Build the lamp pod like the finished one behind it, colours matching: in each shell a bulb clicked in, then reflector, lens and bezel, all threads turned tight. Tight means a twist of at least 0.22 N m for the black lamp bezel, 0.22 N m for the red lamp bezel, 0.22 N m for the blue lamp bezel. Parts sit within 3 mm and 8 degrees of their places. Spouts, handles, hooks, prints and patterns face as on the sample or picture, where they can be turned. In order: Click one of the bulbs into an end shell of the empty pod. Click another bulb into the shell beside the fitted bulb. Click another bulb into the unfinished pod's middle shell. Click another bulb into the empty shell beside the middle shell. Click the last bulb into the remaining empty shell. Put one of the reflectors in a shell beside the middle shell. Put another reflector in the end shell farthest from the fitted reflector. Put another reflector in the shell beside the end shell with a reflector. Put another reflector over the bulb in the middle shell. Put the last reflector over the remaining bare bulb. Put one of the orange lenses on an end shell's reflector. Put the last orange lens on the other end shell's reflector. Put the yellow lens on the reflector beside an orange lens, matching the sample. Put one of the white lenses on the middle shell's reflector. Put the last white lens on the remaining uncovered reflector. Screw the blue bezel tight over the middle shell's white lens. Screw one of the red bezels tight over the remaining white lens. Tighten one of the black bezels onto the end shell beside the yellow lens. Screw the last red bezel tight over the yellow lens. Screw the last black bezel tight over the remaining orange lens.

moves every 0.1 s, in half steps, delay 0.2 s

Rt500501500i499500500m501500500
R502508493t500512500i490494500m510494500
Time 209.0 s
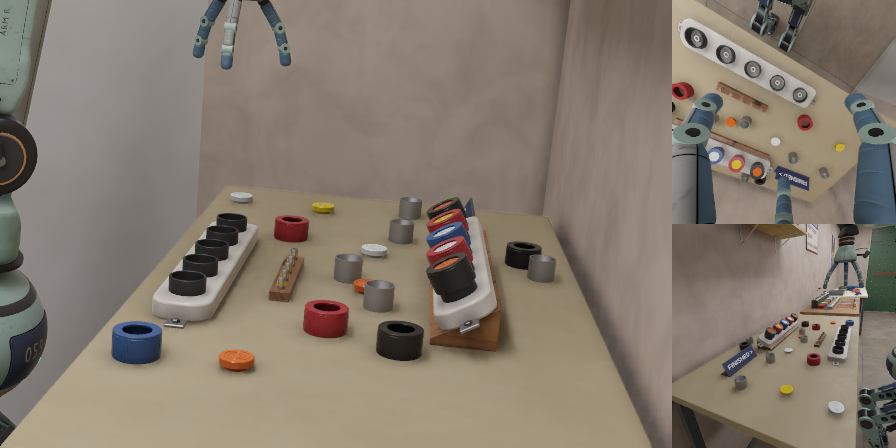C513 R464543698500600500510500599142t500418647i571541647m429541647e388486654

R508520484
R517540467500502500500t500510499i491495499m509495499
R526560453t500507499i491495499m509495499
R531574441500502500500t500506500i490495500m510495500
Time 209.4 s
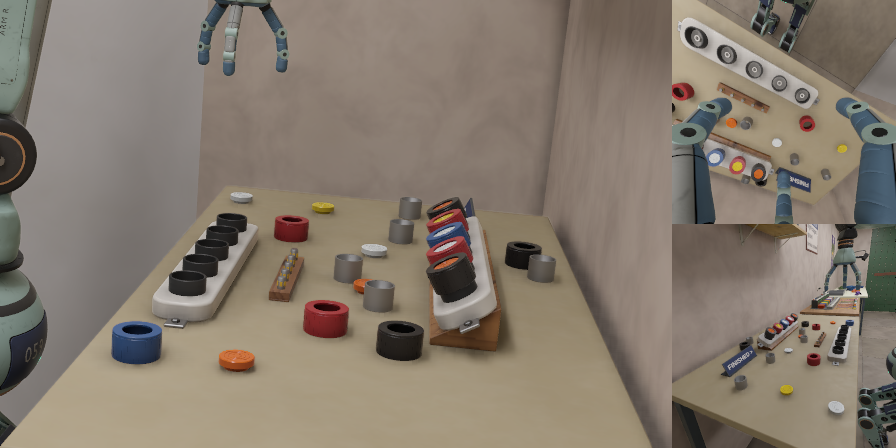C513 R465548694500600500511500599123t500430647i560535647m440535647e388486654

R532578435t500505500i490494500m510494500
R533580432500502498500t500506500i489494500m511494500
R533582434t500507500i490494500m510494500
R533582434498502499500t500508500i490494500m510494500
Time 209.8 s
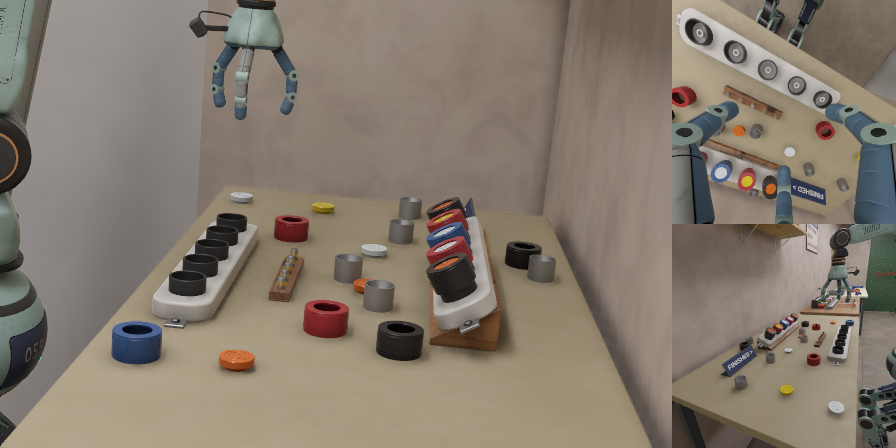C513 R472564680499600500512500599100t500438646i549528647m451528647e390486656

R533582434498504499500t500508500i490494500m510494500
R535582432t500509500i490494500m510494500
R535582432t500509500i490494500m510494500
R535582434500502500500t500511500i490494500m510494500
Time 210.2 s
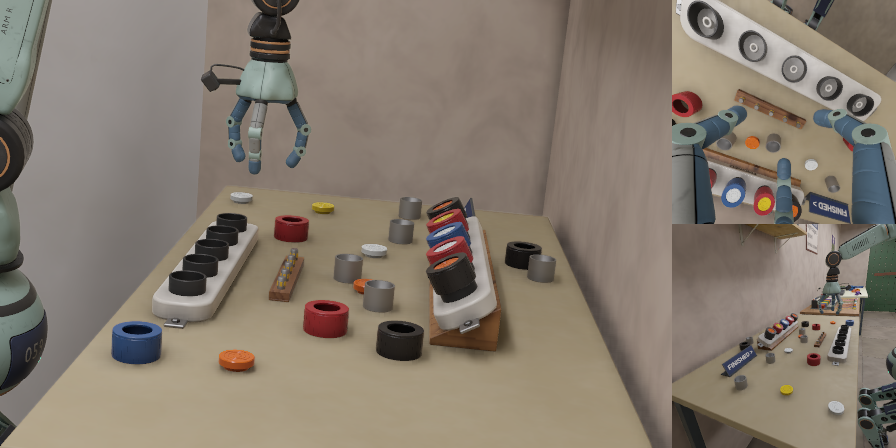C513 R479582666500600500514500599075t500448647i537521647m463521647e399488658

R533582434t500512500i490494500m510494500
R532578439498502499500t500512500i489494500m511494500
R526570446t500512500i489494500m511494500
R520554462500502498500t500512500i495497500m505497500
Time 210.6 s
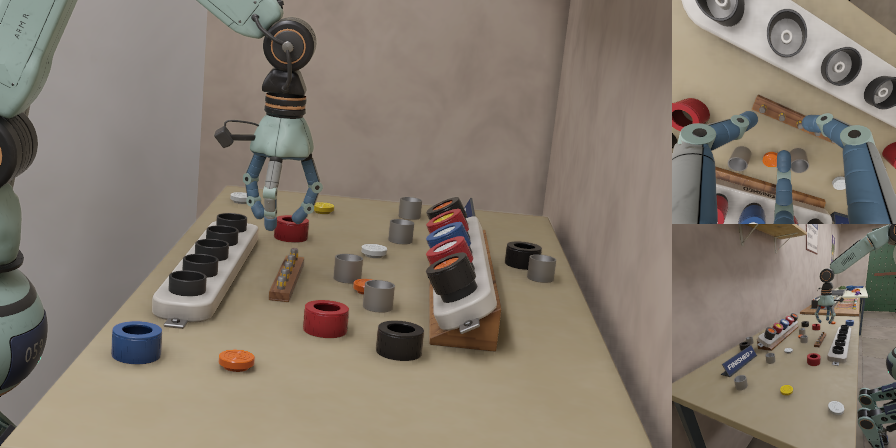C513 R486600652499600500515500599048t500462647i525514647m475514647e412492656

R511540479t500512500i495497500m505497500
R506524490t500512500
Rt500509496i485491493m515491493
Rt500504500i499499500m501499500
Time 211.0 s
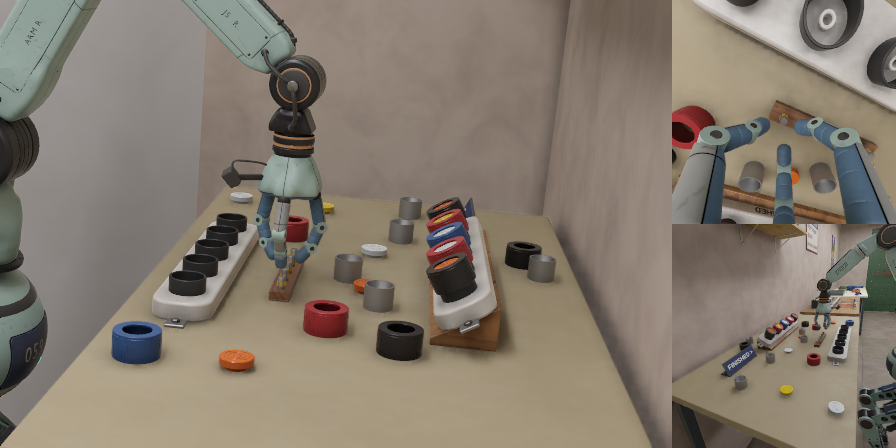C513 R489609646500600501516499599027t500477647i518510647m482510647e419495654

Rt500509496i488493494m512493494
Rt500517493i482490488m518490488
Rt500498501i505503502m495503502
Rt500492504
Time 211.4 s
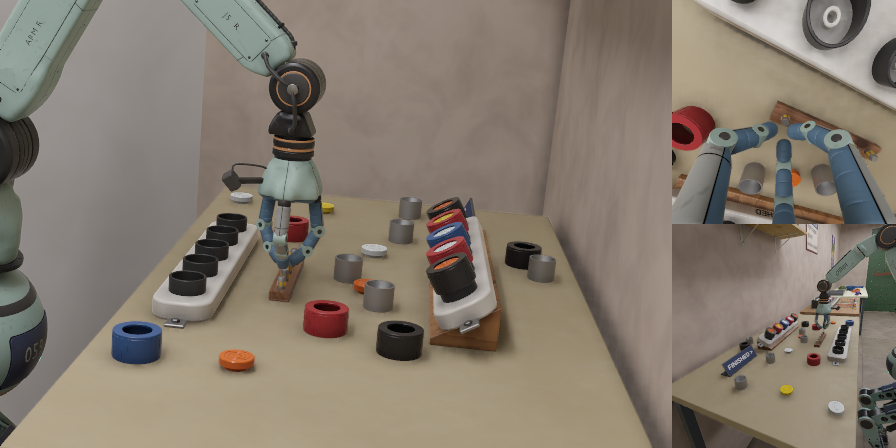C513 R489609646500600500516500599000t500489642i506503641m494503641e419495655

Ri510507505
hold
R498512500
R494530501
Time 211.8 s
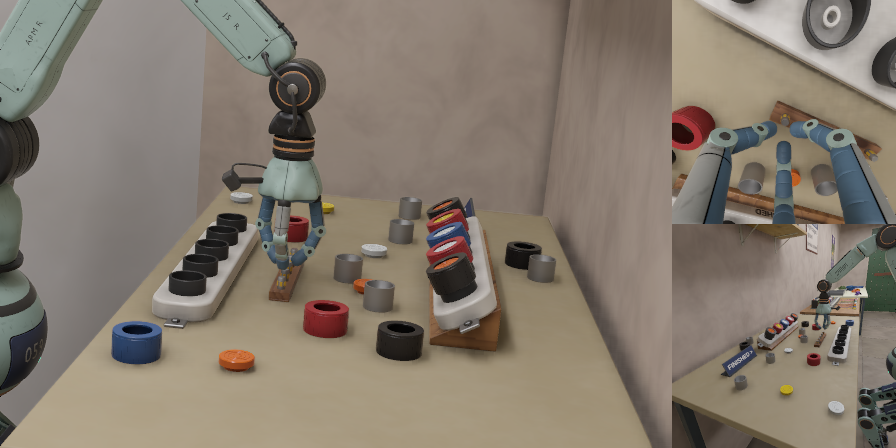C513 R489609646500600500516500599020t500481646i515509646m485509646e419495655

R496538501
R498534500
R498524500
hold
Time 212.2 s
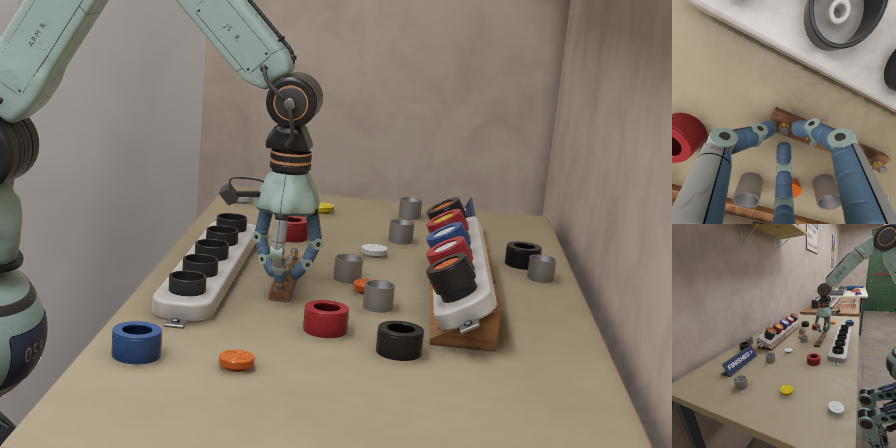C513 R488616646500600500516500599021t500481646i516509646m484509646e422497654

hold
Ri499500500
Rt500504500i496498500m504498500
hold
Rt500504500i496498500m504498500
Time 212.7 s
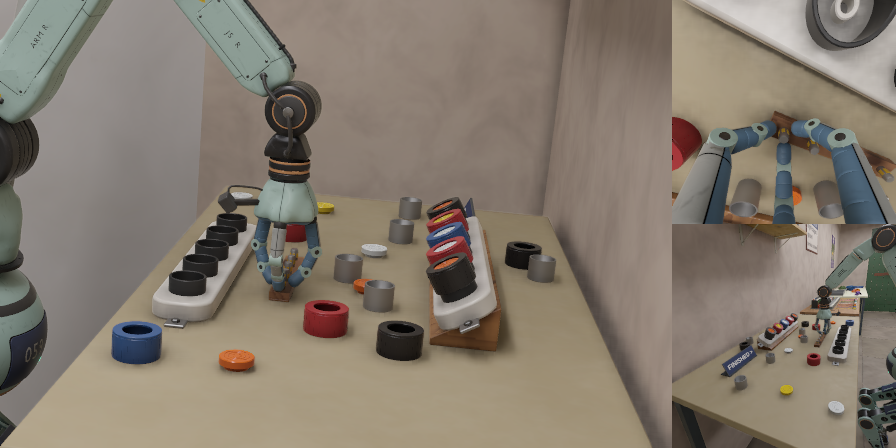C513 R488617646500600500516500599021t500481646i516509646m484509646e423497654

Rt500504500i496497500m504498500
Rt500504500i496497500m504498500
Rt500504500i496497500m504498500
Rt500501499i497499498m502498498
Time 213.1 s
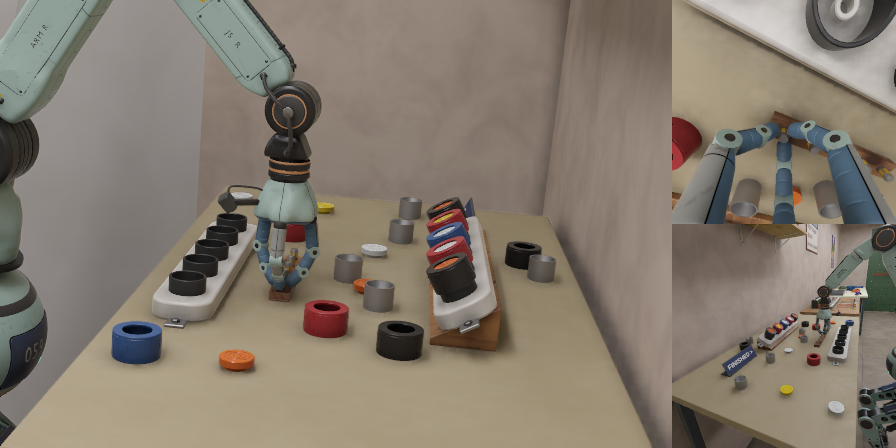C513 R488617646500600500516500599011t500486646i511507647m488507647e423497654

Rt500504498i493496496m506496496
Rt500508495i490494493m510494493
Ri490494494m511494494
R500490498
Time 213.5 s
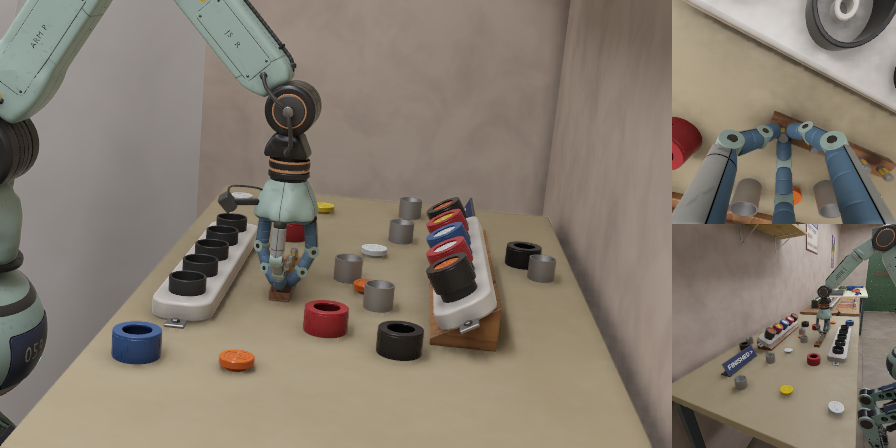C513 R488617646500600500516500599008t500487646i510506646m489506646e423497654

R498474499m510494495
R487458491500502500500
R470448478
R448446463500504500500
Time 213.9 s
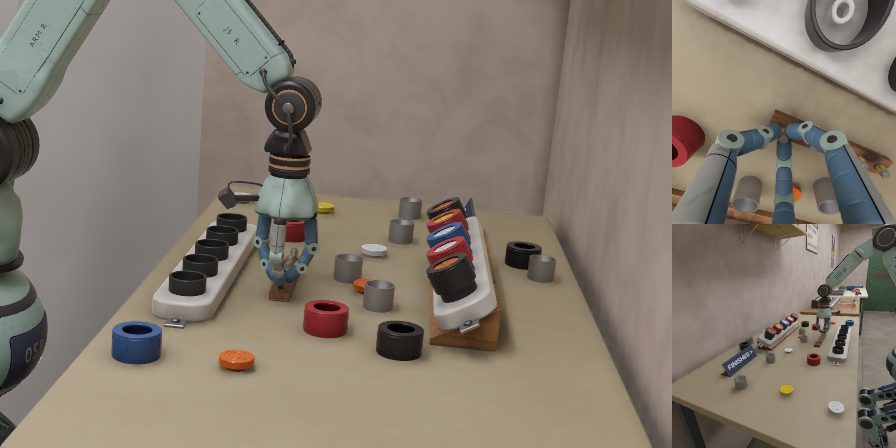C513 R488613646500600500516500599007t500488646i510505646m490506646e419495654

R431452451
R420464443500504500500
R417472440
R420486443499504502500
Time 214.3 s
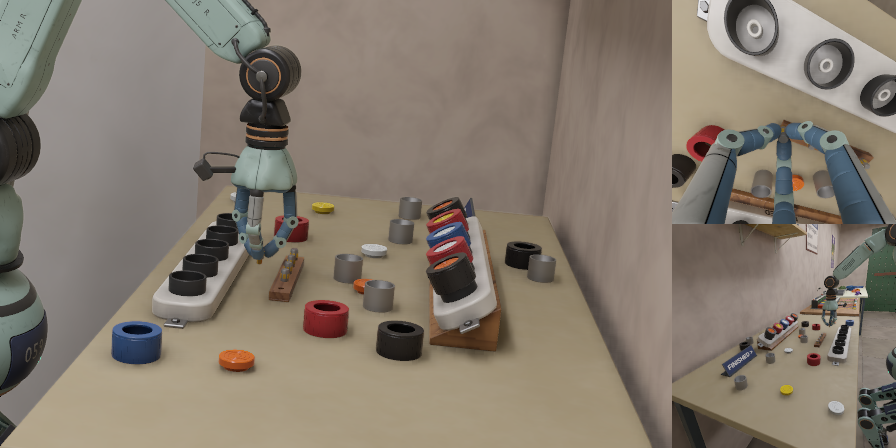C513 R476603637501600501518499598007t500488646i510505646m490506646e404489655

R431502451499504502500
R447512461
R467516475499502502500
R485514487
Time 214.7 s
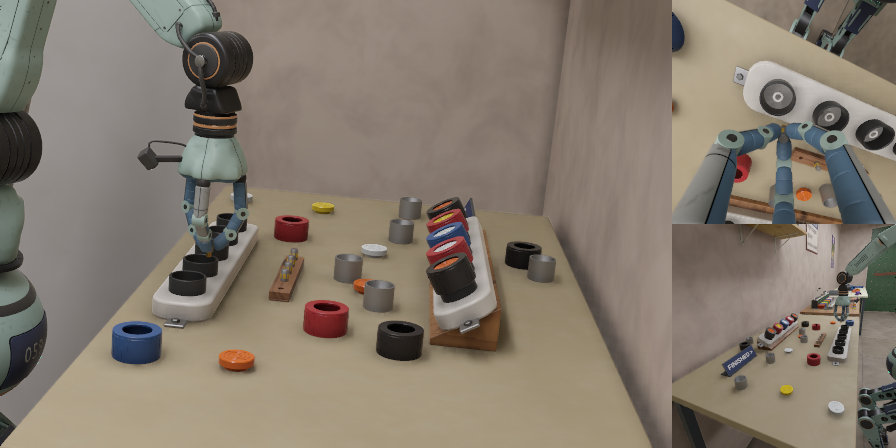C513 R460601626501600500521499598007t500488646i510505646m490506646e396487657

hold
hold
hold
hold
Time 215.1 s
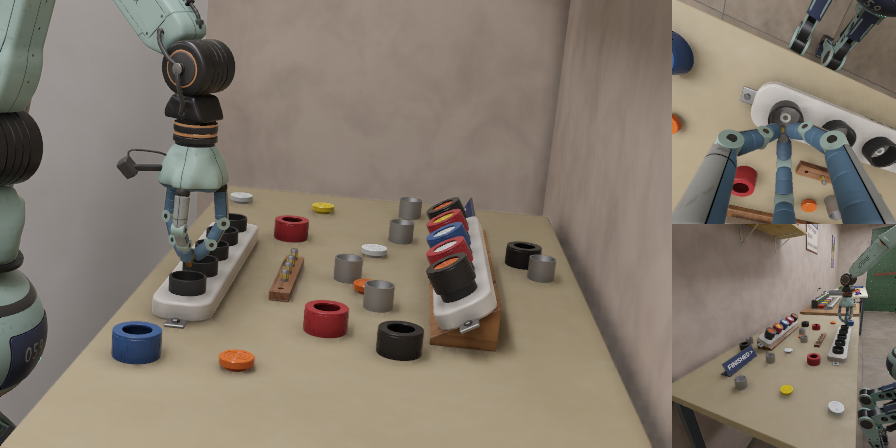C513 R457603623500600500522500598007t500488646i510505646m490506646e396487657

R499512502
R499522502
R499528504
R501530504
R500524502i489496494m509494494
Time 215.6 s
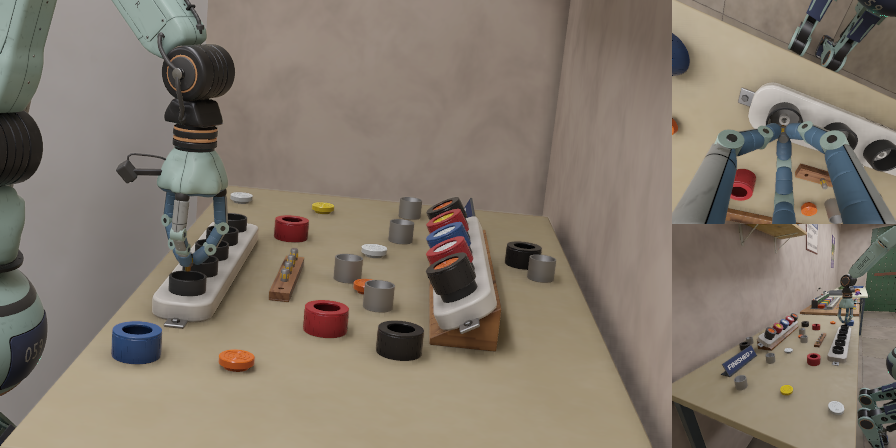C513 R456606624500600500522500598007t500488646i510505646m490506646e398488656

R498516500
hold
R500502500
R500500500
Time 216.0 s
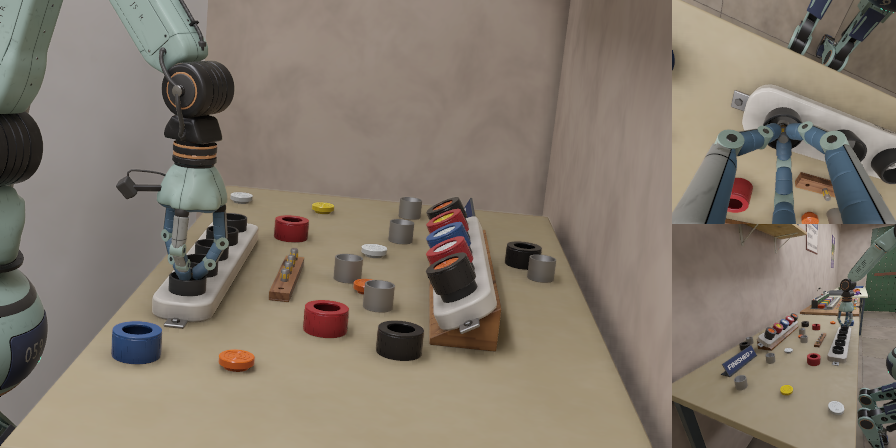C513 R456611624500600500522500598007t500488646i510505646m490506646e400488655

hold
Rt500506497i493496496m507495496
Rt500502499i497499499m502498499
Rt500499500i501501500m499501500
Rt500498500i502501500m498501500
hold
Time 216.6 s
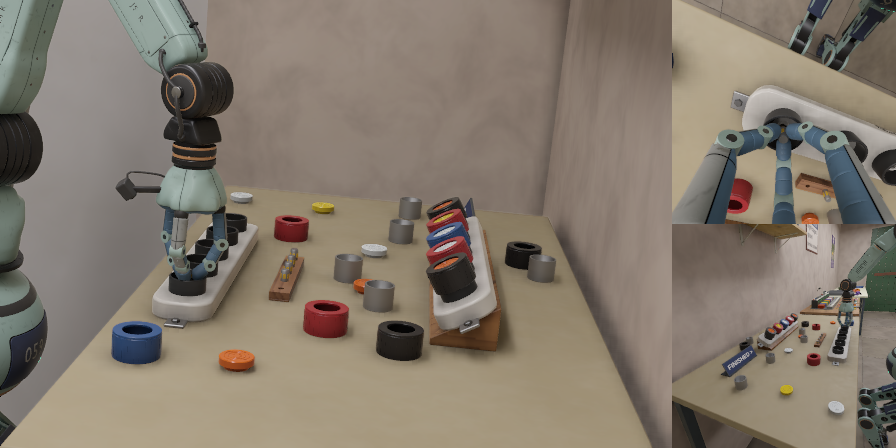C513 R456611624500600500522500598008t500487646i510506646m489506646e400488655

hold
R500498500
R500492500
R500484500i501501500
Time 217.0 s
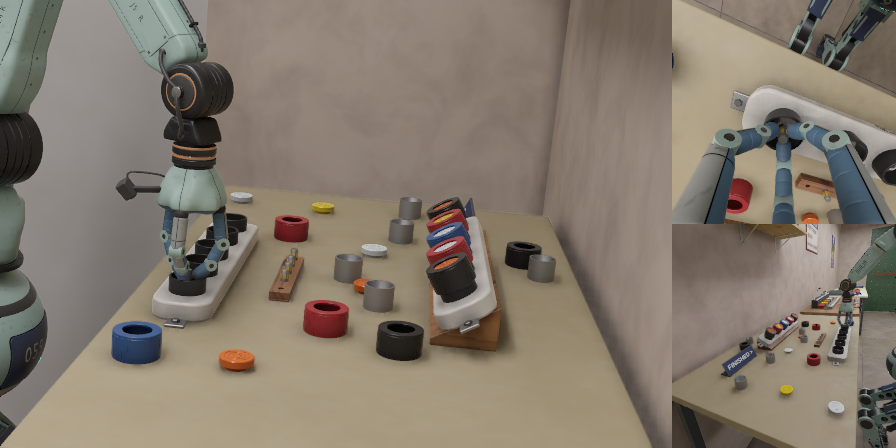C513 R456610624500600500522500598012t500485646i511506646m488507646e400488655

R500480500i502501500m499501500
R500484500t500499500
R500490500t500499501
hold
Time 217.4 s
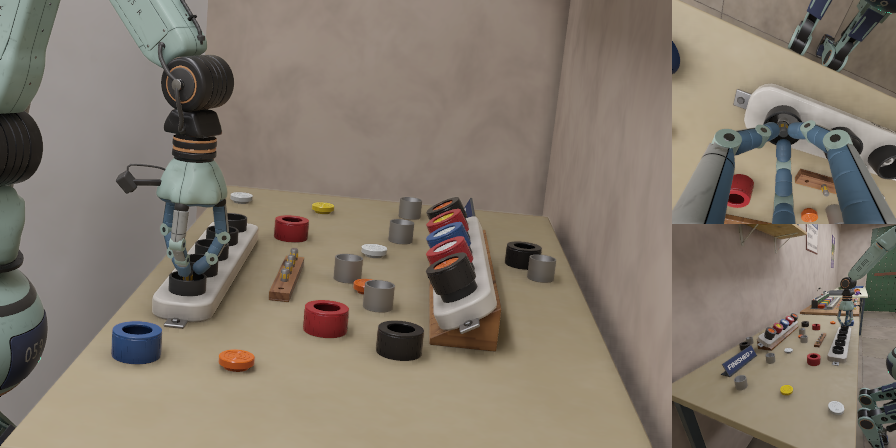C513 R456607624500600500522500598013t500485646i513507646m487507646e398488656

Rm499501501
hold
Rt500505500i497498501m504498501
hold
Rt500506500i496498501m505497500
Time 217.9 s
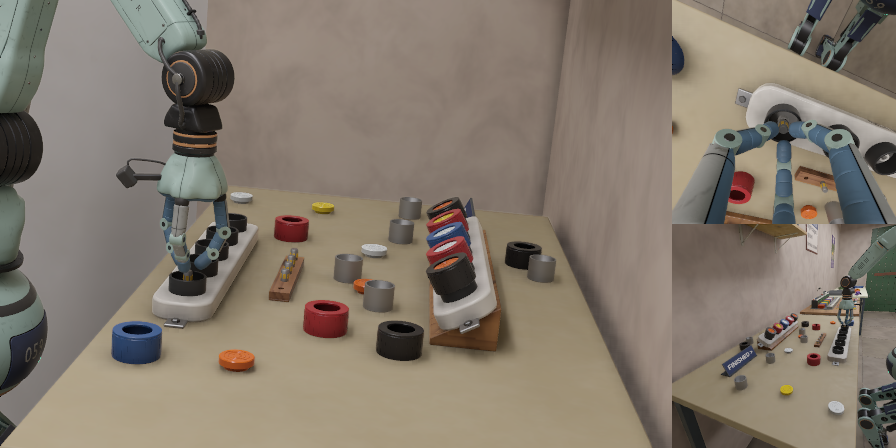C513 R456606624500600500522500598014t500485647i513507646m487508647e398488656

Rt500506500i495497500m506497500
Rt500505499i494497499m506497499
Rt500505499i494497499m505497499
R500502500i496498498m504497498
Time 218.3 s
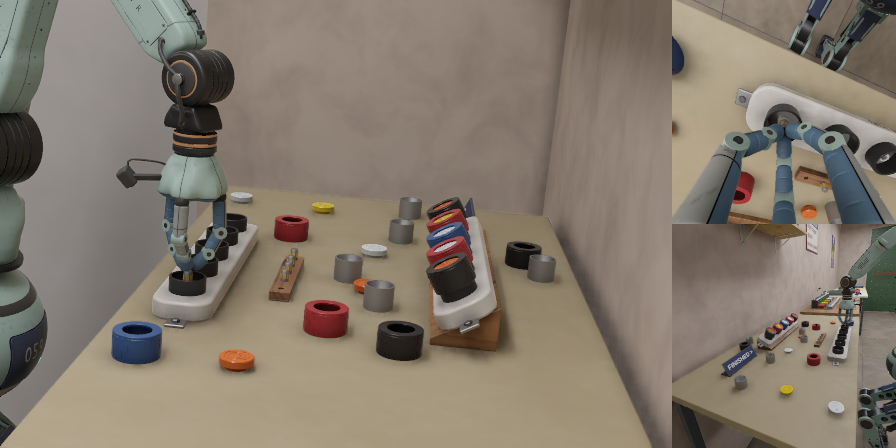C513 R456606624500600500522500598001t500492647i508505647m493505648e398488656

R500506500t500505498i495497497m506496497
R500510500i494497497
R500514500
R500518500t500507496i491494494m509494494
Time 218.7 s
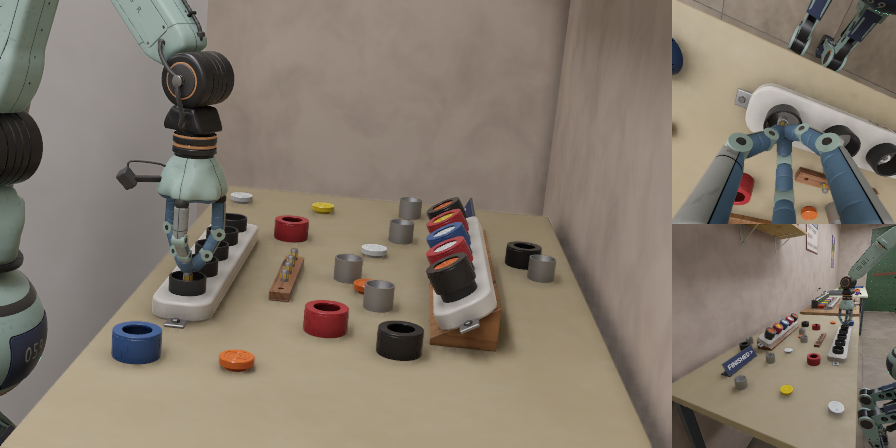C513 R456607624500600500522500598000t500494647i507504647m494504648e398488656

R500522500t500506497i492495495m508494495
R498526500t500506497
R498526500t500507497i490494495m509493495
Rt500508497i489493494m511493494
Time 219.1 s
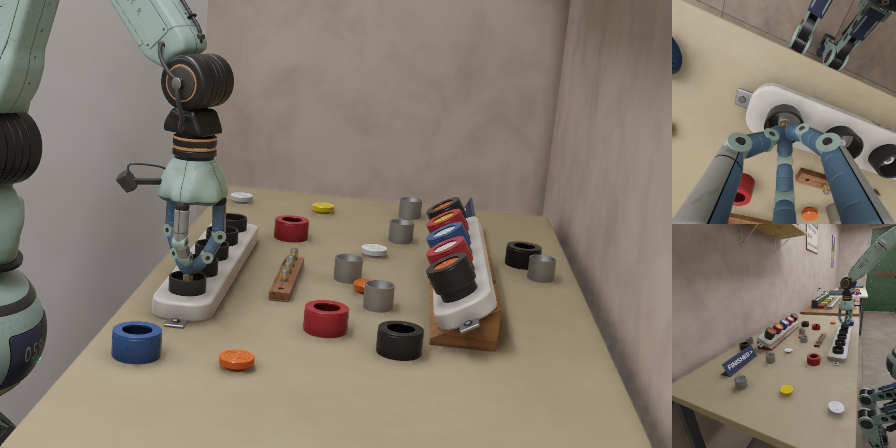C513 R457608624500600499522500598000t500494646i507505647m494505647e399488655

Rt500508496i488493493m512492493
hold
R499522502t500508496i488492493
R499510502t500503498i493495495m507495495
R501496506t500494500i502501498m497500498
R514478515t500487501i509505500m490504500
R527462526500502500500i509505501m490505501
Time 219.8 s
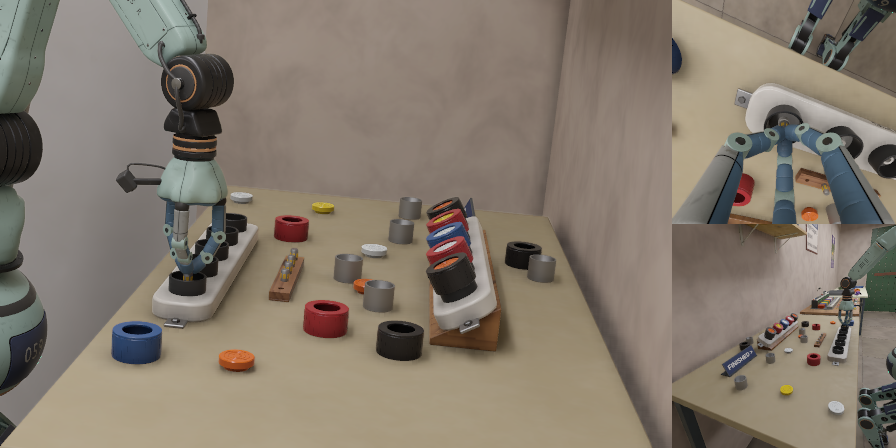C513 R457607624500600500522500598000t500493646i507504646m493504646e398488656

R546466544
R562480561502504500500
R570494569502504500500
R571504571
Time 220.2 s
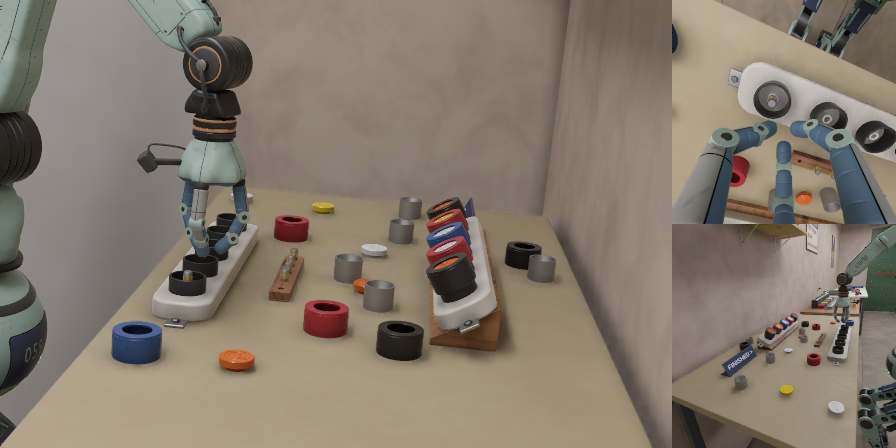C513 R466601634500600500524500597020t500482647i515509647m484509647e399488656

R571514571502504500500
R570520569
R559524558501504498500
R546528546
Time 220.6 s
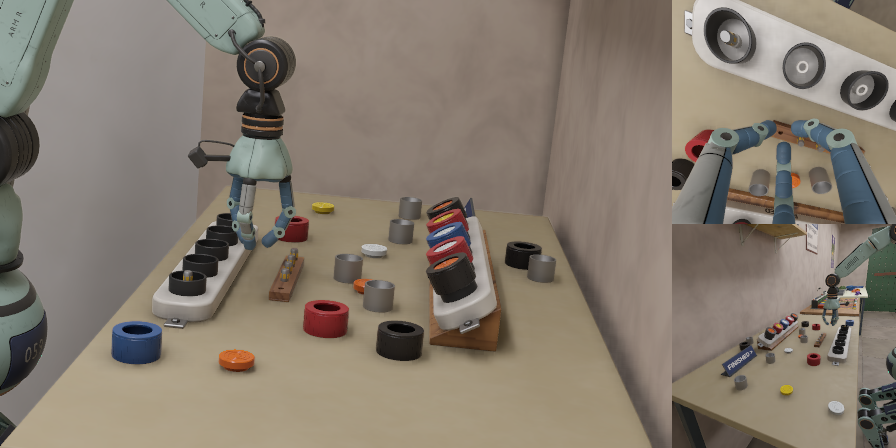C513 R481603649499600500526500597021t500481647i516509647m484509647e410491656

R532526531
R519520518500502500500
R508510506
hold
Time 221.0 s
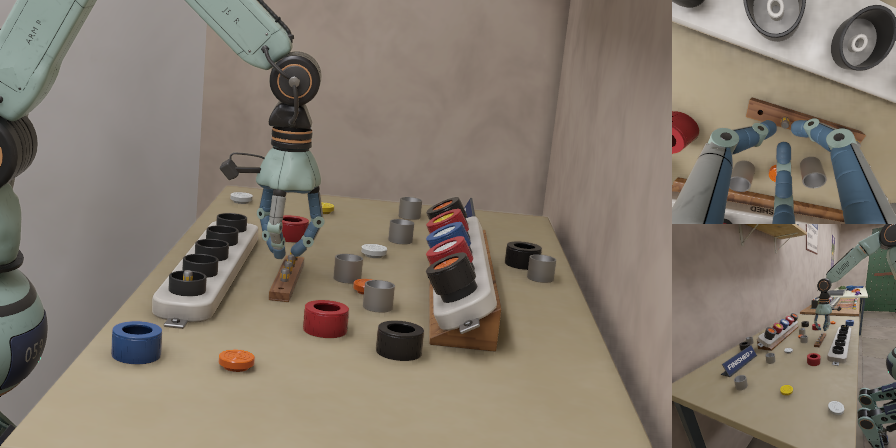C513 R489609656500600500528500596021t500481647i516509647m484509647e418495657

hold
hold
R500520500
R502538500
R502542500
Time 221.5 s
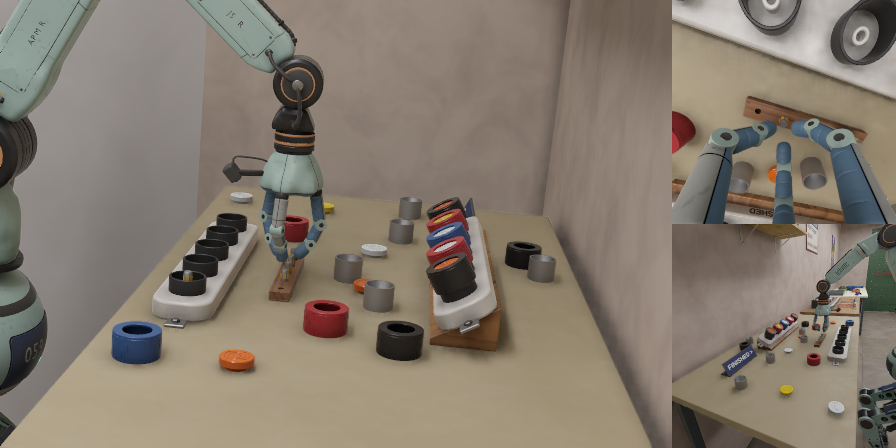C513 R489609656500600500528500596021t500481647i516509647m484509647e419495657

R500532500
R500518500
hold
hold
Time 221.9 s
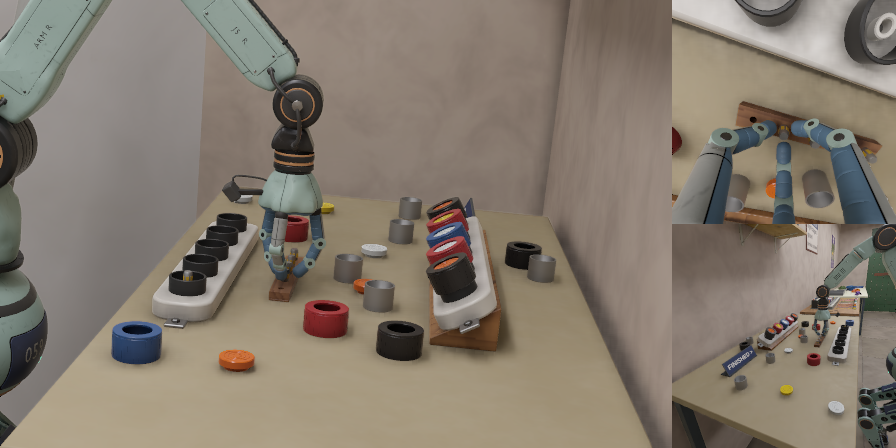C513 R489617656500600500528500596021t500481647i516509647m484509647e423498657

hold
Rt500506500i495497500m505497500
hold
Rt500506500i495497500m505497500
Rt500506499i495497499m506497499
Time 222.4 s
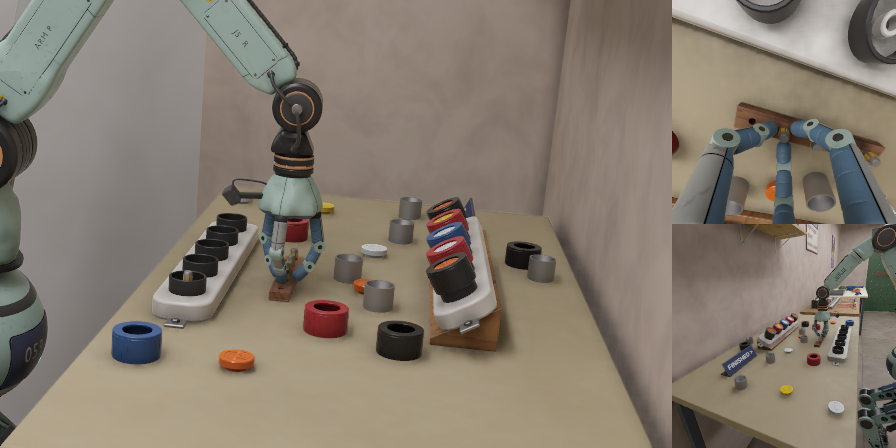C513 R489617656500600500528500596014t500486647i513507647m487507647e423498657

Rt500502499i499499499m506497499
Rt500502499i497498499m503499499
Rt500505497i492496496m506496496
Rt500508497i490495495m508495495
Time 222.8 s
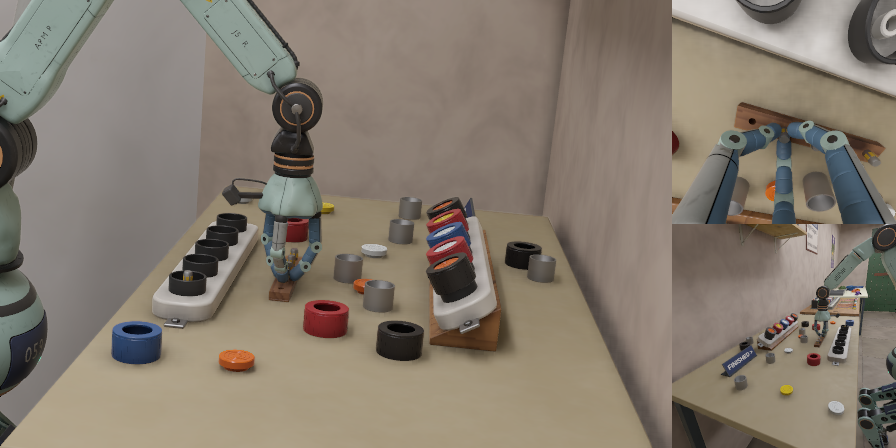C513 R489617656500600500528500596009t500488647i512506647m490506648e423498657

R498494500t500507497
R498480500
R489464497
R475450492500502500500
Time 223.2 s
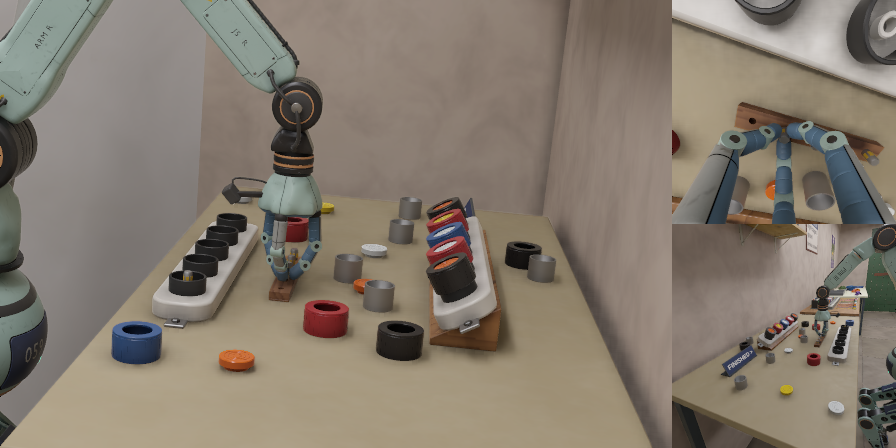C513 R489616656500600500528500596007t500489647i511506647m490506647e422497657

R455446486500504500500
R433450479500504500500
R418458475500504500500
R413468472t500508496i490494494m510494494
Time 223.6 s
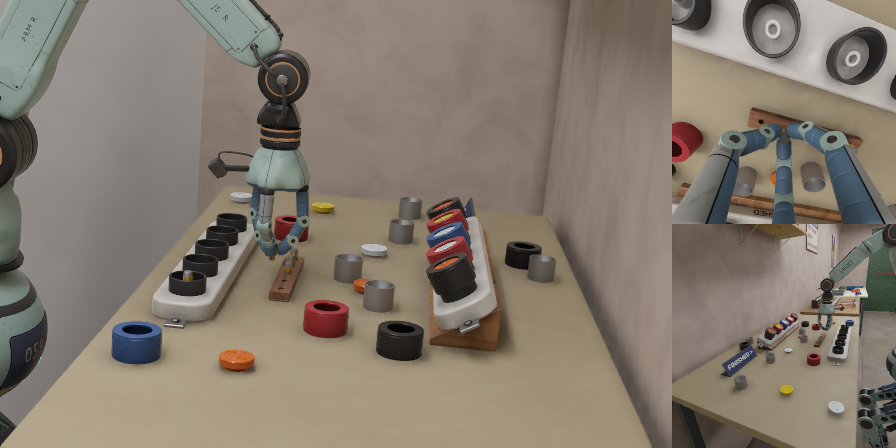C513 R480605654501600500530500595007t500489647i511506647m490506647e409491657

R417484473500504502500i489493494m511494494
R428502476500504502500t500509495i488493493m511494493
R447512484
R467514490499502502500t500507496i490494494m509494494
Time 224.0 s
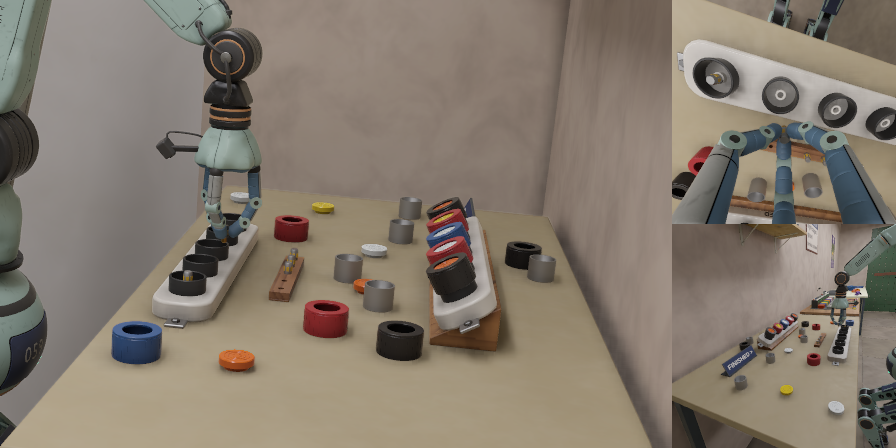C513 R463601648501600500533499595007t500489647i510506647m490506647e393487658

R482512494t500506498i492495496m507495496
Rt500506497
hold
Rm508496496
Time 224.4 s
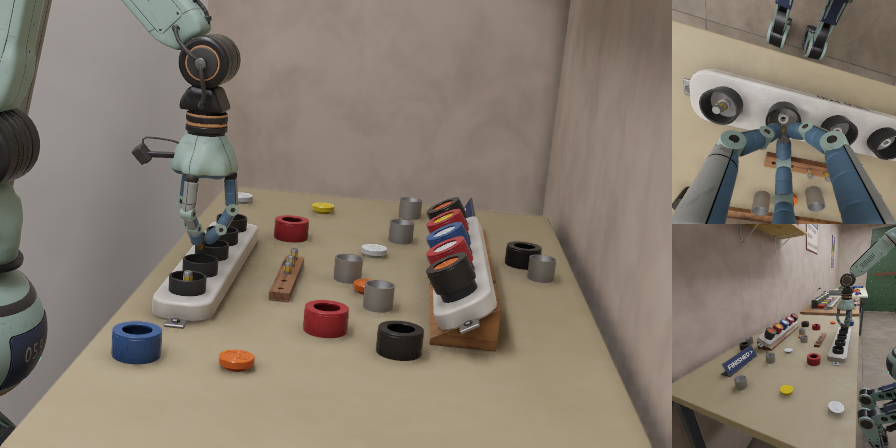C513 R458603646500600500533500594007t500488647i510506647m490505647e390486658

hold
hold
R500512500
R502522500
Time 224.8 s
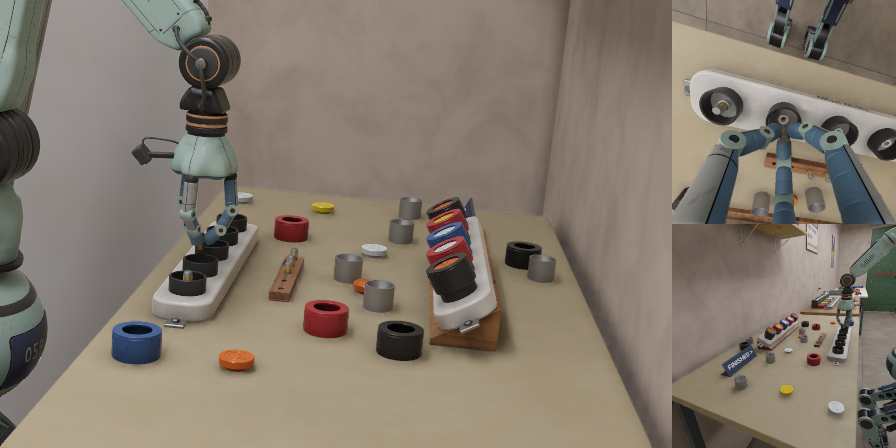C513 R458603646500600500533500594007t500489646i511506647m490506647e391486658

R504528499
R504528499
R500522500
R500514500
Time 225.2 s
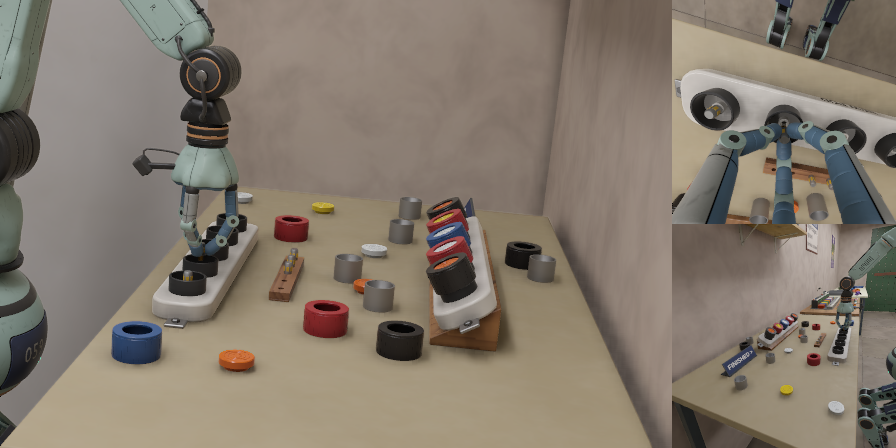C513 R458609646499600500533500594007t500489646i511506647m490506647e395487657

hold
R500502500
hold
hold
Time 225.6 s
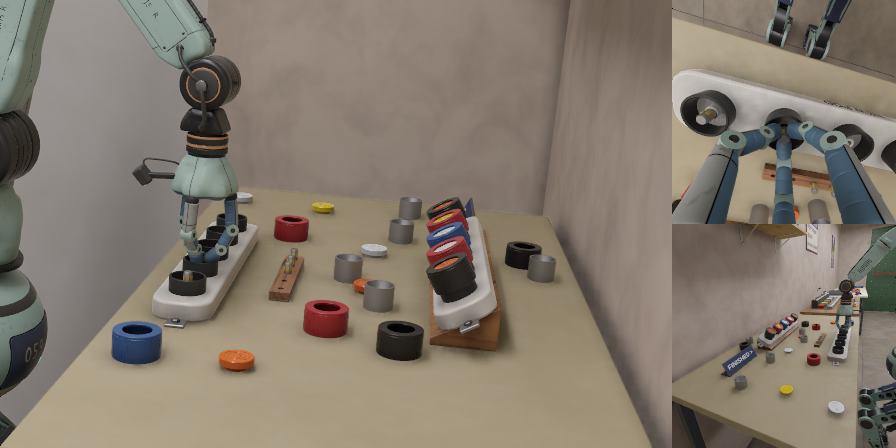C513 R458611646500600500533500594007t500489646i511506647m490506647e397487657

Rt500503499i496497498m504498498
Rt500499500i499500500m501500500
Rt500498500i502501500m498501500
Rt500497500i503502500m497502500
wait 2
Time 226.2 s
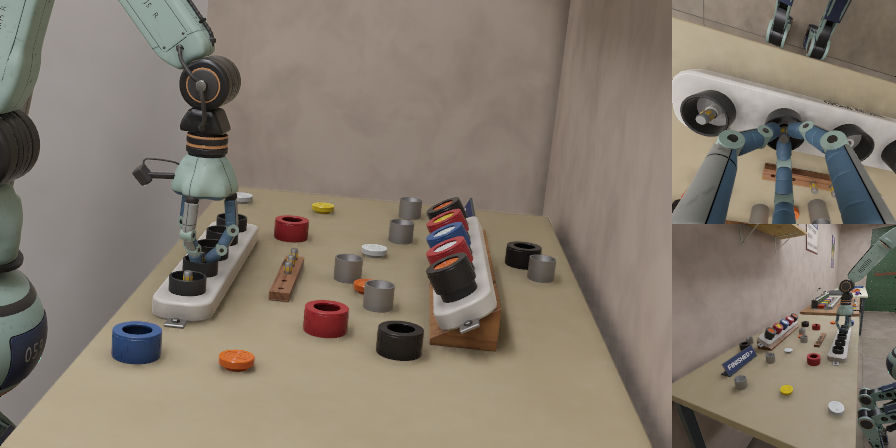C513 R458610646500600500533500594011t500486647i512507647m488507647e396487657

Ri503501500m498501500
Ri503502500m497501500
R500496500t500499500m497502501
R500486500i503502501
R500480500m499501501
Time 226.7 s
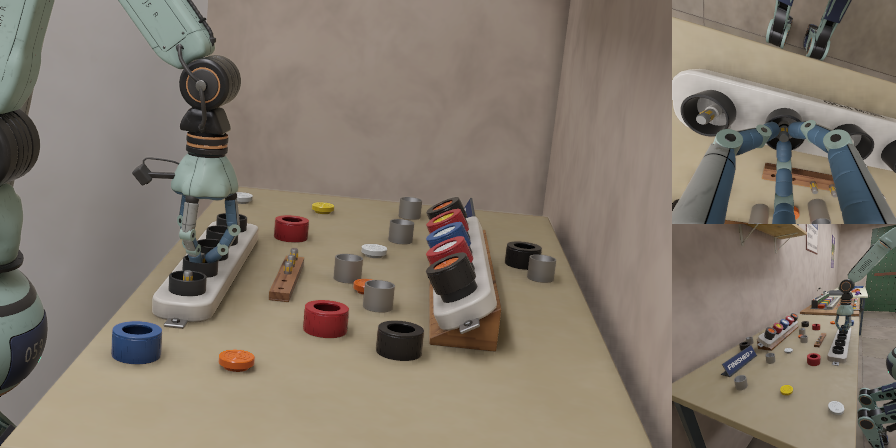C513 R458610646500600500533500594013t500485647i513507646m487507646e396487657

R500480500i500500501
R500486500i499499500m501499500
hold
hold
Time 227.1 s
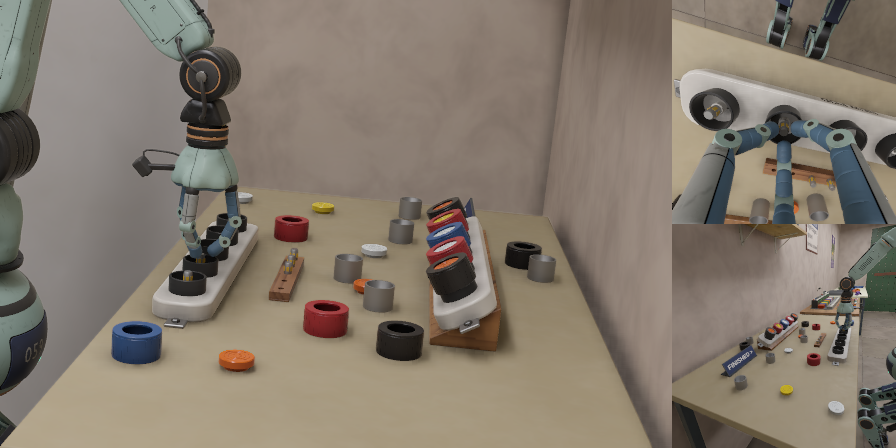C513 R458607646500600500533500594017t500484647i515509647m485509647e393487658

hold
Rt500505500i495497500m505497500
hold
Rt500505500i495497500m505497500
Rt500505500i494497500m506497500
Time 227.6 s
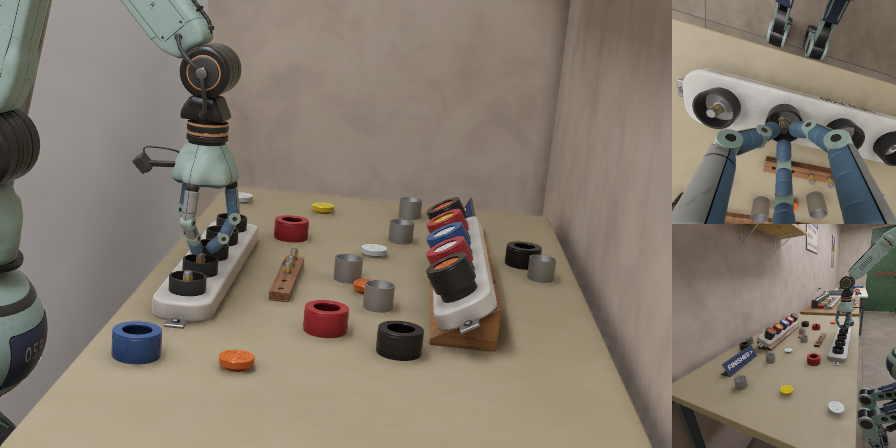C513 R458606646500600500533500594009t500488647i512506647m489506647e393487658

Rt500505500i495497500m505497500
Rt500505500i494497499m505497499
R500502500t500504498i495497497m505497497
R500508500t500505497i493496496m507496496
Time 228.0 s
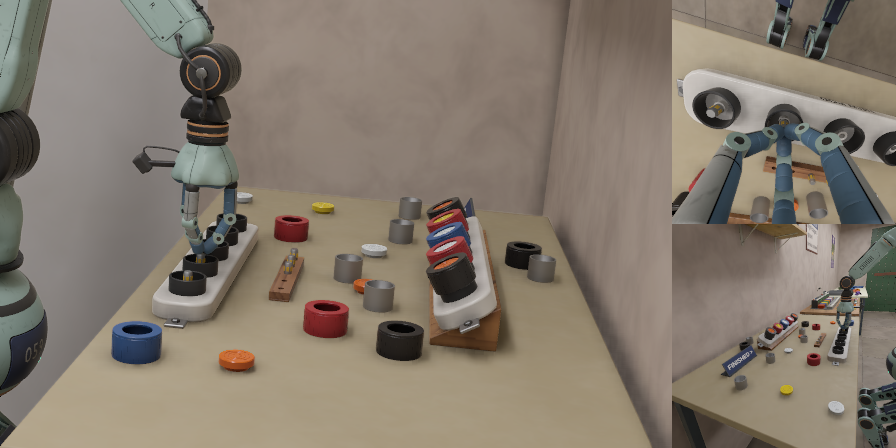C513 R458606646500600500533500594000t500492648i507504648m493504648e393487658

R500512500t500505497m507496496
R500514500
R500518500t500507497i490495495m510494495
R500524500
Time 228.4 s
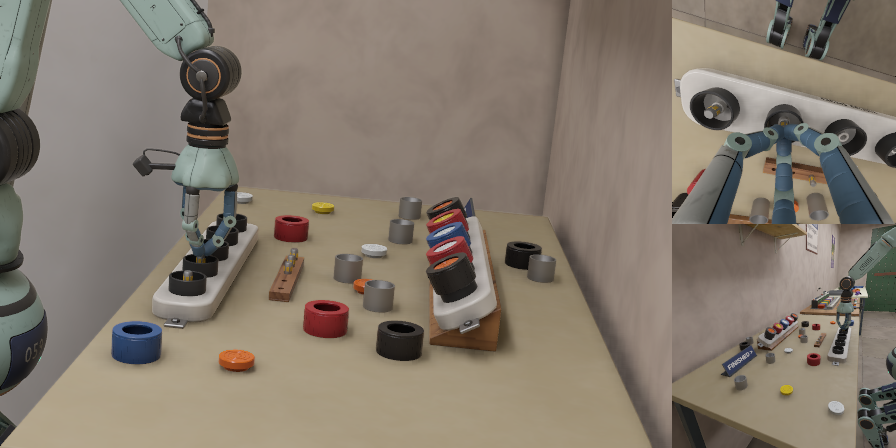C513 R458607646500600500533500594000t500493647i507503647m494503647e394487658

R498526499t500508497
R498524499t500509496i489495494m511494494
Ri488494493m512493493
Rt500510495i487493493m513493493
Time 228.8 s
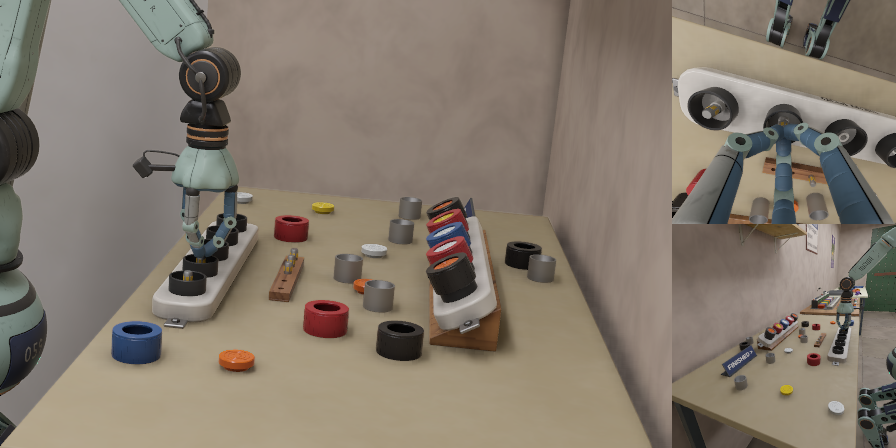C513 R459608647501600500533500594000t500493647i507503647m494503647e394487658

Ri486493492m514492492
R500516498t500508495i488494493m511494493
R500500500t500500498i497499497m503499497
R510484506t500491499i506504499m493504499
R527466516500502500500t500488500i510506500m490506500
R547464532
R571476545500504500500
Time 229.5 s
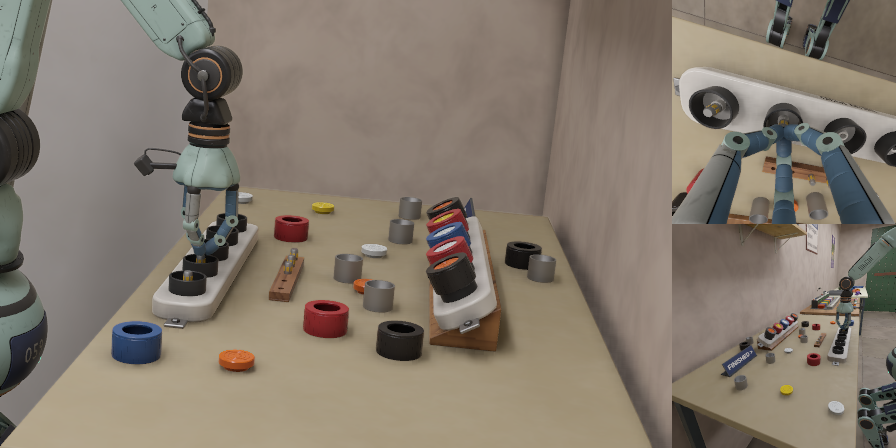C513 R460605647500600500534500594005t500488646i509505646m492505646e394487658

R585494553
R589510554502504500500
R583522552501504498500
R568528543501504498500
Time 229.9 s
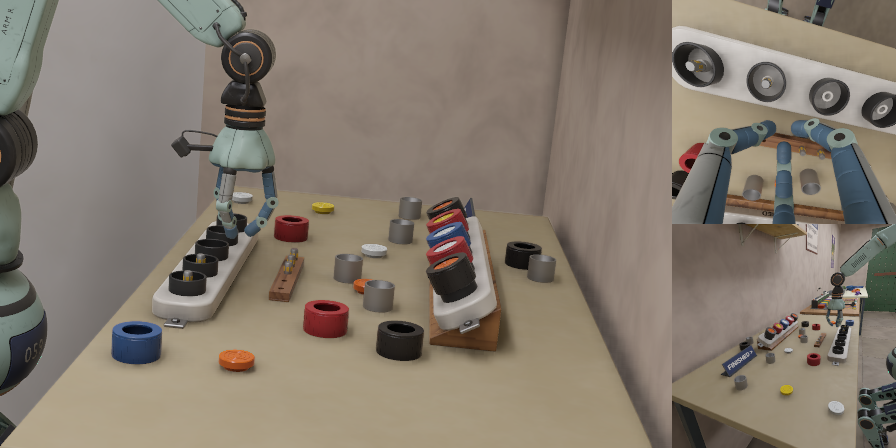C513 R476602657499600499536501593021t500481646i516509647m484509647e406490658

R551528533502504500500
R532526521
R514518509500502498500
R505508503
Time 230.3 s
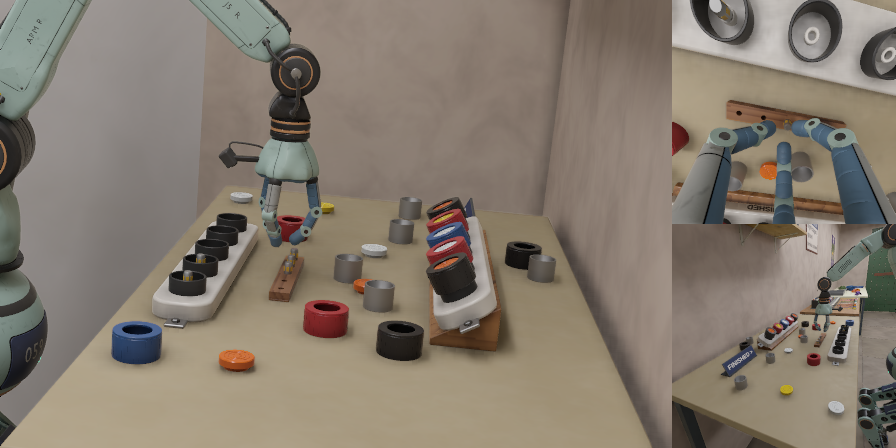C513 R489607666499600500539500592022t500481646i516509647m484509647e419495659

hold
hold
R500518498
R498538499
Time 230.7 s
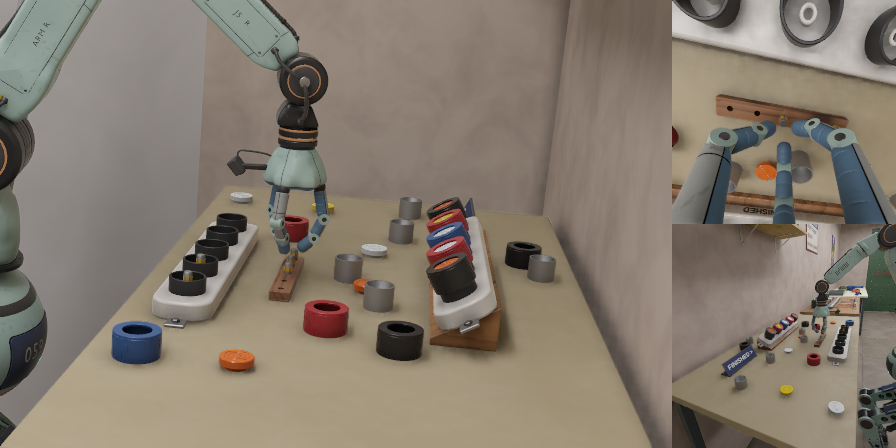C513 R490609667500600500539500592022t500481646i516509647m484509647e419495660

R500540500
R500530500
R500518500
hold
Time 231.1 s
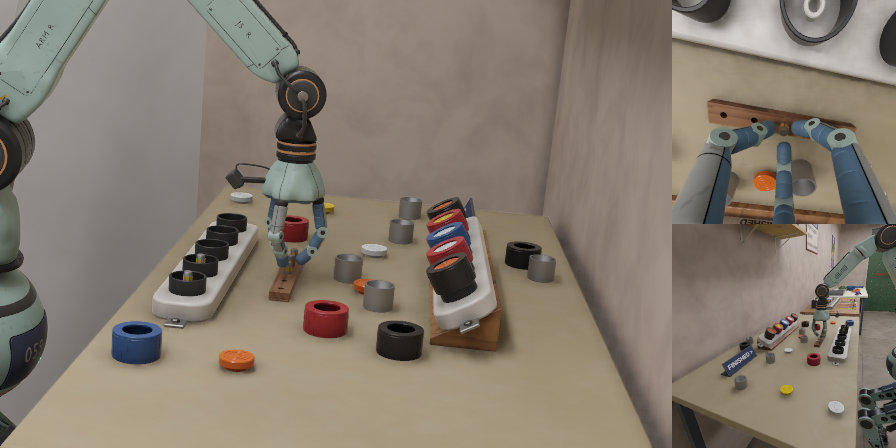C513 R490616666500600500539500592022t500481646i516509647m484509647e423498660

hold
hold
Rt500505500i496498500m504497500
hold
Rt500505500i495498500m504497500
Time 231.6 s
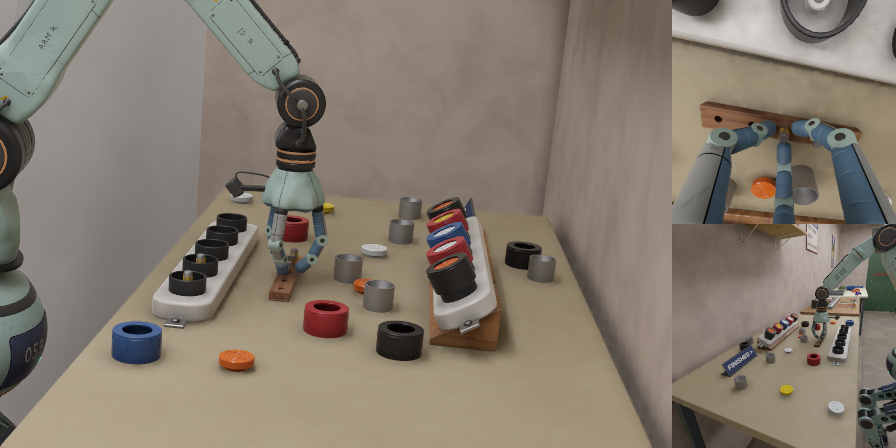C513 R490617666500600500539500592020t500482647i516509647m485509647e424498660

Rt500505500i495497500m505497500
Rt500505500i495497500m505498500
Rt500503500i495497500m503499500
Rt500503498i496497497m504498497
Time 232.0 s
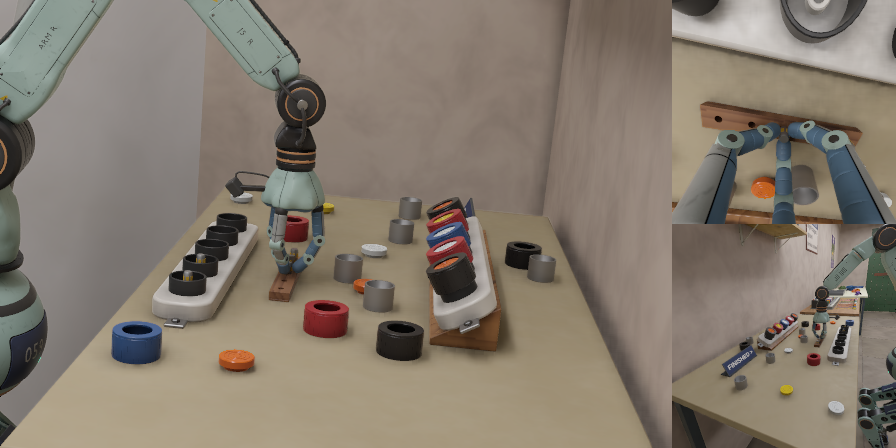C513 R490617666500600500539500592009t500488647i511507647m489506647e424498660

Rt500506496i492495494m509495494
Rt500509495i489493492m512493492
Ri489494493
R498490499t500508496m511494494
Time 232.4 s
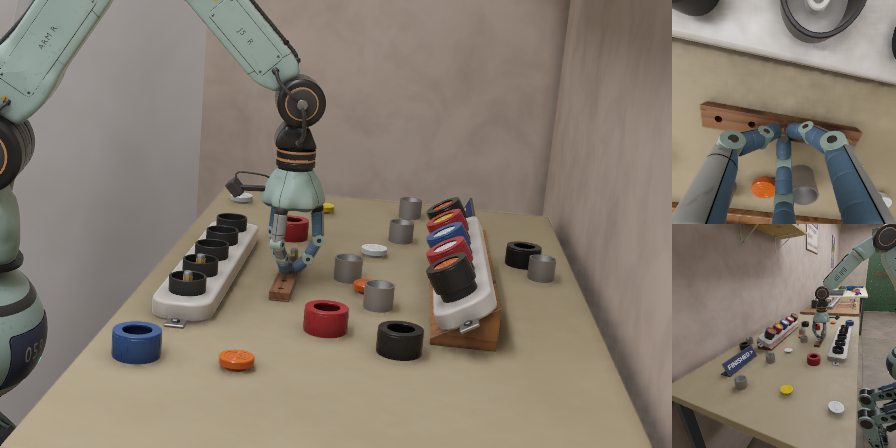C513 R490617666500600500539500592007t500488646i510506646m490505646e424498660

R496474499
R482456502i490494494
R460440504
R434438506
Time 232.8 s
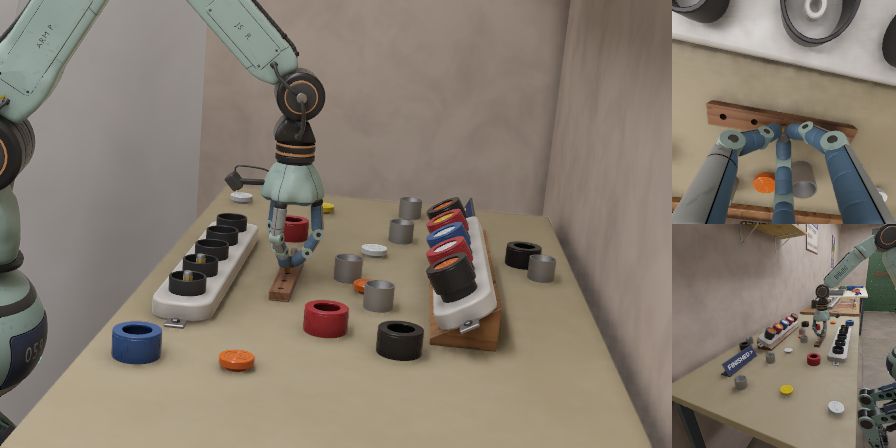C513 R488612666500600500539500592007t500488646i510506646m490505646e420495660

R411446507
R405464507
R409486506
R427504505
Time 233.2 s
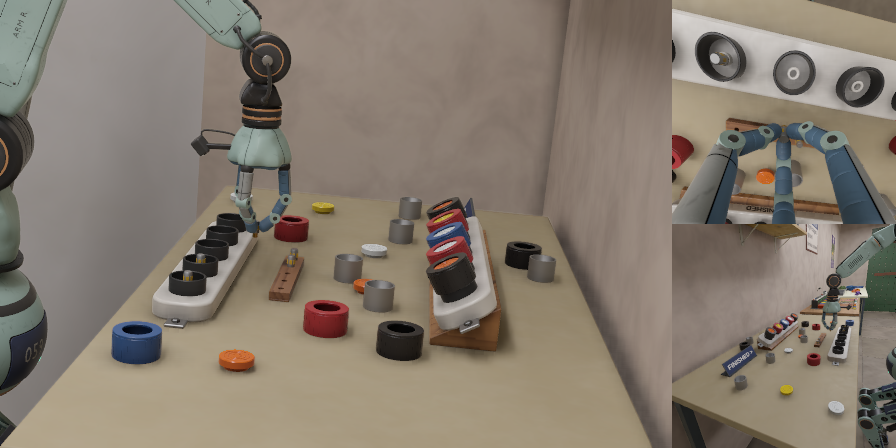C513 R471601668501600500539500592007t500488646i510506646m490505646e400488658

R451516504
R476516504
R492508502
R500502500500500502500
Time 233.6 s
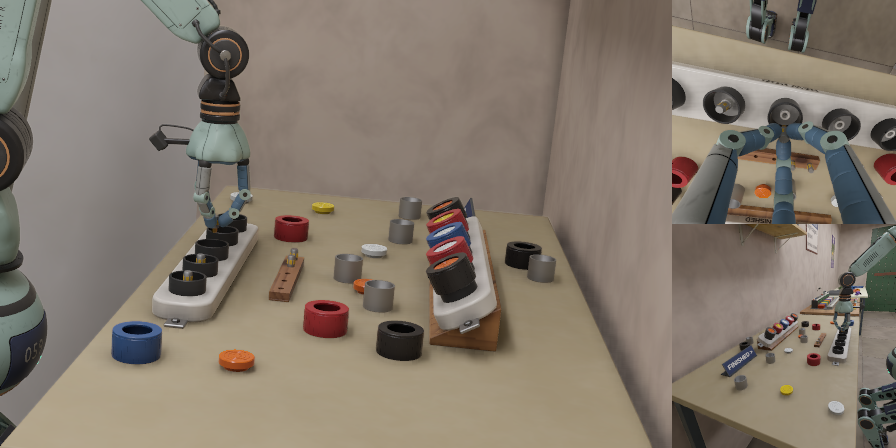C513 R460603669501600500539500592007t500488646i510506646m490505646e392486657

R500500500
hold
hold
R500510500
R502520500
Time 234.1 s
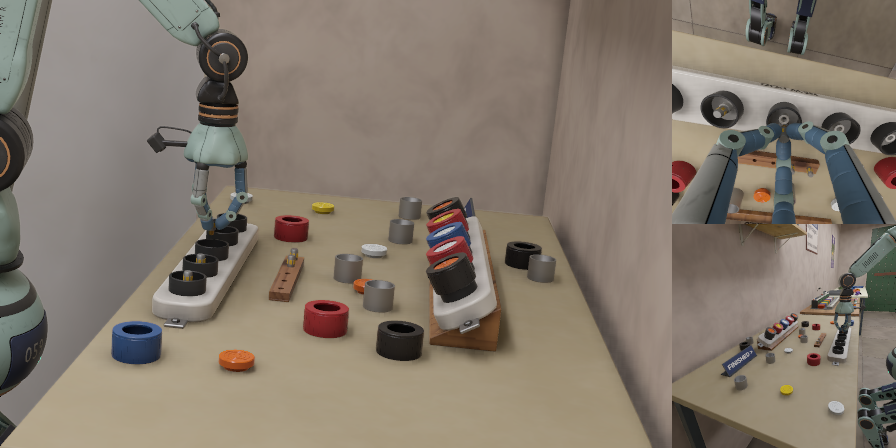C513 R460603669500600500539500592007t500488646i510506646m490505646e392486657

R502526500
R500528500
R500522500
R500514500
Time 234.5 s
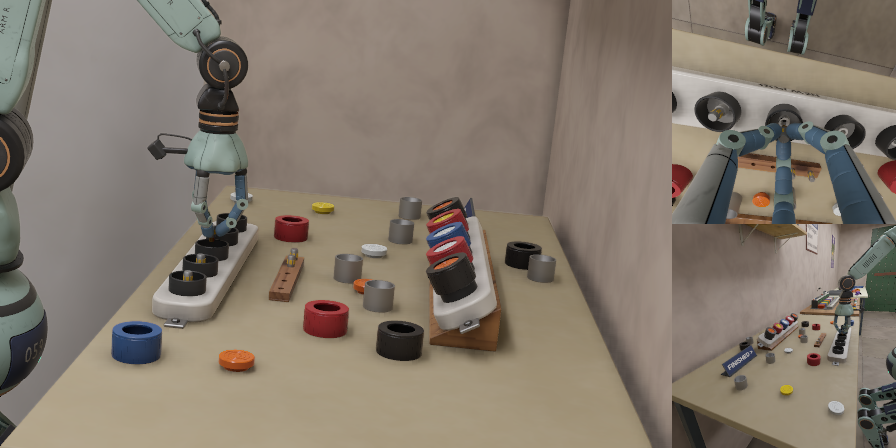C513 R460607669500600500539500592007t500488646i510506646m490505646e396487658

R500508500
hold
R500500500
hold
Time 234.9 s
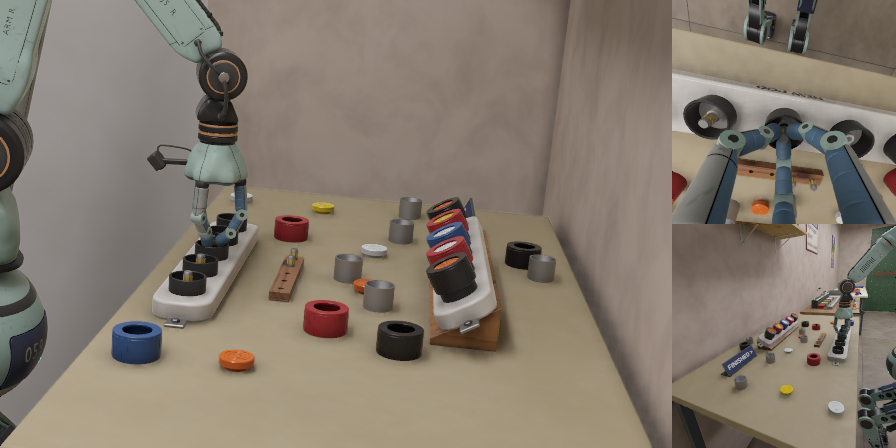C513 R460610669500600500539500592007t500488646i510506646m490505646e397487658

Rt500506497i492496496m508495496
Rt500502499i497498499m503498499
Rt500499500i501500500m499501500
Rt500497500i503501500m498502500
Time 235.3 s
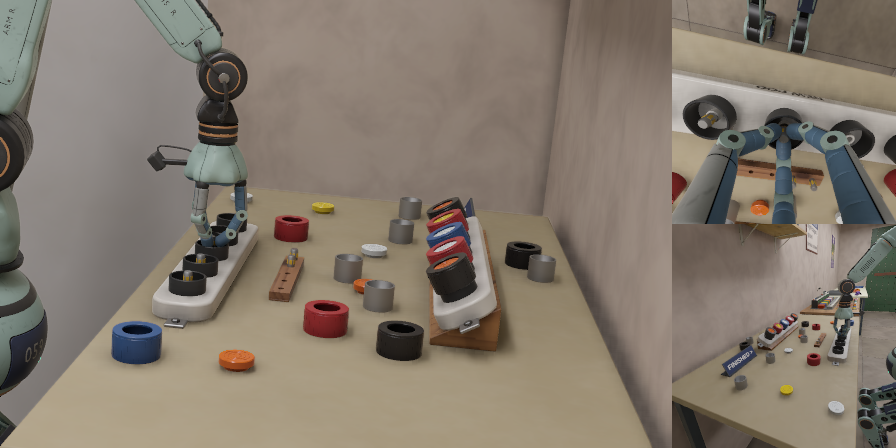C513 R460610669500600500539500592007t500488646i510506646m490505646e397487658

hold
hold
Rm499500500
R500492500m499500500
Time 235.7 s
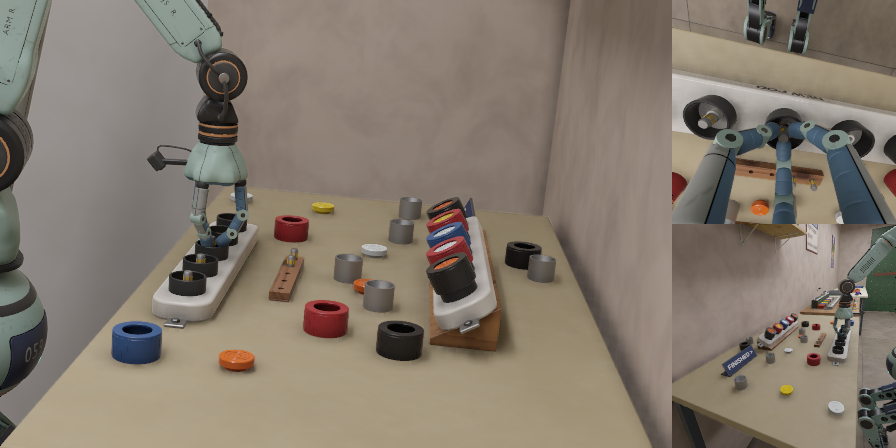C513 R460610669500600500539500592013t500485646i513507647m488507647e397487658

R500484500t500499500i501501500m499501500
R500480500
R500484500
R500490500
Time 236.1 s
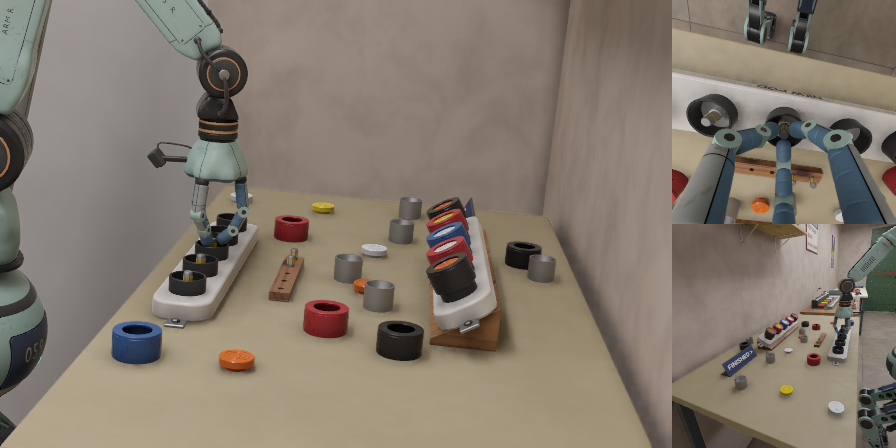C513 R460608669500600500539500592014t500485646i513508647m487508647e395487658

hold
hold
hold
Rt500504500i496497500m504497500
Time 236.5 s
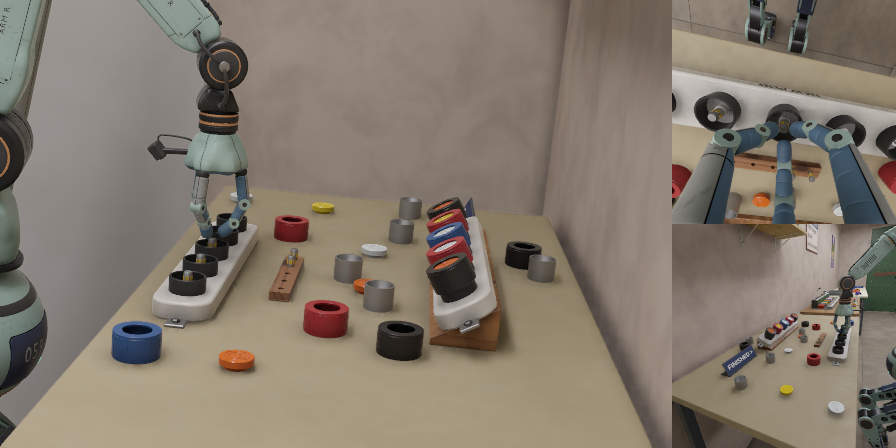C513 R460606669500600500539500592016t500484646i514508647m487508647e394487658

hold
Rt500504500i496497500m505497500
Rt500504500i495498500m505497500
Rt500504500i495498500m505497500
Rt500504501i495498500m505497500
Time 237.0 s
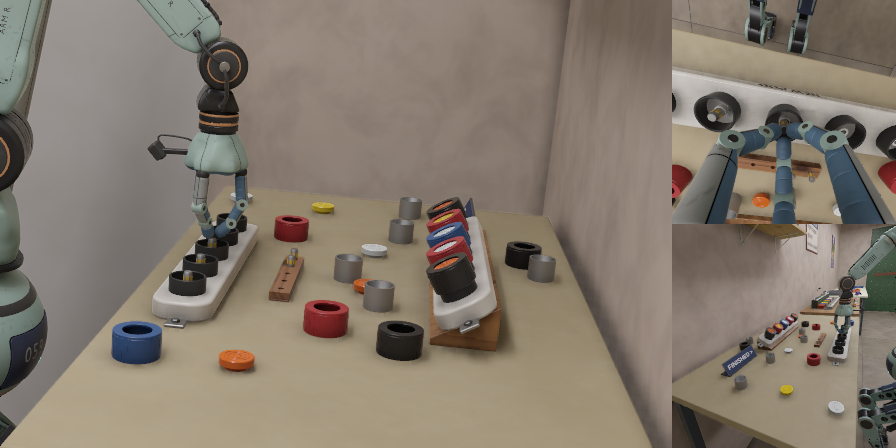C513 R460606669500600500539500592005t500489646i509505647m491505647e394487658

Rt500504500i496497499
Rt500502500i498499499m503498499
R500504500t500505498i493496497m508496496
R500508500t500505497i493496496
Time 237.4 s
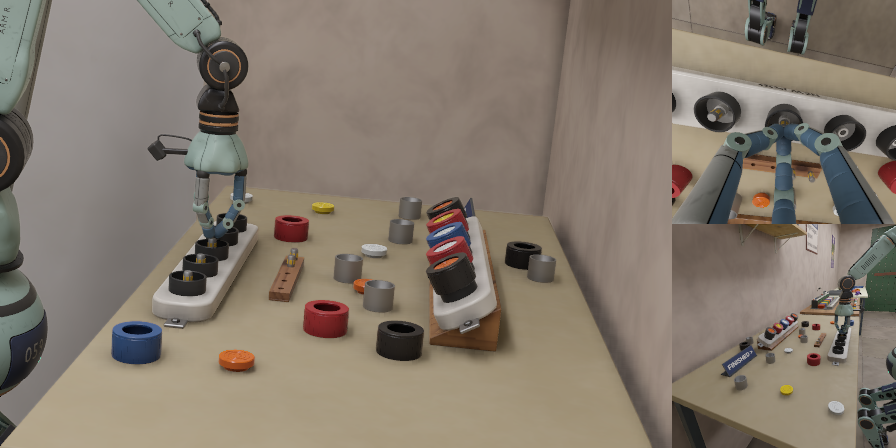C513 R460606669500600500539500592000t500492647i507504648m493504648e394487658

R500512500
R500514500
R498518500
R498522499t500508497i489495495m511494494
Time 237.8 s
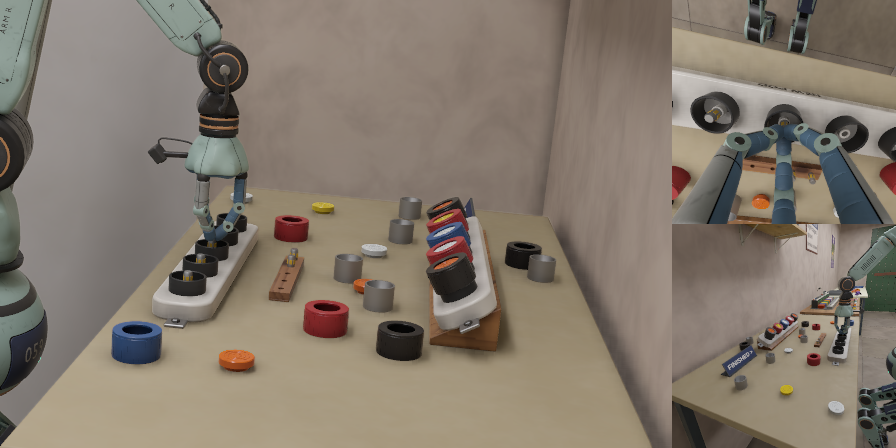C513 R460607669500600500539500592000t500492647i507503647m494503647e395487658

R498524499t500509496i488494494m512494493
Ri487494493
Rt500510495i486493493m514493492
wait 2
R498510499t500508495i488494493m512494493
R502496500t500500498i497499497m503499497
R515478503t500491499i507505499m493505499
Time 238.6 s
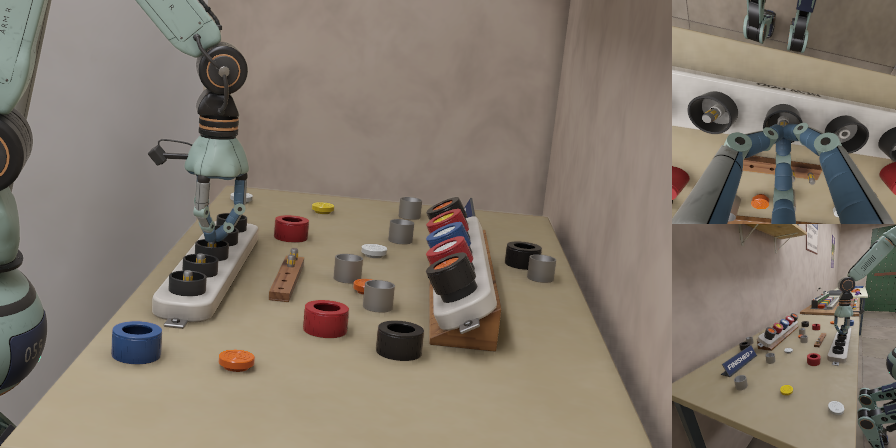C513 R460607669500600500539500592000t500493647i506503647m494503647e396487658

R531464507t500489500i510506500m489507500
R555468513i509506501
R579484520
R590502522
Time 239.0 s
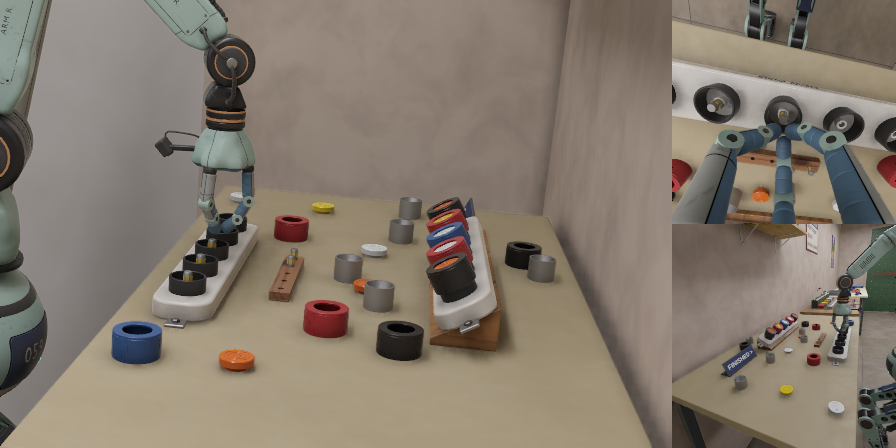C513 R465602670500600500539500592014t500484646i513507646m487507646e398488658

R588516522
R573524519
R557528515
R539526509
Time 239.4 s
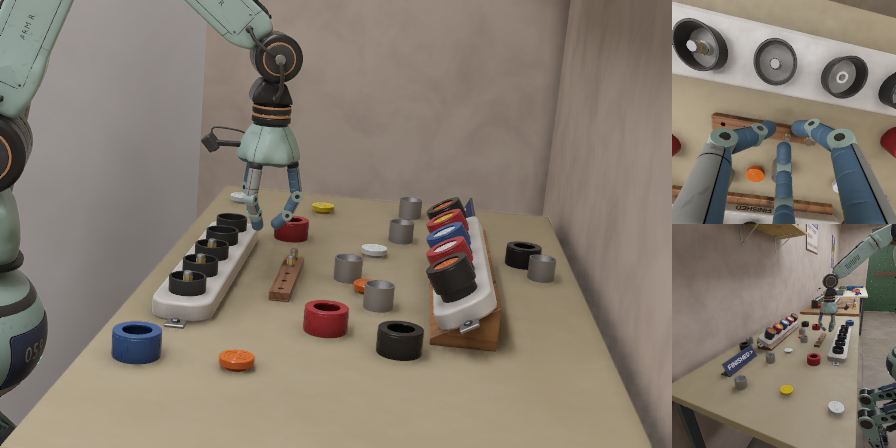C513 R483604675499600500539501592022t500481647i516509647m483510647e414493661

R522520505
R509512502
hold
hold
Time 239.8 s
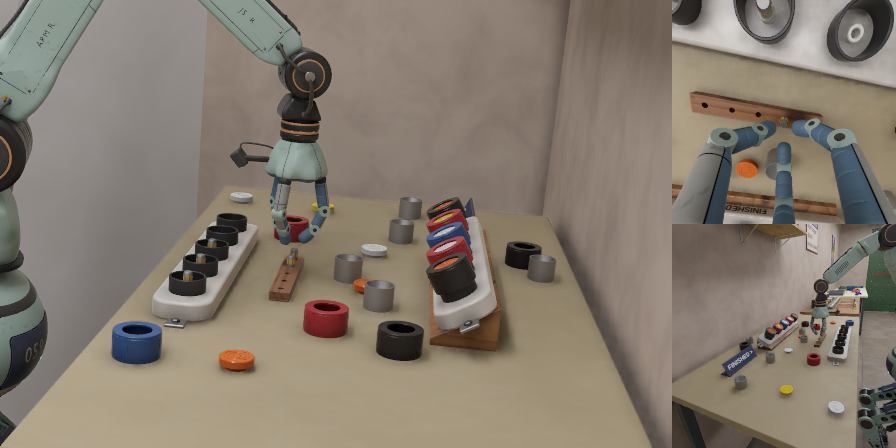C513 R491609676499600500539500592022t500481647i516510647m483510647e421496662

hold
R500518500
R500536500
R500540498
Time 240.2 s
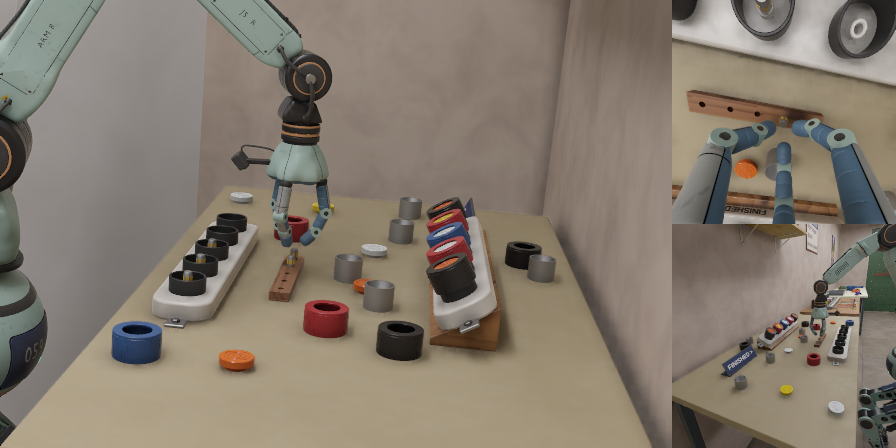C513 R491610676500600500539500592022t500481647i516510647m483510647e421497662

R500532498
R500518500
hold
R500500500
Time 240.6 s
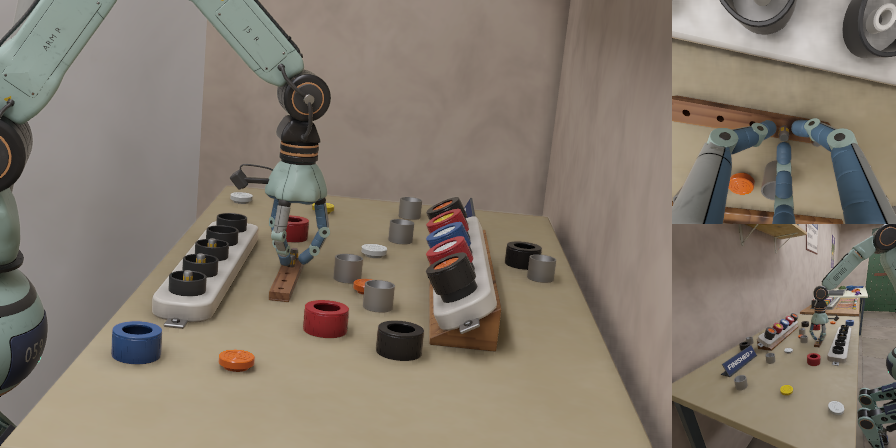C513 R491617676500600500539500592022t500481647i516510647m483510647e425499663

hold
Rt500505500i495497499m505497499
hold
Rt500505500i495497500m505497500
Rt500505500i496498500m504498500
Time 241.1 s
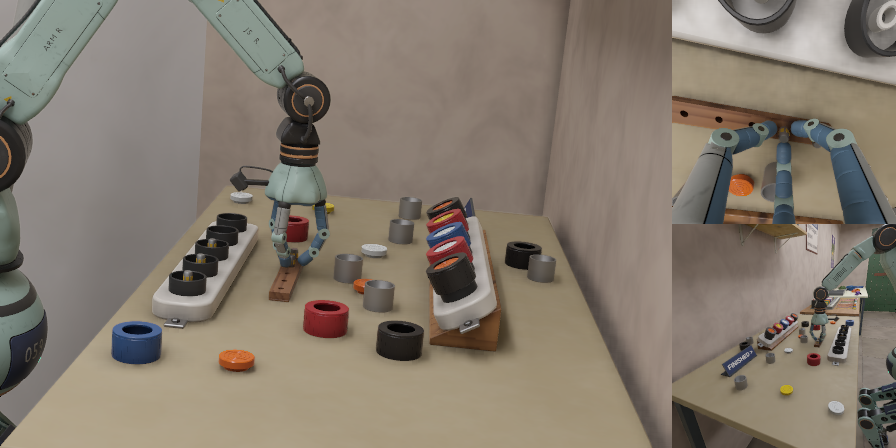C513 R491617676500600500539500592015t500485647i513508646m486508647e425499663

Rt500505500i496498500m504498500
Rt500501500i498499500m501500500
Rt500503498i496497497m505497497
Rt500506496i492495494m509494494
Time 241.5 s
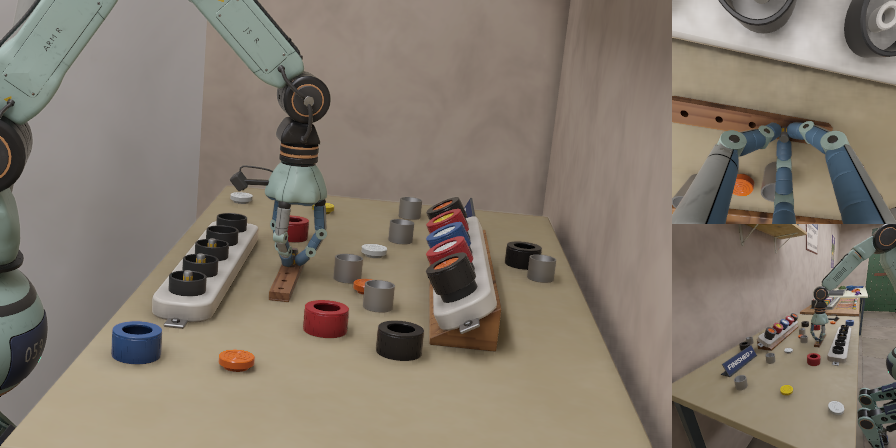C513 R491617676500600500539500592009t500488647i511507647m489507647e425499663

R500498500t500509495i489493493m512493493
R498486500m511494494
R497472503t500508496
R483458508
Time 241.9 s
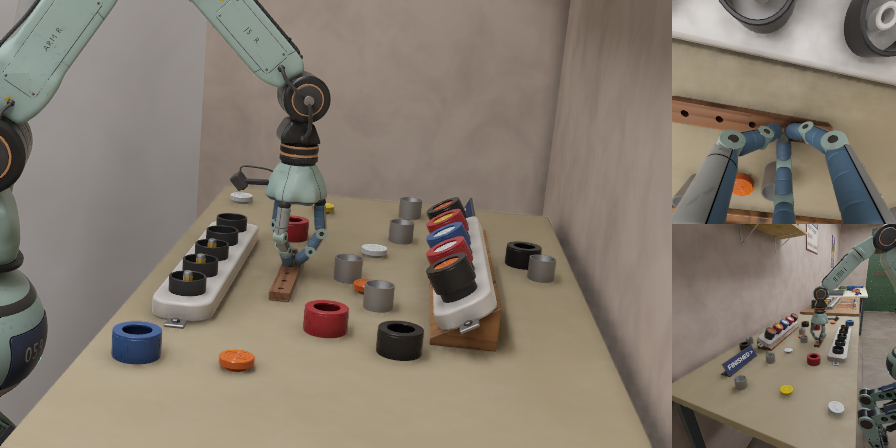C513 R491616676500600500539500592007t500489646i510506646m490506646e424498663

R469448516i490494495
R447446527
R430454535
R421464540
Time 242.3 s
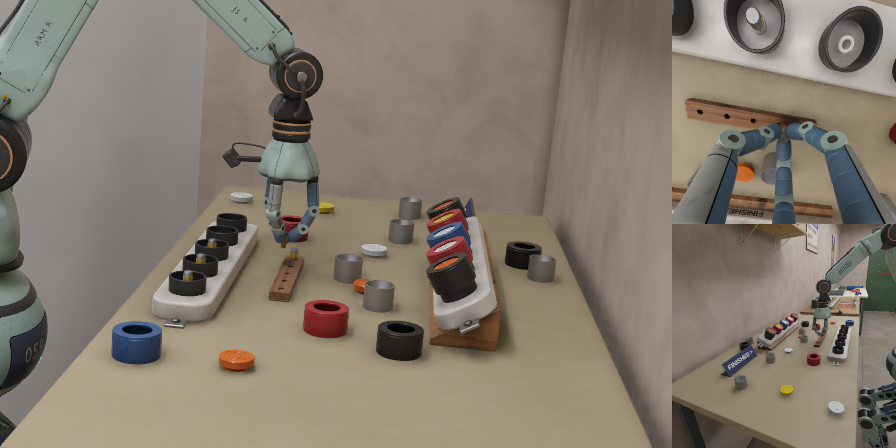C513 R484605680500600500539500592007t500489646i510506646m490506646e414493662

R421474540
R430492535
R442508531
R460514520
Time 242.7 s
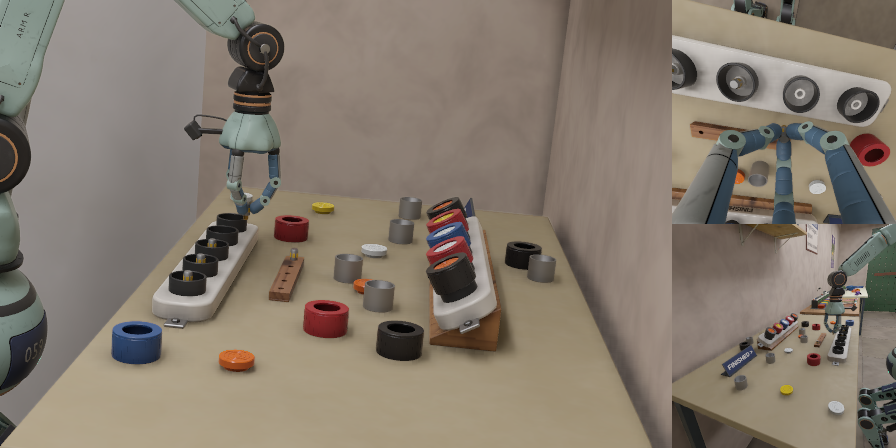C513 R468600688501600500539500592007t500489646i510506646m490506646e401488660

R476514512
R489510505
hold
hold
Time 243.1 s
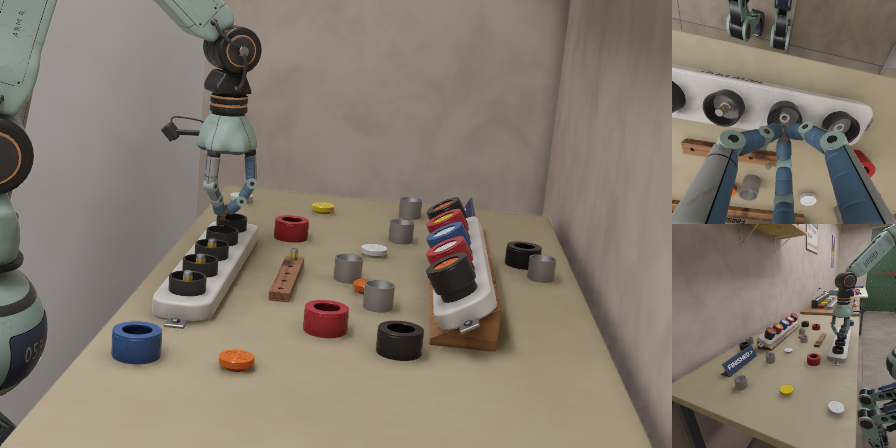C513 R461603691500600500539500592007t500489646i510506646m490506646e399488660

hold
hold
R500510500
R502522501
R502528501
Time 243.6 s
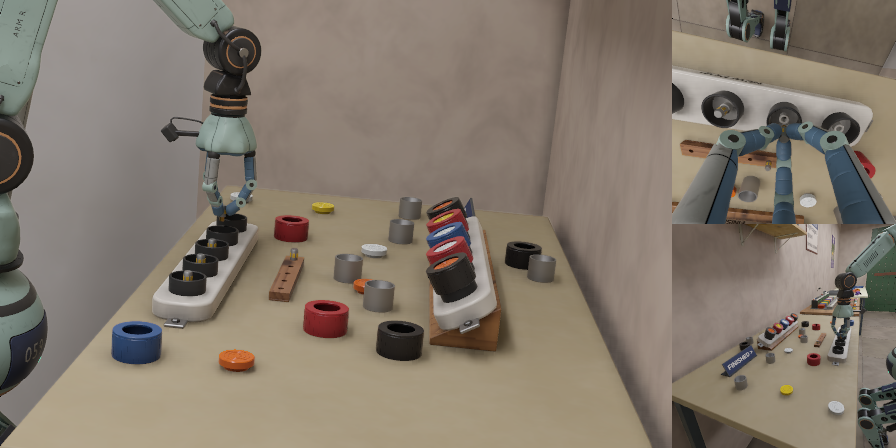C513 R461603691500600500539500592007t500489646i510506646m490506646e399488660

R502528500
R502522500
R500514500
R500508500
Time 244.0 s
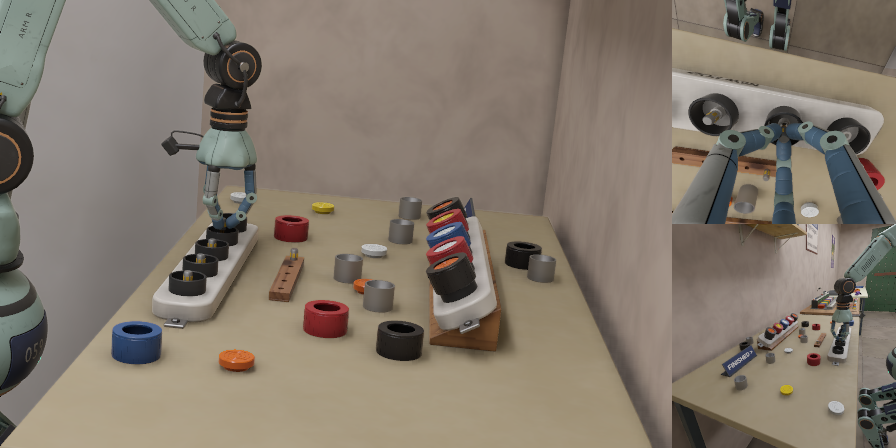C513 R462609691500600500539500592007t500489646i510506646m490506646e403489661

R500502500
hold
hold
Rt500506497i492495496m508496496
Rt500502499i497498499m503498499
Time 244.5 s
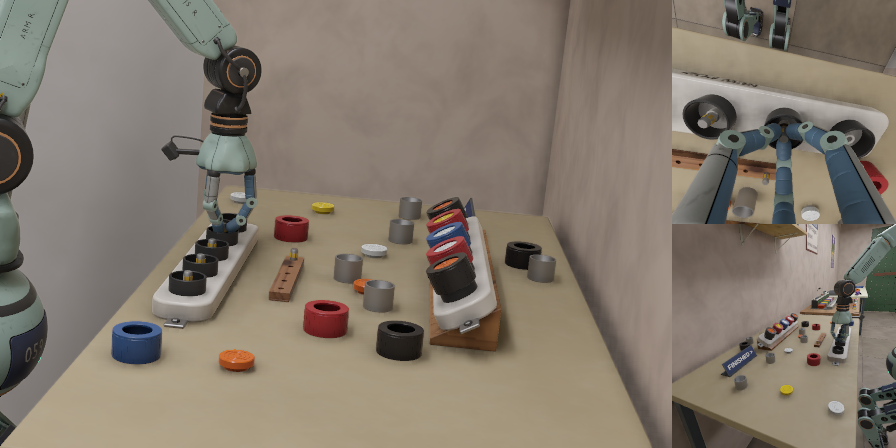C513 R462610691500600500539500592007t500489646i510506646m490506646e404489662

Rt500499500i501501500m499500500
Rt500497500i503501500m497501500
hold
hold
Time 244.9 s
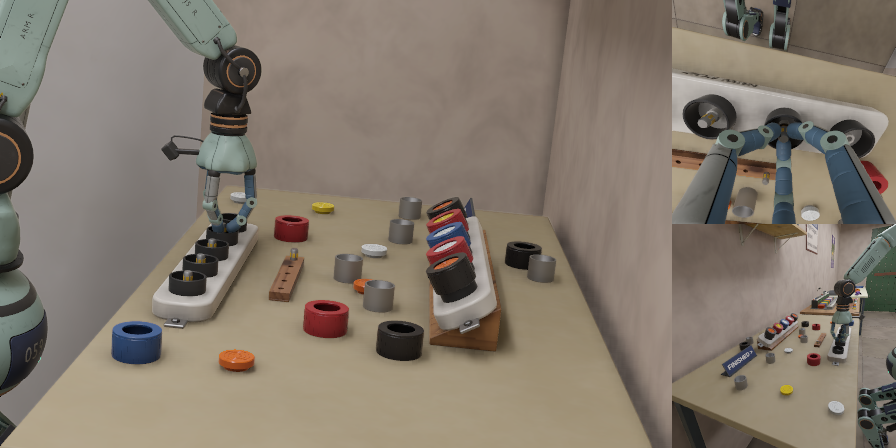C513 R462610691500600500539500592011t500487646i511507647m488506647e404489662

Ri501501500m499501500
R500492500t500499500
R500484500i501501500
R500482500
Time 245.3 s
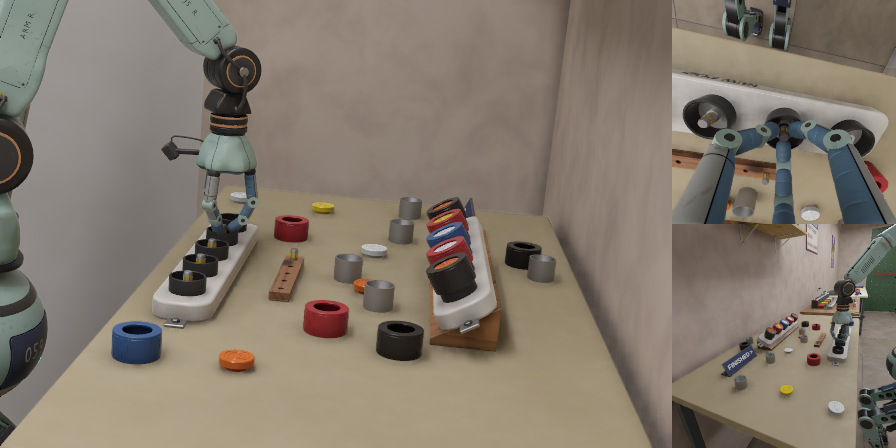C513 R462609691500600500539500592014t500485646i513507646m486507647e403489661

R500484500
R500490500
hold
hold
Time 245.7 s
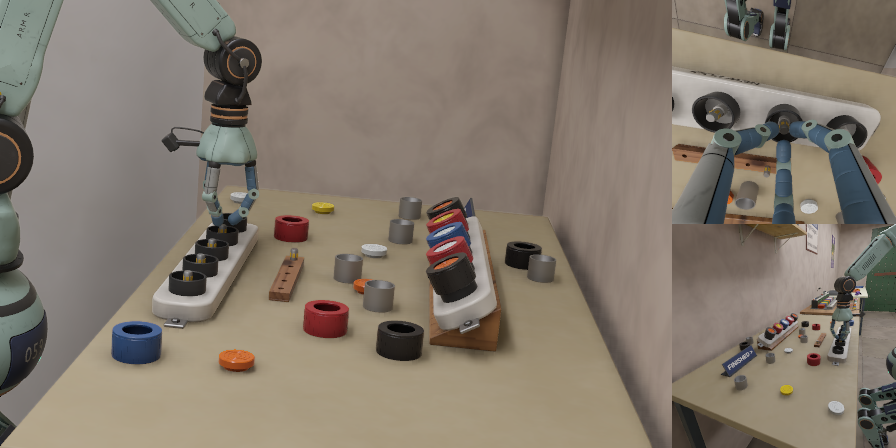C513 R462606691500600500539500592015t500484646i514508647m486508647e401488661

hold
Rt500504500i496498500m504498500
hold
Rt500504500i496498500m504498500
Rt500504500i496497500m505498500
Rt500504500i496497500m505498500
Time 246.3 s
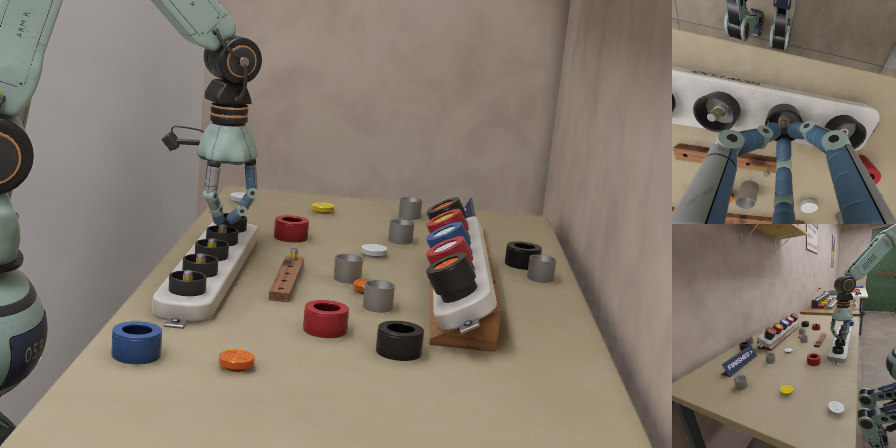C513 R462606691500600500539500592008t500488646i511506647m490506647e401488661

Rt500504500i495497500m505497500
Rt500504501i495497500m504497500
Rt500501500i498499499m502499499
R500504500t500505498i493497496m507496496
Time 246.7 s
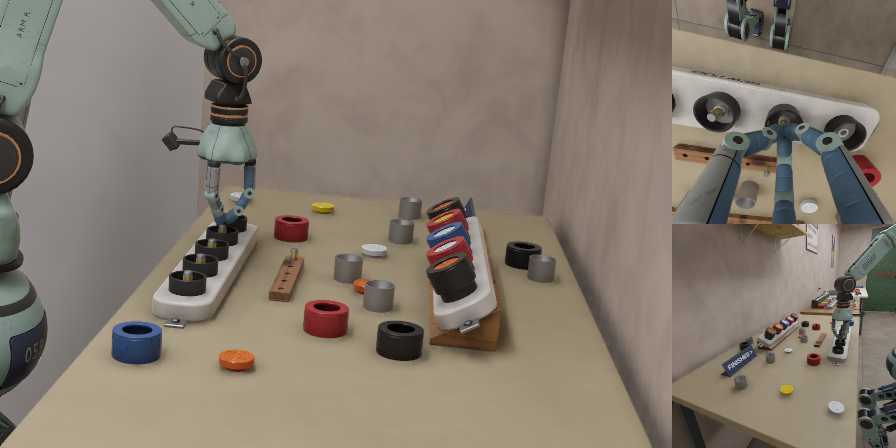C513 R462606691500600500539500592000t500492647i507504648m493504648e401488661

R500508500t500506497i493496496m508495496
R500512500
R500514500t500505498i493496497
R500518500t500506497i491495496m508495496
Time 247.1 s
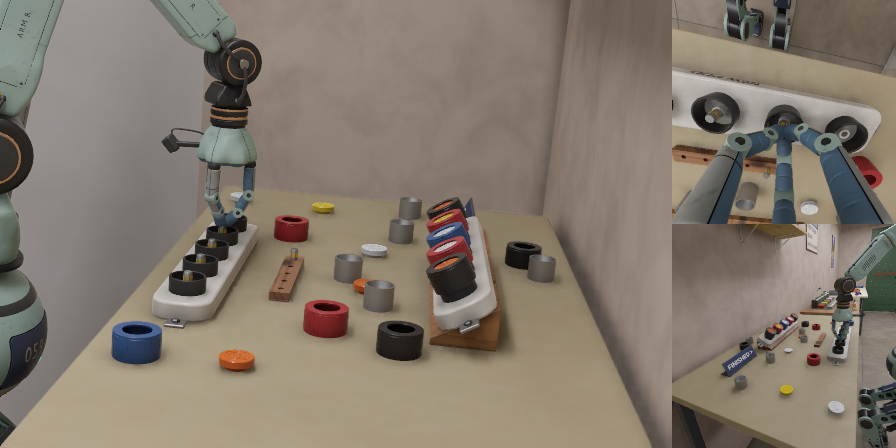C513 R462607691500600500539500592000t500493647i507503647m494504647e402489661

R500522500t500508496i488493494m511493494
R500524500t500509495i487493492m512493492
Rt500510495i486492492m513492492
hold
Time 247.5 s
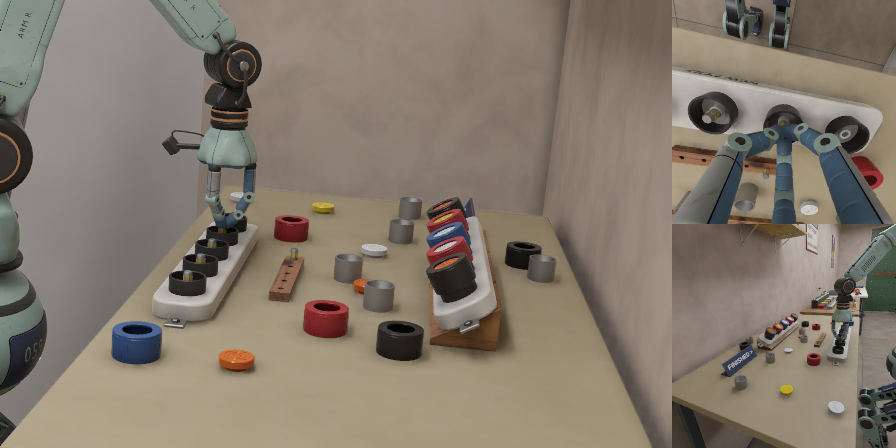C513 R462608691500600500539500592000t500493646i507503647m494504647e403489661

hold
R501506498t500508496i488494493m511493493
R506488499t500500498i497499496m503498496
R528472495t500491500i506504499m493504499
R551462490t500488500i510506500m489506500
R579478487
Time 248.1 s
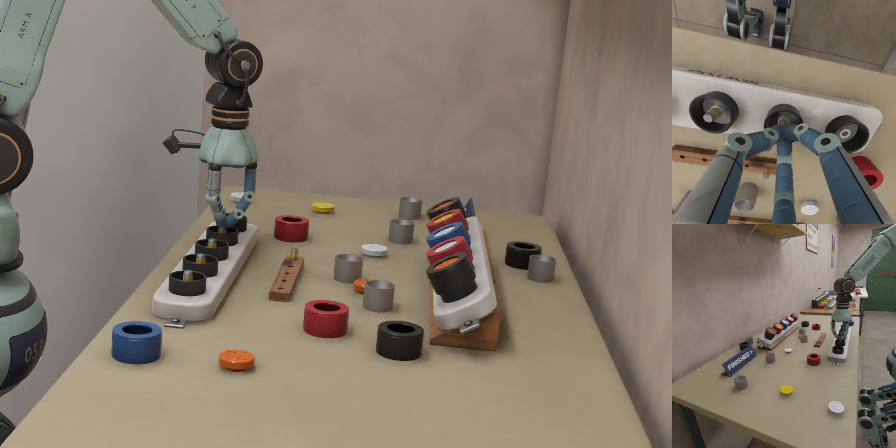C513 R463606691500600500539500592000t500492646i507504646m494504646e403489661

R599498484
R597518485
R581530487
R553532491
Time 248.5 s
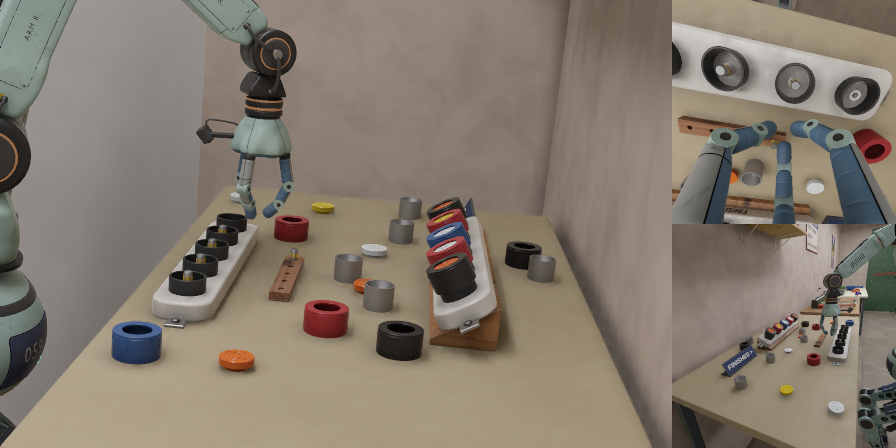C513 R481603688499600500539500592021t500481646i516509647m484509647e415493664

R530526495
R512514499
hold
R500500500
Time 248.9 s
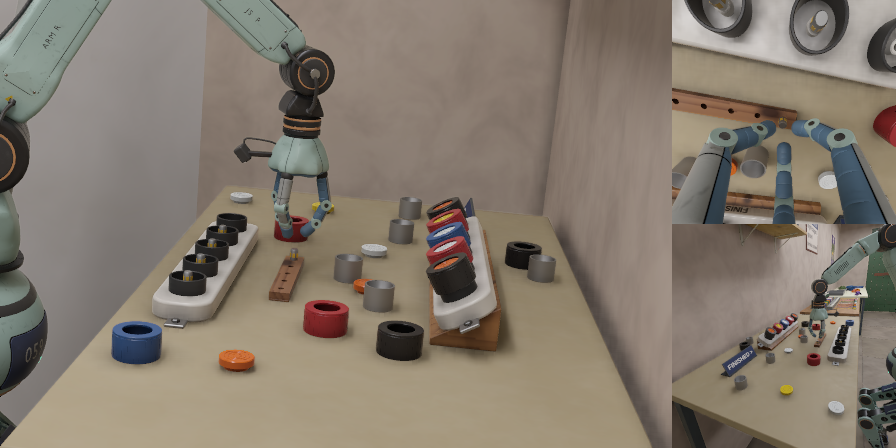C513 R491609687499600500539500592022t500481646i516509647m483510647e423497665

hold
hold
R500520498
R500538498
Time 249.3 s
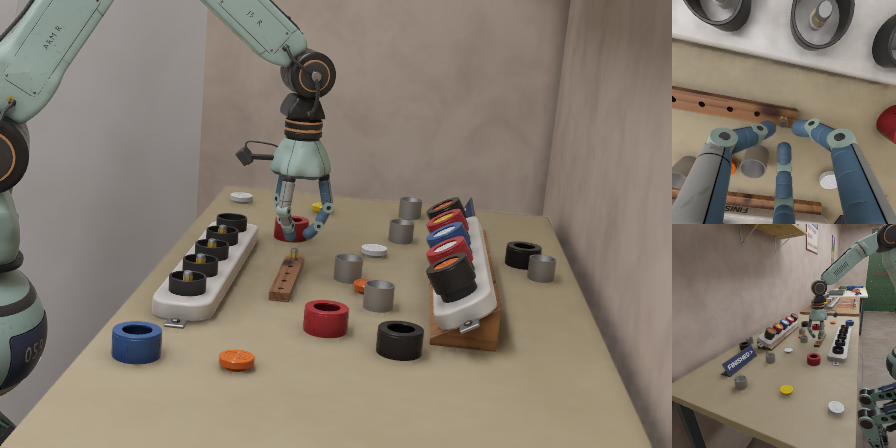C513 R492609687500600500539500592022t500481646i516509647m483510647e423497665

R502540500
R502530500
R500516500
hold
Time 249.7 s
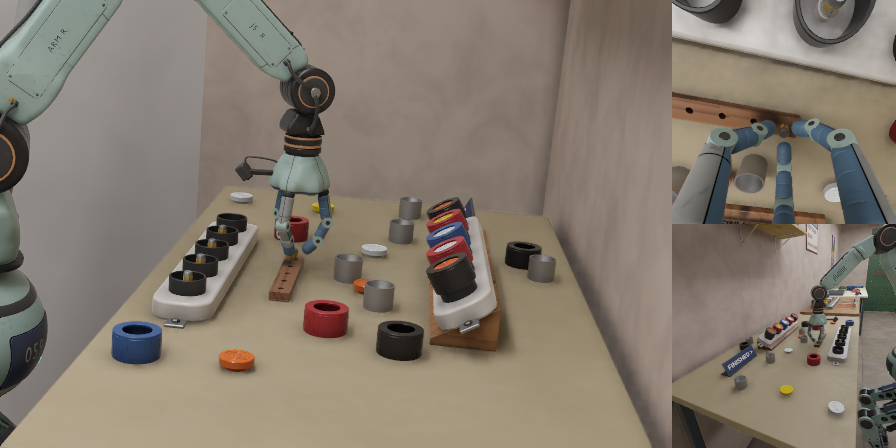C513 R492616686500600500539500592022t500481646i516509647m483510647e426500666

R500500500
hold
Rt500505500i495497500m505497500
hold
Rt500505500i495497500m505497500
Rt500505500i495497499m505497499
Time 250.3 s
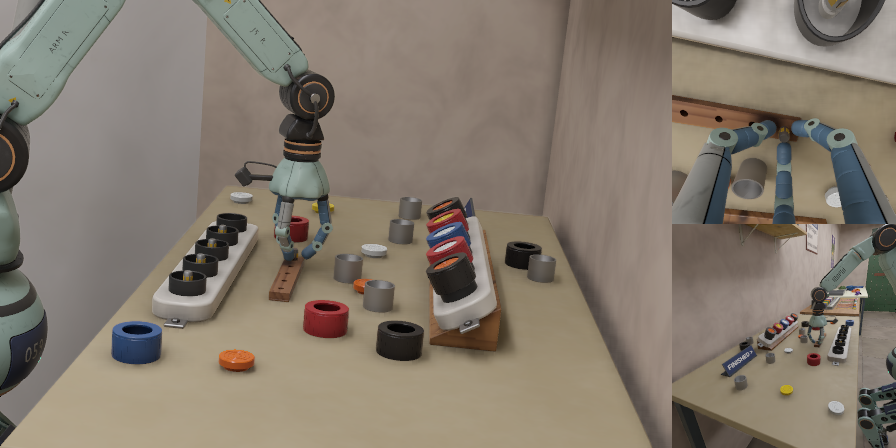C513 R492617686500600500539500592018t500483647i514508647m485509647e427500666

Rt500505500i495497499m505497499
Rt500501500i499499500m501499500
Rt500503498i495497497m505497497
Rt500506496i490494494m509495494
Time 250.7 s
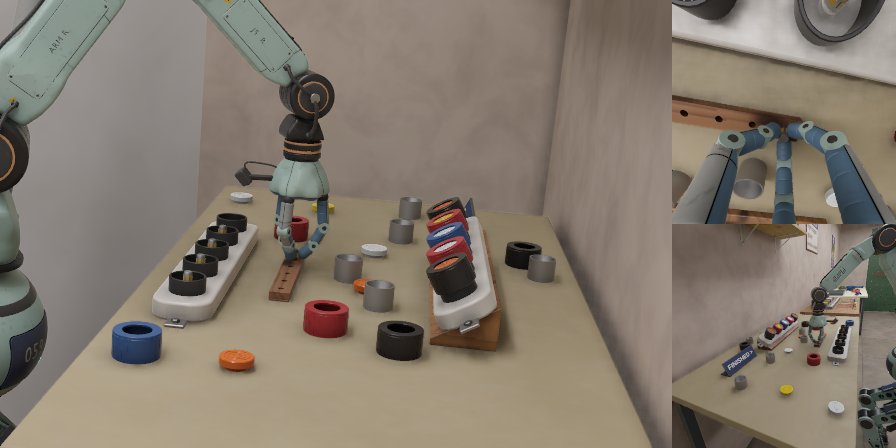C513 R492617686500600500539500592009t500488647i511506647m489506647e427500666

R498498500t500509495i488493493m512493493
R498486500m511494494
R495470505t500508496
R482454519
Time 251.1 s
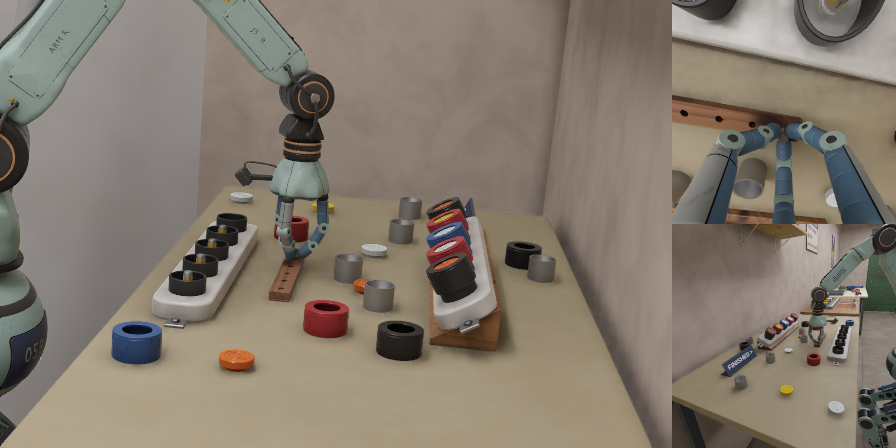C513 R491616686500600500539500592007t500488646i510505647m490506646e426499666

R465446533
R446446550
R435456563
R429466571
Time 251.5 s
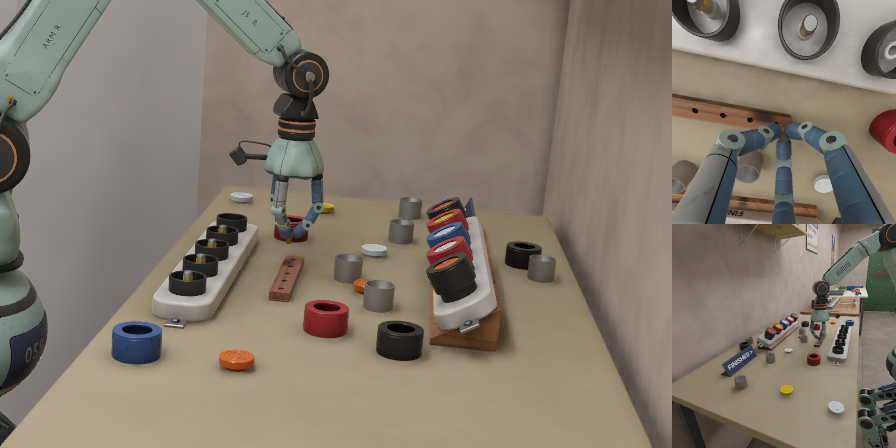C513 R486606691500600500539500592007t500488646i510505647m490506646e417494666

R429476571
R431492564
R443506555
R460516540
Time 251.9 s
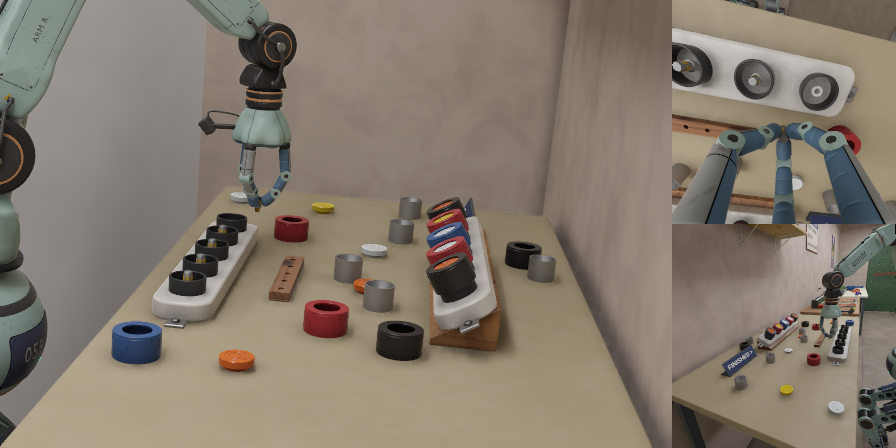C513 R471600706501600499539500592007t500488646i510505647m490506646e408491666

R478518522
R490512509
hold
R500500500
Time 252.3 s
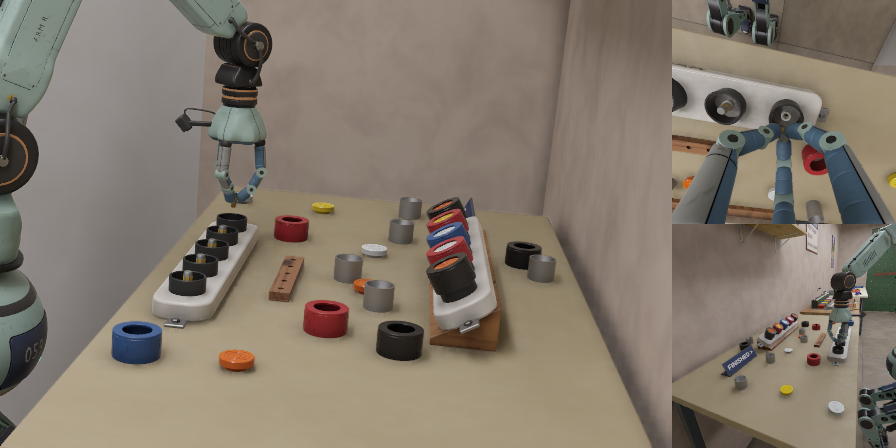C513 R464603713500600500539500592007t500488646i510505647m490506646e408491668

hold
hold
hold
R500510500
R502520501
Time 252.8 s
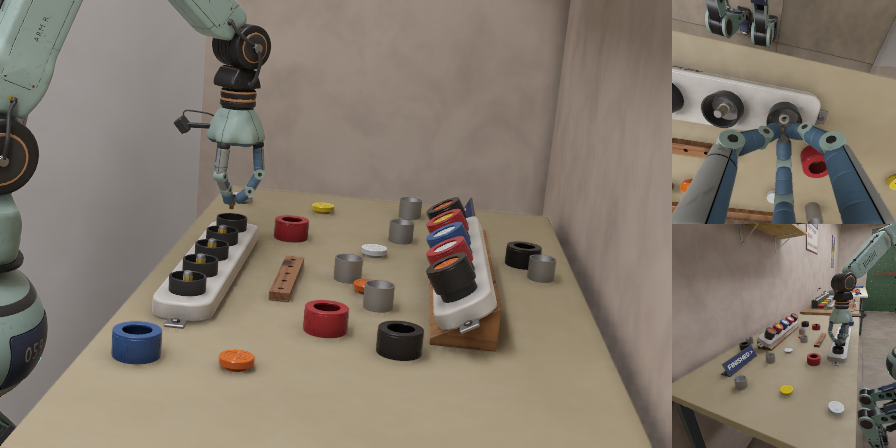C513 R463603713500600500539500592007t500488646i510505647m490506646e408491667

R502526501
R502528501
R502522500
R500514500
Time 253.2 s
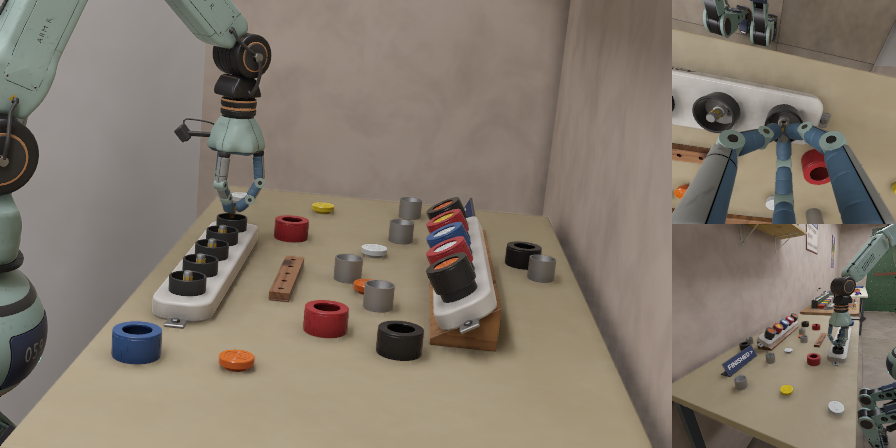C513 R464608714500600500539500592007t500488646i510505647m490506646e411492669

R500506500
hold
hold
Rt500506497i492495495m508496496
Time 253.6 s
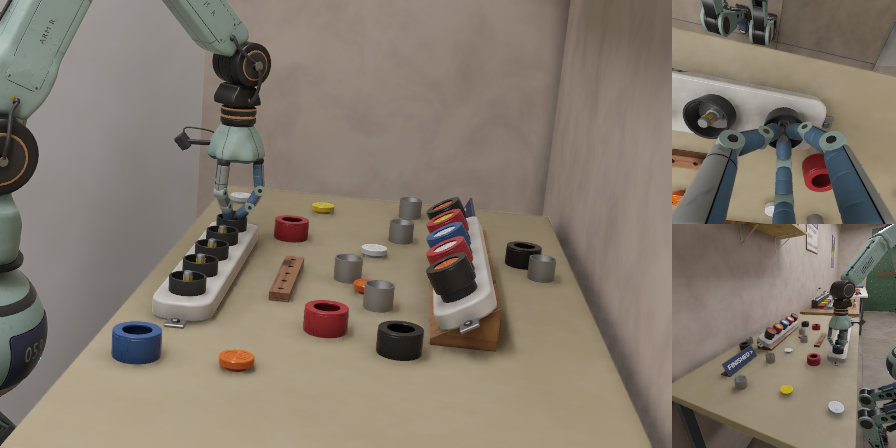C513 R464610714500600500539500592007t500488646i510505647m490506646e412493670

Rt500502499i497498499m503499499
Rt500499500i501501500m499501500
Rt500497500i503502500m497502500
hold
hold
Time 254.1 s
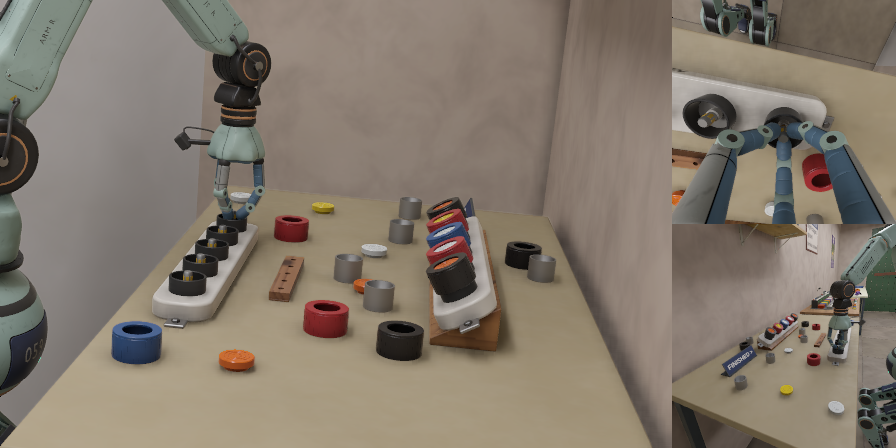C513 R464610714500600500539500592011t500486646i511507647m488507647e412493670

Ri502501500
R500492500
R500484500
R500482500t500499500
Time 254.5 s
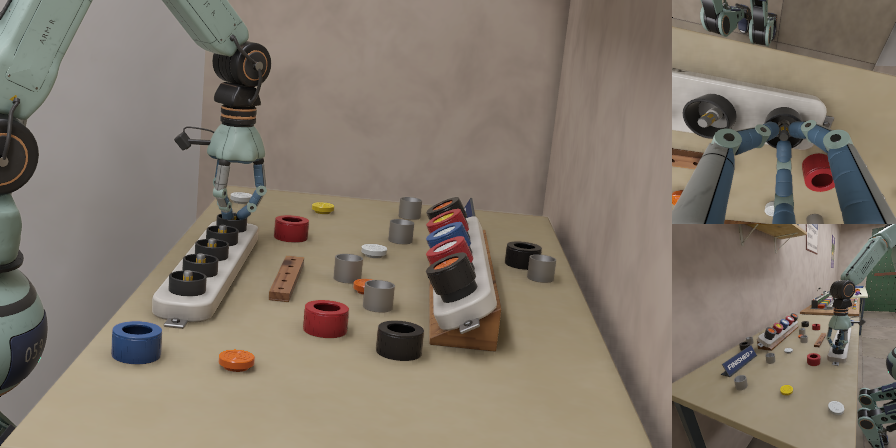C513 R464609714500600500539500592015t500485646i514508647m487508647e411492670

R500484500
R500490500
hold
hold
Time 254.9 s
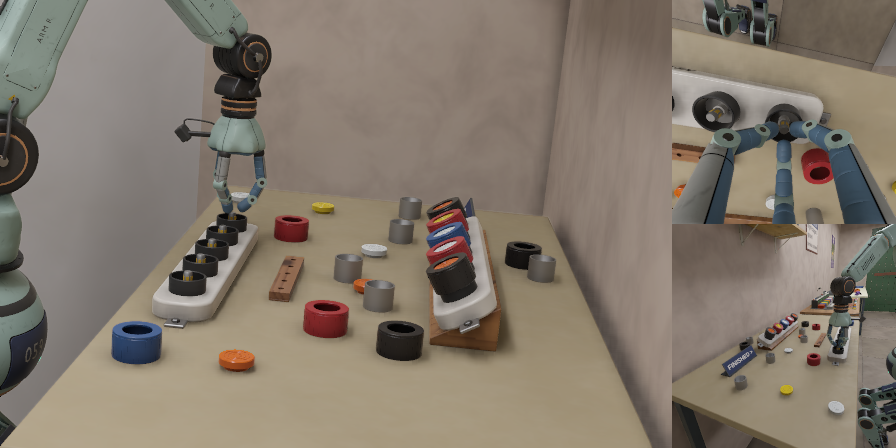C513 R464606714500600500539500592016t500484646i514508647m487508647e410492669

hold
Rt500504500i495497500m504498500
hold
Rt500504500m504497500
Rt500504501i495497500m504497500
Rt500504500i495497500m504497500
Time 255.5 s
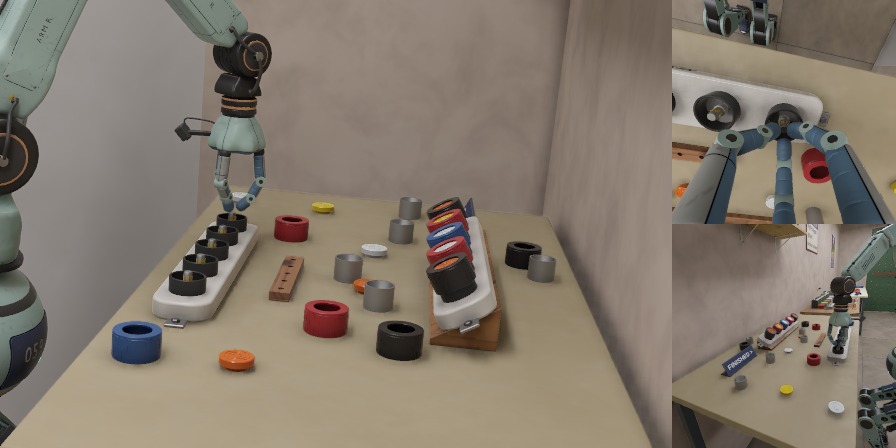C513 R464606714500600500539500592007t500488646i510506647m490506647e410492669

Rt500505500i495497500m505497500
Rt500505500m505498500
Rt500502499i496498498m504498498
R500502500t500505498i492496496m507496496
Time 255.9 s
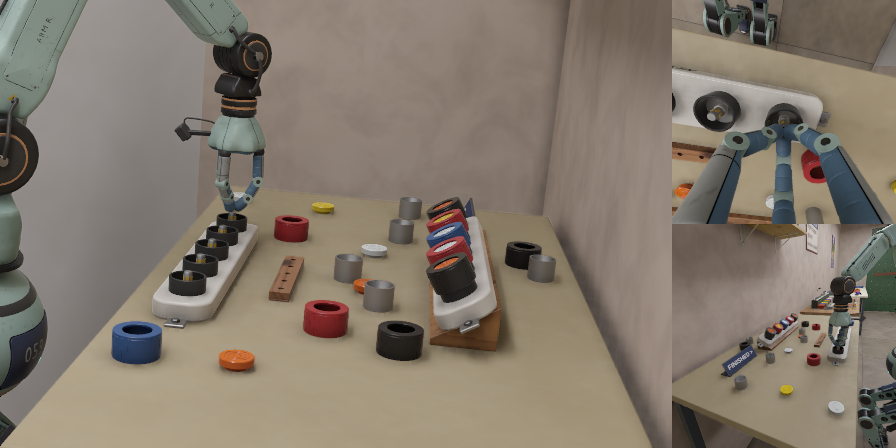C513 R464606714500600500539500592000t500492647i507504648m493504648e410492669

R500508500t500505497m507496496
R500514500
R500514500
R500518500t500505498
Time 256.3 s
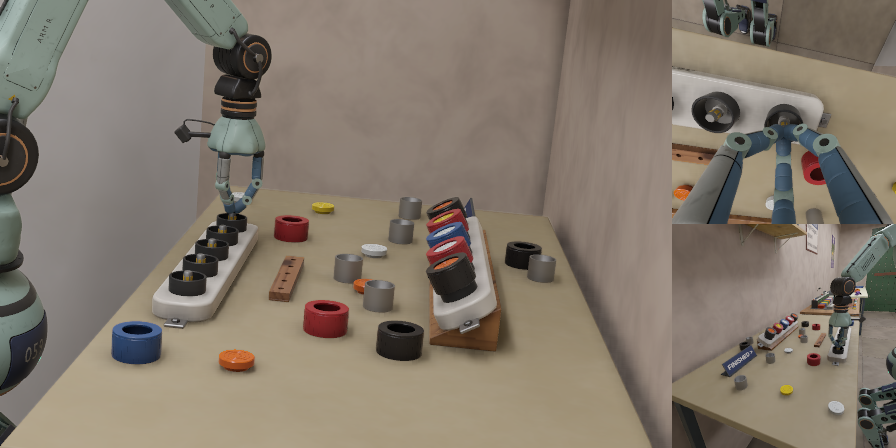C513 R464607714500600500539500592000t500492647i506503648m493503647e410492669

R500522500t500507497i491495495m509496495
R500524498i490495495m510496495
Rt500508496
R499524496
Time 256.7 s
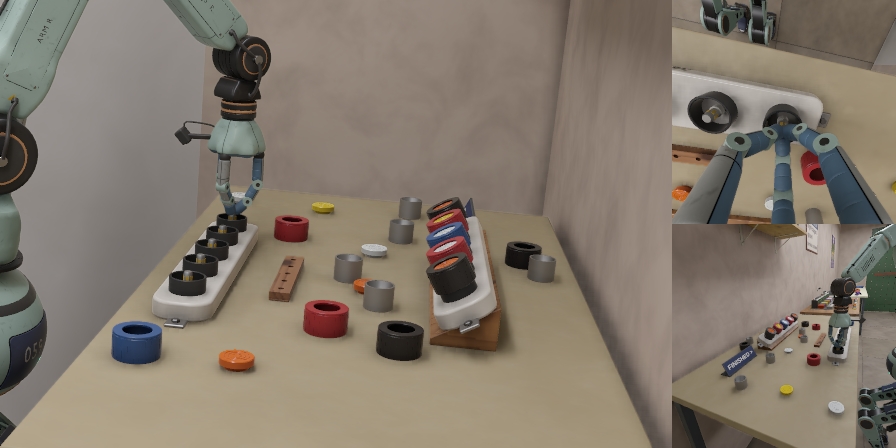C513 R464607714501600501539499592000t500492647i506502647m493502647e411492669

hold
hold
R500506498t500504497i493497496m507498496
R500490498t500491500i506505500m494505500
R500476498t500477500i520512500m480512500
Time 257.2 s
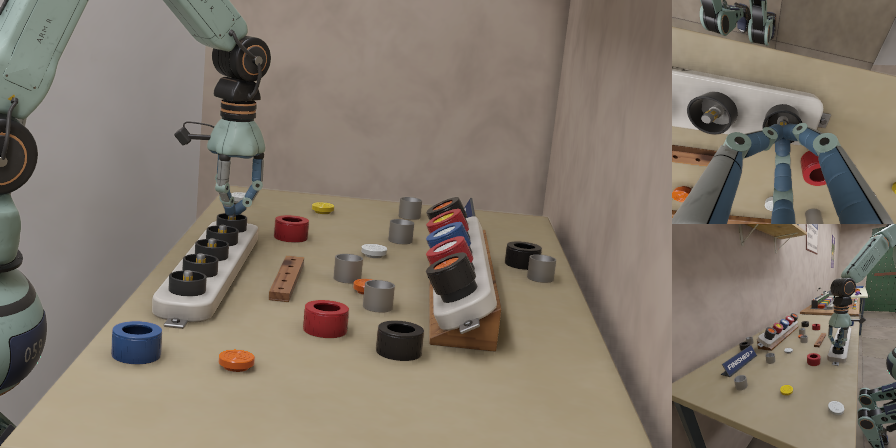C513 R464608714500600501539499592000t500492647i506502647m493502647e410492669

R500470500t500476500i524515500m476515500
R500480500t500481500i520512500
hold
Rt500496500
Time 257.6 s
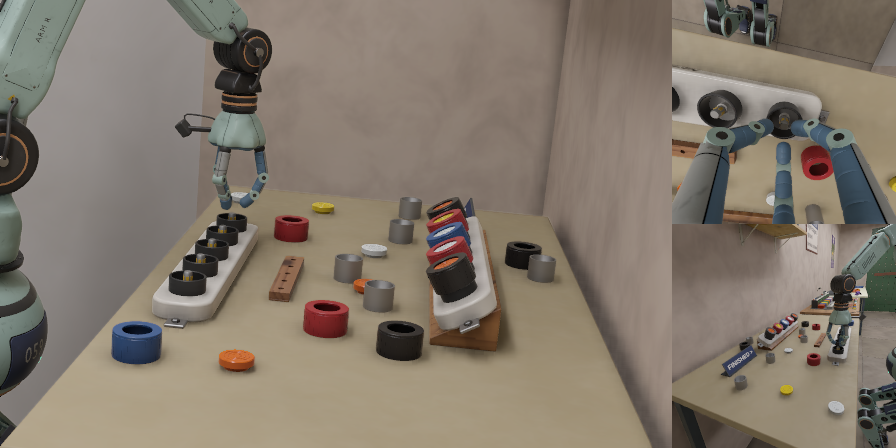C513 R464603714500600500539500592041t500470647i524514647m476514647e408491668

hold
hold
B502503500
B505508500
B508513500
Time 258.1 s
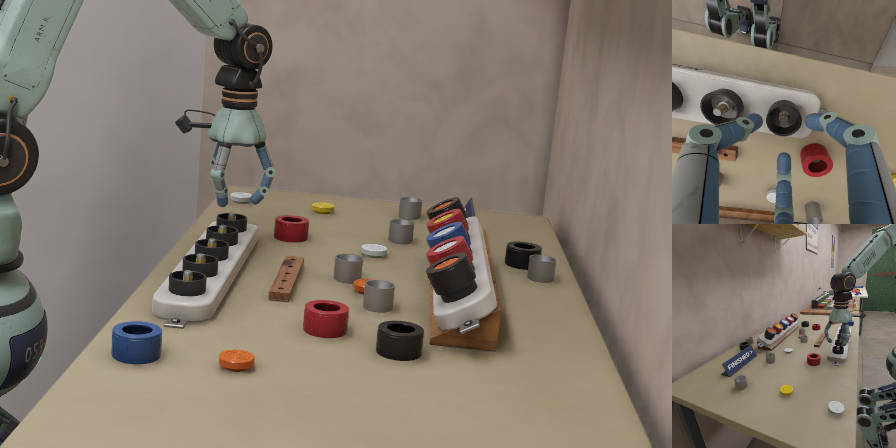C513 R464603714500600500539500592056t500464647i531518647m469518647e409491668

B511518500
B514523500
B517527500
B519531500
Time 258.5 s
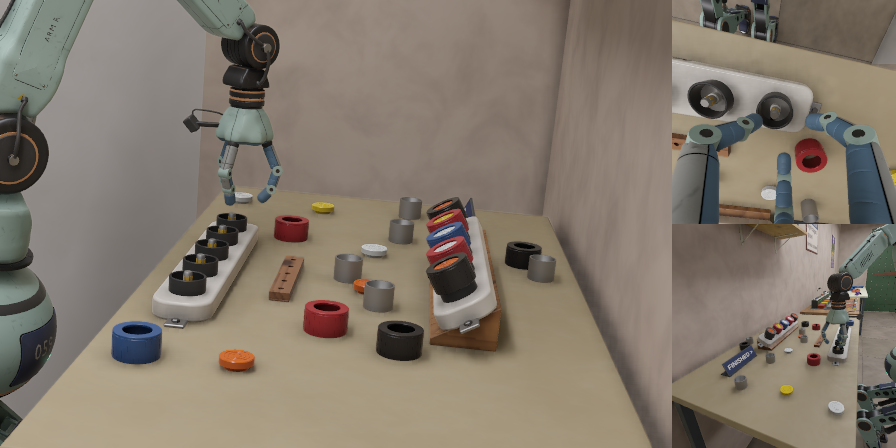C513 R468603719500600500539500592056t500464647i531518647m469518647e414491675

B521534500
B522535500
B523536500
B523536500
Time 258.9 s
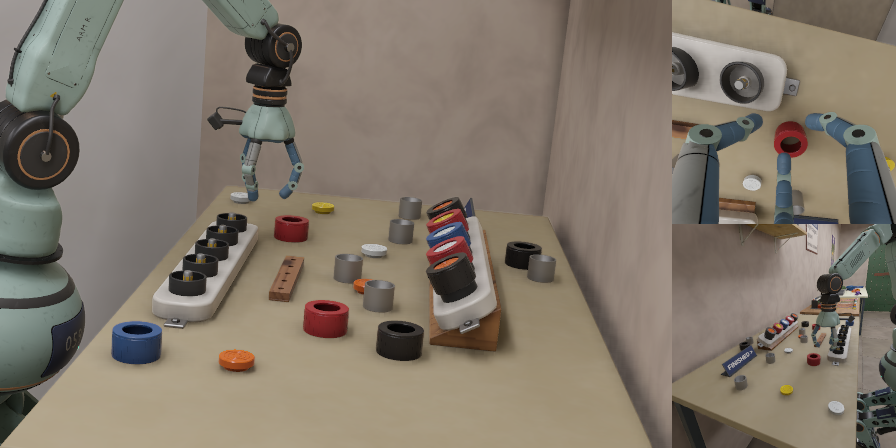C513 R478603732500600500539500592056t500464647i531518647m469518647e424491688

B522536500
B521534500
B520532500
B518529500
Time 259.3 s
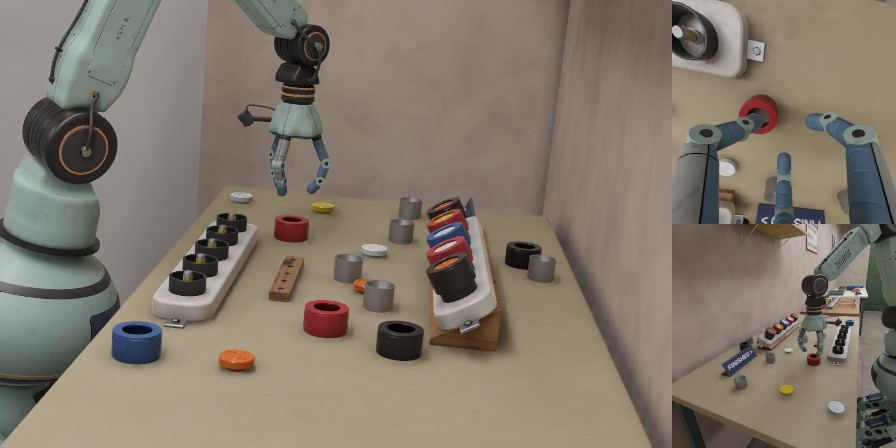C513 R490603747500600500539500592056t500464647i531518647m469518647e436491702

B516526500
B513521500
B510517500
B507511500
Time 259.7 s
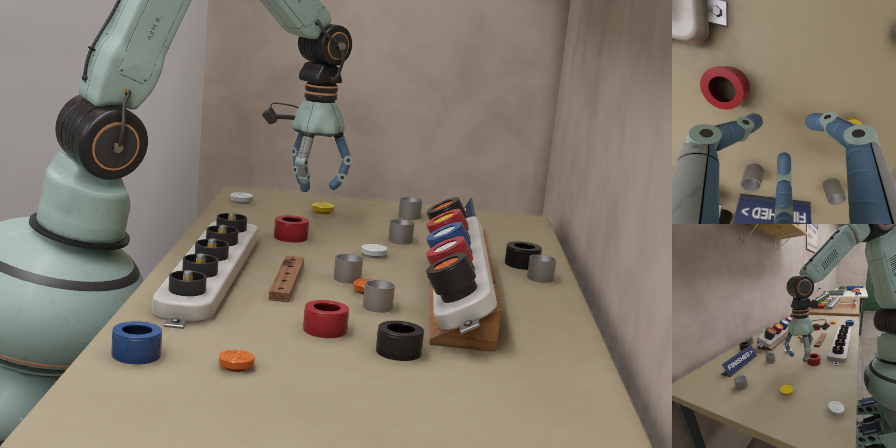C513 R499603758500600500539500592056t500464647i531518647m469518647e444491713

B504506500
hold
hold
hold
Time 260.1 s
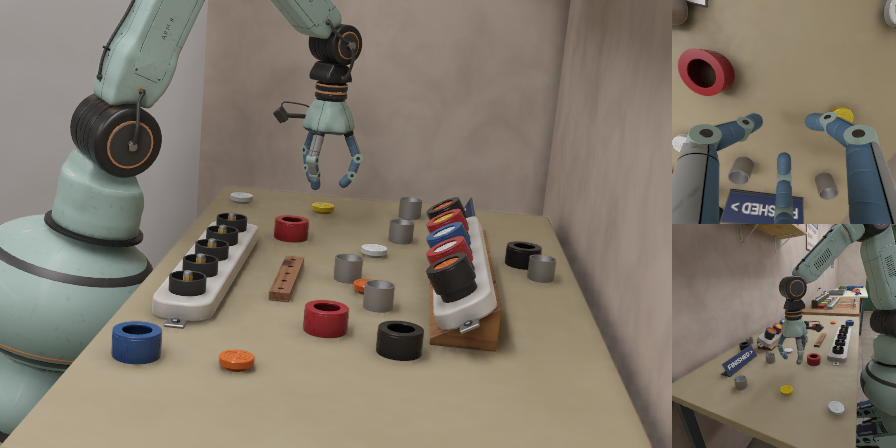C513 R502603762500600500539500592056t500464647i531518647m469518647e446491716

hold
hold
R505484497
R514468490
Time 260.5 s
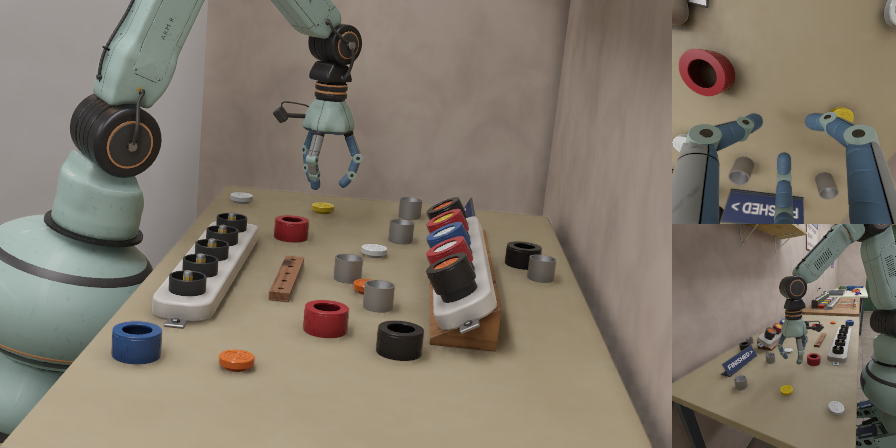C513 R502603762500600500539500592056t500464647i531518647m469518647e446491716

R537462475
R562464458500502500500
R580468448
R587470442
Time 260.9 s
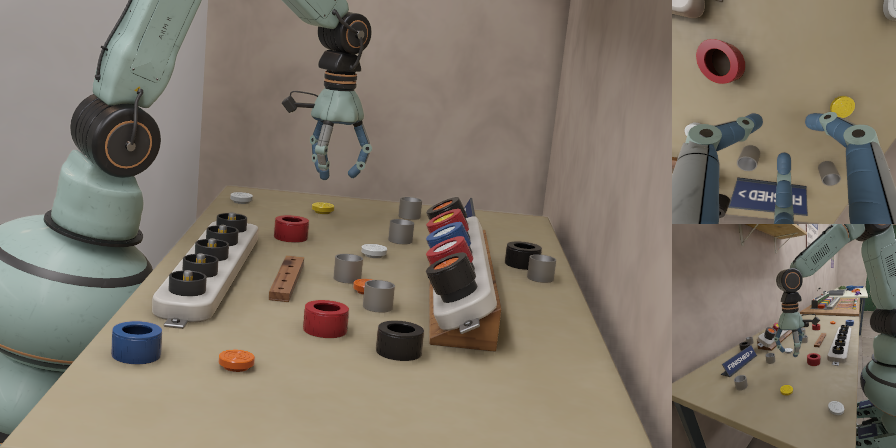C513 R510595757500600500540500592056t500464647i531518647m469518647e446491714

R590472439
R590474439500502498500
R592476439
R592478439498502499500
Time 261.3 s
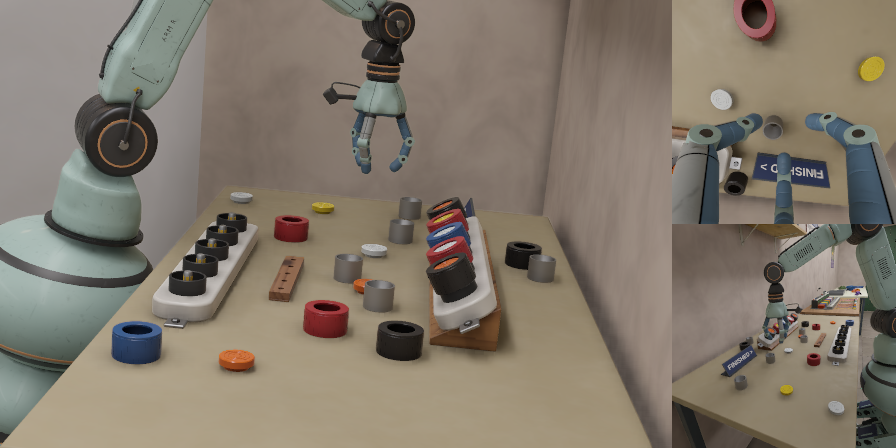C513 R529589744500600501541500591056t500464647i531518647m469518647e454494714

R590480439
R590482439500502500500
R590486439
R592490439500502498500
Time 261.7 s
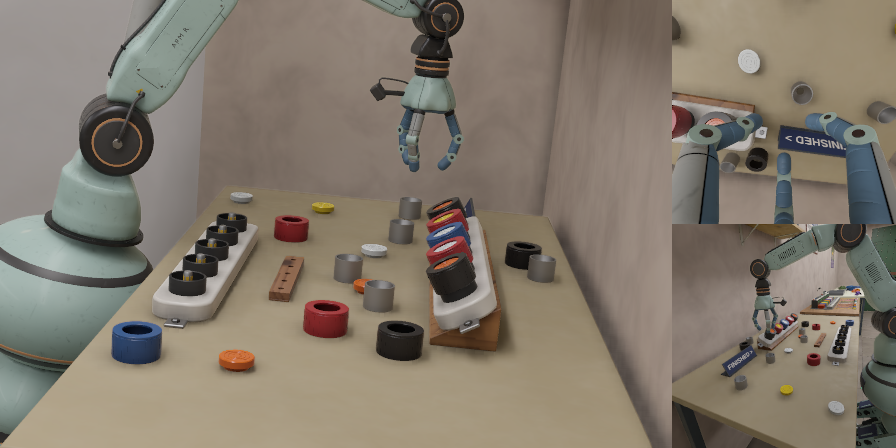C513 R549584730499600500542500591056t500464647i531518647m469518647e466501713

R592502439
R590518439
R587538442498502499500
R581552445
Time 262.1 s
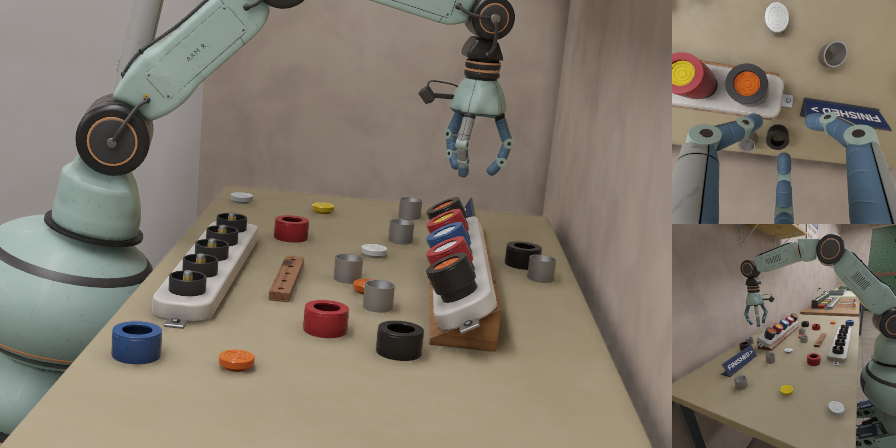C513 R569585717499600500542500591056t500464647i531518647m469518647e483514710

R578560448500502498500
R577562451
R569560454500502490500
R557554462498502484500
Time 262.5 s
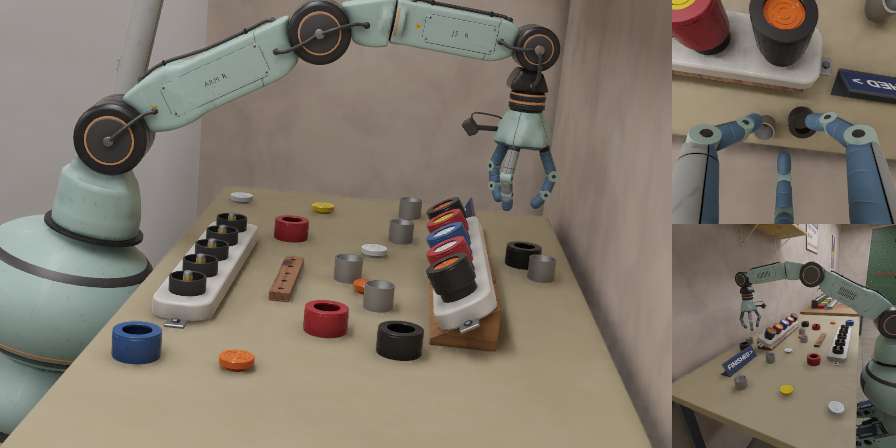C513 R586597706499600500544500590056t500464647i531518647m469518647e499538706

R537538475499500486500
R523528486500500492500
hold
R504504499
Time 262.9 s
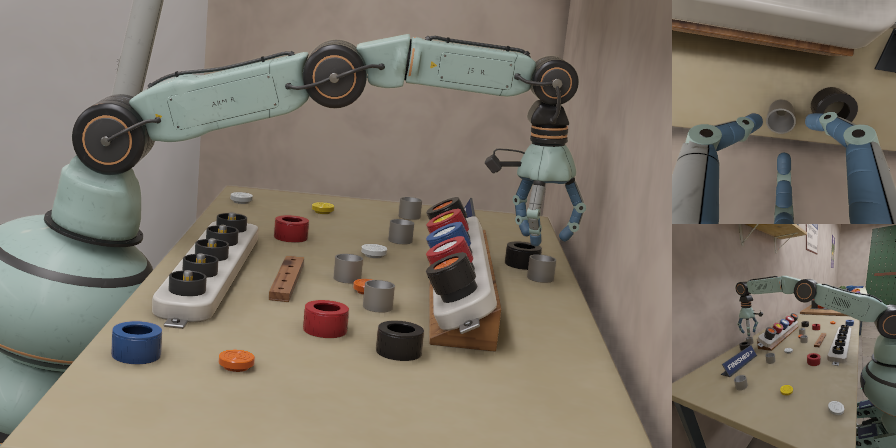C513 R594607699507600500544497590056t500464647i531518647m469518647e503548703

R500498502500500498500
hold
hold
R500502500498486500500
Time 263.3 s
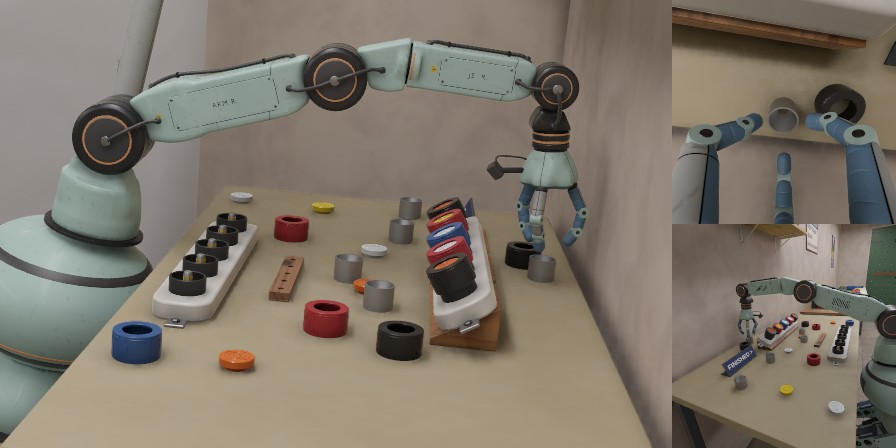C513 R595607699508600500544497590056t500464647i531518647m469518647e503547703

R500506500498470500500
R500508500496464501500
R500508498496464501500
R500506498498464500500
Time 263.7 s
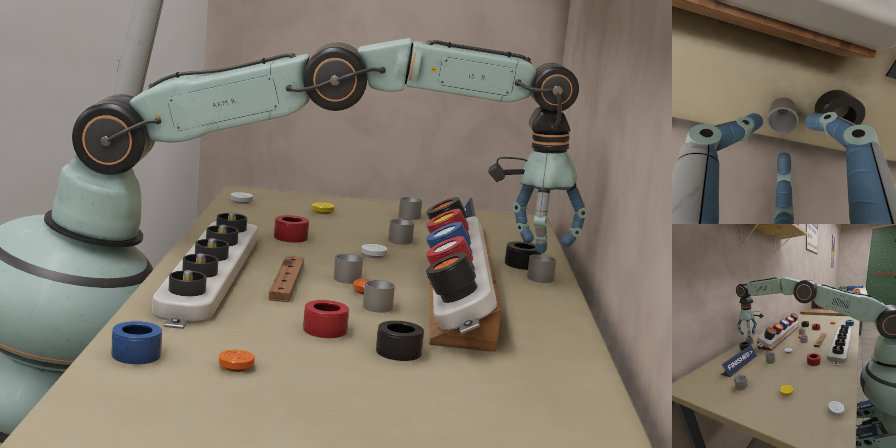C513 R595608699508600499528498596056t500464647i531518647m469518647e503548703

R500506498498464500500
R500506500496462501500
R500508500496466501500
R500516500499478502500
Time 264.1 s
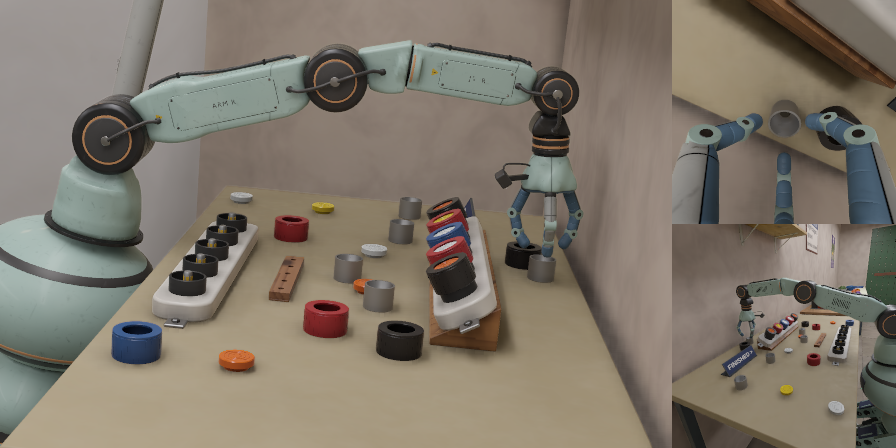C513 R595610699507600499501501600056t500464647i531518647m469518647e504549703

R500526500
R500528500500500502500
R500524500
hold
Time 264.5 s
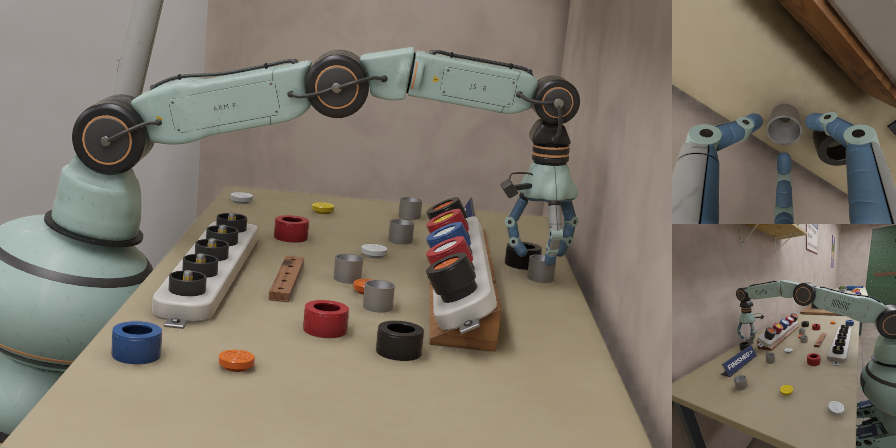C513 R595614699506600500491501600056t500464647i531518647m469518647e504551703

R500504500
hold
hold
Rt500506500i495497500m504497500
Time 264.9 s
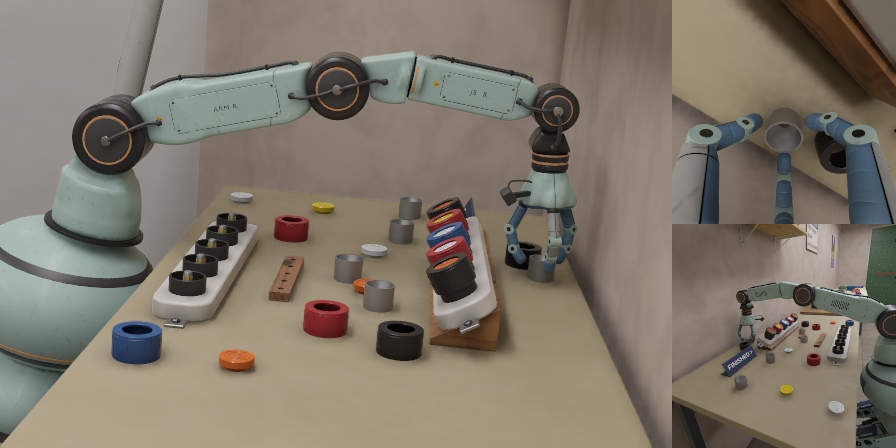C513 R595616699506600500491501600056t500464647i531518647m469518647e504551703

hold
Rt500506500m504497500
Rt500506500i495497500m504498500
Rt500506500i495497500m504498500
Rt500506500i495497500m504498500
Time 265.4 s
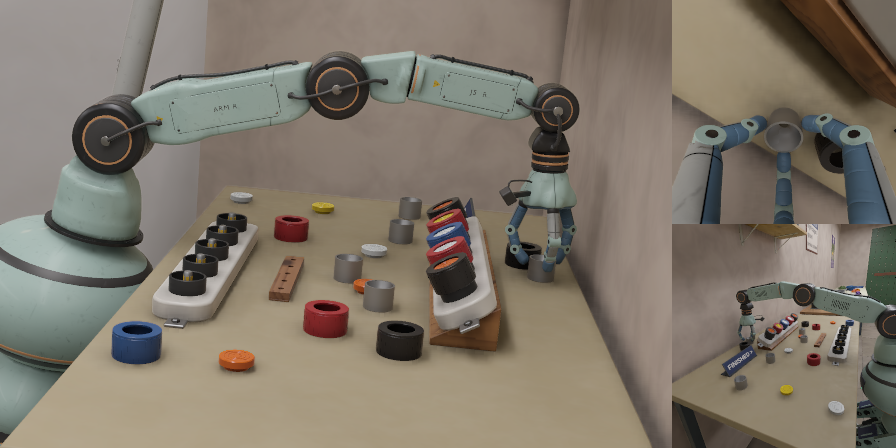C513 R595616699506600500491501600045t500470647i527515647m473515647e504551703

Rt500502499i498499499m502499499
Rt500508497i490494496m510494496
Rt500515493i481488490m519489491
Rt500519491i476485487m524487488
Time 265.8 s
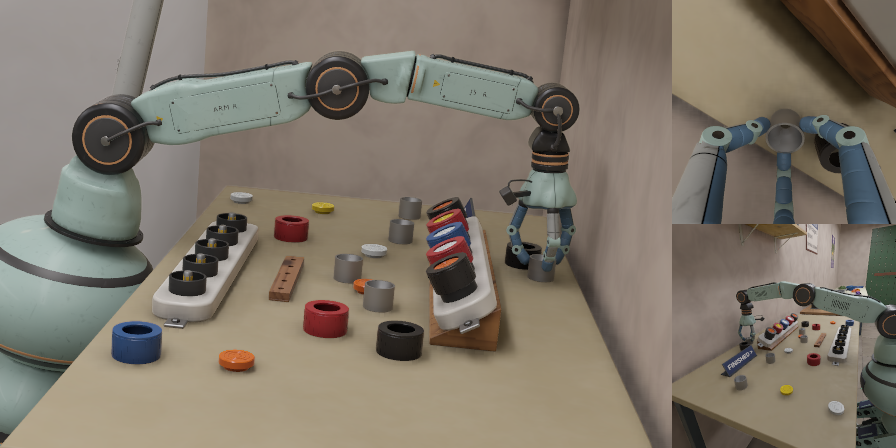C513 R595616699506600500491501600040t500473647i525515647m475515647e504551703

R500498500i477486488
R500484498t500518492
R495466497
R480444493501500506500
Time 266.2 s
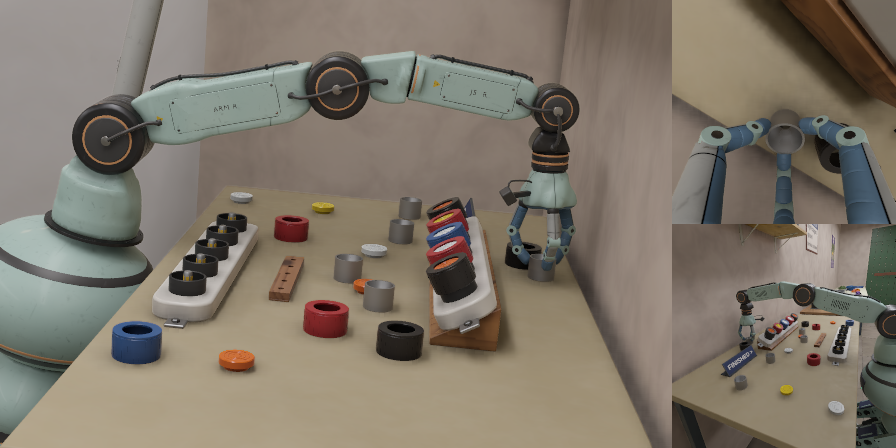C513 R595616699505600500491501600037t500475646i523514646m476514646e504551703

R461430485500500510500
R443424477500502508500
R430426474
R423426471
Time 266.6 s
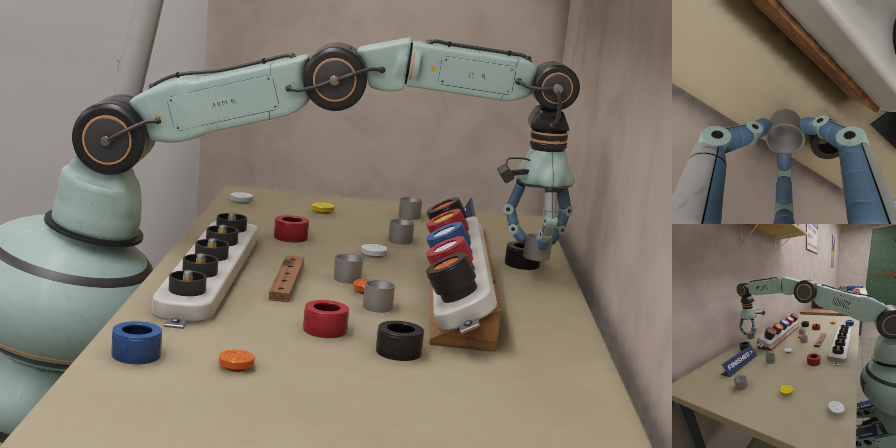C513 R589603697501600500492500600037t500475646i523514646m476514646e500539702

R423428471500500502500
R423428471
R423432469500502502500
R416444467
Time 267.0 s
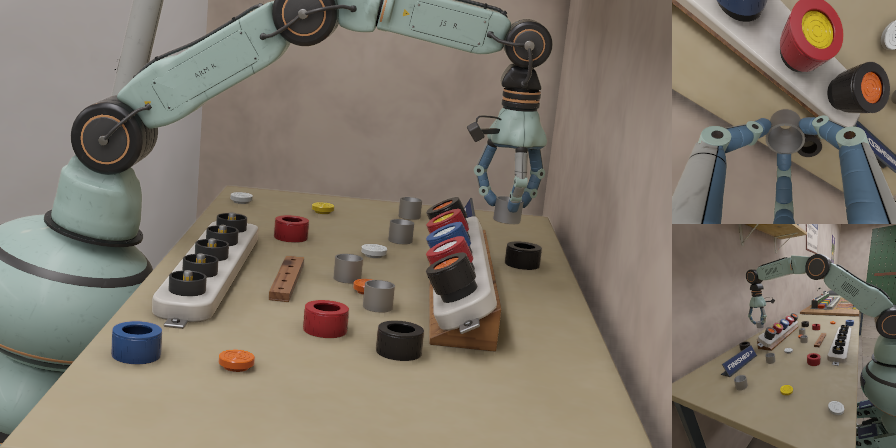C513 R573587690501600500492500600037t500475646i523514646m476514646e484516700

R409462464
R405482463
R402496460499502502500
R402506460
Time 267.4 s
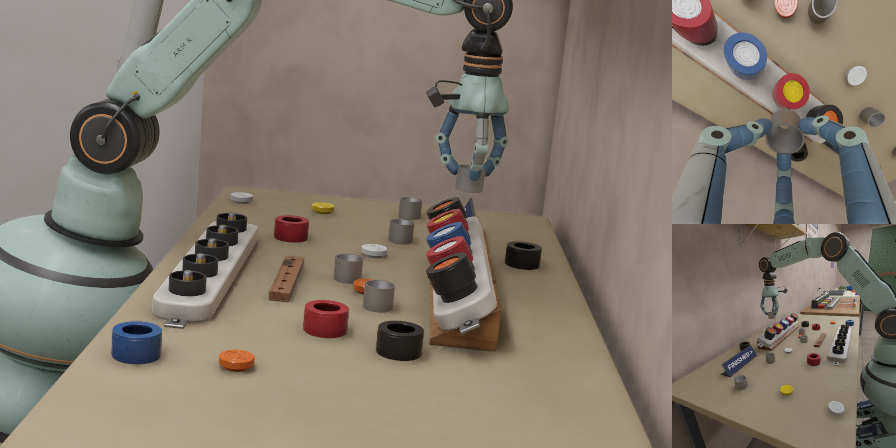C513 R554577683501600500493500600037t500475646i523514646m476514646e466501699

R400512462
R400514462
R402516462
R402518460500502500500
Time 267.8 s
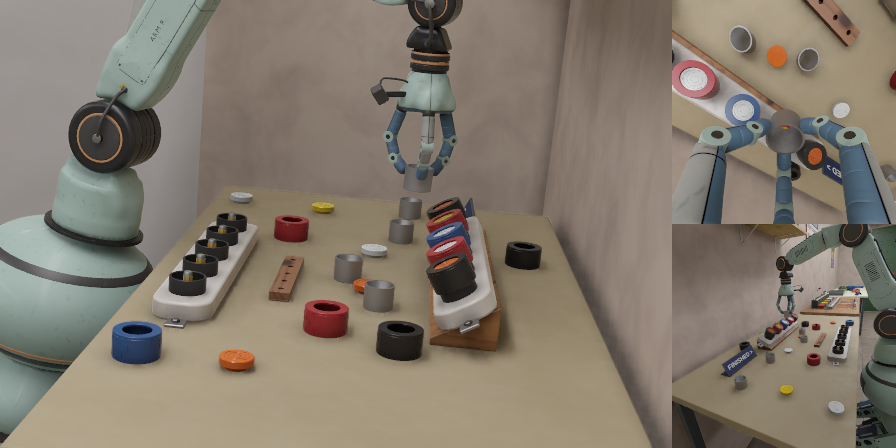C513 R532579675500600500494500600037t500475646i523514646m476514646e450492700

R402520460
R400520462
R402520462499500502500
R404520461499502502500
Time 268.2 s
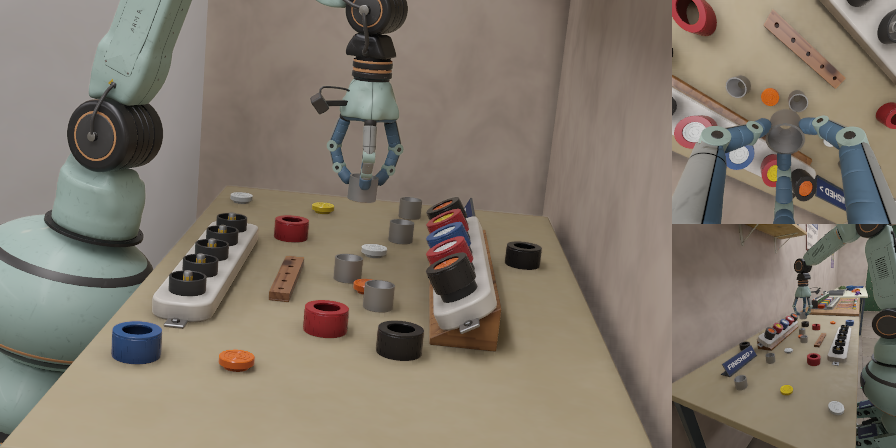C513 R511583666501600500495500600037t500475646i523514646m476514646e437488704

R404522461
R402524462
R402524462
R404524461t500517493i478485488
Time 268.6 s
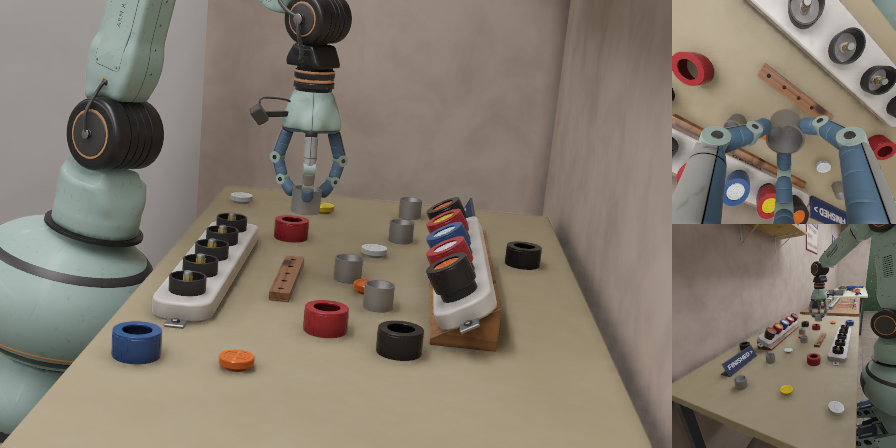C513 R490588658501600500496500600037t500475646i523514646m476514646e429486709

R406526461499502502500
R415526465
R429526470
R454524478
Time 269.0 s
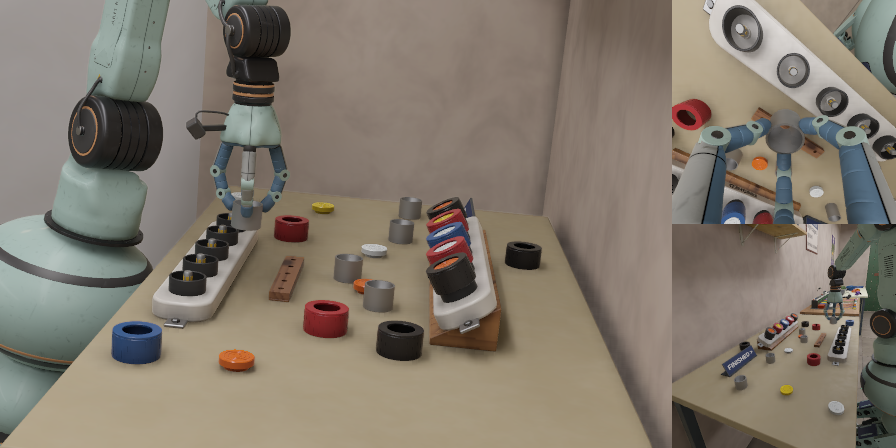C513 R469593650501600500497500600037t500475646i523514646m476514646e428486713

R472520486
R488510495
hold
R500500500
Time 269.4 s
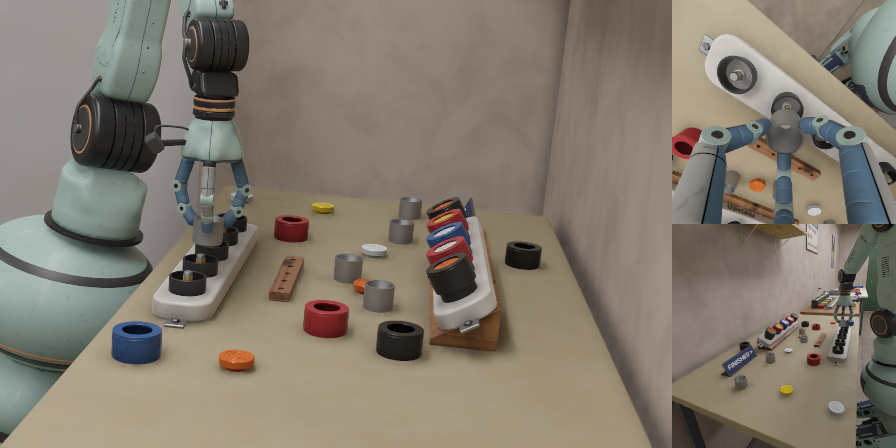C513 R460598646500600500497500600037t500475646i523514646m476514646e429486711

hold
hold
hold
R496514499500502498500
R491528498501502494500
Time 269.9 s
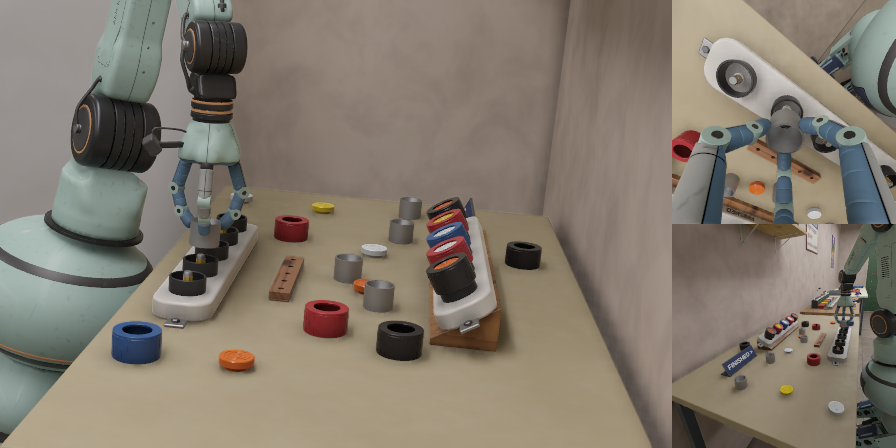C513 R460598646500600500497500600037t500475646i523514646m476514646e429486711

R491534498501500494500
R496532499501500494500
R500528500
R500528500
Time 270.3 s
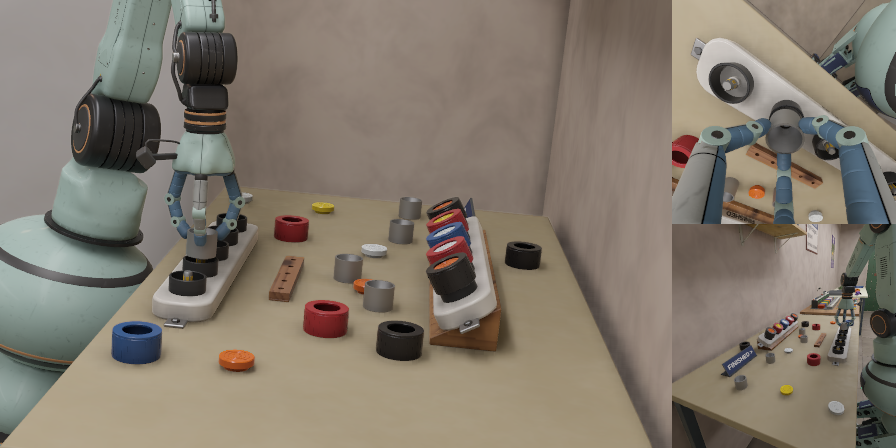C513 R458604646503600500497500600037t500475646i523514646m476514646e431487708

hold
R500504500
hold
hold
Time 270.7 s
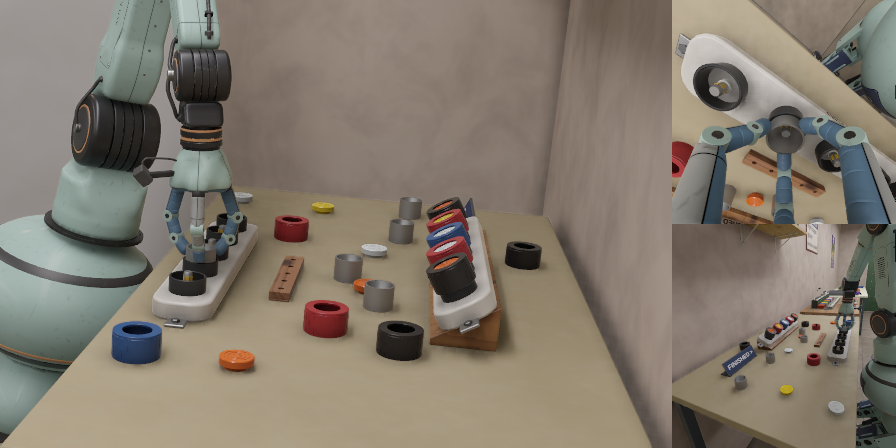C513 R458608646505600501498500600037t500475646i523514646m476514646e432487706

Rt500509497i488492495m512493495
Rt500499500i499500500m501500500
Rt500498500i502501500m498501500
Rt500496500i503502500m497502500
Rt500491500i507504500m493504500
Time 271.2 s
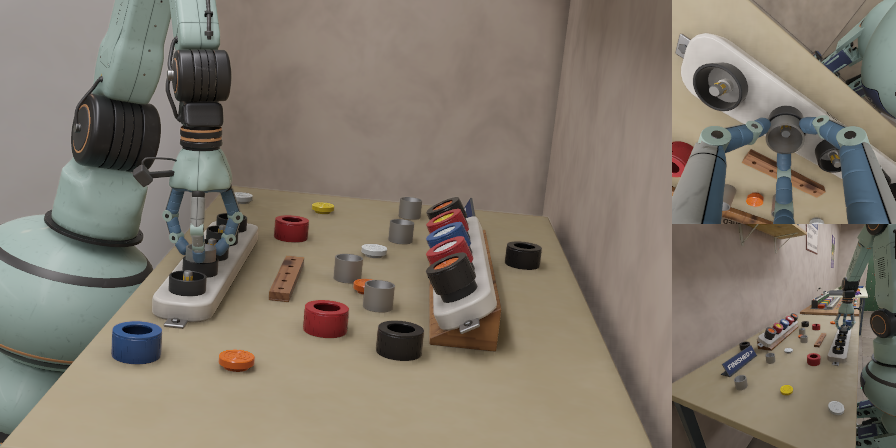C513 R458608646505600500498500600041t500473647i525515647m475515646e432487706

Ri507503500
Ri504502500m497502500
hold
hold
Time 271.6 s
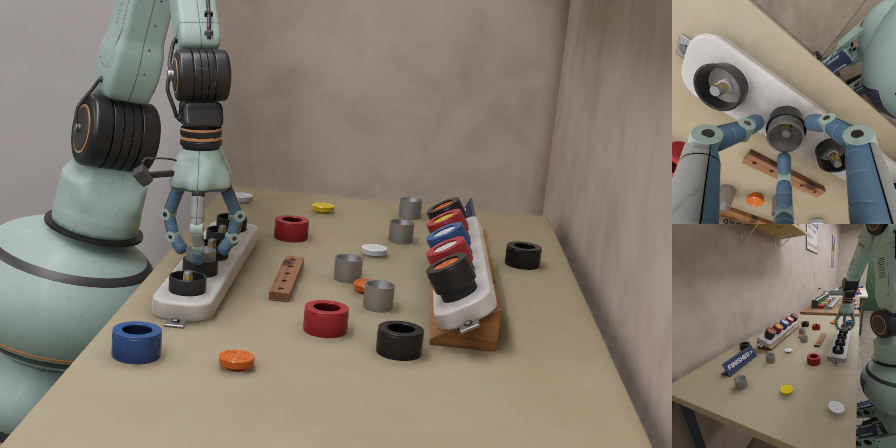C513 R458608646505600500498500600056t500464647i531518647m469518646e432487706

hold
R500484502
R504470507
R516464523
R531468542
R550478562
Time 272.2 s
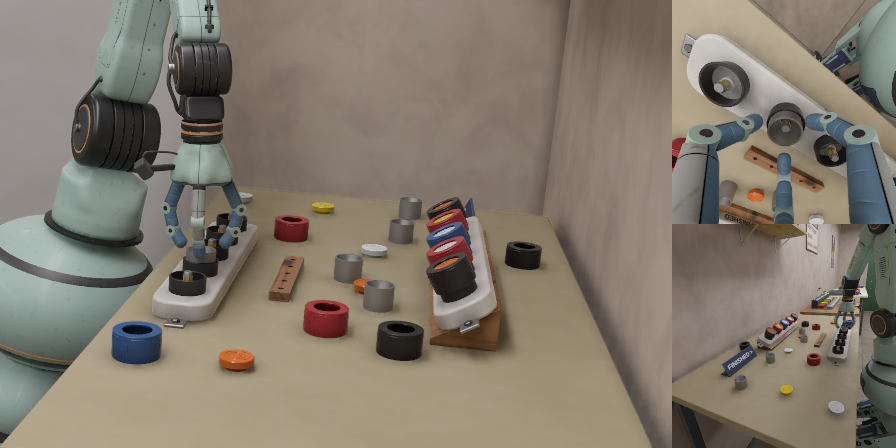C513 R459604647505600500498500600056t500464647i531518647m469518646e430486711

R565488573
R569492580
R564494587502502501500
R558496593
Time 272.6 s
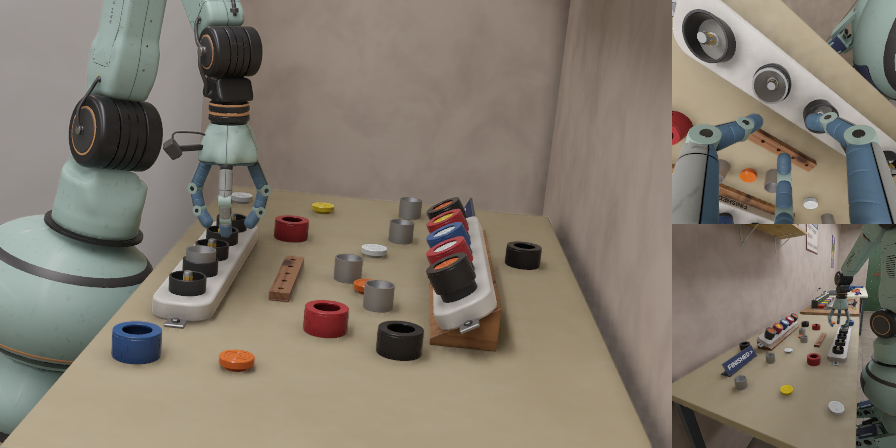C513 R470600660504600500498501600056t500464647i531518647m469518646e422486716

R552498596
R545498600
R541498601502502500500
R543498601
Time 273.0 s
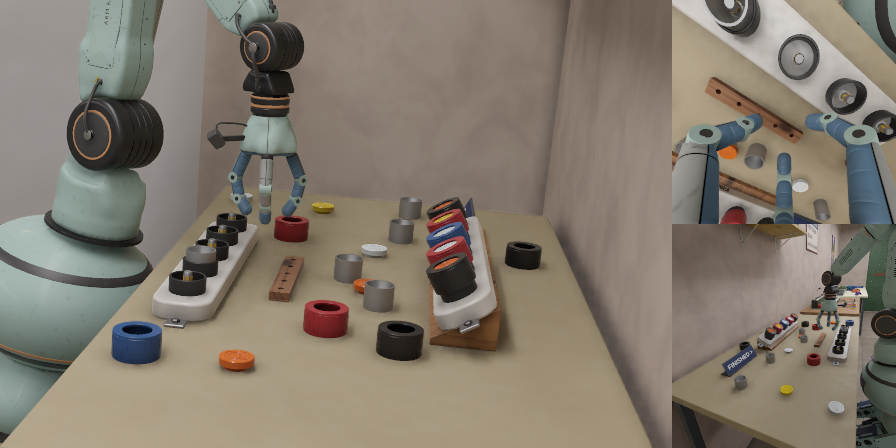C513 R482599681503600499498501600056t500464647i531518647m469518646e416485712

R549500599
R552500596
R556502595502502501500
R558504593
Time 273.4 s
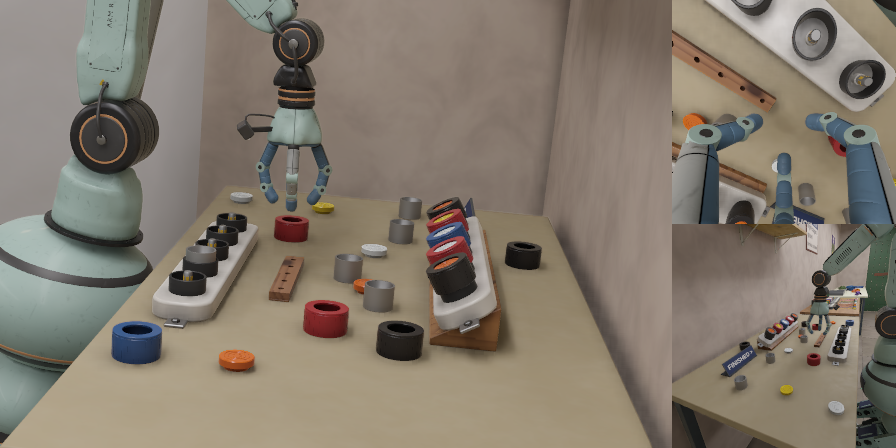C513 R492598702503600499499501600056t500464647i531518647m469518646e420485706

R558504595
R556504595
R556506594
R558508595502502501500
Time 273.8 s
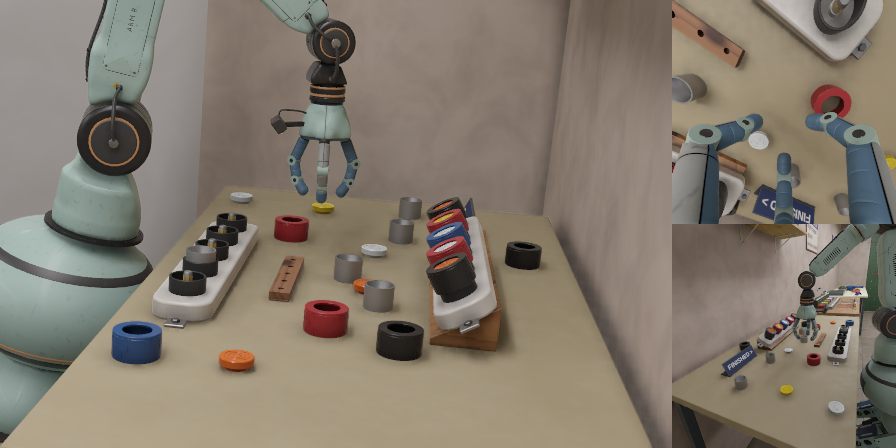C513 R504598722502600499500501600056t500464647i531518647m469518646e434487706

R558508595
R558508593
R558510593
R558512595
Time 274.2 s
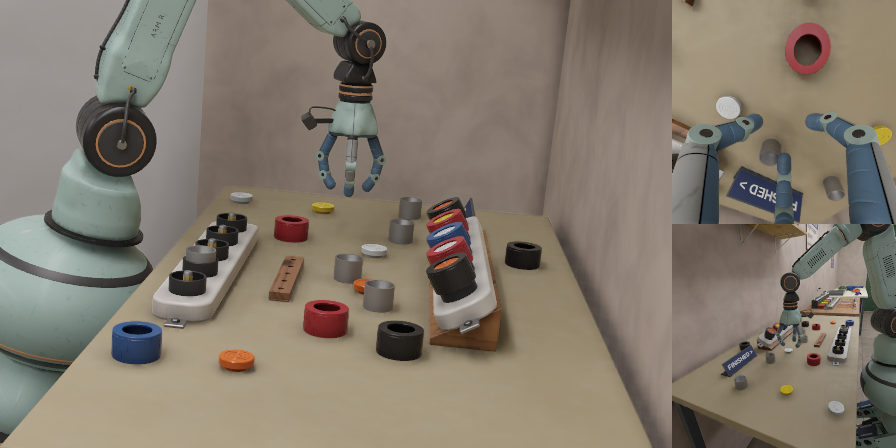C513 R516600742501600499501501600056t500464647i531518647m469518646e449492713

R558512593502502500500
R558510593
R555512592
R555512592502500501500
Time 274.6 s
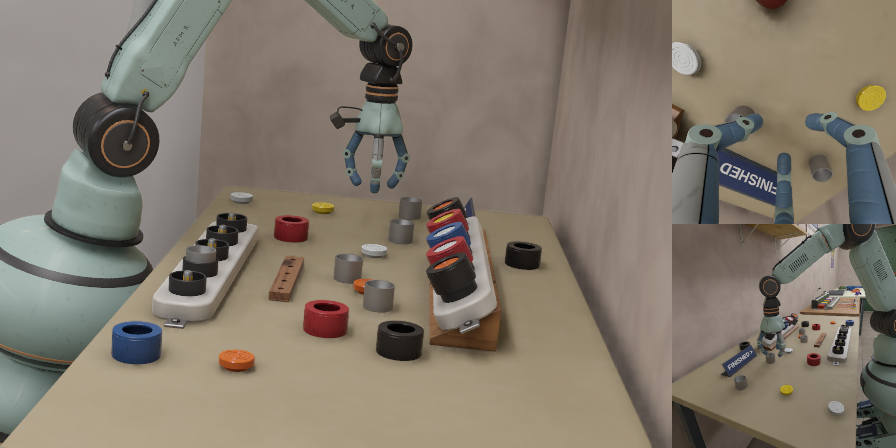C513 R528602763501600499502501600056t500464647i531518647m469518646e463500724

R555512592
R548514581
R541518568500502500500
R528518547
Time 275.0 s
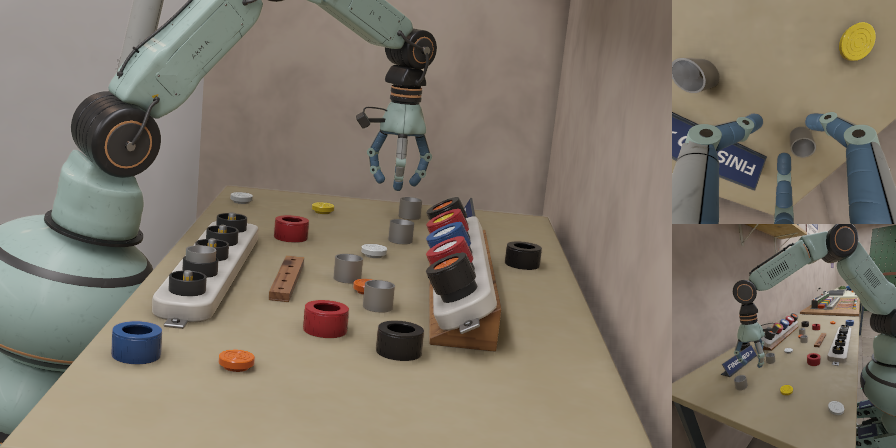C513 R540604783500600500502500600056t500464647i531518647m469518646e475513737

R517518527
R509510510
R503502503
hold
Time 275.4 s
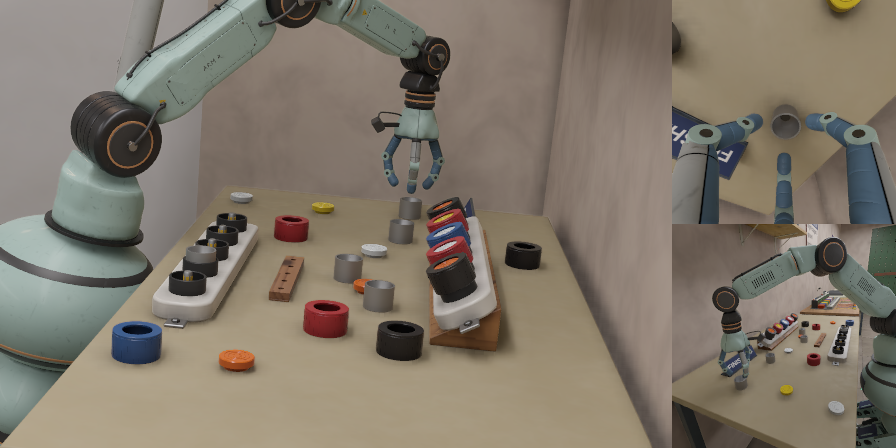C513 R545608791499600499503501600056t500464647i531518647m469518646e479520742

hold
R502520501
R503538503
R503540503
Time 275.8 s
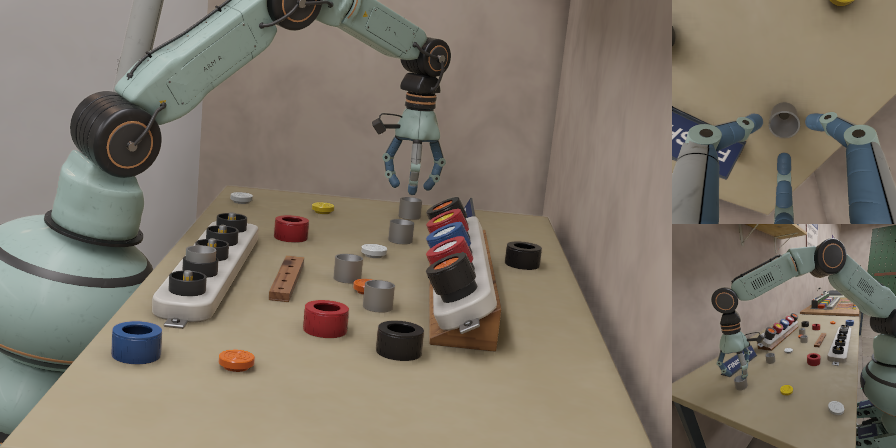C513 R546609792500600500503500600056t500464647i531518647m469518646e479520742

R502530500
R500518498
hold
hold
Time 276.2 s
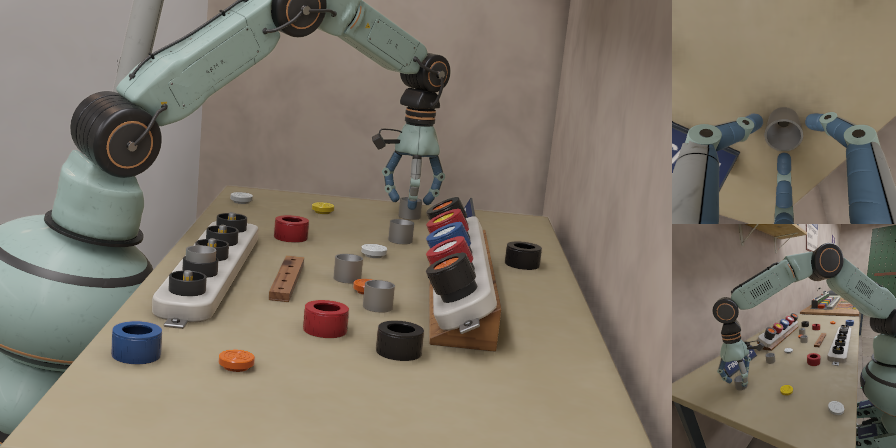C513 R546616792500600500503500600056t500464647i531518647m469518646e481523743

hold
Rt500505500i496497500m504497500
hold
Rt500505500i496497500
Rt500505500i496498500m504498500
Rt500505500i496498500m504498500
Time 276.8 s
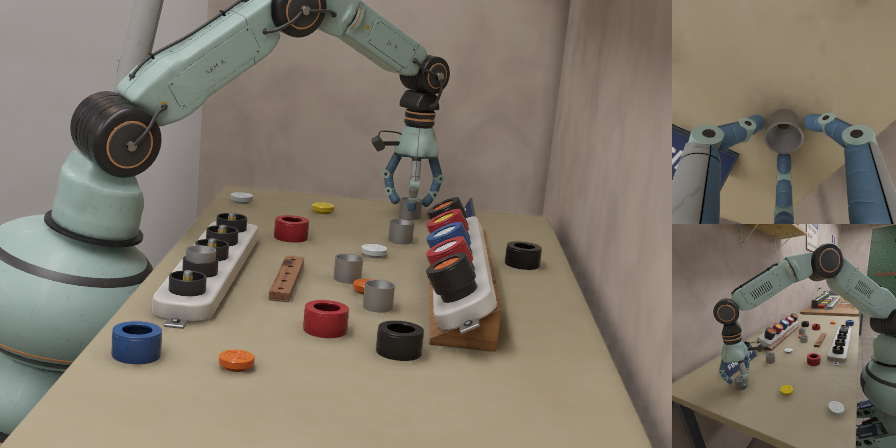C513 R546616792500600500503500600048t500469647i528516647m472516646e481523743

Rt500505500i496498500m504498500
Rt500505500i496497500m504498500
Rt500503499i496498499m503498499
Rt500510496i487492494m512493495
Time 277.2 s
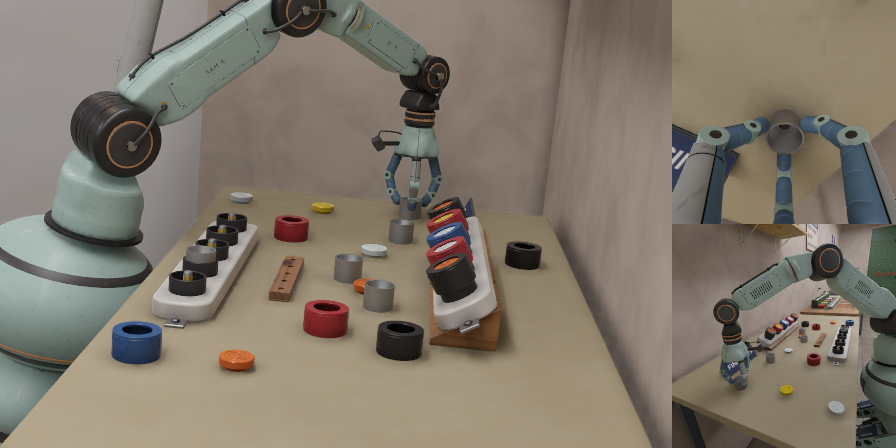C513 R546616792500600500503500600039t500474647i525514647m476514647e481523743

Rt500516493i479488489m520488490
R500494500t500518491i477486487m523487488
R500482500t500518492i478487488
R500474500
R500474500
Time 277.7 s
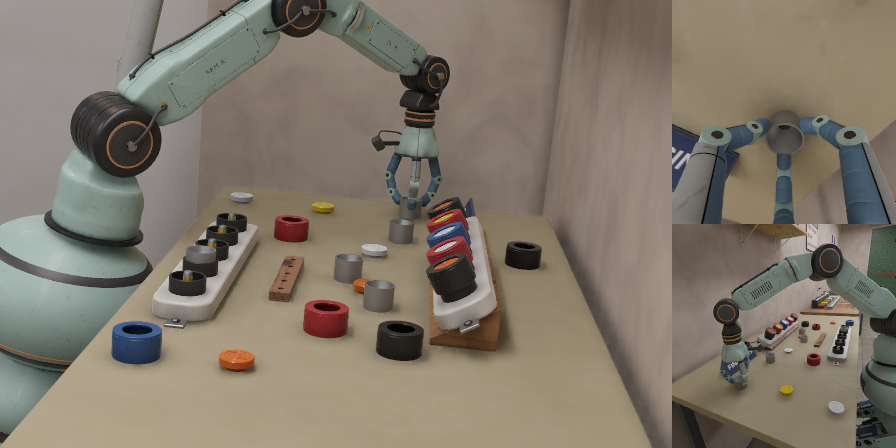C513 R546615792500600500503500600036t500475646i523514646m477514646e480522743

R500480500
R500490500
hold
hold
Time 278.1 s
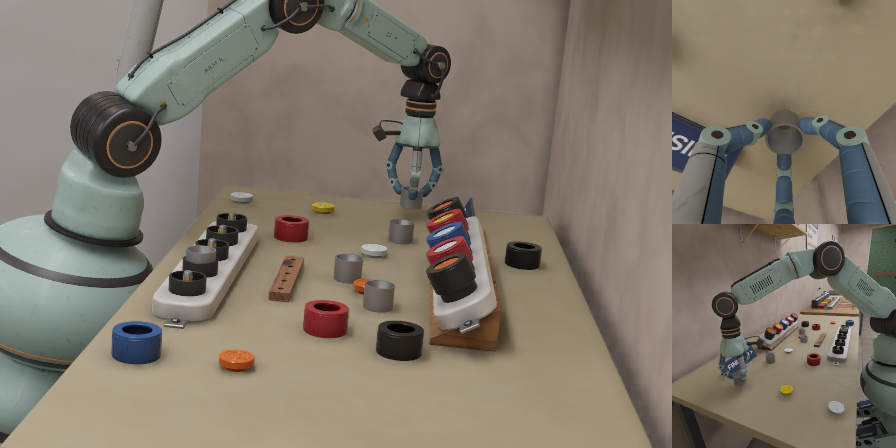C513 R546611792500600500503500600036t500475646i523514646m477514646e480521743

B499499500
B493495500
B482487500
B470479500
B463473500
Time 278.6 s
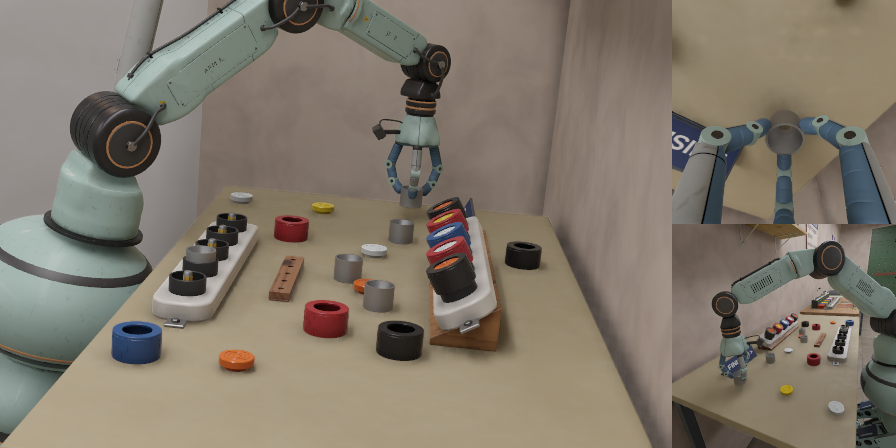C513 R545611791499600500503501600036t500475646i523514646m477514646e476521741

R496496499 B462472500
B466475500
B473481500
B486490500
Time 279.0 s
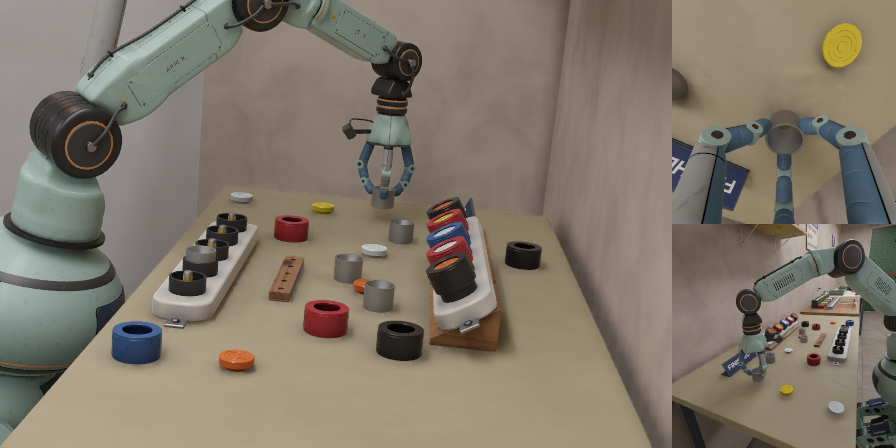C513 R527610781500600500503500600036t500475646i523514646m477514646e459521731

hold
hold
hold
hold
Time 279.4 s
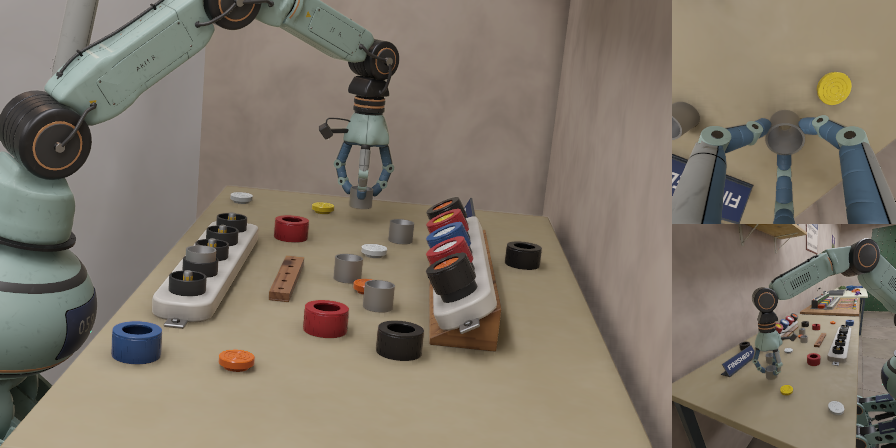C513 R522611778500600500503500600036t500475646i523514646m477514646e455521729

hold
hold
R500500498
R489496488500504500500
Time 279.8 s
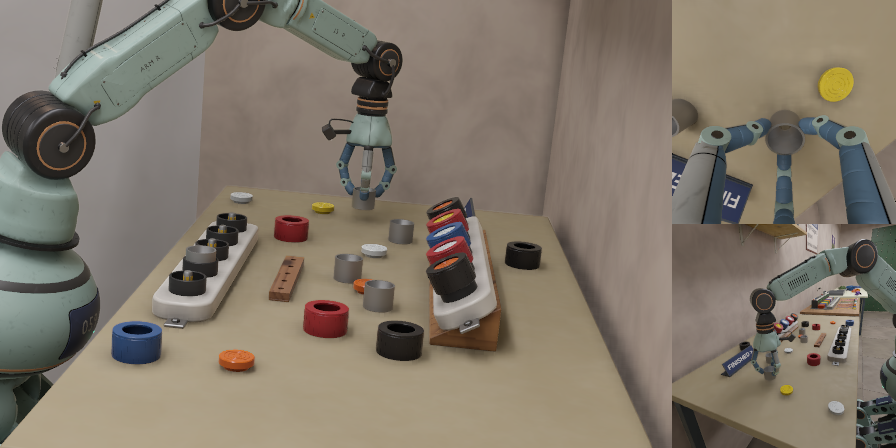C513 R522611778500600500503500600036t500475646i523514646m477514646e456521729

R475492473500508500500
R455486451500510500500
R438482433500514500500
R430480422500516500500
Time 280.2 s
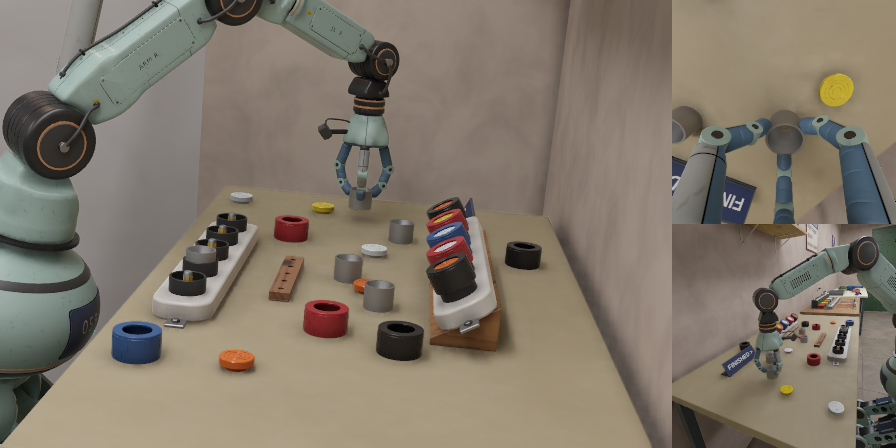C513 R518610774500600500507500600036t500475646i523514646m477514646e451514724

R427480419500516500500
R427480419499516502500
R427478419499516502500
R427478421499516502500
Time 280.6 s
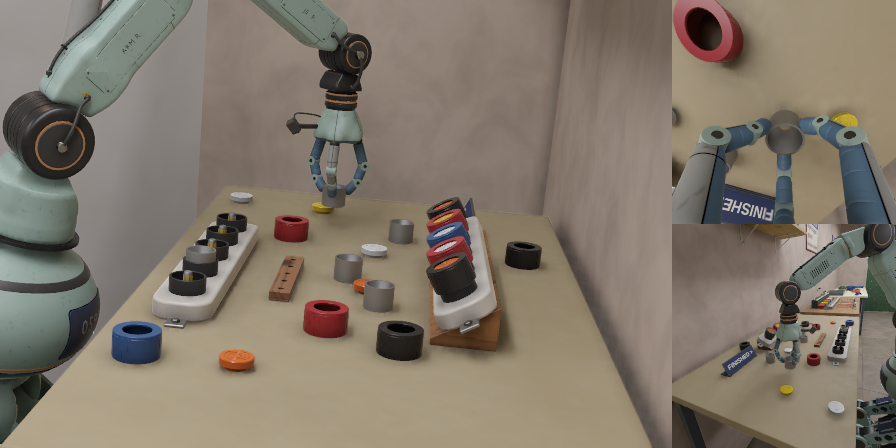C513 R503605758501600500518500598036t500475646i523514646m477514646e438500712

R425478419498516500500
R425480419498516500500
R427480419499516502500
R427480419500516502500
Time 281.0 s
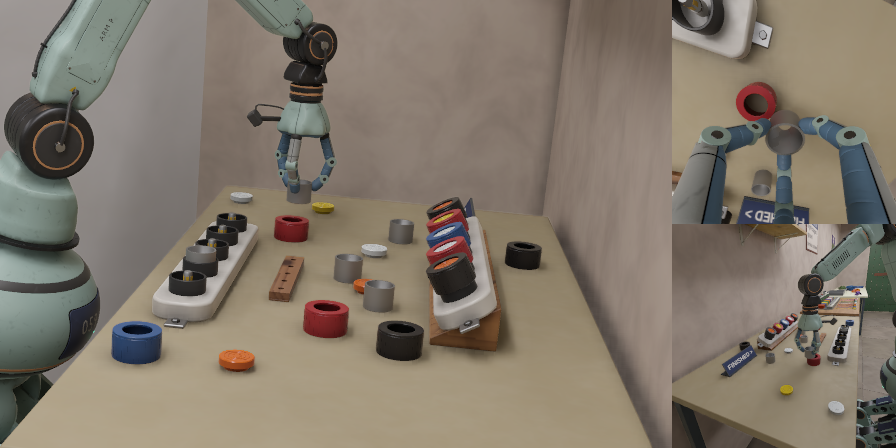C513 R487601740501600500530500595036t500475646i523514646m477514646e422491699

R429480420500516502500
R433486426499516502500
R441494436498516500500
R461504456498512500500
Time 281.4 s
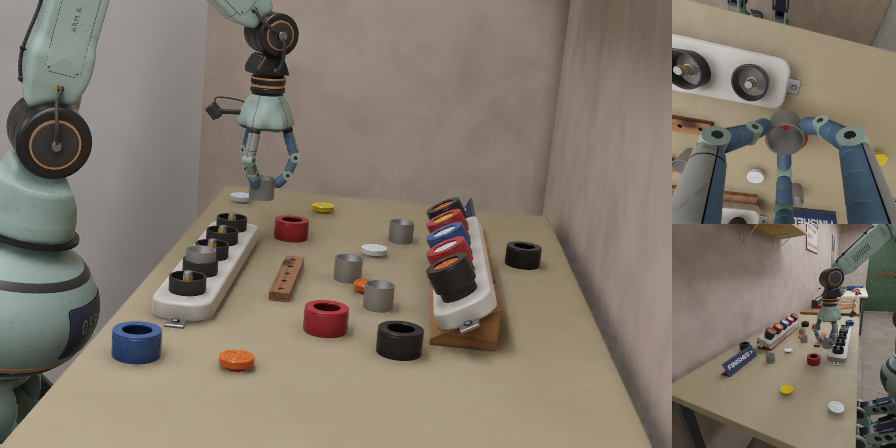C513 R471597723500600501541499591036t500475646i523514646m477514646e403486690

R477510473499508502500
R491508488
hold
hold
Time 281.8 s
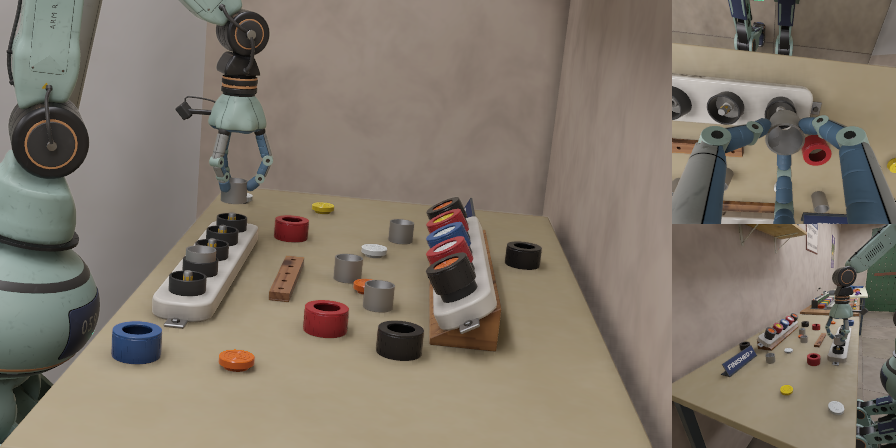C513 R463598714500600500549500587036t500475646i523514646m477514646e396486688

hold
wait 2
R501514498
R503530495
R503534495
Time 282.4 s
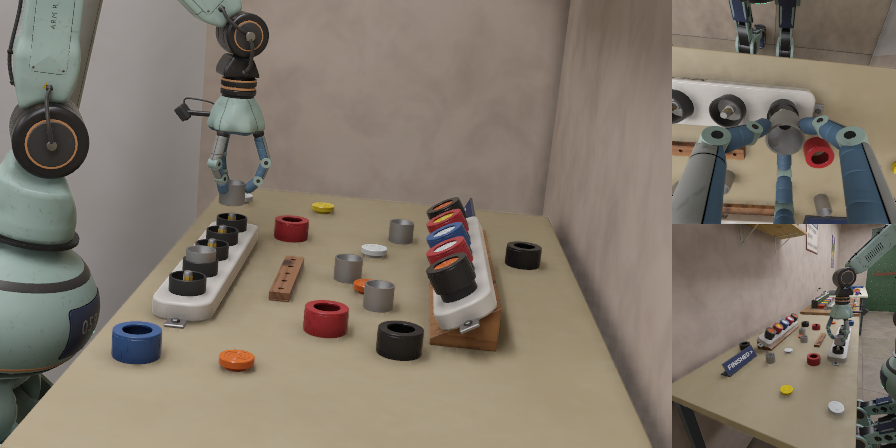C513 R463598714500600500548500587036t500475646i523514646m477514646e397486689

R501532498
R500528498
R500524500
R500514500
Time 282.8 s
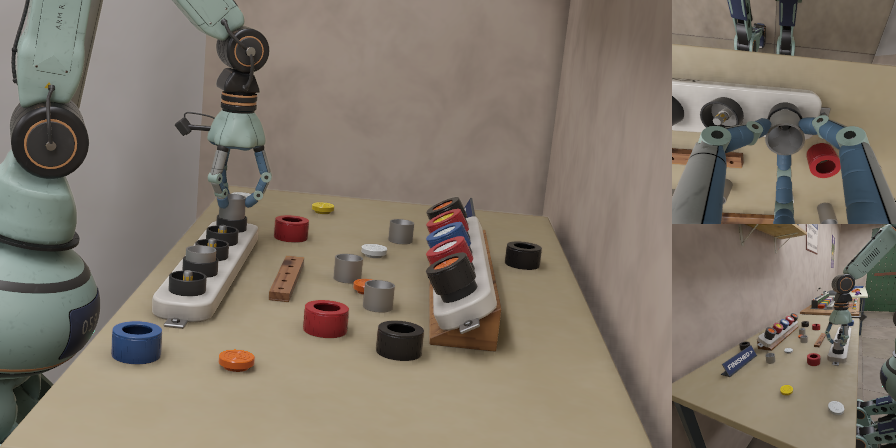C513 R464606713499600500549500587036t500475646i523514646m477514646e402486690

R500504500
hold
hold
R500500500t500513495i483490493m517490492
Rt500504499i494496498m506496498
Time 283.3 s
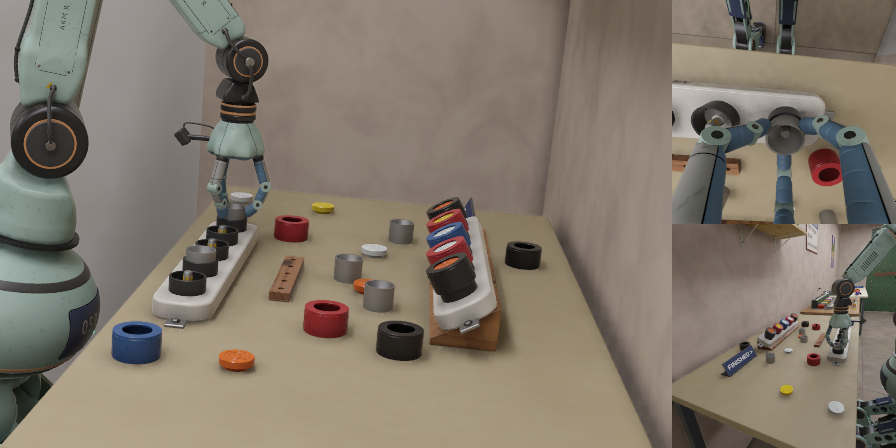C513 R464608713500600500548500587036t500475646i523514646m477514646e404486691

Rt500499500i501500500m499500500
Rt500497500i502502500m497502500
Rt500496500i504502500m496503500
Rt500491500i507504500m493504500
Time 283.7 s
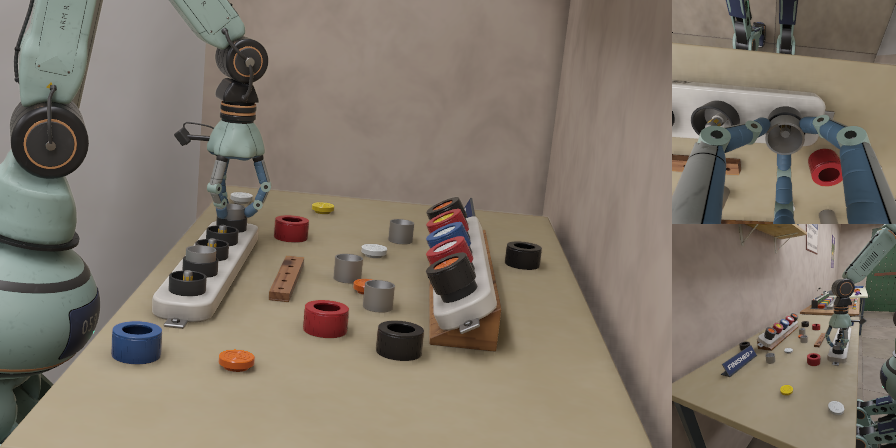C513 R464608713500600500548500587041t500473646i525515647m475515646e404486691

Ri506503500m495503500
Ri503502500
Ri501500500m499500500
hold
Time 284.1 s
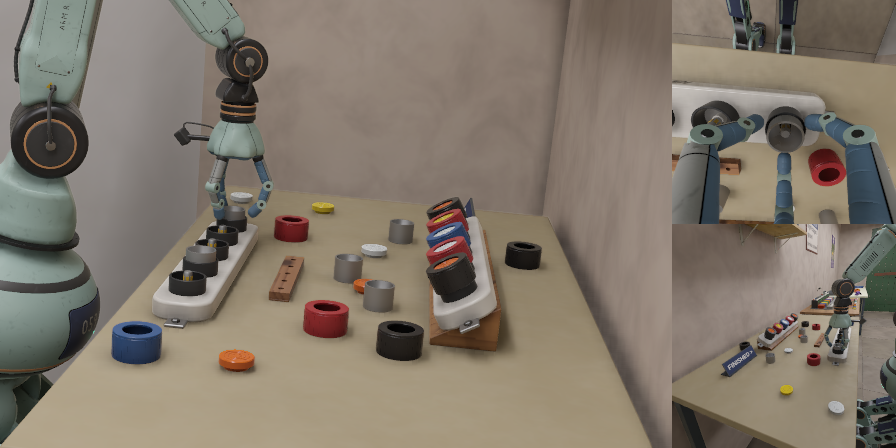C513 R464608713500600500548500587056t500464647i531518647m469518646e404486691

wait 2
R502486501
R507472502
R520462507
R539462515
R564470526
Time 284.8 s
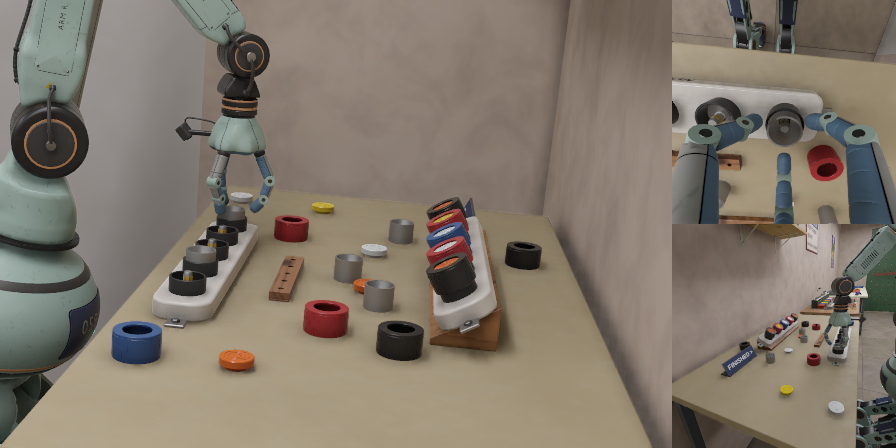C513 R465604713500600500548500587056t500464647i531518647m469518646e402486690

R585480535
R594490539
R594494539
R594498539
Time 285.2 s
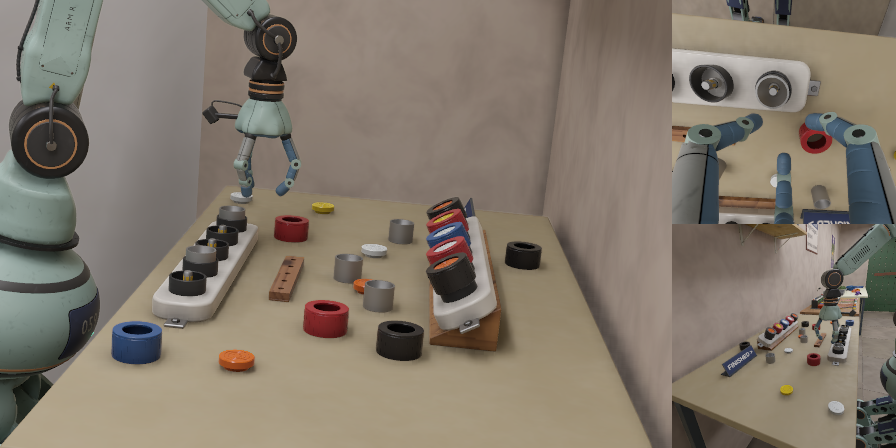C513 R480598720499600500548501587056t500464647i531518647m469518646e414488694

R596502539
R595506537
R595508537
R593512537
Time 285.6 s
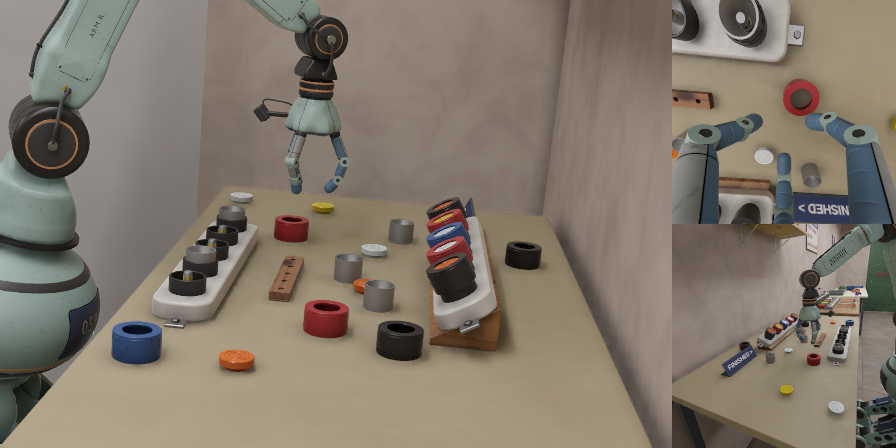C513 R500598728499600500548501587056t500464647i531518647m469518646e432495701

R594516539
R593520537
R591522536
R580522532
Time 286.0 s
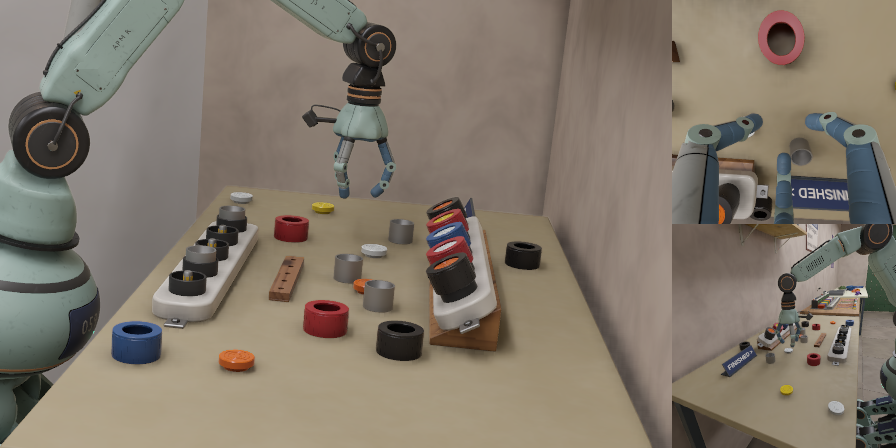C513 R521601736499600500549501587056t500464647i531518647m469518646e449507708

R564524526
R543522516
R525518510
R509510504
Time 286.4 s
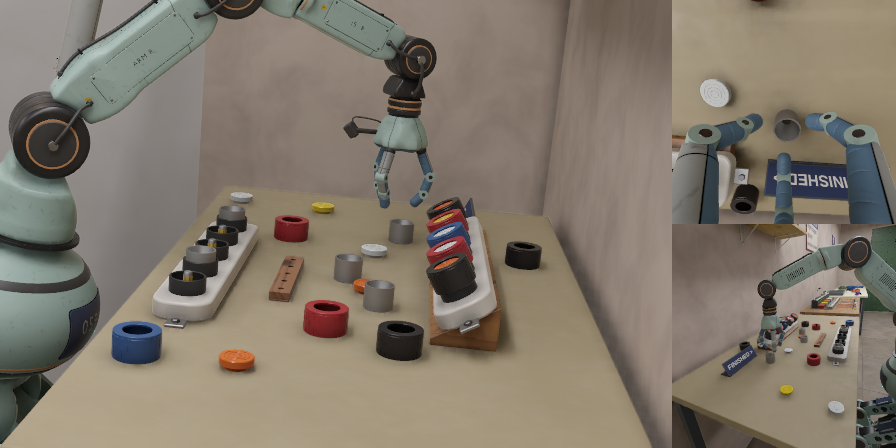C513 R537606743499600500549501587056t500464647i531518647m469518646e460519713

R502504501
hold
hold
R499518496
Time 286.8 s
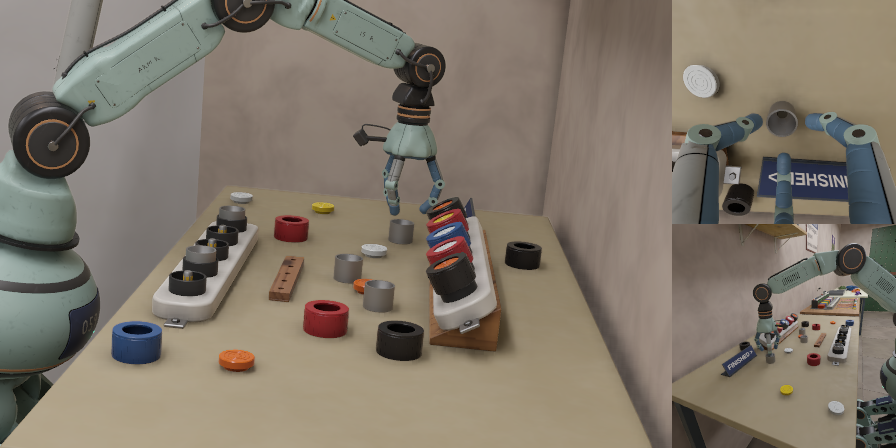C513 R539608744499600500549500587056t500464647i531518647m469518646e461520714

R501536494
R501540496
R500532500
R500518500
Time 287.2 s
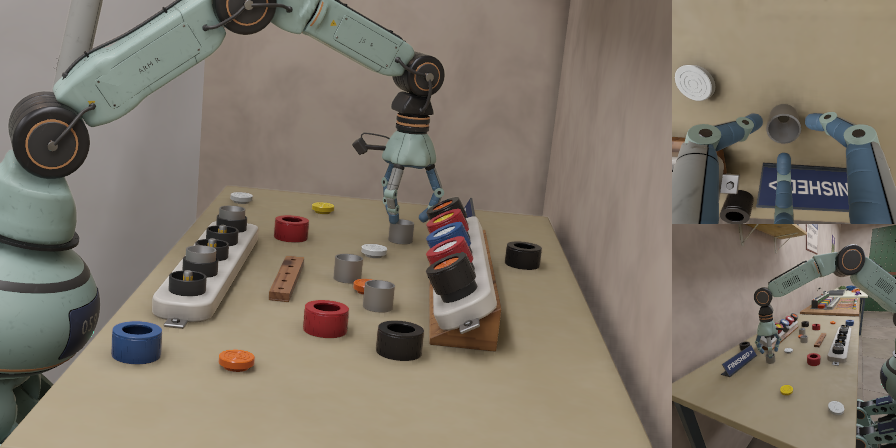C513 R539614743499600500549500587056t500464647i531518647m469518646e462522714

R500506500
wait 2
Rt500505500i496498500m504498500
hold
Rt500505500i496498500m504498500
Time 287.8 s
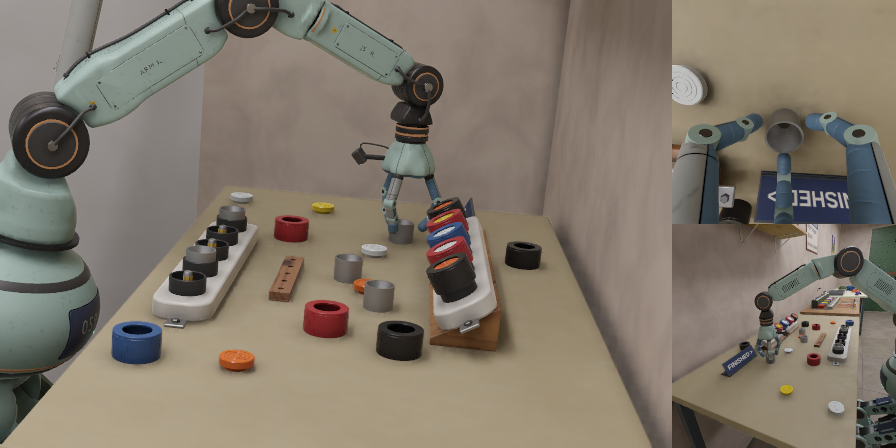C513 R539616743500600500549500587056t500464647i531518647m469518646e463522714

Rt500505500i496498500m504498500
Rt500505500i496498500m504498500
Rt500505500i496498500m504498500
Rt500505500i496497500m504498500
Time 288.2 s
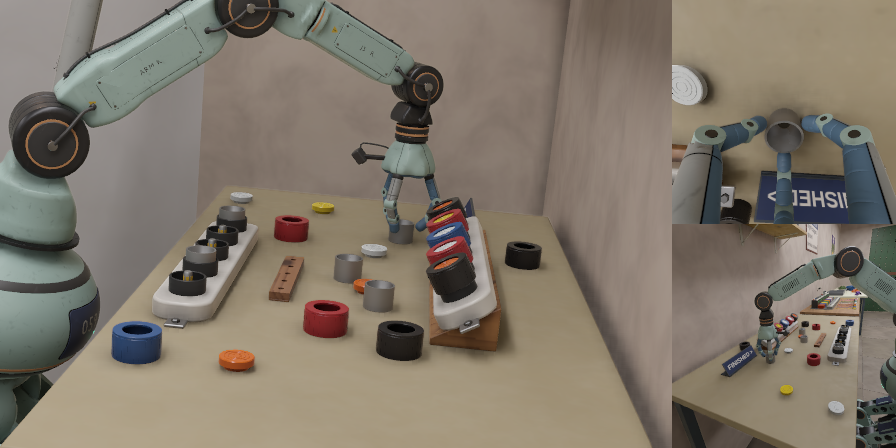C513 R539616743500600500549500587044t500471647i526515647m474515646e463522714

Rt500501500i499499500m501499500
Rt500507497i490494496m509494496
Rt500514494i481489491m518489492
Rt500519491i476486487m523487488
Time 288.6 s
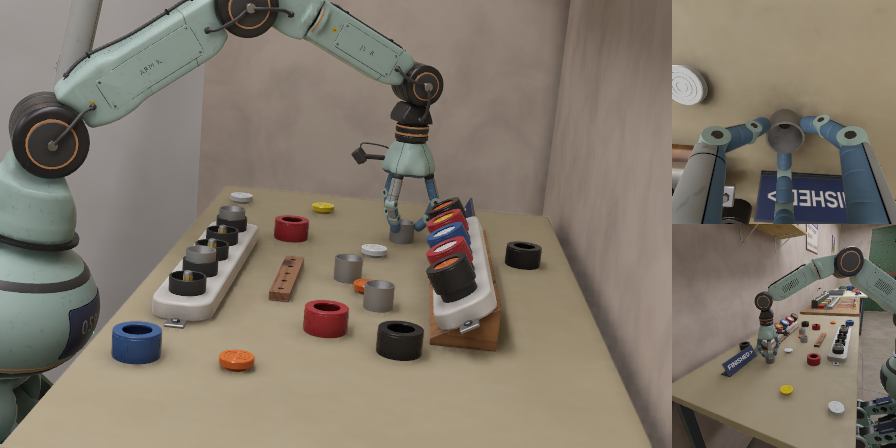C513 R539616743500600500549500587040t500473647i525515647m476515647e463522714

Rt500518492m522487489
R500492500
R498478499
R488464493
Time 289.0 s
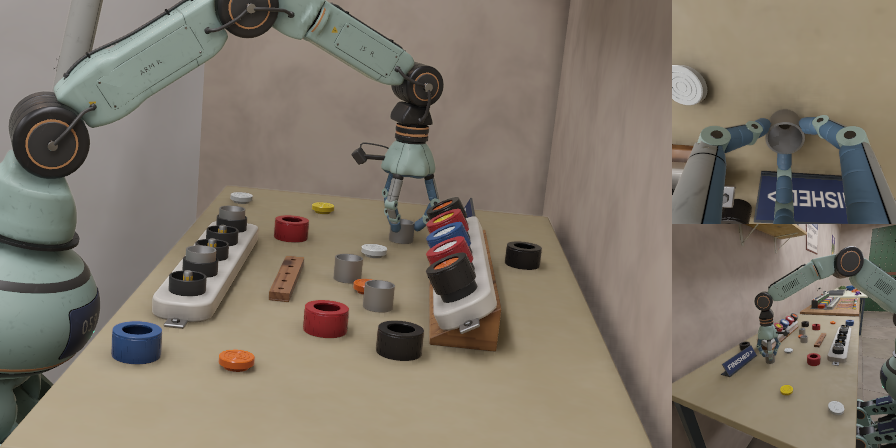C513 R539616743499600500549500587037t500475646i523514646m477514646e463522714

R473456482
R455456468
R436462456
R422468449
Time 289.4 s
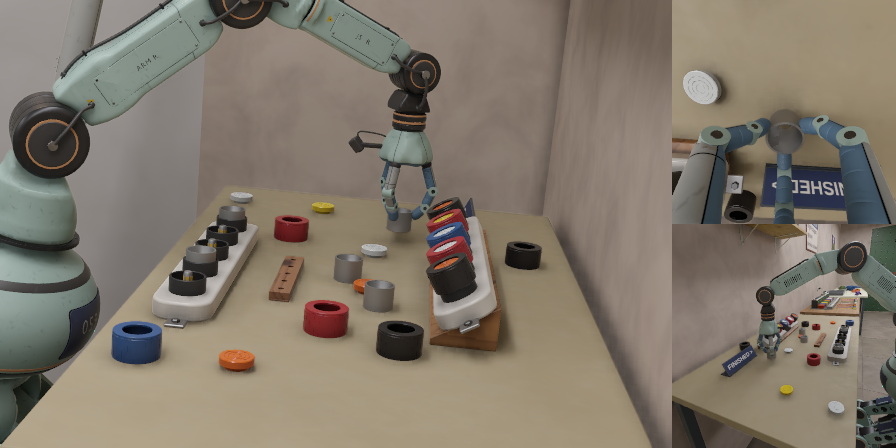C513 R535608740500600500549500587037t500475646i523514646m477514646e457514710

R417470446
R416474444
R418476444
R418478444
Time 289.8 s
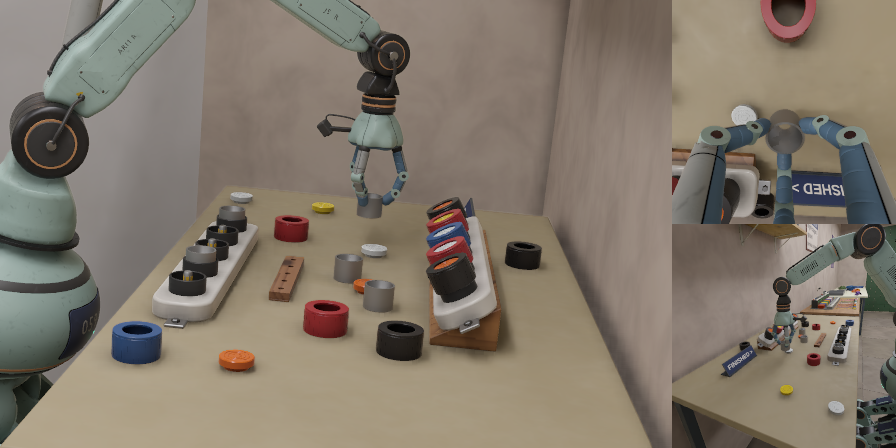C513 R518601729500600500549500587037t500475646i523514646m477514646e441500703

R416480442
R416484444
R416486442
R416490442
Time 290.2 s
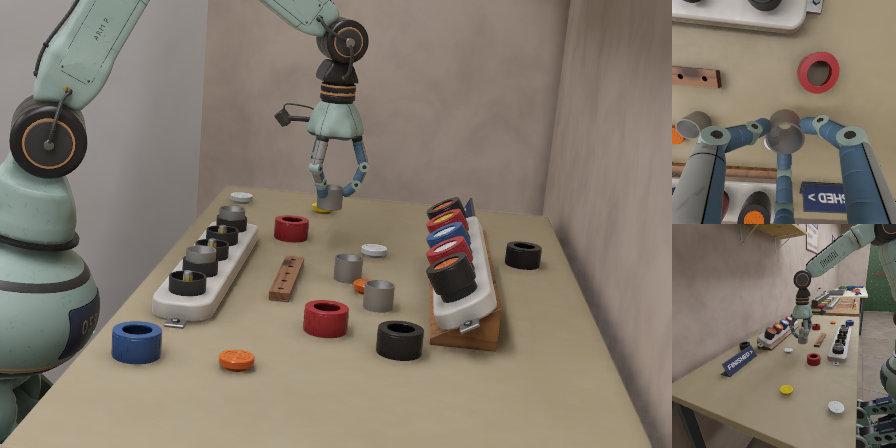C513 R500597717500600500549500587037t500475646i523514646m477514646e424491696

R414492443
R416494444
R416498442
R421502445
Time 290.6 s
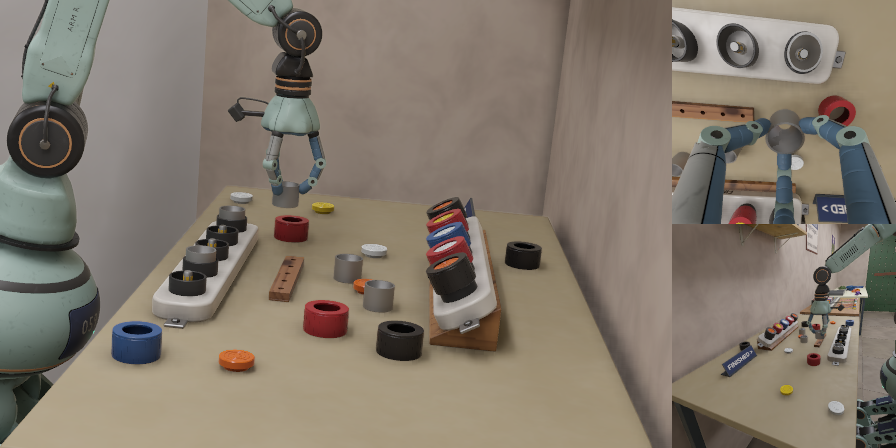C513 R482595704500600500549500587037t500475646i523514646m477514646e406486692

R433506454
R450512465
R468516477
R485512487
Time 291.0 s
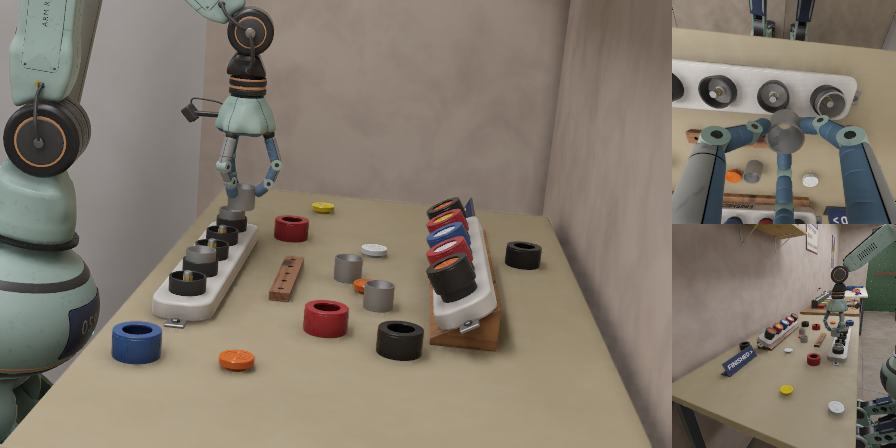C513 R466596693500600500549500587037t500475646i523514646m477514646e392485692

hold
R500500500
hold
hold
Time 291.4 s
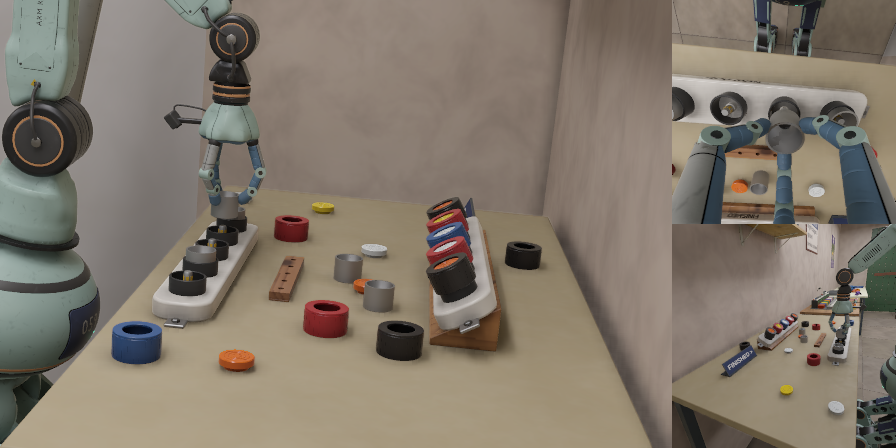C513 R462598691500600500549500587037t500475646i523514646m477514646e391485693

hold
hold
R500510498
R498522499
R498528499
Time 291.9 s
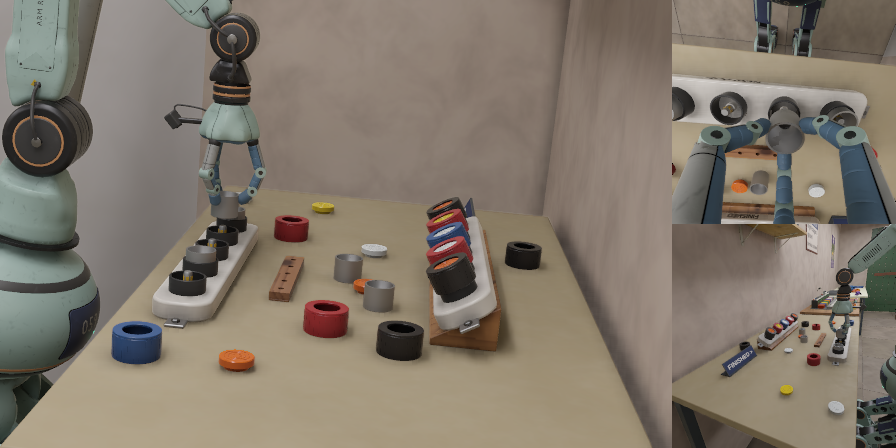C513 R462599691499600500548500587037t500475646i523514646m477514646e392485693

R498528499
R500526498
R500524500
R498522500
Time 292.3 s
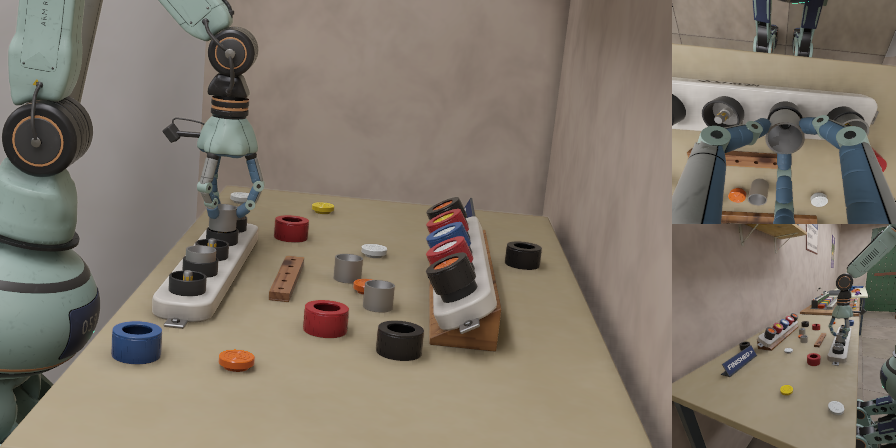C513 R462604691499600500549500587037t500475646i523514646m477514646e396485693

R500518500
R500510500
hold
hold
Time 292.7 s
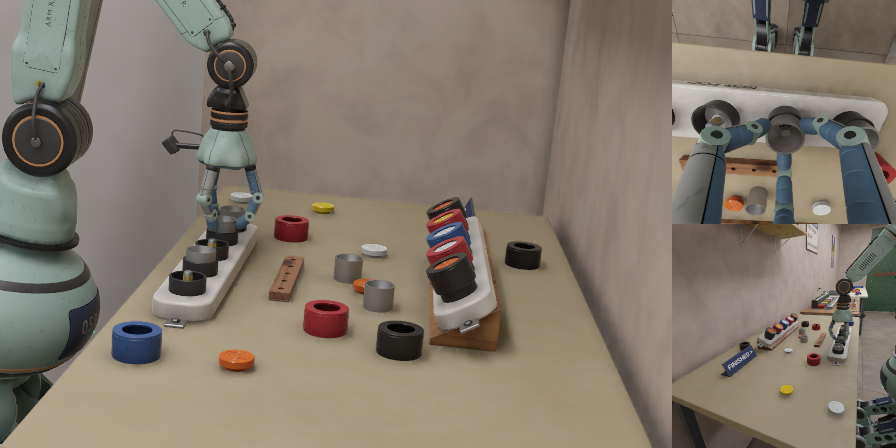C513 R462608691499600500549500587037t500475646i523514646m477514646e399486692

hold
Rt500509497i488493495m511493495
Rt500499500i499500500m501500500
Rt500498500i502501500m498501500
Rt500496500i503502500m497502500
Rt500492500i507504500m493504500
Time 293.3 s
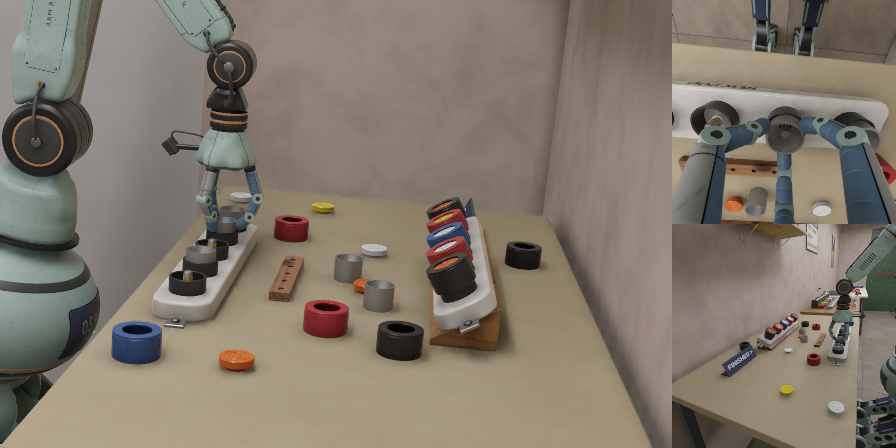C513 R462608691499600500548500587039t500473646i525515647m476514646e399486692

Rt500492500
Ri504502500
Rt500498500
hold
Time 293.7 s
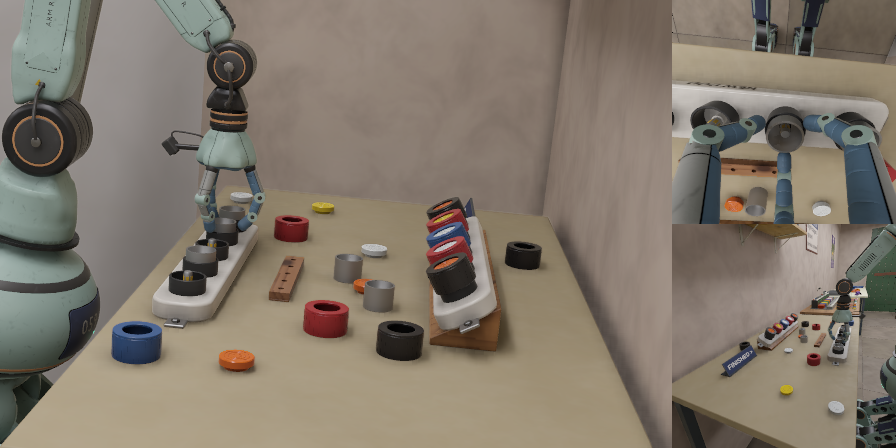C513 R462608691499600500548500587054t500465646i531518647m470518646e399486692

hold
R502482500
R510466498
R529460491
R552462485
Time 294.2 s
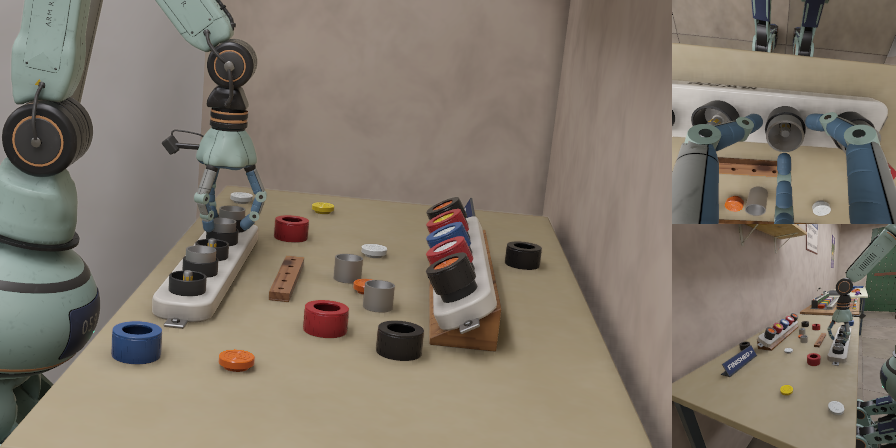C513 R462606691499600500549500587056t500464646i531518647m469518646e397485693

R579470479
R601482474
R608496470
R608506470
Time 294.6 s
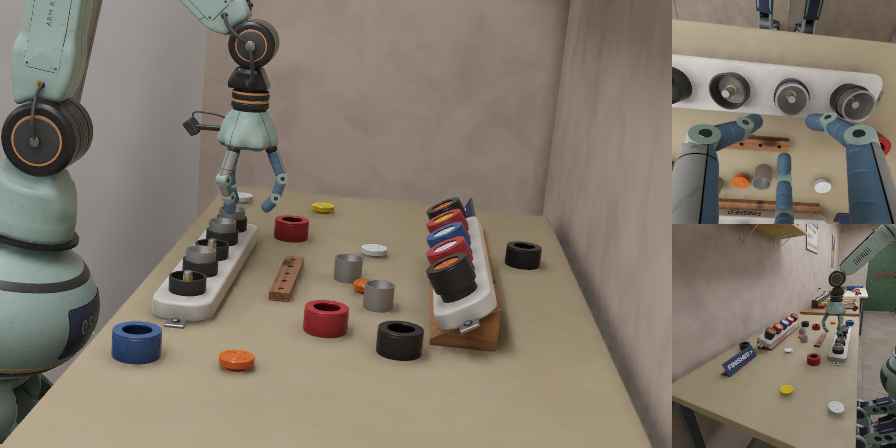C513 R475598687499600500549500587056t500464646i531518647m469519646e407487692

R606516470
R604524471
R592530474
R579532479
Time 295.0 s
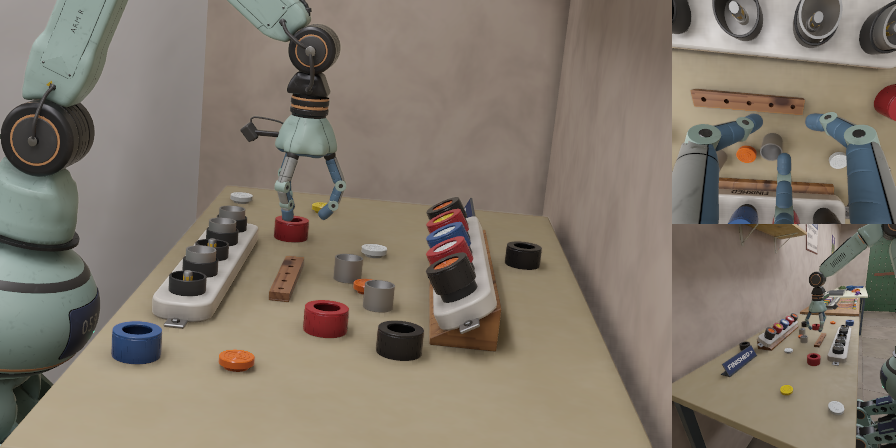C513 R499600681498600500549501587056t500464646i531518647m469519646e428493689

R554528487
R531524492
R512514497
hold
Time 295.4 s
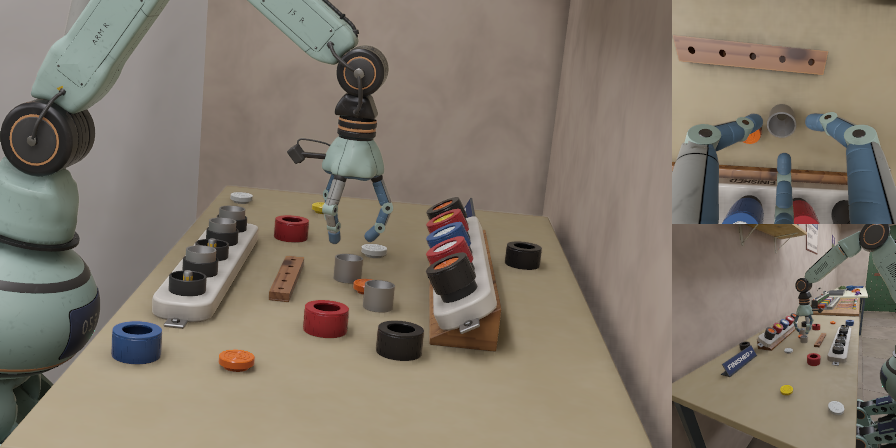C513 R513607676499600500549501587056t500464646i531518647m469519646e440500687

R500500500500500498500
hold
R500502500
R498518499
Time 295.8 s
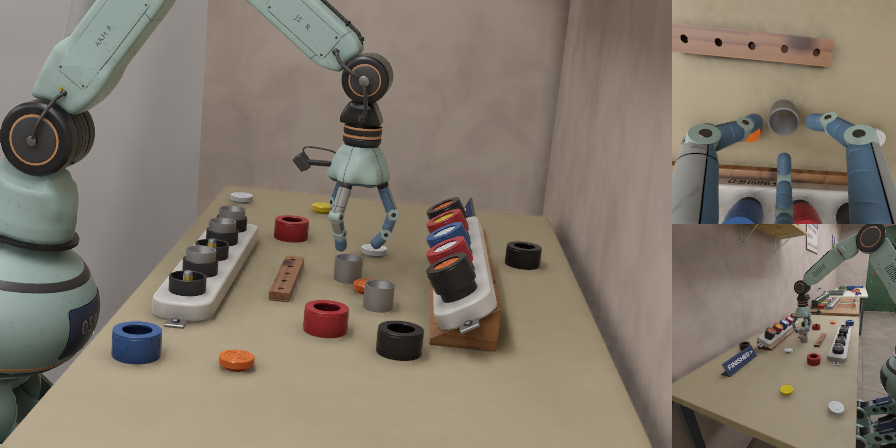C513 R514608676500600500549500587056t500464646i531518647m469519646e441500687

R496536499
R496538499
R498532500
R500518500
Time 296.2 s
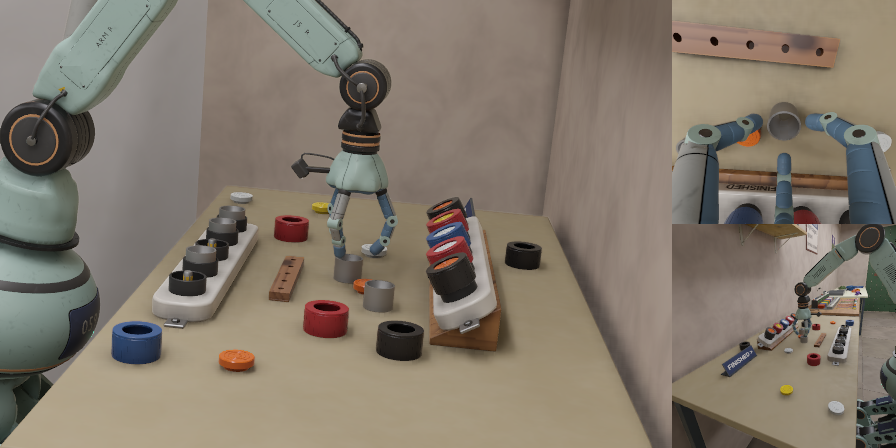C513 R514613676500600500549500587056t500464646i531518647m469519646e443501687

hold
hold
Rt500505500i496497500m504497500
hold
Ri496497500
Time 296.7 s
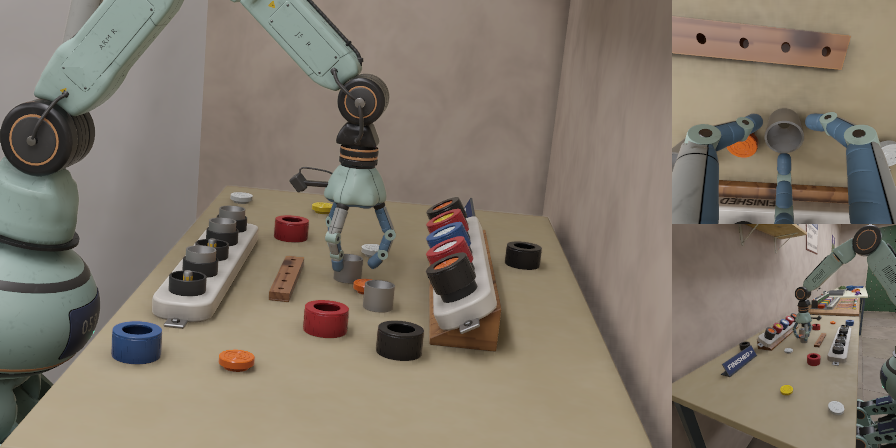C513 R514616676500600500549500587056t500464646i531518647m469518646e444502687

Rt500504500i496498500m504498500
Rt500504500i496498500m504498500
Rt500504500i496498500m504498500
Rt500504500i496498500m504498500
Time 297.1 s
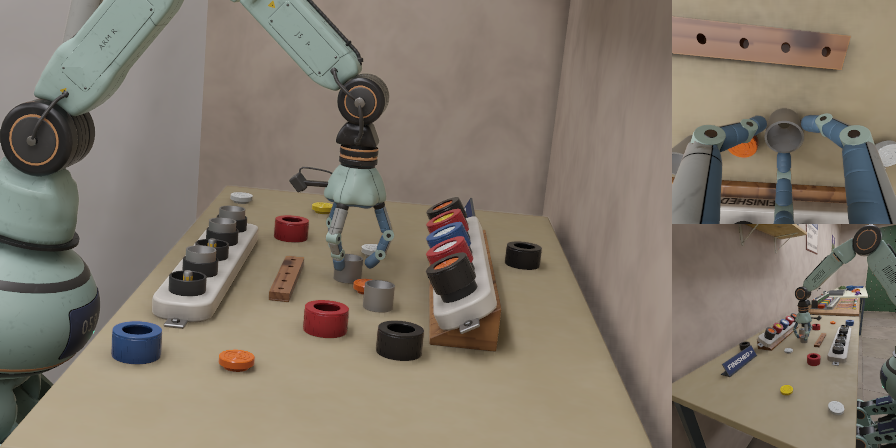C513 R514616676500600500549500587044t500470646i526515646m474515646e444502687

Rt500501500i499500500m500499500
Rt500507498i491495497m508495497
Rt500514495i482489492m517490492
R500498500t500519492i477486488m524487488
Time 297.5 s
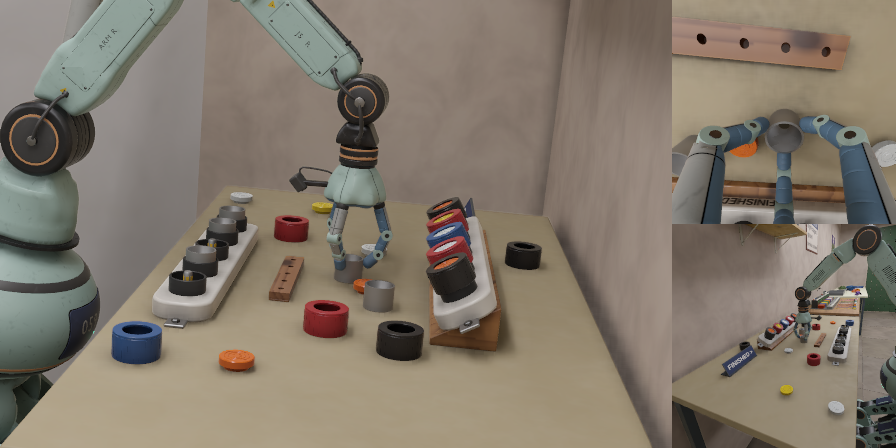C513 R514616676500600500549500587040t500472647i525515647m475514647e444502687

R498484500t500518492i478486488
R492466500m522488489
R472450496t500512495i485490492m516492493
R447444492t500511495m515492493
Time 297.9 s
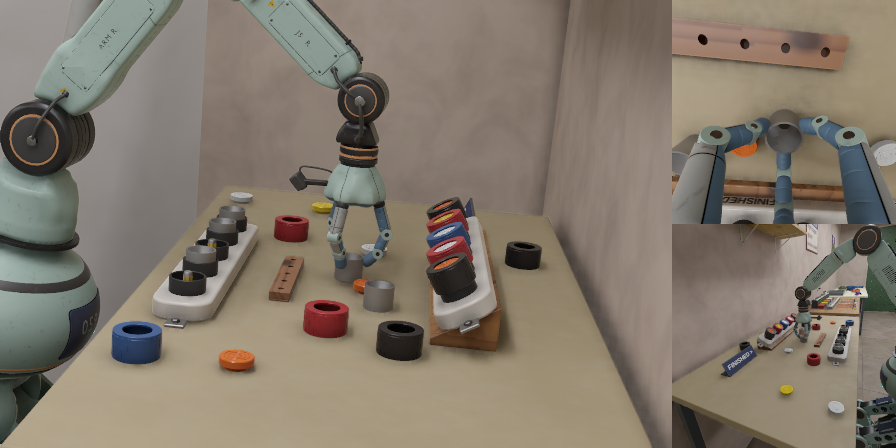C513 R513614676500600500549500587037t500474646i523514646m477513646e442501687

R423446488
R406450486t500513495i484490493m516491493
R398458486t500515494i481489491m519490491
R394464487t500517493i479488490m521489490
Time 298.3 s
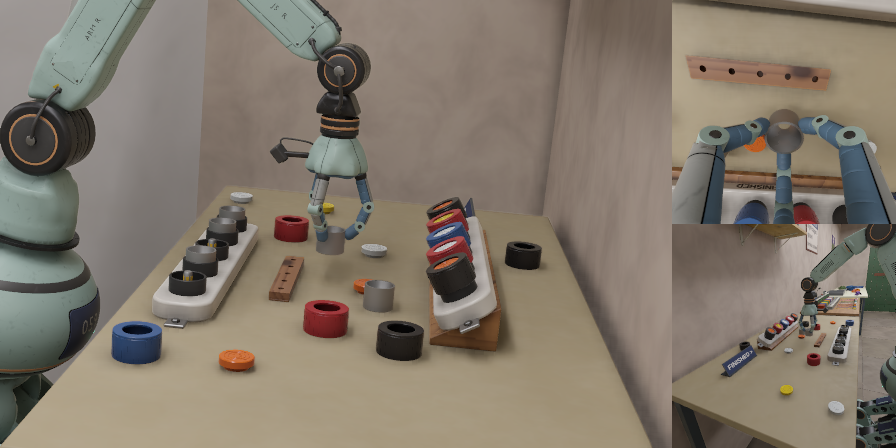C513 R501602674500600500549500587037t500473646i523513646m477513646e425492689

R391472485t500518493i478487489m522488489
R391482485
R402496487
R417510487
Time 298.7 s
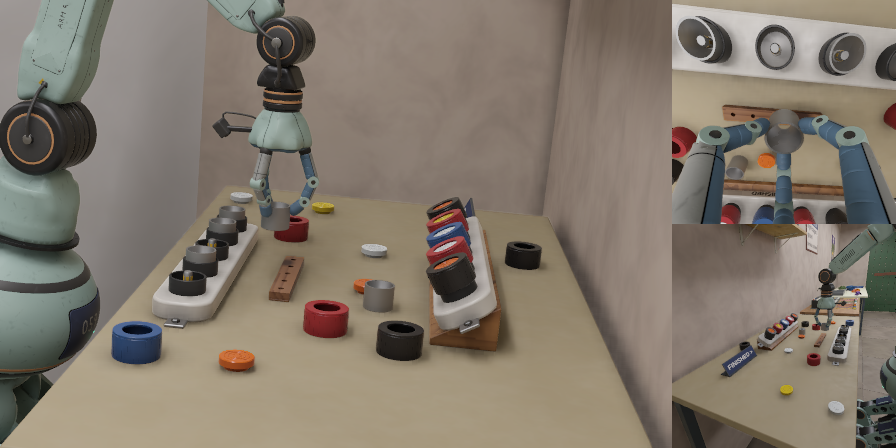C513 R478595671501600500549500587037t500474646i523514646m477513646e404486693

R442516491
R466516496t500514494i482488491m519490491
R485512497t500513495i484489493m517491493
Rt500512495i485490493m515492493
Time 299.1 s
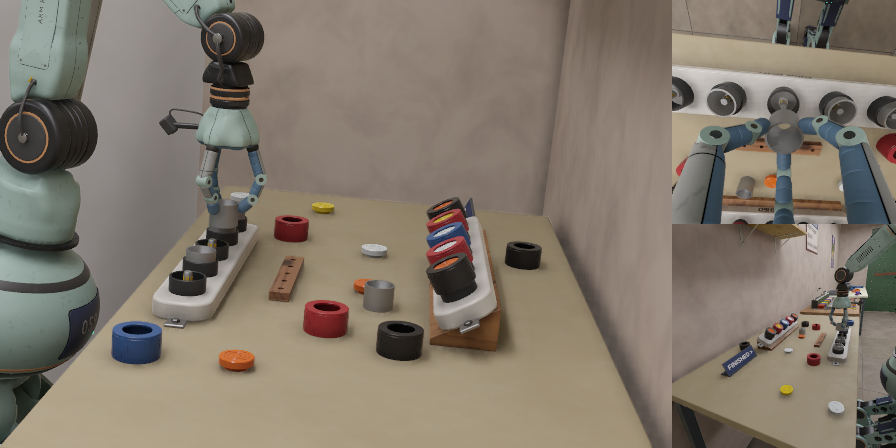C513 R462597669500600500549500587037t500474646i523514646m477513646e395485697

hold
hold
hold
R498510500
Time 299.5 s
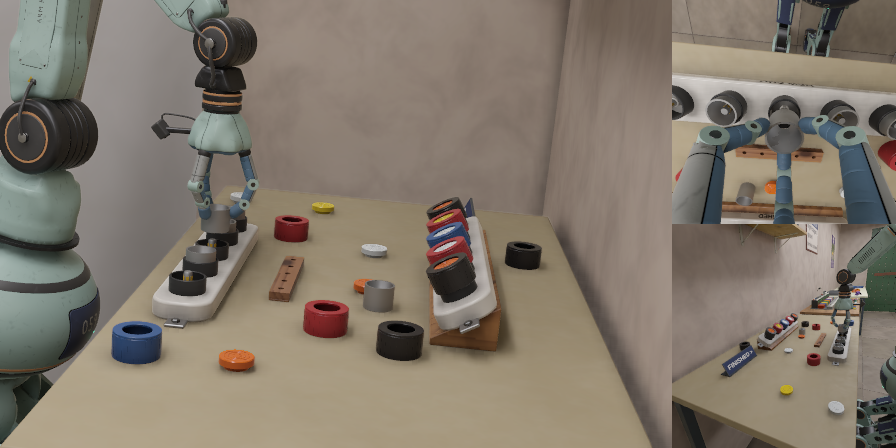C513 R461598669500600500549500587037t500474646i523513646m477513646e395485697

R496520499
R496526499
R496528499
R498526500
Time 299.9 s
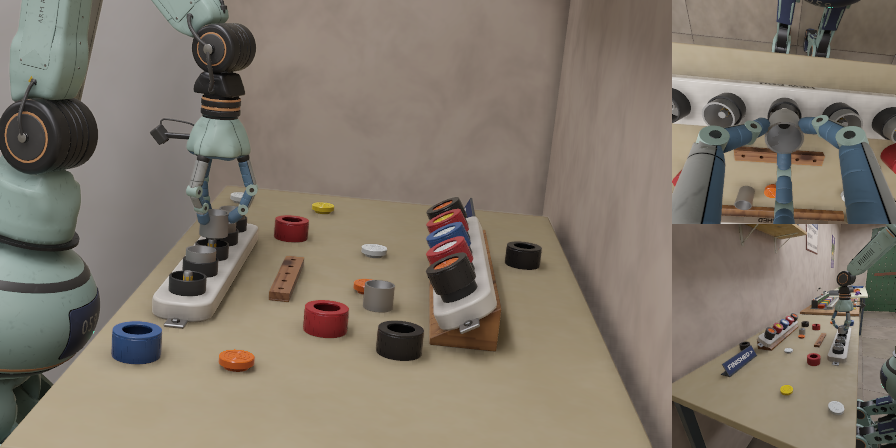C513 R460602668500600500549500587037t500474646i523513646m477513646e397485696

R500522500
R500522500
R500518500t500513495i482489491m517490492
Rt500515494i480488490m520489491
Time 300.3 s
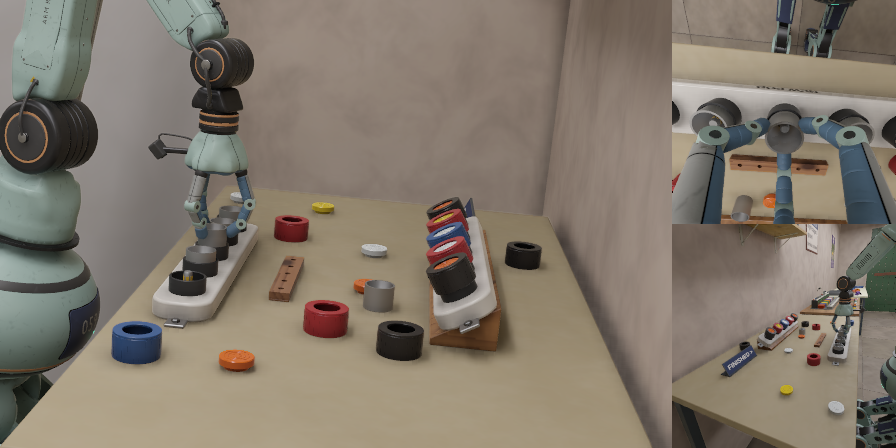C513 R460607669500600500549500587037t500474646i523514646m477514646e401486695

Rt500517493i478486488m522488489
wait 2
Rt500509497i489493496m511494496
Rt500499500i500500501m500500501
Rt500498500i502501500m498501500
Rt500496500i503502500m497502500
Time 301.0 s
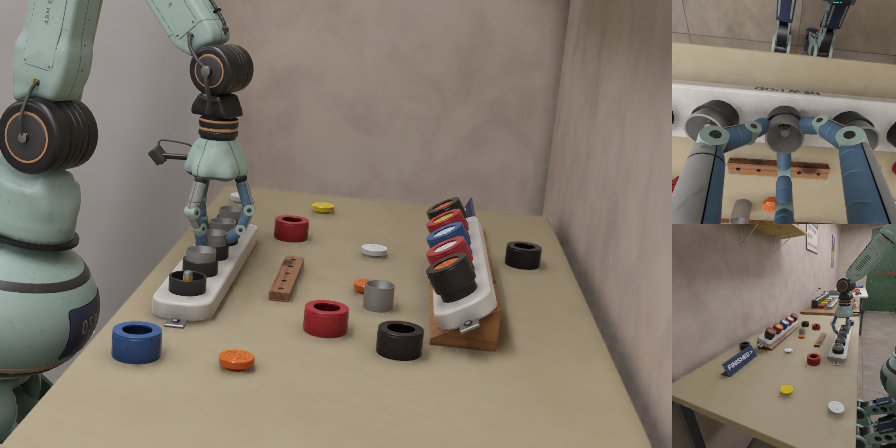C513 R460608669500600500549500587038t500474646i524514646m477514646e402486695

Rt500493500i506504499m494503499
Rt500493500i506504500m494503500
R500502500i504502500
hold
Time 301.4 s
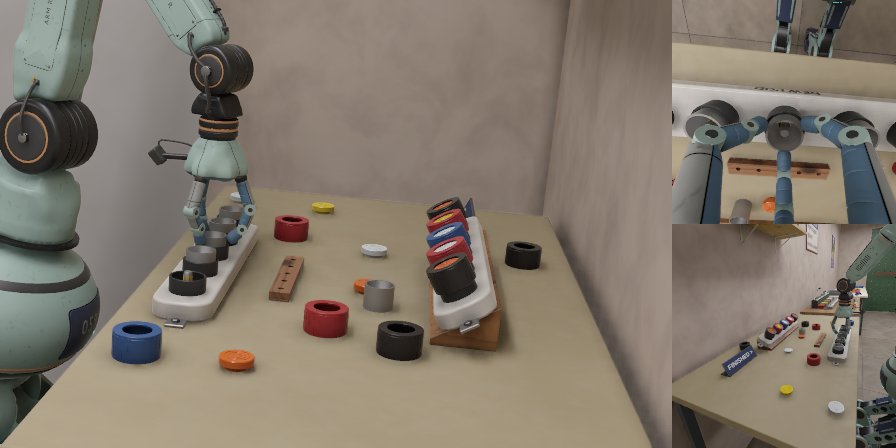C513 R460608669500600500549500587049t500467646i528516646m472516646e402486695

hold
hold
R502484500
R505468497
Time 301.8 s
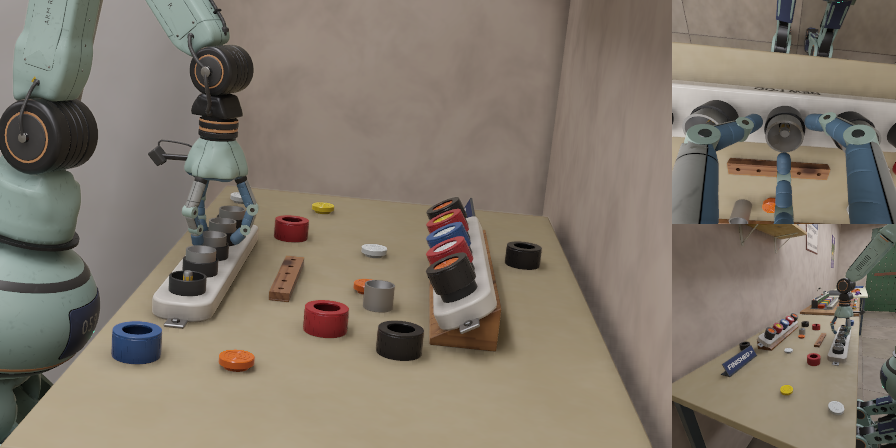C513 R460608669500600500549500587055t500464646i531518647m469518646e402486695

R522460490500492500500
R541458484500486500500
R568464473500482500500
R587470467500482500500
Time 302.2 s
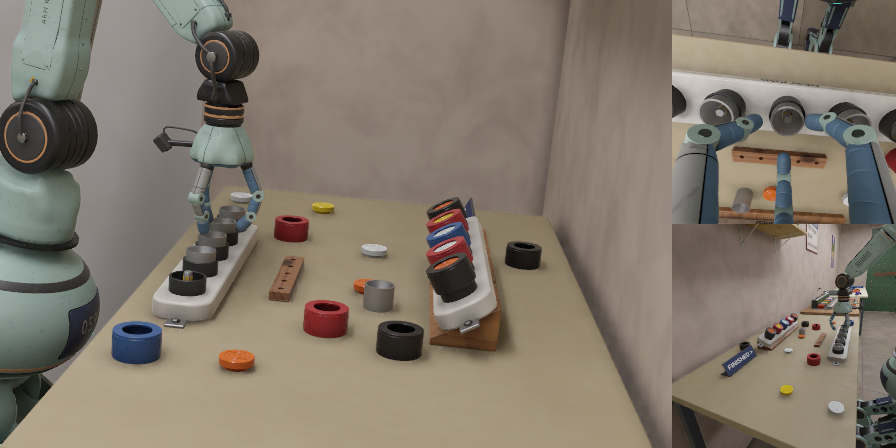C513 R465600667500600500544500590055t500464646i531518647m469518646e401486695

R594478465500482500500
R596482462500482498500
R596486462500482498500
R596490462500482500500
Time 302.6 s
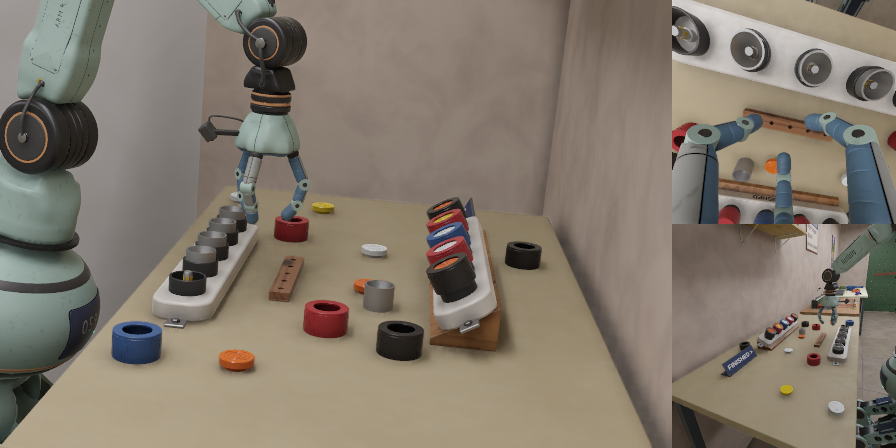C513 R484595659499600500531500595055t500464646i531518647m469518646e415489689

R596496462500482500500
R598500462500482498500
R596504462500482498500
R592510465500482498500
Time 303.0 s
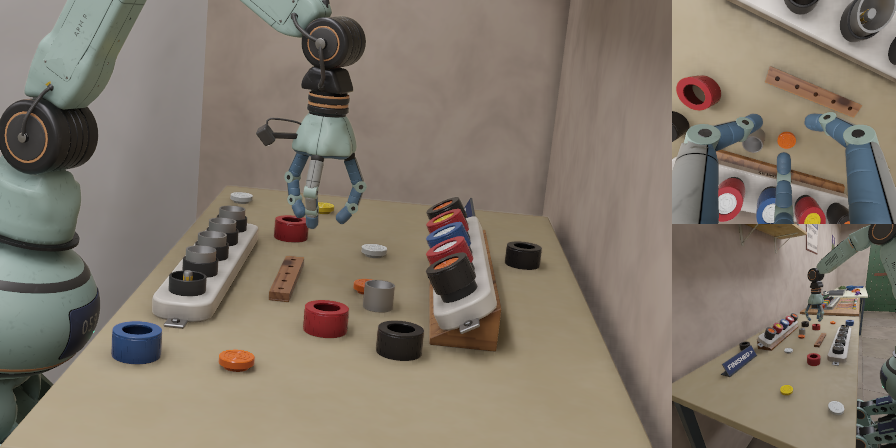C513 R505594651499600500518500598055t500464646i531518647m469518646e432496682

R581518470500482498500
R564526474500482498500
R539542484
R518554491
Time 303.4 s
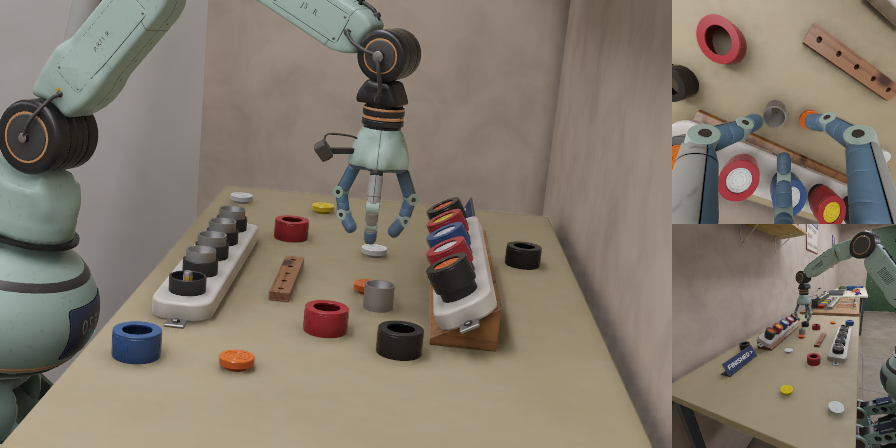C513 R523597644499600500504500600055t500464646i531518647m469518646e447507675

R506548499
R502532500
R500516500
hold
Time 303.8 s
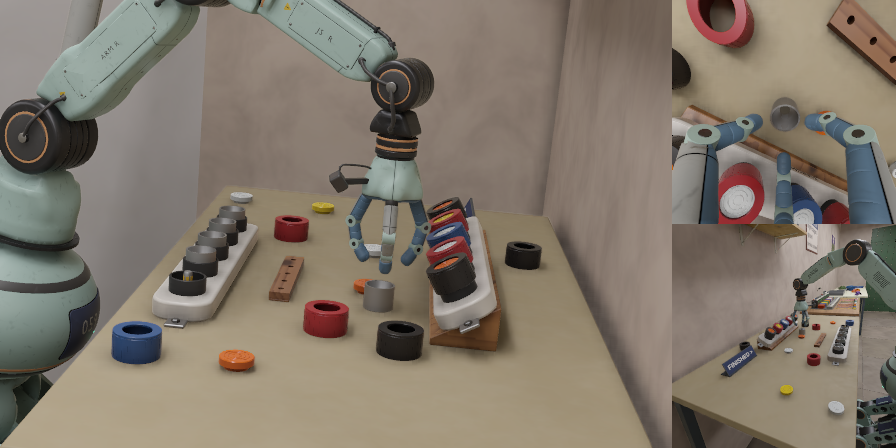C513 R525607643499600500503500600055t500464646i531518647m469518646e452511674

hold
hold
R496518499
R492538500
R494540499
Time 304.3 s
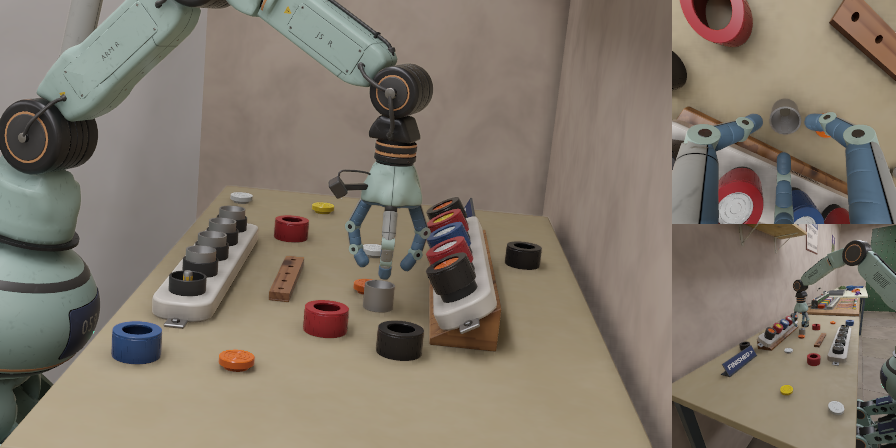C513 R525608643500600500503500600055t500464646i531518647m469518646e452511674

R498532500
R500518500
hold
R500500500
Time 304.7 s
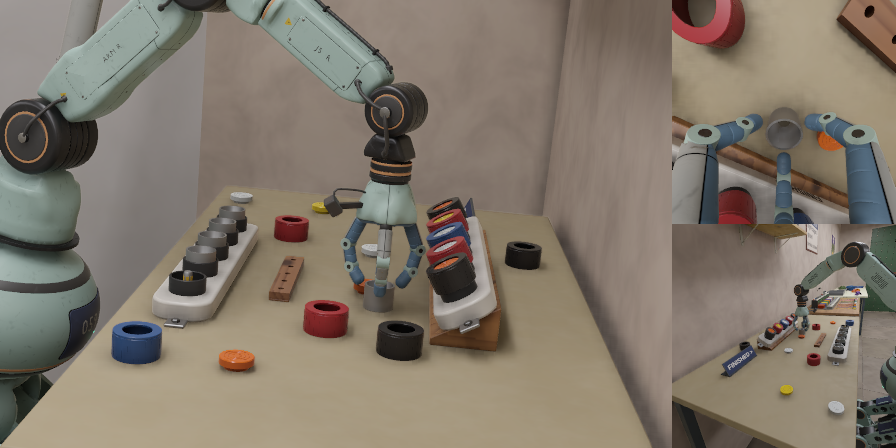C513 R524616643500600500503500600055t500464646i531518647m469518646e453513673

hold
Rt500504500i496498500m504498500
hold
Rt500504500i496498500m504498500
Rt500504500i496498500m504498500
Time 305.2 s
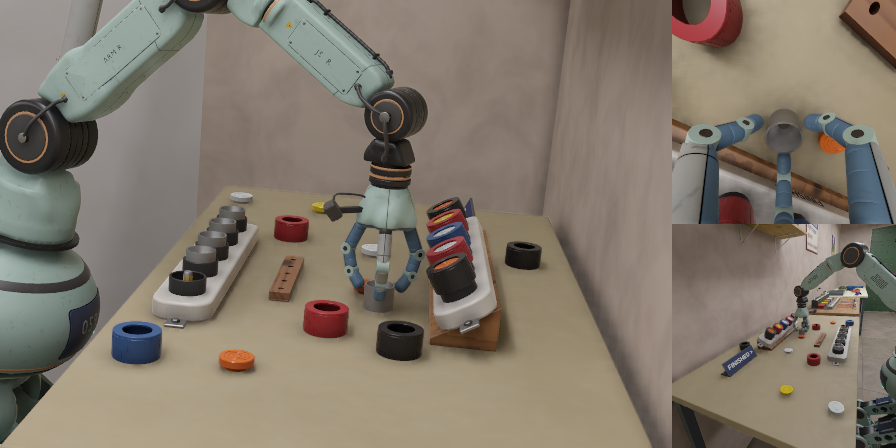C513 R524616643500600500503500600049t500467646i528516647m472516646e453513673

Rt500504500i496498500m504498500
Rt500504500i496498500m504498500
Rt500504500i496497500m504498500
Rt500499500i499499500m501500500
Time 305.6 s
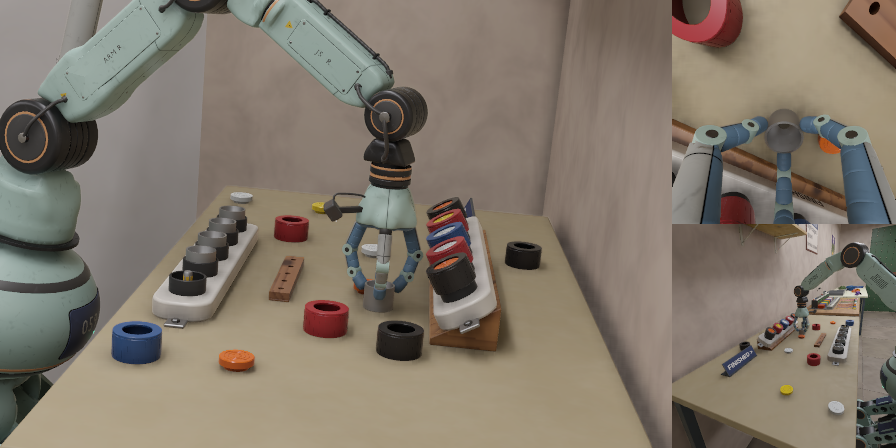C513 R524616643500600500503500600040t500472646i524514647m475514647e453513673

Rt500506498i491494496m509495496
Rt500513495i482490491m517490492
R500498500t500519492i477487487m523487488
R500486500i478488489m522488489
R500468500t500517493
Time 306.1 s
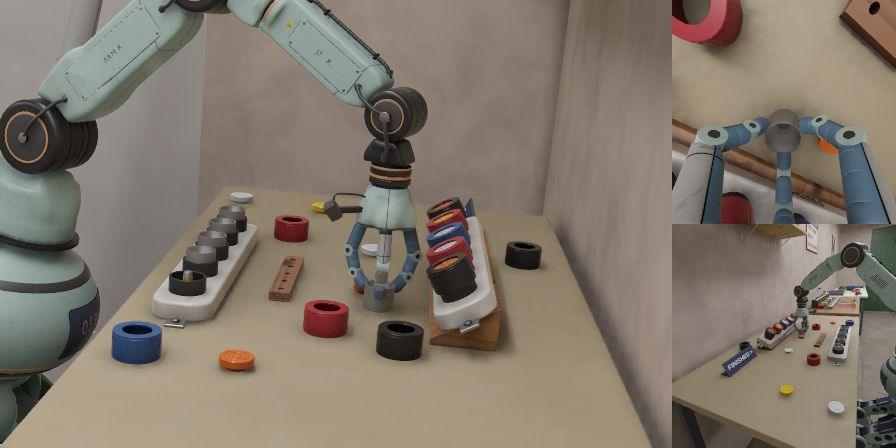C513 R524616643500600500503500600037t500473646i522513646m477513646e453512673

R498446500
R496428499
R480430495
R462446489
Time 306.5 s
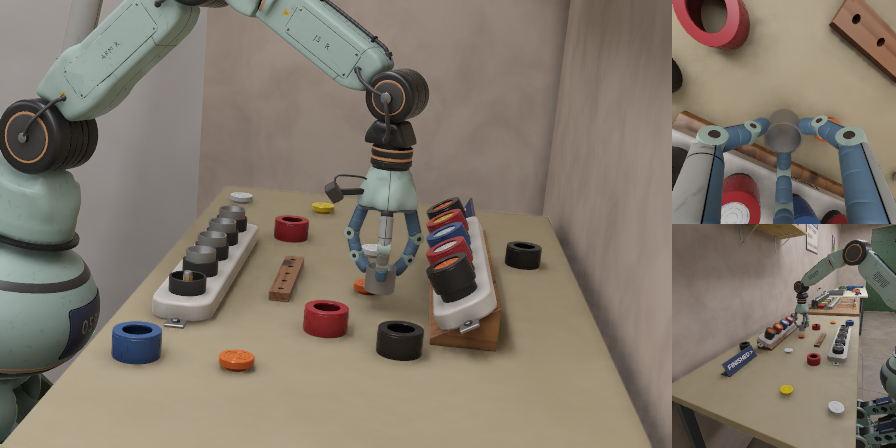C513 R524605643500600500503500600037t500473646i522513646m477513646e450509674

R438462482
R418472477500502500500
R405480474
R403482472498502500500
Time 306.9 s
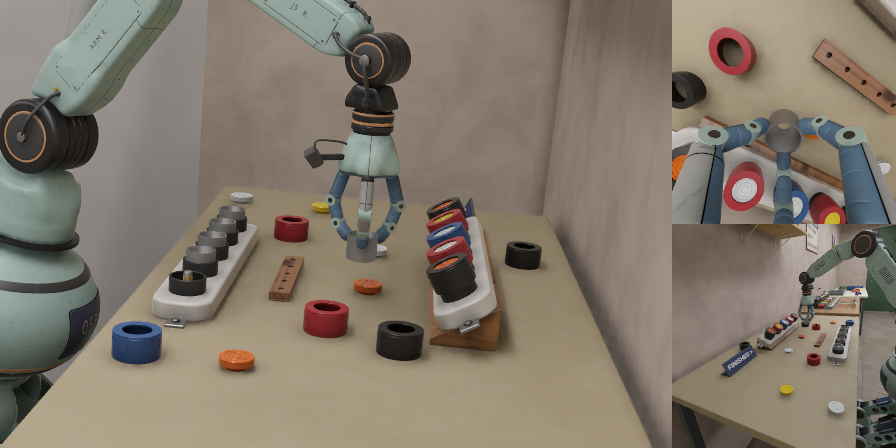C513 R512596639500600500504500600037t500473646i522513646m477513646e439501676

R403486472499502502500
R403492472500502502500
R405498472500502502500
R403502472500504502500
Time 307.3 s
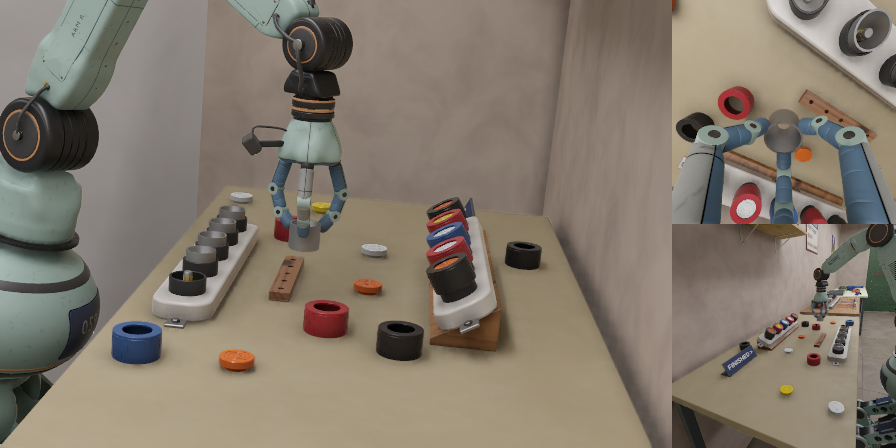C513 R490593633500600500506500600037t500473646i522513646m477513646e426493680

R403506472
R405508472
R416512475498502500500
R431516480
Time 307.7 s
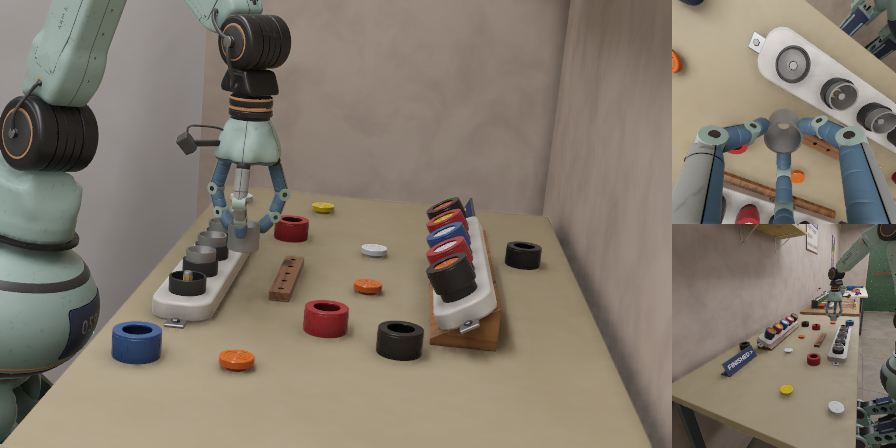C513 R469594627500600500507500600037t500473646i522513646m477513646e417490683

R455518486499502502500
R473518492
R489510497
hold
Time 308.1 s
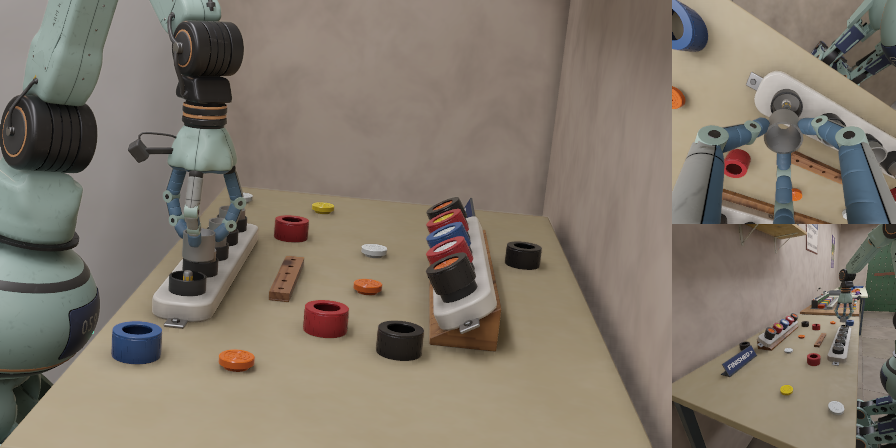C513 R458598624500600500509500600037t500473646i522513646m477513646e415489684

R500500500
hold
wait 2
R496510501
R492520500
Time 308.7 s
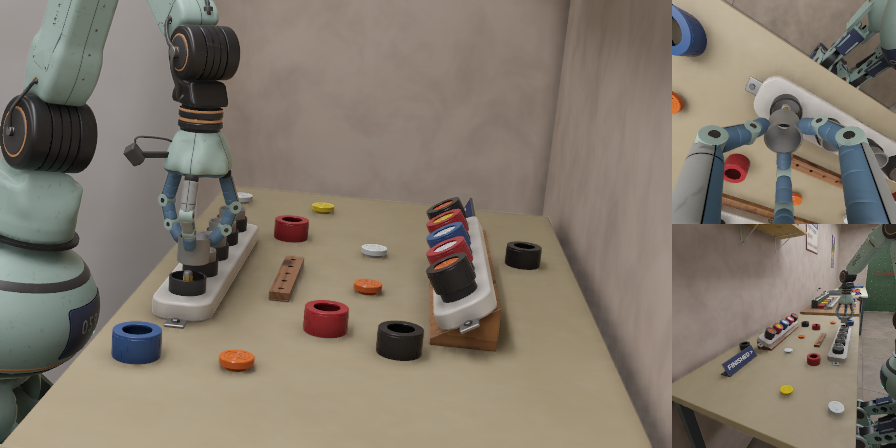C513 R458598624500600499509501600037t500473646i522513646m477513646e415489684

R491526498
R494528499
R496526501
R498522500
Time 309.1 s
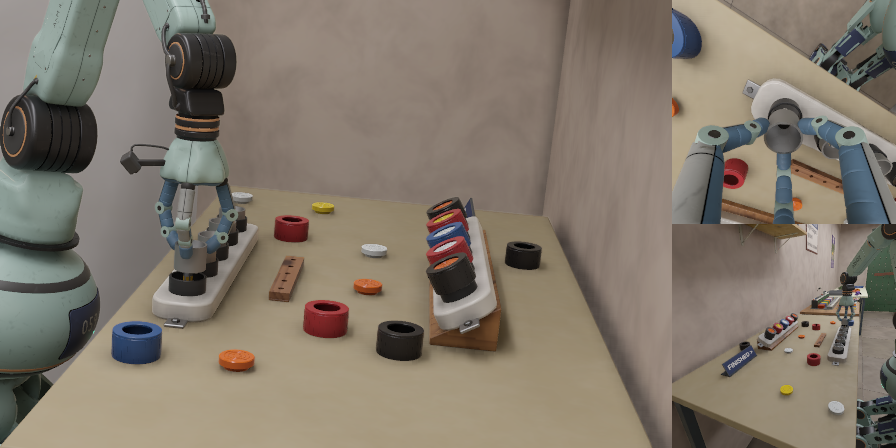C513 R456603624500600500509500600037t500473646i522513646m477513646e416490682

R500522500
R500520500
hold
R500502500
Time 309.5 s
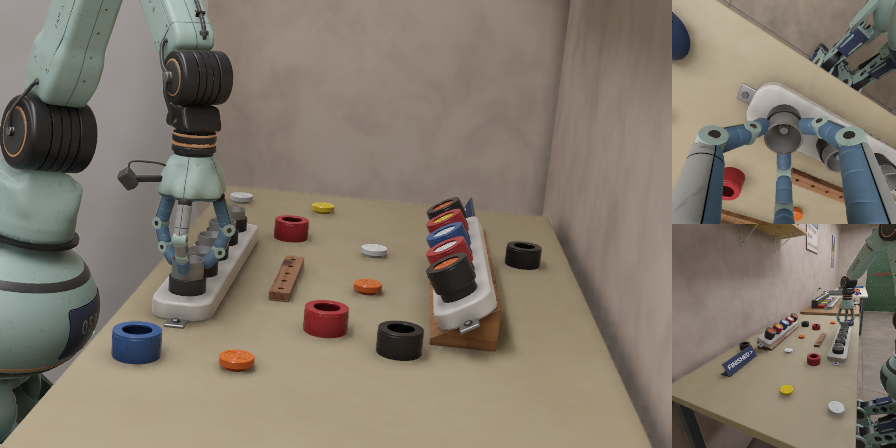C513 R456608624500600500509500600036t500473646i522513646m477513646e418490680

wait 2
Rt500509497i489493496m511493496
Rt500499500i499500500m501500500
Rt500498500i502501500m498501500
Rt500496500i503502500m497502500
Rt500493500i506504500m494504500
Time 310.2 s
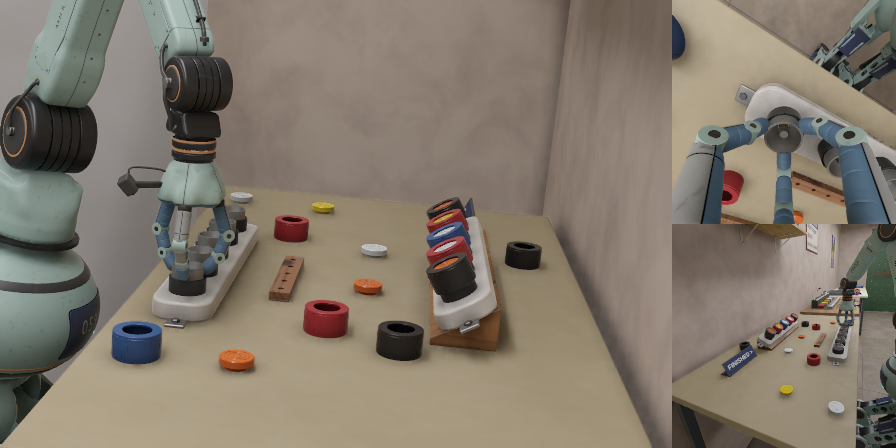C513 R456608624500600499509501600039t500472646i523514646m476514646e418490680

Ri507504500m494504500
Ri505502500
Rm498501500
hold
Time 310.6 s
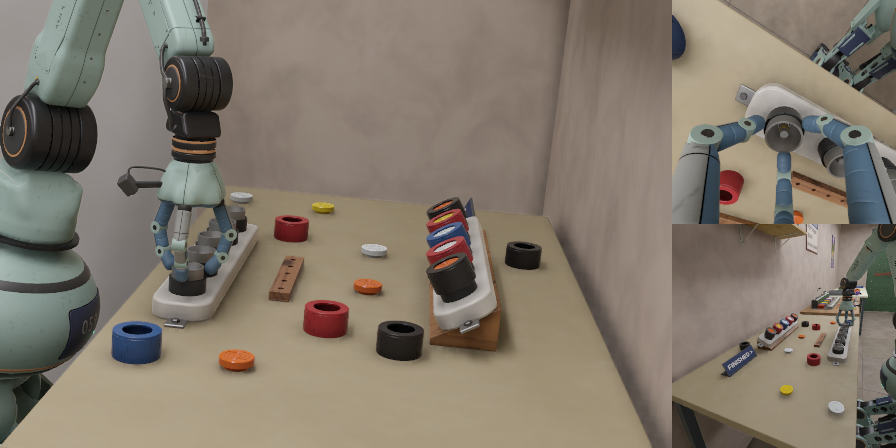C513 R456608624500600499509501600053t500465646i530518646m470517646e418490680

hold
R501486498
R503472495
R508464482
R516460465500502500500
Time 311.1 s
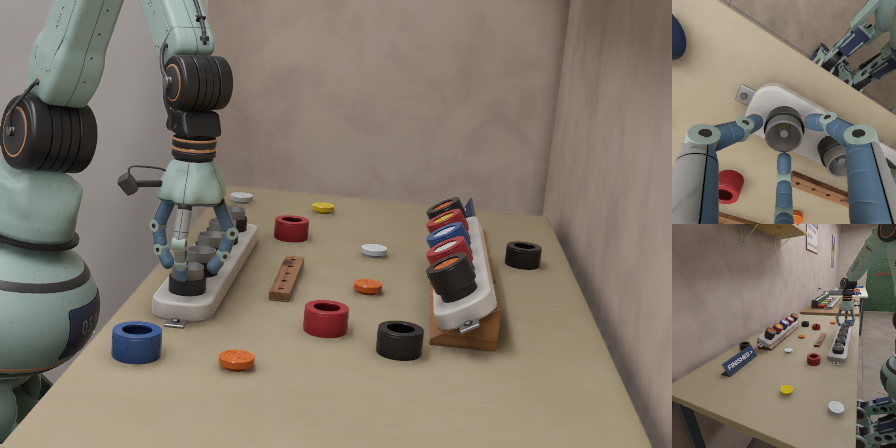C513 R456606624500600499509501600055t500465646i531518646m469518646e417490681

R527468440
R535480422500502500500
R540492412500502500500
R542498410500504500500
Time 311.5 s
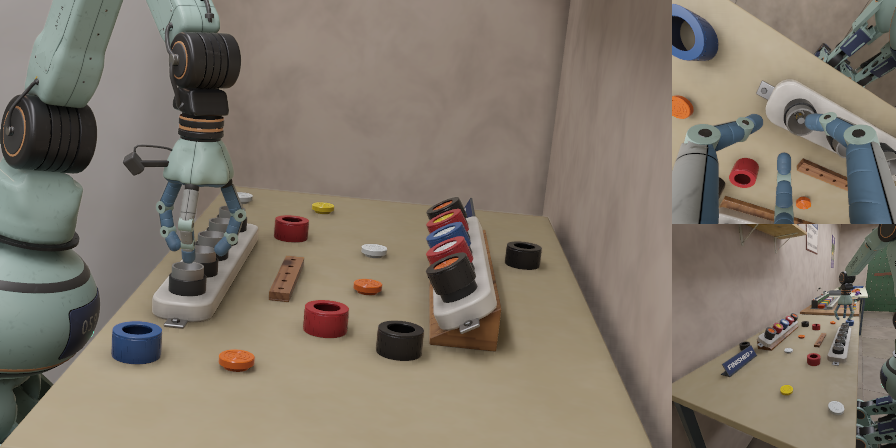C513 R461599614500600499510501600055t500465646i531518646m469518646e421492675

R542508410
R540516412
R540522412500502498500
R539524414500504498500
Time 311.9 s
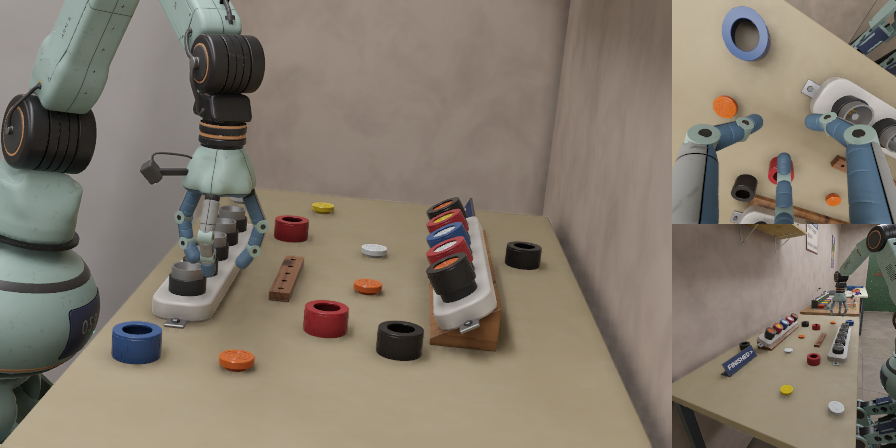C513 R470599594499600500512500599055t500465646i531518646m469518646e429501659

R534528426
R527530442498502499500
R518526463498502499500
R509520479
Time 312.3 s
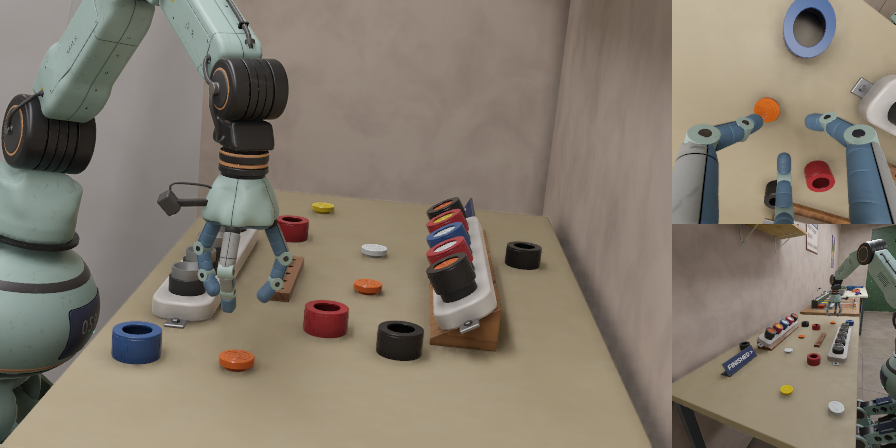C513 R478605577500600501514499599055t500465646i531518646m469518646e436513645

R504510491
hold
hold
hold
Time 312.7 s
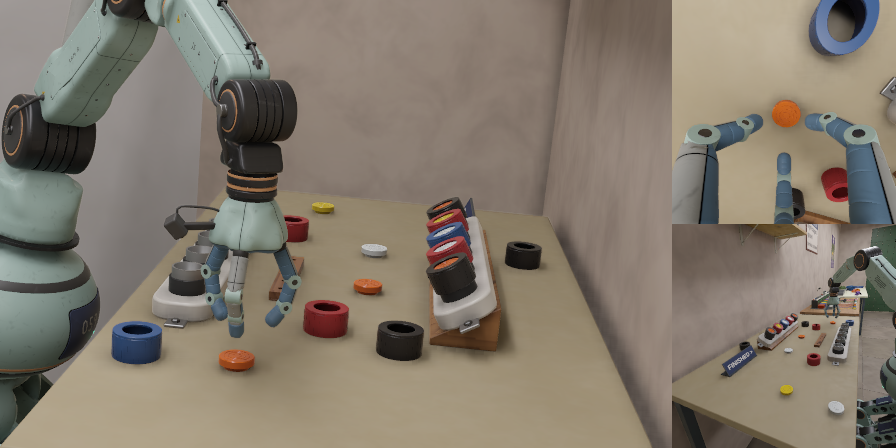C513 R480609573500600500514500599055t500465646i531518646m469518646e437515643

R498516500
R494532501
R494544501
R494548499
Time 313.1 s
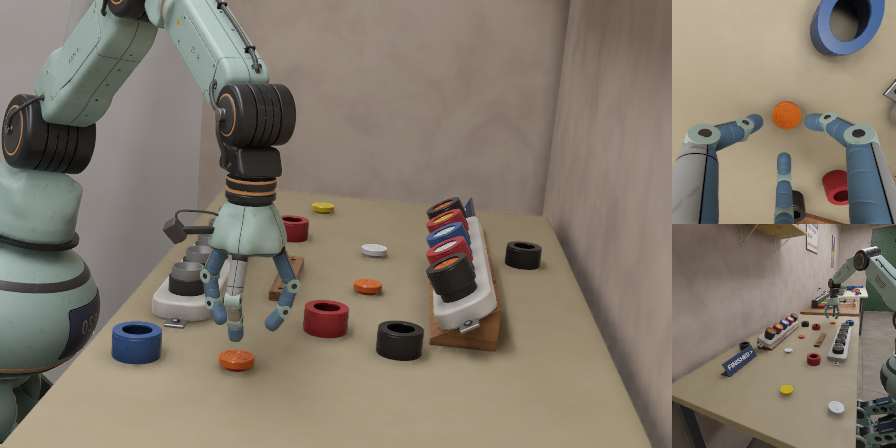C513 R479612573500600500514500599055t500465646i531518646m469518646e437516642

R496542501
R498528500
R500512500
R500504500
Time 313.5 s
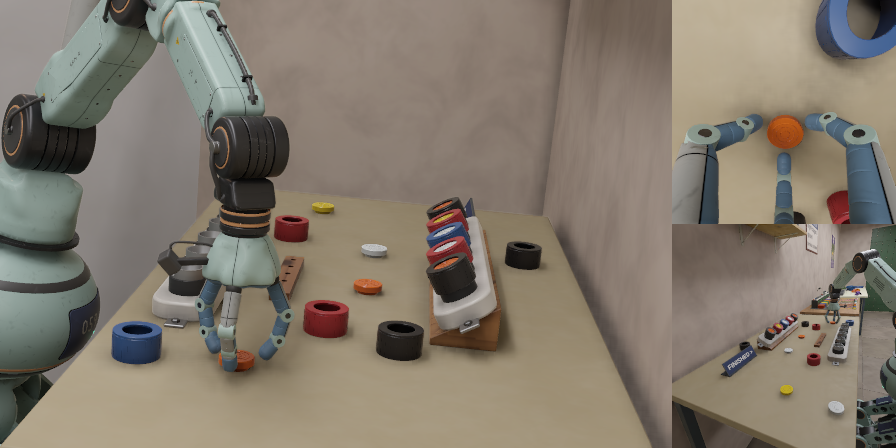C513 R478621573500600500514500599055t500465646i531518646m469518646e438518641

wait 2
Rt500504500i496498500m504498500
hold
Rm504498500
Rt500504500i496498500m504498500
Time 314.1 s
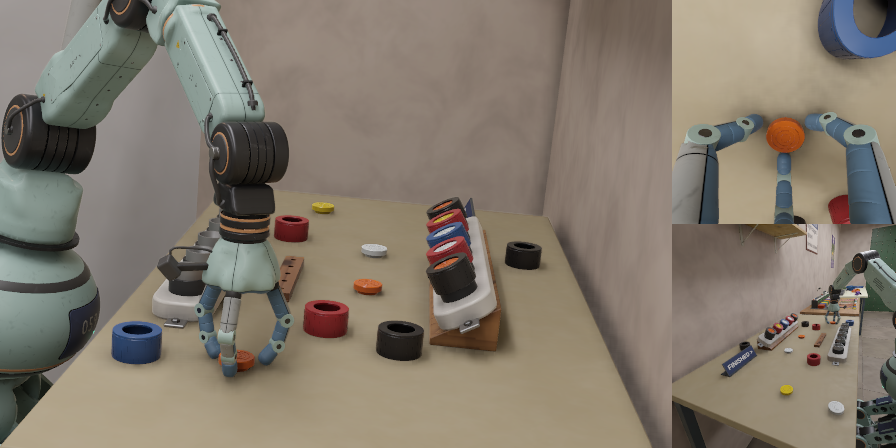C513 R478621573500600500514500599051t500467646i529517646m471517646e438519640

Ri496498500m504498500
Rt500503500i496498500m504498500
Rt500503500i496498500m504497500
Rt500501501i501500500m499500500
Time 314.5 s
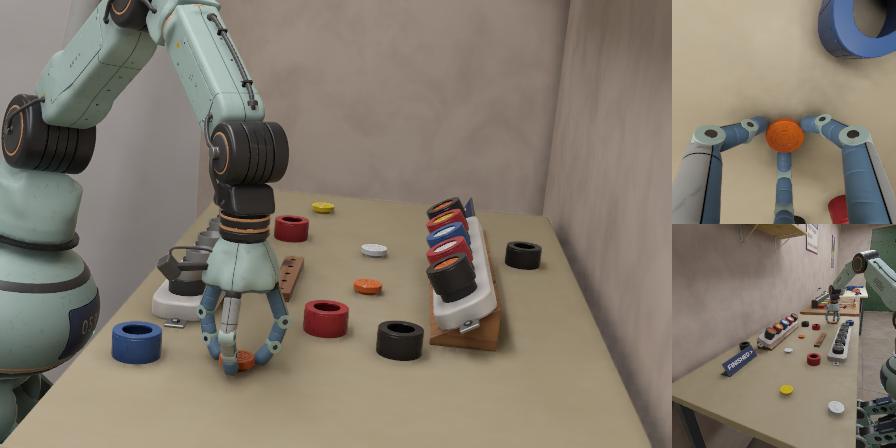C513 R478621573500600500514500599042t500471646i525515646m475515646e438519640

Rt500502500i496498499m504498499
Rt500505498i492495497m508495497
R500498500t500508497i488493495m512493495
R500486500
R499470502i489495496m510494496
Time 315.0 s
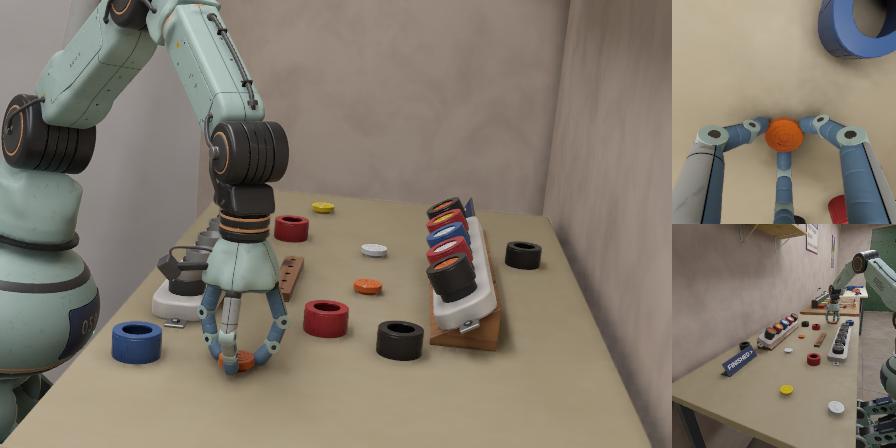C513 R478621573500600500514500599039t500472646i524513646m476514646e438519640

R497450511500502500500
R491440523i490495496
R480442546500502502500
R471452569
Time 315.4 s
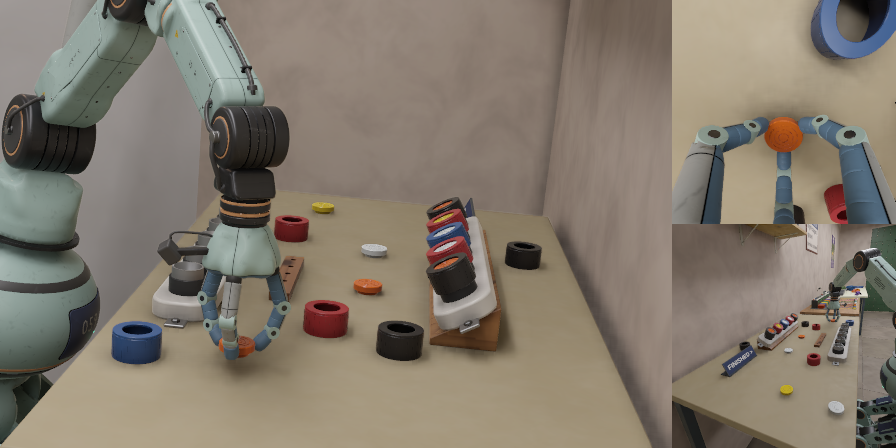C513 R478613575500600500515500599038t500472646i524513646m477513646e436513645

R464460583500502500500
R462464588500504500500
R460470590
R461476594502502501500
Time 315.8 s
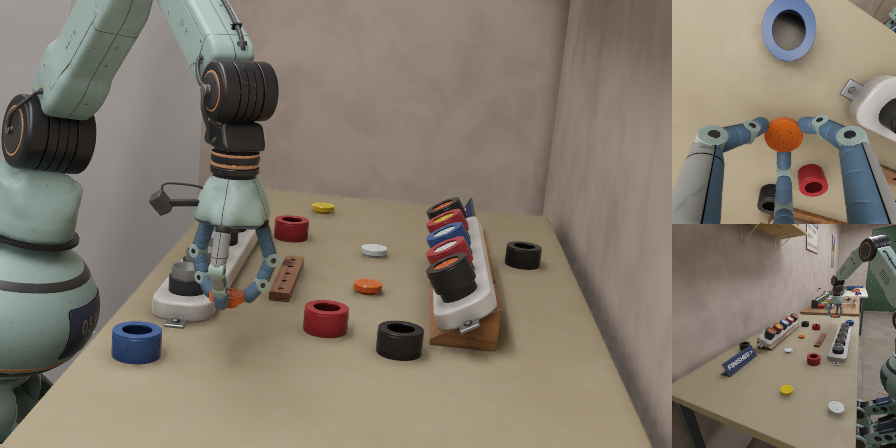C513 R471603590500600499517501599038t500472646i524513646m477513646e429501660

R461484594502502501500
R461490592502502501500
R464500583502504500500
R469508569
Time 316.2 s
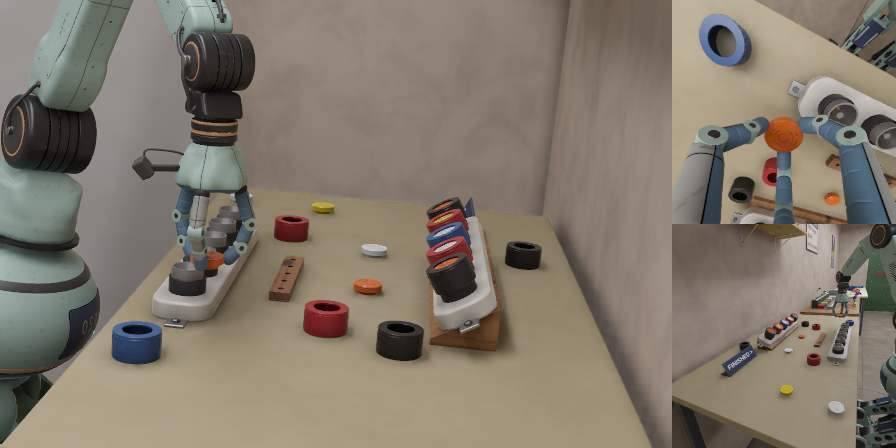C513 R462598610500600499519501598038t500472646i524513646m477513646e420492676

R480512546
R488514528500502502500
R495508514
hold
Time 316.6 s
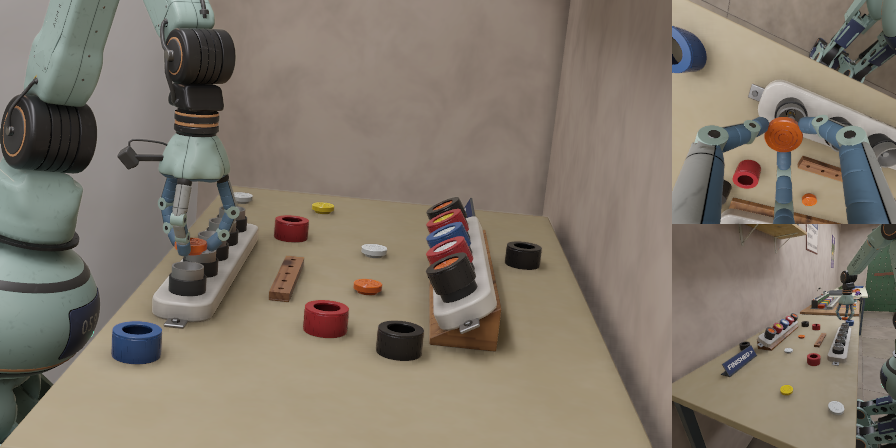C513 R457600623500600499520501598038t500472646i524513646m477513646e415489683

hold
hold
hold
R501510498
R501520498
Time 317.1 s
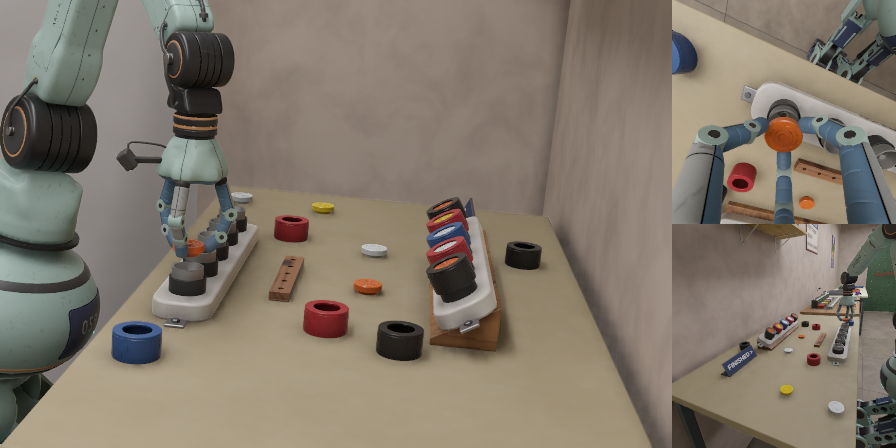C513 R456601624500600499521501598038t500472646i524513646m477513646e415489684

R500524500
R500520500
R500516500
R500512500
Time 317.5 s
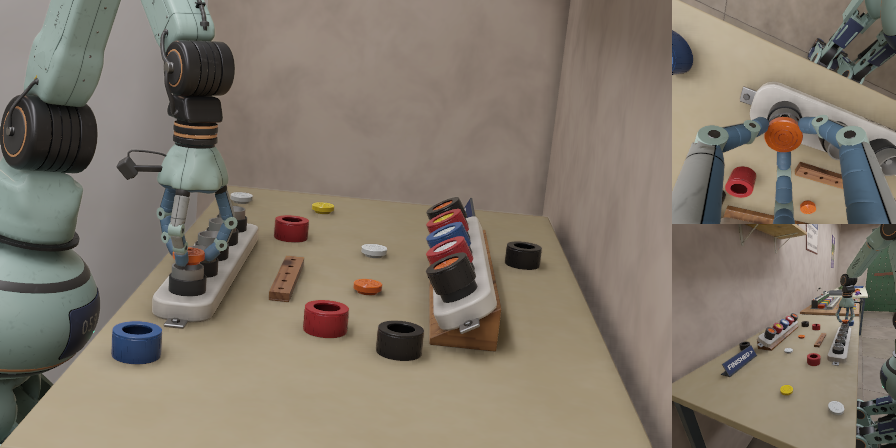C513 R456604624500600500521501598038t500472646i524513646m477513646e417490681

hold
R500502500
hold
hold
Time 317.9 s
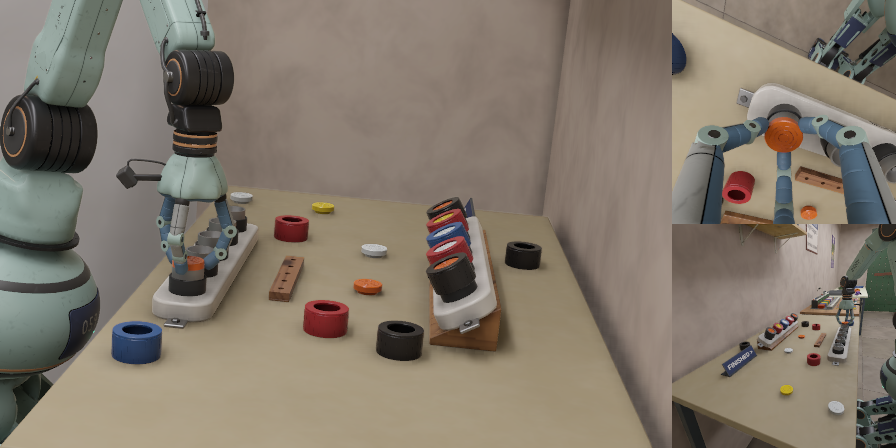C513 R456606624500600499521501598038t500472646i524513646m477513646e417490681

Rt500506498i492497498m507496498
Rt500502499i497499499m502499499
Rt500499500i501500500m499500500
R500500500t500497500i503501500m497501500
R502486501t500495500i504502500m496502500
R507470504t500492500i507504500m493504500
R522460513t500495500i505503500m495503500
R541460523
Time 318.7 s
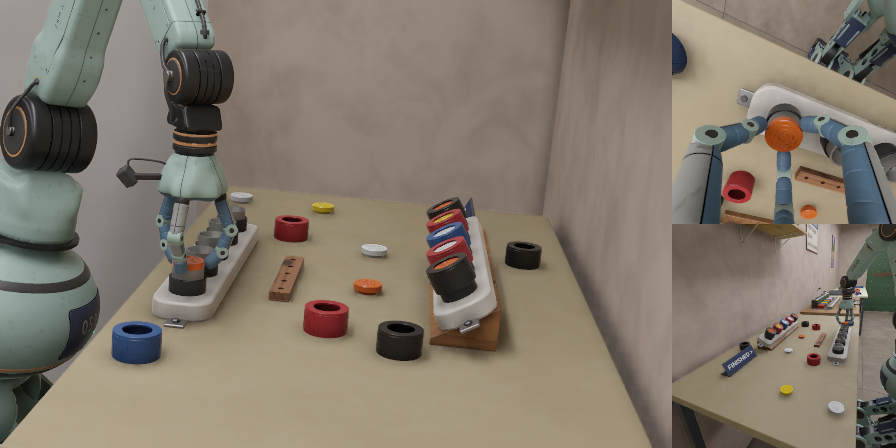C513 R457604624500600499521501598046t500468646i527515646m473515646e416490682

R565470538
R584480548
R593492552
R596500555
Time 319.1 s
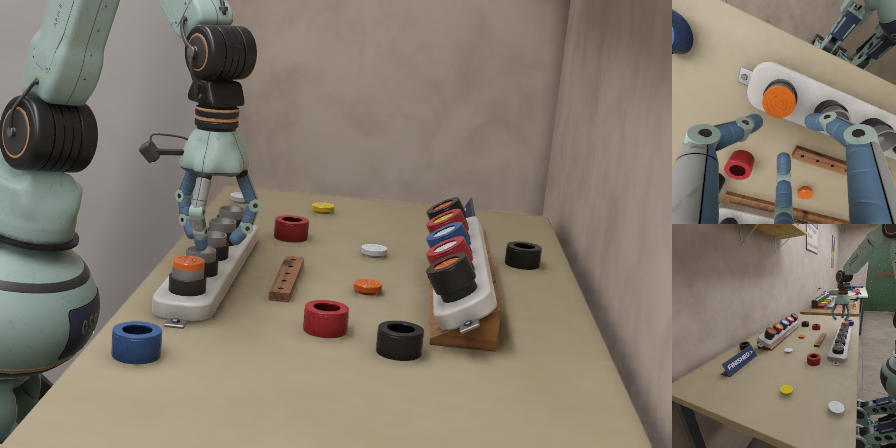C513 R467597630499600499521501598055t500464646i531517646m469518646e417489685

R596506555
R593512554
R593518552
R593522552
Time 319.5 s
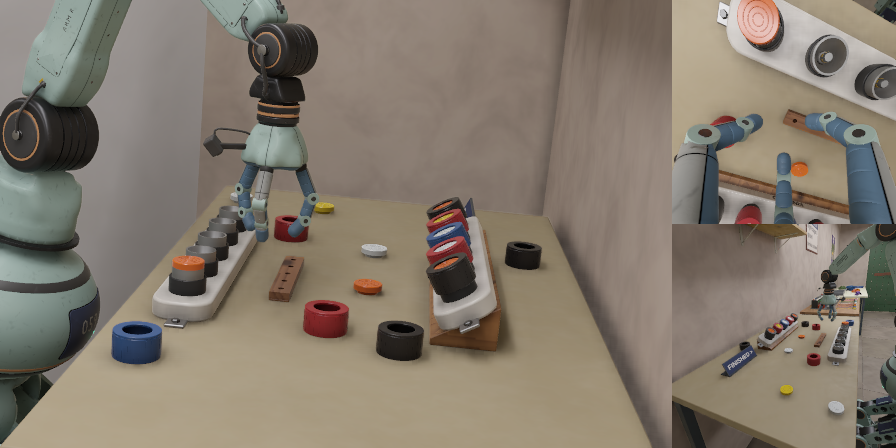C513 R488597642499600499521501598055t500464646i531517646m469518646e425492683

R593526554
R591528552
R581530544
R569532537
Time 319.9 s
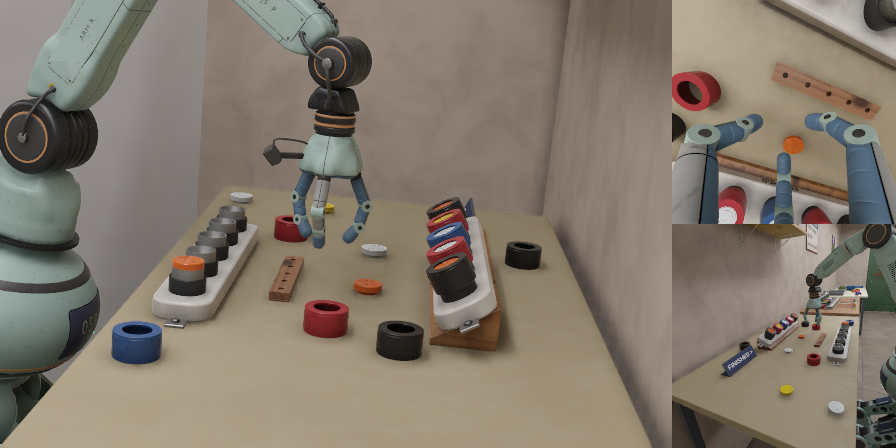C513 R508602653499600499521501598055t500464646i531517646m469518646e438499681

R545528526
R524522515
R510512506
hold
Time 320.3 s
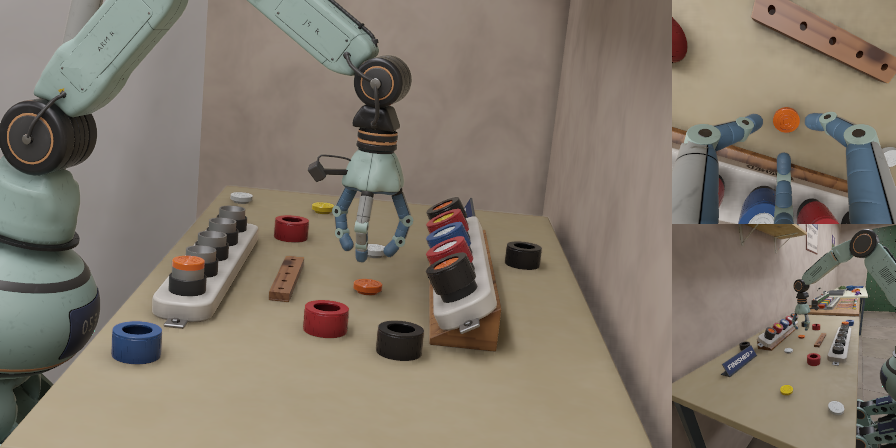C513 R521608661499600499521501598055t500464646i531517646m469518646e447505682

hold
R500500498502500500500
hold
hold
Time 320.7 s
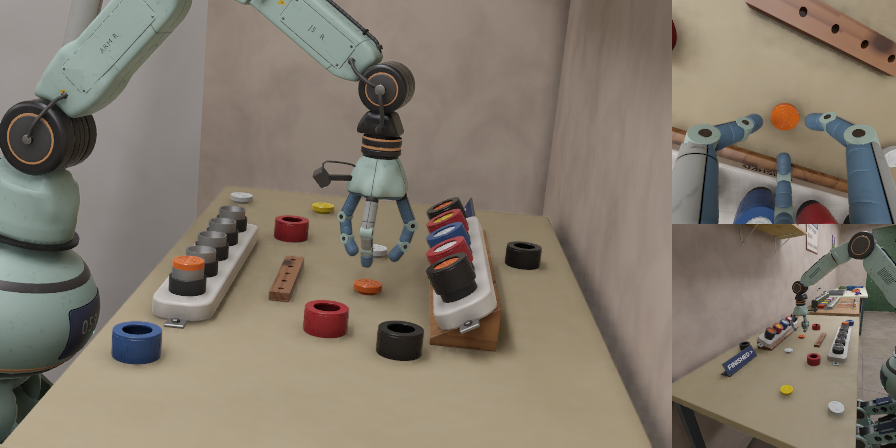C513 R521609661500600499521501598055t500464646i531517646m469518646e447505681

R500514500
R499530502
R499544502
R500548500
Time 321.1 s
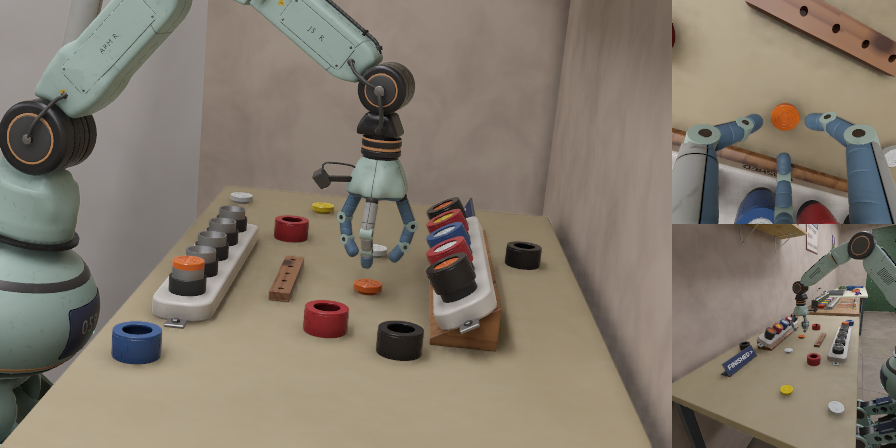C513 R521611661500600500521500598055t500464646i531517646m469518646e448506681

R500540500
R500526500
R500512500
hold
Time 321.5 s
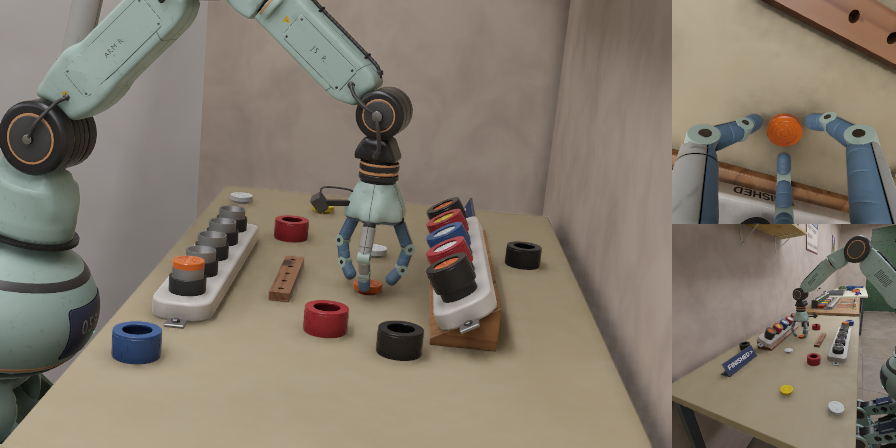C513 R521620661500600500521500598055t500464646i531517646m469518646e452509680

hold
Rt500504500i496498500m504498500
hold
Rt500504500i496498500m504498500
Rt500504500i496498500m504498500
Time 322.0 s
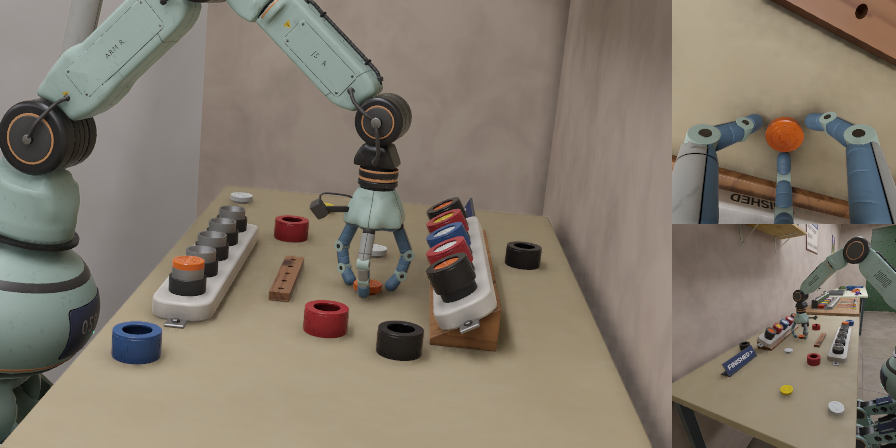C513 R521621661500600500521500598052t500466646i530517646m470517646e452509680

Rt500504500i496498500m504498500
Rt500504500i496498500m504498500
Rt500504500i496498500m504498500
Rt500499500i499500500m501500500
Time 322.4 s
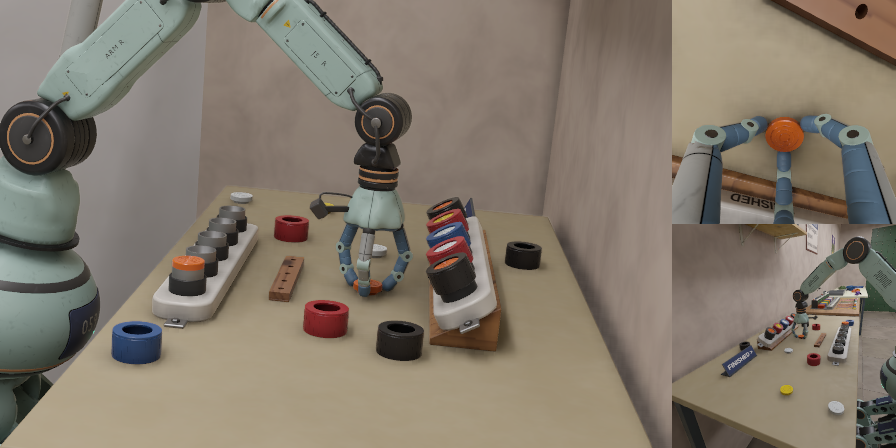C513 R521621661500600500521500598042t500471646i525514646m475514646e452509680

Rt500502499i496498498m504497498
Rt500506498i491495497m508495497
Rt500509497i489494495m511494495
Ri490494496m511495496
R498492500
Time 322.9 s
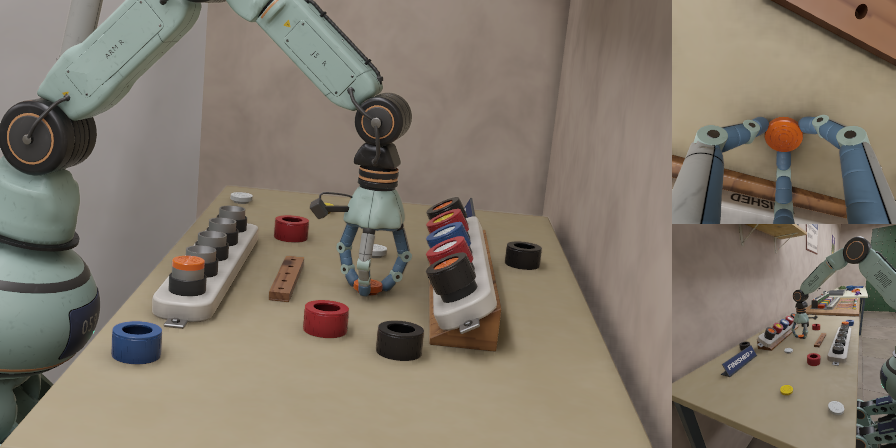C513 R521621661500600500521500598038t500472646i523513646m476513646e452509680

R498478500
R497460503
R490446509
R475442525
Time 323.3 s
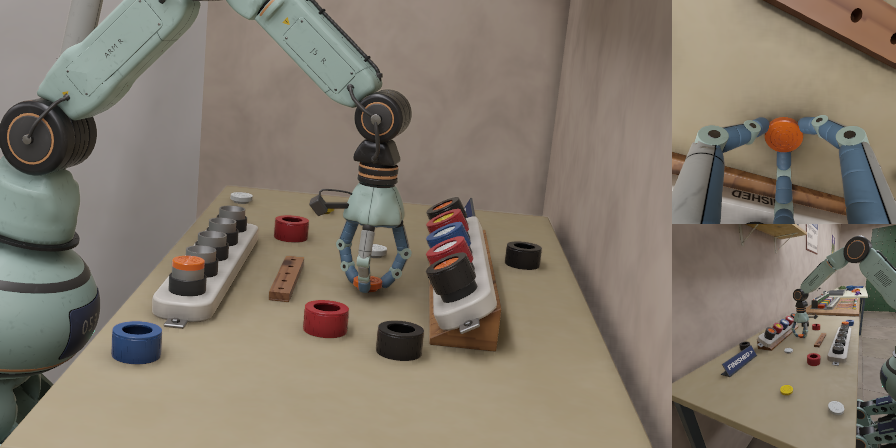C513 R521618661500600500521500598038t500473646i523513646m477513646e449507681

R455452544500502500500
R438464558
R429470564
R428472567500502502500
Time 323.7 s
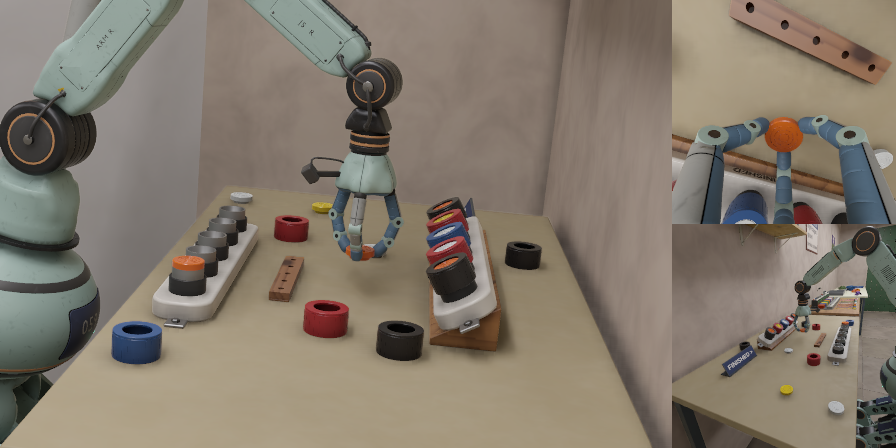C513 R514607668500600500522500598038t500473646i523513646m477513646e438499686

R426474567
R426478567500502502500
R424482570
R424486570500502502500
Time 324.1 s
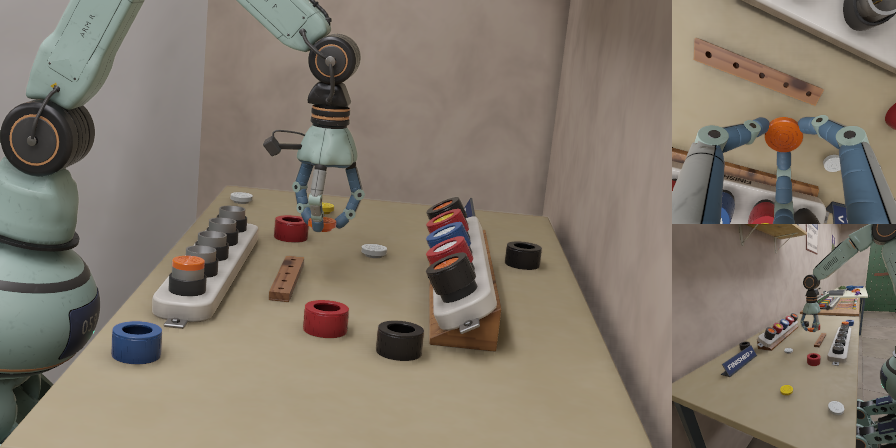C513 R498601682500600499523501597038t500473646i523513646m477513646e422491691

R425490572
R425494572502502501500
R424498570502504501500
R429502564
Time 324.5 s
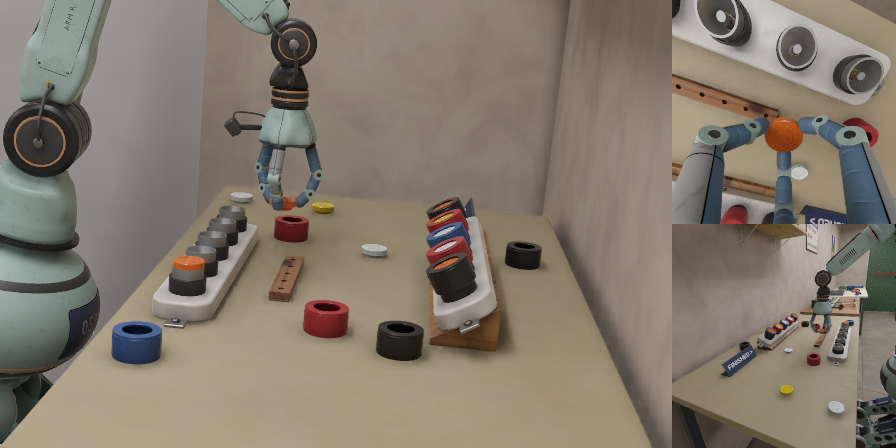C513 R481598698500600499524501597038t500473646i523513646m477513646e407487692

R438506558
R453510544500502502500
R470514530
R485512516
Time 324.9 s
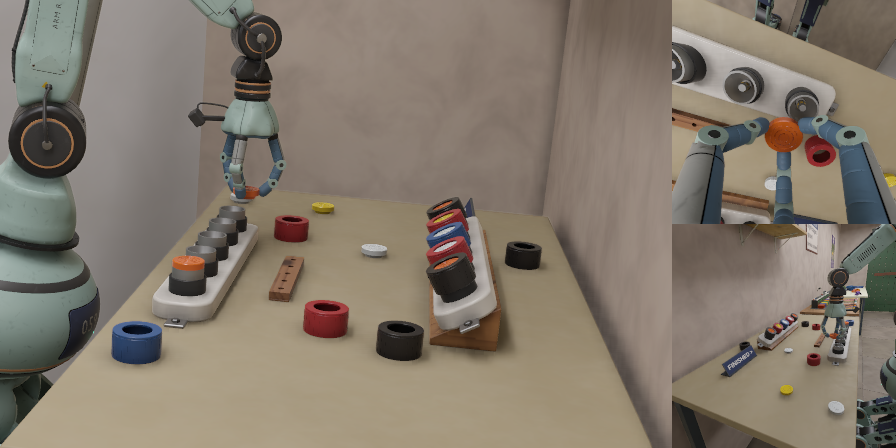C513 R467599711500600499526501597038t500473646i523513646m477513646e398486689

R495506505
hold
hold
hold
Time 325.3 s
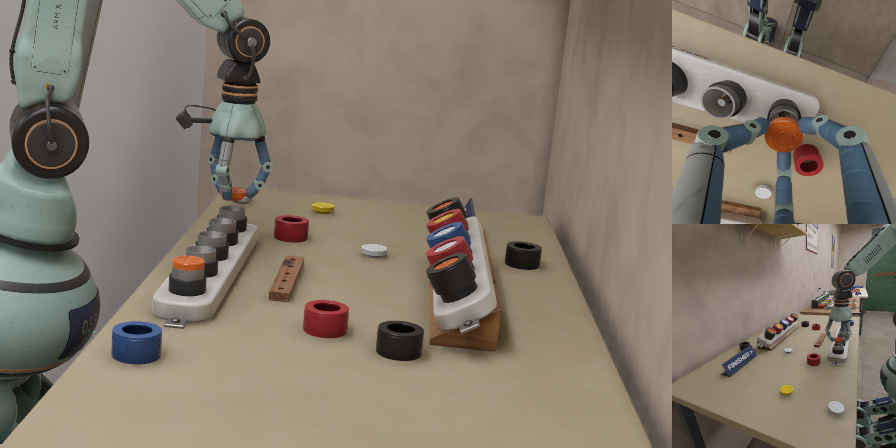C513 R464600714500600499527501596038t500473646i523513646m477513646e399486689

hold
hold
R500514500
R500528500
R500528500
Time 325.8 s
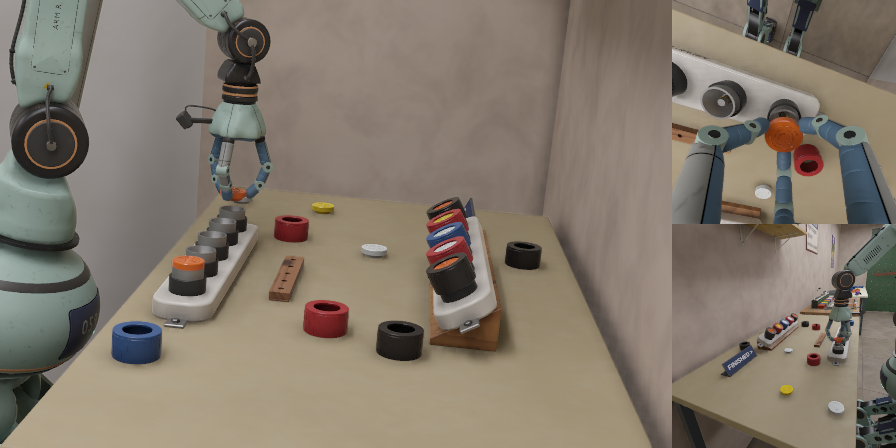C513 R464601714500600500527501596038t500473646i523513646m477513646e400486689

R500520500
Rm509494496
hold
R500500500
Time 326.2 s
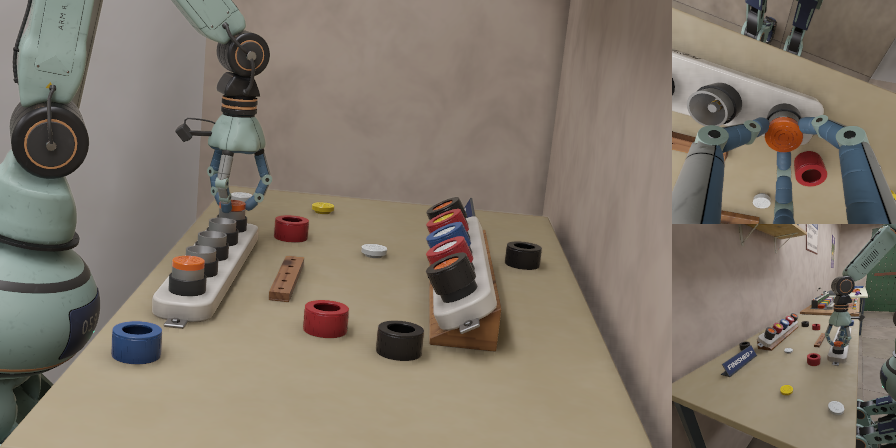C513 R464606714499600499527501596038t500473646i523513646m477513646e403486690

hold
Rt500506498i493495497m507496497
Rt500502499i498498499m503499499
Rt500499500i501501500m499500500
Rt500497500i503502500m497501500
R500498500t500495500i504503500m496502500
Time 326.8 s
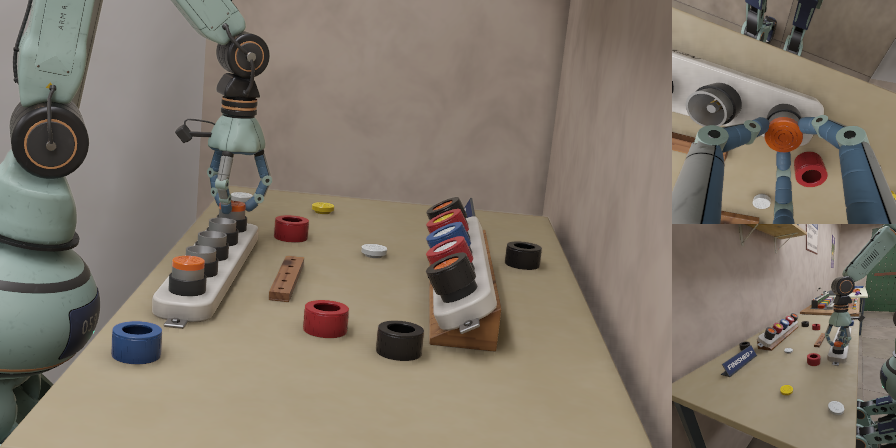C513 R464606714499600500527501596039t500472646i524513646m476513646e403486690

R500484502t500493500i506504500m493504500
R504470507m495504500
R511462522
R520464538
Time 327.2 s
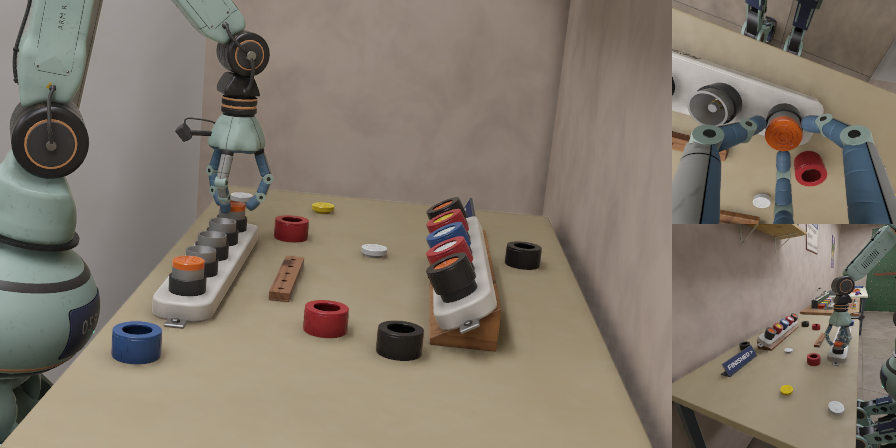C513 R464604714500600500527501596051t500466646i529517646m471516646e401486690

R534472564500502500500
R545482584
R549490593502502500500t500500501m500500501
R549496593502502500500
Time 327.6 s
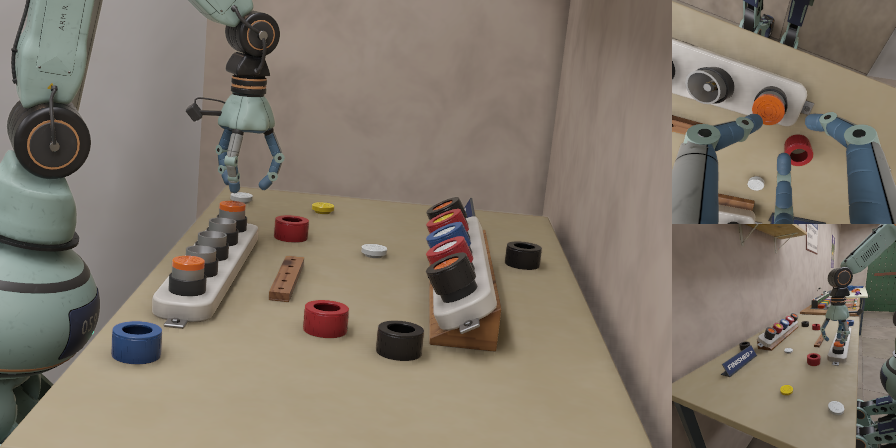C513 R470597724500600499527501596056t500464646i531518646m469518646e407487692

R547502592502502500500
R549508593
R549512593502502500500
R549514593
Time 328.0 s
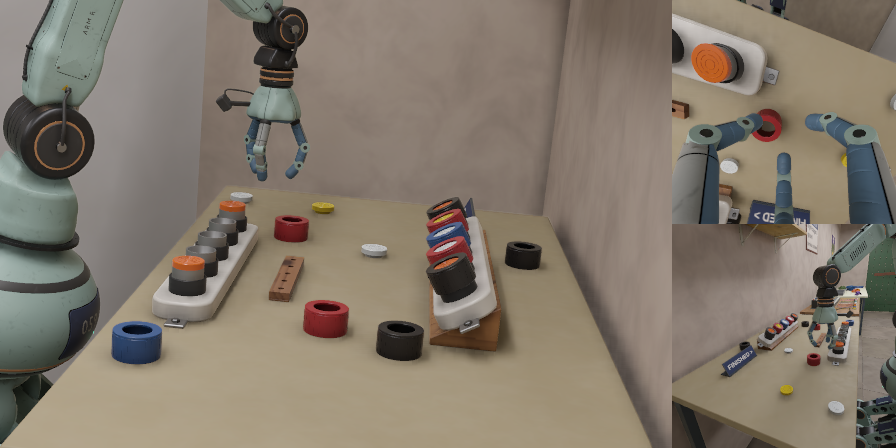C513 R480596744500600499529501596056t500464647i531518646m469518647e422491701

R549518591502502500500
R549522591
R549524591502502500500
R546526588501504498500
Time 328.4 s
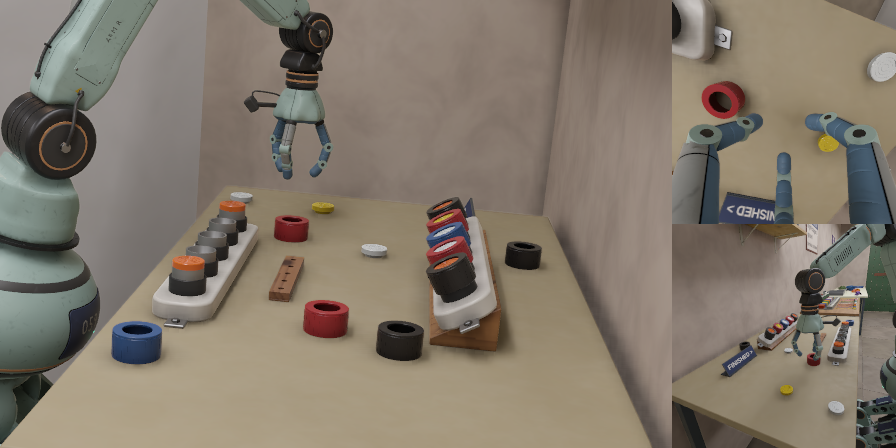C513 R491600765499600499530501595056t500464647i531518646m469518647e435499715

R541528576
R534528566
R522526542502502500500
R514522523
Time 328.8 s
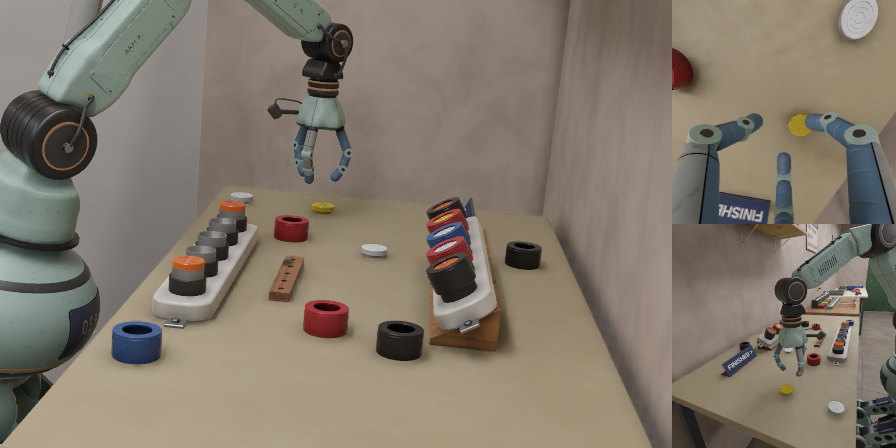C513 R500605783500600499532501595056t500464647i531518646m469518647e444510728

R507512511
hold
hold
hold
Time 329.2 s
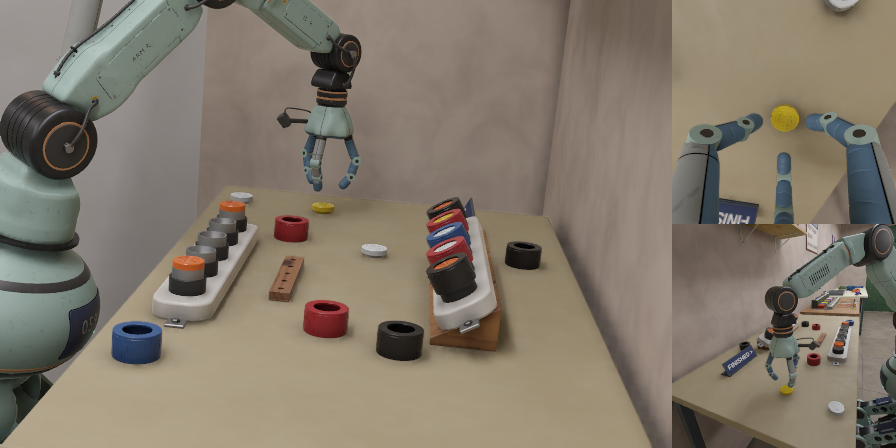C513 R503609787500600500533500595056t500464647i531518646m469518647e446513730

R500514500
R500530502
R502542501
R502546501
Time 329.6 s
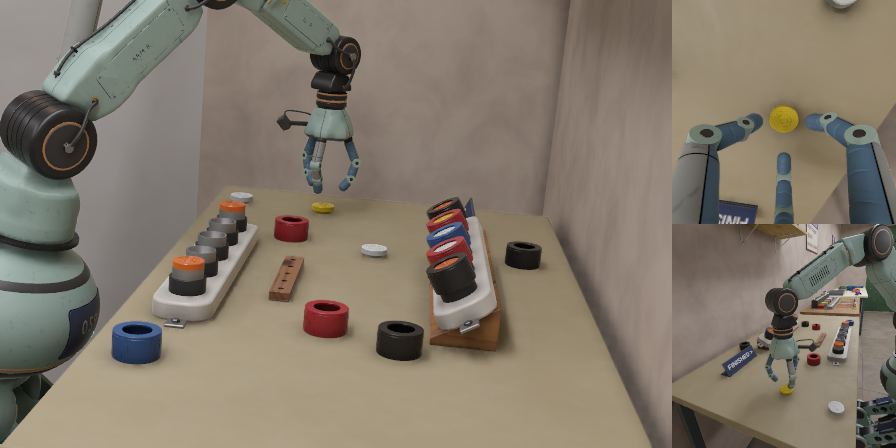C513 R503612788500600500533500595056t500464647i531518646m469518647e447514731

R500538500
R500526500
R500512500
hold
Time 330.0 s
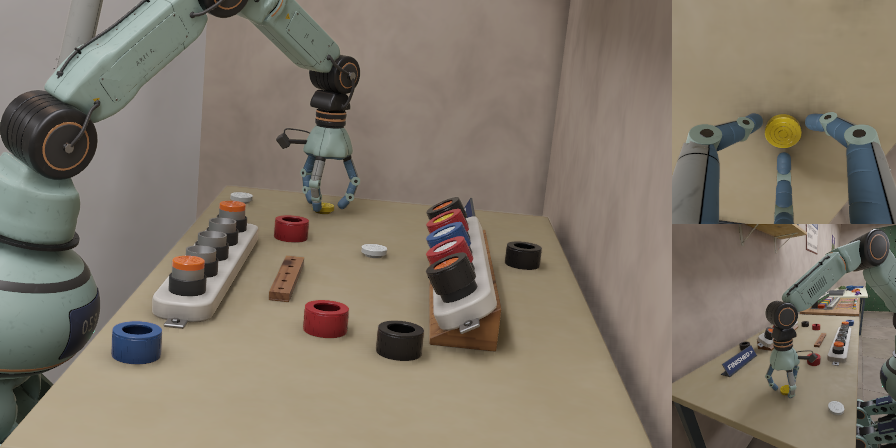C513 R503620788500600500533500595056t500464647i531518646m469518647e449517733

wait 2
Rt500506500i496498501m505497500
hold
Rt500506499i496498500m505497499
Rt500506500i495497500m505497500
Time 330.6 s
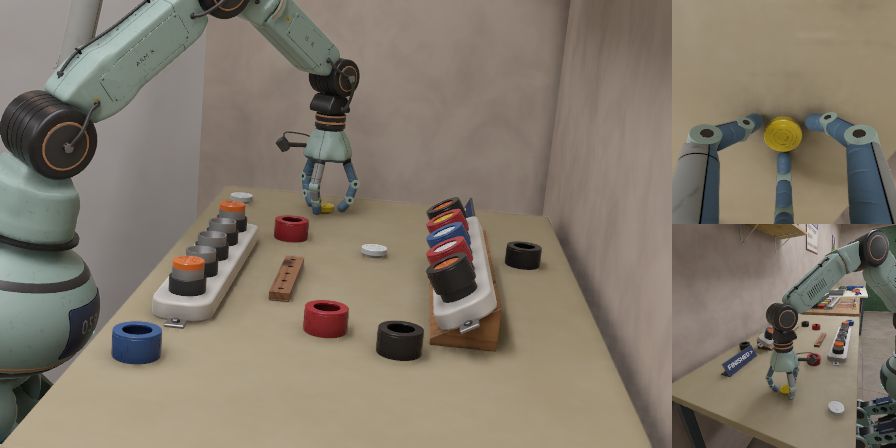C513 R503621788500600500533500595051t500467647i530517647m471517647e449517733

Rt500506500i495497500m505497500
hold
Rt500502499i497498499m503498499
Rt500505498i493496497m507496497
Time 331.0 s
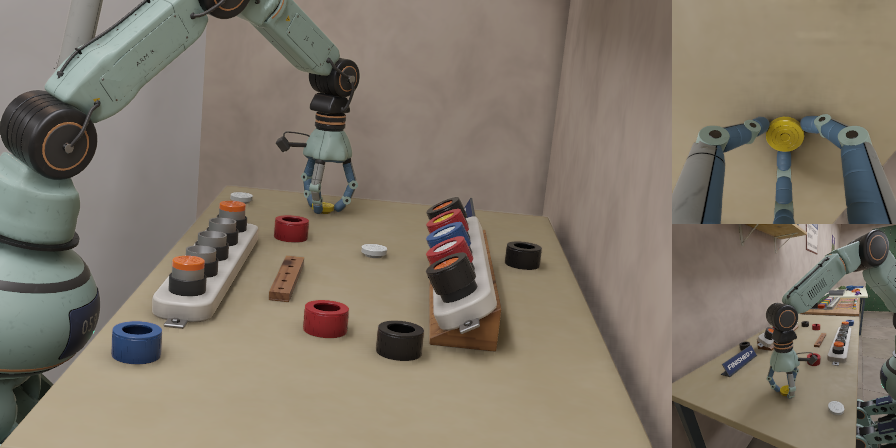C513 R503621788500600500533500595040t500473647i525515647m475514647e449517733

Rt500509496i489493495m511493495
Ri489493495m512494495
R500492500
R500476498
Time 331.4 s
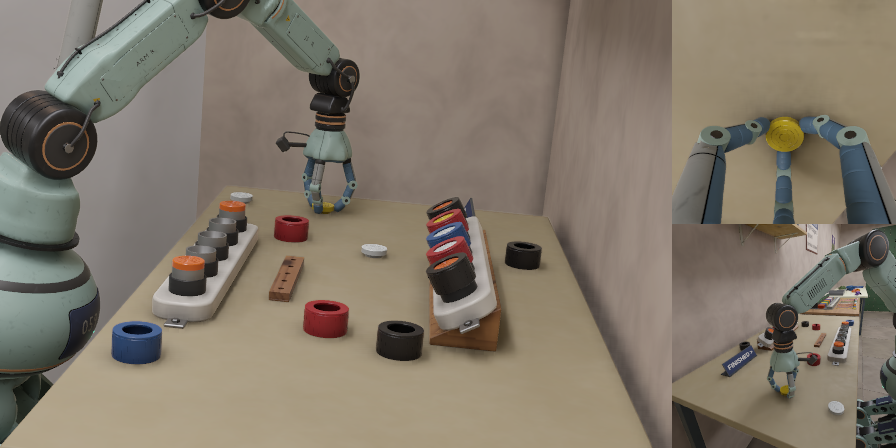C513 R503621788500600500533500595038t500474646i524514646m476513647e449517733

R498458492
R491446482
R482446461
R471454433
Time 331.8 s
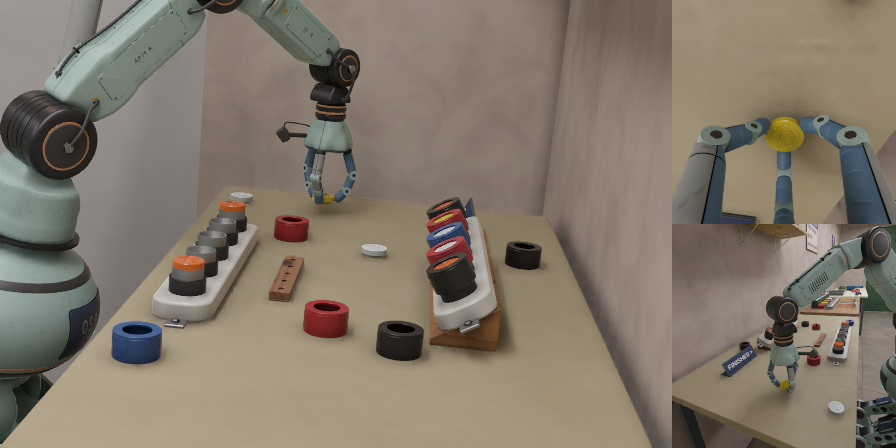C513 R502613786500600500533500595038t500474646i524514646m476514647e446513730

R463464414498502500500
R461468407
R458472405
R458474403500502502500
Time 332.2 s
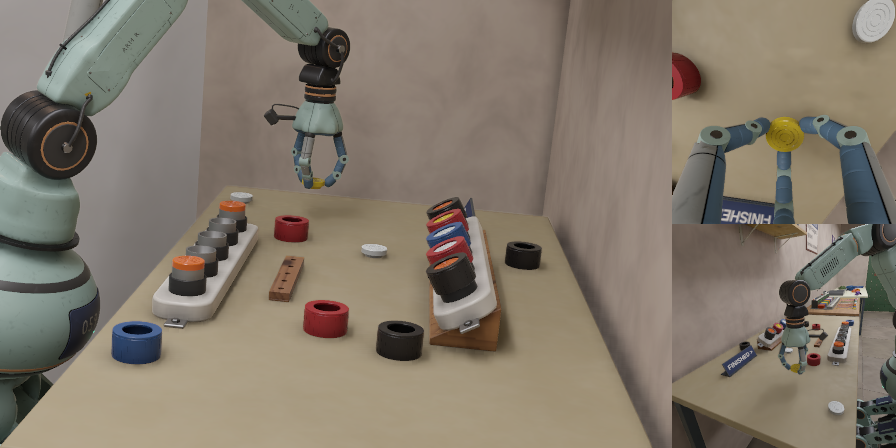C513 R495604769500600500533500594038t500474646i524514646m476514647e437501717

R458474403
R460474403498502500500
R460478403
R458480403498502500500
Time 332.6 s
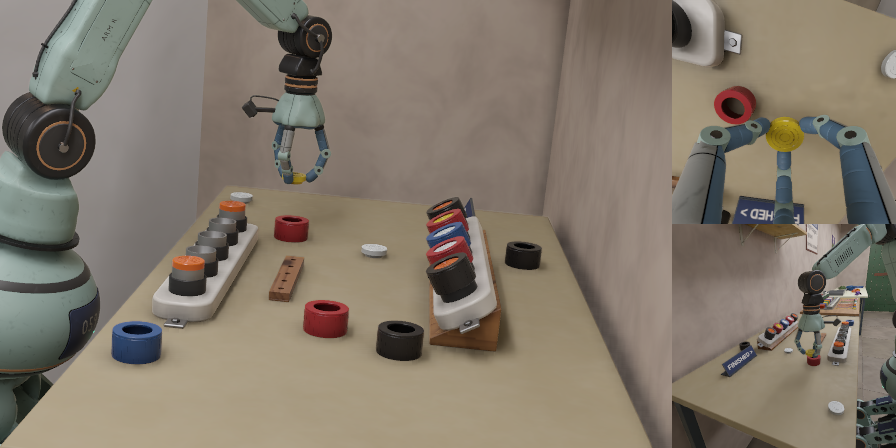C513 R486598748500600501535499594038t500474646i524514646m476514647e425492703

R458482401
R458486403499502502500
R458492401
R459500401498502500500
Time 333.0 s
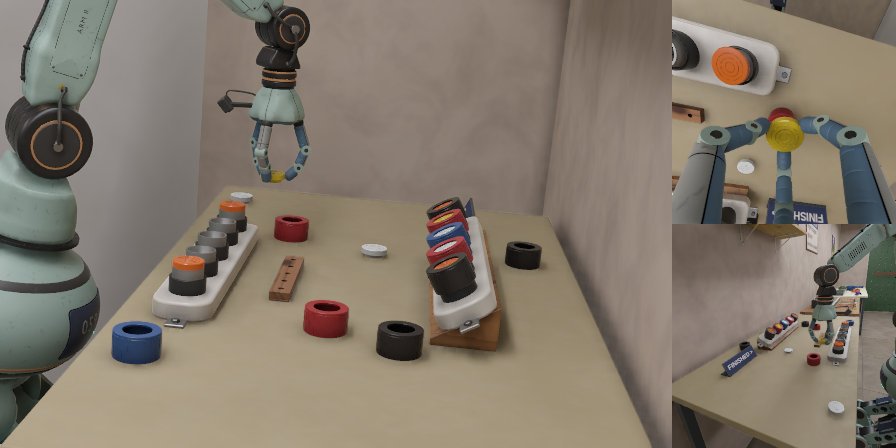C513 R477595727500600501536499593038t500474646i524514646m476514647e410487693

R459506401
R459510401
R463512406498502500500
R468514417m511493495
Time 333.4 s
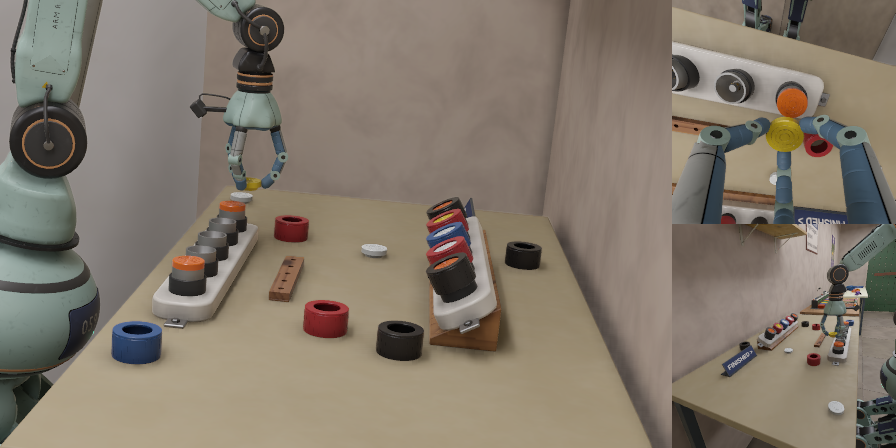C513 R468596706500600501537499593038t500474646i524514646m476514647e396485690

R475516438
R484518461
R493514479
R496508493
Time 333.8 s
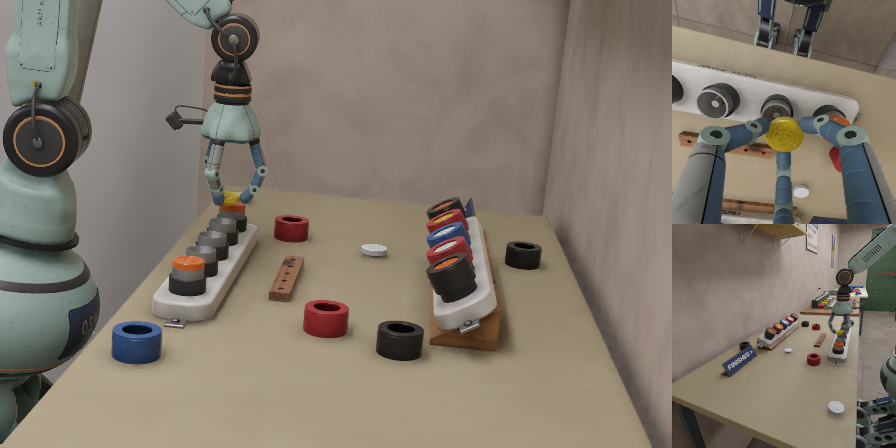C513 R462599692500600501538499593038t500474646i524514646m476513646e391485692

R500502498498502500500
hold
hold
hold
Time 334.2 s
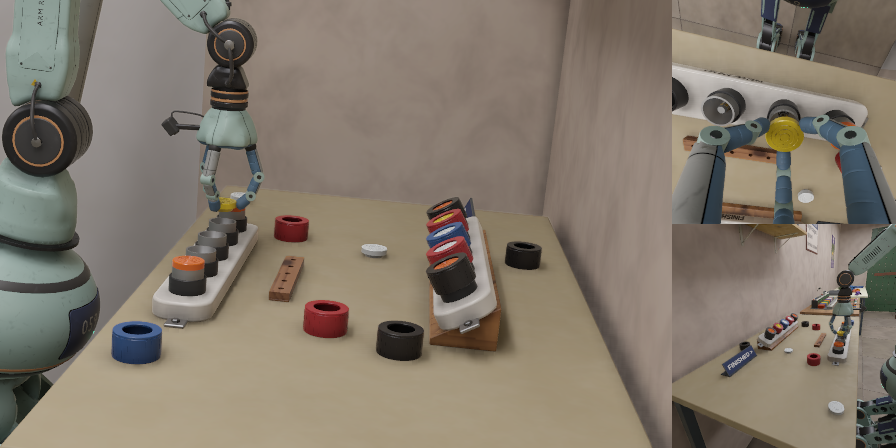C513 R462600691500600500538500592038t500474646i524514646m476513646e392485693

R501510498
R501520498
R501522498
R502520500
R500518500
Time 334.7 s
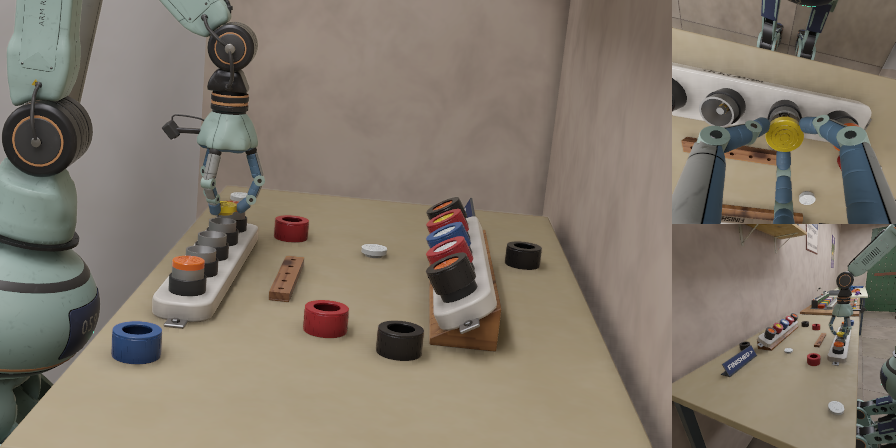C513 R462603691500600500538500592038t500474646i524514646m476513646e395485693

R500514500
hold
hold
hold
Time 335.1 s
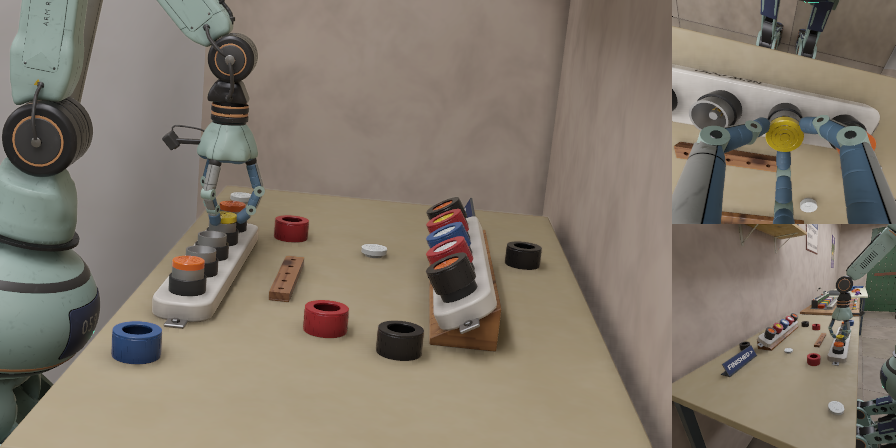C513 R462606691500600500538500592038t500474646i524514646m476513646e397485692

Rt500504498i495497498m505497498
R500500500t500501500i499500500m501500500
Rt500498500i502501500m498501500
R500498500t500496500i504502500m497502500
R500486502t500491500i507504500m493504500
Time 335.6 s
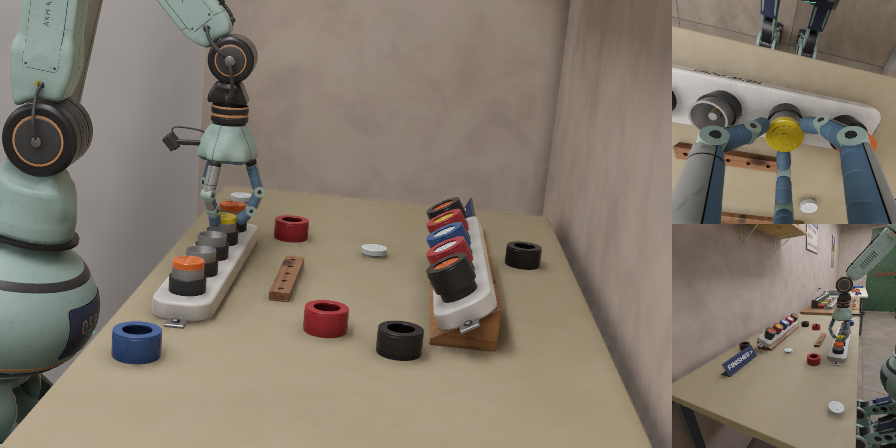C513 R462606691500600500538500592041t500472647i525515647m475514647e397485692

R501470506i506503500
R504464524t500495500i503502500m496503500
R506464544t500499500m499501500
R503472571
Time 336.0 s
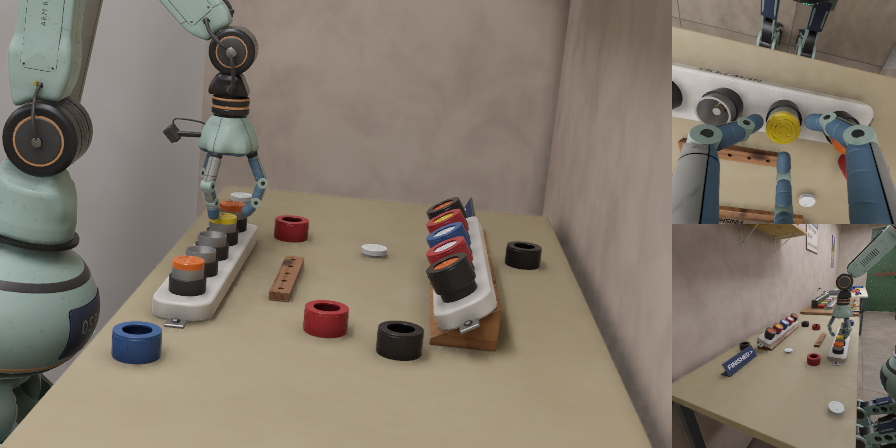C513 R463601693500600500538500592056t500464647i531518647m469518647e393485692

R497482591
R494488604
R495492606
R499494605
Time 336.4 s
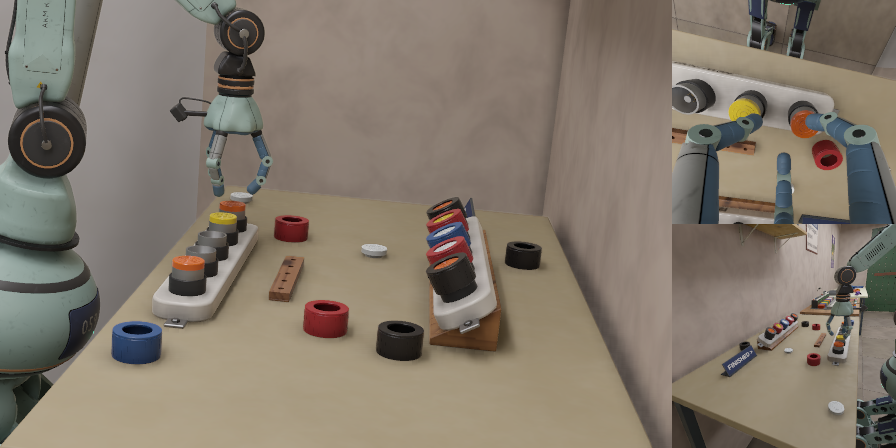C513 R462596711500600499538501592056t500464647i531518647m469518647e394485688

R501496605
R501500607
R499506607
R501512607
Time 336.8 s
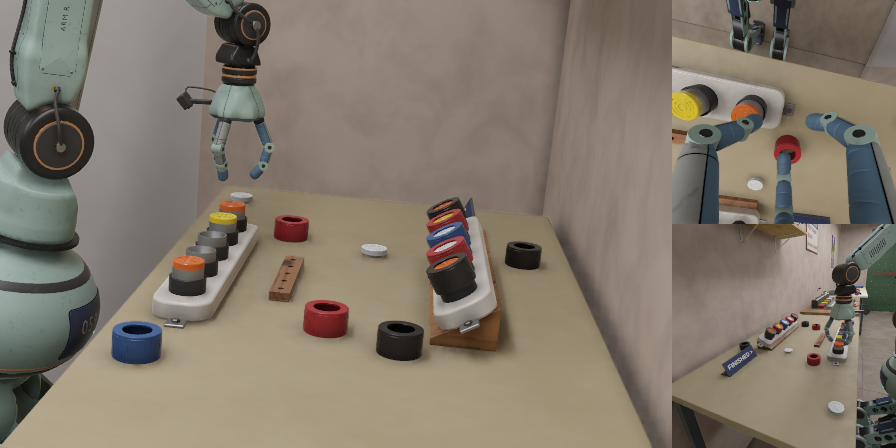C513 R462595734500600499538501592056t500464647i531518647m469518647e404486689

R503514606
R509516605
R515516605
R517518605
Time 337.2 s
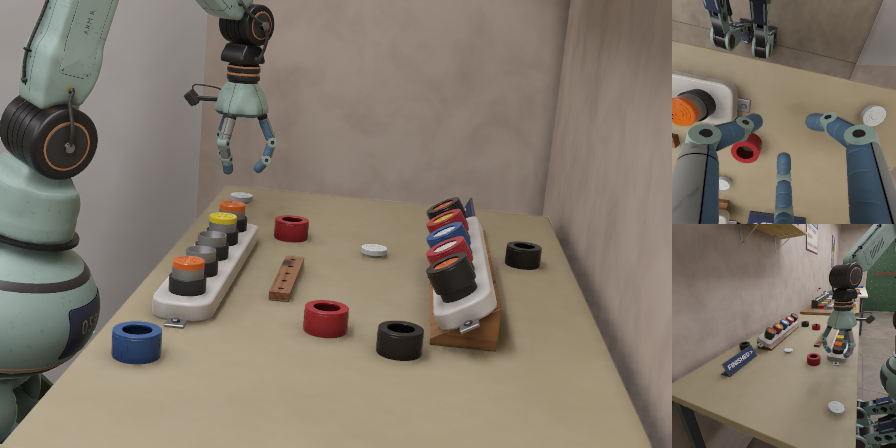C513 R463597756500600499538501592056t500464647i531518647m469518647e416489700

R517520603
R505524604
R493526600
R486530588
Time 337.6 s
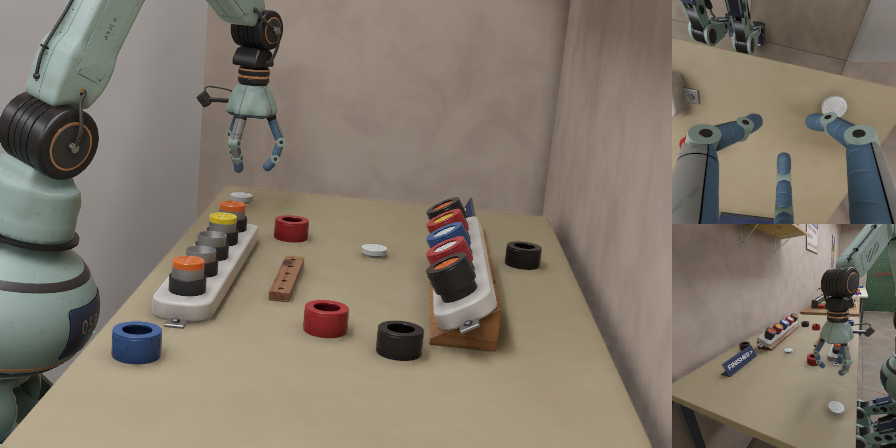C513 R465601779500600499538501592056t500464647i531518647m469518647e425495716

R484530572
R489528548
R494522528
R498512511
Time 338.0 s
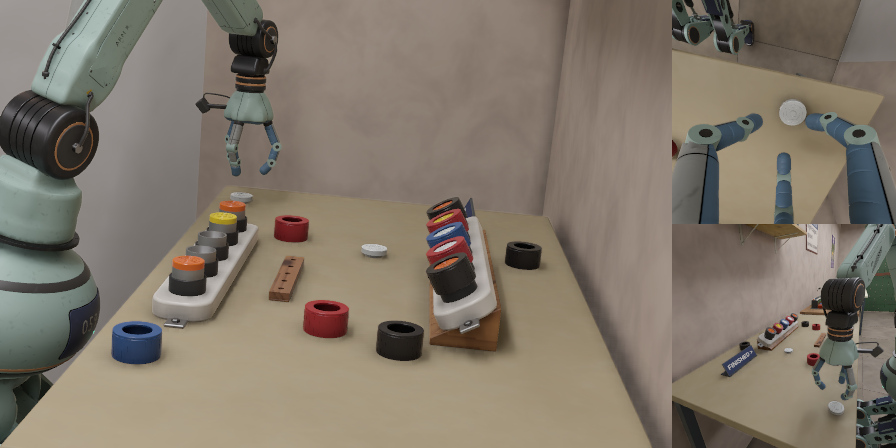C513 R462607794500600499538501592056t500464647i531518647m469518647e429500728

hold
hold
hold
R500516500
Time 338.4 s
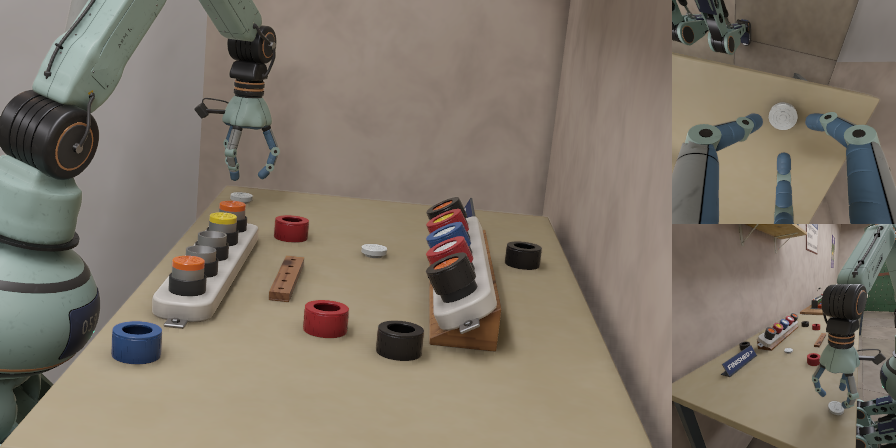C513 R462609796500600500538500592056t500464647i531518647m469518647e429501729

R500532498
R500544498
R500548498
R500540498
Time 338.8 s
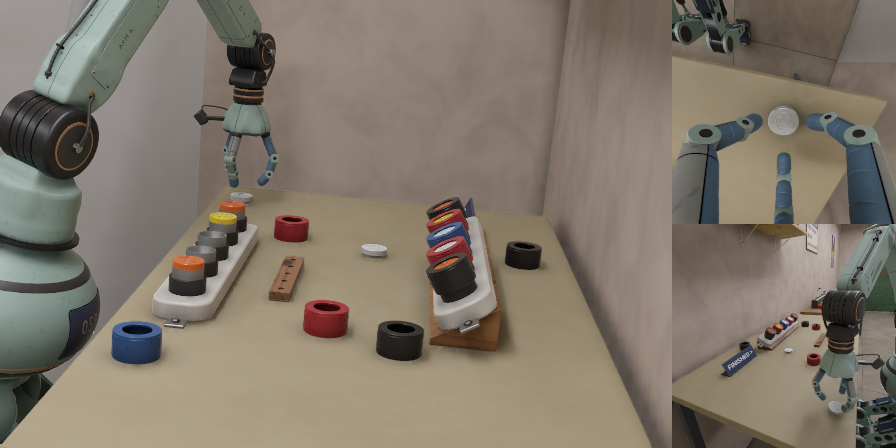C513 R462615796500600500538500592056t500464647i531518647m469518647e431503731

R500526500
R500512500
hold
hold
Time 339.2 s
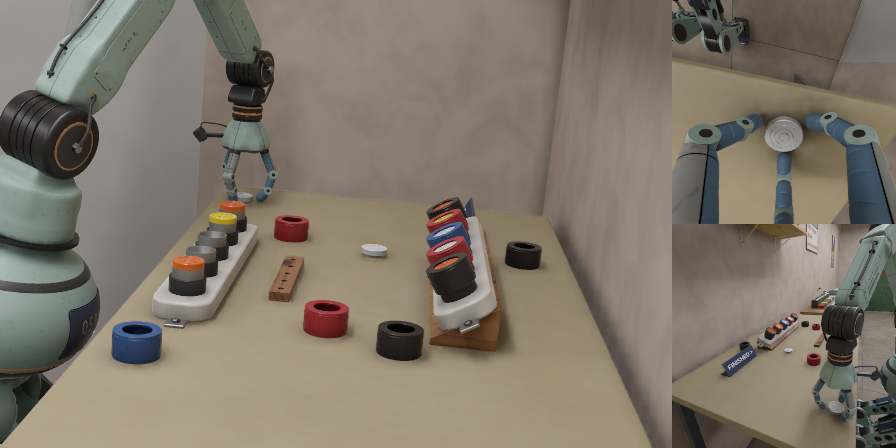C513 R462621795500600500538500592056t500464647i531518647m469518647e432505734

hold
Rt500505500i496497500m504498500
hold
Rt500505500i496497500m504498500
Rt500505500i496498500m504497500
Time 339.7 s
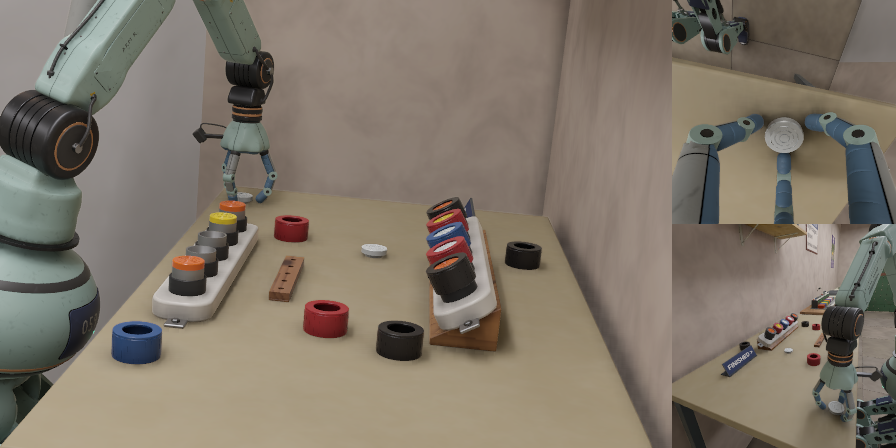C513 R462621795500600500538500592050t500468647i529517647m471517647e432505733

Rt500505500i496498500m504497500
Rt500505500i496498500m504497500
Rt500505500i496497500m505498500
Rt500503499i496498499m504498499
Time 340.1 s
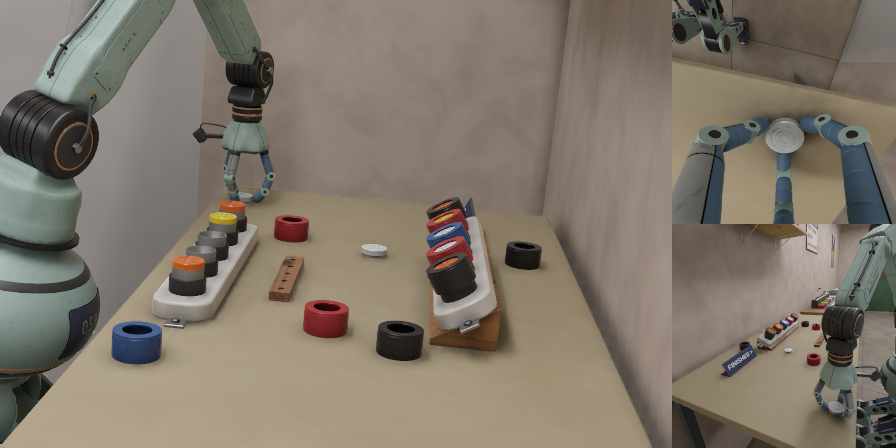C513 R462621795500600500538500592041t500473647i525515647m475514647e432505733

Rt500505498i492495497m508496497
Rt500509496i488493495m512493495
R500498500m511493495
R500484500
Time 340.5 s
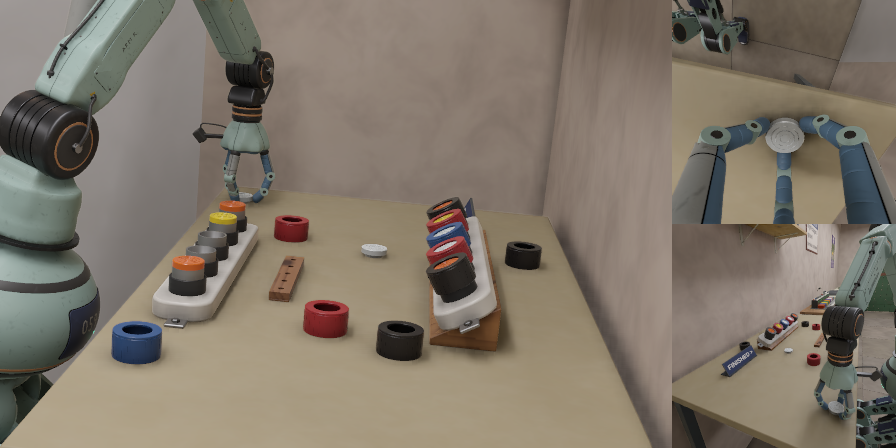C513 R462621795500600500538500592038t500474647i524514647m476514647e432505733

R500466498t500508497
R503450489
R508440473
R518444446
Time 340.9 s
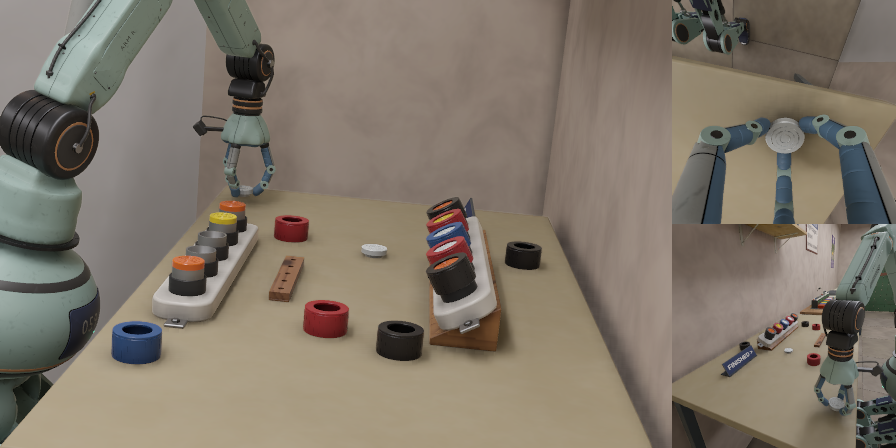C513 R462615794500600500538500592038t500474646i524514647m477514646e430502730

R522456421
R514466404
R500470399
R488476398
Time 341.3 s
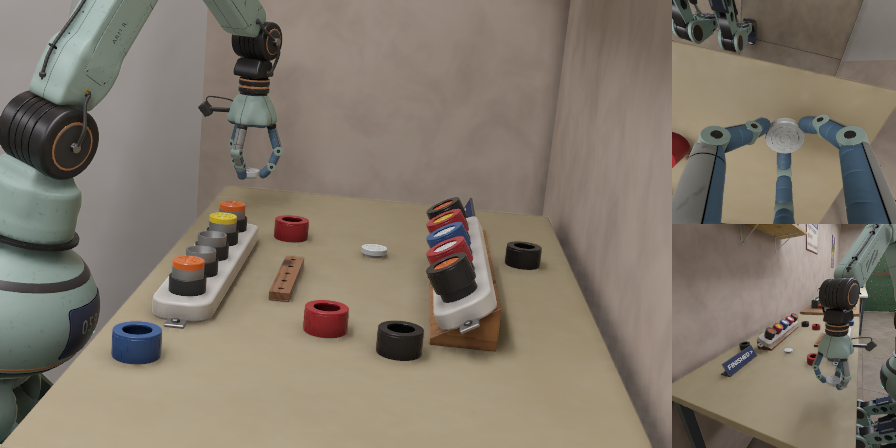C513 R466604779500600500538500592038t500474646i524514647m477514646e426495717

R479478396
R479478396
R483478395
R489478394
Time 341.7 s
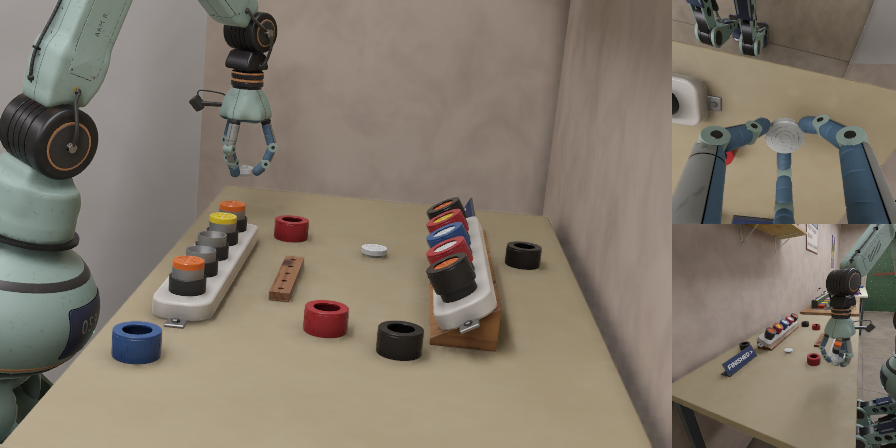C513 R463599757500600501538499592038t500474646i524514647m477514646e416489700

R495478394
R499482393
R499484393
R501490393
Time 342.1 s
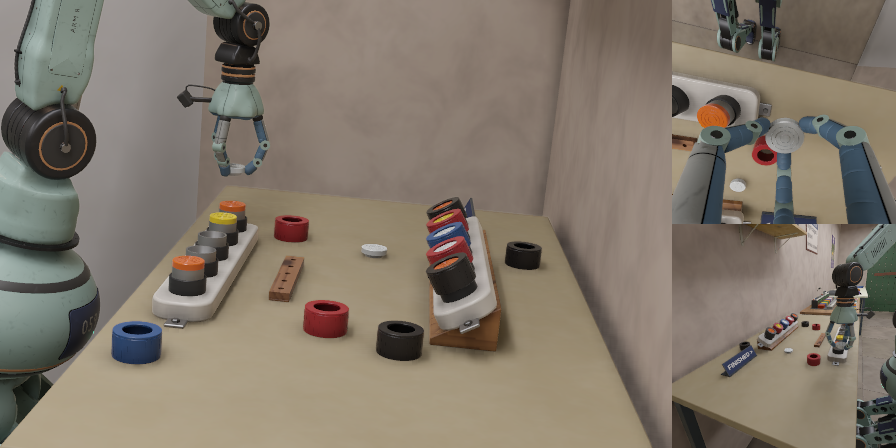C513 R461595734500600501538499592038t500474646i524514647m477514646e402486688

R503498392
R509504393
R513506394
R513508394
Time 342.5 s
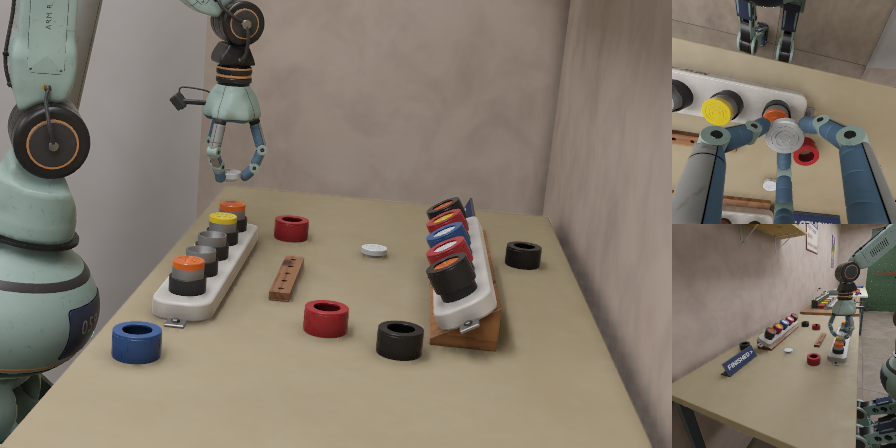C513 R462594711500600501538499592038t500474646i524514647m477514646e391485687

R507508391
R498510391
R491510395
R487514404
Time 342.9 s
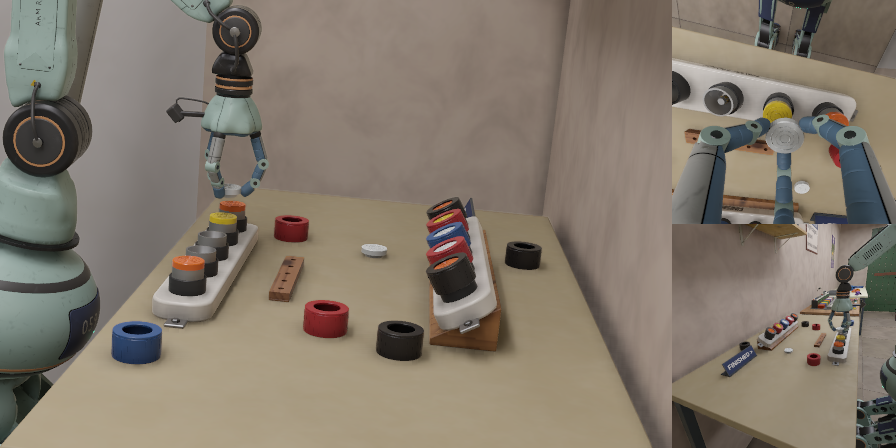C513 R463595688500600501538499592038t500474646i524514647m477514646e390485694

R487516419
R492518442i488495495m509493496
R496518466
R498512484
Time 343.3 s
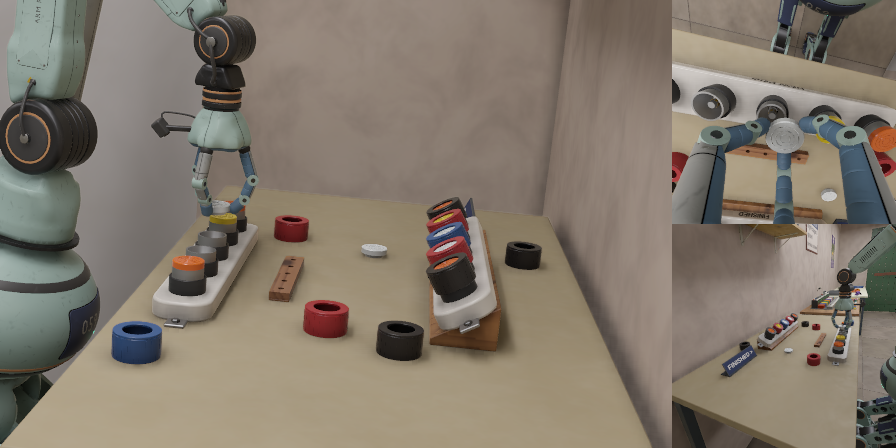C513 R460599671500600501538499592038t500474646i524514646m476513646e394485697

hold
hold
Ri490494496m511494495
hold
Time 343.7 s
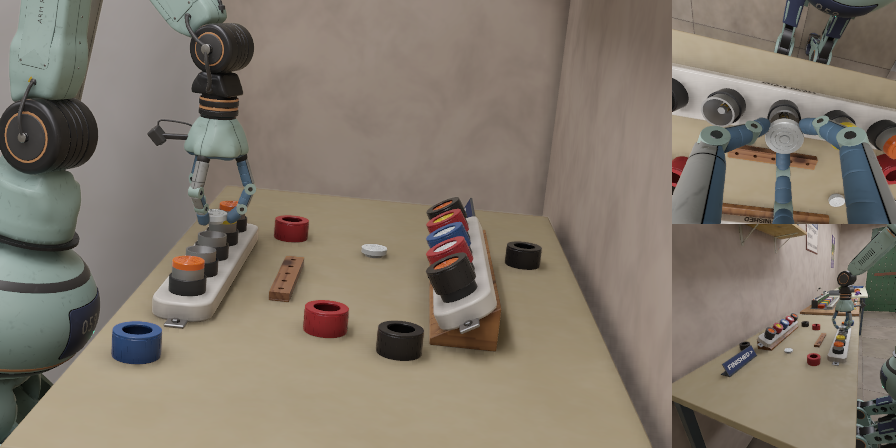C513 R460600669500600500538500592038t500474646i523515646m475513646e396485697

hold
R502510500
R502520500
R500524500
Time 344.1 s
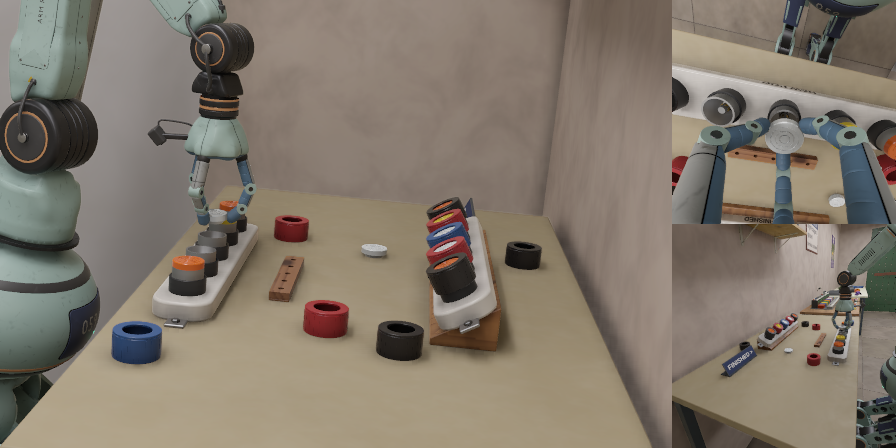C513 R460601669500600500538500592038t500474646i523514646m476513646e397485697

R500522500
R500520500
R500514500i490493496m511495496
R500506500
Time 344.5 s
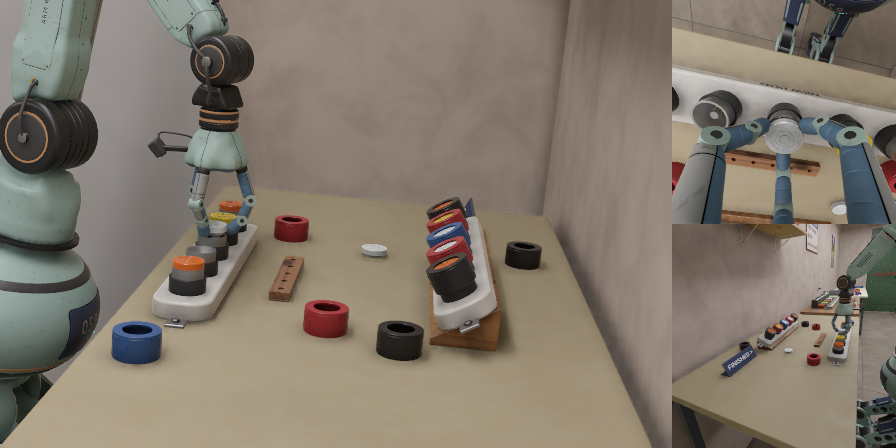C513 R460606669500600500538500592038t500474646i523514646m476513646e400486695

hold
hold
Rt500504498i495497498m505497498
Rt500500499i499500500m500499500
Rt500498500i502501500m498501500
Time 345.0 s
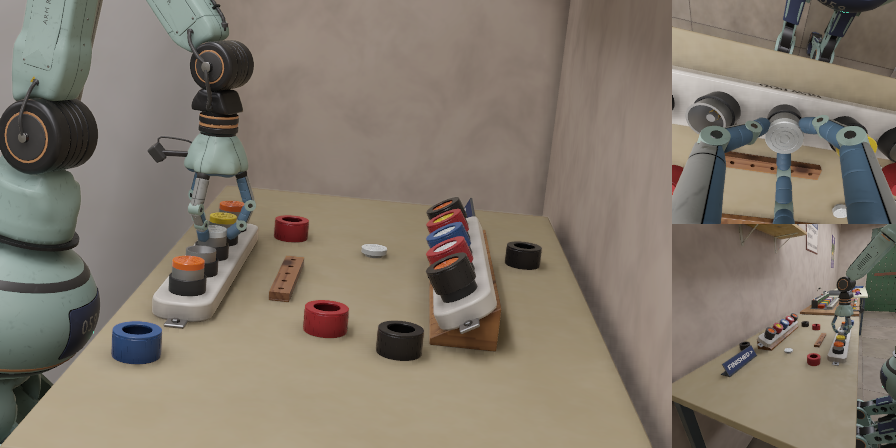C513 R460607669500600500538500592038t500474646i524514646m476514646e401486695

R500498500t500496500i503502500m496502500
R500486500t500492500i507504500m493504500
R505472503t500492500
R515462511t500495500i504502500m497502500
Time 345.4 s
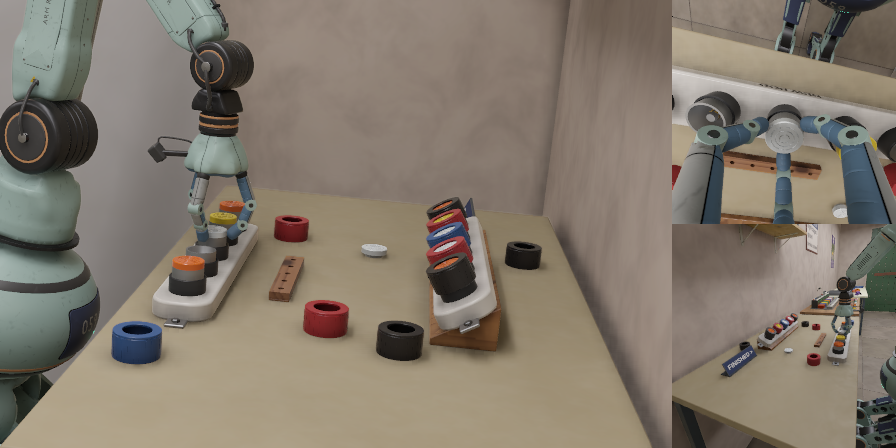C513 R460606669500600500538500592044t500470646i526515646m473515646e400486695

R530458522m499501500
R555466538
R574478550
R584488556
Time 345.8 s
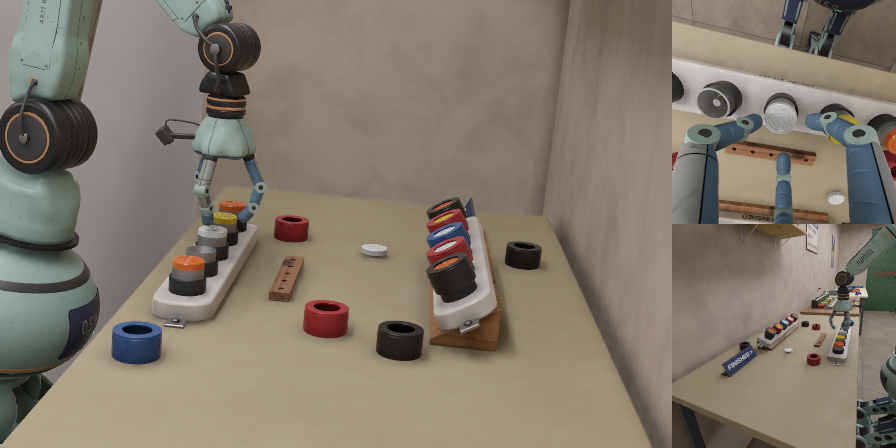C513 R465598672500600499538501592056t500464646i531518646m469517646e398486695

R586494559
R584500560
R584506560
R586512557
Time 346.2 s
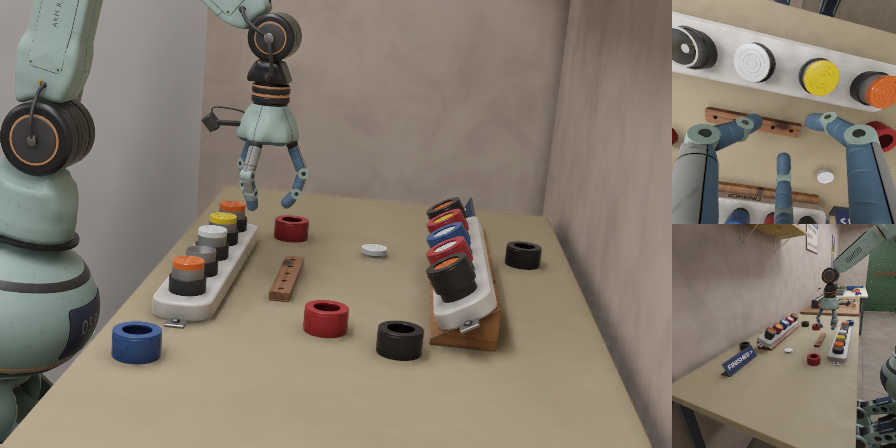C513 R483595684499600499538501592056t500464646i531518646m469518646e411488692

R586516557
R584520558
R584524556
R584526556
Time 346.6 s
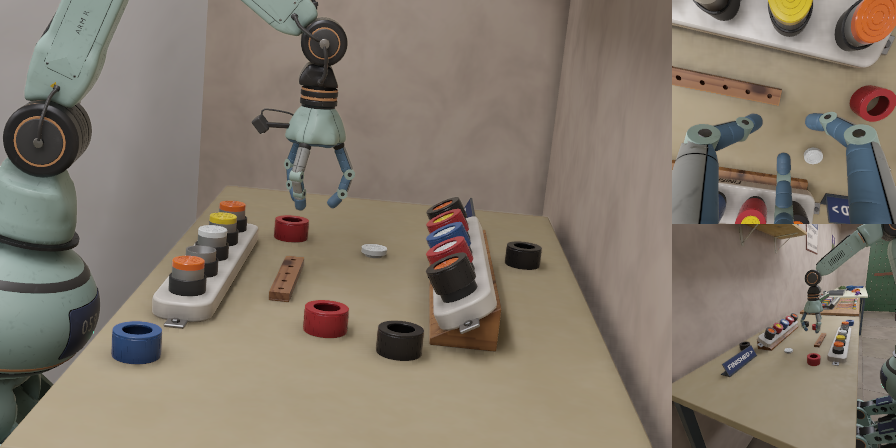C513 R501598697499600499538501592056t500464646i531518646m469518646e428493693

R581528554
R571530547
R559530539
R539526526
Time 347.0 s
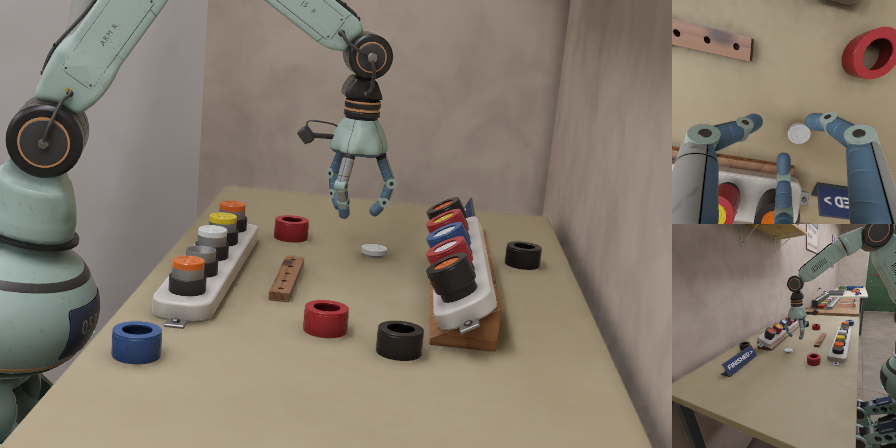C513 R518604709499600499538501592056t500464646i531518646m469518646e444502698

R522520513
R510512506
hold
hold
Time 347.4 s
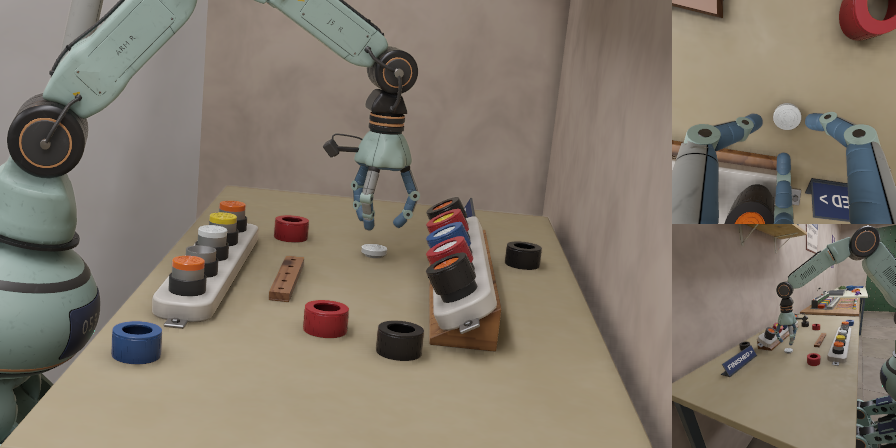C513 R526609714499600499538501592056t500464646i531518646m469518646e450507700

hold
R498514500
R499532502
R499544504
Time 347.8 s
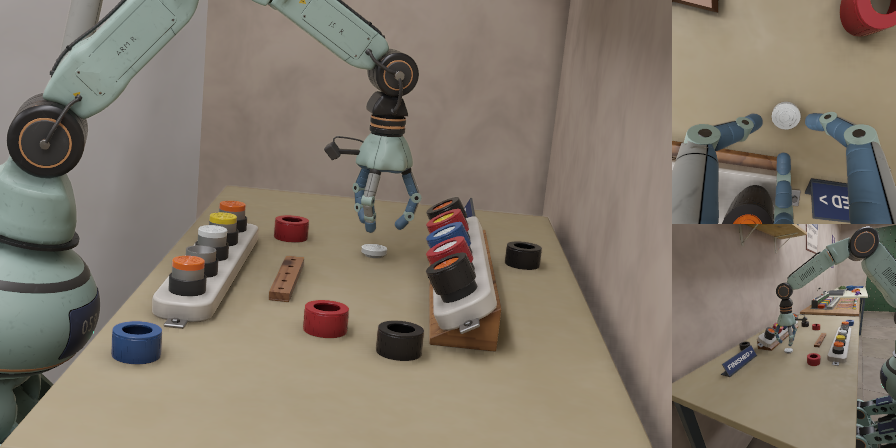C513 R526610714500600500538500592056t500464646i531518646m469518646e450507700

R497548503
R499542502
R500528500
R498514500
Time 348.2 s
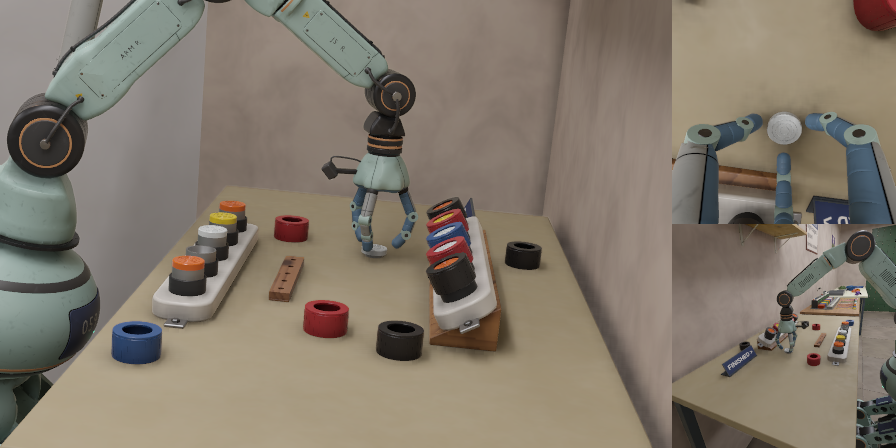C513 R526619715500600500538500592056t500464646i531518646m469518646e454510701

hold
R500500500
hold
hold
hold
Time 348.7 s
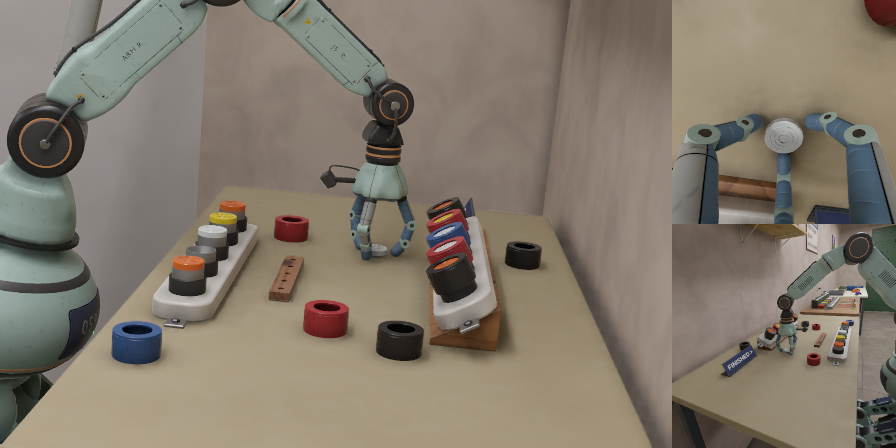C513 R526621715500600500538500592056t500464646i531518646m469518646e454510701

Rt500504500i496498500m504498500
hold
Rt500504500i496498500m504498500
Rt500504500i496498500m504498500
Rt500504500i496498500m504498500
Rt500504500i496498500m504498500
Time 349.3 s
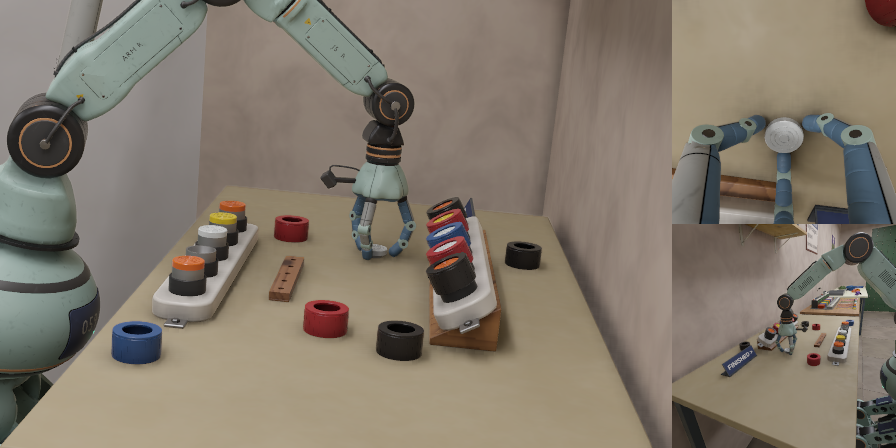C513 R526621715500600500538500592047t500468646i527516646m473516646e454510701

Rt500504500i496498500m504498500
Rt500501500i499499500m501499500
Rt500502499i496498498m504498498
Rt500505498i492495497m508495497
Rt500508497i489494495m511494495
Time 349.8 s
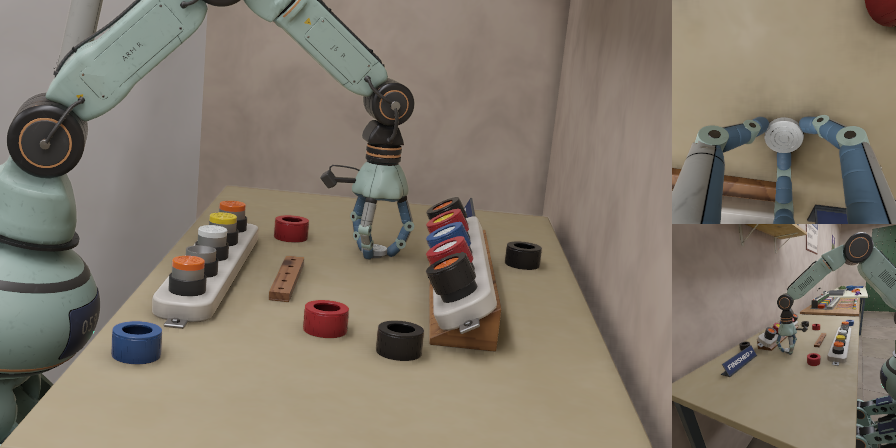C513 R526621715500600500538500592040t500472647i524514647m476514647e454510701

Ri490494496m510494496
R500490500
R500474500
R495456495
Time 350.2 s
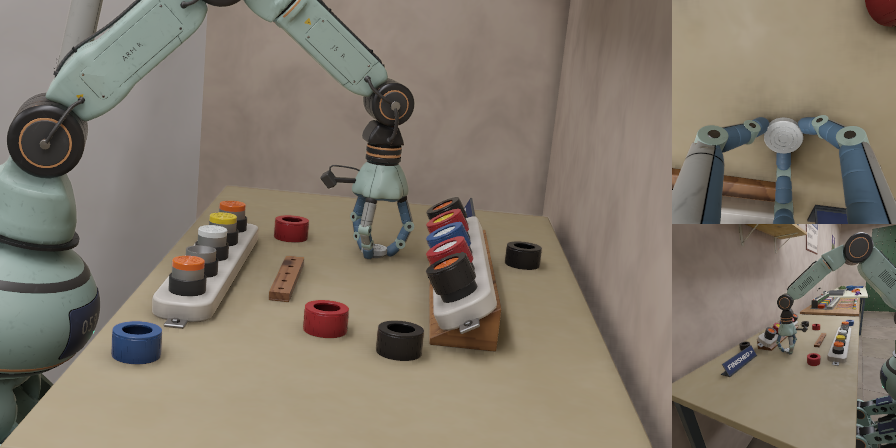C513 R526621715500600500538500592038t500472646i523513646m477513646e454510701

R487442489
R473440472
R451452450
R435462434
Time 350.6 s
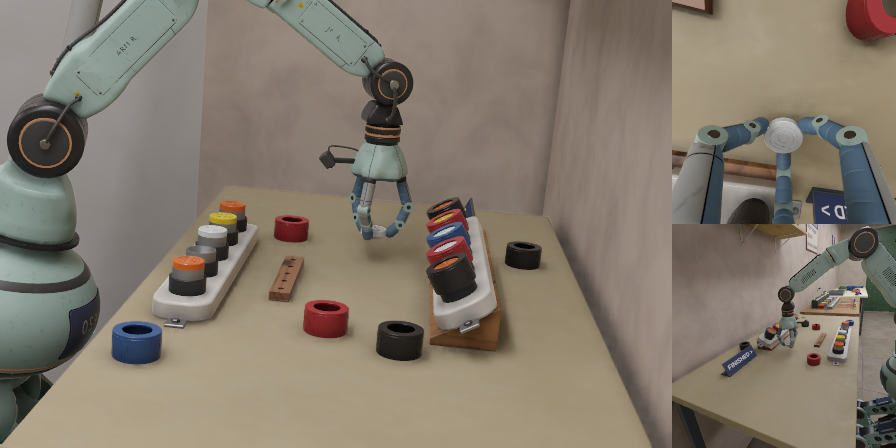C513 R523610712500600500538500592038t500472646i523513646m477513646e447504699

R427468427
R424472426
R424474424
R423476422
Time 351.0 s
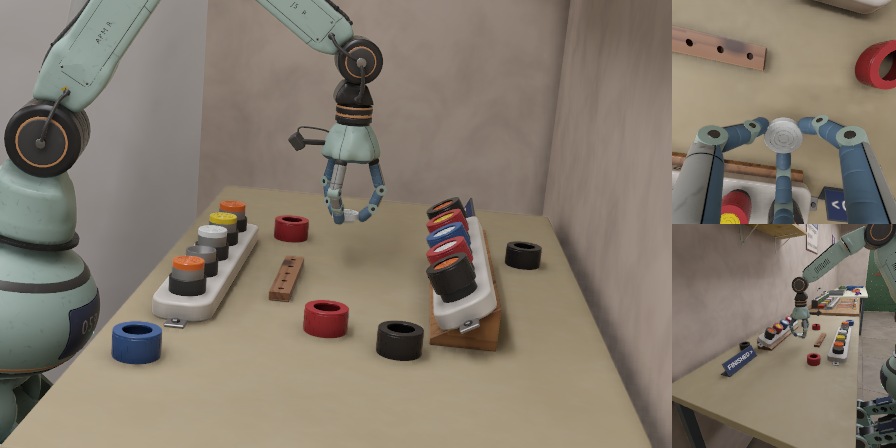C513 R507602697500600500538500592038t500472646i523513646m477513646e432495693

R423478422
R423482422
R423484422
R423488422
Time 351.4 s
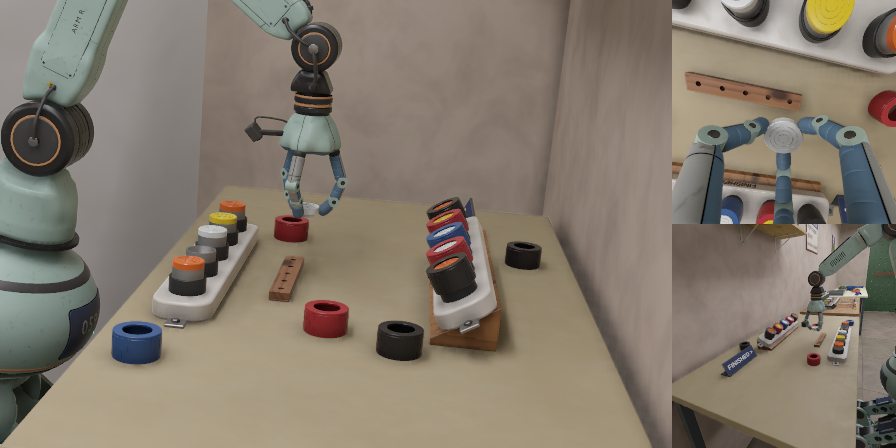C513 R491597680501600500538499592038t500472646i523513646m477513646e417489691

R421492422
R421496420
R421502418
R426510423
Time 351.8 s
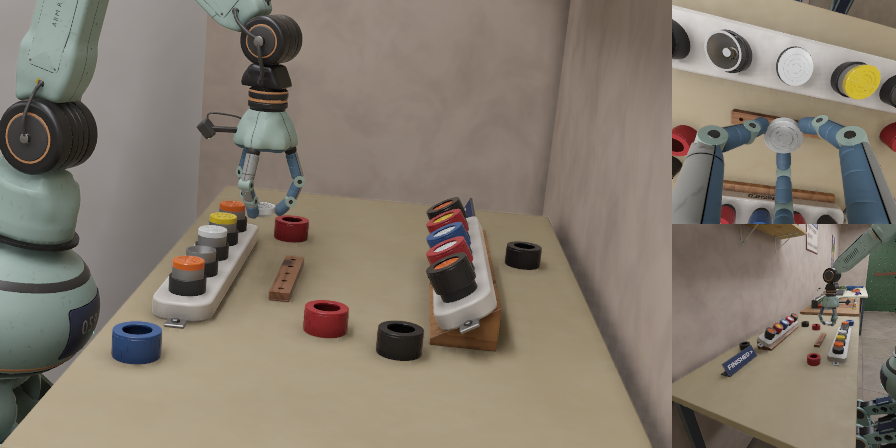C513 R474595663501600501538499592038t500472646i523513646m477513646e406487693

R436514433
R452516448
R469518466
R483516481
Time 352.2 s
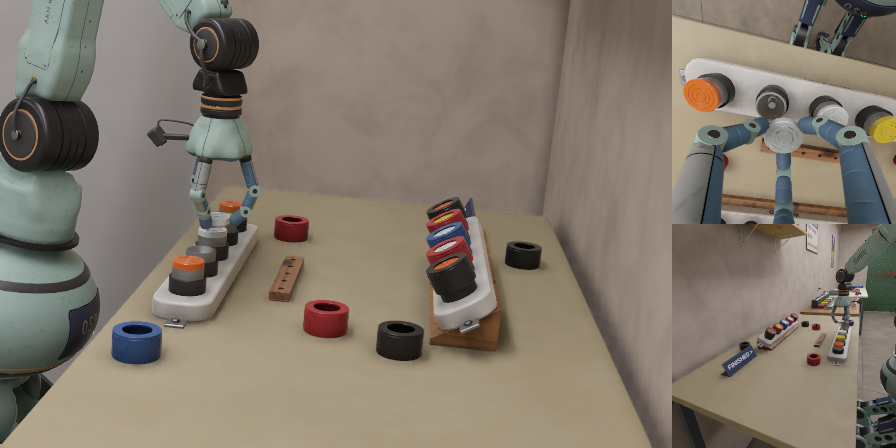C513 R460598649500600501538499592038t500472646i523513646m477513646e405486695

hold
hold
hold
hold
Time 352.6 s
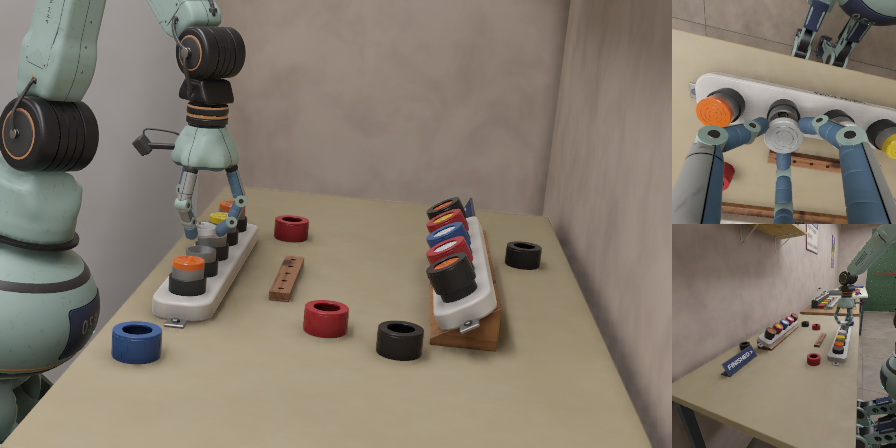C513 R458600647500600500538500592038t500472646i523513646m477513646e406486694

hold
R500510498
R500522498
R502526500
R502524500
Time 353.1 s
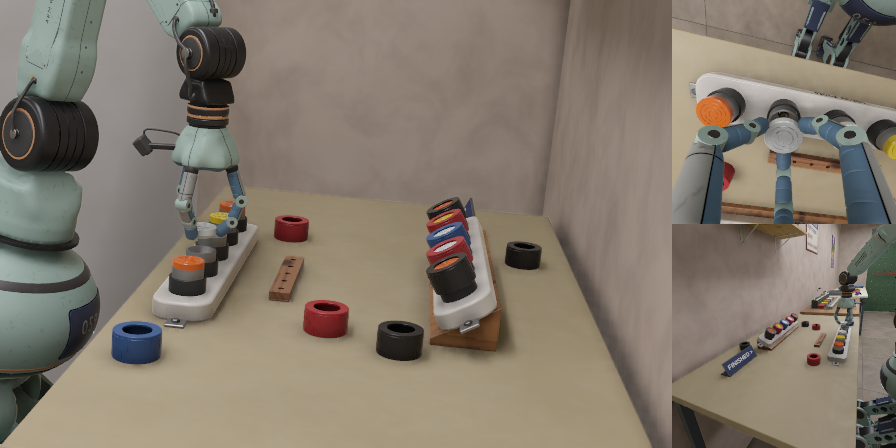C513 R458602646500600500538500592038t500472646i523513646m477513646e407487693

R500520500
R500514500
hold
R500502500
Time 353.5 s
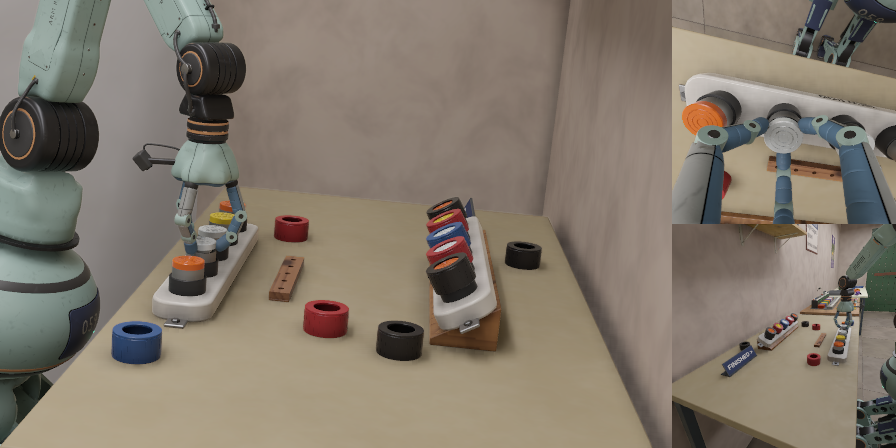C513 R458606646500600500538500592038t500472646i523513646m477513646e410487691

hold
hold
Rt500506498i493495498m507496498
Rt500502499i498498499m502499499
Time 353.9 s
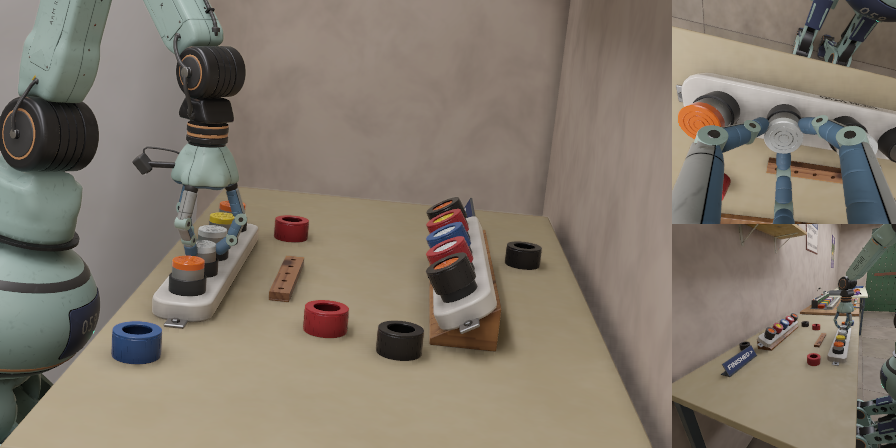C513 R458607646500600500538500592039t500472646i524513646m476513646e410487691

Rt500499500i501501500m499501500
R500498500t500497500i503502500m497502500
R500486498t500495500i504502500m496502500
R499470494t500484500i513508500m487508500
R497460478500496500500t500487500
R494456458500492500500t500491500
R489466431500490500500i504502500m496502500
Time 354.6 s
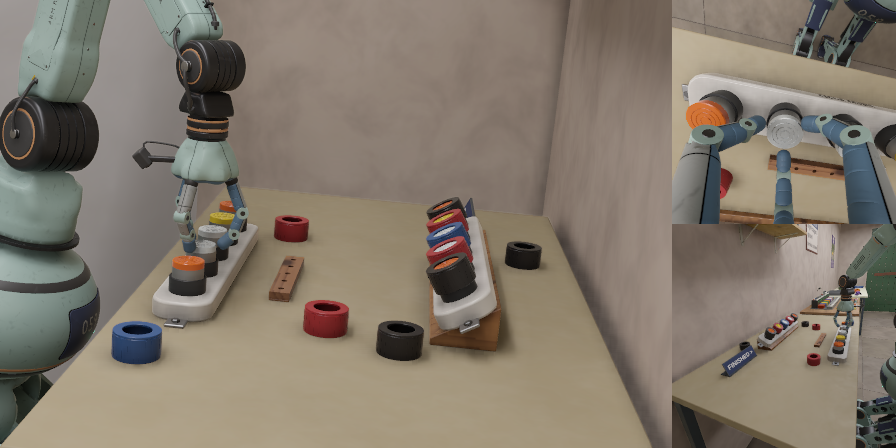C513 R458602645500600500538500592059t500461646i532518646m468518646e407487693

R486476409500488500500
R483484397500486500500
R482488393498486500500
R482494393498486500500
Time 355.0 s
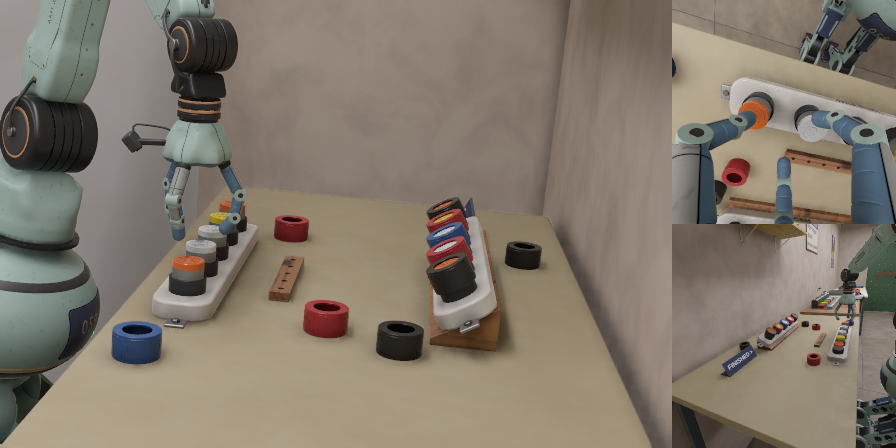C513 R456596629500600501530499595071t500456646i538522646m462522646e412488687

R484502393498486500500
R485512395498486500500
R483522395498486500500
R484530399498488500500
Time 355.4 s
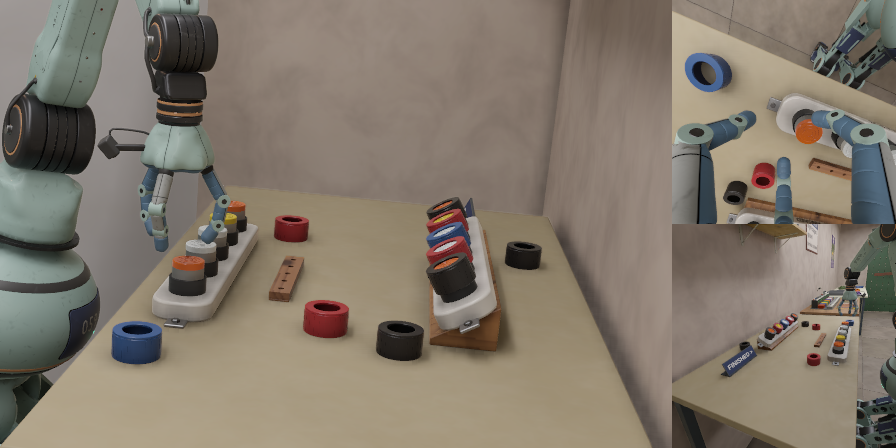C513 R452595606500600501520499598071t500456646i538522646m462521646e418492673

R487534402498488500500
R487536413498486500500
R489536429498486500500
R495532452498490500500
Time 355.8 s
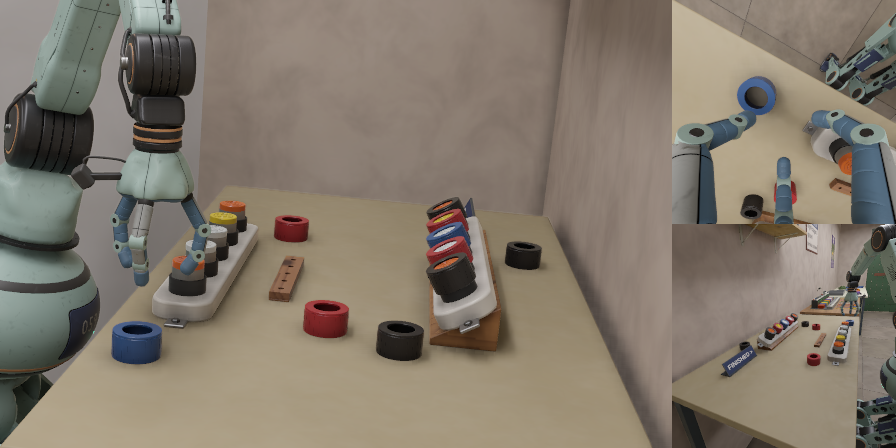C513 R448601584500600501510499599071t500456646i538522646m462521646e422500655

R497524472498494499500
R499514488498496499500
hold
R500500502
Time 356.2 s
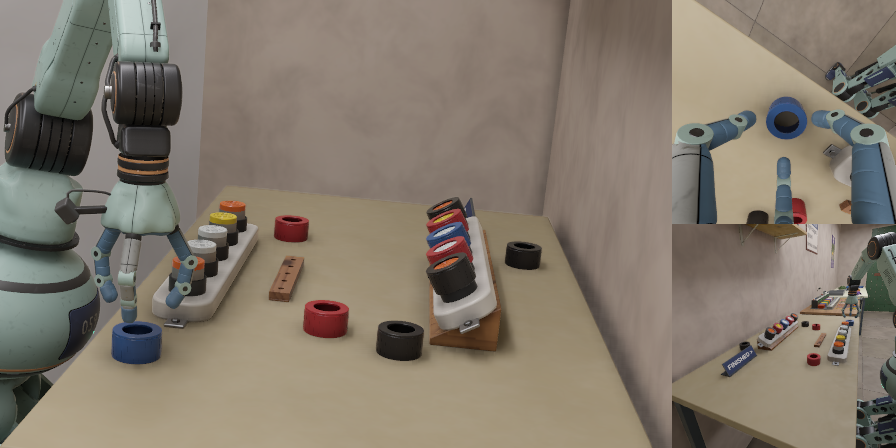C513 R447607575500600500503500600071t500456646i538522646m462521646e423504648

hold
hold
hold
R501512506
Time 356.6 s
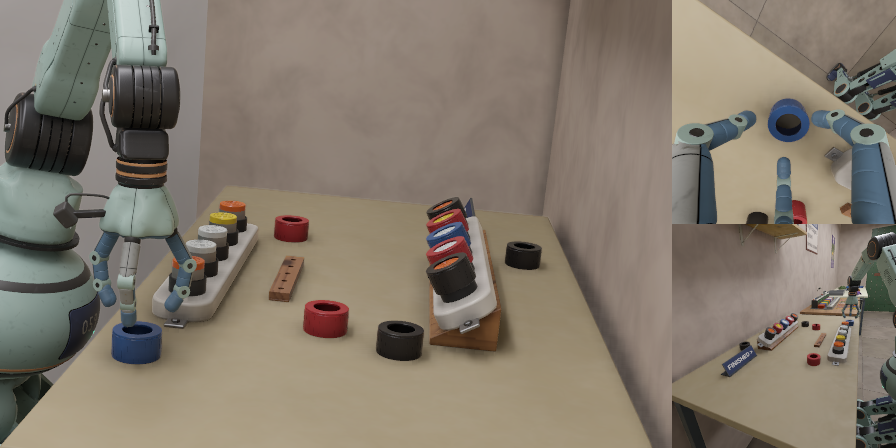C513 R447607575500600500503500600071t500456646i538522646m462521646e423504649

R501524512
R500532510
R499534506
R500532502
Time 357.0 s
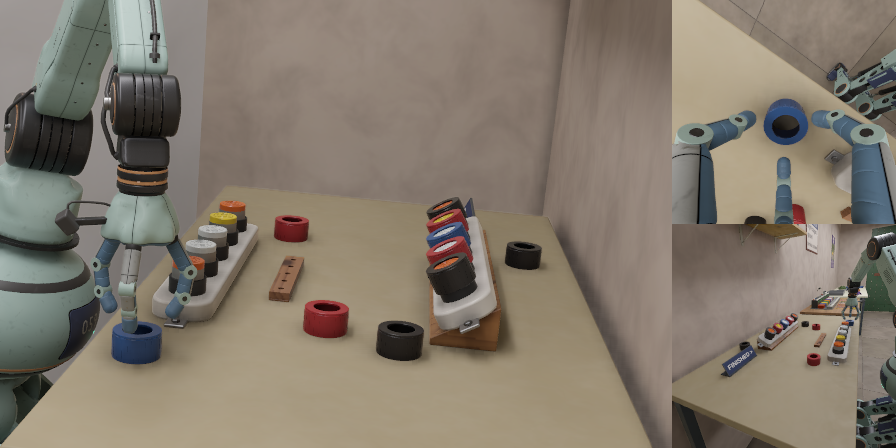C513 R447612577500600500503500600071t500456646i538522646m462521646e424504648

R500526500
R500514500
R500504500
hold
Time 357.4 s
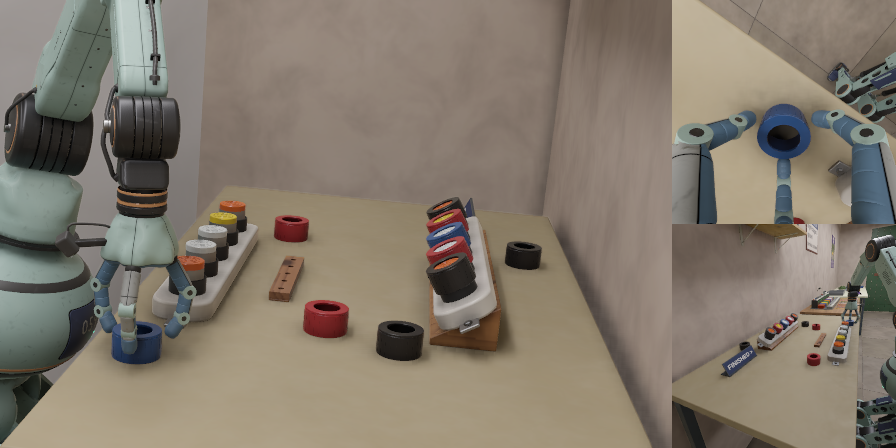C513 R447617577500600500503500600071t500456646i538522646m462521646e425506646

hold
Rt500504500i496498500m504498500
hold
Rt500504500i496498500m504498500
Rt500504500i496498500m504498500
Rt500504500i496498500m504498500
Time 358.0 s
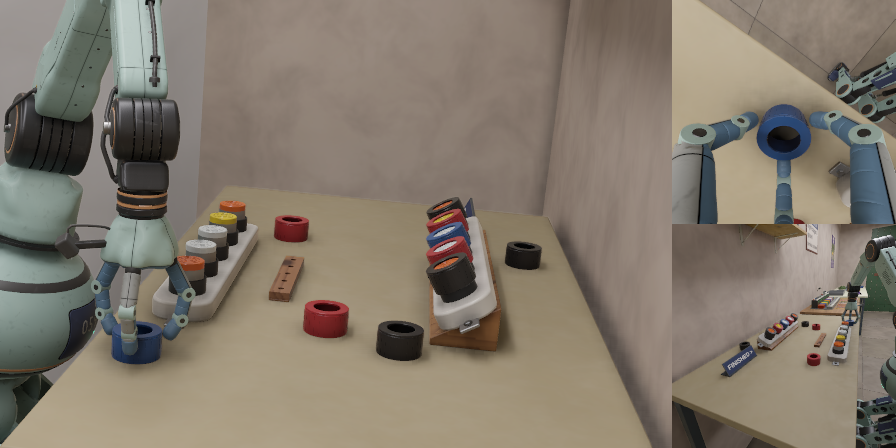C513 R447617577500600500503500600064t500460646i535520646m465520646e425506646

Rt500504500i496498500m504498500
Rt500504500i496498500m504498500
Rt500500501i499499500m501499500
Rt500506499i492495498m508495498
Rt500513496i484490494m516490494
Rt500517494i479488491m521488491
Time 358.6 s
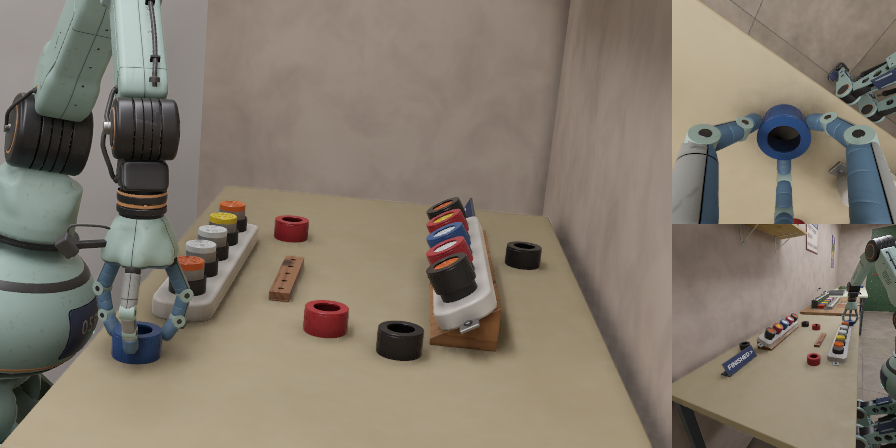C513 R447617577500600500503500600056t500464647i531518647m469518647e425506646

Ri480489492m520488492
R500492502
R500476502500498500500
R501458514500492500500
R504444534500482500500
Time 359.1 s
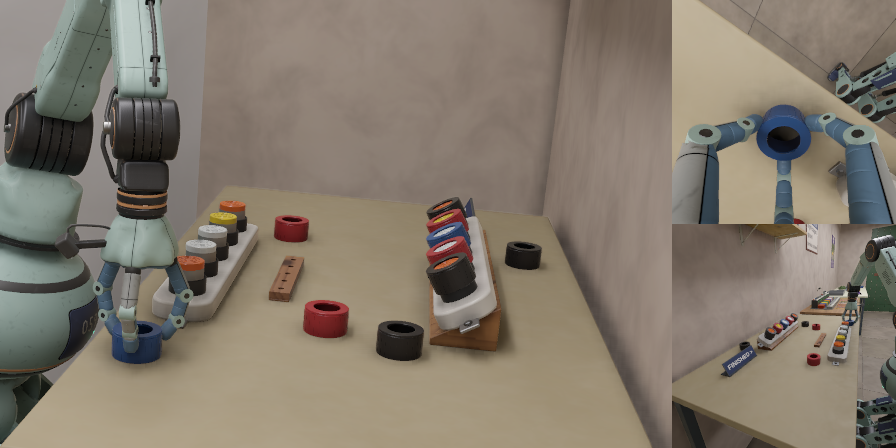C513 R447616577500600500503500600053t500465646i530517646m470517646e425505647

R508436558500474500500
R510438576500472502500
R512442585500474502500
R513444589500474500500
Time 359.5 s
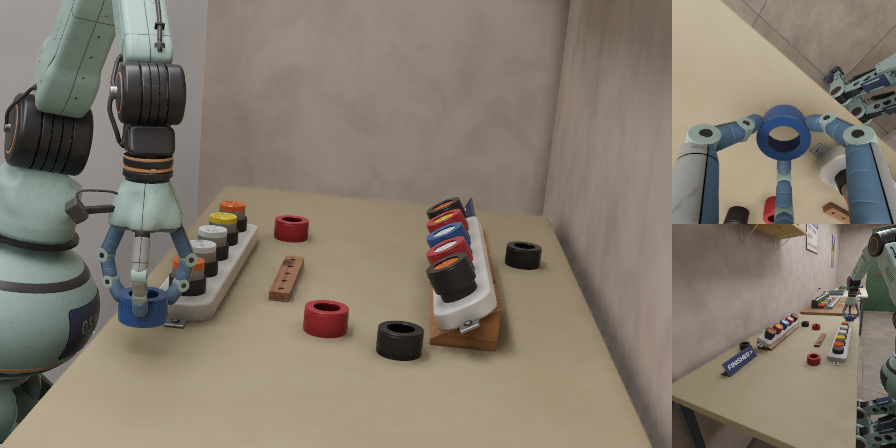C513 R448604586500600499488501599053t500465646i530517646m470517646e422497660

R516448593500474502500
R517454597500474502500
R514468577500480502500
R507486537
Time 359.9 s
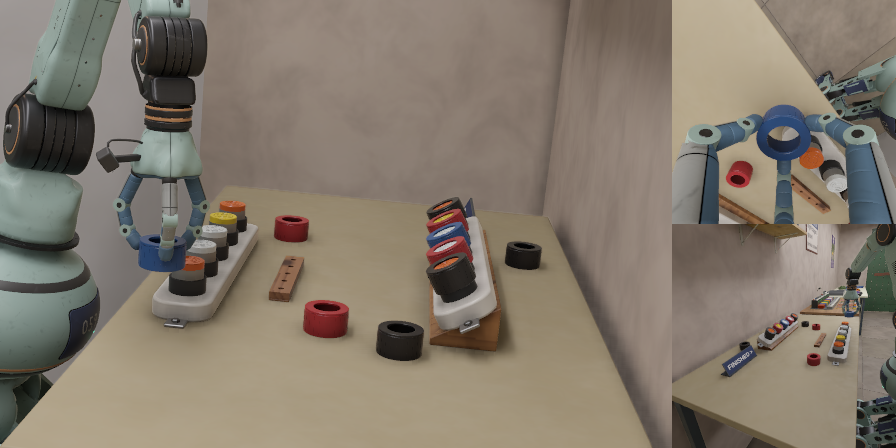C513 R451592606499600498469501595053t500465646i530517646m470517646e416490679

R502498508
hold
hold
hold
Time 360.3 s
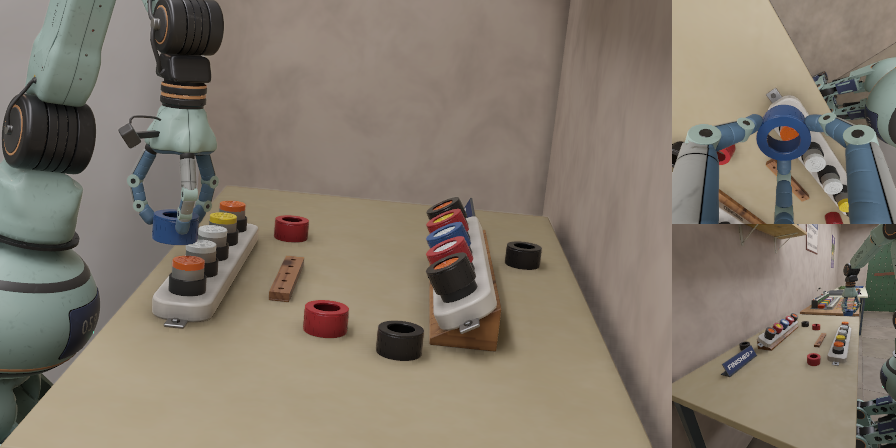C513 R453589613499600499463501593053t500465646i530517646m470517646e414489682

R503502512
R504504526
R504504534
R503504538
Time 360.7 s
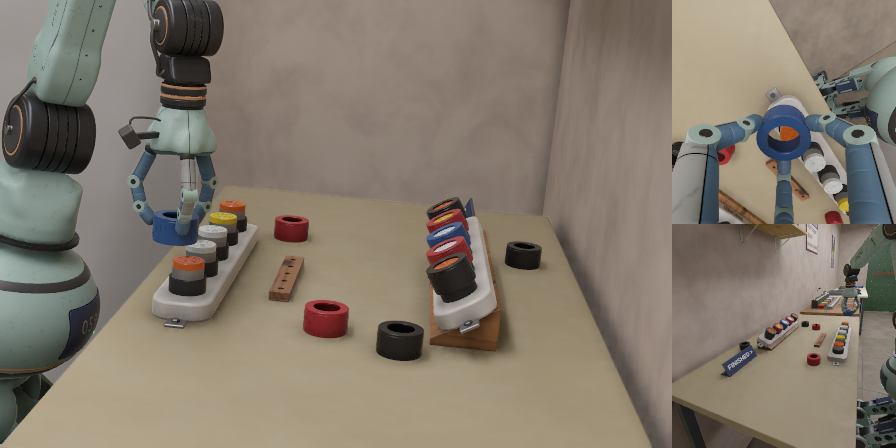C513 R453590615499600499463501593053t500465646i530517646m470517646e414489684

R504506540
R505506538
R505506538
R504508540
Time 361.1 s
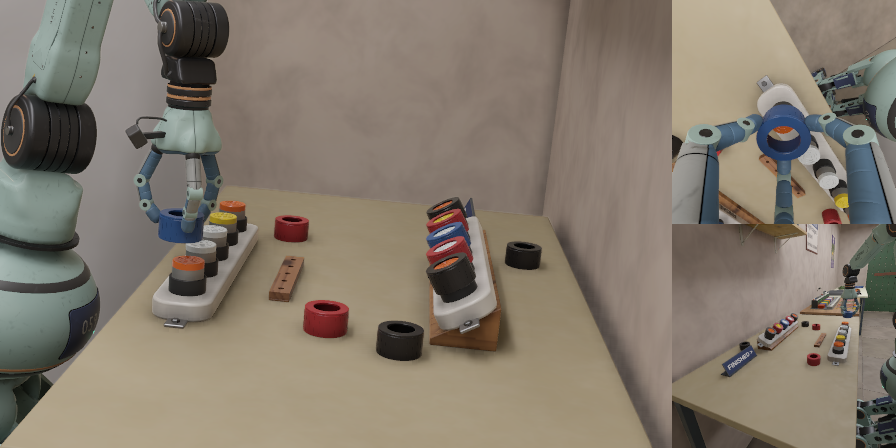C513 R454591623499600499463501593053t500465646i530517646m470517646e411488689

R506506540
R506506540
R505506538
R505506538502500500500
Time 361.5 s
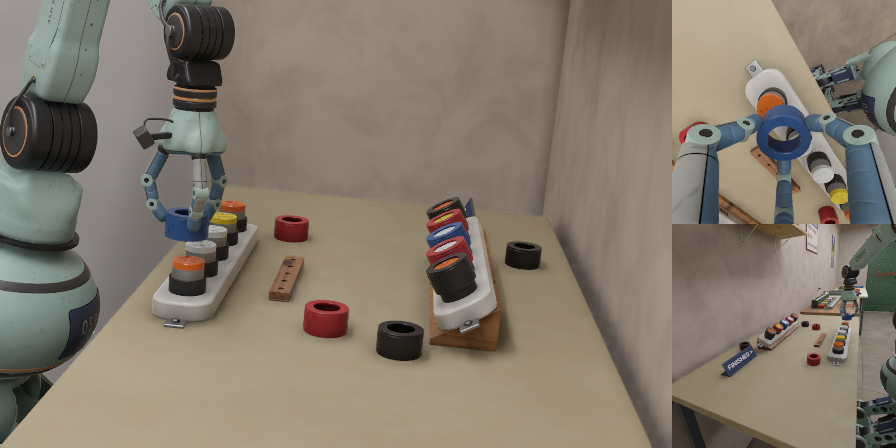C513 R455592632499600498463501593053t500465646i530517646m470517646e408487692

R504506540
R504506540
R503506538
R505506538
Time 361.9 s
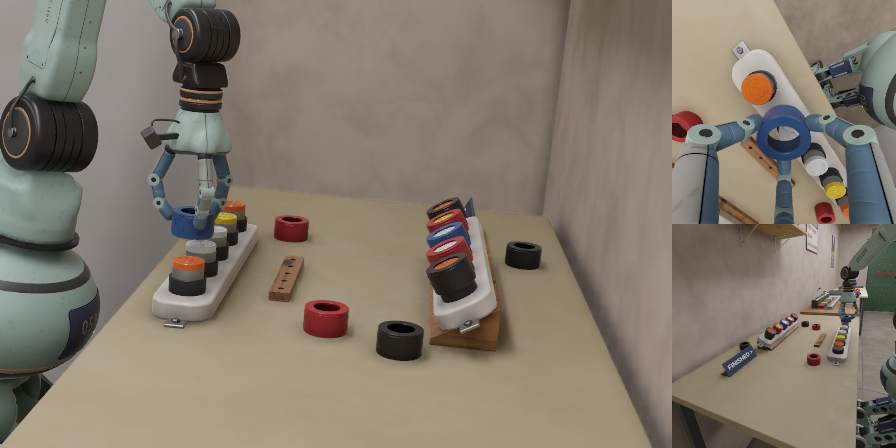C513 R456594640499600499463501593053t500465646i530517646m470517646e405486695

R506506540
R506506540
R505506538
R505506538
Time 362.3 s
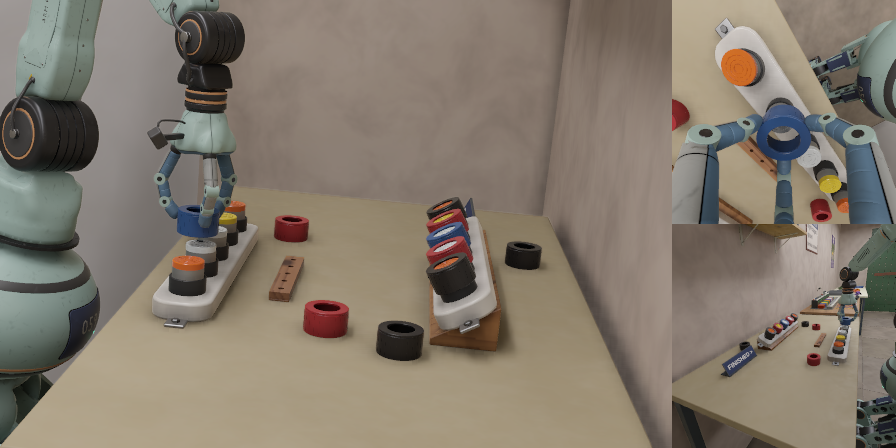C513 R457595649499600499463501593053t500465646i530517646m470517646e401486697

R506506540
R504506540
R503504538
R505506538
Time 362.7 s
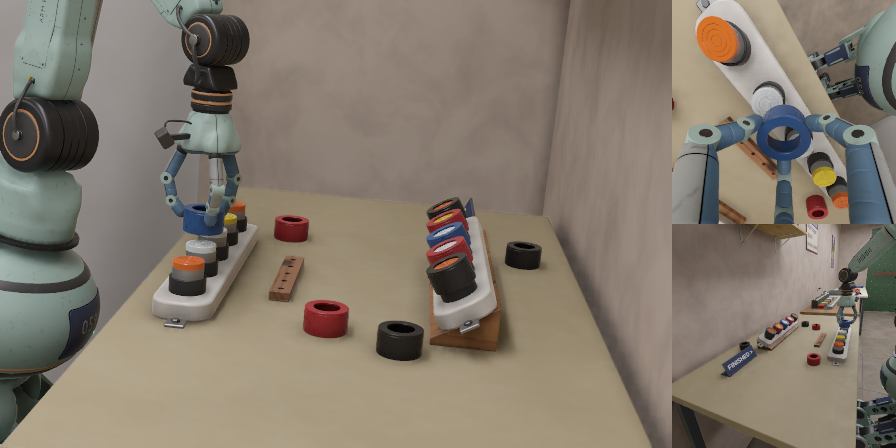C513 R458597657499600499463501593053t500465646i530517646m470517646e398486698

R506506540
R505508536
R502512526
R501518514
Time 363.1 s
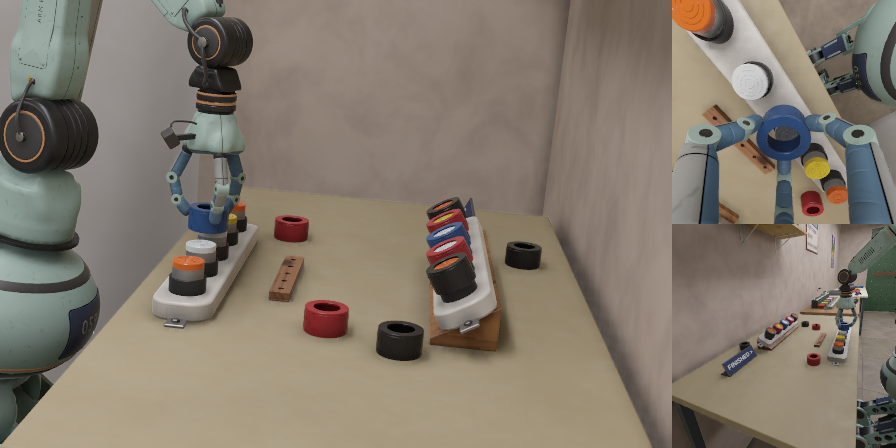C513 R459598666499600499463501593053t500465646i530517646m470517646e395485698

R501524504
R500526500
R500524500
R500520500
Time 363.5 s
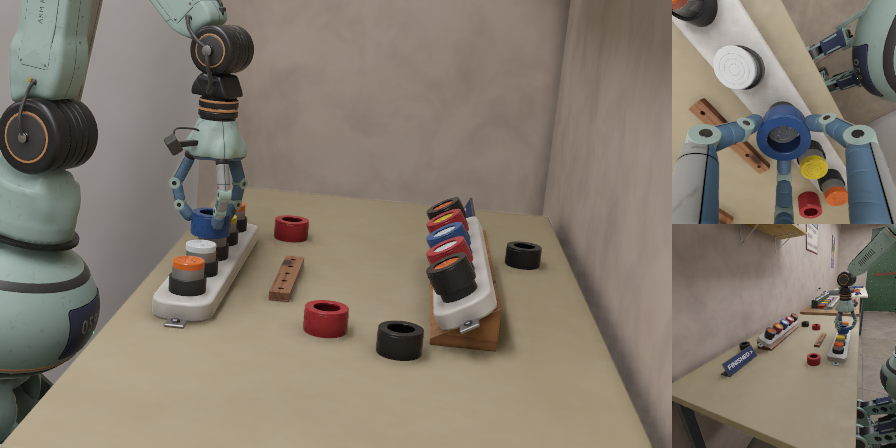C513 R459602668499600499463500593053t500465646i530517646m470517646e398486696

R500512500
hold
Rm518488494
hold
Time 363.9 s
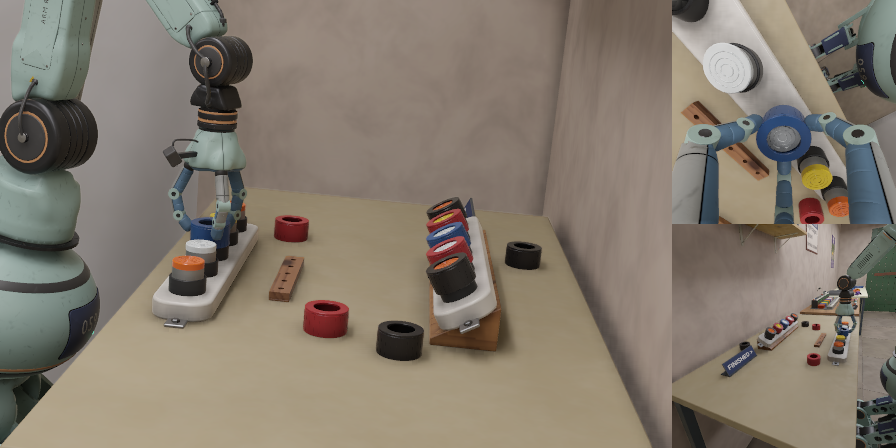C513 R459605668499600499463501593053t500465646i530517646m471517645e399486696

R500506500500508502500
R500506500500544502500
R502508500498584500500
R500508500498604500500
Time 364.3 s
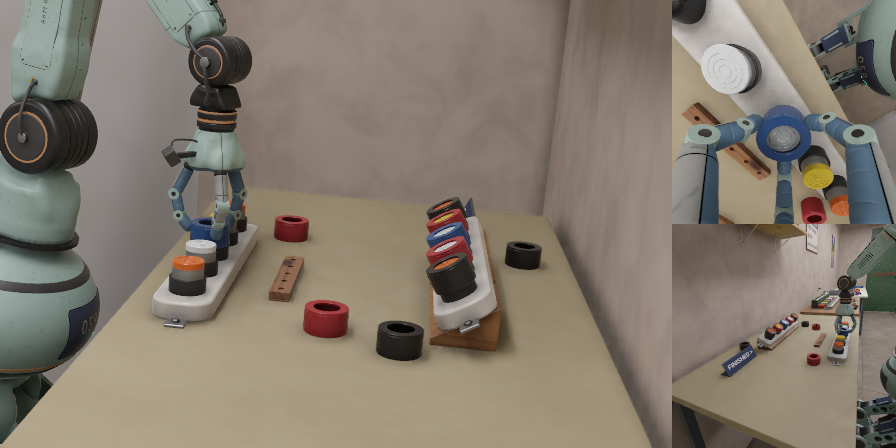C513 R459605669499600500476500597053t500465646i530517646m471518645e399486696

R498506499500608502500
R498502499500610500500i483489494m520486492
R498502499498610500500
R498502499498610500500
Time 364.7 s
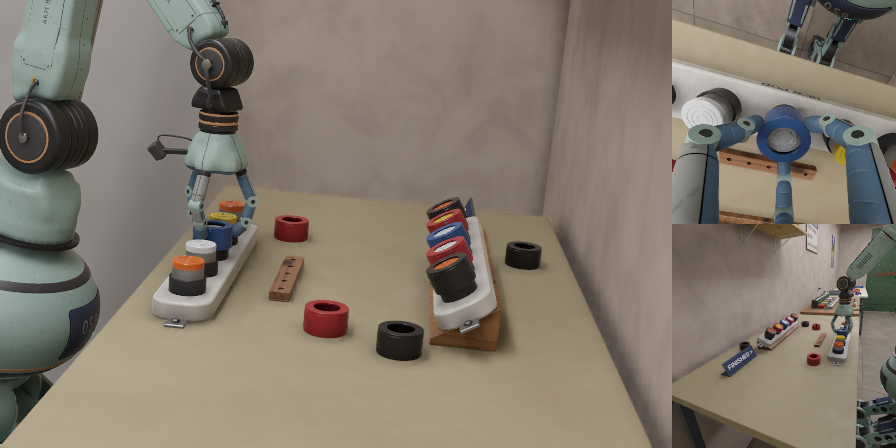C513 R460606669499600499551501586053t500466645i528518645m469518646e400486695

R497502497500610500500
R497502497500608500500
R497502497498608500500
R497502497498610500500i481488493m520484492
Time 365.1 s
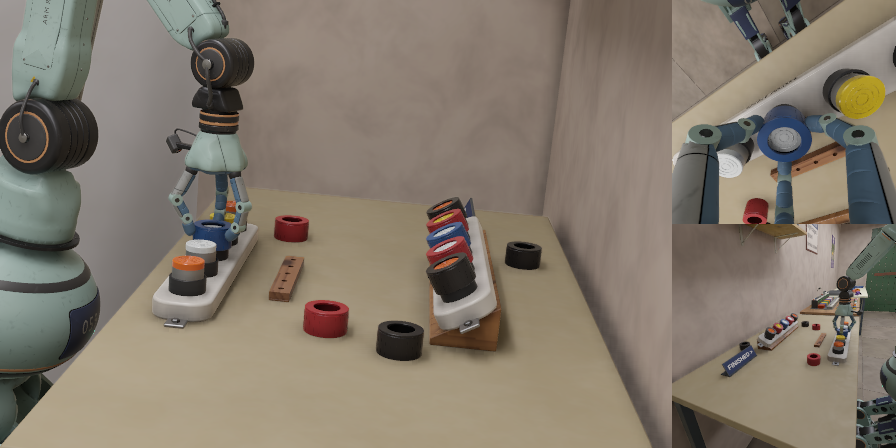C513 R460606669499600500597501523053t500466645i529518646m469519646e400486695

R497502497498608500500
R495502497498610500500
R495502497498608500500i479490493m518484492
R495502497498610500500
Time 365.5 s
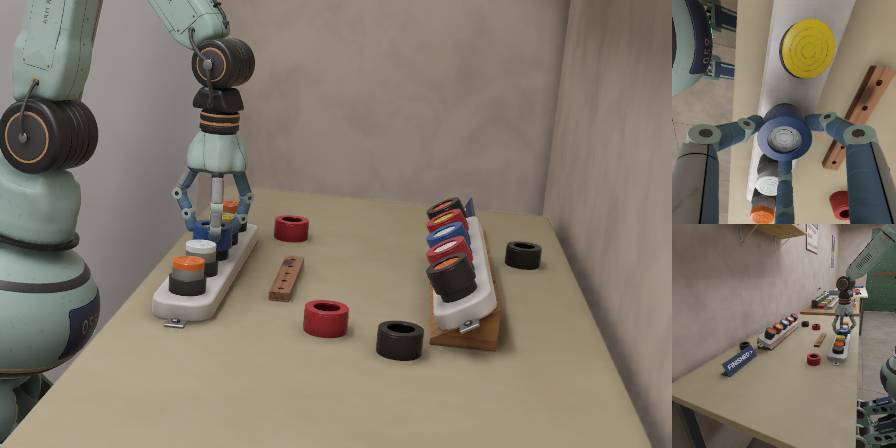C513 R460606669499600499584501446053t500466646i531517646m471519646e400486695

R495502497498610500500
R495502497498610500500
R496502499498610500500
R496502499498608500500i478492493m517485492
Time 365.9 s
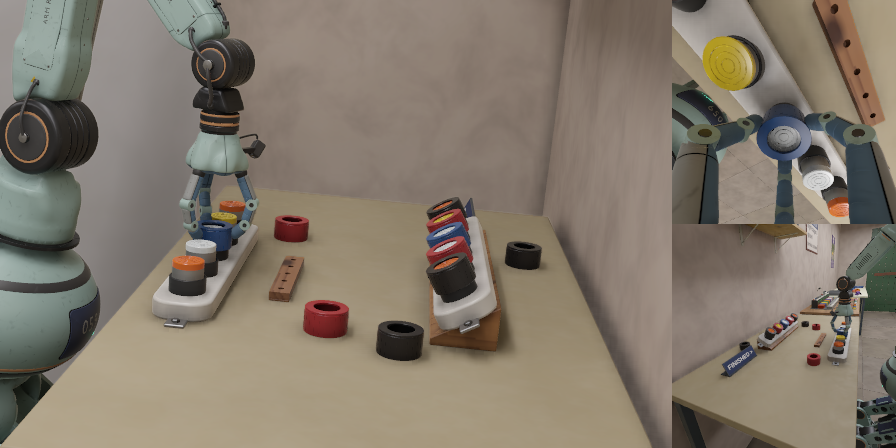C513 R460606669499600499519500402053t500465646i531516646m471518646e400486695

R496502499498608500500
R496502499500608500500
R496502499500610500500i480493493
R496502499498610500500
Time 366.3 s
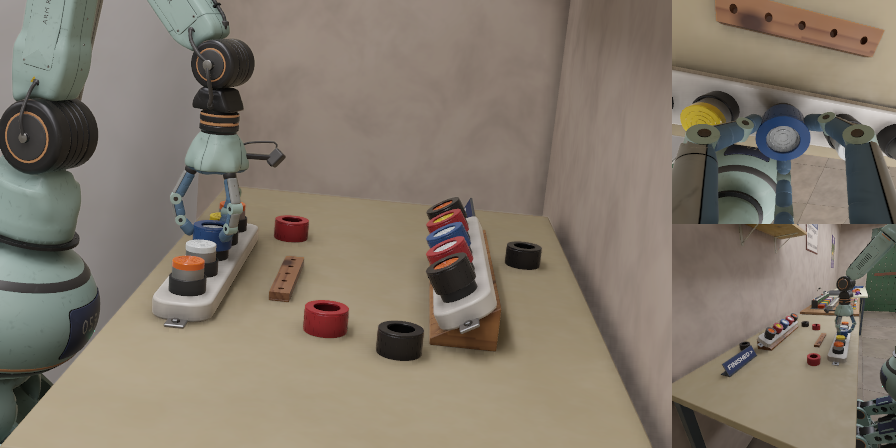C513 R460606668500600499443499418053t500464646i529516646m470517646e400486695

R496502499499608502500
R496502499500608500500
R496502499500602500500
R496502501499564502500i483492494m520488492
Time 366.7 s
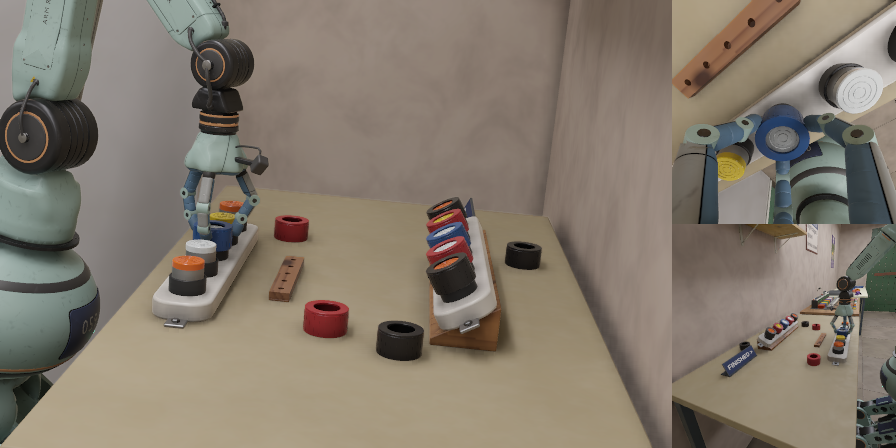C513 R460606668500600499401499484053t500464646i528517645m469516646e400486695

R498502500499526502500
hold
hold
R500500500500500500500
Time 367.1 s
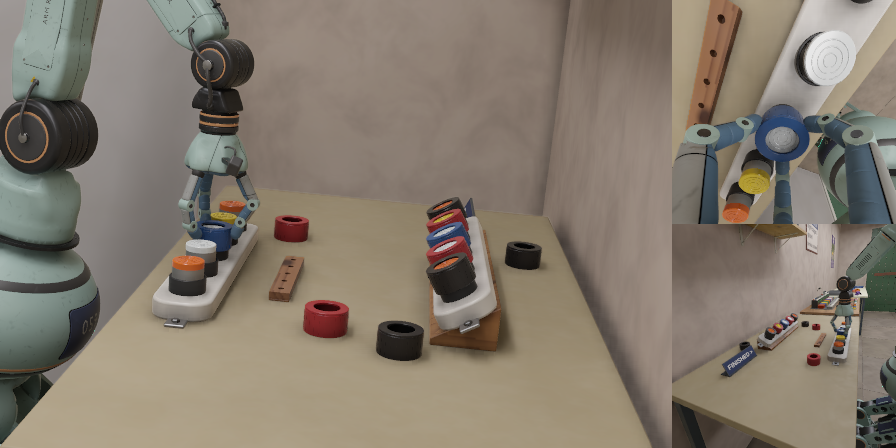C513 R460606668499600499401499513053t500464646i528517645m468516646e400486695

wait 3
Rt500514496i486492495m518490493
R498502500500500502500t500506499i494497499m508496498
Rt500499500i501500500m499500500
R498502500500492502500t500497500i502502500m498501500
R498500500500454500500t500497500i502502500m497501500
R498498500500414500500
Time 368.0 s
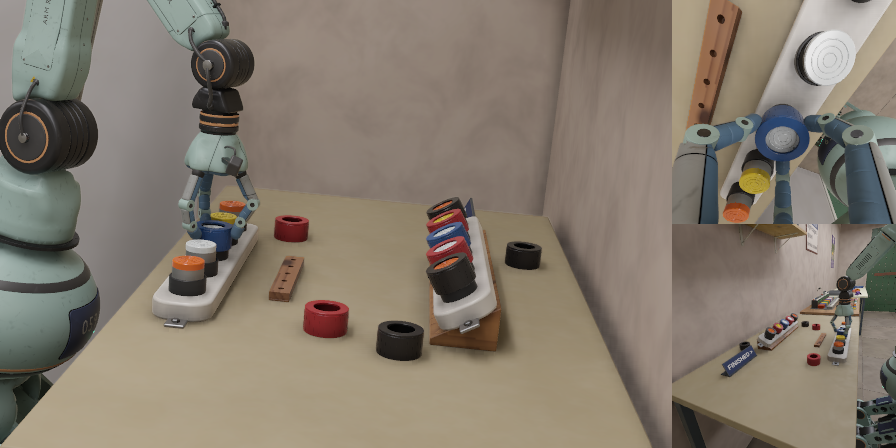C513 R460606668499600499401499512056t500462646i529517646m467517646e400486695

R500496500500394502500m499501500
R500496500502390501500i501500500
R500498500502390501500
R500498500500390502500t500501500
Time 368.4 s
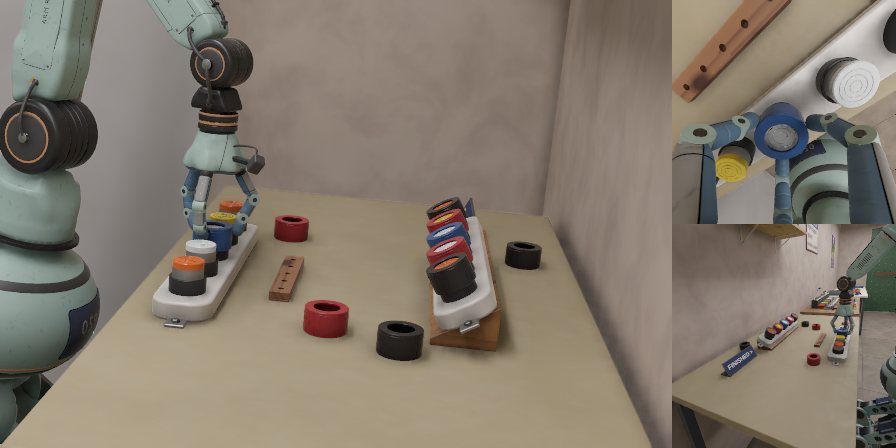C513 R459606669499600499413498451061t500460646i531519646m465517646e400486695

R500498500500390500500t500502500
R500498500502392500500
R500500500502390501500
R500500500500390502500
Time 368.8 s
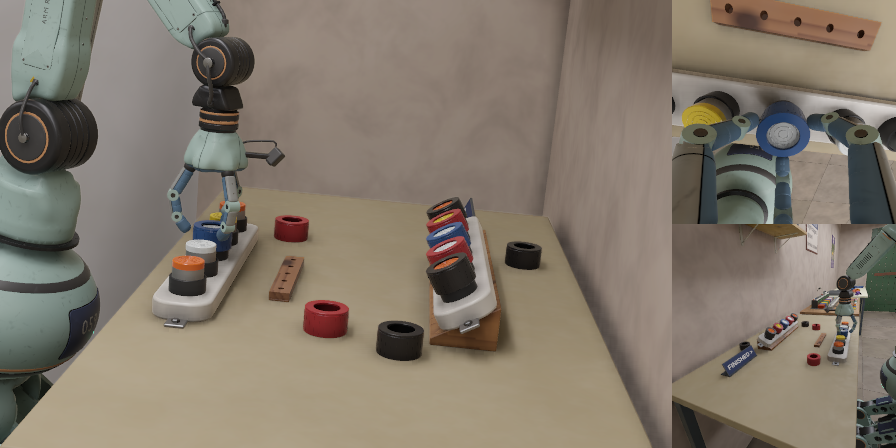C513 R459605668499600499476498403061t500461646i532520646m465518646e399486696

R500500500500390502500i499498499
R500500500502390501500
R500500500502390501500i498497499
R498500500500390500500
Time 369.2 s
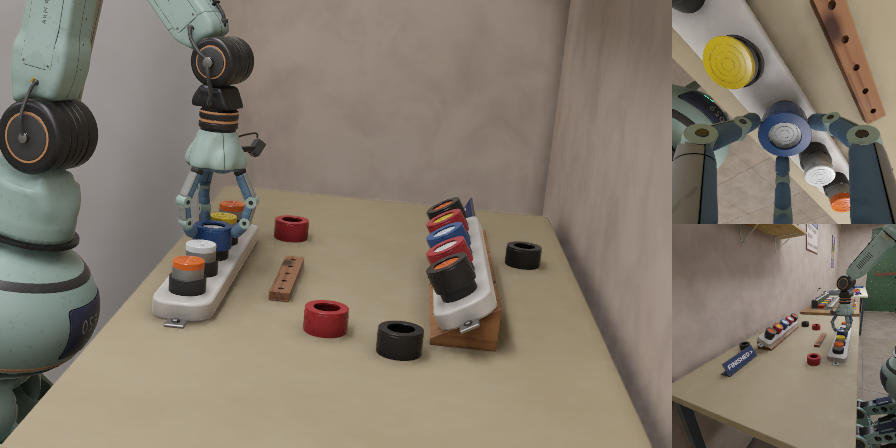C513 R460605668499600499555500416061t500462646i533521646m465518646e400486695

R498500500500390500500i497496500
R498500500502390501500
R500500500502390501500
R500500500500392502500i496496499
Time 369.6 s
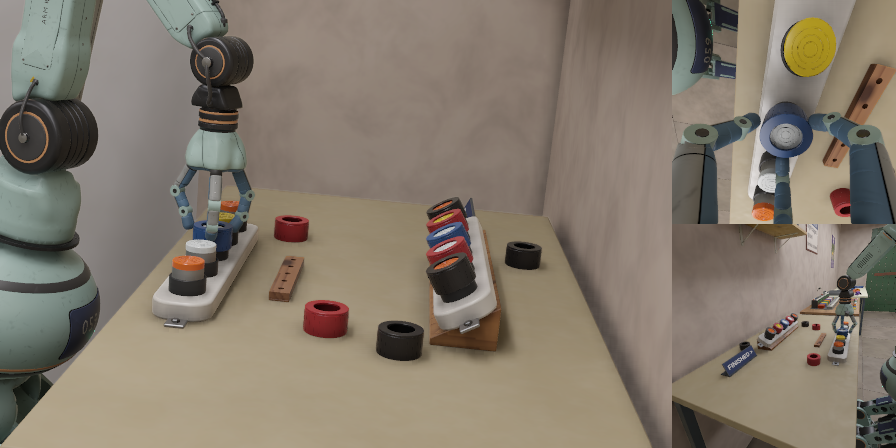C513 R459605669499600499599501483061t500462646i533520646m465518646e399486696

R500500500500390502500
R500500500500390502500
R500500498500392500500i497497499
R500500498502390500500
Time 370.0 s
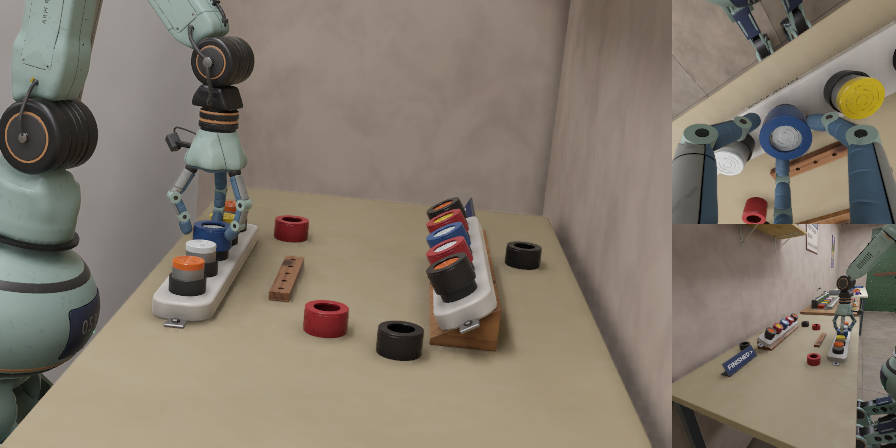C513 R460605669498600499580502560060t500462646i531518646m465518646e400486695

R500500500502390501500
R500500500500390502500
R500500500500390500500
R500500500500390500500i499499500
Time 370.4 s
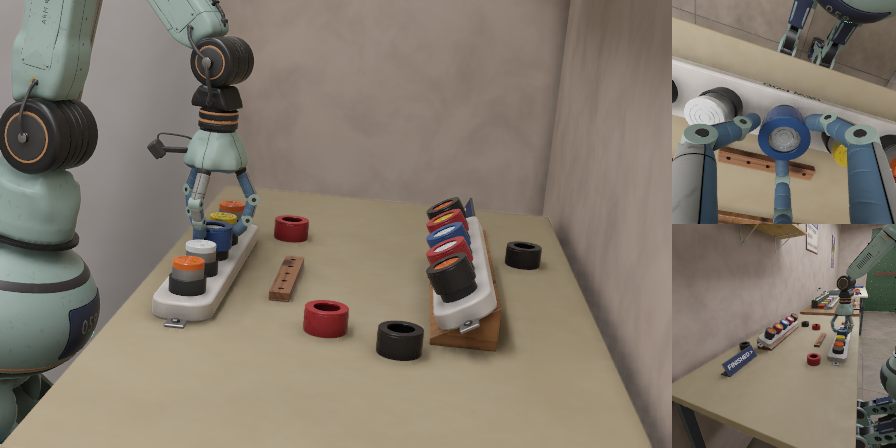C513 R460605669498600499510501599059t500462646i530517645m464518646e400486695

R500500500500390502500
R500500500502398501500
R500500500502436500500i501501500
Ri501502500
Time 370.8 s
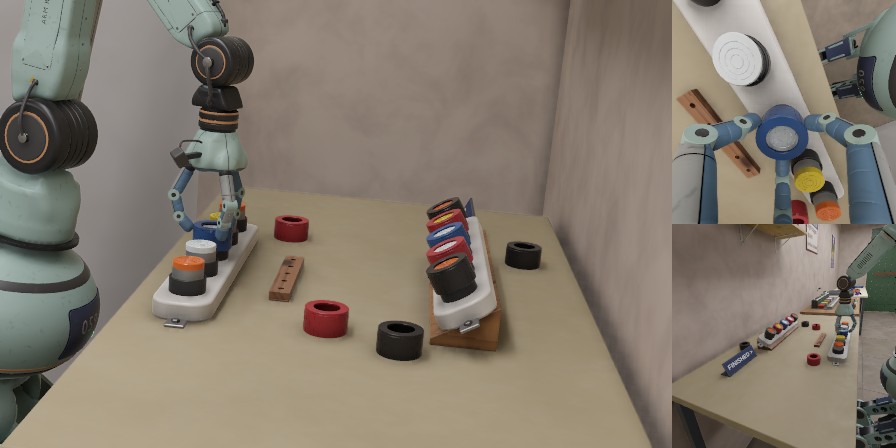C513 R459605669498600499435500576059t500462646i530517645m465518646e400486695

Ri502502500
Ri501501500
Rt500499500i498498501m505499500
hold
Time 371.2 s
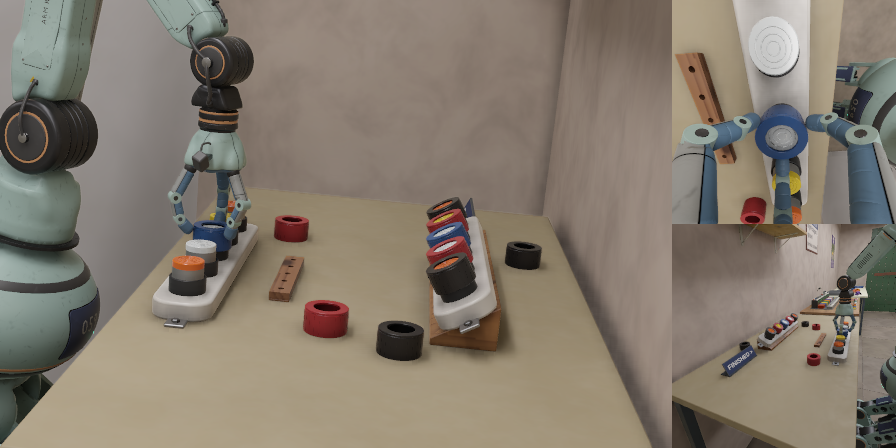C513 R459605669499600499422500562060t500461646i531519646m465518646e399486696

Rm505499500
Ri496498500m500501500
Rt500504500i495497499m506498499
Rt500511498i487493496m515493496
R500500498500506500500t500517495i480488491m523488491
R500500498500544500500t500517495i478487490m524488491
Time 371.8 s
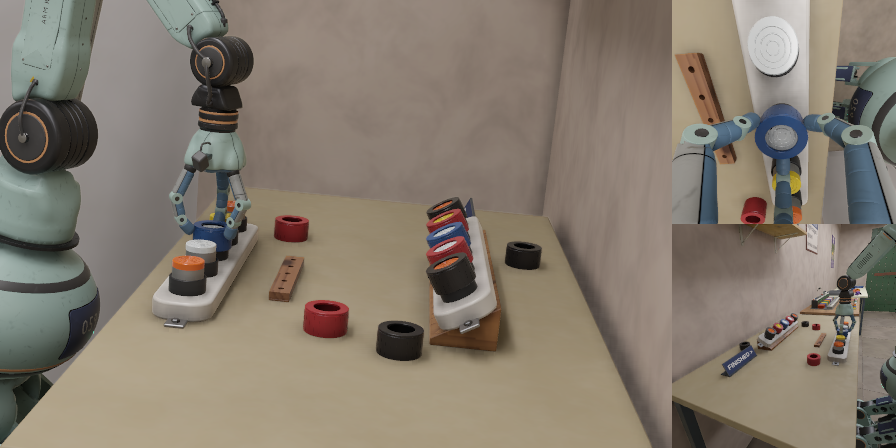C513 R459605669499600499422500562055t500463646i529517646m468517647e399486696

R500500500498586500500
R500500498498606500500t500515496i479488491m523487491
R500500498498610499500
R500500498498612499500m522487491
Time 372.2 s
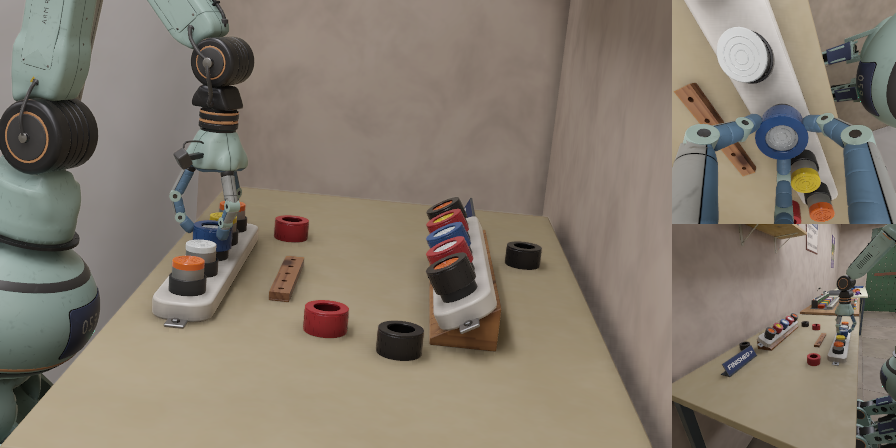C513 R460605669499600499463500593053t500464646i528516646m469518646e400486695

R499500496500612498500
R499500496500612500500
R499500496498612500500
R499500496498612500500
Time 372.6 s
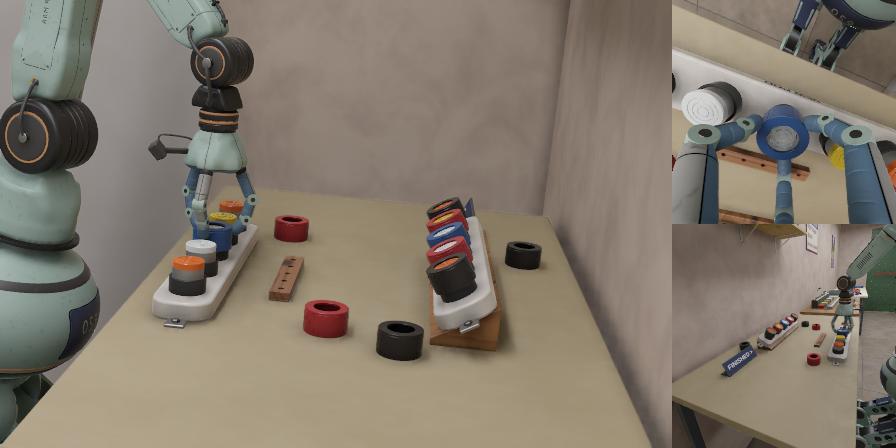C513 R460605669499600500543501590053t500465646i528517646m469519646e400486695

R497500497498610499500i478488491m522485491
R497500497498610499500
R497500497498610500500
R497500495500612500500
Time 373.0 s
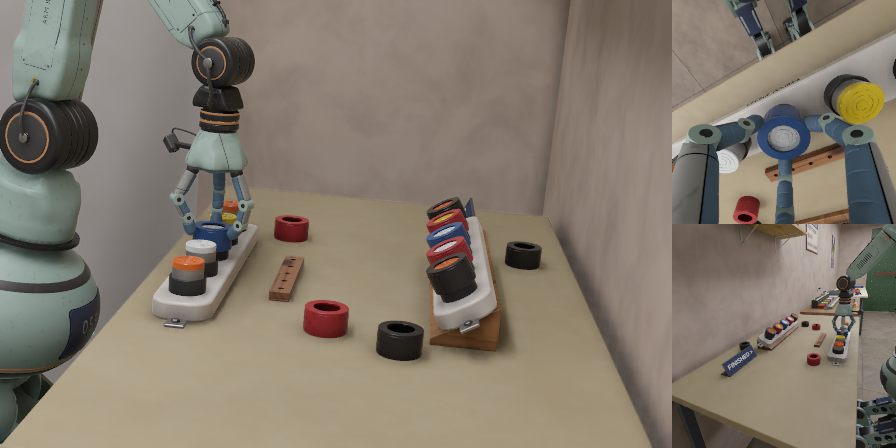C513 R460605669499600499595501530053t500466646i529517646m470520646e400486695

R495500495498612500500
R495500497498612500500
R495500497498610500500i476490491m519483491
R495500497498612500500
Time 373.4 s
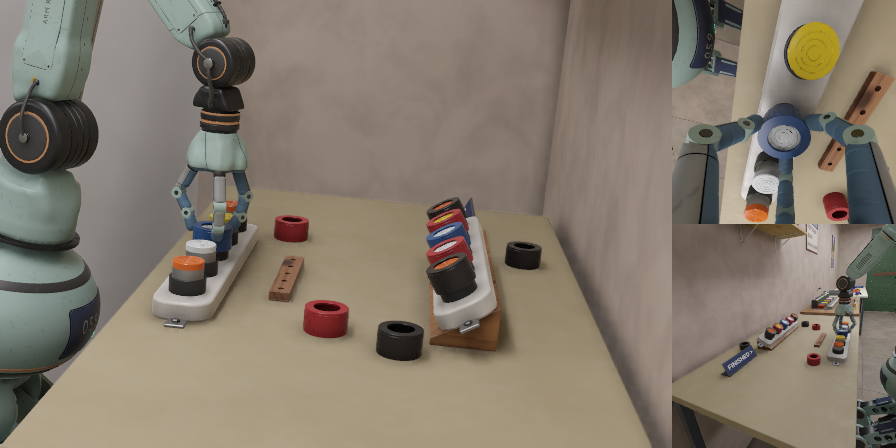C513 R460605669499600499587501451053t500466646i530517646m471520646e400486695

R493500498498612500500
R493500498498610500500i474490490
R494500499498612500500
R494500499498612500500
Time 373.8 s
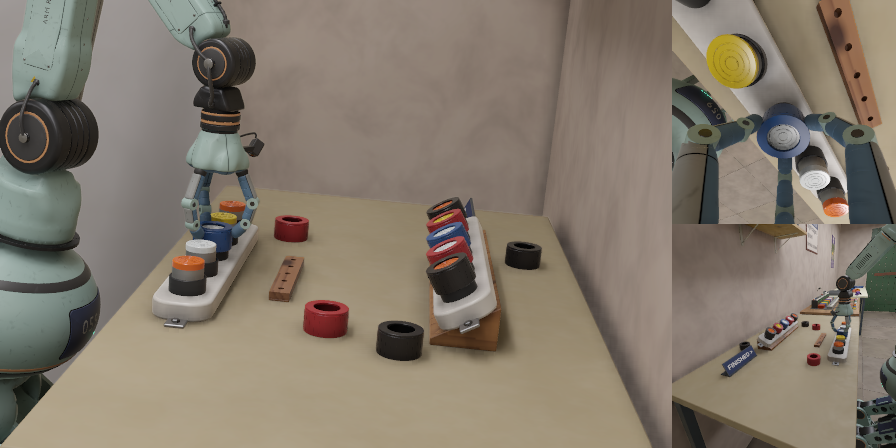C513 R460605669499600499523500403053t500465646i530517646m471518646e400486695

R494500499498612500500
R494500499498610500500
R494500501500610500500
R494500501500612500500
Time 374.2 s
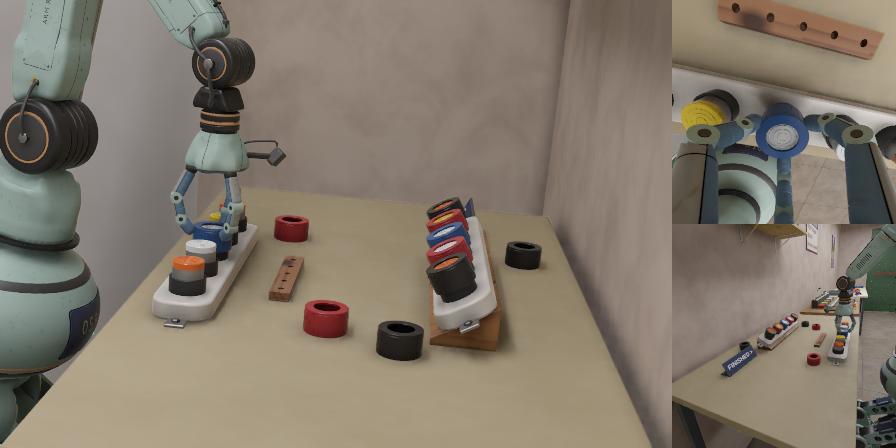C513 R460606668499600499445499417053t500464646i529516646m470517646e400486695

R496500501498612500500m520487491
R497500503498610500500
R497500503498604500500
R498498500500566500500
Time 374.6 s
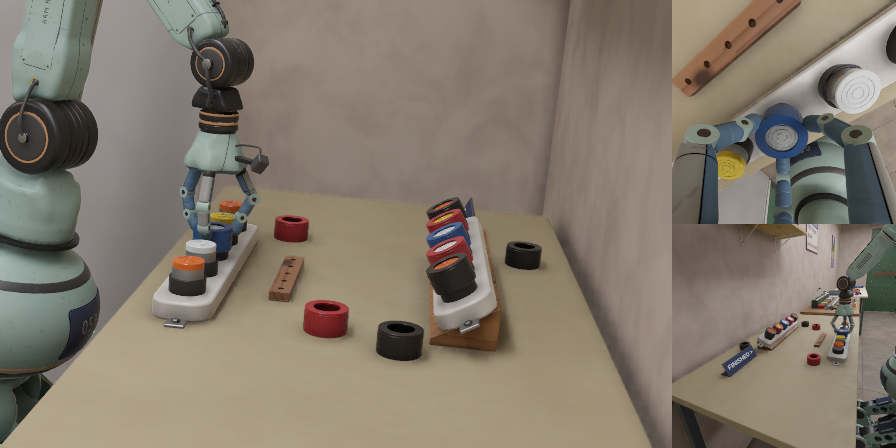C513 R460606668499600499401499484053t500463646i528517646m469516646e400486695

Ri477491491m522488491
hold
hold
hold
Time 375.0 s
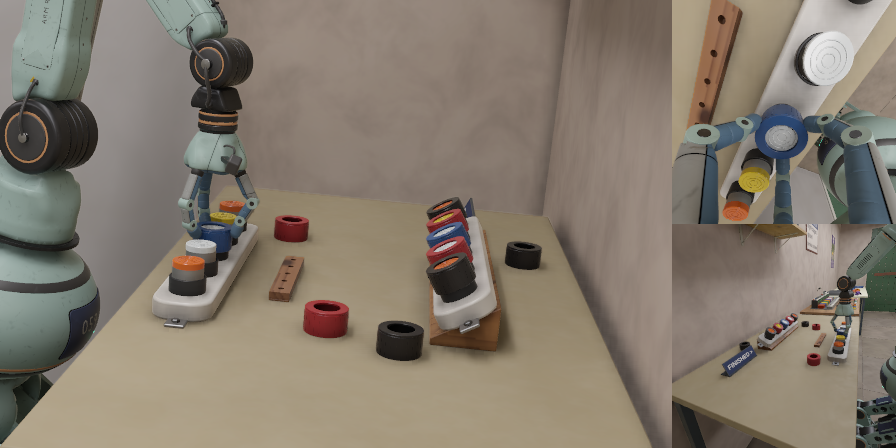C513 R460606668499600499401499512053t500463646i528517646m468516646e400486696

hold
R499498502
hold
hold
R500500500
Rt500516495i478490491m523489491
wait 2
R498498500t500509498i486494496m514493496
Rt500502500i498499500m503499500
R499498502t500498500i501501500m499501500
R499498502500494502500t500497500i503502500m497502500
R498498500500456502500
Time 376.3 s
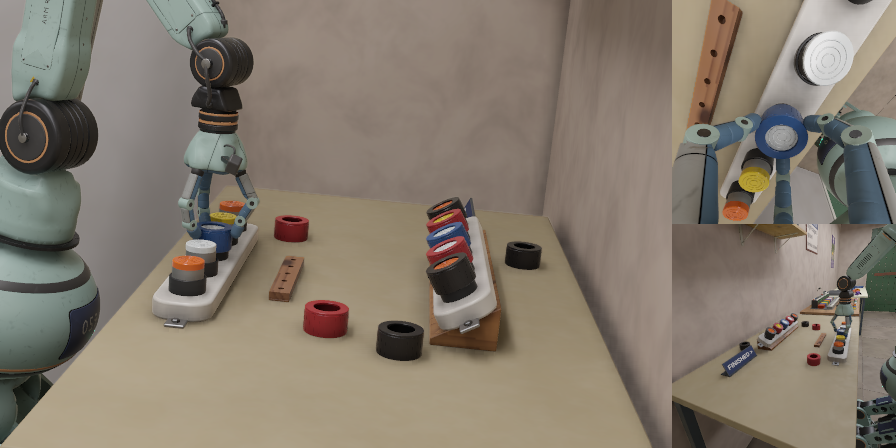C513 R460605668499600499401499513056t500462646i529517647m467517647e400486696

R500500500500416500500t500499500
R500500500500398500500
R500500500500394502500
R500500500502394501500
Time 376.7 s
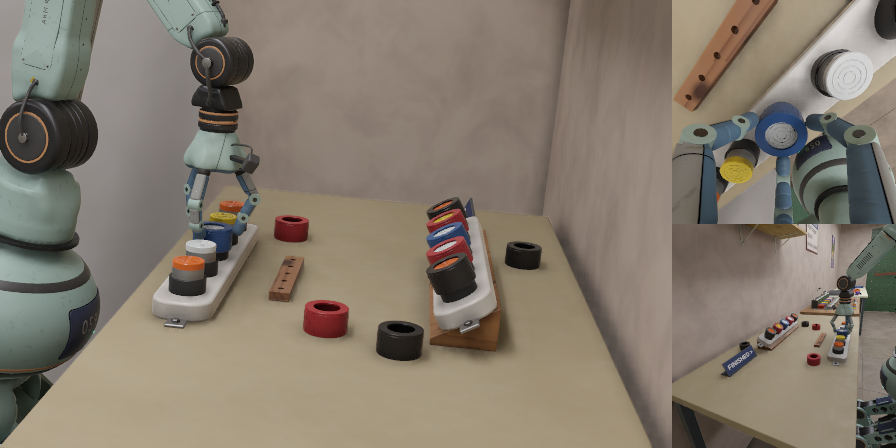C513 R459605669499600499407498463061t500459646i531519647m465519647e399486696

R500500500502394501500
R500500500502394500500t500502500
R500500500500394500500
R500500500500394502500
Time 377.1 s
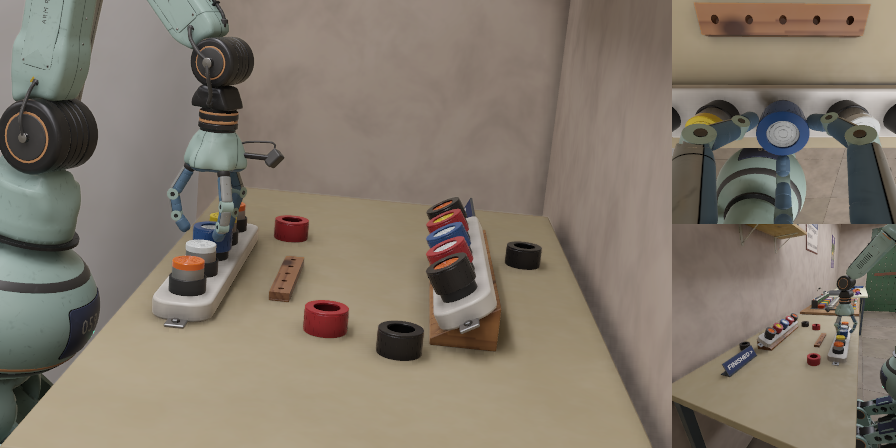C513 R459605669499600499462499408062t500460646i532520647m465519647e400486696

R500500500502400501500i499498499
R500500500502438500500
Ri498497499
hold
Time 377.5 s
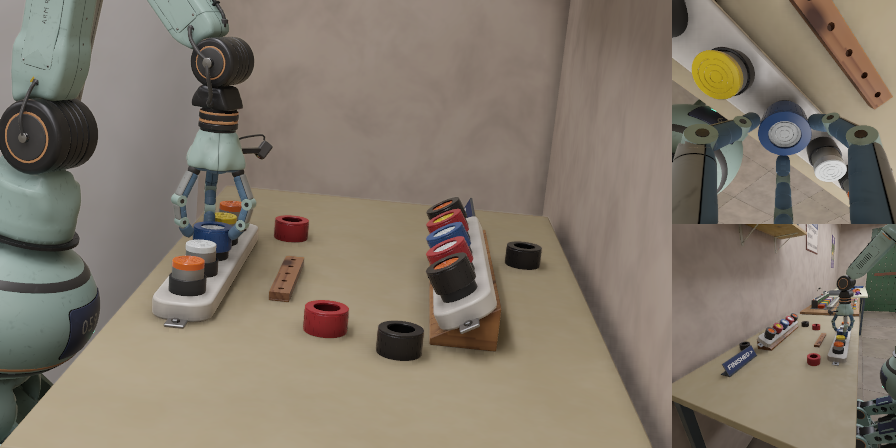C513 R459605668499600499527500404062t500461646i532521646m465519647e400486696

R500500502500500500500i498496499
Rt500505500i501497500m505498500
Ri501498500
R498500500t500505500i501499500m505498500
Rt500499500m505498500
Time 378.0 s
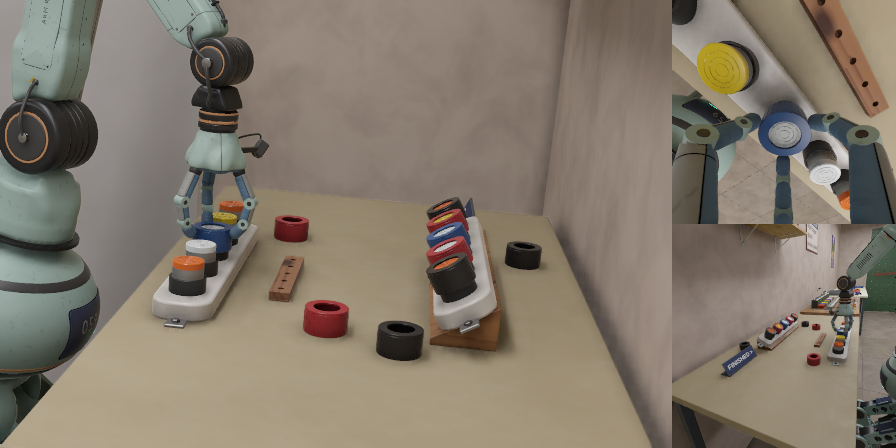C513 R459605669499600499528499404058t500464647i533520646m468517647e399486696

Ri500499500m505498500
Rt500501500m501500500
R500500500500506500500t500509498i491494498m509495497
R500500500500542500500t500516496i482489495m517491493
R500500500498580500500t500519494i477486492m523487490
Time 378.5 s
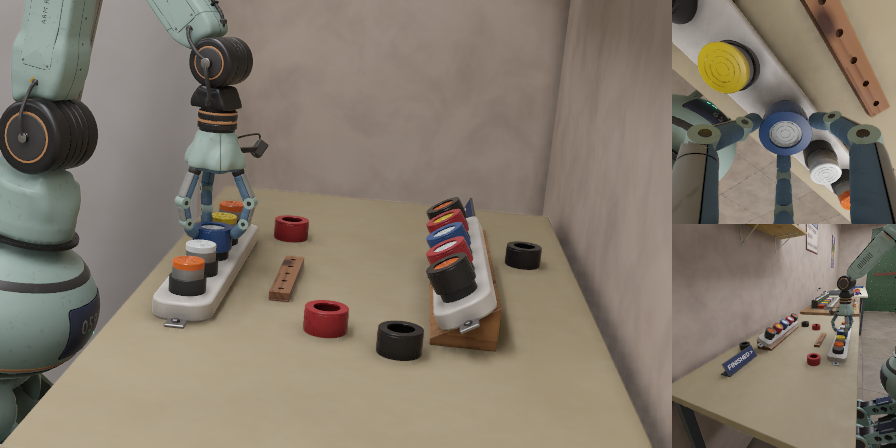C513 R459605669499600499526499403056t500464647i534520646m472516647e399486696

R502500500498598500500i477487492
R502500500500602498500t500519494i477488492m520488491
R501498498498604499500m520489491
R501498498498604500500
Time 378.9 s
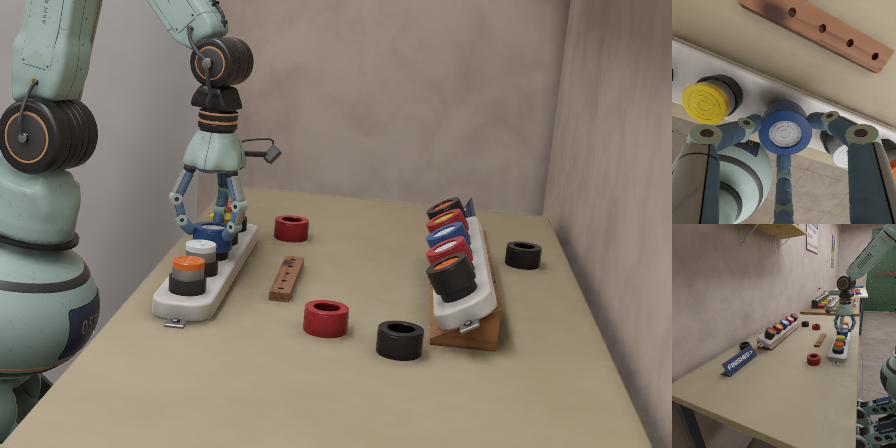C513 R459605669499600499461499408053t500465647i533519646m473515646e399486696

R501498496498604500500
R501498496498596499500
R499498494498572499500
R499498494500546500500
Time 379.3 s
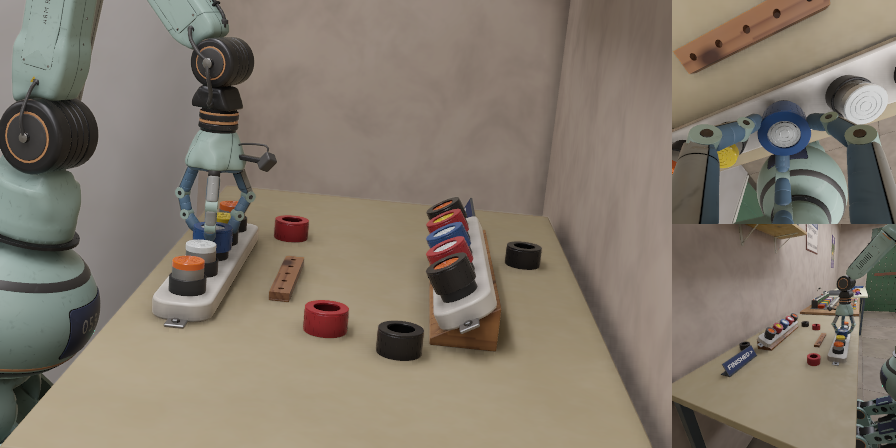C513 R460605669499600499408499460053t500465647i531519646m472514646e399486696

R499498494500522502500i480489492m523491490
hold
hold
R497498495498526500500
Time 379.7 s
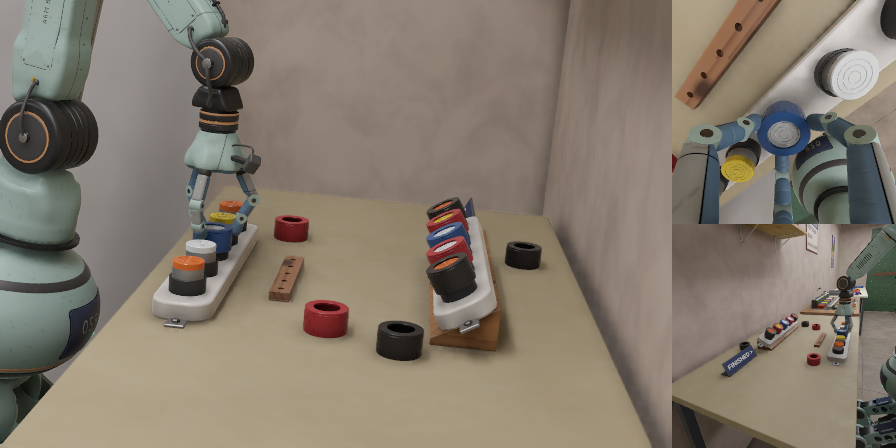C513 R460605669499600500402499480053t500464647i531518646m472514646e400486695

R497498495498548500500
R496498493498536500500
R496498493500514500500
hold
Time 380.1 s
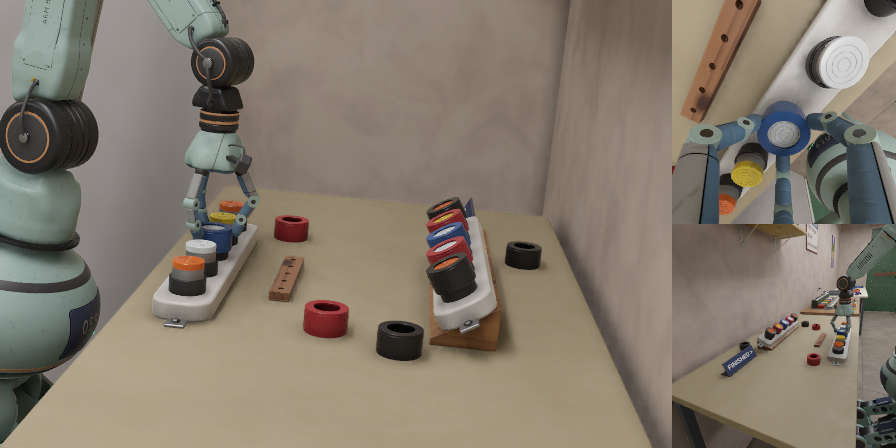C513 R460605669499600499400499501053t500464647i532518646m472514646e399486696

hold
R500500498500500500500
hold
hold
Rt500519493i478489492m521489491
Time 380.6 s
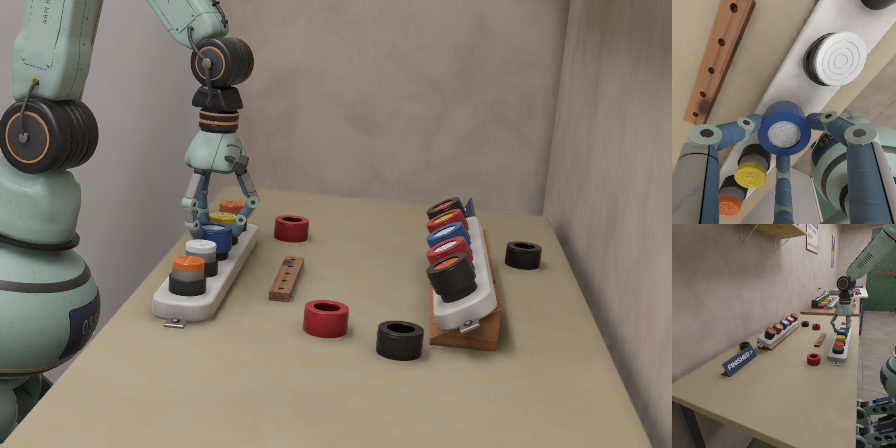C513 R460606670500600500400500502053t500465647i533518646m473515646e399486695

R500500498500500500500
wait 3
R500500500
hold
Rt500518494i476489492m520488491
hold
hold
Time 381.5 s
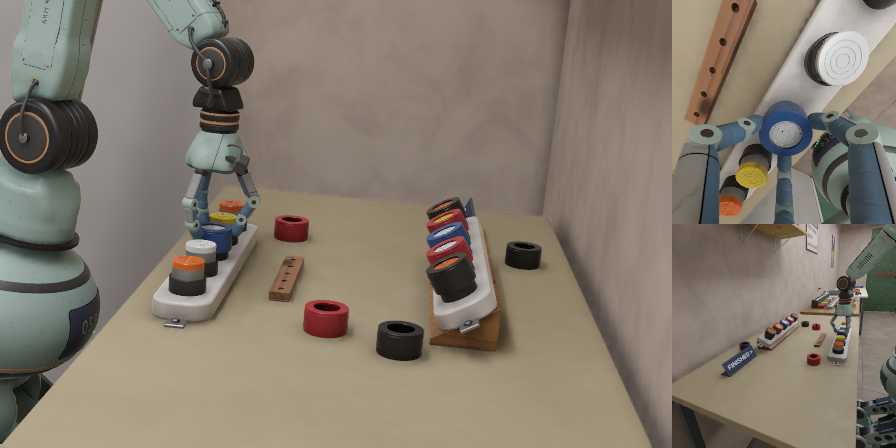C513 R460606670500600500400500502053t500466646i533519646m473516646e400486695

R497498495t500510497i486494496m511493496
R494498491499502502500t500501500i499499500m501499500
Rt500498500i502501500m499501500
R496496493t500497500i504503500m498503500
R499486494t500494499i508505500m492507499
R501474496500498500500t500494499i505503500m491507499
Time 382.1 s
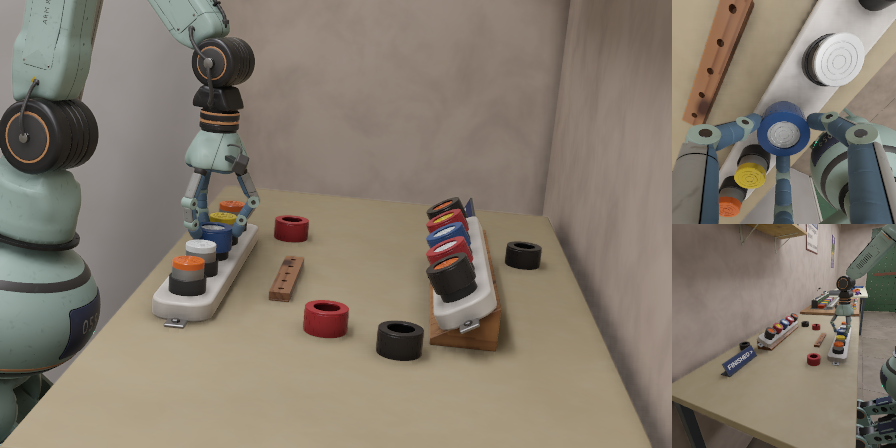C513 R460605669499600499400499503058t500462647i533519646m470516647e400486696

R509464487500482500500t500495500i502501501
R521460474500462500500t500498500m497501500
R537466456500438500500i499499500
R549476441502420500500t500501500
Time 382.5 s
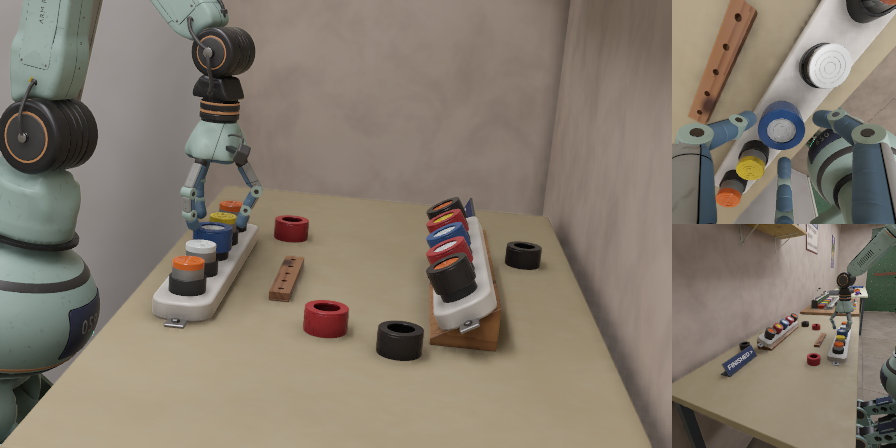C513 R461599667499600499400499494073t500455646i539523647m461523646e398485697

R557486431502414501500
R560490426500410500500
R562496425500408498500
R561504428500410498500
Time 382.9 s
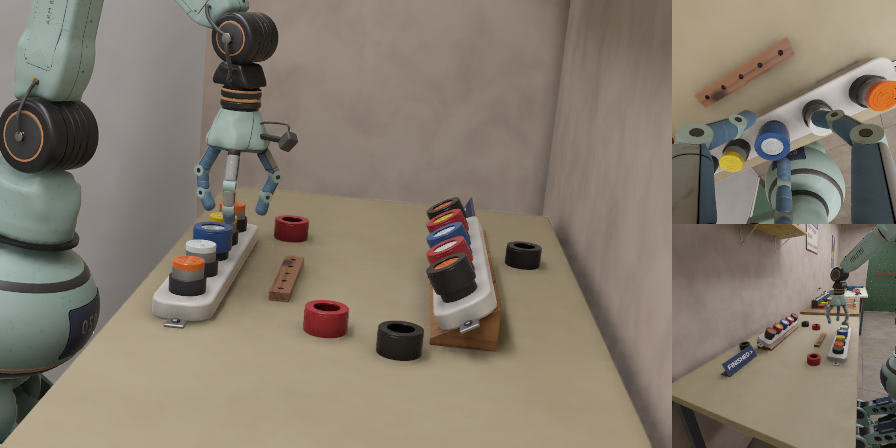C513 R472594654499600500420499440072t500456646i538522647m461522646e410487691

R561512428500412500500
R561516428500412500500
R560520426500410498500
R559524428500410498500
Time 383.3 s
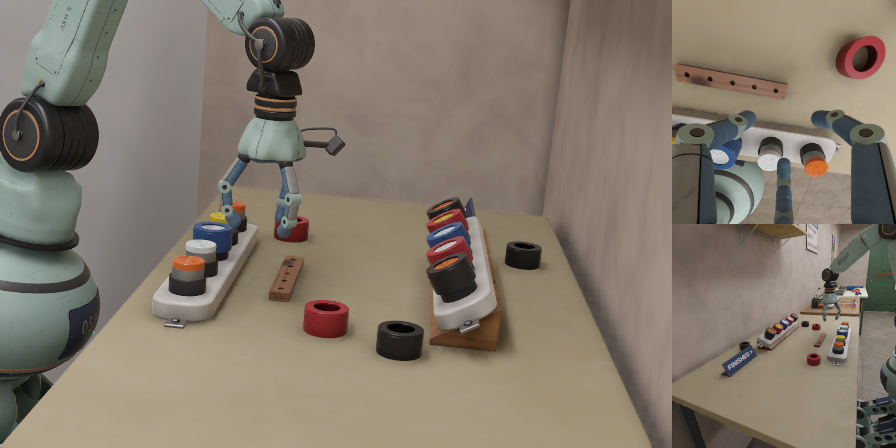C513 R485596638499600500475500403072t500456646i538522647m461522646e425493681

R559526428500410498500
R556528433500410498500
R548530443500410498500
R538528454499414496500
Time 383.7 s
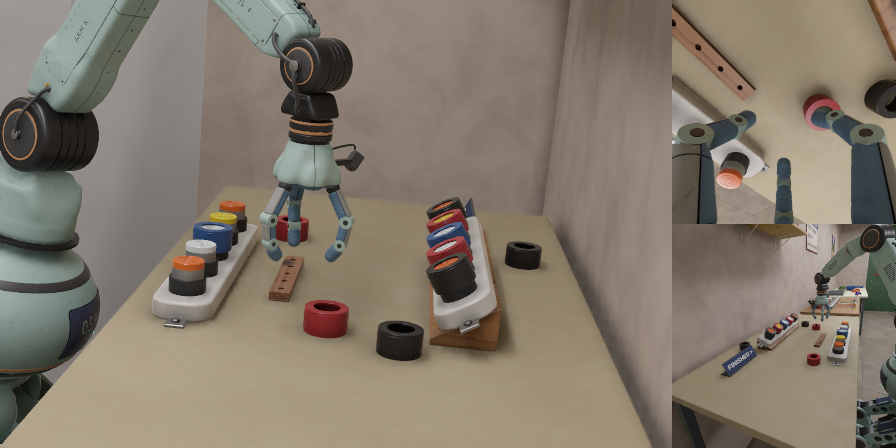C513 R498601622499600501540501409072t500456646i538522647m461522646e438502669

R525524469499434496500
R515518484500456498500
R507512494500476500500
hold
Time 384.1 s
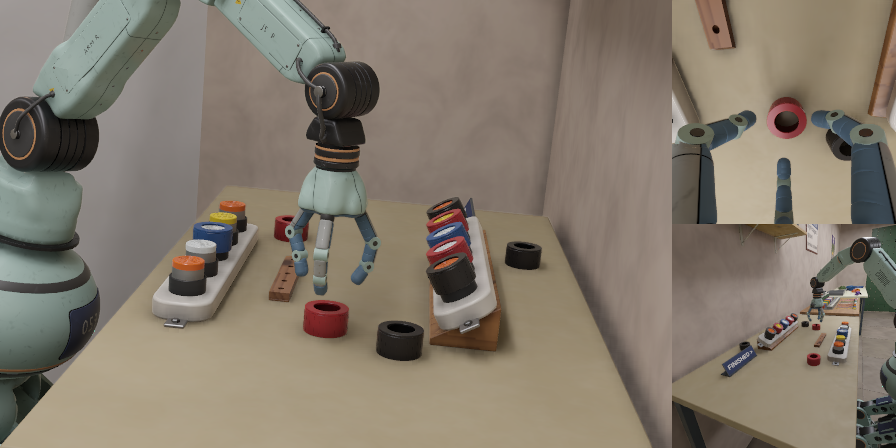C513 R505607613500600501583501444072t500456646i538522647m461522646e444508663

hold
hold
R498510500
R497524503
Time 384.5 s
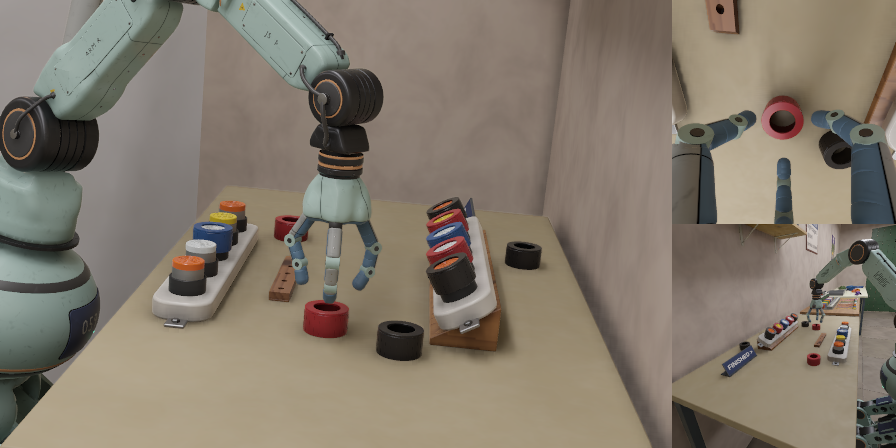C513 R506608613500600501586501449072t500456646i538522647m461522646e444509663

R499534502
R500538502
R500532500
R500522500
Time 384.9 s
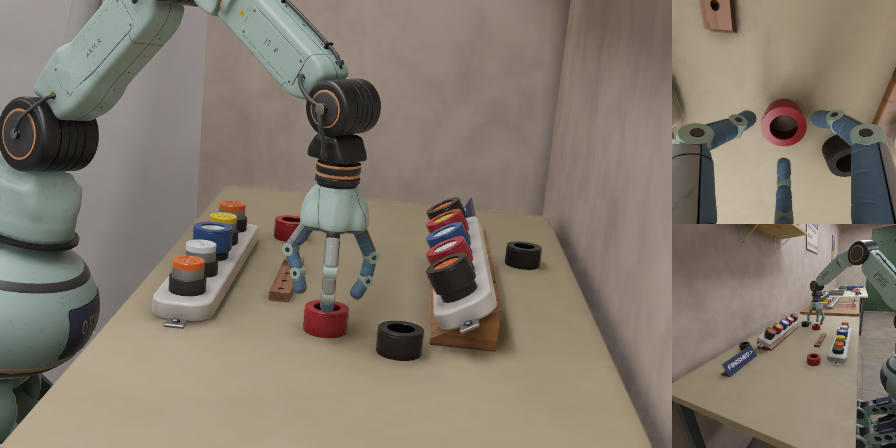C513 R505613613500600501586501449072t500456646i538522647m461522646e446510661

hold
hold
R500500500
hold
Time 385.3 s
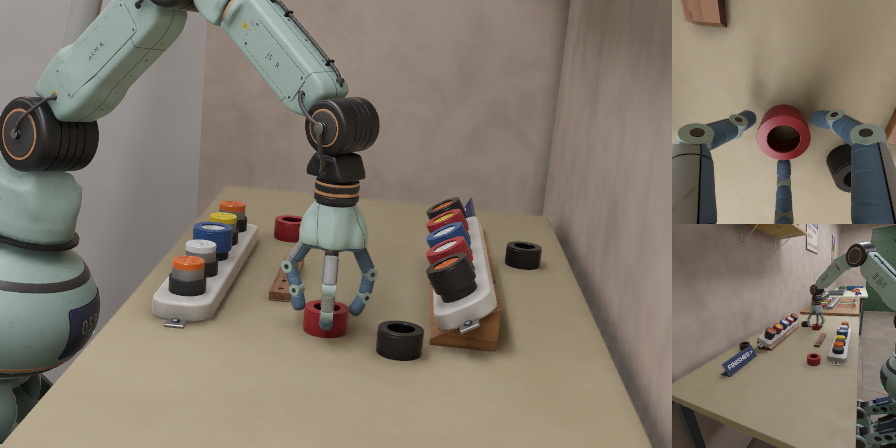C513 R505617613500600501586501449072t500456646i538522647m461522646e447511661

hold
hold
hold
R500502498
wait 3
Rt500505500i496498500m504498500
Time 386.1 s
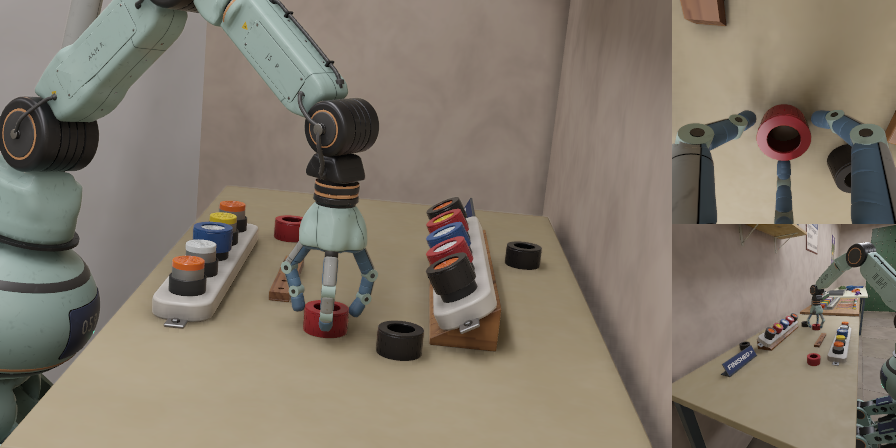C513 R505617613500600501586501449072t500456646i538522647m461522646e447511661

hold
Rt500505500i496497500m504498500
Rt500505500i496497500m504498500
Rt500504500i496497500m504498500
Rt500505500i495498500m504498500
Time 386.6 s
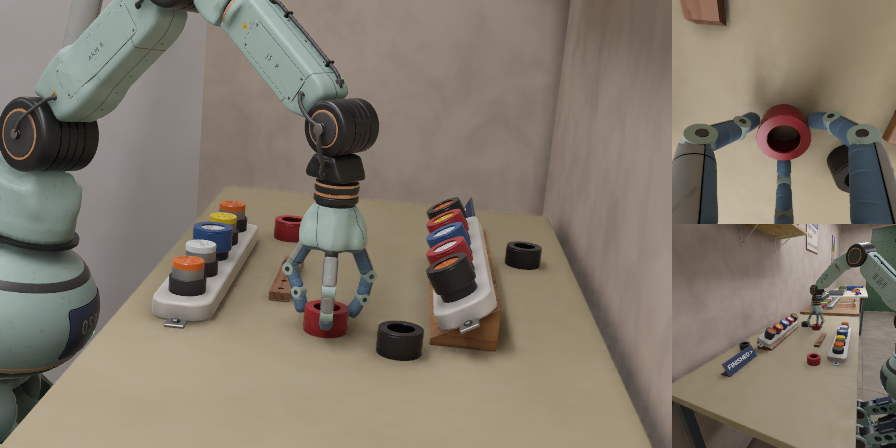C513 R505617613500600501586501449061t500462646i533519647m466520646e447511661

Rt500499500i499500500m504498500
Rt500501500i499499500m500499500
Rt500507498i491494497m508495498
Rt500514496i483490494m515491495
Rt500518494i478487491m521488492
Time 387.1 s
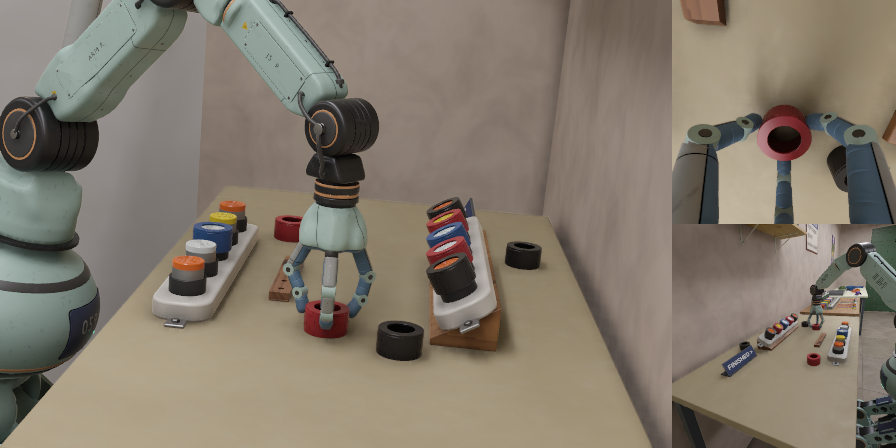C513 R505617613500600501586501449056t500464646i531518647m468518646e447511661

hold
R500494500i480488492
R500484502t500516495
R495470503500480500500
R488458509500446498500
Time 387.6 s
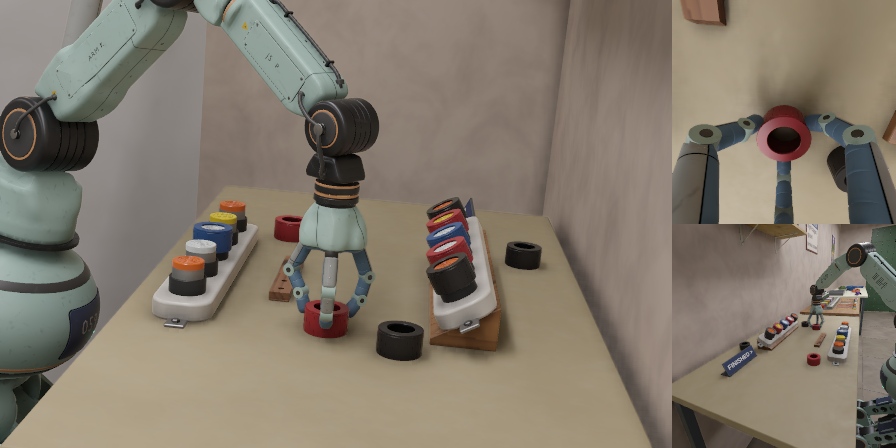C513 R505617613500600501586501449053t500466646i530517646m469518646e446511661

R475450516500422498500
R460452528498416500500
R449456537498414500500
R442458543500414500500
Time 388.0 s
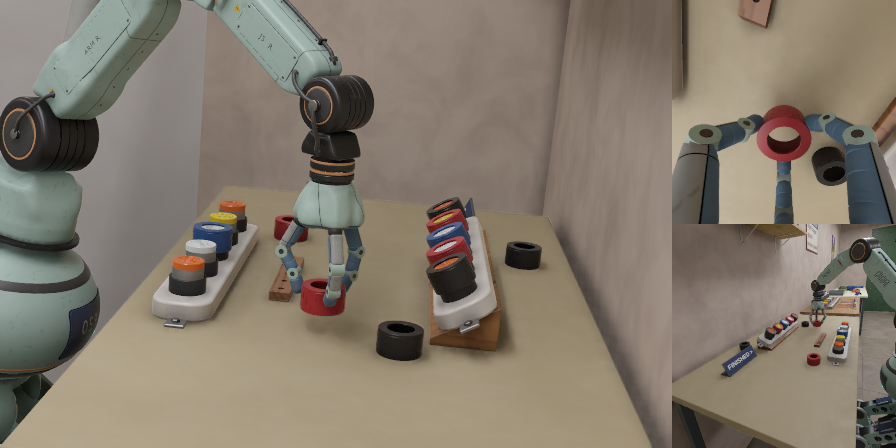C513 R501607616501600501599499489053t500466646i530517646m469518646e440504666

R440460541500416502500
R440462541500414502500
R439466544500414500500
R437468544500416500500
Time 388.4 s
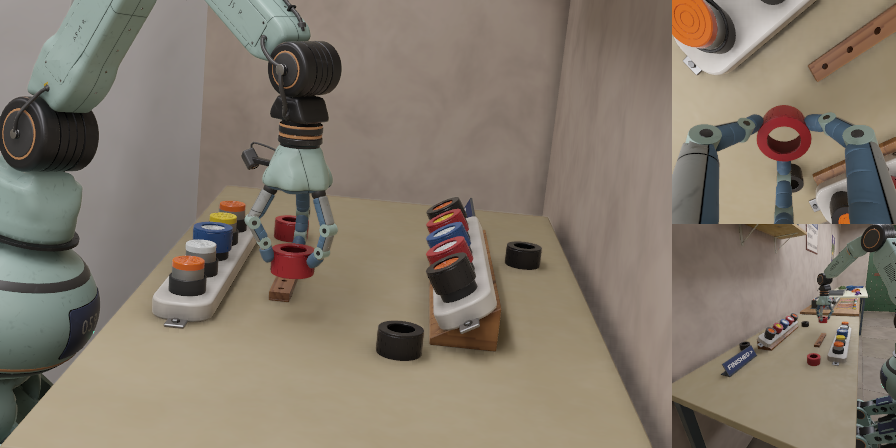C513 R489598625500600500586500551053t500466646i530517646m469518646e428495676

R435472545500414502500
R435478547500414502500
R435488547500414500500
R437496544500414500500
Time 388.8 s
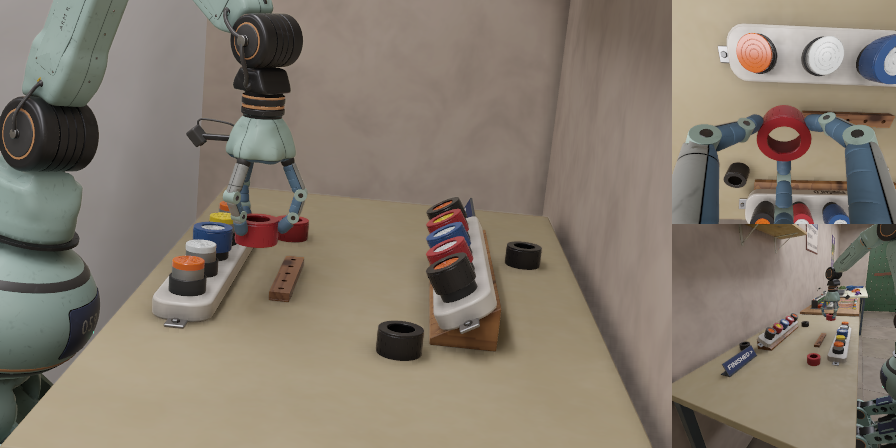C513 R475592634500600500539500592053t500466646i530517646m469518646e415489687

R444504540500414502500
R455512534500414502500
R468516522500426500500
R481514513500446500500
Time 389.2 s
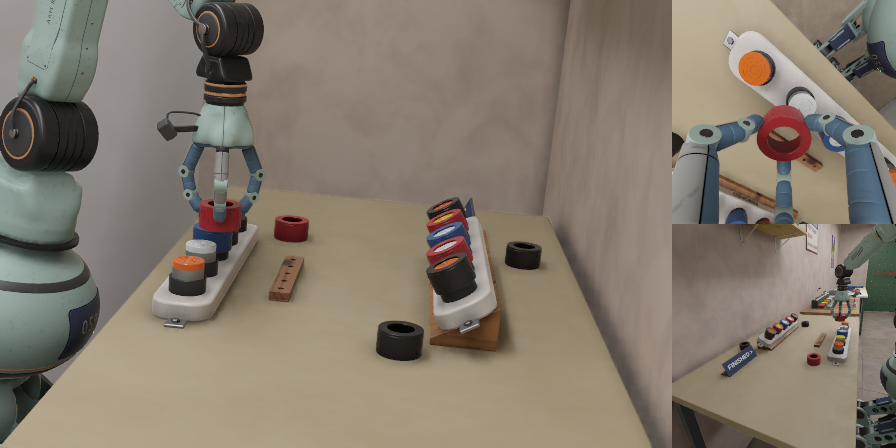C513 R462592644500600501476500597053t500466646i530517646m469518646e405486695

R489510507500468500500
hold
hold
R500500500
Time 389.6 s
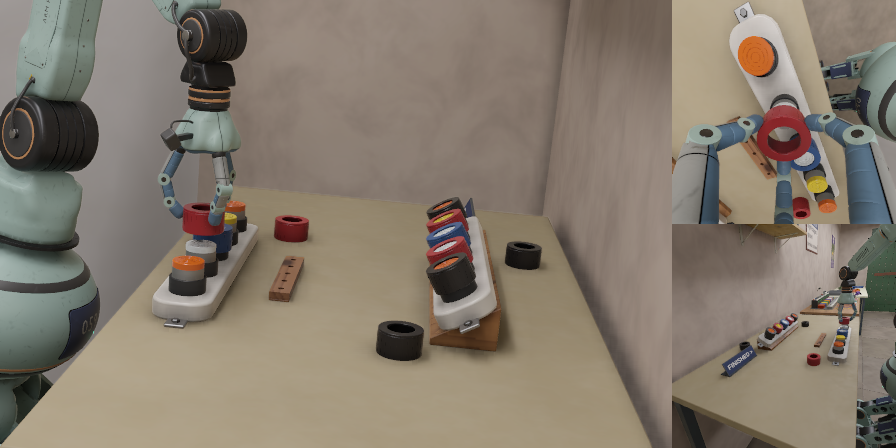C513 R458594646501600501444500583053t500466646i530517646m469518646e403486696

hold
hold
R500512500
R500524498
R500530498
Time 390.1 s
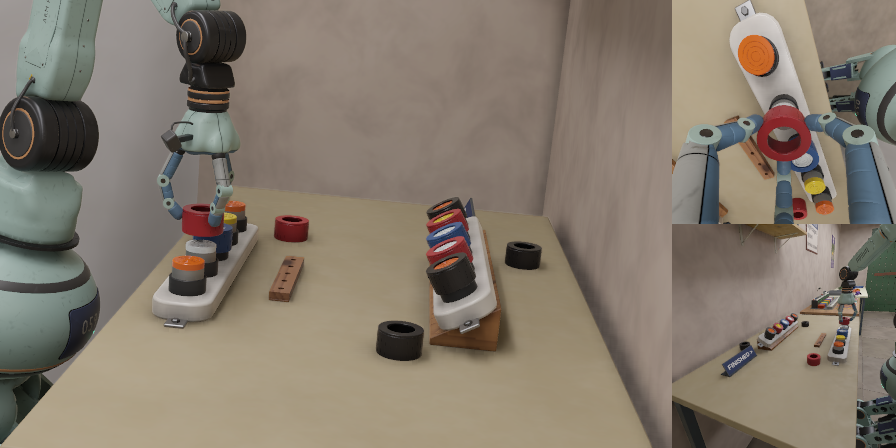C513 R458595646500600501444500583053t500466646i530517646m469518646e404486696

R500528498i481487492
R500528500
R500526500
R500524500
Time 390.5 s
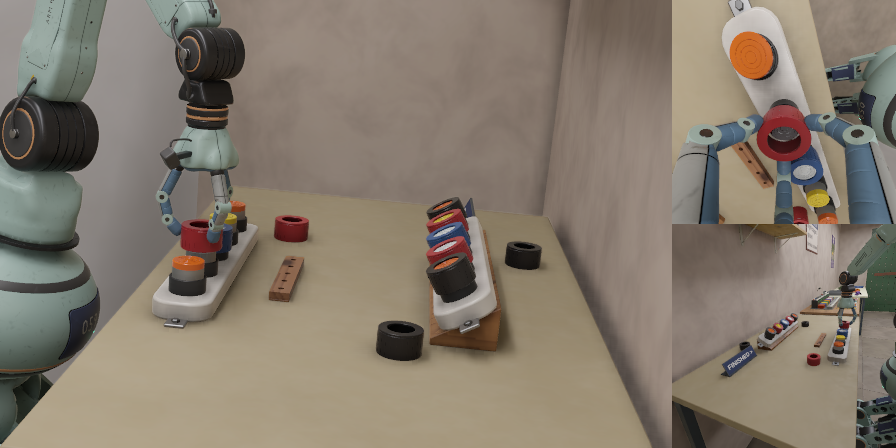C513 R458602646500600501444499583053t500466646i530517646m469518646e407487693

R500520500
R500512500
hold
hold
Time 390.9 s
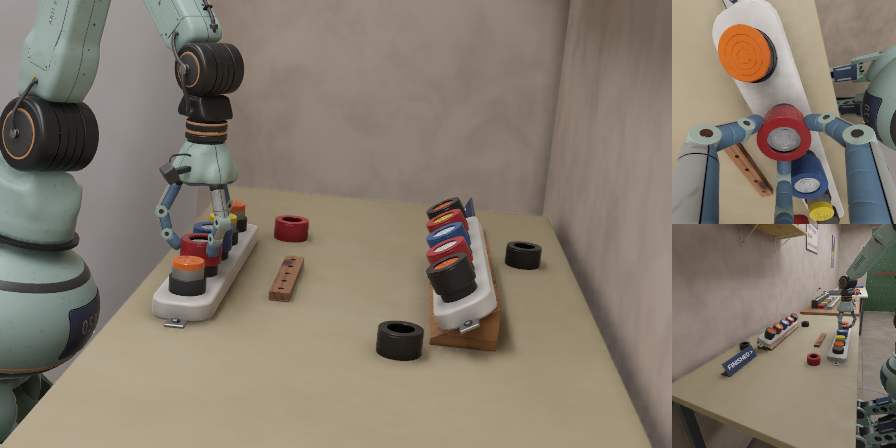C513 R458606646500600501444500583053t500466646i530517646m469518646e409487691

R500502500500546500500
R500502500500592502500
R498502499500610502500
R498502499500614500500
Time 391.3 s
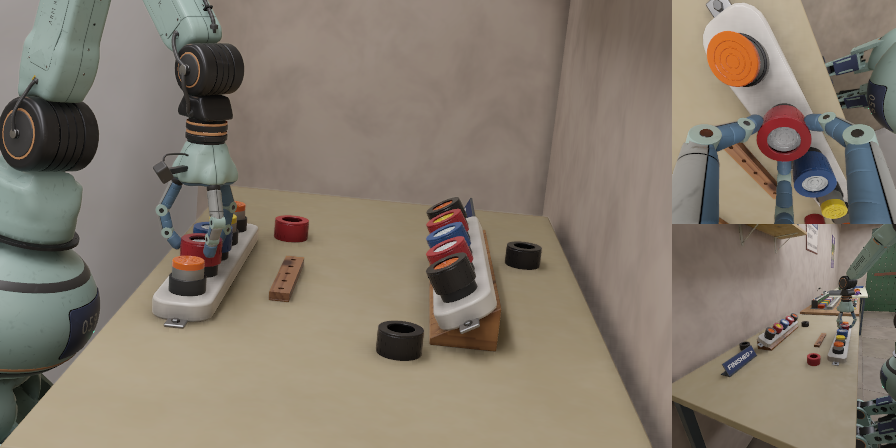C513 R458606646500600500473500596053t500466646i530516646m470518646e409487691

R498502500500616500500
R498502500502614500500
R500502500502612500500
R500502500500612502500
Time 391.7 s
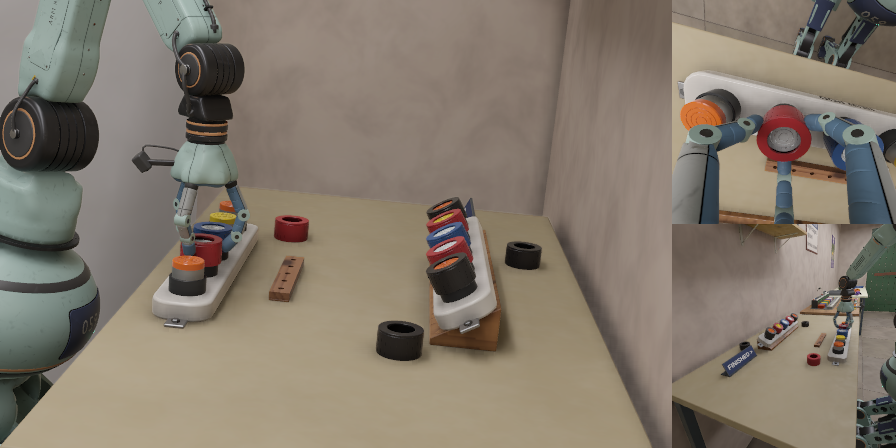C513 R458606646500600500554500584053t500466646i530516646m469518646e409487692

R500502500500614502500
R498502500502614500500i480489493m519487492
R498502500502614500500
R500502500500614500500
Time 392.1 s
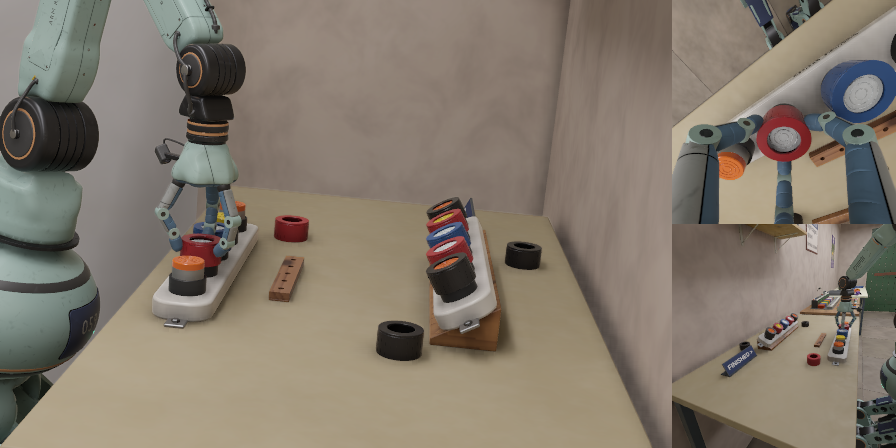C513 R458606646500600500599500517053t500466646i530516646m470518646e409487691

R500502500500614500500
R500502500500614500500
R500502500502614500500
R500502500502614500500
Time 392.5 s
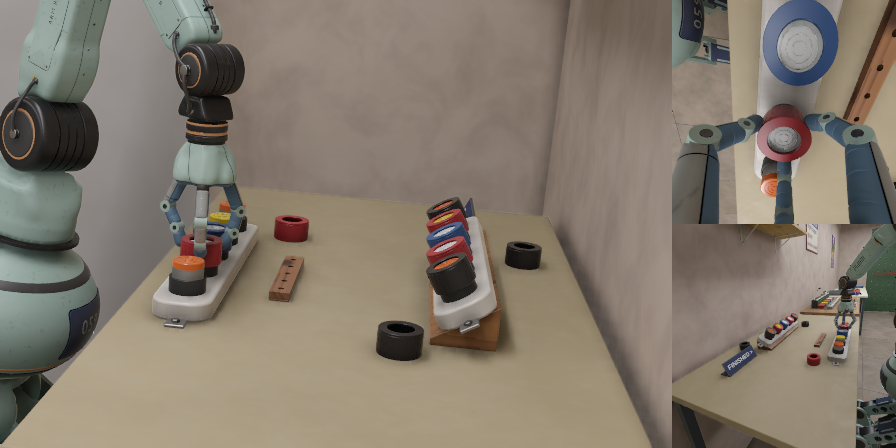C513 R458606647500600500579500438053t500466646i530517646m470518646e409487691

R500502500500614502500
R500502500500614502500
R500502500500614500500
R500502500500614500500
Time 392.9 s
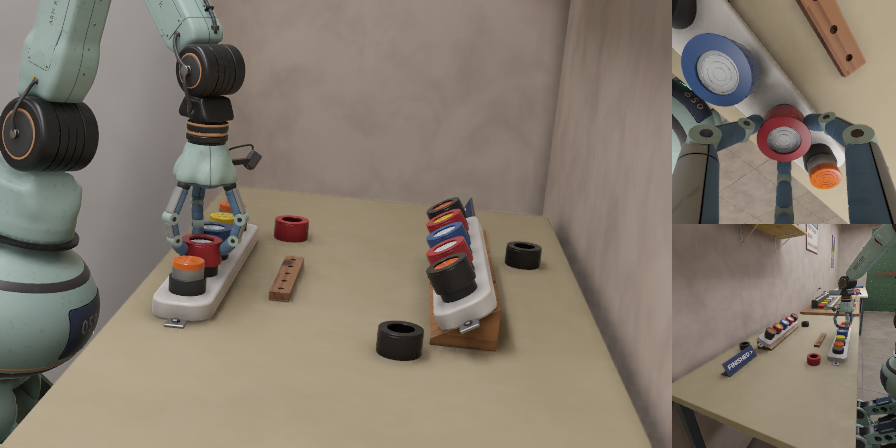C513 R458606646500600501507501400053t500466646i530517646m470518646e409487691

R500502500500614500500
R500502498500614500500
R500502498500612500500
R500502498502612501500
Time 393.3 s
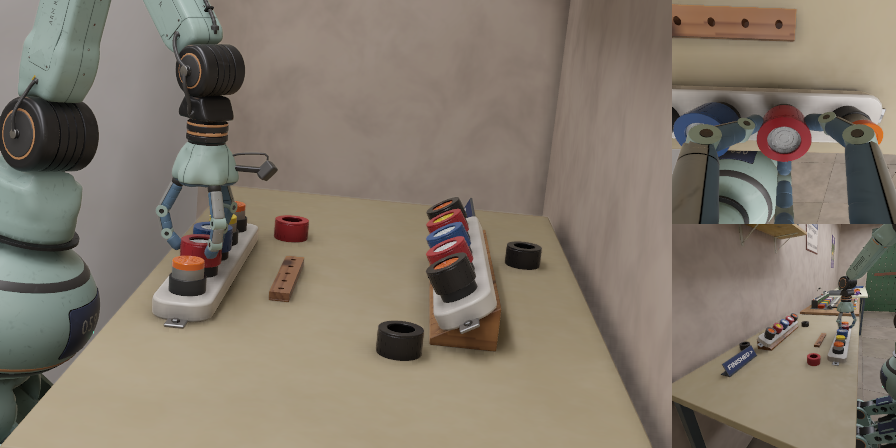C513 R458606646500600500430500428053t500466646i530516646m470518646e409487691

R500502498502614501500
R500502498500614500500
R500502500500614500500
R500502498500606500500
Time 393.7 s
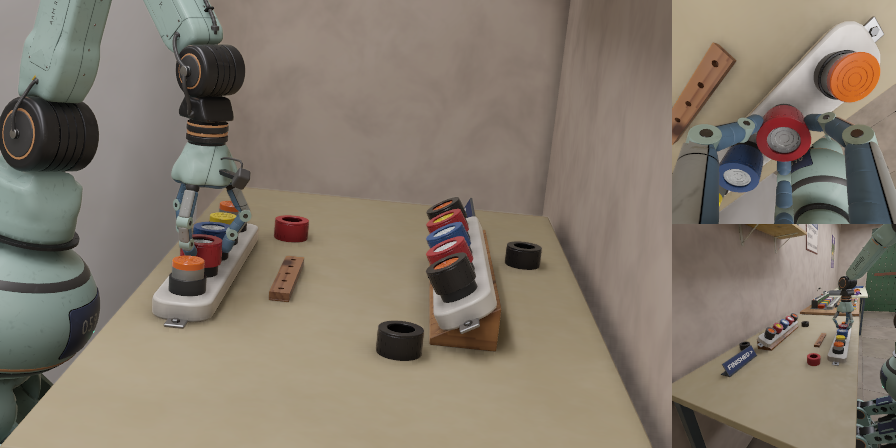C513 R458606646500600500400500503053t500466646i530517646m469518646e409487691

R500502498500568502500
R500502500500526500500
hold
hold
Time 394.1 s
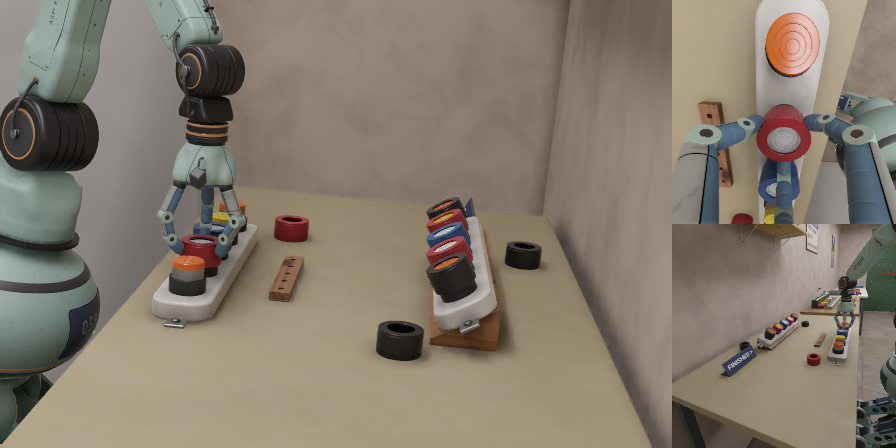C513 R458606646500600500414500551053t500466646i530517646m469518646e409487691

R500500500
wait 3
Rt500514496i483491494m517488494
R500502498t500506499i493496498m507495498
Rt500499500i501500500m499500500
R500502500500492500500t500497500i503501500m498502500
R500500500500454500500t500496500i503502500m497502500
R500500500500412500500
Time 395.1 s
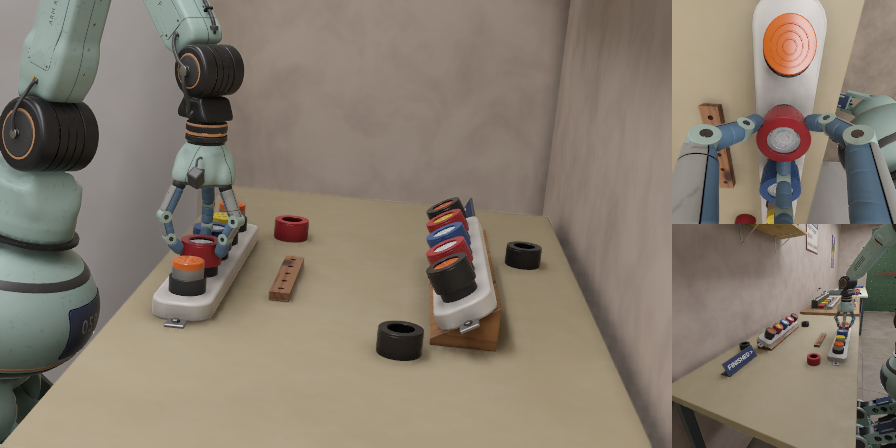C513 R458606646500600500414500551056t500464646i531518646m467518646e409487691

R500498500500392500500i503501500m499500500
R500496500500390500500t500499500i502501500m500501500
R500496500500388500500t500499500
R500498500500388500500
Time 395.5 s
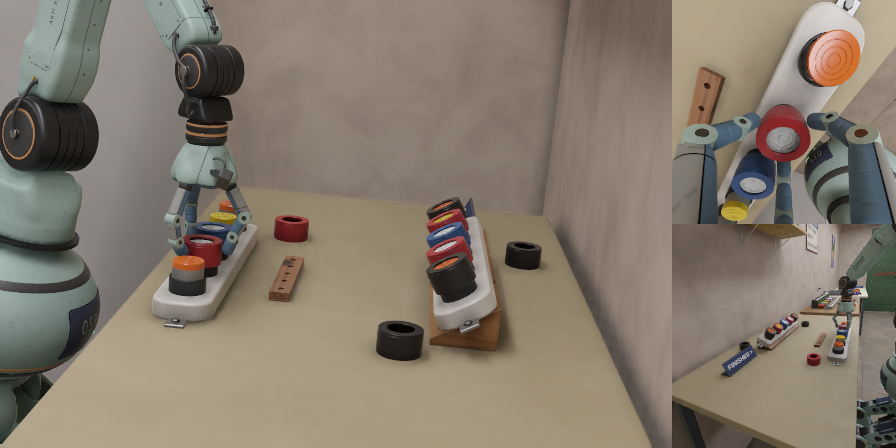C513 R458606646500600500401500490062t500461646i534519646m465520646e409487691

R500498500500388500500
R500498500500388498500
R500498500500388498500
R500498500500388500500
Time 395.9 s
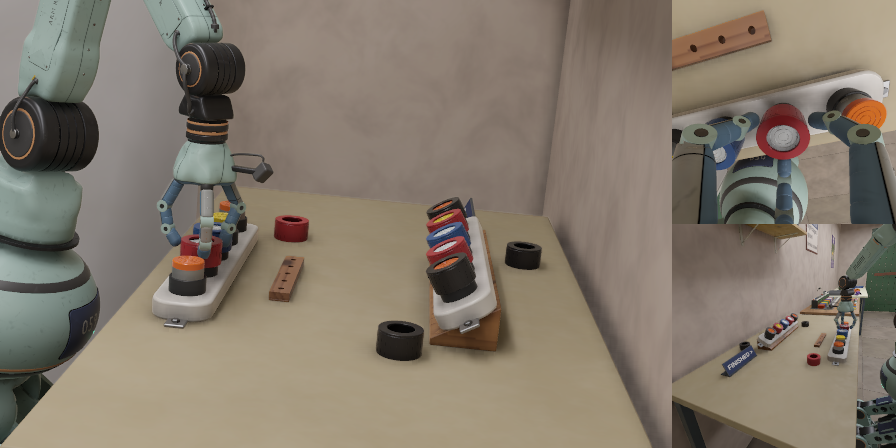C513 R458605646500600500441500419063t500460646i534520646m466520646e409487692

R500500500500388500500
R500502500500388500500
R500500500500388500500
R500500502500388500500
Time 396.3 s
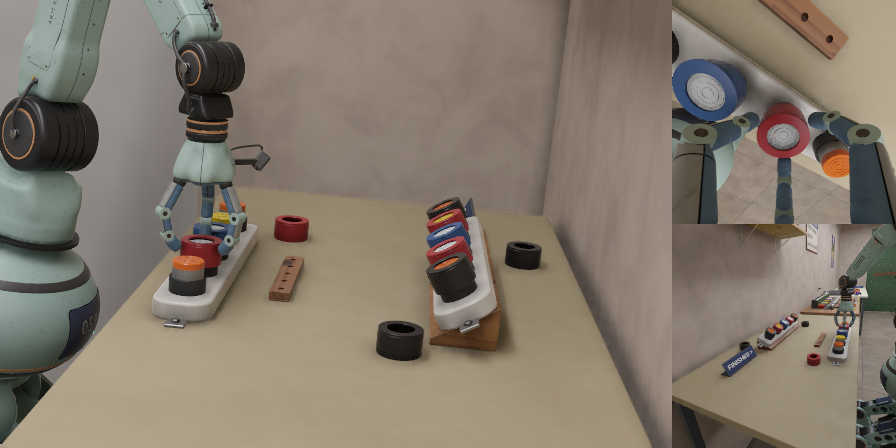C513 R458605646500600500520500402063t500460646i534520646m466520646e409487692

R500500500500388500500
R500500500500388498500
R500500500500388498500
R498500500500390500500
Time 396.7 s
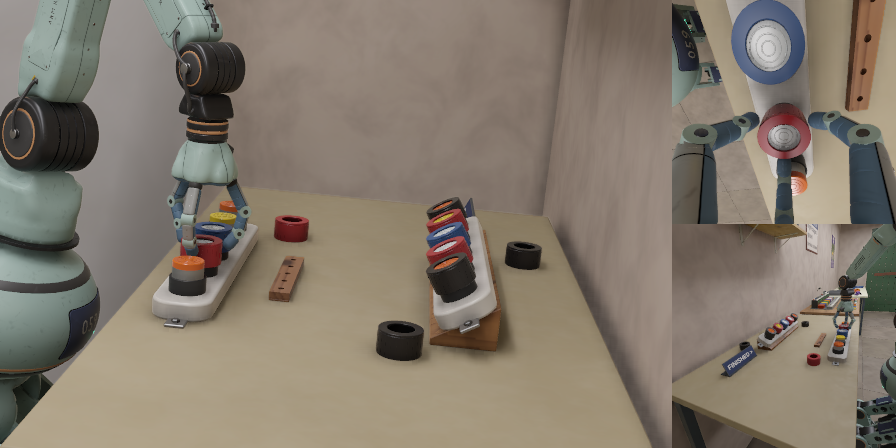C513 R458605646500600501586500450063t500460646i534520646m466520646e409487692

R500500500498388500500
R500500500498386500500
R500500500500386500500
R500500500500388500500
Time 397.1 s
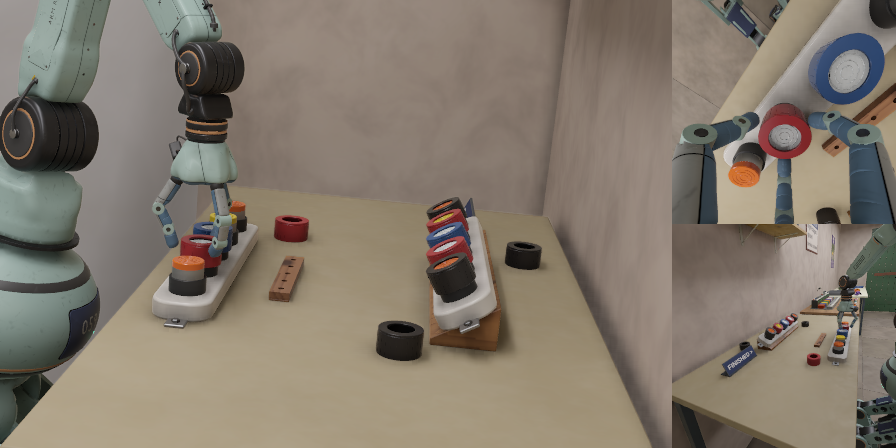C513 R458605646500600500595500530063t500460646i534520646m466520646e409487692

R500500500500388498500
R500500500500388498500
R500500500500388500500
R500500500498388500500
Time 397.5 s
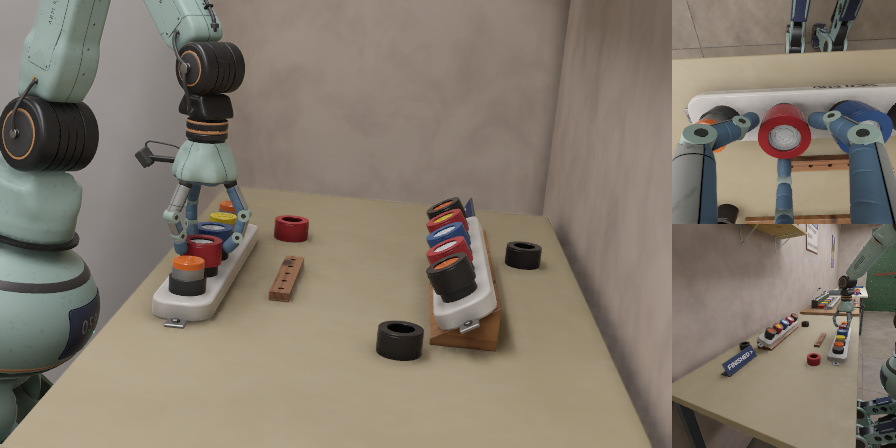C513 R458605646500600501541499591063t500460646i534520646m466520646e409487692

R500500500500388500500
R500500500500396500500
R500500500500434498500
hold
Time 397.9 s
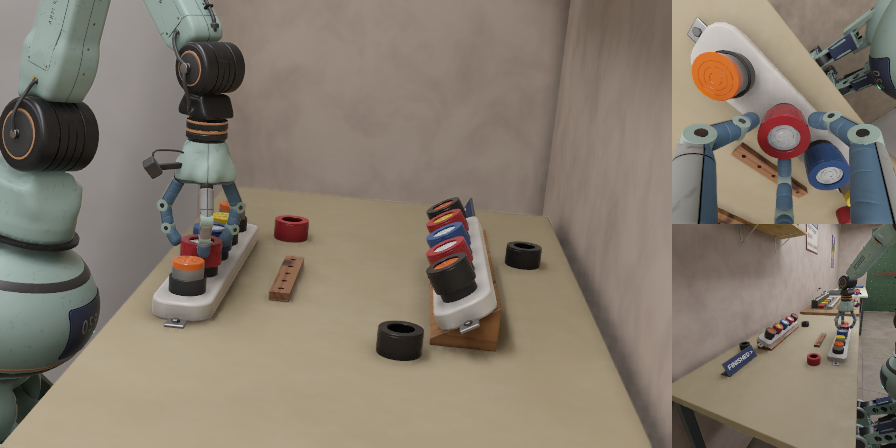C513 R458605646500600501461499592063t500460646i534520646m466520646e409487691

hold
hold
Rt500504500i496498500m503497500
hold
Rt500504500m503498500
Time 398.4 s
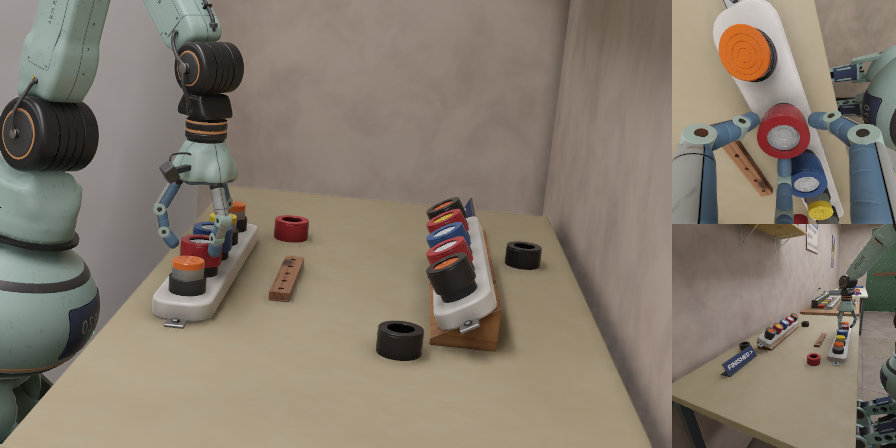C513 R458605646500600501444500583063t500460646i534520646m466520646e409487692

Rt500504500i496498500m499500500
Rt500501500i499500500m501500500
R500500500500506500500t500506499i491495498m509495498
R500500500500546502500t500513496i483490494m518490494
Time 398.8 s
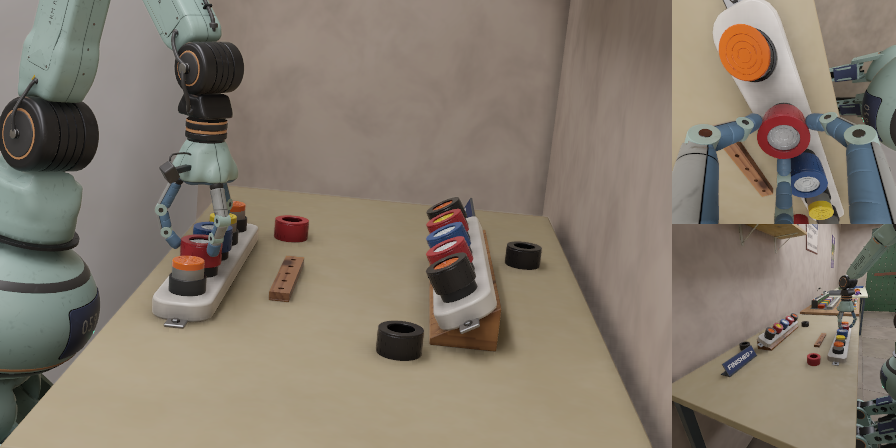C513 R458605646500600501444500583057t500464647i531518647m467519646e409487692

R500500500500588502500t500518494i478487491m523486491
R500500500500606500500
R500500500500612500500m521486492
R500500500500612500500i478489491
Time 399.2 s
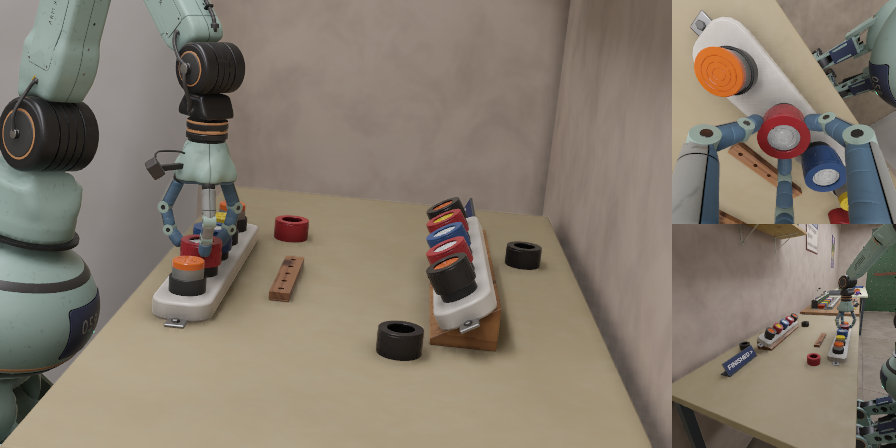C513 R458605646500600500495500600053t500466646i530517646m470519646e409487692

R500500500500612500500
R500500498502612500500m520486492
R500500498502612501500
R500500498500612502500
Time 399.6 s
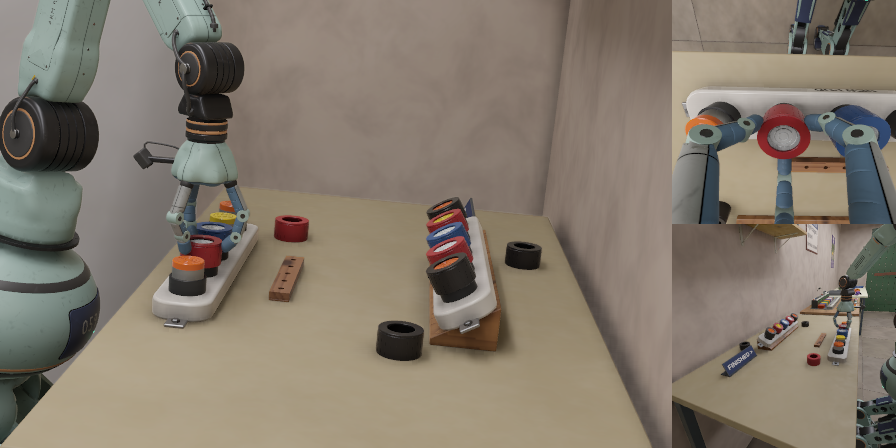C513 R458605646501600500570499571053t500466646i530517646m470518646e409487692

R500500500500612500500
R500500498500612500500
R500500498502612500500
R500500498502612500500
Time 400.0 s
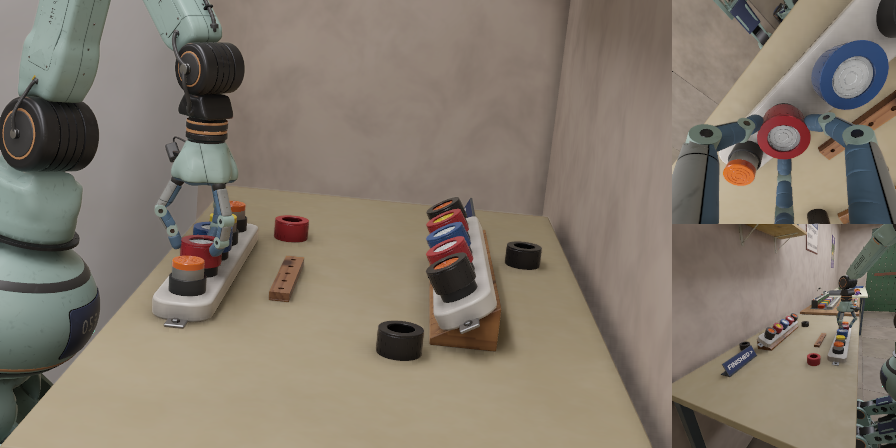C513 R458606646500600500600500496053t500466646i530517646m470518646e409487692

R500500498500612502500
R500500498500614502500
R500500498502612500500
R498498499502612500500
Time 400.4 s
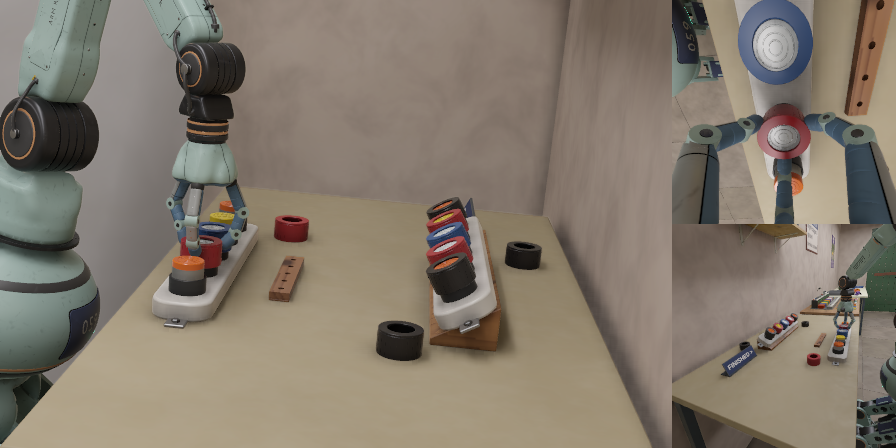C513 R458606646500600500564500423053t500466646i530517646m470518646e409487691

R498500499500612500500
R498500499500612500500i477490491m519485492
R498498500500612500500
R498500500502614500500
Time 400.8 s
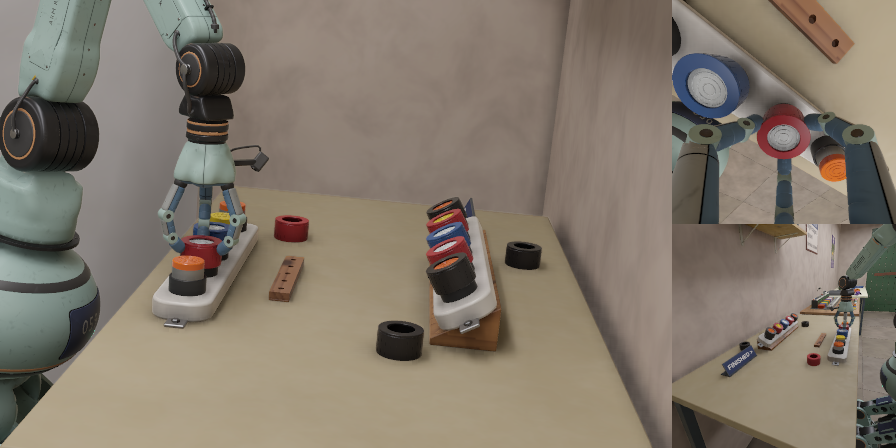C513 R458606646500600500486500401053t500465646i530516646m470518646e409487692

R498500500502614500500
R498498500500612502500
R498498500500612502500
R498500500500612500500
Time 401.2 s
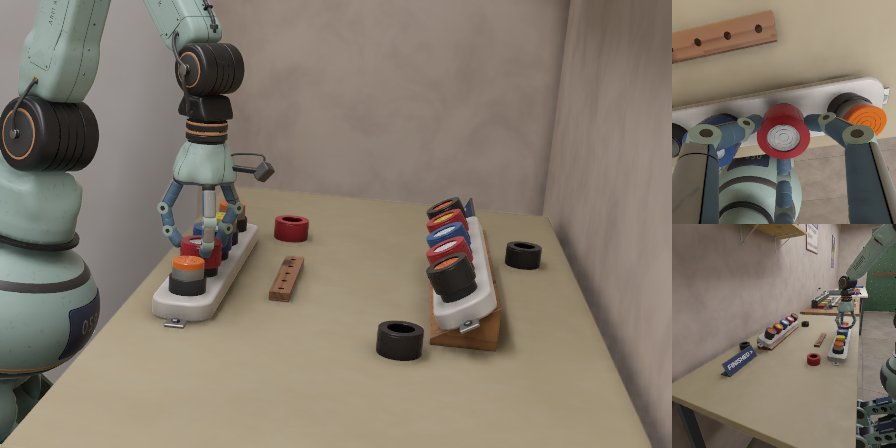C513 R458606646500600500417500445053t500465646i530517646m469517646e409487691

R498500500500612500500
R500498500500612500500
R500498500500604500500
R500498500500566500500
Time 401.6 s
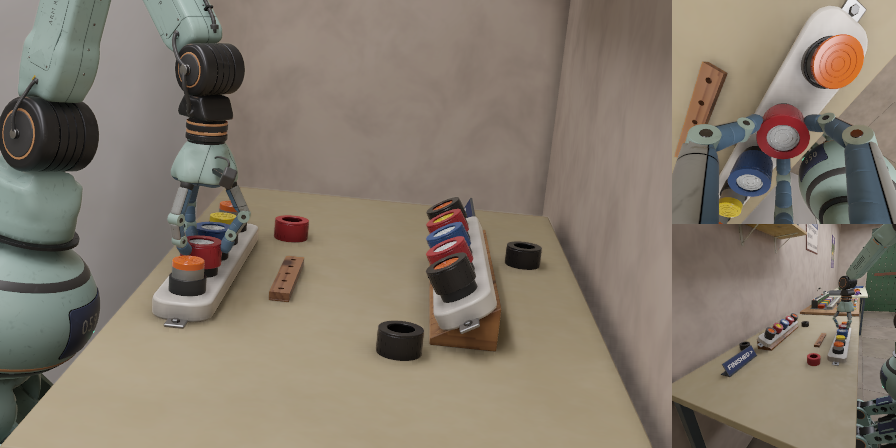C513 R458606646500600500403500525053t500465646i529517646m469517646e409487691

hold
R500498500500504500500
hold
Rt500513496i484492494m516490494
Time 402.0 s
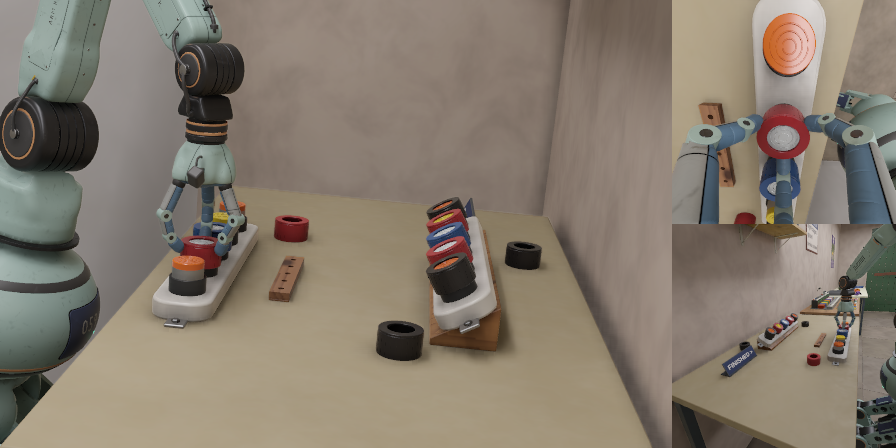C513 R458606646500600501414500552053t500465646i529517646m469517646e409487691

Rt500504499i494497499m506496499
Rt500499500i501501500m499500500
Rt500497500i503502500m498501500
R500500500500492500500t500497500i503502500m497502500
R500500500500454500500
R500500500500414500500i503501500m499501500
R500500502500394500500t500499500
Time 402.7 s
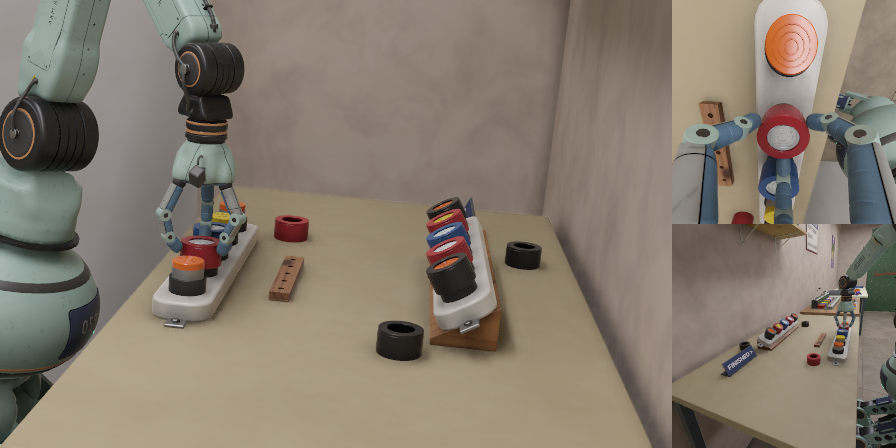C513 R458606646500600500408500539061t500461646i532519646m465519646e409487692

R500500502500392498500t500499500i502501500
R500500500500390498500t500499500
R500500498500398500500t500499500m500501500
R500500500500436500500i501500500
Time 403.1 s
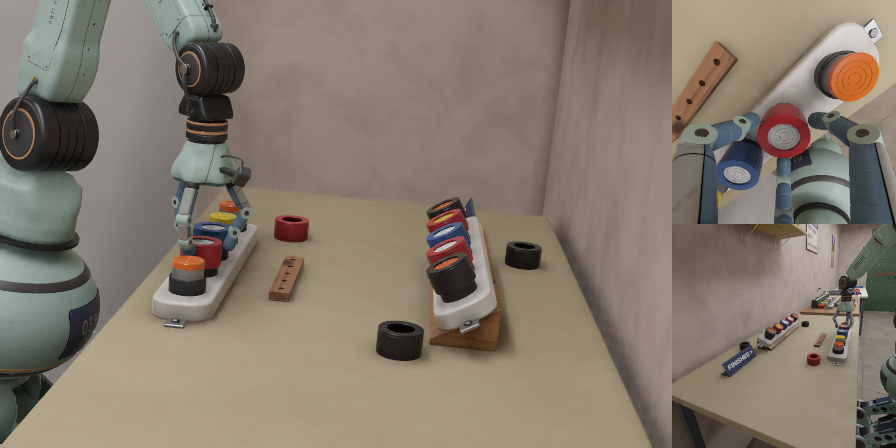C513 R458606646500600501408501461063t500460646i534520646m465519646e409487692

hold
hold
hold
Rt500504500i496498500m504498500
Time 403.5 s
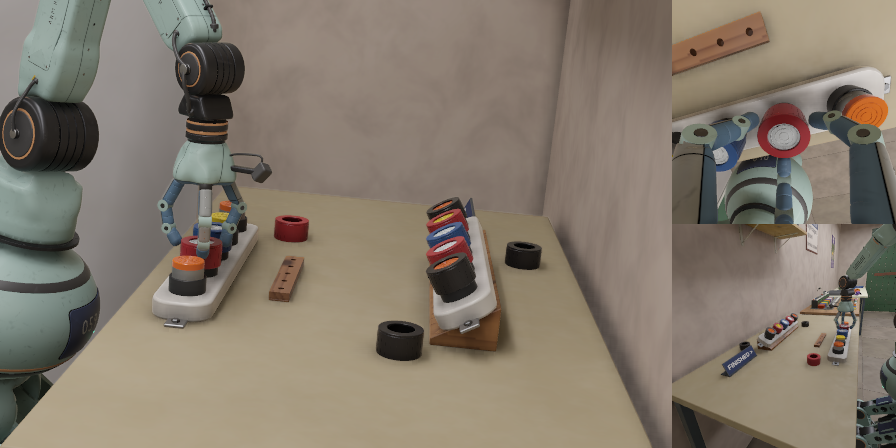C513 R458606646500600501423501436064t500460646i535520646m465520646e409487692

hold
Rt500504500i496498500m504498500
Rt500501500i496498500m504498500
Rt500499500i500500501m501499500
R500500500500506500500t500506499i492495498m507495498
R500500500500542500500t500514496i484491494m516491494
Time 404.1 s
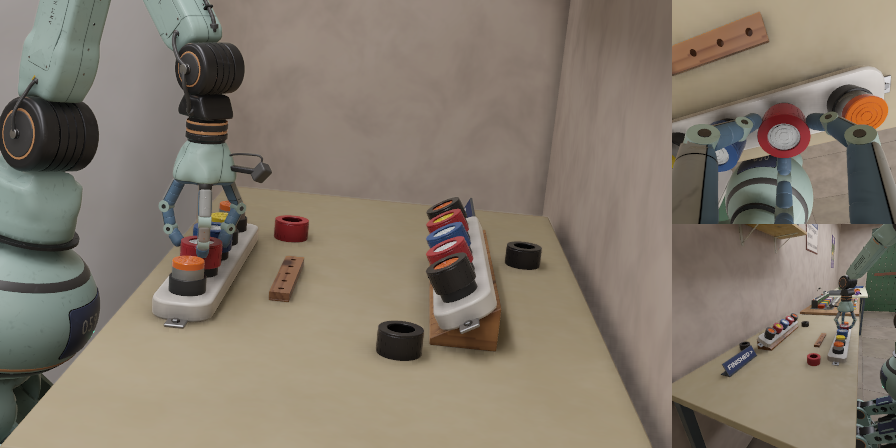C513 R458606646500600501423501437057t500463646i532518647m469518647e409487692

R500500500500582500500t500519494i477487490m522487491
R500500500500600500500i478488491
R500500500500598502500
R500498498500576502500i478489492m520486492
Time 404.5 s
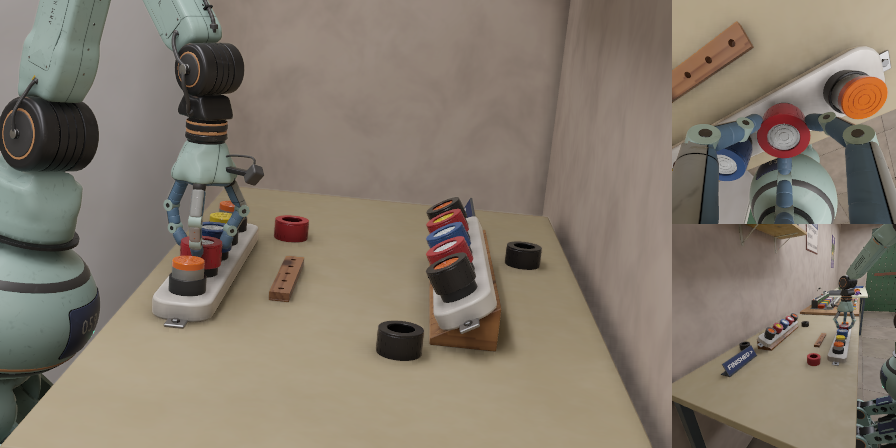C513 R458606646500600501404500472053t500465646i530517646m471518646e409487692

R500498498500546500500i477491492
R500498498500524500500
Ri476493492m518483492
hold
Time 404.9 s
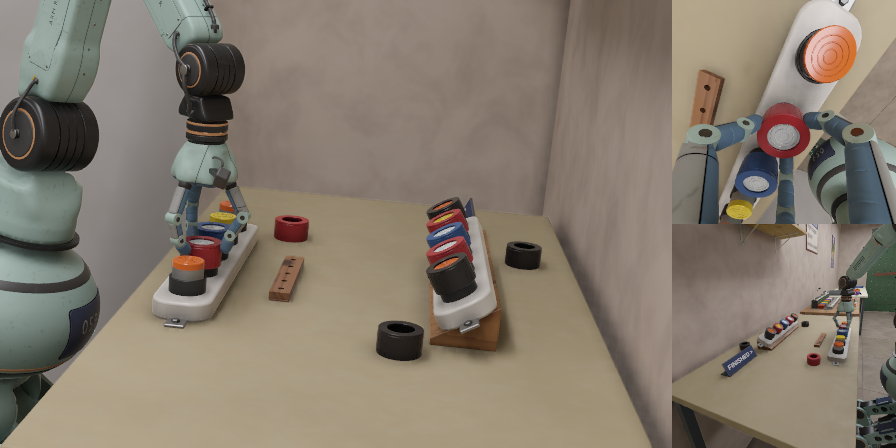C513 R458606647500600501402500519053t500465646i531514646m472520646e409487691

Ri475494492m517482492
Rt500513496i482494494m514488494
Rt500504499i494498499m505495499
Rt500499500i501500500m499501500
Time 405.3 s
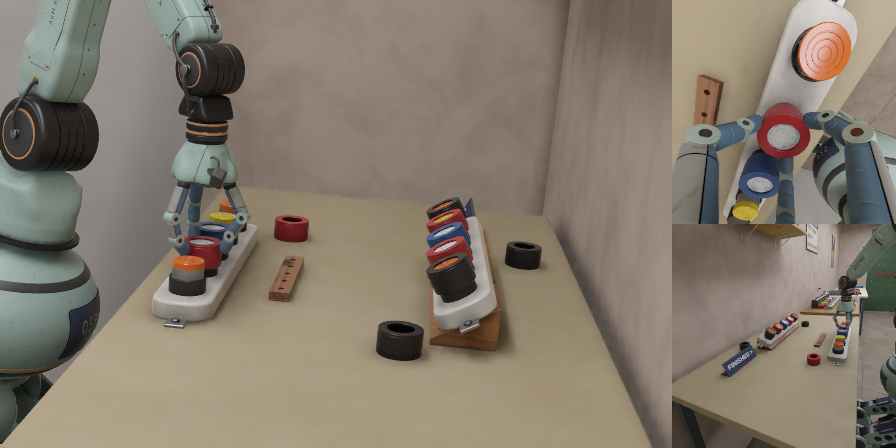C513 R458606646500600501402500521053t500465646i531515646m472520646e409487691

Rt500497500i503501500m498502500
Rt500495500i504503500m496502500
R500492500t500492500i507506500m492502500
R502482500500498500500t500495500i505506500
R505470497500488500500i503504500m495500500
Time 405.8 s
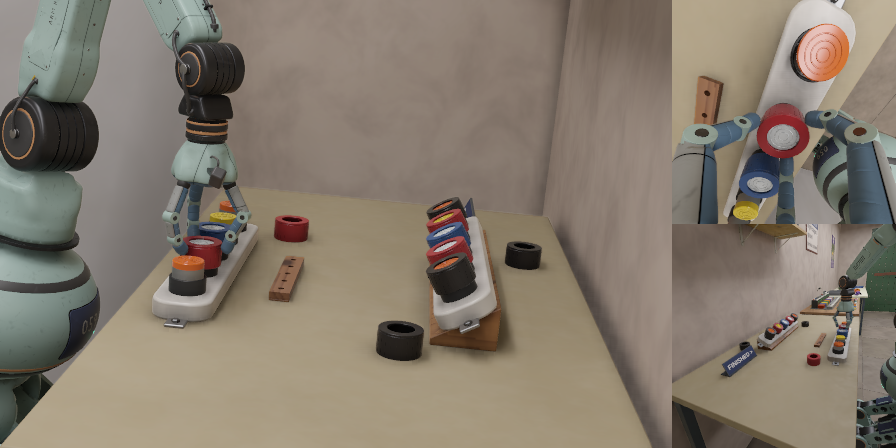C513 R458605646500600501402500521064t500459646i536517646m467522646e409487692

R512464491500472500500
R524468482500446498500i500501500
R537476475500424498500
R549482465500414500500
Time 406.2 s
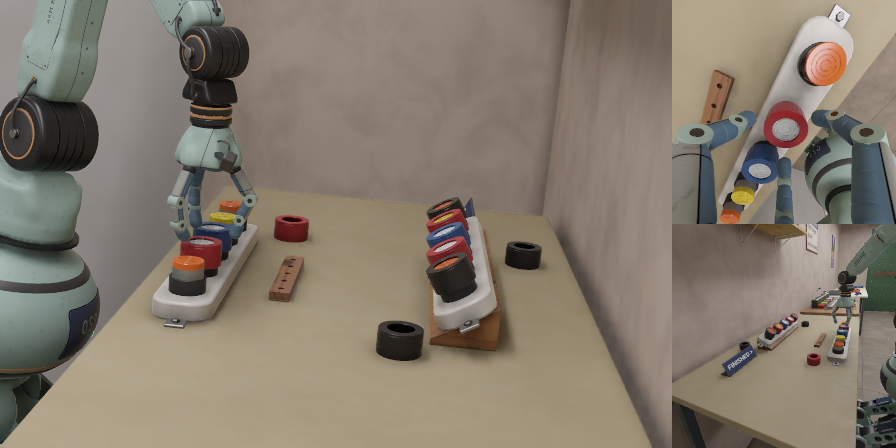C513 R461598644500600501400500499071t500456646i538521646m462522646e407487693

R558484459498412500500
R561488456498414500500
R561488456500414498500
R561490456500414498500
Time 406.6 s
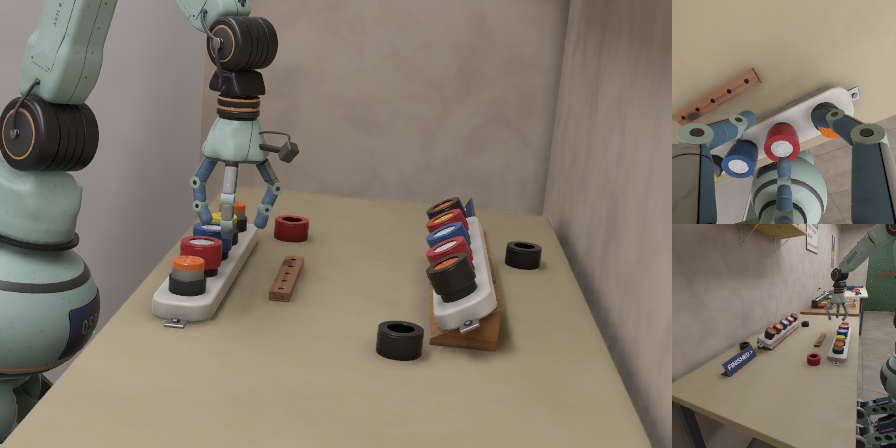C513 R473595636499600500421500439071t500456646i538522646m462522646e416489686

R561492456500412498500
R564494458500412498500
R564494458500414498500
R561496456500414500500
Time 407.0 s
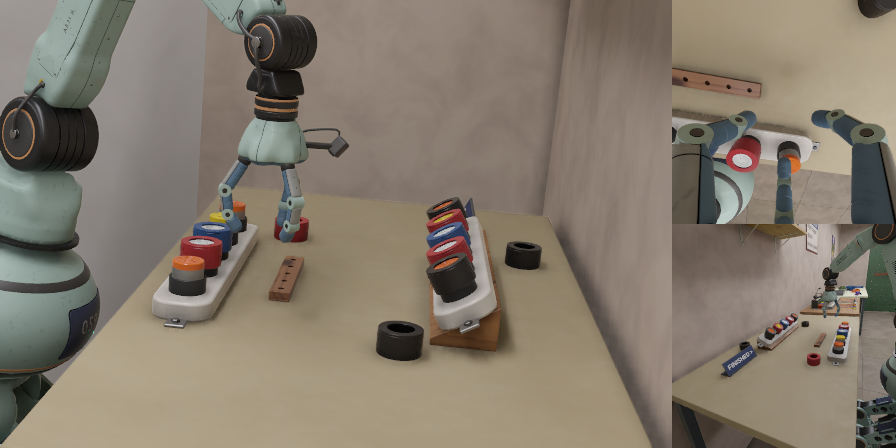C513 R486593626500600501474501403071t500456646i538522646m462522646e426494677

R561498456500414500500
R561500456500414498500
R561500456500412498500
R561502456500412498500
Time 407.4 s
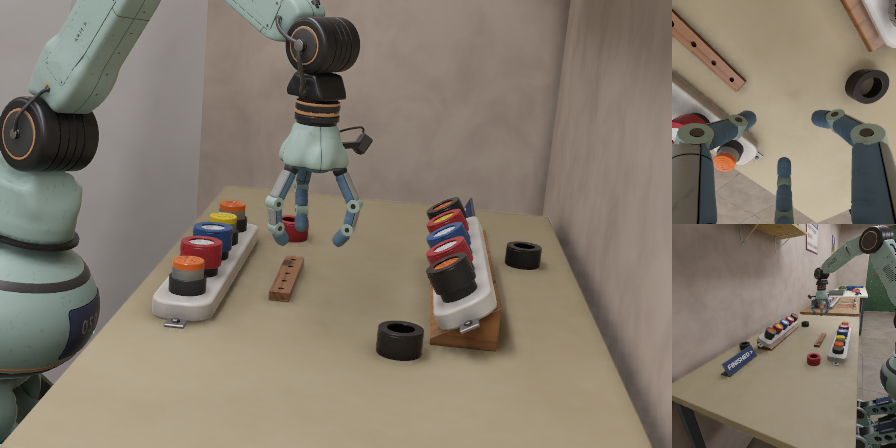C513 R500592617499600501538501407071t500456646i538522646m462522646e436501669

R563506456500412498500
R563506456498412499500
R561508456498414499500
R560508459500414498500
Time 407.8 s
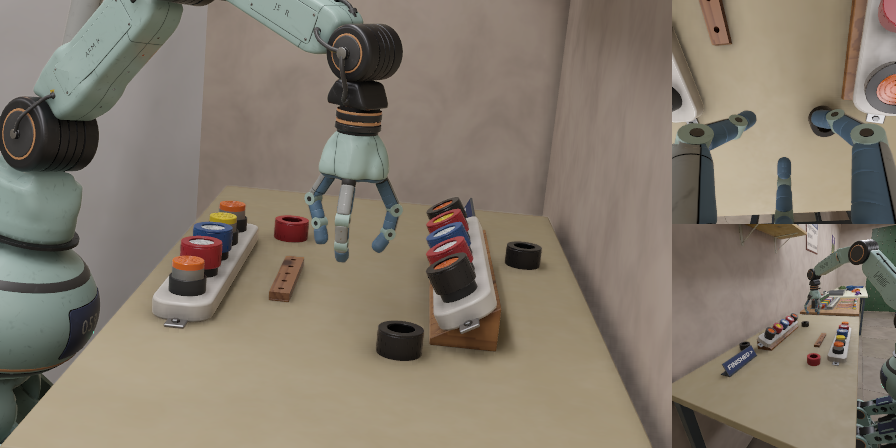C513 R514593607499600501587501450071t500456646i538522646m462522646e447512660

R558510459500414498500
R551514465500412498500
R540520472500418498500
R528530481500442498500
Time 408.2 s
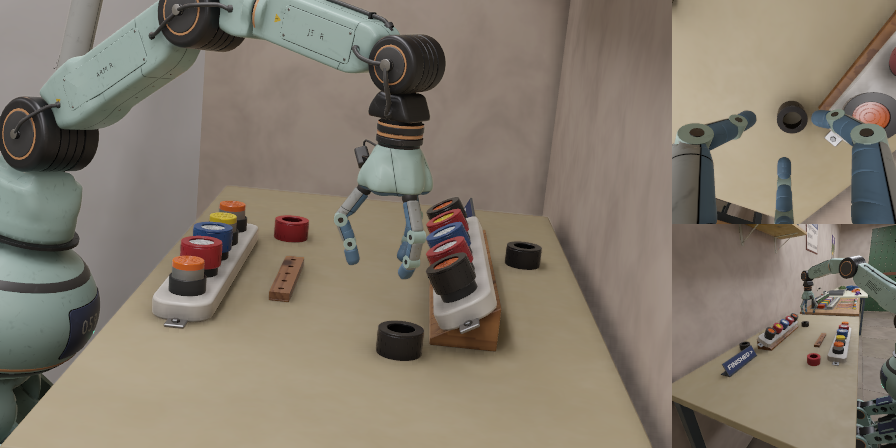C513 R526595599499600501599501513071t500456646i538522646m462522646e457528651

R518540488500468498500
R507544496500486498500
R502540500
R500530500
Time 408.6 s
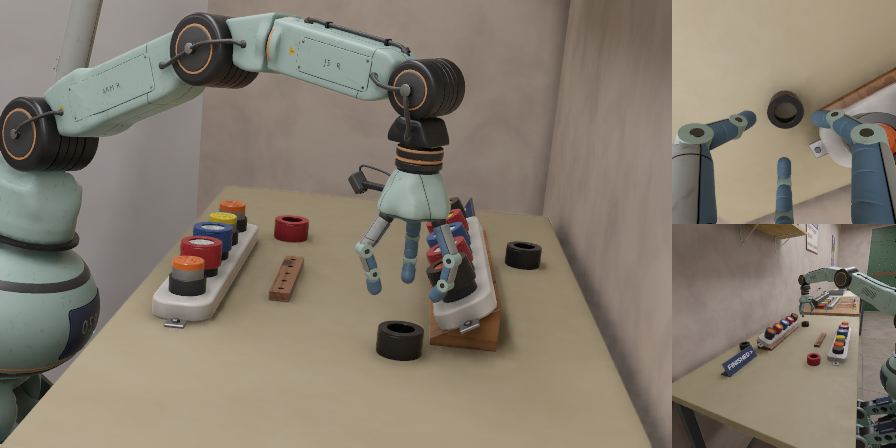C513 R530603596500600501591500541071t500456646i538522646m462522646e460536647

R500520500
hold
R500502500
hold
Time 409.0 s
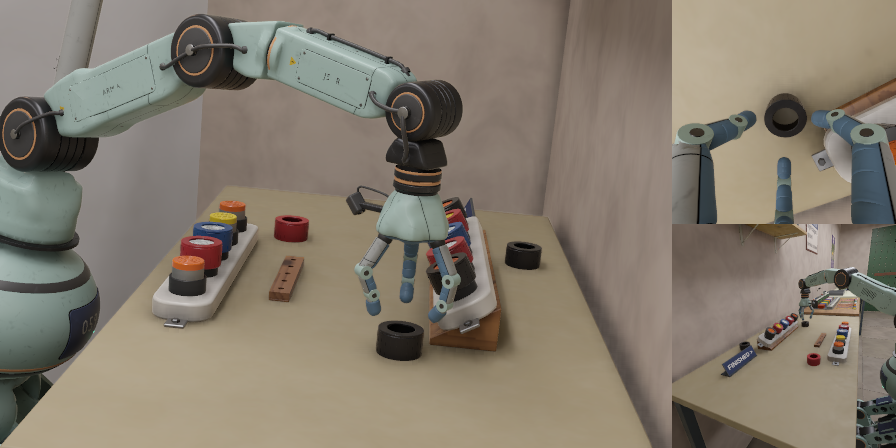C513 R530608596500600501591499541071t500456646i538522646m462522646e460537648

hold
R499510502
R498522507
R498534507
R499538504
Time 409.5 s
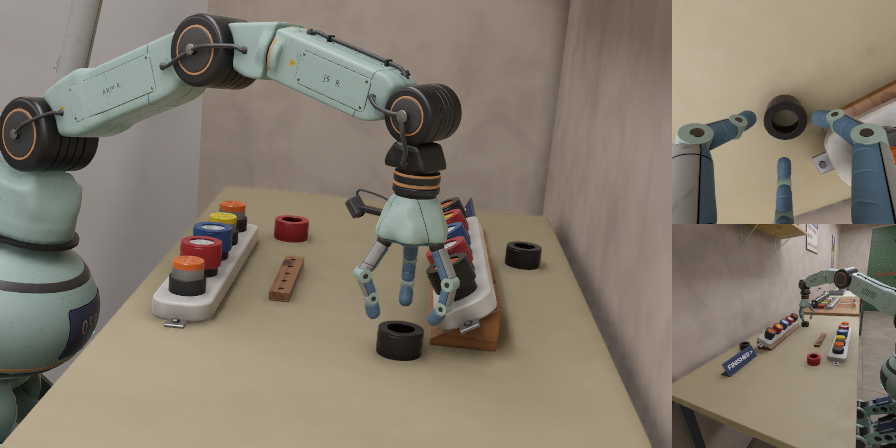C513 R530610597500600501591499541071t500456646i538522646m462522646e460536648

R500532500
R500522500
hold
R500502500
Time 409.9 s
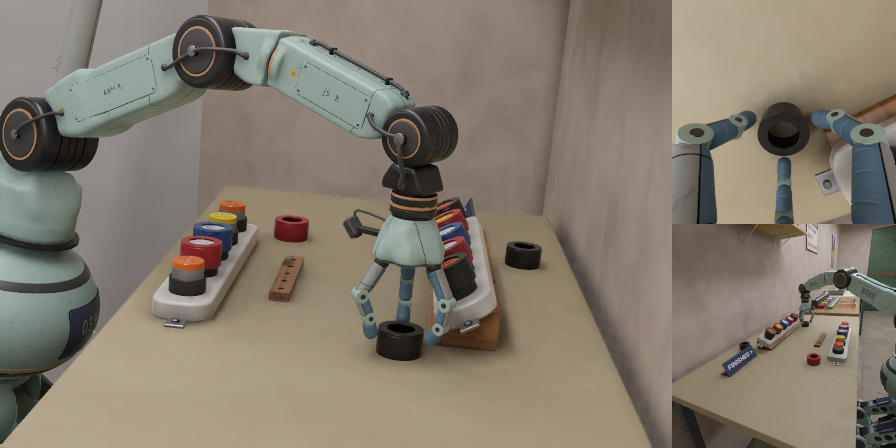C513 R530617597500600501591499541071t500456646i538522646m462522646e461537648

hold
hold
Rt500505500i496498500m504497500
hold
Ri496498500
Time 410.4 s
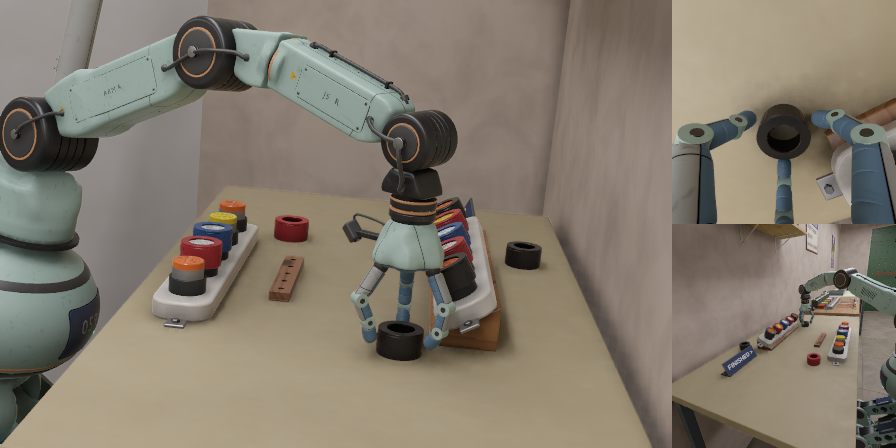C513 R530617597500600501591499541070t500457646i538521646m463522646e461537648

Rt500504500i496498500m504498500
Rt500504500i496498500m504498500
Rt500504500i496498500m504498500
Rt500504500i496498500m504498500
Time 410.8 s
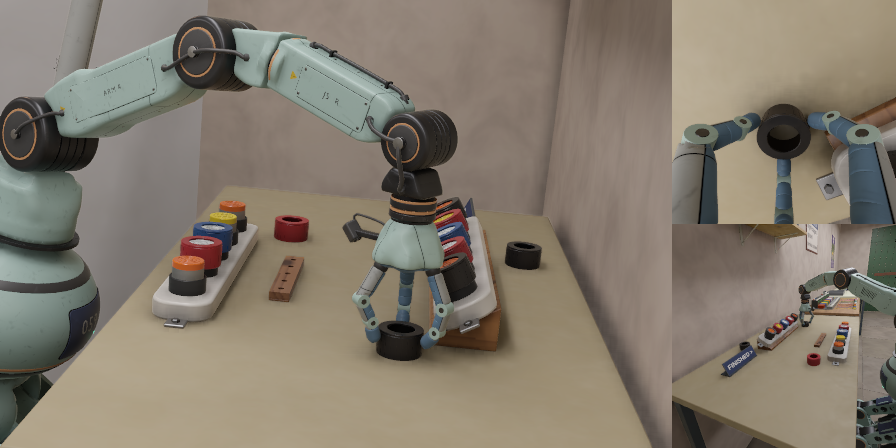C513 R530617597500600501591499541059t500463646i533519646m468519646e461537648

Rt500502499i496498499m503498499
Rt500508498i489493497m511493497
Rt500515496i481489493m519489493
R500492500t500517495i479488492m521488492
R500476500t500516495
R498450500
R498424500
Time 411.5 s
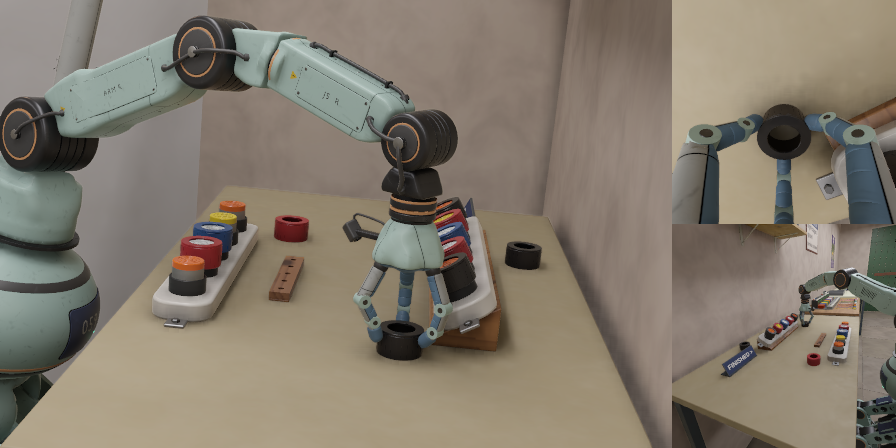C513 R530616597500600501591499541054t500465646i530517646m470518646e461537648

R496414507500494500500
R488426519500484500500
R477446543500468500500
R463464569500450500500
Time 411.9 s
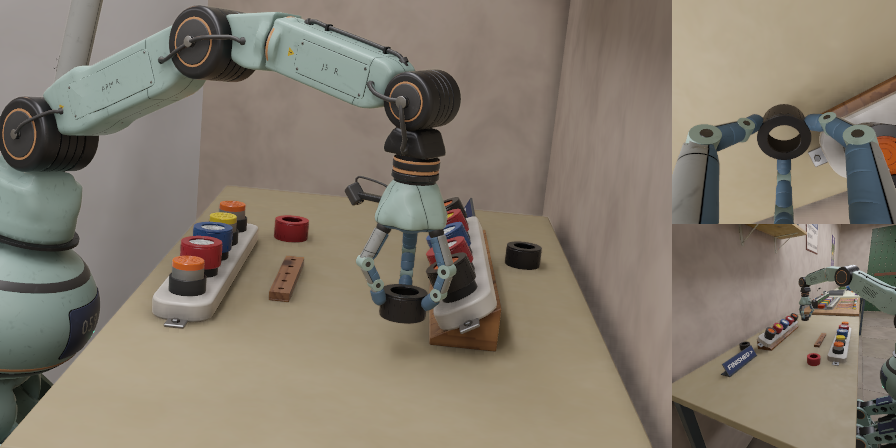C513 R529600598501600501590499544053t500465646i530517646m470518646e458530650

R451476586500440500500
R446484593500436500500
R447486595500434502500
R447488595500436502500
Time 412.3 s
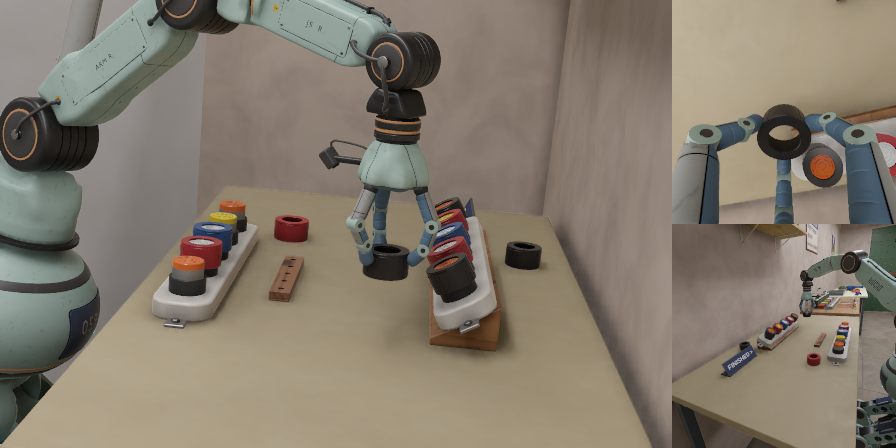C513 R520593613501600500567499574053t500465646i530517646m470518646e448511664

R447490595500436500500
R445490598500434500500
R445490598500434502500
R447492595500436502500
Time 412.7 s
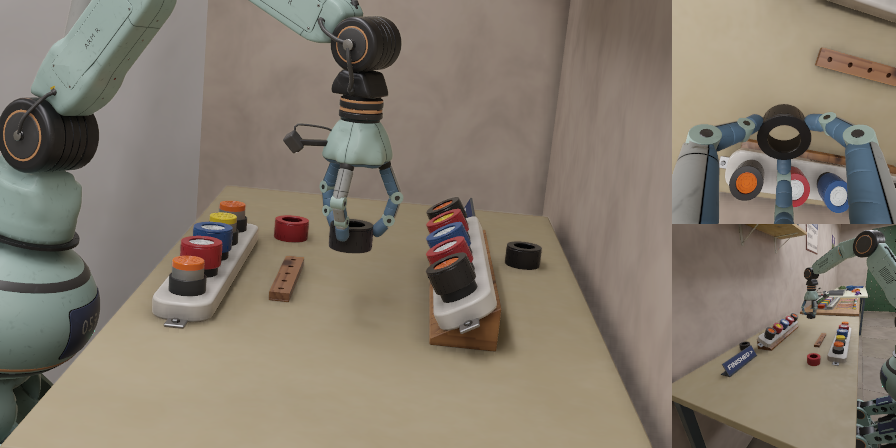C513 R509591634501600500524500597053t500465646i530517646m470518646e435498677

R447494595500436502500
R447494595500436502500
R447496595502436501500
R447498595502436500500
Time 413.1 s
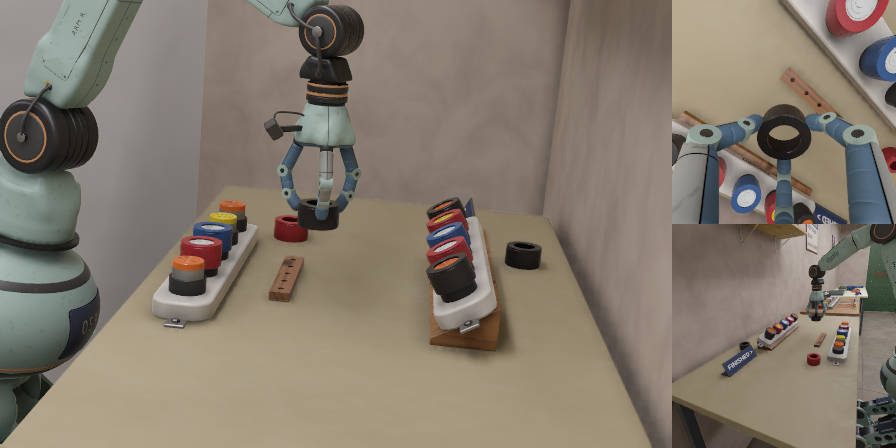C513 R497589655500600500476500597053t500466646i530517646m470518646e421491687

R447500595502436500500
R447502595500436502500
R447504595500436502500
R447504595502436500500
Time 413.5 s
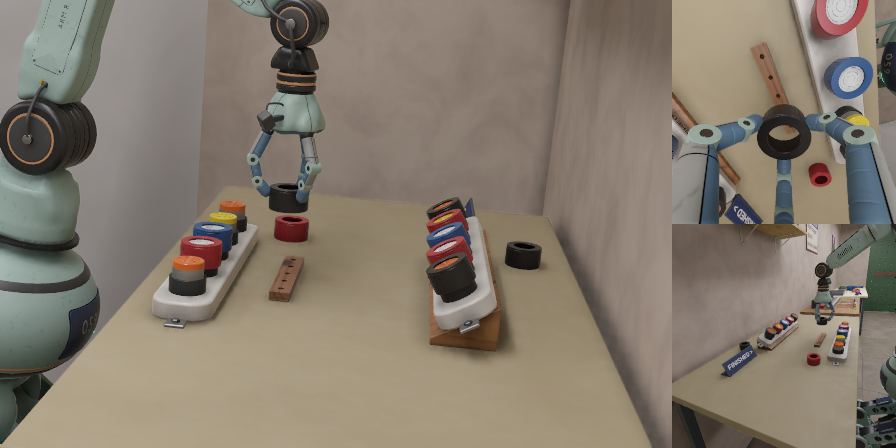C513 R485589676501600500433500574053t500466646i530517646m470518646e407487692

R447504595502436500500
R447506595502434501500
R452508590502436501500
R458510580502436501500
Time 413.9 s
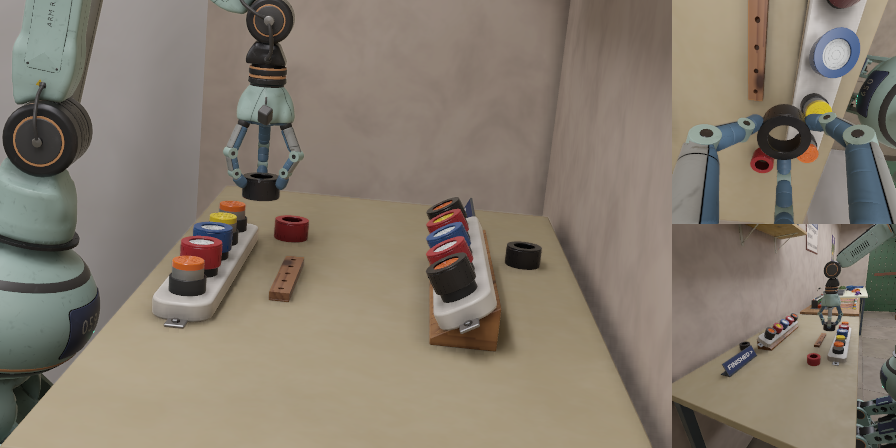C513 R474590696501600500406501534053t500466646i530517646m470518646e396485691

R468512563502446501500
R479516542500460500500
R491514521500476500500
R496506507
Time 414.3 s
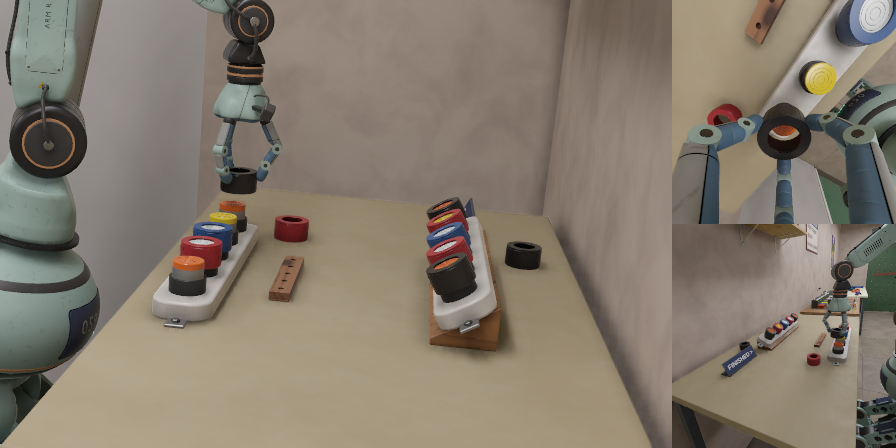C513 R465593712500600500400500491053t500466646i530517646m470518646e394485688

R500500502
hold
hold
hold
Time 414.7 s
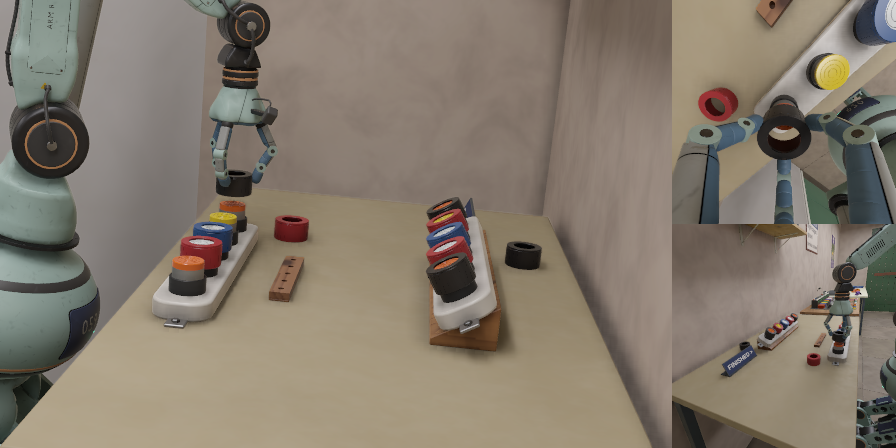C513 R464594714500600500401500483053t500466646i530517646m470518646e394485688

R500512500
R500526500
R502530500
R500528500
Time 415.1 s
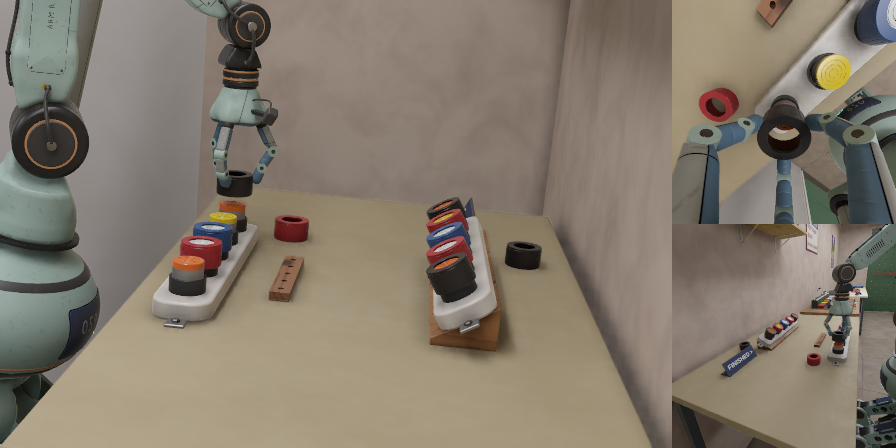C513 R464596714500600500401500484053t500466646i530517646m470518646e396486688

R500528500
R500526500
R500524500
R500520500
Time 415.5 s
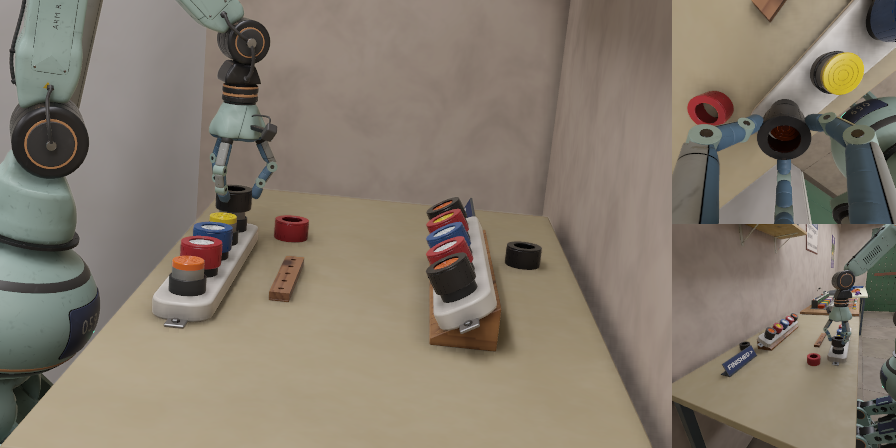C513 R464602714500600500401500484053t500466646i530517646m470518646e400486690

R500512500
hold
hold
R502502500500546500500
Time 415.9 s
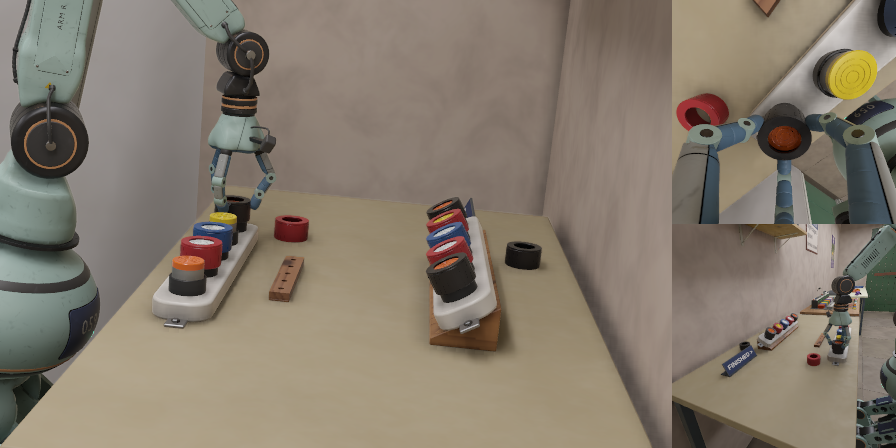C513 R464605714500600500401500484053t500466646i530518646m470518646e402486690

R502502500502592500500
R502502500502612500500
R502502500500612502500
R502502500500614502500
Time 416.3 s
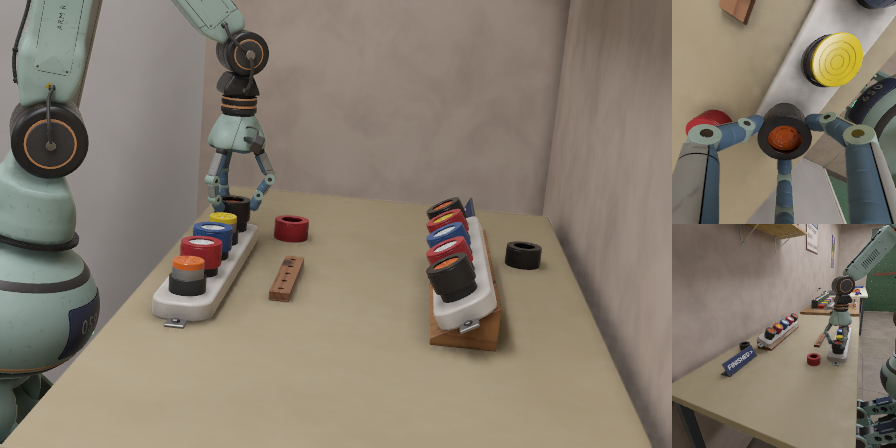C513 R464605714500600501403500526053t500466646i530517646m470518646e402486690

R502502500500614500500
R500502500500614500500
R500502500500612500500i479489492m519486492
R502502500500614502500
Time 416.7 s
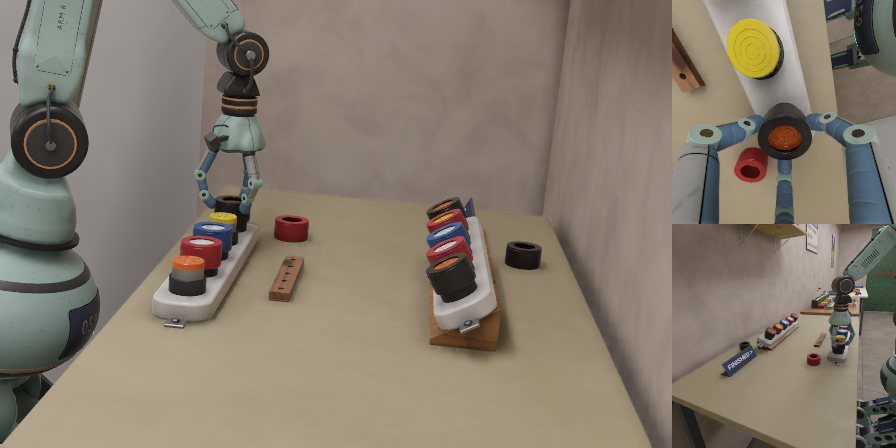C513 R464605713500600500455500589053t500466646i531517646m470518646e402486690

R500502500502614500500
R500502500500614500500
R500502500500614500500
R502502500500612502500
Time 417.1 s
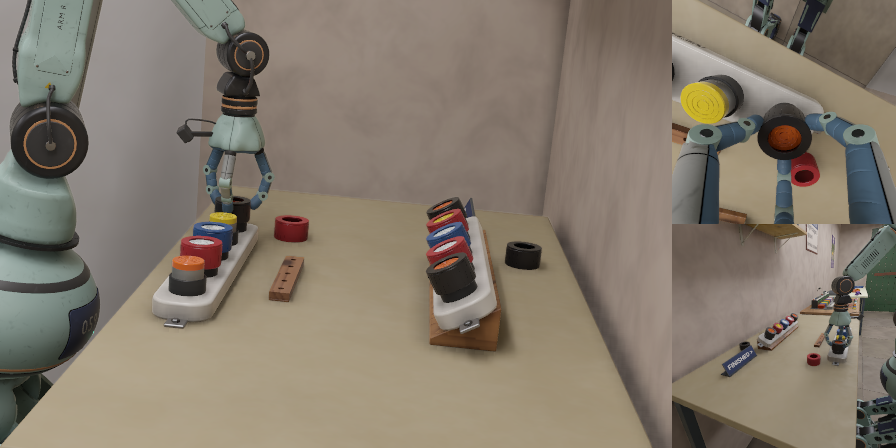C513 R464605713501600500536499593053t500466646i531517646m470518646e402486690

R502502500502612500500
R500502502500612500500
R500502502500612500500
R502502500500612500500
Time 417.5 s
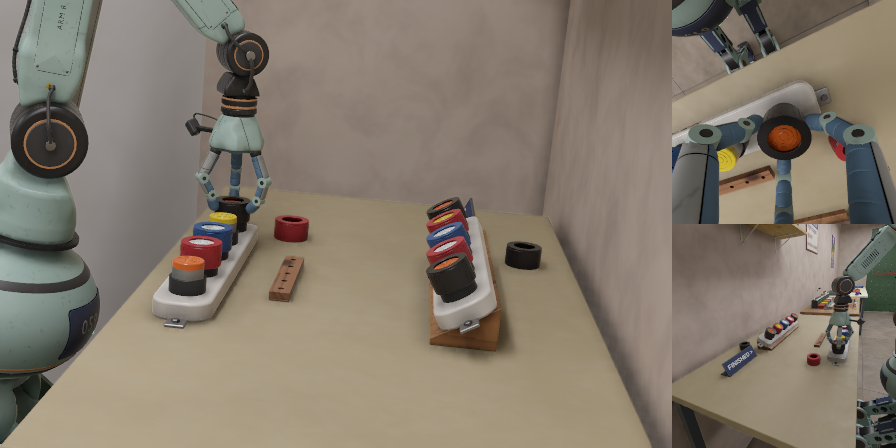C513 R464606713500600500594500535053t500465646i531517646m470517646e402486690

R500502500502614500500i480491492m520488492
R500502500502614500500
R502502501500612502500
R502502501500612502500
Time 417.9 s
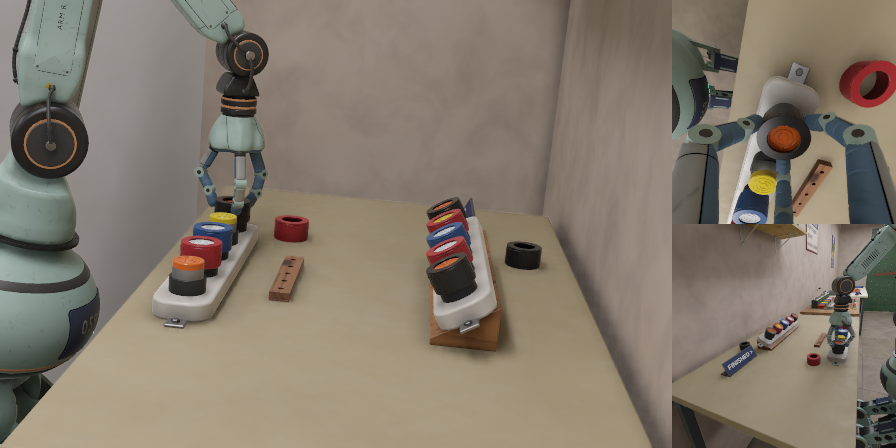C513 R464606714500600501589500454053t500465646i530517646m470517646e402486690

R500502502500612500500
R500502500500612500500
R502502500500612500500
R502502501500612500500
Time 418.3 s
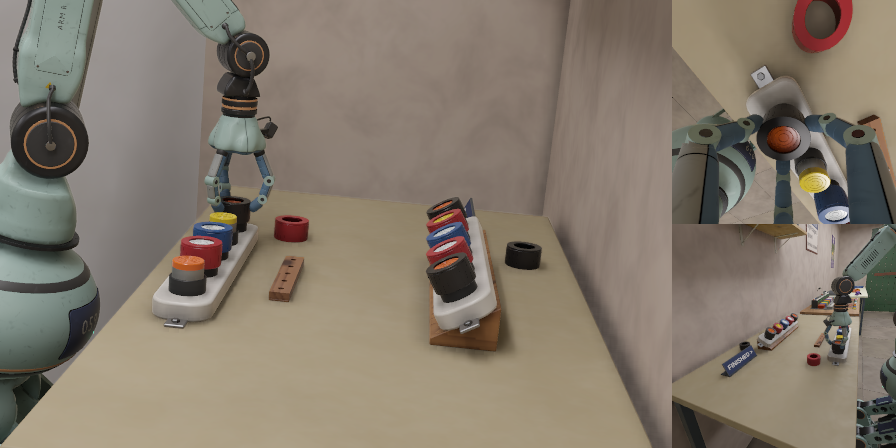C513 R464606714500600500526500403053t500466646i530518646m469517646e402486690

R502502501500610500500i481490493m521489492
R502502500500612500500
R502502500500604500500
R502502501500566500500
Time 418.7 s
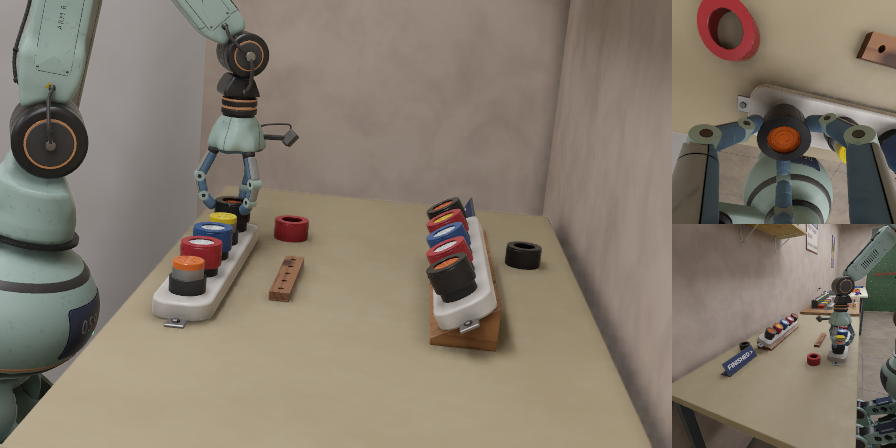C513 R464606714500600501446500416053t500466646i529518646m469517646e402486690

R502500501500524500500
hold
hold
R500502500t500511497i485491495m516491495
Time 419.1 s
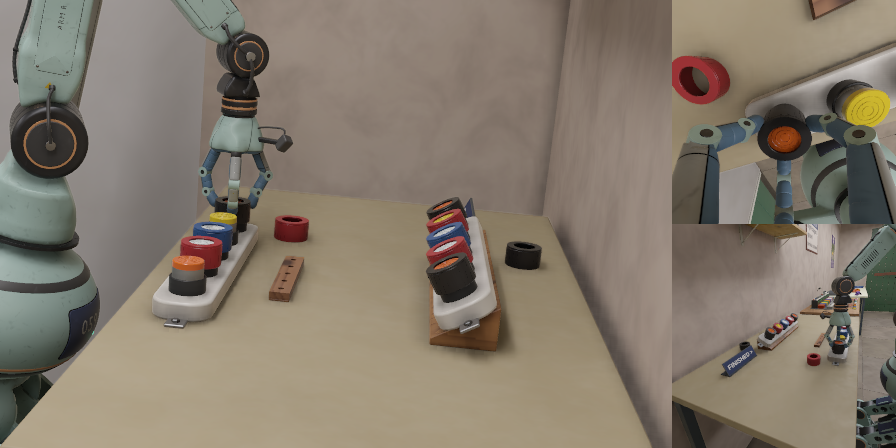C513 R464606714500600501417500444053t500466646i530518646m469518646e403486690

Rt500504499i495497499m506497499
Rt500499500i501501500m499500500
R502502500500492500500t500497500i502502500m497501500
R500500500500452500500t500497500i503502500m497501500
R500498500500410500500i502501500
R500498500500392498500t500498500
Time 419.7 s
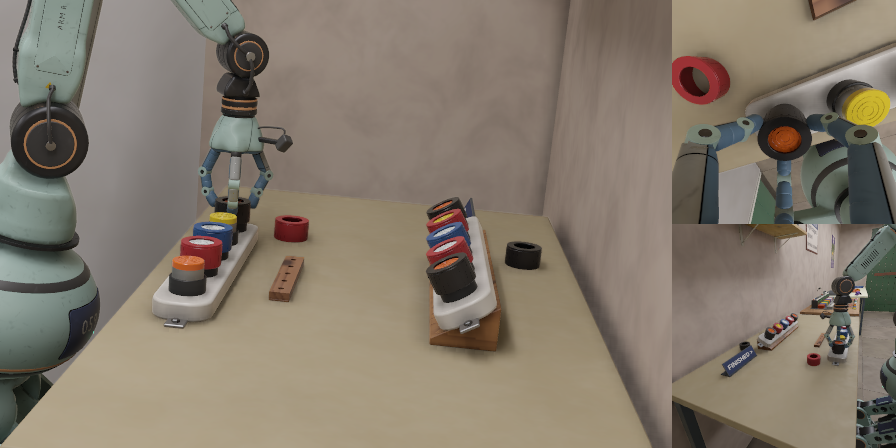C513 R464606714500600501421500439059t500464646i532520646m466519646e403486690

R500498500500390498500t500498500i501500500
R500496500500388500500i501500500
R500496500500388500500t500498500
R500498500500386500500t500499501i501500501
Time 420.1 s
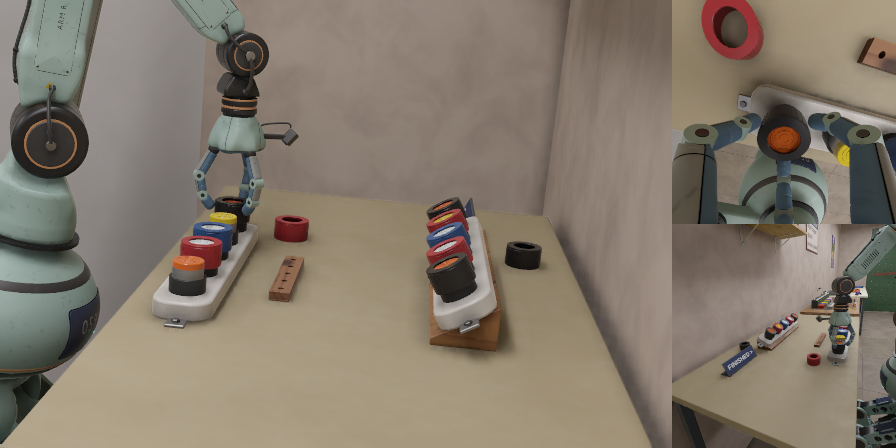C513 R464606714500600500488500401062t500461646i533520646m466519646e402486690

R500500500500388500500i501500501
R500502500500390500500m499501500
R500500500500390498500
R500500500500390498500
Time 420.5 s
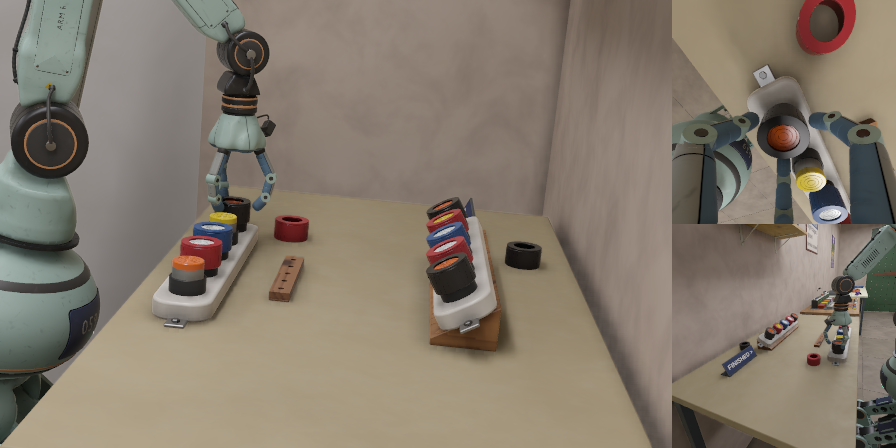C513 R464605714500600500566500425064t500460647i535520647m465520646e402486690

R500500500500388500500
R500500500500388500500
R500500500500388500500
R500500500500388500500
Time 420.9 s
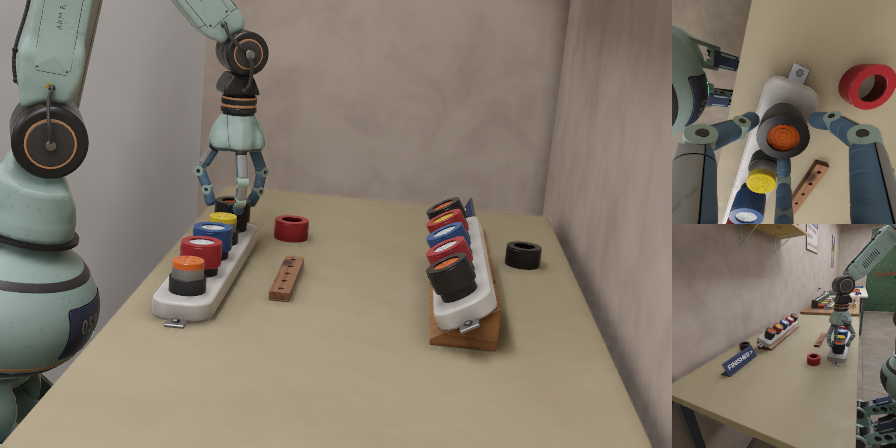C513 R464605714500600500600500498065t500460647i535520647m465520646e402486690

R500500500500388500500
R500500500500388498500
R500500500500390498500
R500500500500388500500
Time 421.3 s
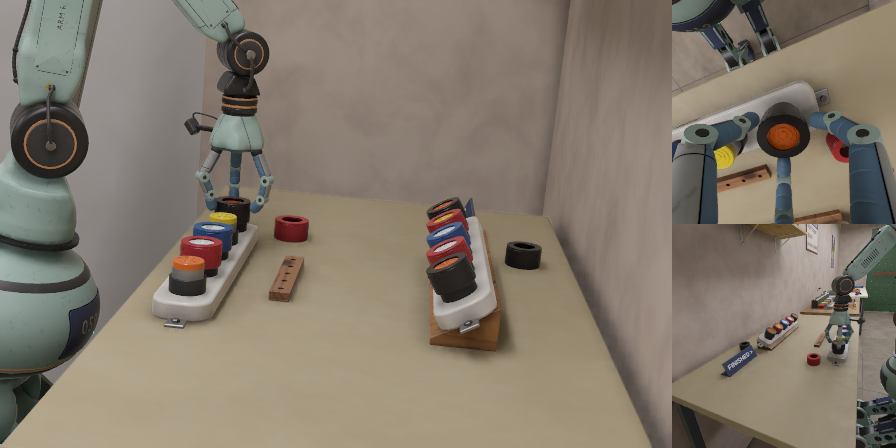C513 R464605714500600501568500573065t500460647i535520647m465520646e402486690

R500500500500388500500
R500500500500390498500
R500500500500388498500
R500500500500388500500
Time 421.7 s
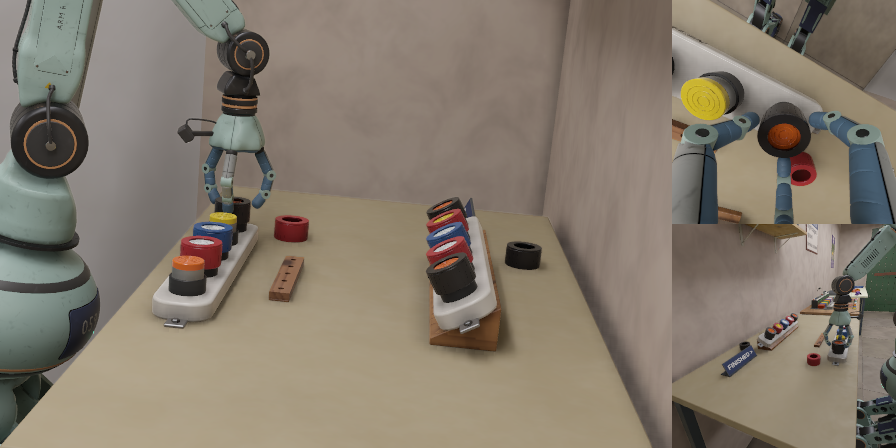C513 R464605714500600501492499600065t500460647i535520647m465520646e402486690

R500500500500388500500
R500500500500388498500
R500500500500388498500
R500500500500388498500
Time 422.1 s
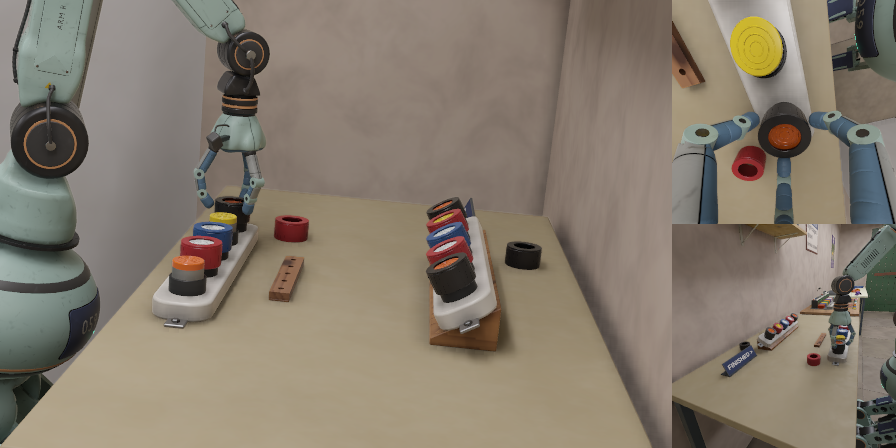C513 R464605714500600501420499561065t500460647i535520647m465520646e402486690

R500500500500396498500
R500500500500436500500
R500500500500478500500
hold
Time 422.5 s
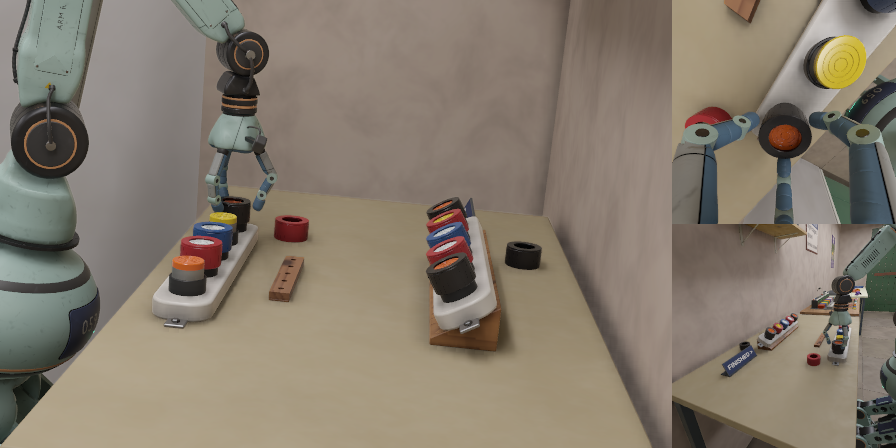C513 R464605714500600501401500488065t500460647i535520647m465520646e402486690

R500500500500500500500
hold
Rt500506500i495497500m504498500
hold
Rt500506500
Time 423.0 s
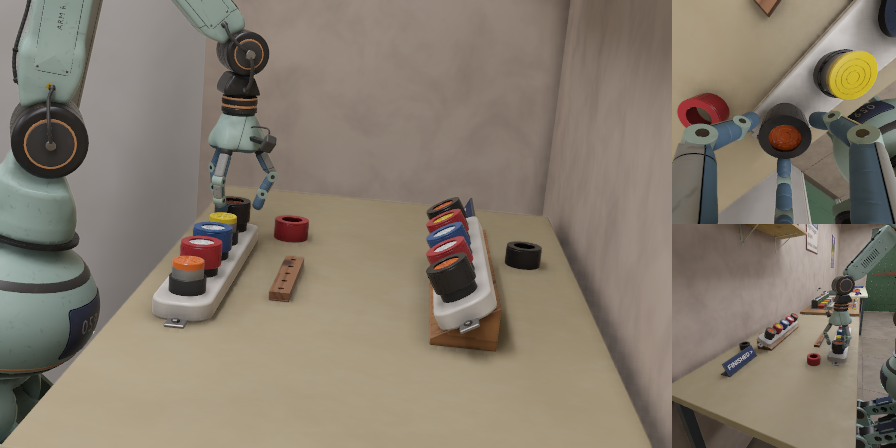C513 R464605714500600501401500484063t500461647i534520647m465520646e402486690

Ri500499500m504498501
Rt500504498i494496498m505497499
Rt500511496i486491495m513492496
R500500500500508500500t500517494i477487491m521488492
R500500500500546500500t500518494i476487490m522488491
R500500500500588500500
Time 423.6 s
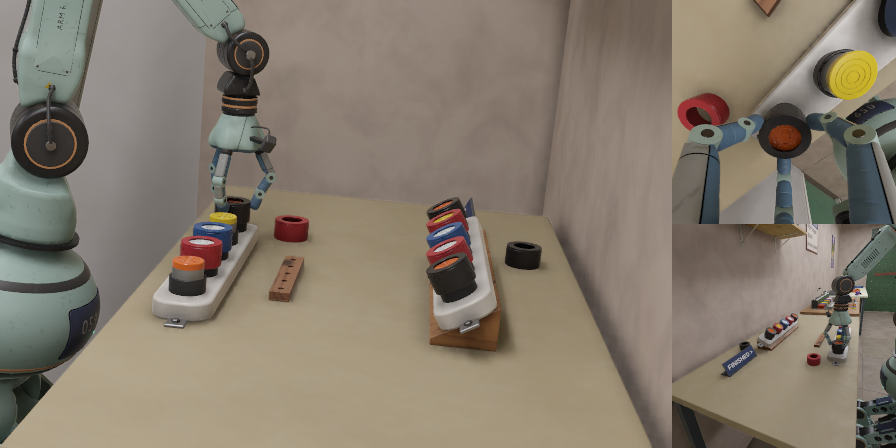C513 R464605714500600501401500484054t500466646i531518646m469518646e402486690

R500500500500608500500i477488491
R500498500500612502500
R500498500500612502500i476488491m520487492
R500500502500610500500
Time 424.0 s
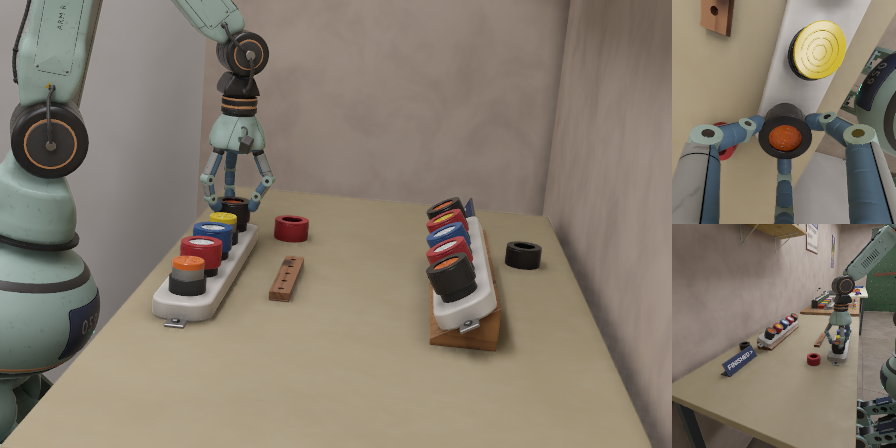C513 R464605714500600501412500547053t500467646i531517646m470518646e402486690

R500498502500612500500
R500498502500612502500
R500500502500612502500
R500498502500614500500
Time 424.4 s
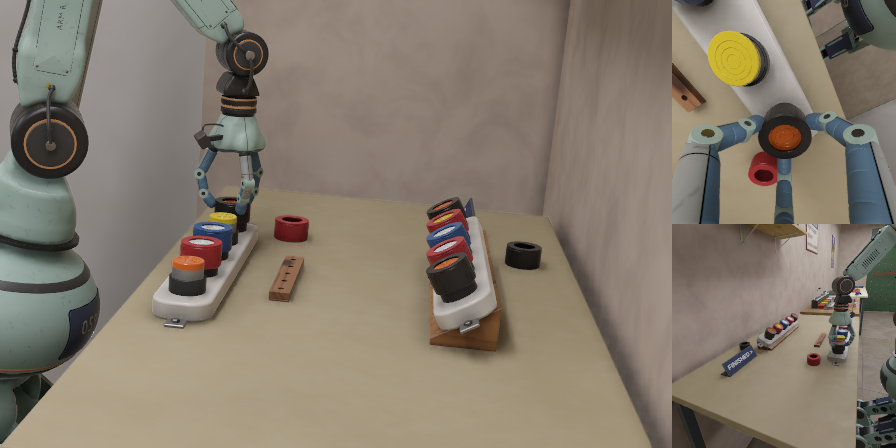C513 R464605713500600500475500597053t500467646i531517646m470518646e402486690

R502498501500612500500
R502500501502610500500
R502498501502612500500
R502498501500612502500
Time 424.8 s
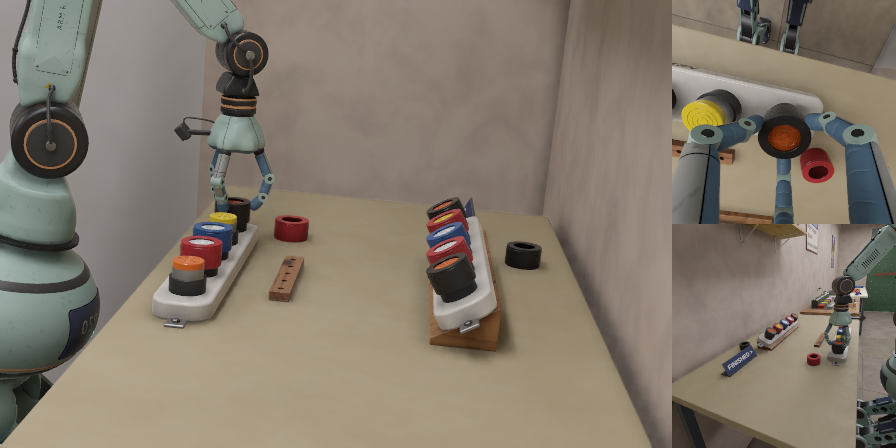C513 R464606713500600500555500583053t500466646i531517646m470517646e402486690

R502500501500612502500
R502498501500612500500
R502498501502612500500i477490491
R504498501502612500500
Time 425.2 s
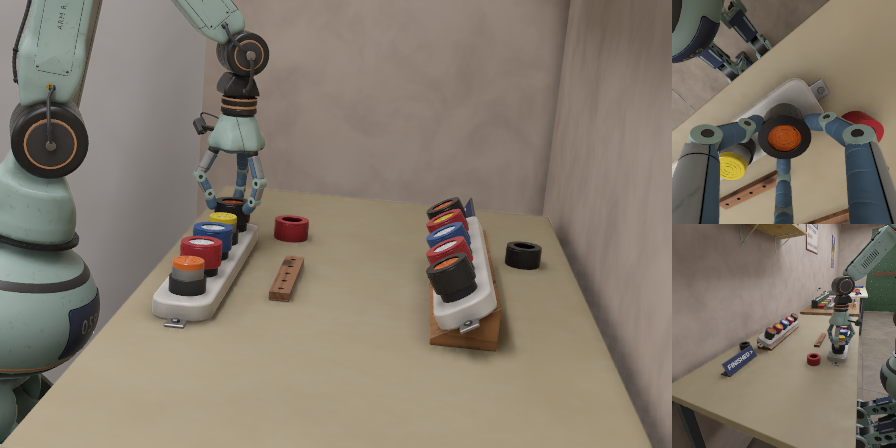C513 R464606714500600500599500515053t500466646i530517646m469517646e402486690

R504498499500612500500
R502498500500612500500
R502498500500614500500
R502498500500614500500
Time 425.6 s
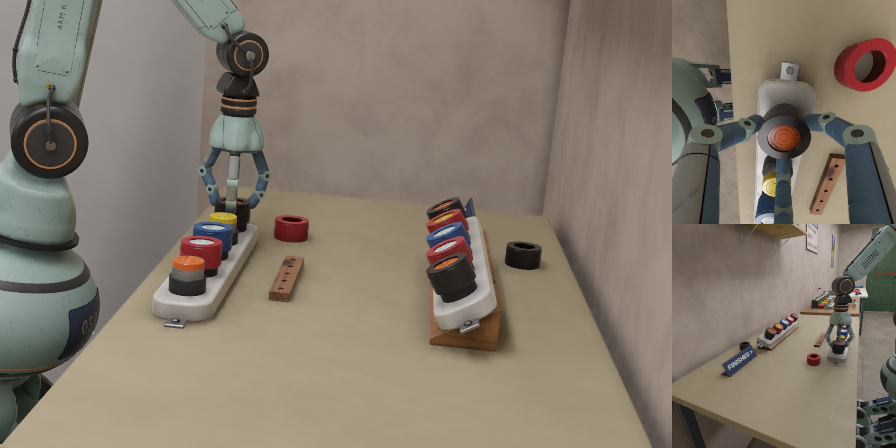C513 R464606714500600500578500437053t500466646i530517646m469517646e402486690

R502498500500612500500m522489491
R502498500500612500500
R502498500500612500500
R501498498500612500500
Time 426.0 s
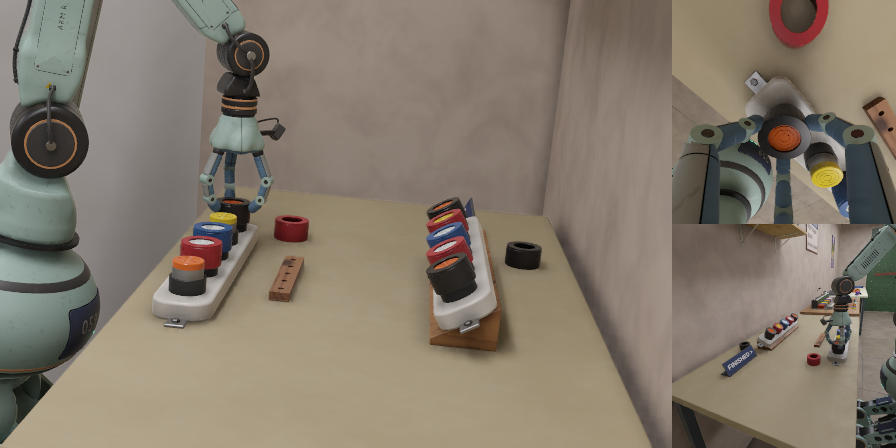C513 R464606714500600500505500400053t500466646i530517646m469517646e403486690

R501498498500612500500
R500498500500606500500
R500498500500566500500
R500498500500524500500
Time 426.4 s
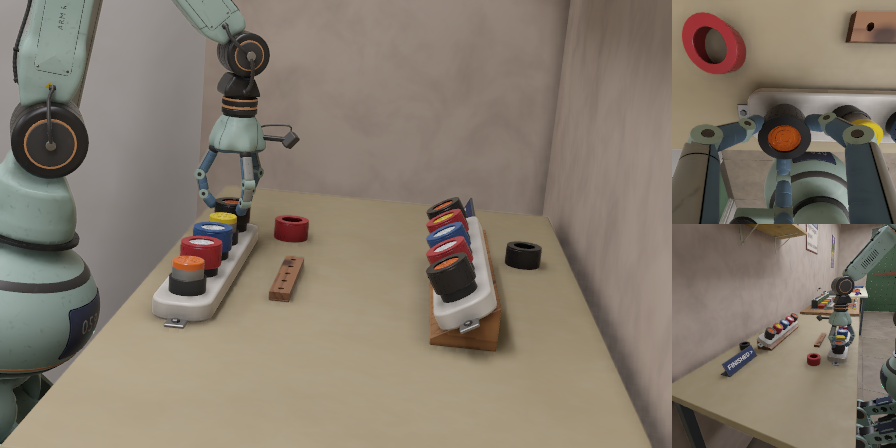C513 R464606714500600500430500429053t500467646i530518646m469517646e402486690

hold
hold
hold
hold
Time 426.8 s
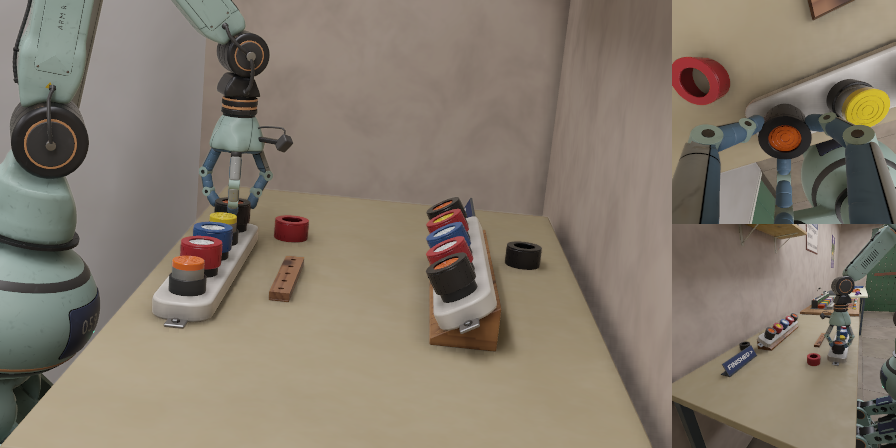C513 R464606714500600500417500444053t500467646i530518646m469518646e402486690

hold
R500496500
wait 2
Rt500509498i488494497m512494497
Rt500499500i499500500m501500500
Rt500498500i502501500m498501500
R500498500500492500500t500496500i503502500m497502500
R500498500500454500500t500496500i503502500m497502500
R500500500500414498500
R500500500500394498500t500498500m499500500
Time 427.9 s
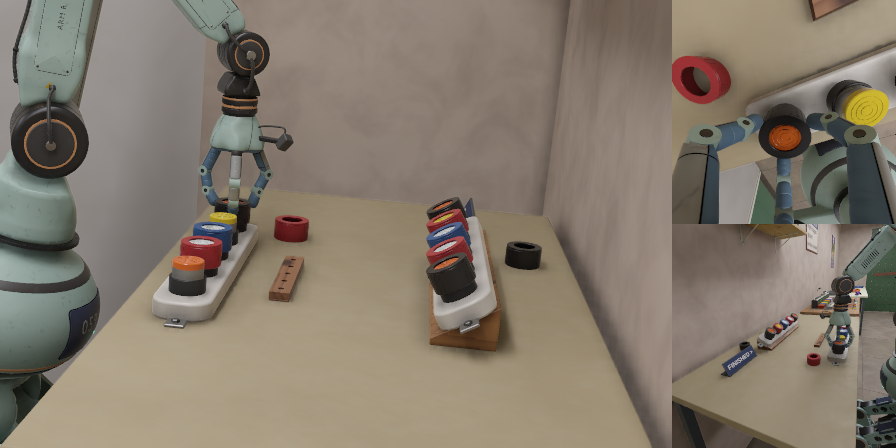C513 R464605714500600500421500439060t500463647i533519647m466519647e402486690

R498500500500390500500t500498500
R500500500500390500500
R500502500500398500500
R500500500500436500500
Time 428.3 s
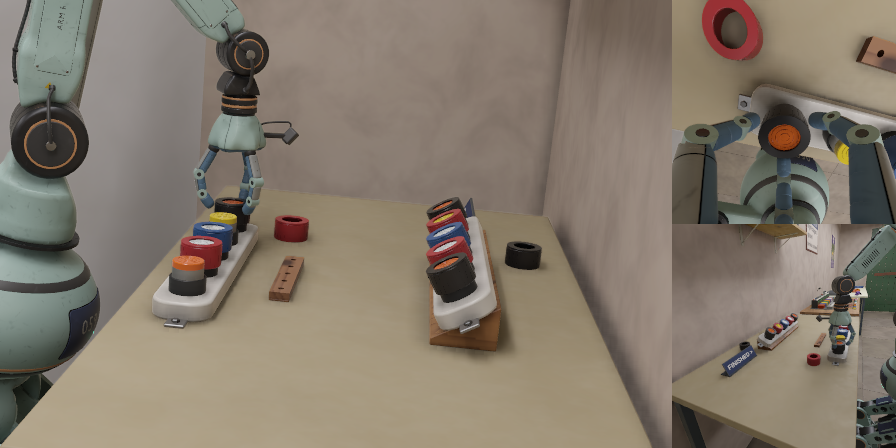C513 R464605714500600500486500401064t500460647i534520647m465520647e402486690

R500500500500476500500m500501500
hold
hold
hold
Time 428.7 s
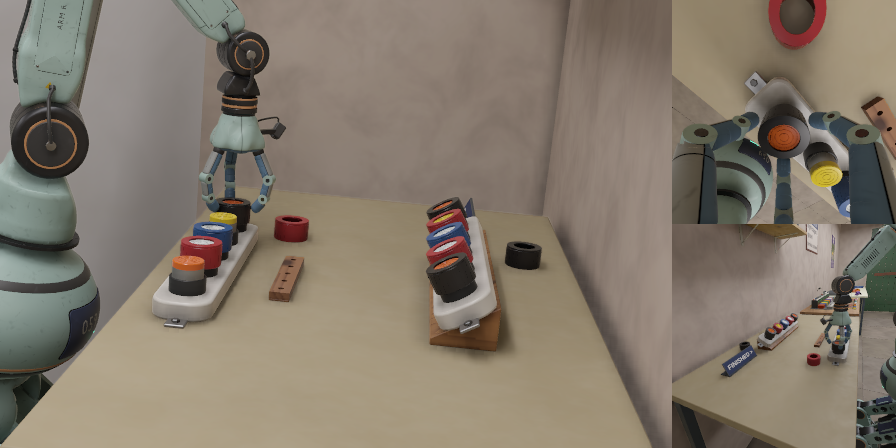C513 R464605714500600500526500403064t500460647i534520647m465520647e402486690

hold
hold
R500502500
hold
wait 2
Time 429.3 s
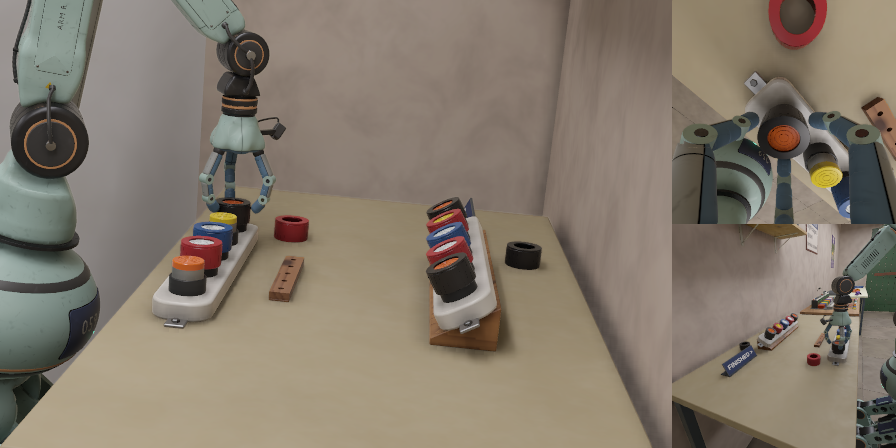C513 R464606714500600500525500403064t500460647i534520647m465520647e402486690

Rt500505500i495497500m504497500
hold
Rt500505500i495497500m504497500
Rt500505500i495497500m500500499
Rt500504499i495497498m505497498
R500500500500506500500t500510497i487492495m514492496
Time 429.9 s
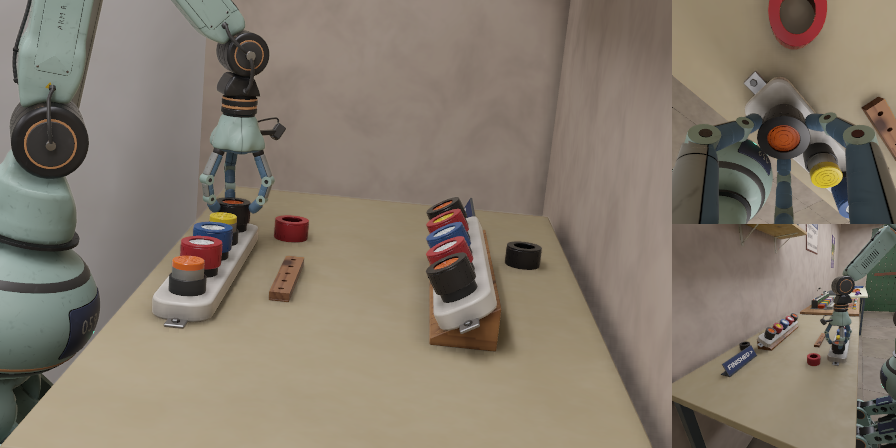C513 R464606714500600500525500403057t500464647i530518647m467519647e402486690

R500500498500542500500t500516494i479487491m523487492
R500500500500582500500t500517494i477487490m523486491
R500498500500602500500t500517494
R500498500500600500500
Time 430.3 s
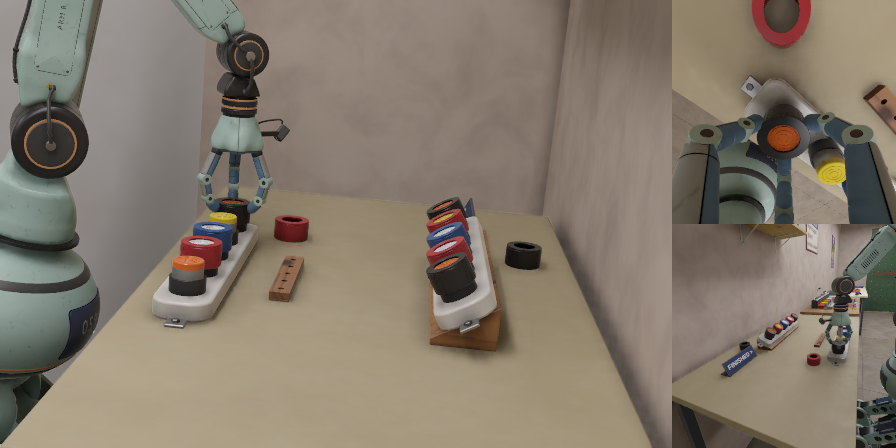C513 R464606714500600500495500400053t500466646i530516646m469519646e402486690

R500498500500574500500i477489491
R500498500500546500500m520485492
R500498500500524500500i475492490m519484492
hold
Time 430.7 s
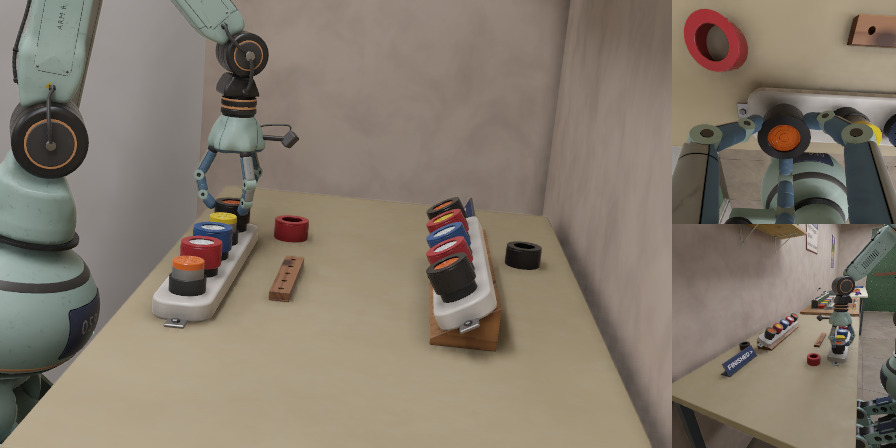C513 R464606714500600500443500418053t500466646i531514646m471520646e402486690

R502498500i474493490m518483492
hold
Rt500513496i481493494m514488495
Rt500504499i493498499m505496499
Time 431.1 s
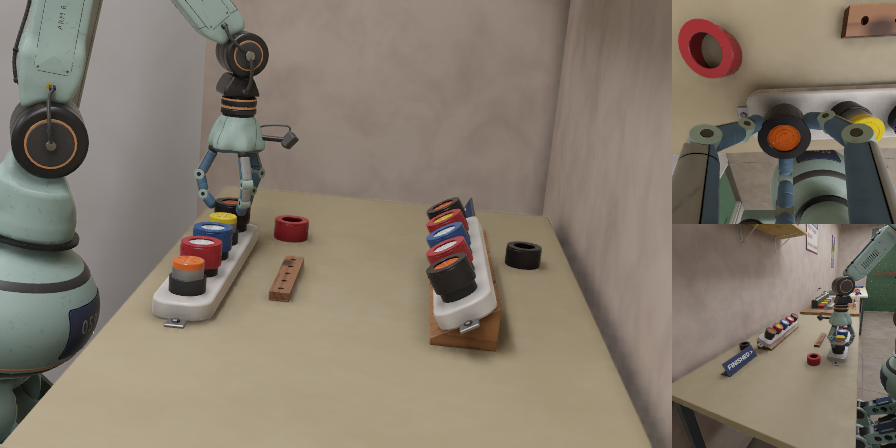C513 R464606714500600500441500420053t500466646i531515646m470520646e402486690

Rt500499500i501500500m500501500
Rt500497500i503501500m498501500
Rt500495500i504502500m496502500
R500494500t500491500i507506500m492502500
R500488502t500493500i505505500
R500478502500494500500t500496500i503504500m496500500
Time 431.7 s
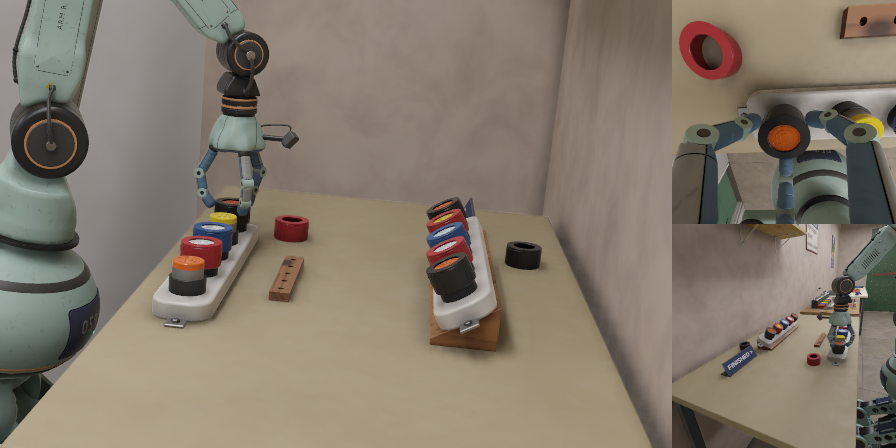C513 R464605714500600500440500420064t500460646i536517647m466523646e402486690

R505472503500484500500m499499500
R510470508500458500500i500501500
R518474514500430500500
R528480522500418500500
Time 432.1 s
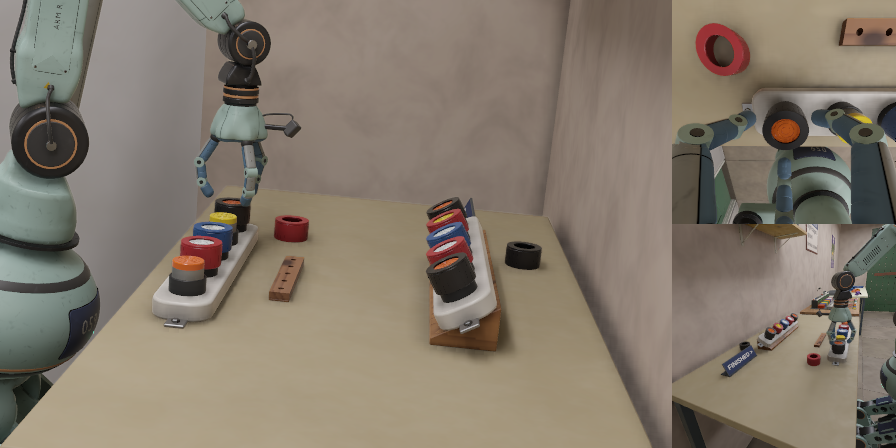C513 R465600715500600500453500412072t500456646i538521647m462522646e399486689

R538484528500414500500
R543490533500414500500
R546496536500416500500
R548502538500416500500
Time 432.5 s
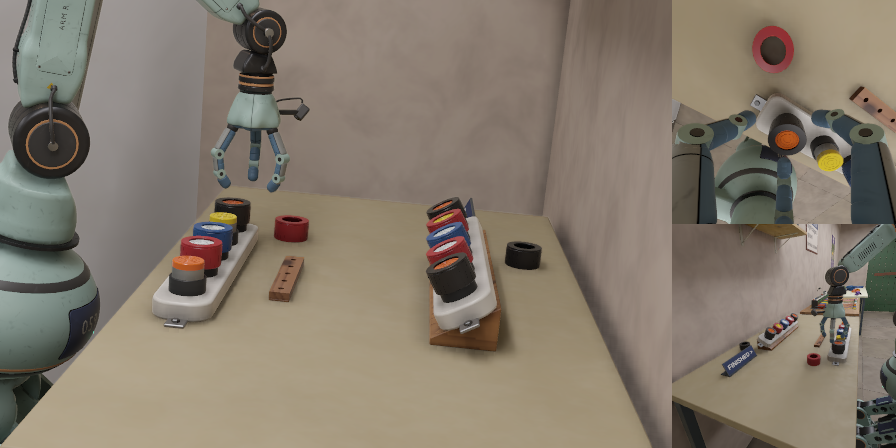C513 R473596720500600500514500401072t500456646i538521647m462522646e405486691

R548510536500416500500
R543522533502416500500
R538530528501414498500
R530532524501416498500
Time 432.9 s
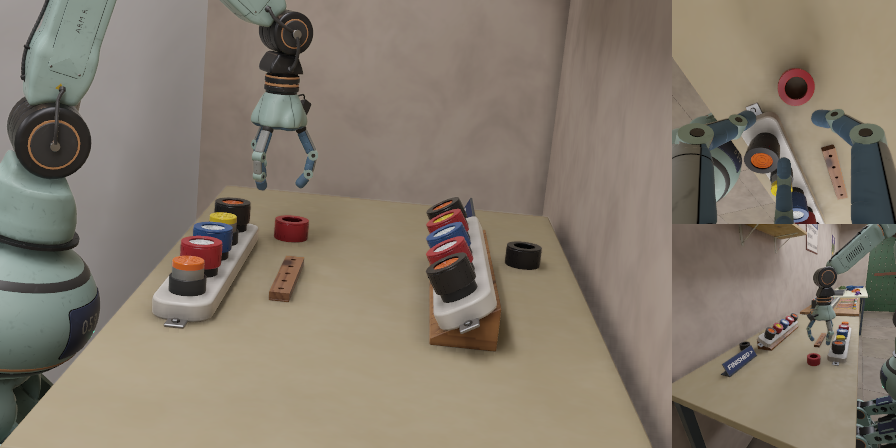C513 R483598728499600500570500428072t500456646i538521647m462522646e417489696

R523530519500416498500
R517528512500414500500
R513524509500418500500
R508518506502438500500
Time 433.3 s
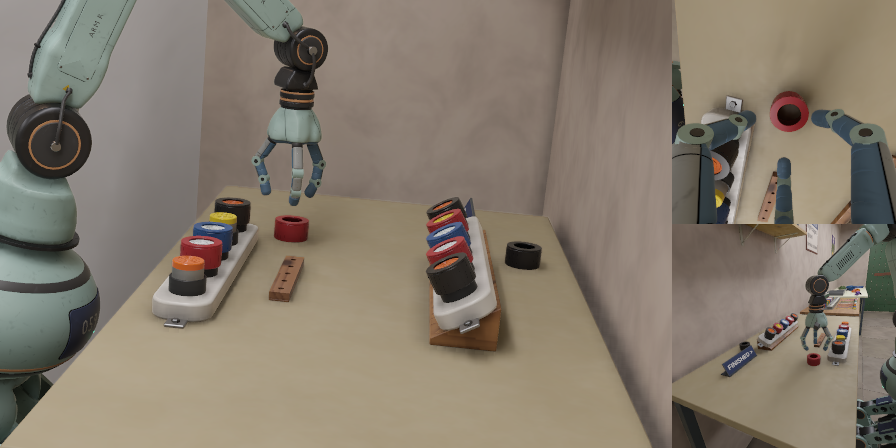C513 R488605732500600500599500484072t500456646i538521647m462522646e425492700

R503512503502458500500
R502504501500478498500
hold
R500500500500500500500
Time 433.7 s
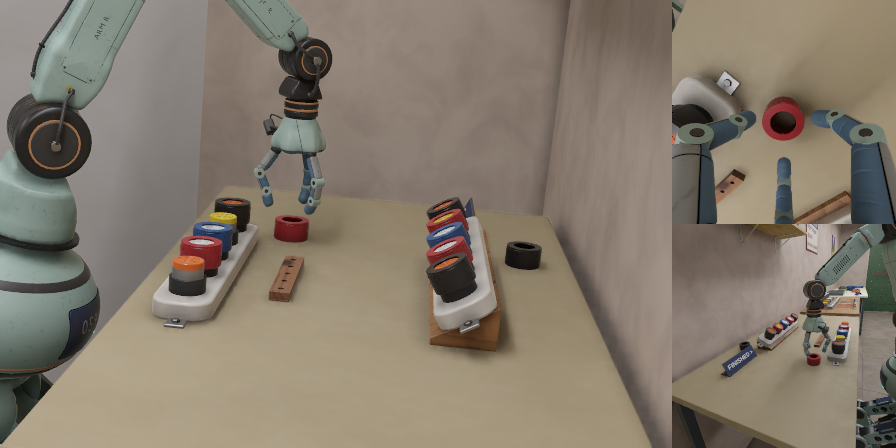C513 R489608733500600500598500518072t500456646i538521647m462522646e427493701

hold
hold
R498512500
R498524499
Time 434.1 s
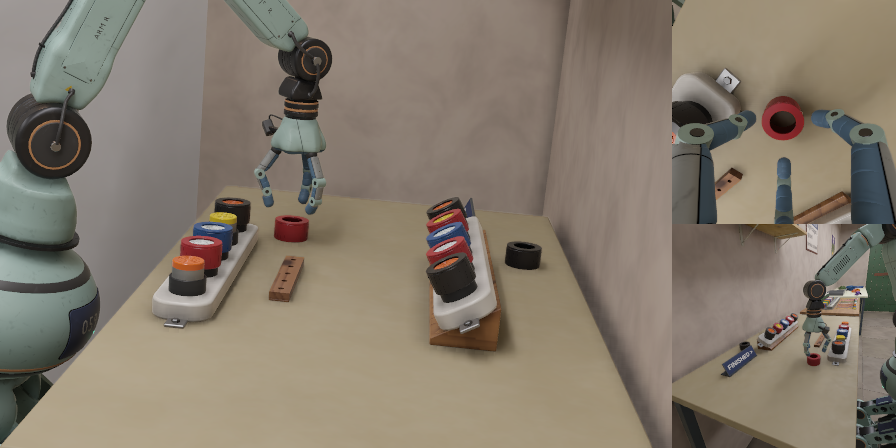C513 R489608733500600500598500519072t500456646i538521647m462522646e427493701

R498534499
R500538500
R500532500
R500522500
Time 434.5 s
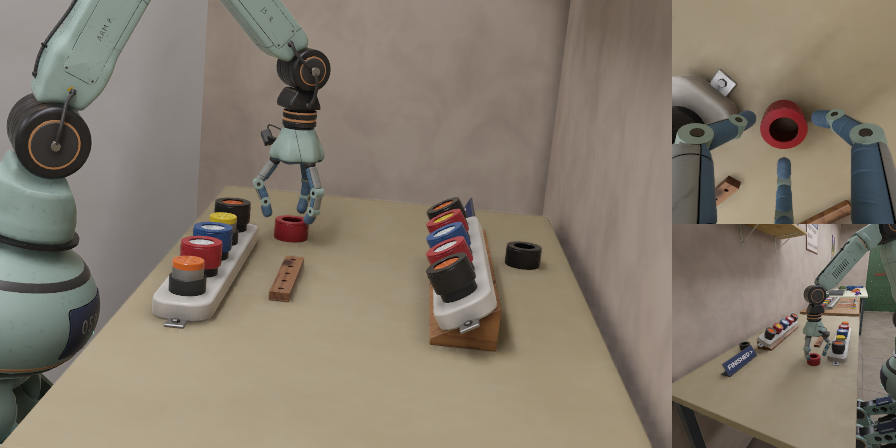C513 R489614733500600500598500518072t500456646i538521647m462522646e431494702

hold
R500502500
hold
hold
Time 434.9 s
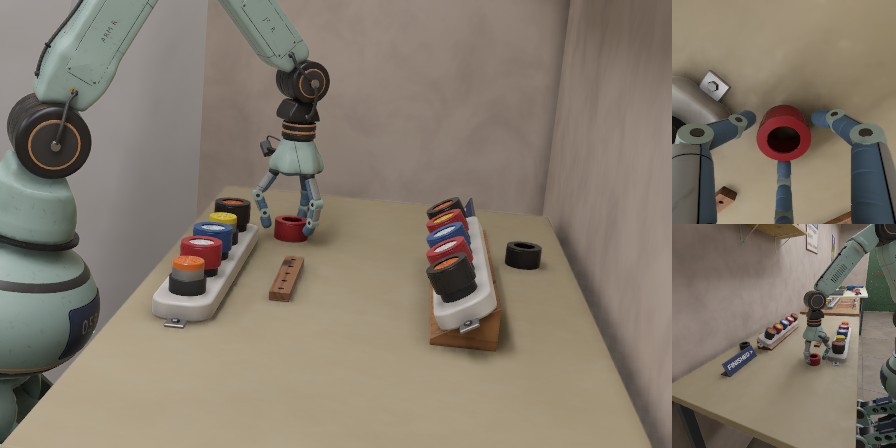C513 R489617733500600500598500518072t500456646i538521647m462522646e432495703

Rt500505500i495498500m504497500
hold
Ri495498500m504498500
Rt500505500i495497500m504498500
Ri495497500m504498500
Rt500504500i495497500m504498500
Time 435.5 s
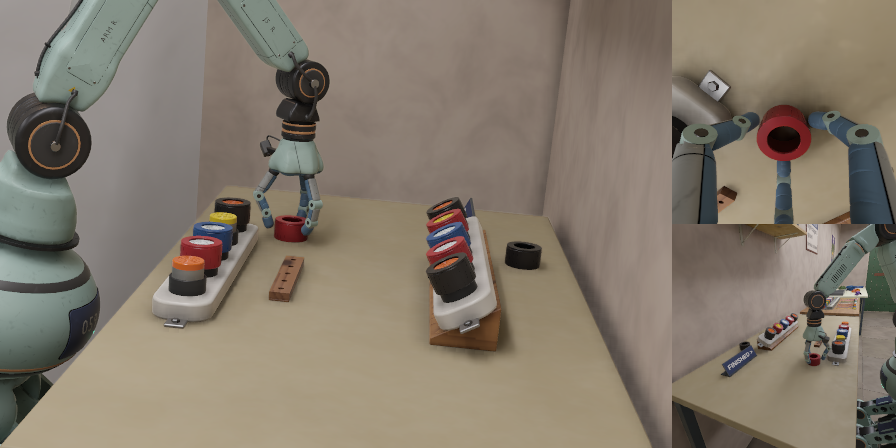C513 R489617733500600500598500518062t500461646i534520647m465520647e432495703

Rt500499500i499499499m504498500
Rt500503499i495497498m504498499
Rt500510497i487492495m512493496
Rt500517495i479488492m519489493
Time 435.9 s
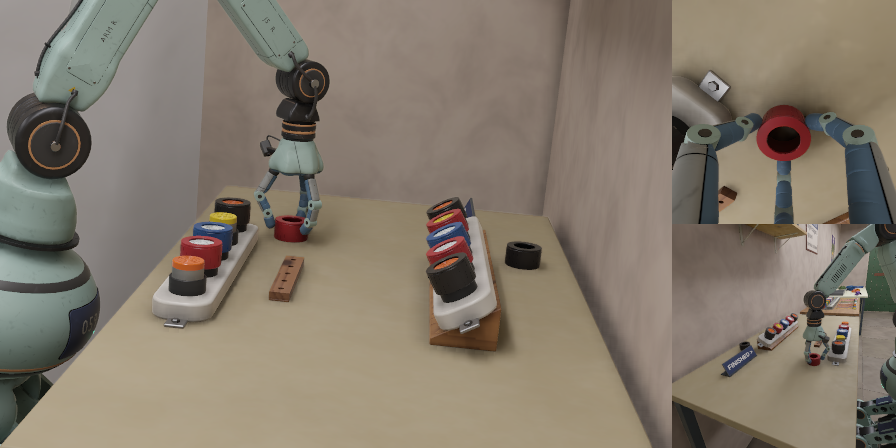C513 R489617733500600500598500518057t500463646i531518647m469518647e432495703

R500496500t500517495i478488492m520488492
R500486498
R497470497500480500500i480487492
R494454493500446500500
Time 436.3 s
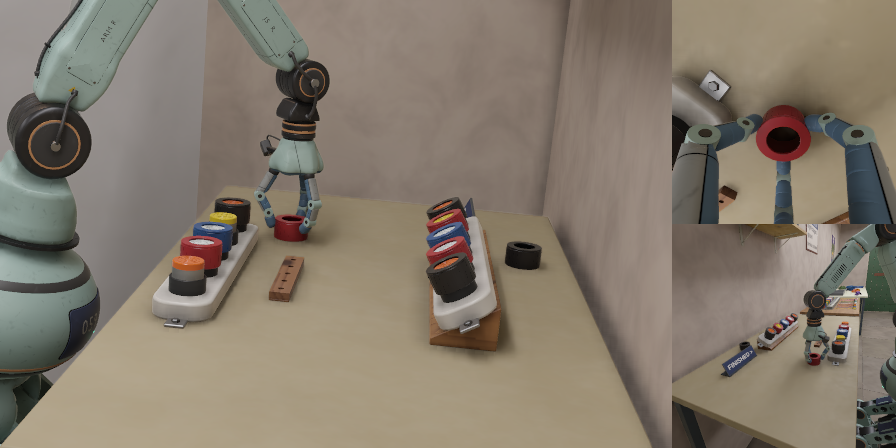C513 R489616733500600500598500518053t500465646i529517646m469517646e431495702

R488442482500422500500m520490492
R480436470500414500500
R477434462500414500500
R474434459500414500500
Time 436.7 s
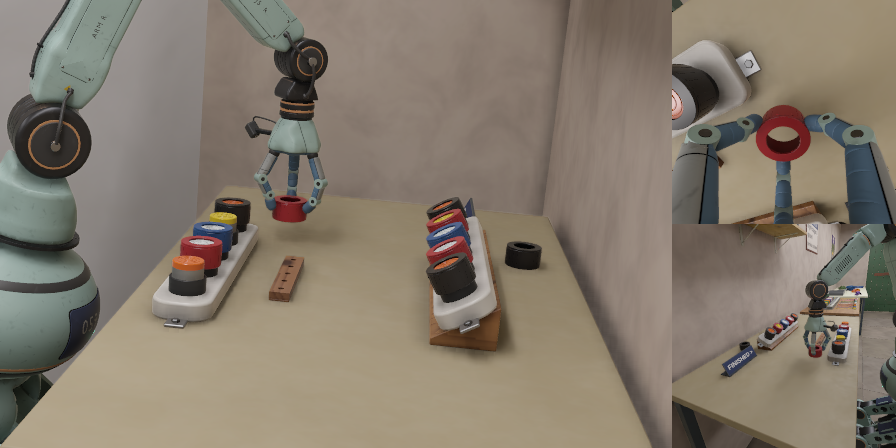C513 R486604729500600501577499564053t500465646i529517646m470517646e422491698

R471442456498414500500
R468450452498412500500
R464464447500412500500
R461482440500414500500
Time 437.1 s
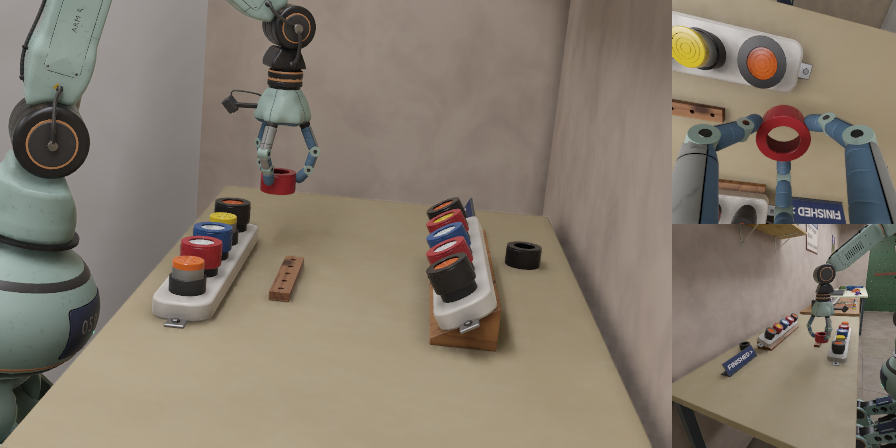C513 R480591720500600501523499597053t500465646i530517646m470517646e408487692

R457494434498414499500
R457502432498414499500
R457508434498412500500
R460512436498412500500
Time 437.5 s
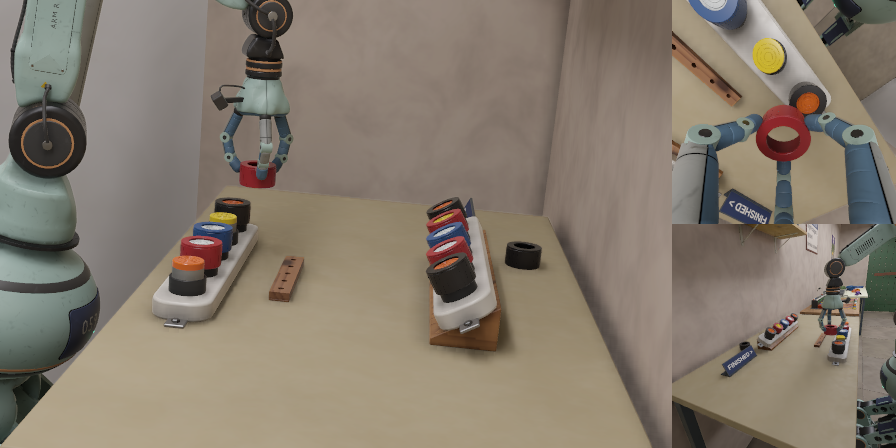C513 R471589706501600501460499592053t500465646i530517646m470517646e396485690

R464514445498412500500
R471516458498414500500
R480518470498424500500
R489516480500444498500
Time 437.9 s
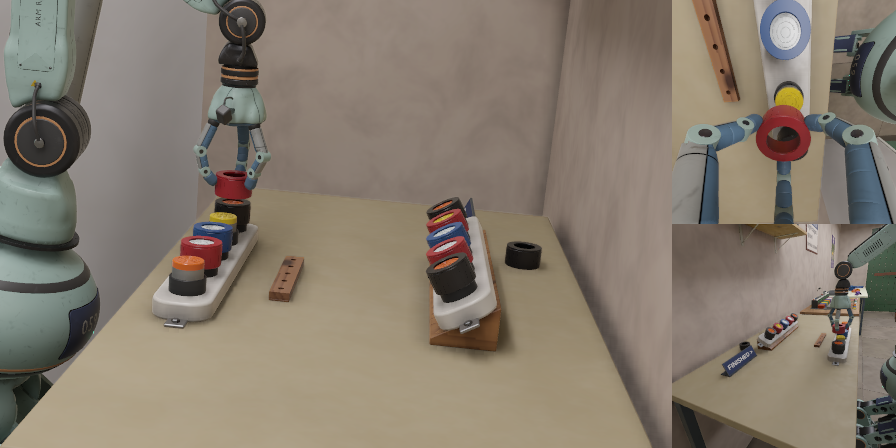C513 R464592694500600501413500549053t500465646i530517646m470517646e389485692

R495510489500468498500
hold
hold
hold
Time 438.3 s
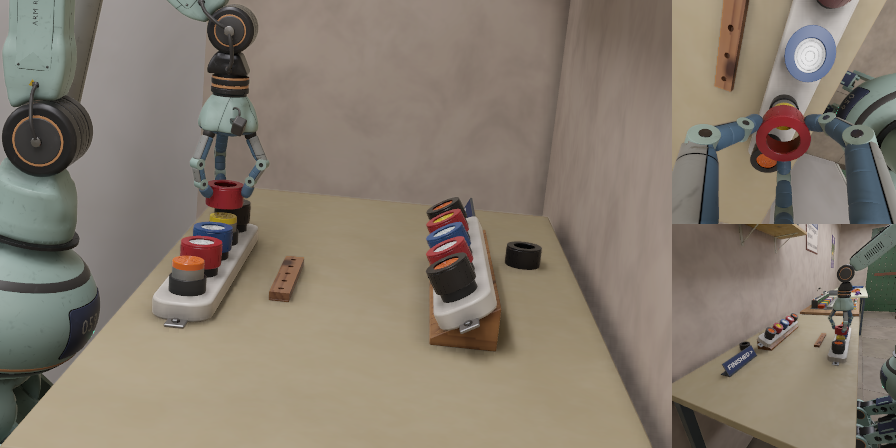C513 R462595691500600501403500523053t500465646i530517646m470517646e388485693

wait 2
R500512500
R500524500
R500530500
R500528500
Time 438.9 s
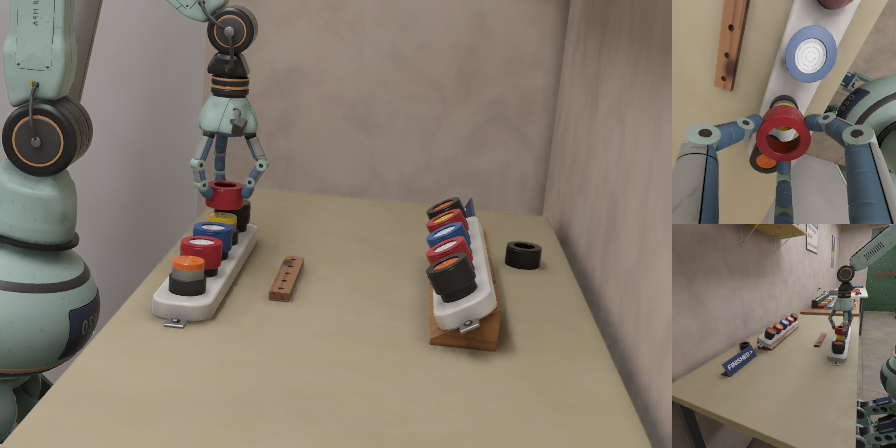C513 R462596691500600501403500524053t500465646i530517646m470517646e390485693

R500526498
R500526498500498500500t500517495i481486492m519489493
R500524500
R500520502
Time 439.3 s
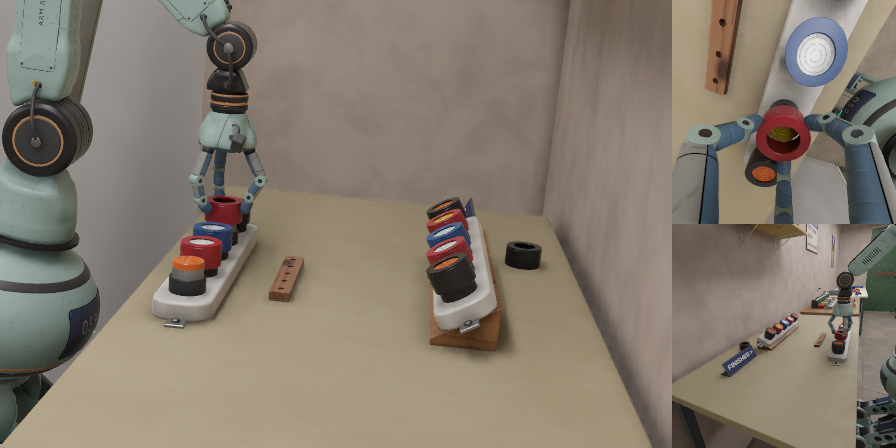C513 R462603691500600501403500524053t500465646i530517646m470517646e394485693

R500512500
hold
hold
R500502500500548500500
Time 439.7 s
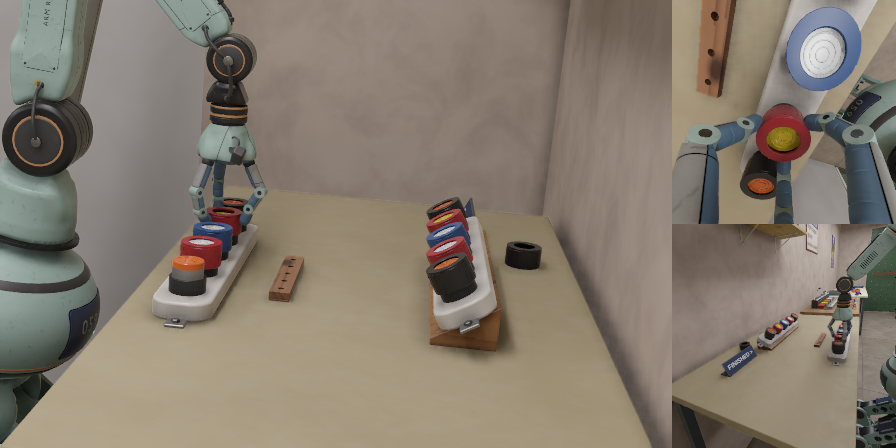C513 R462606691500600500403500523053t500465646i530517646m470517646e396485693

R500502500500594500500
R500502500500610502500
R500502500502612501500
R500502498502614500500
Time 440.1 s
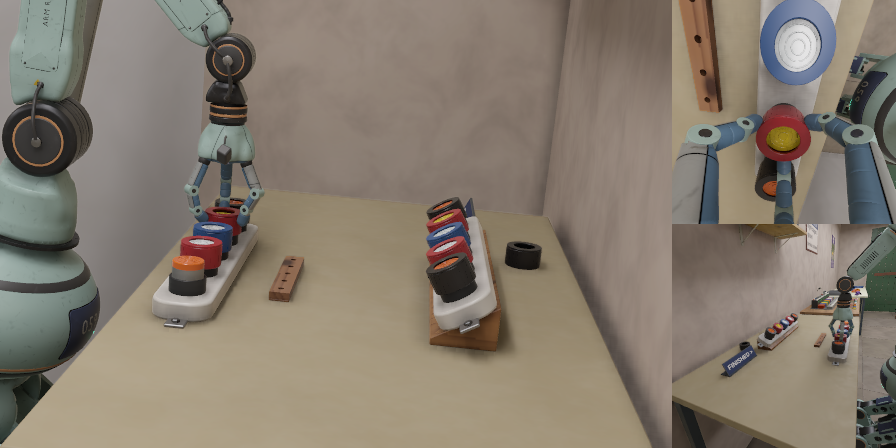C513 R462606691501600500421500562053t500465646i530516646m470517646e396485692

R500502500500614500500
R500502500500612502500
R500502500502612501500
R500502500502614500500
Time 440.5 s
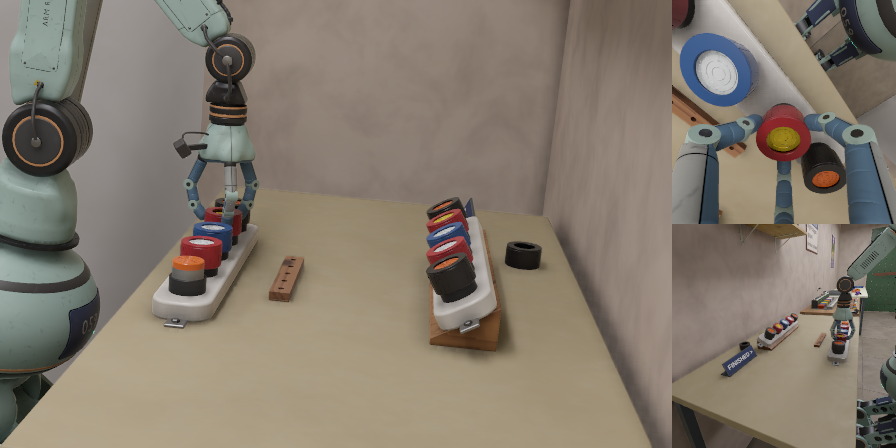C513 R462606691500600500493500600053t500465646i530516646m470517646e396485692

R500502500500614500500
R500502500500614502500m518487493
R500502500502614501500
R500502498502614500500
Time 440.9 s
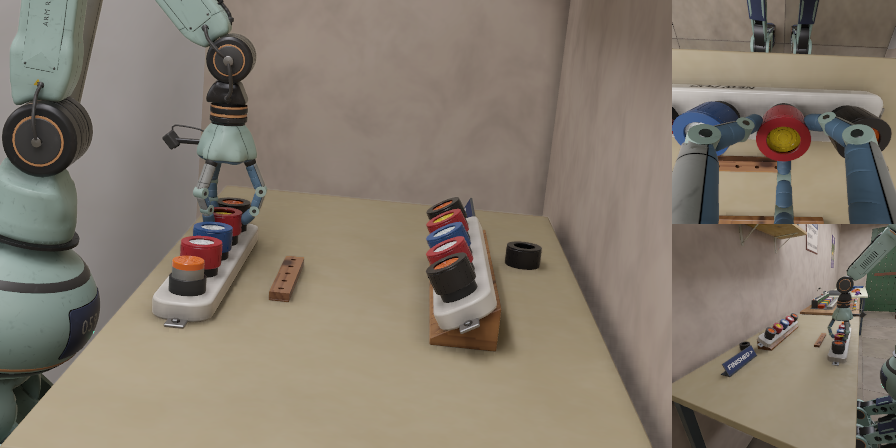C513 R462606691500600500569500572053t500465646i530516646m470517646e397485692

R500502498500614500500
R500502500500614500500
R500502500500614500500
R500502498500614500500
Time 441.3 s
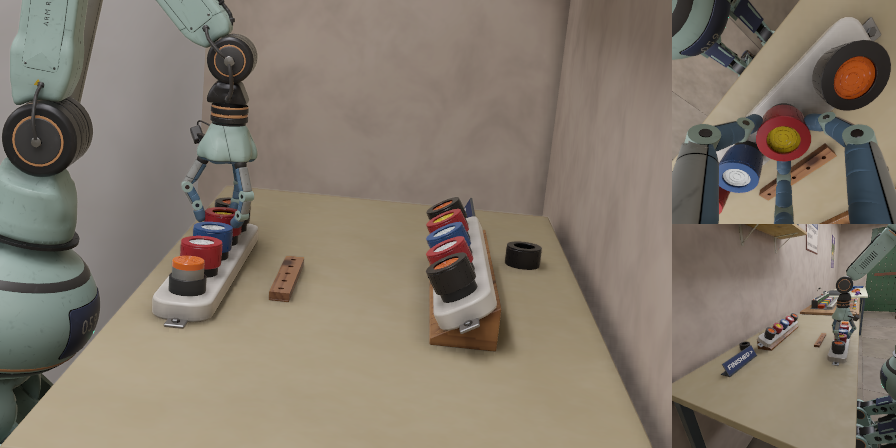C513 R462606691500600500600500497053t500465646i530516646m470517646e397485692

R500502498500614500500
R500502500500614500500i480488493
R500502500500612500500
R500502498500612500500
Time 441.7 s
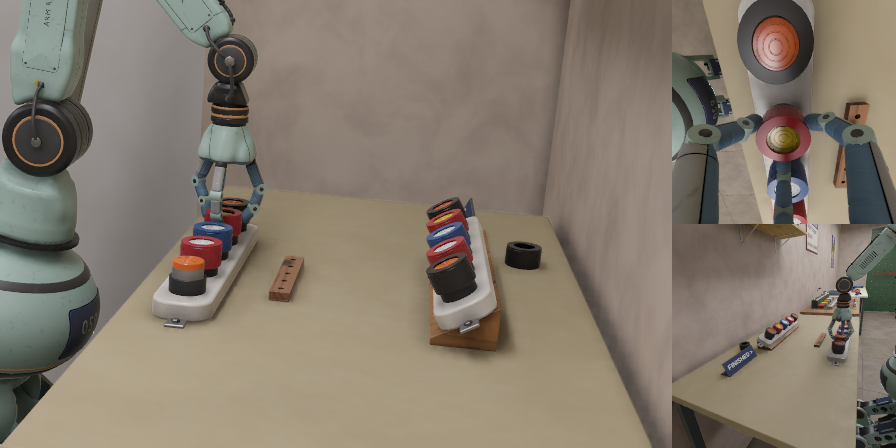C513 R462606691500600500564500424053t500465646i530516646m470517646e397485692

R500502498500614500500
R500502500500614500500
R500502500500614500500
R500502498500614500500
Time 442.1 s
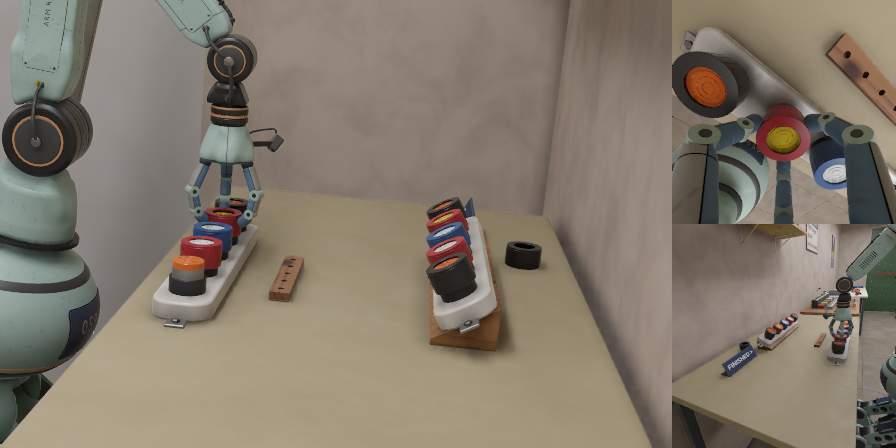C513 R462606691500600500487500401053t500465646i530517646m470517646e397485693

R500502498500614500500
R500502500500612502500
R500502500500606502500
R500502500500568500500
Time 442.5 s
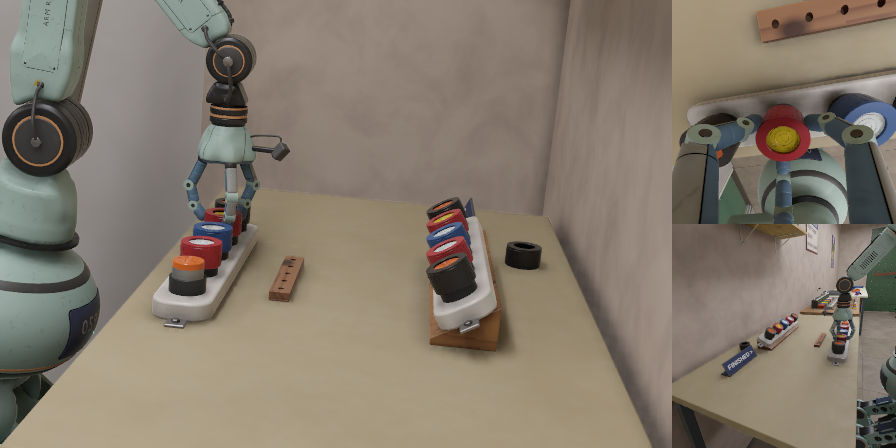C513 R462606691500600500418500443053t500464646i530517646m470516646e397485693

hold
hold
hold
R500500500
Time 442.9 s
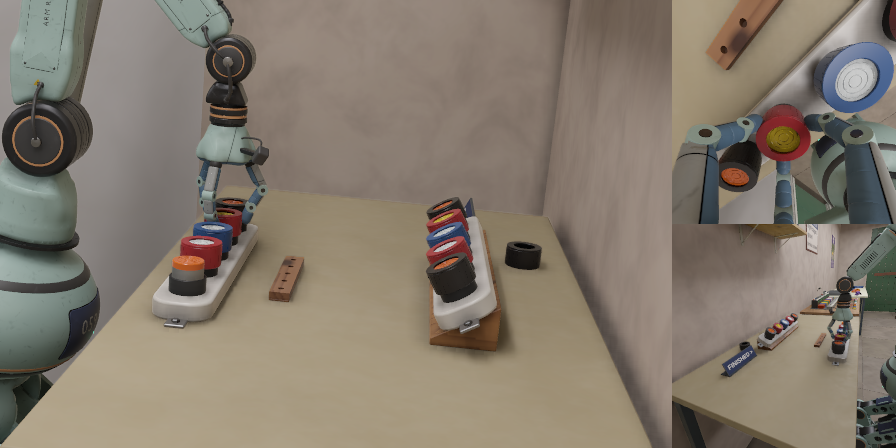C513 R462606691500600500402500480053t500465646i530517646m470517646e397485693

hold
Ri481486492
hold
R500500500
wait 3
Rt500512496i486490495m513492495
R501502498t500504499i496497499m504498499
Rt500499500i501501500m499501500
R502502500500494500500t500497500i503502500m498501500
R500500500500454500500t500496500i504501500m497501500
R500498500500412500500m498501500
R500498500500392500500t500499500
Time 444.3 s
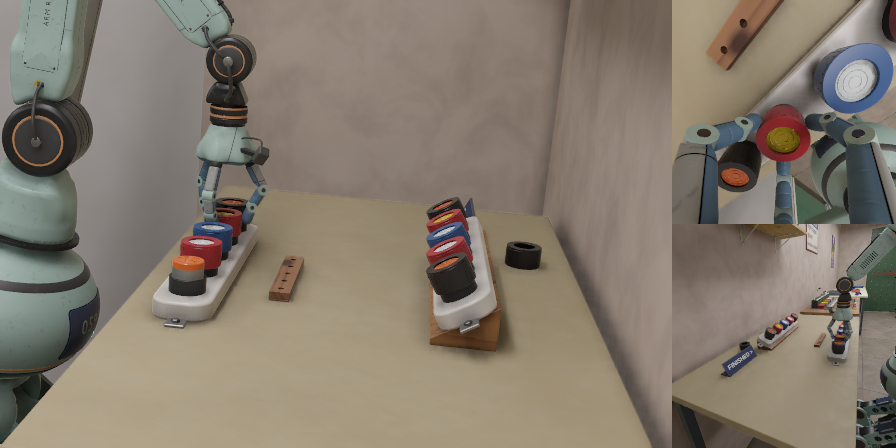C513 R462606691500600500403500474059t500462646i532518647m467518646e397485693

R500498500500388500500i502501500m499501500
R500496500500388500500i501502500
R500496500500390500500m499501500
R500498500500388500500
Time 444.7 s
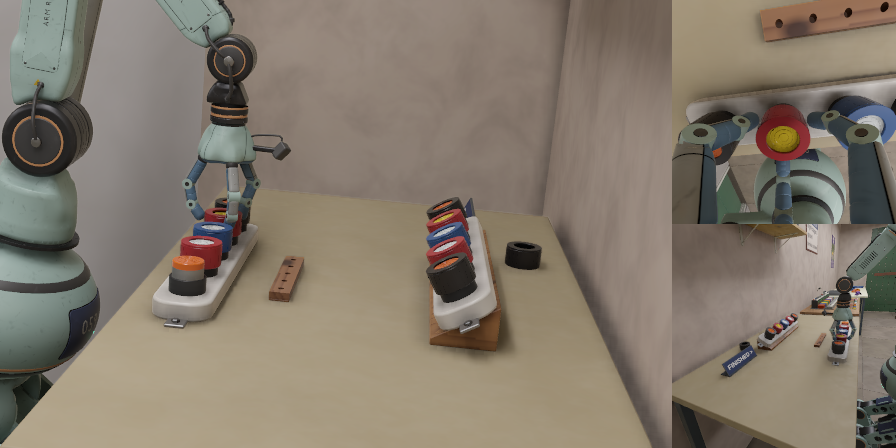C513 R462606691500600500451500413063t500460646i534519646m465519646e397485693

R500498500500388500500
R500498500500388498500
R500498500500388498500t500499500
R500500500500388500500
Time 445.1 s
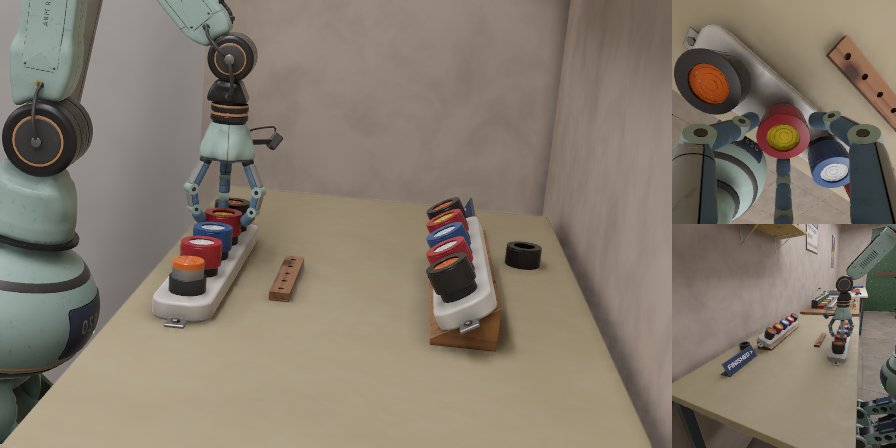C513 R462605691500600500531500405064t500460646i535520646m465519646e396485693

R500500500500388500500
R500500500500390500500m500501500
R500500500500388500500
R500502500500388500500
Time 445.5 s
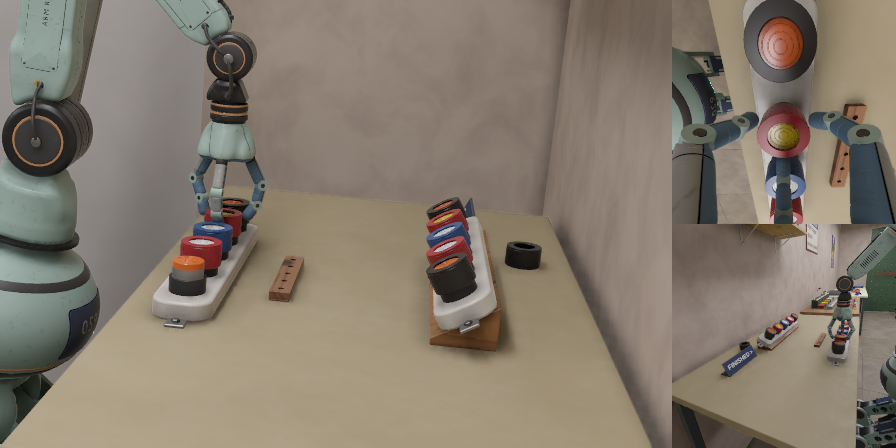C513 R462605691500600500592500460065t500459646i535520646m465519646e396485693

R500502500500388500500
R500500500500390500500
R500498500500388498500
R500500500500388498500
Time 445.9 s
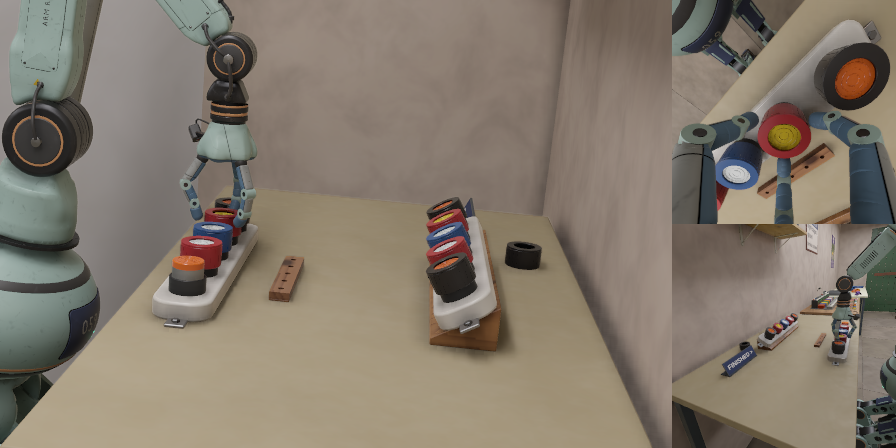C513 R462605691500600501591500541065t500459646i535520646m465520646e396485693

R500500500498386500500
R500500500498388500500
R500500500500388500500
R500500500500388498500
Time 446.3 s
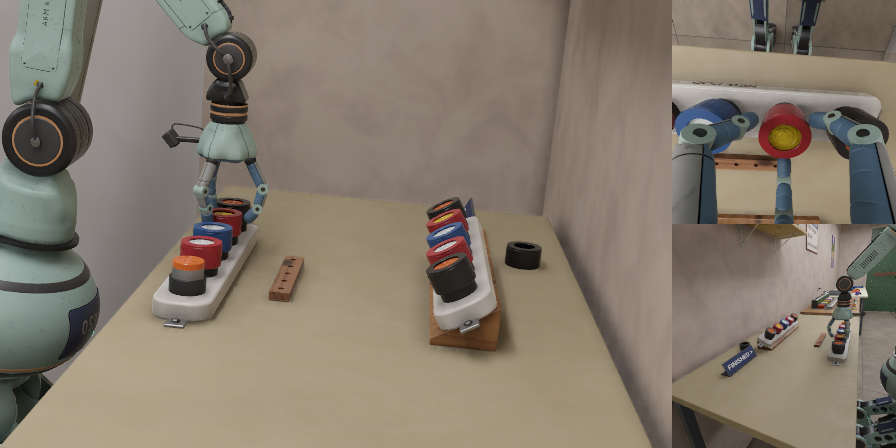C513 R462605691500600500531500595065t500459646i535520646m465520646e396485693

R500500500500388498500
R500500500500388500500
R500500500500388500500
R500500500500388498500
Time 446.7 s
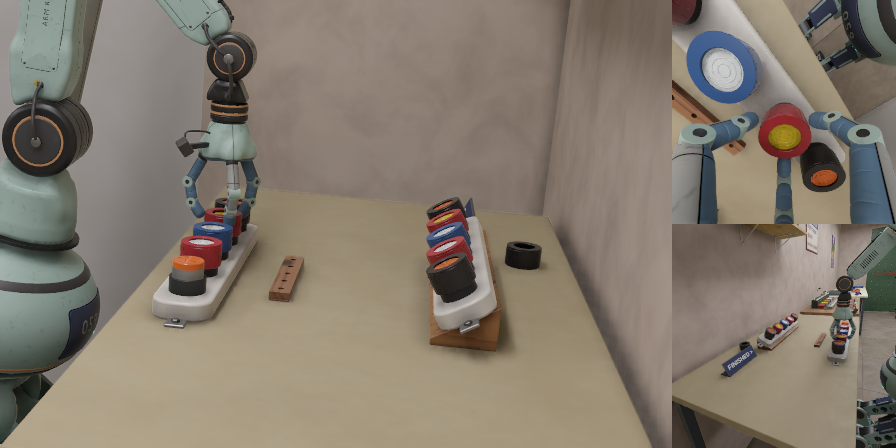C513 R462605691500600500450500587065t500459646i535520646m465520646e396485693

R500500500500396498500
R500500500500434500500
hold
hold
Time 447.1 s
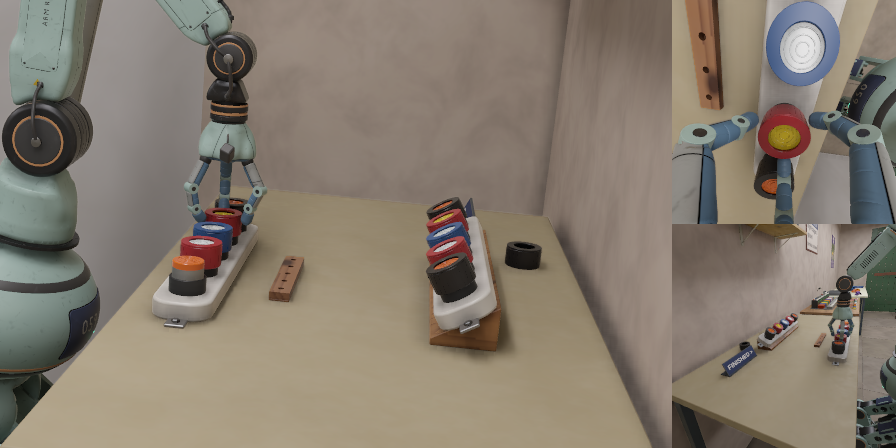C513 R462605691500600501404500528065t500459646i535520646m465520646e396485693

hold
Rt500504500i496497500m504498500
hold
Rt500504500i496498500
Rt500504500i496498500m504498500
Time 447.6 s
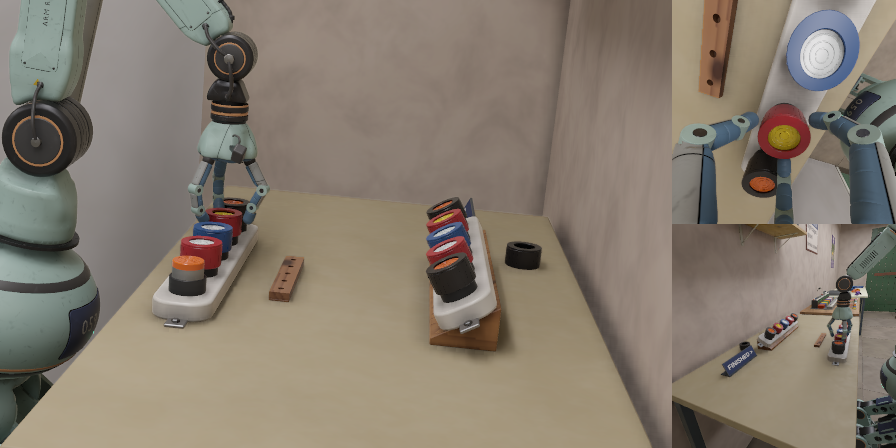C513 R462605691500600501403500523061t500461646i533519647m466519646e396485693

Rt500504500i500501500m499500500
R500500500500506500500t500502500i496498499m503498500
R500500500500546500500t500508498i487493496m512493497
R498500500500588500500t500515495i479488492m521488492
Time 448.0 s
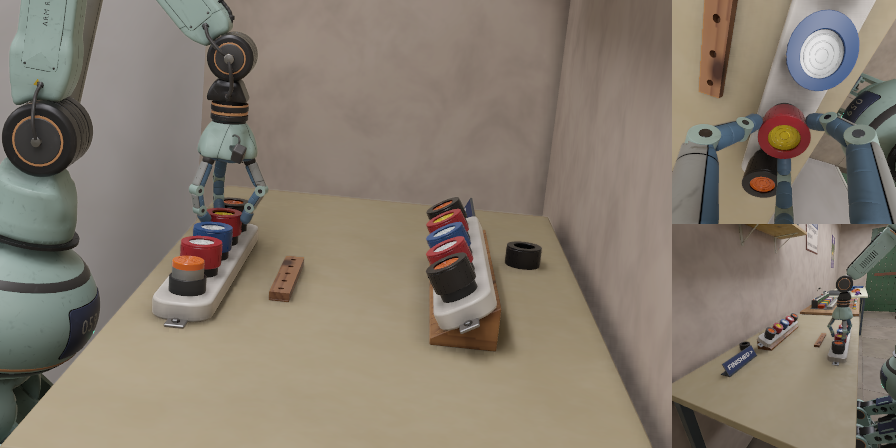C513 R462605691500600501403500525057t500464647i532518647m467519646e396485693

R500500500500608500500t500517494i477488491m522486491
R500500500500612502500
R500500500500612502500
R500500500500612500500
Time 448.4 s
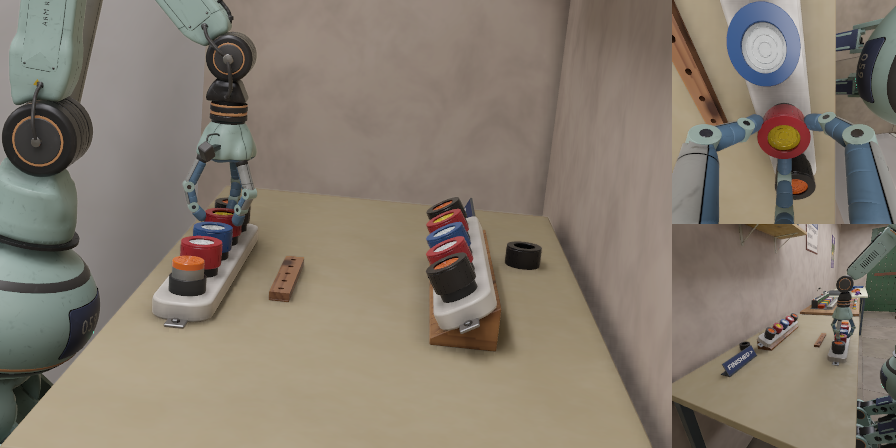C513 R462605691500600501445500584053t500466646i530516646m470518646e396485693

R500500500500612500500
R502500500500612502500
R502500500500610502500
R502500500500612500500
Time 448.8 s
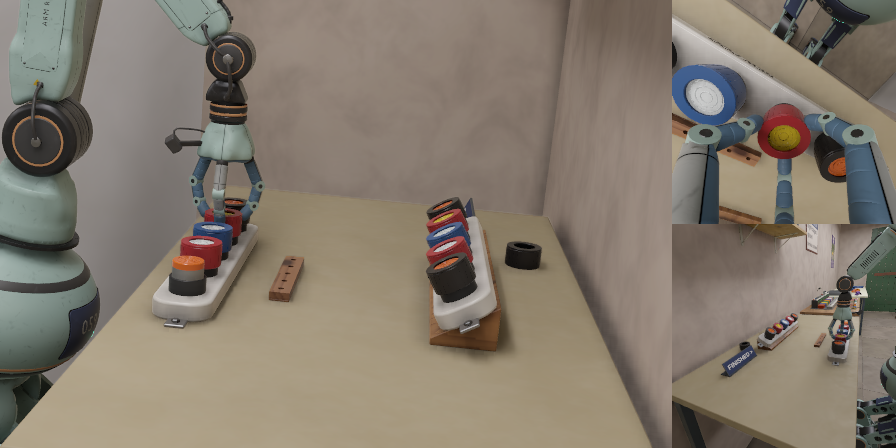C513 R462605691500600500525500597053t500466646i530517646m470518646e396485693

R502500500500612500500
R502500500500612500500
R501500498500612500500
R501500498502612500500t500516495i477490491m520486492
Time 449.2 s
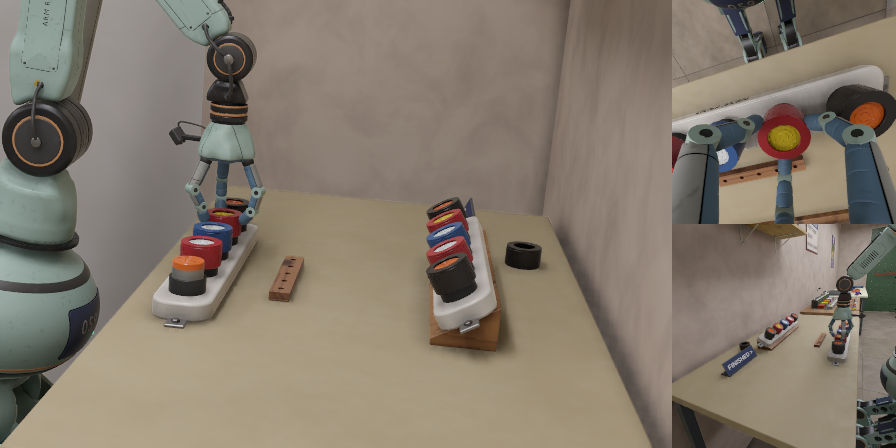C513 R462605691500600500588500547053t500466646i530516646m470518646e396485692

R501500498502614500500
R501498498500612500500
R501500498500612502500
R500500498500610500500
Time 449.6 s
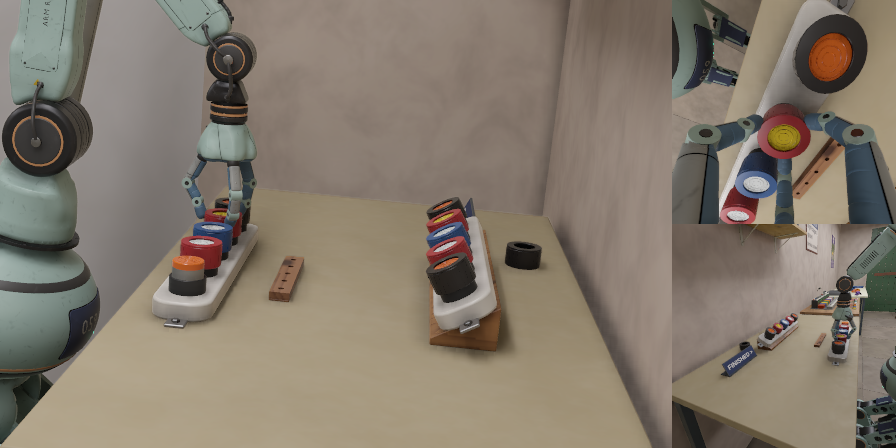C513 R462605691500600500594500465053t500465646i530516646m470518646e396485692

R500498498500612500500i476491491m519486492
R500500498502612500500
R500500498502612500500
R500498498500614500500
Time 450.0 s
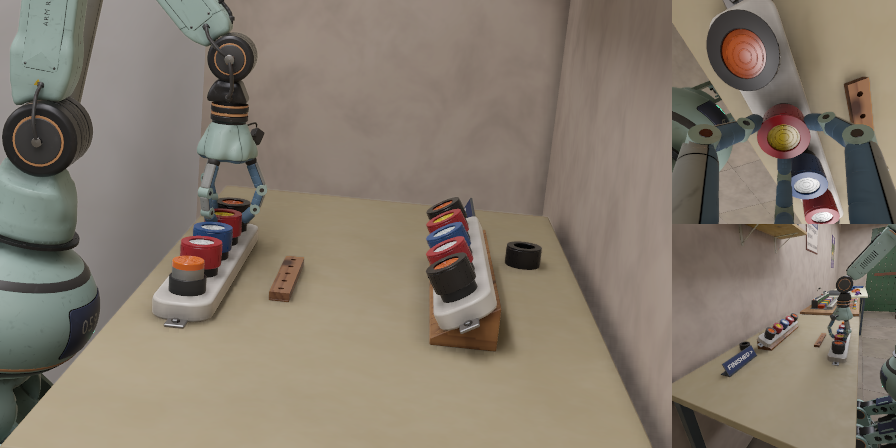C513 R462606691500600501538500407053t500465646i530516646m470517646e396485693

R500500498500614502500
R500500498500612502500
R498498500500612500500
R498498500500612500500
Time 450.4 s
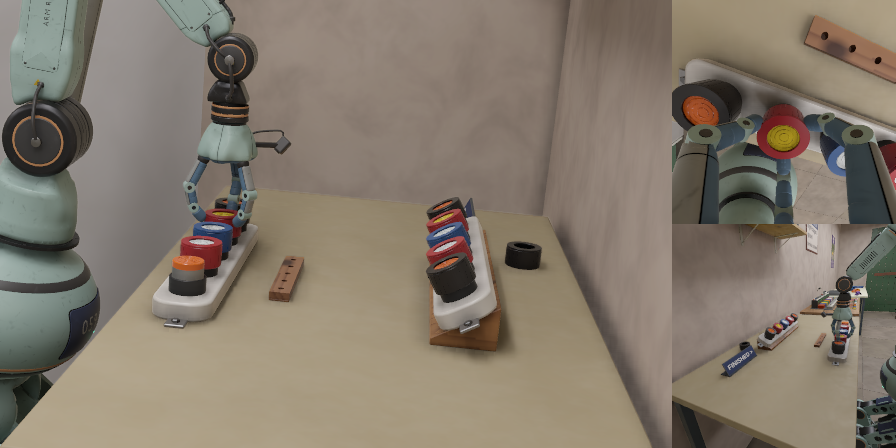C513 R462606691500600501457500410053t500465646i529517646m469517646e397485693

R498500500500612500500
R498500500500606500500
R500498500500566500500
Ri479490492m521487492
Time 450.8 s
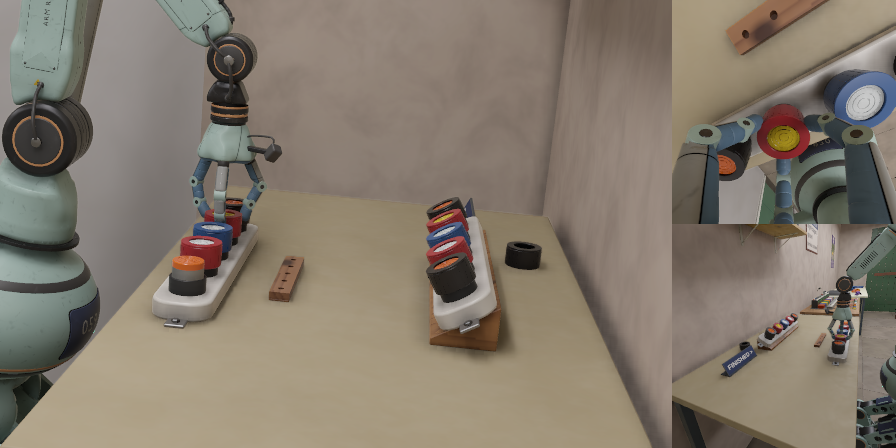C513 R462606691500600500405500470053t500465646i529517646m469517646e396485693

hold
R500498502500500500500
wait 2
Rt500512496i483492494m516490494
Rt500504499i494497499m506496499
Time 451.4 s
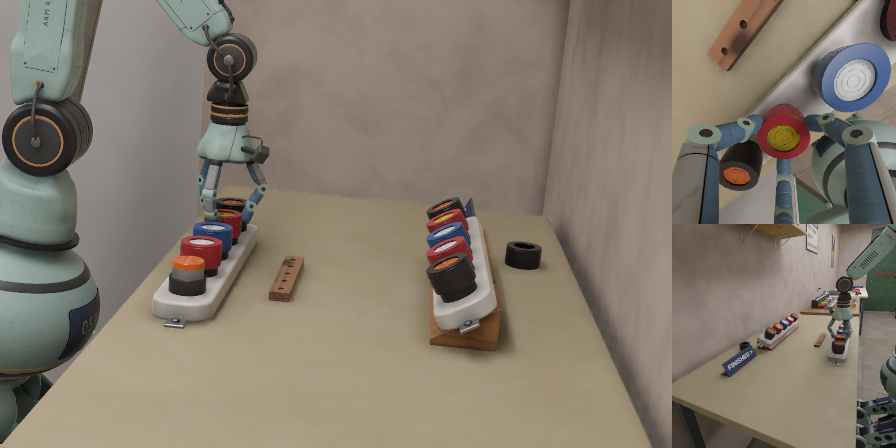C513 R462606691500600500402500481054t500465646i530517646m469518646e396485693

Rt500499500i501500500m499500500
R500500500500492500500t500497500i502502500m497501500
R500500500500454500500t500496500i503502500m497502500
R500500500500414500500
R500500500500394500500t500499500m499501500
R500500500500390498500t500499500i502501500
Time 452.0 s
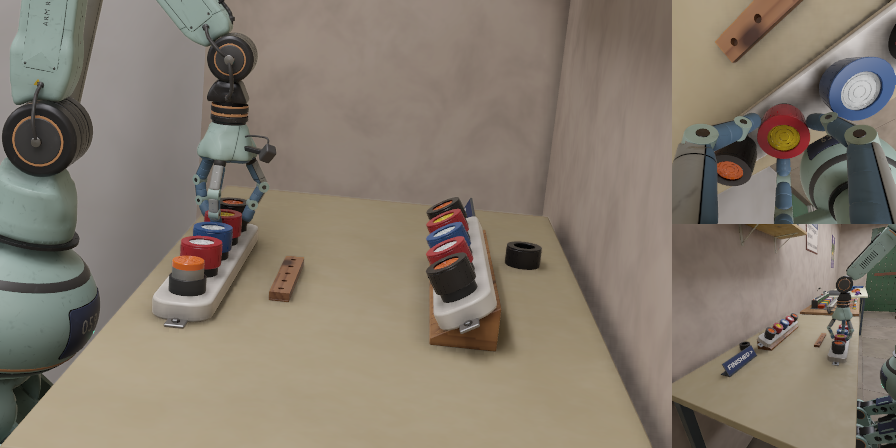C513 R462605691500600500414500450061t500461646i533519647m466519646e397485693

R500500500500390498500i502501500
R498500500500398500500
R500500500500436500500
R500500500500478500500m500501500
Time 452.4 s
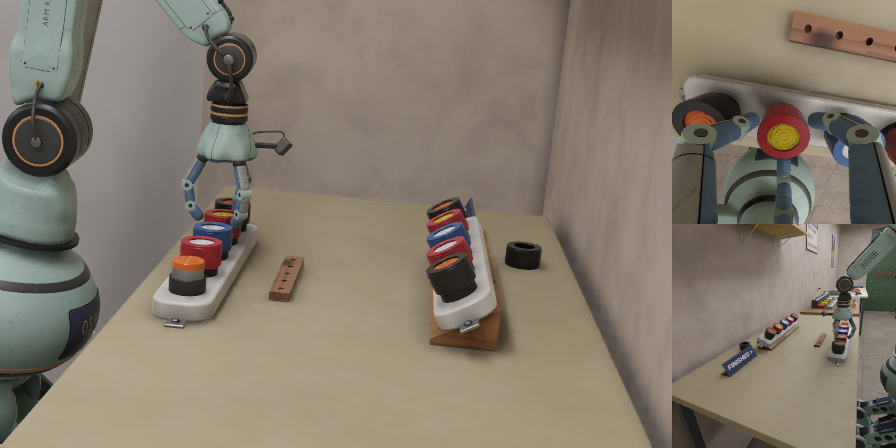C513 R462605691500600500476500403063t500460646i534520647m465520646e396485693

hold
hold
Rt500504500i496497500m504497500
Rm504497500
Rt500504500i496497500m504497500
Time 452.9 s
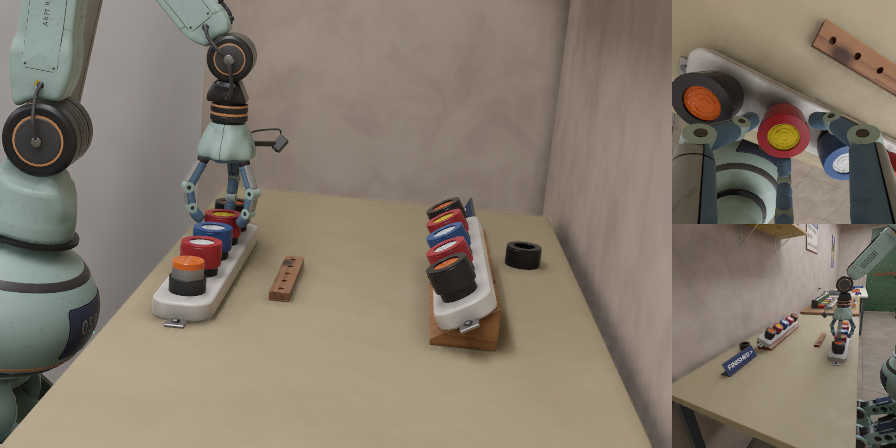C513 R462605691500600500486500401062t500461646i534520647m466520646e396485693

Rt500499500i495498500m504498500
Rt500503500i495497499m505497499
R500500500500506500500t500511498i487493496m513493496
R500500500500542500500t500518495i479488492m520488492
R500500500500582500500t500518494i477488490m522487491
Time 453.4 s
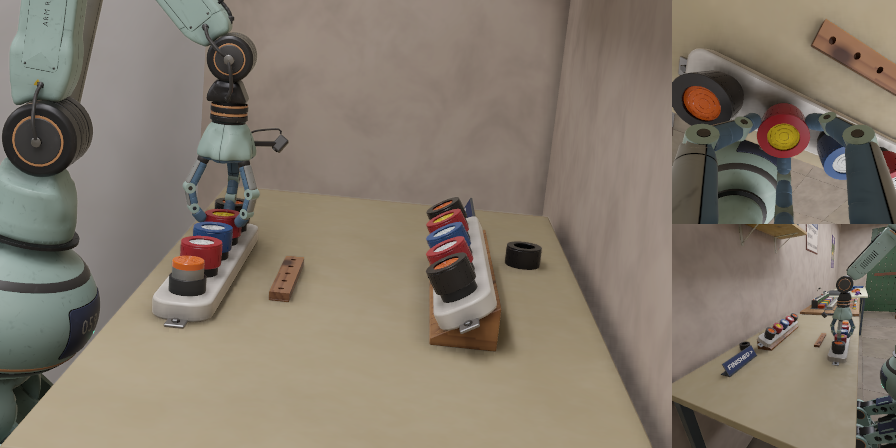C513 R462605691500600500484500401055t500464647i531517647m470518647e396485693

R500500500500602500500m521487491
R502500500500600500500
R502498500500574500500
R500498500500546500500i478489491m520485491
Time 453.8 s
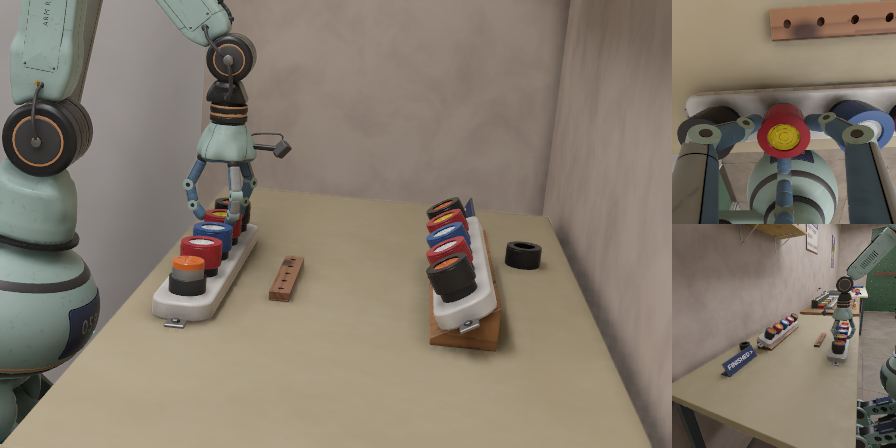C513 R462606691500600500426500432053t500465646i530516646m471518646e396485693

R500498498500524500500
Ri476492491m517482491
hold
Ri475494491m517481491
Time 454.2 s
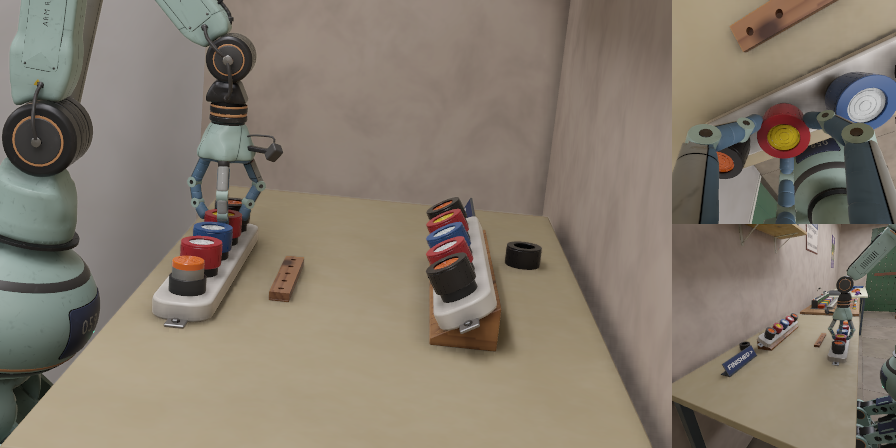C513 R462606691500600500414501449053t500465646i531514646m472520646e396485693

R502498500t500512496i482493494m513486494
Rt500504499i494498499m505495499
Rt500499500i501500500m499501500
Rt500497500i503501500m498502500
R500496500t500495500i504502500m496502500
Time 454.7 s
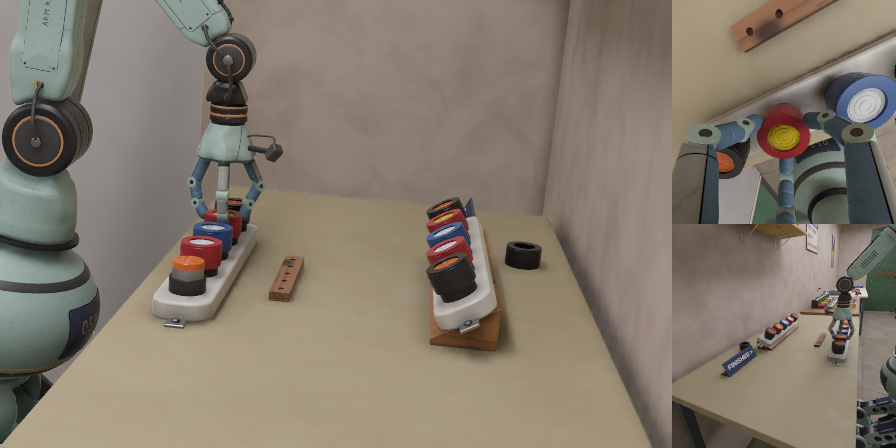C513 R462606691500600500414501449054t500464646i532514647m471520647e396485693

R500482500t500492500i507506500m492502500
R498468500t500495500i505506500m491501500
R498466500i503505500m495500500
R500470500m498499500
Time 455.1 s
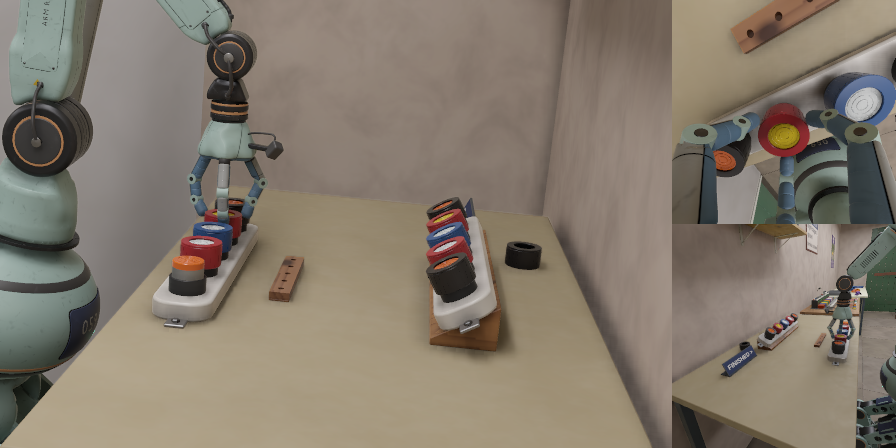C513 R462603691500600500414501450067t500458646i537518647m465523647e393485693

R500482500i500501500
R500494500
hold
hold
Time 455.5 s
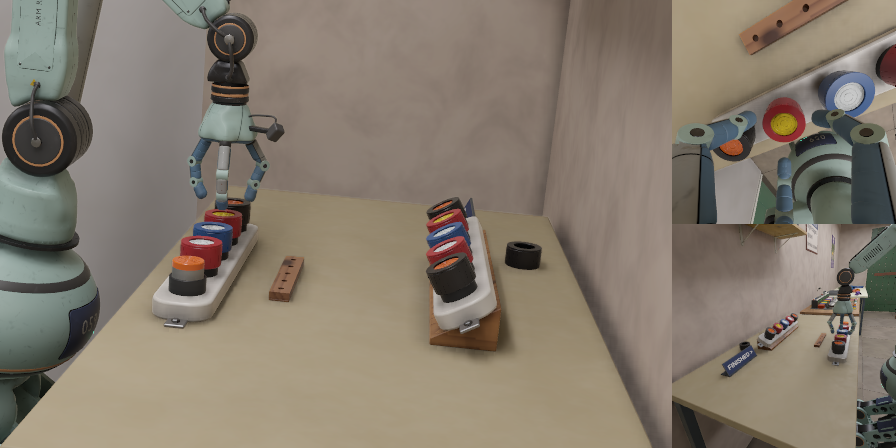C513 R462598691501600500414501450072t500457646i538522647m462522647e390485693

hold
B503504500
B507510500
B512518500
B516524500
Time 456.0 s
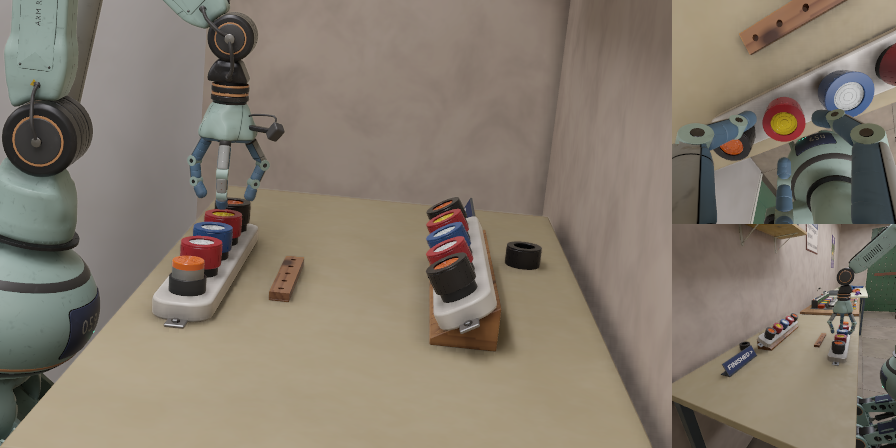C513 R463598692501600500414501450072t500457646i538522647m462522647e392485694

B520529500
R500500500 B522532500
B523533500
B523532500
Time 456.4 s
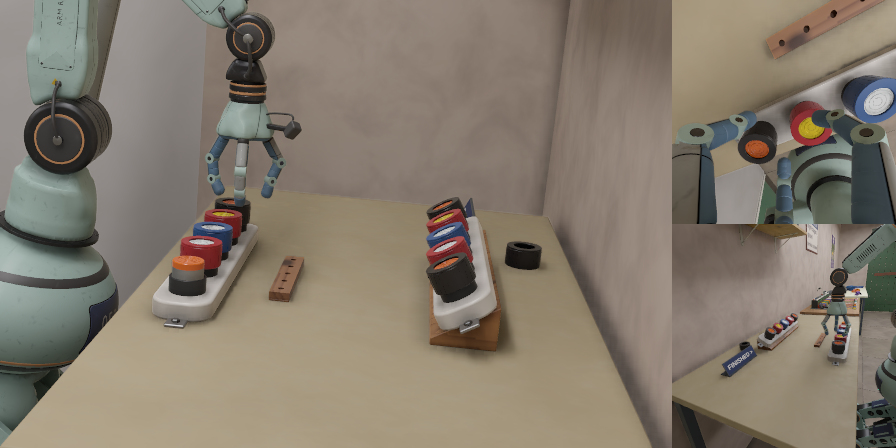C513 R471598702500600500414501450072t500457646i538522647m462522647e401485705

B521530500
B518527500
B515522500
B511515500
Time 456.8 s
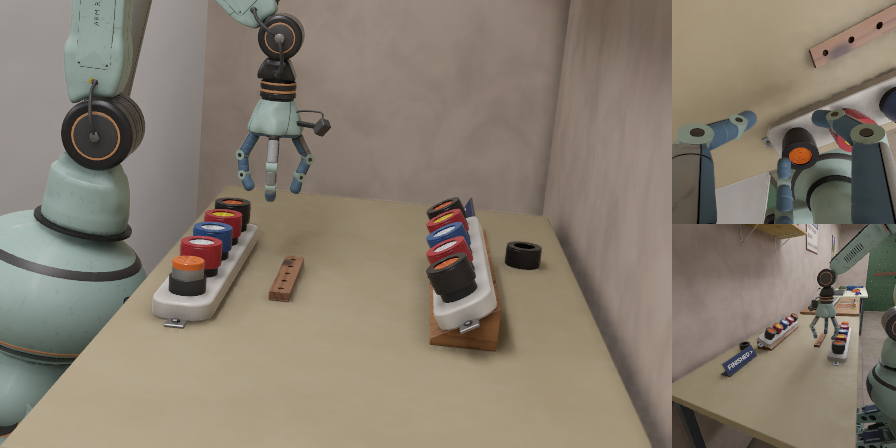C513 R483598714500600500414500450072t500457646i538522647m462522647e412485718

B506508500
hold
hold
hold
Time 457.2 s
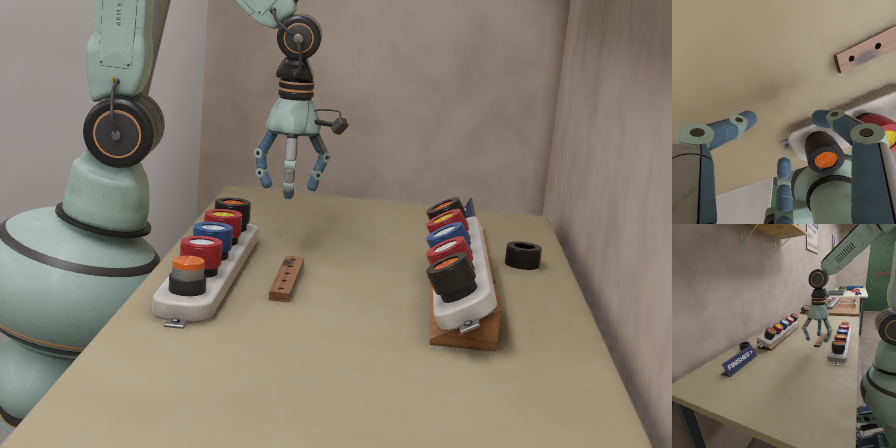C513 R487598720500600500414500450072t500457646i538522647m462522647e415485722

hold
hold
R516498500500488500500
R537494499500474500500
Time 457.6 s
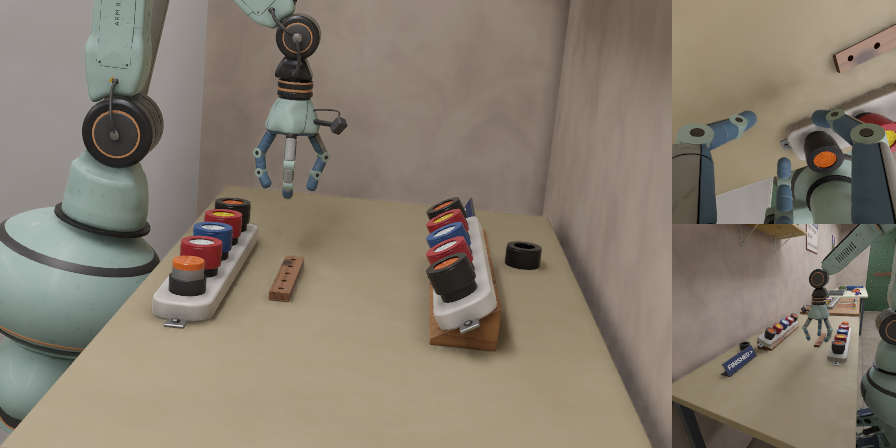C513 R487598720500600500414500450072t500457646i538522647m462522647e415485721

R567488498500460500500
R592484498500450500500
R605482499500446500500
R609482498500444498500
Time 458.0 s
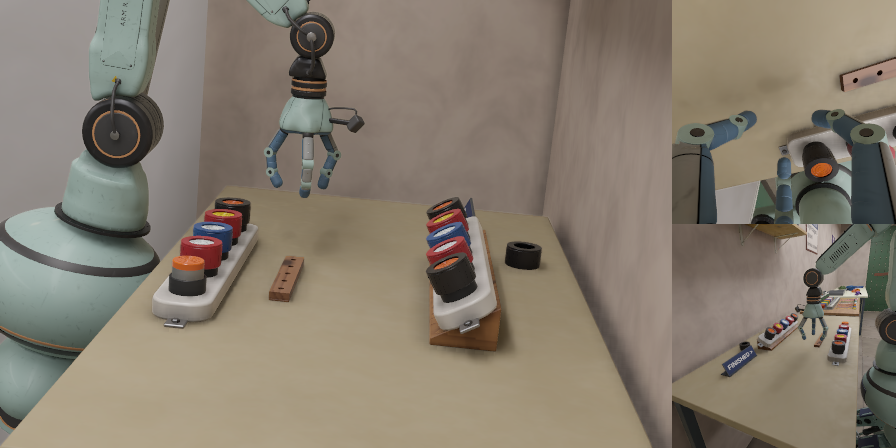C513 R497596719500600500427500432072t500457646i538522647m462522647e427486721

R609480498500444498500
R609480498500444498500
R611482498500444498500
R611482498500444498500
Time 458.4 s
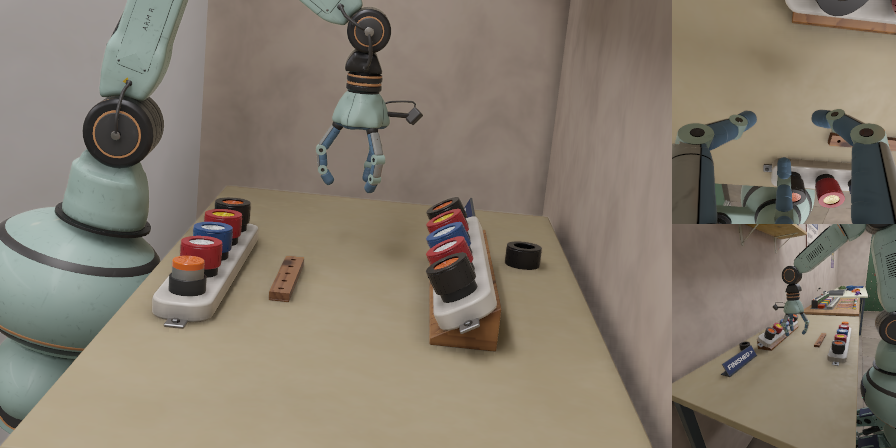C513 R521591719500600500461500408072t500457646i538522647m462522647e446490720

R611482498500442498500
R611484498500444498500
R611490498501444498500
R613498499501444498500
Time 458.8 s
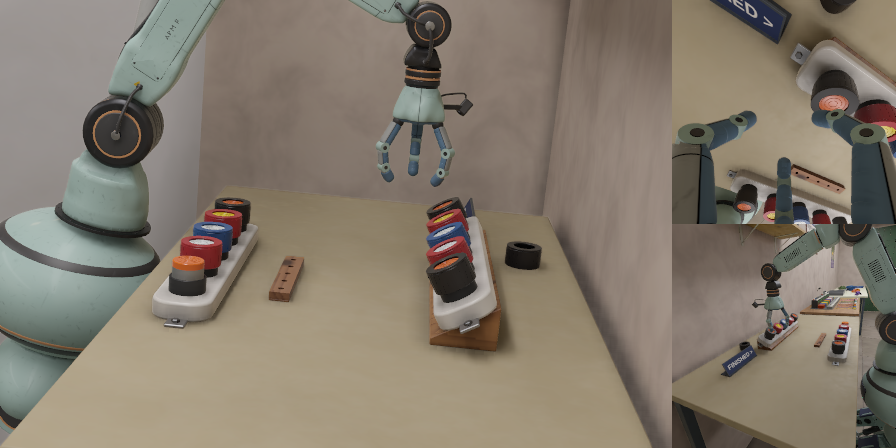C513 R545588719500600500503500400072t500457646i538522647m462522647e465499720

R611510498500444498500
R607524499500444498500
R600544498500444498500
R594558498500444498500
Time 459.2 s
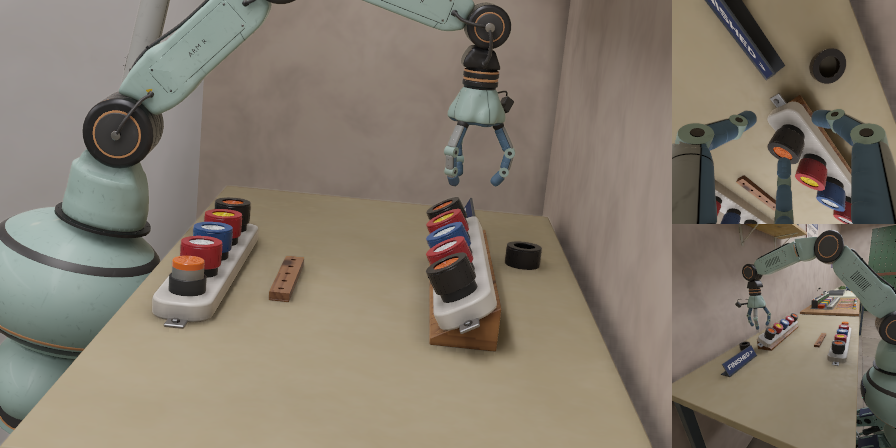C513 R569588718499600500543501410072t500457646i538522647m462522647e485516720

R578566500499444496500
R558564500499446496500
R535550500500458498500
R518536500500472498500
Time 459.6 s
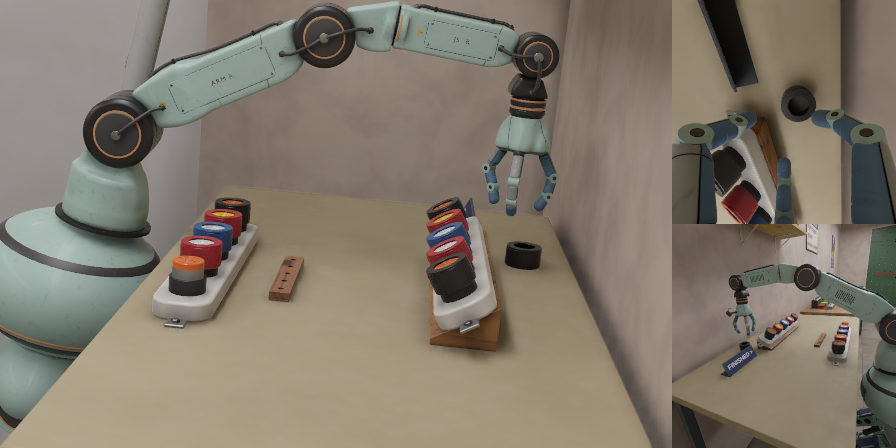C513 R587601718500600500577500436072t500457646i538522647m462522647e501541720

R508518500501486498500
hold
R500498500500500500500
hold
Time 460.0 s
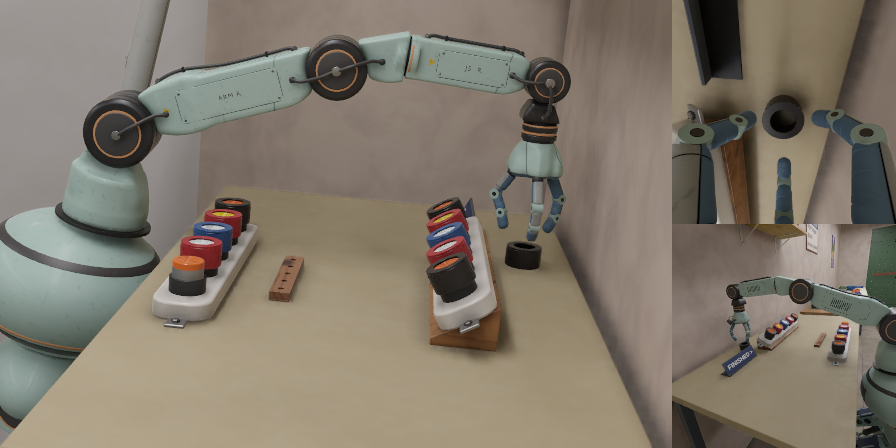C513 R591608718500600500587500451072t500457646i538522647m462522647e503546720

R500500500
R500502500
R498512500
R499524502
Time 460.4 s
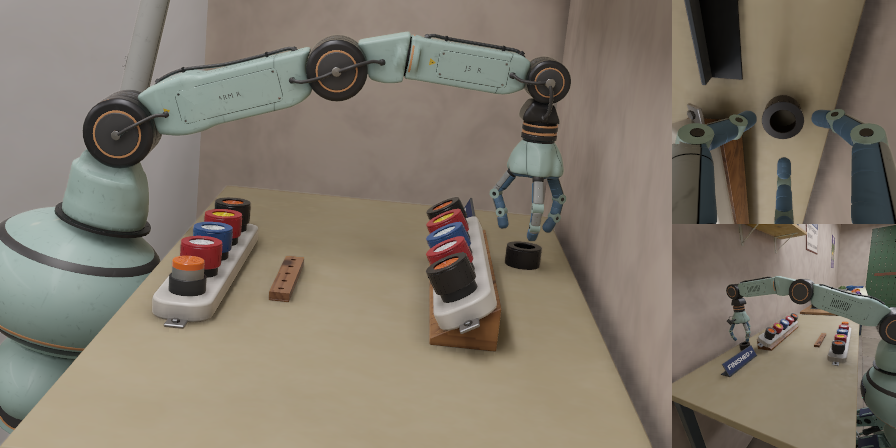C513 R591608718500600500587500450072t500457646i538522647m462522647e503546720

R499534502
R500538500
R500532500
R500522500
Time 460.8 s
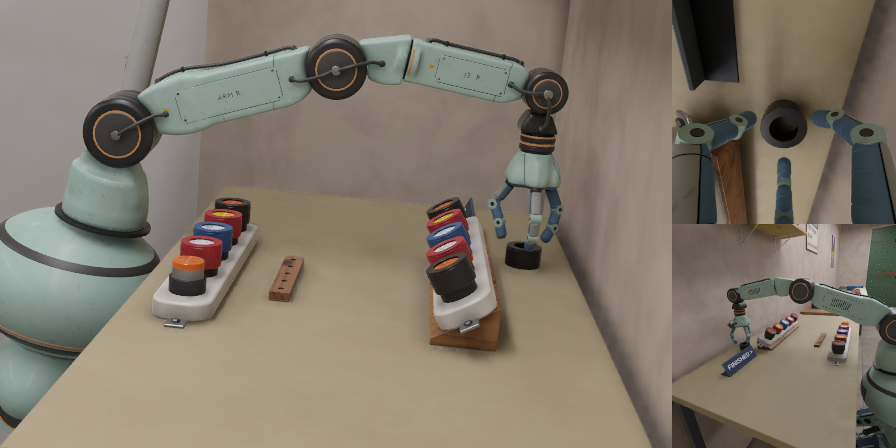C513 R590614719500600500587500450072t500457646i538522647m462522647e503546720

R500512500
R500504500
hold
hold
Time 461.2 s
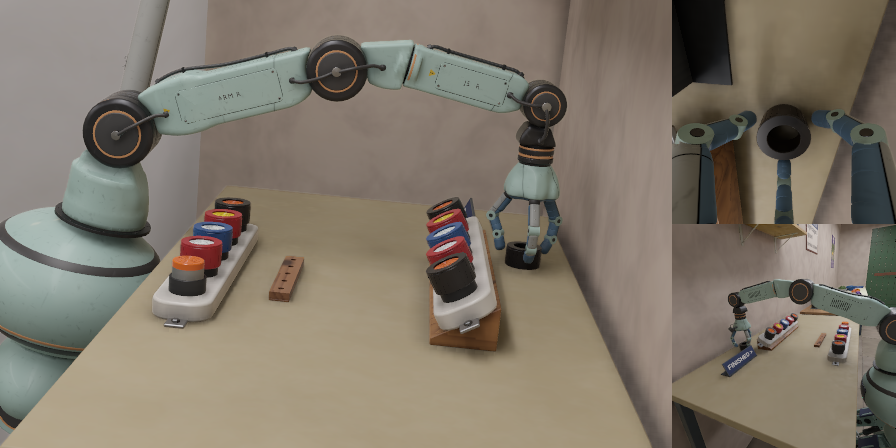C513 R590617719500600500587500450072t500457646i538522647m462522647e504546720

Rt500504500i495498500m504497500
hold
Rt500504500m504497500
Rt500504500i496497500m505498500
Rt500504500i496497500m505498500
Rt500504500i496497500m505498500
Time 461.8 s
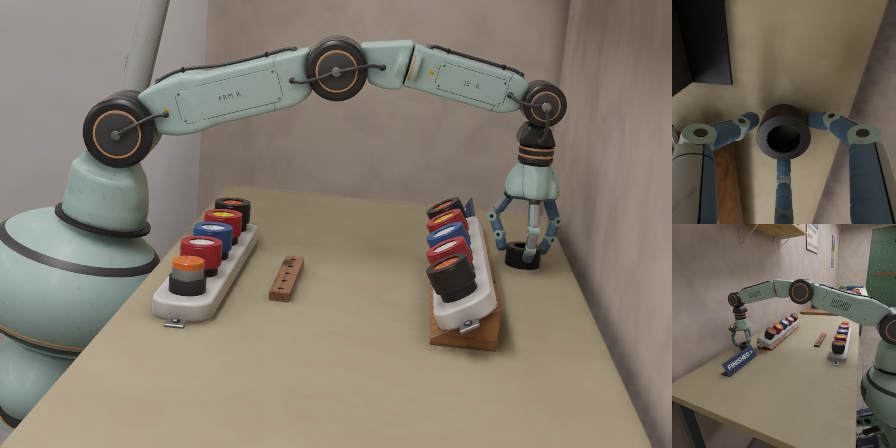C513 R590617719500600500587500450063t500461646i534520647m466520647e504546720

Rt500501500i496498500m504497500
Rt500502500i496498499m504497499
Rt500509498i488493496m512493496
Rt500516495i480489492m519489492
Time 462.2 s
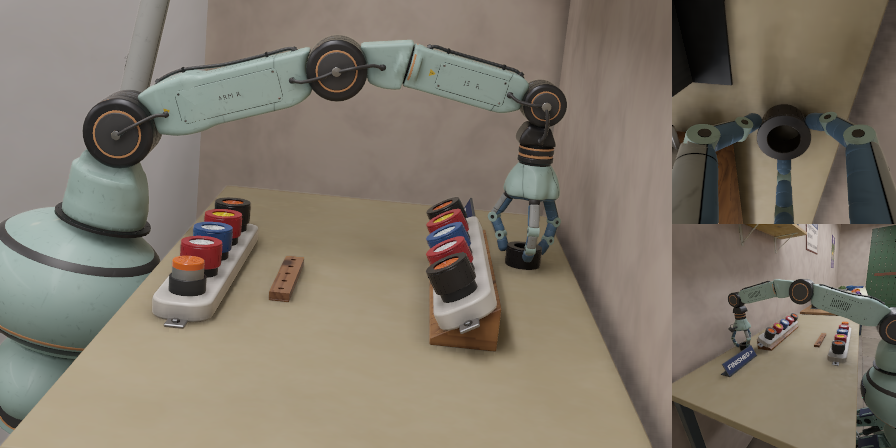C513 R590617719500600500587500450056t500463646i531518647m469518647e504546720

R500490500t500517495i479488492m521488492
R500474500m520489492
R493450496500498500500
R485424489500496500500
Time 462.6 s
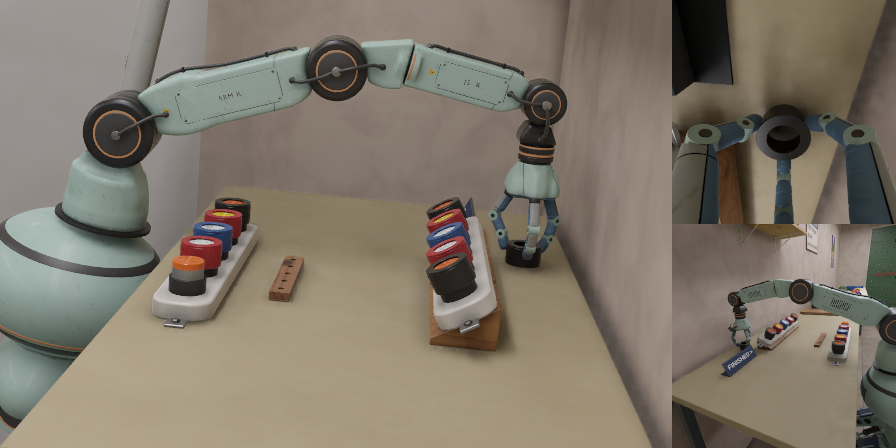C513 R590615719500600500587500450053t500465646i530517646m470517646e503546720

R468412479500488500500
R450412465500474500500
R438418455500466500500
R433422454500462500500
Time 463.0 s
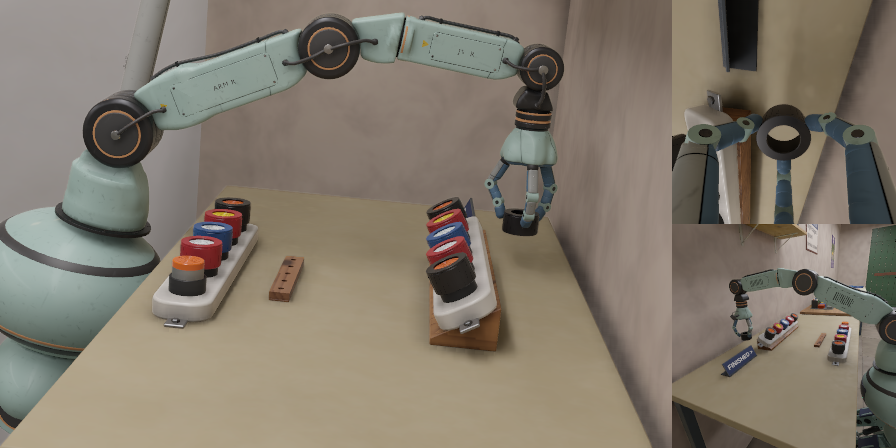C513 R584598714501600500592500460053t500465646i530517646m470517646e496532718

R430430451500462502500
R428436450499462502500
R421452445498462500500
R413472439500462500500t500516495i481487492
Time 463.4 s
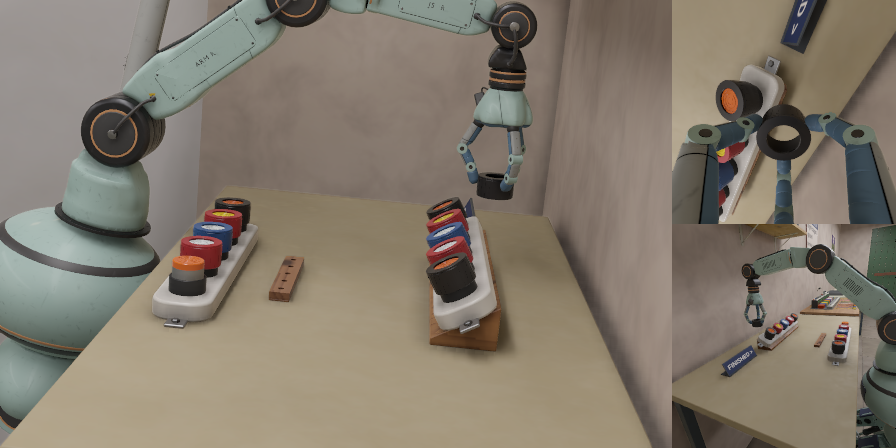C513 R569582703501600500599499487053t500465646i530517646m470517646e482514714

R408488436500464502500
R410494435499464502500
R410498435498462500500
R410504435498462500500
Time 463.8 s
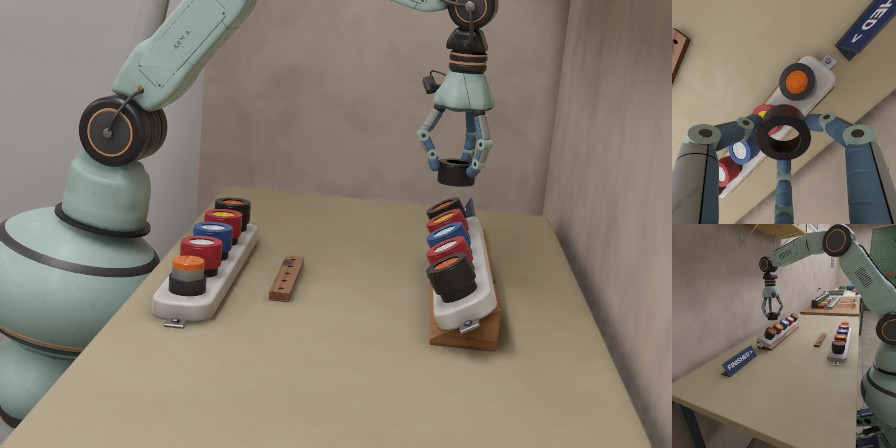C513 R550578690501600501599499515053t500465646i530517646m471517646e466501712

R408506436499462502500
R408508436499462502500
R410510435500462500500
R410510433500462500500
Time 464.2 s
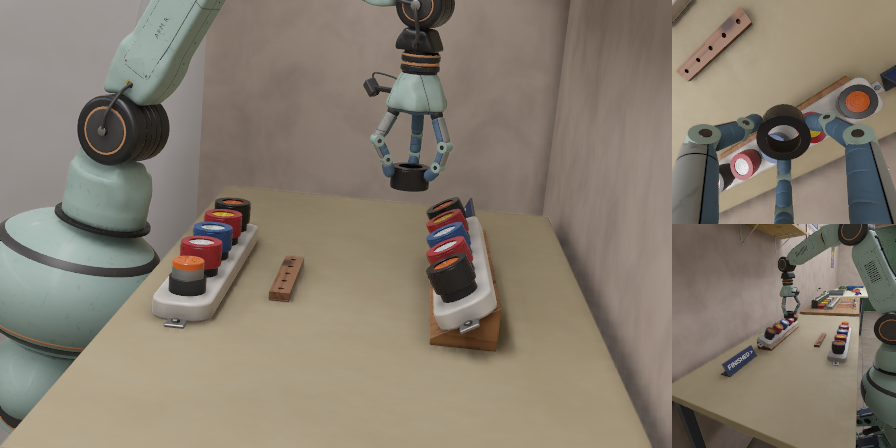C513 R530579676501600500591499542053t500465646i530517646m471517646e453494711

R410512435499464502500
R411514437499462502500
R411514437498462500500
R410514435498462500500
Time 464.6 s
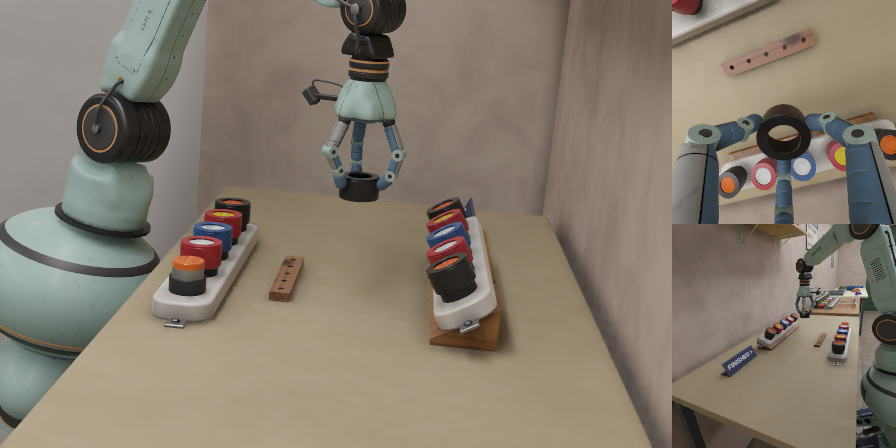C513 R510582662501600501575499566053t500465646i530517646m471517646e445491712

R410516435498462500500
R413516437499462502500
R410518435499462502500
R410518433498462500500
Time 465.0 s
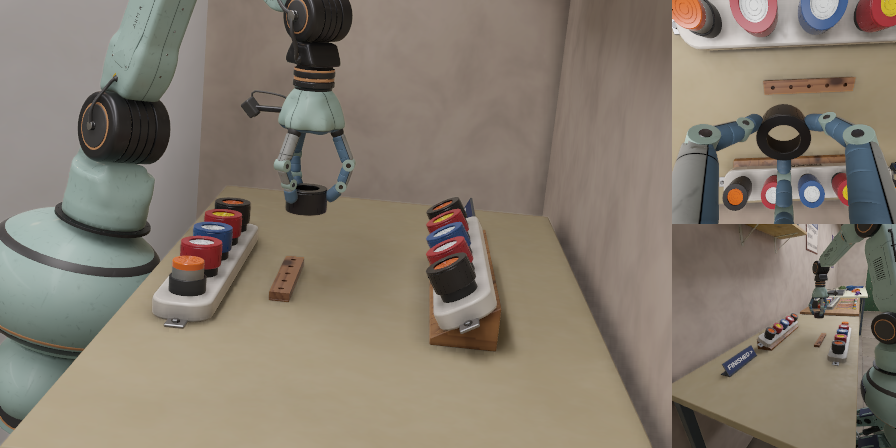C513 R490586648501600501554498584053t500465646i530517646m471517646e441489711

R410518435498462500500
R410520435497462503500
R417522438497462503500
R425522444499462502500
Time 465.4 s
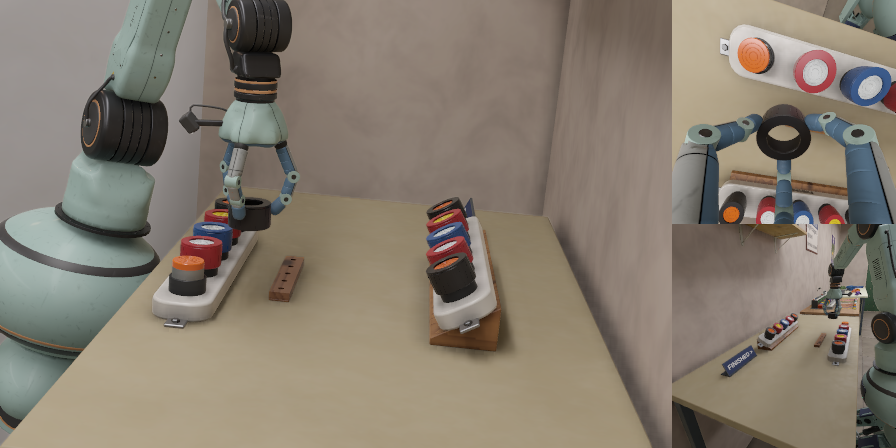C513 R471590634501600501528499596053t500465646i530517646m471517646e440490706

R442522456498468500500
R462520472498476500500
R482516486499486502500
R495508495500494502500
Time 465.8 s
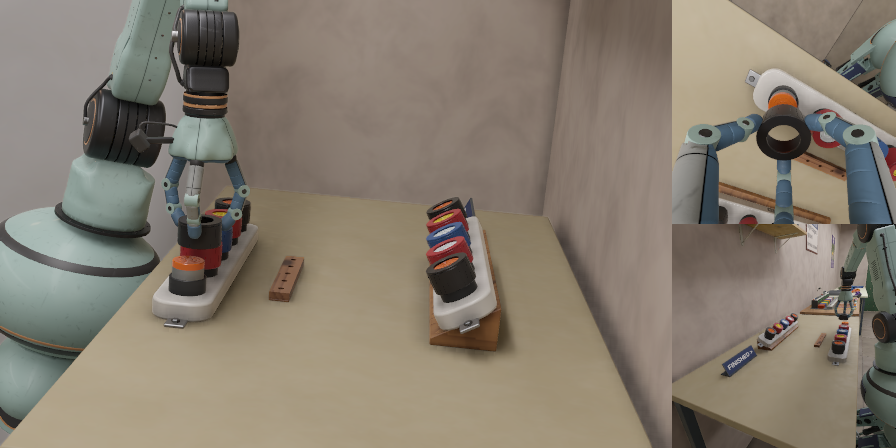C513 R458594625501600500505500600053t500465646i530517646m471517646e439491700

hold
hold
R500500500498500500500
hold
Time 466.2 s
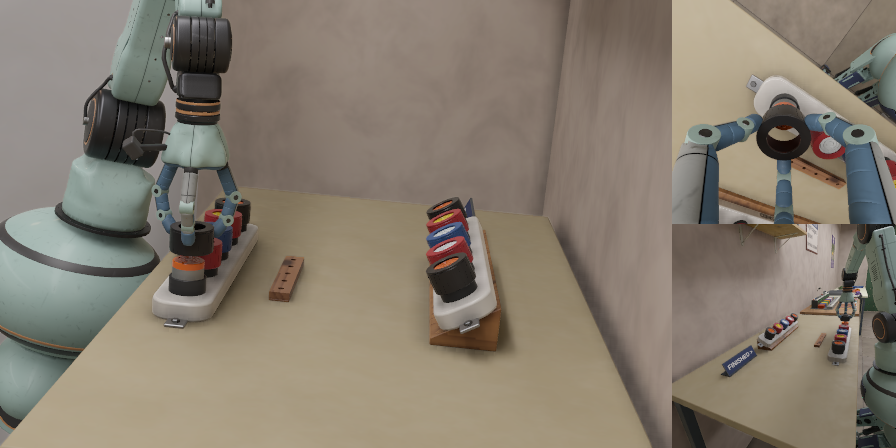C513 R457595624500600501502499600053t500465646i530517646m471517646e440492699

hold
R498510499
R494522499
R496526499
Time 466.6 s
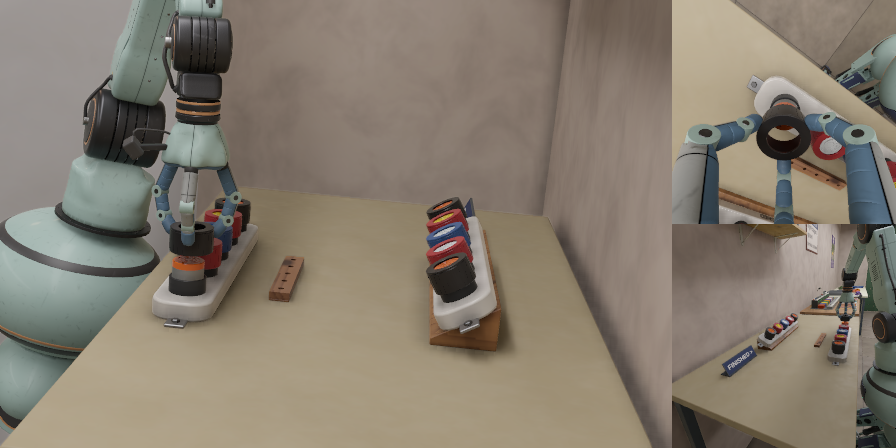C513 R457596624500600500502500600053t500465646i530517646m471517646e440492698

R498526499
R500526500
R500524500
R500522500
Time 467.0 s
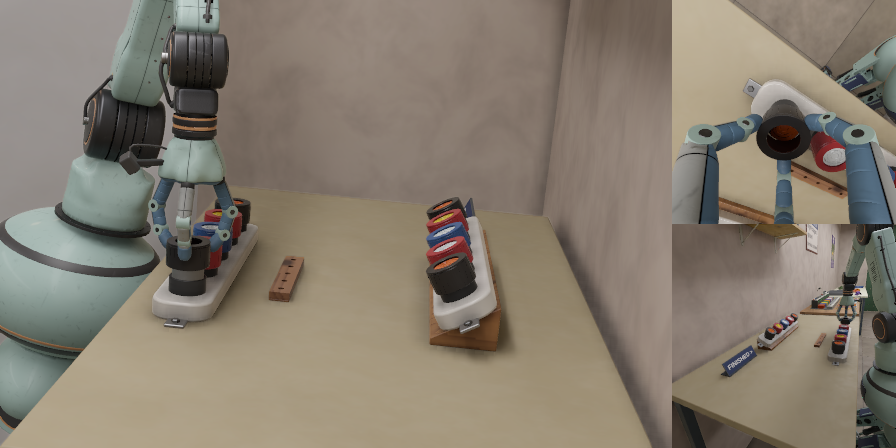C513 R456602624500600500502500600053t500465646i530517646m471517646e441493696

R500518500
R500510500
hold
R500502498
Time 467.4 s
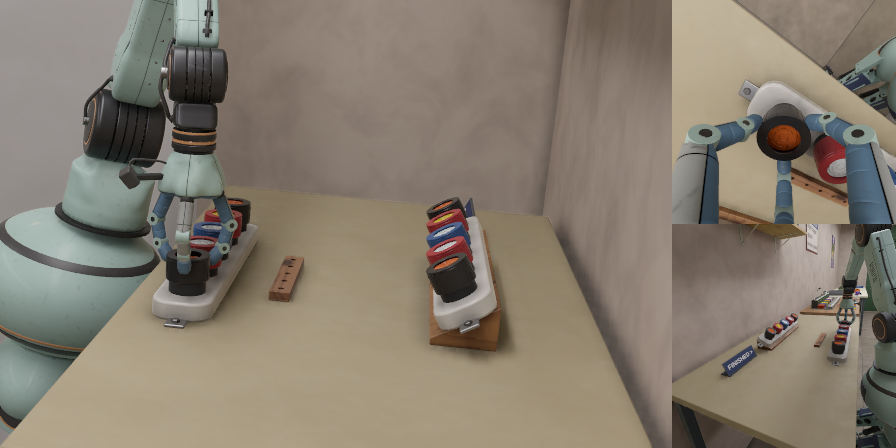C513 R456606624500600500502500600053t500465646i530518646m470518646e441493694

hold
R500502498502508500500
R500502498502546500500
R500502498500588498500
R500502498500608498500
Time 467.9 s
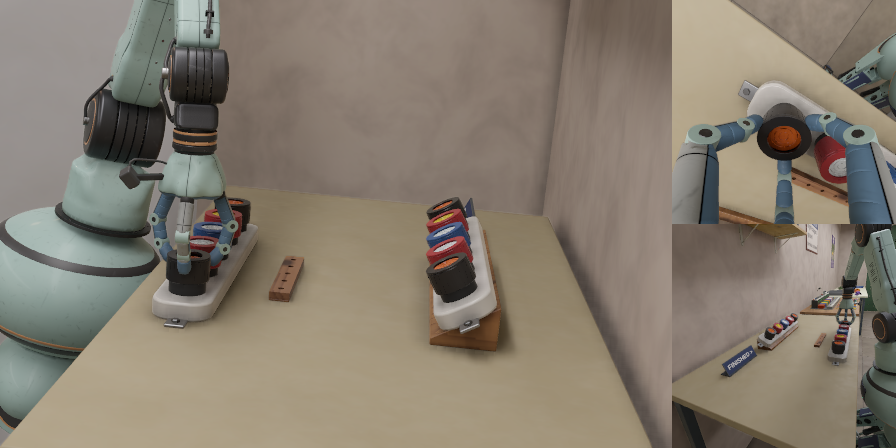C513 R457606624500600500516500599053t500466646i530518646m471518646e441493694

R500502498502612500500
R500502498502614500500
R500502498502614500500
R500502498501614498500
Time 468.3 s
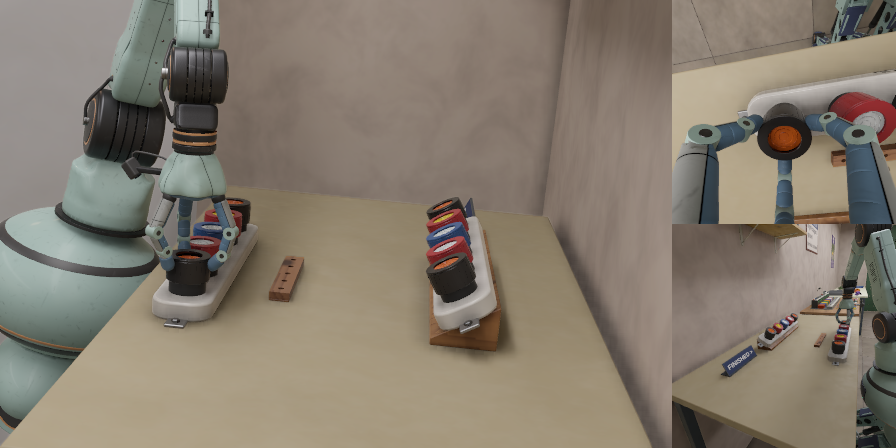C513 R456606624500600500583500556053t500466646i531517646m471518646e441493694

R500502498500612498500
R500502498500612500500m518487493
R500502498502612500500
R500502498501612498500
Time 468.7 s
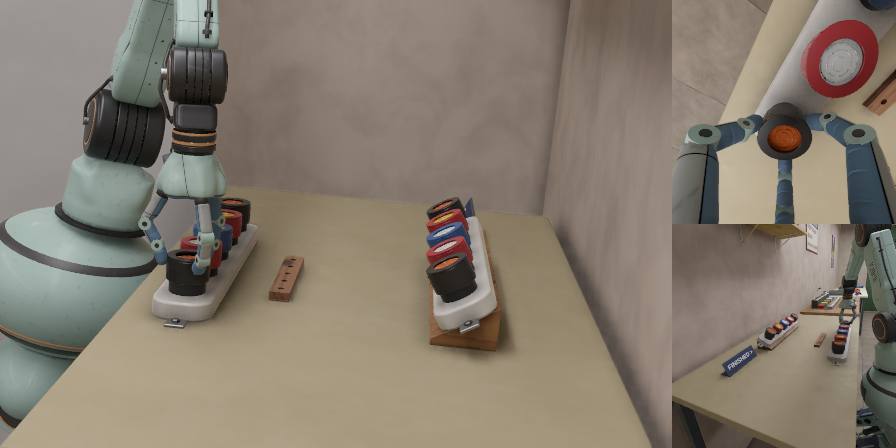C513 R456606624500600500597500475053t500465646i531517646m471518646e441494694

R500502498500612500500
R500502498500612500500
R500502498500612500500
R498502499500612500500
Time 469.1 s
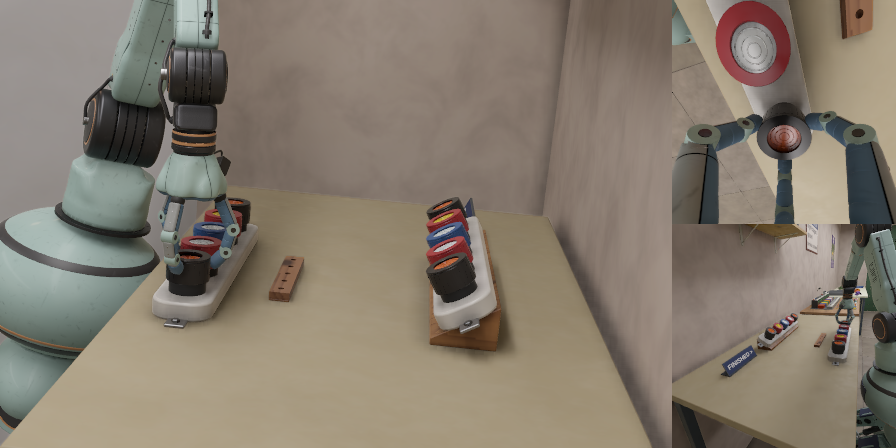C513 R456606624500600501547501411053t500465646i531516646m472517646e441494693

R500502498500610500500
R500502498500612500500
R500502498500612500500
R500502500498612500500
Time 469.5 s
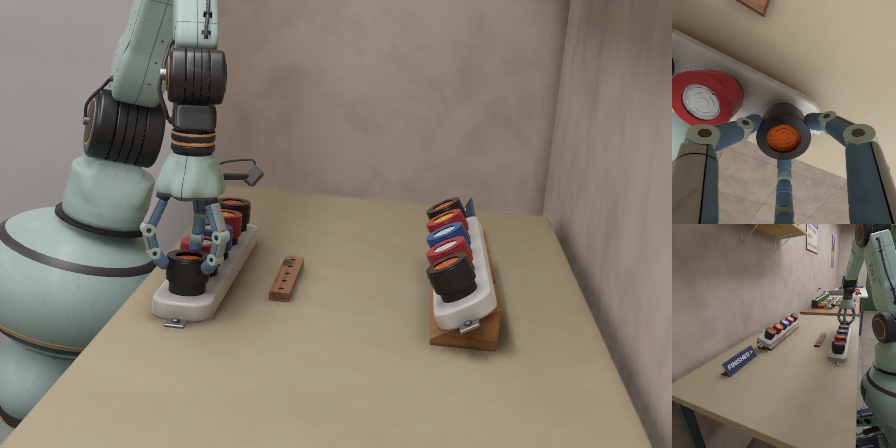C513 R456606624500600501466501406053t500464646i531516646m471517646e441494693

R500502500498612500500
R500502498500612500500
R500502498502612500500
R501502498500612500500
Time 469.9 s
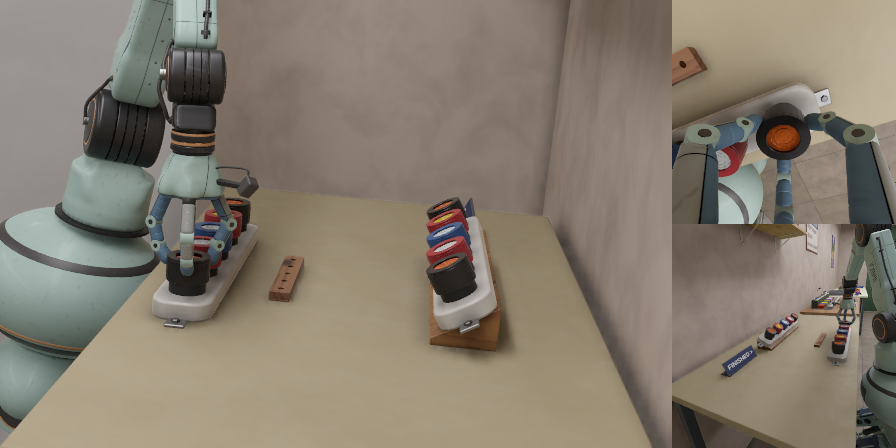C513 R456606624501600500407501462053t500464646i531516646m471517646e441493694

R501502498500612502500
R500502498500612502500
R500502498500614500500
R500502498500612500500
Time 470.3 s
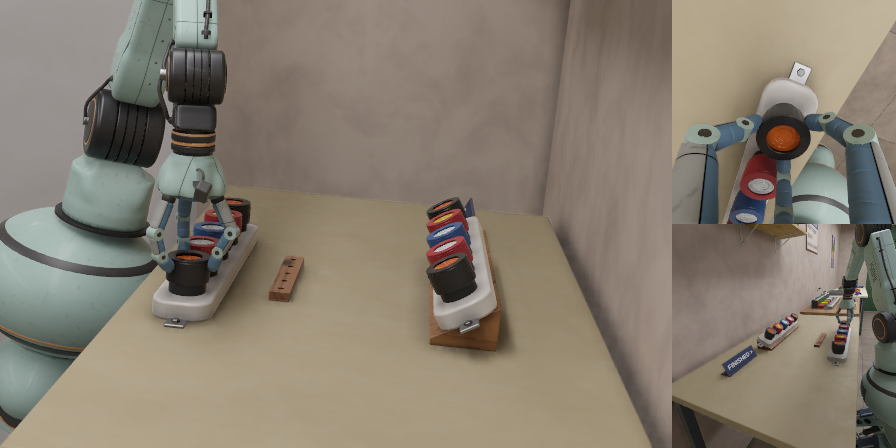C513 R456606624500600500410500543053t500464646i530517646m470517646e441494694

R499502496502604500500
R499502496500566500500
R500502498500524500500
R500502498
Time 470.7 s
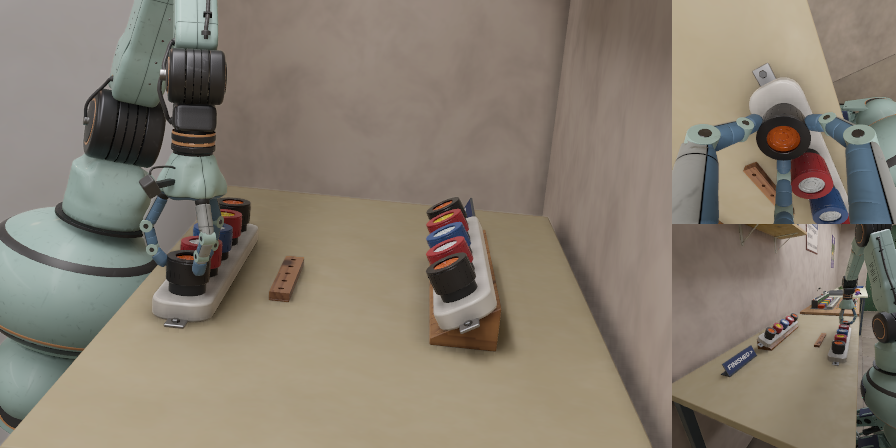C513 R456606624501600500459500591053t500465646i530517646m470517647e441493694

hold
R500500500500500500500
hold
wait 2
R500502498t500514496i484489495m517490494
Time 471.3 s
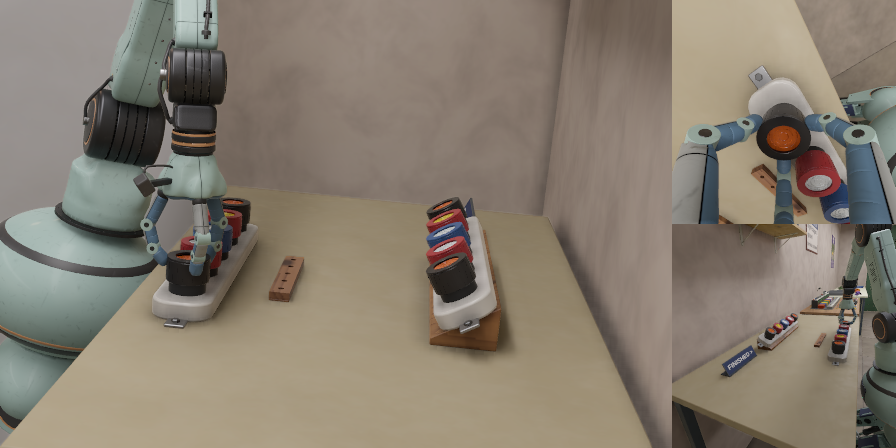C513 R456606624501600500460500592053t500465646i530517646m470517647e441493694

R499502496t500506498i493495498m507496498
Rt500499500i501500500m499500500
R499502496500492500500t500497500i502501500m498501500
R500500498500454500500t500496500i503501500m497501500
R500498498500412500500
R500498500498392500500t500499500
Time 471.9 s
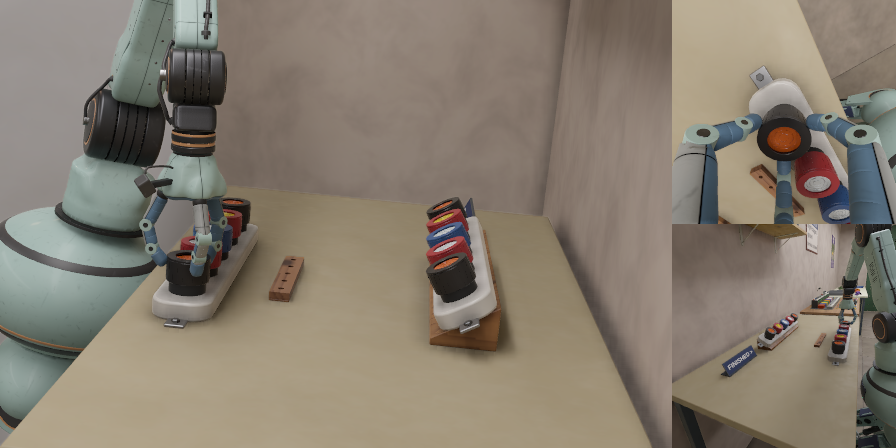C513 R456606624501600500448500585059t500462646i532519646m467518647e441494694

R498498500498388500500
R500496500500388500500
R500496498500388500500m499501500
R500498500500388500500t500499500i501501500
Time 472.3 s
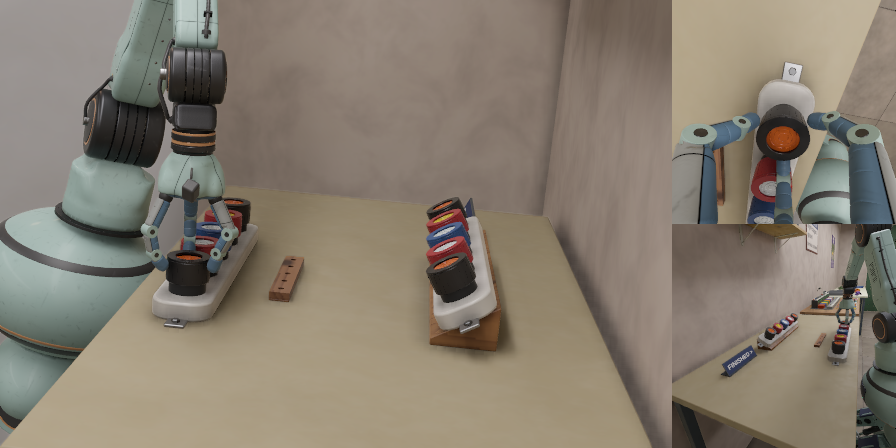C513 R456606624500600500402500520062t500461646i533519646m466519647e441493694

R500500500500388500500t500499501
R500500500500386500500
R500500500500388498500
R500500500498388499500
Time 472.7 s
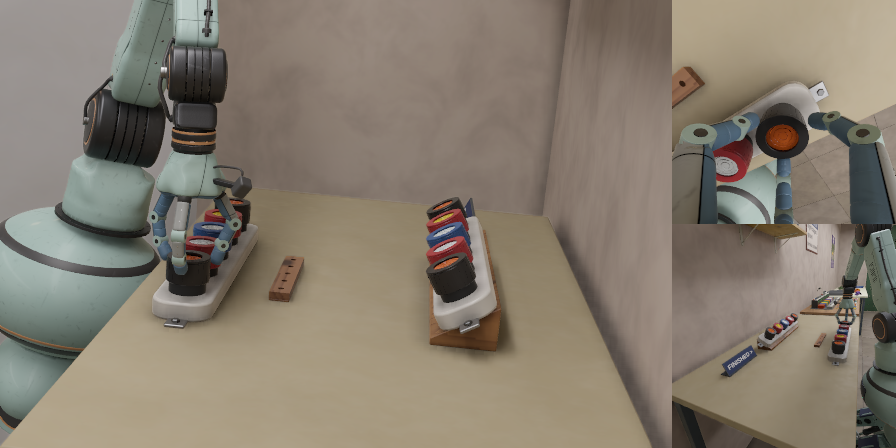C513 R456605624500600501420500441064t500460647i534520646m465520647e441494694

R500500500498388500500
R500500500500388500500
R500500500500388500500i501500501
R500500500500388500500
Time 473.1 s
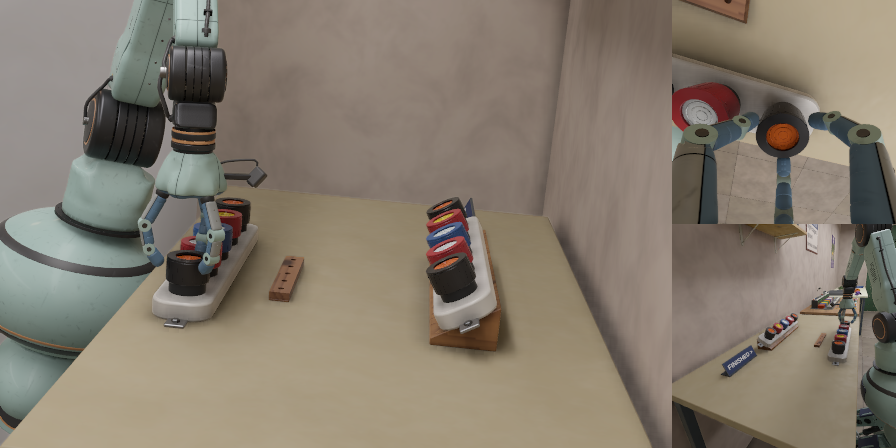C513 R456605624500600500490500400064t500460647i534520646m465520647e441493694

R500500500498388500500
R500500500498388500500
R500500500500388500500
R500500500500388500500
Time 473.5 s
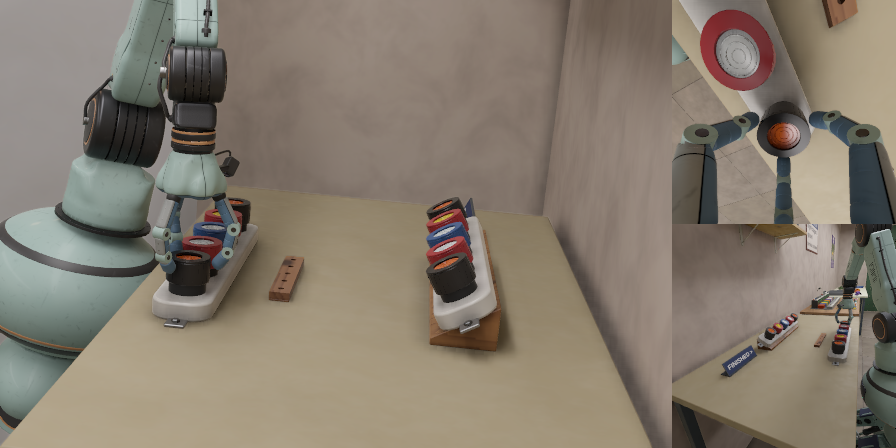C513 R456605624500600500567500426064t500460647i535520647m465520647e441493694

R500500500500390500500
R500500500498388500500
R500500500498388500500
R500500500500388500500
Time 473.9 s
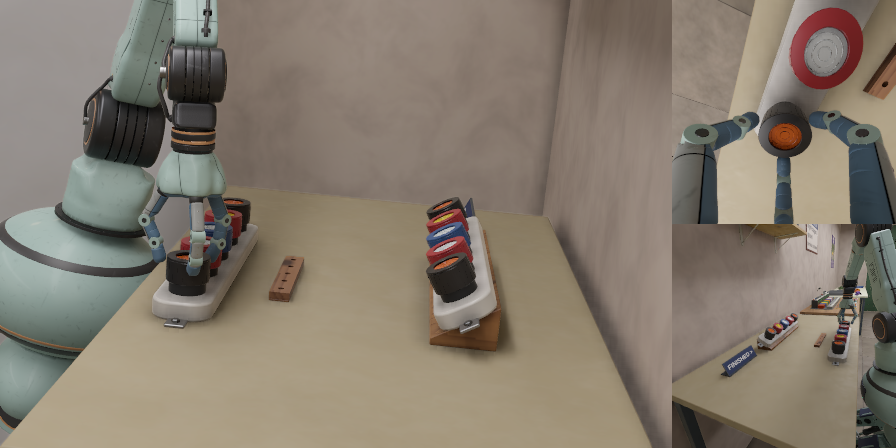C513 R456605624500600500600500501064t500460647i535520647m465520647e441493694

R500500500500388500500
R500500500500390500500
R500500500498390500500
R500500500498388500500
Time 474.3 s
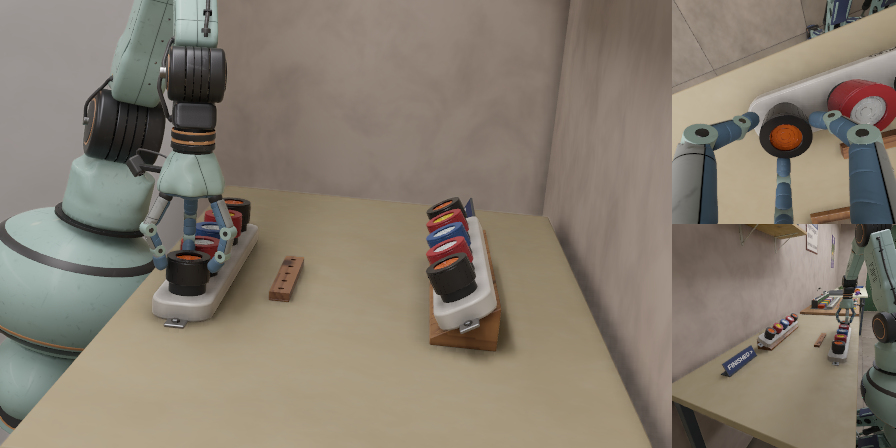C513 R456605624500600501567499574064t500460647i535520647m465520647e441493694

R500500500500394500500
R500500500500434500500
hold
hold
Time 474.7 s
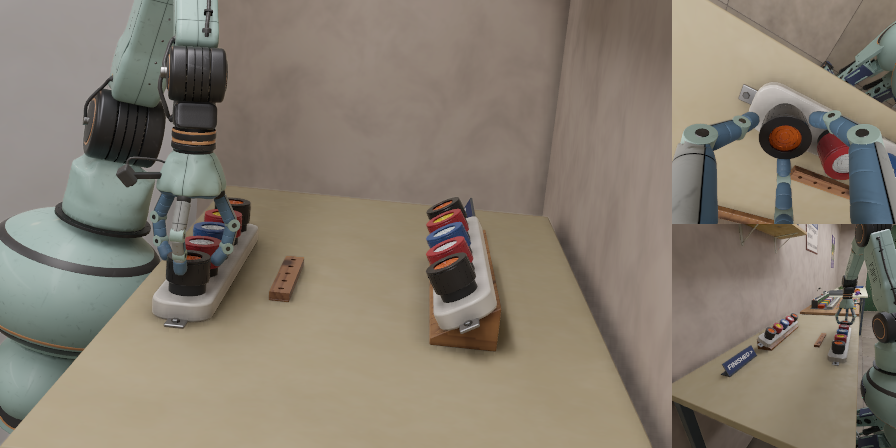C513 R456605623500600500504500600064t500460647i535520647m465520647e441493694

R500500500500500500500
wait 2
Rt500505500i495497500m505498500
hold
Rt500505500i495497500m505498500
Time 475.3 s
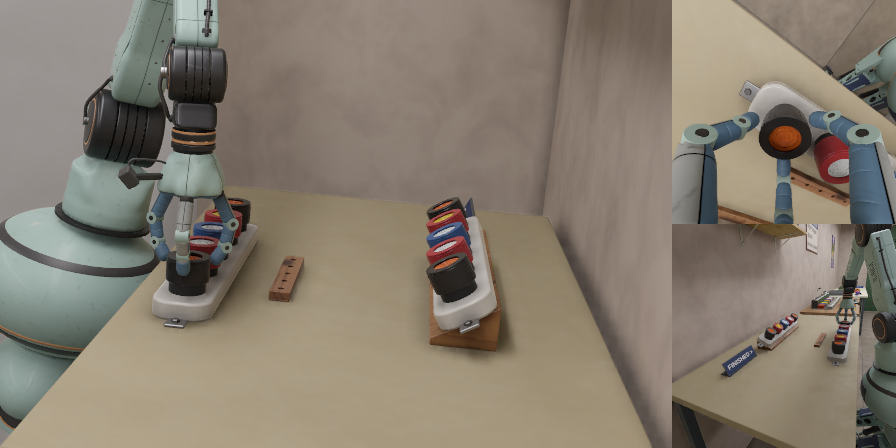C513 R456605624500600500502500600063t500461647i534520647m466519647e441493694

Rt500505500i499500500m500500499
Rt500502500
R500500500500508500500t500507498i490494497m510494497
R500500500500546500500t500513496i481489493m519489494
R500500500500588500500t500518493i475486489m525485490
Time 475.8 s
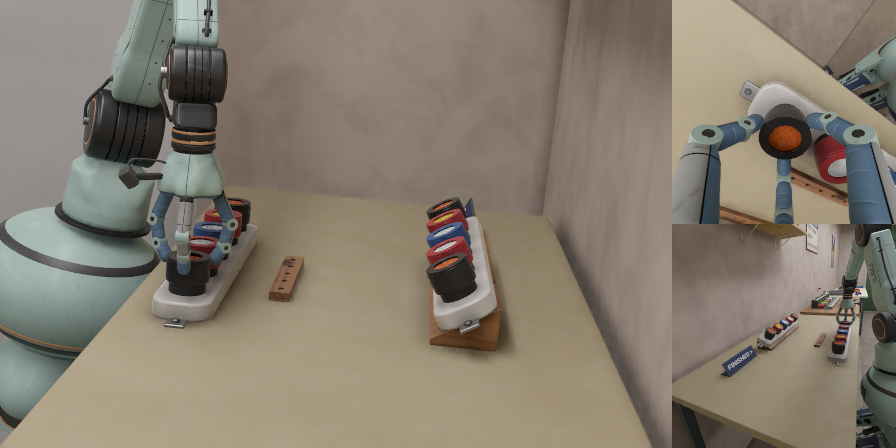C513 R456605623500600500503500600057t500466647i532519647m467519646e441493694

R500500500500608500500m523486491
R500500500500612500500
R500498500502612500500i475488490
R502498500502612500500m522485491
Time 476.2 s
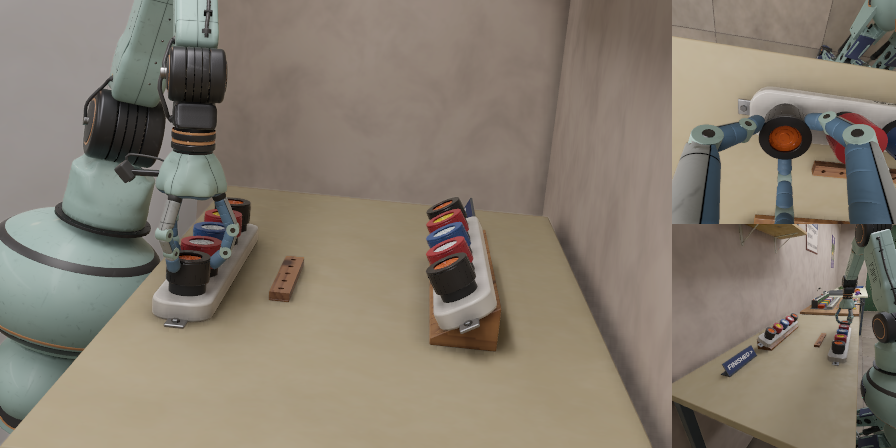C513 R456606624500600500562500578053t500467646i531517646m469519646e441493694

R501500498500612500500
R501498498500612500500
R501498498500612500500i475490490
R501500496500612500500
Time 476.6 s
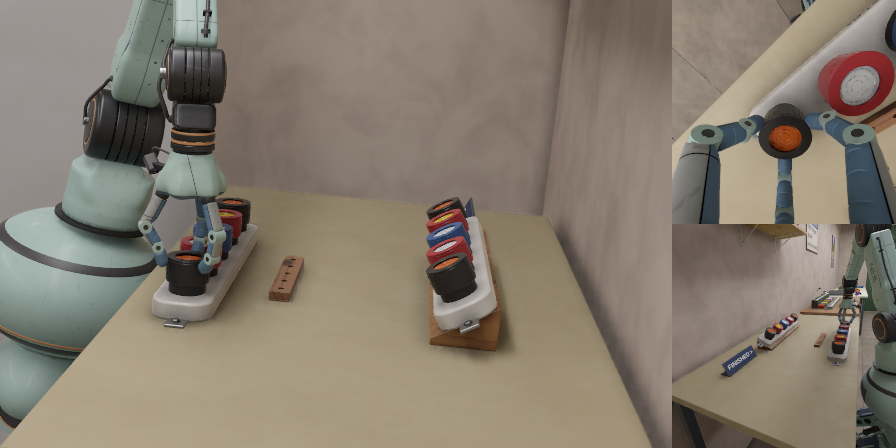C513 R456606624500600500600500507053t500467646i531516647m470519646e441493694

R501498496500612500500
R501498496502612500500i474491490m520485492
R501498496502612500500
R499498496500612500500
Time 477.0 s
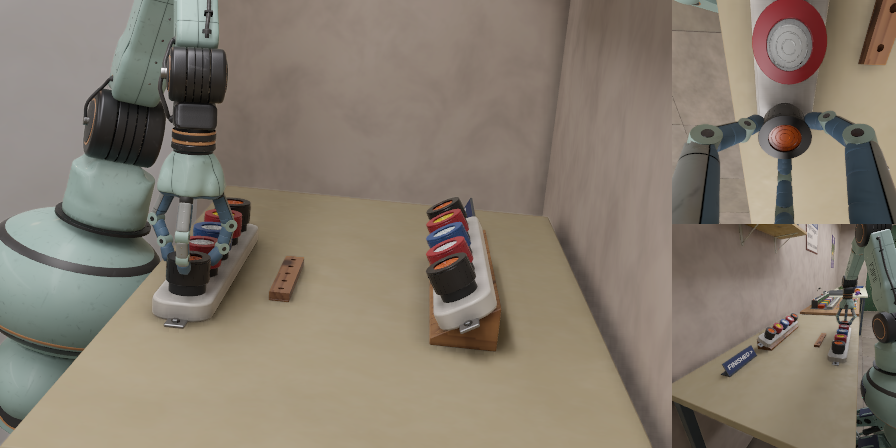C513 R456606624500600500572500430053t500466646i531516646m470518646e441493694

R499498496500612500500
R499498496500610500500
R497498497500612500500
R497498497500612500500
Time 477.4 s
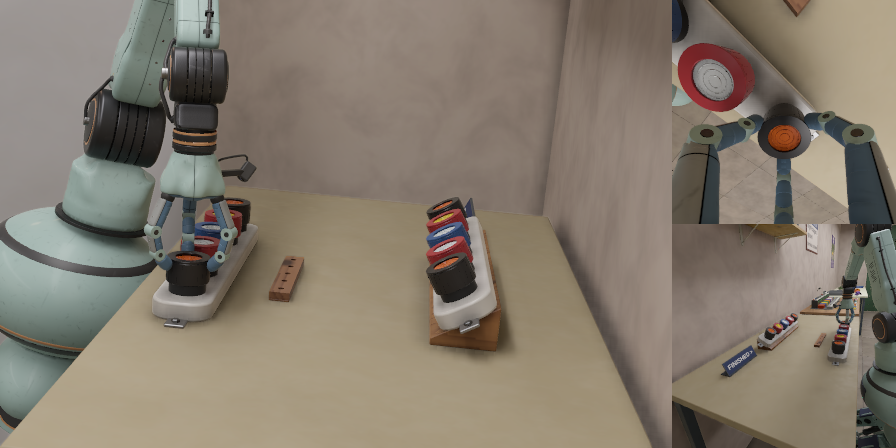C513 R457606624500600501497501400053t500466646i531516646m469517646e441493694

R497498497500612500500
R497498497500614500500
R498498499500614500500
R498498499500612500500i476492491m522488492
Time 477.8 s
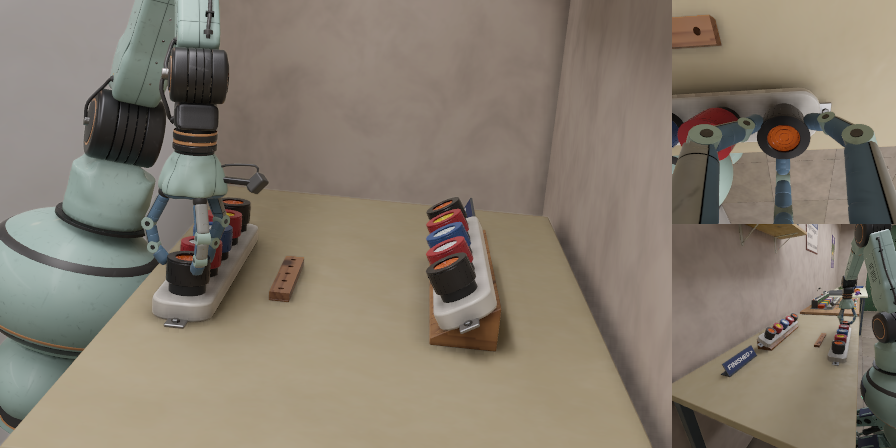C513 R457606624500600501424500435053t500465646i530516646m469516646e441494694

R498498499500610500500
R498498499500610500500
R498498499500612500500
R498498500500614500500
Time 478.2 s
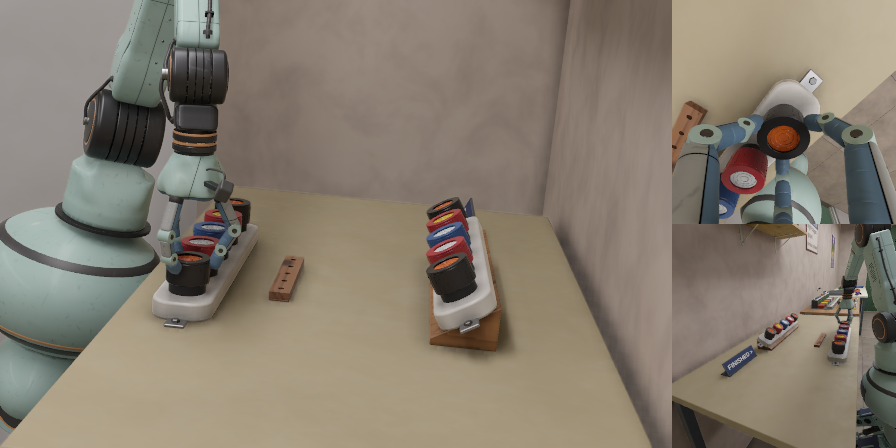C513 R457606624500600501401500513053t500466646i529517646m468516646e441494693

R498498500500612500500i478490491m524488491
R498498500500604500500
R500498500500566500500
hold
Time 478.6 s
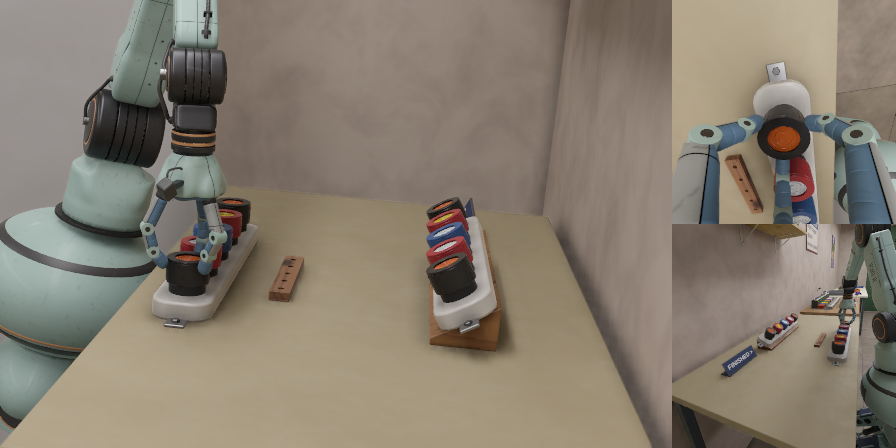C513 R456606624500600501443500582053t500466646i529517646m468517647e441494693

R500498500498504500500
hold
hold
hold
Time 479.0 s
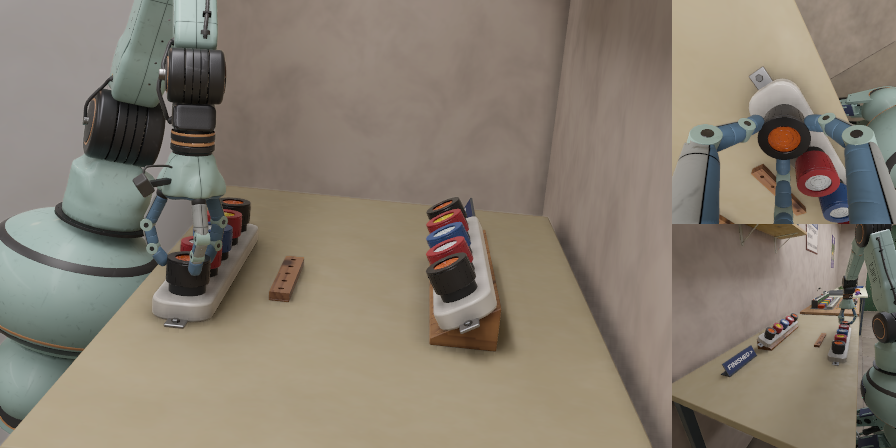C513 R456606624501600500460500592053t500466646i529517646m468517647e441493694

hold
hold
R500496500
hold
Ri478489491m524488491
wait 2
Rt500509498i488494497m513494497
Rt500499500i499500500m500499500
Rt500498500i502501500m498501500
R500498500500492500500t500496500i503502500m497502500
R500500500500454500500t500496500i503502500m497502500
R500500500500414500500
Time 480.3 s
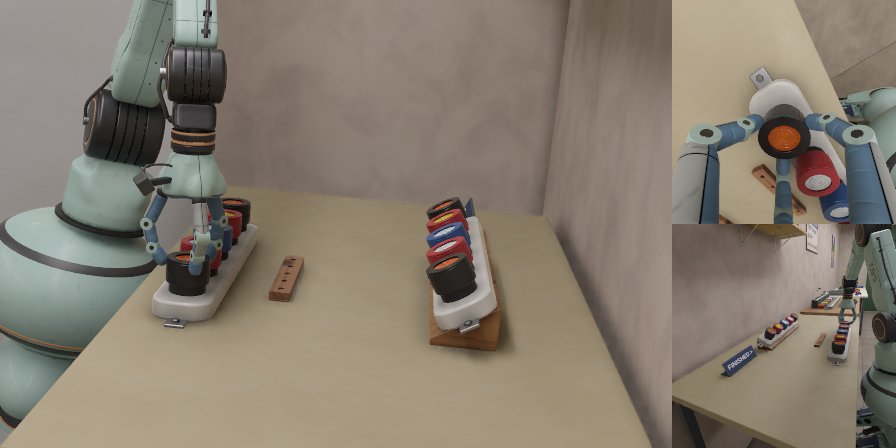C513 R456606624501600500459500591058t500464646i531518647m466518647e441493694

R500500500500394500500i502501500m500501500
R500500500498392500500t500499500
R500500500498392500500t500499500
R500500500500398500500
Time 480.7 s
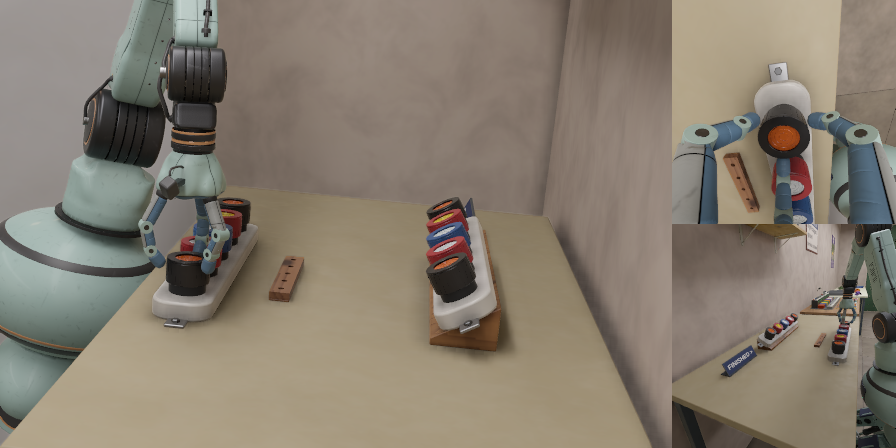C513 R456605623500600500413500550064t500461646i534520647m464520647e441493694

R500500500500436500500
R498500500500476500500
hold
R500500500
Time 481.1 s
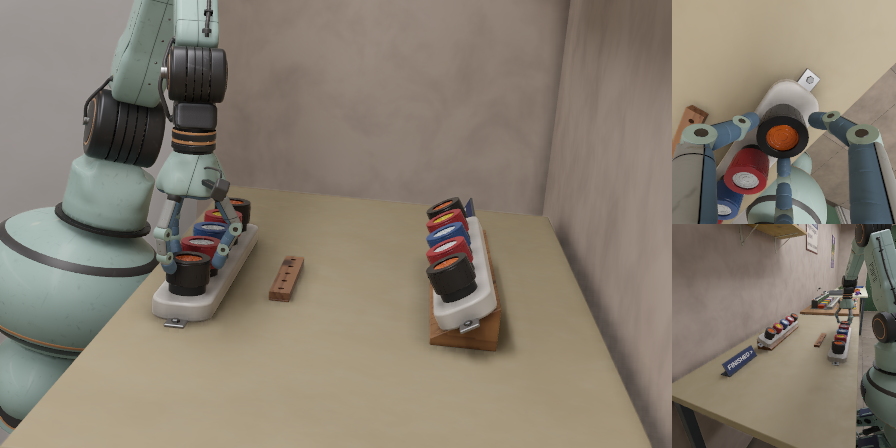C513 R456605623500600500400500493064t500460646i534520647m464520647e441493694

hold
hold
R500502500
hold
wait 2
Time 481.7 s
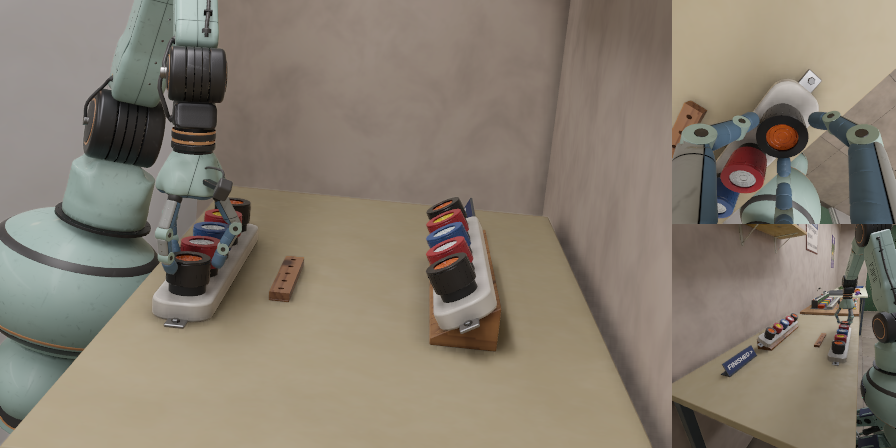C513 R456606624500600500400500493064t500460646i534520647m464520647e441494694

Rt500505500i495497499m505497499
hold
Rt500505500i495497500m505497500
Rt500499500i496498500m500501500
Rt500501500i500500501m501500500
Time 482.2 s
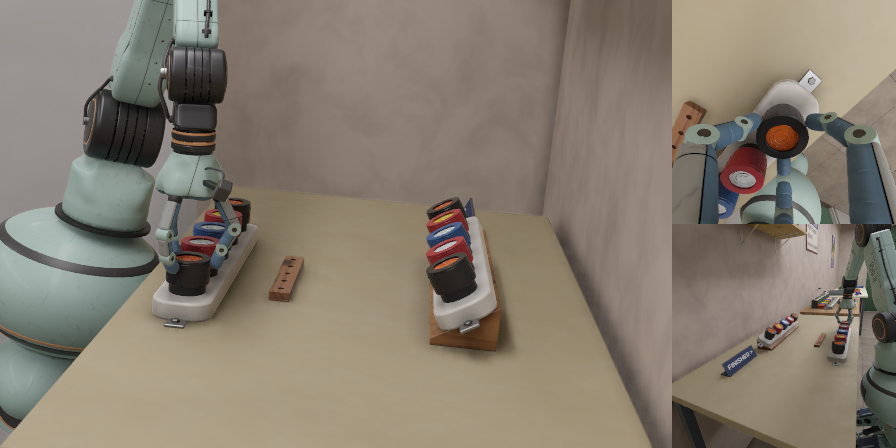C513 R456606624500600500400500493057t500463647i530518647m468519647e441494694

R500502500500508500500t500508498i492495497m509495497
R500502500500544500500t500516496i484491494m518489494
R500500500500582500500t500520494i478488491m523486491
R500500500500600500500
R500500500500600500500t500518494
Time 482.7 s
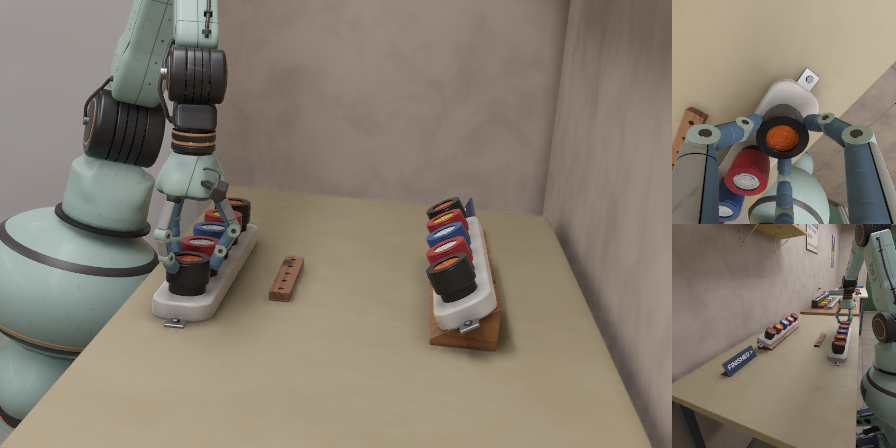C513 R456606624500600500401500515054t500464646i529516646m469519646e441494694

R500498500500574500500m521484491
R501498498500546500500i478490491m519483491
R501500498500522500500
R500498498500508500500i476492491m517480492
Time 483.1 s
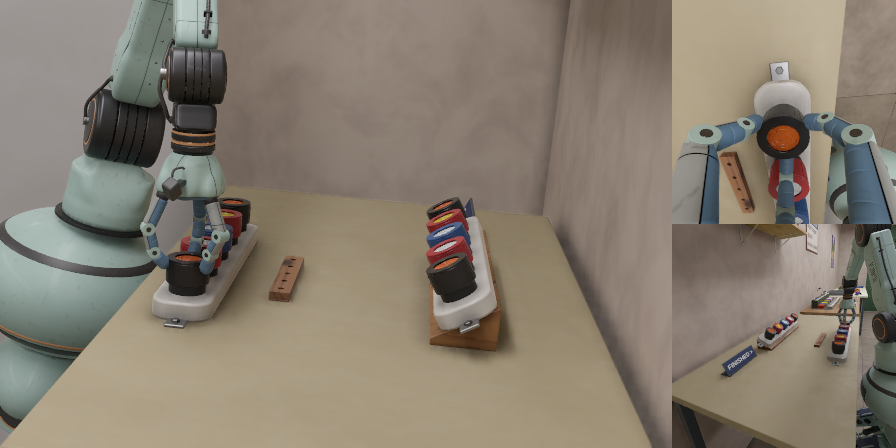C513 R456606624500600500428500569053t500465646i530514646m472521646e441493694

hold
Ri475493491
Rt500513496i482493494m515487494
Rt500504499i494498499m505495499
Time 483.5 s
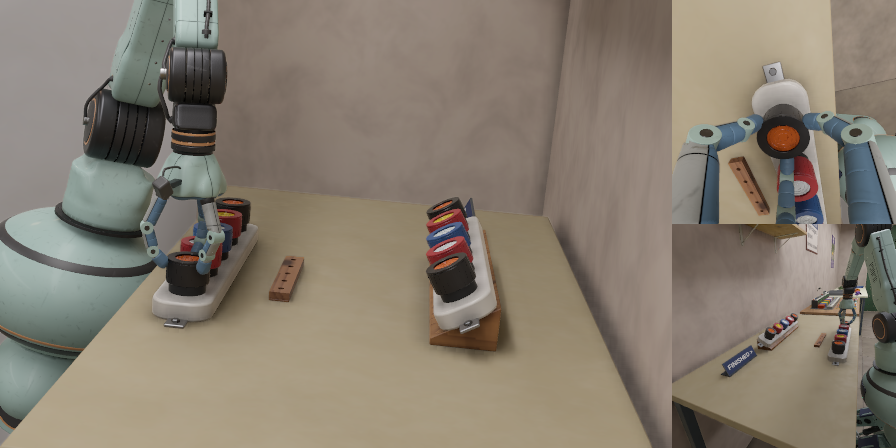C513 R456606624500600500432500573053t500465646i530514646m471521646e441493694

Rt500499500i501500500m499501500
Rt500497500i503501500m497501500
R502498500t500495500i504502500m496502500
R500486500t500483500i516511500m485506500
R500470500t500473500i524516500m475511500
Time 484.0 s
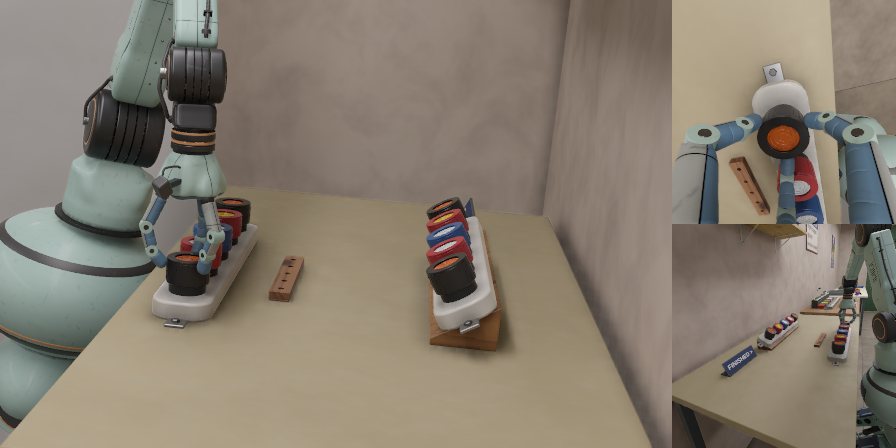C513 R456606624500600500433500574060t500462646i533516647m468523646e441493694

R499444504t500466500i530520500m468514500
R500422508t500472500i527517499m473513499
R501412520t500484500m483508499
R504410532t500492499
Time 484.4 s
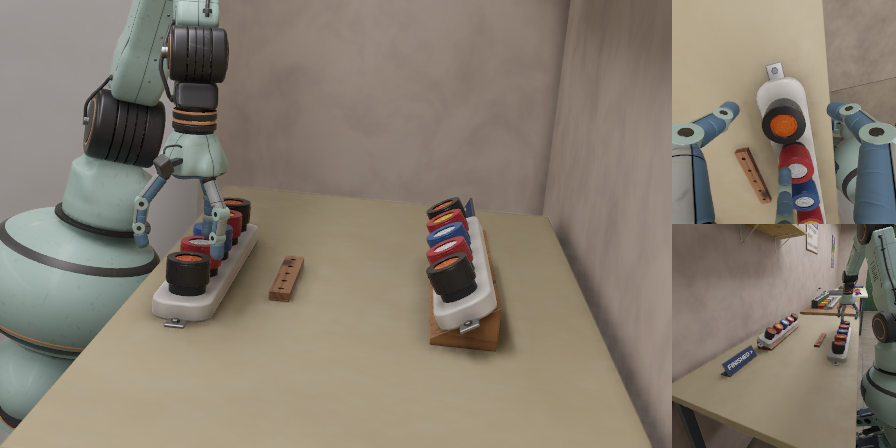C513 R456594624500600500433500574131t500426647i564536648m436538647e439491700

R504412540t500497500
R503416545
R502426543
R505438536
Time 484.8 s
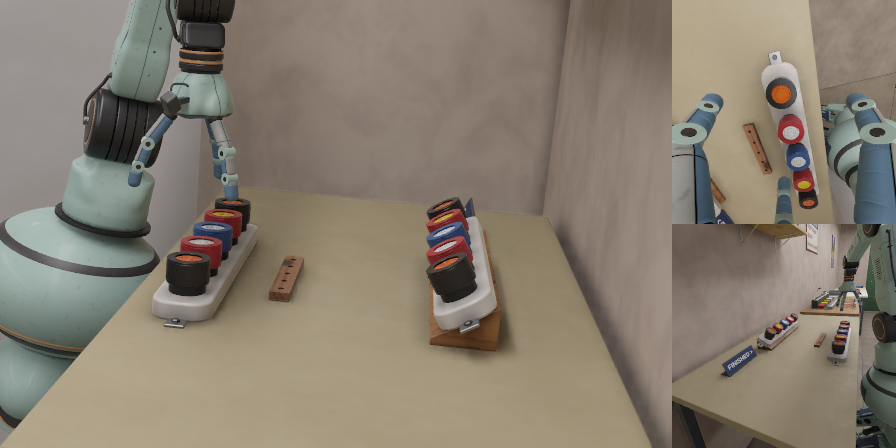C513 R457575632500600499433501574142t500418647i572541646m429541647e435488714

R504454524i499500500
R502472516
R499488506
hold
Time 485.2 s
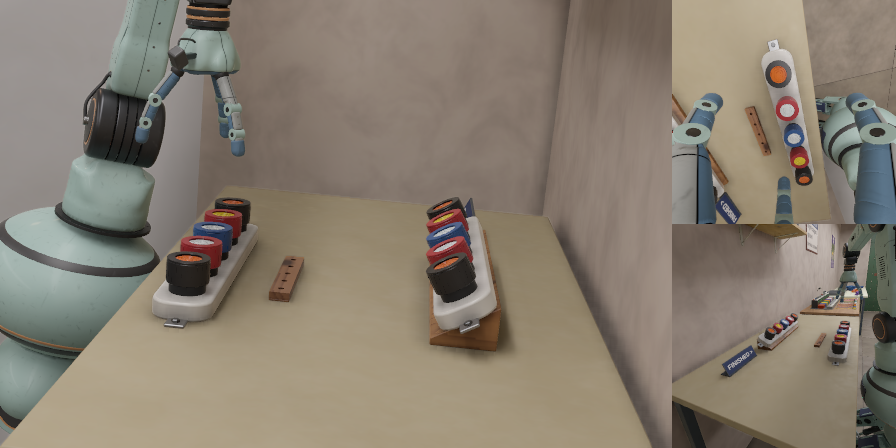C513 R457565638500600500433500574142t500418647i571541646m429541647e433487721

R500500500
hold
hold
hold
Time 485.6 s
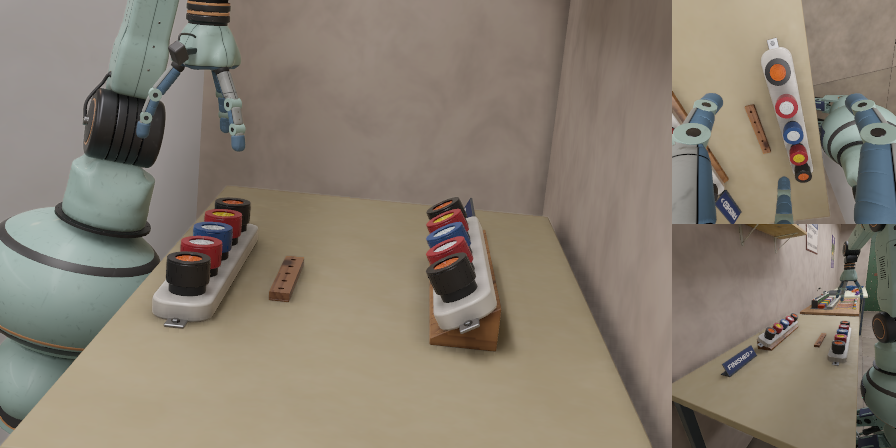C513 R457564639500600500433500574142t500418647i571541646m429541647e433487721

hold
hold
hold
hold
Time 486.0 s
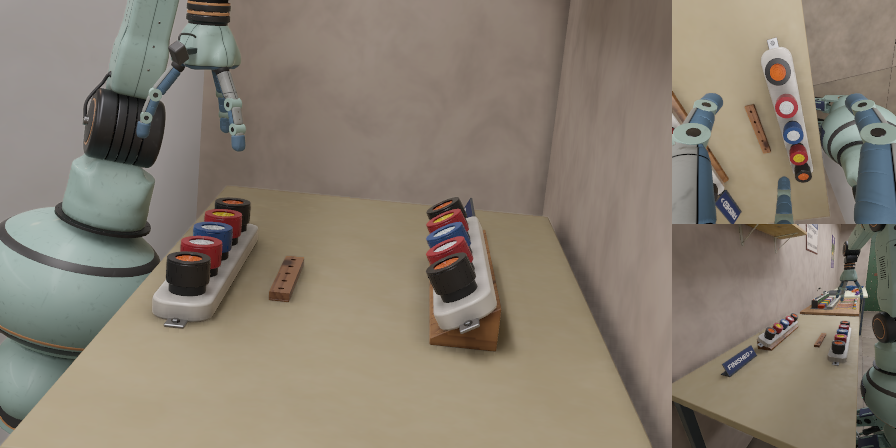C513 R457564639500600500433500574142t500418647i571541646m429541647e433487721

hold
hold
hold
hold
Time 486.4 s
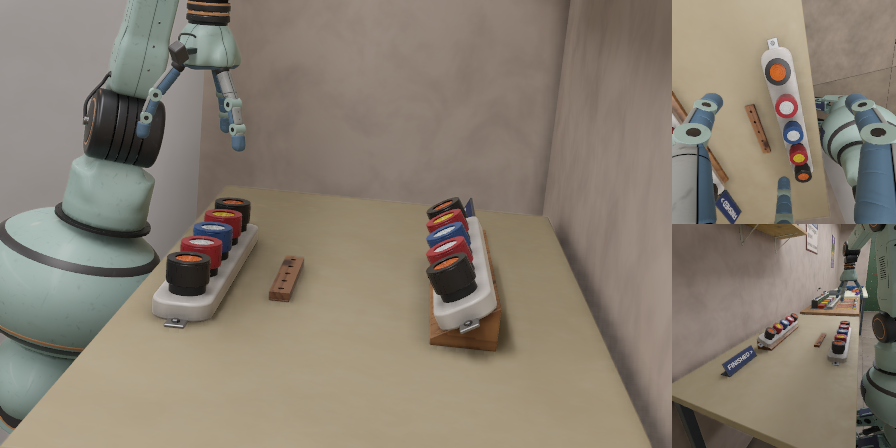C513 R457564639500600500433500574142t500418647i571541646m429541647e433487721

done
